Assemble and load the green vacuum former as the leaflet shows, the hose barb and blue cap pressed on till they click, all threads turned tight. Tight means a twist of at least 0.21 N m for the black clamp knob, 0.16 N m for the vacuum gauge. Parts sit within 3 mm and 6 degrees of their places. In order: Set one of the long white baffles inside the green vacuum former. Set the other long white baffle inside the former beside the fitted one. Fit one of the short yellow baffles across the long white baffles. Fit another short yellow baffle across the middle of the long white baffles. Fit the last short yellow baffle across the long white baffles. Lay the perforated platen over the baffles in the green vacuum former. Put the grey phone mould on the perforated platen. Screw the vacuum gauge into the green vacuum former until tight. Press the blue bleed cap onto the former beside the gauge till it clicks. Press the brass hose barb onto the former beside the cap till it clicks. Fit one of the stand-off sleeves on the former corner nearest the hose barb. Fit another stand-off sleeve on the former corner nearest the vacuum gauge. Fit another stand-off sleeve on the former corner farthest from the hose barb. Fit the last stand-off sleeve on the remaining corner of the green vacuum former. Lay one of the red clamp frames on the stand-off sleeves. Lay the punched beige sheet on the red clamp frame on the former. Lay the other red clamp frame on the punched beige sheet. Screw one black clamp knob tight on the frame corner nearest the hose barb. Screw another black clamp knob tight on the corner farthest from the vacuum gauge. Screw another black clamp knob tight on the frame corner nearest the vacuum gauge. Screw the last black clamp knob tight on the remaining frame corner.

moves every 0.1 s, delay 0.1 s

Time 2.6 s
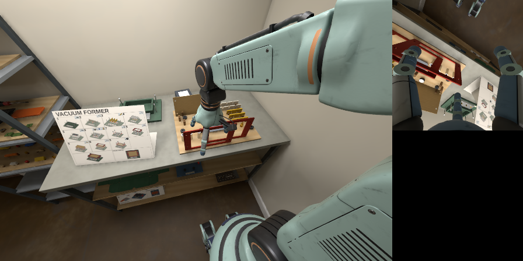C551 R510604332501600500404501473142t500418647i571541647m429541647e545508259

hold
R502493504
R506483512
R513477526500504500500
R521475540500508500500
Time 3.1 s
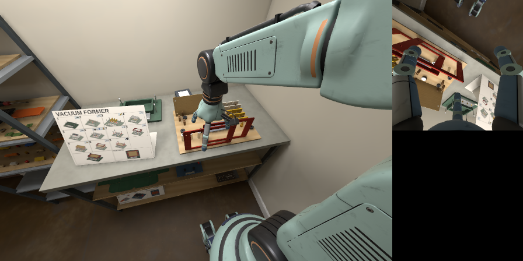C551 R512599336501600501403501474142t500418647i571541647m429541647e545508260

R526482551500513500500
R529492557500517500500
R531498559500519500500
R531500559501519500500
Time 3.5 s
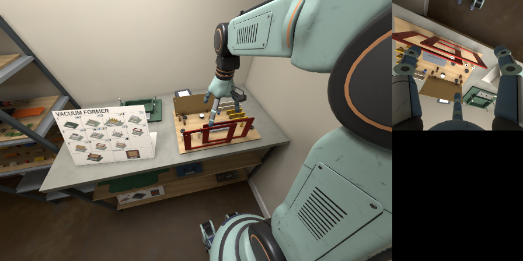C551 R524592358500600499400500495142t500418647i571541647m429541647e542510272

R530501558501519499500
R530501557500519499500
R525501549501516500500
R519501537501512500500
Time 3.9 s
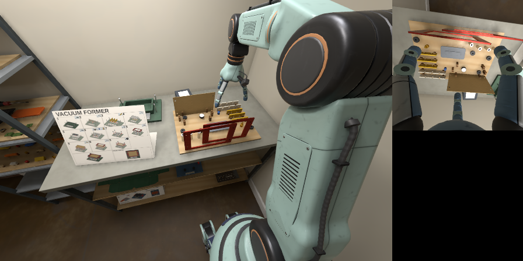C551 R537592382500600499403500523142t500418647i571541647m429541647e543519294

R511501521501507500500
R504501509
hold
hold
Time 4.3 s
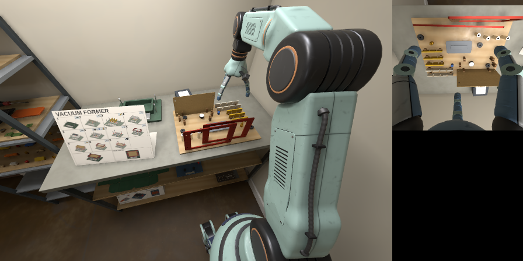C551 R541593390499600500405500531142t500418647i571541647m429541647e544525303

hold
R500496500
R500488501e500487499
R500481501501500500500e500476500
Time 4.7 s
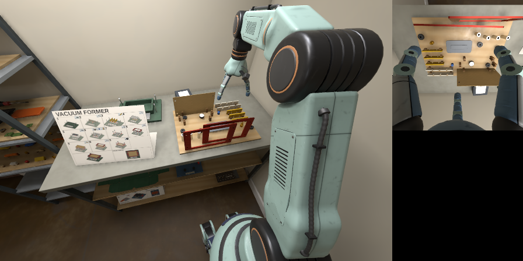C551 R541592390500600500405500531142t500418647i571541647m429541647e544525303

R499483502e500473500
R499497500e500485501
R500501498499500500500
hold
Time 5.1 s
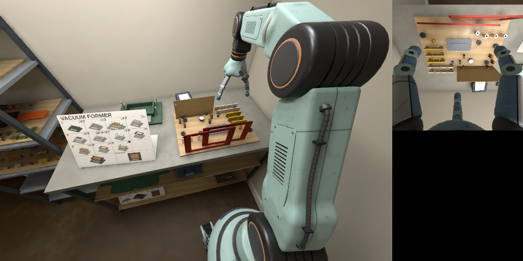C551 R541593391500600500405500531142t500418647i571541647m429541647e544523303

R501499498
hold
hold
B502501500
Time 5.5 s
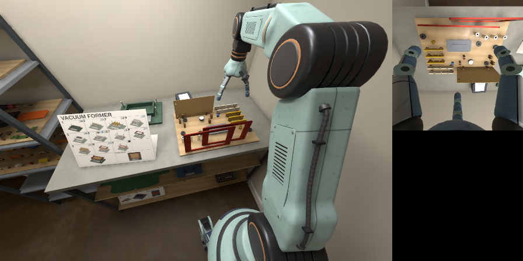C551 R541593391500600500405500531142t500418647i571541647m429541647e544524304

B505505499
B511510498
B518516497
B523521496
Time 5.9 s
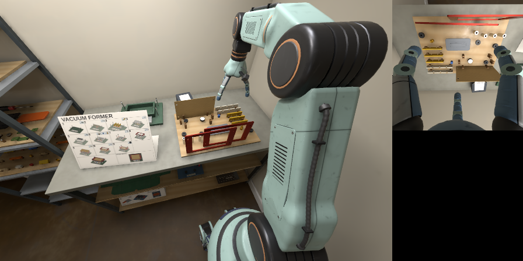C550 R541593391499600500405499531142t500418647i571541647m429541647e544524304

B528525495
B532529495
B535532495
B538534494
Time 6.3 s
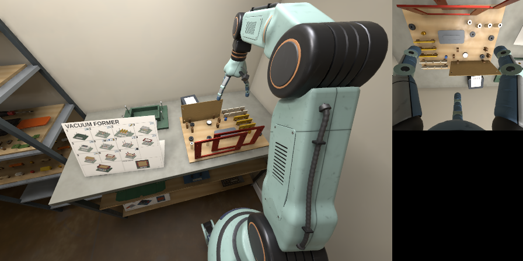C550 R541593391499600500405499531142t500418647i571541647m429541647e546524303

B539535493
B541536493
B539535493
B538534494
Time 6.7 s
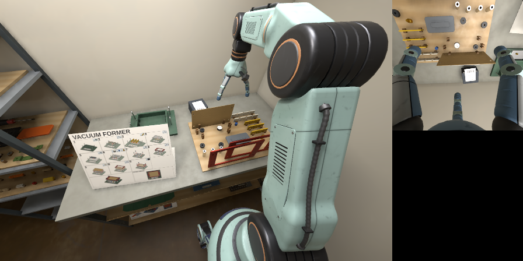C551 R541593391500600500405500531142t500418647i571541647m429541647e547523302

B536532494
B533530495
B529527495
B526523496
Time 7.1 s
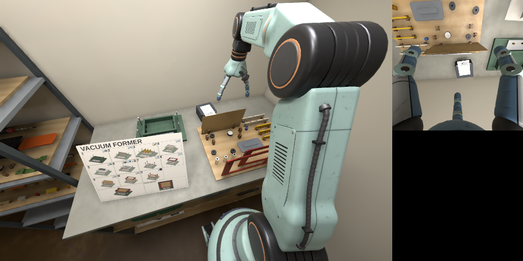C551 R541593391500600500405500531142t500418647i571541647m429541647e546523302

B521518496
B515513497
B508508498
hold
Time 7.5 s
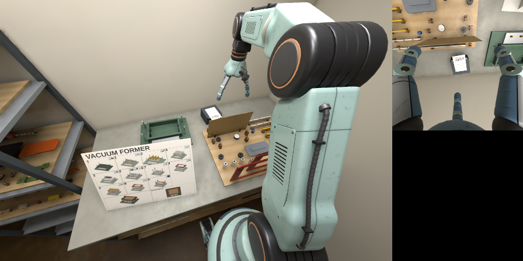C551 R541593391500600500405500531142t500418647i571541647m429541647e545523303

hold
hold
hold
hold
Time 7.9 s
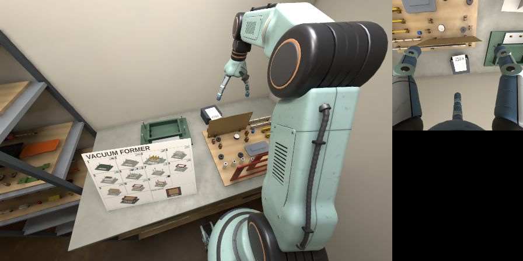C551 R541593391499600500405499531142t500418647i571541647m429541647e544524304

hold
hold
R502499500500501500500t500501500i499500500m501500500
R511496502500505500500t500512500i490494500m510494500
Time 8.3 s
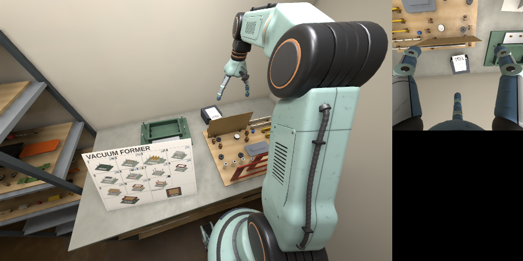C551 R541593391500600500405500531142t500418647i571541647m429541647e544523304

R523493505500509500500
R541494509500516500500t500511499i491495499m509495499
R555497511500522500500t500507499i491495499m509495499
R561500513500525500500t500506500i490494500m510494500
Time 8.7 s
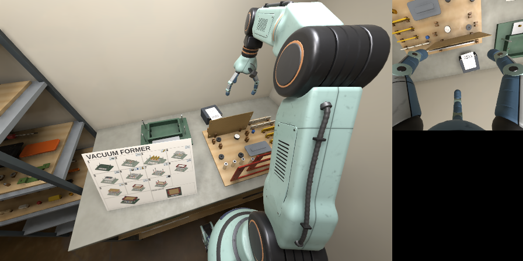C551 R555590393499600500413499548122t500431647i560534647m440534647e548525306

R563500513499526499500t500505500i490494500m510494500
R564500513499526499500t500506500i489494500m511494500
R563501513500526499500t500507500i490494500m510494500
R561504513500525499500t500508500i490494500m510494500
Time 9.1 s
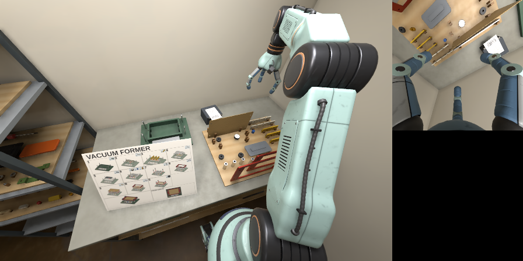C551 R582590399499600500438500578097t500439646i547527647m453527647e559532314

R560510513500525500500t500508500i490494500m510494500
R550526511500521500500t500509500i490494500m510494500
R538543508500515499500t500509500i490494500m510494500
R522556505501509499500t500510500i490494500m510494500
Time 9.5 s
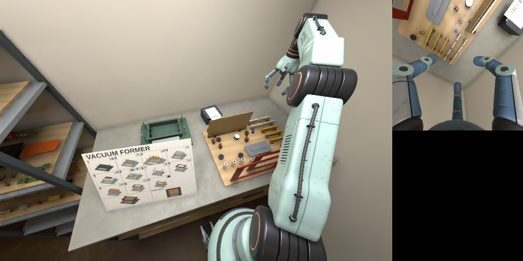C551 R606599403499600499468500595073t500449646i536520647m464521647e573547323

R507561502t500512500i489494500m511494500
R501564500t500512500i489494500m511494500
R499564500500500499500t500512500i491495500m509495500
R499563500t500512500i495497500m505497500
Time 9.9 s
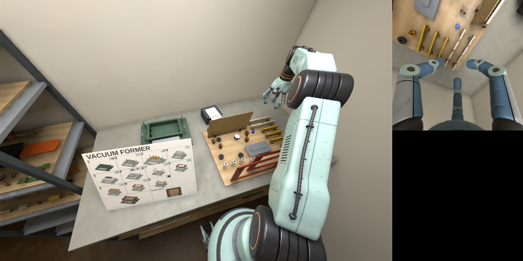C551 R610625404500600500473500596045t500463647i524514647m476514647e576550325

R499561500t500512500i497498500m503498500
R499547500t500503499i494497498m506497498
R500533500t500512495i481489491m519489491
R500517500t500504499i495497498m505497498
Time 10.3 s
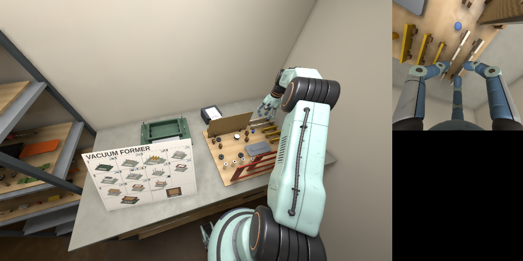C551 R610648404500600499473500596028t500474646i517510646m483510646e576557328

Rt500513496i488493493m512493493
Rt500497502i507504503m493504503
Rt500497502i510506504m490506504
R500502500t500494503
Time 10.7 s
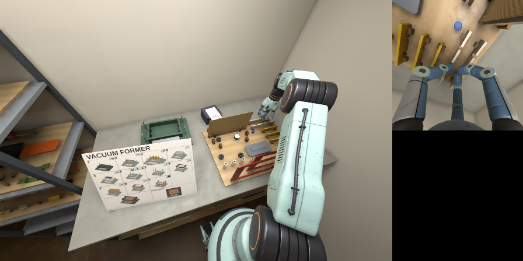C551 R610651404500600500473500596011t500482644i510506642m490506642e577558329

R499512498
R498522496
R498526496
R499524498
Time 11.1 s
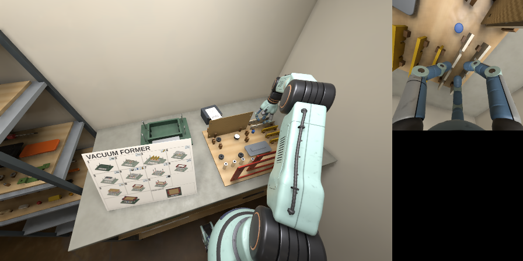C551 R609658403500600500473500596028t500478646i519511646m481511646e577560330

R500520499
R500517500
R500509500
hold
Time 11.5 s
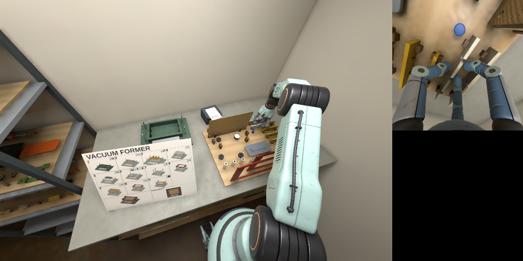C551 R609666403500600500473500596028t500478646i519511646m481511646e577564331

hold
R500500500
Rt500504500i497498500m503498500
hold
Rt500504500m503498500
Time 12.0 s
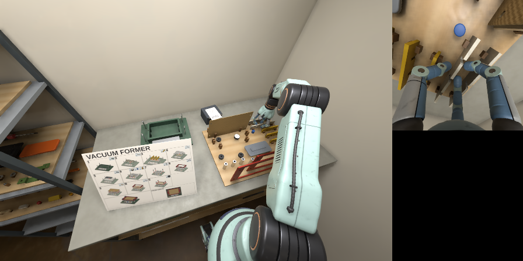C551 R609666402500600500473500596027t500478646i519511646m481511646e577564332

Rt500504500i497498500m503498500
Rt500504500i497498500m503498500
Rt500504500i497498500m503498500
Rt500504500i496498500m504498500
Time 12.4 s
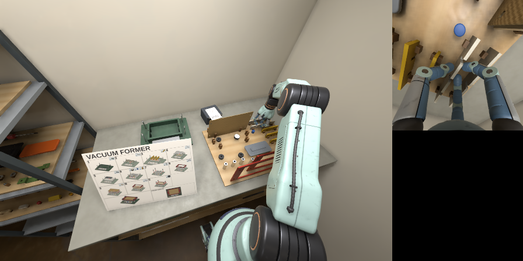C551 R609666402500600500473500596018t500484646i515509646m485509646e578564332

Rt500504500
Rt500504500i496498500m504498500
Rt500499500i496498500m504497500
Ri501500500m504497500
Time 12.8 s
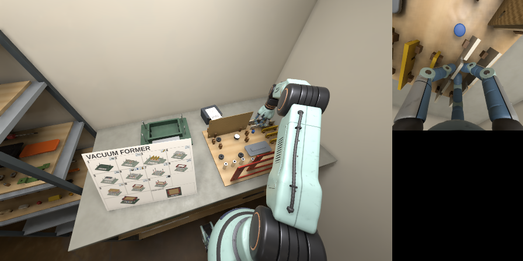C551 R609666402500600500473500596011t500487647i512507647m488507647e578564332

Rm505497500
Rm505497500
Rm505496499
Rt500508496i490494495m509494493
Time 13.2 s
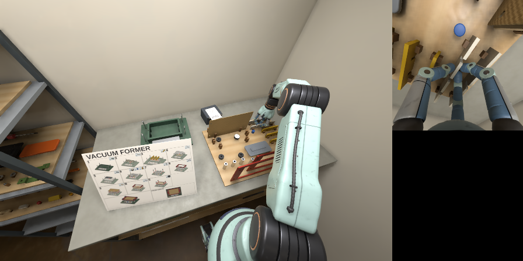C551 R609666402500600500473500596009t500485647i512507647m492506648e577564332

Rt500516492i481489488m518488486
Rt500522487i475485481m524485478
Rt500520488i478487483m522485480
Rm522485481
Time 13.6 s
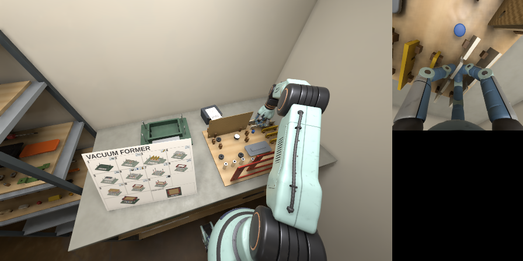C551 R609666402500600500473500596001t500488646i507504644m496504645e577564332

hold
hold
R500486500
R500469500
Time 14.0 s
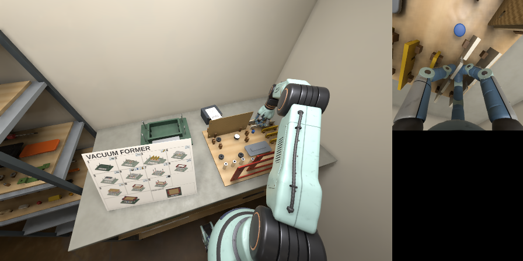C551 R609666402500600500473500596001t500488645i507504644m496504645e577564332

R500451500
R500439500500499500500i479488484
R500433500
R498432500
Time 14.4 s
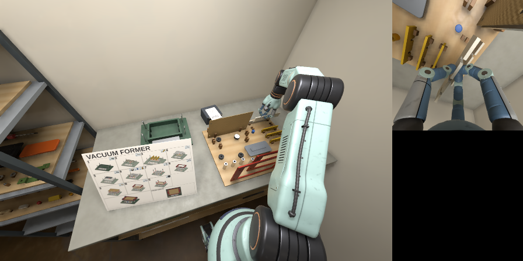C551 R609643403500600500472500596001t500488645i507504644m496504645e576555327

R491434499499495500500
R480439499499488500500
R460456499500477500500
R444474498500468500500
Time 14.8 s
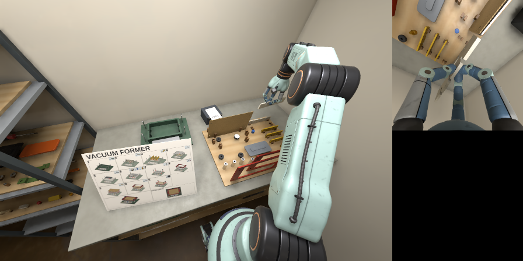C551 R603616402501600500460500592001t500488645i507504644m496504645e572545322

R435489497500463500500
R432496497500461501500
R432500497500461501500
R434500497500462500500
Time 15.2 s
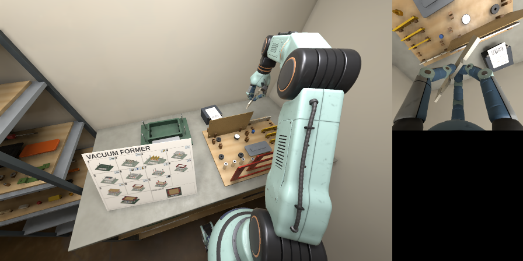C551 R575611401500600501417500556001t500488645i507504644m496504645e559536317

R433500498500462500500
R432500497500461500500
R432500497500461501500
R434499497500462501500
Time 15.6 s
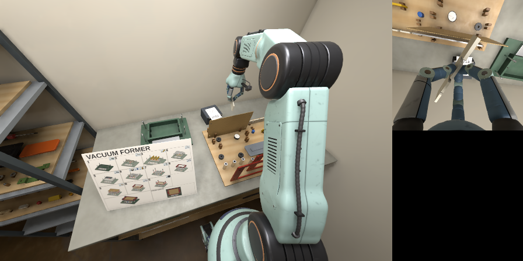C551 R545612400501600500400501500001t500488645i507504644m496504645e546532315

R433500498500461500500
R432500498500461500500t500519489
R433500497500462501500
R432500497500461501500
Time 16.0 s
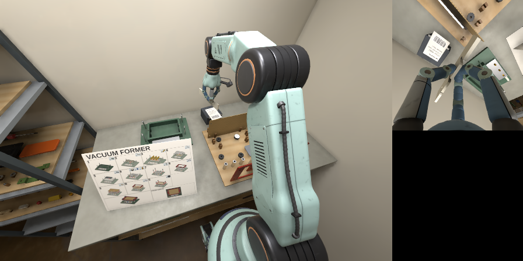C551 R515611400501600500417501445001t500488645i507504644m496504645e534534315

R432500497500461501500
R432500497500461501500
R434500498500462501500
R434502498500462501500
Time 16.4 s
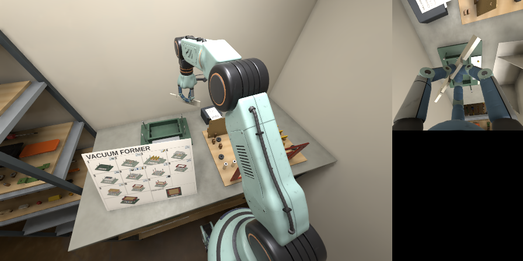C551 R485611399501600500462500407001t500488645i507504644m496504645e521541318

R436510498501463501500
R441521498501466501500
R458539498500475501500
R475556499500485500500
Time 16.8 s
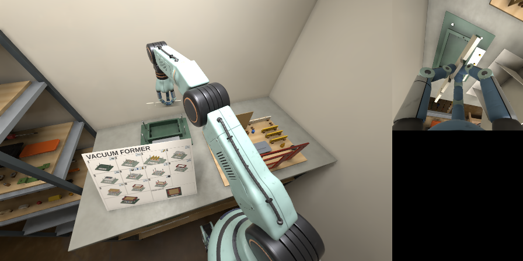C551 R459618398500600500514500401001t500488645i507504644m496504645e505559323

R489563501
R497563501500499501500
R501551501
R501537500
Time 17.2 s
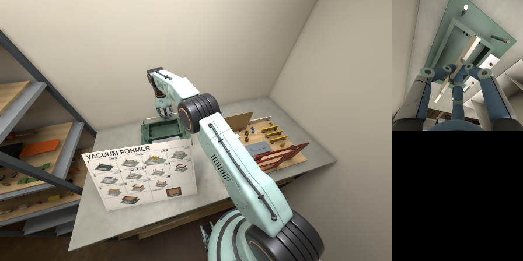C551 R454644398500600499524499403001t500488645i507504644m496504645e500569325

R501519500
hold
hold
hold
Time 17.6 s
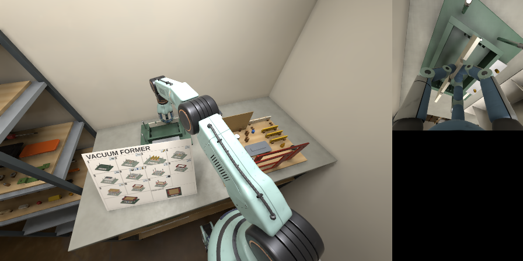C551 R454651398500600500523500403001t500488645i507504644m496504645e500571326

R498503501501501502500
R496506502502501503500
R496506502502501503500
R496506502501501503500
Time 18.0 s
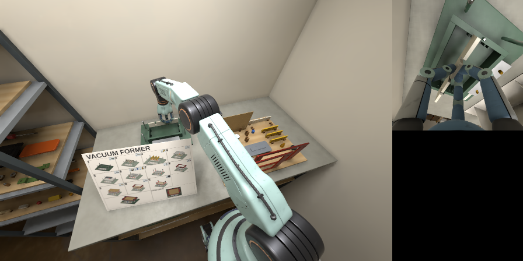C551 R453653398497600502522502403001t500488645i507504644m496504645e500570326

R497505502501501503500
R499505501
R501503500
R503501500
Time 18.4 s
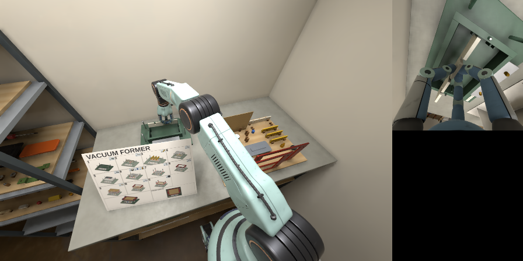C551 R452655399494600503521504402001t500488645i507504644m496504645e501570326

R502500500
R501501500
R500502500500500499500
R499503500
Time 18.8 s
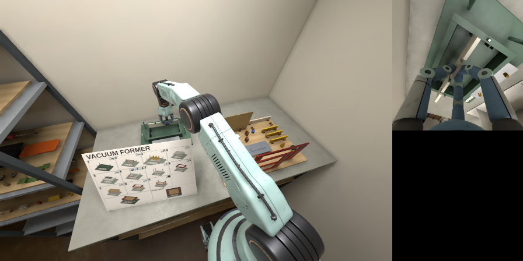C551 R453656399494600503521504402001t500488645i507504644m496504645e501570326

R499505500500500498500
R499505500
R499503498500500499500
R500502497
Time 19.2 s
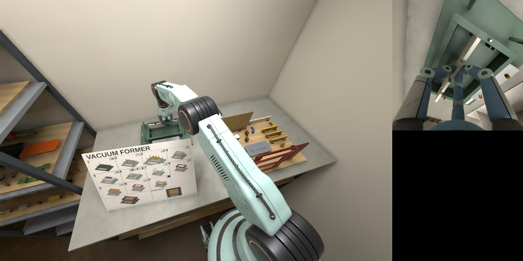C551 R453657399497600503521503402001t500488645i507504644m496504645e500572326

R500502497
R501502497
R500501499
R500501499
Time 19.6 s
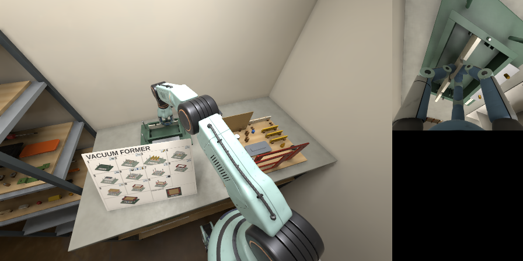C551 R453658398497600503521504402001t500488645i507504644m496504645e500571326

R500501501
R499501502
R499501503
R499501504
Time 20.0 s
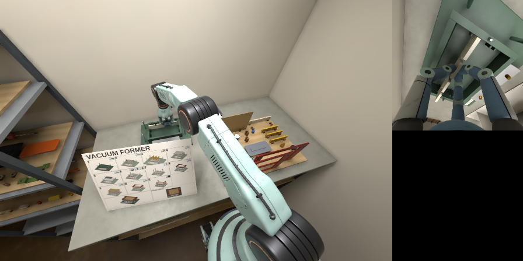C551 R452659398497600503521503402001t500488645i507504644m496504645e500572326

hold
R500502502
R500504500
R501505499
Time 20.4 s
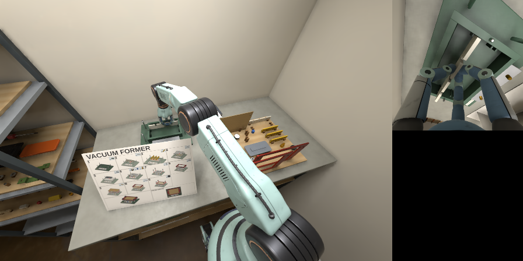C551 R452659399497600502521503402001t500488645i507505644m496505645e499574327

R500506499
R500508500
R500509500
R500508500
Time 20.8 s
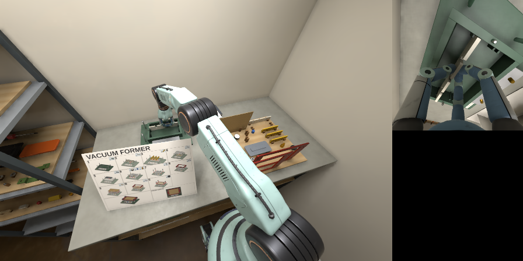C551 R452662398497600503521503402001t500488645i507505644m496505645e499574327

R500504500
hold
R500500500
hold
Rt500514492i484490489m517488487
Rt500505498i494496497m506496496
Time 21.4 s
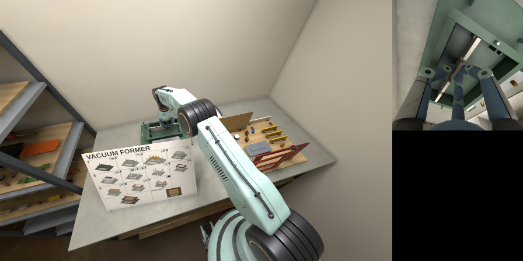C551 R452664398497600503521503402001t500488645i507505644m496504645e499575327

Rt500499500i501500500m499500500
Rt500497500i502501500m498501500
hold
hold
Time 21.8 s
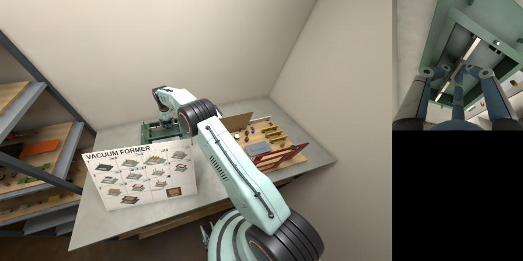C551 R452664398497600503521503402006t500485646i509506645m494506646e499575327

hold
Rt500502500
hold
Rm499500499
hold
R500498500t500497500i504502500m493503500
R500487500t500492500i509504501m487505500
R500472500t500492500i511505501m488505501
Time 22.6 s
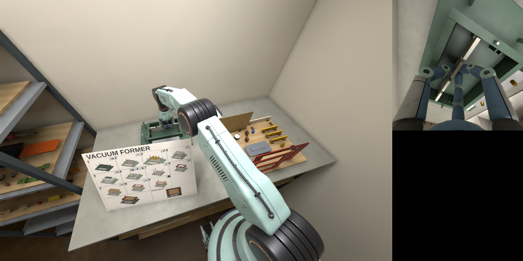C551 R452663398497600503521503402011t500485646i511507644m491508645e499575327

R500455500i507503501m493503501
R503443500500501499500i503502501
R515443501500508499500t500500501m499500501
R530450503499517500500i500500501
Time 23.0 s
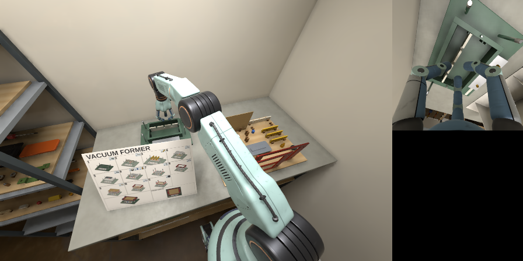C551 R454642399497600504519504402028t500478646i519511646m481512646e501567325

R547468505498527501500
R559484506498534500500
R563496506498536500500
R565499507499537500500
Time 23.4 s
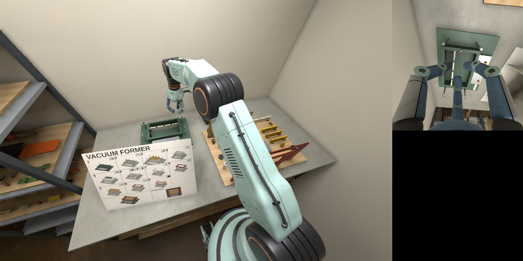C551 R475630401498600503476502403028t500478647i519511646m481511647e512552322

R564500507499537500500
R565500507498538500500
R565500507498537500500
R565500507498537500500
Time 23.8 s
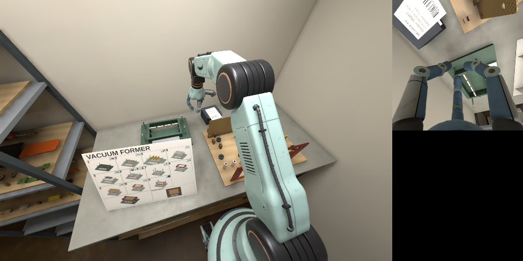C551 R504630403498600502427500431028t500478647i519511646m481511647e526543321

R564500507499537500500
R565500508499538500500
R565500507499537499500
R565501507499537499500
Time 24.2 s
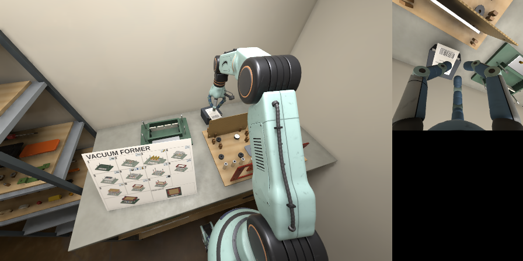C551 R532630406498600502402498481028t500478647i519511646m481511647e538541322

R565500507499538500500
R565500507499538500500
R565500507499537499500
R564501507499537499500
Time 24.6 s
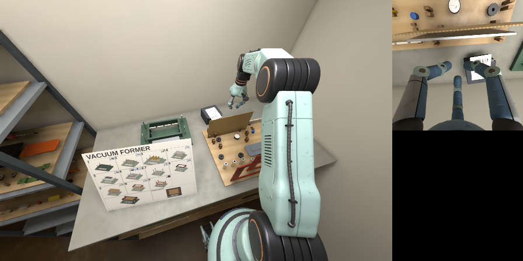C551 R561630409499600501407498537028t500478647i519511646m481511647e551543324

R565500507499537500500
R565501507499537500500
R563505507499536499500
R560513507500535499500
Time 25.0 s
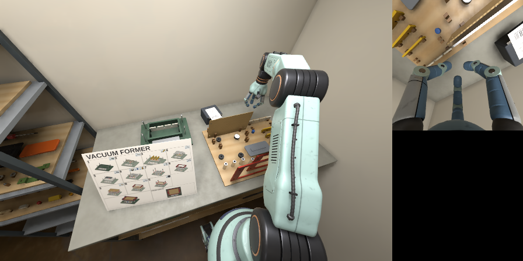C551 R589631412499600500442499581028t500478647i519511646m481511647e564551328

R545531506500526500500
R528546504500516500500
R513545502500508499500
R503532500
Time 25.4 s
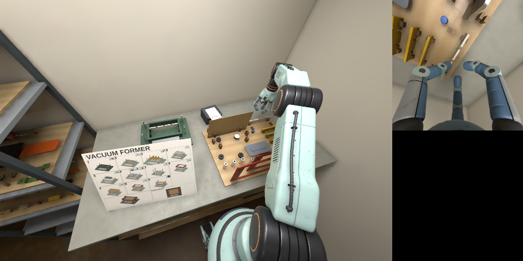C551 R606645413499600500473500596028t500478647i519511646m481511647e575566333

R499517500
R499506500
R500501500
hold
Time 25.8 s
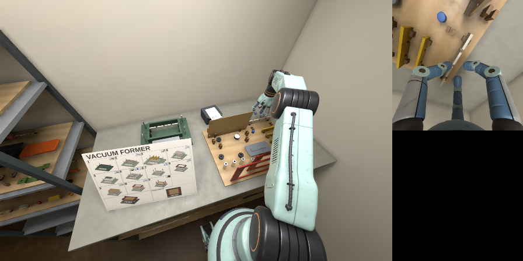C551 R606652413500600500473500596028t500478647i519511646m481511647e576569334

R500501500
R499511500
R499522500500499500500
R499526500
R499523501
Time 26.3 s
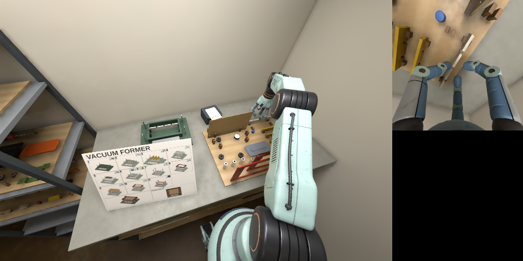C551 R606656413500600500473500596028t500478647i519511646m481511647e576571335

R499519500
R500516500
R500508500
R500503500
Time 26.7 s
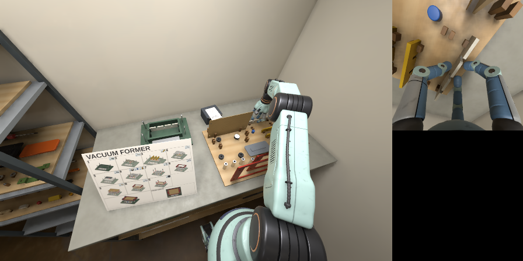C551 R606665413500600500472500596028t500478647i519511646m481511647e576575336

hold
hold
Rt500506500i496498500m504497500
hold
Rt500506500i496498500m504497500
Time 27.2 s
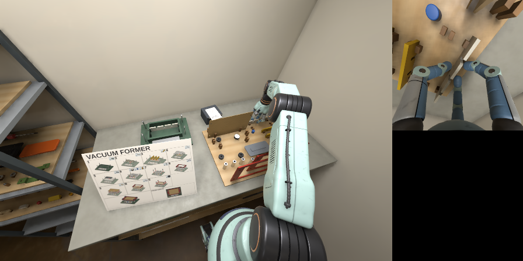C551 R606666413500600500472500596026t500479647i518511647m481511647e576575336

Rt500506500i496497500m505497500
Rt500506500i496497500m505498500
Rt500506500i496497500m505498500
Rt500501500i495497500m505497500
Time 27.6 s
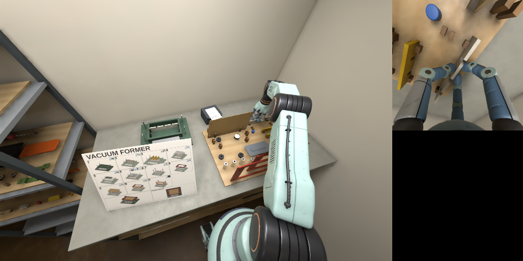C551 R606666413500600500472500596013t500487647i514508647m487508647e576575336

Rt500500499i495497500m500499500
Ri494496499
Ri494496499m499500499
Rt500503499i497498499m503498499
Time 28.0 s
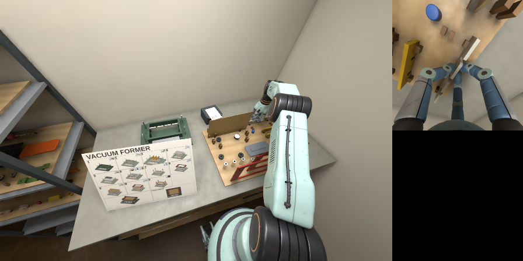C551 R606666413500600500472500596009t500487647i510506648m489507647e576575336

Rt500511495i489493493m513493494
Rt500519490i481487485m521487486
Rt500523486i476484479m524485481
Rm521486483
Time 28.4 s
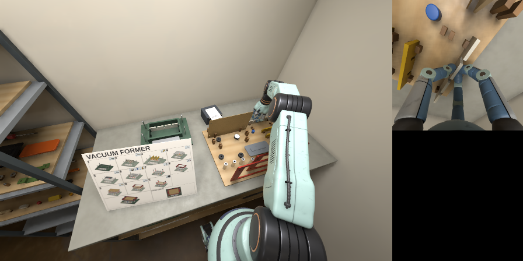C551 R606666413500600500472500596002t500488647i506505646m494505645e576575336

Rt500522486i478484481m520486484
Rt500522487i479484482
Ri479483482m520485484
hold
R500493500
R500480500
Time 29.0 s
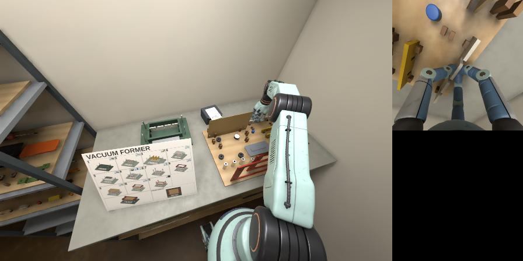C551 R606666413500600500472500596001t500489646i505505646m494505645e576575336

R500463500
R500447500i480482482m519484484
R494441499
R483443496i477485480m522486482
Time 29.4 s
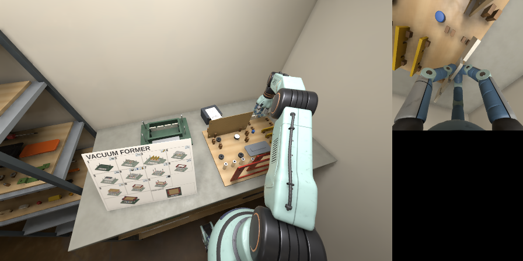C551 R606651413500600500472500596001t500489646i505505646m494505645e576568334

R466455494
R450473491
R439488489
R437496489499501500500
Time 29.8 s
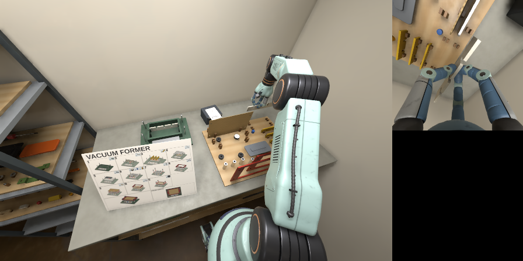C551 R592632411500600501472500596001t500489646i505505646m494505645e567553329

R437499489
R437499489
R436499488500501501500
R436500488
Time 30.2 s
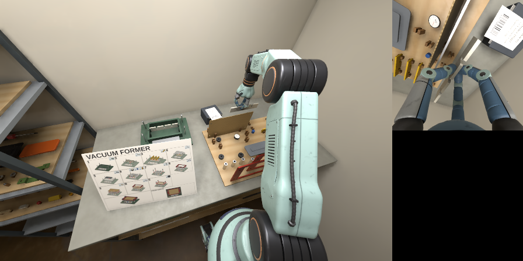C551 R564631406501600500473500596001t500489646i505505646m494505645e553542324

R437500489
R437500489
R437499489
R437500489499501500500
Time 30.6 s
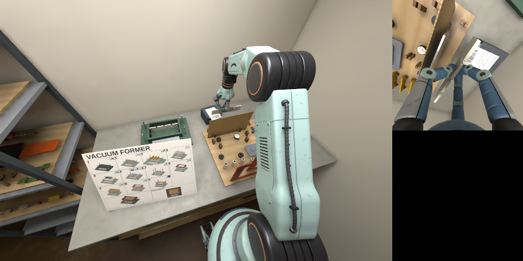C551 R536631402500600501474500597001t500489646i505505646m494505645e541538320

R437500489
R436500489500501501500
R437500489
R437500489
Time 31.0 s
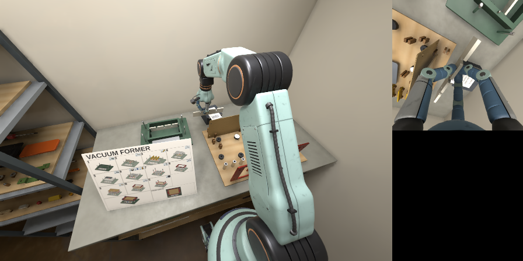C551 R508631397501600500475500597001t500489646i505505646m494505645e529538318

R437500489
R436500488
R436500488500501500500
R437500489
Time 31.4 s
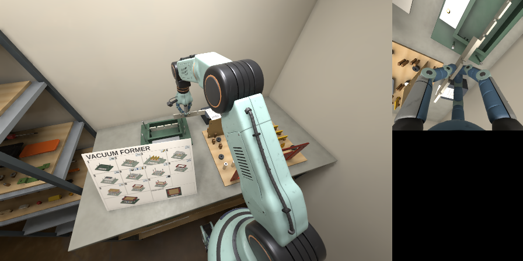C551 R480631392500600500475500597001t500489646i505505645m494505645e516542317

R437503489
R439508490
R447521491
R466540494500500501500
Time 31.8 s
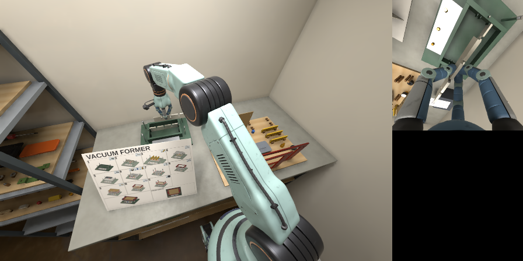C551 R453632388501600500477500597001t500489646i505505645m494505645e502554318

R482546497
R494539500
R500524501
R501511500
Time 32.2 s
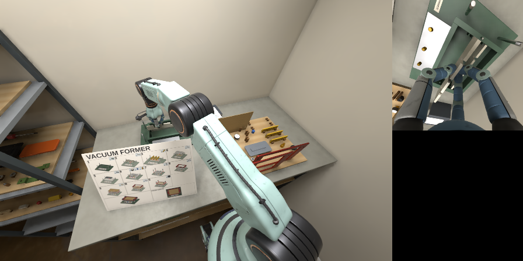C551 R443649386500600500477500597001t500489646i505505645m494505645e495566320

hold
hold
R501504501498500497500
R501507501497501495500
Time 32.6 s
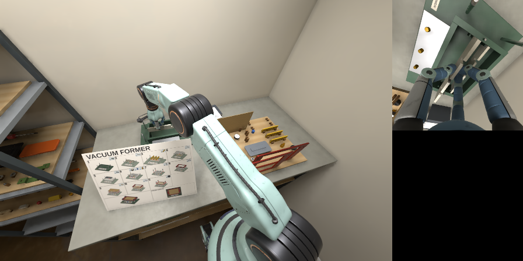C551 R443652386500600500476500597001t500489646i505505645m494505645e495566320

R500508501498501496500
R500505500
R499503499
R498501499
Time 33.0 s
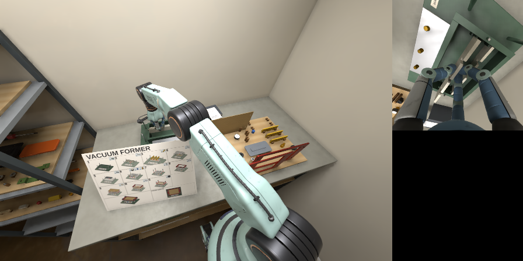C551 R443655386505600497477504597001t500489646i505505645m494505645e493573321

R498501500
R499502500
R500503500499500501500
R501503500
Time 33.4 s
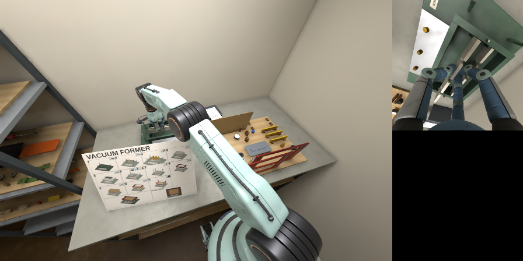C551 R442656386505600497477504597001t500489646i505505645m494505645e492574321

R501504500500500501500
R501504500500500502500
R501503501
R500501503t500521487i478484480
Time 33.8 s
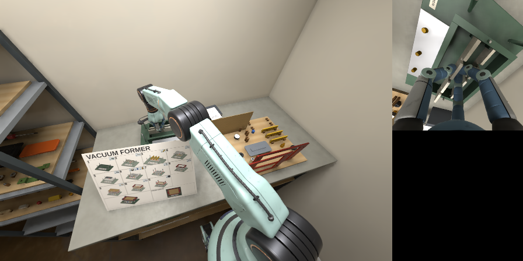C551 R443657386503600497477504597001t500489646i505505645m494505645e493573322

R500502503
R500502503i477485480
Ri477485481
R500500501
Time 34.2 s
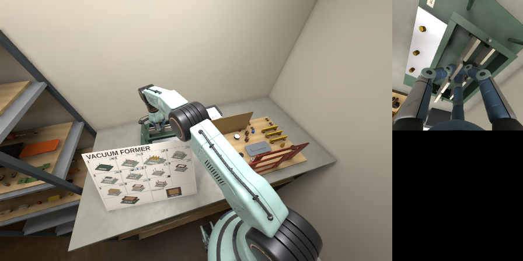C551 R443658387502600496477504597001t500489646i505505645m494505645e493575322

R500501500
R500501498
R500501497
R501501497
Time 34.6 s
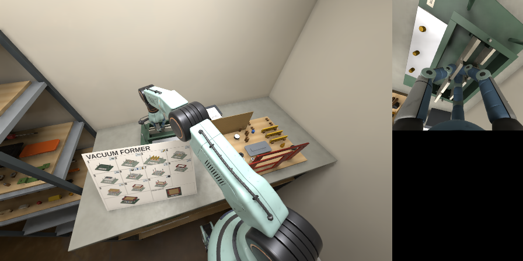C551 R443658387502600496477504597001t500489646i505505645m494505645e493575322

R501501498
R501502498
R500503500
R499505501
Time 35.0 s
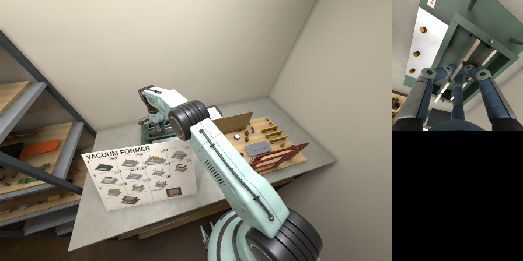C551 R443659386502600497477504597001t500489646i505505645m495506645e493573322

R500507501
R500508500
R500508500
R500508500
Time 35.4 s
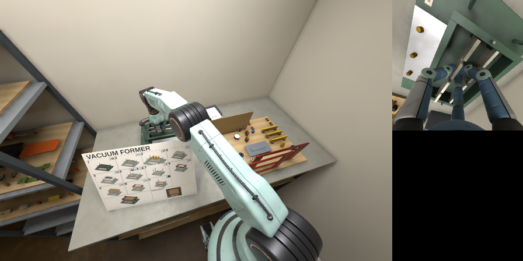C551 R443662387502600497477504597001t500489646i505505645m494505645e493576322

hold
R500502500
hold
R500500500
Rt500516491i482488487m517489488
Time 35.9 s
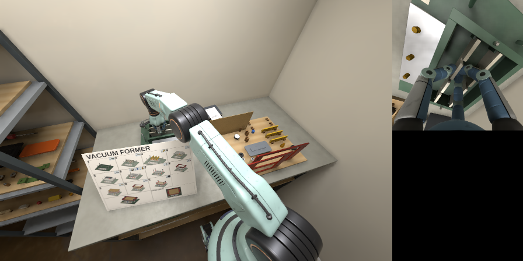C551 R443664387502600497477504597001t500489646i505505645m494505645e493577323

Rt500506497i494496496m506496496
Rt500499500i501500500m499500500
Rt500497500i503501500m497501500
Rt500496500i503502500m497502500
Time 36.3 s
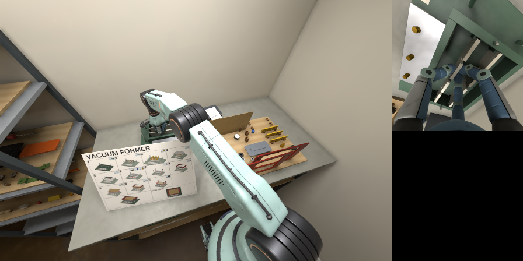C551 R443664387502600497477504597004t500487647i506506646m493506645e493577323

hold
Rm498501500
Rt500501500i503501500m498500500
Rt500501500i504501500m497500501
Rm497500501
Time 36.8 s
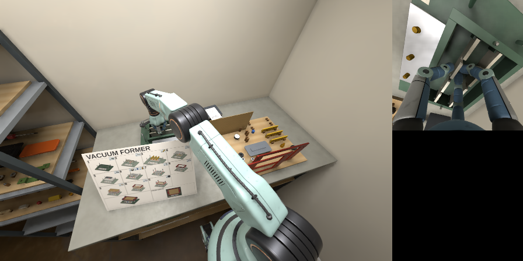C551 R443664387502600497477504597011t500484647i509508646m490508645e493577323

Rt500499500i503500501m497501501
hold
hold
R500486500t500494500i506503500m494503501
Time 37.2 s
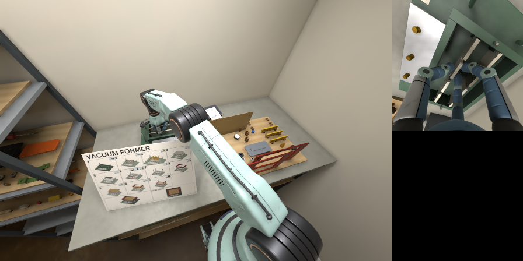C551 R443664387502600497477504597015t500484647i513508647m487508646e493577323

R500469500
R500451500m495502500
R502439500
R509435500500503500500
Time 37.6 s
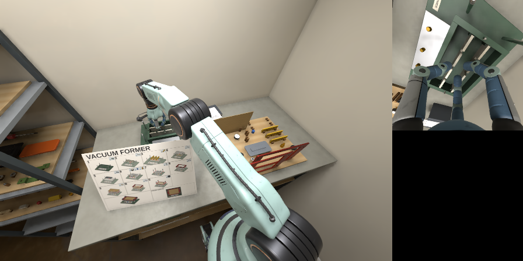C551 R443648387502600497477503597027t500478647i518511647m482511647e494571321

R519438500500509500500
R538455501500519499500
R556474502499527499500
R565488503500531499500
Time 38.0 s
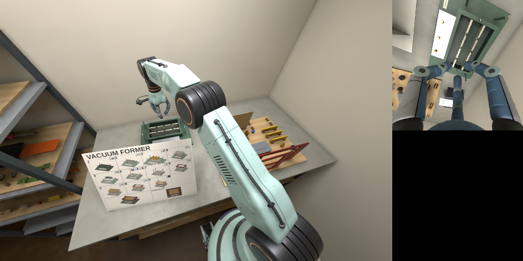C551 R455625387502600497498503600028t500478647i519511647m481511646e501555318

R567496504500533499500
R568500504500534499500
R567500503500533498500
R568500503501533498500
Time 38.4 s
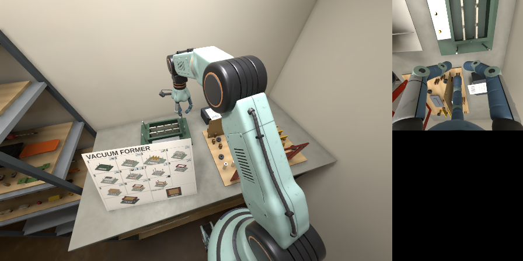C551 R484623388500600497546503589028t500478647i519511647m481511646e517539314

R568500503501533499500
R567500503500532499500
R568500503500533498500
R568500503500533498500
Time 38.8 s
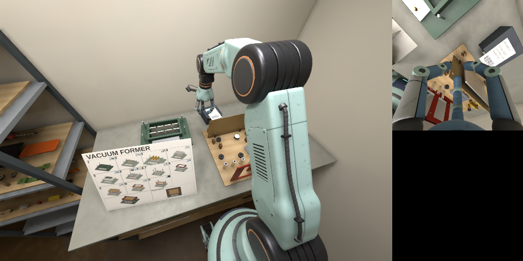C551 R514624389500600498583501556028t500478647i519511647m481511646e531531311

R568500503501533499500
R567500504501533499500
R568499504500534499500
R568500504500533499500
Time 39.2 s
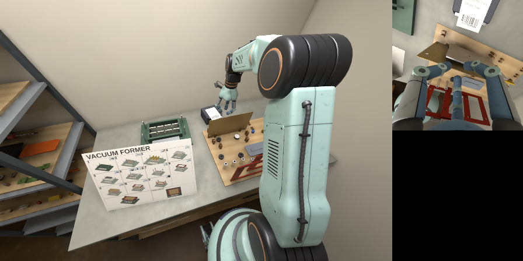C551 R544623390500600498600500508028t500478647i519511647m481511646e543528310

R568500504500533499500
R568500503500533499500
R568500503500533499500
R567501503500533499500
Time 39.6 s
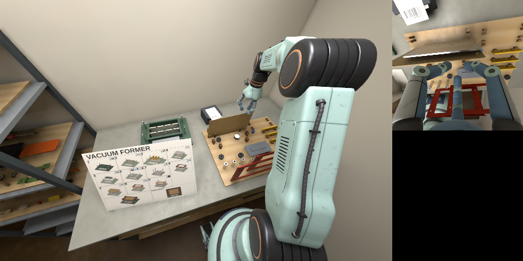C551 R574623391499600499591500458028t500478647i519511647m481511646e555530312

R567501503500532499500
R567500503501532499500
R567502504501533499500
R564513503500531499500
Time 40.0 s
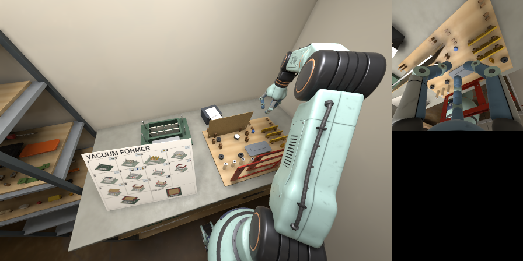C551 R604623393499600500559500419028t500478647i519511647m481511646e569536315

R556526503500527499500
R538544503500519499500
R517555502500508499500
R505552501
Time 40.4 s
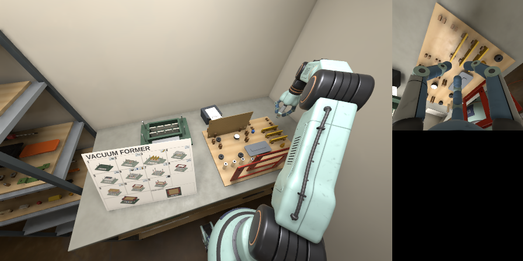C551 R624638393499600499528500404028t500478647i519511647m481511646e582549321

R500536500501500499500
R499520499
R499505500
hold
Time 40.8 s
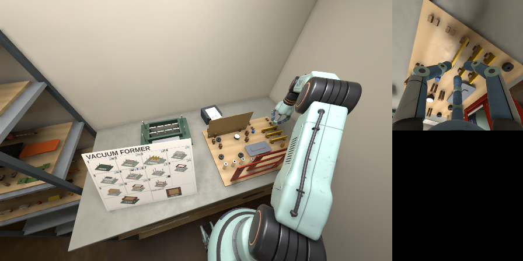C551 R625651393500600500527500404028t500478647i519511647m481511646e584555324

hold
R500512500
R500523500
R499526500
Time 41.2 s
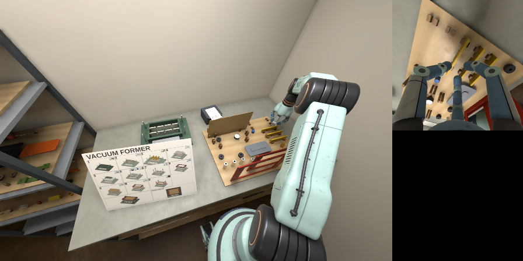C551 R625655393500600500528500404028t500478647i519511647m481511646e584556325

R500523500
R500521499
R500516500
R499509500
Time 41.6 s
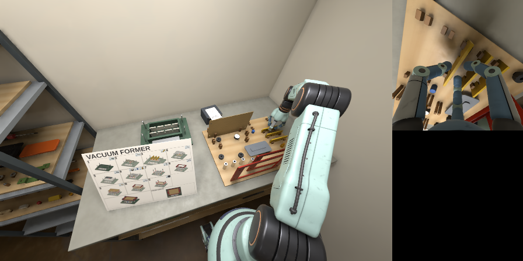C551 R625664393500600500528500404028t500478647i519511647m481511646e585561327

hold
hold
hold
Rt500505500i496497500m504498500
hold
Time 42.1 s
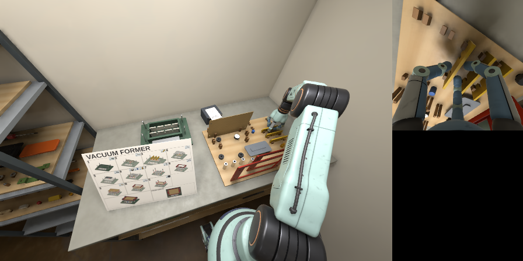C551 R625666393500600500528500404027t500478647i519511647m481511646e586562327

Rt500505500i496497500m504498500
Rt500505500i495497500m504498500
Rt500505500i495498500m504498500
Rt500505500i495498500m504498500
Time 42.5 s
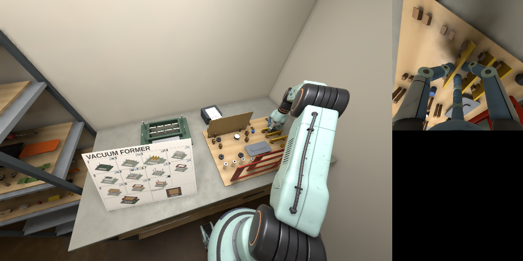C551 R625666393500600500528500404015t500485647i514508647m486508647e586562327

Rt500505500i495497500m504497500
Rt500500499i495497500m504497500
Rt500500499i500499499m505497500
Rm506496499
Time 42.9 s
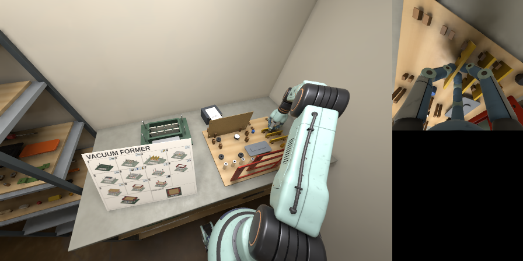C551 R625666393500600500528500404009t500487647i510506648m489506647e586562327

Ri499498499m502499499
Rt500510496i487492494m509494494
Rt500518491i478487487m518489487
Rt500523486i474485480m523485480
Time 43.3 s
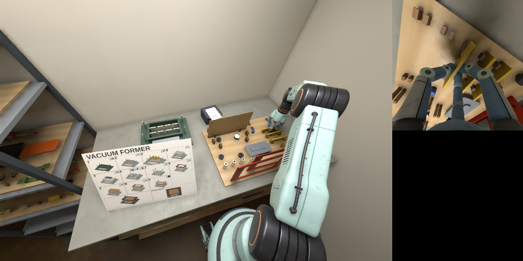C551 R625666393500600500528500404003t500487647i506505646m493505646e586562327

Ri478485482
Rm522485482
Rt500521488i478484482
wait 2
R500492500
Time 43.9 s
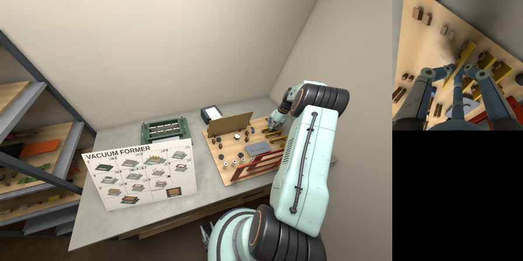C551 R625666393500600500528500404001t500488646i505504645m494504645e586562327

R500482500m523486481
R500472500
R500468500
R501471500i477485480
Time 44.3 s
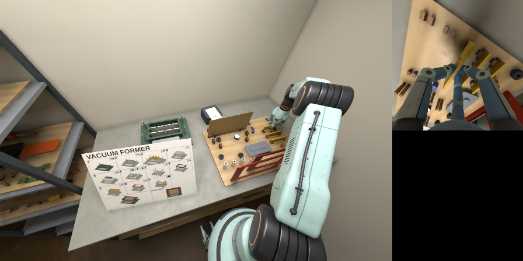C551 R625659393500600500528500404001t500488646i505504645m494505645e585558326

R500480500
R500490500
hold
hold
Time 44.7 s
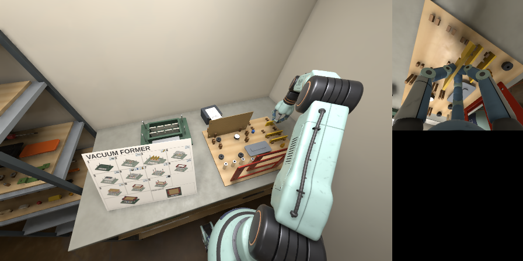C551 R625649393500600500528500404001t500488646i505504645m494505645e584554324

hold
B500502500
B500508500
B501516501
B501523501
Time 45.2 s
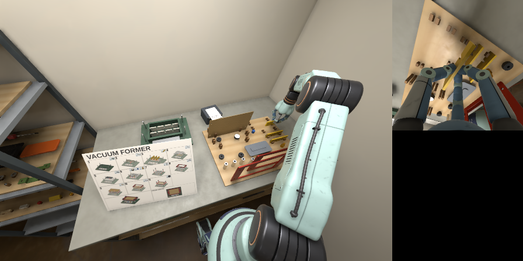C551 R624650393500600500528500404001t500488646i505504645m494505645e583554323

B501528501
B501530501
B501529501
B501526501
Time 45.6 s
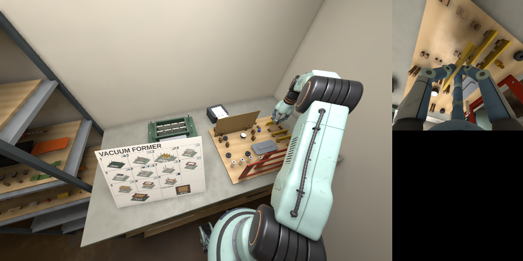C551 R625649393500600500528500404001t500488646i505504645m494505645e584554324

B501520501
R501500500 B501511500
hold
hold
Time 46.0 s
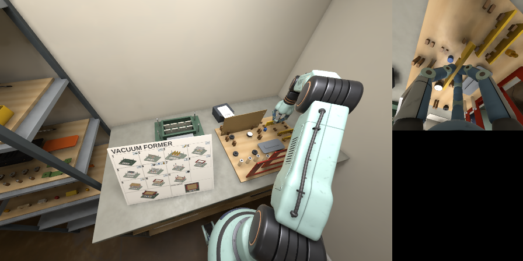C550 R625649393500600500528500404001t500488646i505504645m494505645e585554324

hold
hold
hold
hold
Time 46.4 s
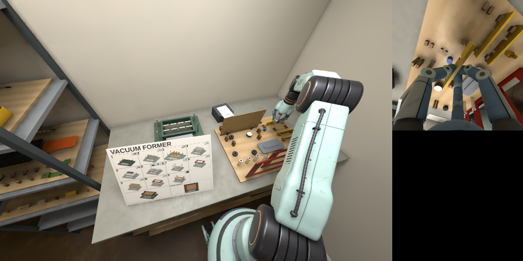C551 R625649393500600500528500404001t500488646i505504645m494505645e584554324

hold
R500485500
R499468500
R498451499
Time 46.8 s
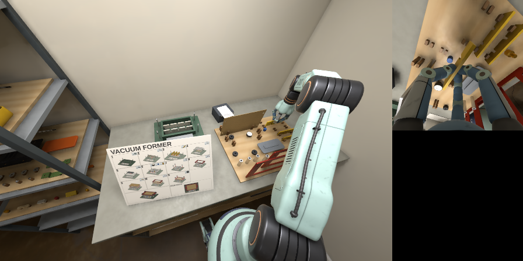C551 R625647393500600500528500404001t500488646i505504645m494505645e583553323

R495441499500498500500
R480442500500494500500
R462451500499490500500
R446470500499486500500
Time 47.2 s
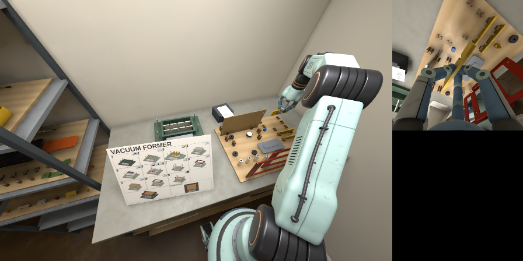C551 R621624393500600501531501405001t500488646i505504645m494505645e579544318

R436487500499484501500
R433497500500483501500
R432500500500482500500
R432500500500482500500
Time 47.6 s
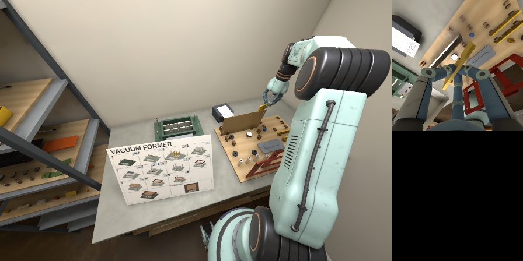C551 R595616393500600500552500415001t500488646i505504645m494505645e565533314

R430500500499482501500
R432500500499482501500
R432500500500482501500
R432500500500482501500
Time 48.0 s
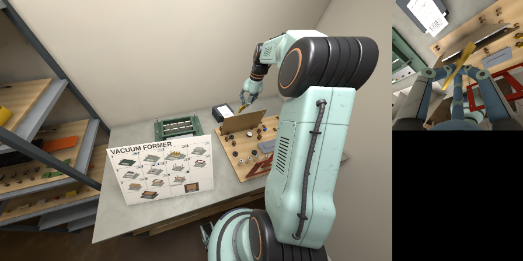C551 R565616394501600500574499432001t500488646i505504645m494505645e553529311

R433500500500483501500
R431500501500482501500
R432500501500482501500
R433500500500483501500
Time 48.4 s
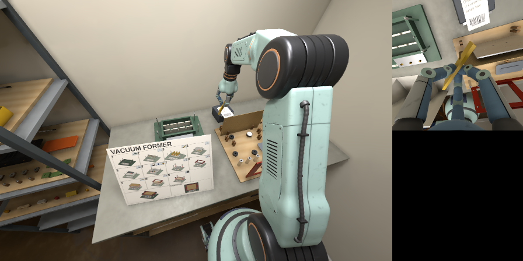C551 R535616394500600500589500455001t500488646i505504645m494505645e541529311

R432500500500482500500
R433500500500482500500
R432500500500482501500
R432500500500483501500
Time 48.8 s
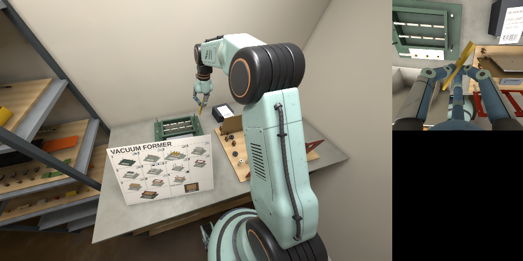C551 R505616395501600500598499481001t500488646i505504645m494505645e529534313

R433501501500483501500
R432504501500482501500
R435512500500482501500
R448530500500486501500
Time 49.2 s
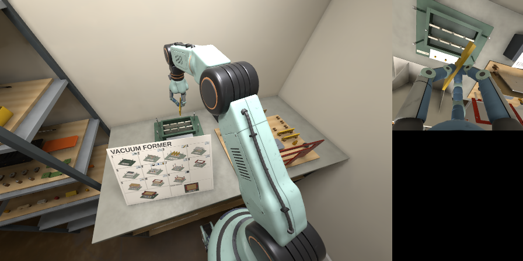C551 R475616395501600500600499507001t500488646i505504645m494505645e514545318

R464548501500491501500
R482560501501495501500
R494563501
R501551500
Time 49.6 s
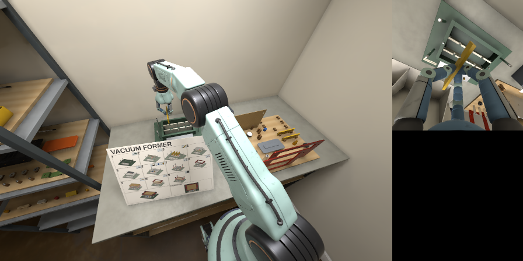C551 R458635395501600499597499523001t500488646i505504645m494505645e503560322

R502536500
R501519501500501500500
R501506501
hold
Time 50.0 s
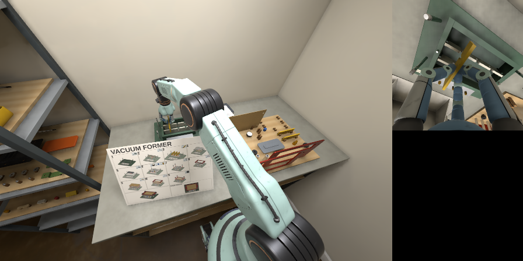C551 R458652395500600500597500523001t500488646i505504645m494505645e502565324

hold
R501503500498500502500
R501506500496500504500
R501506501
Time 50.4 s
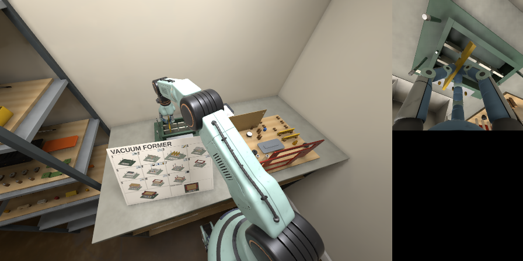C551 R458652395499600499597501523001t500488646i505504645m494505645e503565325

R500505501
R499503501499500500500
R499501502
R500501502
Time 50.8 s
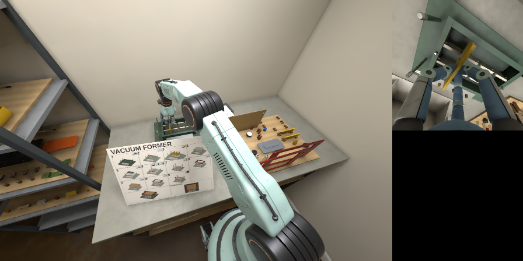C551 R458655395497600496597504523001t500488646i505504645m494505645e503568326

R500502500
R500503499502500500500
R500504499
R501504499502500501500
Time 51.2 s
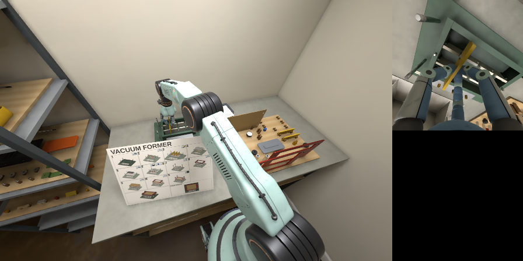C551 R458656396497600496597504523001t500488646i505504645m494505645e503568326

R501506498502500501500
R500507499502500500500
R500508500502500500500
R500509500
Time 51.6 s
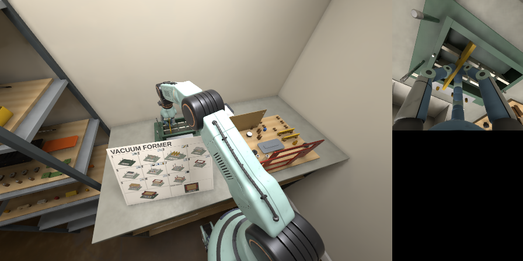C551 R458658395496600499597504523001t500488646i505504645m494505645e503566326

R500508500
R500505500501500500500
R500501500
hold
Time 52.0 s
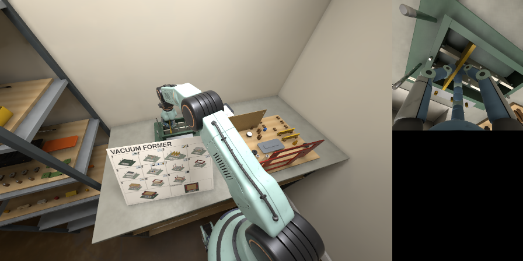C551 R458661395496600501597504523001t500488646i505504645m494505645e503567326

hold
R500500500t500516491i482488486m518489487
Rt500506497i493496496m506496496
Rt500499500i501500500m499500500
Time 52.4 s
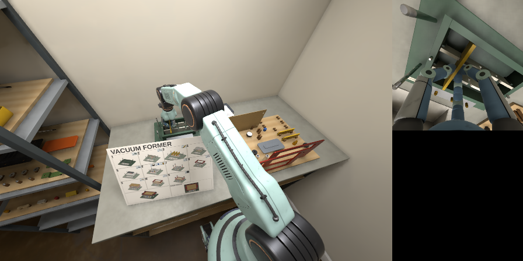C551 R458661395496600501597504523001t500488646i505505645m494505645e503566326

Rt500497500i503501500m497501500
Rt500496500i504502500m497502500
hold
hold
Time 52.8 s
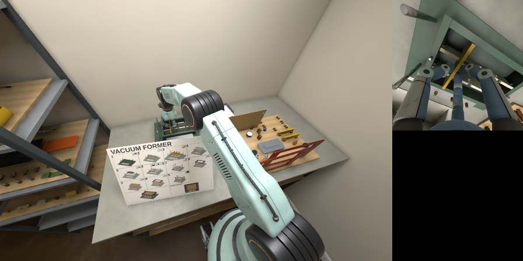C551 R458661395496600501597504523009t500484647i508506646m491506646e503566326

Rt500501499i504501500m497501500
Rt500501500m497501501
Ri504501501m497501501
hold
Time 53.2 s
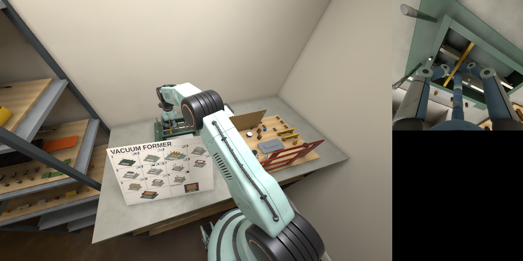C551 R458661395496600501597504523013t500484646i512507646m489507646e503566326

Rm498501501
Rm497501501
hold
Ri502501501
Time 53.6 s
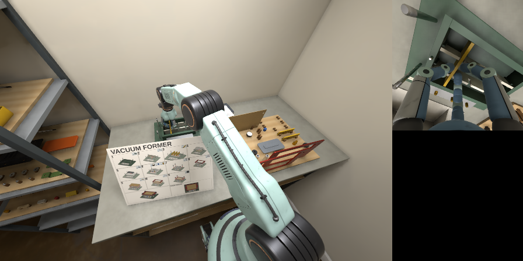C551 R458661395496600501597504523013t500484647i512508646m488508646e503566326

R500498500t500495500i508504501m492504501
R503487500t500494500i510505501m490505500
R508473500500501500500i511505501m489505500
R520458499500504500500i504502500m496502500
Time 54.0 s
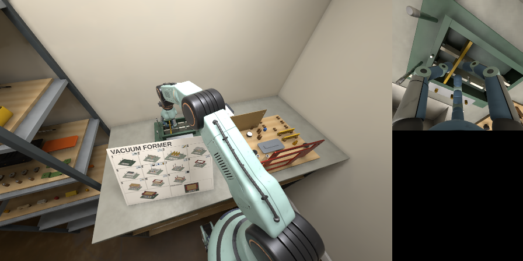C551 R459657395496600501597503523026t500479647i519511647m481511646e503565325

R532449498499507500500i499500500m501500500
R539447498499508500500
R544450499499509500500i498499500m502499500
R552458499499511499500
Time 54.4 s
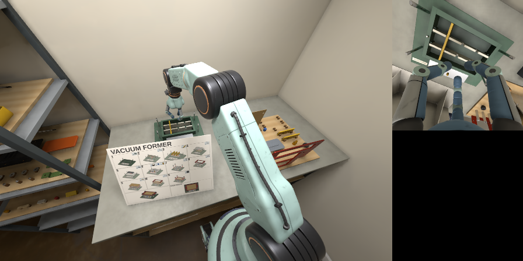C551 R473636395496600501599504513029t500478647i520512647m480512646e512549320

R558469498499513499500
R563482498499515499500
R565492498499516499500
R567497498499516499500
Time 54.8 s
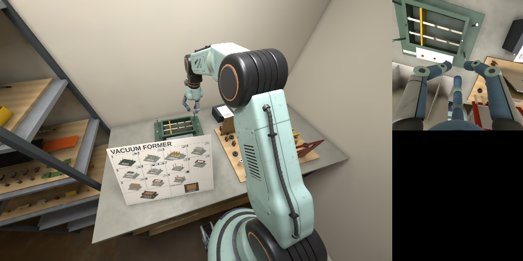C551 R499624394496600501600504492028t500478647i519511647m481511646e525536314

R567499498499516499500
R567500498499516499500
R567500498499516499500
R567501498499516499500
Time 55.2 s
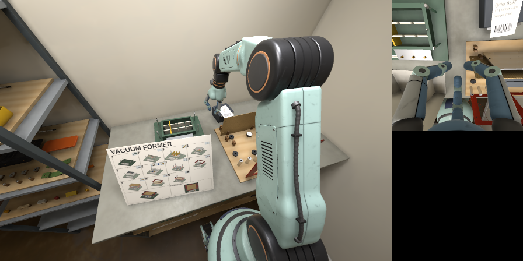C551 R529624392497600501595503468028t500478647i519511647m481511646e538530311

R567500498499516499500
R568500498500516499500
R567500498500516499500
R567500498499516499500
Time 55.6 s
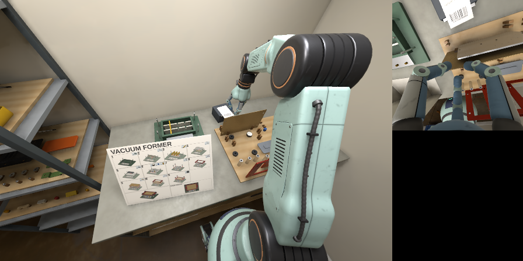C551 R558624391497600501584503446028t500478647i519511647m481511646e549528310

R567501498499516499500
R568501499500517499500
R566500498500516499500
R568500498499516498500
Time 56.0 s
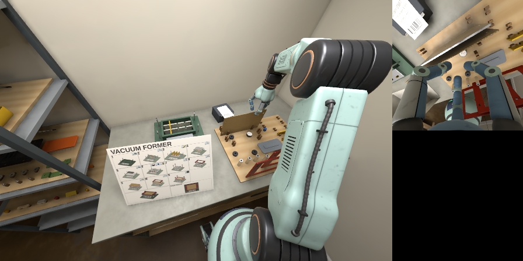C551 R588624390498600501568502427028t500478647i519511647m481511646e561531311

R567501498499516499500
R567506499500516499500
R565513498500515499500
R562524498499514499500
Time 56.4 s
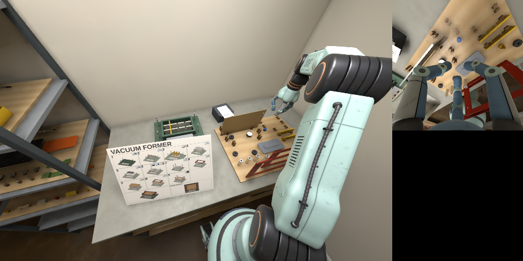C551 R617625389499600500548501412028t500478647i519511647m481511646e575538315

R556535499500512499500
R550544499500510499500
R543547499500508499500
R533540499500506499500
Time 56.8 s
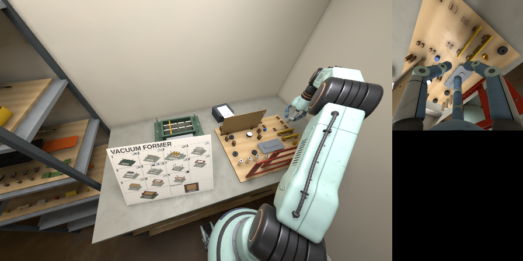C551 R641641387499600499532500405028t500478647i519511647m481511646e590553320

R522529500501504499500
R511515500501502499500
hold
hold
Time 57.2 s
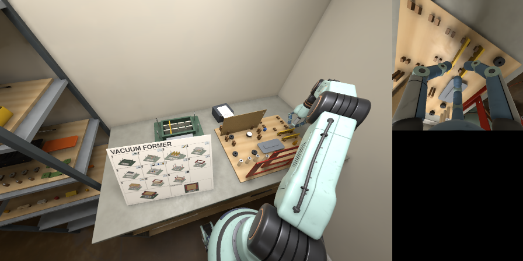C551 R649651387499600500527500404028t500478647i519511647m481511646e597565322

hold
R500512500
R500523499500500499500
R500526499
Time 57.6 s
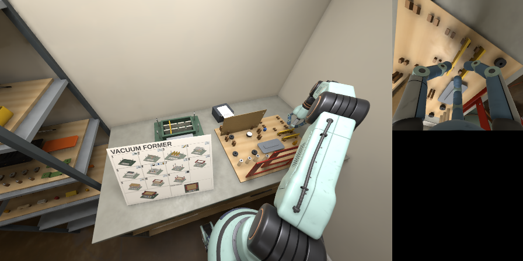C551 R649655387500600500527500404028t500478647i519511647m481511646e598565322

R500523500
R500520500
R500516500
R500508500
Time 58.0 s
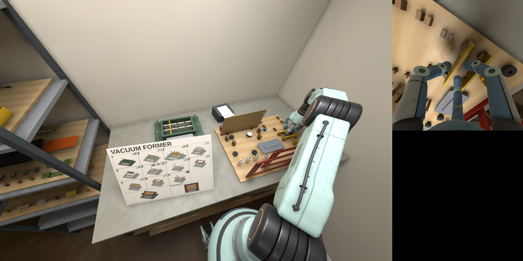C551 R649664387500600500528500404028t500478647i519511647m481511646e598570323

hold
hold
Rt500505500i495497500m504498500
hold
Rt500505500m504498500
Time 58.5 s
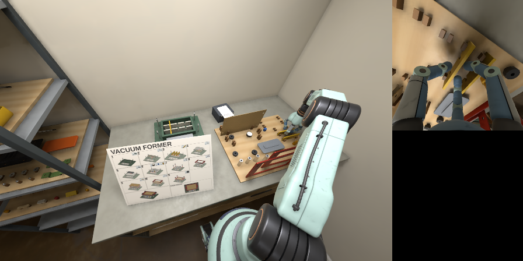C551 R649666387500600500528500404024t500480647i517510647m482511646e599571324

Rt500505500i495497500m504497500
Rt500505500i495497500m504497500
Rt500505500i495497500m504497500
Rt500505500i495497500m504498500
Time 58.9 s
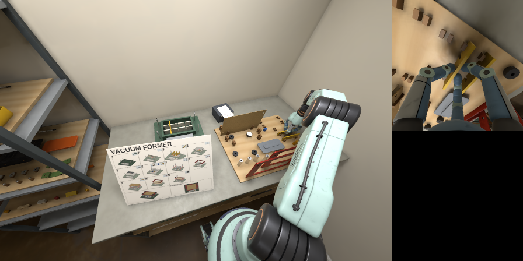C551 R649666387500600500528500404012t500487647i512507647m487508647e599571324

Rt500500499i495496499m504497500
Rt500500499i494496499m500500499
Ri494495499
Rt500512495i491494494m510494494
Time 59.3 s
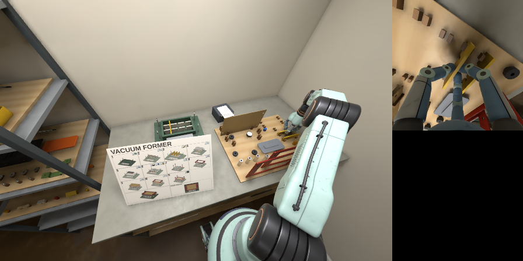C551 R649666387500600500528500404008t500486647i508505648m489506647e599571324

Rt500519491i481488485m520489488
Rt500524487i475484478m525485482
Ri477484479m521486484
R500500500t500522487
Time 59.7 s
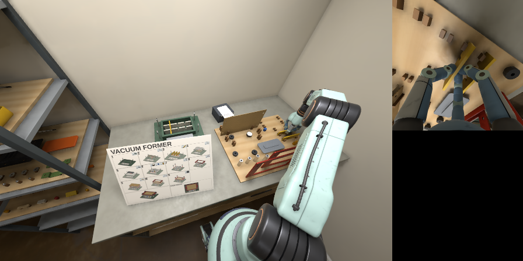C551 R649666387500600500528500404001t500489646i505505646m494505644e599571323

hold
Ri478484480m521486483
R499498500
R498486500
R494471500500499500500
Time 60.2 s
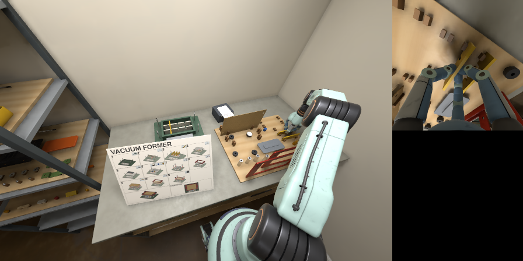C551 R649665387500600500528500404001t500489646i505505646m494505644e598570323

R485455500500496500500
R475443501500493500500i479484481
R470440501499492500500
R467439502499492501500
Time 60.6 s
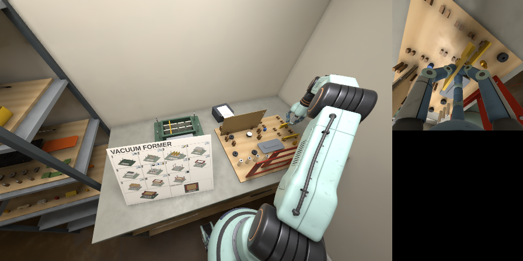C551 R641644387501600501534500406001t500489646i505505646m494505644e593558321

R461444502500490501500
R455453502500488500500
R445465503499486500500
R437479504499485501500
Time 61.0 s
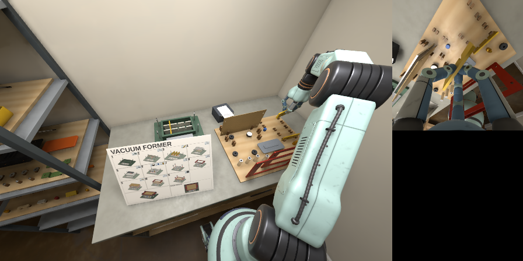C551 R623622388501600501549500413001t500489646i505505646m494505644e581542316

R433490504499484501500
R433497504500483500500
R431500504500483500500
R431500503500484501500
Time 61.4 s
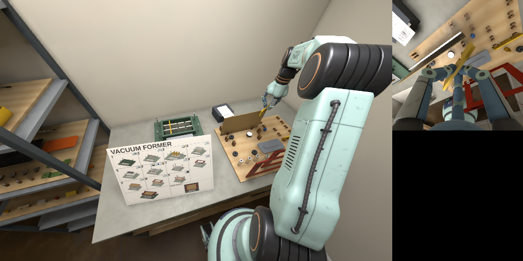C551 R594618390501600501569500428001t500489646i505505646m494505644e566532312

R433500504500484501500
R433500504499483501500
R432501504499483501500
R432500504500484501500
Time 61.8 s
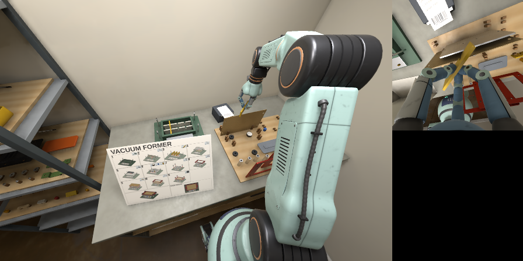C551 R564618392501600500585499447001t500489646i505505646m494505644e554529310

R431500503500483501500t500522486i479484482
R432500503500483501500
R433500504500484501500
R433500504500484501500
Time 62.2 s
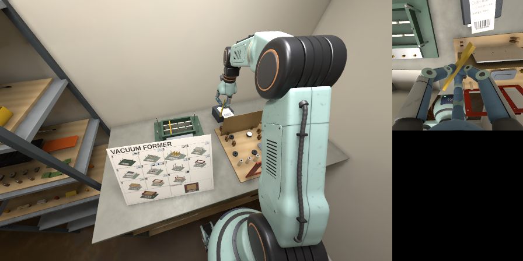C551 R534618394501600500595499470001t500489646i505505646m494505644e542529311

R433500504500483501500
R432502504500483501500t500521487i477484480
R434510504501484500500
R437519504501485500500
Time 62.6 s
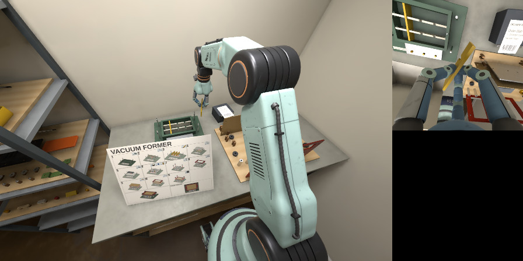C551 R505619396501600500600499495001t500489646i505505646m494505644e530534314

R444532503500487501500
R452544503500489501500
R459552503500490501500
R464554503500492501500
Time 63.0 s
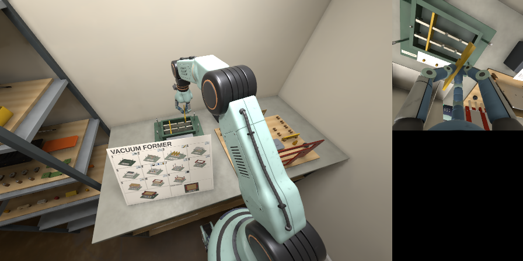C551 R481634398501600500599499514001t500489646i505505646m494505644e517546321

R472545502501494501500
R482531502501496501500
R492516501
hold
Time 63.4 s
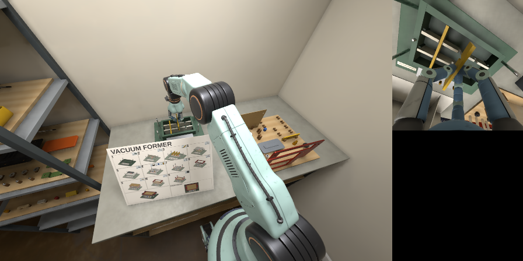C551 R470651398500600500597500523001t500489646i505505646m494505644e509559325

hold
hold
hold
R500503500497499501500
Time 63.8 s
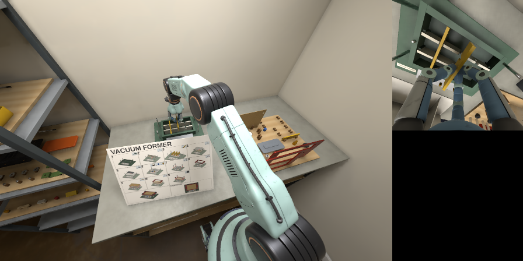C551 R470652398500600500597500522001t500489646i505505646m494505644e509560326

R500506500495499502500
R500507501496500502500
R500506501
R500503501
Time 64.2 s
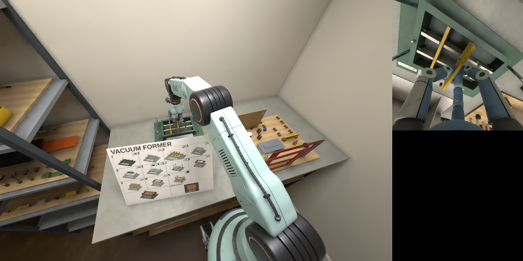C551 R470654398498600495597503523001t500489646i505505646m494505644e509564328

R500501502
R500501502
R500502501
R500503500501500500500
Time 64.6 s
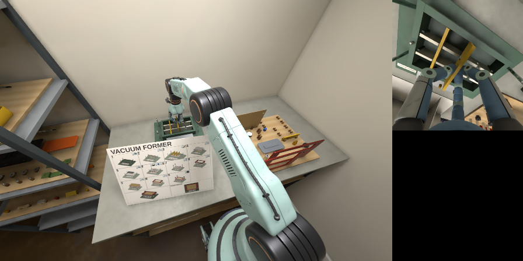C551 R470655399498600495597503523001t500489646i505505646m494505644e509565328

R500504499502500500500
R500505498502500500500
R500506498502500500500
R500507499502500501500
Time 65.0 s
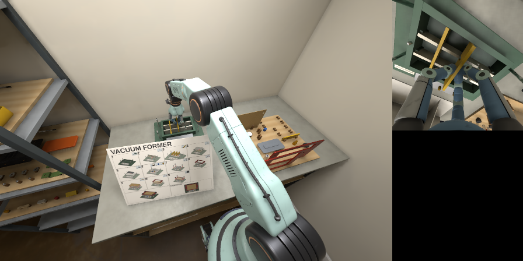C551 R470657399498600497597503523001t500489646i505505646m494505644e509564328

R500508500
R501509500501500500500
R500508500
R500504500501500500500
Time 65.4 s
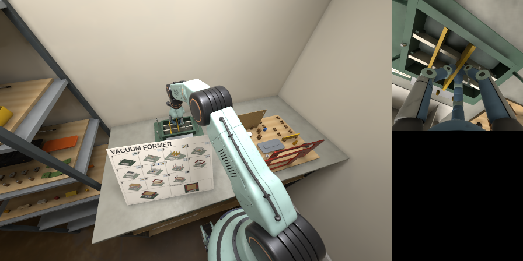C551 R470661398497600499597503523001t500489646i505505646m494505644e509564328

hold
R500500500
hold
Rt500517491i483488486m516489488
Rt500506497i494495496m506496497
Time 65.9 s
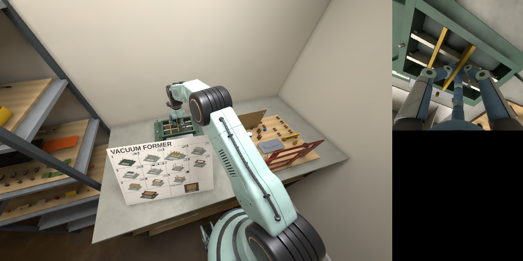C551 R470661398497600500597503523001t500489646i505505646m494505644e509564328

Rt500499500i501500500m499500500
Rt500497500i502501500m497501500
Rt500496500i503502500m497501500
Rt500498499
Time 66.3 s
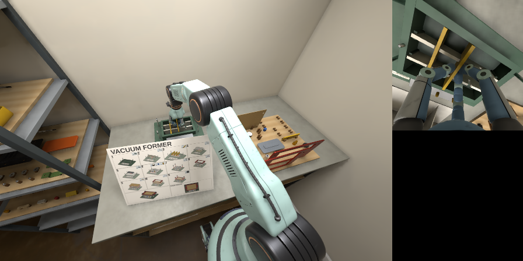C551 R470661398497600500597503523006t500486647i507507647m492507645e509564328

hold
hold
Ri501500500
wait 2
R504487500t500494500i509504500m493504500
R512474499500502500500i510504500m492504501
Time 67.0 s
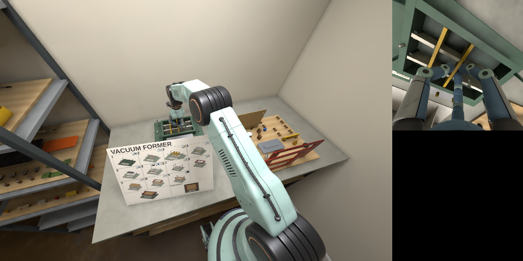C551 R470661398497600500597503523009t500485646i508507646m491507645e509564328

R529467496500506500500m492503502
R546467494499509500500
R555466494499510500500m497501501
R557467493499510499500
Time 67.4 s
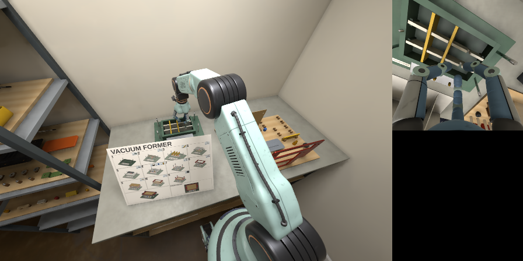C551 R482648397497600500599503515025t500479646i518511646m483510646e516551324

R557467493499511499500
R557468493499511499500
R559470493499512499500
R559473493499513499500
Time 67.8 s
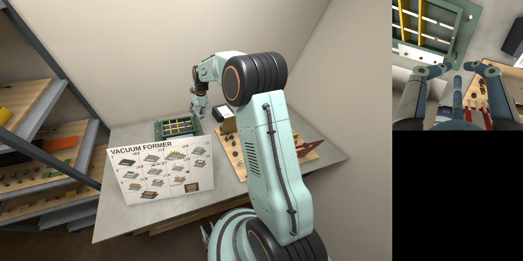C551 R507634394497600500600503499027t500479646i518511646m481511646e530536316

R562479494499515499500
R564485493499517499500
R565493493499519499500
R565497493499520499500
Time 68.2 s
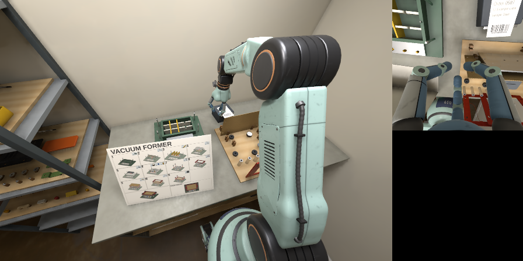C551 R534625391497600500597503477027t500479646i518511646m481511647e541528310

R565499493499521499500
R565500493499522499500
R566500493499522499500
R566501493500521498500
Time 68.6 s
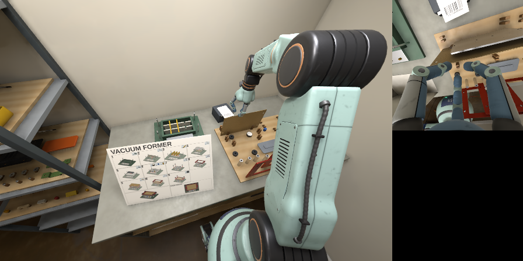C551 R563624387497600500585502447027t500479646i518511646m481511647e552527308

R566503493500520498500
R565506492499519499500
R564512493499518499500
R564517494500516499500
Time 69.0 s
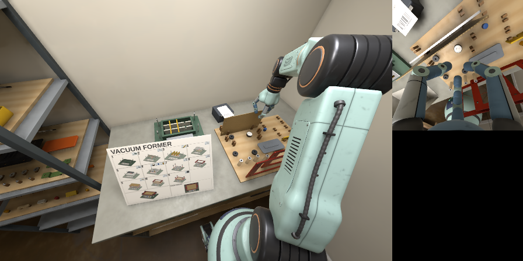C551 R591625383498600500565501424027t500479646i518511646m481511647e564529309

R561523494500513499500i501500500
R560527493500512499500
R559529494500511499500
R558530494500511499500
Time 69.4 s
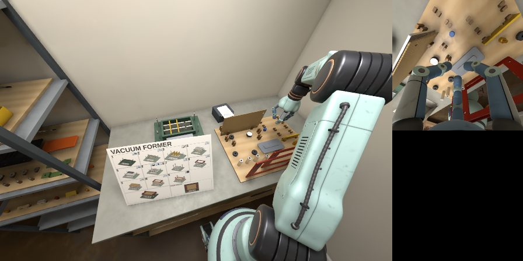C551 R619634380499600500547500412027t500479646i519511646m481511647e578537312

R557530494500510498500
R555528494501510498500
R545523495501508499500
R531516497500505499500
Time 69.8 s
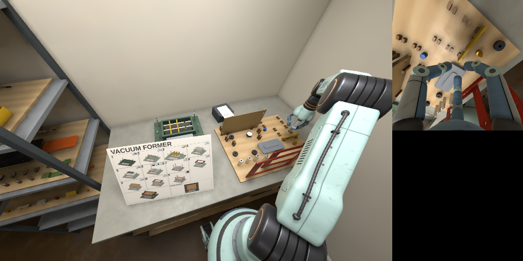C551 R644647377499600500532500405028t500479646i519511646m481511647e593550316

R515508499500502499500
R504503500
hold
hold
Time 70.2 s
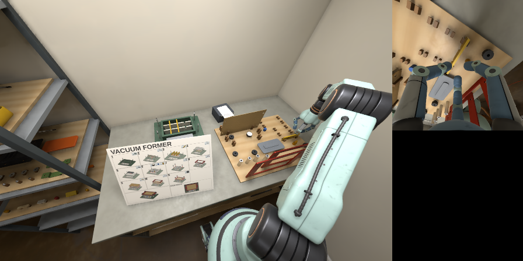C551 R652651376500600500527500404028t500479646i519511646m481511647e598556316

R500511500
R500523500
R500526500
R500523500
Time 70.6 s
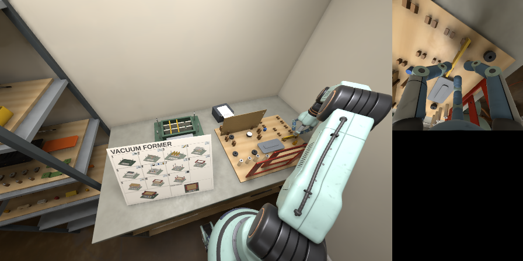C551 R652656376500600500527500404028t500479646i519511646m481511647e599558317

R500519500
R500516500
R500509500
hold
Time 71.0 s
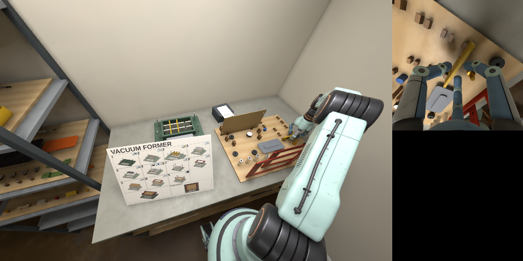C551 R652665376500600500527500404028t500479646i519511646m481511647e600563319

hold
Rt500504500i497498500m504497500
hold
Ri497498500m504497500
Rt500504500i497498500m504498500
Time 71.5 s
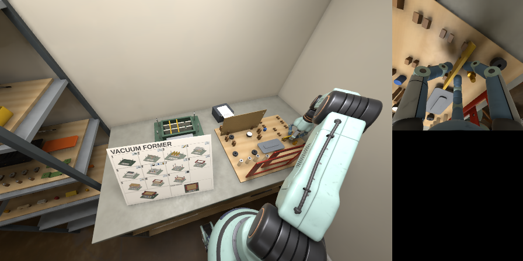C551 R652666376500600500527500404022t500481646i517510646m484509647e600563319

Ri497498500m504498500
Rt500504500i497498500m504498500
Rt500504501i496498501m505497500
Rt500504501m505497500
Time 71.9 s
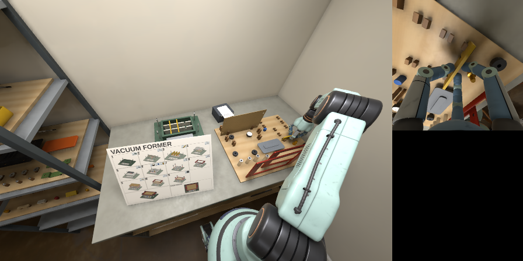C551 R652666376500600500527500404014t500485646i514508646m488507647e600563319

Rt500499500i496497500m500499500
Ri495497499
R500501500i494496499m499500499
hold
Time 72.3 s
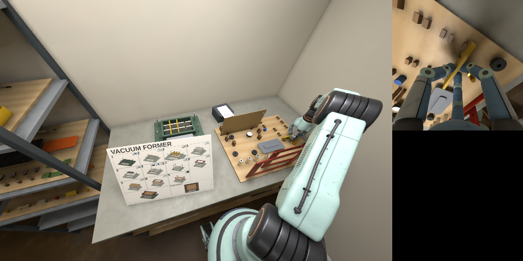C551 R652666376500600500527500404010t500486647i510506647m489506647e600563319

Ri495497500
Rt500504498i495497497m505497497
Rt500512494i486491490m515491491
Rt500519490i478486482m523487484
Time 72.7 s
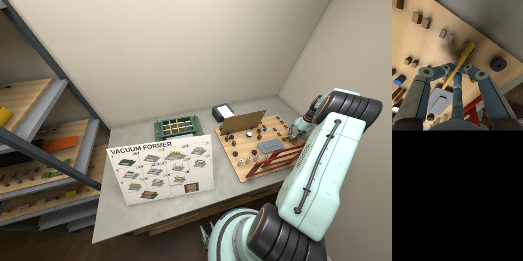C551 R652666376500600500527500404007t500485647i506505647m490506646e600563319

Rt500520488i477485480m523487482
Rt500520489m522487483
hold
hold
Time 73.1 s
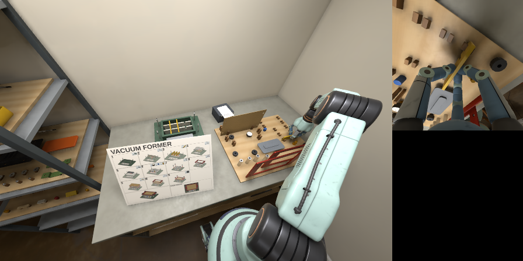C551 R652666376500600500528500404001t500488645i504504645m494504644e600563319

R498486500
R495471500500499500500
R486456501500496500500
R477446503500494500500
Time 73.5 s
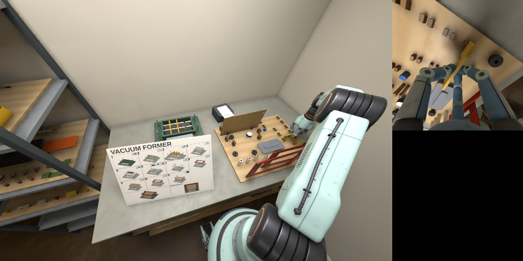C551 R651660376500600500528500404001t500488645i504504645m494504644e598559318

R472441504500492500500
R470442504500491500500
R465445505499490501500
R457450506499489501500
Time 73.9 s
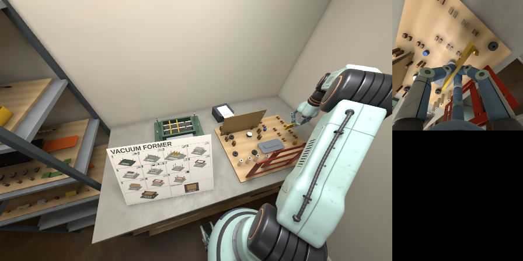C551 R640636378501600501539500408001t500488645i504504645m494504644e589544313

R449464508500487500500
R441477509500484500500
R437489509499484501500
R435496509499484501500
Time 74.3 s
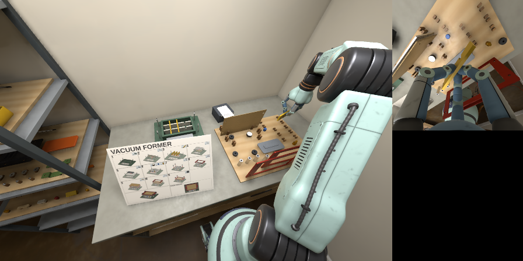C551 R619619381501600501556500417001t500488645i504504645m494504644e575532309

R434499509500483501500
R434500509500483501500
R434500509500483501500
R434500509500483501500
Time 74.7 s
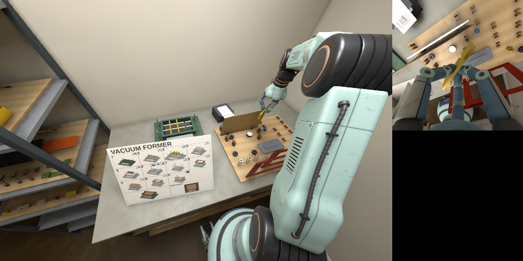C551 R590618385501600500575500434001t500488645i504504645m494504644e562527307

R435500509500484501500
R436500509500484500500
R435500509500483500500
R435500509500483501500
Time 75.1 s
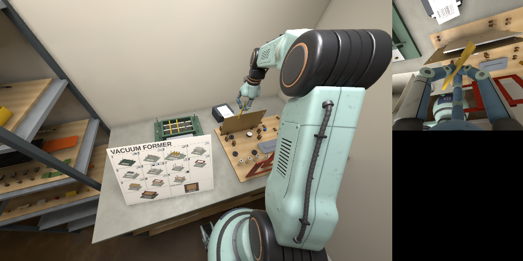C551 R561618389501600500589499455001t500488645i504504645m494504644e551526308

R435500509500483501500
R434500509500483501500
R436501509500484501500
R436503509500484501500
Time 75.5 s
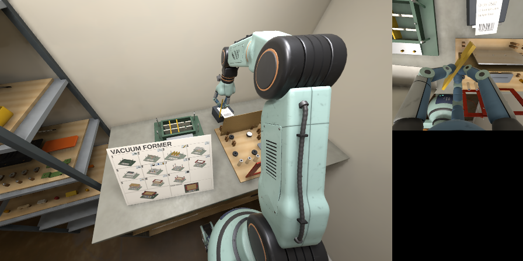C551 R532618394501600500598499480001t500488645i504504645m494504644e540529311

R437511509500484501500
R440520509500485501500
R447534508500487501500
R455545507500489501500
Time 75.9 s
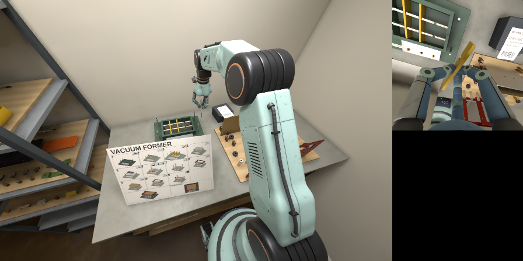C551 R505623398501600500600499503001t500488645i504504645m494504644e528538317

R462551506501490501500
R467553505501492501500
R475543504501494500500
R483531503500496500500
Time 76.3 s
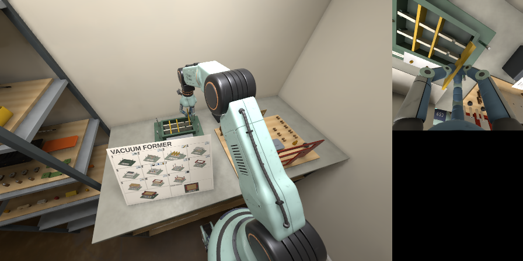C551 R487644400500600500598500519001t500488645i504504645m494504644e518551325

R492515502500498501500
hold
hold
hold
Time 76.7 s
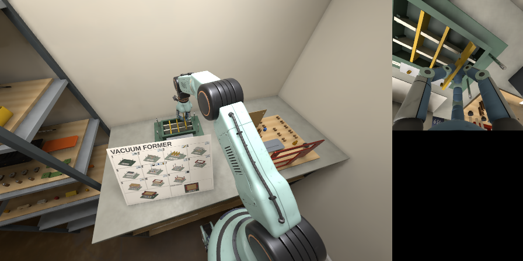C551 R482652401500600499597500523001t500488645i504504645m494504644e515558327

R501504500497499501500
R501507499494499502500
R501508500496499502500
R500506500
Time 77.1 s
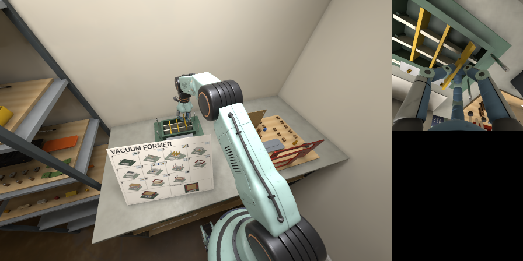C551 R483653401499600495597502523001t500488645i504504645m494504644e515560329

R500503501
R499501502
R500501502
hold
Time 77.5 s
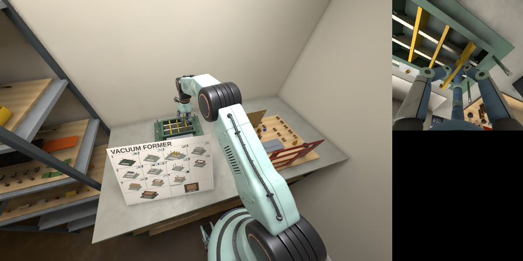C551 R483655401498600494597503524001t500488645i504504645m494504644e515562330

R500502500501500500500
R500504499502500501500
R500505499502500501500
R501506498502500500500
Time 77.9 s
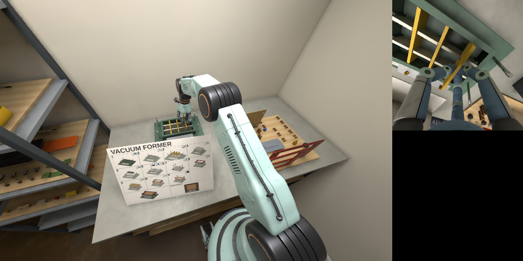C551 R483656401497600496597504524001t500488645i504504645m494504644e515561329

R500508499502500500500
R500509500
R500509500501500500500
R500508500
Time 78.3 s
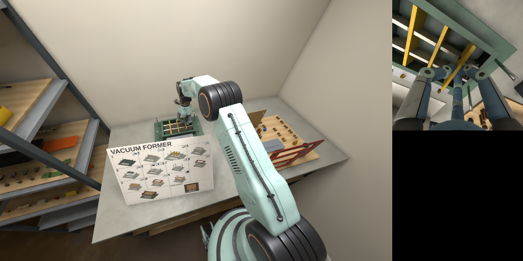C551 R483659401497600498597503524001t500488645i504504645m494504644e515561329

R500505499
hold
hold
hold
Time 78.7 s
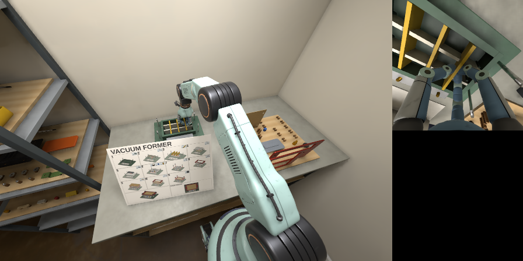C551 R483662401497600499597503524001t500488645i504504645m494504644e515561329

R500500501t500510495i488492492m512493493
R500501501t500501500i499500500m501500500
R500501501t500498500i502501500m498501500
Rt500497499i502501499m498501499
Rt500498499
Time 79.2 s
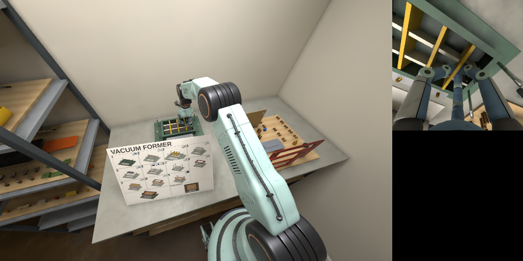C551 R483662401497600499597503524004t500486646i505505646m492505645e515562329

hold
Ri501500500
R500498500t500494500i511505501m494504501
R500489500t500493501i515507502m492504502
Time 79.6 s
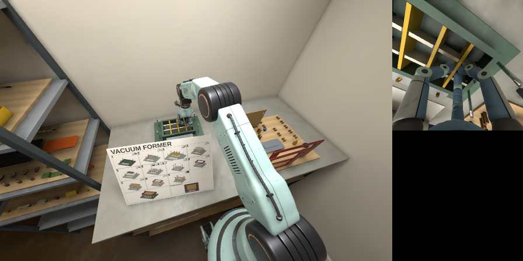C551 R483662401497600499597503524007t500484645i506506645m491506644e515562329

R500478500t500496501i516507501m492504502
R500466500t500499501i510504501m494503501
R500459499i502500501
R500463499i498499500
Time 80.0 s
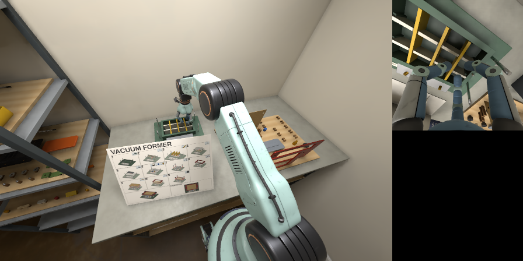C551 R483653401497600499597503524027t500479646i521512646m483510646e516557327

R500473500
R500486501i498499500
Rm500500501
hold
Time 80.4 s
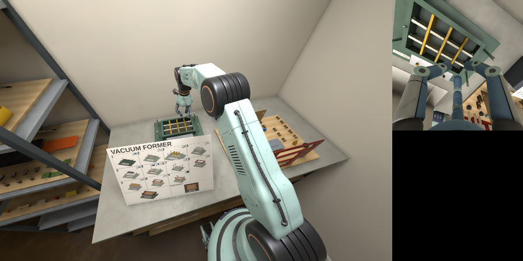C551 R483641401497600499597503524028t500479647i519511646m481511646e517553325

hold
hold
B500496500
B501488500
B502481500
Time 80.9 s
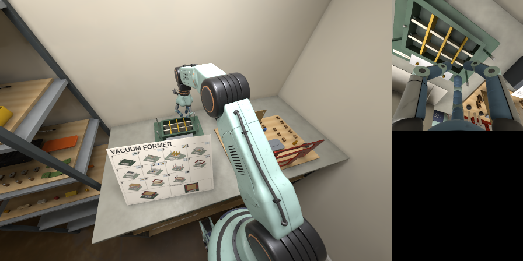C551 R483641401497600499597503524027t500479647i519511647m481511647e517553325

R503500501500500501500 B503475500
B503471500
B503469501
B503469501
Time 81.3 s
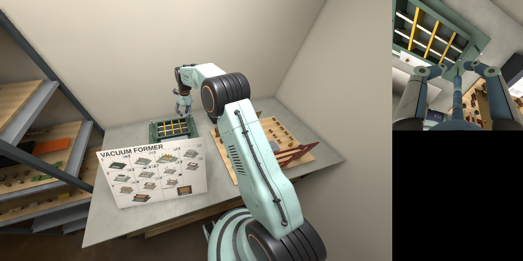C551 R483641401497600499597503524027t500479647i519511647m481511647e517553325

B503472500
B503477500
B502483500
B501491500
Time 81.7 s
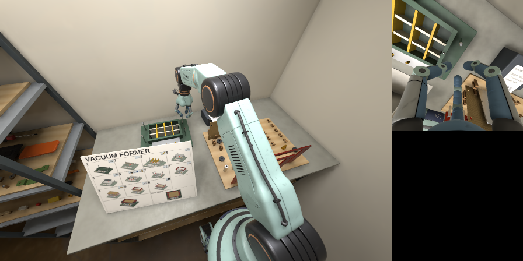C551 R483641401496600499597504524027t500479647i519511647m481511647e516553325

hold
hold
hold
hold
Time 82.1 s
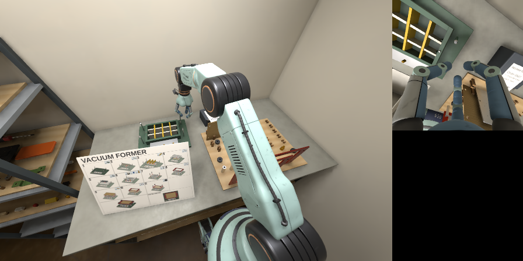C551 R483641401497600499597504524027t500479647i519511647m481511647e517553325

hold
hold
hold
R510498499499506498500
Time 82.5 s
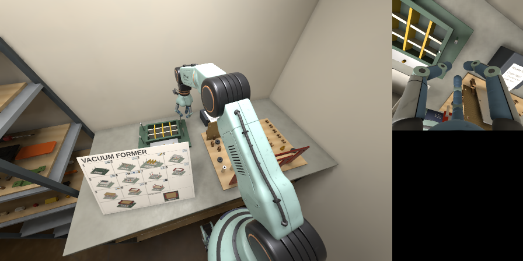C551 R483641401497600499597504524027t500479647i519511647m481511647e517553325

R523495497497514495500
R537491495495522492500
R548489494493529489500
R555487493492533487500
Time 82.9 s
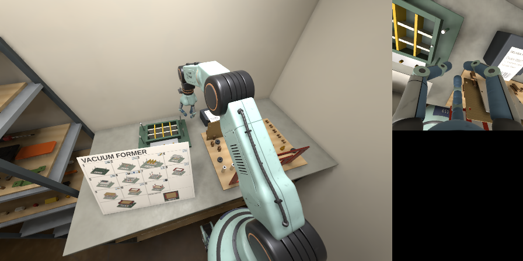C551 R492639400503600495600498505027t500479647i519511647m481511647e520551325

R559487493492535486500
R558488494492535486500t500499500
R558488493492535487500
R558488493492534487500
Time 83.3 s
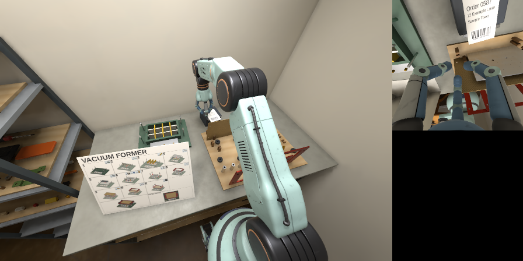C551 R517633396515597479587477456027t500478647i519511647m481511647e528551328

R560487493492535486500
R558488494492534487500
R553489494492531488500
R541492495493524490500
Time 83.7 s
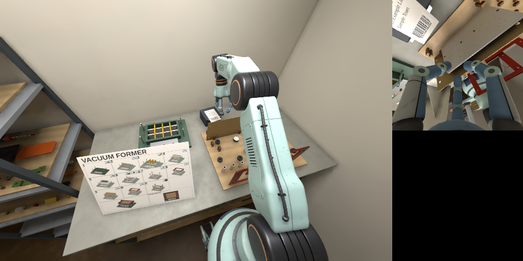C551 R542628393516590460549458424028t500478647i519511647m481511647e539555332

R528495497496516493500
R514497498498508496500
hold
R500500500499500500500
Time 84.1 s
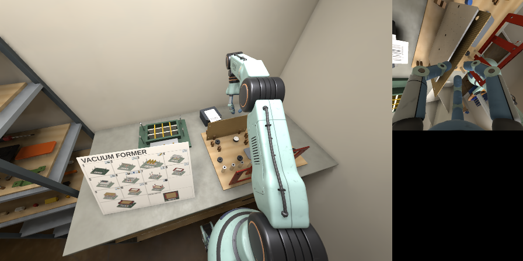C551 R555625391513586451523449417028t500478647i519511647m481511647e546560335

R500501500
R500503500500500500500
R500510501
R500519502
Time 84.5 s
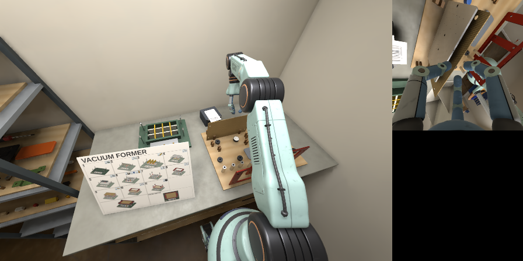C551 R555625390513586450522448417028t500478647i519511647m481511647e546560335

R501525502
R501524501
R500518501
R499510502
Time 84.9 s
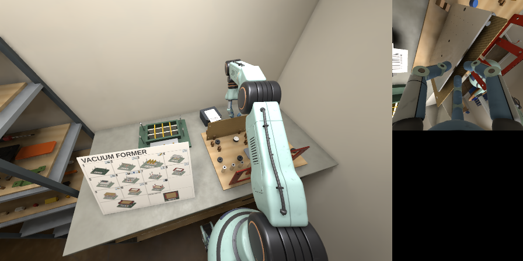C551 R556634391513586450522448417028t500478647i519511647m481511647e546564337

R499505504
R498502506
R498500506
R499498504
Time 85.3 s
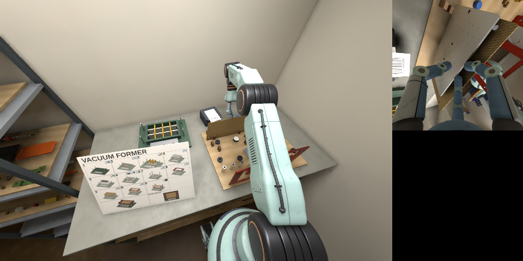C551 R555637393513586450522448417028t500478647i519512647m481512647e546568339

Rm499499499
hold
R500499500
Rt500501500
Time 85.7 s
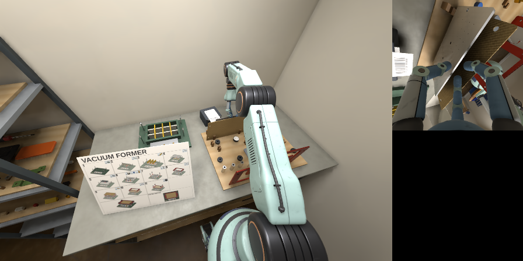C551 R555636394513586450522449417028t500477647i519511647m481511646e546569339

Rm500500501
R500500500501501500500
R500503500504501501500
R500506499509500502500m501500500
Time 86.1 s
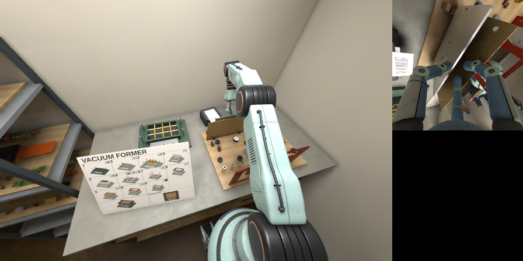C551 R555636394513586451522449417028t500478647i519511647m480511647e546568339

R501506498512500503500
R501505497514500504500
R501505497514500504500
R500504497514500504500
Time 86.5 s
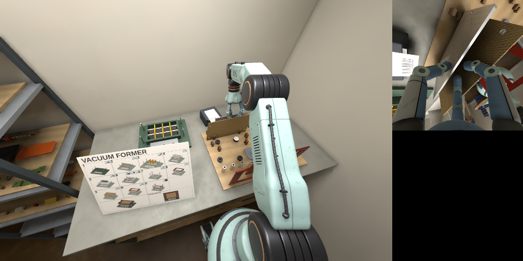C551 R555639394509593465524464410028t500478647i519511647m481511647e547555332

R500503498513500503500
R501502499510500503500
R501501499506500502500
hold
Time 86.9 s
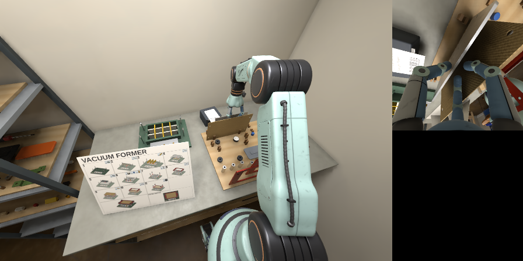C551 R555641393504598483525482405028t500478647i519511647m481511647e548543325

hold
hold
Rt500506500i495497500m505497500
hold
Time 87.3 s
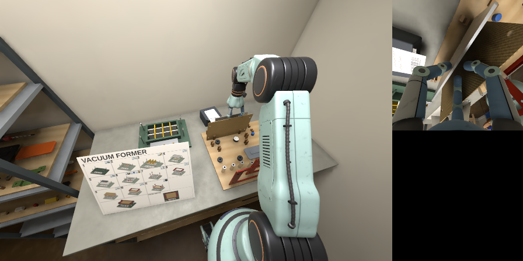C551 R555641393504599485525484405028t500478647i519511647m481511647e548542324

Rt500501500i495497500m505497500
Ri495497500m505497500
Rt500497500i495497500m505497500
Ri495497500m505497500
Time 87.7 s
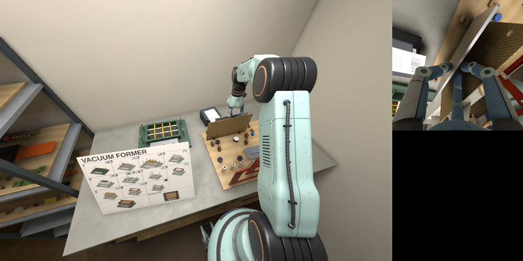C551 R555641393504599485525484405017t500480647i513507647m487507647e548542324

Ri495497499m506497499
Ri495497499m506497499
Ri495497500m505497500
Ri496498500m504498500
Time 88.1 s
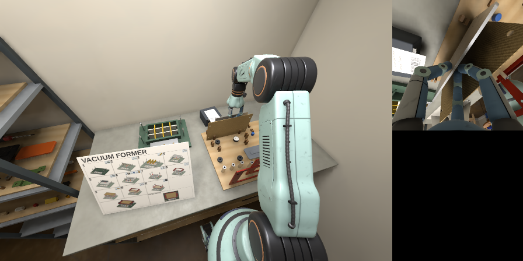C551 R555641393504599485525484405009t500479647i507504647m493504647e548542324

Rt500507497i494497496m506497496
Rt500514494i486492489m515492489
Rt500520490i478488481m523488481
Rt500519490i475488480m525487479
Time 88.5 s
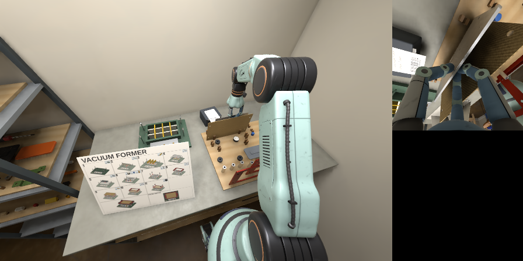C551 R555641393504599485525484405001t500485645i506501645m495501646e548542324

Rm525488480
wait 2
R499493501501500500500
R499486502502500501500
R500479501506500502500
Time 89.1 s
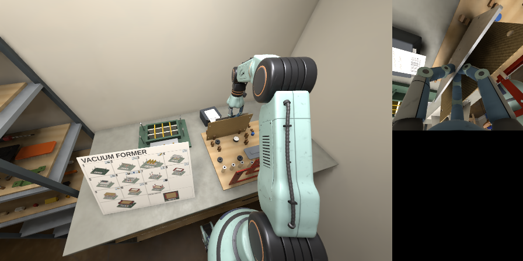C551 R555640393504599485525484405000t500486645i505501645m495501645e548542323

R501475500509500502500
R500476499509500502500
R500481500508500502500
R500489500
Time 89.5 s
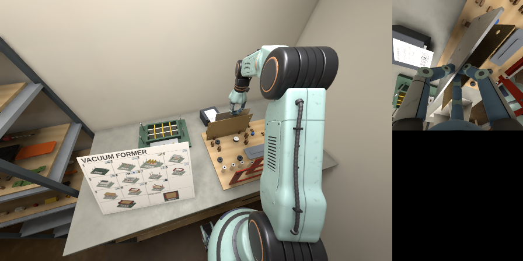C551 R555631394501600496526495403000t500487645i505501645m495501645e549534317

R500496500
hold
hold
R500486500501500500500
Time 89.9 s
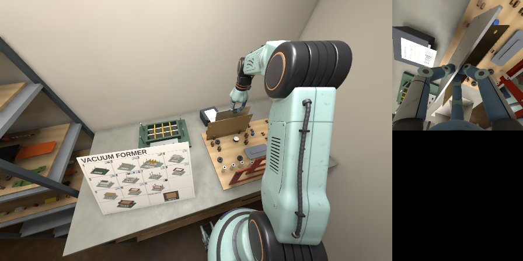C551 R555629394500600499526499403000t500487645i505501645m495501645e549532314

R498471500501499500500
R492455500501493500500
R484446500501486500500
R477441500501479500500
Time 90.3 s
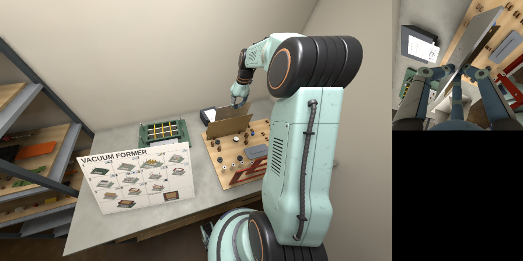C551 R554617394500600501530500405000t500487645i505501645m495501645e548529311

R470444500501474500500
R460453501502467500500
R452464502502460500500
R445479502503456499500
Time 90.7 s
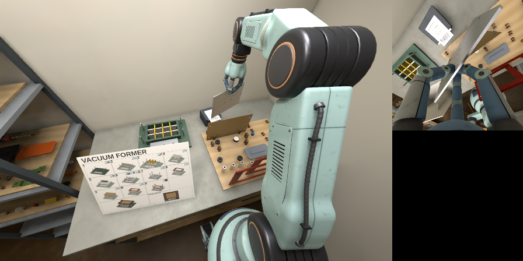C551 R540594395500600503564502423000t500487645i505501645m495501645e543525306

R442492502503455498500
R440498502503453498500
R440499502504454499500
R440499502504454498500
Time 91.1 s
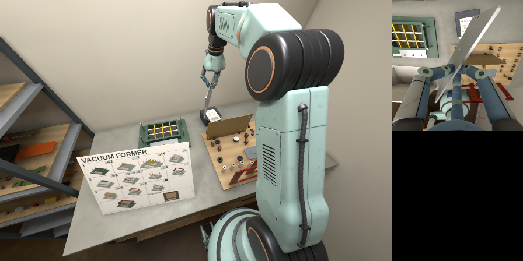C551 R516589396500600507598501481000t500487645i505501645m495501645e534527307

R440499502504453497500
R440500502504454496500
R440499502504454496500
R440499502504453496500
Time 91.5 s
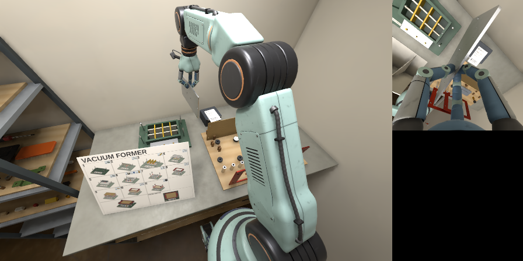C551 R489589397499599511587495549000t500487645i505501645m495501645e523532310

R442502502504454496500
R444512502504456495500
R447525503504458495500
R455539503504463496500
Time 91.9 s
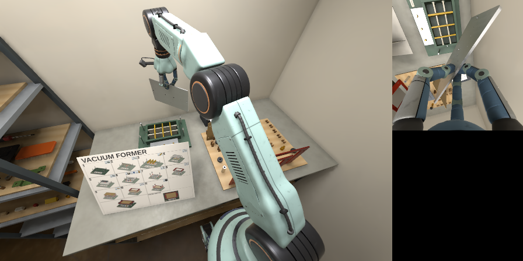C551 R463591398498599515534486593000t500487645i505501645m495501645e509545316

R464549502503469497500
R473554501503477497500
R480555501503483498500
R489545500502490499500
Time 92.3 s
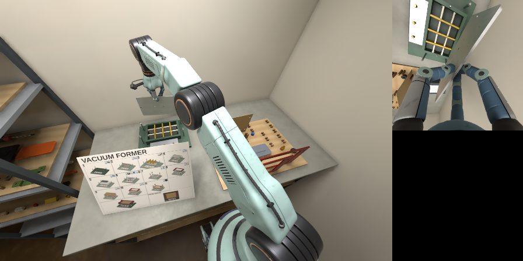C551 R446611399496598518487482597000t500487645i505501645m495501645e500556318

R497532500
R501514500
R501504500
R501499500500500500500
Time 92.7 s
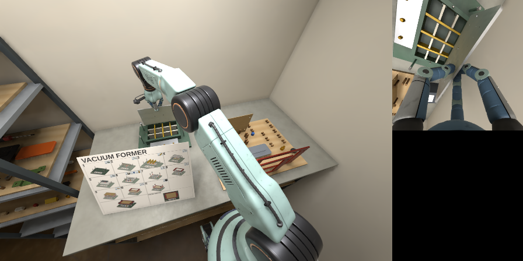C551 R443626400496598519478480596000t500487644i505501645m495501645e498558318

hold
hold
R501503500503501502500
R501508499506501503500
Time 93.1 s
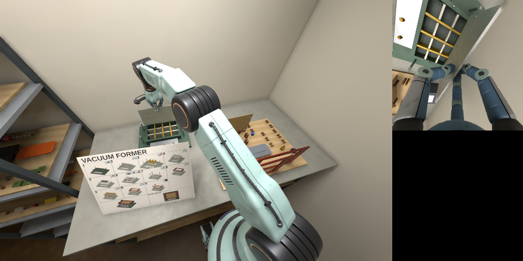C551 R443626400496598519478480596000t500487644i505501645m495501645e498559318

R502509497506501503500
R502507494
R504507487503500501500
R505509480505500501500
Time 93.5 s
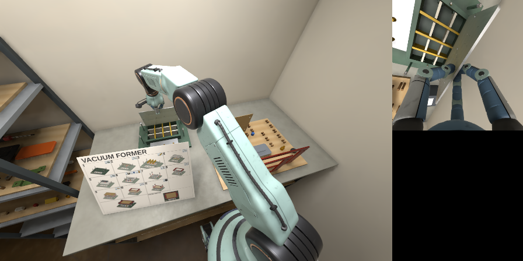C551 R444630399492596526480473594000t500487644i505501645m495501645e500551315

R507512475508501501500
R507516475511501502500
R506519476511500502500
R506521478509500502500
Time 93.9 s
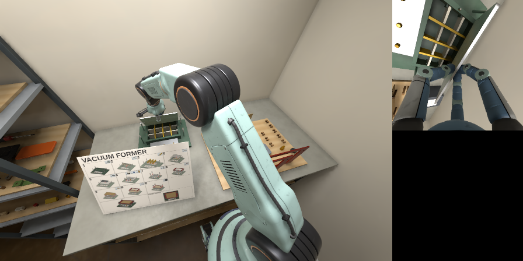C550 R446633390490592538481461590000t500486645i505501645m496502645e504539306

R505521480507500502500
R504522482504500501500
R503524485502500500500
R503525487
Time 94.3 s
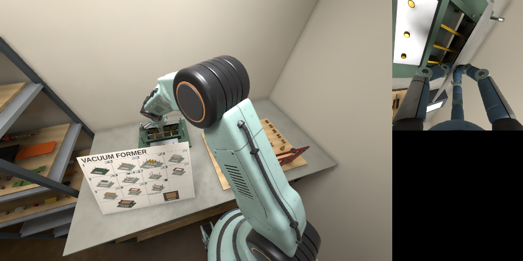C551 R448642381487587548482450585002t500483646i505501645m496502645e504535301

R503524490t500522488
R503523492m524487481
R502516495t500525486
hold
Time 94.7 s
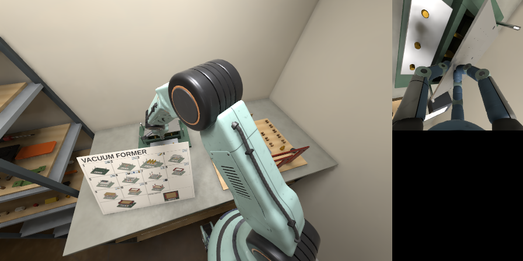C551 R449651376487585550482448584006t500477649i506502645m496502645e502536302

hold
hold
R499505499
R498506499
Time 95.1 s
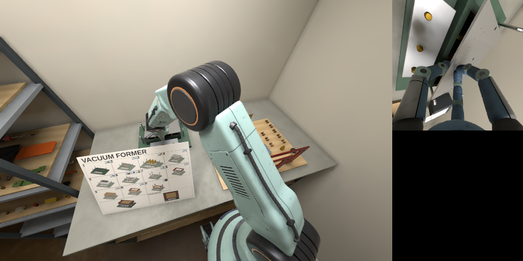C551 R449652376486585550482448583007t500477649i506502645m496503645e502537302

R499508499
R501510500
R501510500
R501509500
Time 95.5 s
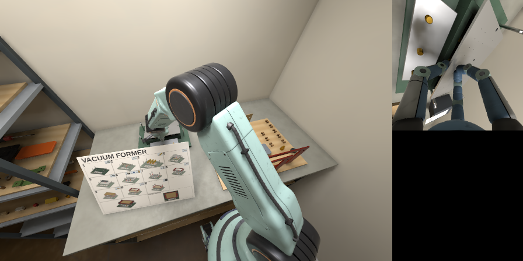C551 R448654376487585550482448583008t500475649i506502645m496503645e501538303

R502507500
R502506501
hold
R500505501
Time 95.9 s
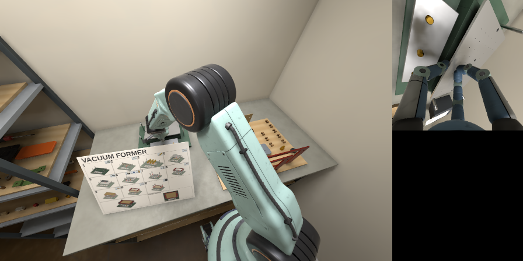C550 R448656376486585550482448583008t500475649i506503645m496503645e500539303

R501504501
R502505502
hold
R501504501
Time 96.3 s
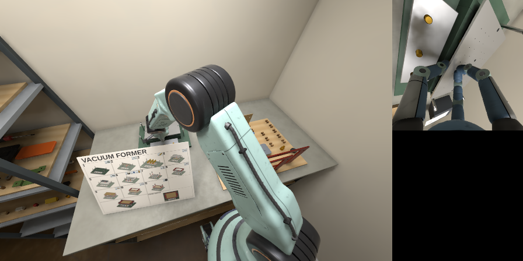C550 R448656376486585550482448583008t500475649i506503645m496503645e500539304

hold
hold
R500503500t500524488i481490486m518489486
R500500500t500500497i507505501m491504501
R501499499t500470499i540523504m460522504
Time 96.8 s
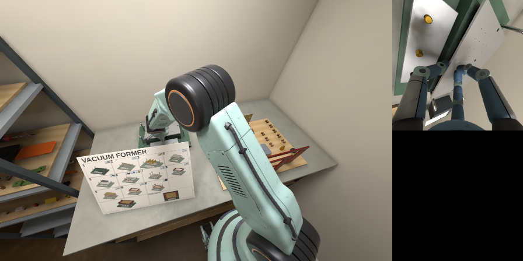C551 R448656376486585550482448584008t500475649i506503645m496503645e500539303

R501500498t500461498i551529502m447529502
R501499498t500460498i544525500m454526500
R501498497t500480498m475514497
R501498496t500494499
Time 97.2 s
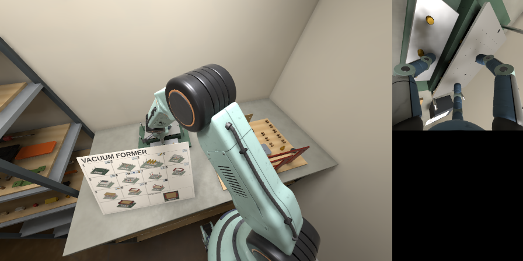C551 R448655375487586549482450584098t500439648i548527649m452528649e500539303

R502499494t500494499i503502499
R502498494
R502496494t500491498
R501493495t500490498
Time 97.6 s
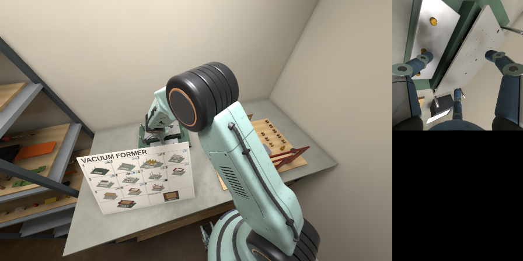C551 R449654374487586549482450585112t500440647i557533647m443533647e501537302

R501489497t500492498
R500485499t500501500
R500485500t500503501
R500489500t500504501
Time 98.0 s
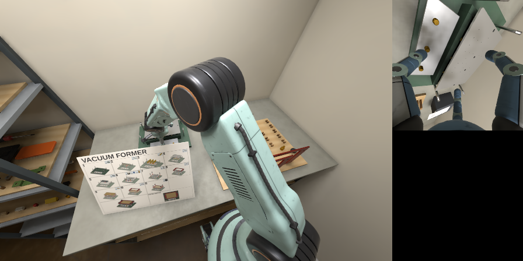C551 R449649372487587548482450585119t500430645i557533647m443533647e503534300

Rt500502501
hold
hold
R499504507494500498500
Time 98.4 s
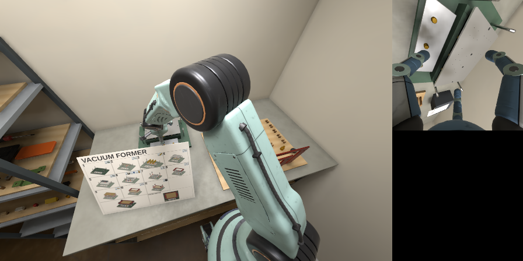C551 R449647372487587548482450585116t500434647i557533647m443533647e504533298

R497509515487500496500
R494513521480500494500
R492515522477499494500
R492514519479498495500
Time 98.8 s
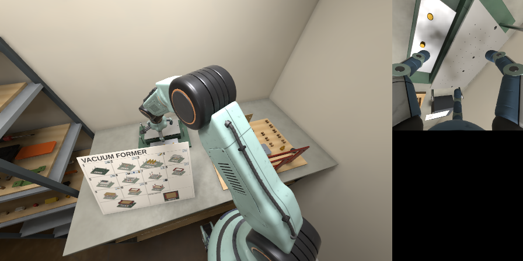C551 R448651379494596529480471593116t500434647i557533647m443533647e501540305

R494513515483499496500
R497510508491499498500
R499508502497500500500
R500505499
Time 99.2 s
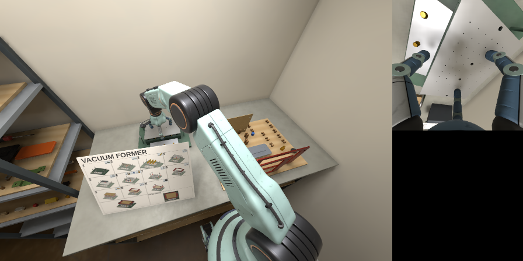C551 R446656383499600509477491597116t500434647i557533647m443533647e497557316

R501504498
R501502498
R501502497
Rm500499500
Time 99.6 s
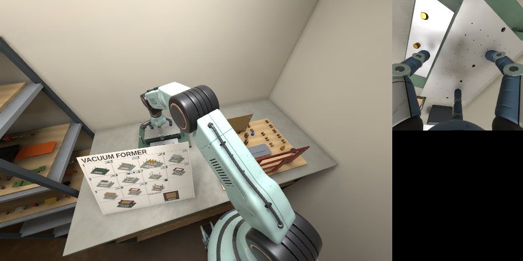C551 R446657383499600509478491597117t500434647i557533646m443534647e497557317

R500501498
R500501499m501498500
Rm501497500
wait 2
R500502499i499499501m502497501
R500503498
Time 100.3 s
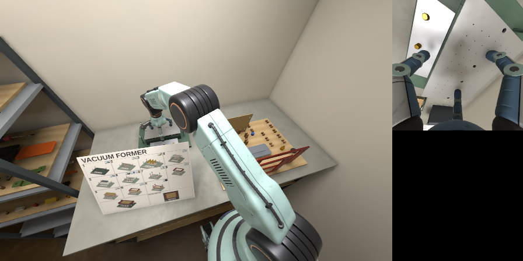C551 R446657382498600509478491597117t500434647i558534646m442534646e497557316

R501503497i499498501
R501503497m502496501
R500503497
Rm502495501
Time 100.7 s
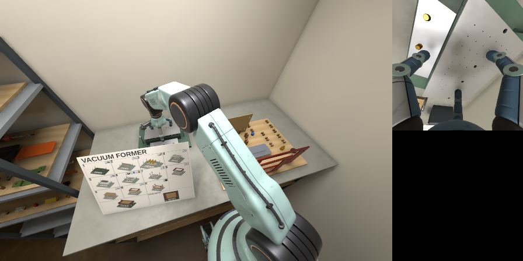C551 R447657382498600509478491597118t500434647i558535647m442535646e497556316

Ri499496500
Rm503494501
Ri499495500
Ri499499500m500501500
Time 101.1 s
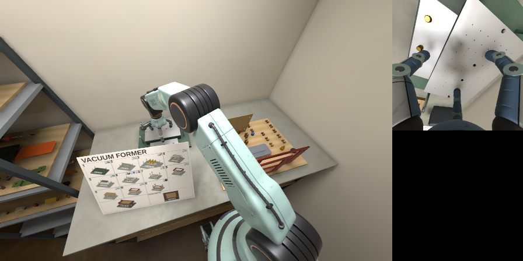C551 R447658381498600509478491597114t500434647i557532647m444530647e497556316

Ri500501500
Ri500502500
R501493500m499502500
R502480500
R512468498
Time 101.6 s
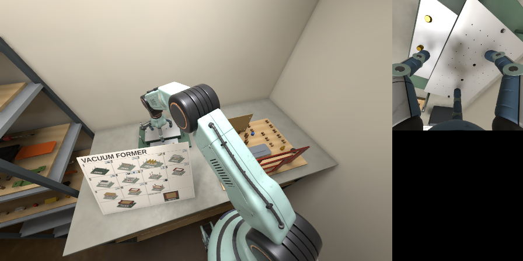C551 R447657381498600508478492597115t500434647i557532647m444532647e497556316

R529461495
R544458492
R553461491499499500500
R554466491
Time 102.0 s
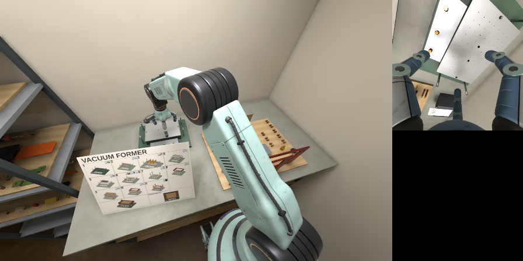C551 R458641379498600509478491597115t500434647i557533647m443533647e506541310

R555467491498500499500
R557469490
R559474490
R561481490498499499500
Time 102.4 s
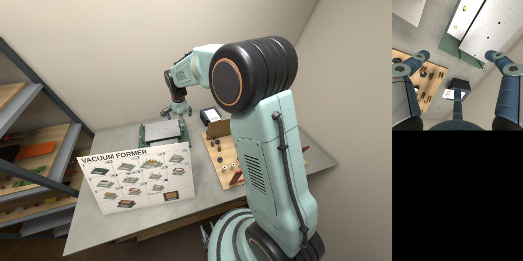C551 R482627375498600507477492597115t500434647i557533647m443533647e522526301

R564489490
R565495490498500498500
R565498489498500498500
R565500489498500499500
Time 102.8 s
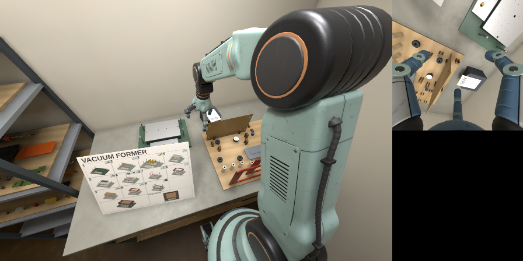C551 R509621370498600506476494597115t500434647i557533647m443533647e534518293

R565501490498500499500
R565505490
R565512490498499498500
R563520490
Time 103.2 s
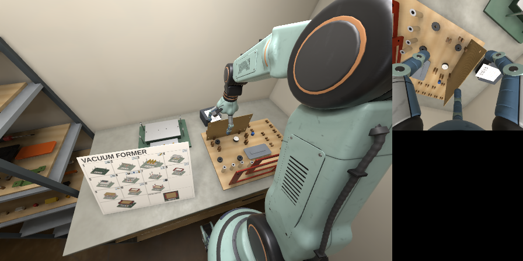C551 R537621365498600503476496597115t500434647i557533647m443533647e543515288

R559527491
R556532491499500499500
R554537491
R554539492
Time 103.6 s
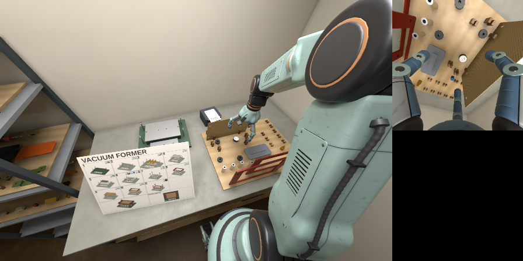C551 R563632360499600501475498597115t500434647i557533647m443533647e551516292

R553538492499500499500
R547533493
R535525495
R521516496
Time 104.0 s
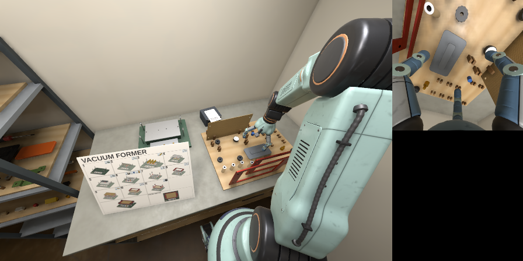C551 R585648356499600500474500597115t500434647i557533647m443533647e561523301

hold
hold
R500500500500500499500
hold
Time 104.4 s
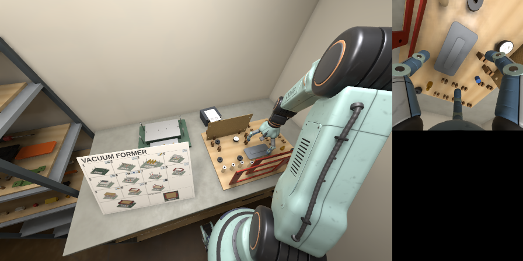C551 R590652355499600500475500597115t500434647i557533647m443533647e564525303

hold
R500510501
R499520501500499500500
R499525501
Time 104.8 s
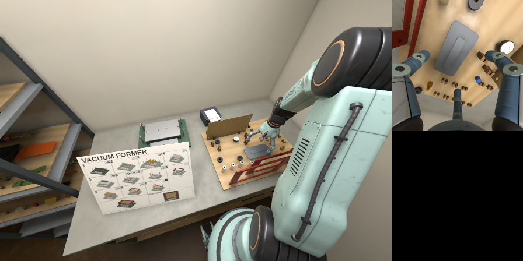C551 R590653356500600500475500597115t500434647i557533647m443533647e565525304

R499525501500499500500
R500523500
R500519500
R500515499
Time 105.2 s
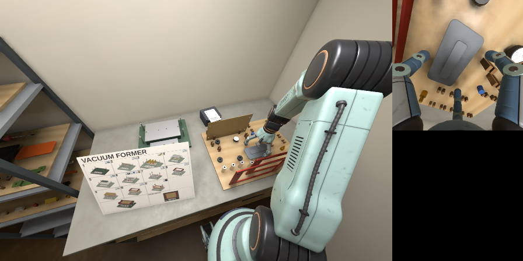C551 R590664356500600500473500596115t500434647i557533647m443533647e567531310

R500512500
R500508500
hold
hold
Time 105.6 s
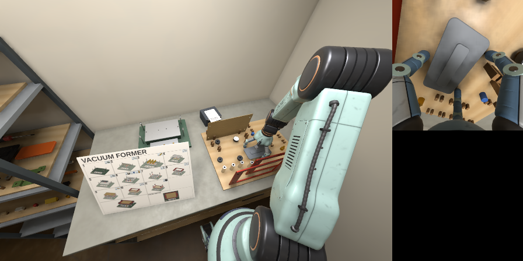C551 R590669356500600500473500596115t500434647i557533647m443533647e568534313

hold
Rt500506500i496498500m503498500
hold
Ri496498500
Ri496497500m503498500
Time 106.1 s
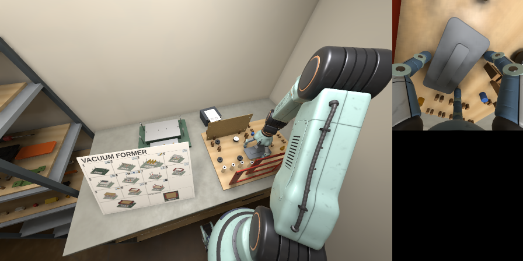C551 R590669356500600500473500596109t500438647i554531647m445532647e568534313

Rt500501500i496497500m503498500
Rt500497500i496497500m503498500
Ri495498500m503498500
Ri495498500m503498500
Ri495498500m503498500
Ri496497500m504498500
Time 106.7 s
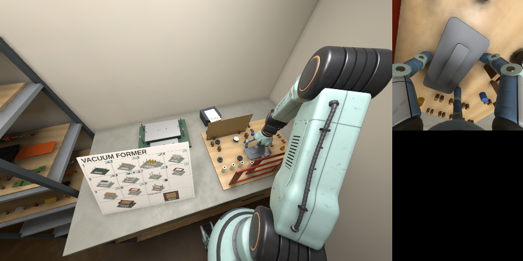C551 R590669356500600500473500596101t500437647i547528647m450529647e568534313

Ri496497500
Ri500499500m504498500
Ri501500500m504498500
Rm504498500
Rm504497500
hold
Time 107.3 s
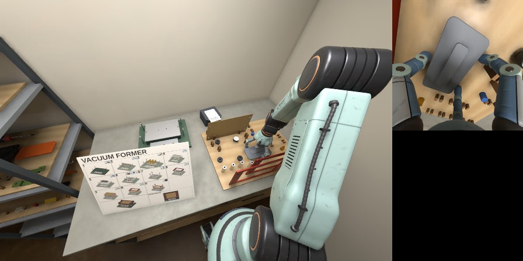C551 R590669356500600500473500596096t500436647i546527647m456527647e568534313

Rm503497500
Rm503497500
Rm503497500
hold
Rm504497500
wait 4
Rm503496499
Rt500511500i494496500m505495499
Rt500520499i483489498m516489497
Rt500528498i472483494m527483493
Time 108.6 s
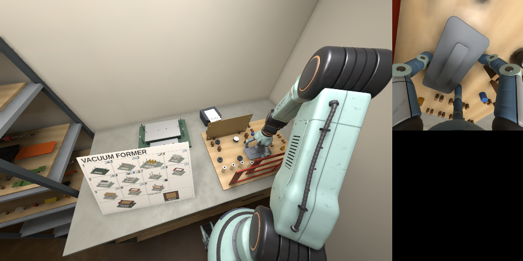C551 R590669356500600500473500596091t500440647i544526647m458526647e568534313

Rt500528497i473482492m528481491
Rt500533495i478480492m523479491
Rt500532496i488480495m513478494
Ri493479496m506477496
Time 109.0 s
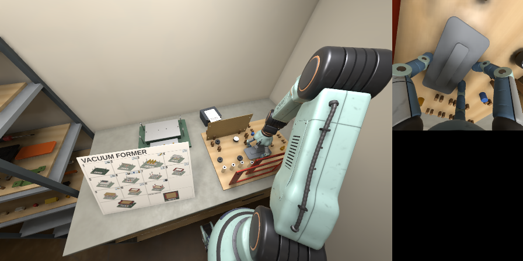C551 R590670356500600500473500596070t500441647i526525644m476525644e568534313

Ri494478496
Rm505476495
R498492500i495477496m505475495
R493480501
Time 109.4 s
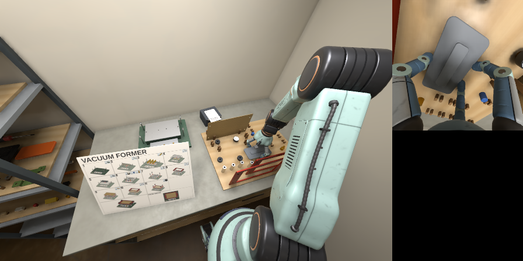C551 R590669356500600500473500596071t500441647i527524645m475524645e568534313

R481467503i497477496m504475495
R466457508
R456453511i498477495m502476495
R452453511i485484493m515483493
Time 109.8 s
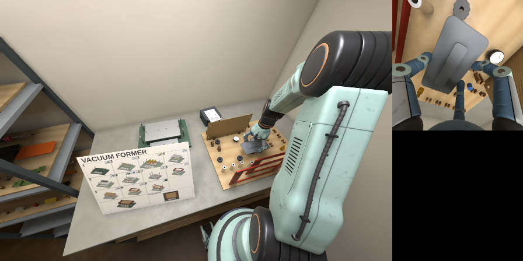C551 R579654359500600500473500596071t500439646i527523645m475523645e561526306

R451453511
R451453512
R450457512
R447462513
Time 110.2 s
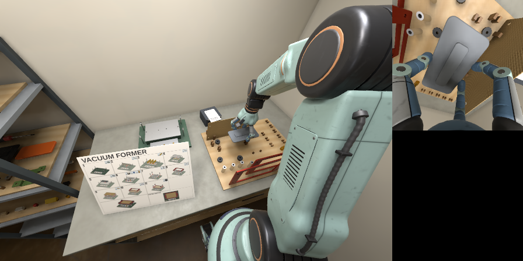C551 R558634364501600500473500596069t500440646i525524645m476524644e550518296

R443470514499501501500
R438479516t500532496i487481494m512480493
R434488517
R434496516500501501500
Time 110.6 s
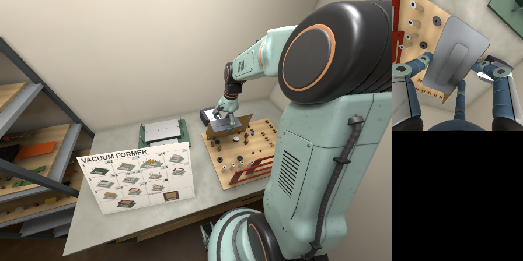C551 R533622370501600500474500597069t500440646i525524645m476524644e542517293

R433500516
R433501516
R433503517500501501500
R435508516
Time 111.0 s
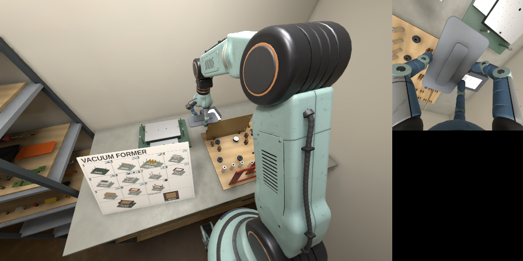C551 R504622377501600500476500597069t500440646i525524645m476524644e531523301

R436515515i488481494m512479493
R437523515
R440529515
R441533515500501501500
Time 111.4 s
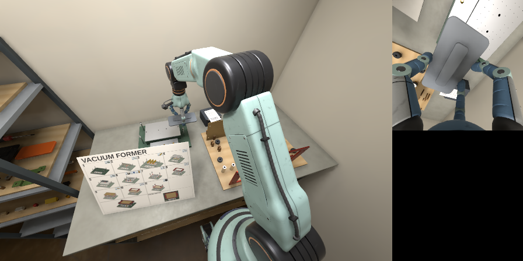C551 R477629384501600499477501597069t500440646i525524645m476524644e518535311

R443535514i489480494
R444537514
R452532512
R463525509
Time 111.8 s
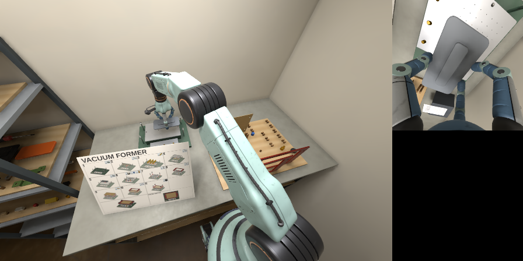C551 R452644390501600499478501597069t500440646i525524645m476524644e502557320

R477515506
R491507503
Rm511478493
hold
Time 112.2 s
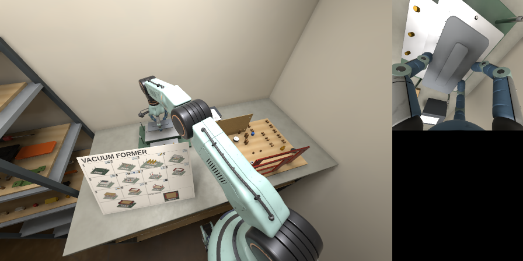C551 R444649392500600499478501597069t500440646i525524645m476524644e495573323

hold
R501507501
R502514503
R502518503
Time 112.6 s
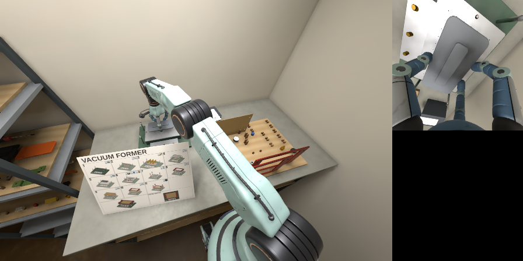C551 R444651392500600500478500597069t500440646i525524645m476524645e495573323

R502517503501500500500
R501512501i490479494m511478493
R500508500
hold
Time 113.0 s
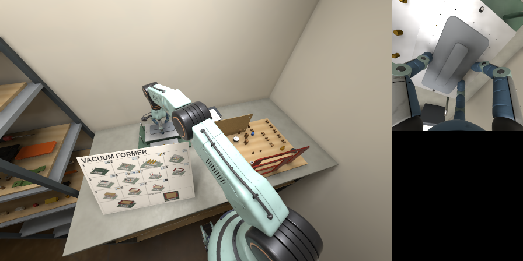C551 R445658393500600500477500597069t500440646i525523645m476524645e495576324

R500501500
hold
hold
R501500500
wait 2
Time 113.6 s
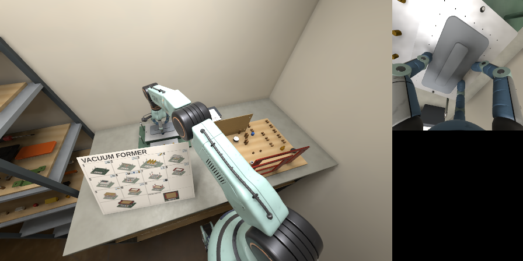C551 R445658393500600500477500597069t500440646i525523645m476523645e495576324

R501500501i491480494m510478493
R500500501
R499500501
R499501500
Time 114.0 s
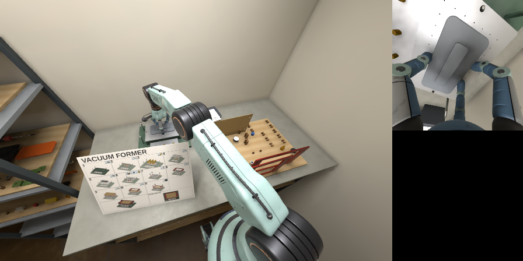C551 R445658394500600500478500597069t500440646i526523645m476523644e495577325

hold
R500501500
hold
hold
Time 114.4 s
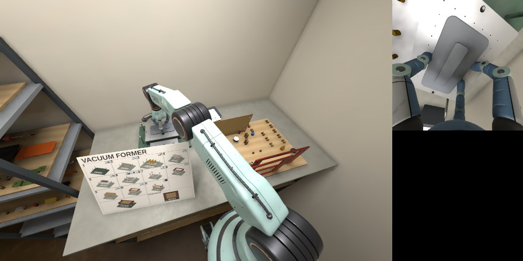C551 R445659393500600500478500597069t500440646i526523645m476523644e495577324

Rm509478494
R500500500t500525498i491488496m510486495
Rt500509500i498495499m503495499
Rt500499500i501500500m499500500
Rt500497500i503501500m497501500
Rt500495500i504502500m495502500
Rt500486500i527512501m472512501
Rt500485500i532512501m464513501
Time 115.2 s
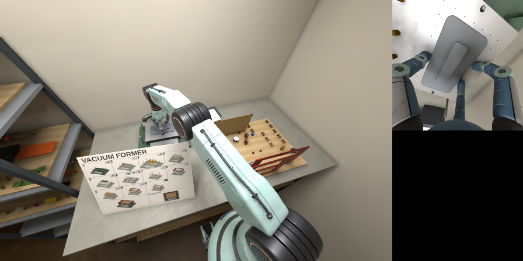C551 R445659393500600500477499597076t500435646i528525645m474525644e495577324

Rt500491500i527512500m467511500
Rt500502500i513503499m477508498
Rt500509501i504499500m486503498
Rt500509500m498499500
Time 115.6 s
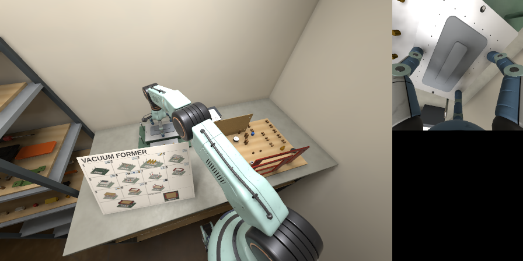C551 R445659393500600500477499597129t500423646i558537646m438537646e495577324

Rm506496501
R500499500m508496502
R500495500m506497501
R500490500
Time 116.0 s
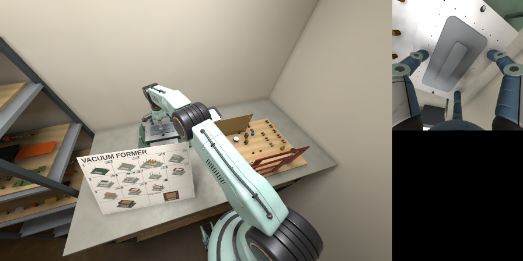C551 R445659393500600500477500597123t500432646i559535647m438535646e495577324

R500488500
R500489500
R500494500
R500498500
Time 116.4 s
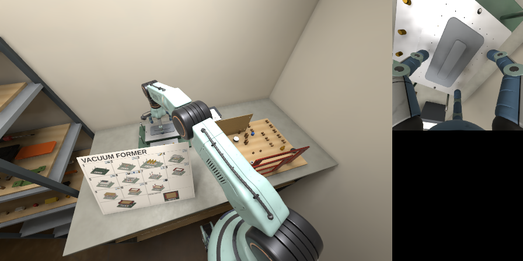C551 R445654393500600500477500597120t500432646i559535647m441534646e495575324

hold
hold
R500487500t500511500i490494500m511494500
R500472500
R500456499i490494500m511494500
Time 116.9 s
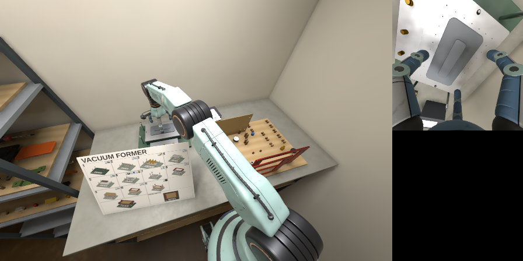C551 R445652393500600500477500597116t500434646i558534647m443533646e495574324

R502445499t500505500i490494500m511494500
R510441498t500504500i490494500m511494500
R520443497500500501500t500505500i490494500m511494500
R536459494t500507500i490494500m510494500
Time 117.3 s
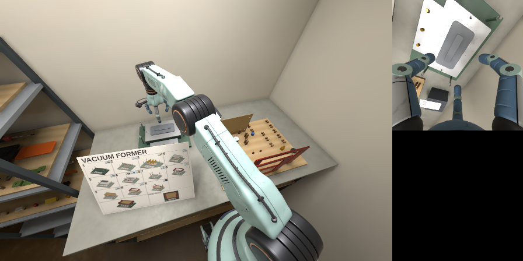C551 R447629393500600501478499597088t500445646i544526647m457525646e498566322

R550476491499500501500t500508500i490494500m510494500
R559488490500500501500t500511500i490494500m510494500
R562496490500500501500t500512500i491495500m504498500
R563500489500500502500t500512500i496497500m504498500
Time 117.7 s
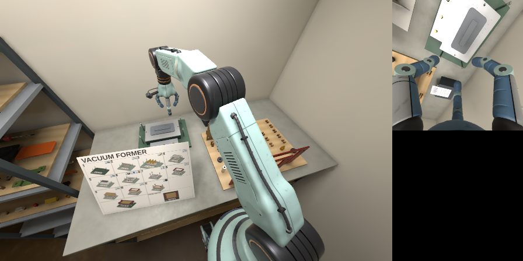C551 R466617390497600501477498597064t500454646i533519647m469518647e511542315

R563500489i499499500m501500500
R563499489500500501500t500504499i492496498m509495498
R563500490500500501500t500503500i498499500m502499500
R564500490500500501500t500506499i492495498m507495498
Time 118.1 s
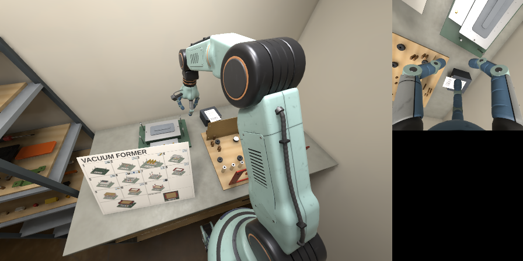C551 R494617385494600502477497597049t500466646i528516646m473516646e527528306

R562500489500500501500t500502501i502501501m497501501
R563500489500500501500t500501501
R563500490
R562500490500500501500
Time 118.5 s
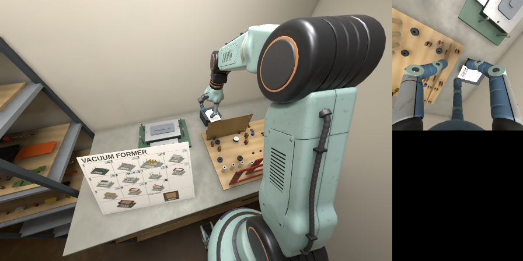C551 R522617380491600502477496597043t500469647i525514646m475514646e539521299

R563501490
R562504490500500501500
R560511491
R549527493500500500500
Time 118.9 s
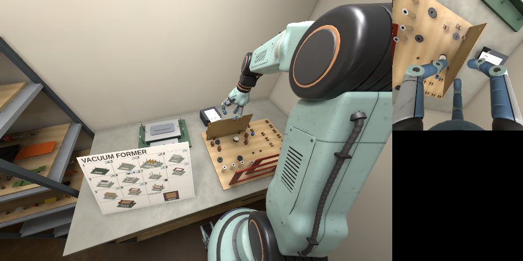C551 R549617375489599503477495597046t500469647i526515647m473515647e548518295

R535544495500500500500
R520556498
R507559500
R501550500
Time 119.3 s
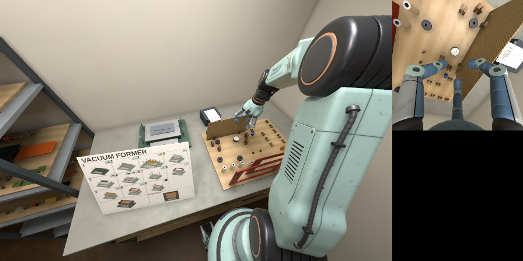C551 R565634372487599502477495597046t500469647i526515647m473515647e555522302

R499534500
R499518499
hold
R500500500
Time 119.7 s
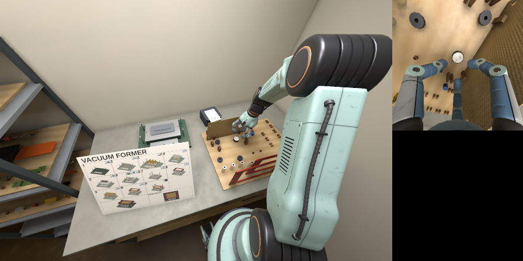C551 R565651372488599502477495597046t500469647i526515647m473515647e557528309

hold
R500501500
R499512501
R497524501
R496532502
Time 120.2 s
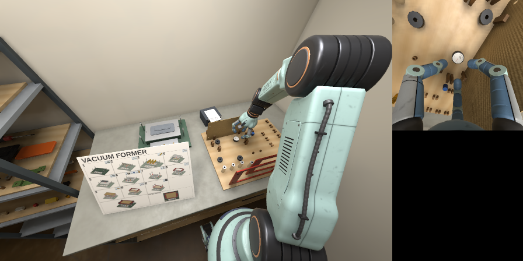C551 R565653372488599503477495597046t500469647i526515647m473515647e557529311

R496534502
R497527501
R498517500
R499508499
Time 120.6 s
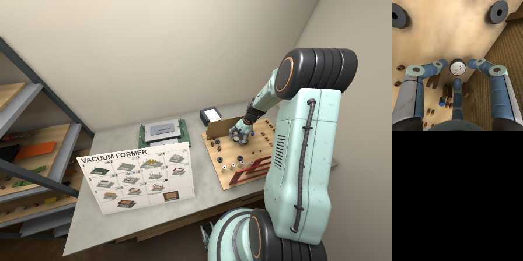C551 R564666373488599502477495597046t500469647i526515647m473515647e557536318

hold
hold
hold
Rt500506500i495497500m504498500
hold
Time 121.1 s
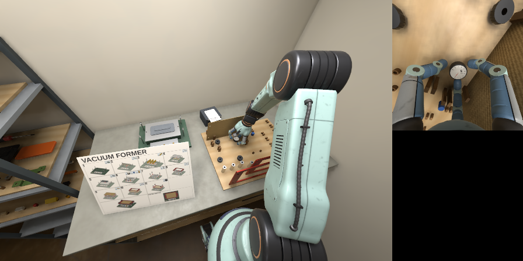C551 R563668373488599503477495597046t500469647i526515647m473515647e557537319

Rt500506500m504498500
Rt500506500i495497500m504498500
Rt500506500i495497500m504498500
Rt500501500i499500500m504498500
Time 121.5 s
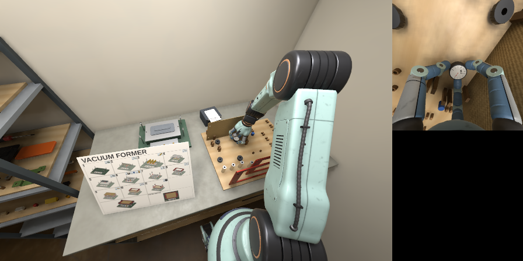C551 R563668373488599503477495597034t500476647i522513647m477513647e558537319

Rt500505498i495497498m504497498
R500501501t500513494i484491492m514492493
Rt500518491i479487488m519489489
Rt500517492i480488489m519489490
Rt500516493
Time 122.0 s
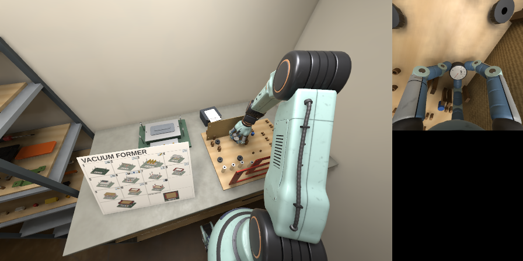C551 R563668373488599503477495597030t500478647i520512647m479512646e558537319

hold
hold
R502487499
R503472499
R500455498500497500500
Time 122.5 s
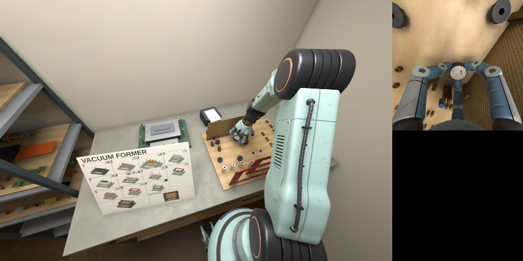C551 R564664373488599503477495597029t500479646i520512646m479512646e557536318

R494445498500494500500
R485440498500489499500t500516493i480488489m520488490
R478440497500485498500t500518492i477486487m522487488
R472443496500482499500t500521490i475485485m525486486
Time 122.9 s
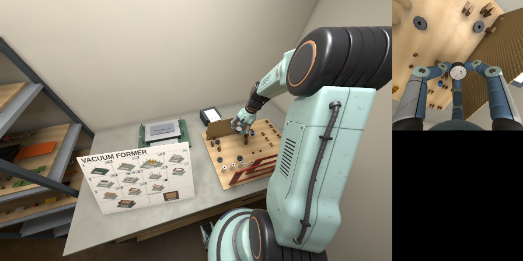C551 R560641372489599502466494594029t500479646i520512646m479512646e554525306

R466447496501479499500t500521489i474484483m526485484
R456459495501474499500
R446470494500470498500i474484484
R440483494500468498500
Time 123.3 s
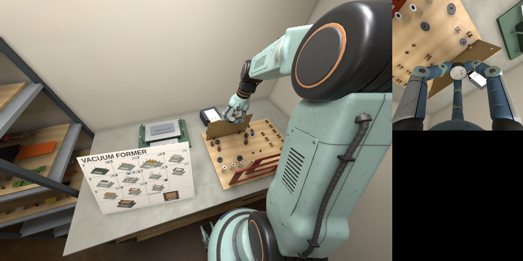C551 R543620370491600500435494576029t500479646i519511646m479512646e547517294

R438493493500467499500
R436498493500466500500
R436500493500466500500
R436501493500467500500
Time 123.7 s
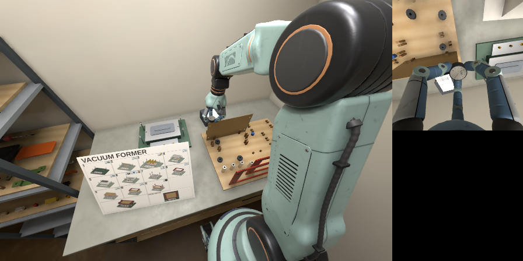C551 R516617367495600497406496535029t500479646i519511646m479512646e538517292

R437501493500467500500
R437500492499467500500
R436500493499467500500t500518491i477486487m523486487
R436501493499467501500t500520490i475485485m525485485
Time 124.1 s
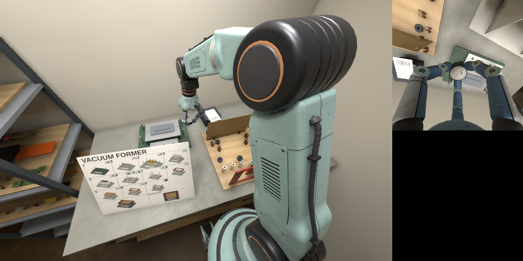C551 R488617364499600494401498485029t500479646i519511646m479512646e527521296

R438502493498467501500t500521490i474484484m526485484
R439509493498467501500
R442520494498469501500
R449534494498472502500
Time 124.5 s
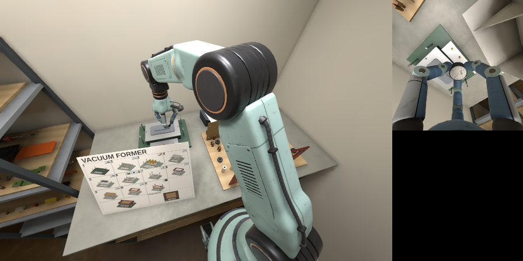C551 R461620361503600491420497440029t500479646i519511646m479512646e513529301

R459545495498476502500
R467553497499480502500
R473554498499484501500
R481544498499488501500
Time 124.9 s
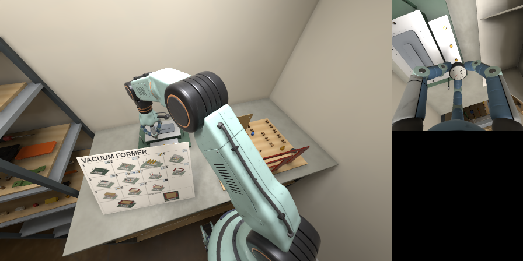C551 R443640359505599490446494416029t500479646i519511646m479512646e498544307

R488530499500492501500
R494516499
Rt500518491i477486487m523487487
Rt500515493i482489490m519489490
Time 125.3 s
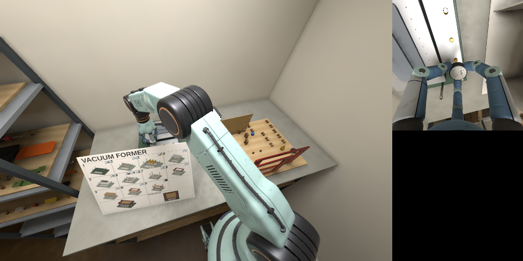C551 R439651359506599489455493411029t500479646i519511646m479512646e492553309

R501500501500500501500
hold
hold
R500511499
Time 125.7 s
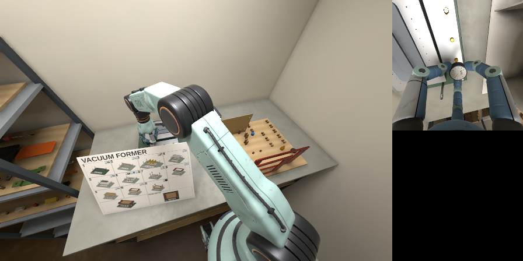C551 R439651359505599489455493411029t500479646i520512646m479512646e492553310

R500521499
R500521500
R500515500
R500511500
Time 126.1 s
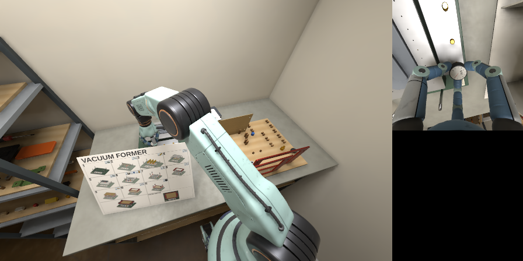C551 R439658359505599489455493411029t500479646i520512646m479512646e491556311

R500509500
hold
hold
R500502500t500517492i477485487m523486487
Rt500519491i475484485m525485485
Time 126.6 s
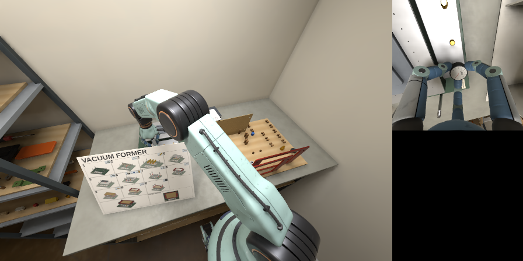C551 R439661359505599490455493411029t500479646i520512646m479513646e490558311

Rt500520491i474483484m526484484
hold
Ri474484484
hold
R501502500500501500500
R501502500500508500500
R501502500500515500500
R501502500499518500500
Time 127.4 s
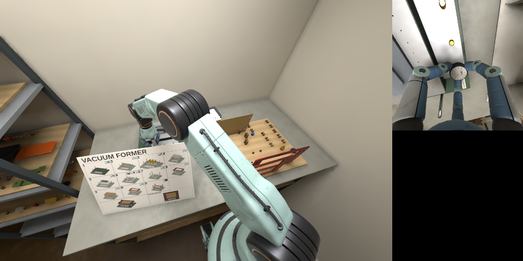C551 R439661359504599490451493413029t500480646i520512646m480513646e491557311

R501502500499519500500
R501502500500519500500
R501502500500517500500
R501502500499511500500
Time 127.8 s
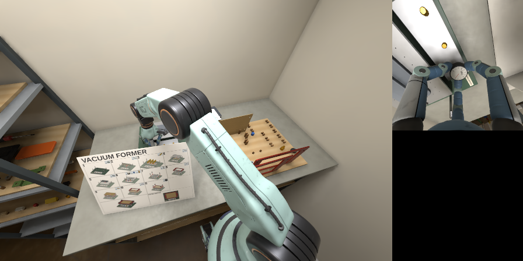C551 R439661358501599489429493430029t500480646i520512646m480513646e492556312

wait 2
Rt500515494i479488489m520487489
Rt500505498i493496497m507495497
Rt500499500i501500500m499500500
Rt500497500i503501500m498501500
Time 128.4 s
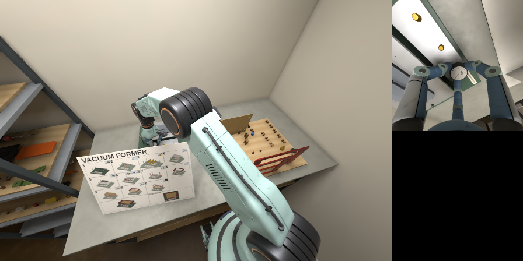C551 R439661358500599488423493437030t500479646i520512646m479513646e492556312

Rt500495500i504502500m497502500
hold
Rt500498500i501501500m498501500
Rt500498500m500499500
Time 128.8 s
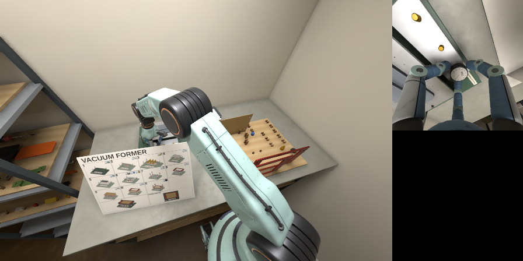C551 R439662358500599488423493437038t500475646i524514646m476515646e492556312

R500500500500498500500t500498500i501500500
R499498500502485501500t500498500m500499500
R499496499503471503500
R499496499503465504500t500499500
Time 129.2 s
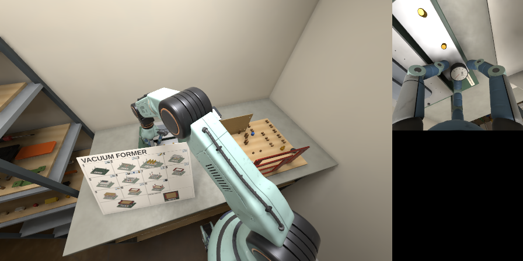C551 R439661358501599490434493425040t500472646i525514647m476514646e492556311

R499498499503464504500
R500499499503464503500
R500500499503463502500
R499500500503463502500
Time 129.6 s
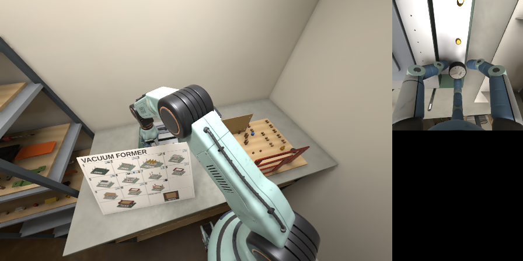C551 R439660358500600494483494402041t500472646i525514647m476514646e492553310

R499500500503464502500
R500501499504464501500
R500502499503467501500
R499502500502479501500
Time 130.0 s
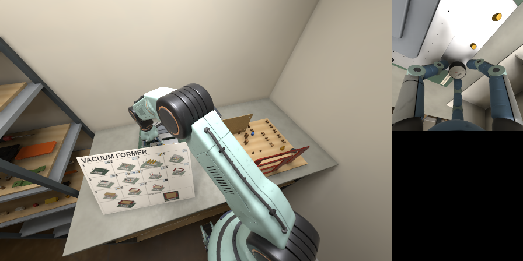C551 R438660358500600499536499407041t500472646i525514647m476514646e492552308

R500501500501492500500
hold
hold
Rt500504500i496498500m504498500
hold
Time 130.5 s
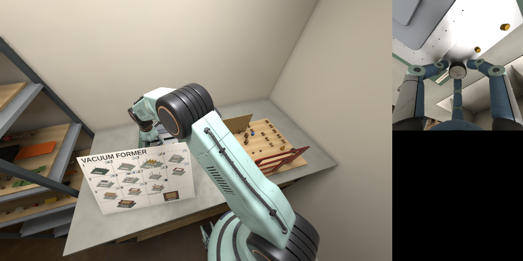C551 R438661358500600500548500412041t500472646i525514647m476514646e492551308

Rt500504500i496498500m504498500
Rt500504500i496497500m504497500
Rt500499500i496497500m499500500
Rt500503499i495497498m505497498
Rt500512495i485492492m515491492
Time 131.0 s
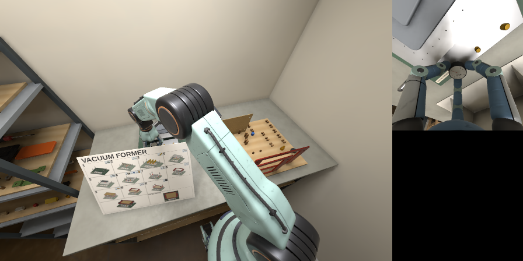C551 R438661358500600500548500412033t500475647i521512647m478513647e492551308

Rt500516493i481489489m520488489
R500500500500504500500i482490490m519489490
R500500500500524500500
R500500500500546500500t500514494
R500500500500557500500t500515494i481490490m519488490
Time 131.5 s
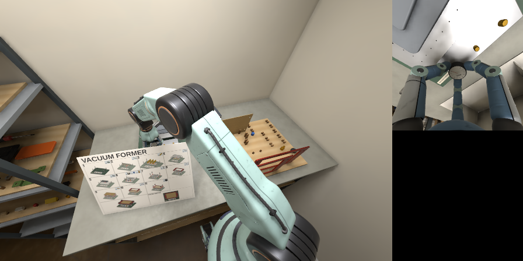C551 R438661358500600500534500406029t500477646i520511646m480512646e492551308

R500500500499559500500t500517493i478488488m522487488
R500500500499558500500t500519491i476487486m524485486
R500500500500559499500t500520490i475486484m525485485
R500499500500558499500
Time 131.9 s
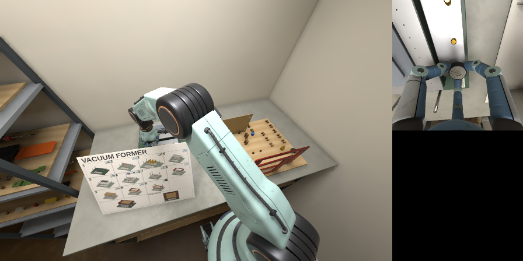C551 R438661358500600500449500414029t500478646i520511646m480512646e492551308

R500499500499559500500
R500500500499559500500
R500500500500560500500
R500499500500559500500
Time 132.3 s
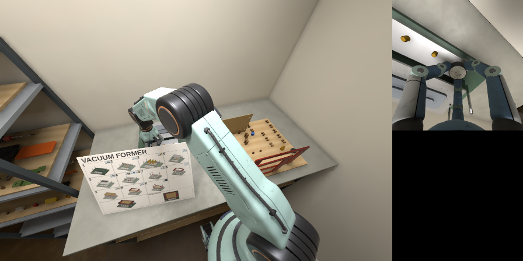C551 R438661358500600500401500484029t500478646i520511646m481512646e492551308

R500499500500559500500
R500500500499558500500
R500500500499558500500
R500499500500559500500i474487484m524484485
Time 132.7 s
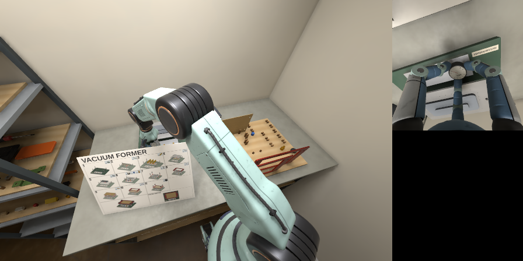C551 R438661358500600500425500566029t500478646i520511646m481512646e492551308

R500499500500560499500
R500500500499559500500
R500500500500558500500
R501499500500558500500
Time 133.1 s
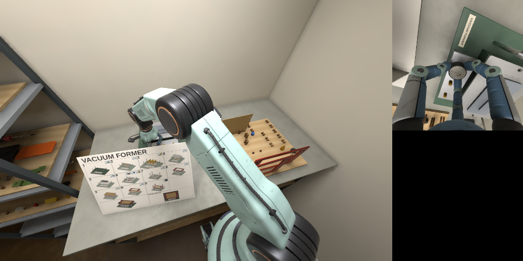C551 R438661358500600500505500600029t500478646i519511646m480512646e492551308

R500499500500558500500
R500500500499559500500
R500499500500559500500
R500499500500559499500
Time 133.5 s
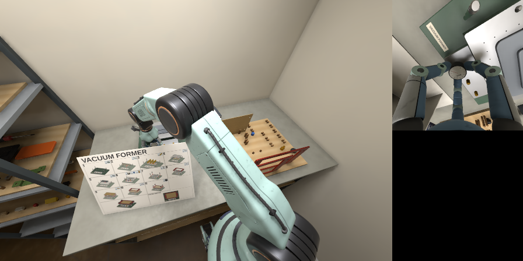C551 R438661358500600500580500559029t500478646i519511646m480512646e492551308

R500500500500559500500
R501499500500558500500
R500499500500555500500
R500500500500534500500
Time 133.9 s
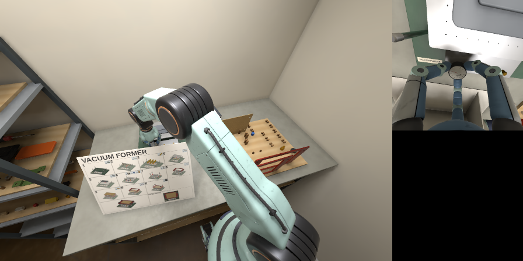C551 R438661358500600500597500475029t500477646i519511646m480511646e492551308

R500499500500513500500
Rt500517492i477489487m521486488
Rt500513494i481492490m517489491
hold
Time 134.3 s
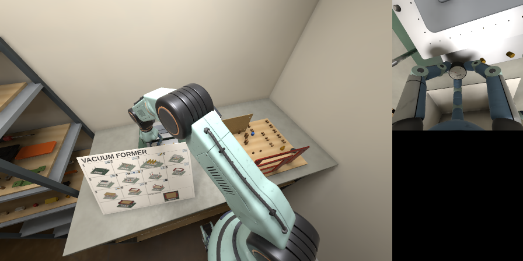C551 R438661358500600500585500447029t500478646i519511646m480512646e492551308

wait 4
Rt500507497i490495496m509494496
Rt500499500i499500500m501500500
Rt500498500i502501500m498501500
R500499500t500497500i503502500m497501500
hold
hold
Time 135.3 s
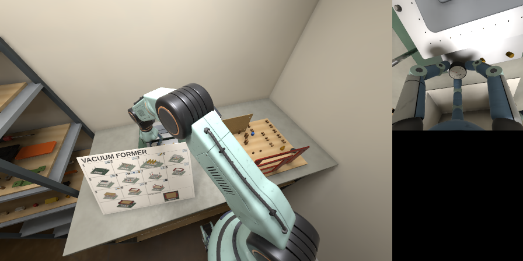C551 R438661358500600500585500447035t500474646i522513646m477513646e492551308

R500500500500487500500t500499500i502501500m499501500
R500499500500463500500t500499500
R500498499500447500500
R500498499500442500500t500499500i501500500m499501500
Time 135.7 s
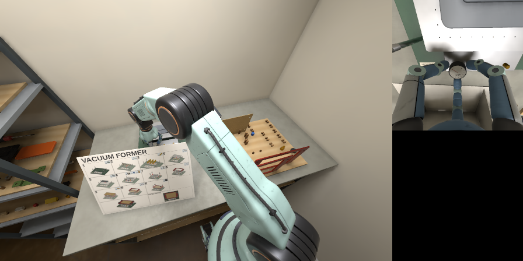C551 R438661358500600500598500480039t500473646i524514646m476514646e492551308

R500498500500441500500
R500499501500441501500
R500500500500441501500
R500500500500442500500
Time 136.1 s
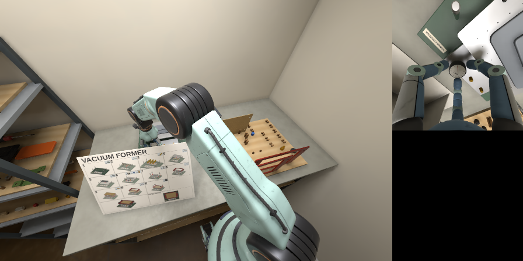C551 R438660358500600500577500564040t500472646i524514646m475514646e492551308

R500499500500442500500
R500500500500441500500
R500500500500441501500
R500500500500442501500
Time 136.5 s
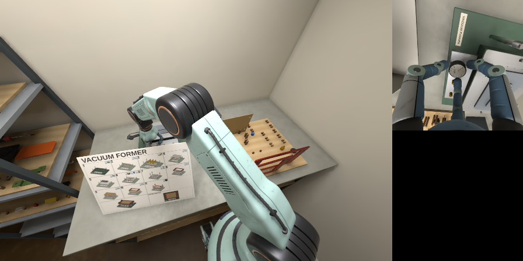C551 R438660358500600500499500600040t500472646i524514646m475514646e492551308

R500500500501442500500
R500500500501442500500
R500500500500441500500
R500500500500441500500
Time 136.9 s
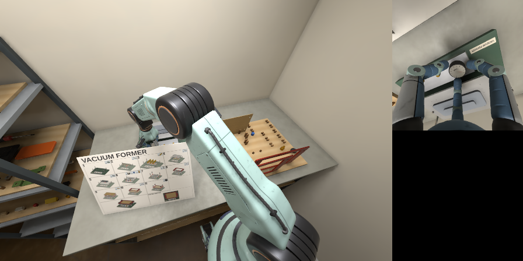C551 R438660358500600500422500562040t500472646i524514646m475514646e492551308

R500500500500442500500
R500500500500441500500
R500500500500441500500
R500500500500441500500
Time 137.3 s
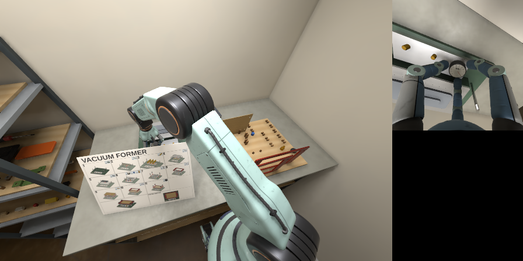C551 R438660358500600500402500479040t500472646i524514646m475514646e492551308

R500501500500441501500
R500501500500441501500
R500501500501441500500
R500502500501442500500
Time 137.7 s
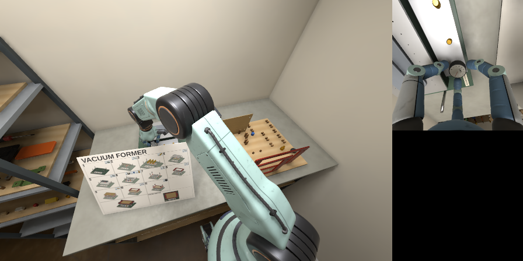C551 R438660358500600500455500411040t500472646i524514646m475514646e492551308

R500502500500442500500
R500501500500442501500
R500501500500454501500
R500500500500478500500
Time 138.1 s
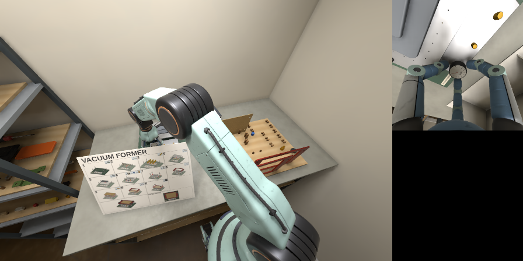C551 R438661358500600500538500408040t500472646i524514646m475514646e492551308

R500500500
hold
R500500500500500500500
R500500500
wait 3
R500501500
hold
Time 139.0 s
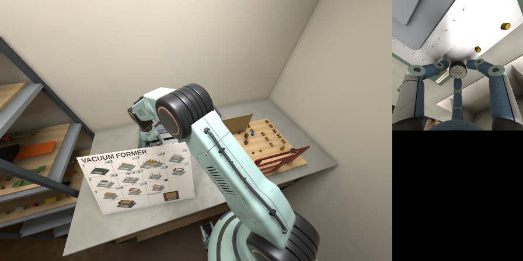C551 R438661358500600500548500412040t500472646i524514646m475514646e492551308

hold
hold
Rt500503500i496498500m504498500
hold
Rt500503501i496498500
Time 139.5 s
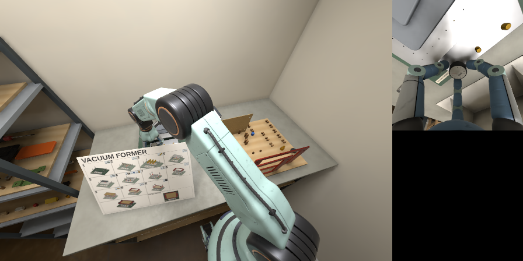C551 R438661358500600500548500412037t500474646i523513646m477514646e492552308

Rt500503501i496498500m504498500
Rt500504500i501500500m504498500
Rt500501500i499499500m500499500
Rt500508497i489493495m510494496
Rt500514494i480488490m518490491
R500500500500513500500t500515493i479488489m519489490
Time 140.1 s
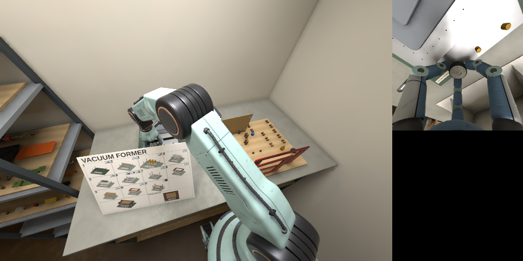C551 R438661358500600500548500412032t500476647i521512647m479512647e492552308

R500500500500537500500i481489490
R500500500500553500500
R500500500500558499500t500515493i479489489m518488489
R500500500500559499500t500517492i477488487m521487488
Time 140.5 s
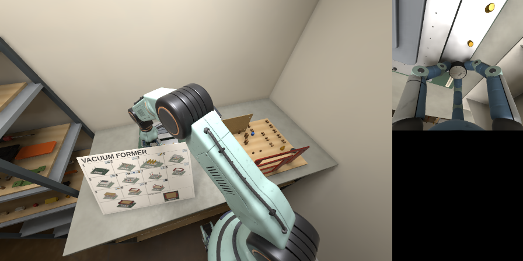C551 R438661358500600500503500400029t500477646i520511646m481512646e492551308

R500500500500559500500t500519491i474486485m523486486
R500500500500558500500t500520490i473485484m524485485
R500500500499559500500i473486484
R500500500499558500500
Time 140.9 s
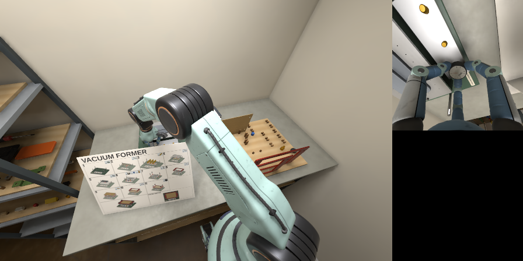C551 R438661358500600500424500435029t500478646i520511646m481512646e492551308

R500500500500559500500
R500500500500559499500
R499500500499559500500
R499500500500559500500
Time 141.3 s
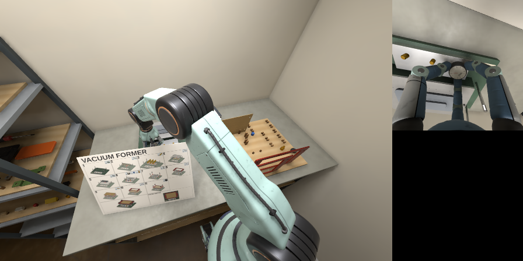C551 R438661358500600500402500518029t500478646i520511646m481512646e492552308

R500500500500559500500
R500500500500558500500
R499500500499559500500
R499500500499560500500
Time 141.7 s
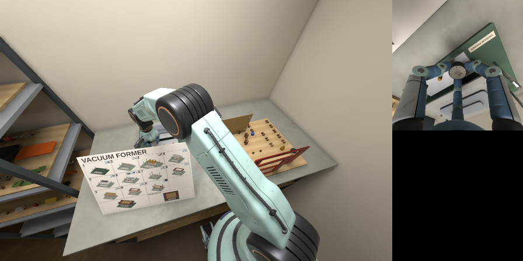C551 R438661358500600500451500587029t500478646i520511646m481511646e492551308

R500500500500558500500
R500500500500559500500
R499500500500558500500
R499500500499559500500
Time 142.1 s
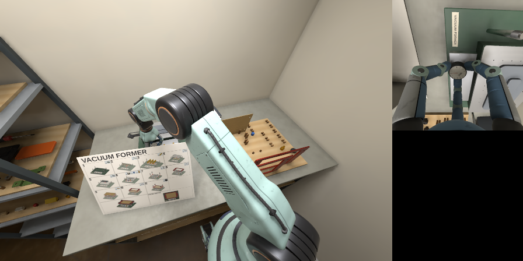C551 R438661358500600500537500593029t500478646i519512646m481511646e492551308

R500500500499559500500
R500500500500559499500
R500500500500559499500
R500500500500559500500
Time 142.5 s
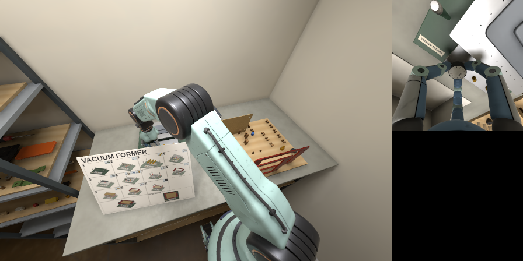C551 R438661358500600500595500530029t500478646i519512646m481511646e492552308

R500500500500559500500
R500500500500545500500
R500500500500522500500
Rt500518492i477487487m522487487
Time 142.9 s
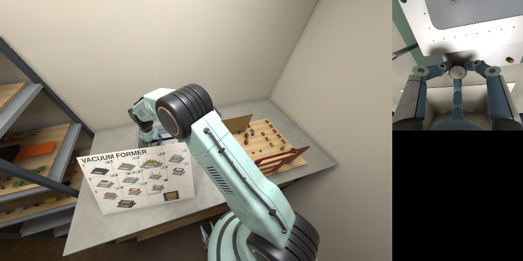C551 R438662358500600500587500451029t500478646i519512646m481511646e492552308

R500499500500501500500t500514494i482489491m517490491
hold
Ri482489490
Rt500507497i490494496m509494496
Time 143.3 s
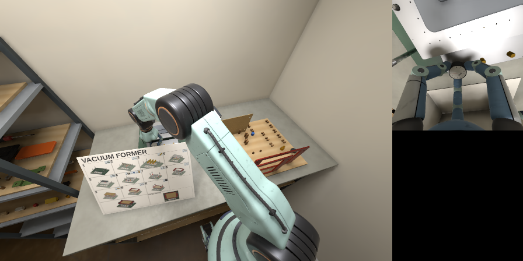C551 R438661358500600500585500447031t500476646i520512647m480512646e492551308

Rt500501500i499500500m501500500
Rt500498500i502501500m498501500
Rt500496500i503502500m497502500
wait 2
Ri502501500m498501500
Rt500499500
R500500500500486500500
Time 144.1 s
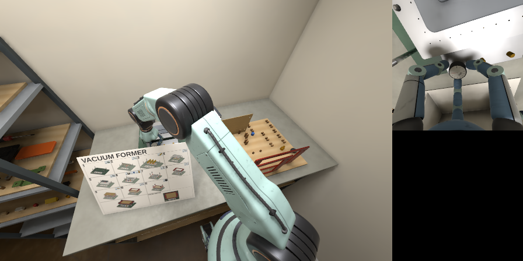C551 R438661358500600500585500447038t500473646i523514647m477514646e492551308

R500499500500463500500
R500498500500447500500
R500498500500443500500
R500499500500442501500
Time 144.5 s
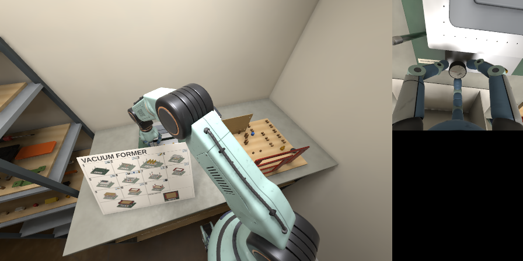C551 R438661358500600500600500492040t500472647i525514647m476514646e492551308

R500499500500440501500
R500499500500441500500
R500500500500441500500
R500501500500442500500
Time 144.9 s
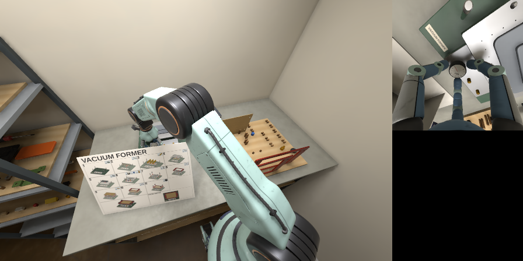C551 R438660358500600500569500572040t500472647i525514647m476514646e492551308

R500500501500441501500
R500500500500441501500
R500500500501442500500
R500500500501442500500
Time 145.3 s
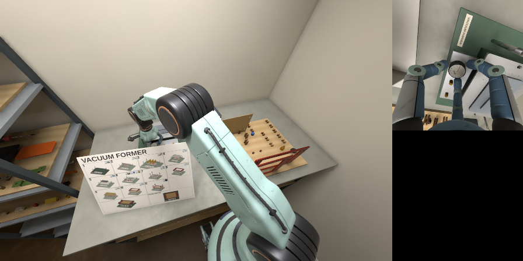C551 R438660358500600500487500599040t500472647i525514647m476514646e492551308

R500500500500441500500
R500500500500441500500
R500500500500442500500
R500500500500441500500
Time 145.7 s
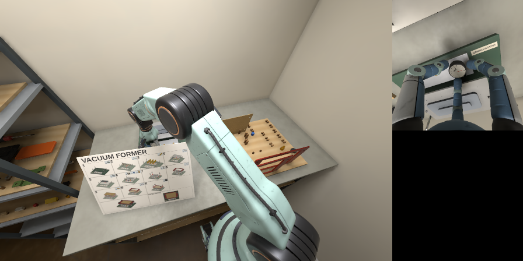C551 R438660358500600500416500554040t500472647i525514647m476514646e492551308

R500500500500441500500
R500500500500441500500
R500500500500441501500
R500501500500441501500
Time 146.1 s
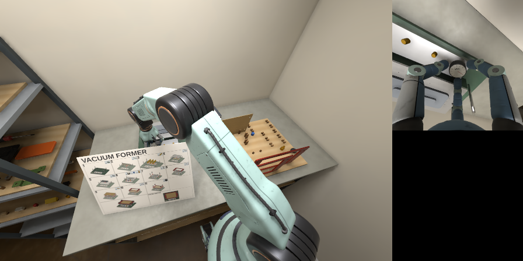C551 R438660358500600500405500468040t500472647i525514647m476514646e492551308

R500501500501441500500
R500501500501442500500
R500501500500442500500
R500502500500441500500
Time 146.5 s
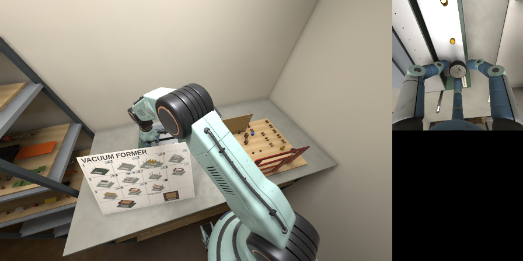C551 R438661358500600500464500407040t500472647i525514647m476514646e492551308

R500502500500442501500
R500501500500455501500
R500500500501478500500
hold
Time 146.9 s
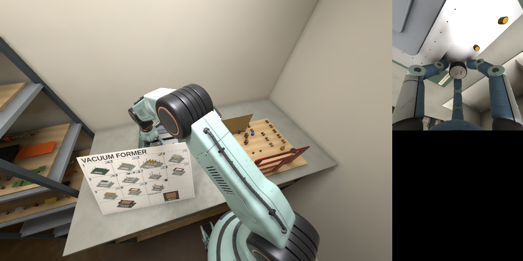C551 R438661358500600500544500410040t500472647i525514647m476514646e492552308

R500500500500499500500
R500500500
hold
Rt500505500i495497500m504497500
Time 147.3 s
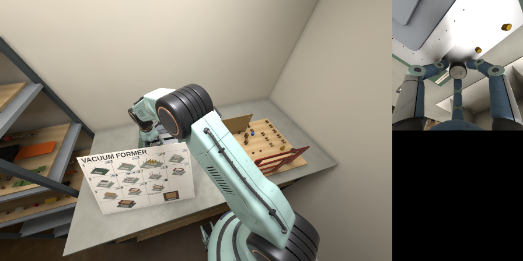C551 R438661358500600500548500412040t500472647i525514647m476514646e492552308

hold
Rt500505500i495497500
Rt500505500i499500500m504498500
Rt500504498i493496497m506497498
Rt500512494i483490491m516491492
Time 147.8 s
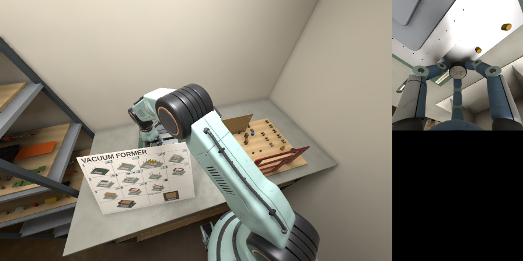C551 R438661358500600500548500412032t500477647i522513647m479512647e492552308

Rt500515492i479488488m519489489
Rt500514494i480489490
R500499500500514500500
R500499500500537500500
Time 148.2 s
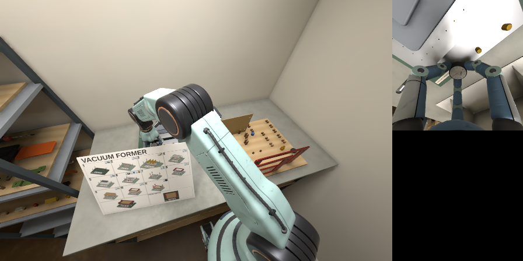C551 R438662358500600500546500411029t500478646i520511646m480512646e492552308

R500500500500553500500
R500500500500558500500t500515494i479489489m519489490
R499499500499559500500t500517492i476488487m521487488
R499499500499559500500t500519491i474486485m524486486
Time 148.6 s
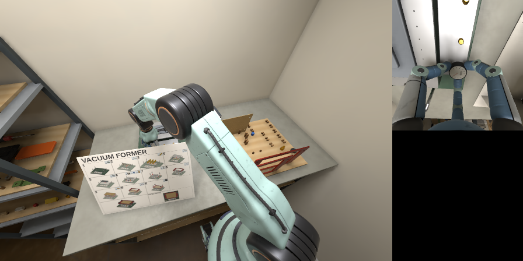C551 R438662358500600500470500405029t500478646i520511646m480512646e492552308

R500500500500559499500t500520490i473486484m524485485
R499500500500559499500
R499499500500559500500
R499499500500558500500
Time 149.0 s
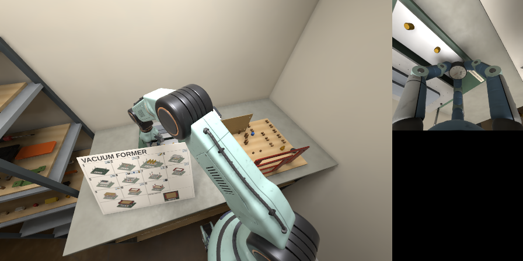C551 R438662358500600500407501463029t500478646i520510646m481511646e492552308

R499500500499559500500
R499499500499559500500
R499499500500559500500
R499500500500559500500
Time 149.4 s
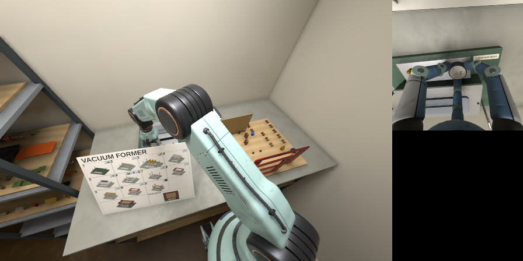C551 R438662358500600500413500549029t500478646i520510646m481511646e492552308

R499499500500559500500
R499499501500559500500
R499499501500558500500
R500499500500559500500
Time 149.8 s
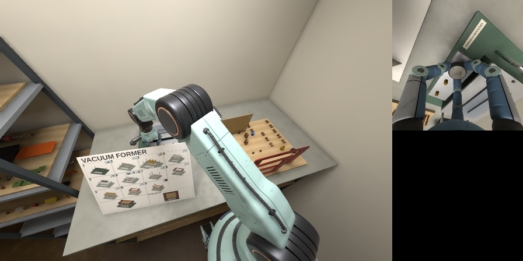C551 R438662358500600500483500598029t500478646i520510646m480511646e492552308

R500499500500559500500
R499499501500559500500
R500499501500559500500
R500499500500559500500
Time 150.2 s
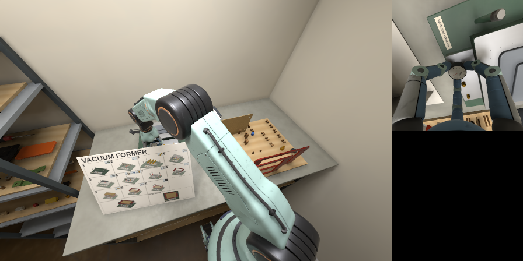C551 R438662358500600500565500576029t500478646i519511646m480511646e492552308

R500499500500559500500
R500499500500559500500
R500499500500559500500i473487485
R500499500499559500500
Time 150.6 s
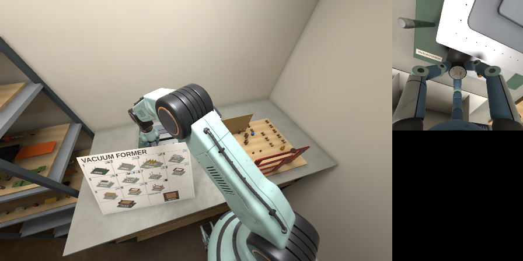C551 R438662358500600500600500497029t500478646i520511646m480511646e492552308

R500499500499546500500
R500499500500523499500
Rt500518492i476489487m522487487
R500499500500500500500t500514494i481491490m518490491
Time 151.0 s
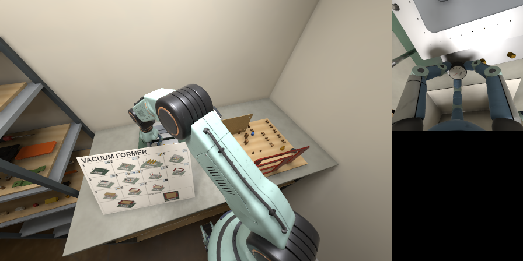C551 R438662358500600500585500447029t500478646i520511646m480511646e492552308

hold
Rt500507497i490495496m509494496
Rt500501500i500499500m501500500
Rt500498500i502501500m499501500
R500500500t500496500i503502500m497502500
hold
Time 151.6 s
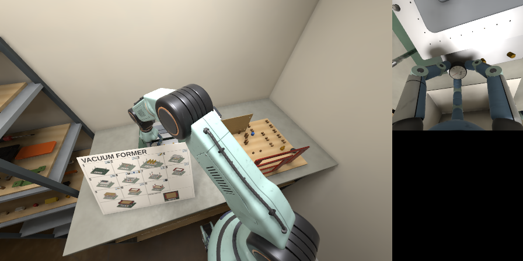C551 R438662358500600500585500447033t500476646i522512647m478512647e492552308

hold
Ri502501500
Rt500499500
R500499500500488500500m499501500
R500497500500466500500t500499500
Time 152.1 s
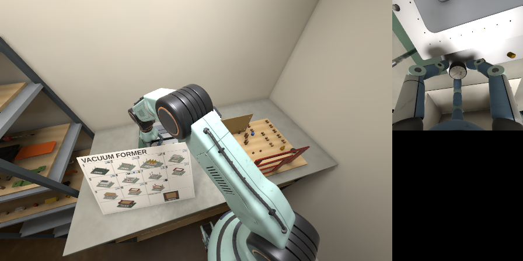C551 R438662358500600500586500449039t500473646i524514647m476513646e492552308

R500497500500451500500
R500498500500446501500
R500500500500446501500
R500500500500446500500
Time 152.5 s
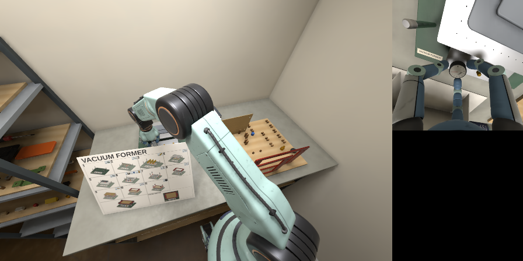C551 R438661358500600500598500519040t500472646i525514647m475514647e492551308

R500500500500445500500
R500500500500445501500
R500502500500446501500
R500503500501446500500
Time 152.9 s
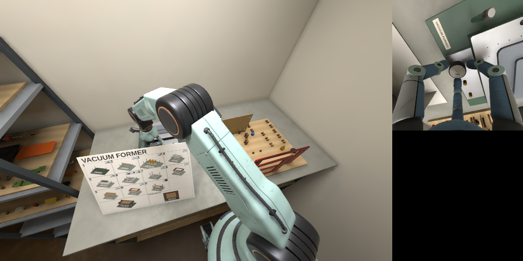C551 R438661358500600500553500585040t500472646i525514647m475514647e492551308

R500503500501458500500
R500501500500479500500
hold
hold
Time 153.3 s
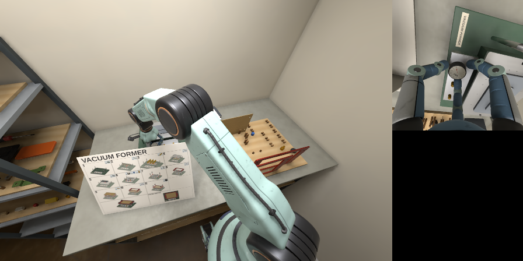C551 R438662358500600500507500600040t500472646i525514647m475514647e492552308

hold
Rt500504500i495497500m504498500
hold
Rt500504500m504498500
Rt500499500i495497500m504497500
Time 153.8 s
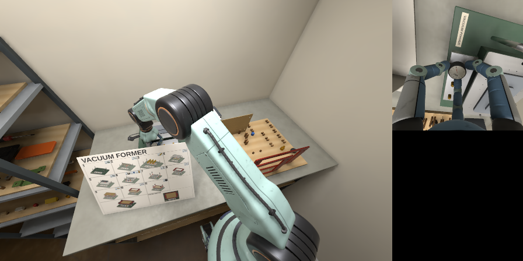C551 R438662358500600500508500600034t500475646i521512647m478513647e492552308

Rt500503499i495497498m504497498
Rt500511495i485492492m514492493
Rt500520491i476487485m523487486
Rt500521490i474485483m526485484
R500500500500511500500i475485484m525485485
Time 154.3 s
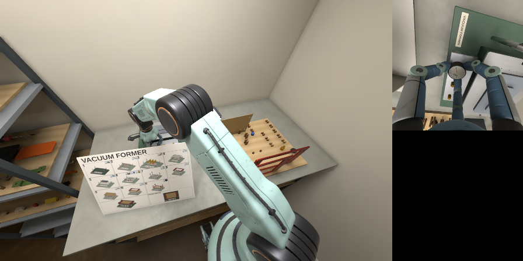C551 R438662358500600500508500600029t500477645i519511646m480512646e492552308

R500499500500532500500
R500499500500546500500
R500500500500550500500
R500499500500551500500
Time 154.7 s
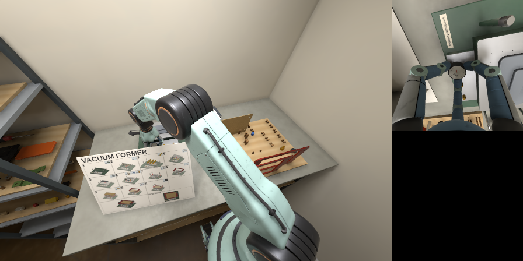C551 R438662358500600500555500584029t500477645i519511646m481512646e492552308

R499499500500551500500
R499500500500539500500
R499499500500519500500i474487484m522483486
hold
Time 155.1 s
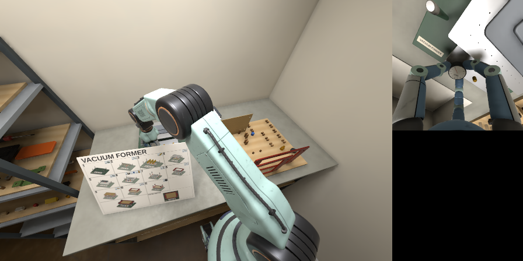C551 R438662358500600500594500535029t500477645i521508646m483515645e492552308

R499499500500501500500i471491484m520479486
hold
hold
R499499500500511500500i471492484m520478485
R499499500500520500500
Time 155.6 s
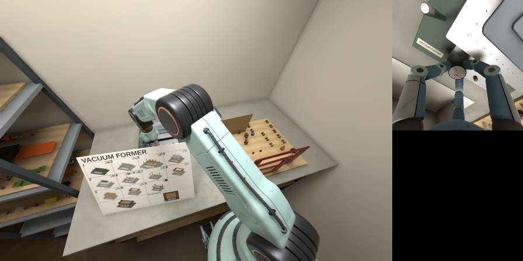C551 R438662358500600500594500534029t500477645i521508646m483515646e492552308

R499499500500514500500
Ri470493484m519477485
hold
R499499500500501500500i470494484m518476485
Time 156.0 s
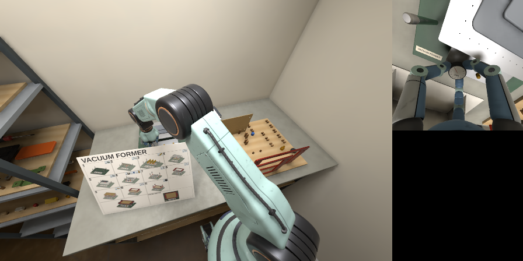C551 R438662358500600500599500516029t500477645i521508646m483515646e492552308

hold
Rt500514494i478492489m517483489
Rt500505498i492498497m505493497
Rt500499500i501500500m499501500
Rt500497500i502502500m498501500
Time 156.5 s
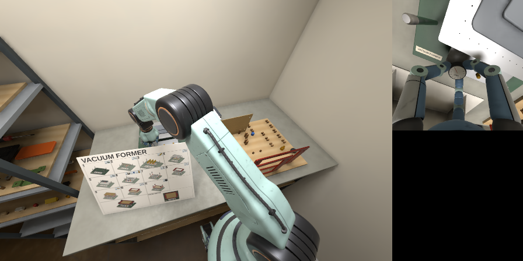C551 R438662358500600500599500515029t500477645i521508646m482515646e492552308

Ri502501500
hold
Rt500501500
Rt500501500
hold
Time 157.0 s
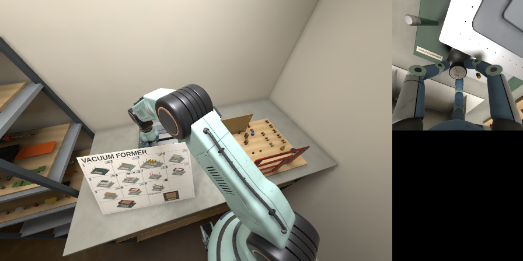C551 R438662358500600500599500515035t500475645i523510646m480516646e492552308

R500496500
R500491500
R500488500
R501489500
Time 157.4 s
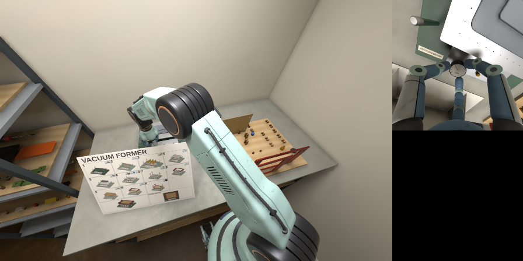C551 R438659358500600500599500515034t500475645i523509646m480516646e492551308

R500493500t500499500i501503500m498499500
Rt500498501m497499500
Rt500497501i501504500
Rm498499501
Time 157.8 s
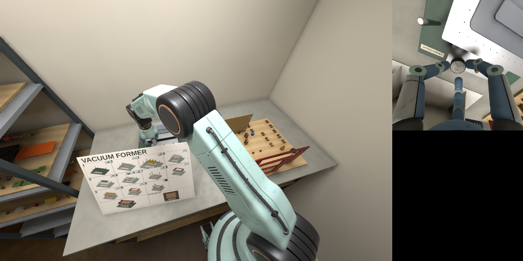C551 R438657358500600500599500515037t500474646i524512646m478515646e493549307

R500498500t500504500i495499500m502497500
R500486500i496498500
R500471500t500504500i496498500m504497500
R501454500t500504499i494497498m506496498
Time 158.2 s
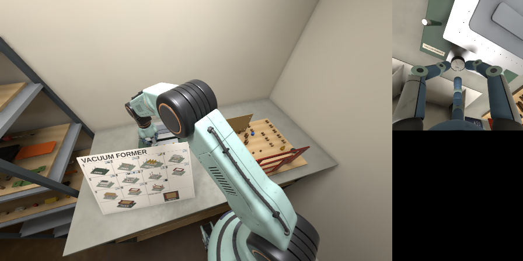C551 R438652358500600500599500515032t500477646i521512646m479513646e494548306

R501442500t500501500i499500500m501499500
R503435500t500506498i492495497m507496497
R508436501499502500500t500499501i502501501m499501501
R524446505499505500500i502501501m498501501
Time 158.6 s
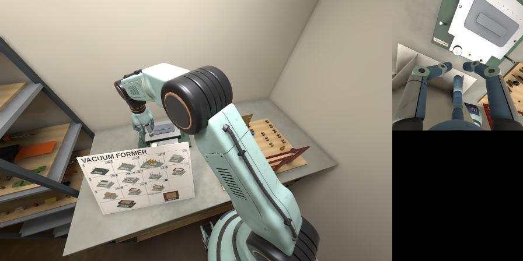C551 R439627358500600500599500515022t500481645i516509645m484510645e499539302

R542460508499509500500
R556476510499512501500
R563490511499514501500
R565498512499514501500
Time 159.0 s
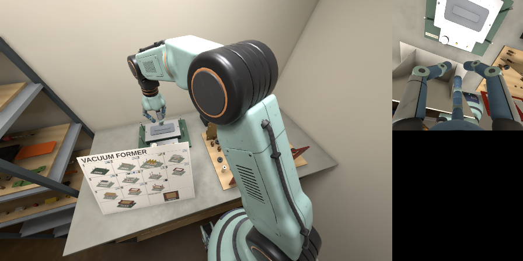C551 R459612361498600499600502500028t500478647i519511646m481511646e511528297

R565500512499514501500
R565501512499514500500
R565501512500514500500
R566500512500514501500
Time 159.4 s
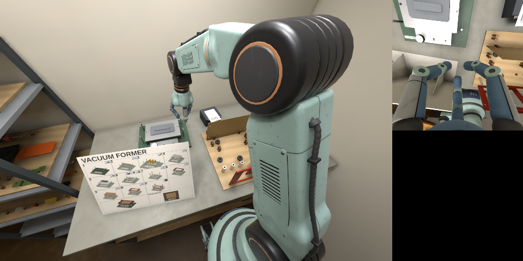C551 R487612366496600499598504478028t500478647i519511646m481511646e526521294

R565500512499514501500
R565500512499514500500
R565500512499514500500
R565500512500514501500
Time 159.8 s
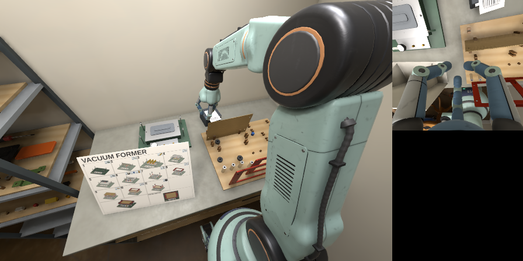C551 R516612371493600499591506458028t500478647i519511646m481511646e536518293

R566500512500514501500
R566500512499514500500
R565500512499514500500
R564500512499514500500
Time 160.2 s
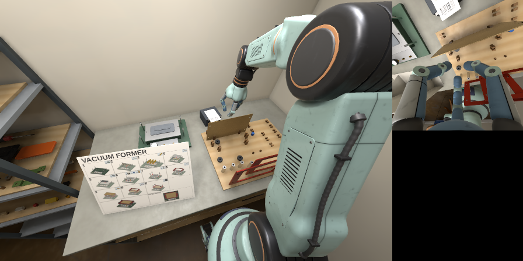C551 R545612376491600500579507440028t500478647i519511646m481511646e545518294

R566500513500514500500
R565501512500514501500
R565503512499514501500
R563511512499513500500
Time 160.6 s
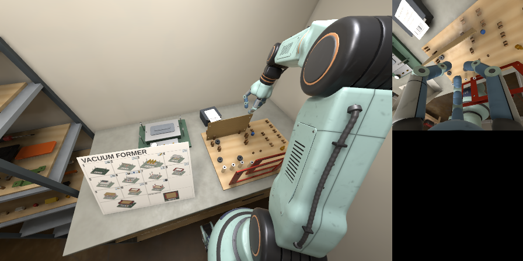C551 R573612381488599501564508424028t500478647i519511646m481511646e556521300

R557523511500512500500
R539540507500509500500
R522555504500505499500
R508563502
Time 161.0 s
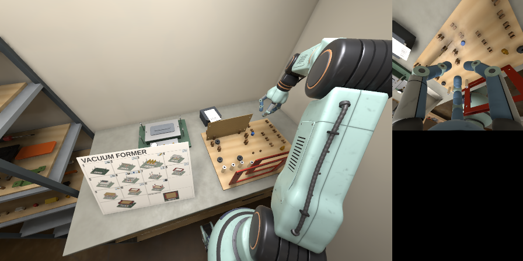C551 R594625384487599502552508415028t500478647i519511646m481511646e567530309

R502563501
R499552500
R499536500
R499517500
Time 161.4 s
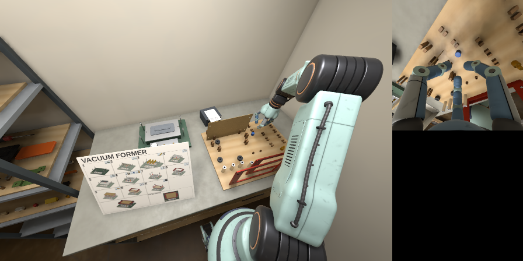C551 R596649385488599502551508414028t500478647i519511646m481511646e572539317

R499506500
hold
hold
R498513500
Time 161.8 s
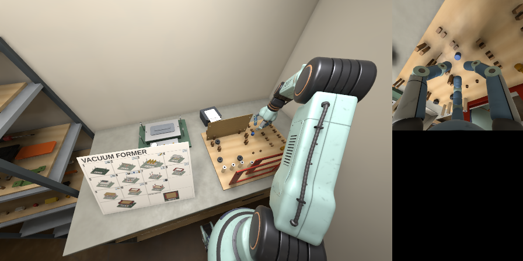C551 R596652385488599502551508415028t500478647i519511646m481511646e572541318

R497526501
R497534501
R497533501
R497527500
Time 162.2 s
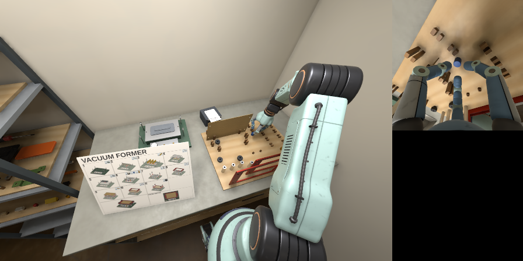C551 R595663385488599502551508415028t500478647i519511646m481511646e573545322

R497517500
R499508500
R500502500
hold
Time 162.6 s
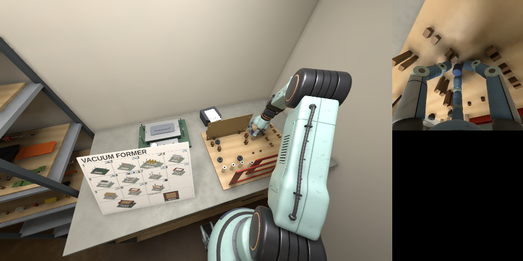C551 R594670385488599502551508415028t500478647i519511646m481511646e574549325

hold
Rt500505500i496498500m504498500
hold
Rt500505500i496498500m504498500
Rt500505500i496497500m504498500
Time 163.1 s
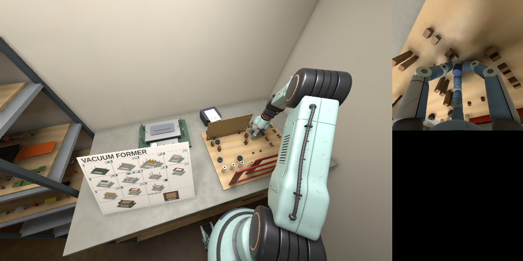C551 R594670385488599502551508415021t500482647i516510647m483510646e574549325

Rt500505500i496498500m504498500
Rt500505500i496497500m504497500
Rt500504497i495497497m505497497
Rt500512493i485491491m515491491
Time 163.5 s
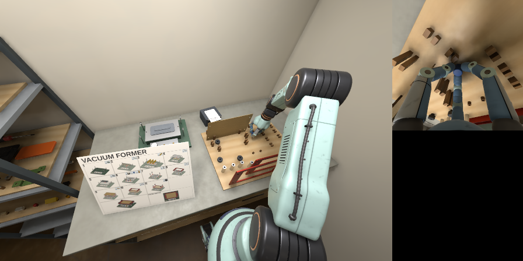C551 R594669385488599502551508415016t500485648i514508647m486509647e574549325

Rt500519488i476486483m523486483
Rt500521488i475485481m525485482
Ri475486482m524486483
Rt500519489m523486484
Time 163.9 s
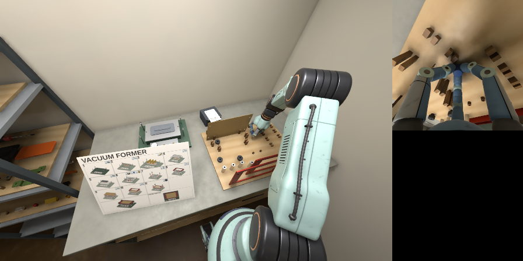C551 R594670385488599502551508415012t500487646i513507646m488508645e574549325

hold
Ri476485483
hold
R500498500
R501486500
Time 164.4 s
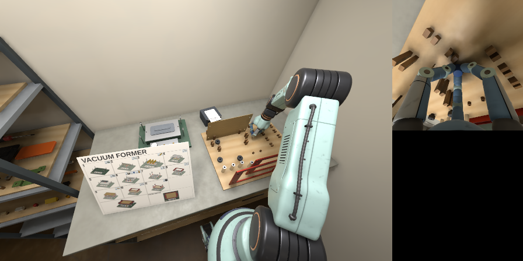C551 R594670385488599502551508415012t500487646i512508646m488508645e574549325

R503471499
R503454499
R502441499
R500435500
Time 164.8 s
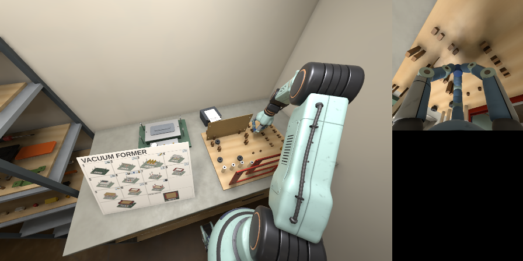C551 R595657385489599502551508415012t500487646i512508646m488508645e572543320

R498435500
R488438498499498501500
R474444495499497501500
R457462493499495500500
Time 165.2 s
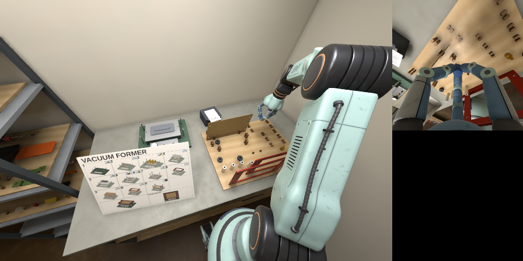C551 R593629384488599502552508415012t500487646i512508646m488508645e568531310

R443480491499493499500
R436493490499492500500
R434498490499491500500
R435500489499491500500
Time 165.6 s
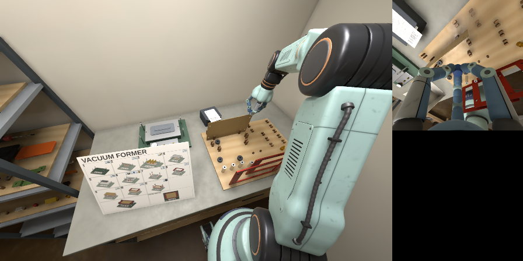C551 R570618381489599501560507420012t500487646i512508646m488508645e556523302

R435500489499492500500
R433500489499492501500
R435500489499492501500
R436500489499492500500i477484482
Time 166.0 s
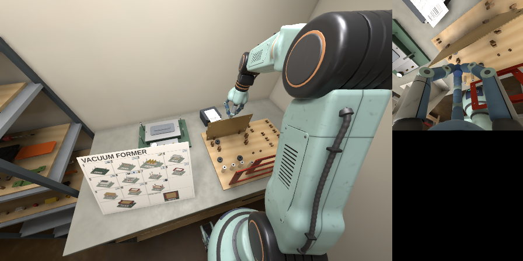C551 R541618376490599498570506429012t500487646i512508646m488508645e546520298

R435500489499492500500
R433500489499492501500
R434501489499492501500
R434501489499492500500
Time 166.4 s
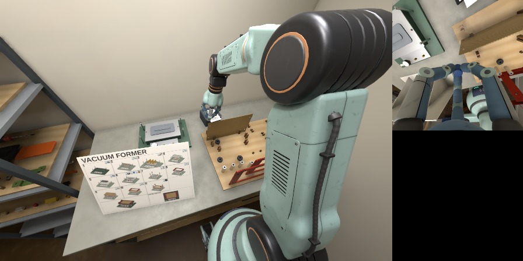C551 R513618372491600496578504438012t500487646i513507646m488508645e536520297

R435500490500492500500
R434500489500491501500
R435500489499492501500
R435503489499492500500
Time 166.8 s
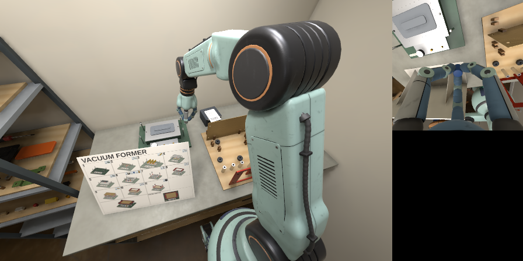C551 R484618367493600495586503448012t500487646i513507646m488508645e525523298

R438510490499492500500
R448527492499494501500
R460544494500495501500
R478556497
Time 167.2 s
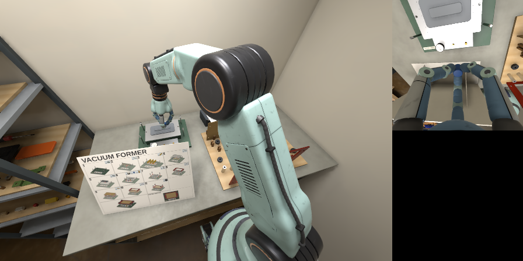C551 R457624363494600492591502458012t500487646i513507646m488508645e511532303

R492561499
R500551501
R502535501
R502518500
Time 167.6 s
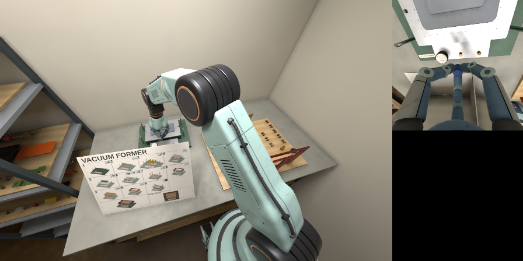C551 R451647362494600492592502460012t500487646i513507646m488508645e503542308

R501506500
hold
hold
R500508499502500497500
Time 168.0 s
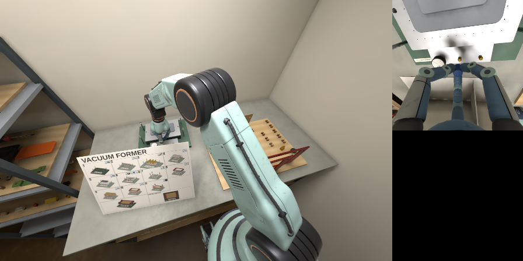C551 R451652362494600492592503460012t500487646i513507646m488508645e503543310

R500516498504500495500
R500519497505500495500
R500517497504500496500
R500513498
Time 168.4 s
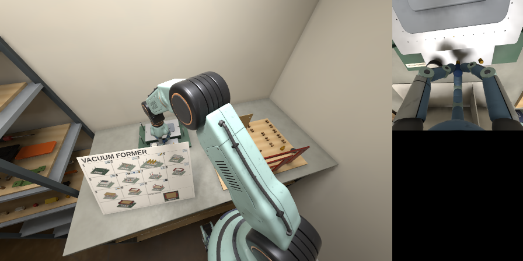C551 R452658361500600498592499461012t500487646i513507646m488508645e500545309

R500509500501500499500
R501507501
R500506500
hold
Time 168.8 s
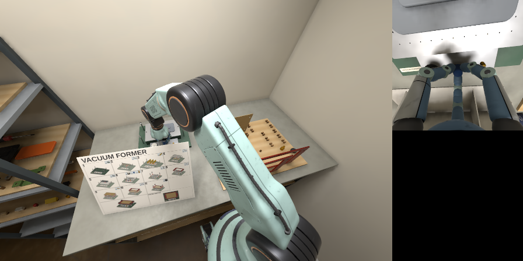C551 R452662361501600499592498461012t500487646i513507646m488508645e498547310

Ri476486482m522485484
hold
hold
R500503500
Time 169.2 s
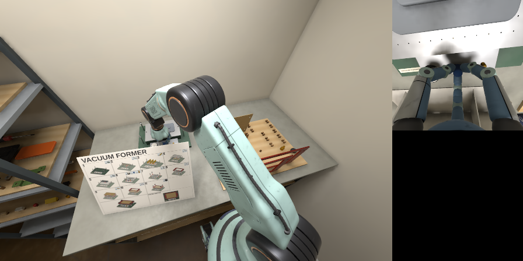C551 R452663361501600499592498461012t500487646i512507645m488507645e498548310

R500506500
R500507500
R500507500
hold
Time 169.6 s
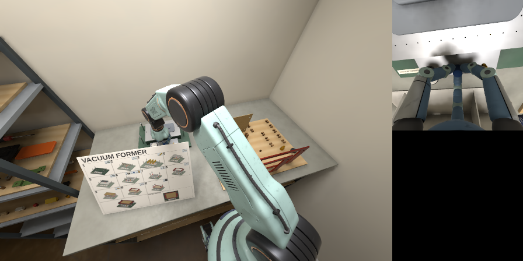C551 R451664361501600499592499461012t500487646i512507645m488507645e498548311

hold
hold
R501503500
R500500500
R500498500
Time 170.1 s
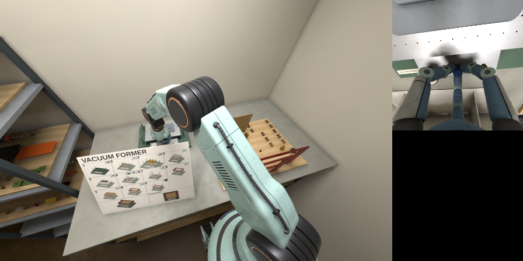C551 R452664361501600499592499461012t500487646i512507645m488507645e498549311

R500496500
R500496500
R500496500
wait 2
R500498500t500510495i487492493m512492494
R500499500t500499500i499500500m501500500
Rt500498500i502501500m498501500
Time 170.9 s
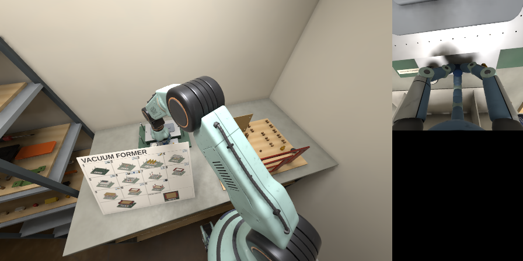C551 R452664361501600499592498461012t500486646i512507646m487507645e498548310

R500500500t500498499i502501499
Rt500499499
hold
R501498500
R505488500
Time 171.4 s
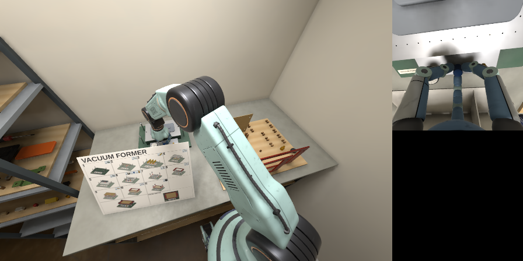C551 R452664361501600499592499461018t500483645i515509645m485509646e498548310

R513476499
R532471499
R550471499t500499501i500500501
R559473499t500498501i501501501m499501501
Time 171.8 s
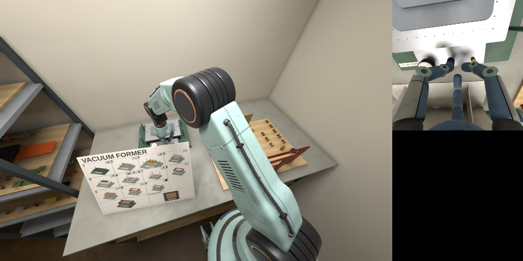C551 R459655361501600499592499461018t500483645i515509645m485509645e504541308

R562473499
R563474499m498501501
R563475499i501501500
R564478499
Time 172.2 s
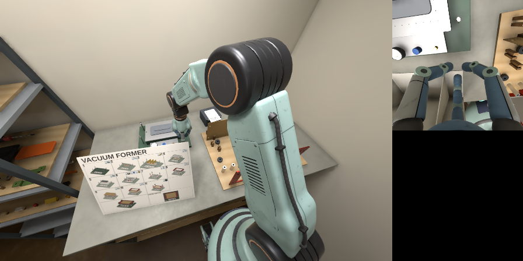C551 R485643360501600500592499461021t500481646i516509646m484509646e520527301

R565482499
R566488499500500500500
R567493499
R567497499
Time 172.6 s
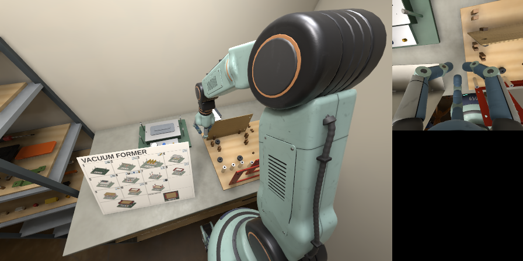C551 R513635360500600500592500461022t500481646i516510646m483510646e534519294

R568499500
R567500500
R567501499
R568501499
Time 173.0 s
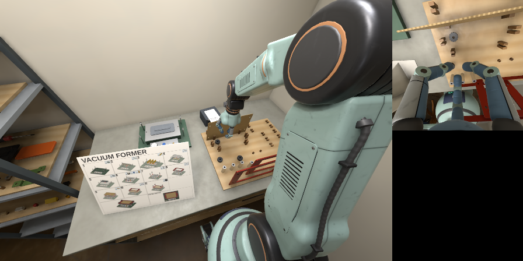C551 R542634359499600499592500461022t500481646i517510646m483510646e544516292

R568502500
R567505500501500499500
R568508500
R568511499
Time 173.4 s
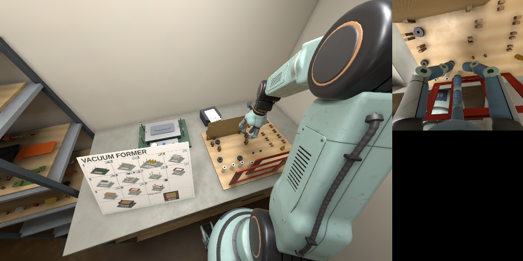C551 R572635358499600500592500460022t500481646i517510646m483510646e554517293

R566515499
R566518500
R565518500
R565518499500499499500
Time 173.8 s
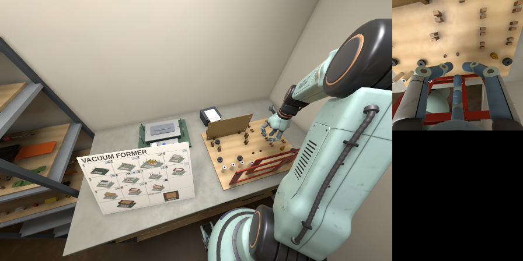C551 R600641357499600500592501461022t500481646i517510646m483510646e567523299

R562518499
R550515500
R535511501
R518506501
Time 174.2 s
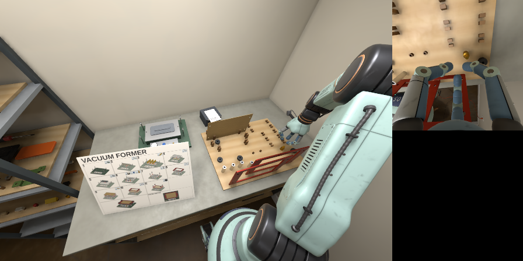C551 R626648356499600500592501461022t500481646i517510646m483510646e581532304

R506502500
hold
hold
R500513500
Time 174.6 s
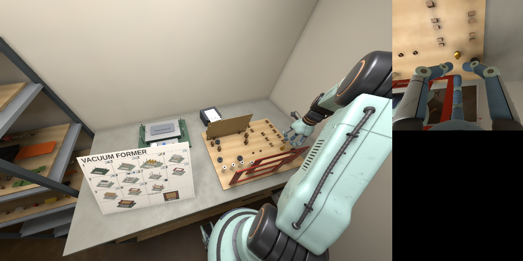C551 R631649356500600500592500461022t500481646i517510646m483510646e584534305

R500526500
R500533501
R499533500
R499526500
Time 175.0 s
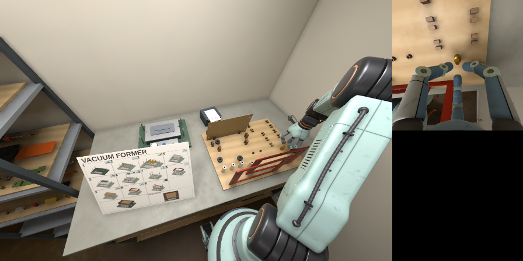C551 R631659357500600500592500461022t500481646i517510646m483510646e587538309

R500516500
R500508500
hold
hold
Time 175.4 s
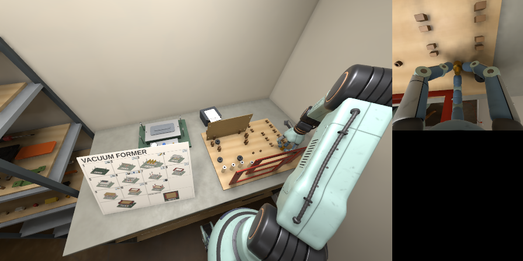C551 R630667357500600500592500461022t500481646i517510646m483510646e589542311

hold
Rt500505500i497498500m504498500
hold
Rt500505500m504498500
Rt500505500i497498500m504497500
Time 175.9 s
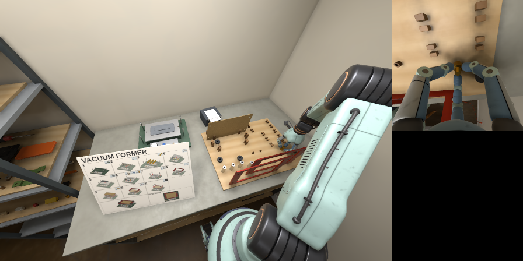C551 R630667356500600500592500461017t500485646i515509646m486508647e589542311

Rt500505500i497498500m504497500
Rt500505500i497498500m504497500
Rt500500499i496498500m505497500
Rt500504498i496497498m506497497
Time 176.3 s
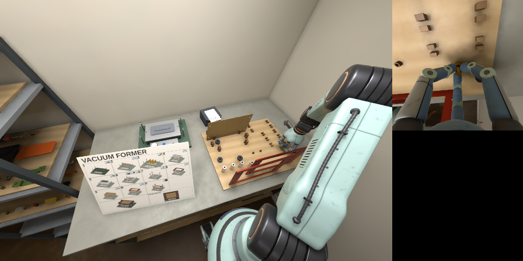C551 R630667357500600500592500461009t500489647i512507647m489506647e589542311

Rt500512493i486492491m515491490
Rt500520489i477487484m524487482
Rt500521487i475486481m525486480
hold
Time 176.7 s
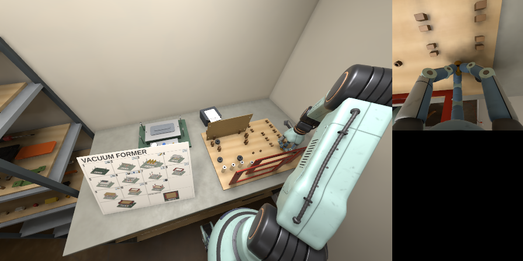C551 R630667356500600500592500461006t500491646i512506646m491505647e589542311

Rt500519488m525485480
hold
hold
R498486500
R495470500500499500500
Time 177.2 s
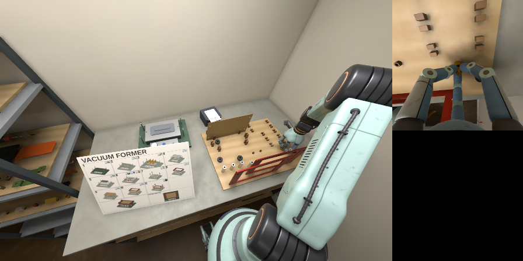C551 R630667356500600500592500461006t500491645i512507646m491506647e589542311

R484454501500497500500t500513493i480489486m519489486
R472446501500494501500t500512493i481490487m518489487
R463445501500492501500t500513493i479489486m520488486
R457448501500490500500t500515492i477488484m522487484
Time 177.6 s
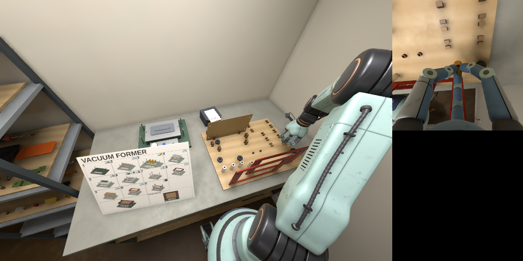C551 R624649357500600500594500466006t500491646i512507646m491506647e580531305

R448457502500488500500t500517490i475486481m524486481
R440469502499486501500t500518489i474486480m525485480
R435483502499484501500
R432493502499484501500
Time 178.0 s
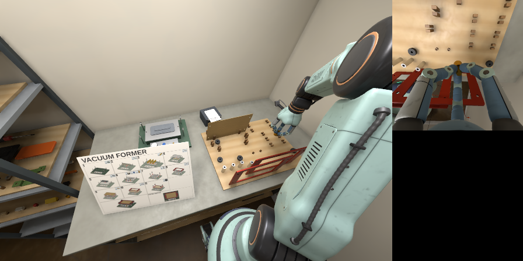C551 R602630358501600501598499483006t500491646i512506646m491505647e565520295

R430498502499483501500
R432500502500483501500
R431500502500483501500
R430500503500484501500
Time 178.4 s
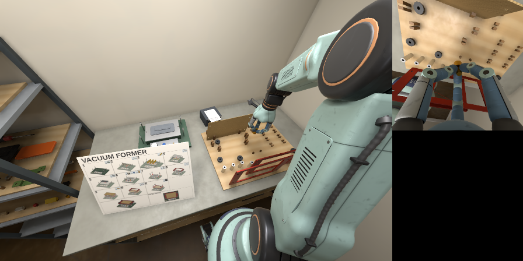C551 R573628359501600500600499507006t500491645i512506646m491505647e553516290

R431500503500484501500
R432501502500483501500
R430500502500483501500
R431500502500483501500
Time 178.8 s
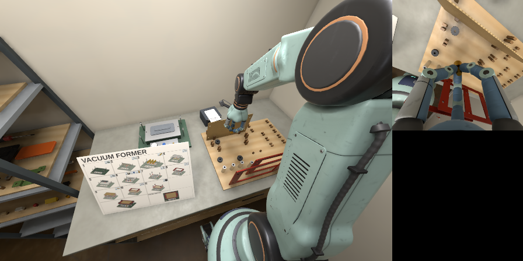C551 R542628360501600500595499532006t500491645i512506646m491505647e544515289

R430500503500483501500
R430501503500483501500t501517490i473486480
R431502502499483501500
R431504502499484501500
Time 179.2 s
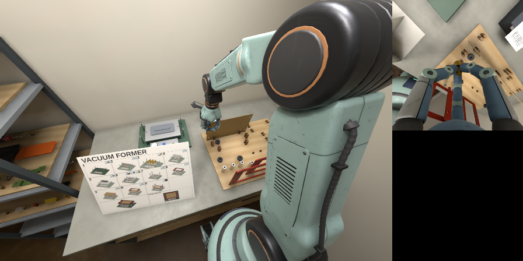C551 R513628362501600500584499554006t500491645i512506646m491505647e534518292

R432513503500485501500
R434523503500485501500
R441534502500488501500
R449541502500490502500
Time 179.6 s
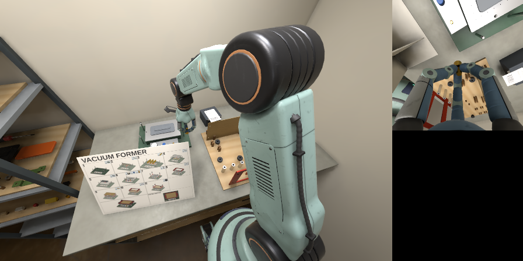C551 R484633363502600500569499572006t500491645i512507646m491505647e521525299

R462537502501493502500t501517490i472487479m526486479
R474527501501495501500
R487515500
R496505500
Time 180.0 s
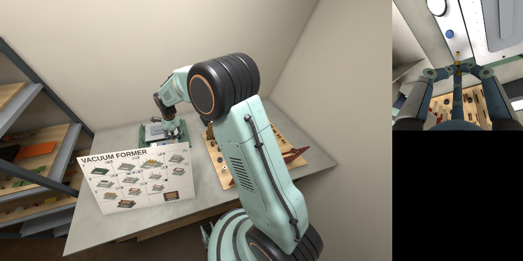C551 R467648363501600500561500579006t500491645i511507646m491506647e509536306

hold
R500500500
R500502500
R499511500503500498500
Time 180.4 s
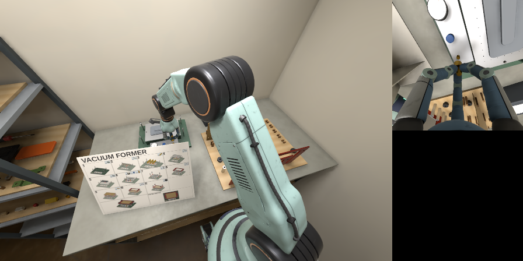C551 R465649364500600500560500580006t500491645i511507646m491506647e509537307

R499520499506500495500
R499520499505500495500
R500515500503500498500t501516491i472487478
R500510500
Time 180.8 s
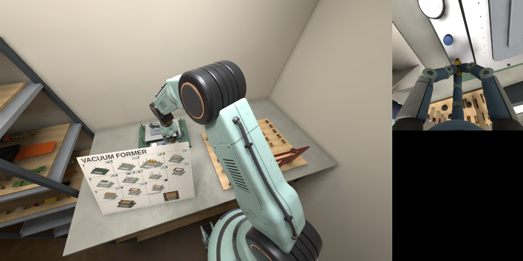C551 R465656364506600506560492580006t500491645i511507646m491506647e506539307

R500508499
R500506500
hold
hold
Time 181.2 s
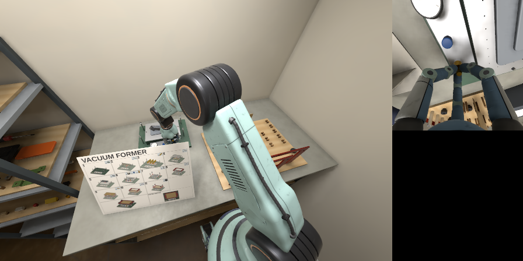C551 R465660363505600507560491579006t500491645i511507646m491505647e504541308

hold
hold
R501503500
R501506500
R501507500
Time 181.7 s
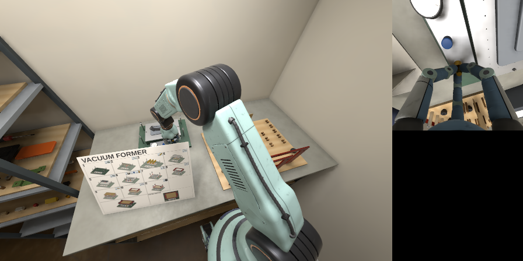C551 R465660364505600507560491579006t500491645i511507646m491505647e504541309

R501509500500500499500
R501511501
R501513501t500519488i475486481m525485480
hold
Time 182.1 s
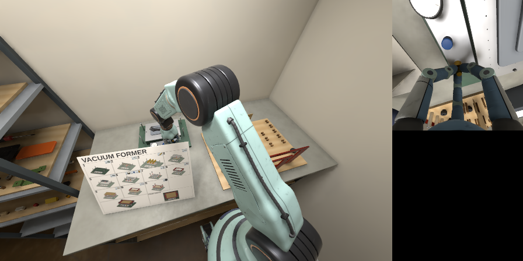C550 R465661364506600508560490580006t500492645i512507646m491506646e504541309

R501512501
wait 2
R501508501
R501503501
R501499501
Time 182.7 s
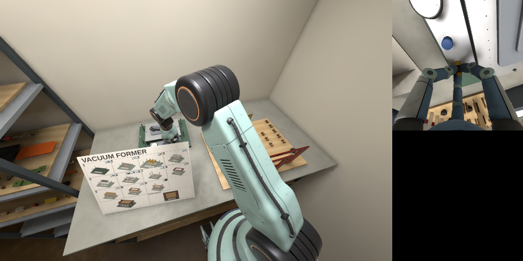C550 R465661364506600508560490579006t500492645i512507646m491506646e504541309

R501496501
R501495501
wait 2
R501497500t500510495i486492492m514492492
R501499500t500501500i499500500m500500501
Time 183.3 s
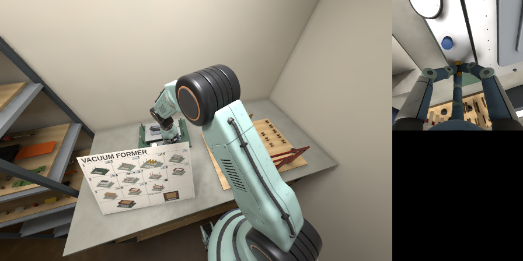C551 R465661363506600507560491580006t500491645i512507646m491505646e504541308

R501500500t500498500i502501500m498501500
Rt500497500i503502500m496502500
Rt500498499
hold
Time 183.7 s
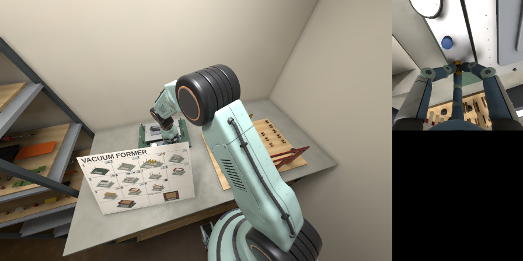C551 R465661363506600507560491580011t500488646i514508646m488507647e504541308

R500498500t500494500i504502500m495503500
R500489500t500491501m494503500
R500479500m495503500
R500474500i502501500
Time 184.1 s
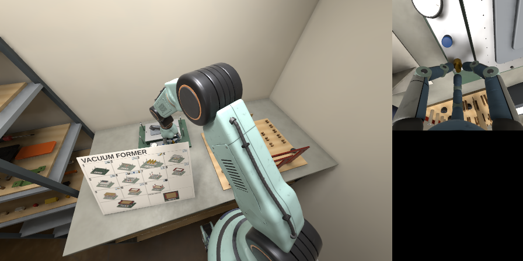C551 R465657363506600507560491579022t500481646i517510646m483510647e505540308

R500477500
R499487500
R499495500
hold
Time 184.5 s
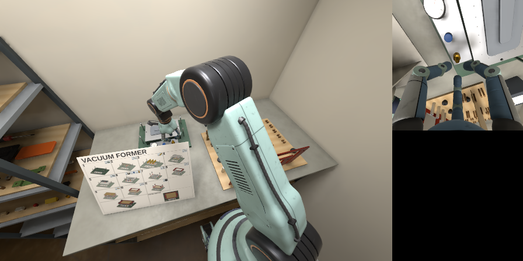C551 R465649363506600507560491579027t500479646i519511646m482511647e507536305

hold
B500502500
B500506500
B499511500
B499517500
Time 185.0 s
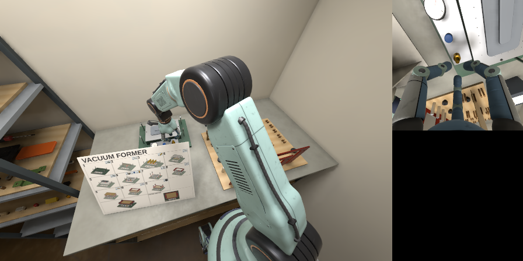C551 R465649363506600507560491579027t500479646i519511646m482511647e506536305

B499522499
B499526499
B498530499
B498533499
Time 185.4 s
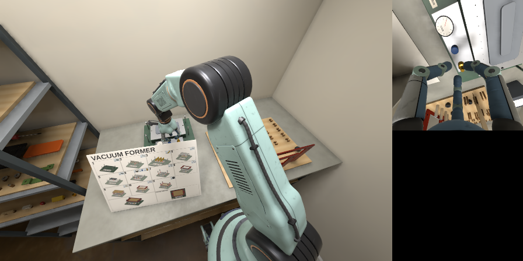C551 R465649363506600507560491579027t500479646i519511646m482511647e507536305

B498535499
B498536499
B499535499
B499533500
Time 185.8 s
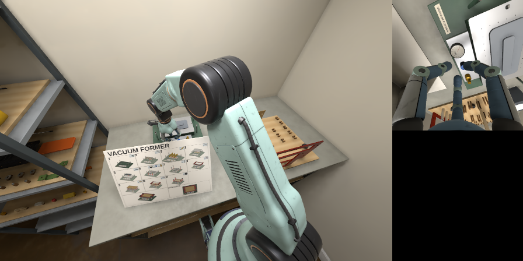C551 R465649363506600507560491579027t500479646i519511646m482511647e507536305

B498531500
B498529499
B499525499
B499520499
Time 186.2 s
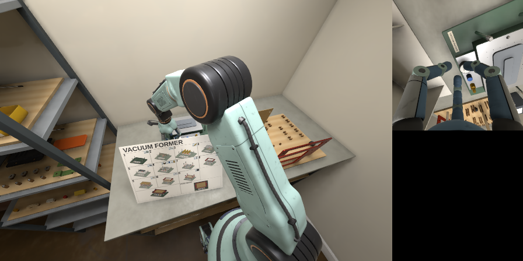C551 R465649363506600507560490579027t500479646i519511646m482511647e507536305

B499515500
B500508500
hold
hold
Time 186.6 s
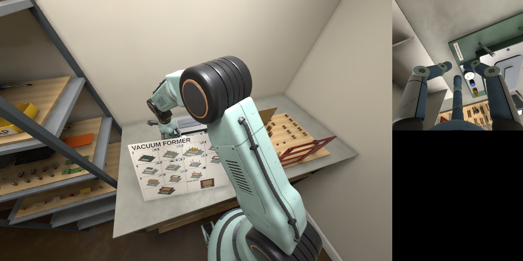C550 R465649364506600507560490579027t500479646i519511646m482511647e507536305

hold
hold
hold
hold
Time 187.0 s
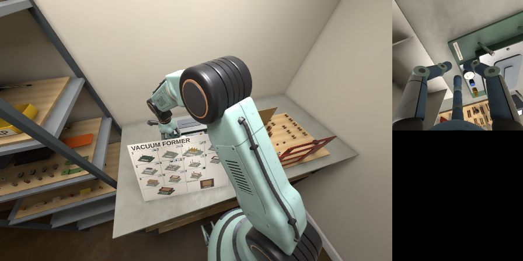C551 R465649363506600507560491579027t500479646i519511646m482511647e507536305

hold
R503487499
R507473498
R512456497
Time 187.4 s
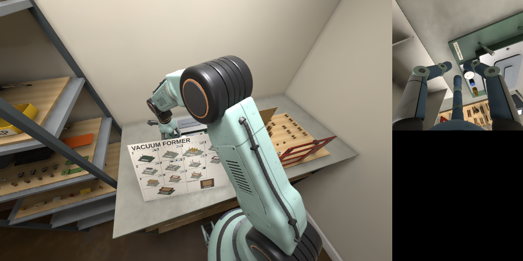C551 R466647363506600507560491579027t500479646i519511646m482511647e508535304

R515446496499501501500
R516440496
R518438496499501500500
R521441495
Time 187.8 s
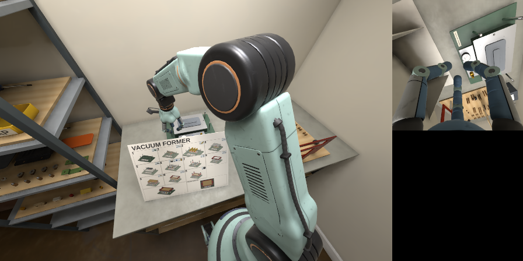C551 R471625362505600507561491579027t500479646i519511646m481511647e517524296

R527444493499501500500
R540456491
R552469489498502500500
R558485487498502500500
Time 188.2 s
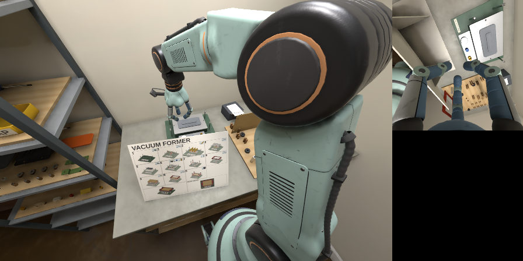C551 R484602359504600507562492578027t500479646i519511646m481511647e528515285

R562495486499502501500
R564500485
R563500485498501500500
R564500486498502500500
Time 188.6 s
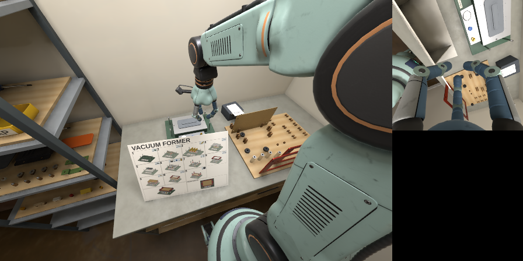C551 R510598352502600505564495577027t500479646i519511646m481511647e540510272

R563501486
R564501486499501499500
R564502486499502500500
R562507486499502500500
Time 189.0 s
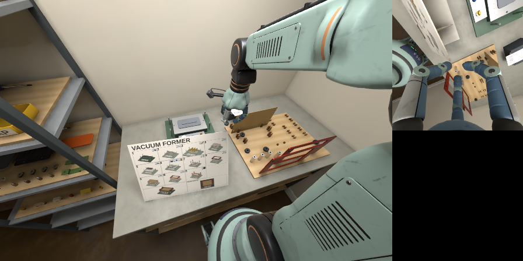C551 R538597346501600503565497576027t500479646i519511646m481511647e545508261

R560515487
R551529489499501499500
R543544491498502499500
R532555494
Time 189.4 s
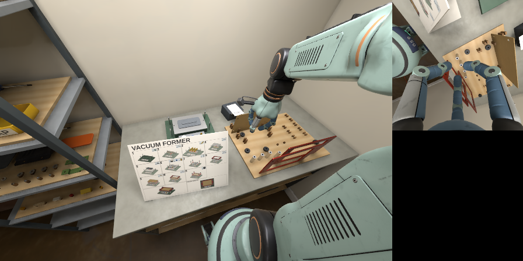C551 R563604340500600502567499574027t500479646i519511646m481511647e545507260

R524560495499501499500
R520562495
R518560496
R514547497500501500500
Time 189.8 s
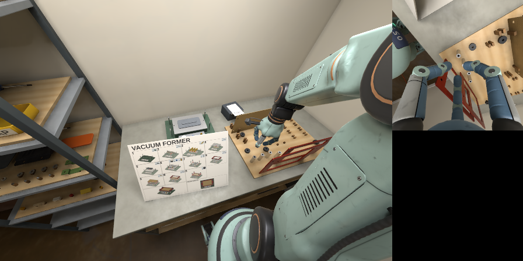C551 R574629337500600500568500573027t500479646i519511646m482511647e550510275

R510533498
R505517499
R501506499
hold
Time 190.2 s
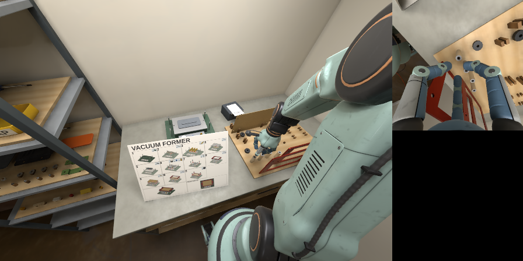C551 R578644336499600500569501573027t500479646i519511646m482511647e555514285

hold
R500513501
R500527501
R500533502
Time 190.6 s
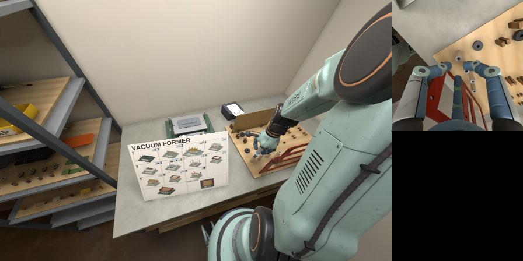C551 R578646336500600500569500573027t500479646i519511646m482511647e556515288

R500533502
R500525501
R500516500
R500508499
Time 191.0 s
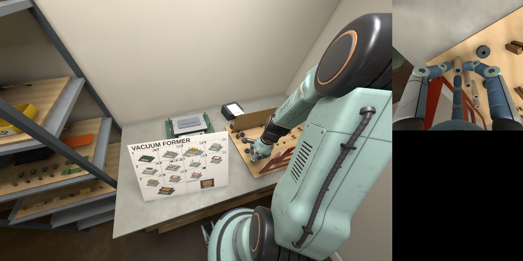C551 R578659336499600499569501573027t500479646i519511646m482511647e560521298

hold
hold
hold
Rt500505500i496498500m505497500
hold
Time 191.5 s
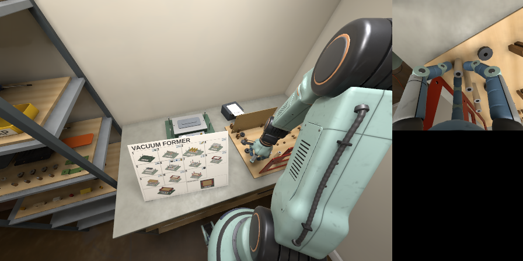C551 R578661336500600500569500573027t500479646i519511646m482511647e560522300

Rt500505500
Rt500505500i496498500m505497500
Rt500505500i496498500m505497500
Rt500505500i496498500m505497500
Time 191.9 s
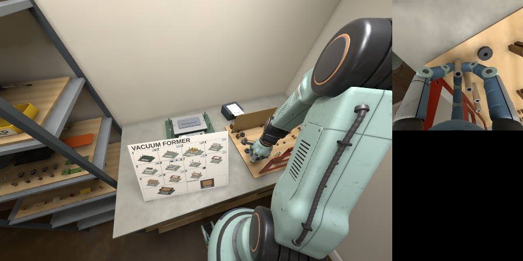C551 R578661336500600500569500573016t500484647i515509646m486508647e560522300

Rt500504498i494497497m506496496
Rt500511493i484491490m516490489
Rt500519488i476486482m525485481
Rt500520488i475486482m526485480
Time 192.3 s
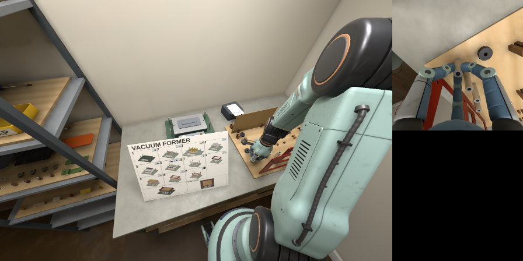C551 R578661336500600500569500573012t500486647i513508646m488507647e560522300

hold
Ri477487484
hold
Ri476488484
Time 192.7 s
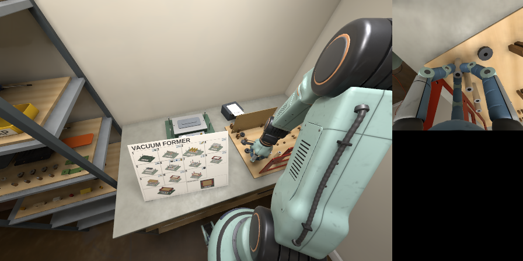C551 R578661336500600500569500573011t500487646i513506645m488506646e560522300

hold
R500494501
R498483503
R489475511500498500500
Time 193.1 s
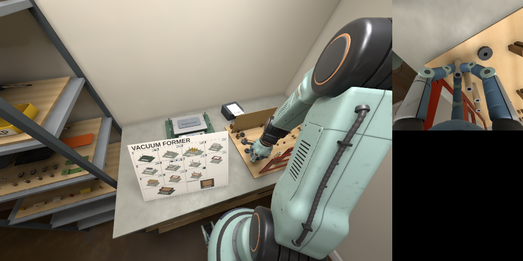C551 R578660336500600500569500573011t500487646i513506645m488507646e560521299

R475475525500495500500
R465478537500493500500
R461482542500493500500
R459485542500493500500
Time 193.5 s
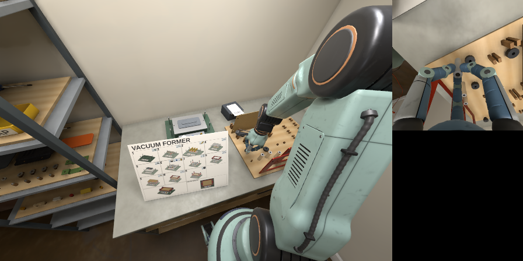C551 R569650347500600500564500577011t500487646i513506645m488506646e554518295

R459486542500492501500
R459486542500492501500
R459485543500492501500i476489484
R459486542501492501500
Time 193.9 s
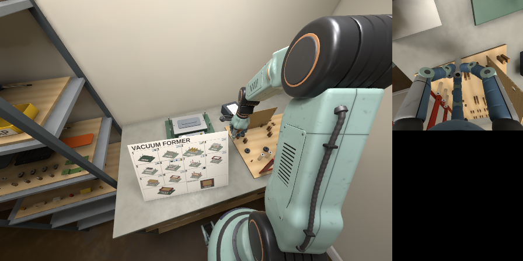C551 R551643365501600499555500584011t500487646i513506645m488506646e547522302

R459486542501492501500
R459486542500492501500
R460486542500493501500
R467489536501494500500
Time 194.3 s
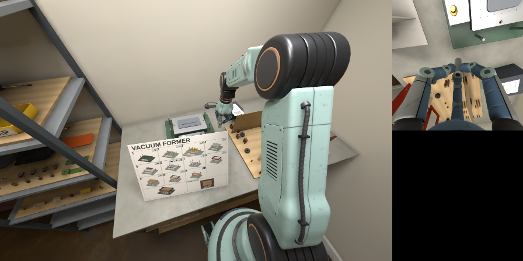C551 R533637384500600499544501590011t500487646i512506645m488506646e540529311

R475491526501495500500
R485495515501497501500
R494498506
hold
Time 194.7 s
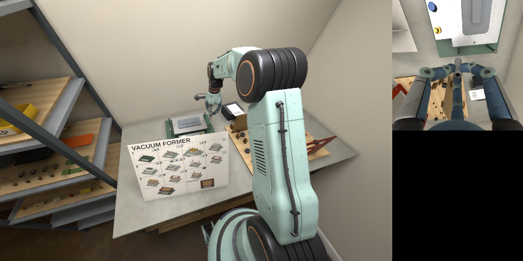C551 R522633396500600500538500593011t500487646i512506645m488506646e535536317

hold
hold
R501509499
R502518498i476490485
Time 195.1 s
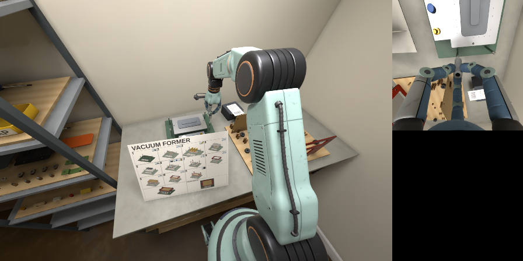C551 R522633396500600500538500593011t500487646i512506645m488506646e535536317

R502517498
R501512499
R500509500
R500507500
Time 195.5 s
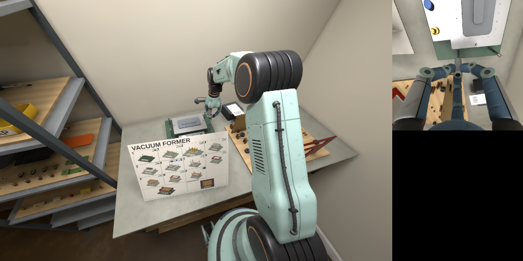C551 R522640396500600500538500593011t500487646i512507645m488506646e535538319

R500504500
hold
hold
hold
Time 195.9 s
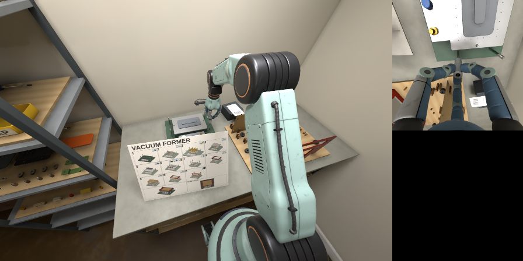C551 R522642396500600500538500593011t500488646i512507645m488506646e535538319

R500510501
R499522501
R500531501
R500534501
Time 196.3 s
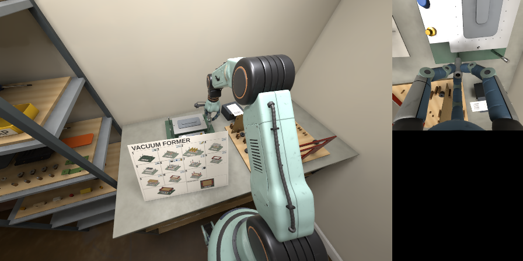C551 R522648396500600500537500593011t500488645i512507645m488506646e535540321

R501530500
R501523500
R501511500
hold
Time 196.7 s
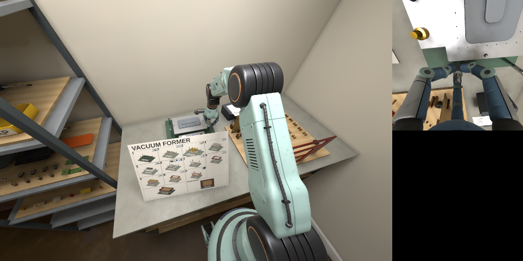C551 R522660396500600500537500593011t500487646i512507645m488506646e534546326

hold
Rt500510495i487494493m515492491
Rt500499500i499500500m501500500
Rt500498500i502501500m498501500
Rt500497500i502501500m498501500
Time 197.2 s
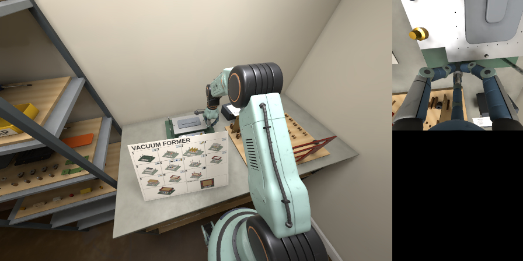C551 R522660396500600500537500593012t500487646i513507646m487507647e534546326

hold
hold
R500500500
hold
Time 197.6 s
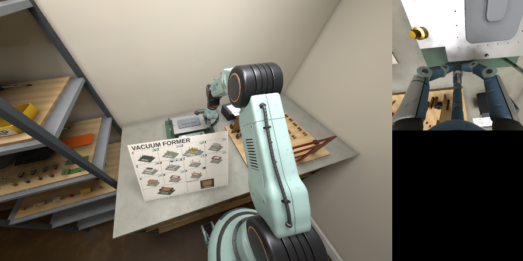C551 R522660396500600500537500593017t500484646i515508646m486508647e534546326

hold
R500488500t500496500i503502500m496503500
R501474500i504503500
R505461496500501500500t500496501i503502501
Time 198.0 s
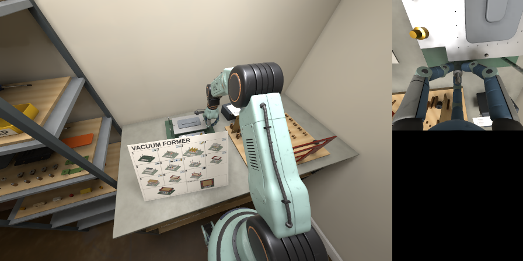C551 R522658396500600500537500593018t500483646i515509646m485508647e534545325

R512457490499502500500
R527469478499504500500
R541486467500506500500t500499500
R548496462500507500500
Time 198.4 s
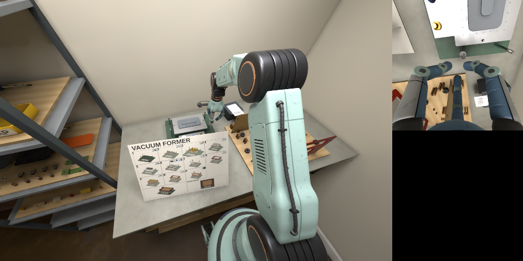C551 R529642391500600500540500591026t500479647i518511647m482510647e538535317

R548499462500508499500
R547501462499508499500
R547500462499508499500
R549500462499508499500
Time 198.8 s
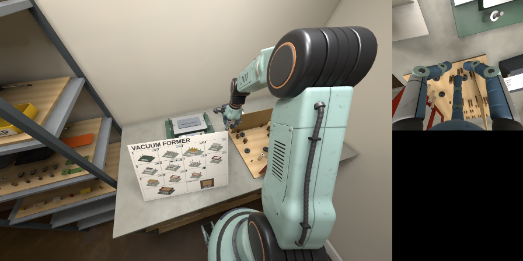C551 R549641374500600501551500586027t500478647i518511647m482511647e546525305

R549500461500507499500
R548500462500507500500
R548500462499507500500
R548501463499508499500
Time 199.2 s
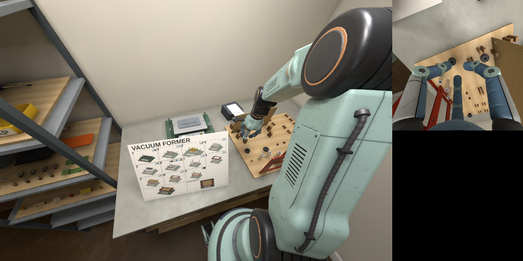C551 R570641357499600501560500580027t500478647i518511647m482511647e554518295

R545502465499507499500
R534505473499505499500
R520508484500503499500
R509506493
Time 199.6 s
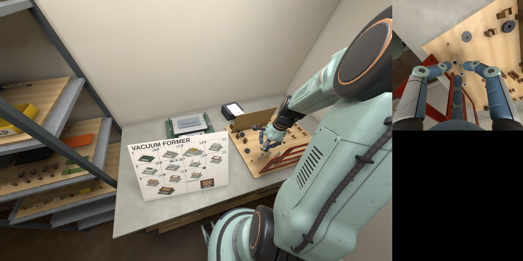C551 R588642342499600500568500574027t500478647i518511647m482511647e559516290

hold
R500500500499500499500
R500500500
hold
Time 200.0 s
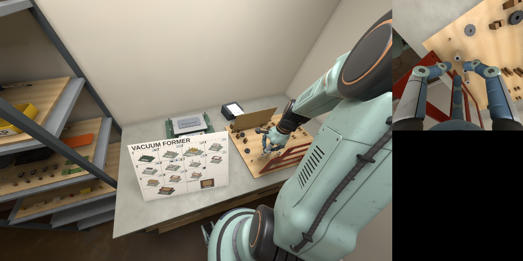C551 R590644340500600500568500573027t500478647i518511647m482511647e561516289

R500502500
R500513500
R500526500
R500533501
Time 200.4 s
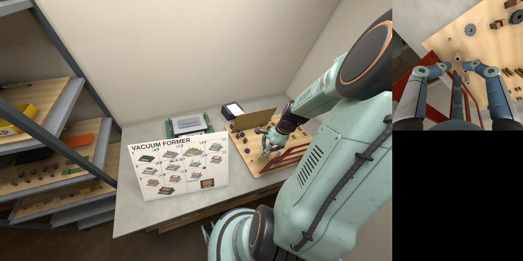C551 R591646340500600500568500573027t500478647i518511647m482511647e561517291

R500533500
R500525500
R500517499
R500507500
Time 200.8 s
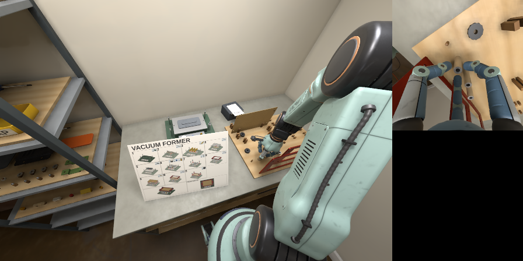C551 R590659340500600500568500573027t500478647i518511647m482511647e566523300

R500502500
hold
hold
Rt500505500i495497500m504498500
hold
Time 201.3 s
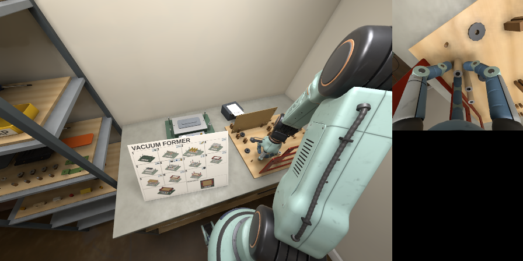C551 R590661340500600500568500573027t500478647i518511647m482511647e566524301

Rt500505500i495497500m504497500
Rt500505500i495497500m505497500
Rt500505500i495497500m505497500
Rt500503500i497498500m503499500
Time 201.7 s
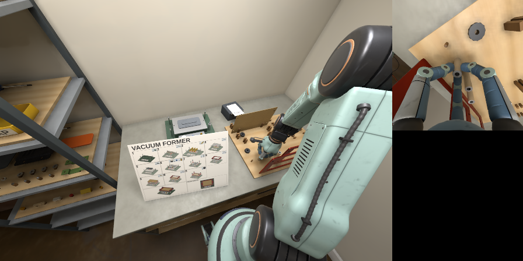C551 R590661340500600500568500573015t500484647i513508647m486508647e566524301

Rt500507496i489494493m510494494
Rt500515491i480488485m520488486
Rt500521487i473484479m526485480
Ri475486481
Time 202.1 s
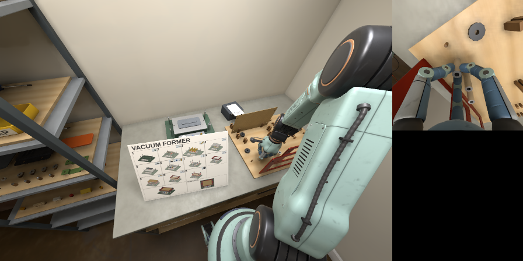C551 R590661340500600500568500573011t500486646i511506646m488507646e566524301

Ri476486482
Rt500519489
hold
hold
R499487501
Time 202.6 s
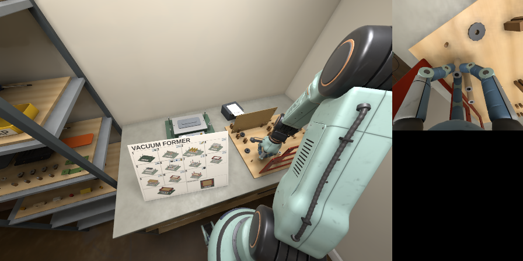C551 R590661340500600500568500573011t500486646i511506646m488507646e566524301

R495472502500499500500
R482459505500494500500
R470451509500490500500
R462449511500488500500
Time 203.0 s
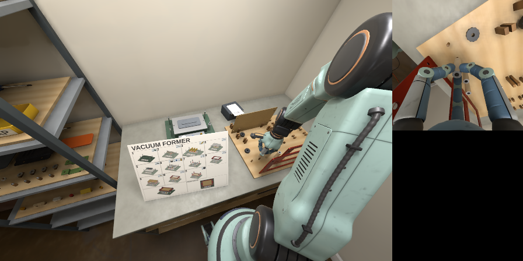C551 R587651341501600500566499575010t500486646i511506646m488507646e561519294

R460450512499487501500
R459451512499486501500i475487483m524485482
R459451513500486501500
R456452514500486501500
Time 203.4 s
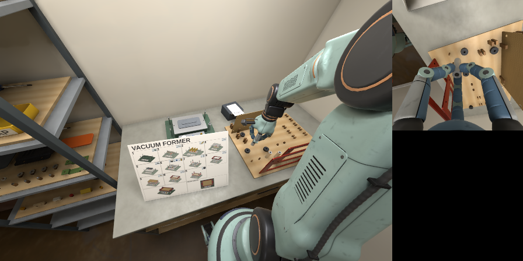C551 R570628346501600500550499587010t500486646i511506646m488507646e551512280

R454456514499484501500
R448464516499481501500
R443474518500478501500
R439485519500475501500
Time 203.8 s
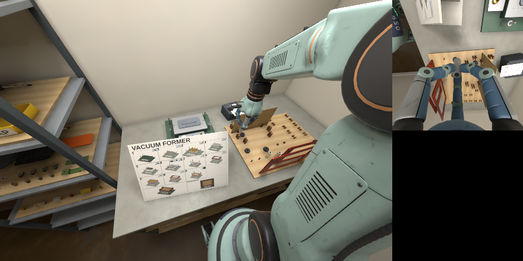C551 R550609353501600500528499596010t500486646i511506646m488507646e546510274

R438494520500474501500
R437499520500473501500
R437502520500473501500
R437506520500474501500
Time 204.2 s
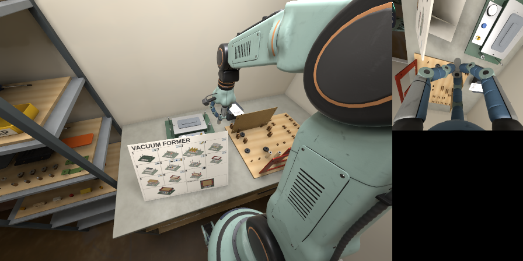C551 R523605361501600500490500599010t500486646i511506646m488507646e540512281

R436511520500476501500
R438518519500478501500
R441525518500480501500
R444532518500483501500
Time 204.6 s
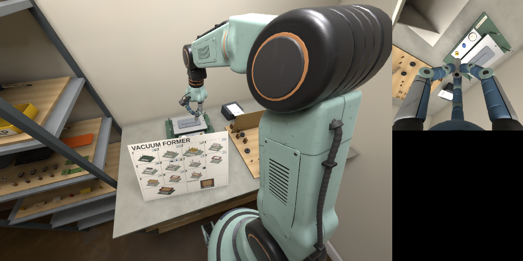C551 R497609370501600500455500589010t500486646i511506646m488507646e529520294

R446536517501486501500
R447538517501487501500
R449537516500487501500
R459530513500489501500
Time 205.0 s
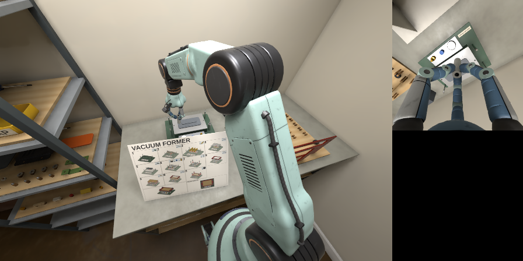C551 R473623378501600500436501577010t500486646i511506646m488507646e515533307

R472522508501492501500i476487483m524484482
R486512504
hold
hold
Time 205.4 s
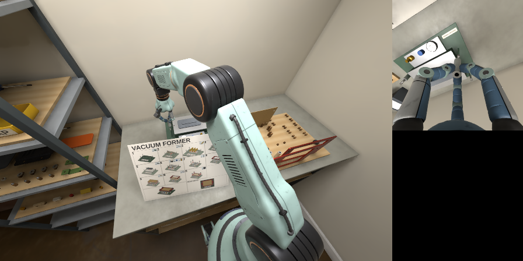C551 R460633382501600500428500569011t500486646i511506646m488506646e507544313

R500500500
R499502500
R499509500
R500517500
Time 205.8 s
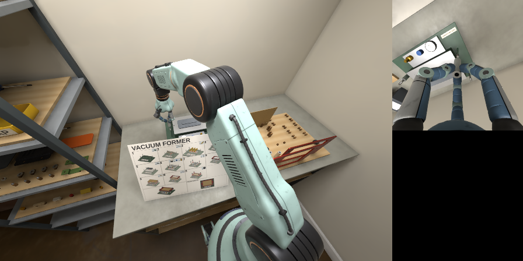C551 R460633382500600501428500569011t500486646i511506646m488506646e507544313

R500516501
R500512500
R500509500
R500507500
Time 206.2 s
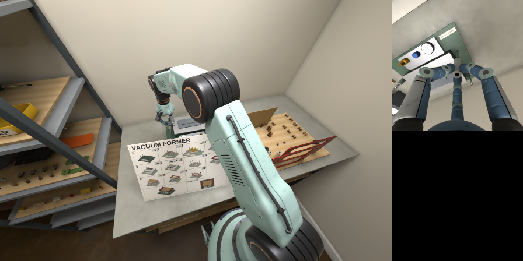C551 R460639382500600501428500569011t500486646i511506646m488506646e506546314

R500504500
hold
hold
R500510500
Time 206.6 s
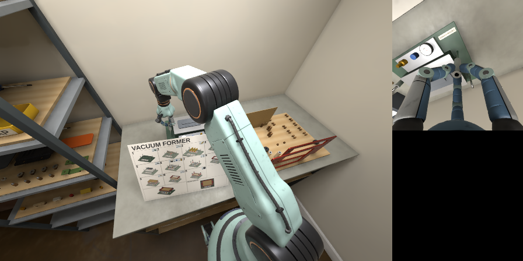C551 R460641382500600501428500569011t500486646i511506646m488506646e506546315

R499522500
R499531501
R500534501
R500530500
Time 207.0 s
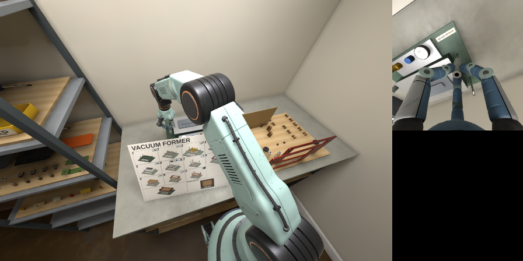C551 R460650382500600500428500569011t500486646i511506646m488506646e504550317

R500522501
R500512501
hold
hold
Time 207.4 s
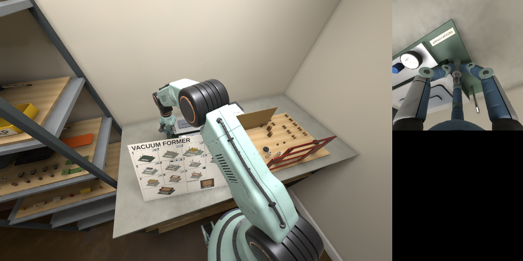C551 R460659382500600500428500569011t500486646i511506646m488506646e503554319

Rt500515491i482490488m519488487
Rt500505498i493496497m507496497
Rt500499500i501501500m499500500
Rt500497500i502502500m497502500
Ri502502500
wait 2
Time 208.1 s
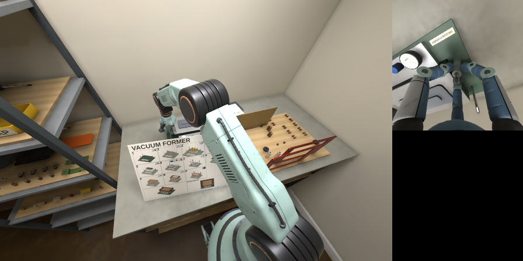C551 R460660382500600501428500569017t500483646i513508646m486508646e503554319

hold
hold
R501487499t500496500i504502500m497502500
R503473499i505502500
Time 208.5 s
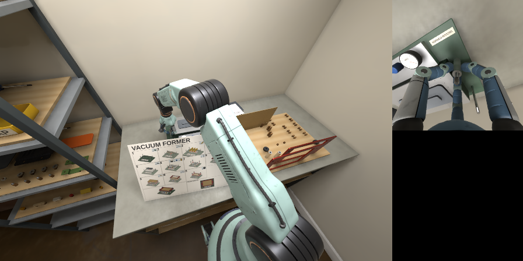C551 R460659382500600500428500569018t500482646i514508647m485508646e503554319

R514460496499502500500i504502500
R527454493499504500500m498502500
R538453490499505500500i501501500
R544457489499506499500
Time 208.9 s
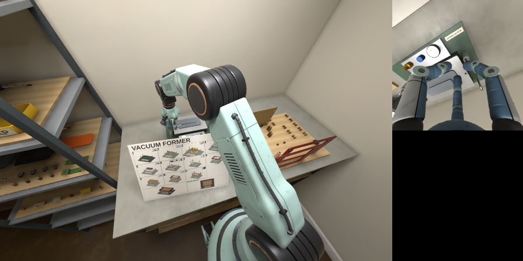C551 R468641380500600500430500572026t500478646i518510647m482510646e509543314

R547458489499506499500
R548459489498506499500
R549460488498507499500
R551462487498507498500
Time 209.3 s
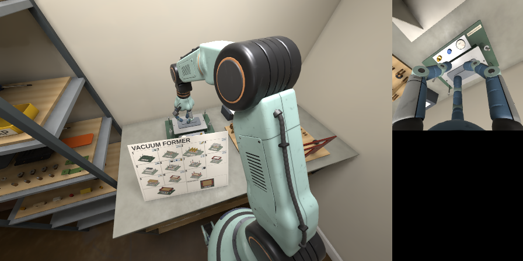C551 R488623375500600499437501578027t500478646i519511647m481511646e522528304

R554470486498508498500
R557478486498510498500
R559487486498511498500
R562494486498512498500
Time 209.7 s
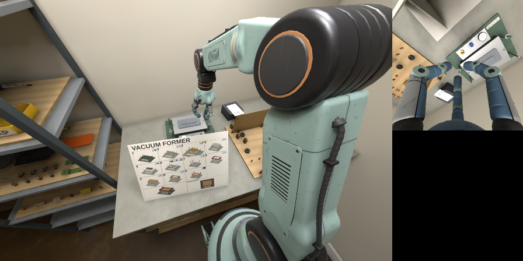C551 R512611368501600497448503586027t500478646i519511647m481511646e534518293

R563498485498513498500
R563500485498513498500
R562502485498512498500
R561505486498511498500
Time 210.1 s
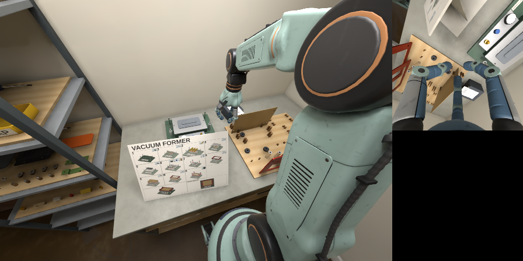C551 R539610361502600494466506594027t500478646i519511647m481511646e542514286

R561511486498511497500
R559519487498510497500
R557527487498509498500
R553533488499508498500
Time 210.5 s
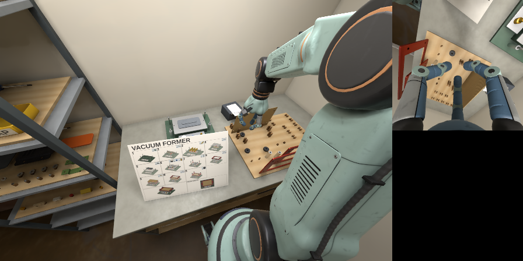C551 R565616355502600491481509598027t500478646i519511647m481511646e549513284

R552538488499507498500
R551540488499506498500
R550539489499506498500
R546537489499506498500
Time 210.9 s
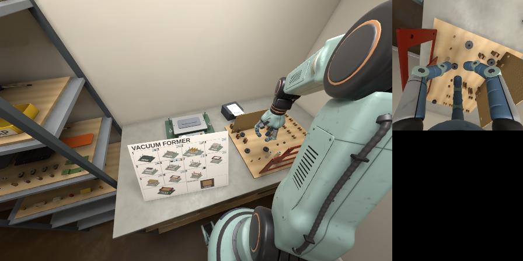C551 R587632349503599489491511599027t500478646i519511647m481511646e557517291

R537530491500504498500
R526520494500503498500
R513511497
R504504499
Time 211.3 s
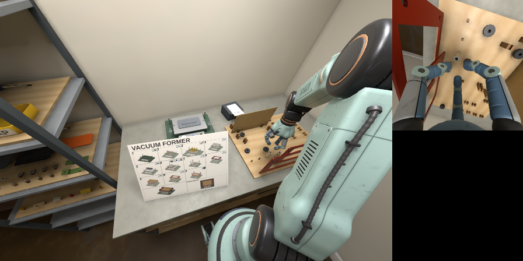C551 R601643346503599488498512599027t500478646i519511647m481511646e566522298

hold
hold
R501513499
R501527497
R501533496
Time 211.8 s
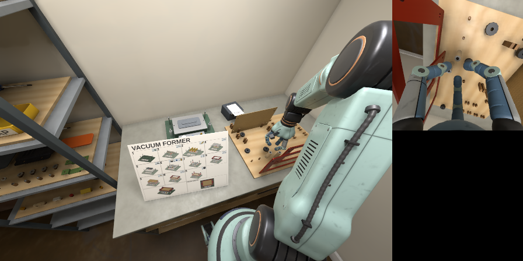C551 R602646345504599488497512599027t500478646i519511647m481511646e567523300

R501533496
R501526497
R501517498
R500507499
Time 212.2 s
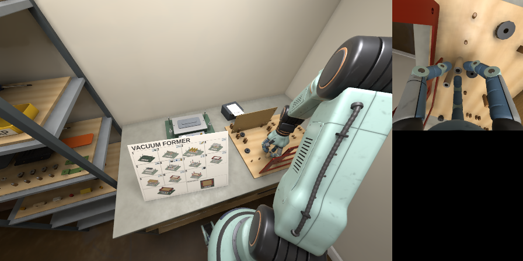C551 R602660344504599488497512599027t500478646i519511647m481511646e571529306

hold
hold
hold
Rt500504501i496497500m503498501
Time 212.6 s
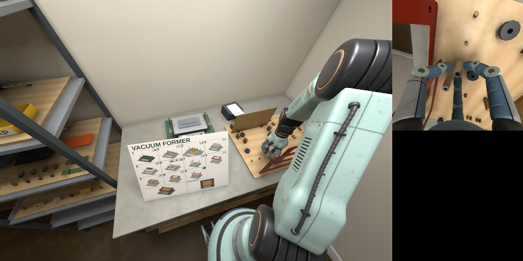C551 R602661343504599488497512599027t500478646i519511647m481511646e571529307

hold
Rt500504500i496497500m504498500
Rt500506500i495497500m505497500
Rt500506500i495498500m505497500
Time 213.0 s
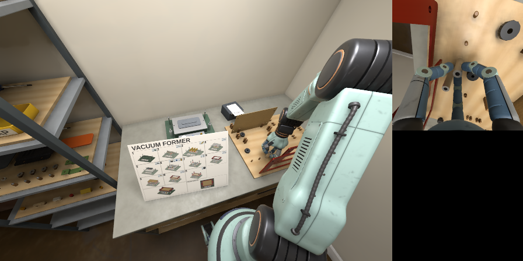C551 R602661343504599488497512599019t500482647i515508647m484509647e571529307

Rt500505500i495498500m505497500
Rt500504498i494497497m505497497
Rt500511493i485491490m516491490
Rt500518488i476486482m524486482
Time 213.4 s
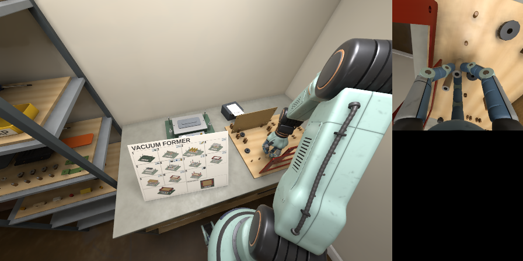C551 R602661343504599488497512599013t500486647i512507647m486508647e571529307

Rt500520488i475485481m527485480
Ri476487482m526485481
hold
hold
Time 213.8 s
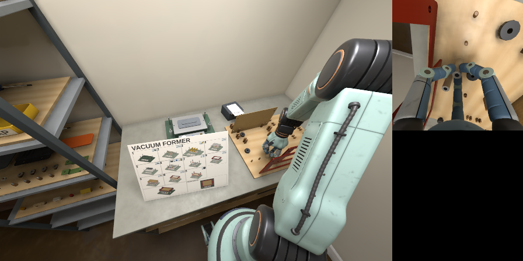C551 R602661343504599489497512599010t500488645i511505646m487508646e571529307

R500490501
R499478503
R498467504
R498461504
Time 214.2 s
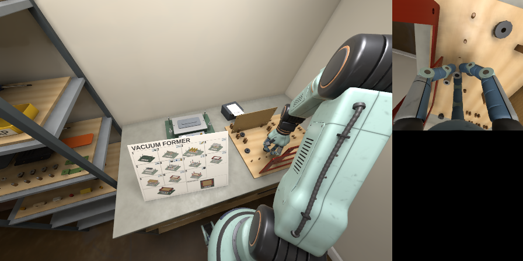C551 R602655344504599489497512599010t500488645i511505645m487508646e570527304

R499466503i475489483m526484481
R499476503
R500487502
R500496501
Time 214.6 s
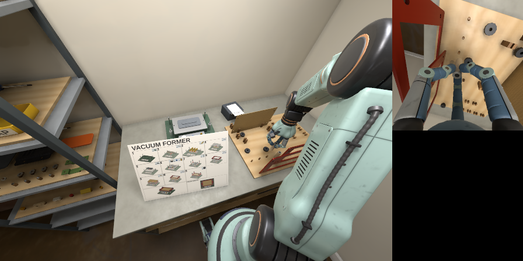C551 R602642346504599489498511599010t500488645i511506646m487508646e566521298

hold
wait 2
B500503500
B501510500
B503517501
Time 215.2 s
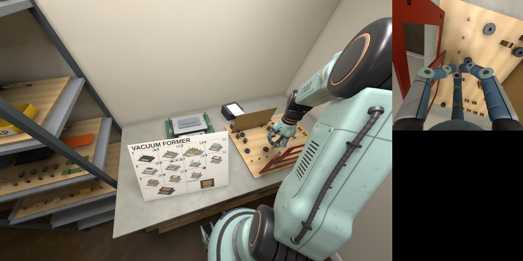C551 R602642346504599488498512599010t500488645i511506646m487508646e565521297

B504523501
B504528501
B504531501
B504533501
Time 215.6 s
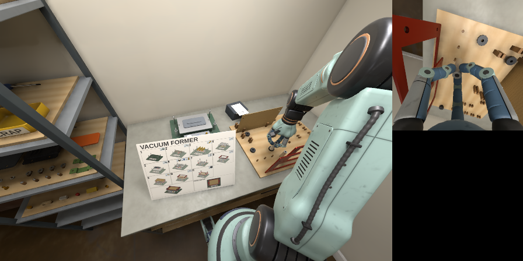C551 R602642346504599488498512599010t500488645i511506646m487508646e566521297

B505534501
B505532501
B504530501
B503526501
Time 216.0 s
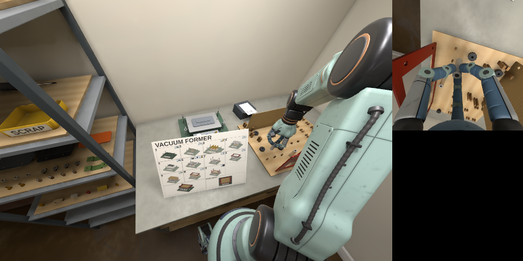C551 R602641346504599488498512599010t500488645i511506646m487508646e566521297

Rt500518490i475490484 B503520500
B502514500
B501508500
hold
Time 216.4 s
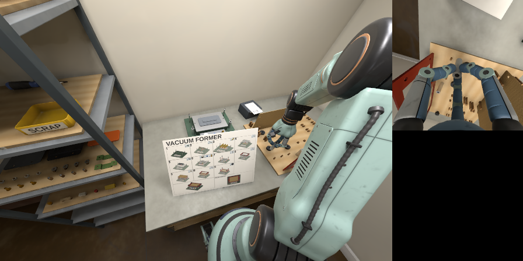C551 R602641346504599488498512599010t500488645i511506646m487507646e566521297

hold
hold
hold
hold
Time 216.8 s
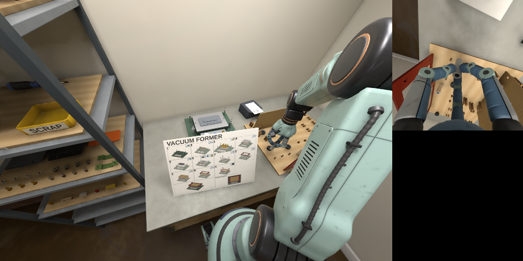C551 R602642346504599488498512599010t500488645i511506646m487507646e565521297

R495488502500499500500
R491475505500497500500
R485460509500496500500
R479449512500495500500
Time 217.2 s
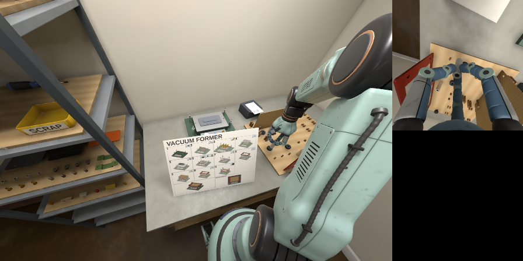C551 R600636347504599489496512599010t500488645i511506646m487507646e563519295

R474446514501493501500
R470448517501492501500t499518490m527484480
R463459522500491500500
R455470527500489500500
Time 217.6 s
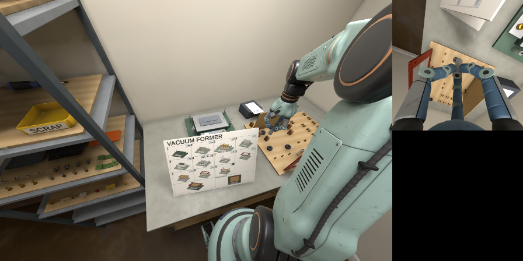C551 R589614353505599490486510598010t500488645i511506646m487507646e556514286

R449484530500489501500
R447494531500488501500
R446500532500488500500
R445501532501488500500
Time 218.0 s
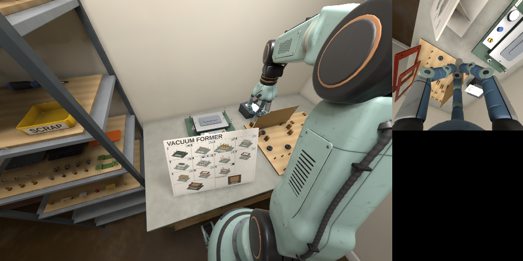C551 R568605366507599491470511595010t500488645i511506646m487507646e550515290

R445501532501488501500
R444501532501488501500
R446501532501488500500
R446501532501488500500
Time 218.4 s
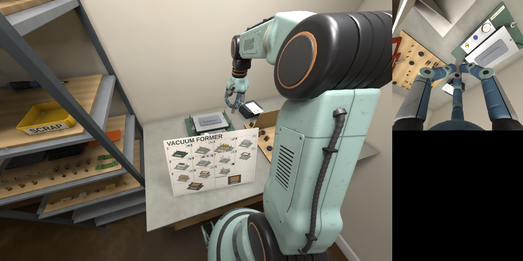C551 R544605380509599493453510588010t500488645i511506646m487507646e543521300

R445501532501488501500
R446501532501488501500
R447505532501488500500t499518490m528485479
R448511531501488500500
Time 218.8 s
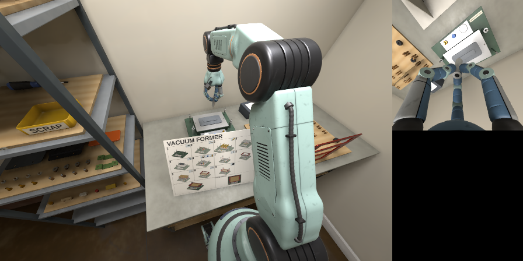C551 R520605394511599496438510578010t500488645i511506646m487507646e533532313

R451524529501489500500
R456536527501490500500
R464545522501492500500
R471549518501493500500
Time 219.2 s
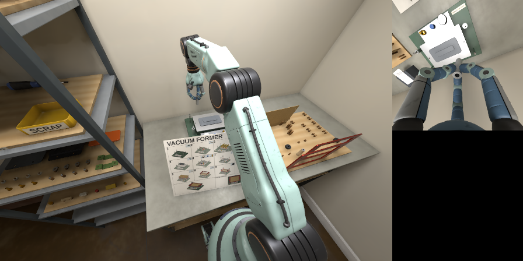C551 R499615407512599498426510567010t500488645i511506646m487508646e521552326

R480540513501495501500t499517491
R488528508500497501500
R494515504
Rt499517490
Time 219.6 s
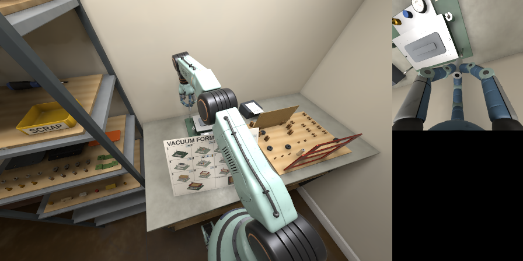C551 R489632413512599499421510561010t500488646i511506646m487508646e514570333

R500500500501500500500
R500500500
hold
R500502501
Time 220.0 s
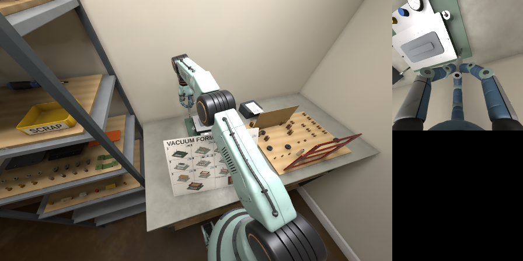C551 R489633413512599500421510560010t500488646i511506646m487508646e514571333

R500509500
R500516500
R500516500
R500512500
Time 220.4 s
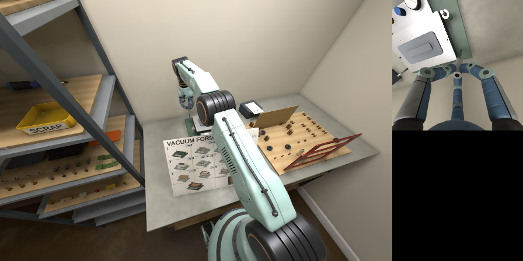C551 R489637413512599500421510560010t500488645i511506646m487508646e514571333

R501509499t499517491
R500507500t499517491
R500504500t499517491
Rt499517490i476490484m528485478
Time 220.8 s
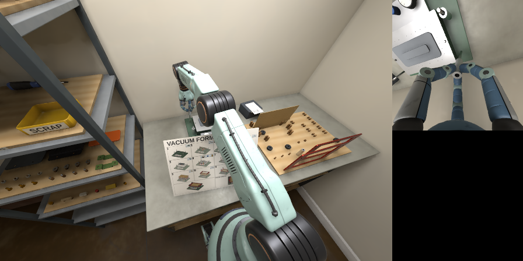C551 R489641413512599500421510560010t500488646i511506646m487508646e514571333

Rt499517490
Rt499517490
R500501500t499517490
R501510500t499517491
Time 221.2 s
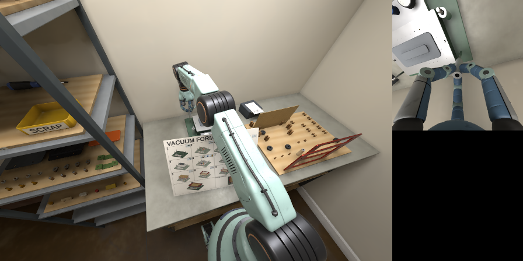C551 R489642413512599500421510560010t500488646i511506646m487508646e514571333

R501521500t499517491
R501531500t499517491
R500534500t499517490
R500529500t499517490
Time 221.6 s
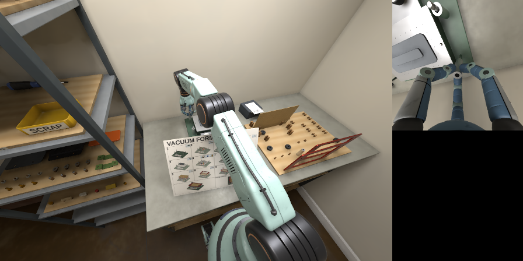C551 R489652413512599499421510560010t500488646i511506646m488508646e514574334

R500522500t499517490
R500511500t499517490
Rt499517490
Rt499517490
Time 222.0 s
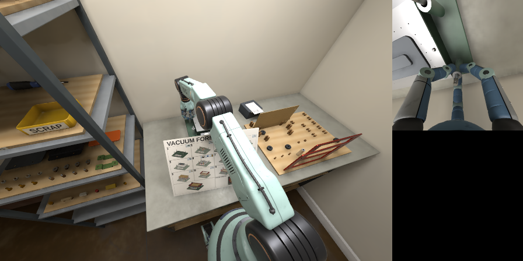C551 R489660413512599500421510560010t500488646i511506646m487508646e513577335

Rt499517490
Rt499513493i481492489m522488485
Rt500504498i493497497m508495496
Rt500499500i501500500m499500500
Rt500497500i503502500m498501500
Rt500497500m498502500
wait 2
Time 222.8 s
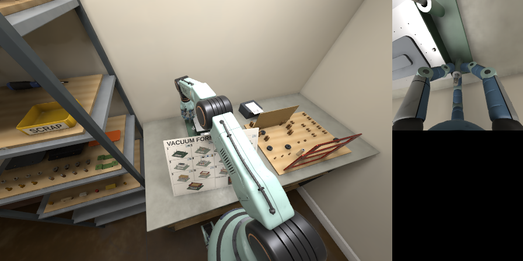C551 R489660413512599500421510560016t500485646i514508646m485509647e513577335

Rt500499500i502501500m500499500
Rt500498500m500499500
hold
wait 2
R501487500t500496500i503502500m497502500
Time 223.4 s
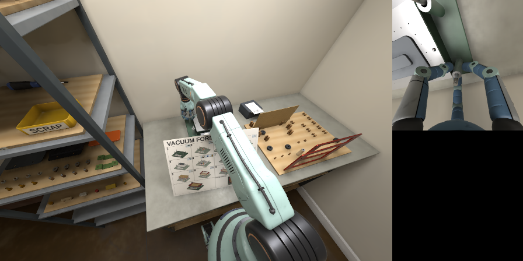C551 R489660413512599500421510560020t500482646i516509646m484509647e513577335

R504474499500501500500
R520468493500505500500
R539468486500510500500
R552473481500513500500
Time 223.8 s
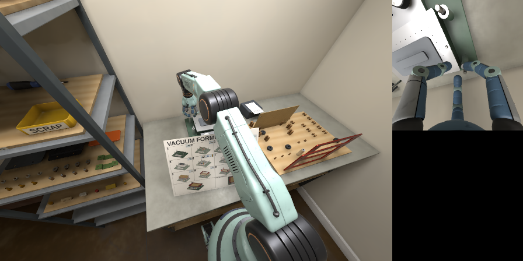C551 R495649411512599499424510564027t500478646i518511646m482511647e516569333

R557481478499513499500
R558485478499514499500
R559485479499515499500t500500501
R559486478499517499500
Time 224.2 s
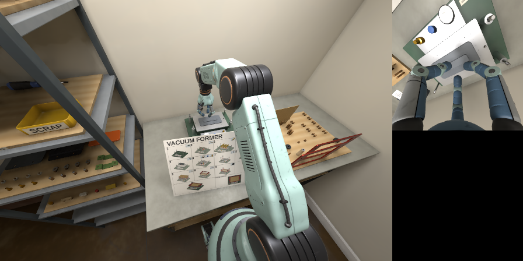C551 R520640401512599497439510579027t500478646i519511646m481511647e529547325

R559489478499518499500
R560492478499521498500
R560495479499524498500
R560498479499526497500
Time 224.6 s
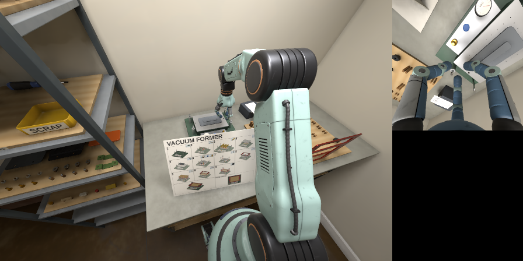C551 R546636391511599493465511593027t500478647i519511646m481511647e541536318

R560499478499528496500
R560500478499528496500
R560500479499527497500
R561500478499528497500
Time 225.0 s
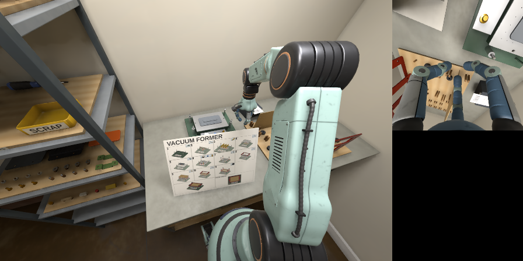C551 R573636381511599488506512599027t500478647i519511646m481511647e552532314

R560501478499527497500
R560502479499525496500
R560504478499523496500
R559506479500520497500
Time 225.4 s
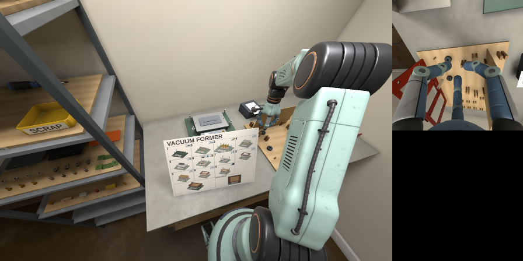C551 R599636371509598482545512589027t500478647i519511646m481511647e564531312

R559508479500517497500
R560510478499515496500
R559510478499514496500
R559511478499514497500
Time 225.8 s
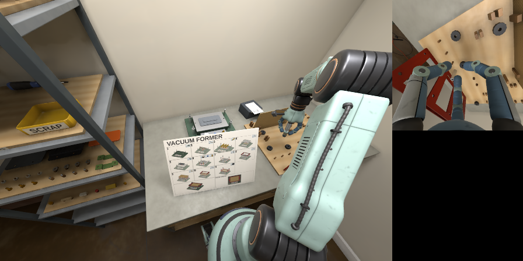C551 R625640361508597479567510574027t500478647i519511646m481511647e576535311

R556510480500512497500
R544508484500509497500
R530505489500507498500
R515503495
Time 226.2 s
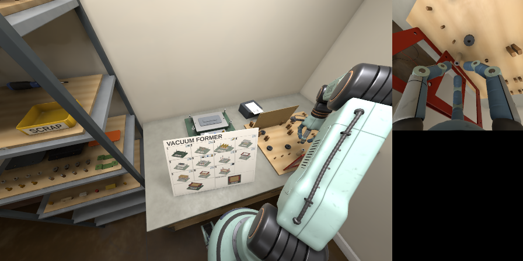C551 R646644353508597478578508561027t500478647i519511646m481511647e589541310

R505501499500501499500
hold
hold
R500513496
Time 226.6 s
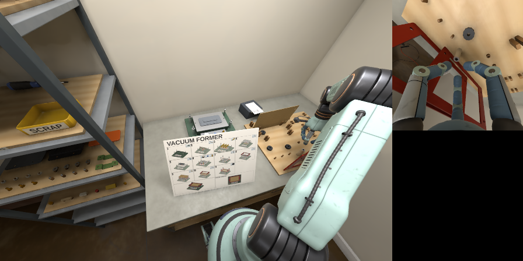C551 R649644352508597477580507560027t500478647i519511646m481511647e592543310

R502526493
R503532491
R503531492
R502525494
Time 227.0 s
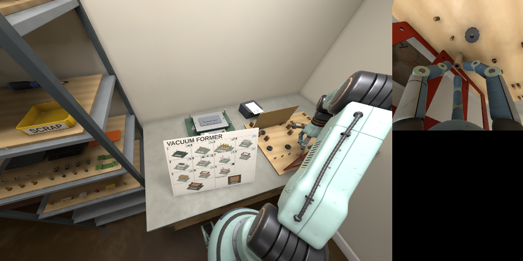C551 R650655349508597477580508560027t500478647i519511646m481511647e594545311

R501517495
R501507498
hold
R500500500
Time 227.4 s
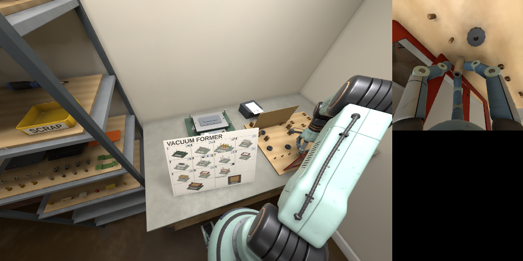C551 R650661347508597477580507560027t500478647i519511646m481511647e596548312

hold
Rt500506500i497498501m504497500
hold
Rt500506500i496498500m504497500
Rt500506500i495497500m505497500
Rt500506500i495497500m505498500
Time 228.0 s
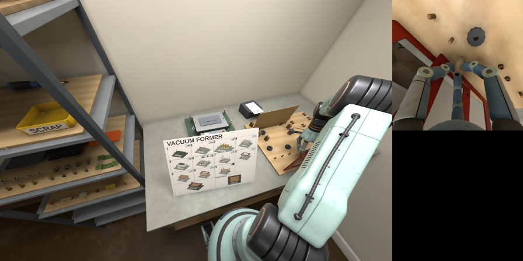C551 R650661347508597478580507560018t500484647i516509647m485508647e596548312

Rt500504500i495497500m503499500
Rt500508495i490494494m510494494
Rt500516490i481489486m520488486
Rt500522486i474484479m527484479
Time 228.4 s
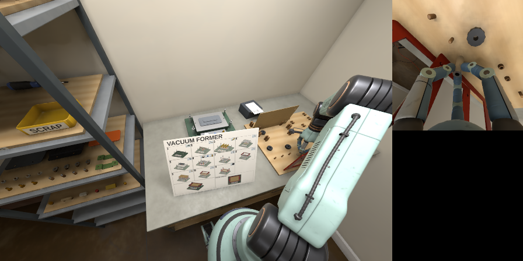C551 R650661347508597478580507560013t500487647i513508647m487508647e596548312

Rt500521487i475485481m525485481
Ri476485482m524485482
hold
Rt500520488
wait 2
R501500500
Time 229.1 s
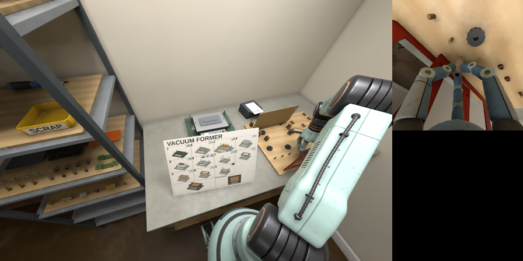C551 R650661347508597478580507560011t500488646i512508646m488507646e596548312

hold
hold
hold
R499488503
R498474505
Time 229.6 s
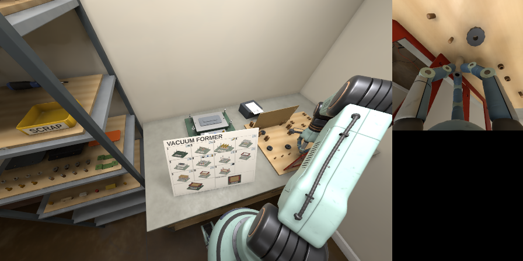C551 R650661348508597478580507560011t500488646i512508646m488507646e596549312

R498461505
R498453504
R499449502
R500449501
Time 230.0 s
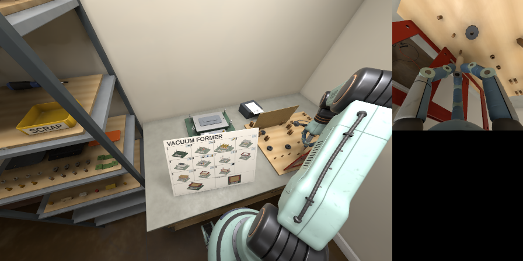C551 R650646350508597478580507560011t500488646i512508646m488507646e592542309

R500459500m523484483
R500471500
R500484500
hold
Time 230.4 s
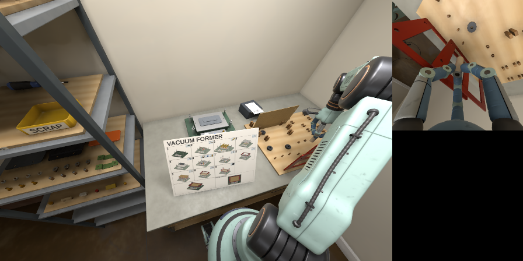C551 R650628350508597478580507560011t500488646i512508646m488507646e588536305

hold
hold
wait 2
B500498500
B500494500
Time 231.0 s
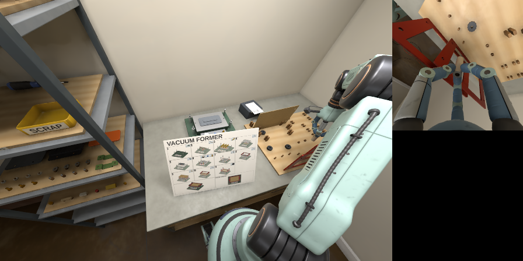C551 R650626350508597477580507560011t500488646i512508646m488507646e588536305

B500489500
B500483500
B499477500
B499473499
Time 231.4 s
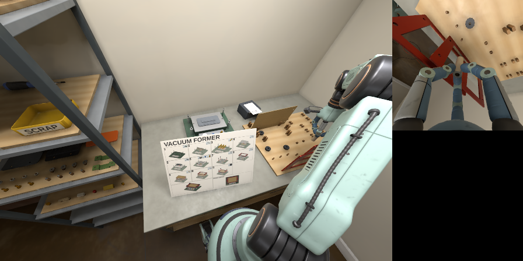C551 R650626350508597477580507560011t500488646i512508646m488507646e589535305

Ri477484483 B499469499
B500467499
B500466500
B500465500
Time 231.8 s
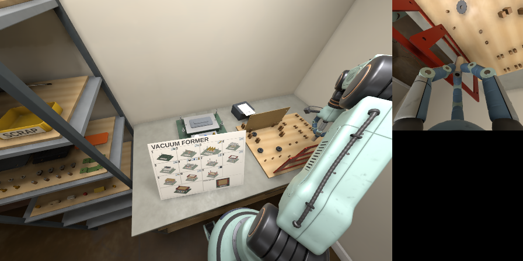C551 R650626350508597477580507560011t500488646i512507646m488507646e588535305

B499465500
B499466499
B499469499
B500473500
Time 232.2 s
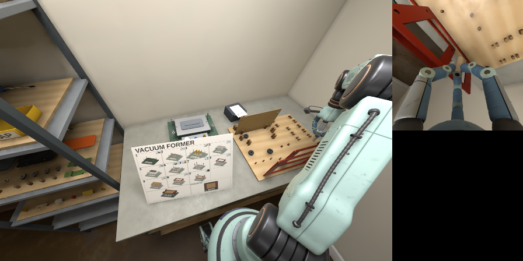C551 R649627350508597477580507560011t500487646i512507646m488507646e588536305

B500478500
B500482500
B500487500
B500493500
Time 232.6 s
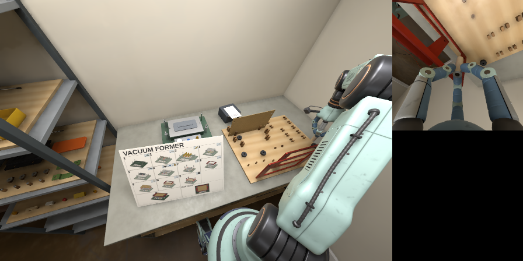C551 R650626350508597477580507560011t500487646i512507646m488507646e588536305

hold
hold
hold
hold
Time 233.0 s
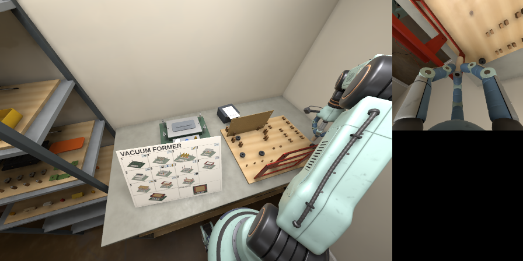C551 R650626350508597477580507560011t500487646i512507646m488507646e588536305

hold
R488496506500502500500
R473490512501505500500
R457484519501507500500
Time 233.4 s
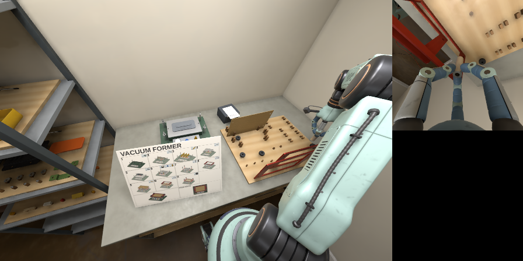C551 R648626351508597477581507559011t500487646i512507646m488507646e587535305

R447481524501509500500
R441480527501510500500
R441480527501511500500
R440482528501512500500
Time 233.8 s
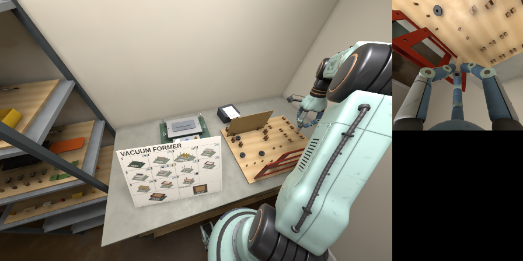C551 R626618361506597478587505548011t500487646i512507646m488507646e576530306

R441486527501514501500
R439490528501516501500
R439494528501518501500
R440498528501519501500
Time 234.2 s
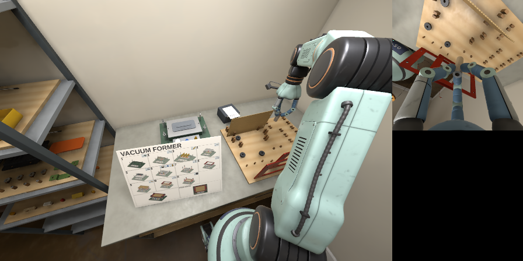C551 R600612373502598479596504529011t500487646i512507646m488507646e566529308

R440500528501520501500
R439500528501520501500
R439501528501520501500
R440504528501520501500
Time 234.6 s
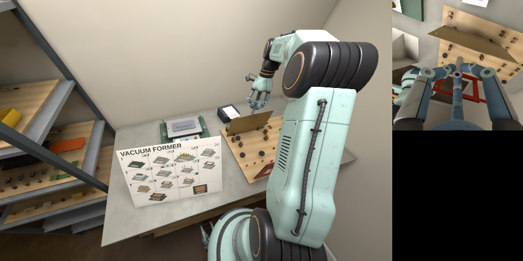C551 R573611386496598481600504500011t500487646i512507646m488507646e557532314

R439508528501519501500
R440513528501516501500
R442519527501514501500
R443524527500512501500
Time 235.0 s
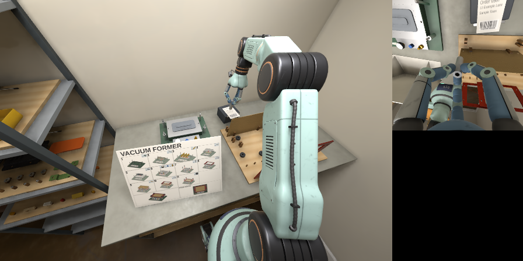C551 R546614398491598484596504472011t500487646i512507646m488507646e548540322

R443527527500511501500
R444529527500510501500
R447527525501510501500
R457523520501508501500
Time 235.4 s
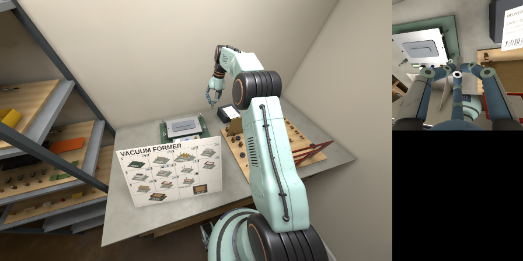C551 R522625410488598485590505457011t500487646i512507646m488507646e538556333

R471516514500505501500
R486509508
R496503503501501500500
hold
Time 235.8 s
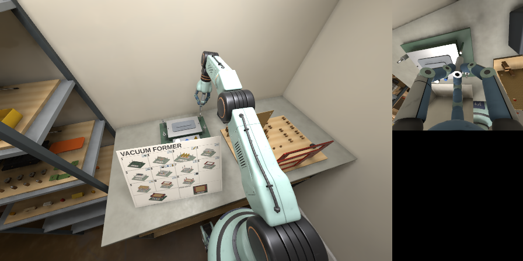C551 R508633416486598486586505449011t500487646i512507646m488507646e531574339

hold
hold
hold
R500500501
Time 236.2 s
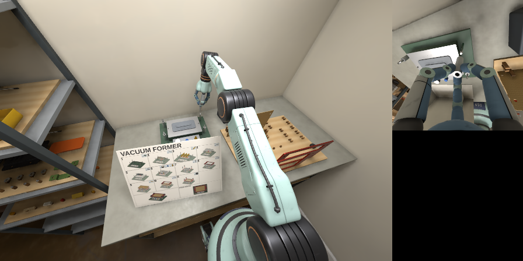C551 R508633416486598487586505449011t500487646i512507646m488507646e531573339

hold
hold
hold
R500510500
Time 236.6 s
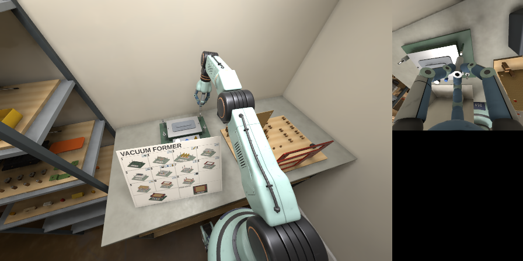C551 R508632417486598487586505449011t500487646i512507646m488507646e531573339

R500519500
R499518501i477483482m522484483
R500512500
R500509500
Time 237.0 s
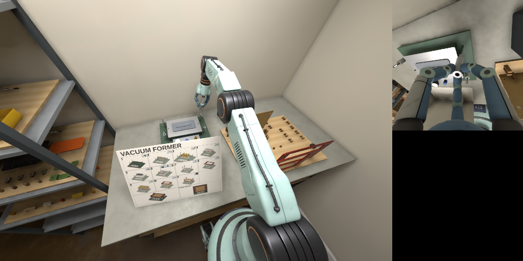C551 R507638417486598487586505449011t500487646i513507646m488506646e531574339

R500507500
hold
R500501500
hold
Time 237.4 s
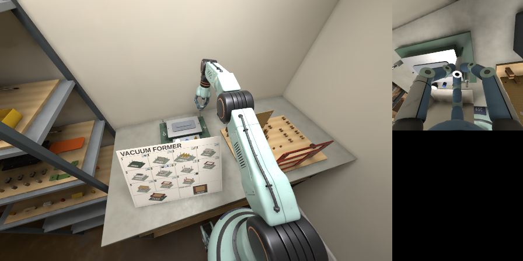C551 R507641417486598487586505449011t500487646i513507646m488506645e531574339

hold
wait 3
R500500499
hold
Rt500521487i476485482m522486484
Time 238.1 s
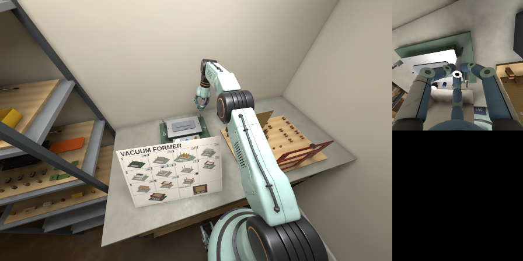C551 R507641416486598487586505449011t500487646i513507646m488506645e531574339

hold
hold
R499510499
R499522499
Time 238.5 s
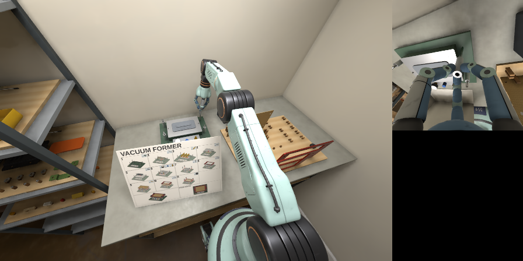C551 R507641416486598487586505449011t500487646i513507646m488506645e531573339

R499531500
R500535500
R500530500
R500522500
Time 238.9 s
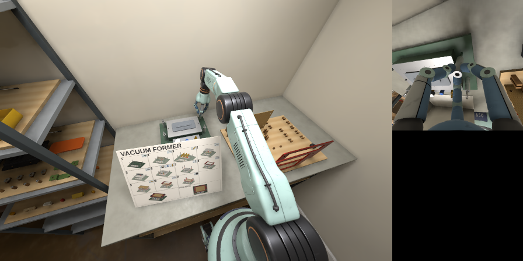C551 R507653416486598487586505449011t500488646i513507646m488506645e531577340

R500511500
hold
hold
hold
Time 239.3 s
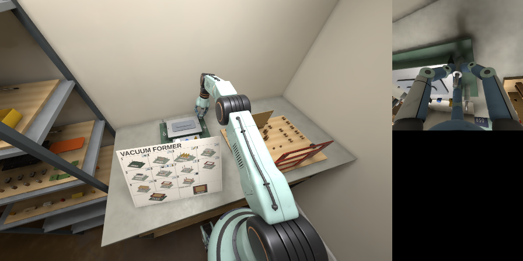C551 R507660416486598487586505449011t500487646i513507646m488506645e531579340

Rt500511494i487491492m512492493
Rt500501500i499500500m501500500
Rt500498500i502501500m498501500
Rt500497500i503502500m497501500
hold
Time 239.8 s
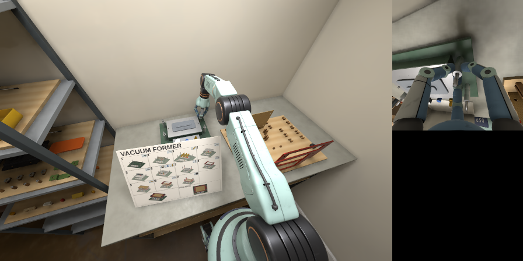C551 R507659416486598487586505449015t500486647i514508647m487507646e531579340

hold
Ri499500500m500500499
Rt500499500i499499500
hold
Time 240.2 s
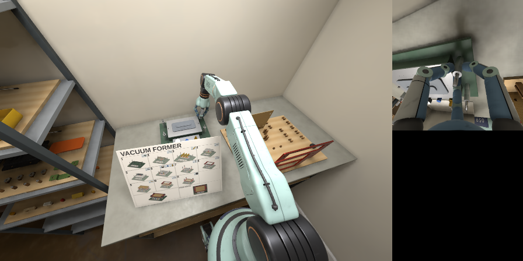C551 R507659416486598487586505449018t500484646i516509646m485508646e531579340

hold
R500487499t500494500i503502500m497502501
R503473498499501500500t500492500m496503501
R514460491498502499500t500495500i503502500
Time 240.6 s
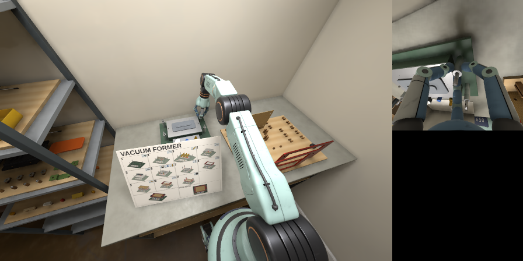C551 R507658416486598487586505449019t500482646i515509646m485508645e531578340

R527456483497503498500m498502501
R537455477496505497500
R543459473494506496500i501501500
R545462472493506495500
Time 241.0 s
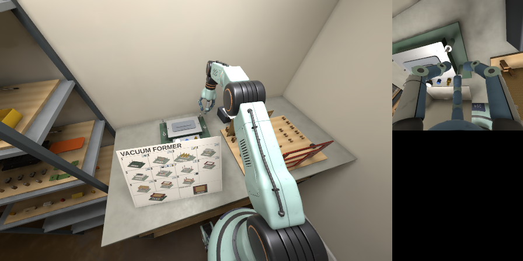C551 R518639410488598485583502444027t500477646i518510646m481510646e536561335

R546463472494506495500
R546466472494506495500
R549469470493507494500
R551478469492508493500
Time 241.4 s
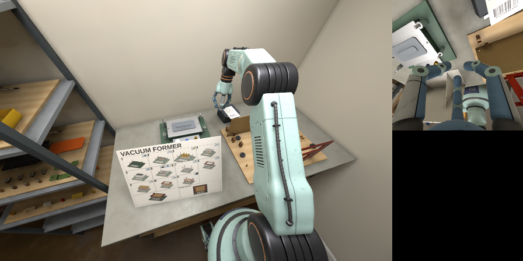C551 R537623397492597477577491437028t500477646i519511646m481511647e544545326

R553485468491510491500
R554493467490511490500
R555498466490511489500
R555500467490511489500
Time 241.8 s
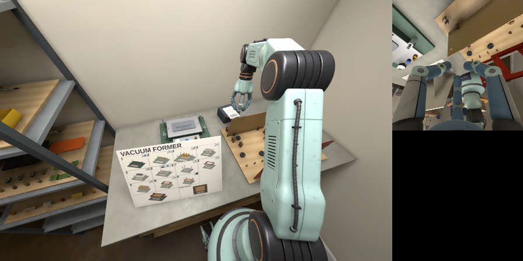C551 R560616383499594467565475428028t500477646i519511646m481511647e552537319

R555500467490511488500
R554501467491510489500
R555502466491509489500
R555503466492509490500
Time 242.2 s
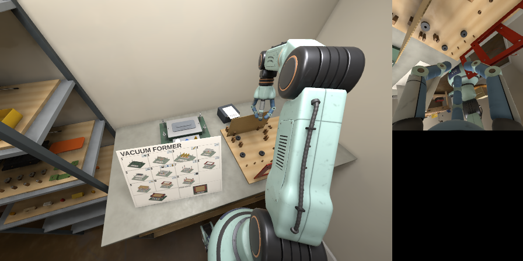C551 R584616367507588454548456424028t500477646i519511646m481511647e559534316

R556503467493508491500
R557503466494506491500
R555504467495505492500
R554504467496505493500
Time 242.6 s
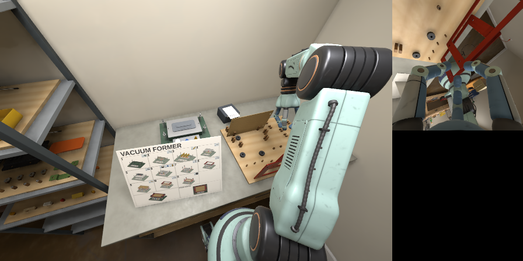C551 R608617352512582444532443424028t500477646i519511646m481511647e568533313

R553505468496504493500
R541504475497503494500
R528503482498502496500
R515502491
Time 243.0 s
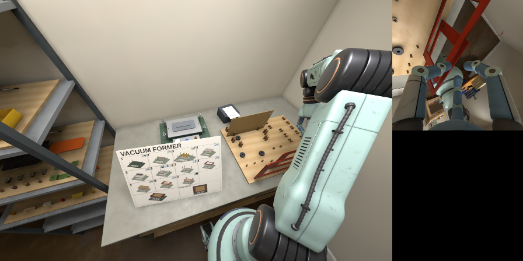C551 R629618338515578439521437425028t500477646i519511646m481511647e577534310

R505501498499500499500
hold
R500500500
R500502500
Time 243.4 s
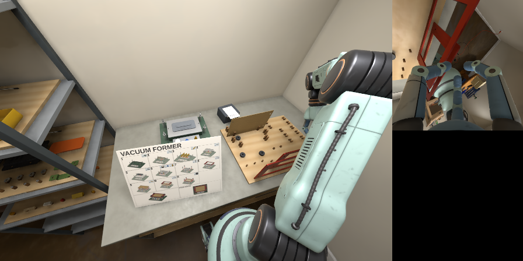C551 R633619336516577438520436426028t500477646i519511646m481511647e579535309

R500510500
R500520500500500499500
R500524501
R500522501
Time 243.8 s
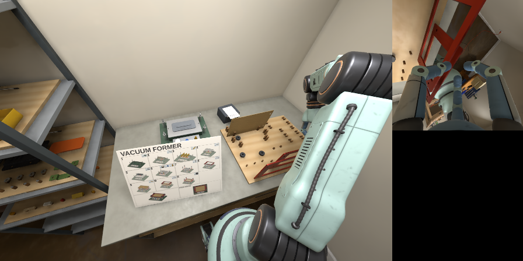C551 R633623336516576437519435426028t500477646i519511646m481511647e579536311

R500517501
R499510502
R498505504
R498501506
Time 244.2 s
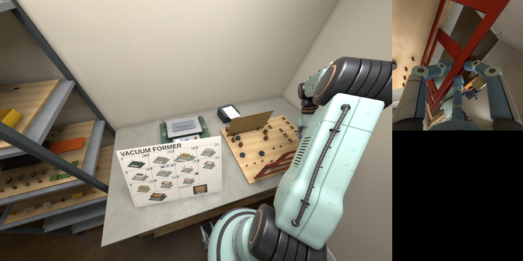C551 R633630336516576437519435426028t500477646i519511646m481511647e580539313

R499499506m499499500
R499497504i500499500
R500497501
R500498500
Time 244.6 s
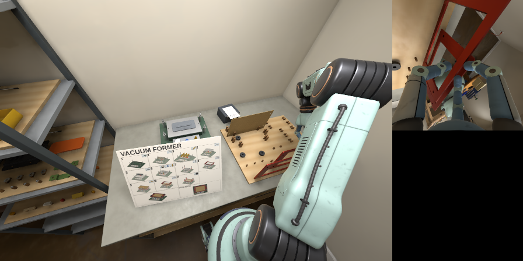C551 R632630339516576437519435426029t500477646i519512646m481511647e580540314

hold
hold
hold
R500503499506500502500
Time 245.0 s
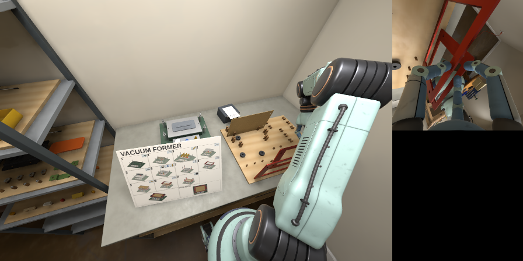C551 R632630339516576438519435426029t500477646i519511646m481511647e580540314

R501507499511500503500
R501507498514500503500
R501507498516500504500
R501506497517500504500
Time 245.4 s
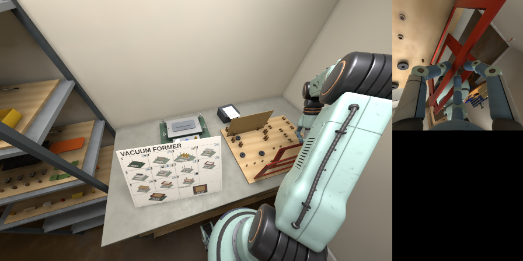C551 R632633339513586451522449417029t500477646i519511646m481511647e580535310

R501506497517500505500
R500505497516500505500
R501504498516500504500
R501503498515500504500
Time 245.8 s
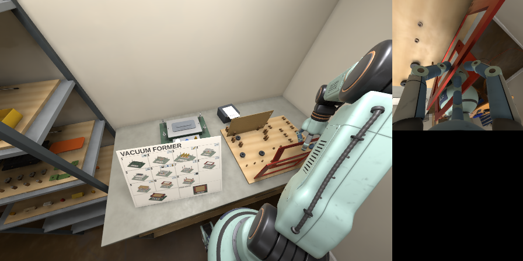C551 R633636338507596473524472407029t500477646i519511646m481511647e580528301

R501502498513500503500t500501500
R501501499508500502500
hold
hold
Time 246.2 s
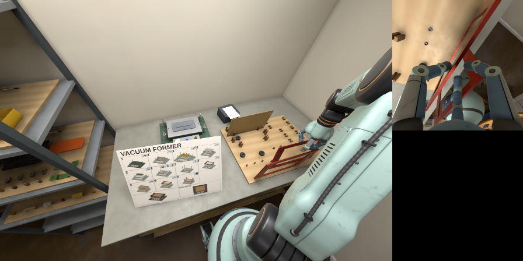C551 R633636338503599488525488404028t500478646i519511646m481511647e579525296

Rt500504500i496498500m505498500
hold
Rt500504500i496498500m505498500
Rt500504500i496498500m505497500
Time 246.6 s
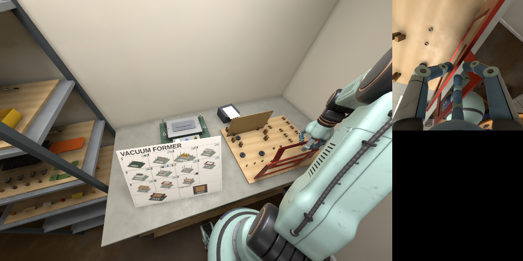C551 R633636338503599488525488404021t500481646i516510646m484509647e580525295

Rt500504500i496498500m504497500
Rt500504500i496498500m505497500
Rt500505500i496497500m505497500
Rt500505500i496497500m505497500
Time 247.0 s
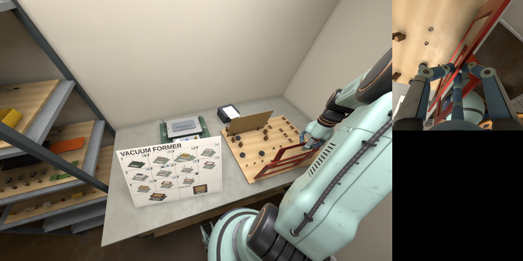C551 R633636338503599488525488404012t500485646i512507647m489506647e579525295

Rt500505500i496497500m505497500
Rt500505500i496497500m505497499
Rt500505500i495498500
Rt500505500i495498500
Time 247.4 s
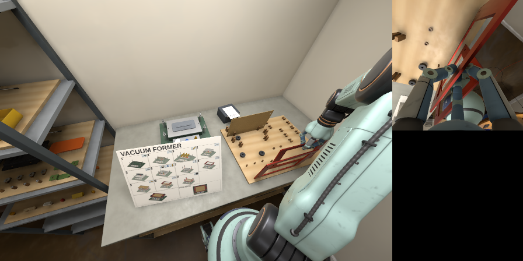C551 R633636338503599488525488404001t500491647i508504647m494504647e580525295

Rt500504497i494497496m507496496
Rt500512493i485491489m517490489
Rt500519487i477486480m525485479
Rt500520487i475486480m526485478
Rt500520487i475487480m526485478
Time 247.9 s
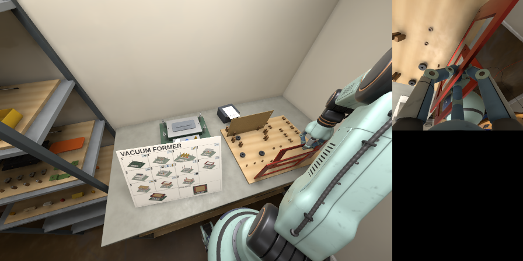C551 R633637338503599488525488404000t500493646i506503646m495503646e580525295

hold
hold
R499491500501500500500
R499481501503500501500
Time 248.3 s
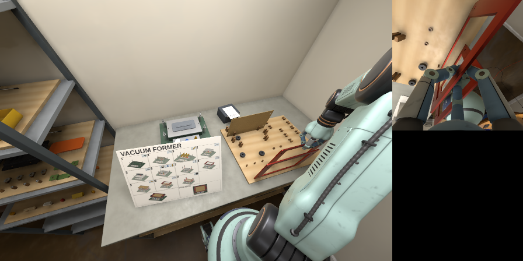C551 R633637338503599488525488404000t500494646i506502645m496502646e580525295

R499473501506500502500
R499468502508500502500
R499465505507500502500
R497463510504500502500
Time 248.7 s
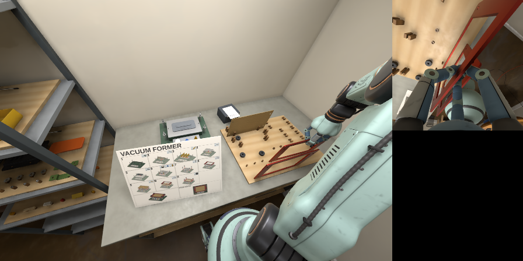C551 R632626339501600496525496403000t500494646i506502646m496502646e576520290

R496463514
R495464515
R496469513500500500500
R497476510
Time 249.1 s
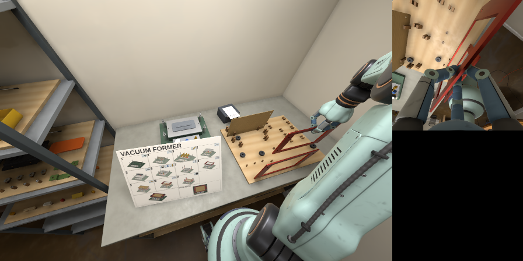C551 R631610344500600499525499403000t500494646i506502646m496502646e572518287

R499486505
hold
hold
hold
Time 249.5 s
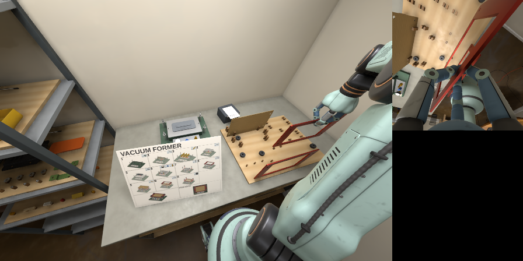C551 R630604347500600500525500403000t500494646i506502646m496502646e572517287

R498485501
R494471503501498500500
R476468510501490500500
R456472518501482500500
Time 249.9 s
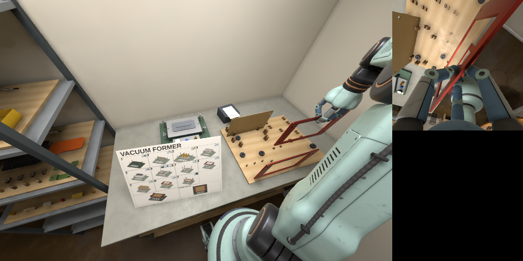C551 R629598347500600500526500404000t500494646i506502646m496502646e570517285

R444478524502478500500
R440485526502476500500
R439488527502475500500
R438489527503473500500
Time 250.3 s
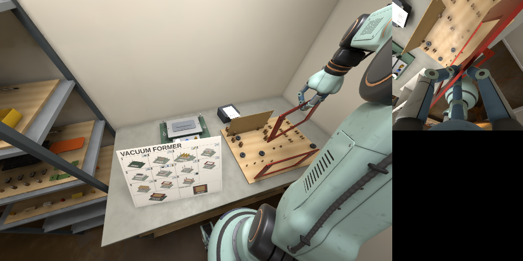C551 R607588357501600502554502416000t500494646i506502646m496502646e561514283

R437491527503469500500
R439493526503466500500
R439495526504460499500
R439498527505455498500
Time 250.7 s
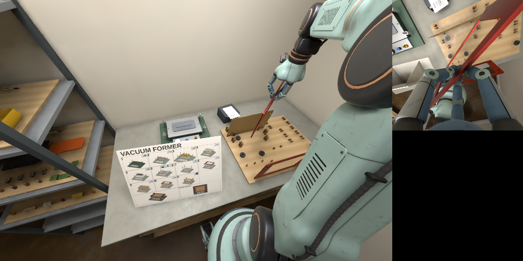C551 R580585369500600506586503449000t500494646i506502646m496502646e553513283

R439499527505453497500
R439500527505452497500
R438500527506451496500
R437501528506450495500
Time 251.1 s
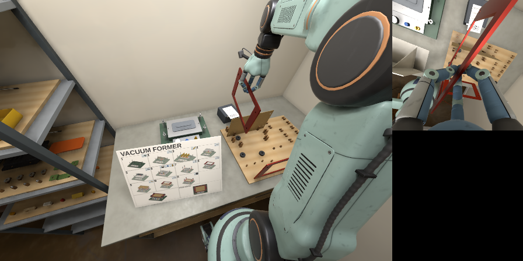C551 R554584381499599512599499516000t500494646i506502646m496502646e547514287

R439502527506453495500
R440505526506455495500
R440512526505459494500
R441519526505465495500
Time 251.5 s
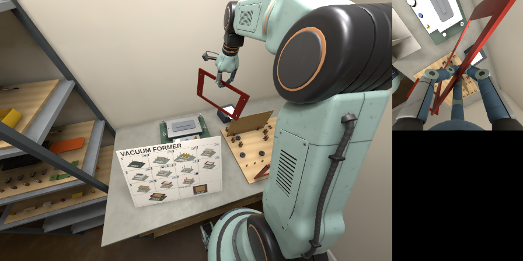C551 R526585393497598518563488577000t500494646i506502646m496502646e540519296

R443524526505470496500
R444528526504473495500
R445530525504475495500
R445532525504476496500
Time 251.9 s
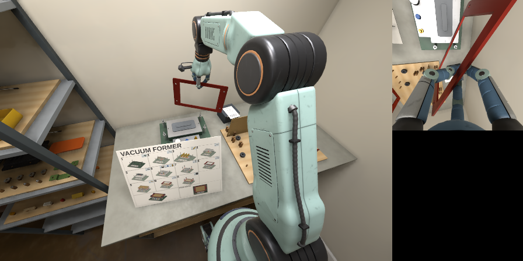C551 R501595405496598521519480596000t500494646i506502645m496502646e529529308

R446533524504477496500
R451535521504478496500
R469534511503486498500
R488529501502494500500
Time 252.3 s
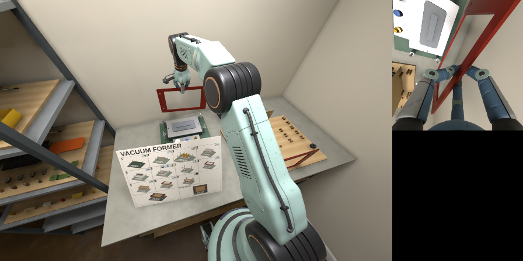C551 R478609415495597524484475596000t500494646i506502645m496502646e517546320

R500516497
hold
R501500500
hold
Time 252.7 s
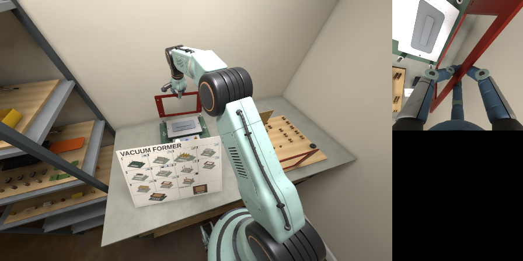C551 R475617415494597526478474594000t500494646i506502645m496502646e515547321

R500500499
R501501494
R502501488
R502502484
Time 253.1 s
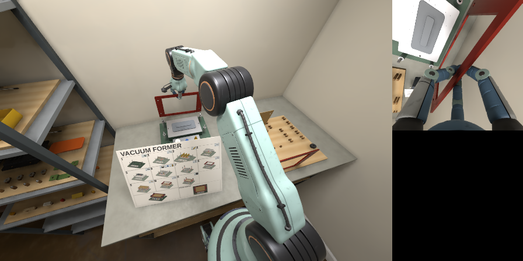C551 R475618414494597525479474594000t500494646i506502645m496502646e516546320

R503504481
R504506476
R506508471
R507511469
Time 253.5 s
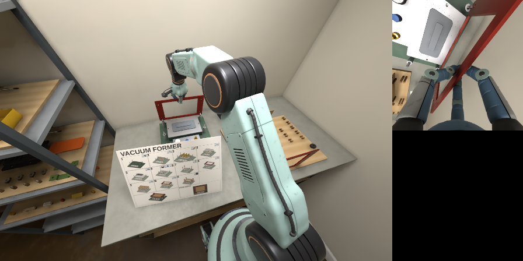C551 R476620406494596526478473594000t500494646i506502645m496502646e518538314

R508514470
R507518473
R506522476
R505522480499500499500
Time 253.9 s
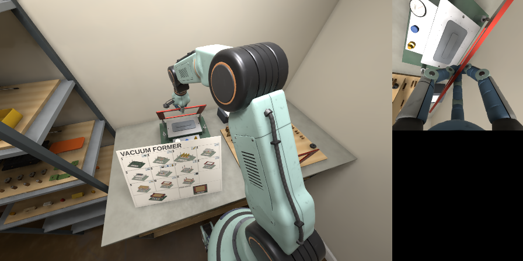C551 R479627393494596526478473594000t500494646i506502646m496503646e520530306

R504521483
R503519487
R502517490
R502512492
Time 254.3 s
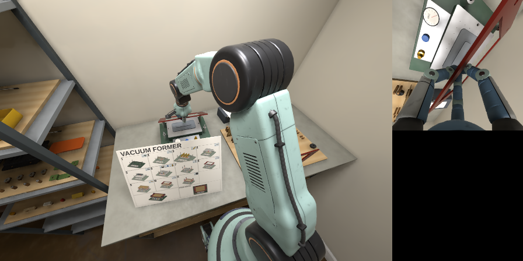C551 R481636385494597525478474594000t500494646i506502646m496503646e520529305

R502508492
R502505492
R502504493
R501502495
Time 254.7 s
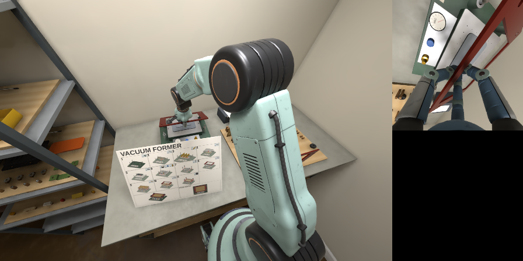C551 R482640382494597525478474594000t500494646i506503646m496503646e520529304

hold
Ri475486480
R501498498
R501499497
R502506494
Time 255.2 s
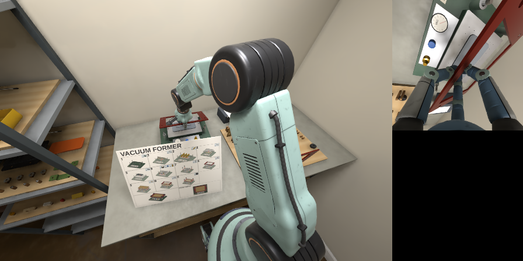C551 R482641381494597525478474594000t500494646i506503646m496503646e520529304

R502514491
R502518491
R502519493
R502516495500501500500
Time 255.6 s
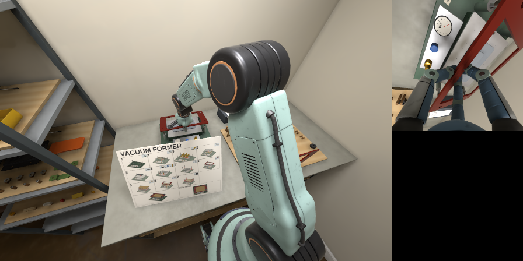C551 R482647379494597525478474594000t500494646i506503646m496504646e519530305

R501513496
R501510497
R501510497
R501509498
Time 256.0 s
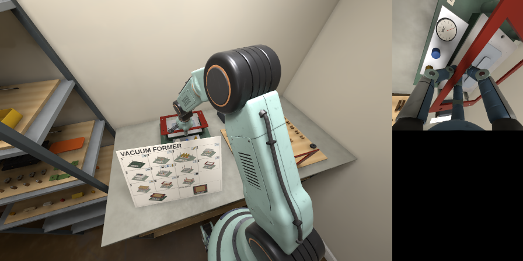C551 R483653378494597525479474594000t500494646i506503646m496504646e518532307

R501507498
R501504498
hold
hold
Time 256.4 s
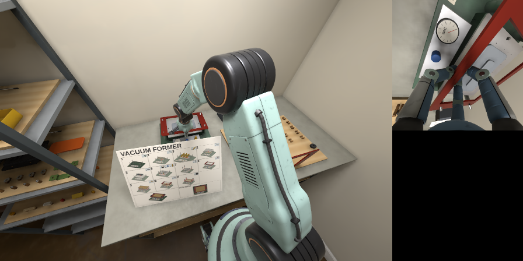C551 R483656378494597525479474594000t500494646i506503646m496504646e517534309

hold
Rt500516490i479488483m522486482
Rt500502496i493496493m507495492
Rt500486500i510506499m489505499
Rt500481501i516510501m482509500
Rt500483502i518511502m480510501
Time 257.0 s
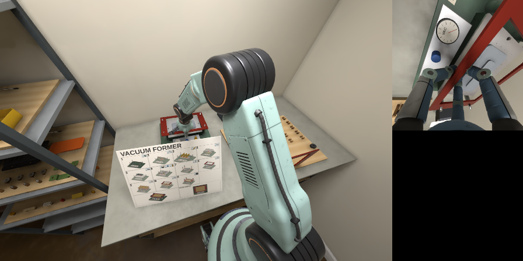C551 R483656378494597525479474594000t500491644i507504644m494505645e517534309

Ri515509502m483508501
Ri506503501m492504501
Ri500499500m499500501
Rm503498500
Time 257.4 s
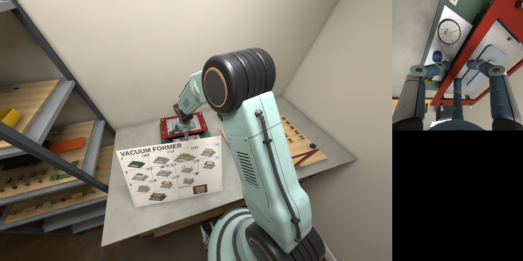C551 R483656378494597525479474594040t500474646i525515647m474515646e517534309

Rm503498500
Ri498499500m502499500
hold
Ri499500500
R501494500t500504500i496498500m504498500
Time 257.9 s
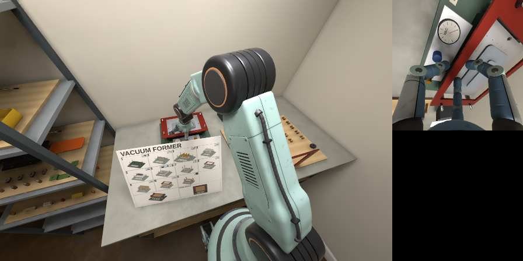C551 R483656378494597525479474594036t500474646i523513646m477513646e517534309

R502482500
R510469501t500504500i496498500m504498500
R523459503498499499500t500501500i498499499m502499499
R535454505497499499500t500508497i489494495m511494495
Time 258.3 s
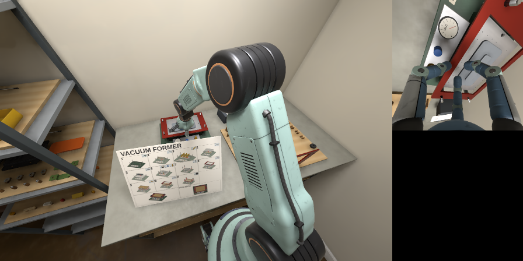C551 R485649378494597525479474594029t500478646i519511646m480511646e520530305

R540454507497499499500t500503499i495497498m505497498
R543457507497499499500t500510496i488493494m513493494
R547460507496500499500t500496502i505502503m495503503
R551466508496500499500t500503499i497498499m503498499
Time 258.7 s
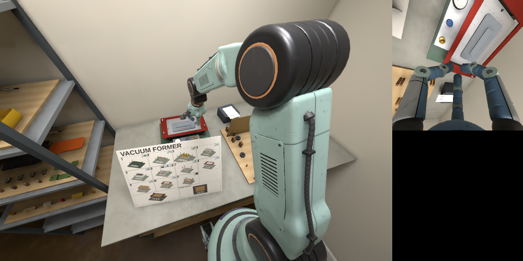C551 R501630380495598521477478595013t500484644i512507643m488507643e530522298

R554475509495499498500t500495503i508504504m492504504
R559484510494499498500
R561492510494499498500t500496502
R562498510495499498500
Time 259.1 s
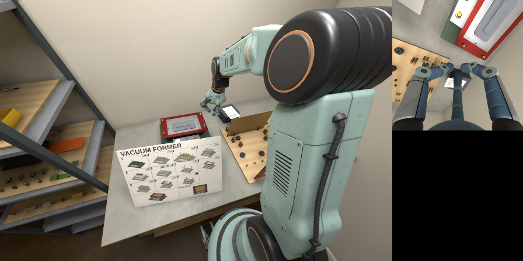C551 R525618383496599514476485596019t500482646i515508645m485509645e539519296

R562501510495499498500
R561502510495499498500
R561503510496499498500
R561503510496499498500
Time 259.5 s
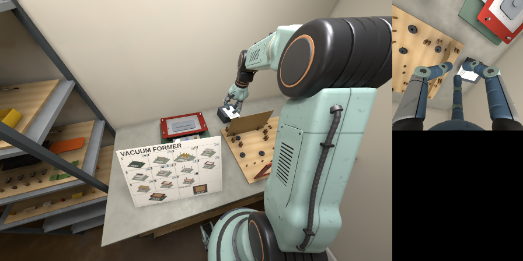C551 R552618387498600506474494596024t500480647i517510646m483510646e548522302

R559504509497499498500
R551505508498499498500
R538503506498500499500
R523502503
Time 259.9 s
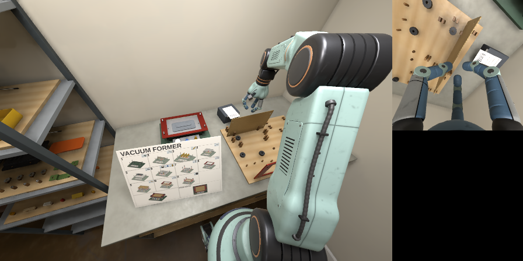C551 R577619390499600501472499596024t500480647i517510646m483510646e557528310

R509501501
hold
R499500500
hold
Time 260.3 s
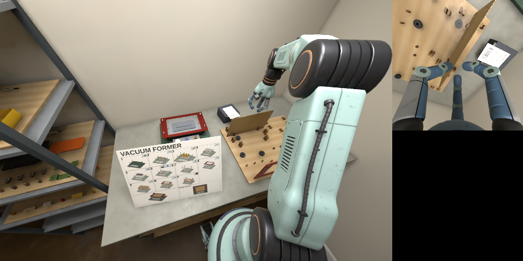C551 R584620391500600500473500596024t500480647i517510646m483510646e560530312

R500507501
R500518501
R500525502
R501526502
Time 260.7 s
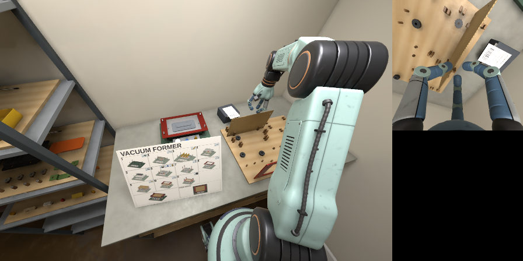C551 R584623391500600500473500596024t500480647i517510646m483510646e561531313

R501522501
R500518500
R500512500
R500506500
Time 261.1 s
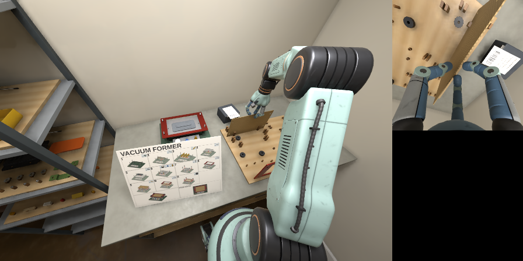C551 R584633392500600500473500596024t500480647i517510646m483510646e561535316

hold
hold
Rt500505500i496498500m504498500
hold
Rt500505500
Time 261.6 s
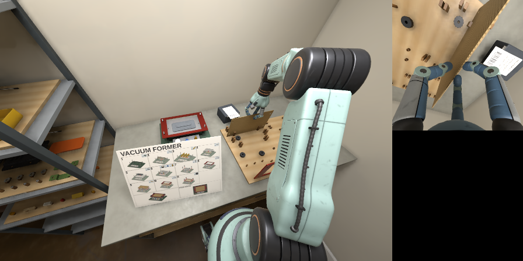C551 R584635392500600500473500596023t500481647i517509646m483510646e561535316

Rt500505500i496498500m504498500
Rt500505500i496498500m504498500
Rt500505500i496498500m504498500
Rt500505500i496498500m504498500
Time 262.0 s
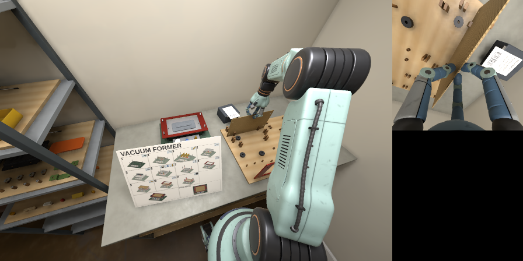C551 R584635392500600500473500596011t500488647i512507646m488507646e561535316

Rt500505500i496498500m504498500
Rt500500499i500499500m504497500
Ri501500500m505497500
Rm505496499
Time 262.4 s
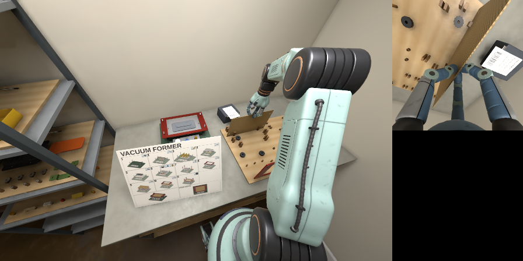C551 R584635392500600500473500596005t500491648i509506647m491506647e561535316

Rt500507498i493496497m506496496
Rt500516493i483490490m514491489
Rt500522488i475486482m522486481
Rt500522486i476485481m524485479
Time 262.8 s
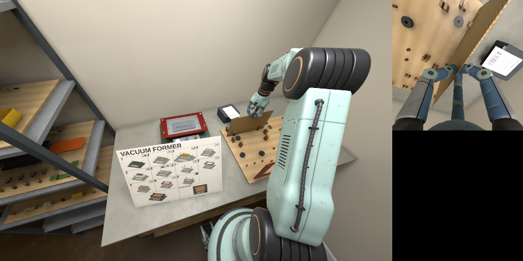C551 R584635392500600500473500596000t500491647i507505646m495505646e561535316

hold
Rt500521487
Rm523485481
hold
R500497500
R500486500
R500472500
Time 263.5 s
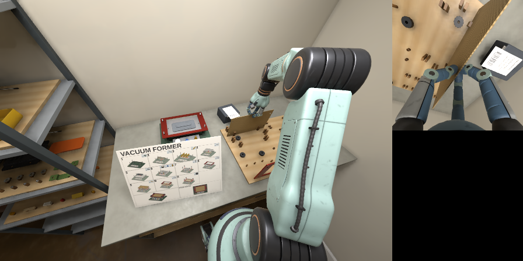C551 R584634392500600500473500596000t500493646i506505645m495505646e561535316

R499455500
R495445500
R478451502502500500500
R458466504504500501500
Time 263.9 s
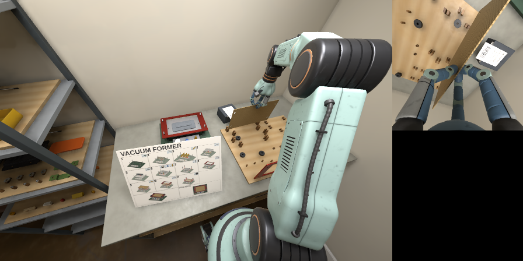C551 R582614392500600501473499596000t500493646i506505645m495505646e560530311

R444482505505501502500
R437493506505501502500m523485480
R437499506505501502500
R436500507506501502500
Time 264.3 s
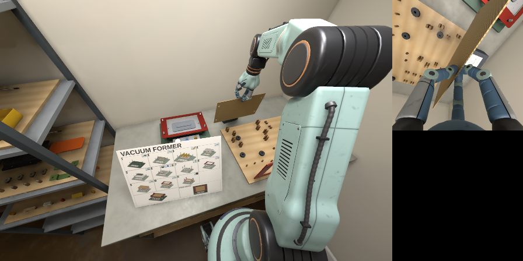C551 R557607395498600508474492596000t500493646i506505645m495505646e551525306

R436500507506501502500
R436500506506501502500
R437500506506501502500
R437499506506501502500
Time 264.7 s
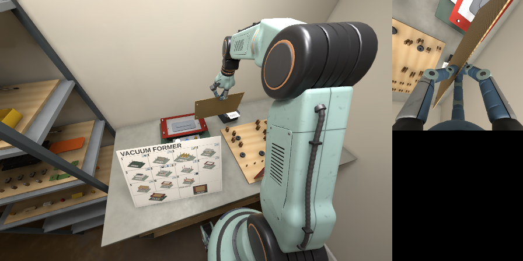C551 R529607398497598517476483595000t500493646i506505645m495505646e541524304

R436500507506501502500
R436500507506500502500
R437500507506500503500
R437501506506501503500
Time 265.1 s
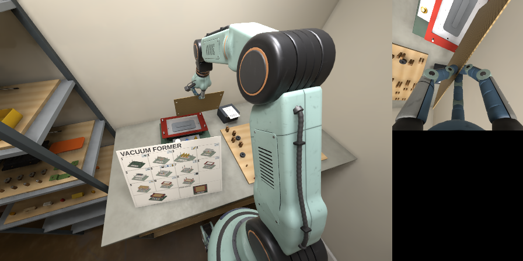C551 R501607402495597526477474594000t500493646i506505645m495505646e532526305

R443508504506501502500
R452515503505500501500
R474521499503500501500
R493524496
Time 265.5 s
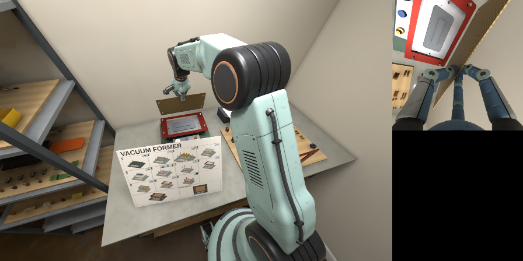C551 R478612404493594533479467592000t500493646i506505645m495505646e521531307

R502515496
R502505498
hold
hold
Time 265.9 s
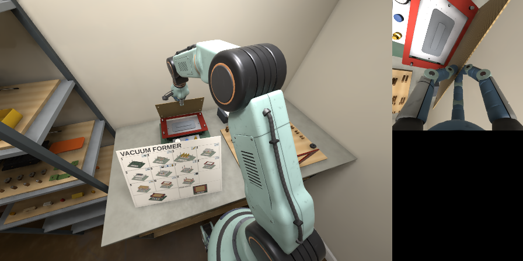C551 R478617403493594533479466592000t500493646i506505645m495505646e520532308

R502502495t500519488i479486483m521486482
R503504489t500518489i480487484m520486483
R503505487t500517490i481488486m519487485
R502505488i482488486
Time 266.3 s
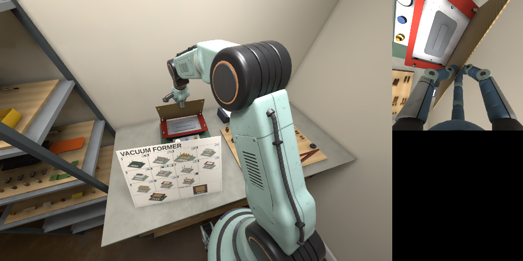C551 R479619400493594533479466592000t500492646i506505645m495505646e520530306

R503509489t500516491i482489487m518488486
R503511488m517488487
R504515484i483489488
R505520480
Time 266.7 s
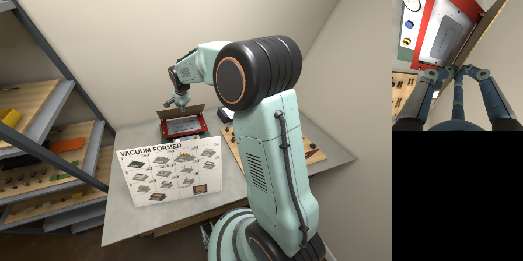C551 R480623394492594534479465591000t500492647i506505646m495505646e521528304

R505522481
R504521483m516488487
R503519487
R502515491
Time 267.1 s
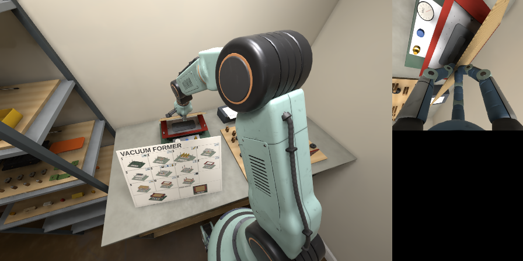C551 R481631386492594534479465591002t500488649i506505645m495505646e522526301

R501512494m516488488
R500510495i484488488
R501508497
R504507498
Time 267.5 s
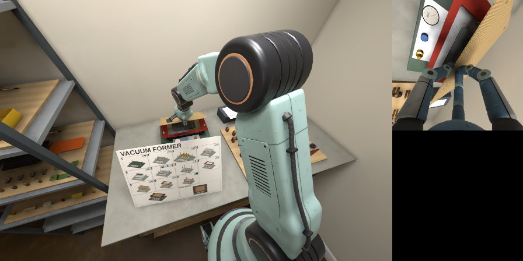C551 R482635384492593535479464591004t500486650i506506645m495506645e522525300

R504507497
R503506497
R500504496
R498504495
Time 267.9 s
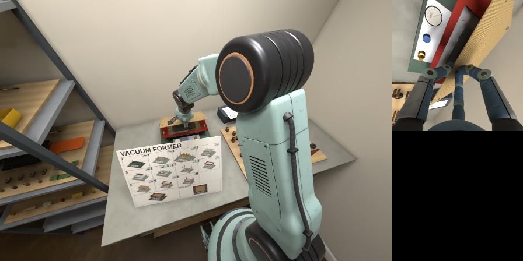C551 R483637382492593535479464591005t500485650i506506645m496507645e522525300

R499503495
R501502495
R501501495
R501500496
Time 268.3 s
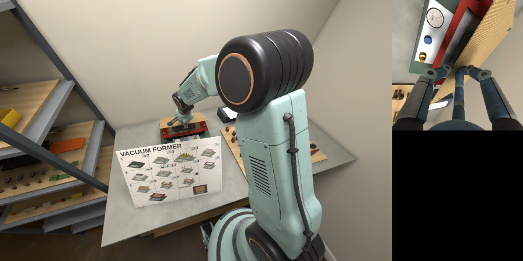C551 R483638381492593535479464591006t500485650i506508645m495508645e522525300

hold
hold
R501507497t500521489i486487490m514486490
R501515496t500520489i488488491m512487491
R502519495t500519490i489489492m511488492
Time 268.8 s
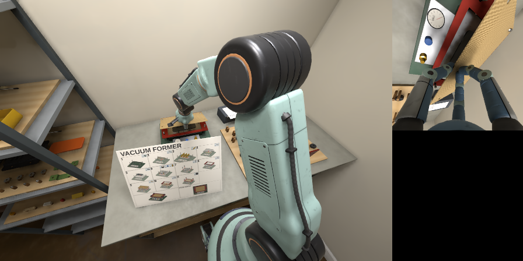C551 R483640381492593535479464591007t500485650i506508645m495508645e522526300

R502521496t500519490i490489493m510489493
R501518497i490490494
R501514498m509490494
R501512499t500522490i491491495
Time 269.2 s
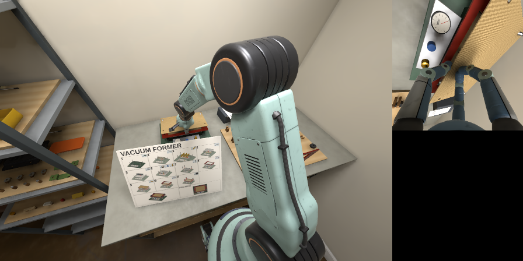C551 R483647380492593535479464591009t500480651i506507645m496508645e520528303

R500510499
R500506500
Rm508490495
hold
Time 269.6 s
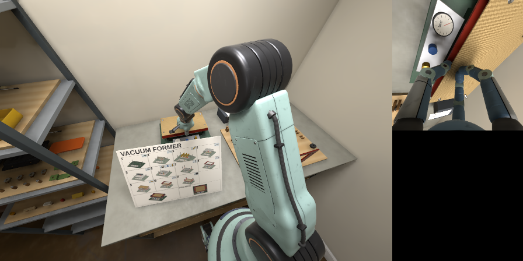C551 R483650379491593535479464591010t500479652i506508645m495508645e519529304

hold
R500502500t500521491i493492496m506492496
Rt500510493i503498499m497498499
Rt500498495i513504501m486504501
Rt500494495i517506502m482507502
R500501501t500494496i518506502m481507502
Rt500495498i513505502m485505502
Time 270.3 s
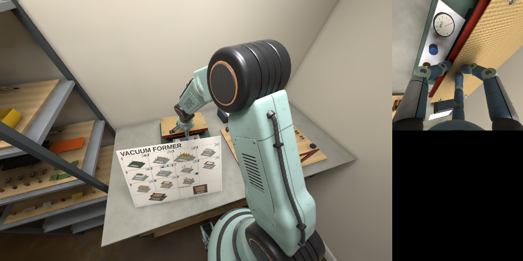C551 R483650379492594534479465591023t500476648i514510645m487510645e519530305

Rt500498499i504501500m495501500
Rt500500501m500499500
Ri498499500
hold
R500500499
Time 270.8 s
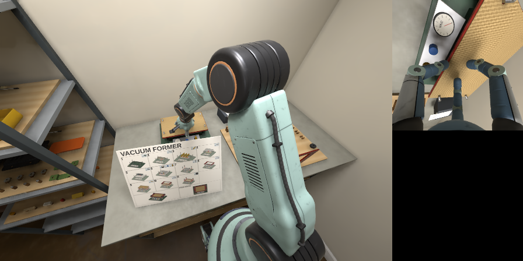C551 R483651379492594533479466592039t500472647i524514646m476514646e519530305

R501501498
R501501497
hold
R500500499
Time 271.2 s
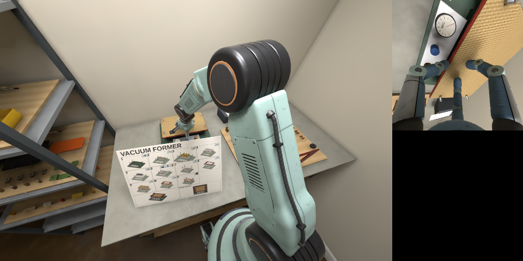C551 R484651378492594533479466592038t500473647i523513647m476514646e519530305

hold
hold
R502487499t500505500i495498500m504498500
R506472497
R520461491499500499500t500505500i495497500
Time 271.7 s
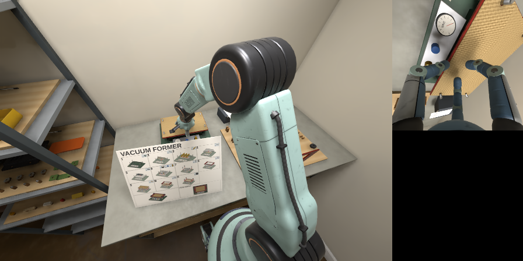C551 R484647378492594533479466591034t500475647i522513647m478513646e520528303

R534456485497500499500t500501500i499499500m501499500
R542455481497500499500t500506497i492495496m507496497
R546456480497499499500t500501500i499500500m502499500
R547458480496499499500t500505498i494497497m505497498
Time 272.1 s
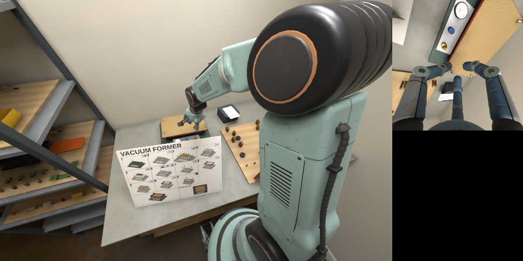C551 R499628371493595531478468592023t500480645i516509645m482510645e530517290

R547459480495500499500t500507497i491495496m508495496
R551464479495500498500t500498501i503501501m499501501
R555472476495499498500
R557482475494499498500
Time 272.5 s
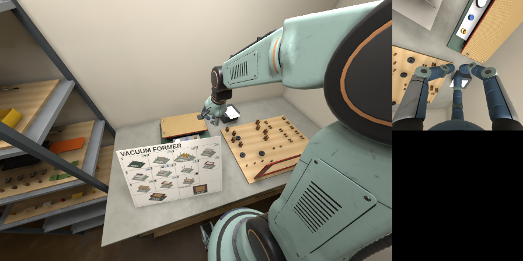C551 R521611362494597525477474594016t500483645i513507644m486508644e541510273

R559489475494500498500t500498501
R561495475493500497500
R561499475493499497500
R561502475493499497500
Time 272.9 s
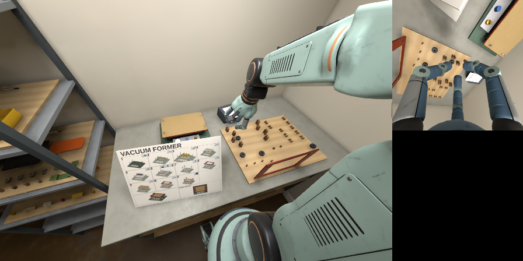C551 R546607350496599517475483595025t500479647i518510646m482511646e545508262

R562504474494499497500
R561507475494500498500
R561512474494500498500
R559517475495500497500
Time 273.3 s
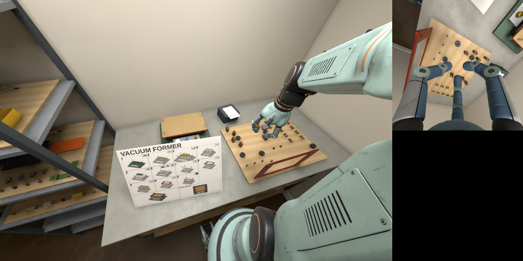C551 R573609338497600508474491596025t500479647i518510646m482511646e546507261

R559520475496500497500
R558521476496499498500
R555522477496499498500
R545518481497500498500
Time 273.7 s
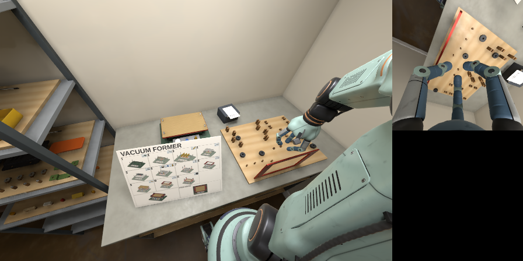C551 R598618327498600503473497596025t500479647i518510646m482511646e551508267

R531512487498500498500
R516507493
R505503497
hold
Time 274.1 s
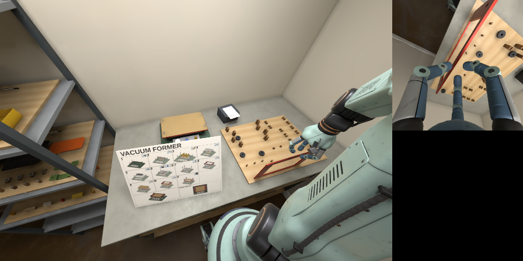C551 R609622322499600500472500596025t500479647i518510646m482511646e557510272

hold
R500512500
R500523500
R500525500
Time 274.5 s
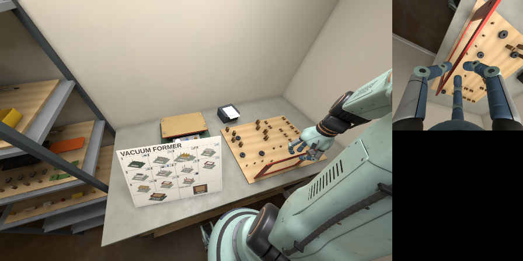C551 R609626322500600500472500596025t500479647i518510646m482511646e558510273

R499522499
R499519499
R500515500
R500509500
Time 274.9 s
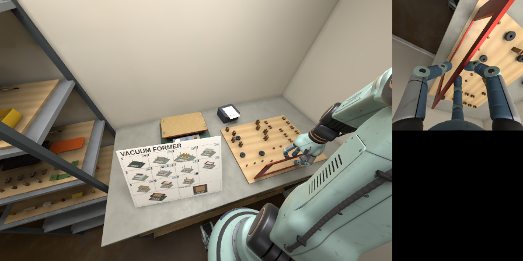C551 R609635322500600500472500596025t500479647i518510646m482511646e563512278

hold
hold
hold
Rt500505500i496498500m503498500
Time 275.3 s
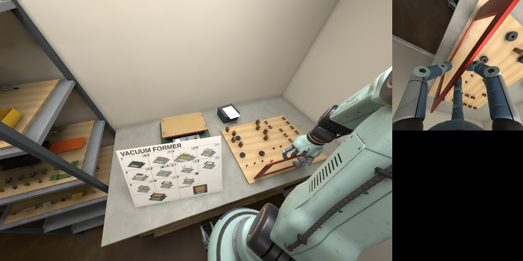C551 R609636322500600500472500596025t500479647i518510646m482511646e564513279

hold
Rt500505500m504498500
Rt500505500i496498500m504498500
Rt500505500i496498500m504498500
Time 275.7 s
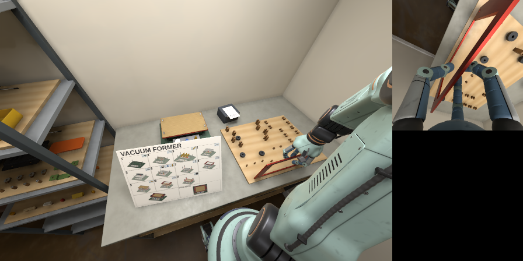C551 R609636322500600500472500596017t500484647i515508646m485509646e563513279

Rt500505500m504497500
Rt500505500i496498500m504497500
Rt500505500i496498500m504497500
Rt500505500i496498500m504498500
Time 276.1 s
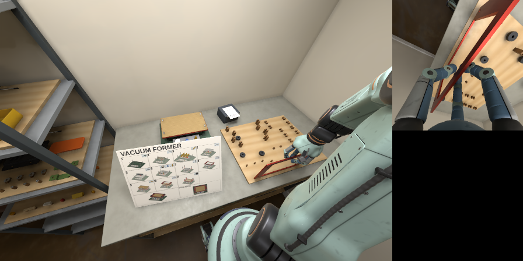C551 R609636322500600500472500596006t500490647i511506646m490506647e563513279

Rt500505500i496497500m504498500
Ri496497500m505497500
Rt500501499i495497500
Rt500509495i490494494m510494494
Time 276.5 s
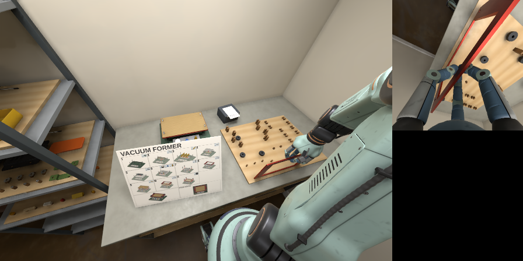C551 R609636322500600500472500596000t500493648i508505648m493505648e563513279

Rt500517489i481489485m519489485
Rt500524484i475485477m526485477
R500492500i476486479m525485479
R500479500t500522486i476486480
R500462500
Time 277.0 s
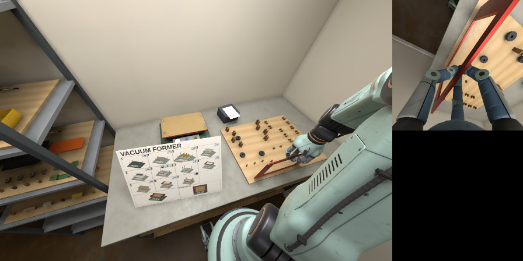C551 R609634322500600500472500596000t500495646i505503646m495503646e563512278

R499447500
R490443506
R475453517501500500500
R461469528502501501500
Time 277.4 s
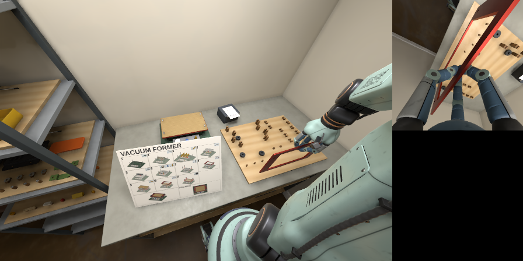C551 R606613324500600501473499596000t500495646i505503646m495504646e554509269

R452485534502501502500
R447496537502500502500
R446500538503500501500
R446500537504501501500
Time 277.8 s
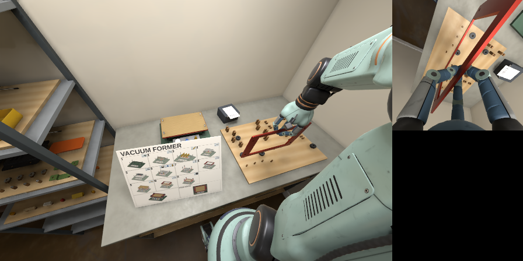C551 R585607339500600504473496596000t500495646i505504646m495504646e549508266

R445500537504501502500
R446500538503500502500
R447500538503500502500
R446500538504501502500
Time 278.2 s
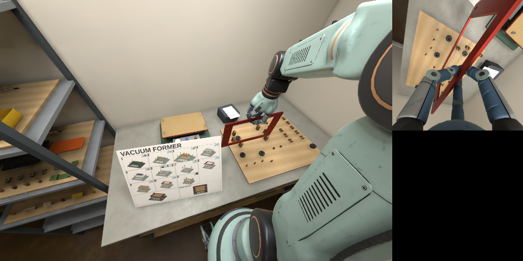C551 R562607355499600508474492596000t500495646i505504646m495504646e548509271

R445500538504501502500
R445501537503500502500
R446501537503500502500
R446500538504500502500
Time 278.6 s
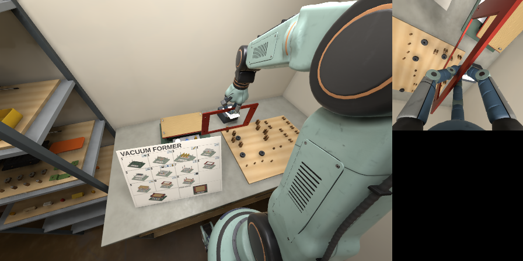C551 R538607372498599512475488596000t500495646i505504646m495504646e544512282

R446500538504500502500
R445501538504501502500
R445501538504501502500
R446500537504500502500
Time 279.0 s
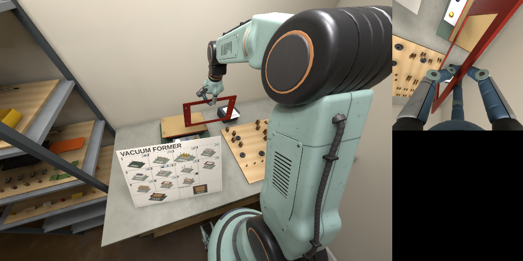C551 R515607389497598517476483596000t500495646i505503646m495504646e537519295

R445500538503500502500
R446501538503501501500
R445501538504501501500
R447505536504500502500
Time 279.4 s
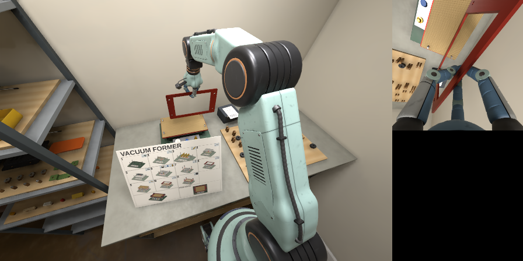C551 R492607405496598521478479595000t500496646i505503646m495504646e526531310

R453512532504500502500
R467519521503500501500
R486524506
R498521497
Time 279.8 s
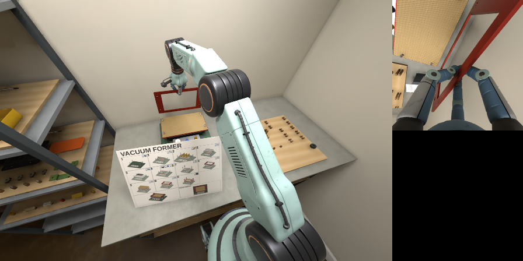C551 R475613416495597524478475594000t500495646i505503646m495504646e515549322

R502510496
hold
hold
hold
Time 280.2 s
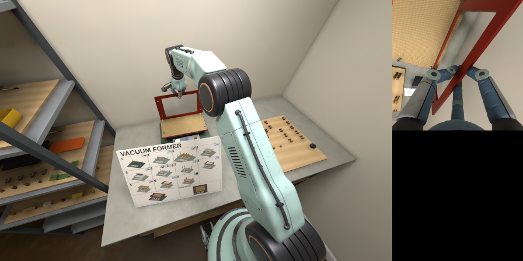C551 R475618416495597525478474594000t500496646i505503646m495503646e515548321

R501501495
R502502490
R503501486
R503502484
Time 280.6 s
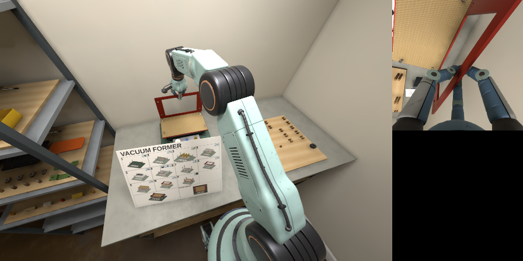C551 R476618413495597525478474594000t500495646i505503646m495503646e516546320

R505504480
R506507475
R507509472
R507512472
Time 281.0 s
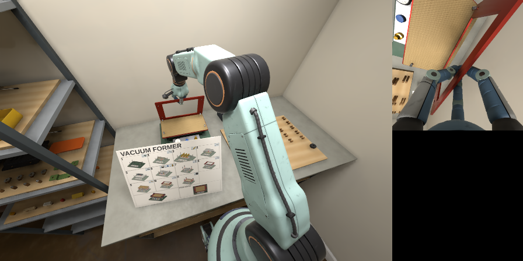C551 R478621404494597525478474594000t500495646i505504646m495504646e518538313

R506515474
R506517476
R505520478
R505521480
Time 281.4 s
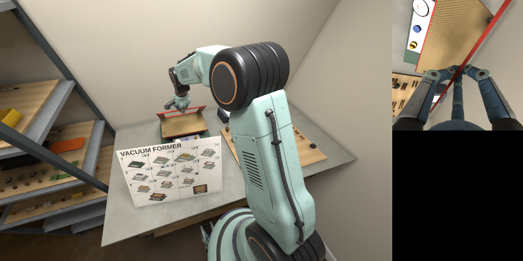C551 R480628392494597525478474594000t500495646i505504646m495504646e520531307

R504520485
R503518488
R502515490
R502513491
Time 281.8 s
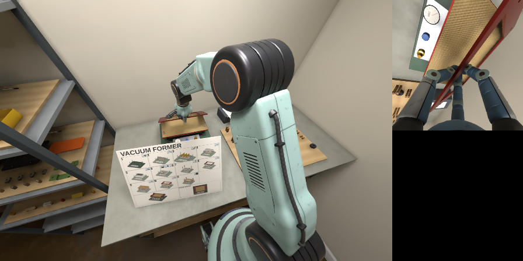C551 R482636386494597525478474594000t500495646i505504646m495504646e520529305

R502509492
R502506492
R502504492
R502503494
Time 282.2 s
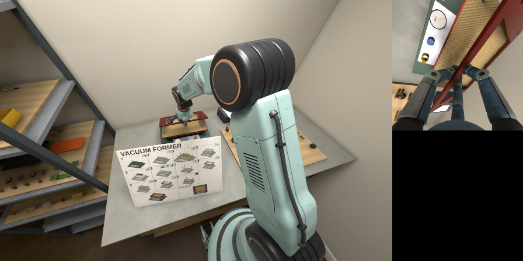C551 R483640382494597525478474594000t500495646i505504646m495504646e520529304

R501502496
hold
hold
hold
R502507495
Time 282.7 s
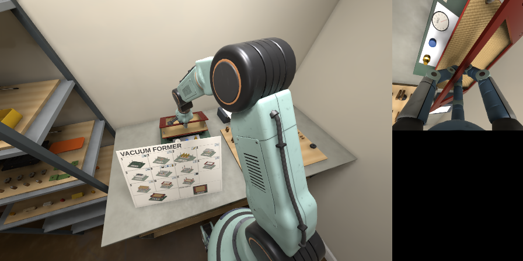C551 R483641381494597525478474594000t500495646i505504646m495504646e520529304

R503516491
R502520491500501500500
R502520493
R502517495
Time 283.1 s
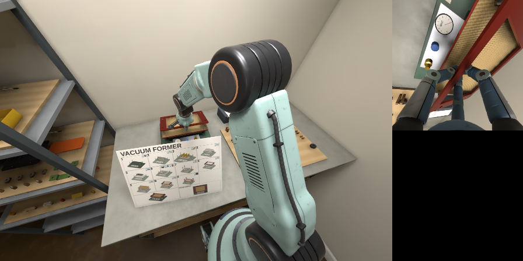C551 R483647379494597525478474594000t500495646i505504646m495505646e519530305

R501512497
R501506497
hold
hold
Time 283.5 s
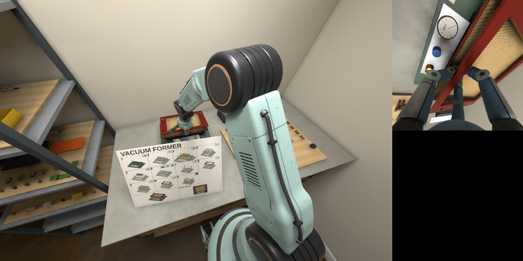C551 R483652378494597525478474594000t500496646i505505646m495505646e518532307

Rt500517489i479486483m521486483
Rt500502495i493494492m506494492
Rt500485500i511504499m489504499
Rt500480501i517508501m483508501
Rt500480502i519509502m481509502
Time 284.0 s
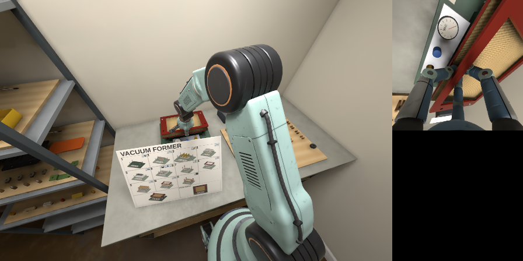C551 R484653378494597525478474594005t500491644i509506644m491507644e518532307

R501501499t500481503i516507502m484507502
Rt500489501i507503501m493503501
Rt500498500i500500501m499500500
Rt500503500i497499500m503498500
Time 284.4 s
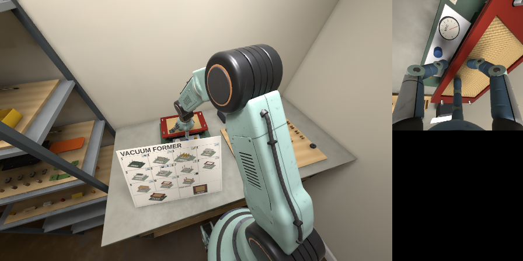C551 R484653378494597525478474594044t500470647i526514647m474515647e518532307

hold
Rt500503500
hold
hold
R504487500t500497500i501501500m498501500
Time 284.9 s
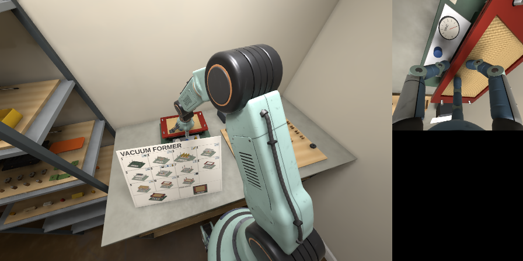C551 R484653378494597525479474594037t500474647i523513647m477513647e518532307

R512477499t500497500
R533480497499500499500
R553491496498500499500m499501500
R563498496497500500500
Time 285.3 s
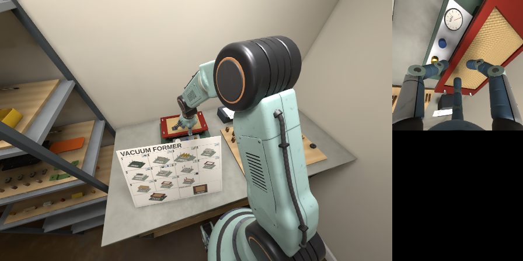C551 R491646377495597525478475594040t500471647i524514647m476514647e523527304

R565502495497500499500
R566503495497500499500
R565502495497500499500
R566502495
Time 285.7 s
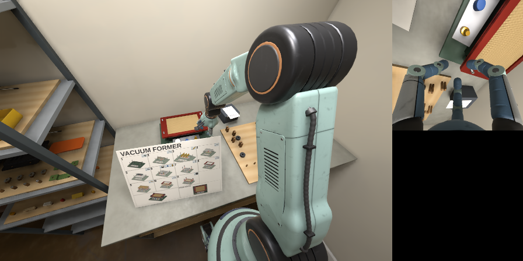C551 R519646375495598521478479595041t500471647i524514647m475514647e535523302

R565503495498500499500
R565502495497500498500
R566502495497500498500
R566503496497500498500
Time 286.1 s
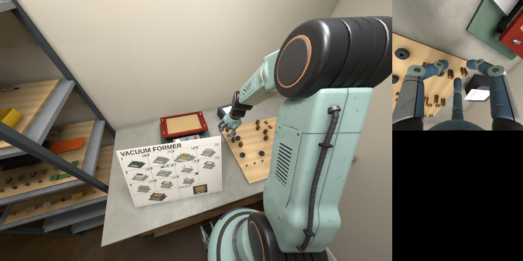C551 R548647372496598517478482596041t500471647i524514647m475514647e547522302

R566503495
R566503495498500499500
R567502495497500499500
R566503496497500498500
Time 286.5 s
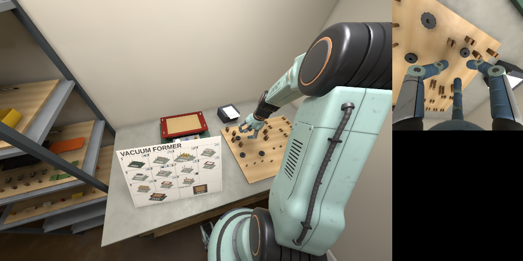C551 R577648369496599514477486596041t500471647i524514647m475514647e559524303

R565503496497500498500
R565503496
R567502495498500498500
R567502495497500498500
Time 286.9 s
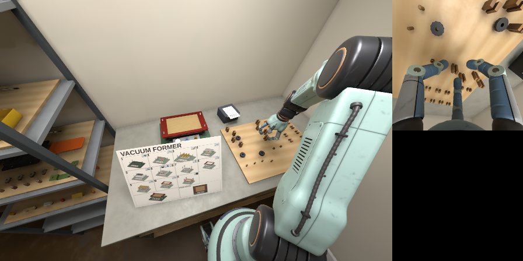C551 R605649367497599510477490597041t500471647i524514647m475514647e572529306

R567503495497500498500
R565503496498500499500
R565503496498500499500
R566503495498500498500
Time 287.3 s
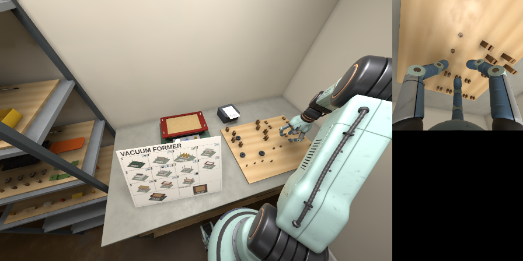C551 R635650364498600506477494597041t500471647i524514647m475514647e588538308

R566503495497500498500
R564502496
R562503496498500499500
R549502496
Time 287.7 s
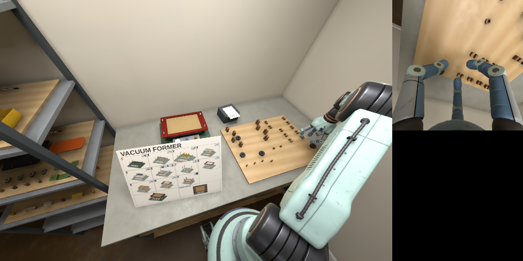C551 R664651362499600502477498597041t500471647i524514647m475514647e604553309

R534502497499500499500
R517501499
hold
R500500500500500499500
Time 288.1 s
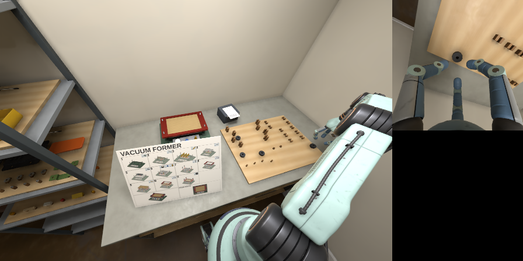C551 R679652360499600500477500597041t500471647i524514647m475514647e613567309

hold
R500502501
R500513500
R500525499
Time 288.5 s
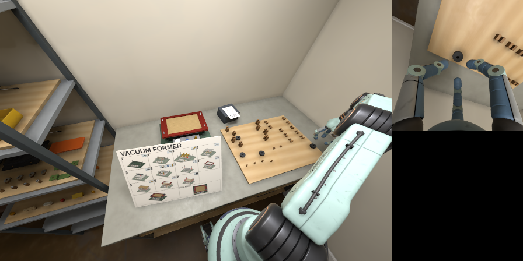C551 R680652360500600500477500597041t500471647i524514647m475514647e613567309

R500533499
R500533499
R500526499
R499517500
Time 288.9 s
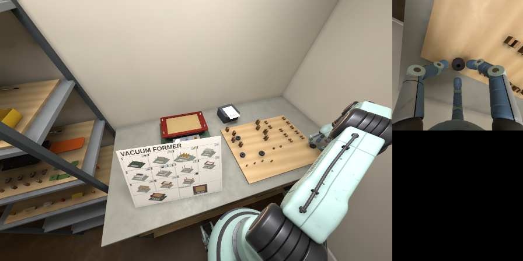C551 R680665360500600500477500597041t500471647i524514647m475514647e615572310

R500508500
R500502500
hold
hold
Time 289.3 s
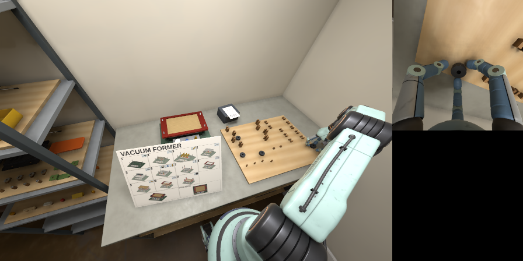C551 R679669360500600500477500597041t500471647i524514647m475514647e615575310

Rt500505500i495497500m505497500
hold
Rt500505500
Rt500505500i495497500m505497500
Rt500505500i495497500m505497500
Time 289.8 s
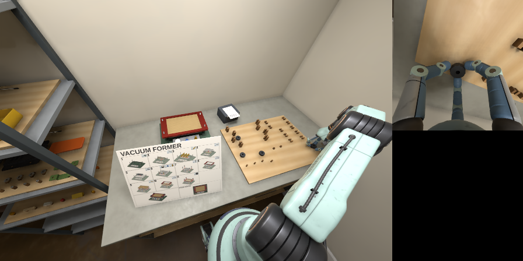C551 R679669360500600500477500597031t500476647i520512647m480512647e615575310

Rt500502500i499499500m501500500
Rt500507497i490494495m510494495
Rt500515492i480488488m520488488
Rt500521489i473484482m527484482
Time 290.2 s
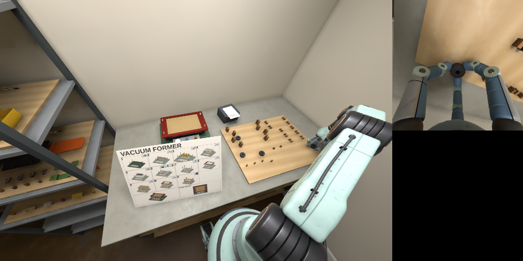C551 R679669360500600500477500597027t500479647i518511647m481511647e615575310

Ri474485483
Rm525485484
hold
Ri474486483
hold
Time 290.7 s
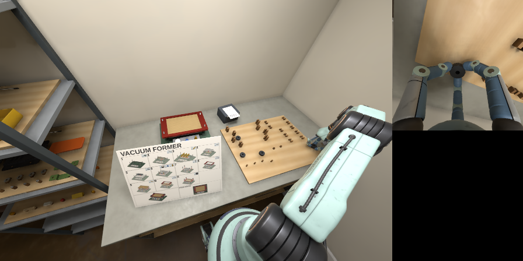C551 R679669360500600500477500597025t500480646i518510646m483510646e615575310

hold
R496487501500498500500
R489475502500494500500
R468475505500485500500
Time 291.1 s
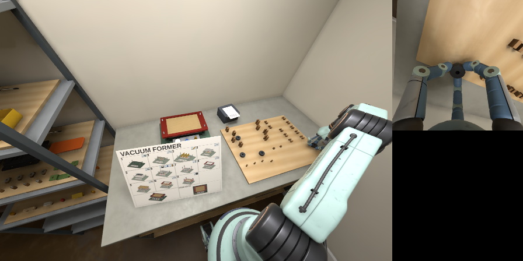C551 R678666360500600500475500597025t500479646i518510646m482510646e614573310

R447482509500475500500
R435486511500470500500
R434489511500469500500
R434490511499468500500
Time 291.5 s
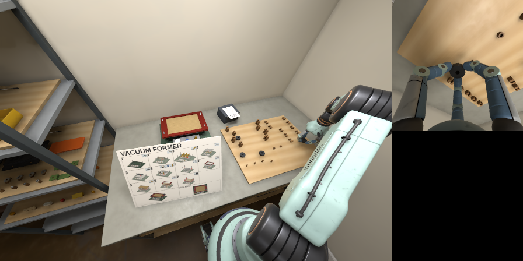C551 R655658364501600500441500581025t500479646i518510646m482510646e602555312

R435491511499468500500
R435491511500469501500
R434491511500468501500
R434491511499468501500
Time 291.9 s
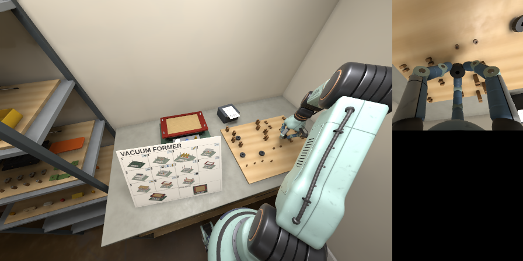C551 R627654369501600500410501544025t500479646i518510646m482510646e586541313

R434491512499468501500
R433491512500468501500i474487484
R434491511500468501500
R435491511500469501500
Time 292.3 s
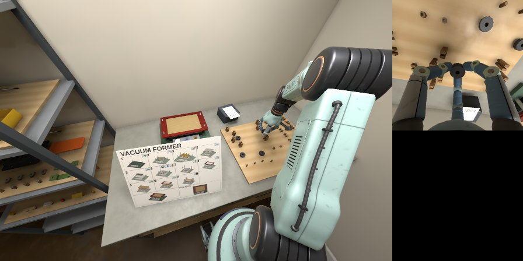C551 R597650374501600500400501496025t500480646i518510646m482510646e570534313

R435491511500469501500
R434491511500468501500
R434491512500468501500
R434491512500468501500
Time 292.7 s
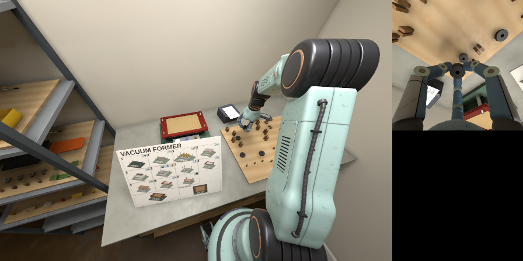C551 R569646380501600500413501450025t500480646i517510646m482510646e556530312

R435491511500469500500
R434491511500469500500
R434491511500469501500
R436491511500469501500
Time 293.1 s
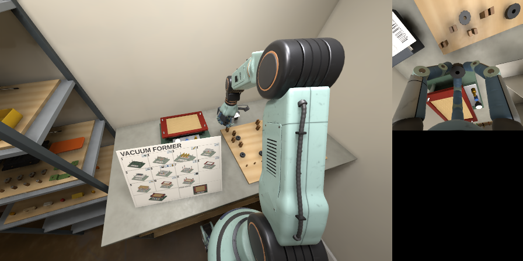C551 R540642385501600500446501416025t500480646i517510646m482510646e544530313

R438491511500470501500
R450494509500476501500
R465496506500483501500
R482497503500491501500
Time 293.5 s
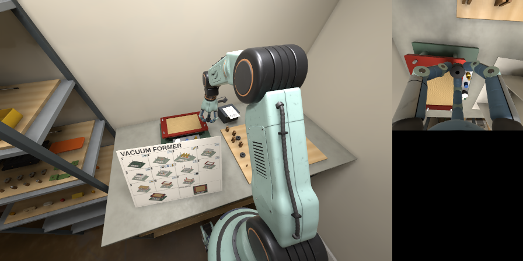C551 R516639389501600500484500401025t500480646i517510646m482510646e533534315

hold
hold
hold
R501508500
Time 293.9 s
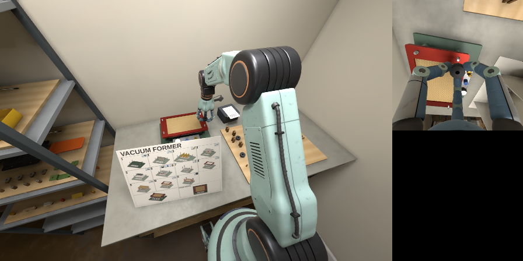C551 R513639390501600500489500401025t500480646i517510646m482510646e531535315

R501516499
R501518499
R501515500
R500512500
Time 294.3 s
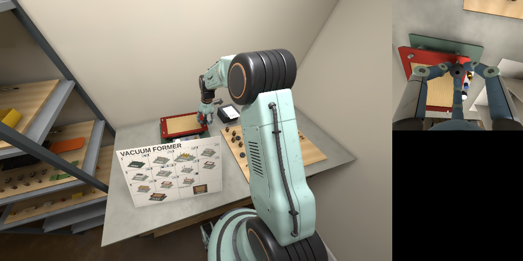C551 R514645389501600500488500401025t500480646i517510646m482510646e531536317

R500509500
R500507500
R500506500
hold
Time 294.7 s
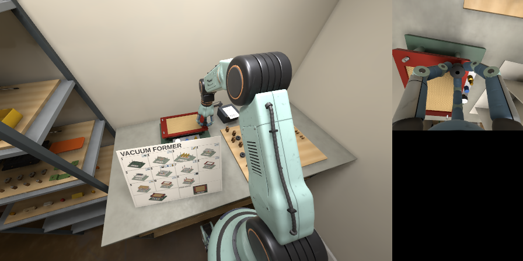C551 R514649389500600500488500401025t500480646i517510646m482510646e530538318

hold
hold
R501501500
R501502500
hold
R501502500
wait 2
R501502500500525500500
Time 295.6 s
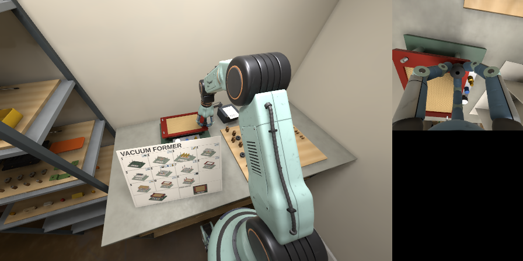C551 R514649389500600500488500401025t500480646i517510646m482510646e530538319

R500502501500549500500
R500502501499559500500
R500502500499560500500
R500502500500560500500m524484484
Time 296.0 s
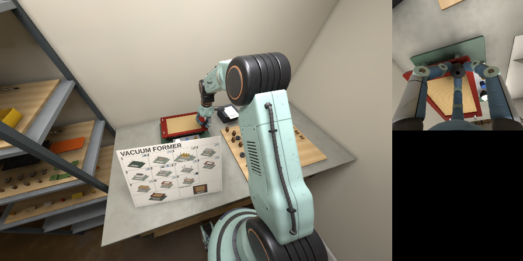C551 R513649390500600500436500423025t500480646i518510646m482511646e530539319

R500502501500559500500
R500502501499559500500
R500502501499559500500
R500502501500560500500
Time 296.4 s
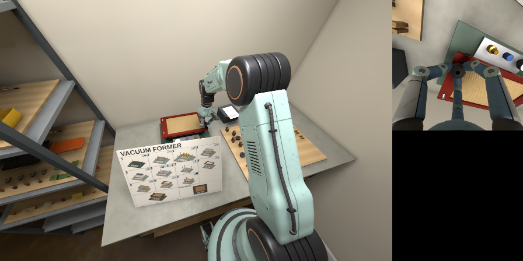C550 R513649389500600500400500500025t500480646i518510646m483511646e530539319

R500502501500560500500
R500502501500559500500
R500502501499559500500
R500502501499560500500
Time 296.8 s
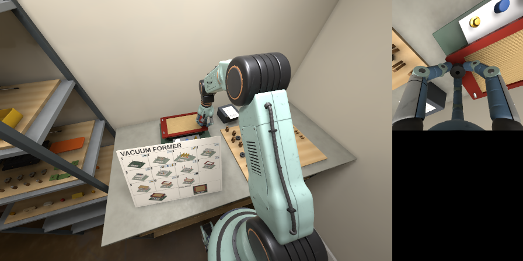C551 R513649389500600500437500577024t500480646i518510646m483510646e530538319

R501502501500559500500
R501502500500559500500
R500502500500560500500t500520489i474488484m523484485
R500502501499559500500
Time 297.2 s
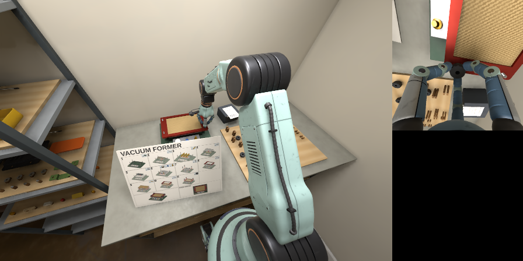C551 R513649389500600500520500598025t500480646i518510646m483510646e530538319

R500502501499559500500
R501502500500559500500
R500502500500560499500
R500502500499559500500
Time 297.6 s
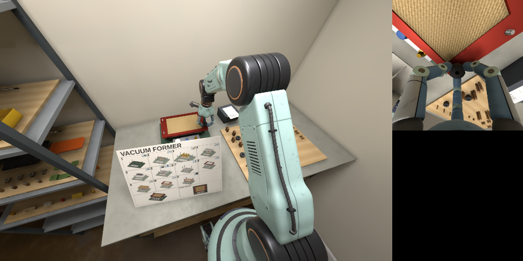C551 R513650389500600500589500546025t500479645i517510646m482509646e530539319

R500502500500559500500
R500502500500559500500
R500502500499560500500
R500502500499559500500
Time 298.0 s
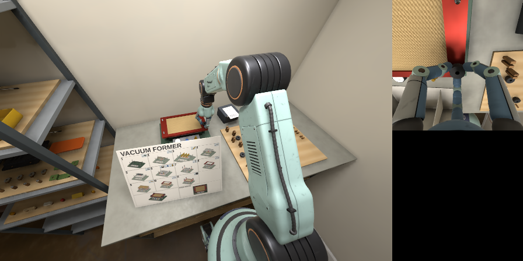C551 R513650389500600500592500461025t500480645i517511646m482510646e530538319

R500502500500555499500
R500502500500536500500t500520490i476486485m525486485
hold
hold
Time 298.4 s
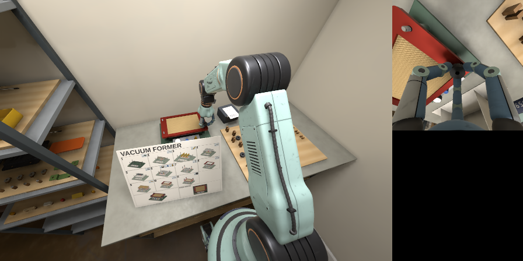C551 R513650389500600500542500409025t500480645i517511646m482510646e530538319

hold
Rt500510496i487493494m513492494
Rt500499500i499500500m501500500
Rt500498500i502501500m498501500
Rt500497500i502501500m498501500
hold
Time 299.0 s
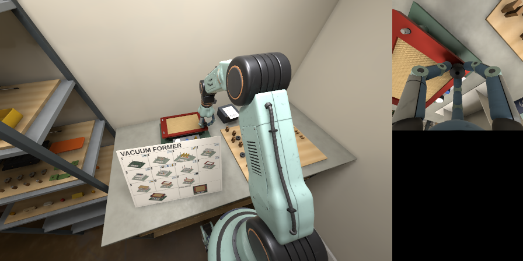C551 R513650389500600500541501409029t500477646i519511646m480511646e530538319

hold
R500500500500487500500t500501500
R500499500500464500500
R500499500500447500500
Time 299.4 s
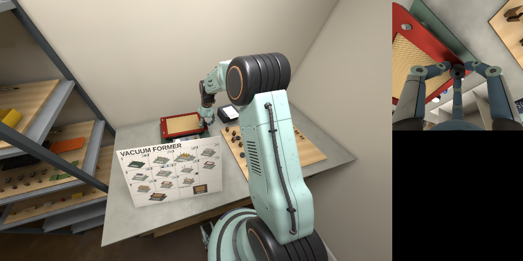C551 R513650389500600500554500416031t500477646i520512646m479512646e530539319

R500500500500442500500
R500500500500442500500
R500499500501441500500
R500499500501441500500
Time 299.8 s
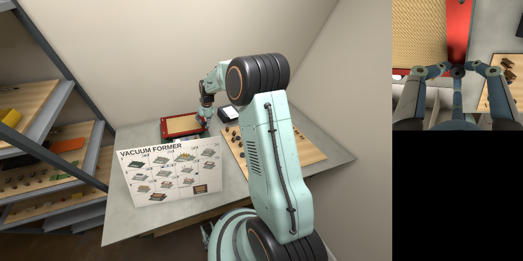C551 R513650389500600500599500487031t500477646i520512646m479512646e530539319

R500500500500442500500
R500500500500442500500t500501499
R500500500500441501500
R501500500500441500500
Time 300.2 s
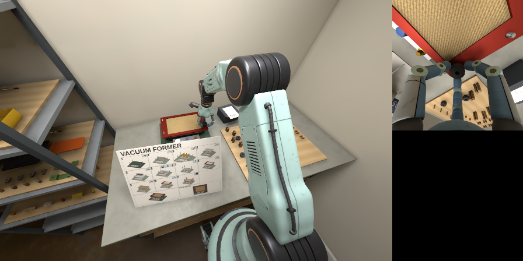C551 R513650389500600500573500569031t500477646i520512646m479512646e530539319

R501500500500442500500
R500500500500441500500
R500500500500440500500
R500500500500440500500
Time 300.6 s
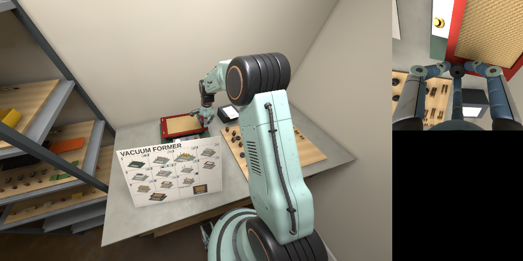C551 R513650389500600500493500600031t500477645i520512646m479512646e530539319

R500500500500441500500
R500500500500442501500
R500500500500442501500
R500500500501441500500
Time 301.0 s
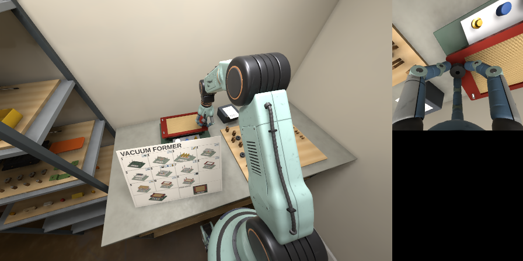C551 R513650389500600500418500558031t500477645i520512646m479512646e530539319

R500500500501440500500
R500500500500442500500
R500500501500441500500
R500500501501442500500
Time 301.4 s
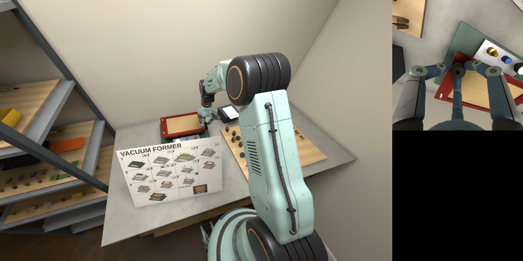C551 R513650389500600500404500473031t500477645i520512646m479512646e530539319

R500500500501441500500
R500500499500442500500
R500500500500441500500
R500500500500455500500
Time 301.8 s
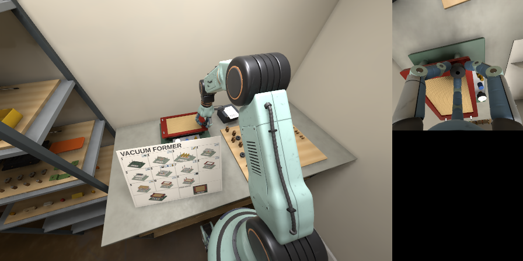C551 R513650389500600500460500408031t500477645i520512646m479512646e530539319

R500500500500477500500
Rt500500501i501500500m499500500
hold
hold
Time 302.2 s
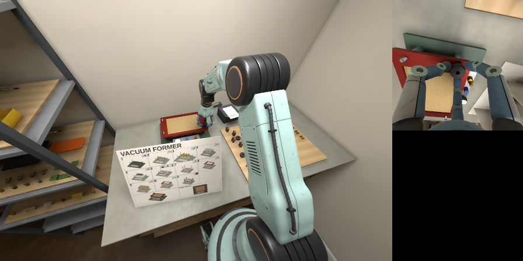C551 R513650389500600500490500400031t500477646i521512646m478512646e530539319

Rt500503501i497498500m504498500
hold
Rt500504500
Rt500503498i496497498m505498498
Rt500511494i486492492m515492492
Rt500519490i477486486m524487485
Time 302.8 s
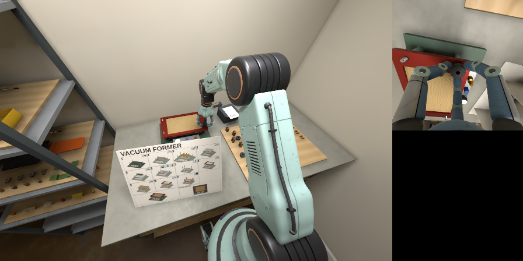C551 R513649389500600500490500401028t500479646i519511646m480511647e530539319

R500500500500513500500t500520490i475486485m526486484
R500500500500537500500
R500500500500553500500m524485485
R500500500500557500500i475487485m523485485
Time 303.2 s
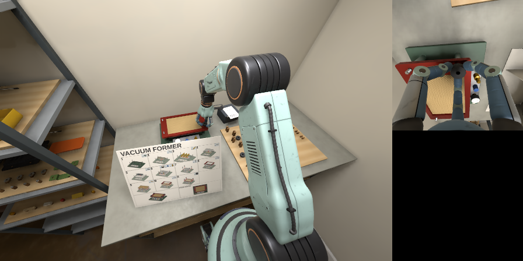C551 R513650389500600500456500410025t500481645i519510645m483511646e530539319

R500500500500559500500
R500500500499559500500
R500500500499558500500
R500500500500559500500
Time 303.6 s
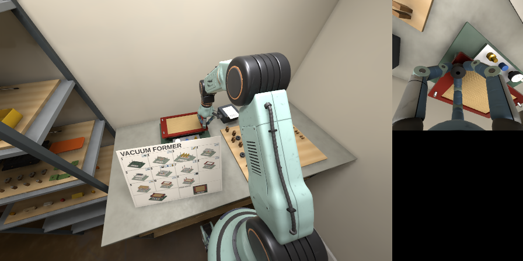C551 R513650389500600500402500478025t500480646i519510645m483511645e530539319

R500499500500559500500
R500500500499559500500
R500500501499559500500i474488485m522484485
R500500501500559500500
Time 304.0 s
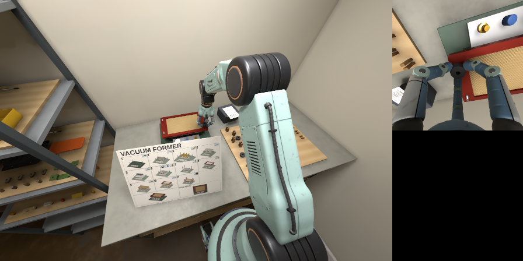C551 R514650389500600500421500562025t500480646i519509645m483511645e530539319

R500500501500558500500
R500500501500559500500
R500500501500558500500
R500500501500558500500
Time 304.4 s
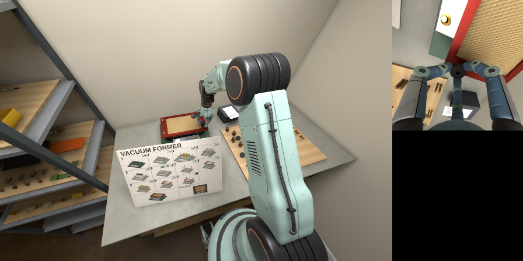C551 R513650389500600500499500600025t500480646i518510645m482510645e530539319

R500500501499558500500
R501500501499558500500
R501500501500559500500
R501500501500558499500
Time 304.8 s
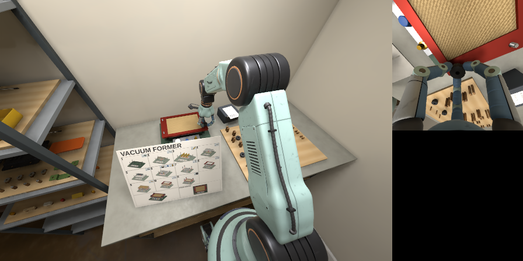C551 R513650389500600499576500565025t500480646i518510645m482509645e530539319

R501500500500559499500
R501500500500560500500
R501500500500559500500
R501500500500559500500
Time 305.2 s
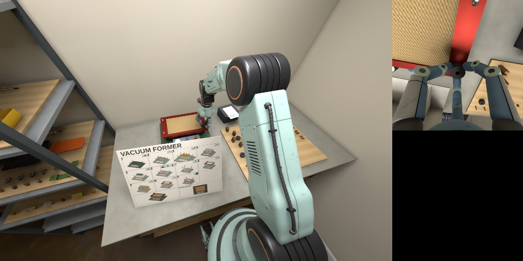C551 R513650389500600500598500482025t500480646i518510645m481509645e530539319

R500500500500559499500
R500500500499559499500
R500500500499546500500
R500500500500522500500
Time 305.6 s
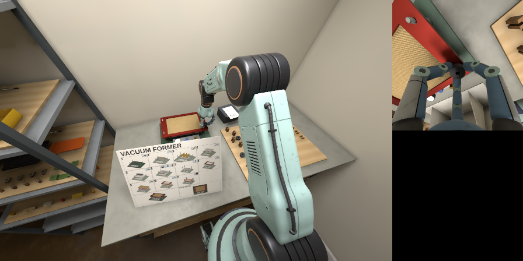C551 R513650389500600500550500414025t500480646i517510645m481509645e530539319

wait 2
Rt500515493i482490490m518489490
Rt500505498i493496497m507496497
Rt500499500i501500500m499500500
Rt500497500i502502500m497501500
R500500500i502501500
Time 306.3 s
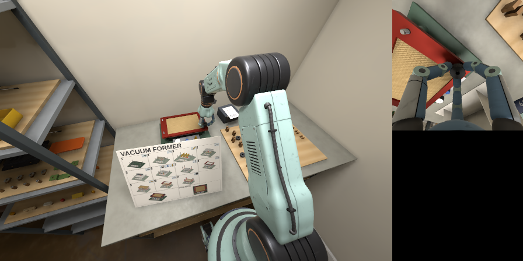C551 R513650389500600500540500408027t500479646i519511646m480510646e530539319

hold
R500500500500496500500t500499500
R500500500500475500500t500499500
R500500500500453500500t500498500i501501500m500501500
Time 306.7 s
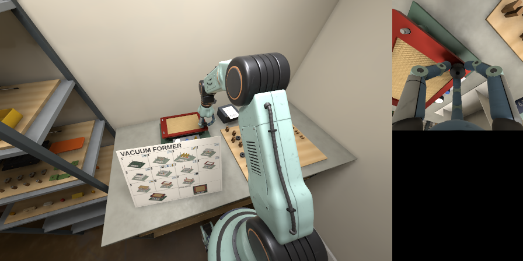C551 R513650389500600500542500409031t500477646i520512646m478511646e530539319

R500500500500444500500
R500500500500442501500m500502501
R500500500500441501500i501501501
R500500500501442500500t500499501m499501501
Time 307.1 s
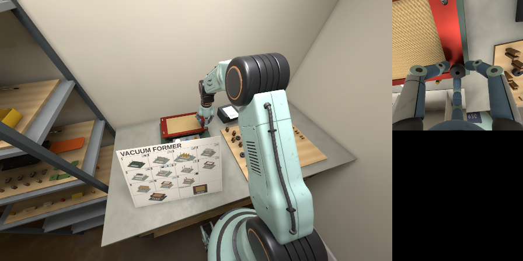C551 R513650389500600500594500466034t500475646i521512646m478512646e530539319

R500500500501441500500
R500500500500442500500i501500500
R500500500500441500500
R500500500500442500500
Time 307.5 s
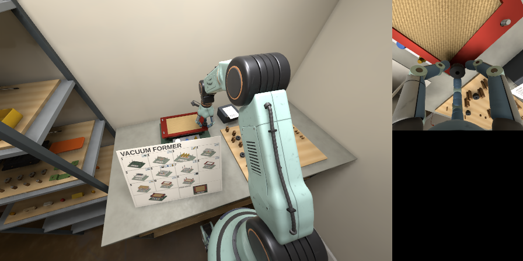C551 R513650389500600500586500551036t500474647i522513647m477513647e530539319

R500500500500442500500
R500500500500441500500
R500500500500441501500
R500500500500442501500
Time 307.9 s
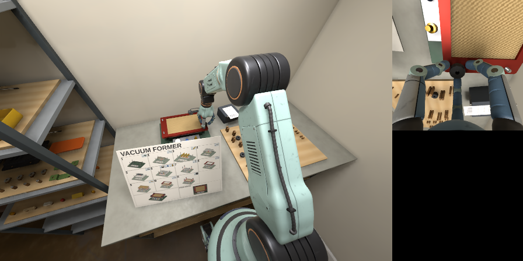C551 R513650389501600500514500599036t500474647i523513647m477513647e530539319

R500500500500442500500
R500500500500441500500
R500500500500442500500
R500500500501441500500
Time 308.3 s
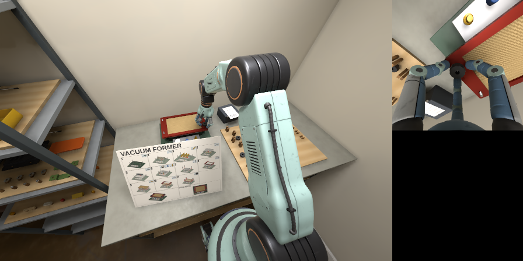C551 R513650389500600500433500574036t500474647i523513647m477513647e530539319

R500500500501441500500
R500500500500442500500
R500500500500442500500
R500500500500441500500
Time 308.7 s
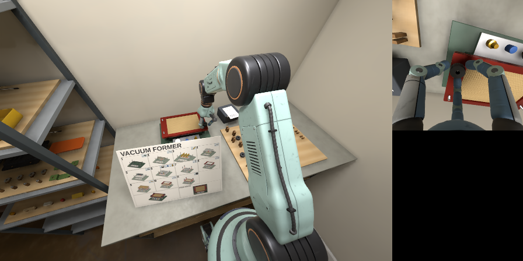C551 R513650389500600500400500495036t500474647i523513647m477513647e530539319

R500500500501441500500
R500500500501442500500
R500500500500442500500
R500500500500445500500
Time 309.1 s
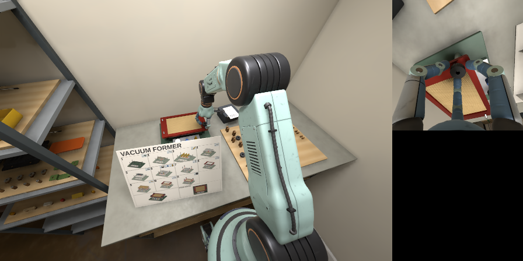C551 R513650389500600500441500419036t500474647i523513647m477513647e530539319

R500500500500465500500
R500500500500488500500
R500500500
hold
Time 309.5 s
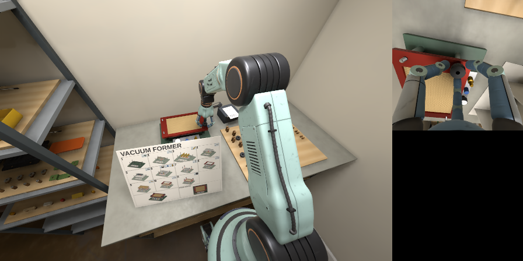C551 R513650389500600500491500400036t500474647i523513647m477513647e530539319

Rt500506500i496498500m505498500
hold
Rt500506500i496498500m505497500
Rt500501500i496498500m501499500
Rt500505498i495497498m506496497
Rt500513494i485491492m517491491
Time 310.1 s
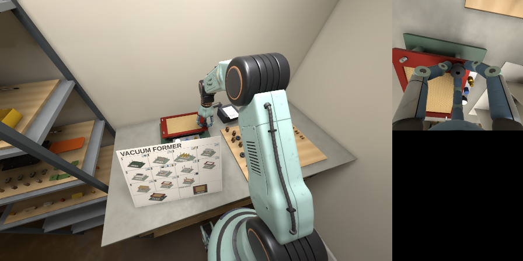C551 R513650389500600500490500400026t500479647i519511646m481511647e530539319

Rt500520490i477487486m525486485
Ri478487487m524487486
R500500500500504500500t500515492i482490490m519489489
R500499500500525500500t500515493
R500499500500546500500
R500500500500556500500t500516492i480489489m520487488
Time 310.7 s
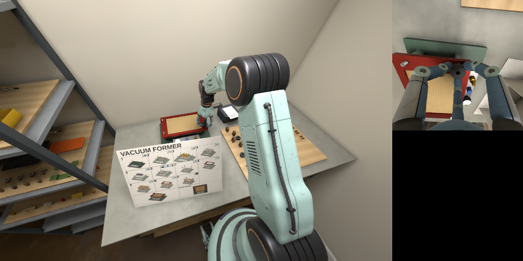C551 R513650389500600500474500403025t500480646i519510646m482511646e530539319

R500499499500558500500t500518491i478488487m522486486
R500499499500558500500t500520490i475487485m524484485
R500500500499558500500t500521489i474487484m525484483
R500499500499559500500
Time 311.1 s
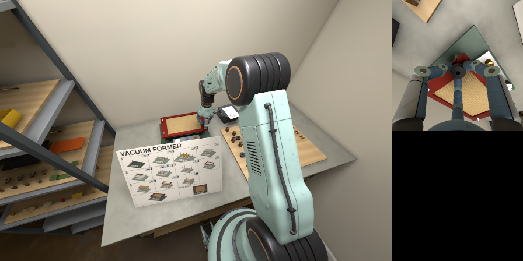C551 R513650389500600500410500457025t500480646i519510646m483511646e530539319

R500499500500558500500
R499499500500558500500
R499499500500559500500
R499500500499559500500
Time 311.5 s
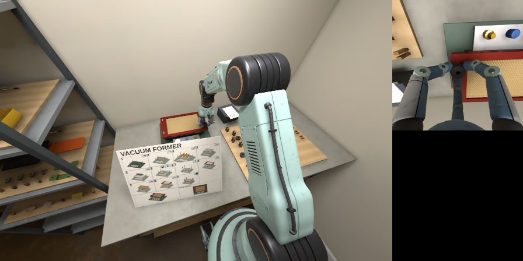C551 R513650389500600500410500543025t500480646i519510646m483511646e530539319

R499499500499559500500
R500499501500558500500
R500499501500559500500
R500499501500560500500m524483484
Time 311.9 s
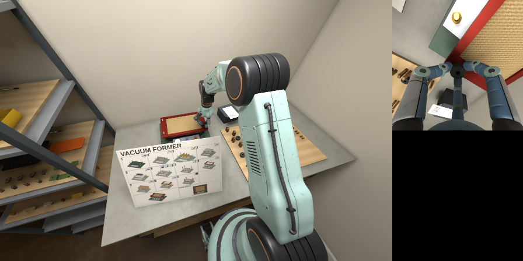C551 R513650389500600500475500597024t500480646i519510646m483511646e530539319

R500500501500559500500
R500499501500559500500
R500499501500559500500
R500499501500559500500
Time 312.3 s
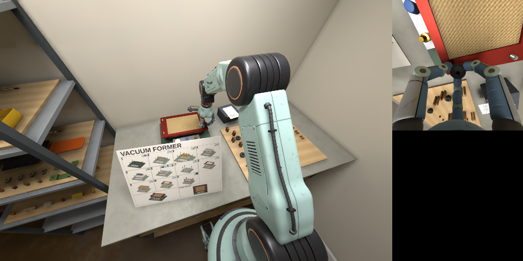C551 R513650389500600500560500580024t500480646i518510646m483510646e530539319

R500499501500559500500
R500500501500558500500
R500500501500558500500
R501499500499558500500
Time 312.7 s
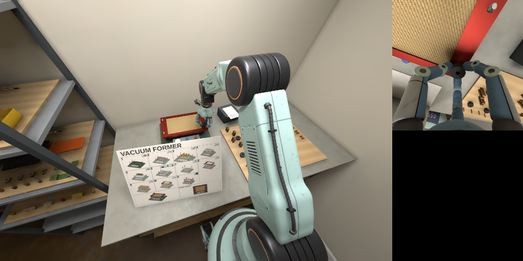C551 R513650389500600500600500503024t500480646i518510646m482510646e530539319

R501499500499559500500
R500500500500559499500
R500499500500555499500
R501499500500534500500
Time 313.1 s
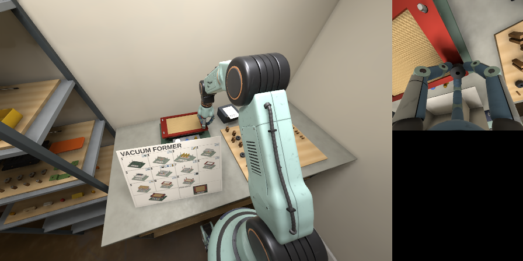C551 R513650389500600500566500425024t500480646i518510646m482510646e530539319

R501500500500512500500
hold
R500499500
Rt500516492i480490489m520488488
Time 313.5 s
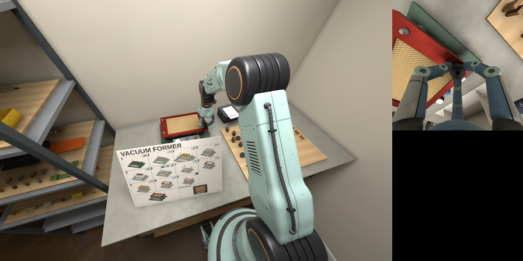C551 R513650389500600500540500408024t500480646i518510646m482510646e530539319

Rt500506498i493496497m507496497
Rt500499500i501500500m499500500
Rt500497500i503501500m497501500
Rt500496500i503502500m497501500
hold
Ri501501500m499501500
Rt500499500m499501500
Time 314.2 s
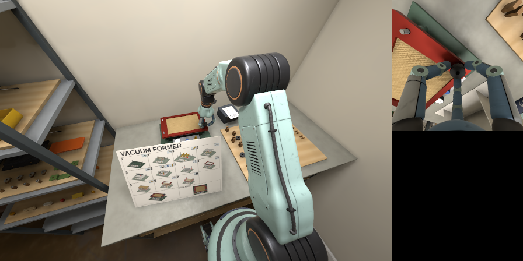C551 R513650389500600500540500409033t500475647i522512646m478512647e530539319

R500500500500496500500t500499500i501500500
R500500500500476500500t500499500m499501500
R500500500500453500500
R500500500500443500500
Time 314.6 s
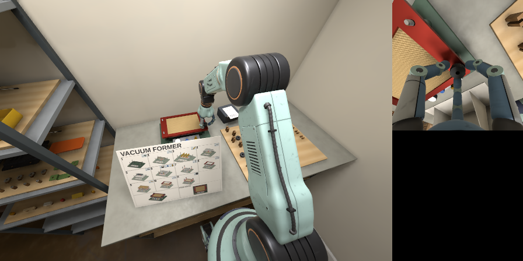C551 R513650389500600500562500422035t500474647i522513646m478513647e530539319

R500500500500442501500
R500500500500442501500
R501500500500441500500
R500500500501441500500
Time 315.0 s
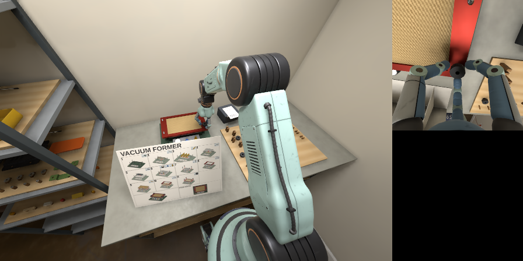C551 R513650389500600500600500498036t500474647i523513646m477513647e530539319

R500500500501442500500
R500500499500442500500
R500500500500440500500
R500500500500441500500
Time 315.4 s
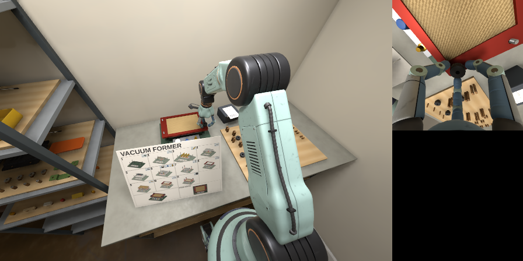C551 R513650389500600500565500576036t500474647i523513646m477513647e530539319

R500500500500441500500
R500500500500442500500
R500500500500441500500
R500500500500442500500
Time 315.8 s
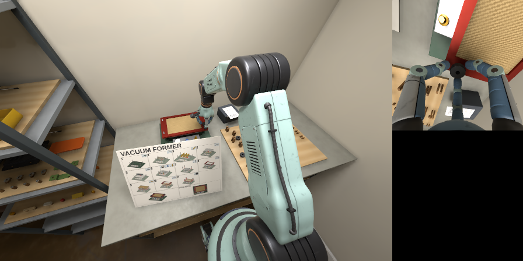C551 R513650389500600500482500598036t500474647i523513646m477513647e530539319

R500500500500442500500
R500500500500441500500
R500500500500440500500
R500500500500441500500
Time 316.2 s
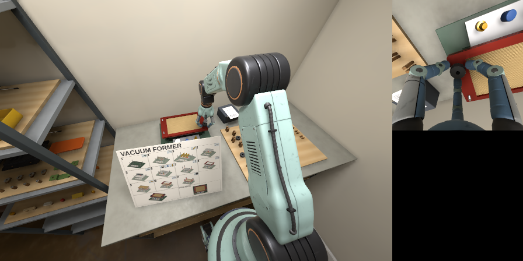C551 R513650389500600500412500548036t500474647i523513646m477513647e530539319

R500500500500441500500
R500500500500441500500
R500500500500441500500
R500500500500442500500
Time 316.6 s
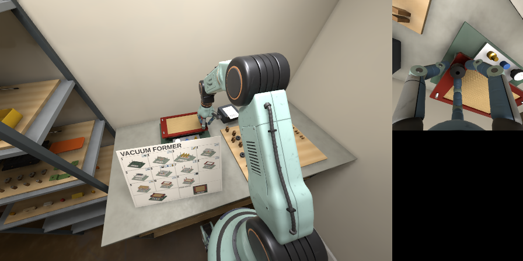C551 R513650389500600500407500462036t500474647i523513646m477513647e530539319

R500500500500441501500
R500500500501441501500
R500500500501445500500
R500500500500466500500
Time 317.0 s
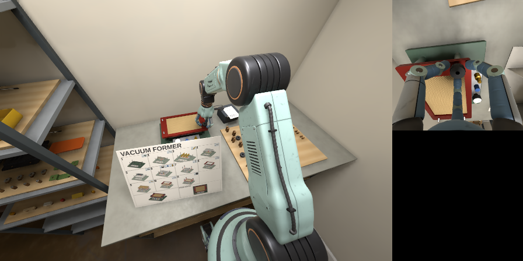C551 R513650389500600500470500405036t500474647i523513646m477513647e530539319

hold
hold
hold
Rt500505500i496498500m505497500
hold
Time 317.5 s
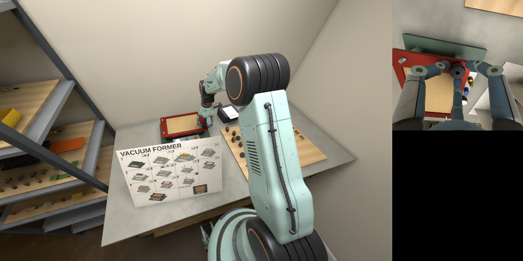C551 R513650389500600500490500401036t500474647i522513646m477513647e530539319

Rt500505500
Rt500501500i496498501m501500500
Rt500505498i495498498m506497497
Rt500513494i485492492m516491491
Rt500516492i482489489m521488488
Rm520489489
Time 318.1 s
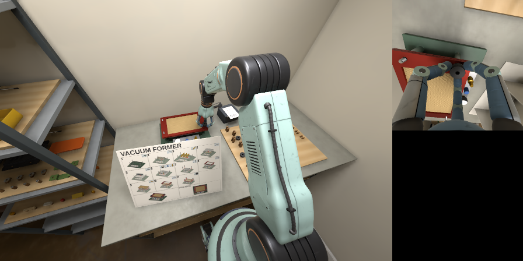C551 R513650389500600500490500401026t500479647i518511646m481511646e530539319

R500499500500513500500m519489490
R500499500500536500500
R500499500500552499500i482491490m518488490
R500499500500558499500t500515493i481491489m519487489
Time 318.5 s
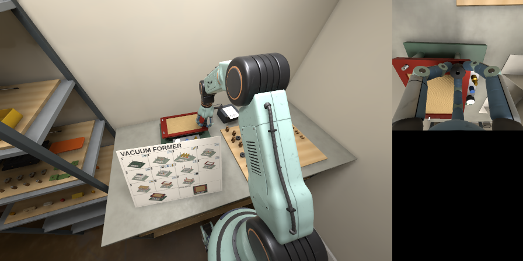C551 R513650389500600500465500406025t500480646i519509646m483511646e530539319

R500500500500559500500t500518491i478489487m521486487
R500499500500559500500t500520490i476488485m523484485
R500499500499559500500i475487484m524484484
R500500500499559500500
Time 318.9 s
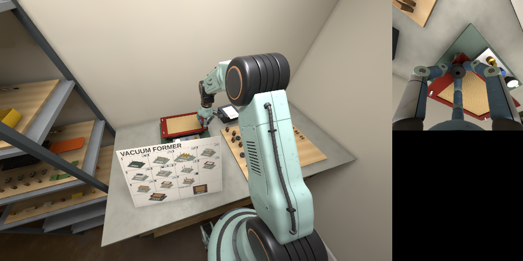C551 R513650389500600500406500467025t500480646i518510646m483511646e530539319

R500499500500560500500
R500499500500559500500
R500499500500559500500
R500499500500559500500
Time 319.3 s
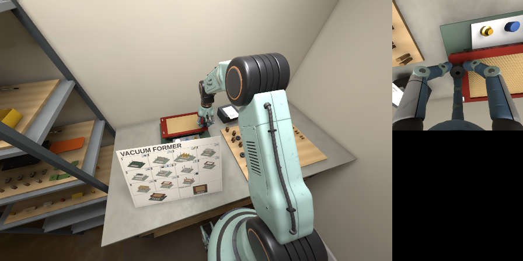C551 R513651389500600500415500552025t500480646i518509646m483511646e530539319

R500499500500558500500
R500499500499558500500
R500499500499558500500i474488484m523483485
R500499500500559500500
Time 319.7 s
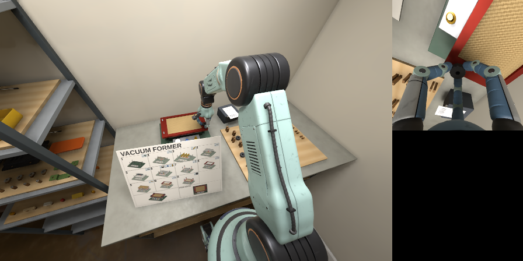C551 R513651389500600500487500599025t500480646i518509646m483511646e530539319

R500499500500559500500
R500499500500559500500
R500500500500560500500
R500499500500558500500
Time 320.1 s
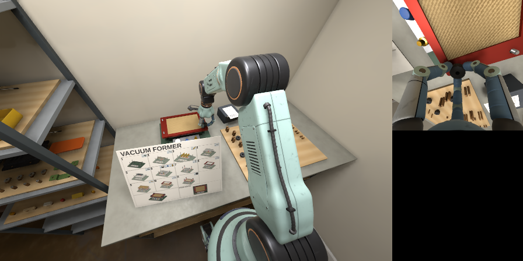C551 R513651389500600500569500572025t500480646i518510646m482510646e530539319

R501499500500558500500
R500500500500558500500
R500499500500559500500
R500499500499558500500
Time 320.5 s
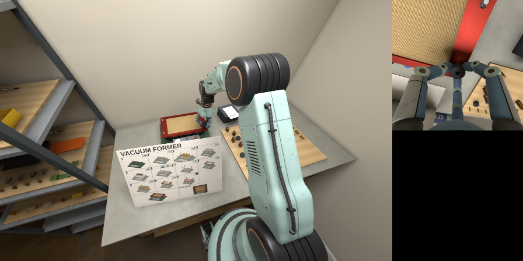C551 R513651389500600500600500492025t500480646i517510646m482510646e530539319

R500500500499559500500
R500499500500560499500
R500499500500545499500
R500500500500521500500
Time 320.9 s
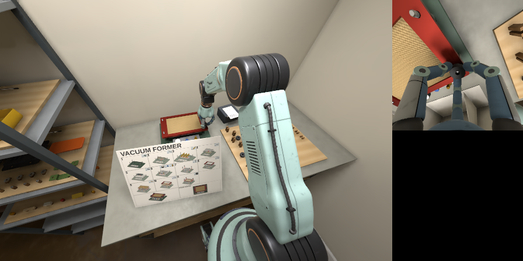C551 R513651389500600500557500418025t500480646i517510646m482510646e530539319

R500499500500506500500t500518491i479488487m522486487
Rt500514494i483490491m517488491
hold
hold
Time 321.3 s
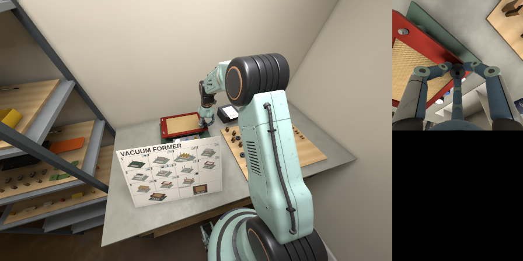C551 R513651389500600500540500408025t500479646i518510646m482510646e530539319

Rt500511495i487493493m514491493
Rt500504498i495497498m505497498
Rt500499500i501501500m499501500
R500500500t500497500i503502500m497501500
Rt500497500m497501500
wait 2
Rt500499500i501501500m499501500
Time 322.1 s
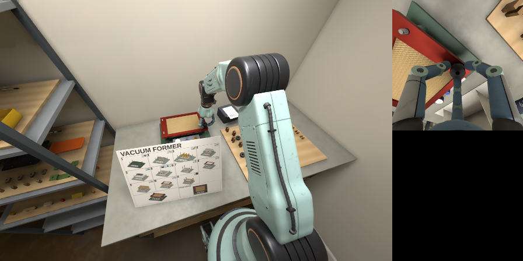C551 R513651389500600500540500409033t500476646i521512646m478512647e530539319

R500500500500496500500t500499500
R500500500500477500500t500499500i501501501
R500500500500456500500t500499500
R500500500500446500500
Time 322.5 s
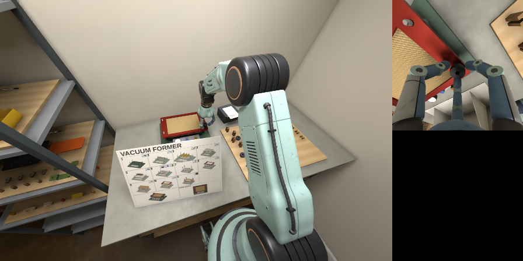C551 R513651389500600500561500421035t500475646i522513646m477513647e530539319

R500500500500445501500
R500500500500445501500
R500500500501444500500
R500500500501444500500
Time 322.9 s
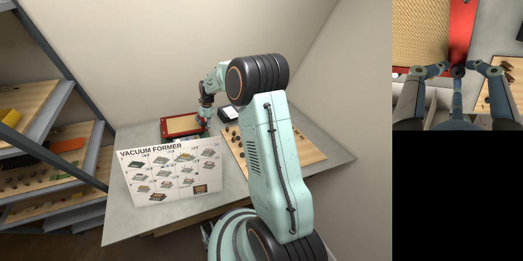C551 R513651389500600500600500492036t500474646i522513647m477513647e530539319

R500500500500444500500
R500500500500444500500
R500500500500444500500
R500500500500444501500
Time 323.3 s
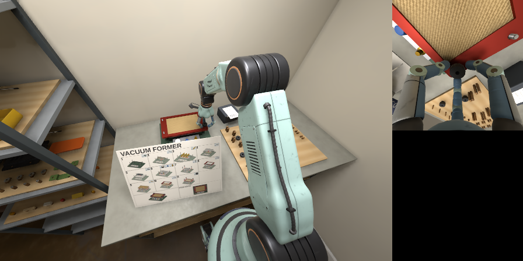C551 R513651389500600500572500570036t500474646i522513647m477513647e530539319

R500500500500444501500
R501500500500445500500
R500500500500444500500
R500500500500444500500
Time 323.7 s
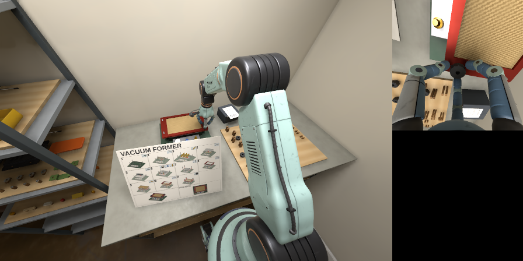C551 R513651389500600500495500600036t500474646i522513647m477513647e530539319

R500500500501445500500
R500500500501444500500
R500500500500443500500
R500500500500443500500
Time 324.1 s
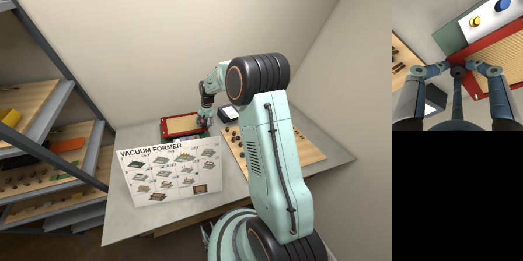C551 R513651389500600500422500563036t500474646i522513647m477513647e530539319

R500500500500445500500
R500499500500444500500
R500500500500445500500
R500500500501445500500
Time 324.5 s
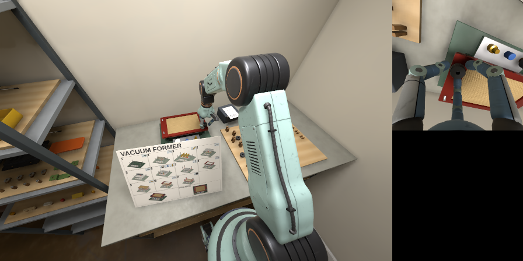C551 R513650389500600500401500484036t500474646i522513647m477513647e530539319

R500500500501448500500
R500500500500468500500
R500500500500488500500
hold
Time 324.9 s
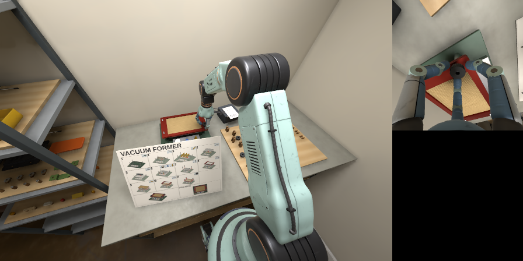C551 R513651389500600500428500431036t500474646i522513647m477513647e530539319

hold
Rt500504500i495497500m505498500
hold
Rt500504500i495497500m505498500
Rt500504500m500500499
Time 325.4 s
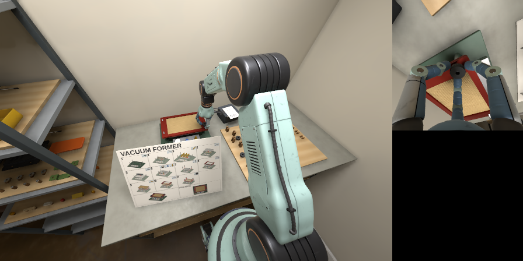C551 R513651389500600500428500430030t500477646i519512647m480512647e530539319

Rt500503499i494496498m505497498
Rt500511495i484491491m516491492
Rt500518490i475486484m525485485
Rt500517491i476486485m524486486
R500500500500504500500
R500499500500523500500t500517492m524486486
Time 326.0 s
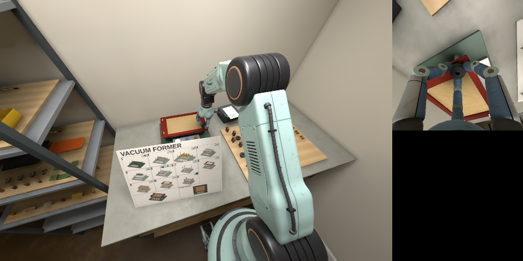C551 R513651389500600500428500430025t500480646i517510646m482511646e530539319

R500499500500544500500i476486485
R500500500499553500500t500519490i474486483m525485484
R500500500499555500500m526485483
R500500500500555500500i473486483m526485484
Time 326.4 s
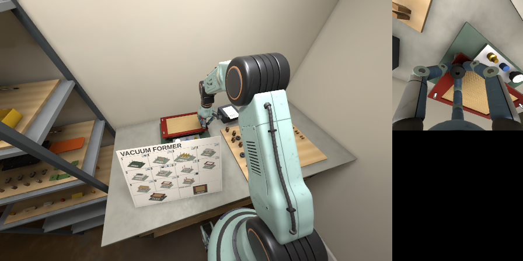C551 R513651389500600500402500478025t500480646i518510646m482511646e530539319

R500499500500555500500
R500499500500555500500
R500500501499556500500
R500500500499555500500
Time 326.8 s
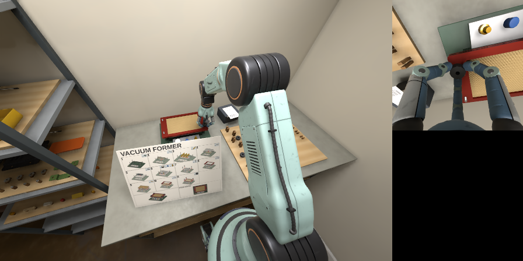C551 R513651389500600500418500557025t500480645i518510646m482511646e530539319

R500499500500554500500
R500500500500555500500
R500500500500556500500
R500499500499556500500
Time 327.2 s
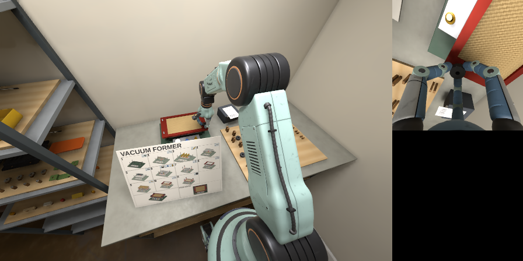C551 R513651389500600500487500599025t500480646i518510646m482511646e530539319

R500500500499555500500
R501500500500555500500
R500499500500555500500
R500500500499555500500
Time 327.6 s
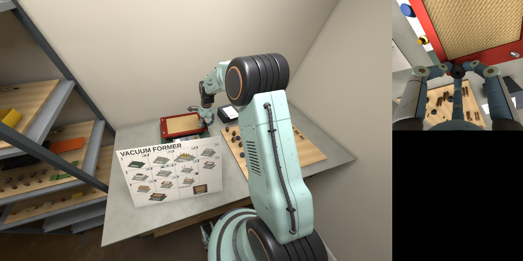C551 R513651389500600500565500576025t500480646i518510646m483511646e530539319

R500500500499556500500i472487482m524483484
R500500500500555500500
R500500500500552499500
R500499500500532500500i471489482
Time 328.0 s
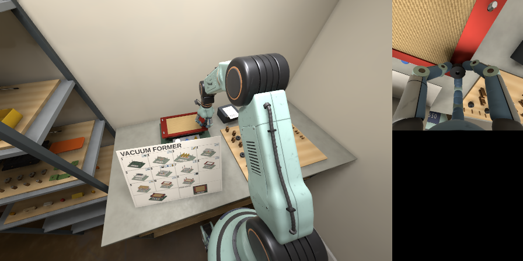C551 R513651389500600500600500503025t500480646i519509646m483512646e530539319

hold
R501500500500502500500i469492482m521479484
hold
R500499500500502500500
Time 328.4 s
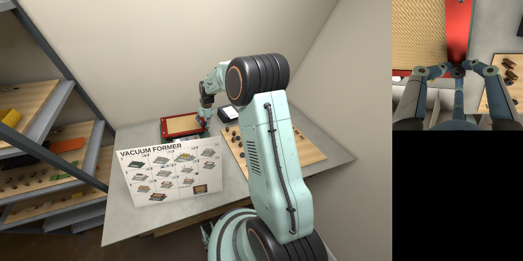C551 R513651389500600500597500475025t500479646i519507646m484513646e530539319

R500499500500511500500i469494483m521478484
R500500500500519500500
R500500499500514500500i469496483m520476484
R500499499500506500500
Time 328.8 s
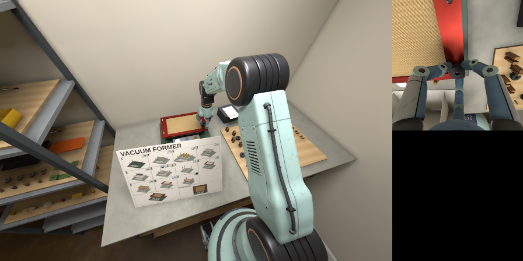C551 R513651389500600500591500459025t500480645i519506646m484514646e530539319

Ri468497483m520474483
hold
R500500499500503500500i468498483m519473483
R500500499500512500500
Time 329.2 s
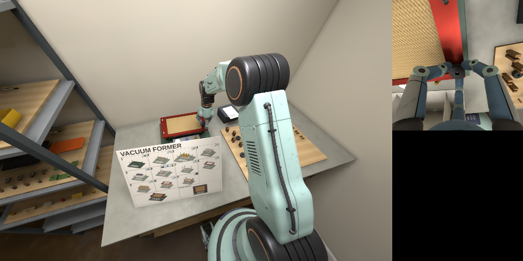C551 R513651389500600500590500457025t500480645i518506646m484514646e530539319

R500499499500519500500
R499499499500515500500t501520490i468499483m519472483
hold
hold
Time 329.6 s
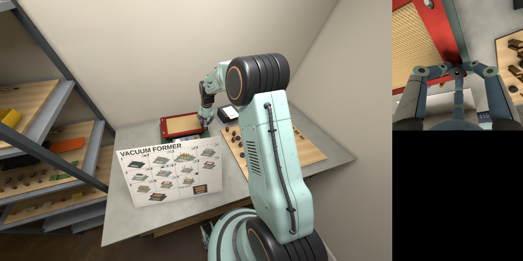C551 R514651389500600500581500441025t500479646i514513646m484513646e530539319

R499500500t501520490i474490485m518472483
Rt500516493i480491489m518480487
R500501500t500505498i493497497m506493497
Rt500499500i501501500m500501500
R500502500t500497500i502503500m497501500
hold
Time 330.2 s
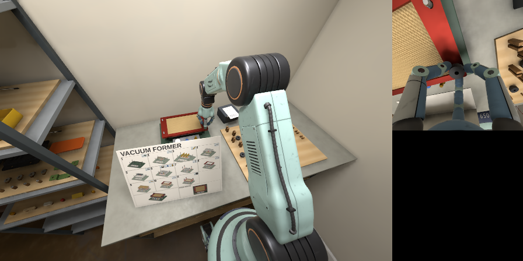C551 R514651389500600500581500441027t500477646i515513646m483514646e530539319

hold
hold
R500487500t500498500i505502500m496502500
R503476499t500497500i507500500m495501500
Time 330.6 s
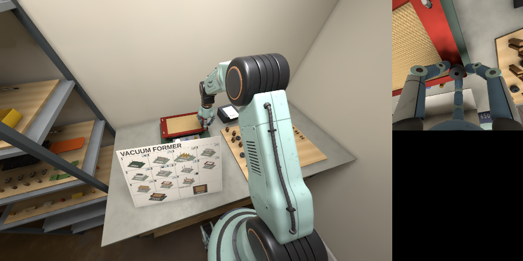C551 R514651389500600500580500440031t500475646i516516646m481514646e530539319

R520478490500497500500t500497500i507499500
R540486480500495500500
R552494475500494500500i503499500
R555498473499493500500i502499500m499499500
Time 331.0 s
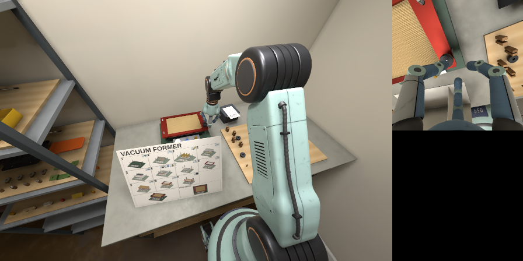C551 R523643385500600501582501443040t500472646i523515646m476515646e535532313

R555500473499493499500i501499500
R556500473500493499500i501499500
R556500473500494499500
R556500472499494499500
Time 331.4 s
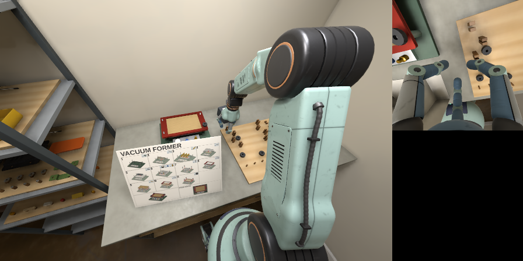C551 R546643373500600501588501452041t500472646i525514646m475514646e545524305

R555500473499493500500i500500501
R555500473500493500500
R556500473500493499500
R554502474499493499500
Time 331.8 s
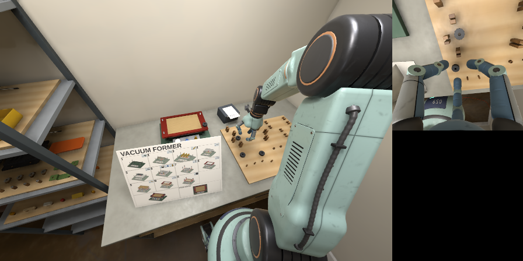C551 R571642360499600501592501462041t500472646i525514647m475514646e555520299

R553508475500494499500
R547515478500495499500
R528521487499497499500
R510524495
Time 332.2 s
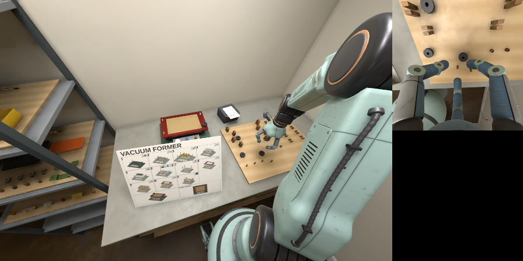C551 R593646349499600501596501470041t500472646i525514647m475514646e564520296

R501516500
hold
hold
hold
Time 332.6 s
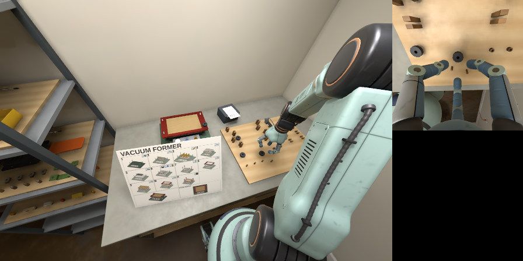C551 R596652348500600500596500471041t500472646i525514647m475514646e567523300

R500513500
R500526501
R500533501
R501533500
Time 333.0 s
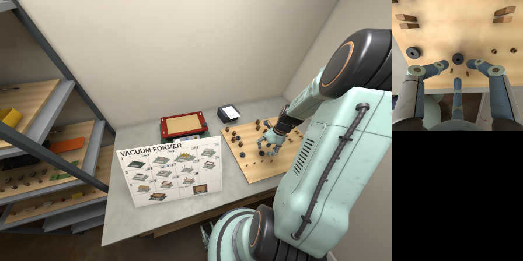C551 R596658348500600500596500471041t500472646i525514647m475514646e568526303

R500526500
R500516500
R500507500
R500502500
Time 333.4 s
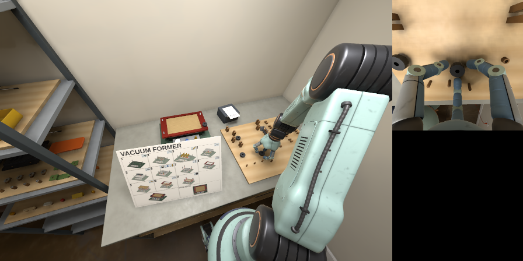C551 R596669348500600499596500471041t500472646i525514647m475514646e572532310

hold
hold
Rt500504500i495498500m504498500
hold
Rt500504500i495497499
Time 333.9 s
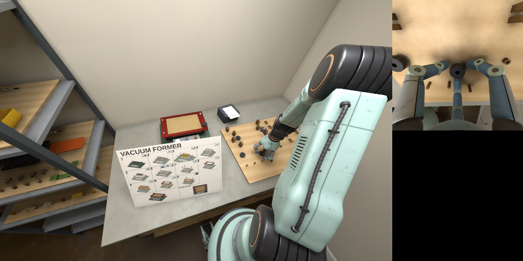C551 R596670348500600500596500471037t500474646i523513647m477513646e572532310

Rt500504500i495497499m504498500
Rt500504500i495497500m504498500
Rt500504500m504498500
Rt500503499i496498498m504498498
Rt500511495i486492492m514492493
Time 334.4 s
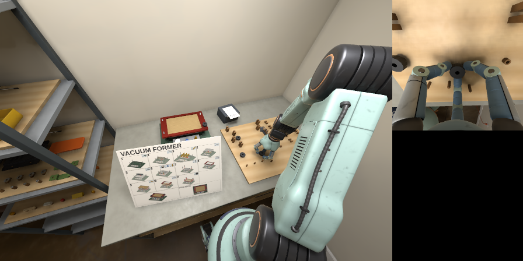C551 R596670348500600500596500471028t500478647i519511647m480511647e572532310

Rt500518491i477487485m523487486
Rt500518491i478487486
Rt500513494i483490491m518490491
hold
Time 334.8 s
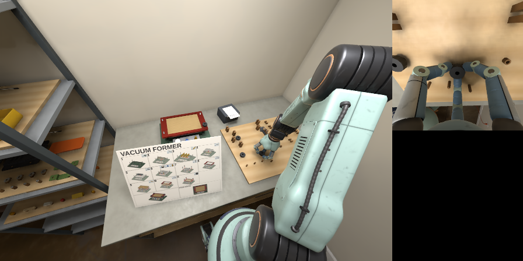C551 R596670348500600500596500471025t500479646i517510646m482510646e572532310

hold
R498487501500497500500
R495475503500492500500
R486475510500478500500
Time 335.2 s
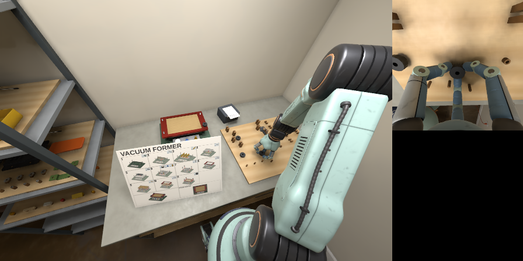C551 R596668348500600500596500473025t500479646i517510646m482511646e571531309

R477484518500464500500t500514493i482489489m519489489
R471489522500455500500
R469491523500452500500t500516492i480487487m521488487
R470492523500452500500t500518491i477486486m524487486
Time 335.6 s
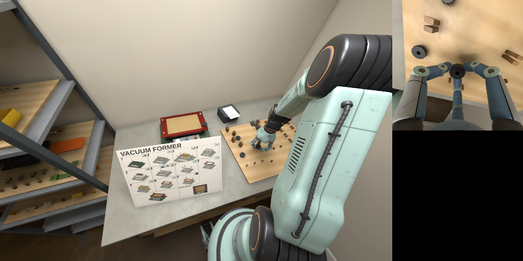C551 R587659355500600500598500521025t500479646i517510646m482510646e564528307

R469493523500452501500t500519490i476486485m525486485
R469493523500452501500m524486485
R470492523501452501500
R469492523501451501500
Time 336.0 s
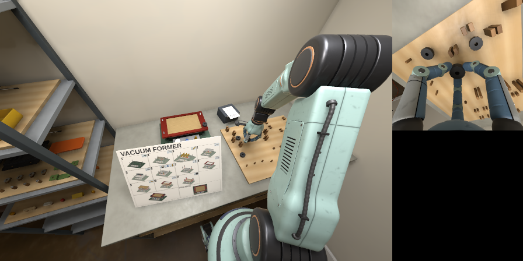C551 R574656365501600499559500581024t500479645i517510645m482510646e557528310

R469492523500451500500
R470492522500452500500
R469493523500452501500
R469493523500452501500
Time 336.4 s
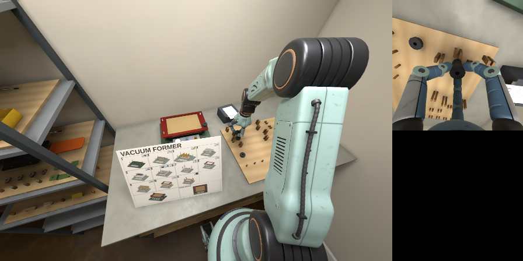C551 R560652375501600500489500599024t500480645i517510645m482510646e551530312

R469492523501451501500
R469492523501451501500
R470492523501452500500
R470493523501452500500
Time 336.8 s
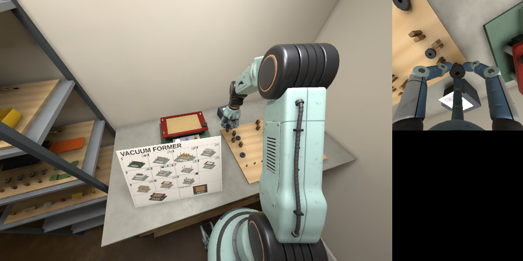C551 R547649386500600500425500567024t500480645i517510645m482510646e545534316

R469492523500451500500
R469492523500451500500
R469492523501451501500
R469493522501451501500
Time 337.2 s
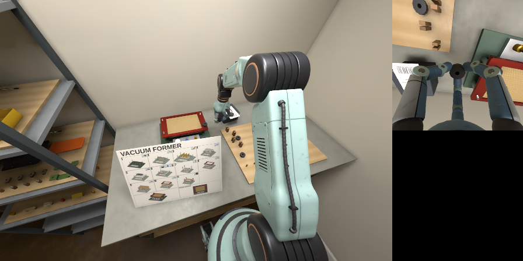C551 R534646396501600500400501500024t500480645i517510645m482510646e539539321

R470493522501452500500
R470492523501452500500
R470492523500452501500
R470493522500454501500
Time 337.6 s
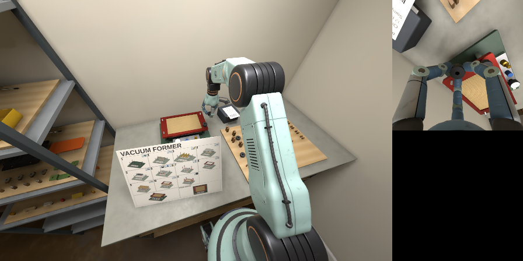C551 R520642406500600500426500433024t500480645i517510645m482510646e533547326

R474494520501459500500
R480495515501468500500
R487497509501479501500
R494499504501489501500
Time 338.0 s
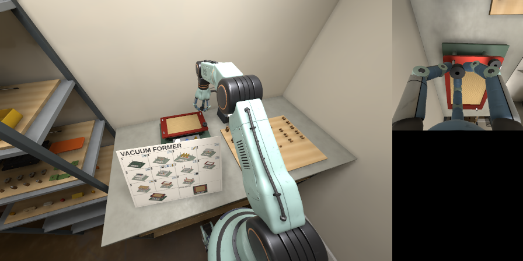C551 R509639414501600500479500402024t500480645i517510645m482510646e528558332

Rt500517492i479486487m522488487
R500500500500500500500t500513494i484489491m517491491
hold
Rm517490491
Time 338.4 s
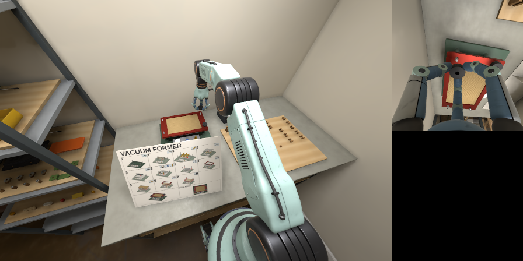C551 R507639416500600500488500401025t500479645i517510646m482511646e527559332

R500501501
R500508501
R500515501
R500517501
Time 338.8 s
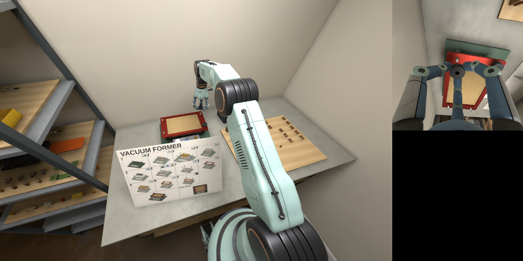C551 R507641416500600500488500401025t500479646i518510646m482511646e527560333

R500515501
R500512500
R500509500
R500507500
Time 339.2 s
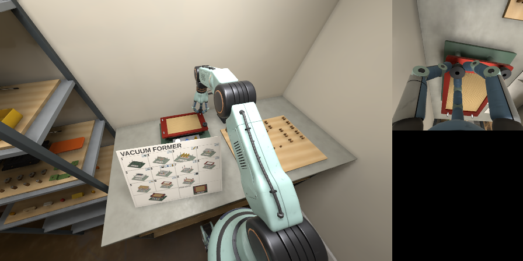C551 R507647416500600500488500401025t500479646i518510646m482511646e527563334

R500505500
R500503500
hold
hold
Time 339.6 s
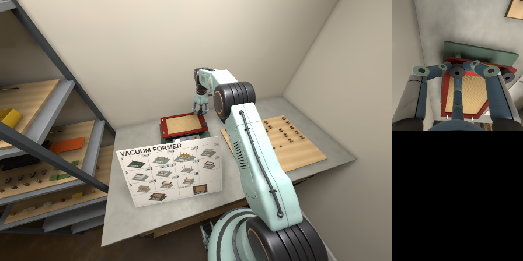C551 R507649416500600500488500401025t500479646i518510646m482511646e527564334

hold
R501500500t500514494i481489490m518489490
R501502500t500516492i479488487m520487488
Rt500518491i477486485m523486486
Rt500519490i476486484m524485484
Rm524485485
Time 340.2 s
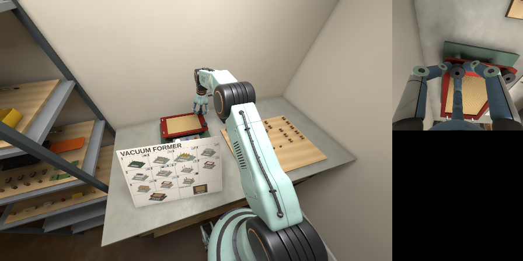C551 R507650416500600500488500401025t500479645i517510645m482511646e527564334

Rt500519491i476486485
R501501501500504500500
R500501500500525500500
R499501500499547499500
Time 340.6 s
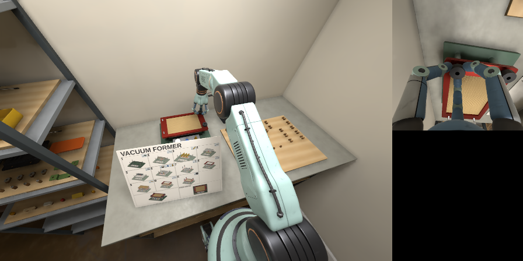C551 R507650416500600500481500402024t500480645i517510645m482511646e527564334

R499501500499557499500
R499501500500558500500
R500501500500558500500
R500501500499560500500
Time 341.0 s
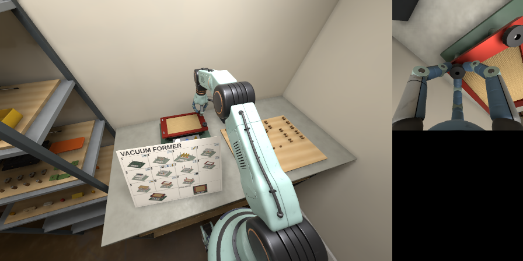C551 R507650416500600501414501449024t500479645i517510645m482510646e526563334

R500501501499558500500
R500501500500559500500
R500501500500559500500
R500501500499559500500
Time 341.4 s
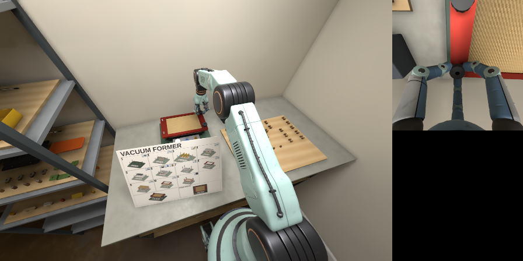C551 R507650416501600501406500535024t500479645i517510645m482510646e526564334

R500501500499558500500
R500501500500559500500
R500501500500558500500
R500501500500558501500
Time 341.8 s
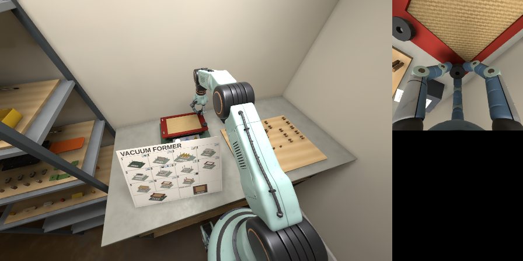C551 R507650416501600500467500594024t500480645i517510645m482510646e526564334

R500501500500559500500
R500501500500559500500
R500501500500559500500
R500501500500559500500
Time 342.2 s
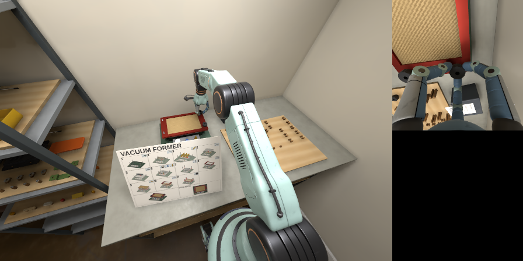C551 R507650416500600500552499586024t500480645i517510645m482511646e526564334

R500501500499559500500
R500501500500559501500
R500501500500560500500
R500501499500559500500
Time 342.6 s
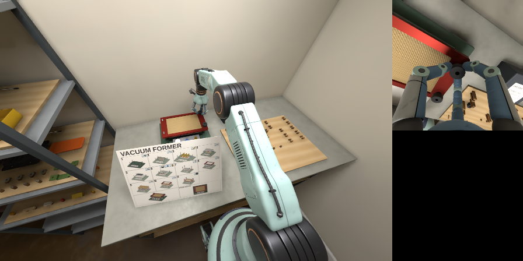C551 R507650416500600500599500514024t500479645i517510645m482510646e527564334

R500501500500559500500
R500501500499558500500
R499501500499559500500
R499501500500555500500
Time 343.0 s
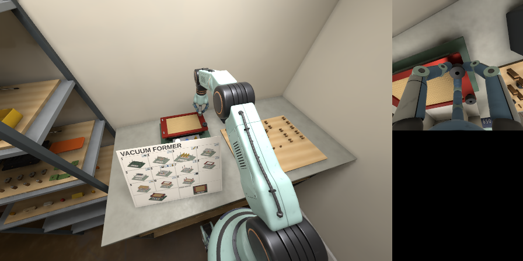C551 R507650416500600500573500432024t500479646i517509645m482510646e527564335

R499501500500534500500
R499501500500512500500
hold
hold
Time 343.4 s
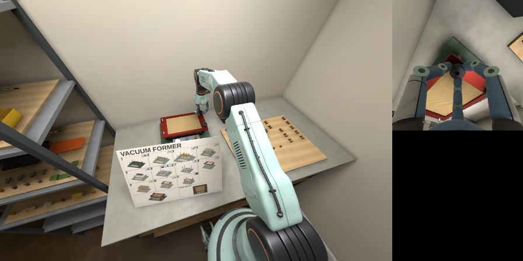C551 R507650416500600500539500408024t500479645i517510645m482510646e527564334

Rt500515493i481490489m518488489
Rt500505498i493496497m506496497
Rt500499500i501500500m499500500
Rt500497500i502501500m497501500
Rm498501500
R500501500
R500500500500495500500
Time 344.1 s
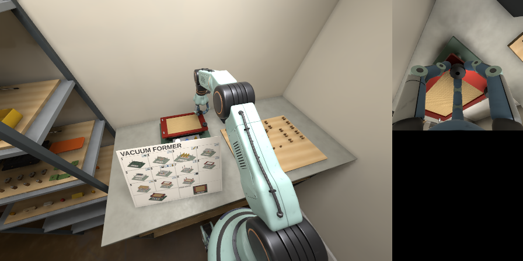C551 R507650416500600500539500408031t500476646i520511646m480512646e527564334

R500500500500475500500
R500499500500453500500
R500499500500444500500
R500499500501442500500
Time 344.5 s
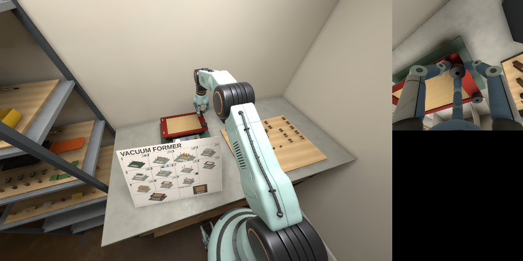C551 R507650416500600500577500436031t500476646i520511646m480512646e527564334

R500499501501441500500
R500499500500441500500
R500500500500441500500
R499499501500442501500i501500500m499500500
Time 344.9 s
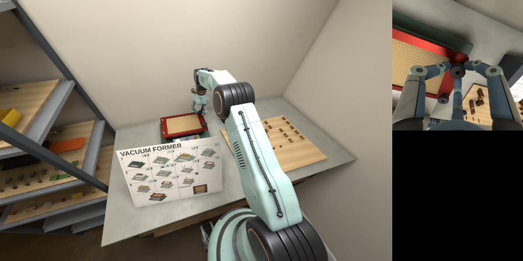C551 R507650416501600500598499519031t500476646i520512646m480512646e526564334

R500499500500441501500
R500500500501442500500i501501500
R500499500501441500500
R500500500500441500500t500499500i501501500m499501500
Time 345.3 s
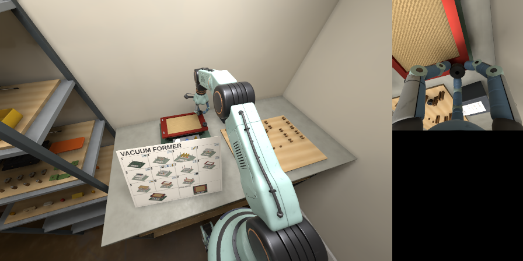C551 R507650416500600501548499588032t500476646i521512646m479512646e526564334

R500500500500441500500t500498501
R500500500500441500500i501501501
R500500500500440500500
R500501500500441500500
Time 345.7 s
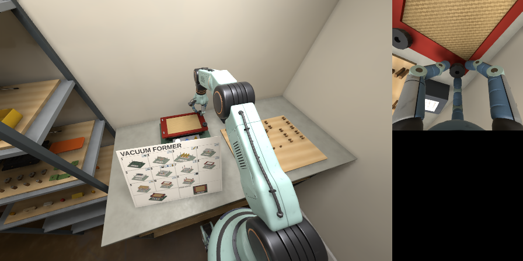C551 R507649416500600500461500592035t500474646i522513646m478513646e527564334

R500500500501442500500
R500500500501442500500
R500500500500442500500m499500501
R500500500500442500500
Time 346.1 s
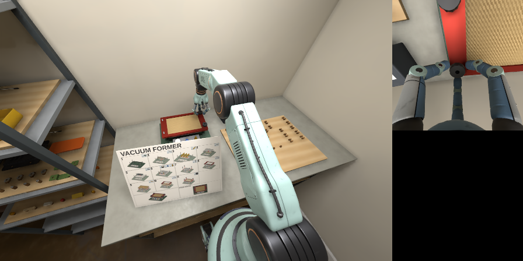C551 R507650416500600500404500528036t500474647i522513647m478513646e527564334

R500500500500441500500
R500500500500442500500
R500500500501441500500
R500500500501441500500
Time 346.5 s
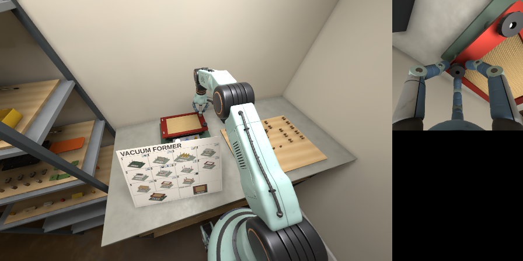C551 R507650416500600500417500444036t500474647i522513647m477513647e526564335

R500500500500440500500
R500500500500445500500
R500500500500466500500
hold
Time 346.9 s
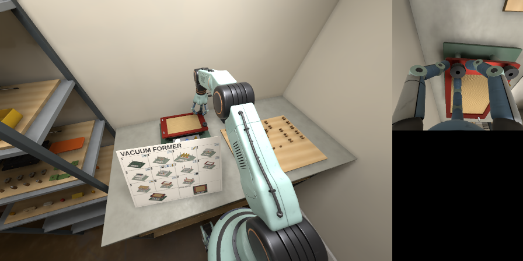C551 R507650416500600500485500401036t500474647i522513647m477513647e526564334

R500500500
hold
Rt500505500i495497500m505497500
hold
Rt500505500i495497500m505497500
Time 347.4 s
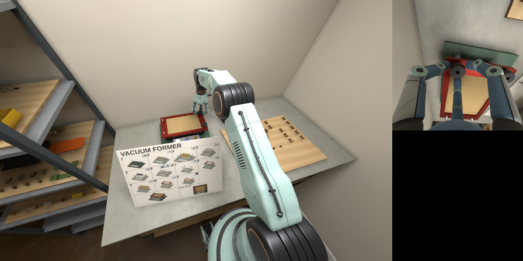C551 R507650416501600500489500401032t500476647i521512647m479512647e526564334

Rt500501500i499499500m506497500
Rt500505498i493496497m507497497
Rt500513494i483490491m516491491
Rt500516492i479488488m520489488
Rm519489489
R500499500500504500500
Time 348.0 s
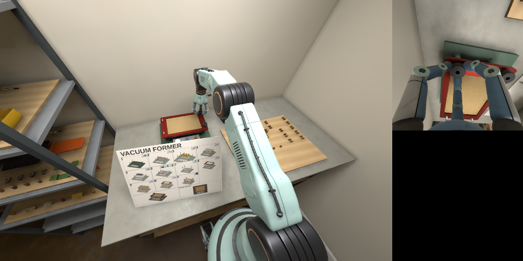C551 R507650416501600500489500401025t500479646i518510647m482510647e526564334

R500499500500524500500
R500500500500546500500
R500500500500556500500t500515493i479488488m519488488
R500499500500559500500t500517492i477487486m522487486
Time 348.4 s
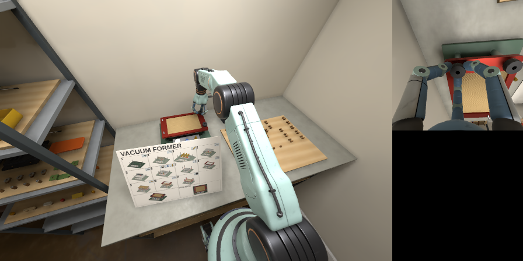C551 R507650416500600500455500411025t500479646i518510646m483510647e526564334

R500499500500558500500t500519490i474486484m524485484
R500500500500558500500t500521490i473485483m525485484
R500499500500559500500
R500499500499559500500t500520490
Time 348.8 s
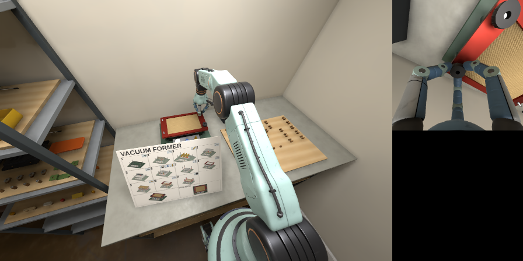C551 R507650416500600500402500478025t500480646i518510646m483510646e527564334

R500500500499559500500
R500500500500559500500
R499499500500559500500
R499499500499558500500
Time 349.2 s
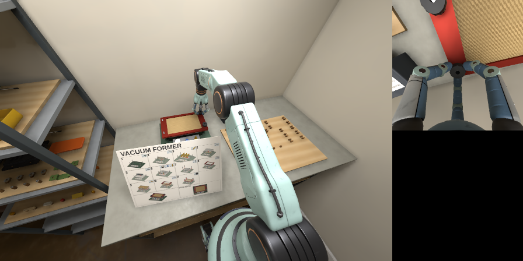C551 R507650416500600500422500563024t500480646i518510646m483510646e527564334

R500500500499559500500
R500499500500559500500
R499499500500559500500
R499500500500559500500
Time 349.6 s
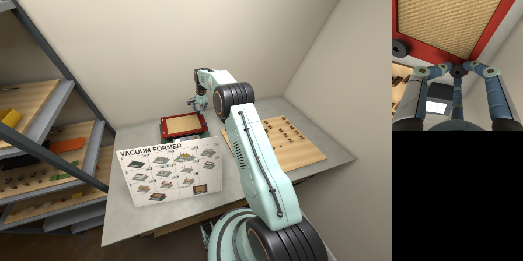C551 R507650416500600500498500600024t500480646i518510646m483510646e527564334

R499500500500559500500
R499499500500559500500
R500499500499559500500
R500500500499559500500
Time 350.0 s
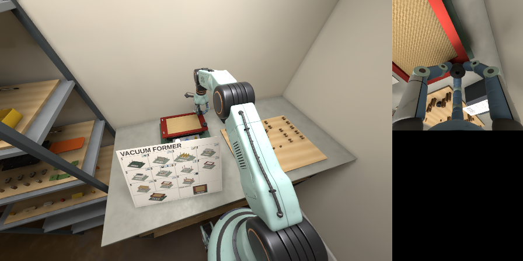C551 R507650416500600500577500564024t500480646i518510646m482510646e526564334

R499500500500558500500
R499499500500559500500
R500499500500558500500
R500500500500558500500
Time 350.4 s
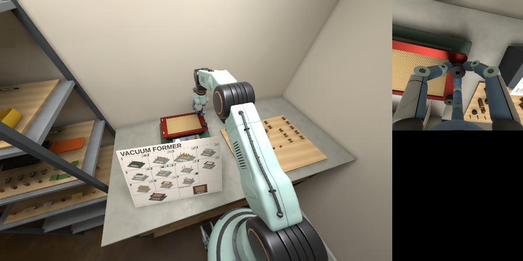C551 R507650416500600500598500481024t500480646i518510646m482510646e527564334

R499500500499559500500
R500499500499555500500
R500499500500534500500i474486483m525484483
R500500500500513500500
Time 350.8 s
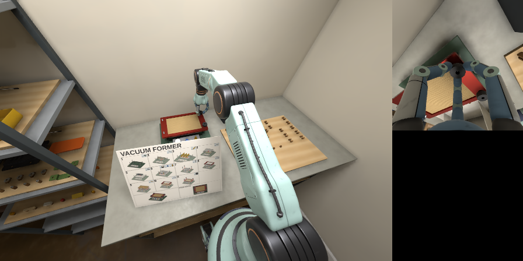C551 R507650416500600500550500414024t500480646i518510646m483510646e527564334

hold
Rt500518491i477487486m522486486
Rt500511495i485492492m514491492
Rt500504499i495497498m505497498
Rt500499500i501500500m499500500
Rt500497500i502501500m498501500
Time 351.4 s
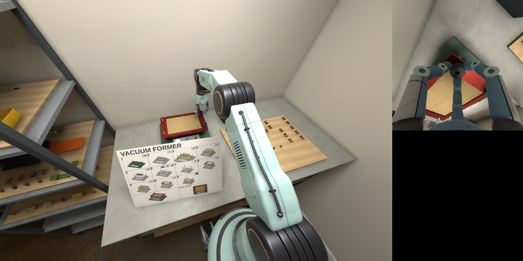C551 R507650416500600500540500408026t500479646i518511647m481510647e527564334

Rt500496500i503502500m497502500
hold
Rt500499500
Ri501501500m499501500
R500500500500496500500t500499500i501500500m499501500
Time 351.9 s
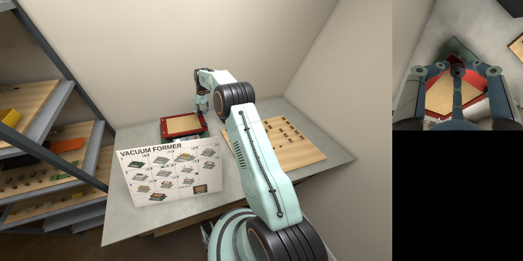C551 R507650416500600500540500408034t500475647i521513647m478512647e527564334

R500500500500475500500i501500500
R500500500500453500500
R500500500501444500500
R500499500501442500500
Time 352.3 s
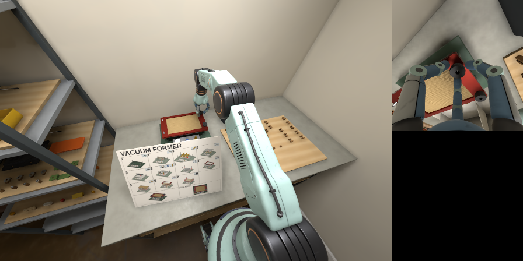C551 R507650416500600500570500429036t500474647i522513647m477513647e527564334

R500499500501441500500
R500500500500442500500
R500500500500442500500
R500500500500441500500
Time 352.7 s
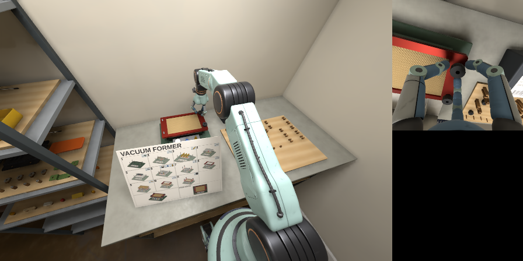C551 R507650416500600500600500509036t500474647i522513647m477513647e527564334

R500500500500441500500
R500500500500441500500
R500500500500442501500
R500500500500442501500
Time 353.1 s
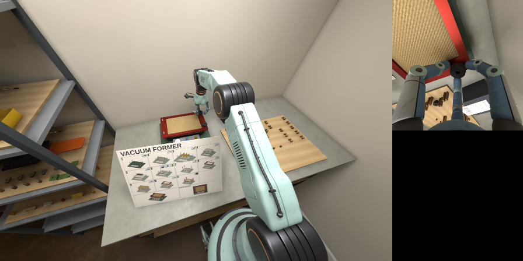C551 R507650416501600500556500583036t500474647i522513647m477513647e526564334

R500500500501441500500
R500500500501440500500
R500500500500441500500
R500501500500441500500
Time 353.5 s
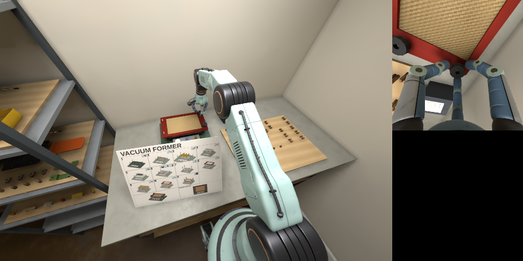C551 R507650416500600501471499596036t500474647i522513647m477513647e527563334

R500500500500442500500
R500499500500441500500
R500500500500441500500
R500500500501441500500
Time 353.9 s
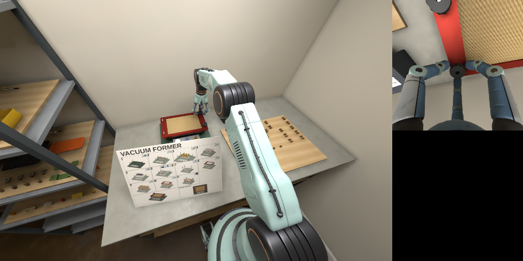C551 R507650416500600500407500538036t500474647i522513647m477513647e527564334

R500500500501442500500
R500500500500442500500
R500501500500441500500
R500500500501442500500
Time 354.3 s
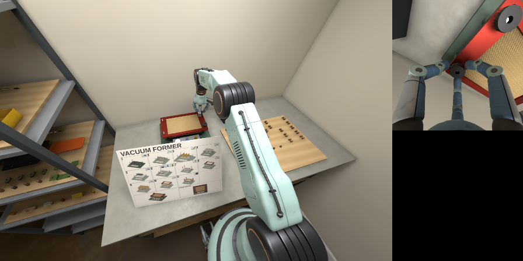C551 R507650416500600500412500452036t500474647i522513647m477513647e527564334

R500499500501442500500
R500500500500445500500
R500500500500466500500
R500500500500488500500
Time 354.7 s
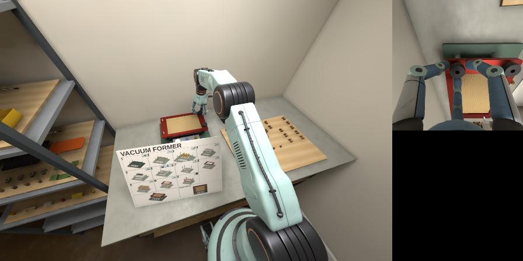C551 R507650416500600500480500402036t500474647i522513647m477513647e526564334

hold
hold
Rt500505500i495497500m505497500
hold
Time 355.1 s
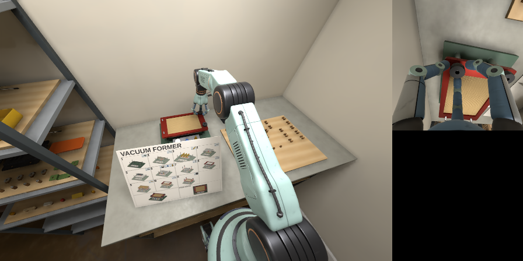C551 R507650416501600500490500400036t500474647i522513647m477513647e526564334

Rt500505500m505497500
Rt500500499m505497500
Rt500508497i490494495m510494495
Rt500516493i480489489m520489489
R500500501500504500500t500519491i476487486m523487485
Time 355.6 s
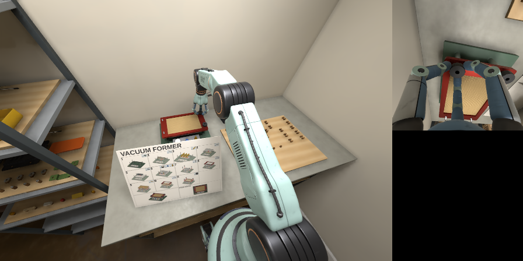C551 R507650416500600500490500400026t500478646i518510647m482510647e526564334

R500500500500525500500i477487486
R500500500500547500500
R500499500500556500500t500519491i475486485m523486485
R500499500500559500500t500520490i474486483m525485483
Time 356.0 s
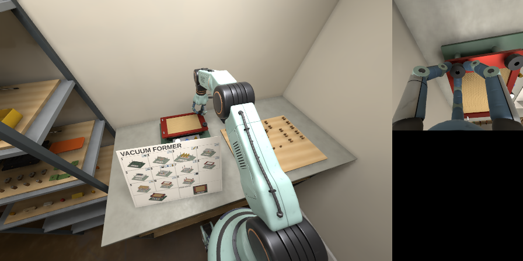C551 R507650416500600500446500416025t500479646i518510646m483510646e526564334

R500499500500560500500
R500499500499558500500
R500499500499558500500m524484483
R500499500500558500500
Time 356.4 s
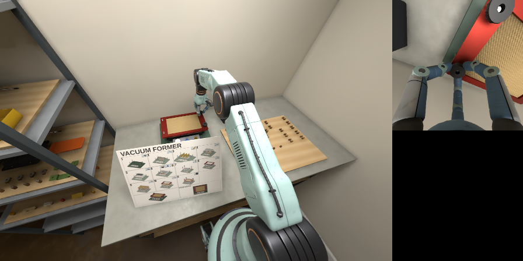C551 R507650416500600500401500488024t500479646i518510646m483510646e526564334

R500499499500560500500
R500499499500559500500
R500499500499559500500
R500499499499558500500
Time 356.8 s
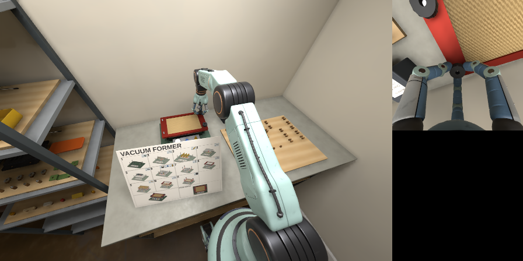C551 R507650416500600500428500570024t500479646i518510646m483510646e526564334

R500499499500559500500
R500499500500559500500
R500499500500560500500
R500499500500559500500
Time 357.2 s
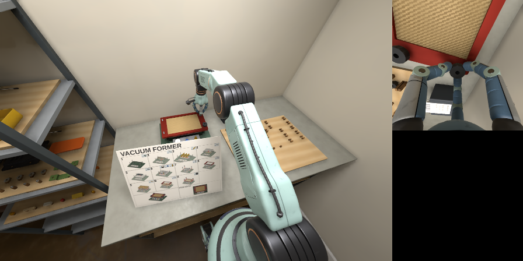C551 R507650416500600500509500600024t500479646i518510646m483510646e526564334

R499499499500559500500
R499499499500558500500
R500499500500558500500
R500499500500559500500
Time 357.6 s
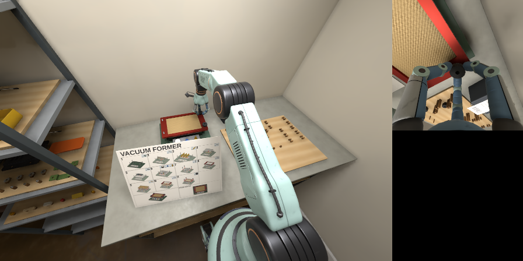C551 R507650416501600500583500556024t500479646i518510646m483510646e526564334

R499499500500560500500
R499499500500559500500
R500499500500558500500
R500499500500559500500
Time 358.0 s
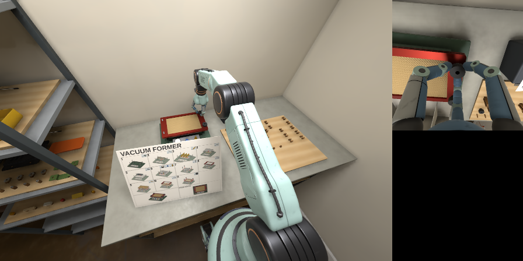C551 R507650416500600500596500471024t500479646i518510646m483510646e526564334

R500499500500559500500
R500499500500555500500
R500499500500534500500
hold
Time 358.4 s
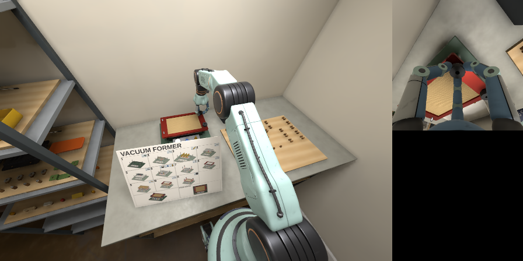C551 R507650416500600500544500410024t500479646i518510646m483510646e527564334

hold
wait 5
Rt500510496i486492494m514492493
Rt500501500i499500500m501500500
Rt500498500i502501500m498501500
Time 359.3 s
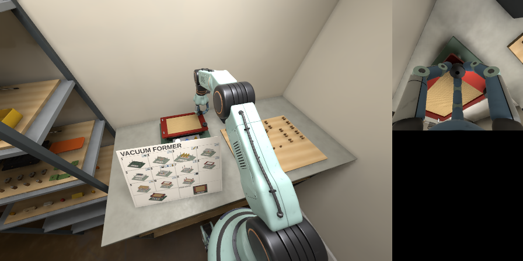C551 R507650416500600500540500409025t500479646i518510646m482510647e527564334

R500499500t500496500i503502500m497502500
Ri502501499
hold
Ri502501500m498501500
hold
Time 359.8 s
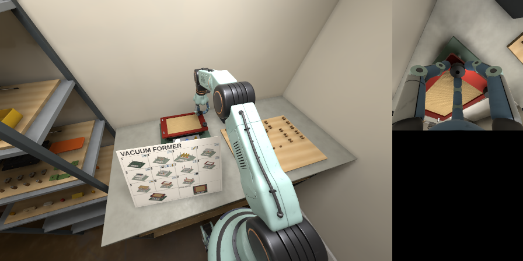C551 R507650416500600501540500408033t500475646i521512646m479512647e527564334

R500500500500487500500
R500500500500464500500t500499500
R500500500500448500500
R500500500500442500500
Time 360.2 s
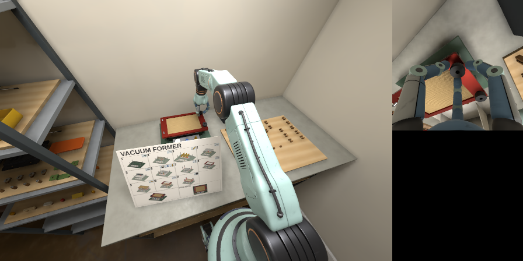C551 R507650416500600500569500428035t500474646i522513646m478513647e527564334

R500500500500440500500
R500500500500441500500
R500500501500441501500
R500500501500441501500
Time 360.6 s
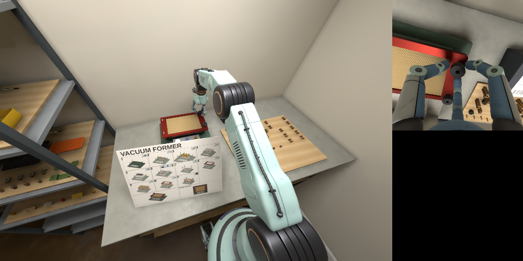C551 R507650416501600500600499508036t500474646i522513646m478513647e526564334

R501500500501441500500
R500500500501441500500
R500499500500442500500
R500500500500442500500
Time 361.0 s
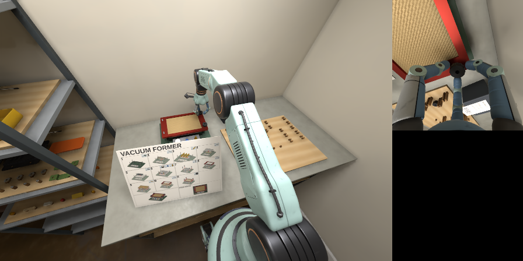C551 R507650416500600500556500583036t500474646i522513646m478513647e527564334

R500500500500441500500
R500500500500442500500
R500500500500441500500
R500500500500442501500
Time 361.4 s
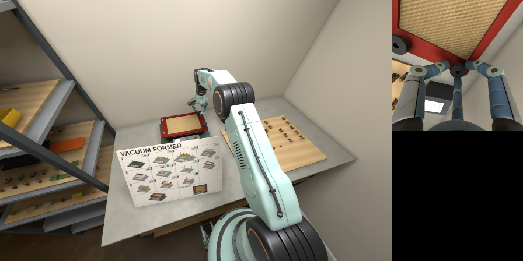C551 R507650416500600500471500596036t500474646i522513646m478513647e527564334

R500500500500441501500
R500500500501441500500
R500500500501441500500
R500500500500441500500
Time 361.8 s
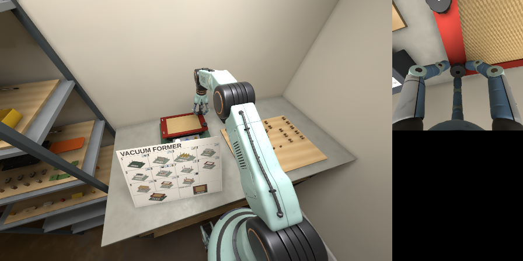C551 R507650416500600500408500538036t500474646i522513646m478513647e527564334

R500500500500441500500
R500500500501442500500
R500500500501442500500
R500500500500440500500
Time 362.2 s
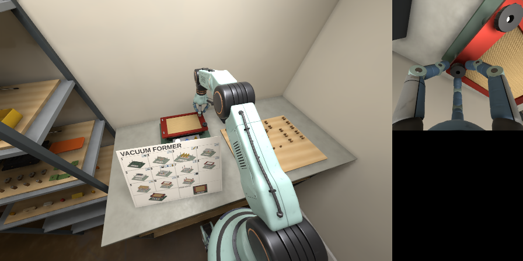C551 R507650416500600500412500452036t500474646i522513646m478513647e527564334

R500500500500442500500
R500500500501442500500
R500500500501455500500
R500500500500477500500
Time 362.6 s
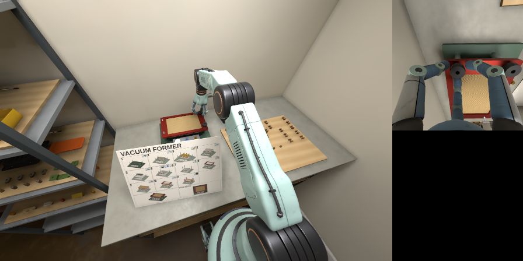C551 R507650416500600500479500402036t500474646i522513646m478513647e527564334

R500500500
hold
hold
Rt500504500i496498500m505497499
hold
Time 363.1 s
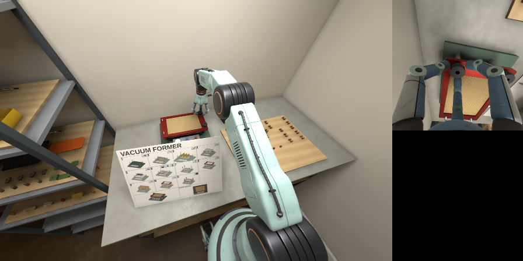C551 R507650416500600500490500400036t500474646i522513646m478513647e527564334

Rt500504500i496498500m505497500
Rt500504500i496497500m500501500
Rt500501500i499499500m501499500
Rt500508497i490494495m511494495
Rt500514493i482490489m520488489
Rt500514493i481489489m520488489
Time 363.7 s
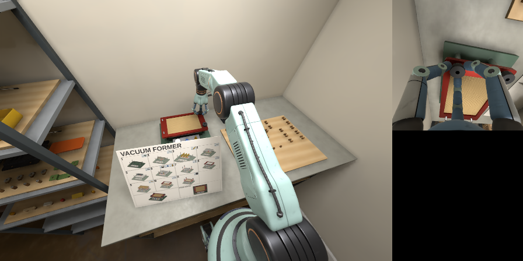C551 R507650416500600500490500401027t500478647i518511647m481511647e527564334

R500500500500513500500i482490490m519489489
R500499500500537500500
R500499500500553500500
R500500500500558500500t500514494i481490490m519488489
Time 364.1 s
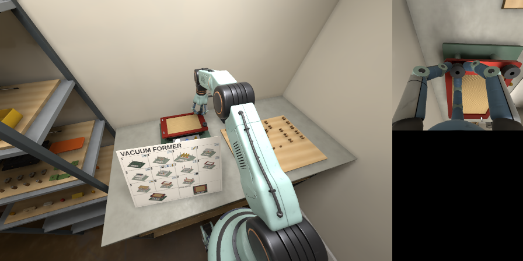C551 R507650416500600500465500406025t500479646i518510646m482511646e527564334

R500500500500559500500t500516492i478488487m522487487
R500499500499559500500t500518491i476487485m524485485
R500499500499559500500t500519490i475487484m525484483
R500500500499559500500m525485484
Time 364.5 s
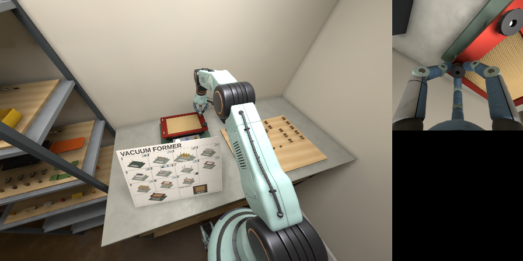C551 R507650416500600500406500467025t500480646i518510646m482511646e527564334

R500499500500559500500
R500499500500560500500
R500499500499558500500
R500499500499559500500
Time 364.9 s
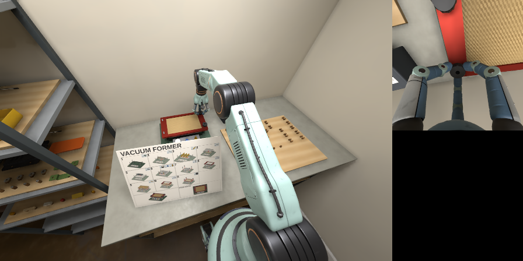C551 R507650416500600500415500553025t500480646i518510646m483511646e527564334

R500499500499559500500
R500499500500558500500
R500499500500560500500
R500499500500560500500
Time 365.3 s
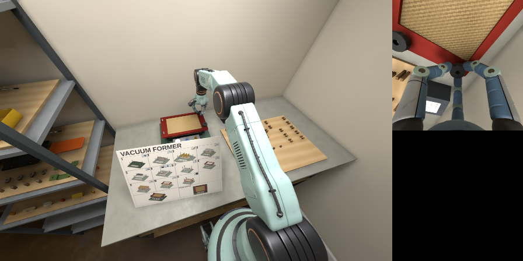C551 R507650416500600500486500599025t500480646i518510646m483511646e527564334

R500500500499559500500
R500499500499558500500i474488484m524484484
R500499500500558500500
R500499500500559500500
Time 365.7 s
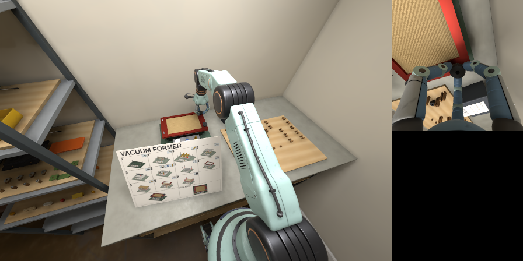C551 R507650416500600500568500573024t500480646i518510646m483511646e527564334

R500499500500559500500
R500500500499559500500
R500499500499559500500
R500499500500559500500
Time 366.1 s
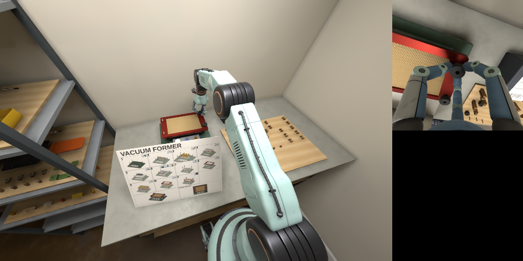C551 R507650416500600500600500493024t500480646i517511646m482510646e527564335

R500499500500558499500
R500499500500559499500
R500499500500546500500
R500499500500522500500
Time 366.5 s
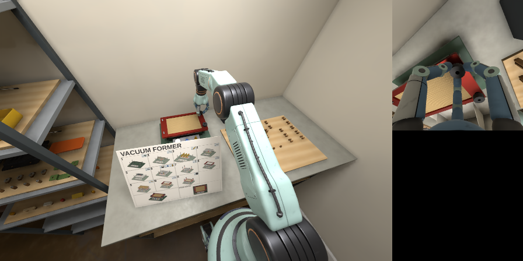C551 R507650416501600500557500418024t500480646i517511646m482510646e527564334

Rt500516492i478488487m522486486
Rt500513495i482491491m518489490
hold
Rt500507498i491495496m510494496
Rt500500499i499500500m501500500
Rt500498500i502501500m499501500
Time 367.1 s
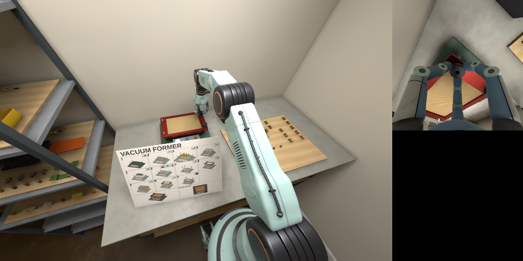C551 R507650416500600500540500408026t500479646i518511646m481510647e526564334

Rt500497499i502501499m498501499
hold
hold
hold
Rt500501500
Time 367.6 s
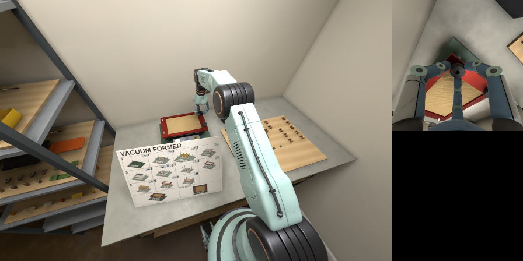C551 R507650416500600500540500408031t500476645i520512645m479512646e526564334

R500500500500487500500t500500501i502501501m499501501
R500500500500465500500t500499501
R500500500500450501500t500498501i502501501m498501501
R500500500500445501500
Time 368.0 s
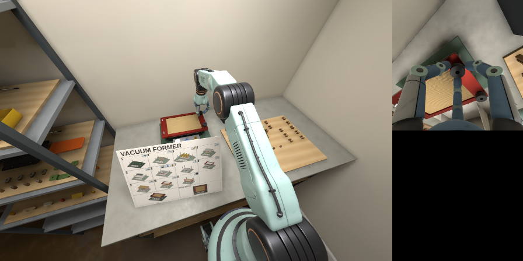C551 R507650416500600500569500427033t500476646i521513646m478512647e526564335

R500500500501444500500i501500500
R500500500501444500500t500499500
R500500499500445500500
R500500499500444500500
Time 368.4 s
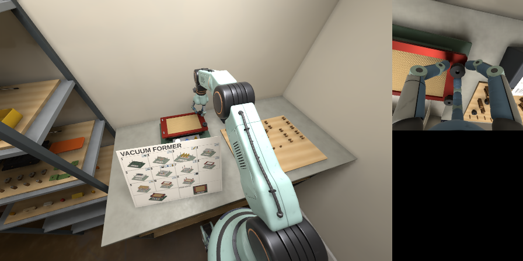C551 R507650416500600500600500503035t500474646i522513646m477513647e527564334

R500500500500444500500
R500500500500444500500
R500501500500444500500
R500500500500444501500
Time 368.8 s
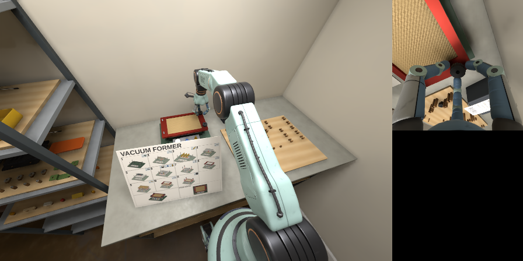C551 R507650416501600500564500577036t500474646i522513646m477513647e526564334

R500500500500444501500
R500500500500445500500
R500500500501445500500
R500500500501444500500
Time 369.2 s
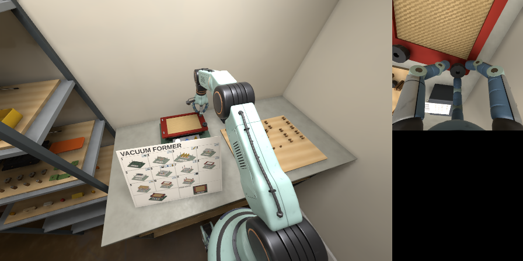C551 R507650416500600500485500599036t500474646i522513646m477513647e527564334

R500500500500445500500
R500500500500443500500
R500500500500443500500
R500500500500444500500
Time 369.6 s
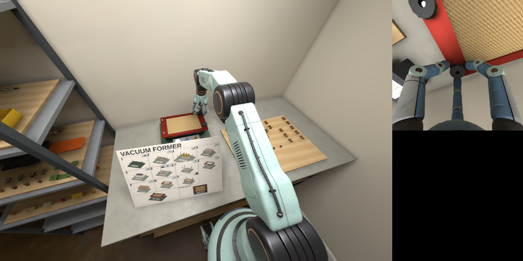C551 R507650416500600500416500554036t500474646i522513646m477513647e527564334

R500500500500445500500
R500500500501444500500
R500500500501444500500
R500500500500444500500
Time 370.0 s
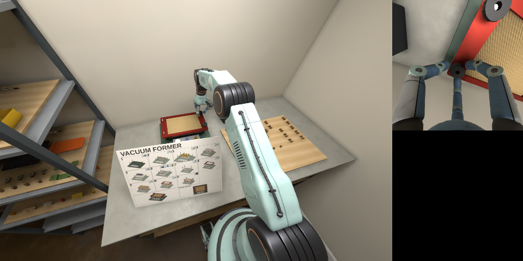C551 R507650416500600500404500474036t500474646i522513646m477513647e527564334

R500500500500457500500
R500500500500479500500
hold
hold
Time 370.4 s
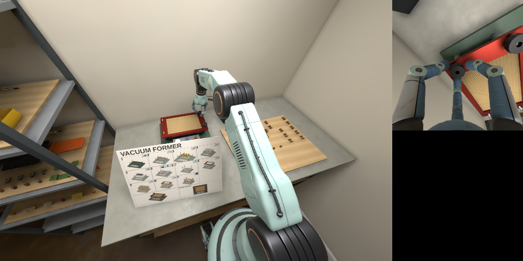C551 R507650416500600500429500430036t500474646i522513646m477513647e527564334

hold
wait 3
R500501500
hold
hold
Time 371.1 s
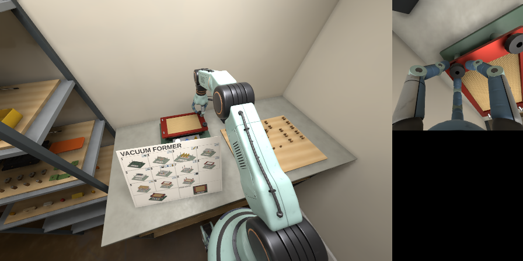C551 R507651416500600500428500430036t500474646i522513646m477513647e526564335

hold
Rt500505500i496498500m505498500
hold
Rt500505500m505497499
Rt500499500i496498500m501499499
Rt500504498i496497498m506496497
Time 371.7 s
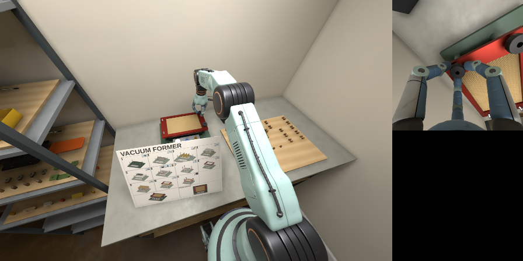C551 R507651416500600500428500430029t500477647i519511647m480511647e526564334

Rt500513495i486492493m516491492
Rt500517493i482489490m521488489
hold
R500499500500512500500m518488490
R500499500500535500500
R500499500500551500500
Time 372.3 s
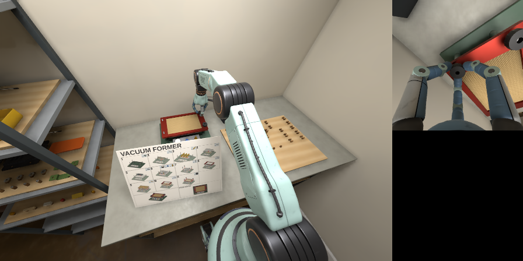C551 R507651416500600500419500441025t500479646i518510646m482511646e526564334

R500499500500554500500t500516493i481490489m519488489
R500499500500554500500t500518491i478488487m522486487
R500499500500555500500t500520490i476487485m524485485
R500499500500555500500t500521489i475486484m525484484
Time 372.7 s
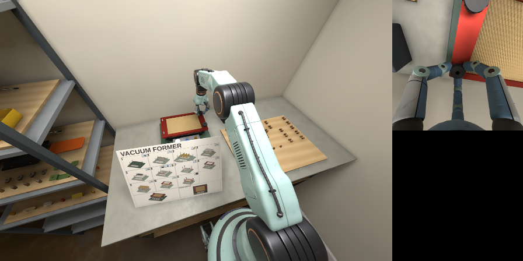C551 R507651416500600500402500518025t500479646i518510646m483511646e527564334

R500499500499556500500
R500499500499555500500
R500499500500555500500
R500499500500555500500
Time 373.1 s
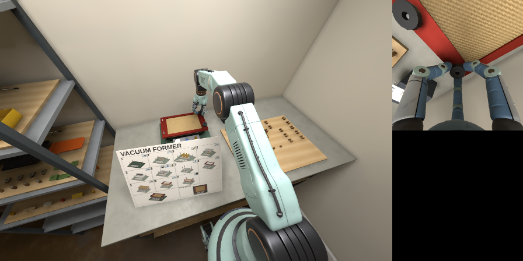C551 R507651416500600500448500585025t500479646i518510646m483511646e526565334

R500499500500555500500
R500499500500555500500
R500499500500556500500
R500499500500555500500
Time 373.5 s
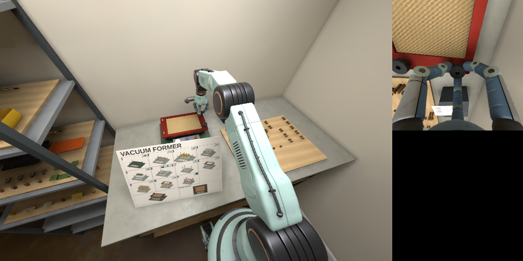C551 R507651416500600500528500596025t500479646i518510646m483511646e526564334

R500499500500556500500
R500499500500556500500
R500499500500555500500
R500499500500555500500t500515493i481491490m517487490
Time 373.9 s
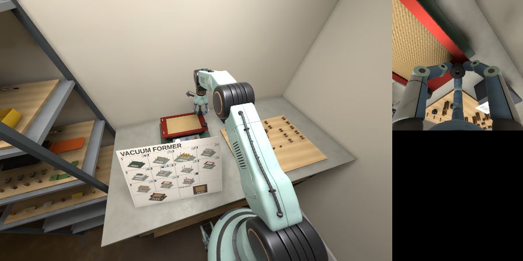C551 R507651416501600500590499544025t500479646i518509646m483511646e526564334

R500499500500555500500i480492490m517486490
R500500500500543500500t500517491i476493487m518481487
R500500499500521500500t500519490i473494485m519477485
R500499500500506500500t500520490i471495484m519475484
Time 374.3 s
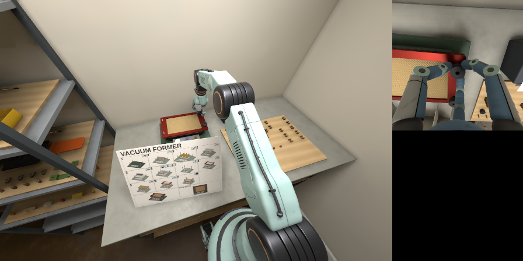C551 R507651416500600500597500477025t500480646i520506645m486515646e526564334

R500499500m518474484
Ri470496484
R500499500500506500500
R500499500500516500500i470497484m519475484
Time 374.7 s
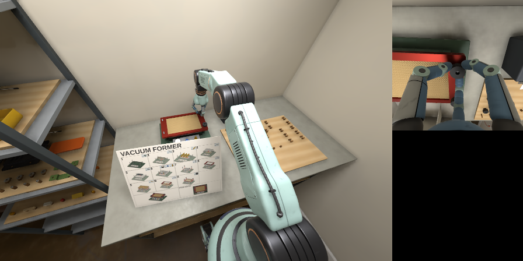C551 R507651416500600500597500474025t500480646i519506645m484513646e526564334

R500499500500518500500
R500500500500510500500
Ri470497484m519474484
hold
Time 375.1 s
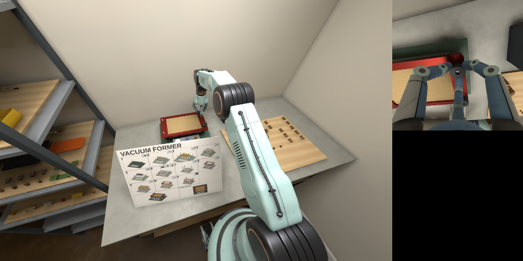C551 R507651416500600500591500458024t500480646i519507645m484513646e526564334

hold
R500499500500512500500
R500499500500521500500
R500500500500515500500
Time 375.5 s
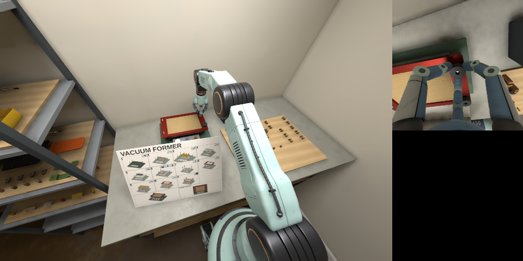C551 R507651416500600500586500448024t500480646i518509646m483511646e526564334

Rt501520490i470496484m520475483
hold
hold
R500500500500502500500t500510495i485495493m512489493
R500501500t500501500i500499500m501500500
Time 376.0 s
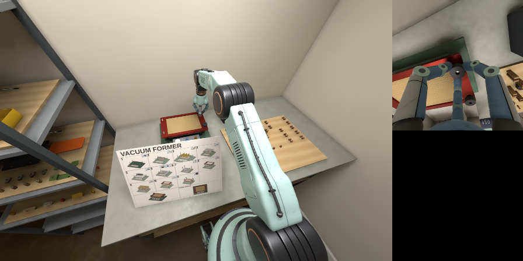C551 R507651416500600500581500442025t500480646i518509646m482511646e526564335

Rt500498500i502501500m498501500
Rt500497500i502502500m497501500
hold
R500501500
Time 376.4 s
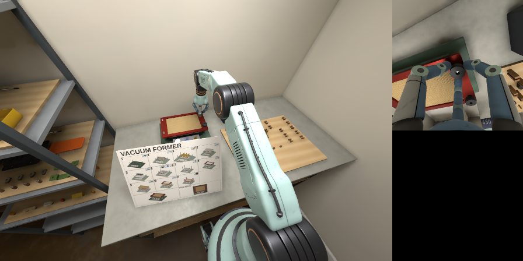C551 R507651416500600500580500441030t500477646i521510646m480513647e526565335

R500498500t500499500i501501500m498501500
R500486500t500499500i501502500m497501500
R501475499500497501500t500498500i502502500
R508478495500482501500i502502501
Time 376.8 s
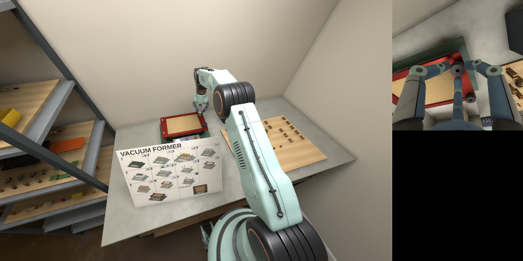C551 R507647416500600500581500441034t500475646i522511646m478514647e527564334

R517489491500466501500t500498501m499500500
R521495489500456502500
R522498488500453503500i500501500
R523500487499451503500
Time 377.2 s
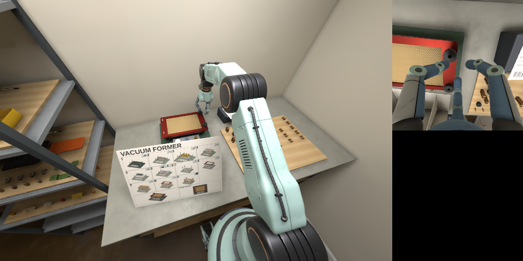C551 R514642412498600500599502489038t500473647i523513647m477514647e530555331

R523500487499451502500
R522500487500451502500
R523499488500451503500
R523500488500452503500
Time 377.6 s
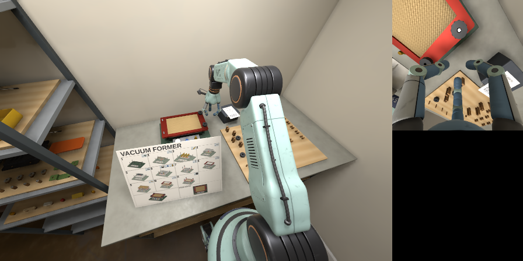C551 R524642406496600496581505559038t500473647i523513647m477514647e536549328

R523500488501452503500
R522500487501452504500
R523500487502451505500
R522500487502452505500
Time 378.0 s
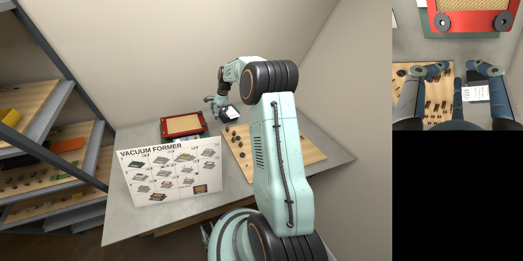C551 R534642400494600494520507598038t500473647i523513647m477514647e541544325

R522500488501452504500
R522500488501452504500
R523500488502452505500
R523500487502452506500
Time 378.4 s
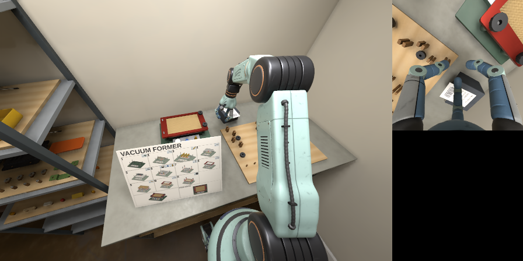C551 R544642395492599491450504587038t500473647i523513647m477514647e546541323

R522500487503451506500
R522500488503452506500
R522500488503452507500
R523500487504452507500
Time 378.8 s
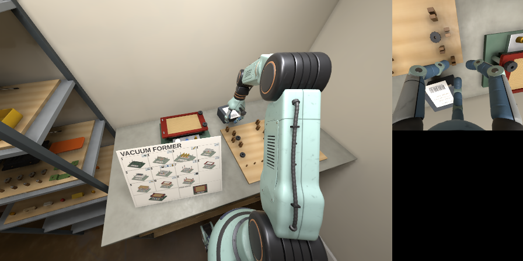C551 R554642389490599488405494531038t500473647i523513647m477514647e551538321

R523500487504452507500
R522500487504452507500
R522501488504453508500
R521507489503455507500
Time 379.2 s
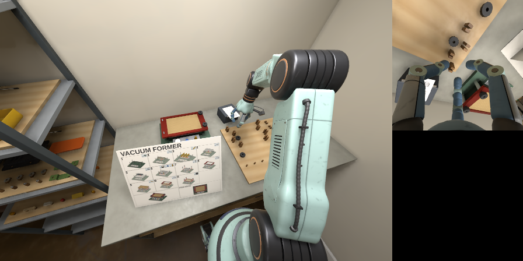C551 R563643383488598486410483460038t500473647i523514647m477514647e556537319

R519514490503459506500
R512522494502474504500
R504526498501491501500
R500518499
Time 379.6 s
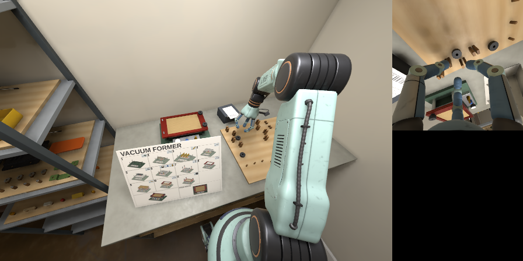C551 R570650380487598483440479423038t500473647i523514647m477514647e559539320

hold
R500500500
hold
R500502500
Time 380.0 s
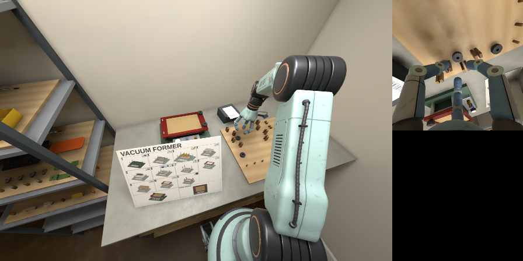C551 R570653380488598483441479422038t500473647i523514647m477514647e560540322

R498513499
R496525497
R496532495
R496533494
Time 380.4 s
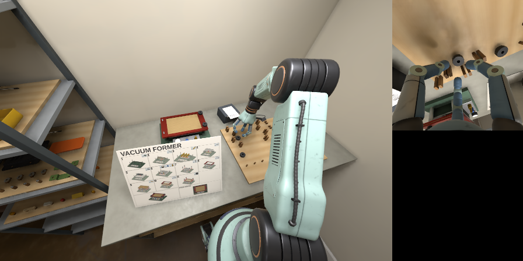C551 R569660379488598483441479422038t500473647i523514647m477514647e560543323

R497525496
R498515497
R499507498
hold
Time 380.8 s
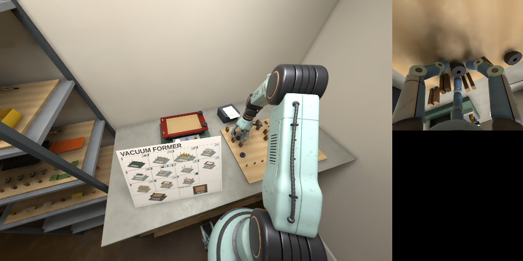C551 R568669377488598484441480422037t500474647i523514647m477514647e560547327

Rt500499500
hold
Rt500504500i496497500m504497500
hold
Ri496497500m504497500
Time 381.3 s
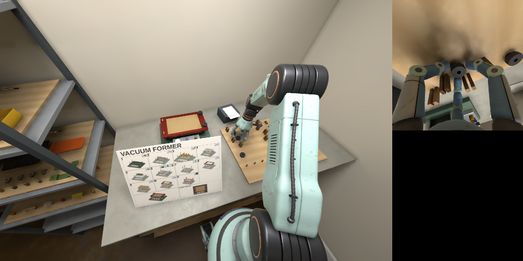C551 R568669377488598484441480422034t500475646i522512647m478513647e560547327

Rt500504501i495498500m505497500
Rt500502499i495498498m505497498
Rt500510495i485492492m515492492
R500502500t500517491i476486485m524486485
Rt500520490i474485483m526486483
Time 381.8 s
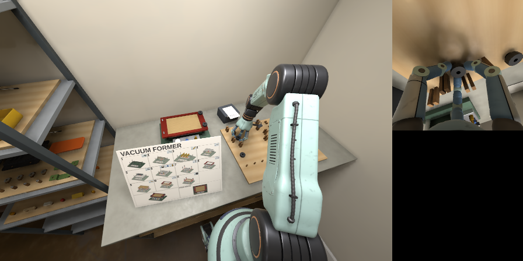C551 R568670377488598484441480422028t500478646i519511647m481510647e560547327

Ri475486484
Rm526487485
hold
Rm526488485
hold
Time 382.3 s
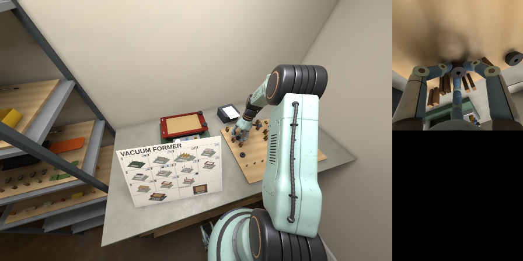C551 R568670377488598484441480422025t500480645i519510646m481509646e560547327

R500498500
R499486500
R496472500500499500500
R482460499500497500500
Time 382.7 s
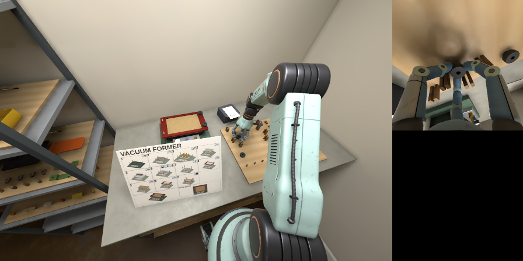C551 R567666377488598484441480422025t500480645i519510646m482510646e560546326

R466455499500494500500
R452456499500491500500
R444462499501490500500
R441469499501488501500
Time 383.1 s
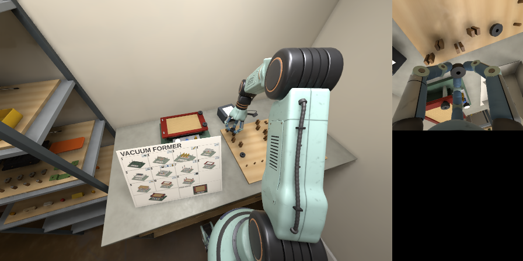C551 R551647377490598483449481416025t500480645i519510646m482510646e552536318

R438474499500486501500
R436481499500484501500
R434488498500482501500
R434494498501481501500
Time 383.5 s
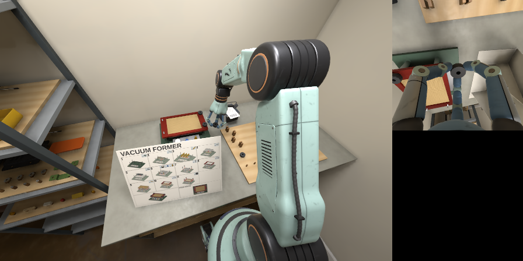C551 R524637377494598483469482407025t500480645i519510646m482510646e539531313

R433498499501480501500
R433500499500481501500
R431501499500482501500
R433503499501484501500
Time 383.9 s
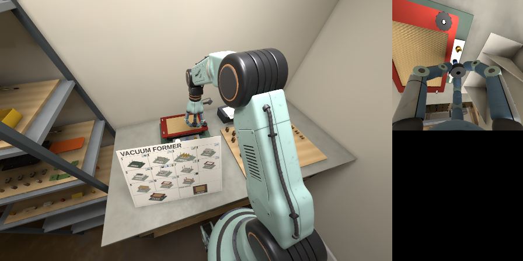C551 R494636376499598482498482402025t500480645i519510646m482510646e525535314

R433504498501485501500
R433504498500487501500m526489485
R437504499500490501500
R450504499500492501500
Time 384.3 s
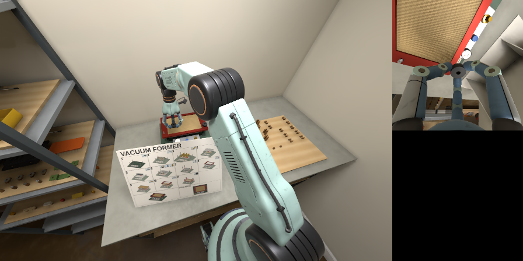C551 R465637376503598483519483403025t500480645i519510646m482510646e509546317

R465503499500495501500
R482502500500498501500
hold
R500500501500500500500
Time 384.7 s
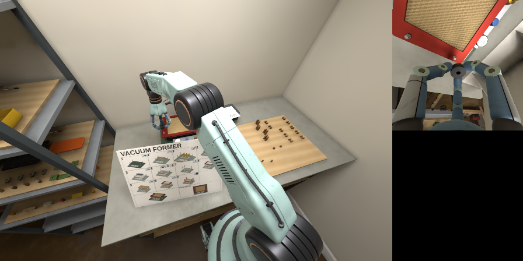C551 R452639376503598483525483405025t500480645i519510646m482511646e500556318

hold
R500500500
R501501500
R500508500
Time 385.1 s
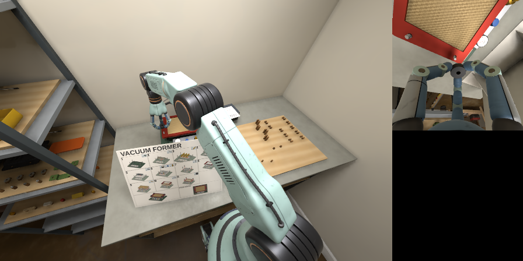C551 R452638376503598483525483405025t500480645i519510646m482511646e500557318

R499516500
R499518500
R500516500
R500512500
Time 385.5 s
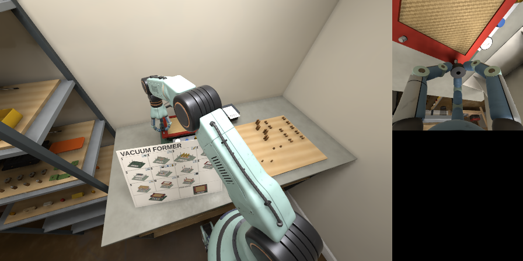C551 R452645376503598483525482405025t500480645i519510646m482511646e499559319

R500509500
R500507500
R500506500
hold
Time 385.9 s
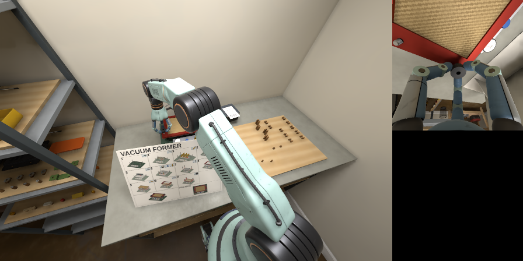C551 R451648376503598483525483405025t500480645i519510646m482511646e499560320

R500505500
Ri474487485m524487486
hold
R500504500
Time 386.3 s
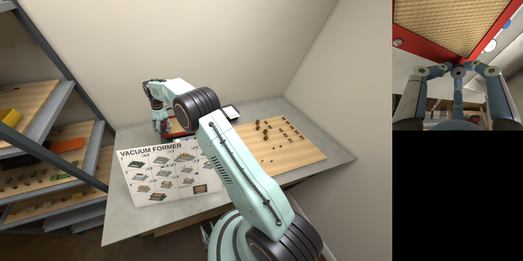C551 R451648376503598483525483405025t500480645i519510646m483511645e498560320

R500501500
R500498500
R499500499
R499503499
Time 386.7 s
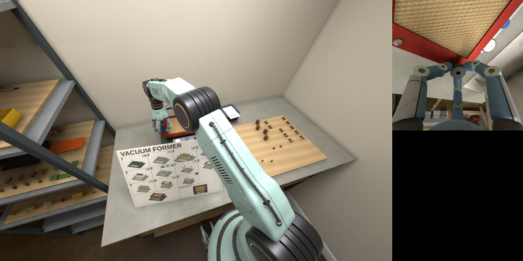C551 R452648376503598483525482405025t500480645i518510646m482511646e499560320

R500505499
R500506500
hold
hold
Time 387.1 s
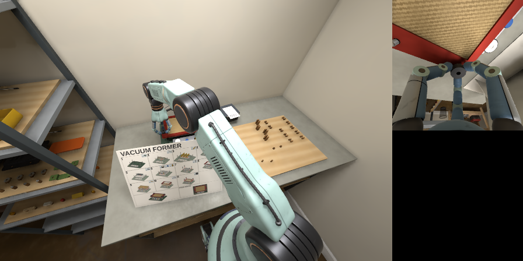C551 R451650376503598483525483405025t500480645i518511646m482511646e498561320

R500503500
hold
R500503500i475485485m525486485
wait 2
R500503500500508500500
R500503500500516500500
R500503500499518500500
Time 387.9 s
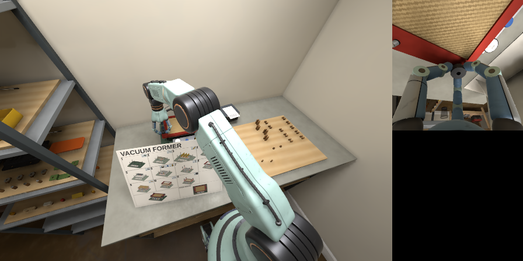C551 R451650376503599483521483404025t500480645i518511646m481511646e499560320

R500503500499518500500
R500503500500519500500
R500503500500518500500
R500503500500511500500
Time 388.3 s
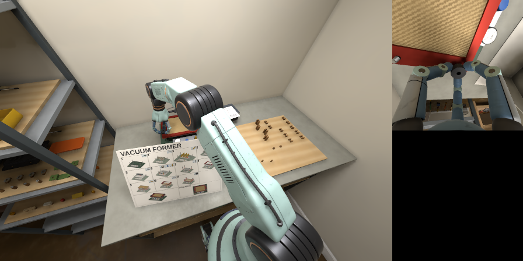C551 R451650376498599483494483402025t500480645i518511646m482511646e500558320

R500503500500504500500
hold
Rm526487484
Rt500513493i481488489m520490489
Rt500505498i493496497m507496497
Rt500499500i501500500m499500500
Rt500497500i502501500m498501500
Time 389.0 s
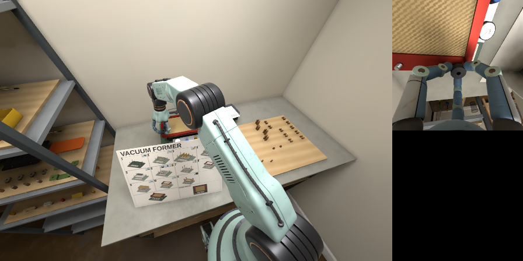C551 R451650376496599484484483403027t500480645i519511646m481511646e501557320

hold
hold
R500500500500499500500
R500500499502494501500t500501500
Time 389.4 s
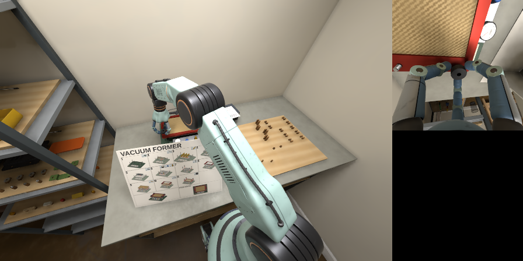C551 R452651376496599483484483403031t500477645i521512646m479512646e501557320

R500499499504489501500
R499498499505487501500
R499499499505487501500
R500499500505486500500
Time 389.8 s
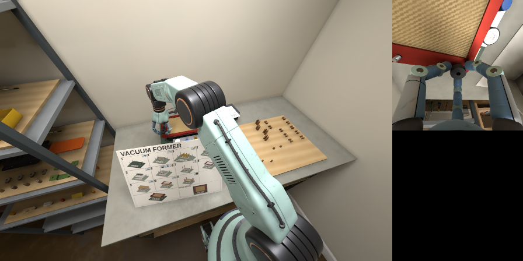C551 R451650375497599488501488401031t500478645i521512646m479512646e501555318

R500499500505486500500
R500499499505486500500
R500499499505487500500
R500499499505486499500
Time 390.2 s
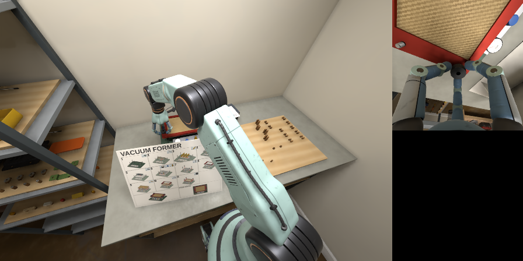C551 R451650375499600495522496402031t500478645i521512646m479512646e501552316

R500498499504487499500
R500499499502492500500
R500500500501498500500
hold
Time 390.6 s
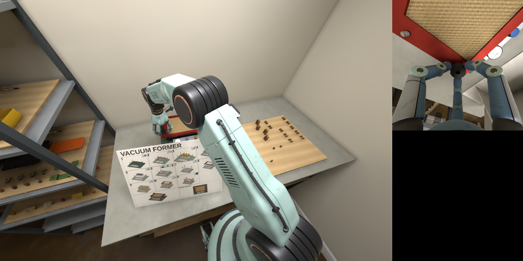C551 R451649375500600500536500407031t500478645i521512646m479512646e501550314

hold
Rt500502502i497498501m504498501
hold
Rt500497501m499500500
Rt500503498i495497497m506496497
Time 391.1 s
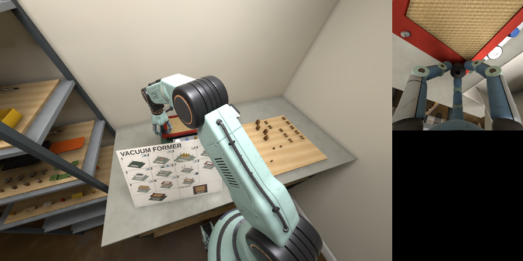C551 R451649375500600500536500407029t500478647i520511647m480512647e501549314

Rt500512494i485492492m516491491
Rt500516493i481489489m520489489
R500500500500504500500t500514494i482490490
R500500500500524500500
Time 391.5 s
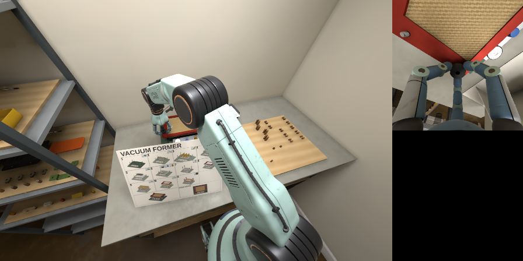C551 R451649375500600500536500407026t500480646i518510646m481511646e501550314

R500500500500546500500m518489490
R500499500500556500500t500514494i481490490m519488490
R500500500499558500500t500516492i478488487m522487487
R500500500499560500500t500518491i476487485m524485485
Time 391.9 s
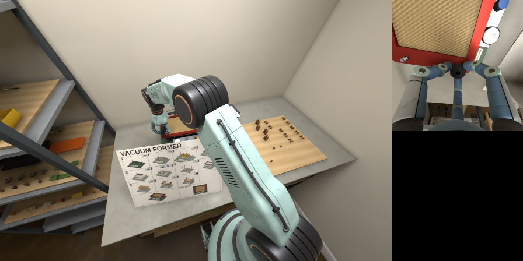C551 R451649375500600500479500402026t500480646i518510646m482511646e501549313

R500500500499559499500t500519490i475487484m525485484
R500500500500560499500
R500499500500558500500
R500499500500558500500
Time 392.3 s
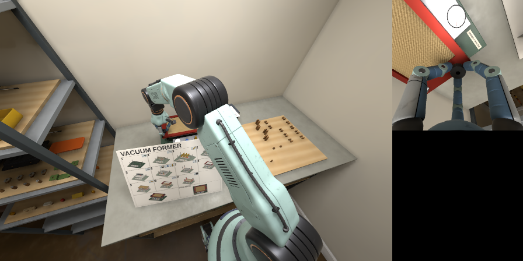C551 R452650375500600500410500455025t500480645i518510646m482511646e501549314

R500500501499559500500
R500500501499560500500
R500499501500558500500
R500499501500558500500
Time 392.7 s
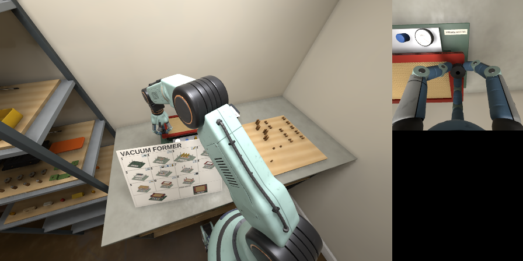C551 R452650375500600500409500542025t500480645i519510646m482511646e501550314

R500500501499558500500
R500500501499559500500
R500499501500559500500
R500499501500559500500
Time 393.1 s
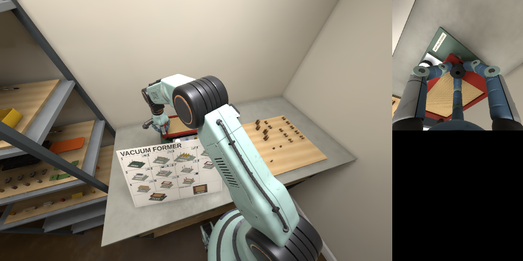C551 R451650375500600500474500597025t500480645i518510646m482510646e501550314

R500500501500559500500
R500500501500559500500
R500499501499559500500
R500499501499558500500
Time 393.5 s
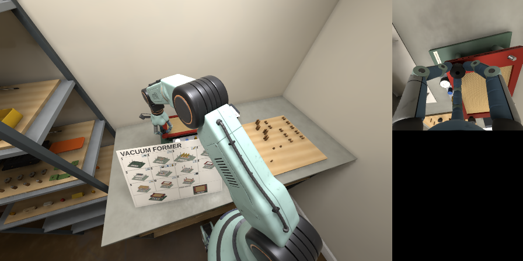C551 R451650375500600500559500581025t500480645i518510645m482510646e501549314

R500500501500559499500
R501499501500559499500i476488486
R501499501500559500500
R500500501500559500500
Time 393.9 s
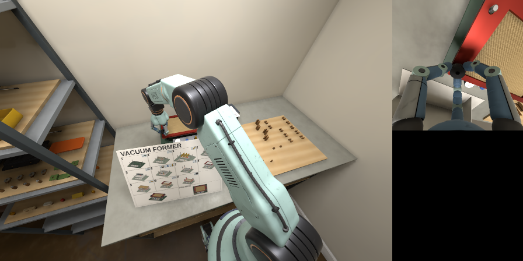C551 R451650375500600500600500506025t500480645i518510645m482510646e501550314

R500499500500555500500
R500499500500535500500
hold
R501499500500502499500t500517492i479489488m523488487
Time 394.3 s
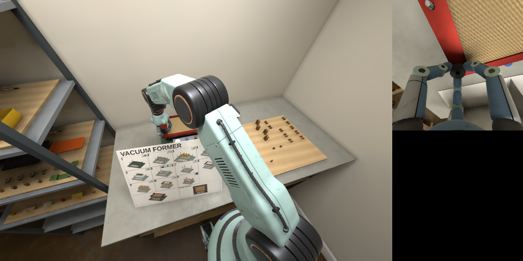C551 R451650375499600500578500438025t500480645i518510645m482510646e501549314

Rt500513494i483491491m518491490
R500500500500500500500t500514494i482491491m520490490
Rt500512495i485492493m516491492
Rt500504499i495497498m506497498
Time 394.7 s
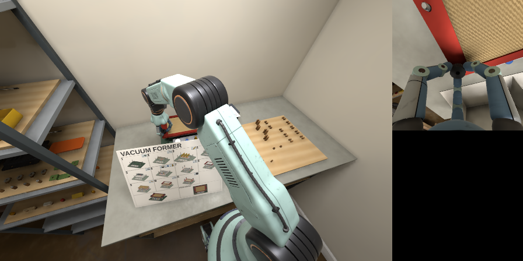C551 R451650375500600500577500436025t500480645i518511646m481511646e501550314

Rt500499500i501500500m499500500
Rt500497500i502501500m498501500
hold
R500500500
R500500500500496500500
R500500500500475500500
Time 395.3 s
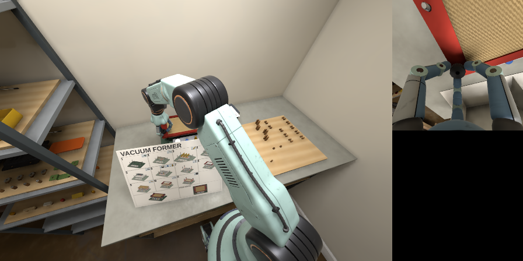C551 R451650375500600500577500437031t500476646i520512646m479511646e501550314

R500500500500453500500
R500500500500444500500i501501500m499501500
R500500500500442501500t500499500
R500500500500441501500i501501500
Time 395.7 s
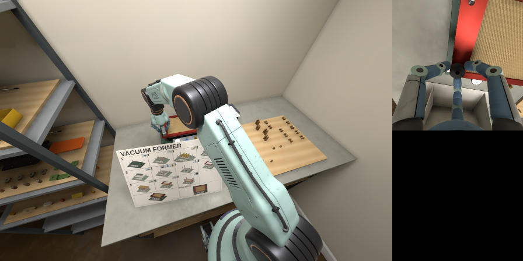C551 R451650375500600500600500500032t500476646i520512646m479512646e500550314

R500500500501441501500t500498500i501501500m499501500
R500500500501441500500i501500500
R500500500500441500500t500499501i501500501
R500500500500442500500
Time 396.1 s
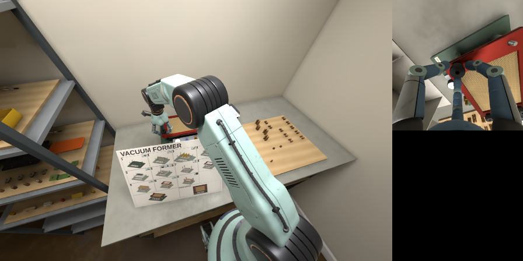C551 R451650375500600500563500578035t500474646i522513646m478513646e500549314

R500500500500442501500
R500499500500441501500
R500500500500442500500
R500500500501442500500
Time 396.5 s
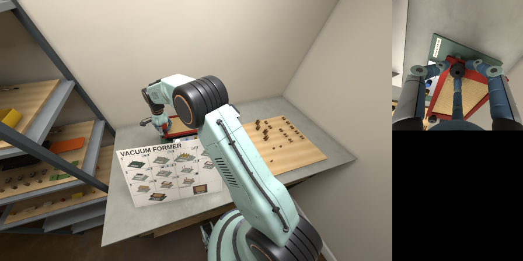C551 R451650375500600500480500598035t500474647i522513647m478513646e501549314

R500500500501441500500
R500500500500441500500
R500500500500441500500
R500500500500441500500
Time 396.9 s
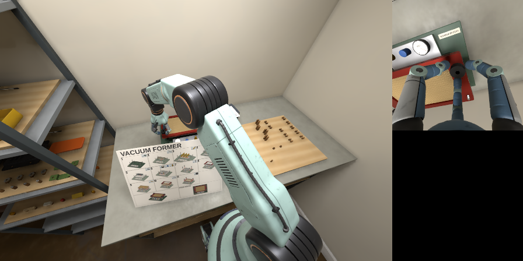C551 R451650375500600500411500546035t500474647i522513647m478513646e500550314

R500500500500441501500
R500500500500441501500
R500500500501441500500
R500500500501441500500
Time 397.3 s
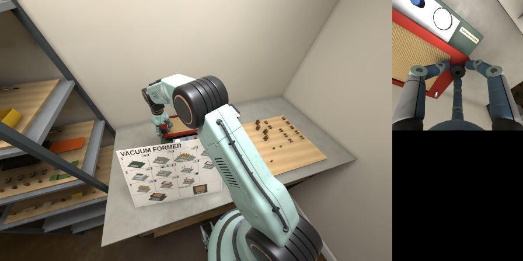C551 R451650375500600500408500461035t500474647i522513647m478513646e501550314

R500500500500441500500
R500500500500441500500
R500500500501442501500
R500500500501442501500
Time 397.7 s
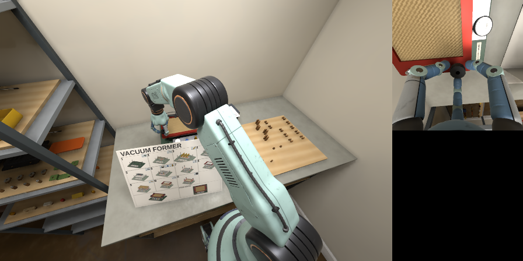C551 R451650375500600500474500404035t500474647i522513647m478513646e500550314

R500500500500446500500
R500500500500466500500
R500500500500488500500
hold
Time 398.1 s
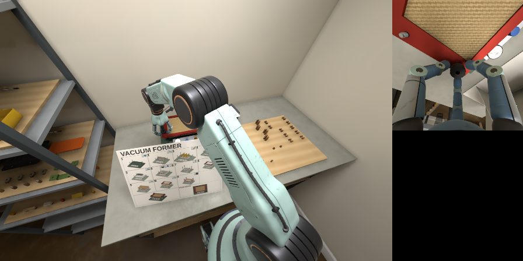C551 R451650375500600500535500407035t500474647i522513647m478513646e501550314

hold
Rt500506500i495497500m504498500
hold
Rt500506500i495497500
Rt500500499i499499499m504498500
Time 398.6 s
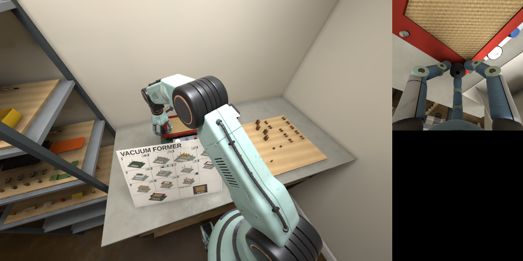C551 R451650375500600500536500407029t500478647i520511647m480512646e500550314

Rt500509496i489494495m509495496
Rt500517492i480488488m519489490
R500500500500504500500t500520490i476486485m522487486
R500500500500525500500t500516493i480489489m517489490
R500500500500547500500
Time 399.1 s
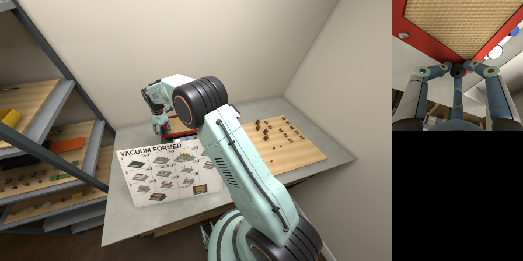C551 R451650375500600500529500404025t500480646i518510646m482511646e501550314

R500499500500556500500t500516493i479488489m518489490
R500500500500558500500t500518491i477487486m521487487
R500500500499558500500t500520490i475485484m523486485
R500499500499559500500t500521489i473485483m524485484
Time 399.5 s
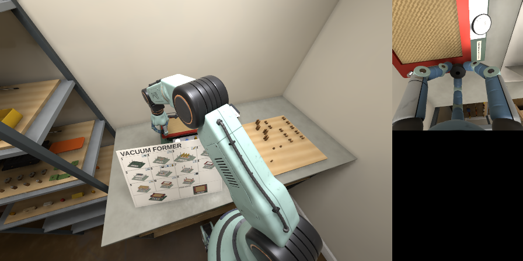C551 R451650375500600500448500415025t500480646i518510646m482511646e501549314

R500500500499559499500
R500500500500558499500
R499499500500558500500
R500499500500559500500
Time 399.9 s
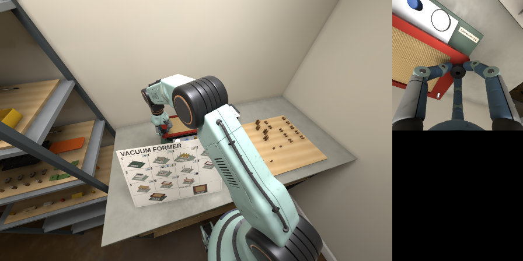C551 R452650375500600500401500487025t500480646i518510646m482511646e500550314

R500500501499559500500
R500500501499559500500
R500499501500558500500
R500499500500559500500
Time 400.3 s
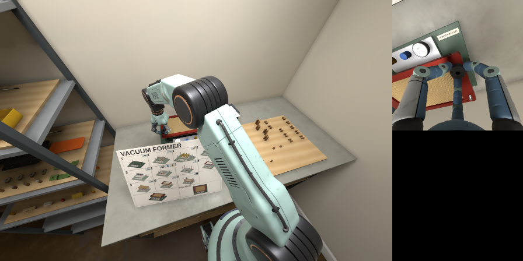C551 R451650375500600500427500568025t500480646i518510646m482511645e501550314

R500500500500560500500
R500500501499559500500
R500499501499559500500
R500499501500559499500
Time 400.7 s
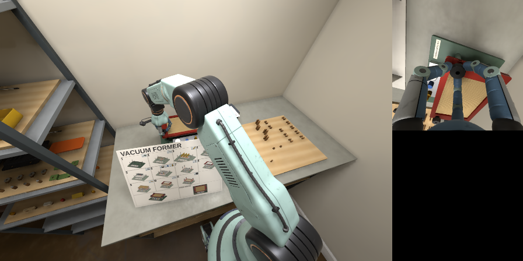C551 R451650375500600500507500600025t500480646i518510646m482510646e501550314

R500500501500559499500
R500500500500558500500
R500499500500559500500
R500500500500559500500
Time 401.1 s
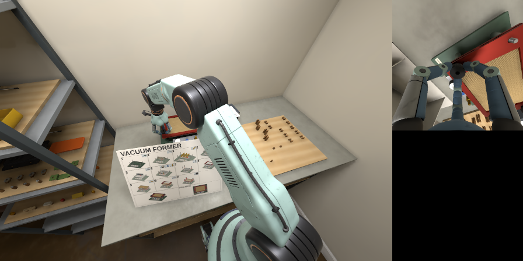C551 R451650375500600500582500558025t500480646i517510646m482510646e500550314

R500500500499559500500
R501499500499558500500
R500500500500559499500
R500500500500555499500
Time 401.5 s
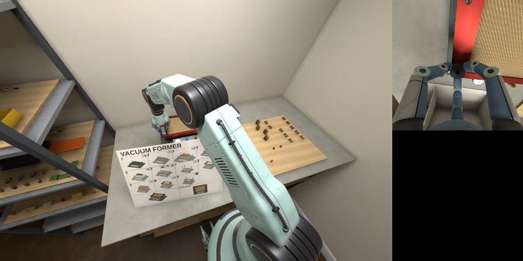C551 R451650375500600500596500473025t500480646i517510646m482510646e501550314

R500499500500535500500
hold
Rt500518491i477486486m521487487
R500499500500500500500t500515494i482488490m517490491
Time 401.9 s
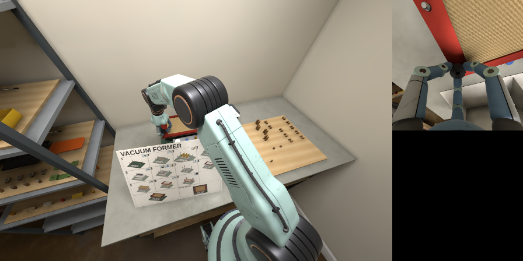C551 R451650375500600500577500436025t500480646i518510646m482510646e501550314

hold
Rt500511495i486491492m513492493
R500500500t500504498i495497498m505497498
Rt500499500i501501500m499500500
Rt500497500i502501500m498501500
Rt500497500i503502500m497502500
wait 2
Rt500498500i502501500
R500500500500496500500
R500500500500476500500
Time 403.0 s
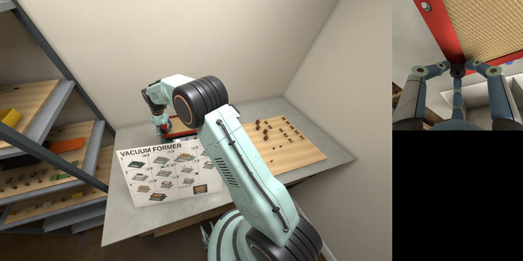C551 R451650375500600500577500436034t500475647i522513647m478513646e501549314

R500500500500453500500
R500500500500443500500
R500500500500442500500
R500500500500441500500
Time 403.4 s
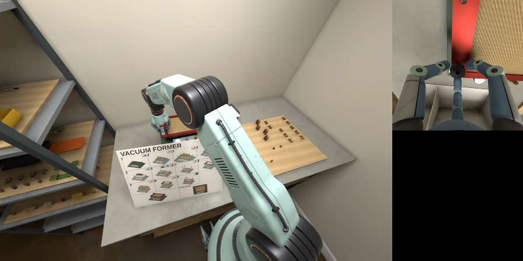C551 R451650375500600500599500489036t500474647i523513647m478513646e500550314

R500500500500441501500
R500500500500442501500
R500500500501442501500
R500500500501442500500
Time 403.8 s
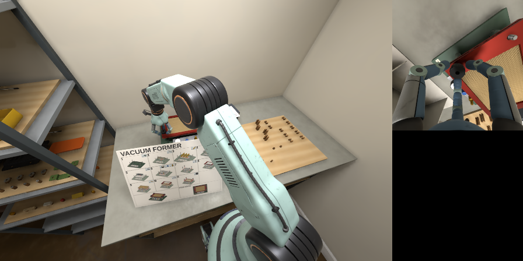C551 R451650375500600500571500571036t500474647i523513647m478513646e500550314

R500500500500442500500
R500500500500441500500
R500500500500440500500
R500500500500442500500
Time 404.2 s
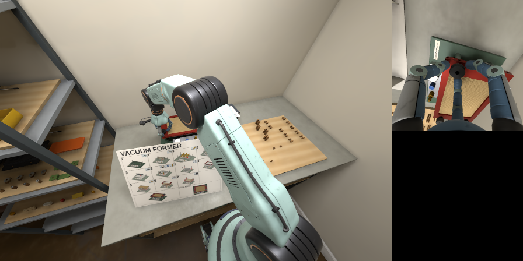C551 R451650375500600500490500600036t500474647i523513647m478513646e500550314

R500500500500442501500
R500500500500442501500
R500500500501440500500
R500500500501441500500
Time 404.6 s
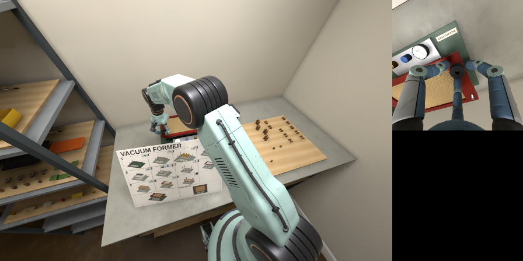C551 R451650375500600500417500556036t500474647i523513647m478513646e501550314

R500500500500441500500
R500500500500442500500
R500500500500441500500
R500500500501441501500
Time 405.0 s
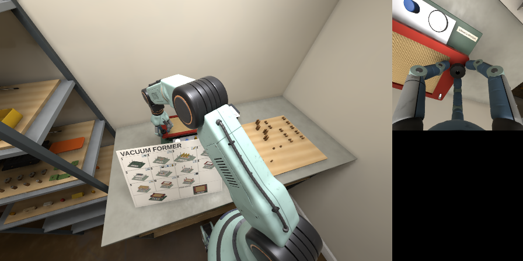C551 R451650375500600500404500471036t500474647i523513647m478513646e500550314

R500500500501441501500
R500500500501441500500
R500500500500441500500
R500500500500441500500
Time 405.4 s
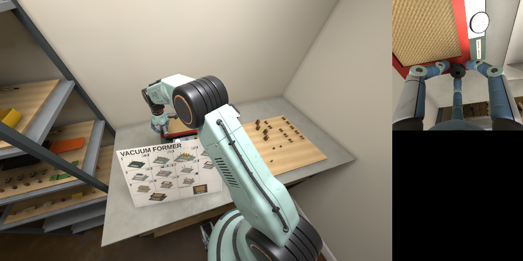C551 R451650375500600500463500407036t500474647i523513647m478513646e500550314

R500500500501446500500
R500500500500467500500
R500500500500488500500
hold
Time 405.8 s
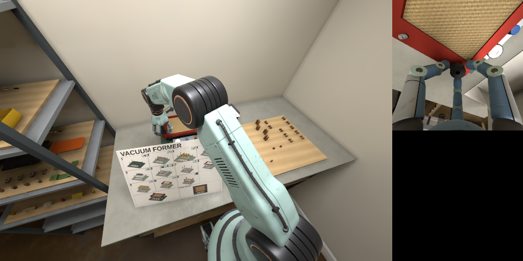C551 R451650375500600500534500406036t500474647i523513647m478513646e500550314

hold
Rt500505500i495497500m504498501
hold
Rt500505500m504498500
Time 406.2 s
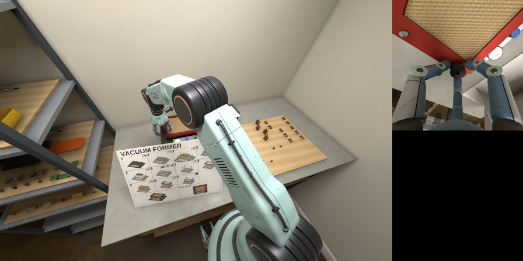C551 R451650375500600500536500407032t500476647i521512647m479512647e500550314

Rt500505500m505497500
Rt500505498i493496497m507496497
Rt500513494i483490491m517490491
Rt500515492i479488488m520488488
Ri480489489
R500499500500504500500i481489489
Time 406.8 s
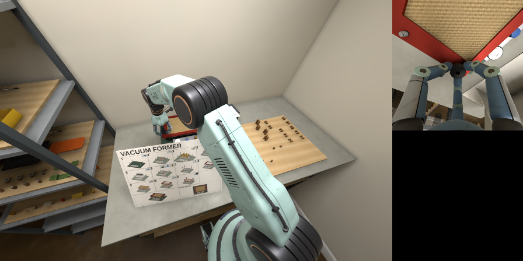C551 R451650375500600500536500407025t500480646i518511646m482511647e500550314

R500499500500525500500
R500499500500547500500
R500499500500557500500t500515493i480489489m520488489
R500499500499558500500t500517491i477488486m522487486
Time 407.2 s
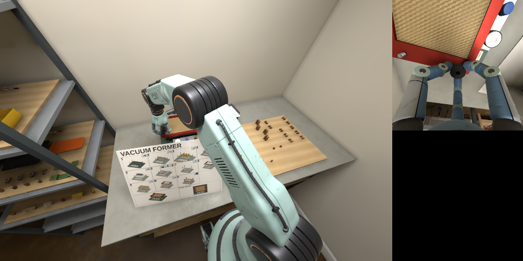C551 R451650375500600500490500401025t500480646i518510646m482511647e500550314

R500499500499559500500t500519490i475486484m524485484
R500499500500559500500t500520489i473486483m525485483
R500499500500559499500
R500499500499560499500
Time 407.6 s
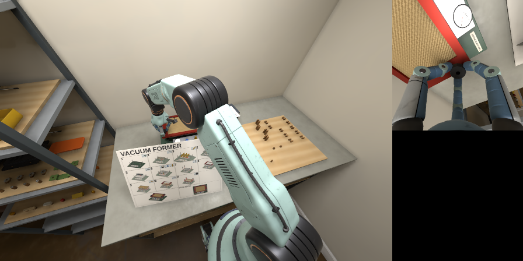C551 R451650375500600500417500445025t500480646i518510646m483511646e501550314

R500499500499559500500
R500499500500559500500
R500499500500559500500
R499499500500559500500
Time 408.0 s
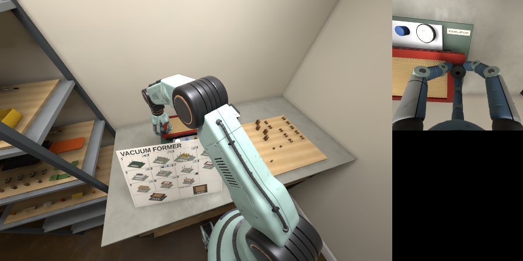C551 R451650375500600500405500530025t500480646i518510646m483511646e500550314

R500499500500559500500
R500499500499558500500
R500499501499558500500
R500499501500560499500
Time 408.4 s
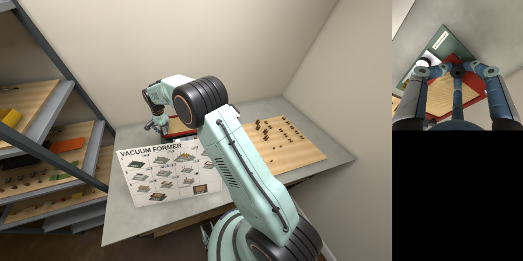C551 R452650375500600500463500593025t500480646i518510646m483510646e501550314

R500499500500559499500
R500499500500558500500
R500499501500558500500
R500499501500560500500
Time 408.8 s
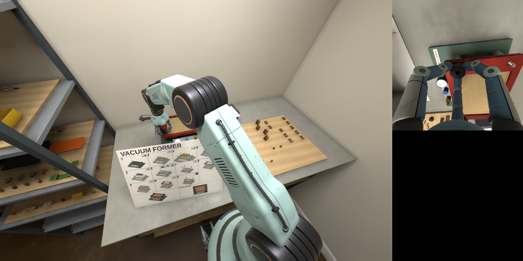C551 R451650375500600500549500587025t500480646i518510646m482510646e500550314

R500499500500559500500
R500499500499559500500
R500499500499559500500
R500499500500559500500
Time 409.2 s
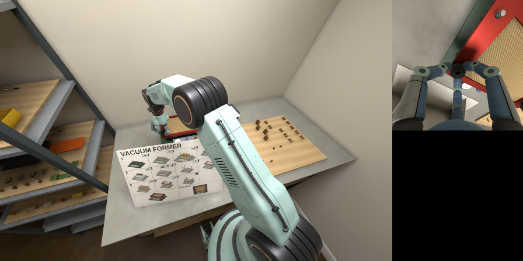C551 R451651375500600500599500516024t500480646i518510646m482510646e500550314

R500499500500558499500
R500499500500554499500
R500499500500534500500
R500499500500512500500
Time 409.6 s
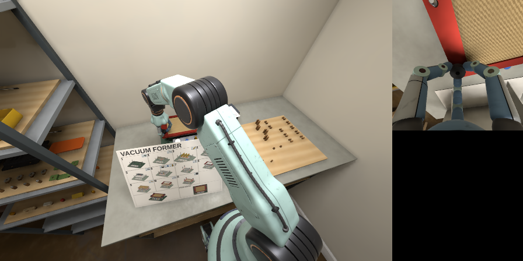C551 R451651375500600500580500440024t500480646i518510646m482510646e500550314

R500499500500502500500
hold
Rt500516493i480489489m519488489
Rt500505498i493496497m507496497
Rt500499500i501500500m499500500
Rt500497500i503502500m498502500
Rt500497500m497502500
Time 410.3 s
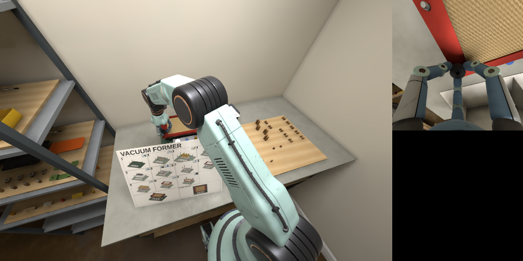C551 R451650375500600500577500436027t500479646i519511647m481511647e500550314

hold
Ri501501500
Rt500499500i502501500
R500500500500496500500t500499500
R500500500500475500500t500498500m499500500
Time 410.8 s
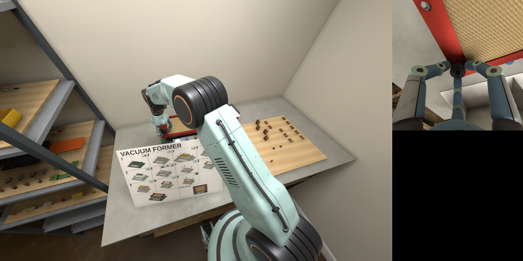C551 R451650375500600500577500436033t500476646i521513646m478513647e500550314

R500500500500453500500
R500500500500444500500
R500500500500443501500
R500500500500441501500
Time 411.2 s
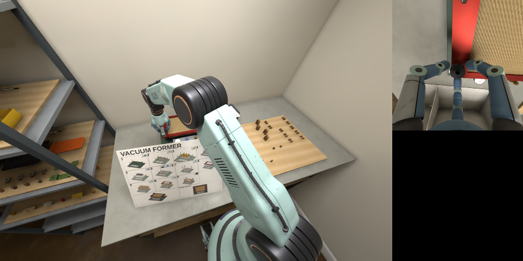C551 R451650375500600500599500489036t500474646i523513646m477513647e500550314

R501500500500442500500
R500500500501442500500
R500500500500441501500
R500500500500440501500
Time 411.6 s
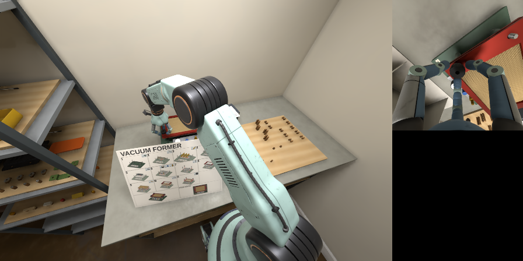C551 R451650375500600500572500570036t500474646i523513646m477513647e500550314

R500500501500441500500
R500500500501441500500
R500500500500442501500
R500500500500441500500
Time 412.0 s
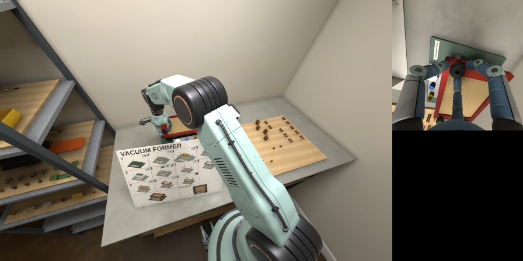C551 R451650375500600500491500600036t500474646i523513646m477513647e500550314

R500500500501441500500
R500500500500441500500
R500500500500441500500
R500500500500441501500
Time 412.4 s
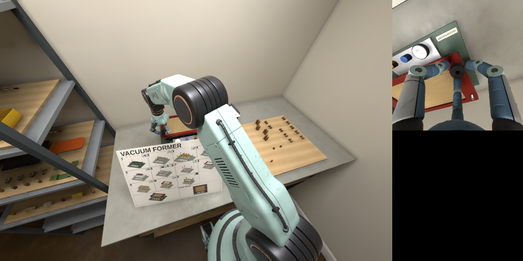C551 R451650375500600500417500556036t500474646i523513646m477513647e500550314

R500500500500442501500
R500500500501441500500
R500500500501441500500
R500500500500441500500
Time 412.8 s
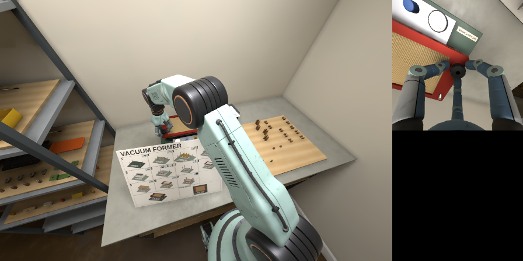C551 R451650375500600500404500471036t500474646i523513646m477513647e500550314

R500500500500442500500
R500500500501442501500
R500500500501441501500
R500500500500441500500
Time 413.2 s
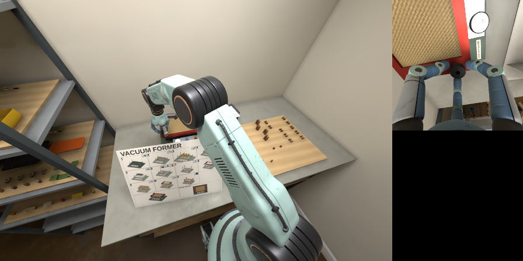C551 R451650375500600500463500407036t500474646i523513646m477513647e501550314

R500500500500445500500
R500500500500467500500
R500500500501489500500
R500500500
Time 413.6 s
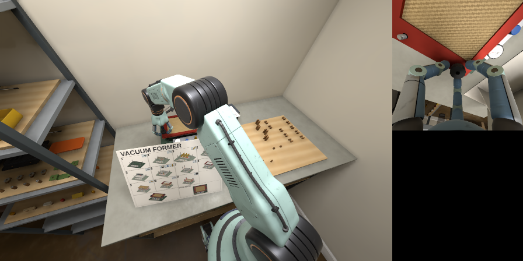C551 R451650375500600500534500406036t500474646i523513646m477513647e500550314

R500499500500500500500
R500500500
Rt500504500i496498500m505498500
hold
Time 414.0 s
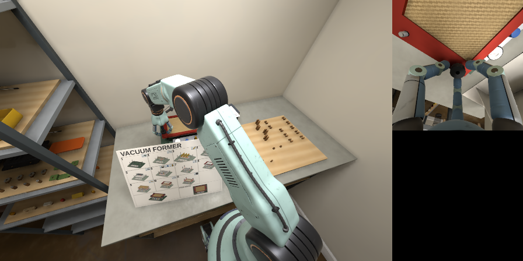C551 R451650375500600500536500407036t500474646i523513646m477513647e500550314

Rt500504500i496498500m505498500
Rt500504500i496498500m501500500
Rt500504500i500499500
Rt500507497i491494496m511494495
Rt500512494i483490491m519489490
Rt500514493i481489489m521488488
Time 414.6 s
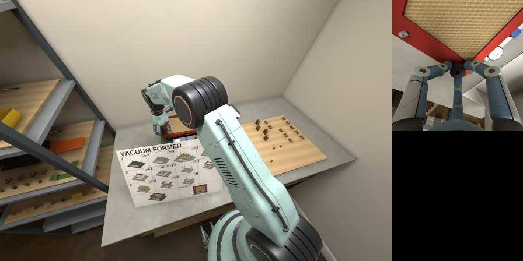C551 R451650375500600500536500407027t500479646i519511647m481511647e500550314

R500500500500504500500m519488489
R500499500500524500500
R500499500500547500500
R500500500500557500500t500514493i480490489m520488489
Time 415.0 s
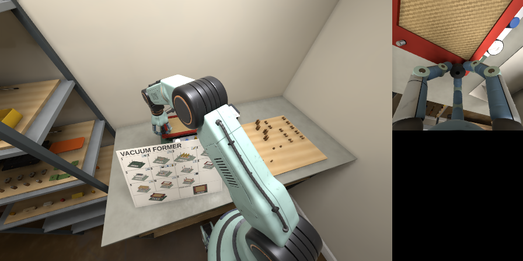C551 R451650375500600500511500401025t500479646i518510646m482511646e500550314

R500499500499558500500t500516492i478489487m522487487
R500499500499559500500t500518490i475487485m525485484
R500500500500559499500t500519490i474487484
R500499500500559499500
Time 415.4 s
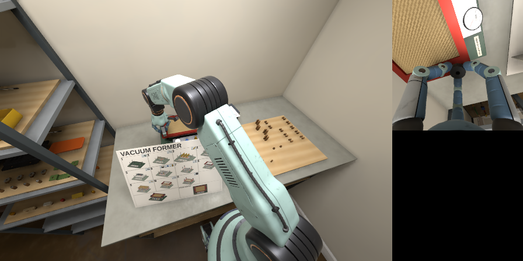C551 R451651375500600500430500428025t500480646i518510646m483511646e500550314

R500499500499558500500m525484484
R500499500499559500500
R500499500500559500500
R500499500500560500500
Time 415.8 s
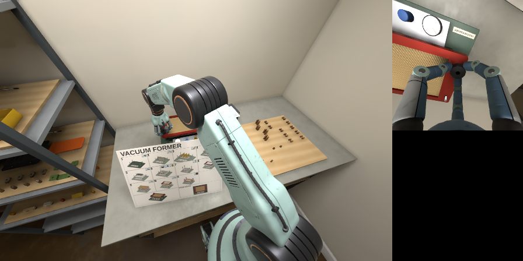C551 R451651375500600500400500509025t500480646i518510646m483510646e500550314

R500499500500559500500
R500499500499559500500
R500499500499558500500
R500499500499559499500
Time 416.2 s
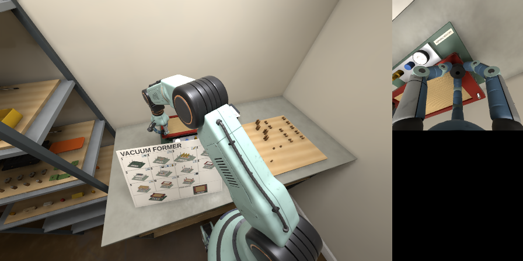C551 R451651375500600500444500583025t500480646i518510646m483510646e501550314

R500499500500559499500
R500499500500559500500
R500499500500559500500
R500499501499559500500
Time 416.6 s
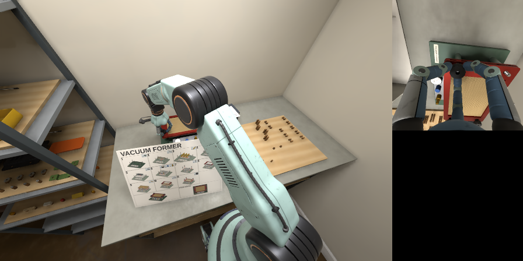C551 R451651375500600500529500596025t500480646i518510646m483510646e500550314

R500499501500558500500
R500499500500559500500
R500499500500559500500
R500500500500559500500
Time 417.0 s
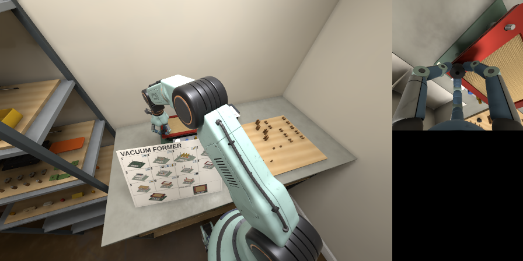C551 R451651375500600500592500538025t500480646i517510646m482510646e500550314

R500499500500559500500
R500499500499559500500
R500500500499555500500
R500499500500534500500
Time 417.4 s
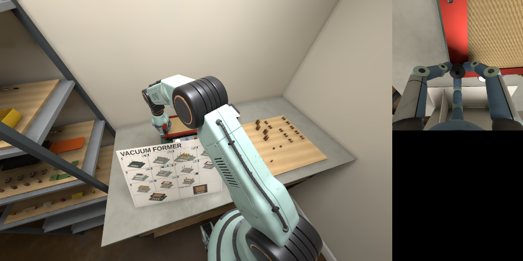C551 R451651375500600500588500453025t500480646i517510646m482510646e500550314

R500499500500513500500
Rt500517492i478489487m523487486
Rt500513494i482492490m519490490
Rt500510496i486494493m514492493
Rt500503499i495498498m505497498
Rt500499500i501500500m499500500
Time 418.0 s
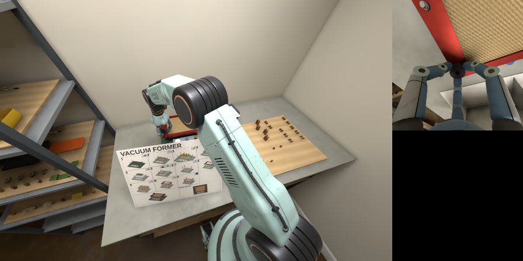C551 R451651375500600500577500436027t500479646i518511646m481511647e500550314

Rt500497500i502501500m498501500
Ri502501500m498501500
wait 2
Ri501501500m498501500
R500500500500496500500t500499500i502501500
R500500500500477500500t500498500
R500500500500456500500
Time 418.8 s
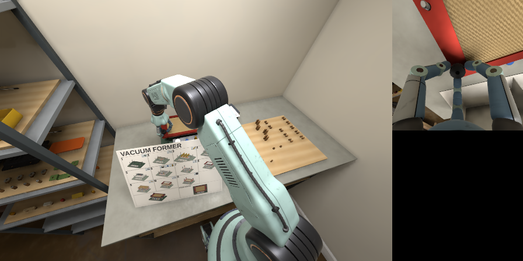C551 R451651375500600500578500438033t500476646i521512646m478512647e501550314

R500500500501447500500
R500500500501445500500
R500500500500444500500
R500500500500445500500
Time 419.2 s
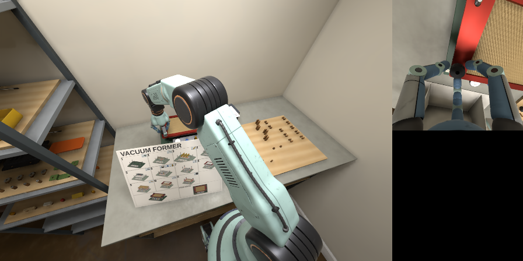C551 R451651375500600500600500507035t500474646i522513646m477513647e500550314

R500500500500445501500
R500500500500445501500
R500500500500445500500
R500500500500445500500
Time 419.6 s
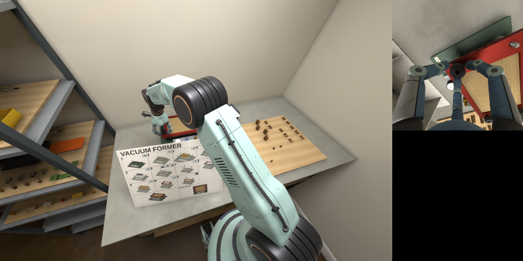C551 R451651375500600500562500579036t500474646i522513646m477513647e500550314

R500500500500444501500
R501500500500444501500
R500500500501445500500
R500500500501445500500
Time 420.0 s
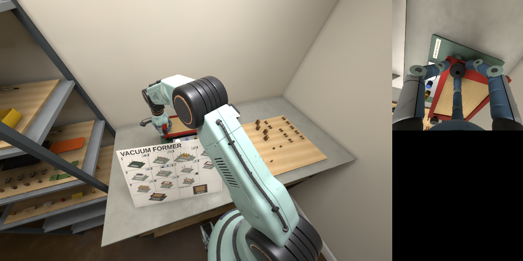C551 R452651375500600500482500598036t500474646i522513646m477513647e501550314

R500500500500445500500
R500500500500445500500
R500500500500445500500
R500500500500445500500
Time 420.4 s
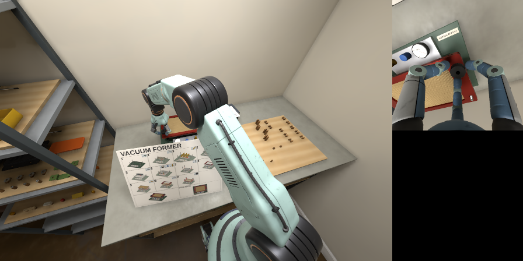C551 R452651375500600500415500553036t500474646i522513646m477513647e500550314

R500500500500446501500
R500500500500446501500
R500500500501445500500
R500500500501449500500
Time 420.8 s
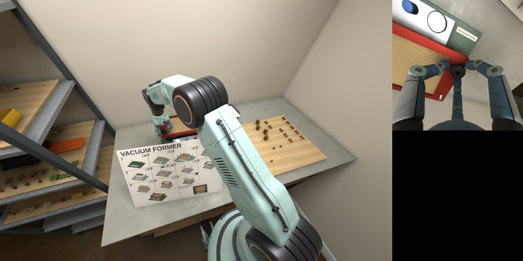C551 R451651375500600500404499473036t500474646i522513646m477513647e501550314

R500500500500467500500
R500500500500489500500
hold
hold
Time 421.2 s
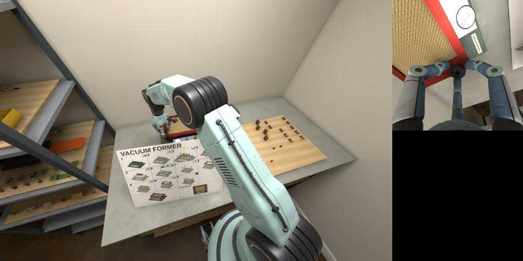C551 R452651375500600500428500430036t500474646i522513646m477513647e500550314

Rt500504501i496498501m505498500
hold
Rt500504500i496497500m505498500
Rt500506500i495497500m501499500
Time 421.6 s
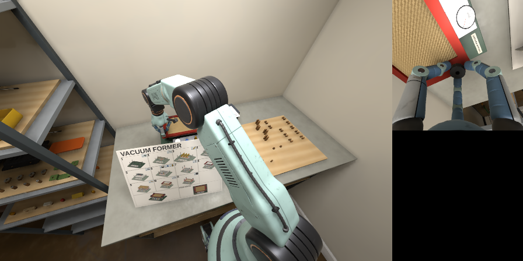C551 R451651375500600500428500430030t500477647i520512647m480512647e500550314

Rt500505498i494496497m506496497
Rt500512494i484491491m516490491
Rt500516492i479488488m521488488
Ri480489489
R500499500500512500500
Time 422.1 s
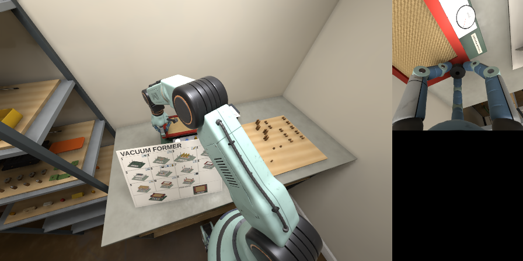C551 R452651375500600500428500430025t500479646i518510646m482511646e500550314

R500500500500534500500
R500500500500550500500
R500499500499554500500i479489489m520488489
R500500500499554500500t500518491i477487486m523486486
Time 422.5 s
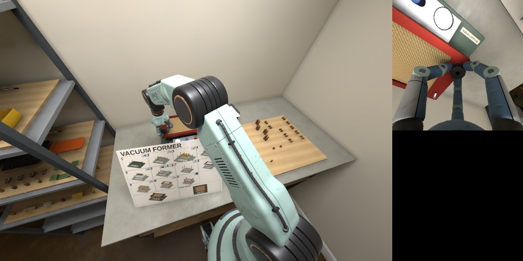C551 R451651375500600500403500478025t500479646i518510646m482511646e500550314

R500500500500555499500t500520490i475486484m525485484
R500499500500555499500t500521489i473485483m526484483
R500500500500555500500
R500500500500554500500
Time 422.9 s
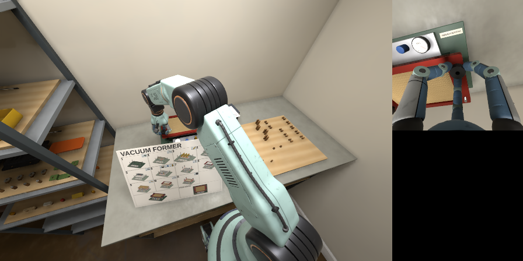C551 R451651375500600500417500556025t500480646i518510646m482510646e500550314

R500499500499555500500
R500499500499555500500
R501500500500556500500
R501499500500554500500
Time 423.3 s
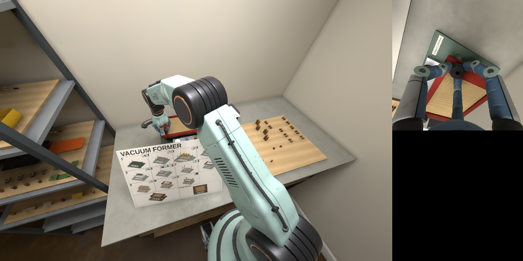C551 R451651375500600500486500599025t500480646i518510646m482510646e500550314

R500499500500554500500
R500500500499555500500
R500500500499556500500t500515493i479491489m518487490
R500500500500555499500i478492488m518486489
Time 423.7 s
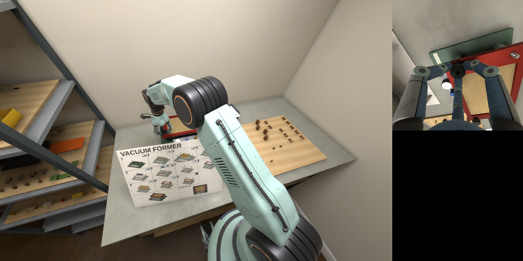C551 R451651375500600500563501578025t500479646i519508646m484512646e500550314

R500500500500555499500t500518491i474492486m519483487
R500500500500542500500t500520490i470495484m520478485
R501499500500521500500t500521490i468496484m520475484
R501499500500506500500i468497484m519474484
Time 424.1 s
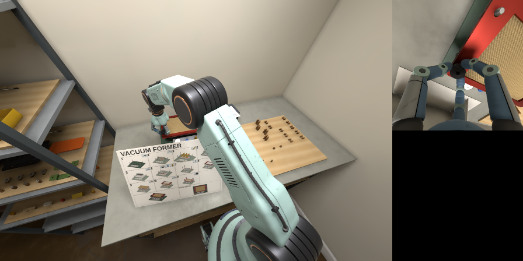C551 R451651375500600500598500521025t500480646i520504646m486516646e500550314

Ri468498483m518474484
Ri467498483m517473483
R500500500500507500500
R500500500500517500500i468498483m517472483
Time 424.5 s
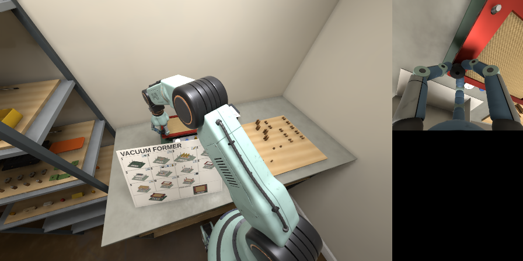C551 R451651375500600500598500518024t500479646i519506646m486514646e500550314

R500500500500518500500
hold
R500500500500503500500
Rt501521489i468498483m518473483
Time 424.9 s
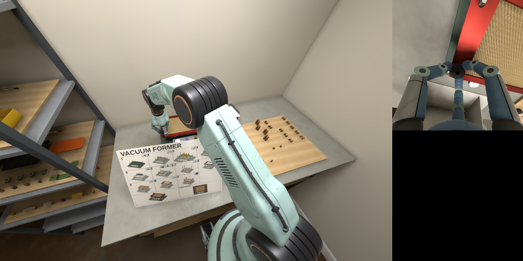C551 R451651375500600500600500501024t500479646i519507646m484512646e500550314

hold
Rt500511495i483497493m512487493
R500501500t500501500i501498500m501501500
Rt500498500i503499500m499502500
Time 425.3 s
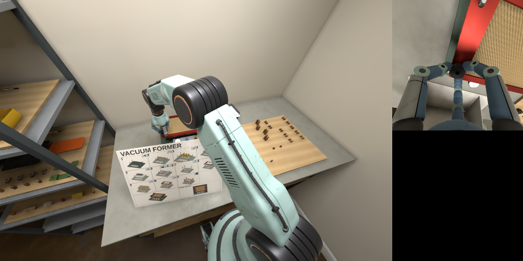C551 R451651375500600500600500501025t500479646i518509646m483512646e500550314

Rt500496500i503501500m497502500
hold
R500501500i501501500
Ri501501500m498500500
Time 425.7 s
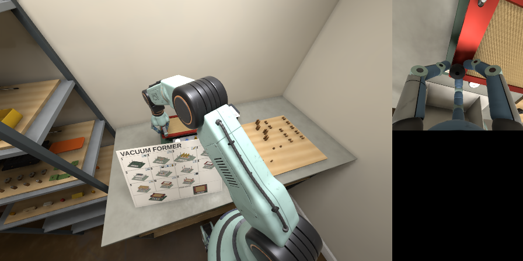C551 R451651375500600500600500500032t500475647i521509646m481514646e500550314

R502493499t500497500i503504500m495501500
R504481499i503504500m495500500
R514469497t500497500
R529460493i501502500
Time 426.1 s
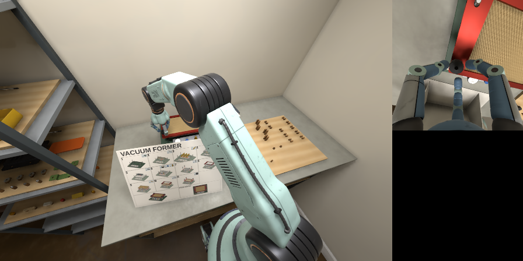C551 R453646375500600500600500500039t500472647i524513646m476515646e502548313

R541455490
R544456489
R546457489
R548459488
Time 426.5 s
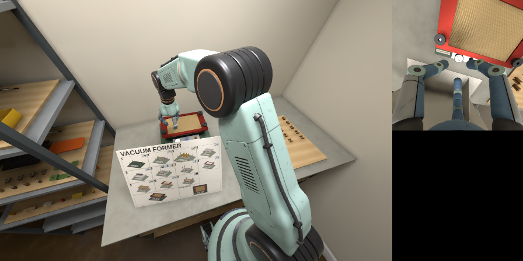C551 R470627370499600501600501499041t500471647i524514646m475514646e513532305

R552465487499499499500
R556472486
R559481486
R562490485
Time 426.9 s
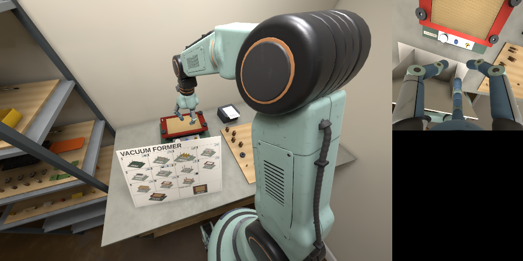C551 R493613364499600500600501500041t500471647i524514646m475514646e528519293

R563498485500499499500
R563502485
R562508485
R560516486499499499500
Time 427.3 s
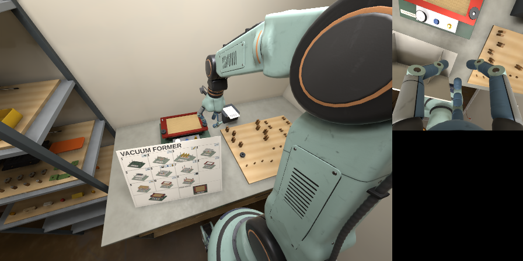C551 R520612358499600501600501501041t500471647i524514646m475514646e539513282

R555527487
R551537488
R547544489
R543547491
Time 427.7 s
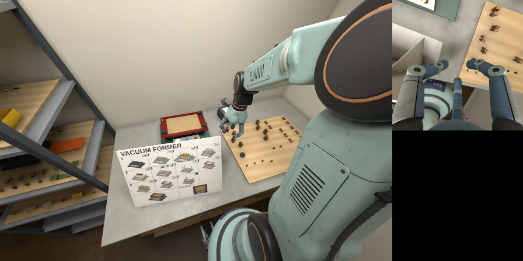C551 R544625352499600500600501502041t500471647i524514646m475514646e544512280

R542549490
R541549490
R535542491501499499500
R526531494
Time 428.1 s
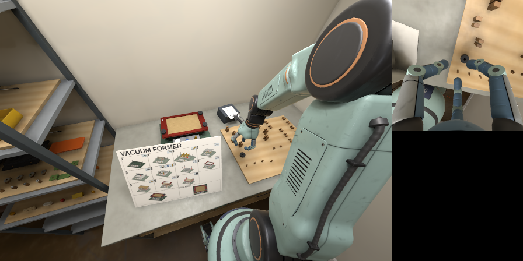C551 R561646347499600499600501502041t500471647i524514646m475514646e550516291

R517520496
R507509498500500499500
hold
hold
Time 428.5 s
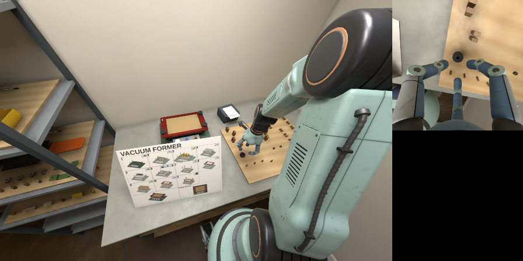C551 R567653346499600500600501503041t500471647i524514646m475514646e554519297

hold
R500513500
R500526500
R500533501
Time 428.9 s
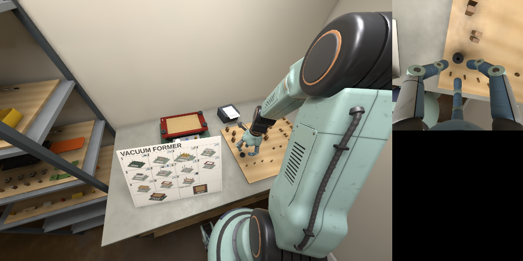C551 R567656346500600500600500503041t500471647i524514646m475514646e554520299

R500533501
R500525500
R500515499
R500507499
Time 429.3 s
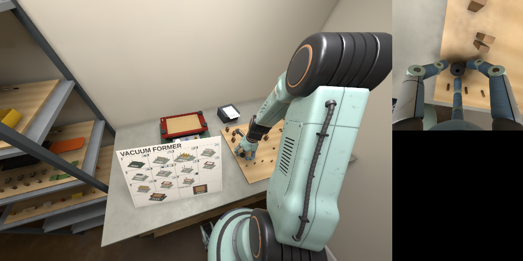C551 R567669346500600500600500503041t500471647i524514646m475514646e556527308

hold
hold
R500500500t500505500i496498500m504498500
hold
Rt500505500i496498500m504497500
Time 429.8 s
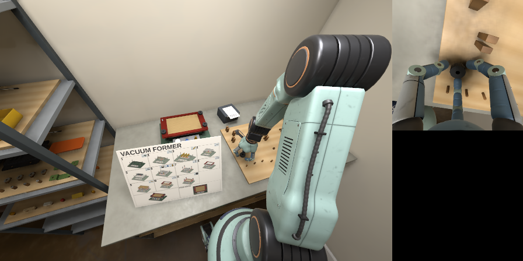C551 R567670346500600500600500503037t500474647i523513647m477514647e556528310

Rt500505500i496498500m504497500
Rt500505500i496498500m504497500
Rt500505500i496497500m504498500
Rt500501499i499499499m501499499
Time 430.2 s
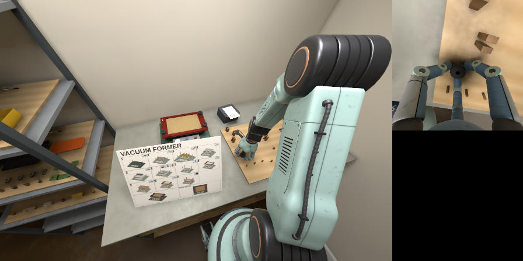C551 R567670346500600500600500503028t500479647i519512647m481511647e556528310

Rt500509496i489493494m511494494
Rt500517492i479488488m521488488
Rt500522488i474484483m526485483
Rt500521489m525486484
Ri475485484
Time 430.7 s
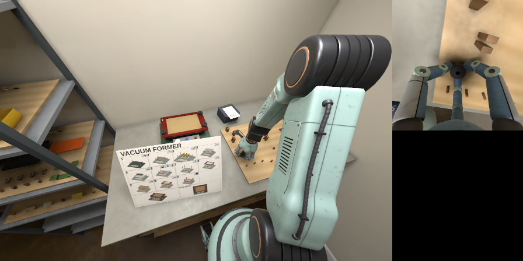C551 R567670346500600500600500503025t500480646i518511646m482510646e556528310

hold
Rm524485485
hold
R500498500
R500486500
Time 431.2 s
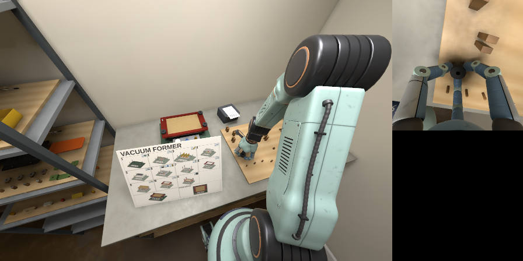C551 R567670346500600500600500503024t500481646i518511646m482510646e556528310

R500473500
R500459500
R499450500
R499446500
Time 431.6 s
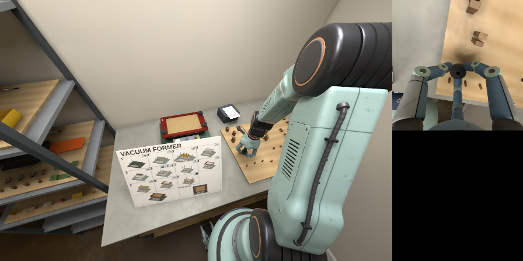C551 R567659346500600500600500503024t500481646i518511646m482510646e554522301

R500446500
R500446500
R500446500
R500445500
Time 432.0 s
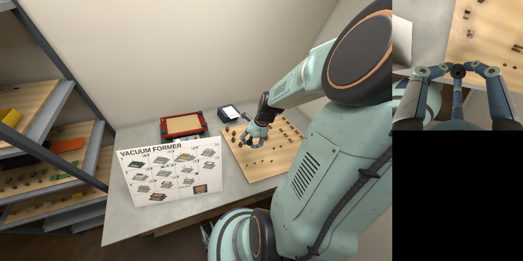C551 R567635346500600501600500503024t500481646i518511646m482510646e551513284

R500446500
R500446500
R500448501
R500456501
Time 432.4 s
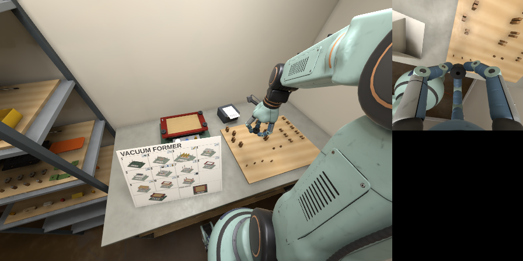C551 R567611346500600500600500502024t500481646i518511646m482510646e548509270

R500469500
R500483501
hold
hold
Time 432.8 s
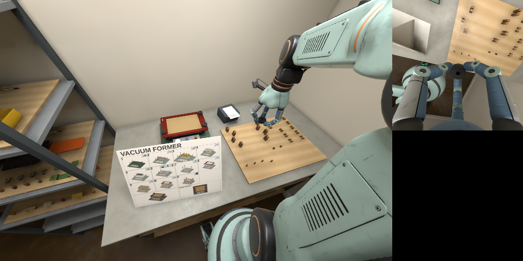C551 R567597346500600500600500502024t500481646i518511646m482510646e547508265

hold
B500501500
B500504500
B500509500
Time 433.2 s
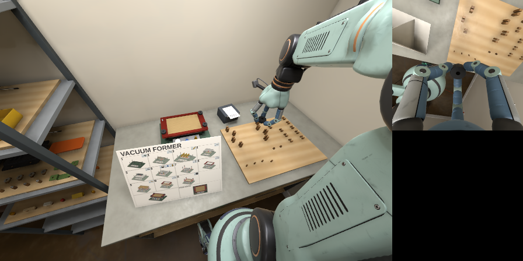C551 R567597346500600500600500502024t500481646i518511646m482510646e546508265

B500516500
B500523501
B500528501
B500531501
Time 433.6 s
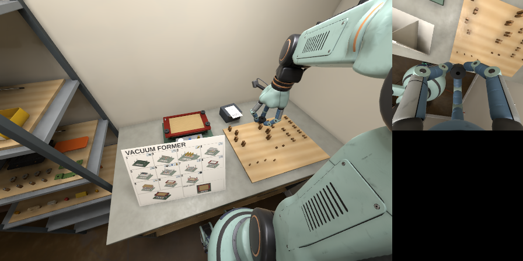C551 R567597346500600500600500502024t500481646i518511646m482510646e546508265

B501533500
B501534500
B500533501
B500531501
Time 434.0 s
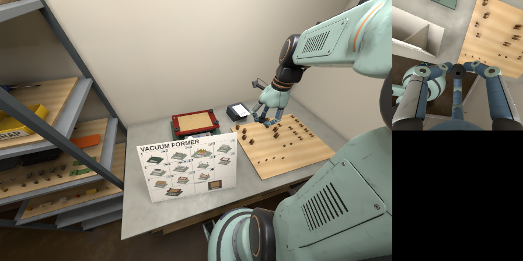C551 R567597346500600500600500502024t500481646i518511646m482510646e547508265

R501500499 B500527501
B500522500
B500517500
B500511500
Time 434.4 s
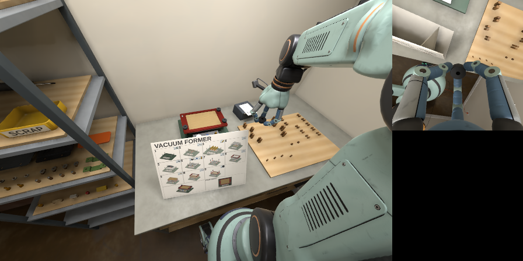C551 R567597346500600500600500502024t500481646i518511646m482510646e547508265

B500505500
hold
hold
hold
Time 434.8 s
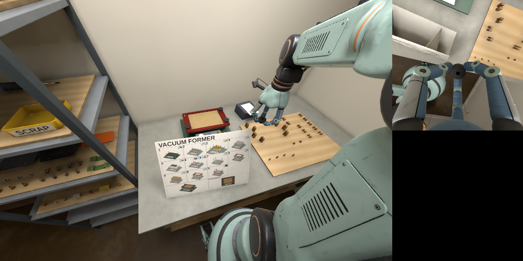C551 R567597346500600500600500502024t500481646i518511646m482510646e547508265

hold
hold
hold
hold
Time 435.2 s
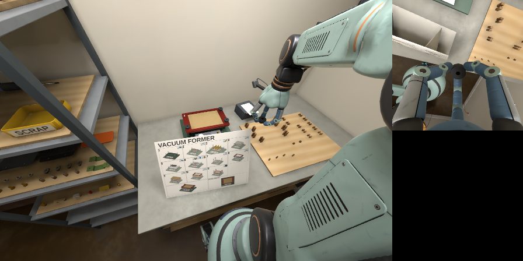C551 R567597346500600500600500502024t500481646i518511646m482510646e547508265

R495503504500492500500
R488506509500482500500
R480509515500470500500
R474512519500459500500
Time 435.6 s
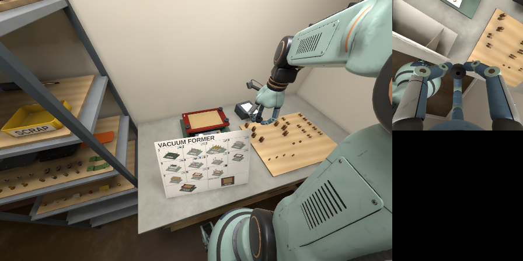C551 R563598349500600500598500521024t500481646i518511646m482510646e547508267

R471514522501454500500
R469515524501451501500
R468516524500451501500
R468516524501450501500
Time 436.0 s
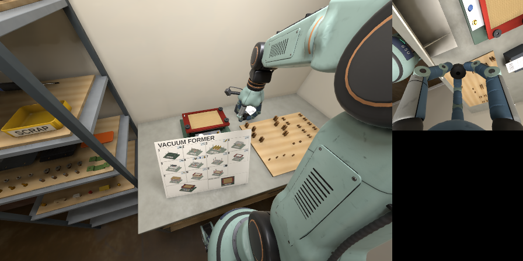C551 R551605358500600500560500580024t500481646i518511646m482510646e546510276

R469515523501451501500
R469515523501451501500
R469515524501450501500
R469515524501450500500
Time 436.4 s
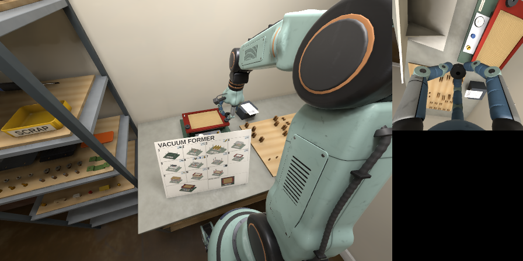C551 R537612369500600500490500600024t500481646i518511646m482510646e543514287

R468515524501450500500
R468515523501450501500
R469515523501450501500
R469515523501451500500
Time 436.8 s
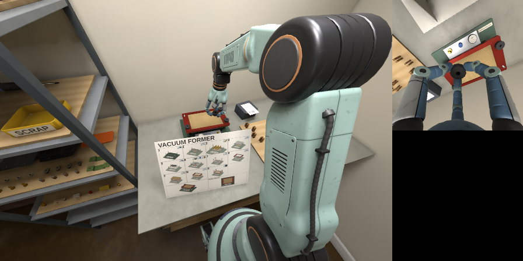C551 R523618379500600500424500565024t500481646i518511646m482510646e538521299

R468516524501451500500
R468516524501451501500
R469515523501451501500
R469515523501450500500
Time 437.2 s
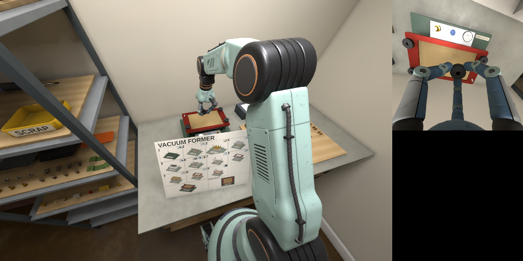C551 R509625390500600500400500497024t500481646i518511646m482510646e531530310

R468515524501450500500
R468515524501450501500
R469515524501450501500
R469516523501450501500
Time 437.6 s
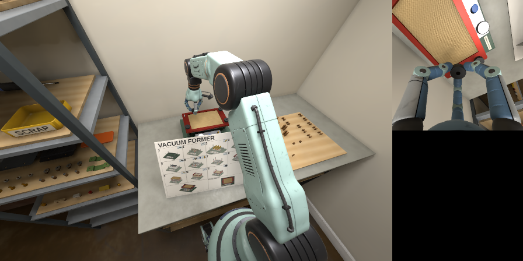C551 R495632401500600500430500428024t500481646i518511646m482510646e524543320

R470515522501453501500
R471514521501456501500
R479510516501467500500
R486507511501478500500
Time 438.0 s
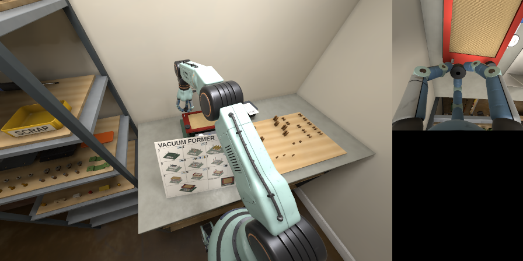C551 R483638410500600499491499400024t500481646i518511646m482510646e516561329

R494503505501489501500
hold
hold
R500500500
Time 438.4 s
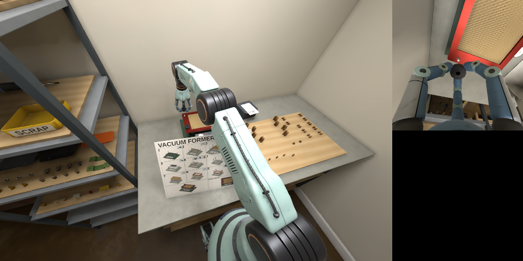C551 R480639412500600500506500400024t500481646i518511646m482510646e514568332

R499501500
R500508500
R501516500
R501518500
R500515500
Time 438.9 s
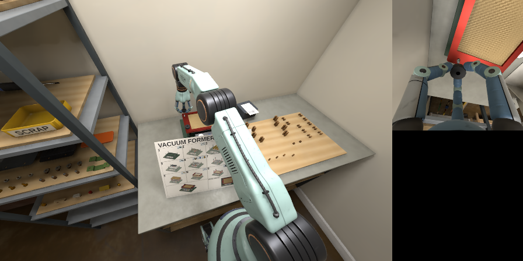C551 R480643412500600500505500400024t500481646i518511646m482510646e514569332

R500512500
R500508500
R500506500
R500505500
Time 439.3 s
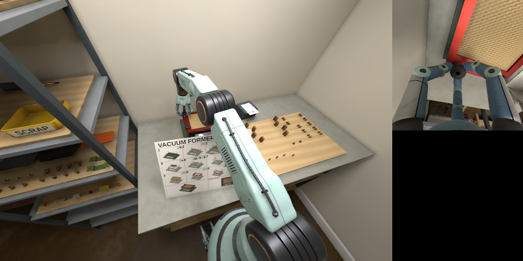C551 R481648412500600500505500400024t500481646i518511646m482510646e513570332

R500504500
hold
hold
hold
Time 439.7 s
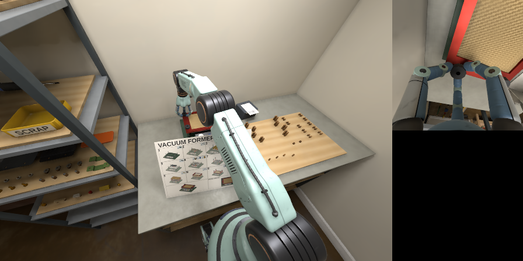C551 R481650412500600500505500400024t500481646i518511646m482510646e513571333

R500501501
R500502501
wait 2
R500502499500525500500
R500502499499549499500
R500502499499558500500
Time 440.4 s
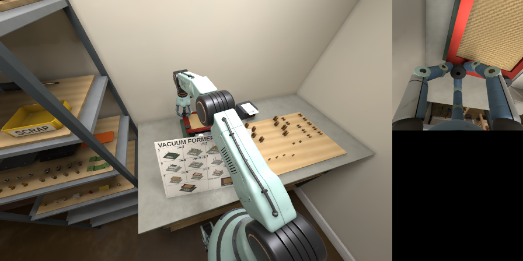C551 R480650412500600501491501400024t500481646i518511646m482511646e513570333

R500502499499559500500
R500502499499560500500
R499502499499559500500
R499502499499560500500
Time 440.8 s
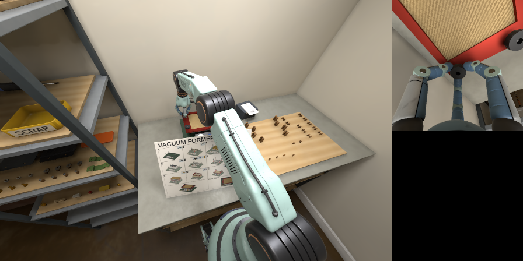C551 R481650412500600500418500443024t500481646i518511646m482510646e513570333

R499502499499559500500
R499502499499559500500
R499502500499560500500
R499502500499560500500
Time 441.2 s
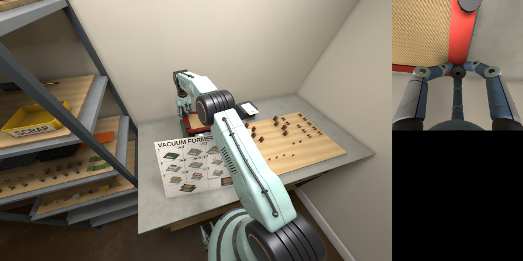C551 R481650411500600500404500528024t500481646i518511646m482510646e513570333

R499502500500560500500
R499502500500560500500
R499502500499559500500
R499502500499559500500
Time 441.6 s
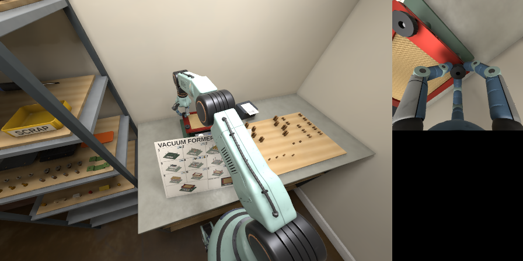C551 R481650411500600501461500592024t500481646i518511646m482510646e513570333

R499502500500559500500
R499502500500560500500
R499502501500559500500i474486484m524486485
R500502501499560500500
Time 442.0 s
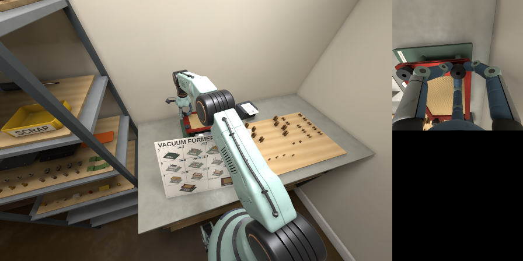C551 R480650411500600500546500589024t500481646i518511646m482510646e513570332

R500502501499559500500
R500502500500559500500
R500502500500560500500
R500502500499560500500
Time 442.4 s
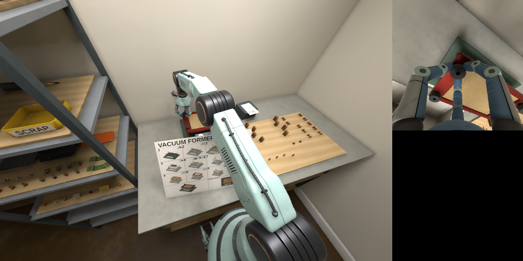C551 R480650411500600500598500520024t500481646i518511646m482511646e513570332

R500502500499560500500
R501502500500560500500
R501502500500556499500
R500502500499534499500
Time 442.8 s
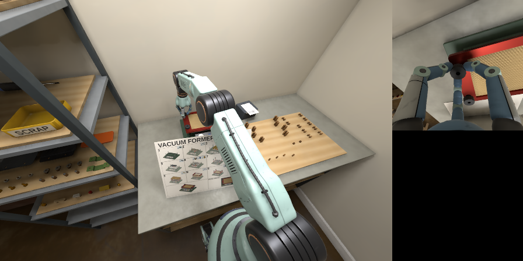C551 R480650411500600501577501436024t500481646i518511646m482511646e513570332

R500502499499513500500
hold
hold
Rt500515493i480489489m518489490
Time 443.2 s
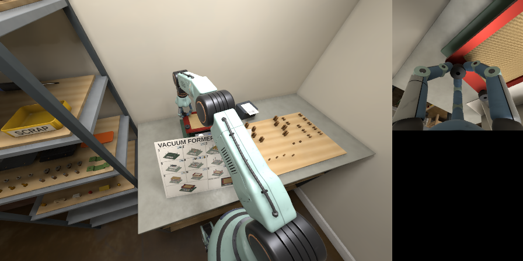C551 R480650411500600500554500416026t500479646i519511646m482510646e513570333

Rt500505498i493496497m507496497
Rt500499500i501500500m499500500
Rt500497500i502502500m497502500
R500502500t500497500i502502500
hold
R500500500500496500500
R500499500500475500500t500499500m499501500
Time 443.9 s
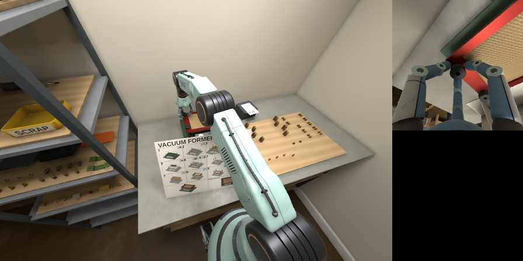C551 R480651411500600500554500416032t500476646i521513646m480512646e513571332

R500499500500453500500t500499500i501500500
R500499500500443500500t500498500m498501500
R501499500501441500500
R501499500501441501500m499500501
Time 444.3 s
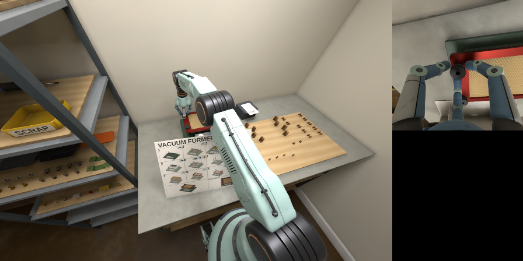C551 R480650411500600500595500470034t500475646i522513646m478513646e513571333

R500499500500441500500i501500501
R500498500500442500500
R500499500500441500500i501500500
R500499500500441500500
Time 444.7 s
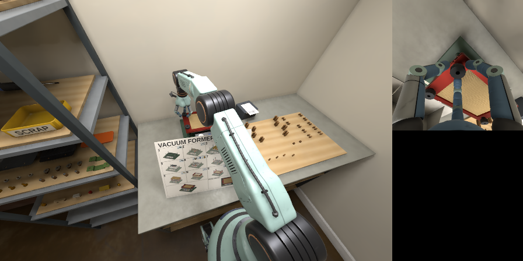C551 R481650411500600500584500555036t500474646i523513647m477513647e513570332

R500500500500441500500
R500500500500441501500
R500500500500441501500
R500500500501442500500
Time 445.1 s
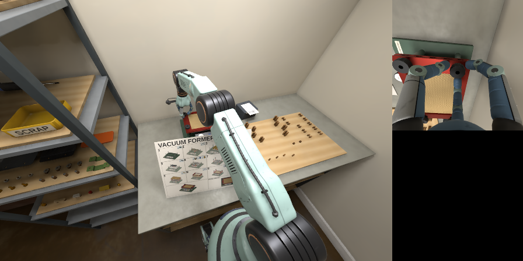C551 R481650411500600500510500599036t500474646i523513646m478513647e513570332

R500500500501441500500
R500500500500442500500
R500500500500441500500
R500500500500441500500
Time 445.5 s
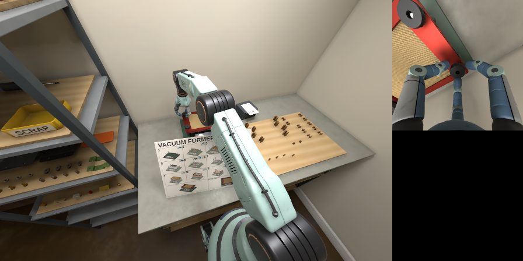C551 R481650411500600500430500571036t500474646i523513646m478513647e513570332

R500500500501441500500
R500500500501441500500
R500500500500441500500
R500500500500442500500
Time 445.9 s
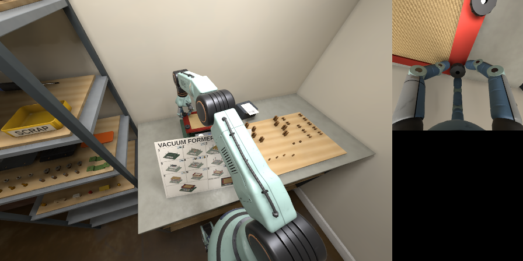C551 R481649411500600500401500489036t500474646i523513646m478513647e513570332

R500500500500442500500
R500500499501441500500
R500500499501440500500
R500500500500442500500
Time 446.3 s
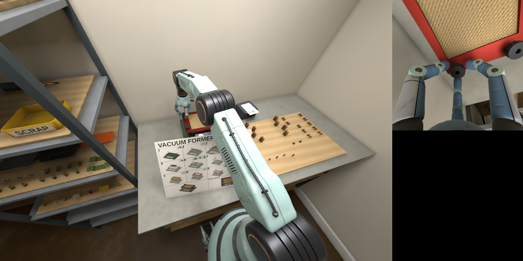C551 R481650411500600500446500416036t500474646i523513646m478513647e513570332

R500500501500446500500
R500500500500466500500
R500500500500489500500
hold
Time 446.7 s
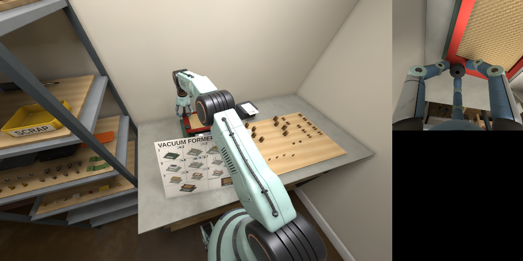C551 R481649411500600500505500400036t500474646i523513646m478513647e513570332

hold
hold
Rt500504500i496498500m505497500
hold
Rt500504500
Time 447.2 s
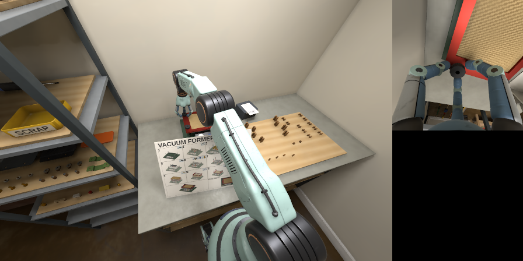C551 R481650411500600500505500400032t500476646i521512646m479512647e513571333

Rt500504500i496498500
Rt500501500i499500500m502499499
Rt500508497i489494495m512493494
Rt500515493i481489489m522488488
Rm520488489
R500500500500504500500
R500499500500524500500
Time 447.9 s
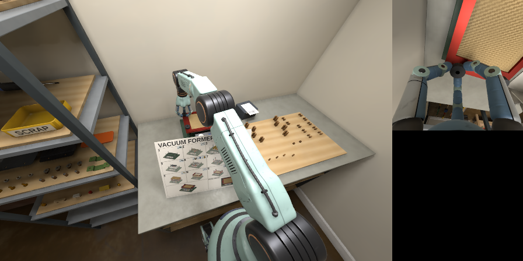C551 R480650411500600500504500400025t500479646i518510646m483510646e513571333

R500499500500546500500
R501500500500557500500t500514493i481490490m520488489
R501500500500559500500t500517492i478489488m522486487
R500499500499559500500t500519490i476488485m524485484
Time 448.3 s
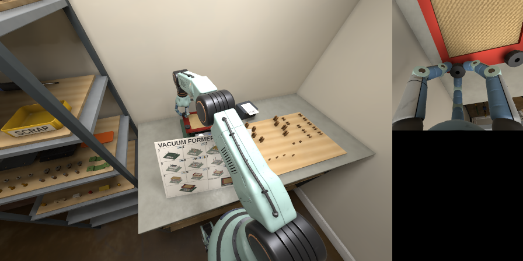C551 R481650411500600500441500419025t500479646i518510646m483510646e513570332

R500499500499559500500i475487485m525484483
R500500500500558500500t500519490
R500499499500559500500
R500499499499558500500
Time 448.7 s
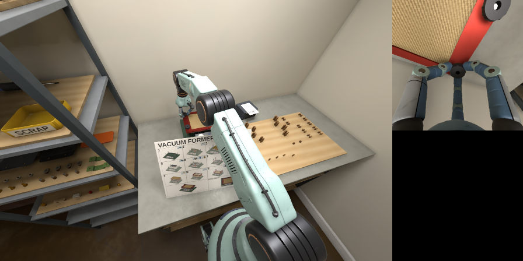C551 R481650411500600501400500495024t500480646i518510646m483510646e513570332

R500499500499559500500
R500499500499558500500
R500499499500559500500
R500499499500559500500
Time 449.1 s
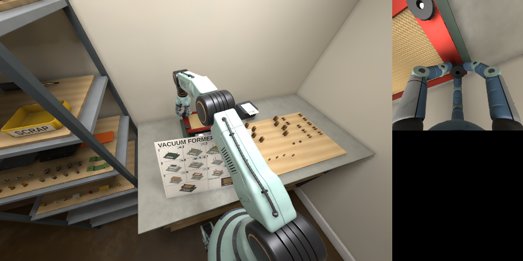C551 R481650411500600500433500574024t500480646i518510646m483510646e513570332

R500499500499558500500
R500499500499560500500
R500499500500559500500
R500500500500559500500
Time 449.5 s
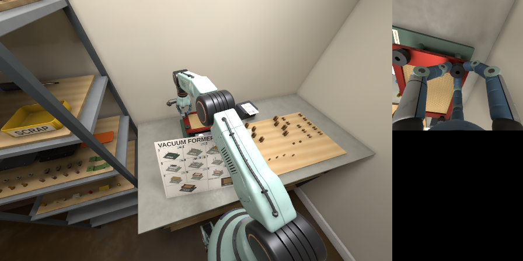C551 R481650411500600500516500599024t500480646i518510646m483510646e513570332

R500499500499558500500
R500499500499559500500
R500500500500558500500
R500499500500559500500
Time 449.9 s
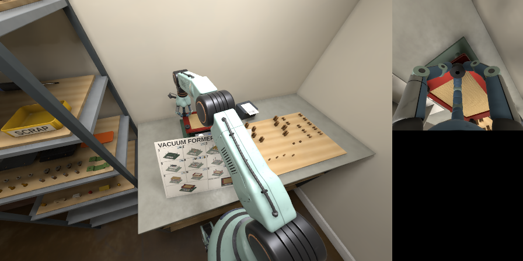C551 R481650411500600500586500551024t500480646i518510646m483510646e513571333

R500499500500559500500
R500500500500559500500
R500499500500559500500
R500499500499558500500
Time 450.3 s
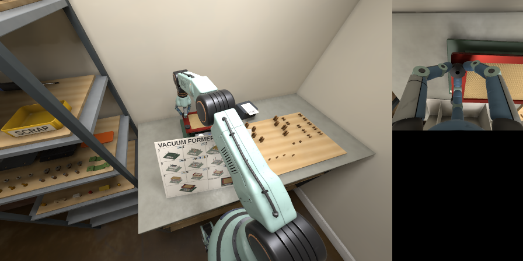C551 R481650411500600500593500464024t500480646i518510646m483510646e513570332

R500500500499554500500
R500499500500534500500
R500499500
R500499500500502500500t500517491i478489487m522486486
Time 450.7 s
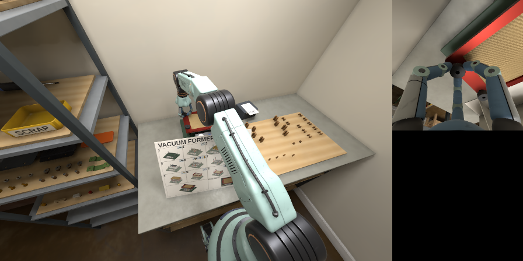C551 R481650411500600500555500416024t500480646i518510646m483510646e513570332

Rt500513494i482491491m518488490
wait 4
R501499500
hold
hold
Rt500507497i491496496m509494496
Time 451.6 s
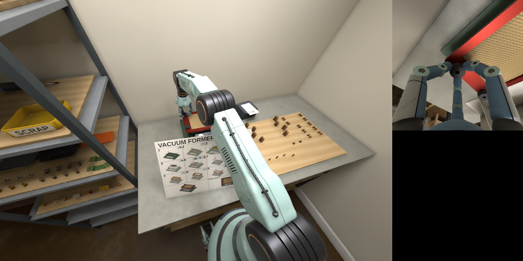C551 R481650411500600500554500416025t500479646i518510646m482510647e514570332

Rt500501500i500500501m501500500
Rt500498500i502501500m498501500
Rt500497500i503502500m497502500
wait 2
Rm498501500
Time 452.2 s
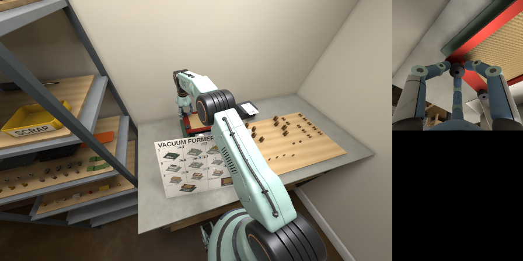C551 R481650411500600500554500416032t500476646i521512646m479512647e514570332

Rt500499500i501501500
R500500500500487500500
R500500500500463500500
R500500500501447500500
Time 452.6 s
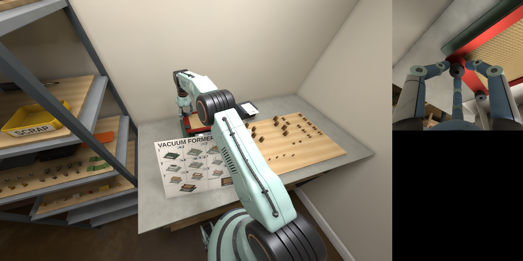C551 R481650411500600500566500425035t500475646i522513646m477513647e514570332

R500500500501442500500i501500500
R500500500500442500500
R500500500500442500500
R500500500500442500500
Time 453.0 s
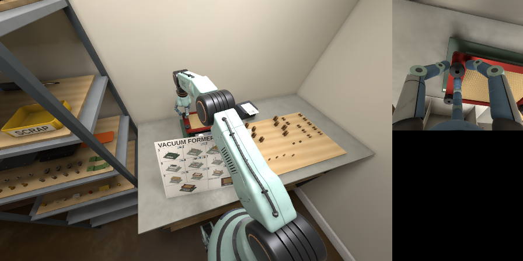C551 R481650411500600500600500503036t500474646i523513646m477513647e513570332

R500500500500441500500
R500500500500441501500
R500500500501441501500
R500500500501442500500
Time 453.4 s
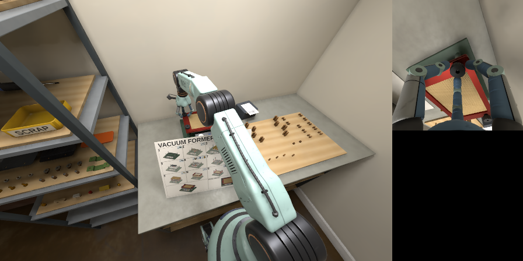C551 R481650411500600500561500580036t500474646i523513646m477513647e513570332

R500500500500441500500
R500500500500441500500
R500500500500441500500
R500500500501441500500
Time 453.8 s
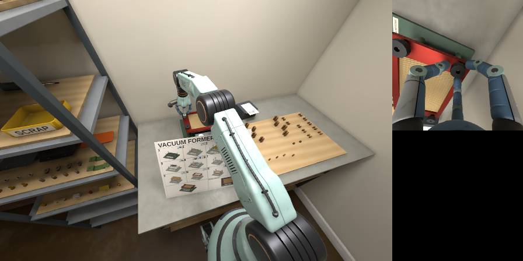C551 R481650411500600500477500597036t500474646i523513646m477513647e513570332

R500500500501442500500
R500499500500441500500
R500500500500442500500
R500501500500441500500
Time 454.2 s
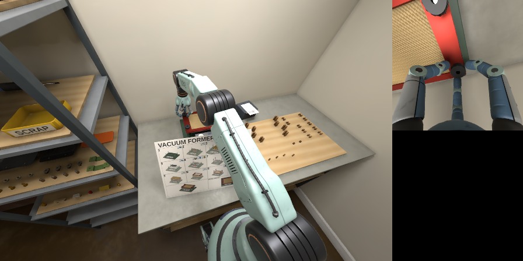C551 R481650411500600500410500544036t500474646i523513646m477513647e513570332

R500500500500441500500
R500500500500441500500
R500500500501441500500
R500500500501442500500
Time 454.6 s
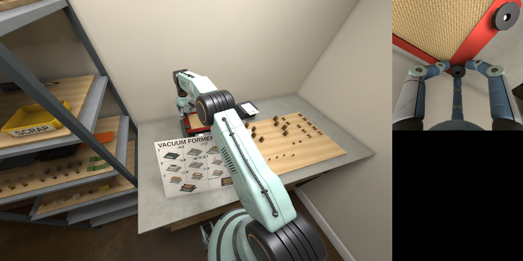C551 R481650411500600500410500457036t500474646i523513646m477513647e513570332

R500500500500442500500
R500500500500441500500
R500500500500442501500
R500500500500455501500
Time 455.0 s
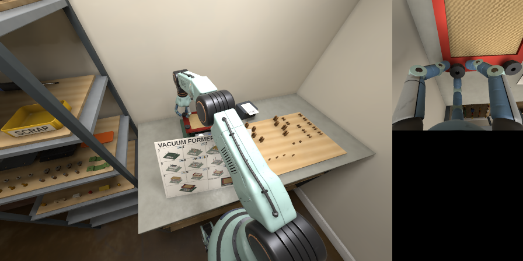C551 R481650411500600500476500403036t500474646i523513646m477513647e513570332

R500500500501479500500
R500500500501495500500
hold
hold
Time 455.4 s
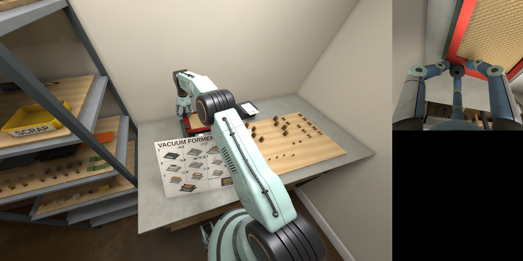C551 R481650411500600500506500400036t500474646i523513646m477513647e513570332

Rt500504500i496498500m505497499
hold
Rt500504500m505498499
Ri496498500m500501500
R500500500t500499500i496498500
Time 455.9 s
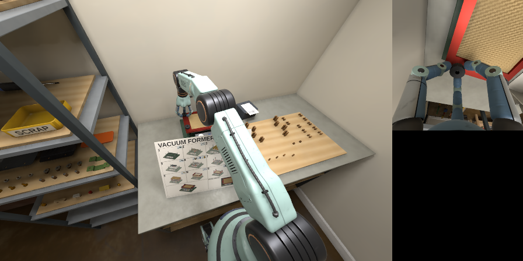C551 R481650411500600500506501400029t500478647i519511647m480511647e514569332

Rt500501500i499500500m501499500
Rt500508497i491495496m512493495
Rt500514494i484491491m518490491
R500500500500513500500t500515493i481489489m520489489
R500500500499537500500
R500499500499553500500
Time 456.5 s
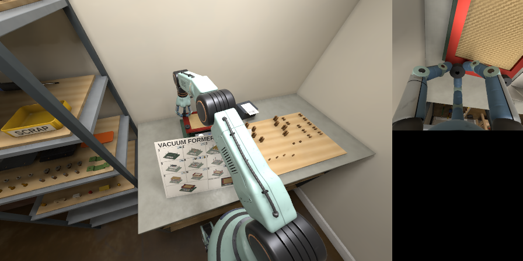C551 R481650411500600500491500400025t500479646i518509646m482511646e514569332

R500499500500558500500t500516493i480490489m519488489
R500499500500560499500t500518492i477488487m522486487
R500499500499559500500t500519490i475487484m524485485
R500500500499559500500t500520490i474487484m525484484
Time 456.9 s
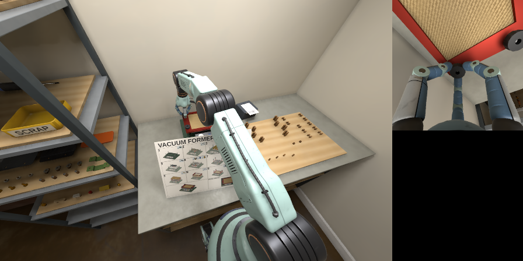C551 R481650411500600500418500443025t500480646i518510646m482511646e513570332

R500499500500559500500m524484484
R500499500500559500500t500519490
R500499500499558500500
R500499500499560500500
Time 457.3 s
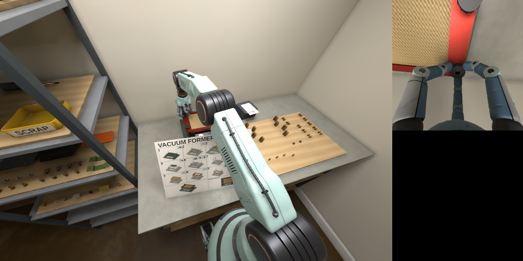C551 R481650411500600500404500527025t500480646i518510646m482511646e513570332

R501500500500559500500
R501499500500559500500
R501499500499559500500
R501500500499559500500
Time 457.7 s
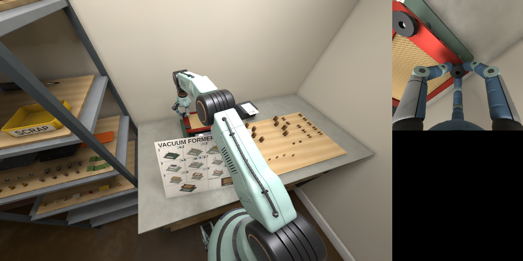C551 R481650411500600500461500592024t500480646i518510646m482511646e513570332

R501499500500559500500
R501499500500559500500
R501499500499558500500
R501499500499559500500
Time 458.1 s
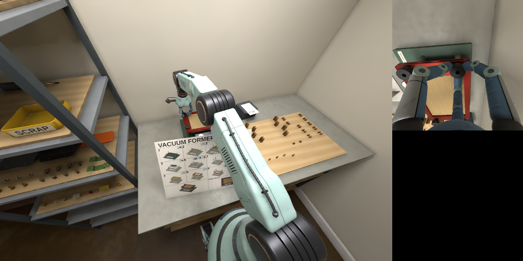C551 R481650411500600500547500588024t500480646i518510646m483511646e513570332

R501500500500558500500
R501499500500559500500
R501499500499559500500
R501500500499559500500
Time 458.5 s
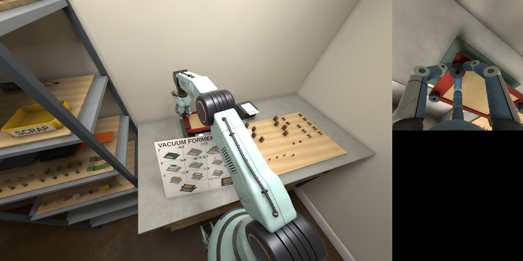C551 R481650411500600500598500520024t500480646i518510646m482511646e514570332

R501499499500559499500
R500499499500559499500
R500500500500559500500
R500499500500546500500
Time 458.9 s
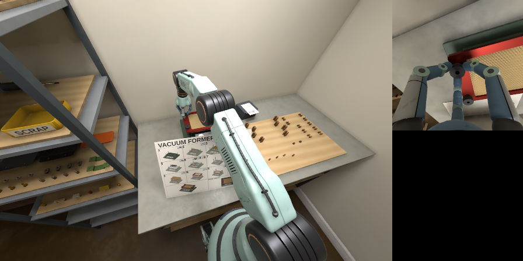C551 R481650411500600500577500436024t500480646i517510646m482510646e513570332

R500499500500521500500
R500499500500505500500
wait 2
Rt500510496i486493494m513492494
Rt500499500i499500500m501500500
Rt500498500i502501500m498501500
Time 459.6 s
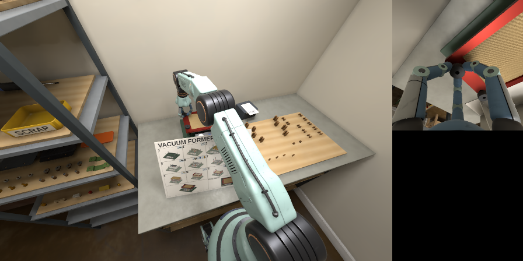C551 R481650411500600500555500416025t500479646i517510646m482511646e513570332

R500500500t500497500i503502500m497501500
hold
hold
Ri502501500m499501500
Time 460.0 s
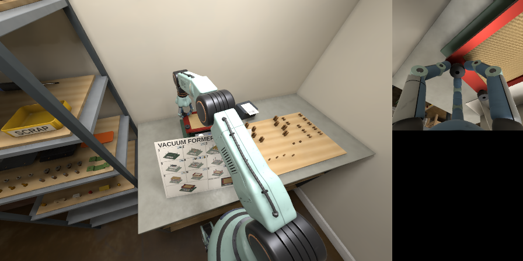C551 R481650411500600500555500416032t500476646i521512647m479512646e513570332

Rt500499500
R500500500500487500500m499501500
R500500500500464500500t500498500i501501500
R500500500500447500500
R500500500500442500500
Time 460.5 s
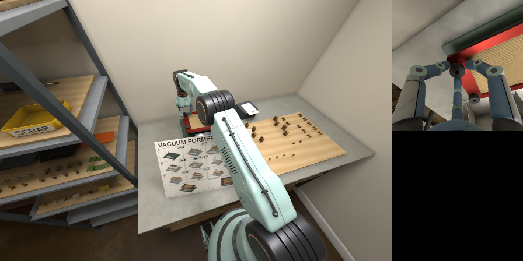C551 R481650411500600500580500440035t500474646i522513647m478513647e513570332

R500500500500441500500
R500500499500441500500
R500500499500441501500
R500500500500440501500
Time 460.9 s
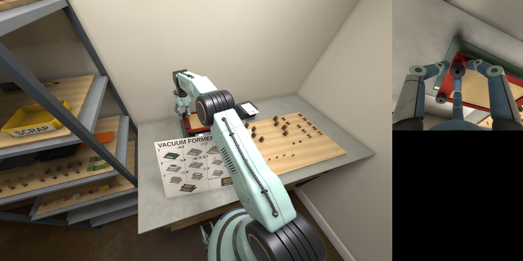C551 R481650411500600500597500525036t500474646i522513647m478513647e513570332

R500500501501442500500
R500500500501441500500
R500500500500442500500
R500500500500442500500
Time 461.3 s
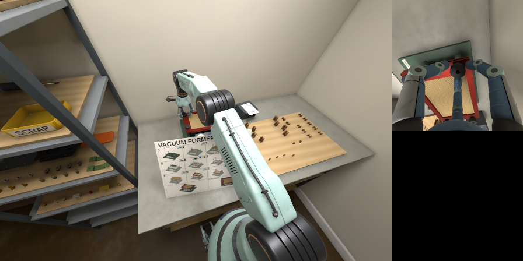C551 R481650411500600500542500591036t500474646i522513647m478513647e513570332

R500500500500441500500
R500500500500441500500
R500500500500441500500
R500500500500442500500
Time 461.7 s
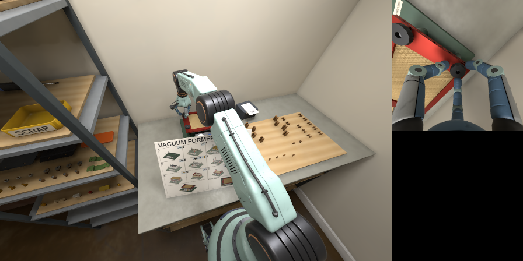C551 R481650411500600500455500590036t500474646i522513647m478513647e513570332

R500500500500442501500
R500500500500441501500
R500500500501441500500
R500500500501441500500
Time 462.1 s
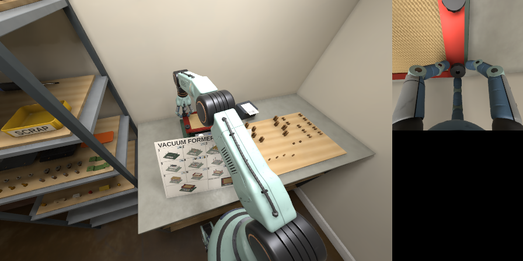C551 R481650411500600500403500523036t500474646i522513647m478513647e513570333

R500500500501441500500
R500500500500442500500
R500500500500441500500
R500500500501441500500
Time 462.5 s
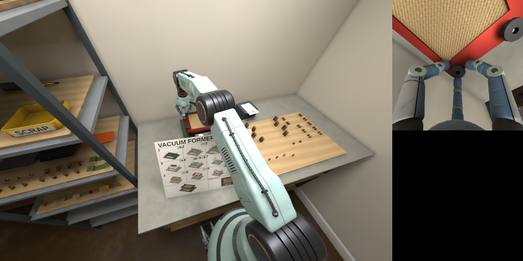C551 R481650411500600500421500439036t500474646i522513647m478513647e513570332

R500500500501441500500
R500500500500441500500
R500500500500454500500
R500500500500478500500
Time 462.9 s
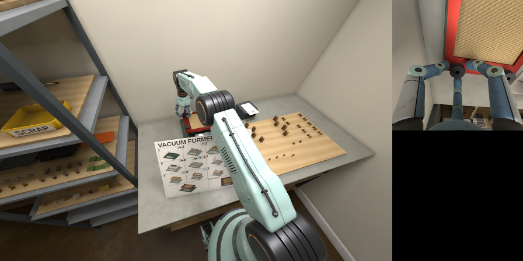C551 R481650411500600500495500400036t500474646i522513647m478513647e513570333

hold
hold
hold
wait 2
R500501500
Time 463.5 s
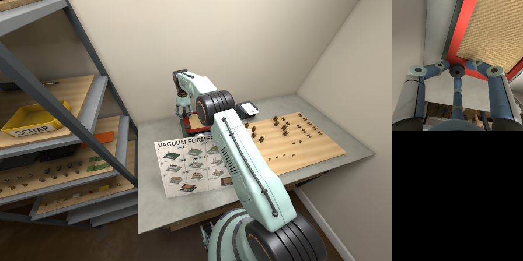C551 R481650411500600500506500400036t500474646i522513647m478513647e513570333

hold
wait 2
Rt500504500i496497500m504498500
hold
Ri496497500m504498500
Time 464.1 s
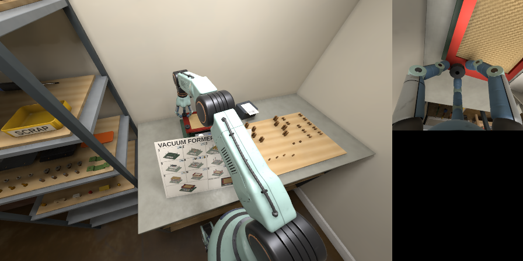C551 R481650411500600500506500400035t500474646i522513647m478513647e513571333

Rt500504501i496498500m504497500
Rt500499500i499500499m501499499
Rt500507497i489494495m511494495
Rt500515492i480488488m520488488
Rt500521489i474485483m526485483
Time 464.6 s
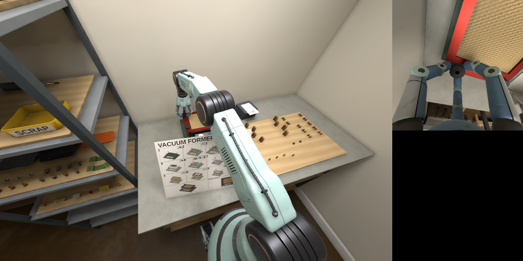C551 R481650411500600500506500400028t500478646i518510646m481511647e513571333

R500499500500513500500i475486484
R500499500500537500500
R500499500500553500500t500519491
R500499500500557500500
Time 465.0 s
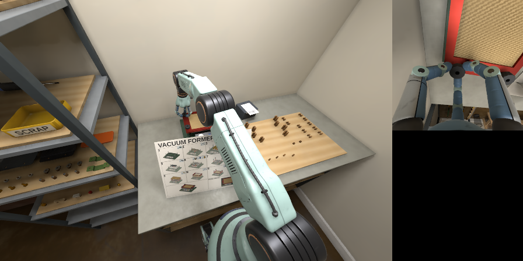C551 R481650411500600500480500402025t500479645i517509646m482511646e513570332

R500499500500559500500
R500499500500559500500
R501499500499559500500
R501499500499559500500
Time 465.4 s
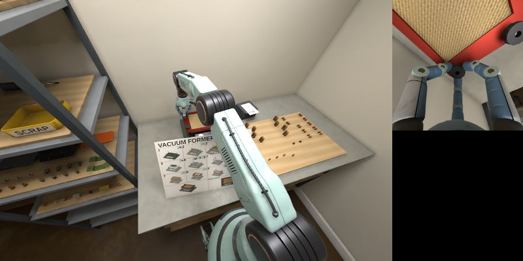C551 R481650411500600500412500453025t500479645i518509646m483511646e513570332

R501499500500559500500
R500499500500559500500
R500499500499558500500
R501499500499558500500
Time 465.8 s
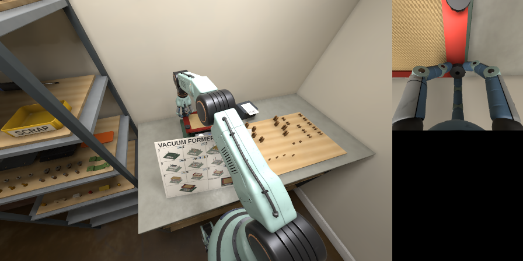C551 R481651411500600501408500539024t500480645i518510646m483511646e513570332

R501499500500559500500
R501499500500559500500i474487484m524484485
R501499500499559500500
R501499500499558500500
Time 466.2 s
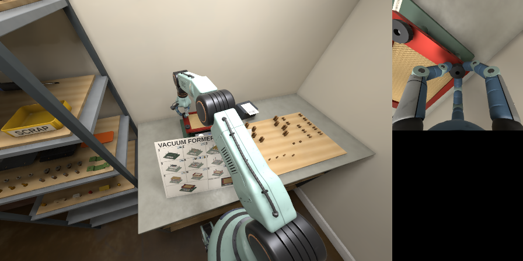C551 R481651411500600501472499596024t500480645i518509646m483511646e513570332

R501499500500559500500
R501499499500559500500
R500499499499559500500
R500499500499560500500
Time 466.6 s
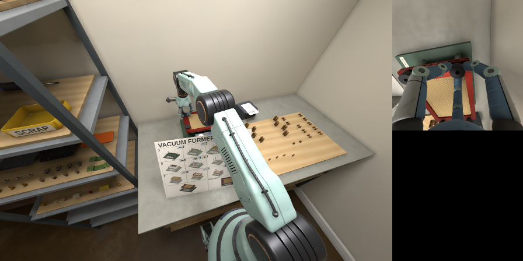C551 R481651411500600501556500583024t500479646i518510646m483510646e514570332

R500499500500559500500
R500499499500559500500
R500499499499559500500
R500500500499559500500
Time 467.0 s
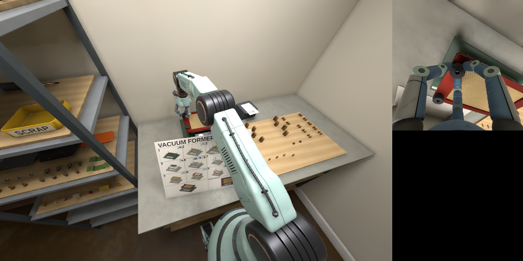C551 R481651411500600500600500509024t500479646i518510646m483510646e513570332

R500500500500558499500
R500499500500559499500
R500499500500546500500
R500499500500522500500
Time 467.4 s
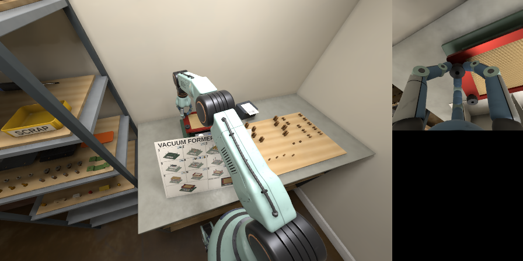C551 R481651411500600500570500428024t500479646i517510646m482510646e513571333

hold
hold
hold
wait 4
Rt500510496i487493494m513492494
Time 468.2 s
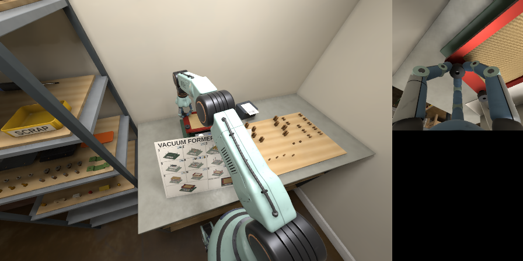C551 R481651411500600500555500416025t500479646i517510646m482510646e513570332

Rt500499500i499500500m501500500
Rt500498500i502501500m498501500
R500499500t500497500i502501500m498501500
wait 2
Rt500501500
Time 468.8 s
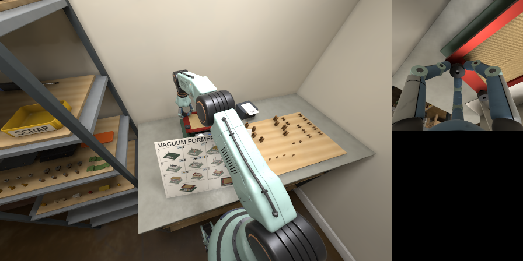C551 R481650411500600500555500416031t500476646i520511646m480512647e513570332

Rt500501500
R500500500500488500500
R500500500500466500500
R500500500500450500500
R500500500500445501500
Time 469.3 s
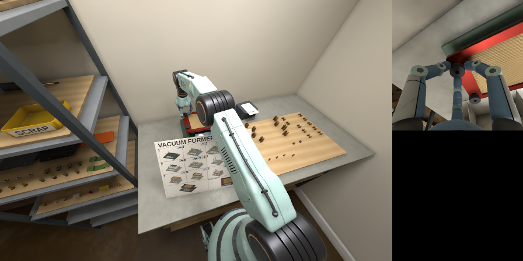C551 R481650411500600500579500439031t500476646i520511646m479512647e513570332

R500500500500444501500
R500500500501445500500
R500500500501444500500
R500500500500444500500
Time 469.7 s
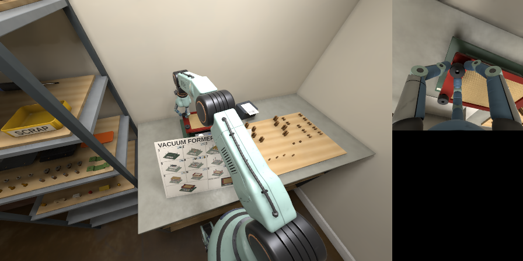C551 R481650411500600500598500518031t500476646i520511646m479512647e513570332

R500500500500444500500
R500500500500444500500
R500500500500444500500
R500500500500445500500i500500499
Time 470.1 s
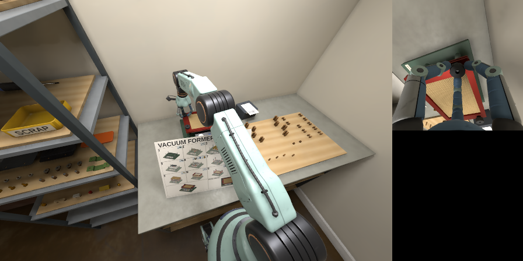C551 R481650411500600500551500586031t500476646i520512646m479512647e513570332

R500500500500444501500
R500500500500445501500
R500500500501445500500
R500500500501445500500
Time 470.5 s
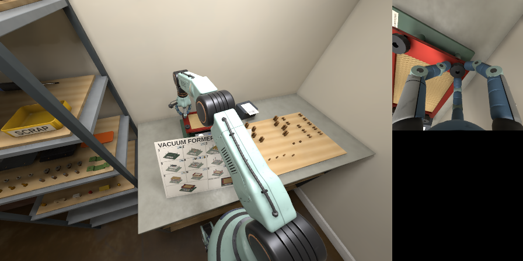C551 R481650411500600500471500596031t500476646i520512646m479512647e513570333

R500500500500443500500
R500500500500444500500t500499500i501501501m499501500
R500500500500445500500i502501501
R500500500501445500500
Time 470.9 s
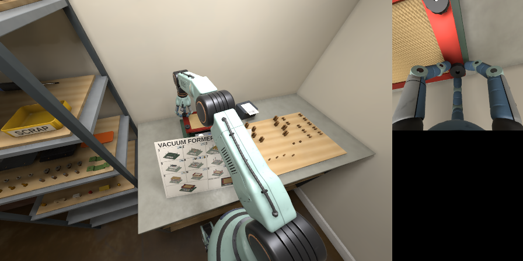C551 R481650411500600500409500542032t500476646i521512646m479512647e513570332

R500500500501444500500t500499500m499501500
R500500500500445500500
R500500500500444500500t500499500m499500500
R500500500501444500500m499500500
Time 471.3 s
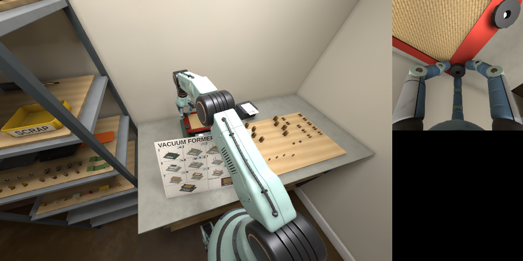C551 R481650412500600500408500460035t500475646i522513646m478513647e513571333

R500500500501457500500
R500500500500479500500
hold
hold
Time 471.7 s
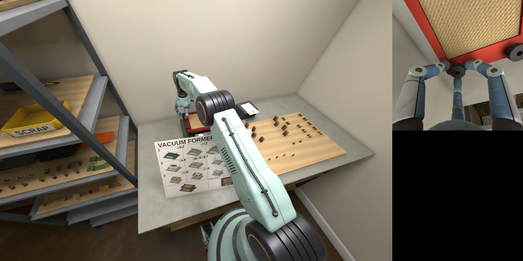C551 R481650411500600500439500421035t500474646i522513646m477513647e513570333

hold
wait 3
R500501500
hold
hold
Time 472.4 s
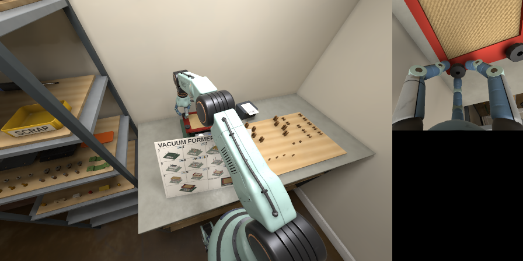C551 R481651411500600500439500421035t500474646i522513646m477513647e513571333

hold
Rt500504501i496498500m505497500
hold
Rt500504500i496497500
Rt500506500i500499500m501500500
Rt500506498i494496497m507496497
Rt500513494i483491491m517490491
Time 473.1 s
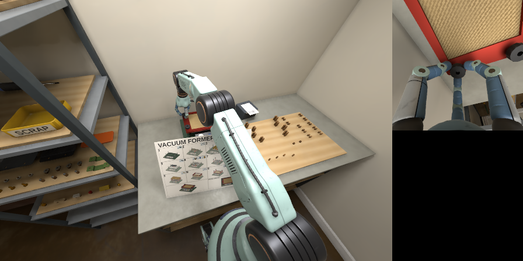C551 R481651412500600500439500421029t500478647i520511647m480512647e513571333

Rt500520489i474486484m526484483
Rt500521488i473485483m527484482
R500499499500512500500t500520489i474486484
R500499499500534500500m526485483
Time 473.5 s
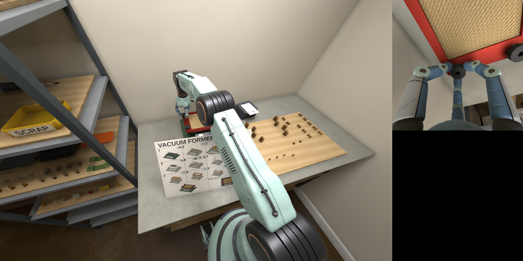C551 R481651411500600500437500422025t500480646i518511646m482511646e513571333

R500499500500550500500
R500499500500554500500
R499499500499556500500
R499499500499555500500
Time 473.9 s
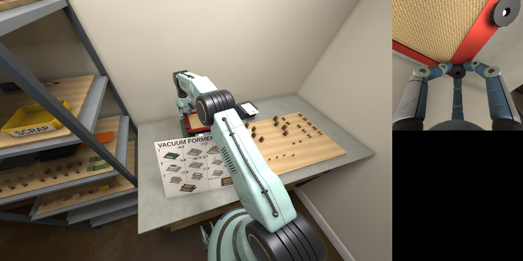C551 R481651411500600500401500483025t500480646i518511646m482511646e513570332

R500499500500556500500
R500499500500555500500
R500499500499555500500
R500499500499555500500
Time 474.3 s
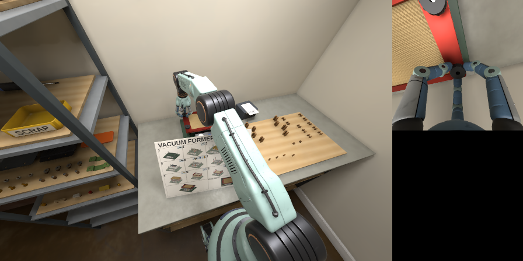C551 R481651411500600500422500562025t500480646i518510646m482510646e513570332

R500499500500555500500
R500499500500556500500
R500499501500556500500
R500499501500554500500
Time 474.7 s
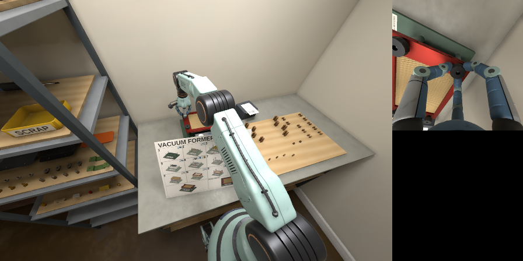C551 R481651411500600500494500600025t500480646i518510646m482510646e513570332

R500499500499554500500
R500499500499556500500
R500499500500556500500
R501499500500555500500
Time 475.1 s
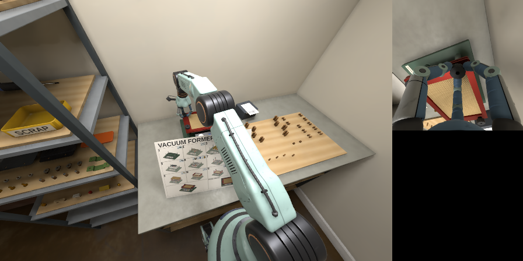C551 R481651411500600500569500572025t500480646i518510646m482510646e513571333

R501499500500554500500
R500499500499555500500
R500499500499543500500i473489484m524484484
R501499500500521500500t500517492i473495487m520482487
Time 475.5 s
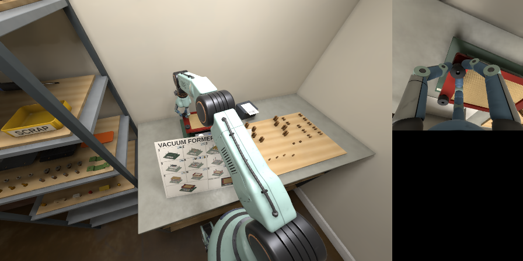C551 R480651411500600500600500500025t500480646i521505645m485514646e513570332

R501499500t500518491i471497486m520478486
Rt500520490i469497484m520476484
Ri469497484m519476484
R501499500500506500500i469497484m519476484
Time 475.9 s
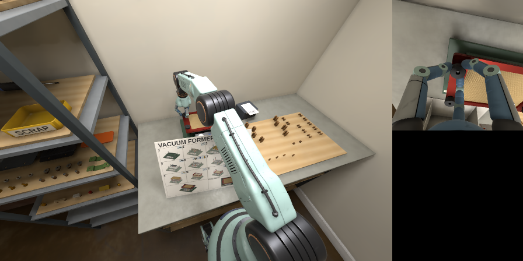C551 R481651411500600500600500491025t500480646i520506646m485515646e513570332

R501499500500517500500
R500499500500518499500m519475484
R500500500500510499500
hold
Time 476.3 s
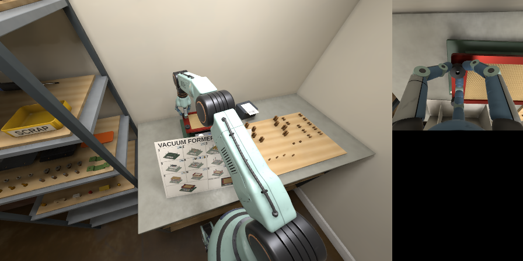C551 R481651411500600500596500473024t500480646i519508646m484514646e513570332

Ri470496484m519475484
hold
R501500500500507500500
R501500500500517500500
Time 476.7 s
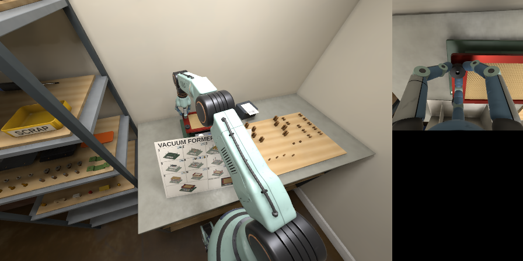C551 R481651411500600500596500471024t500480646i518509646m484512646e513571332

R500500500500518500500m519475483
R500500500500510500500
hold
hold
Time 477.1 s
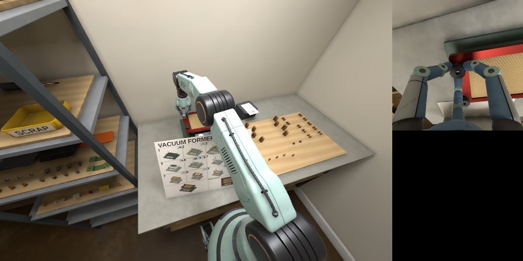C551 R481651411500600500589500454025t500479646i519509646m483512646e513570333

Rt500516493i478492489m518483488
Rt500505498i492499497m506493497
Rt500499500i501501500m499501500
Rt500497500i502502500m497501500
Rm497501500
Ri501502500
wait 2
Rm499500500
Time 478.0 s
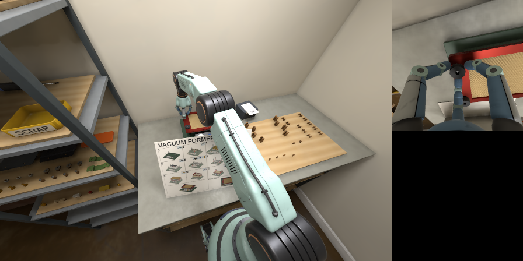C551 R481651411500600500589500453032t500476646i521512646m479514646e513570332

Rt500499500m498500500
Ri501501500
Rt500498500
Rm499499500
R501497500t500493500i505503500m494502500
R502486500t500482500i515509500m484508500
R506473499500501500500t500482500i516510500m484509500
R517460496500503500500
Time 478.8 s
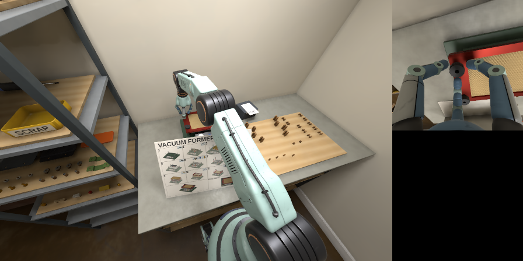C551 R481648411500600500589500453046t500468647i527515646m473515647e514569332

R528451494499504500500
R534446494499504500500
R536446493500505500500
R536447493500505500500
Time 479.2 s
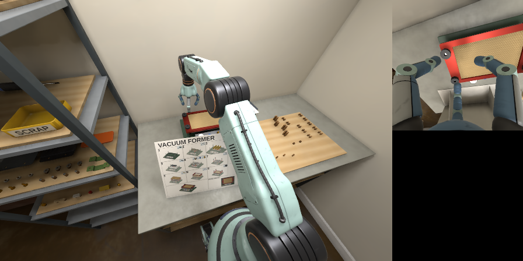C551 R491628409500600500586500449073t500455646i539522646m462522647e520555328

R538449492499505500500
R546456492499507500500
R552466491499508499500
R558478489499509499500
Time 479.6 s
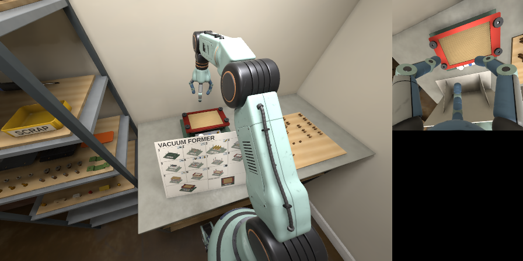C551 R509607406499600501581501442073t500455646i539523646m461522647e530541321

R562489488500509500500
R563496489500509500500
R564499489499509499500
R564502489499508499500
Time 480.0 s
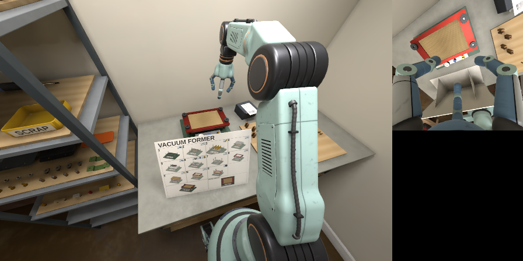C551 R535600401499600501572501431073t500455646i539523646m461522647e541532314

R564503489500507499500
R563504488500506499500
R560504489500506499500
R547504492500504500500
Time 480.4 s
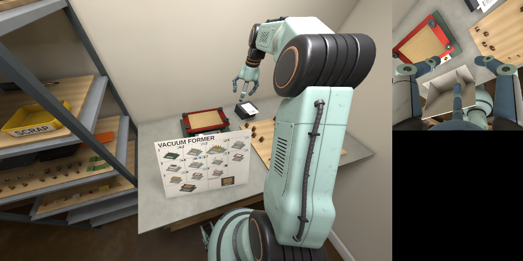C551 R563602395500600500564500424073t500455646i539523646m461522647e552528310

R532503494500502500500
R516501497500501499500
R505500499
hold
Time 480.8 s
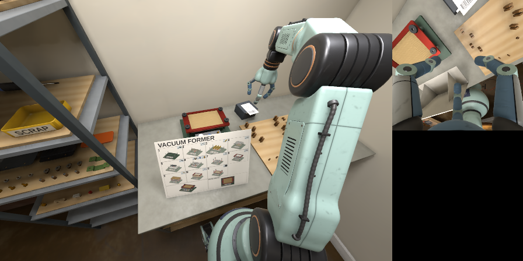C551 R578603392499600500561501421073t500455646i539523646m461522647e558528309

hold
hold
hold
hold
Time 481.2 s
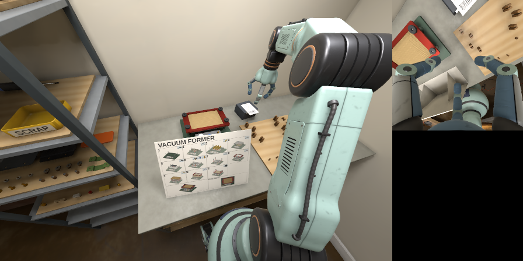C551 R579603392500600500561500421073t500455646i539523646m461522647e558528309

hold
hold
hold
hold
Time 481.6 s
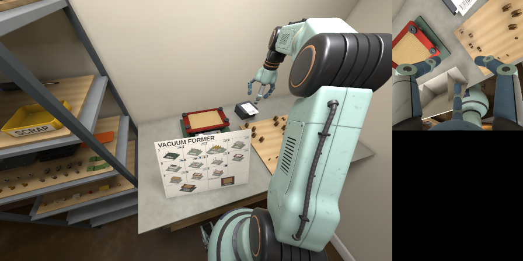C551 R578603392500600500561500421073t500455646i539523646m461522647e558528309

hold
hold
hold
hold
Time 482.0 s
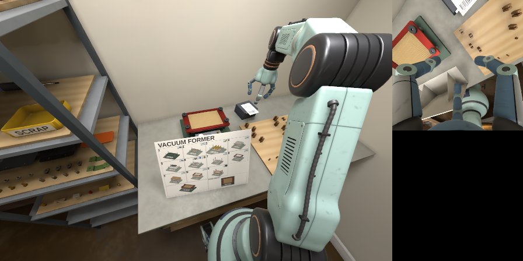C551 R578603392500600500561500421073t500455646i539523646m461522647e558528309

done
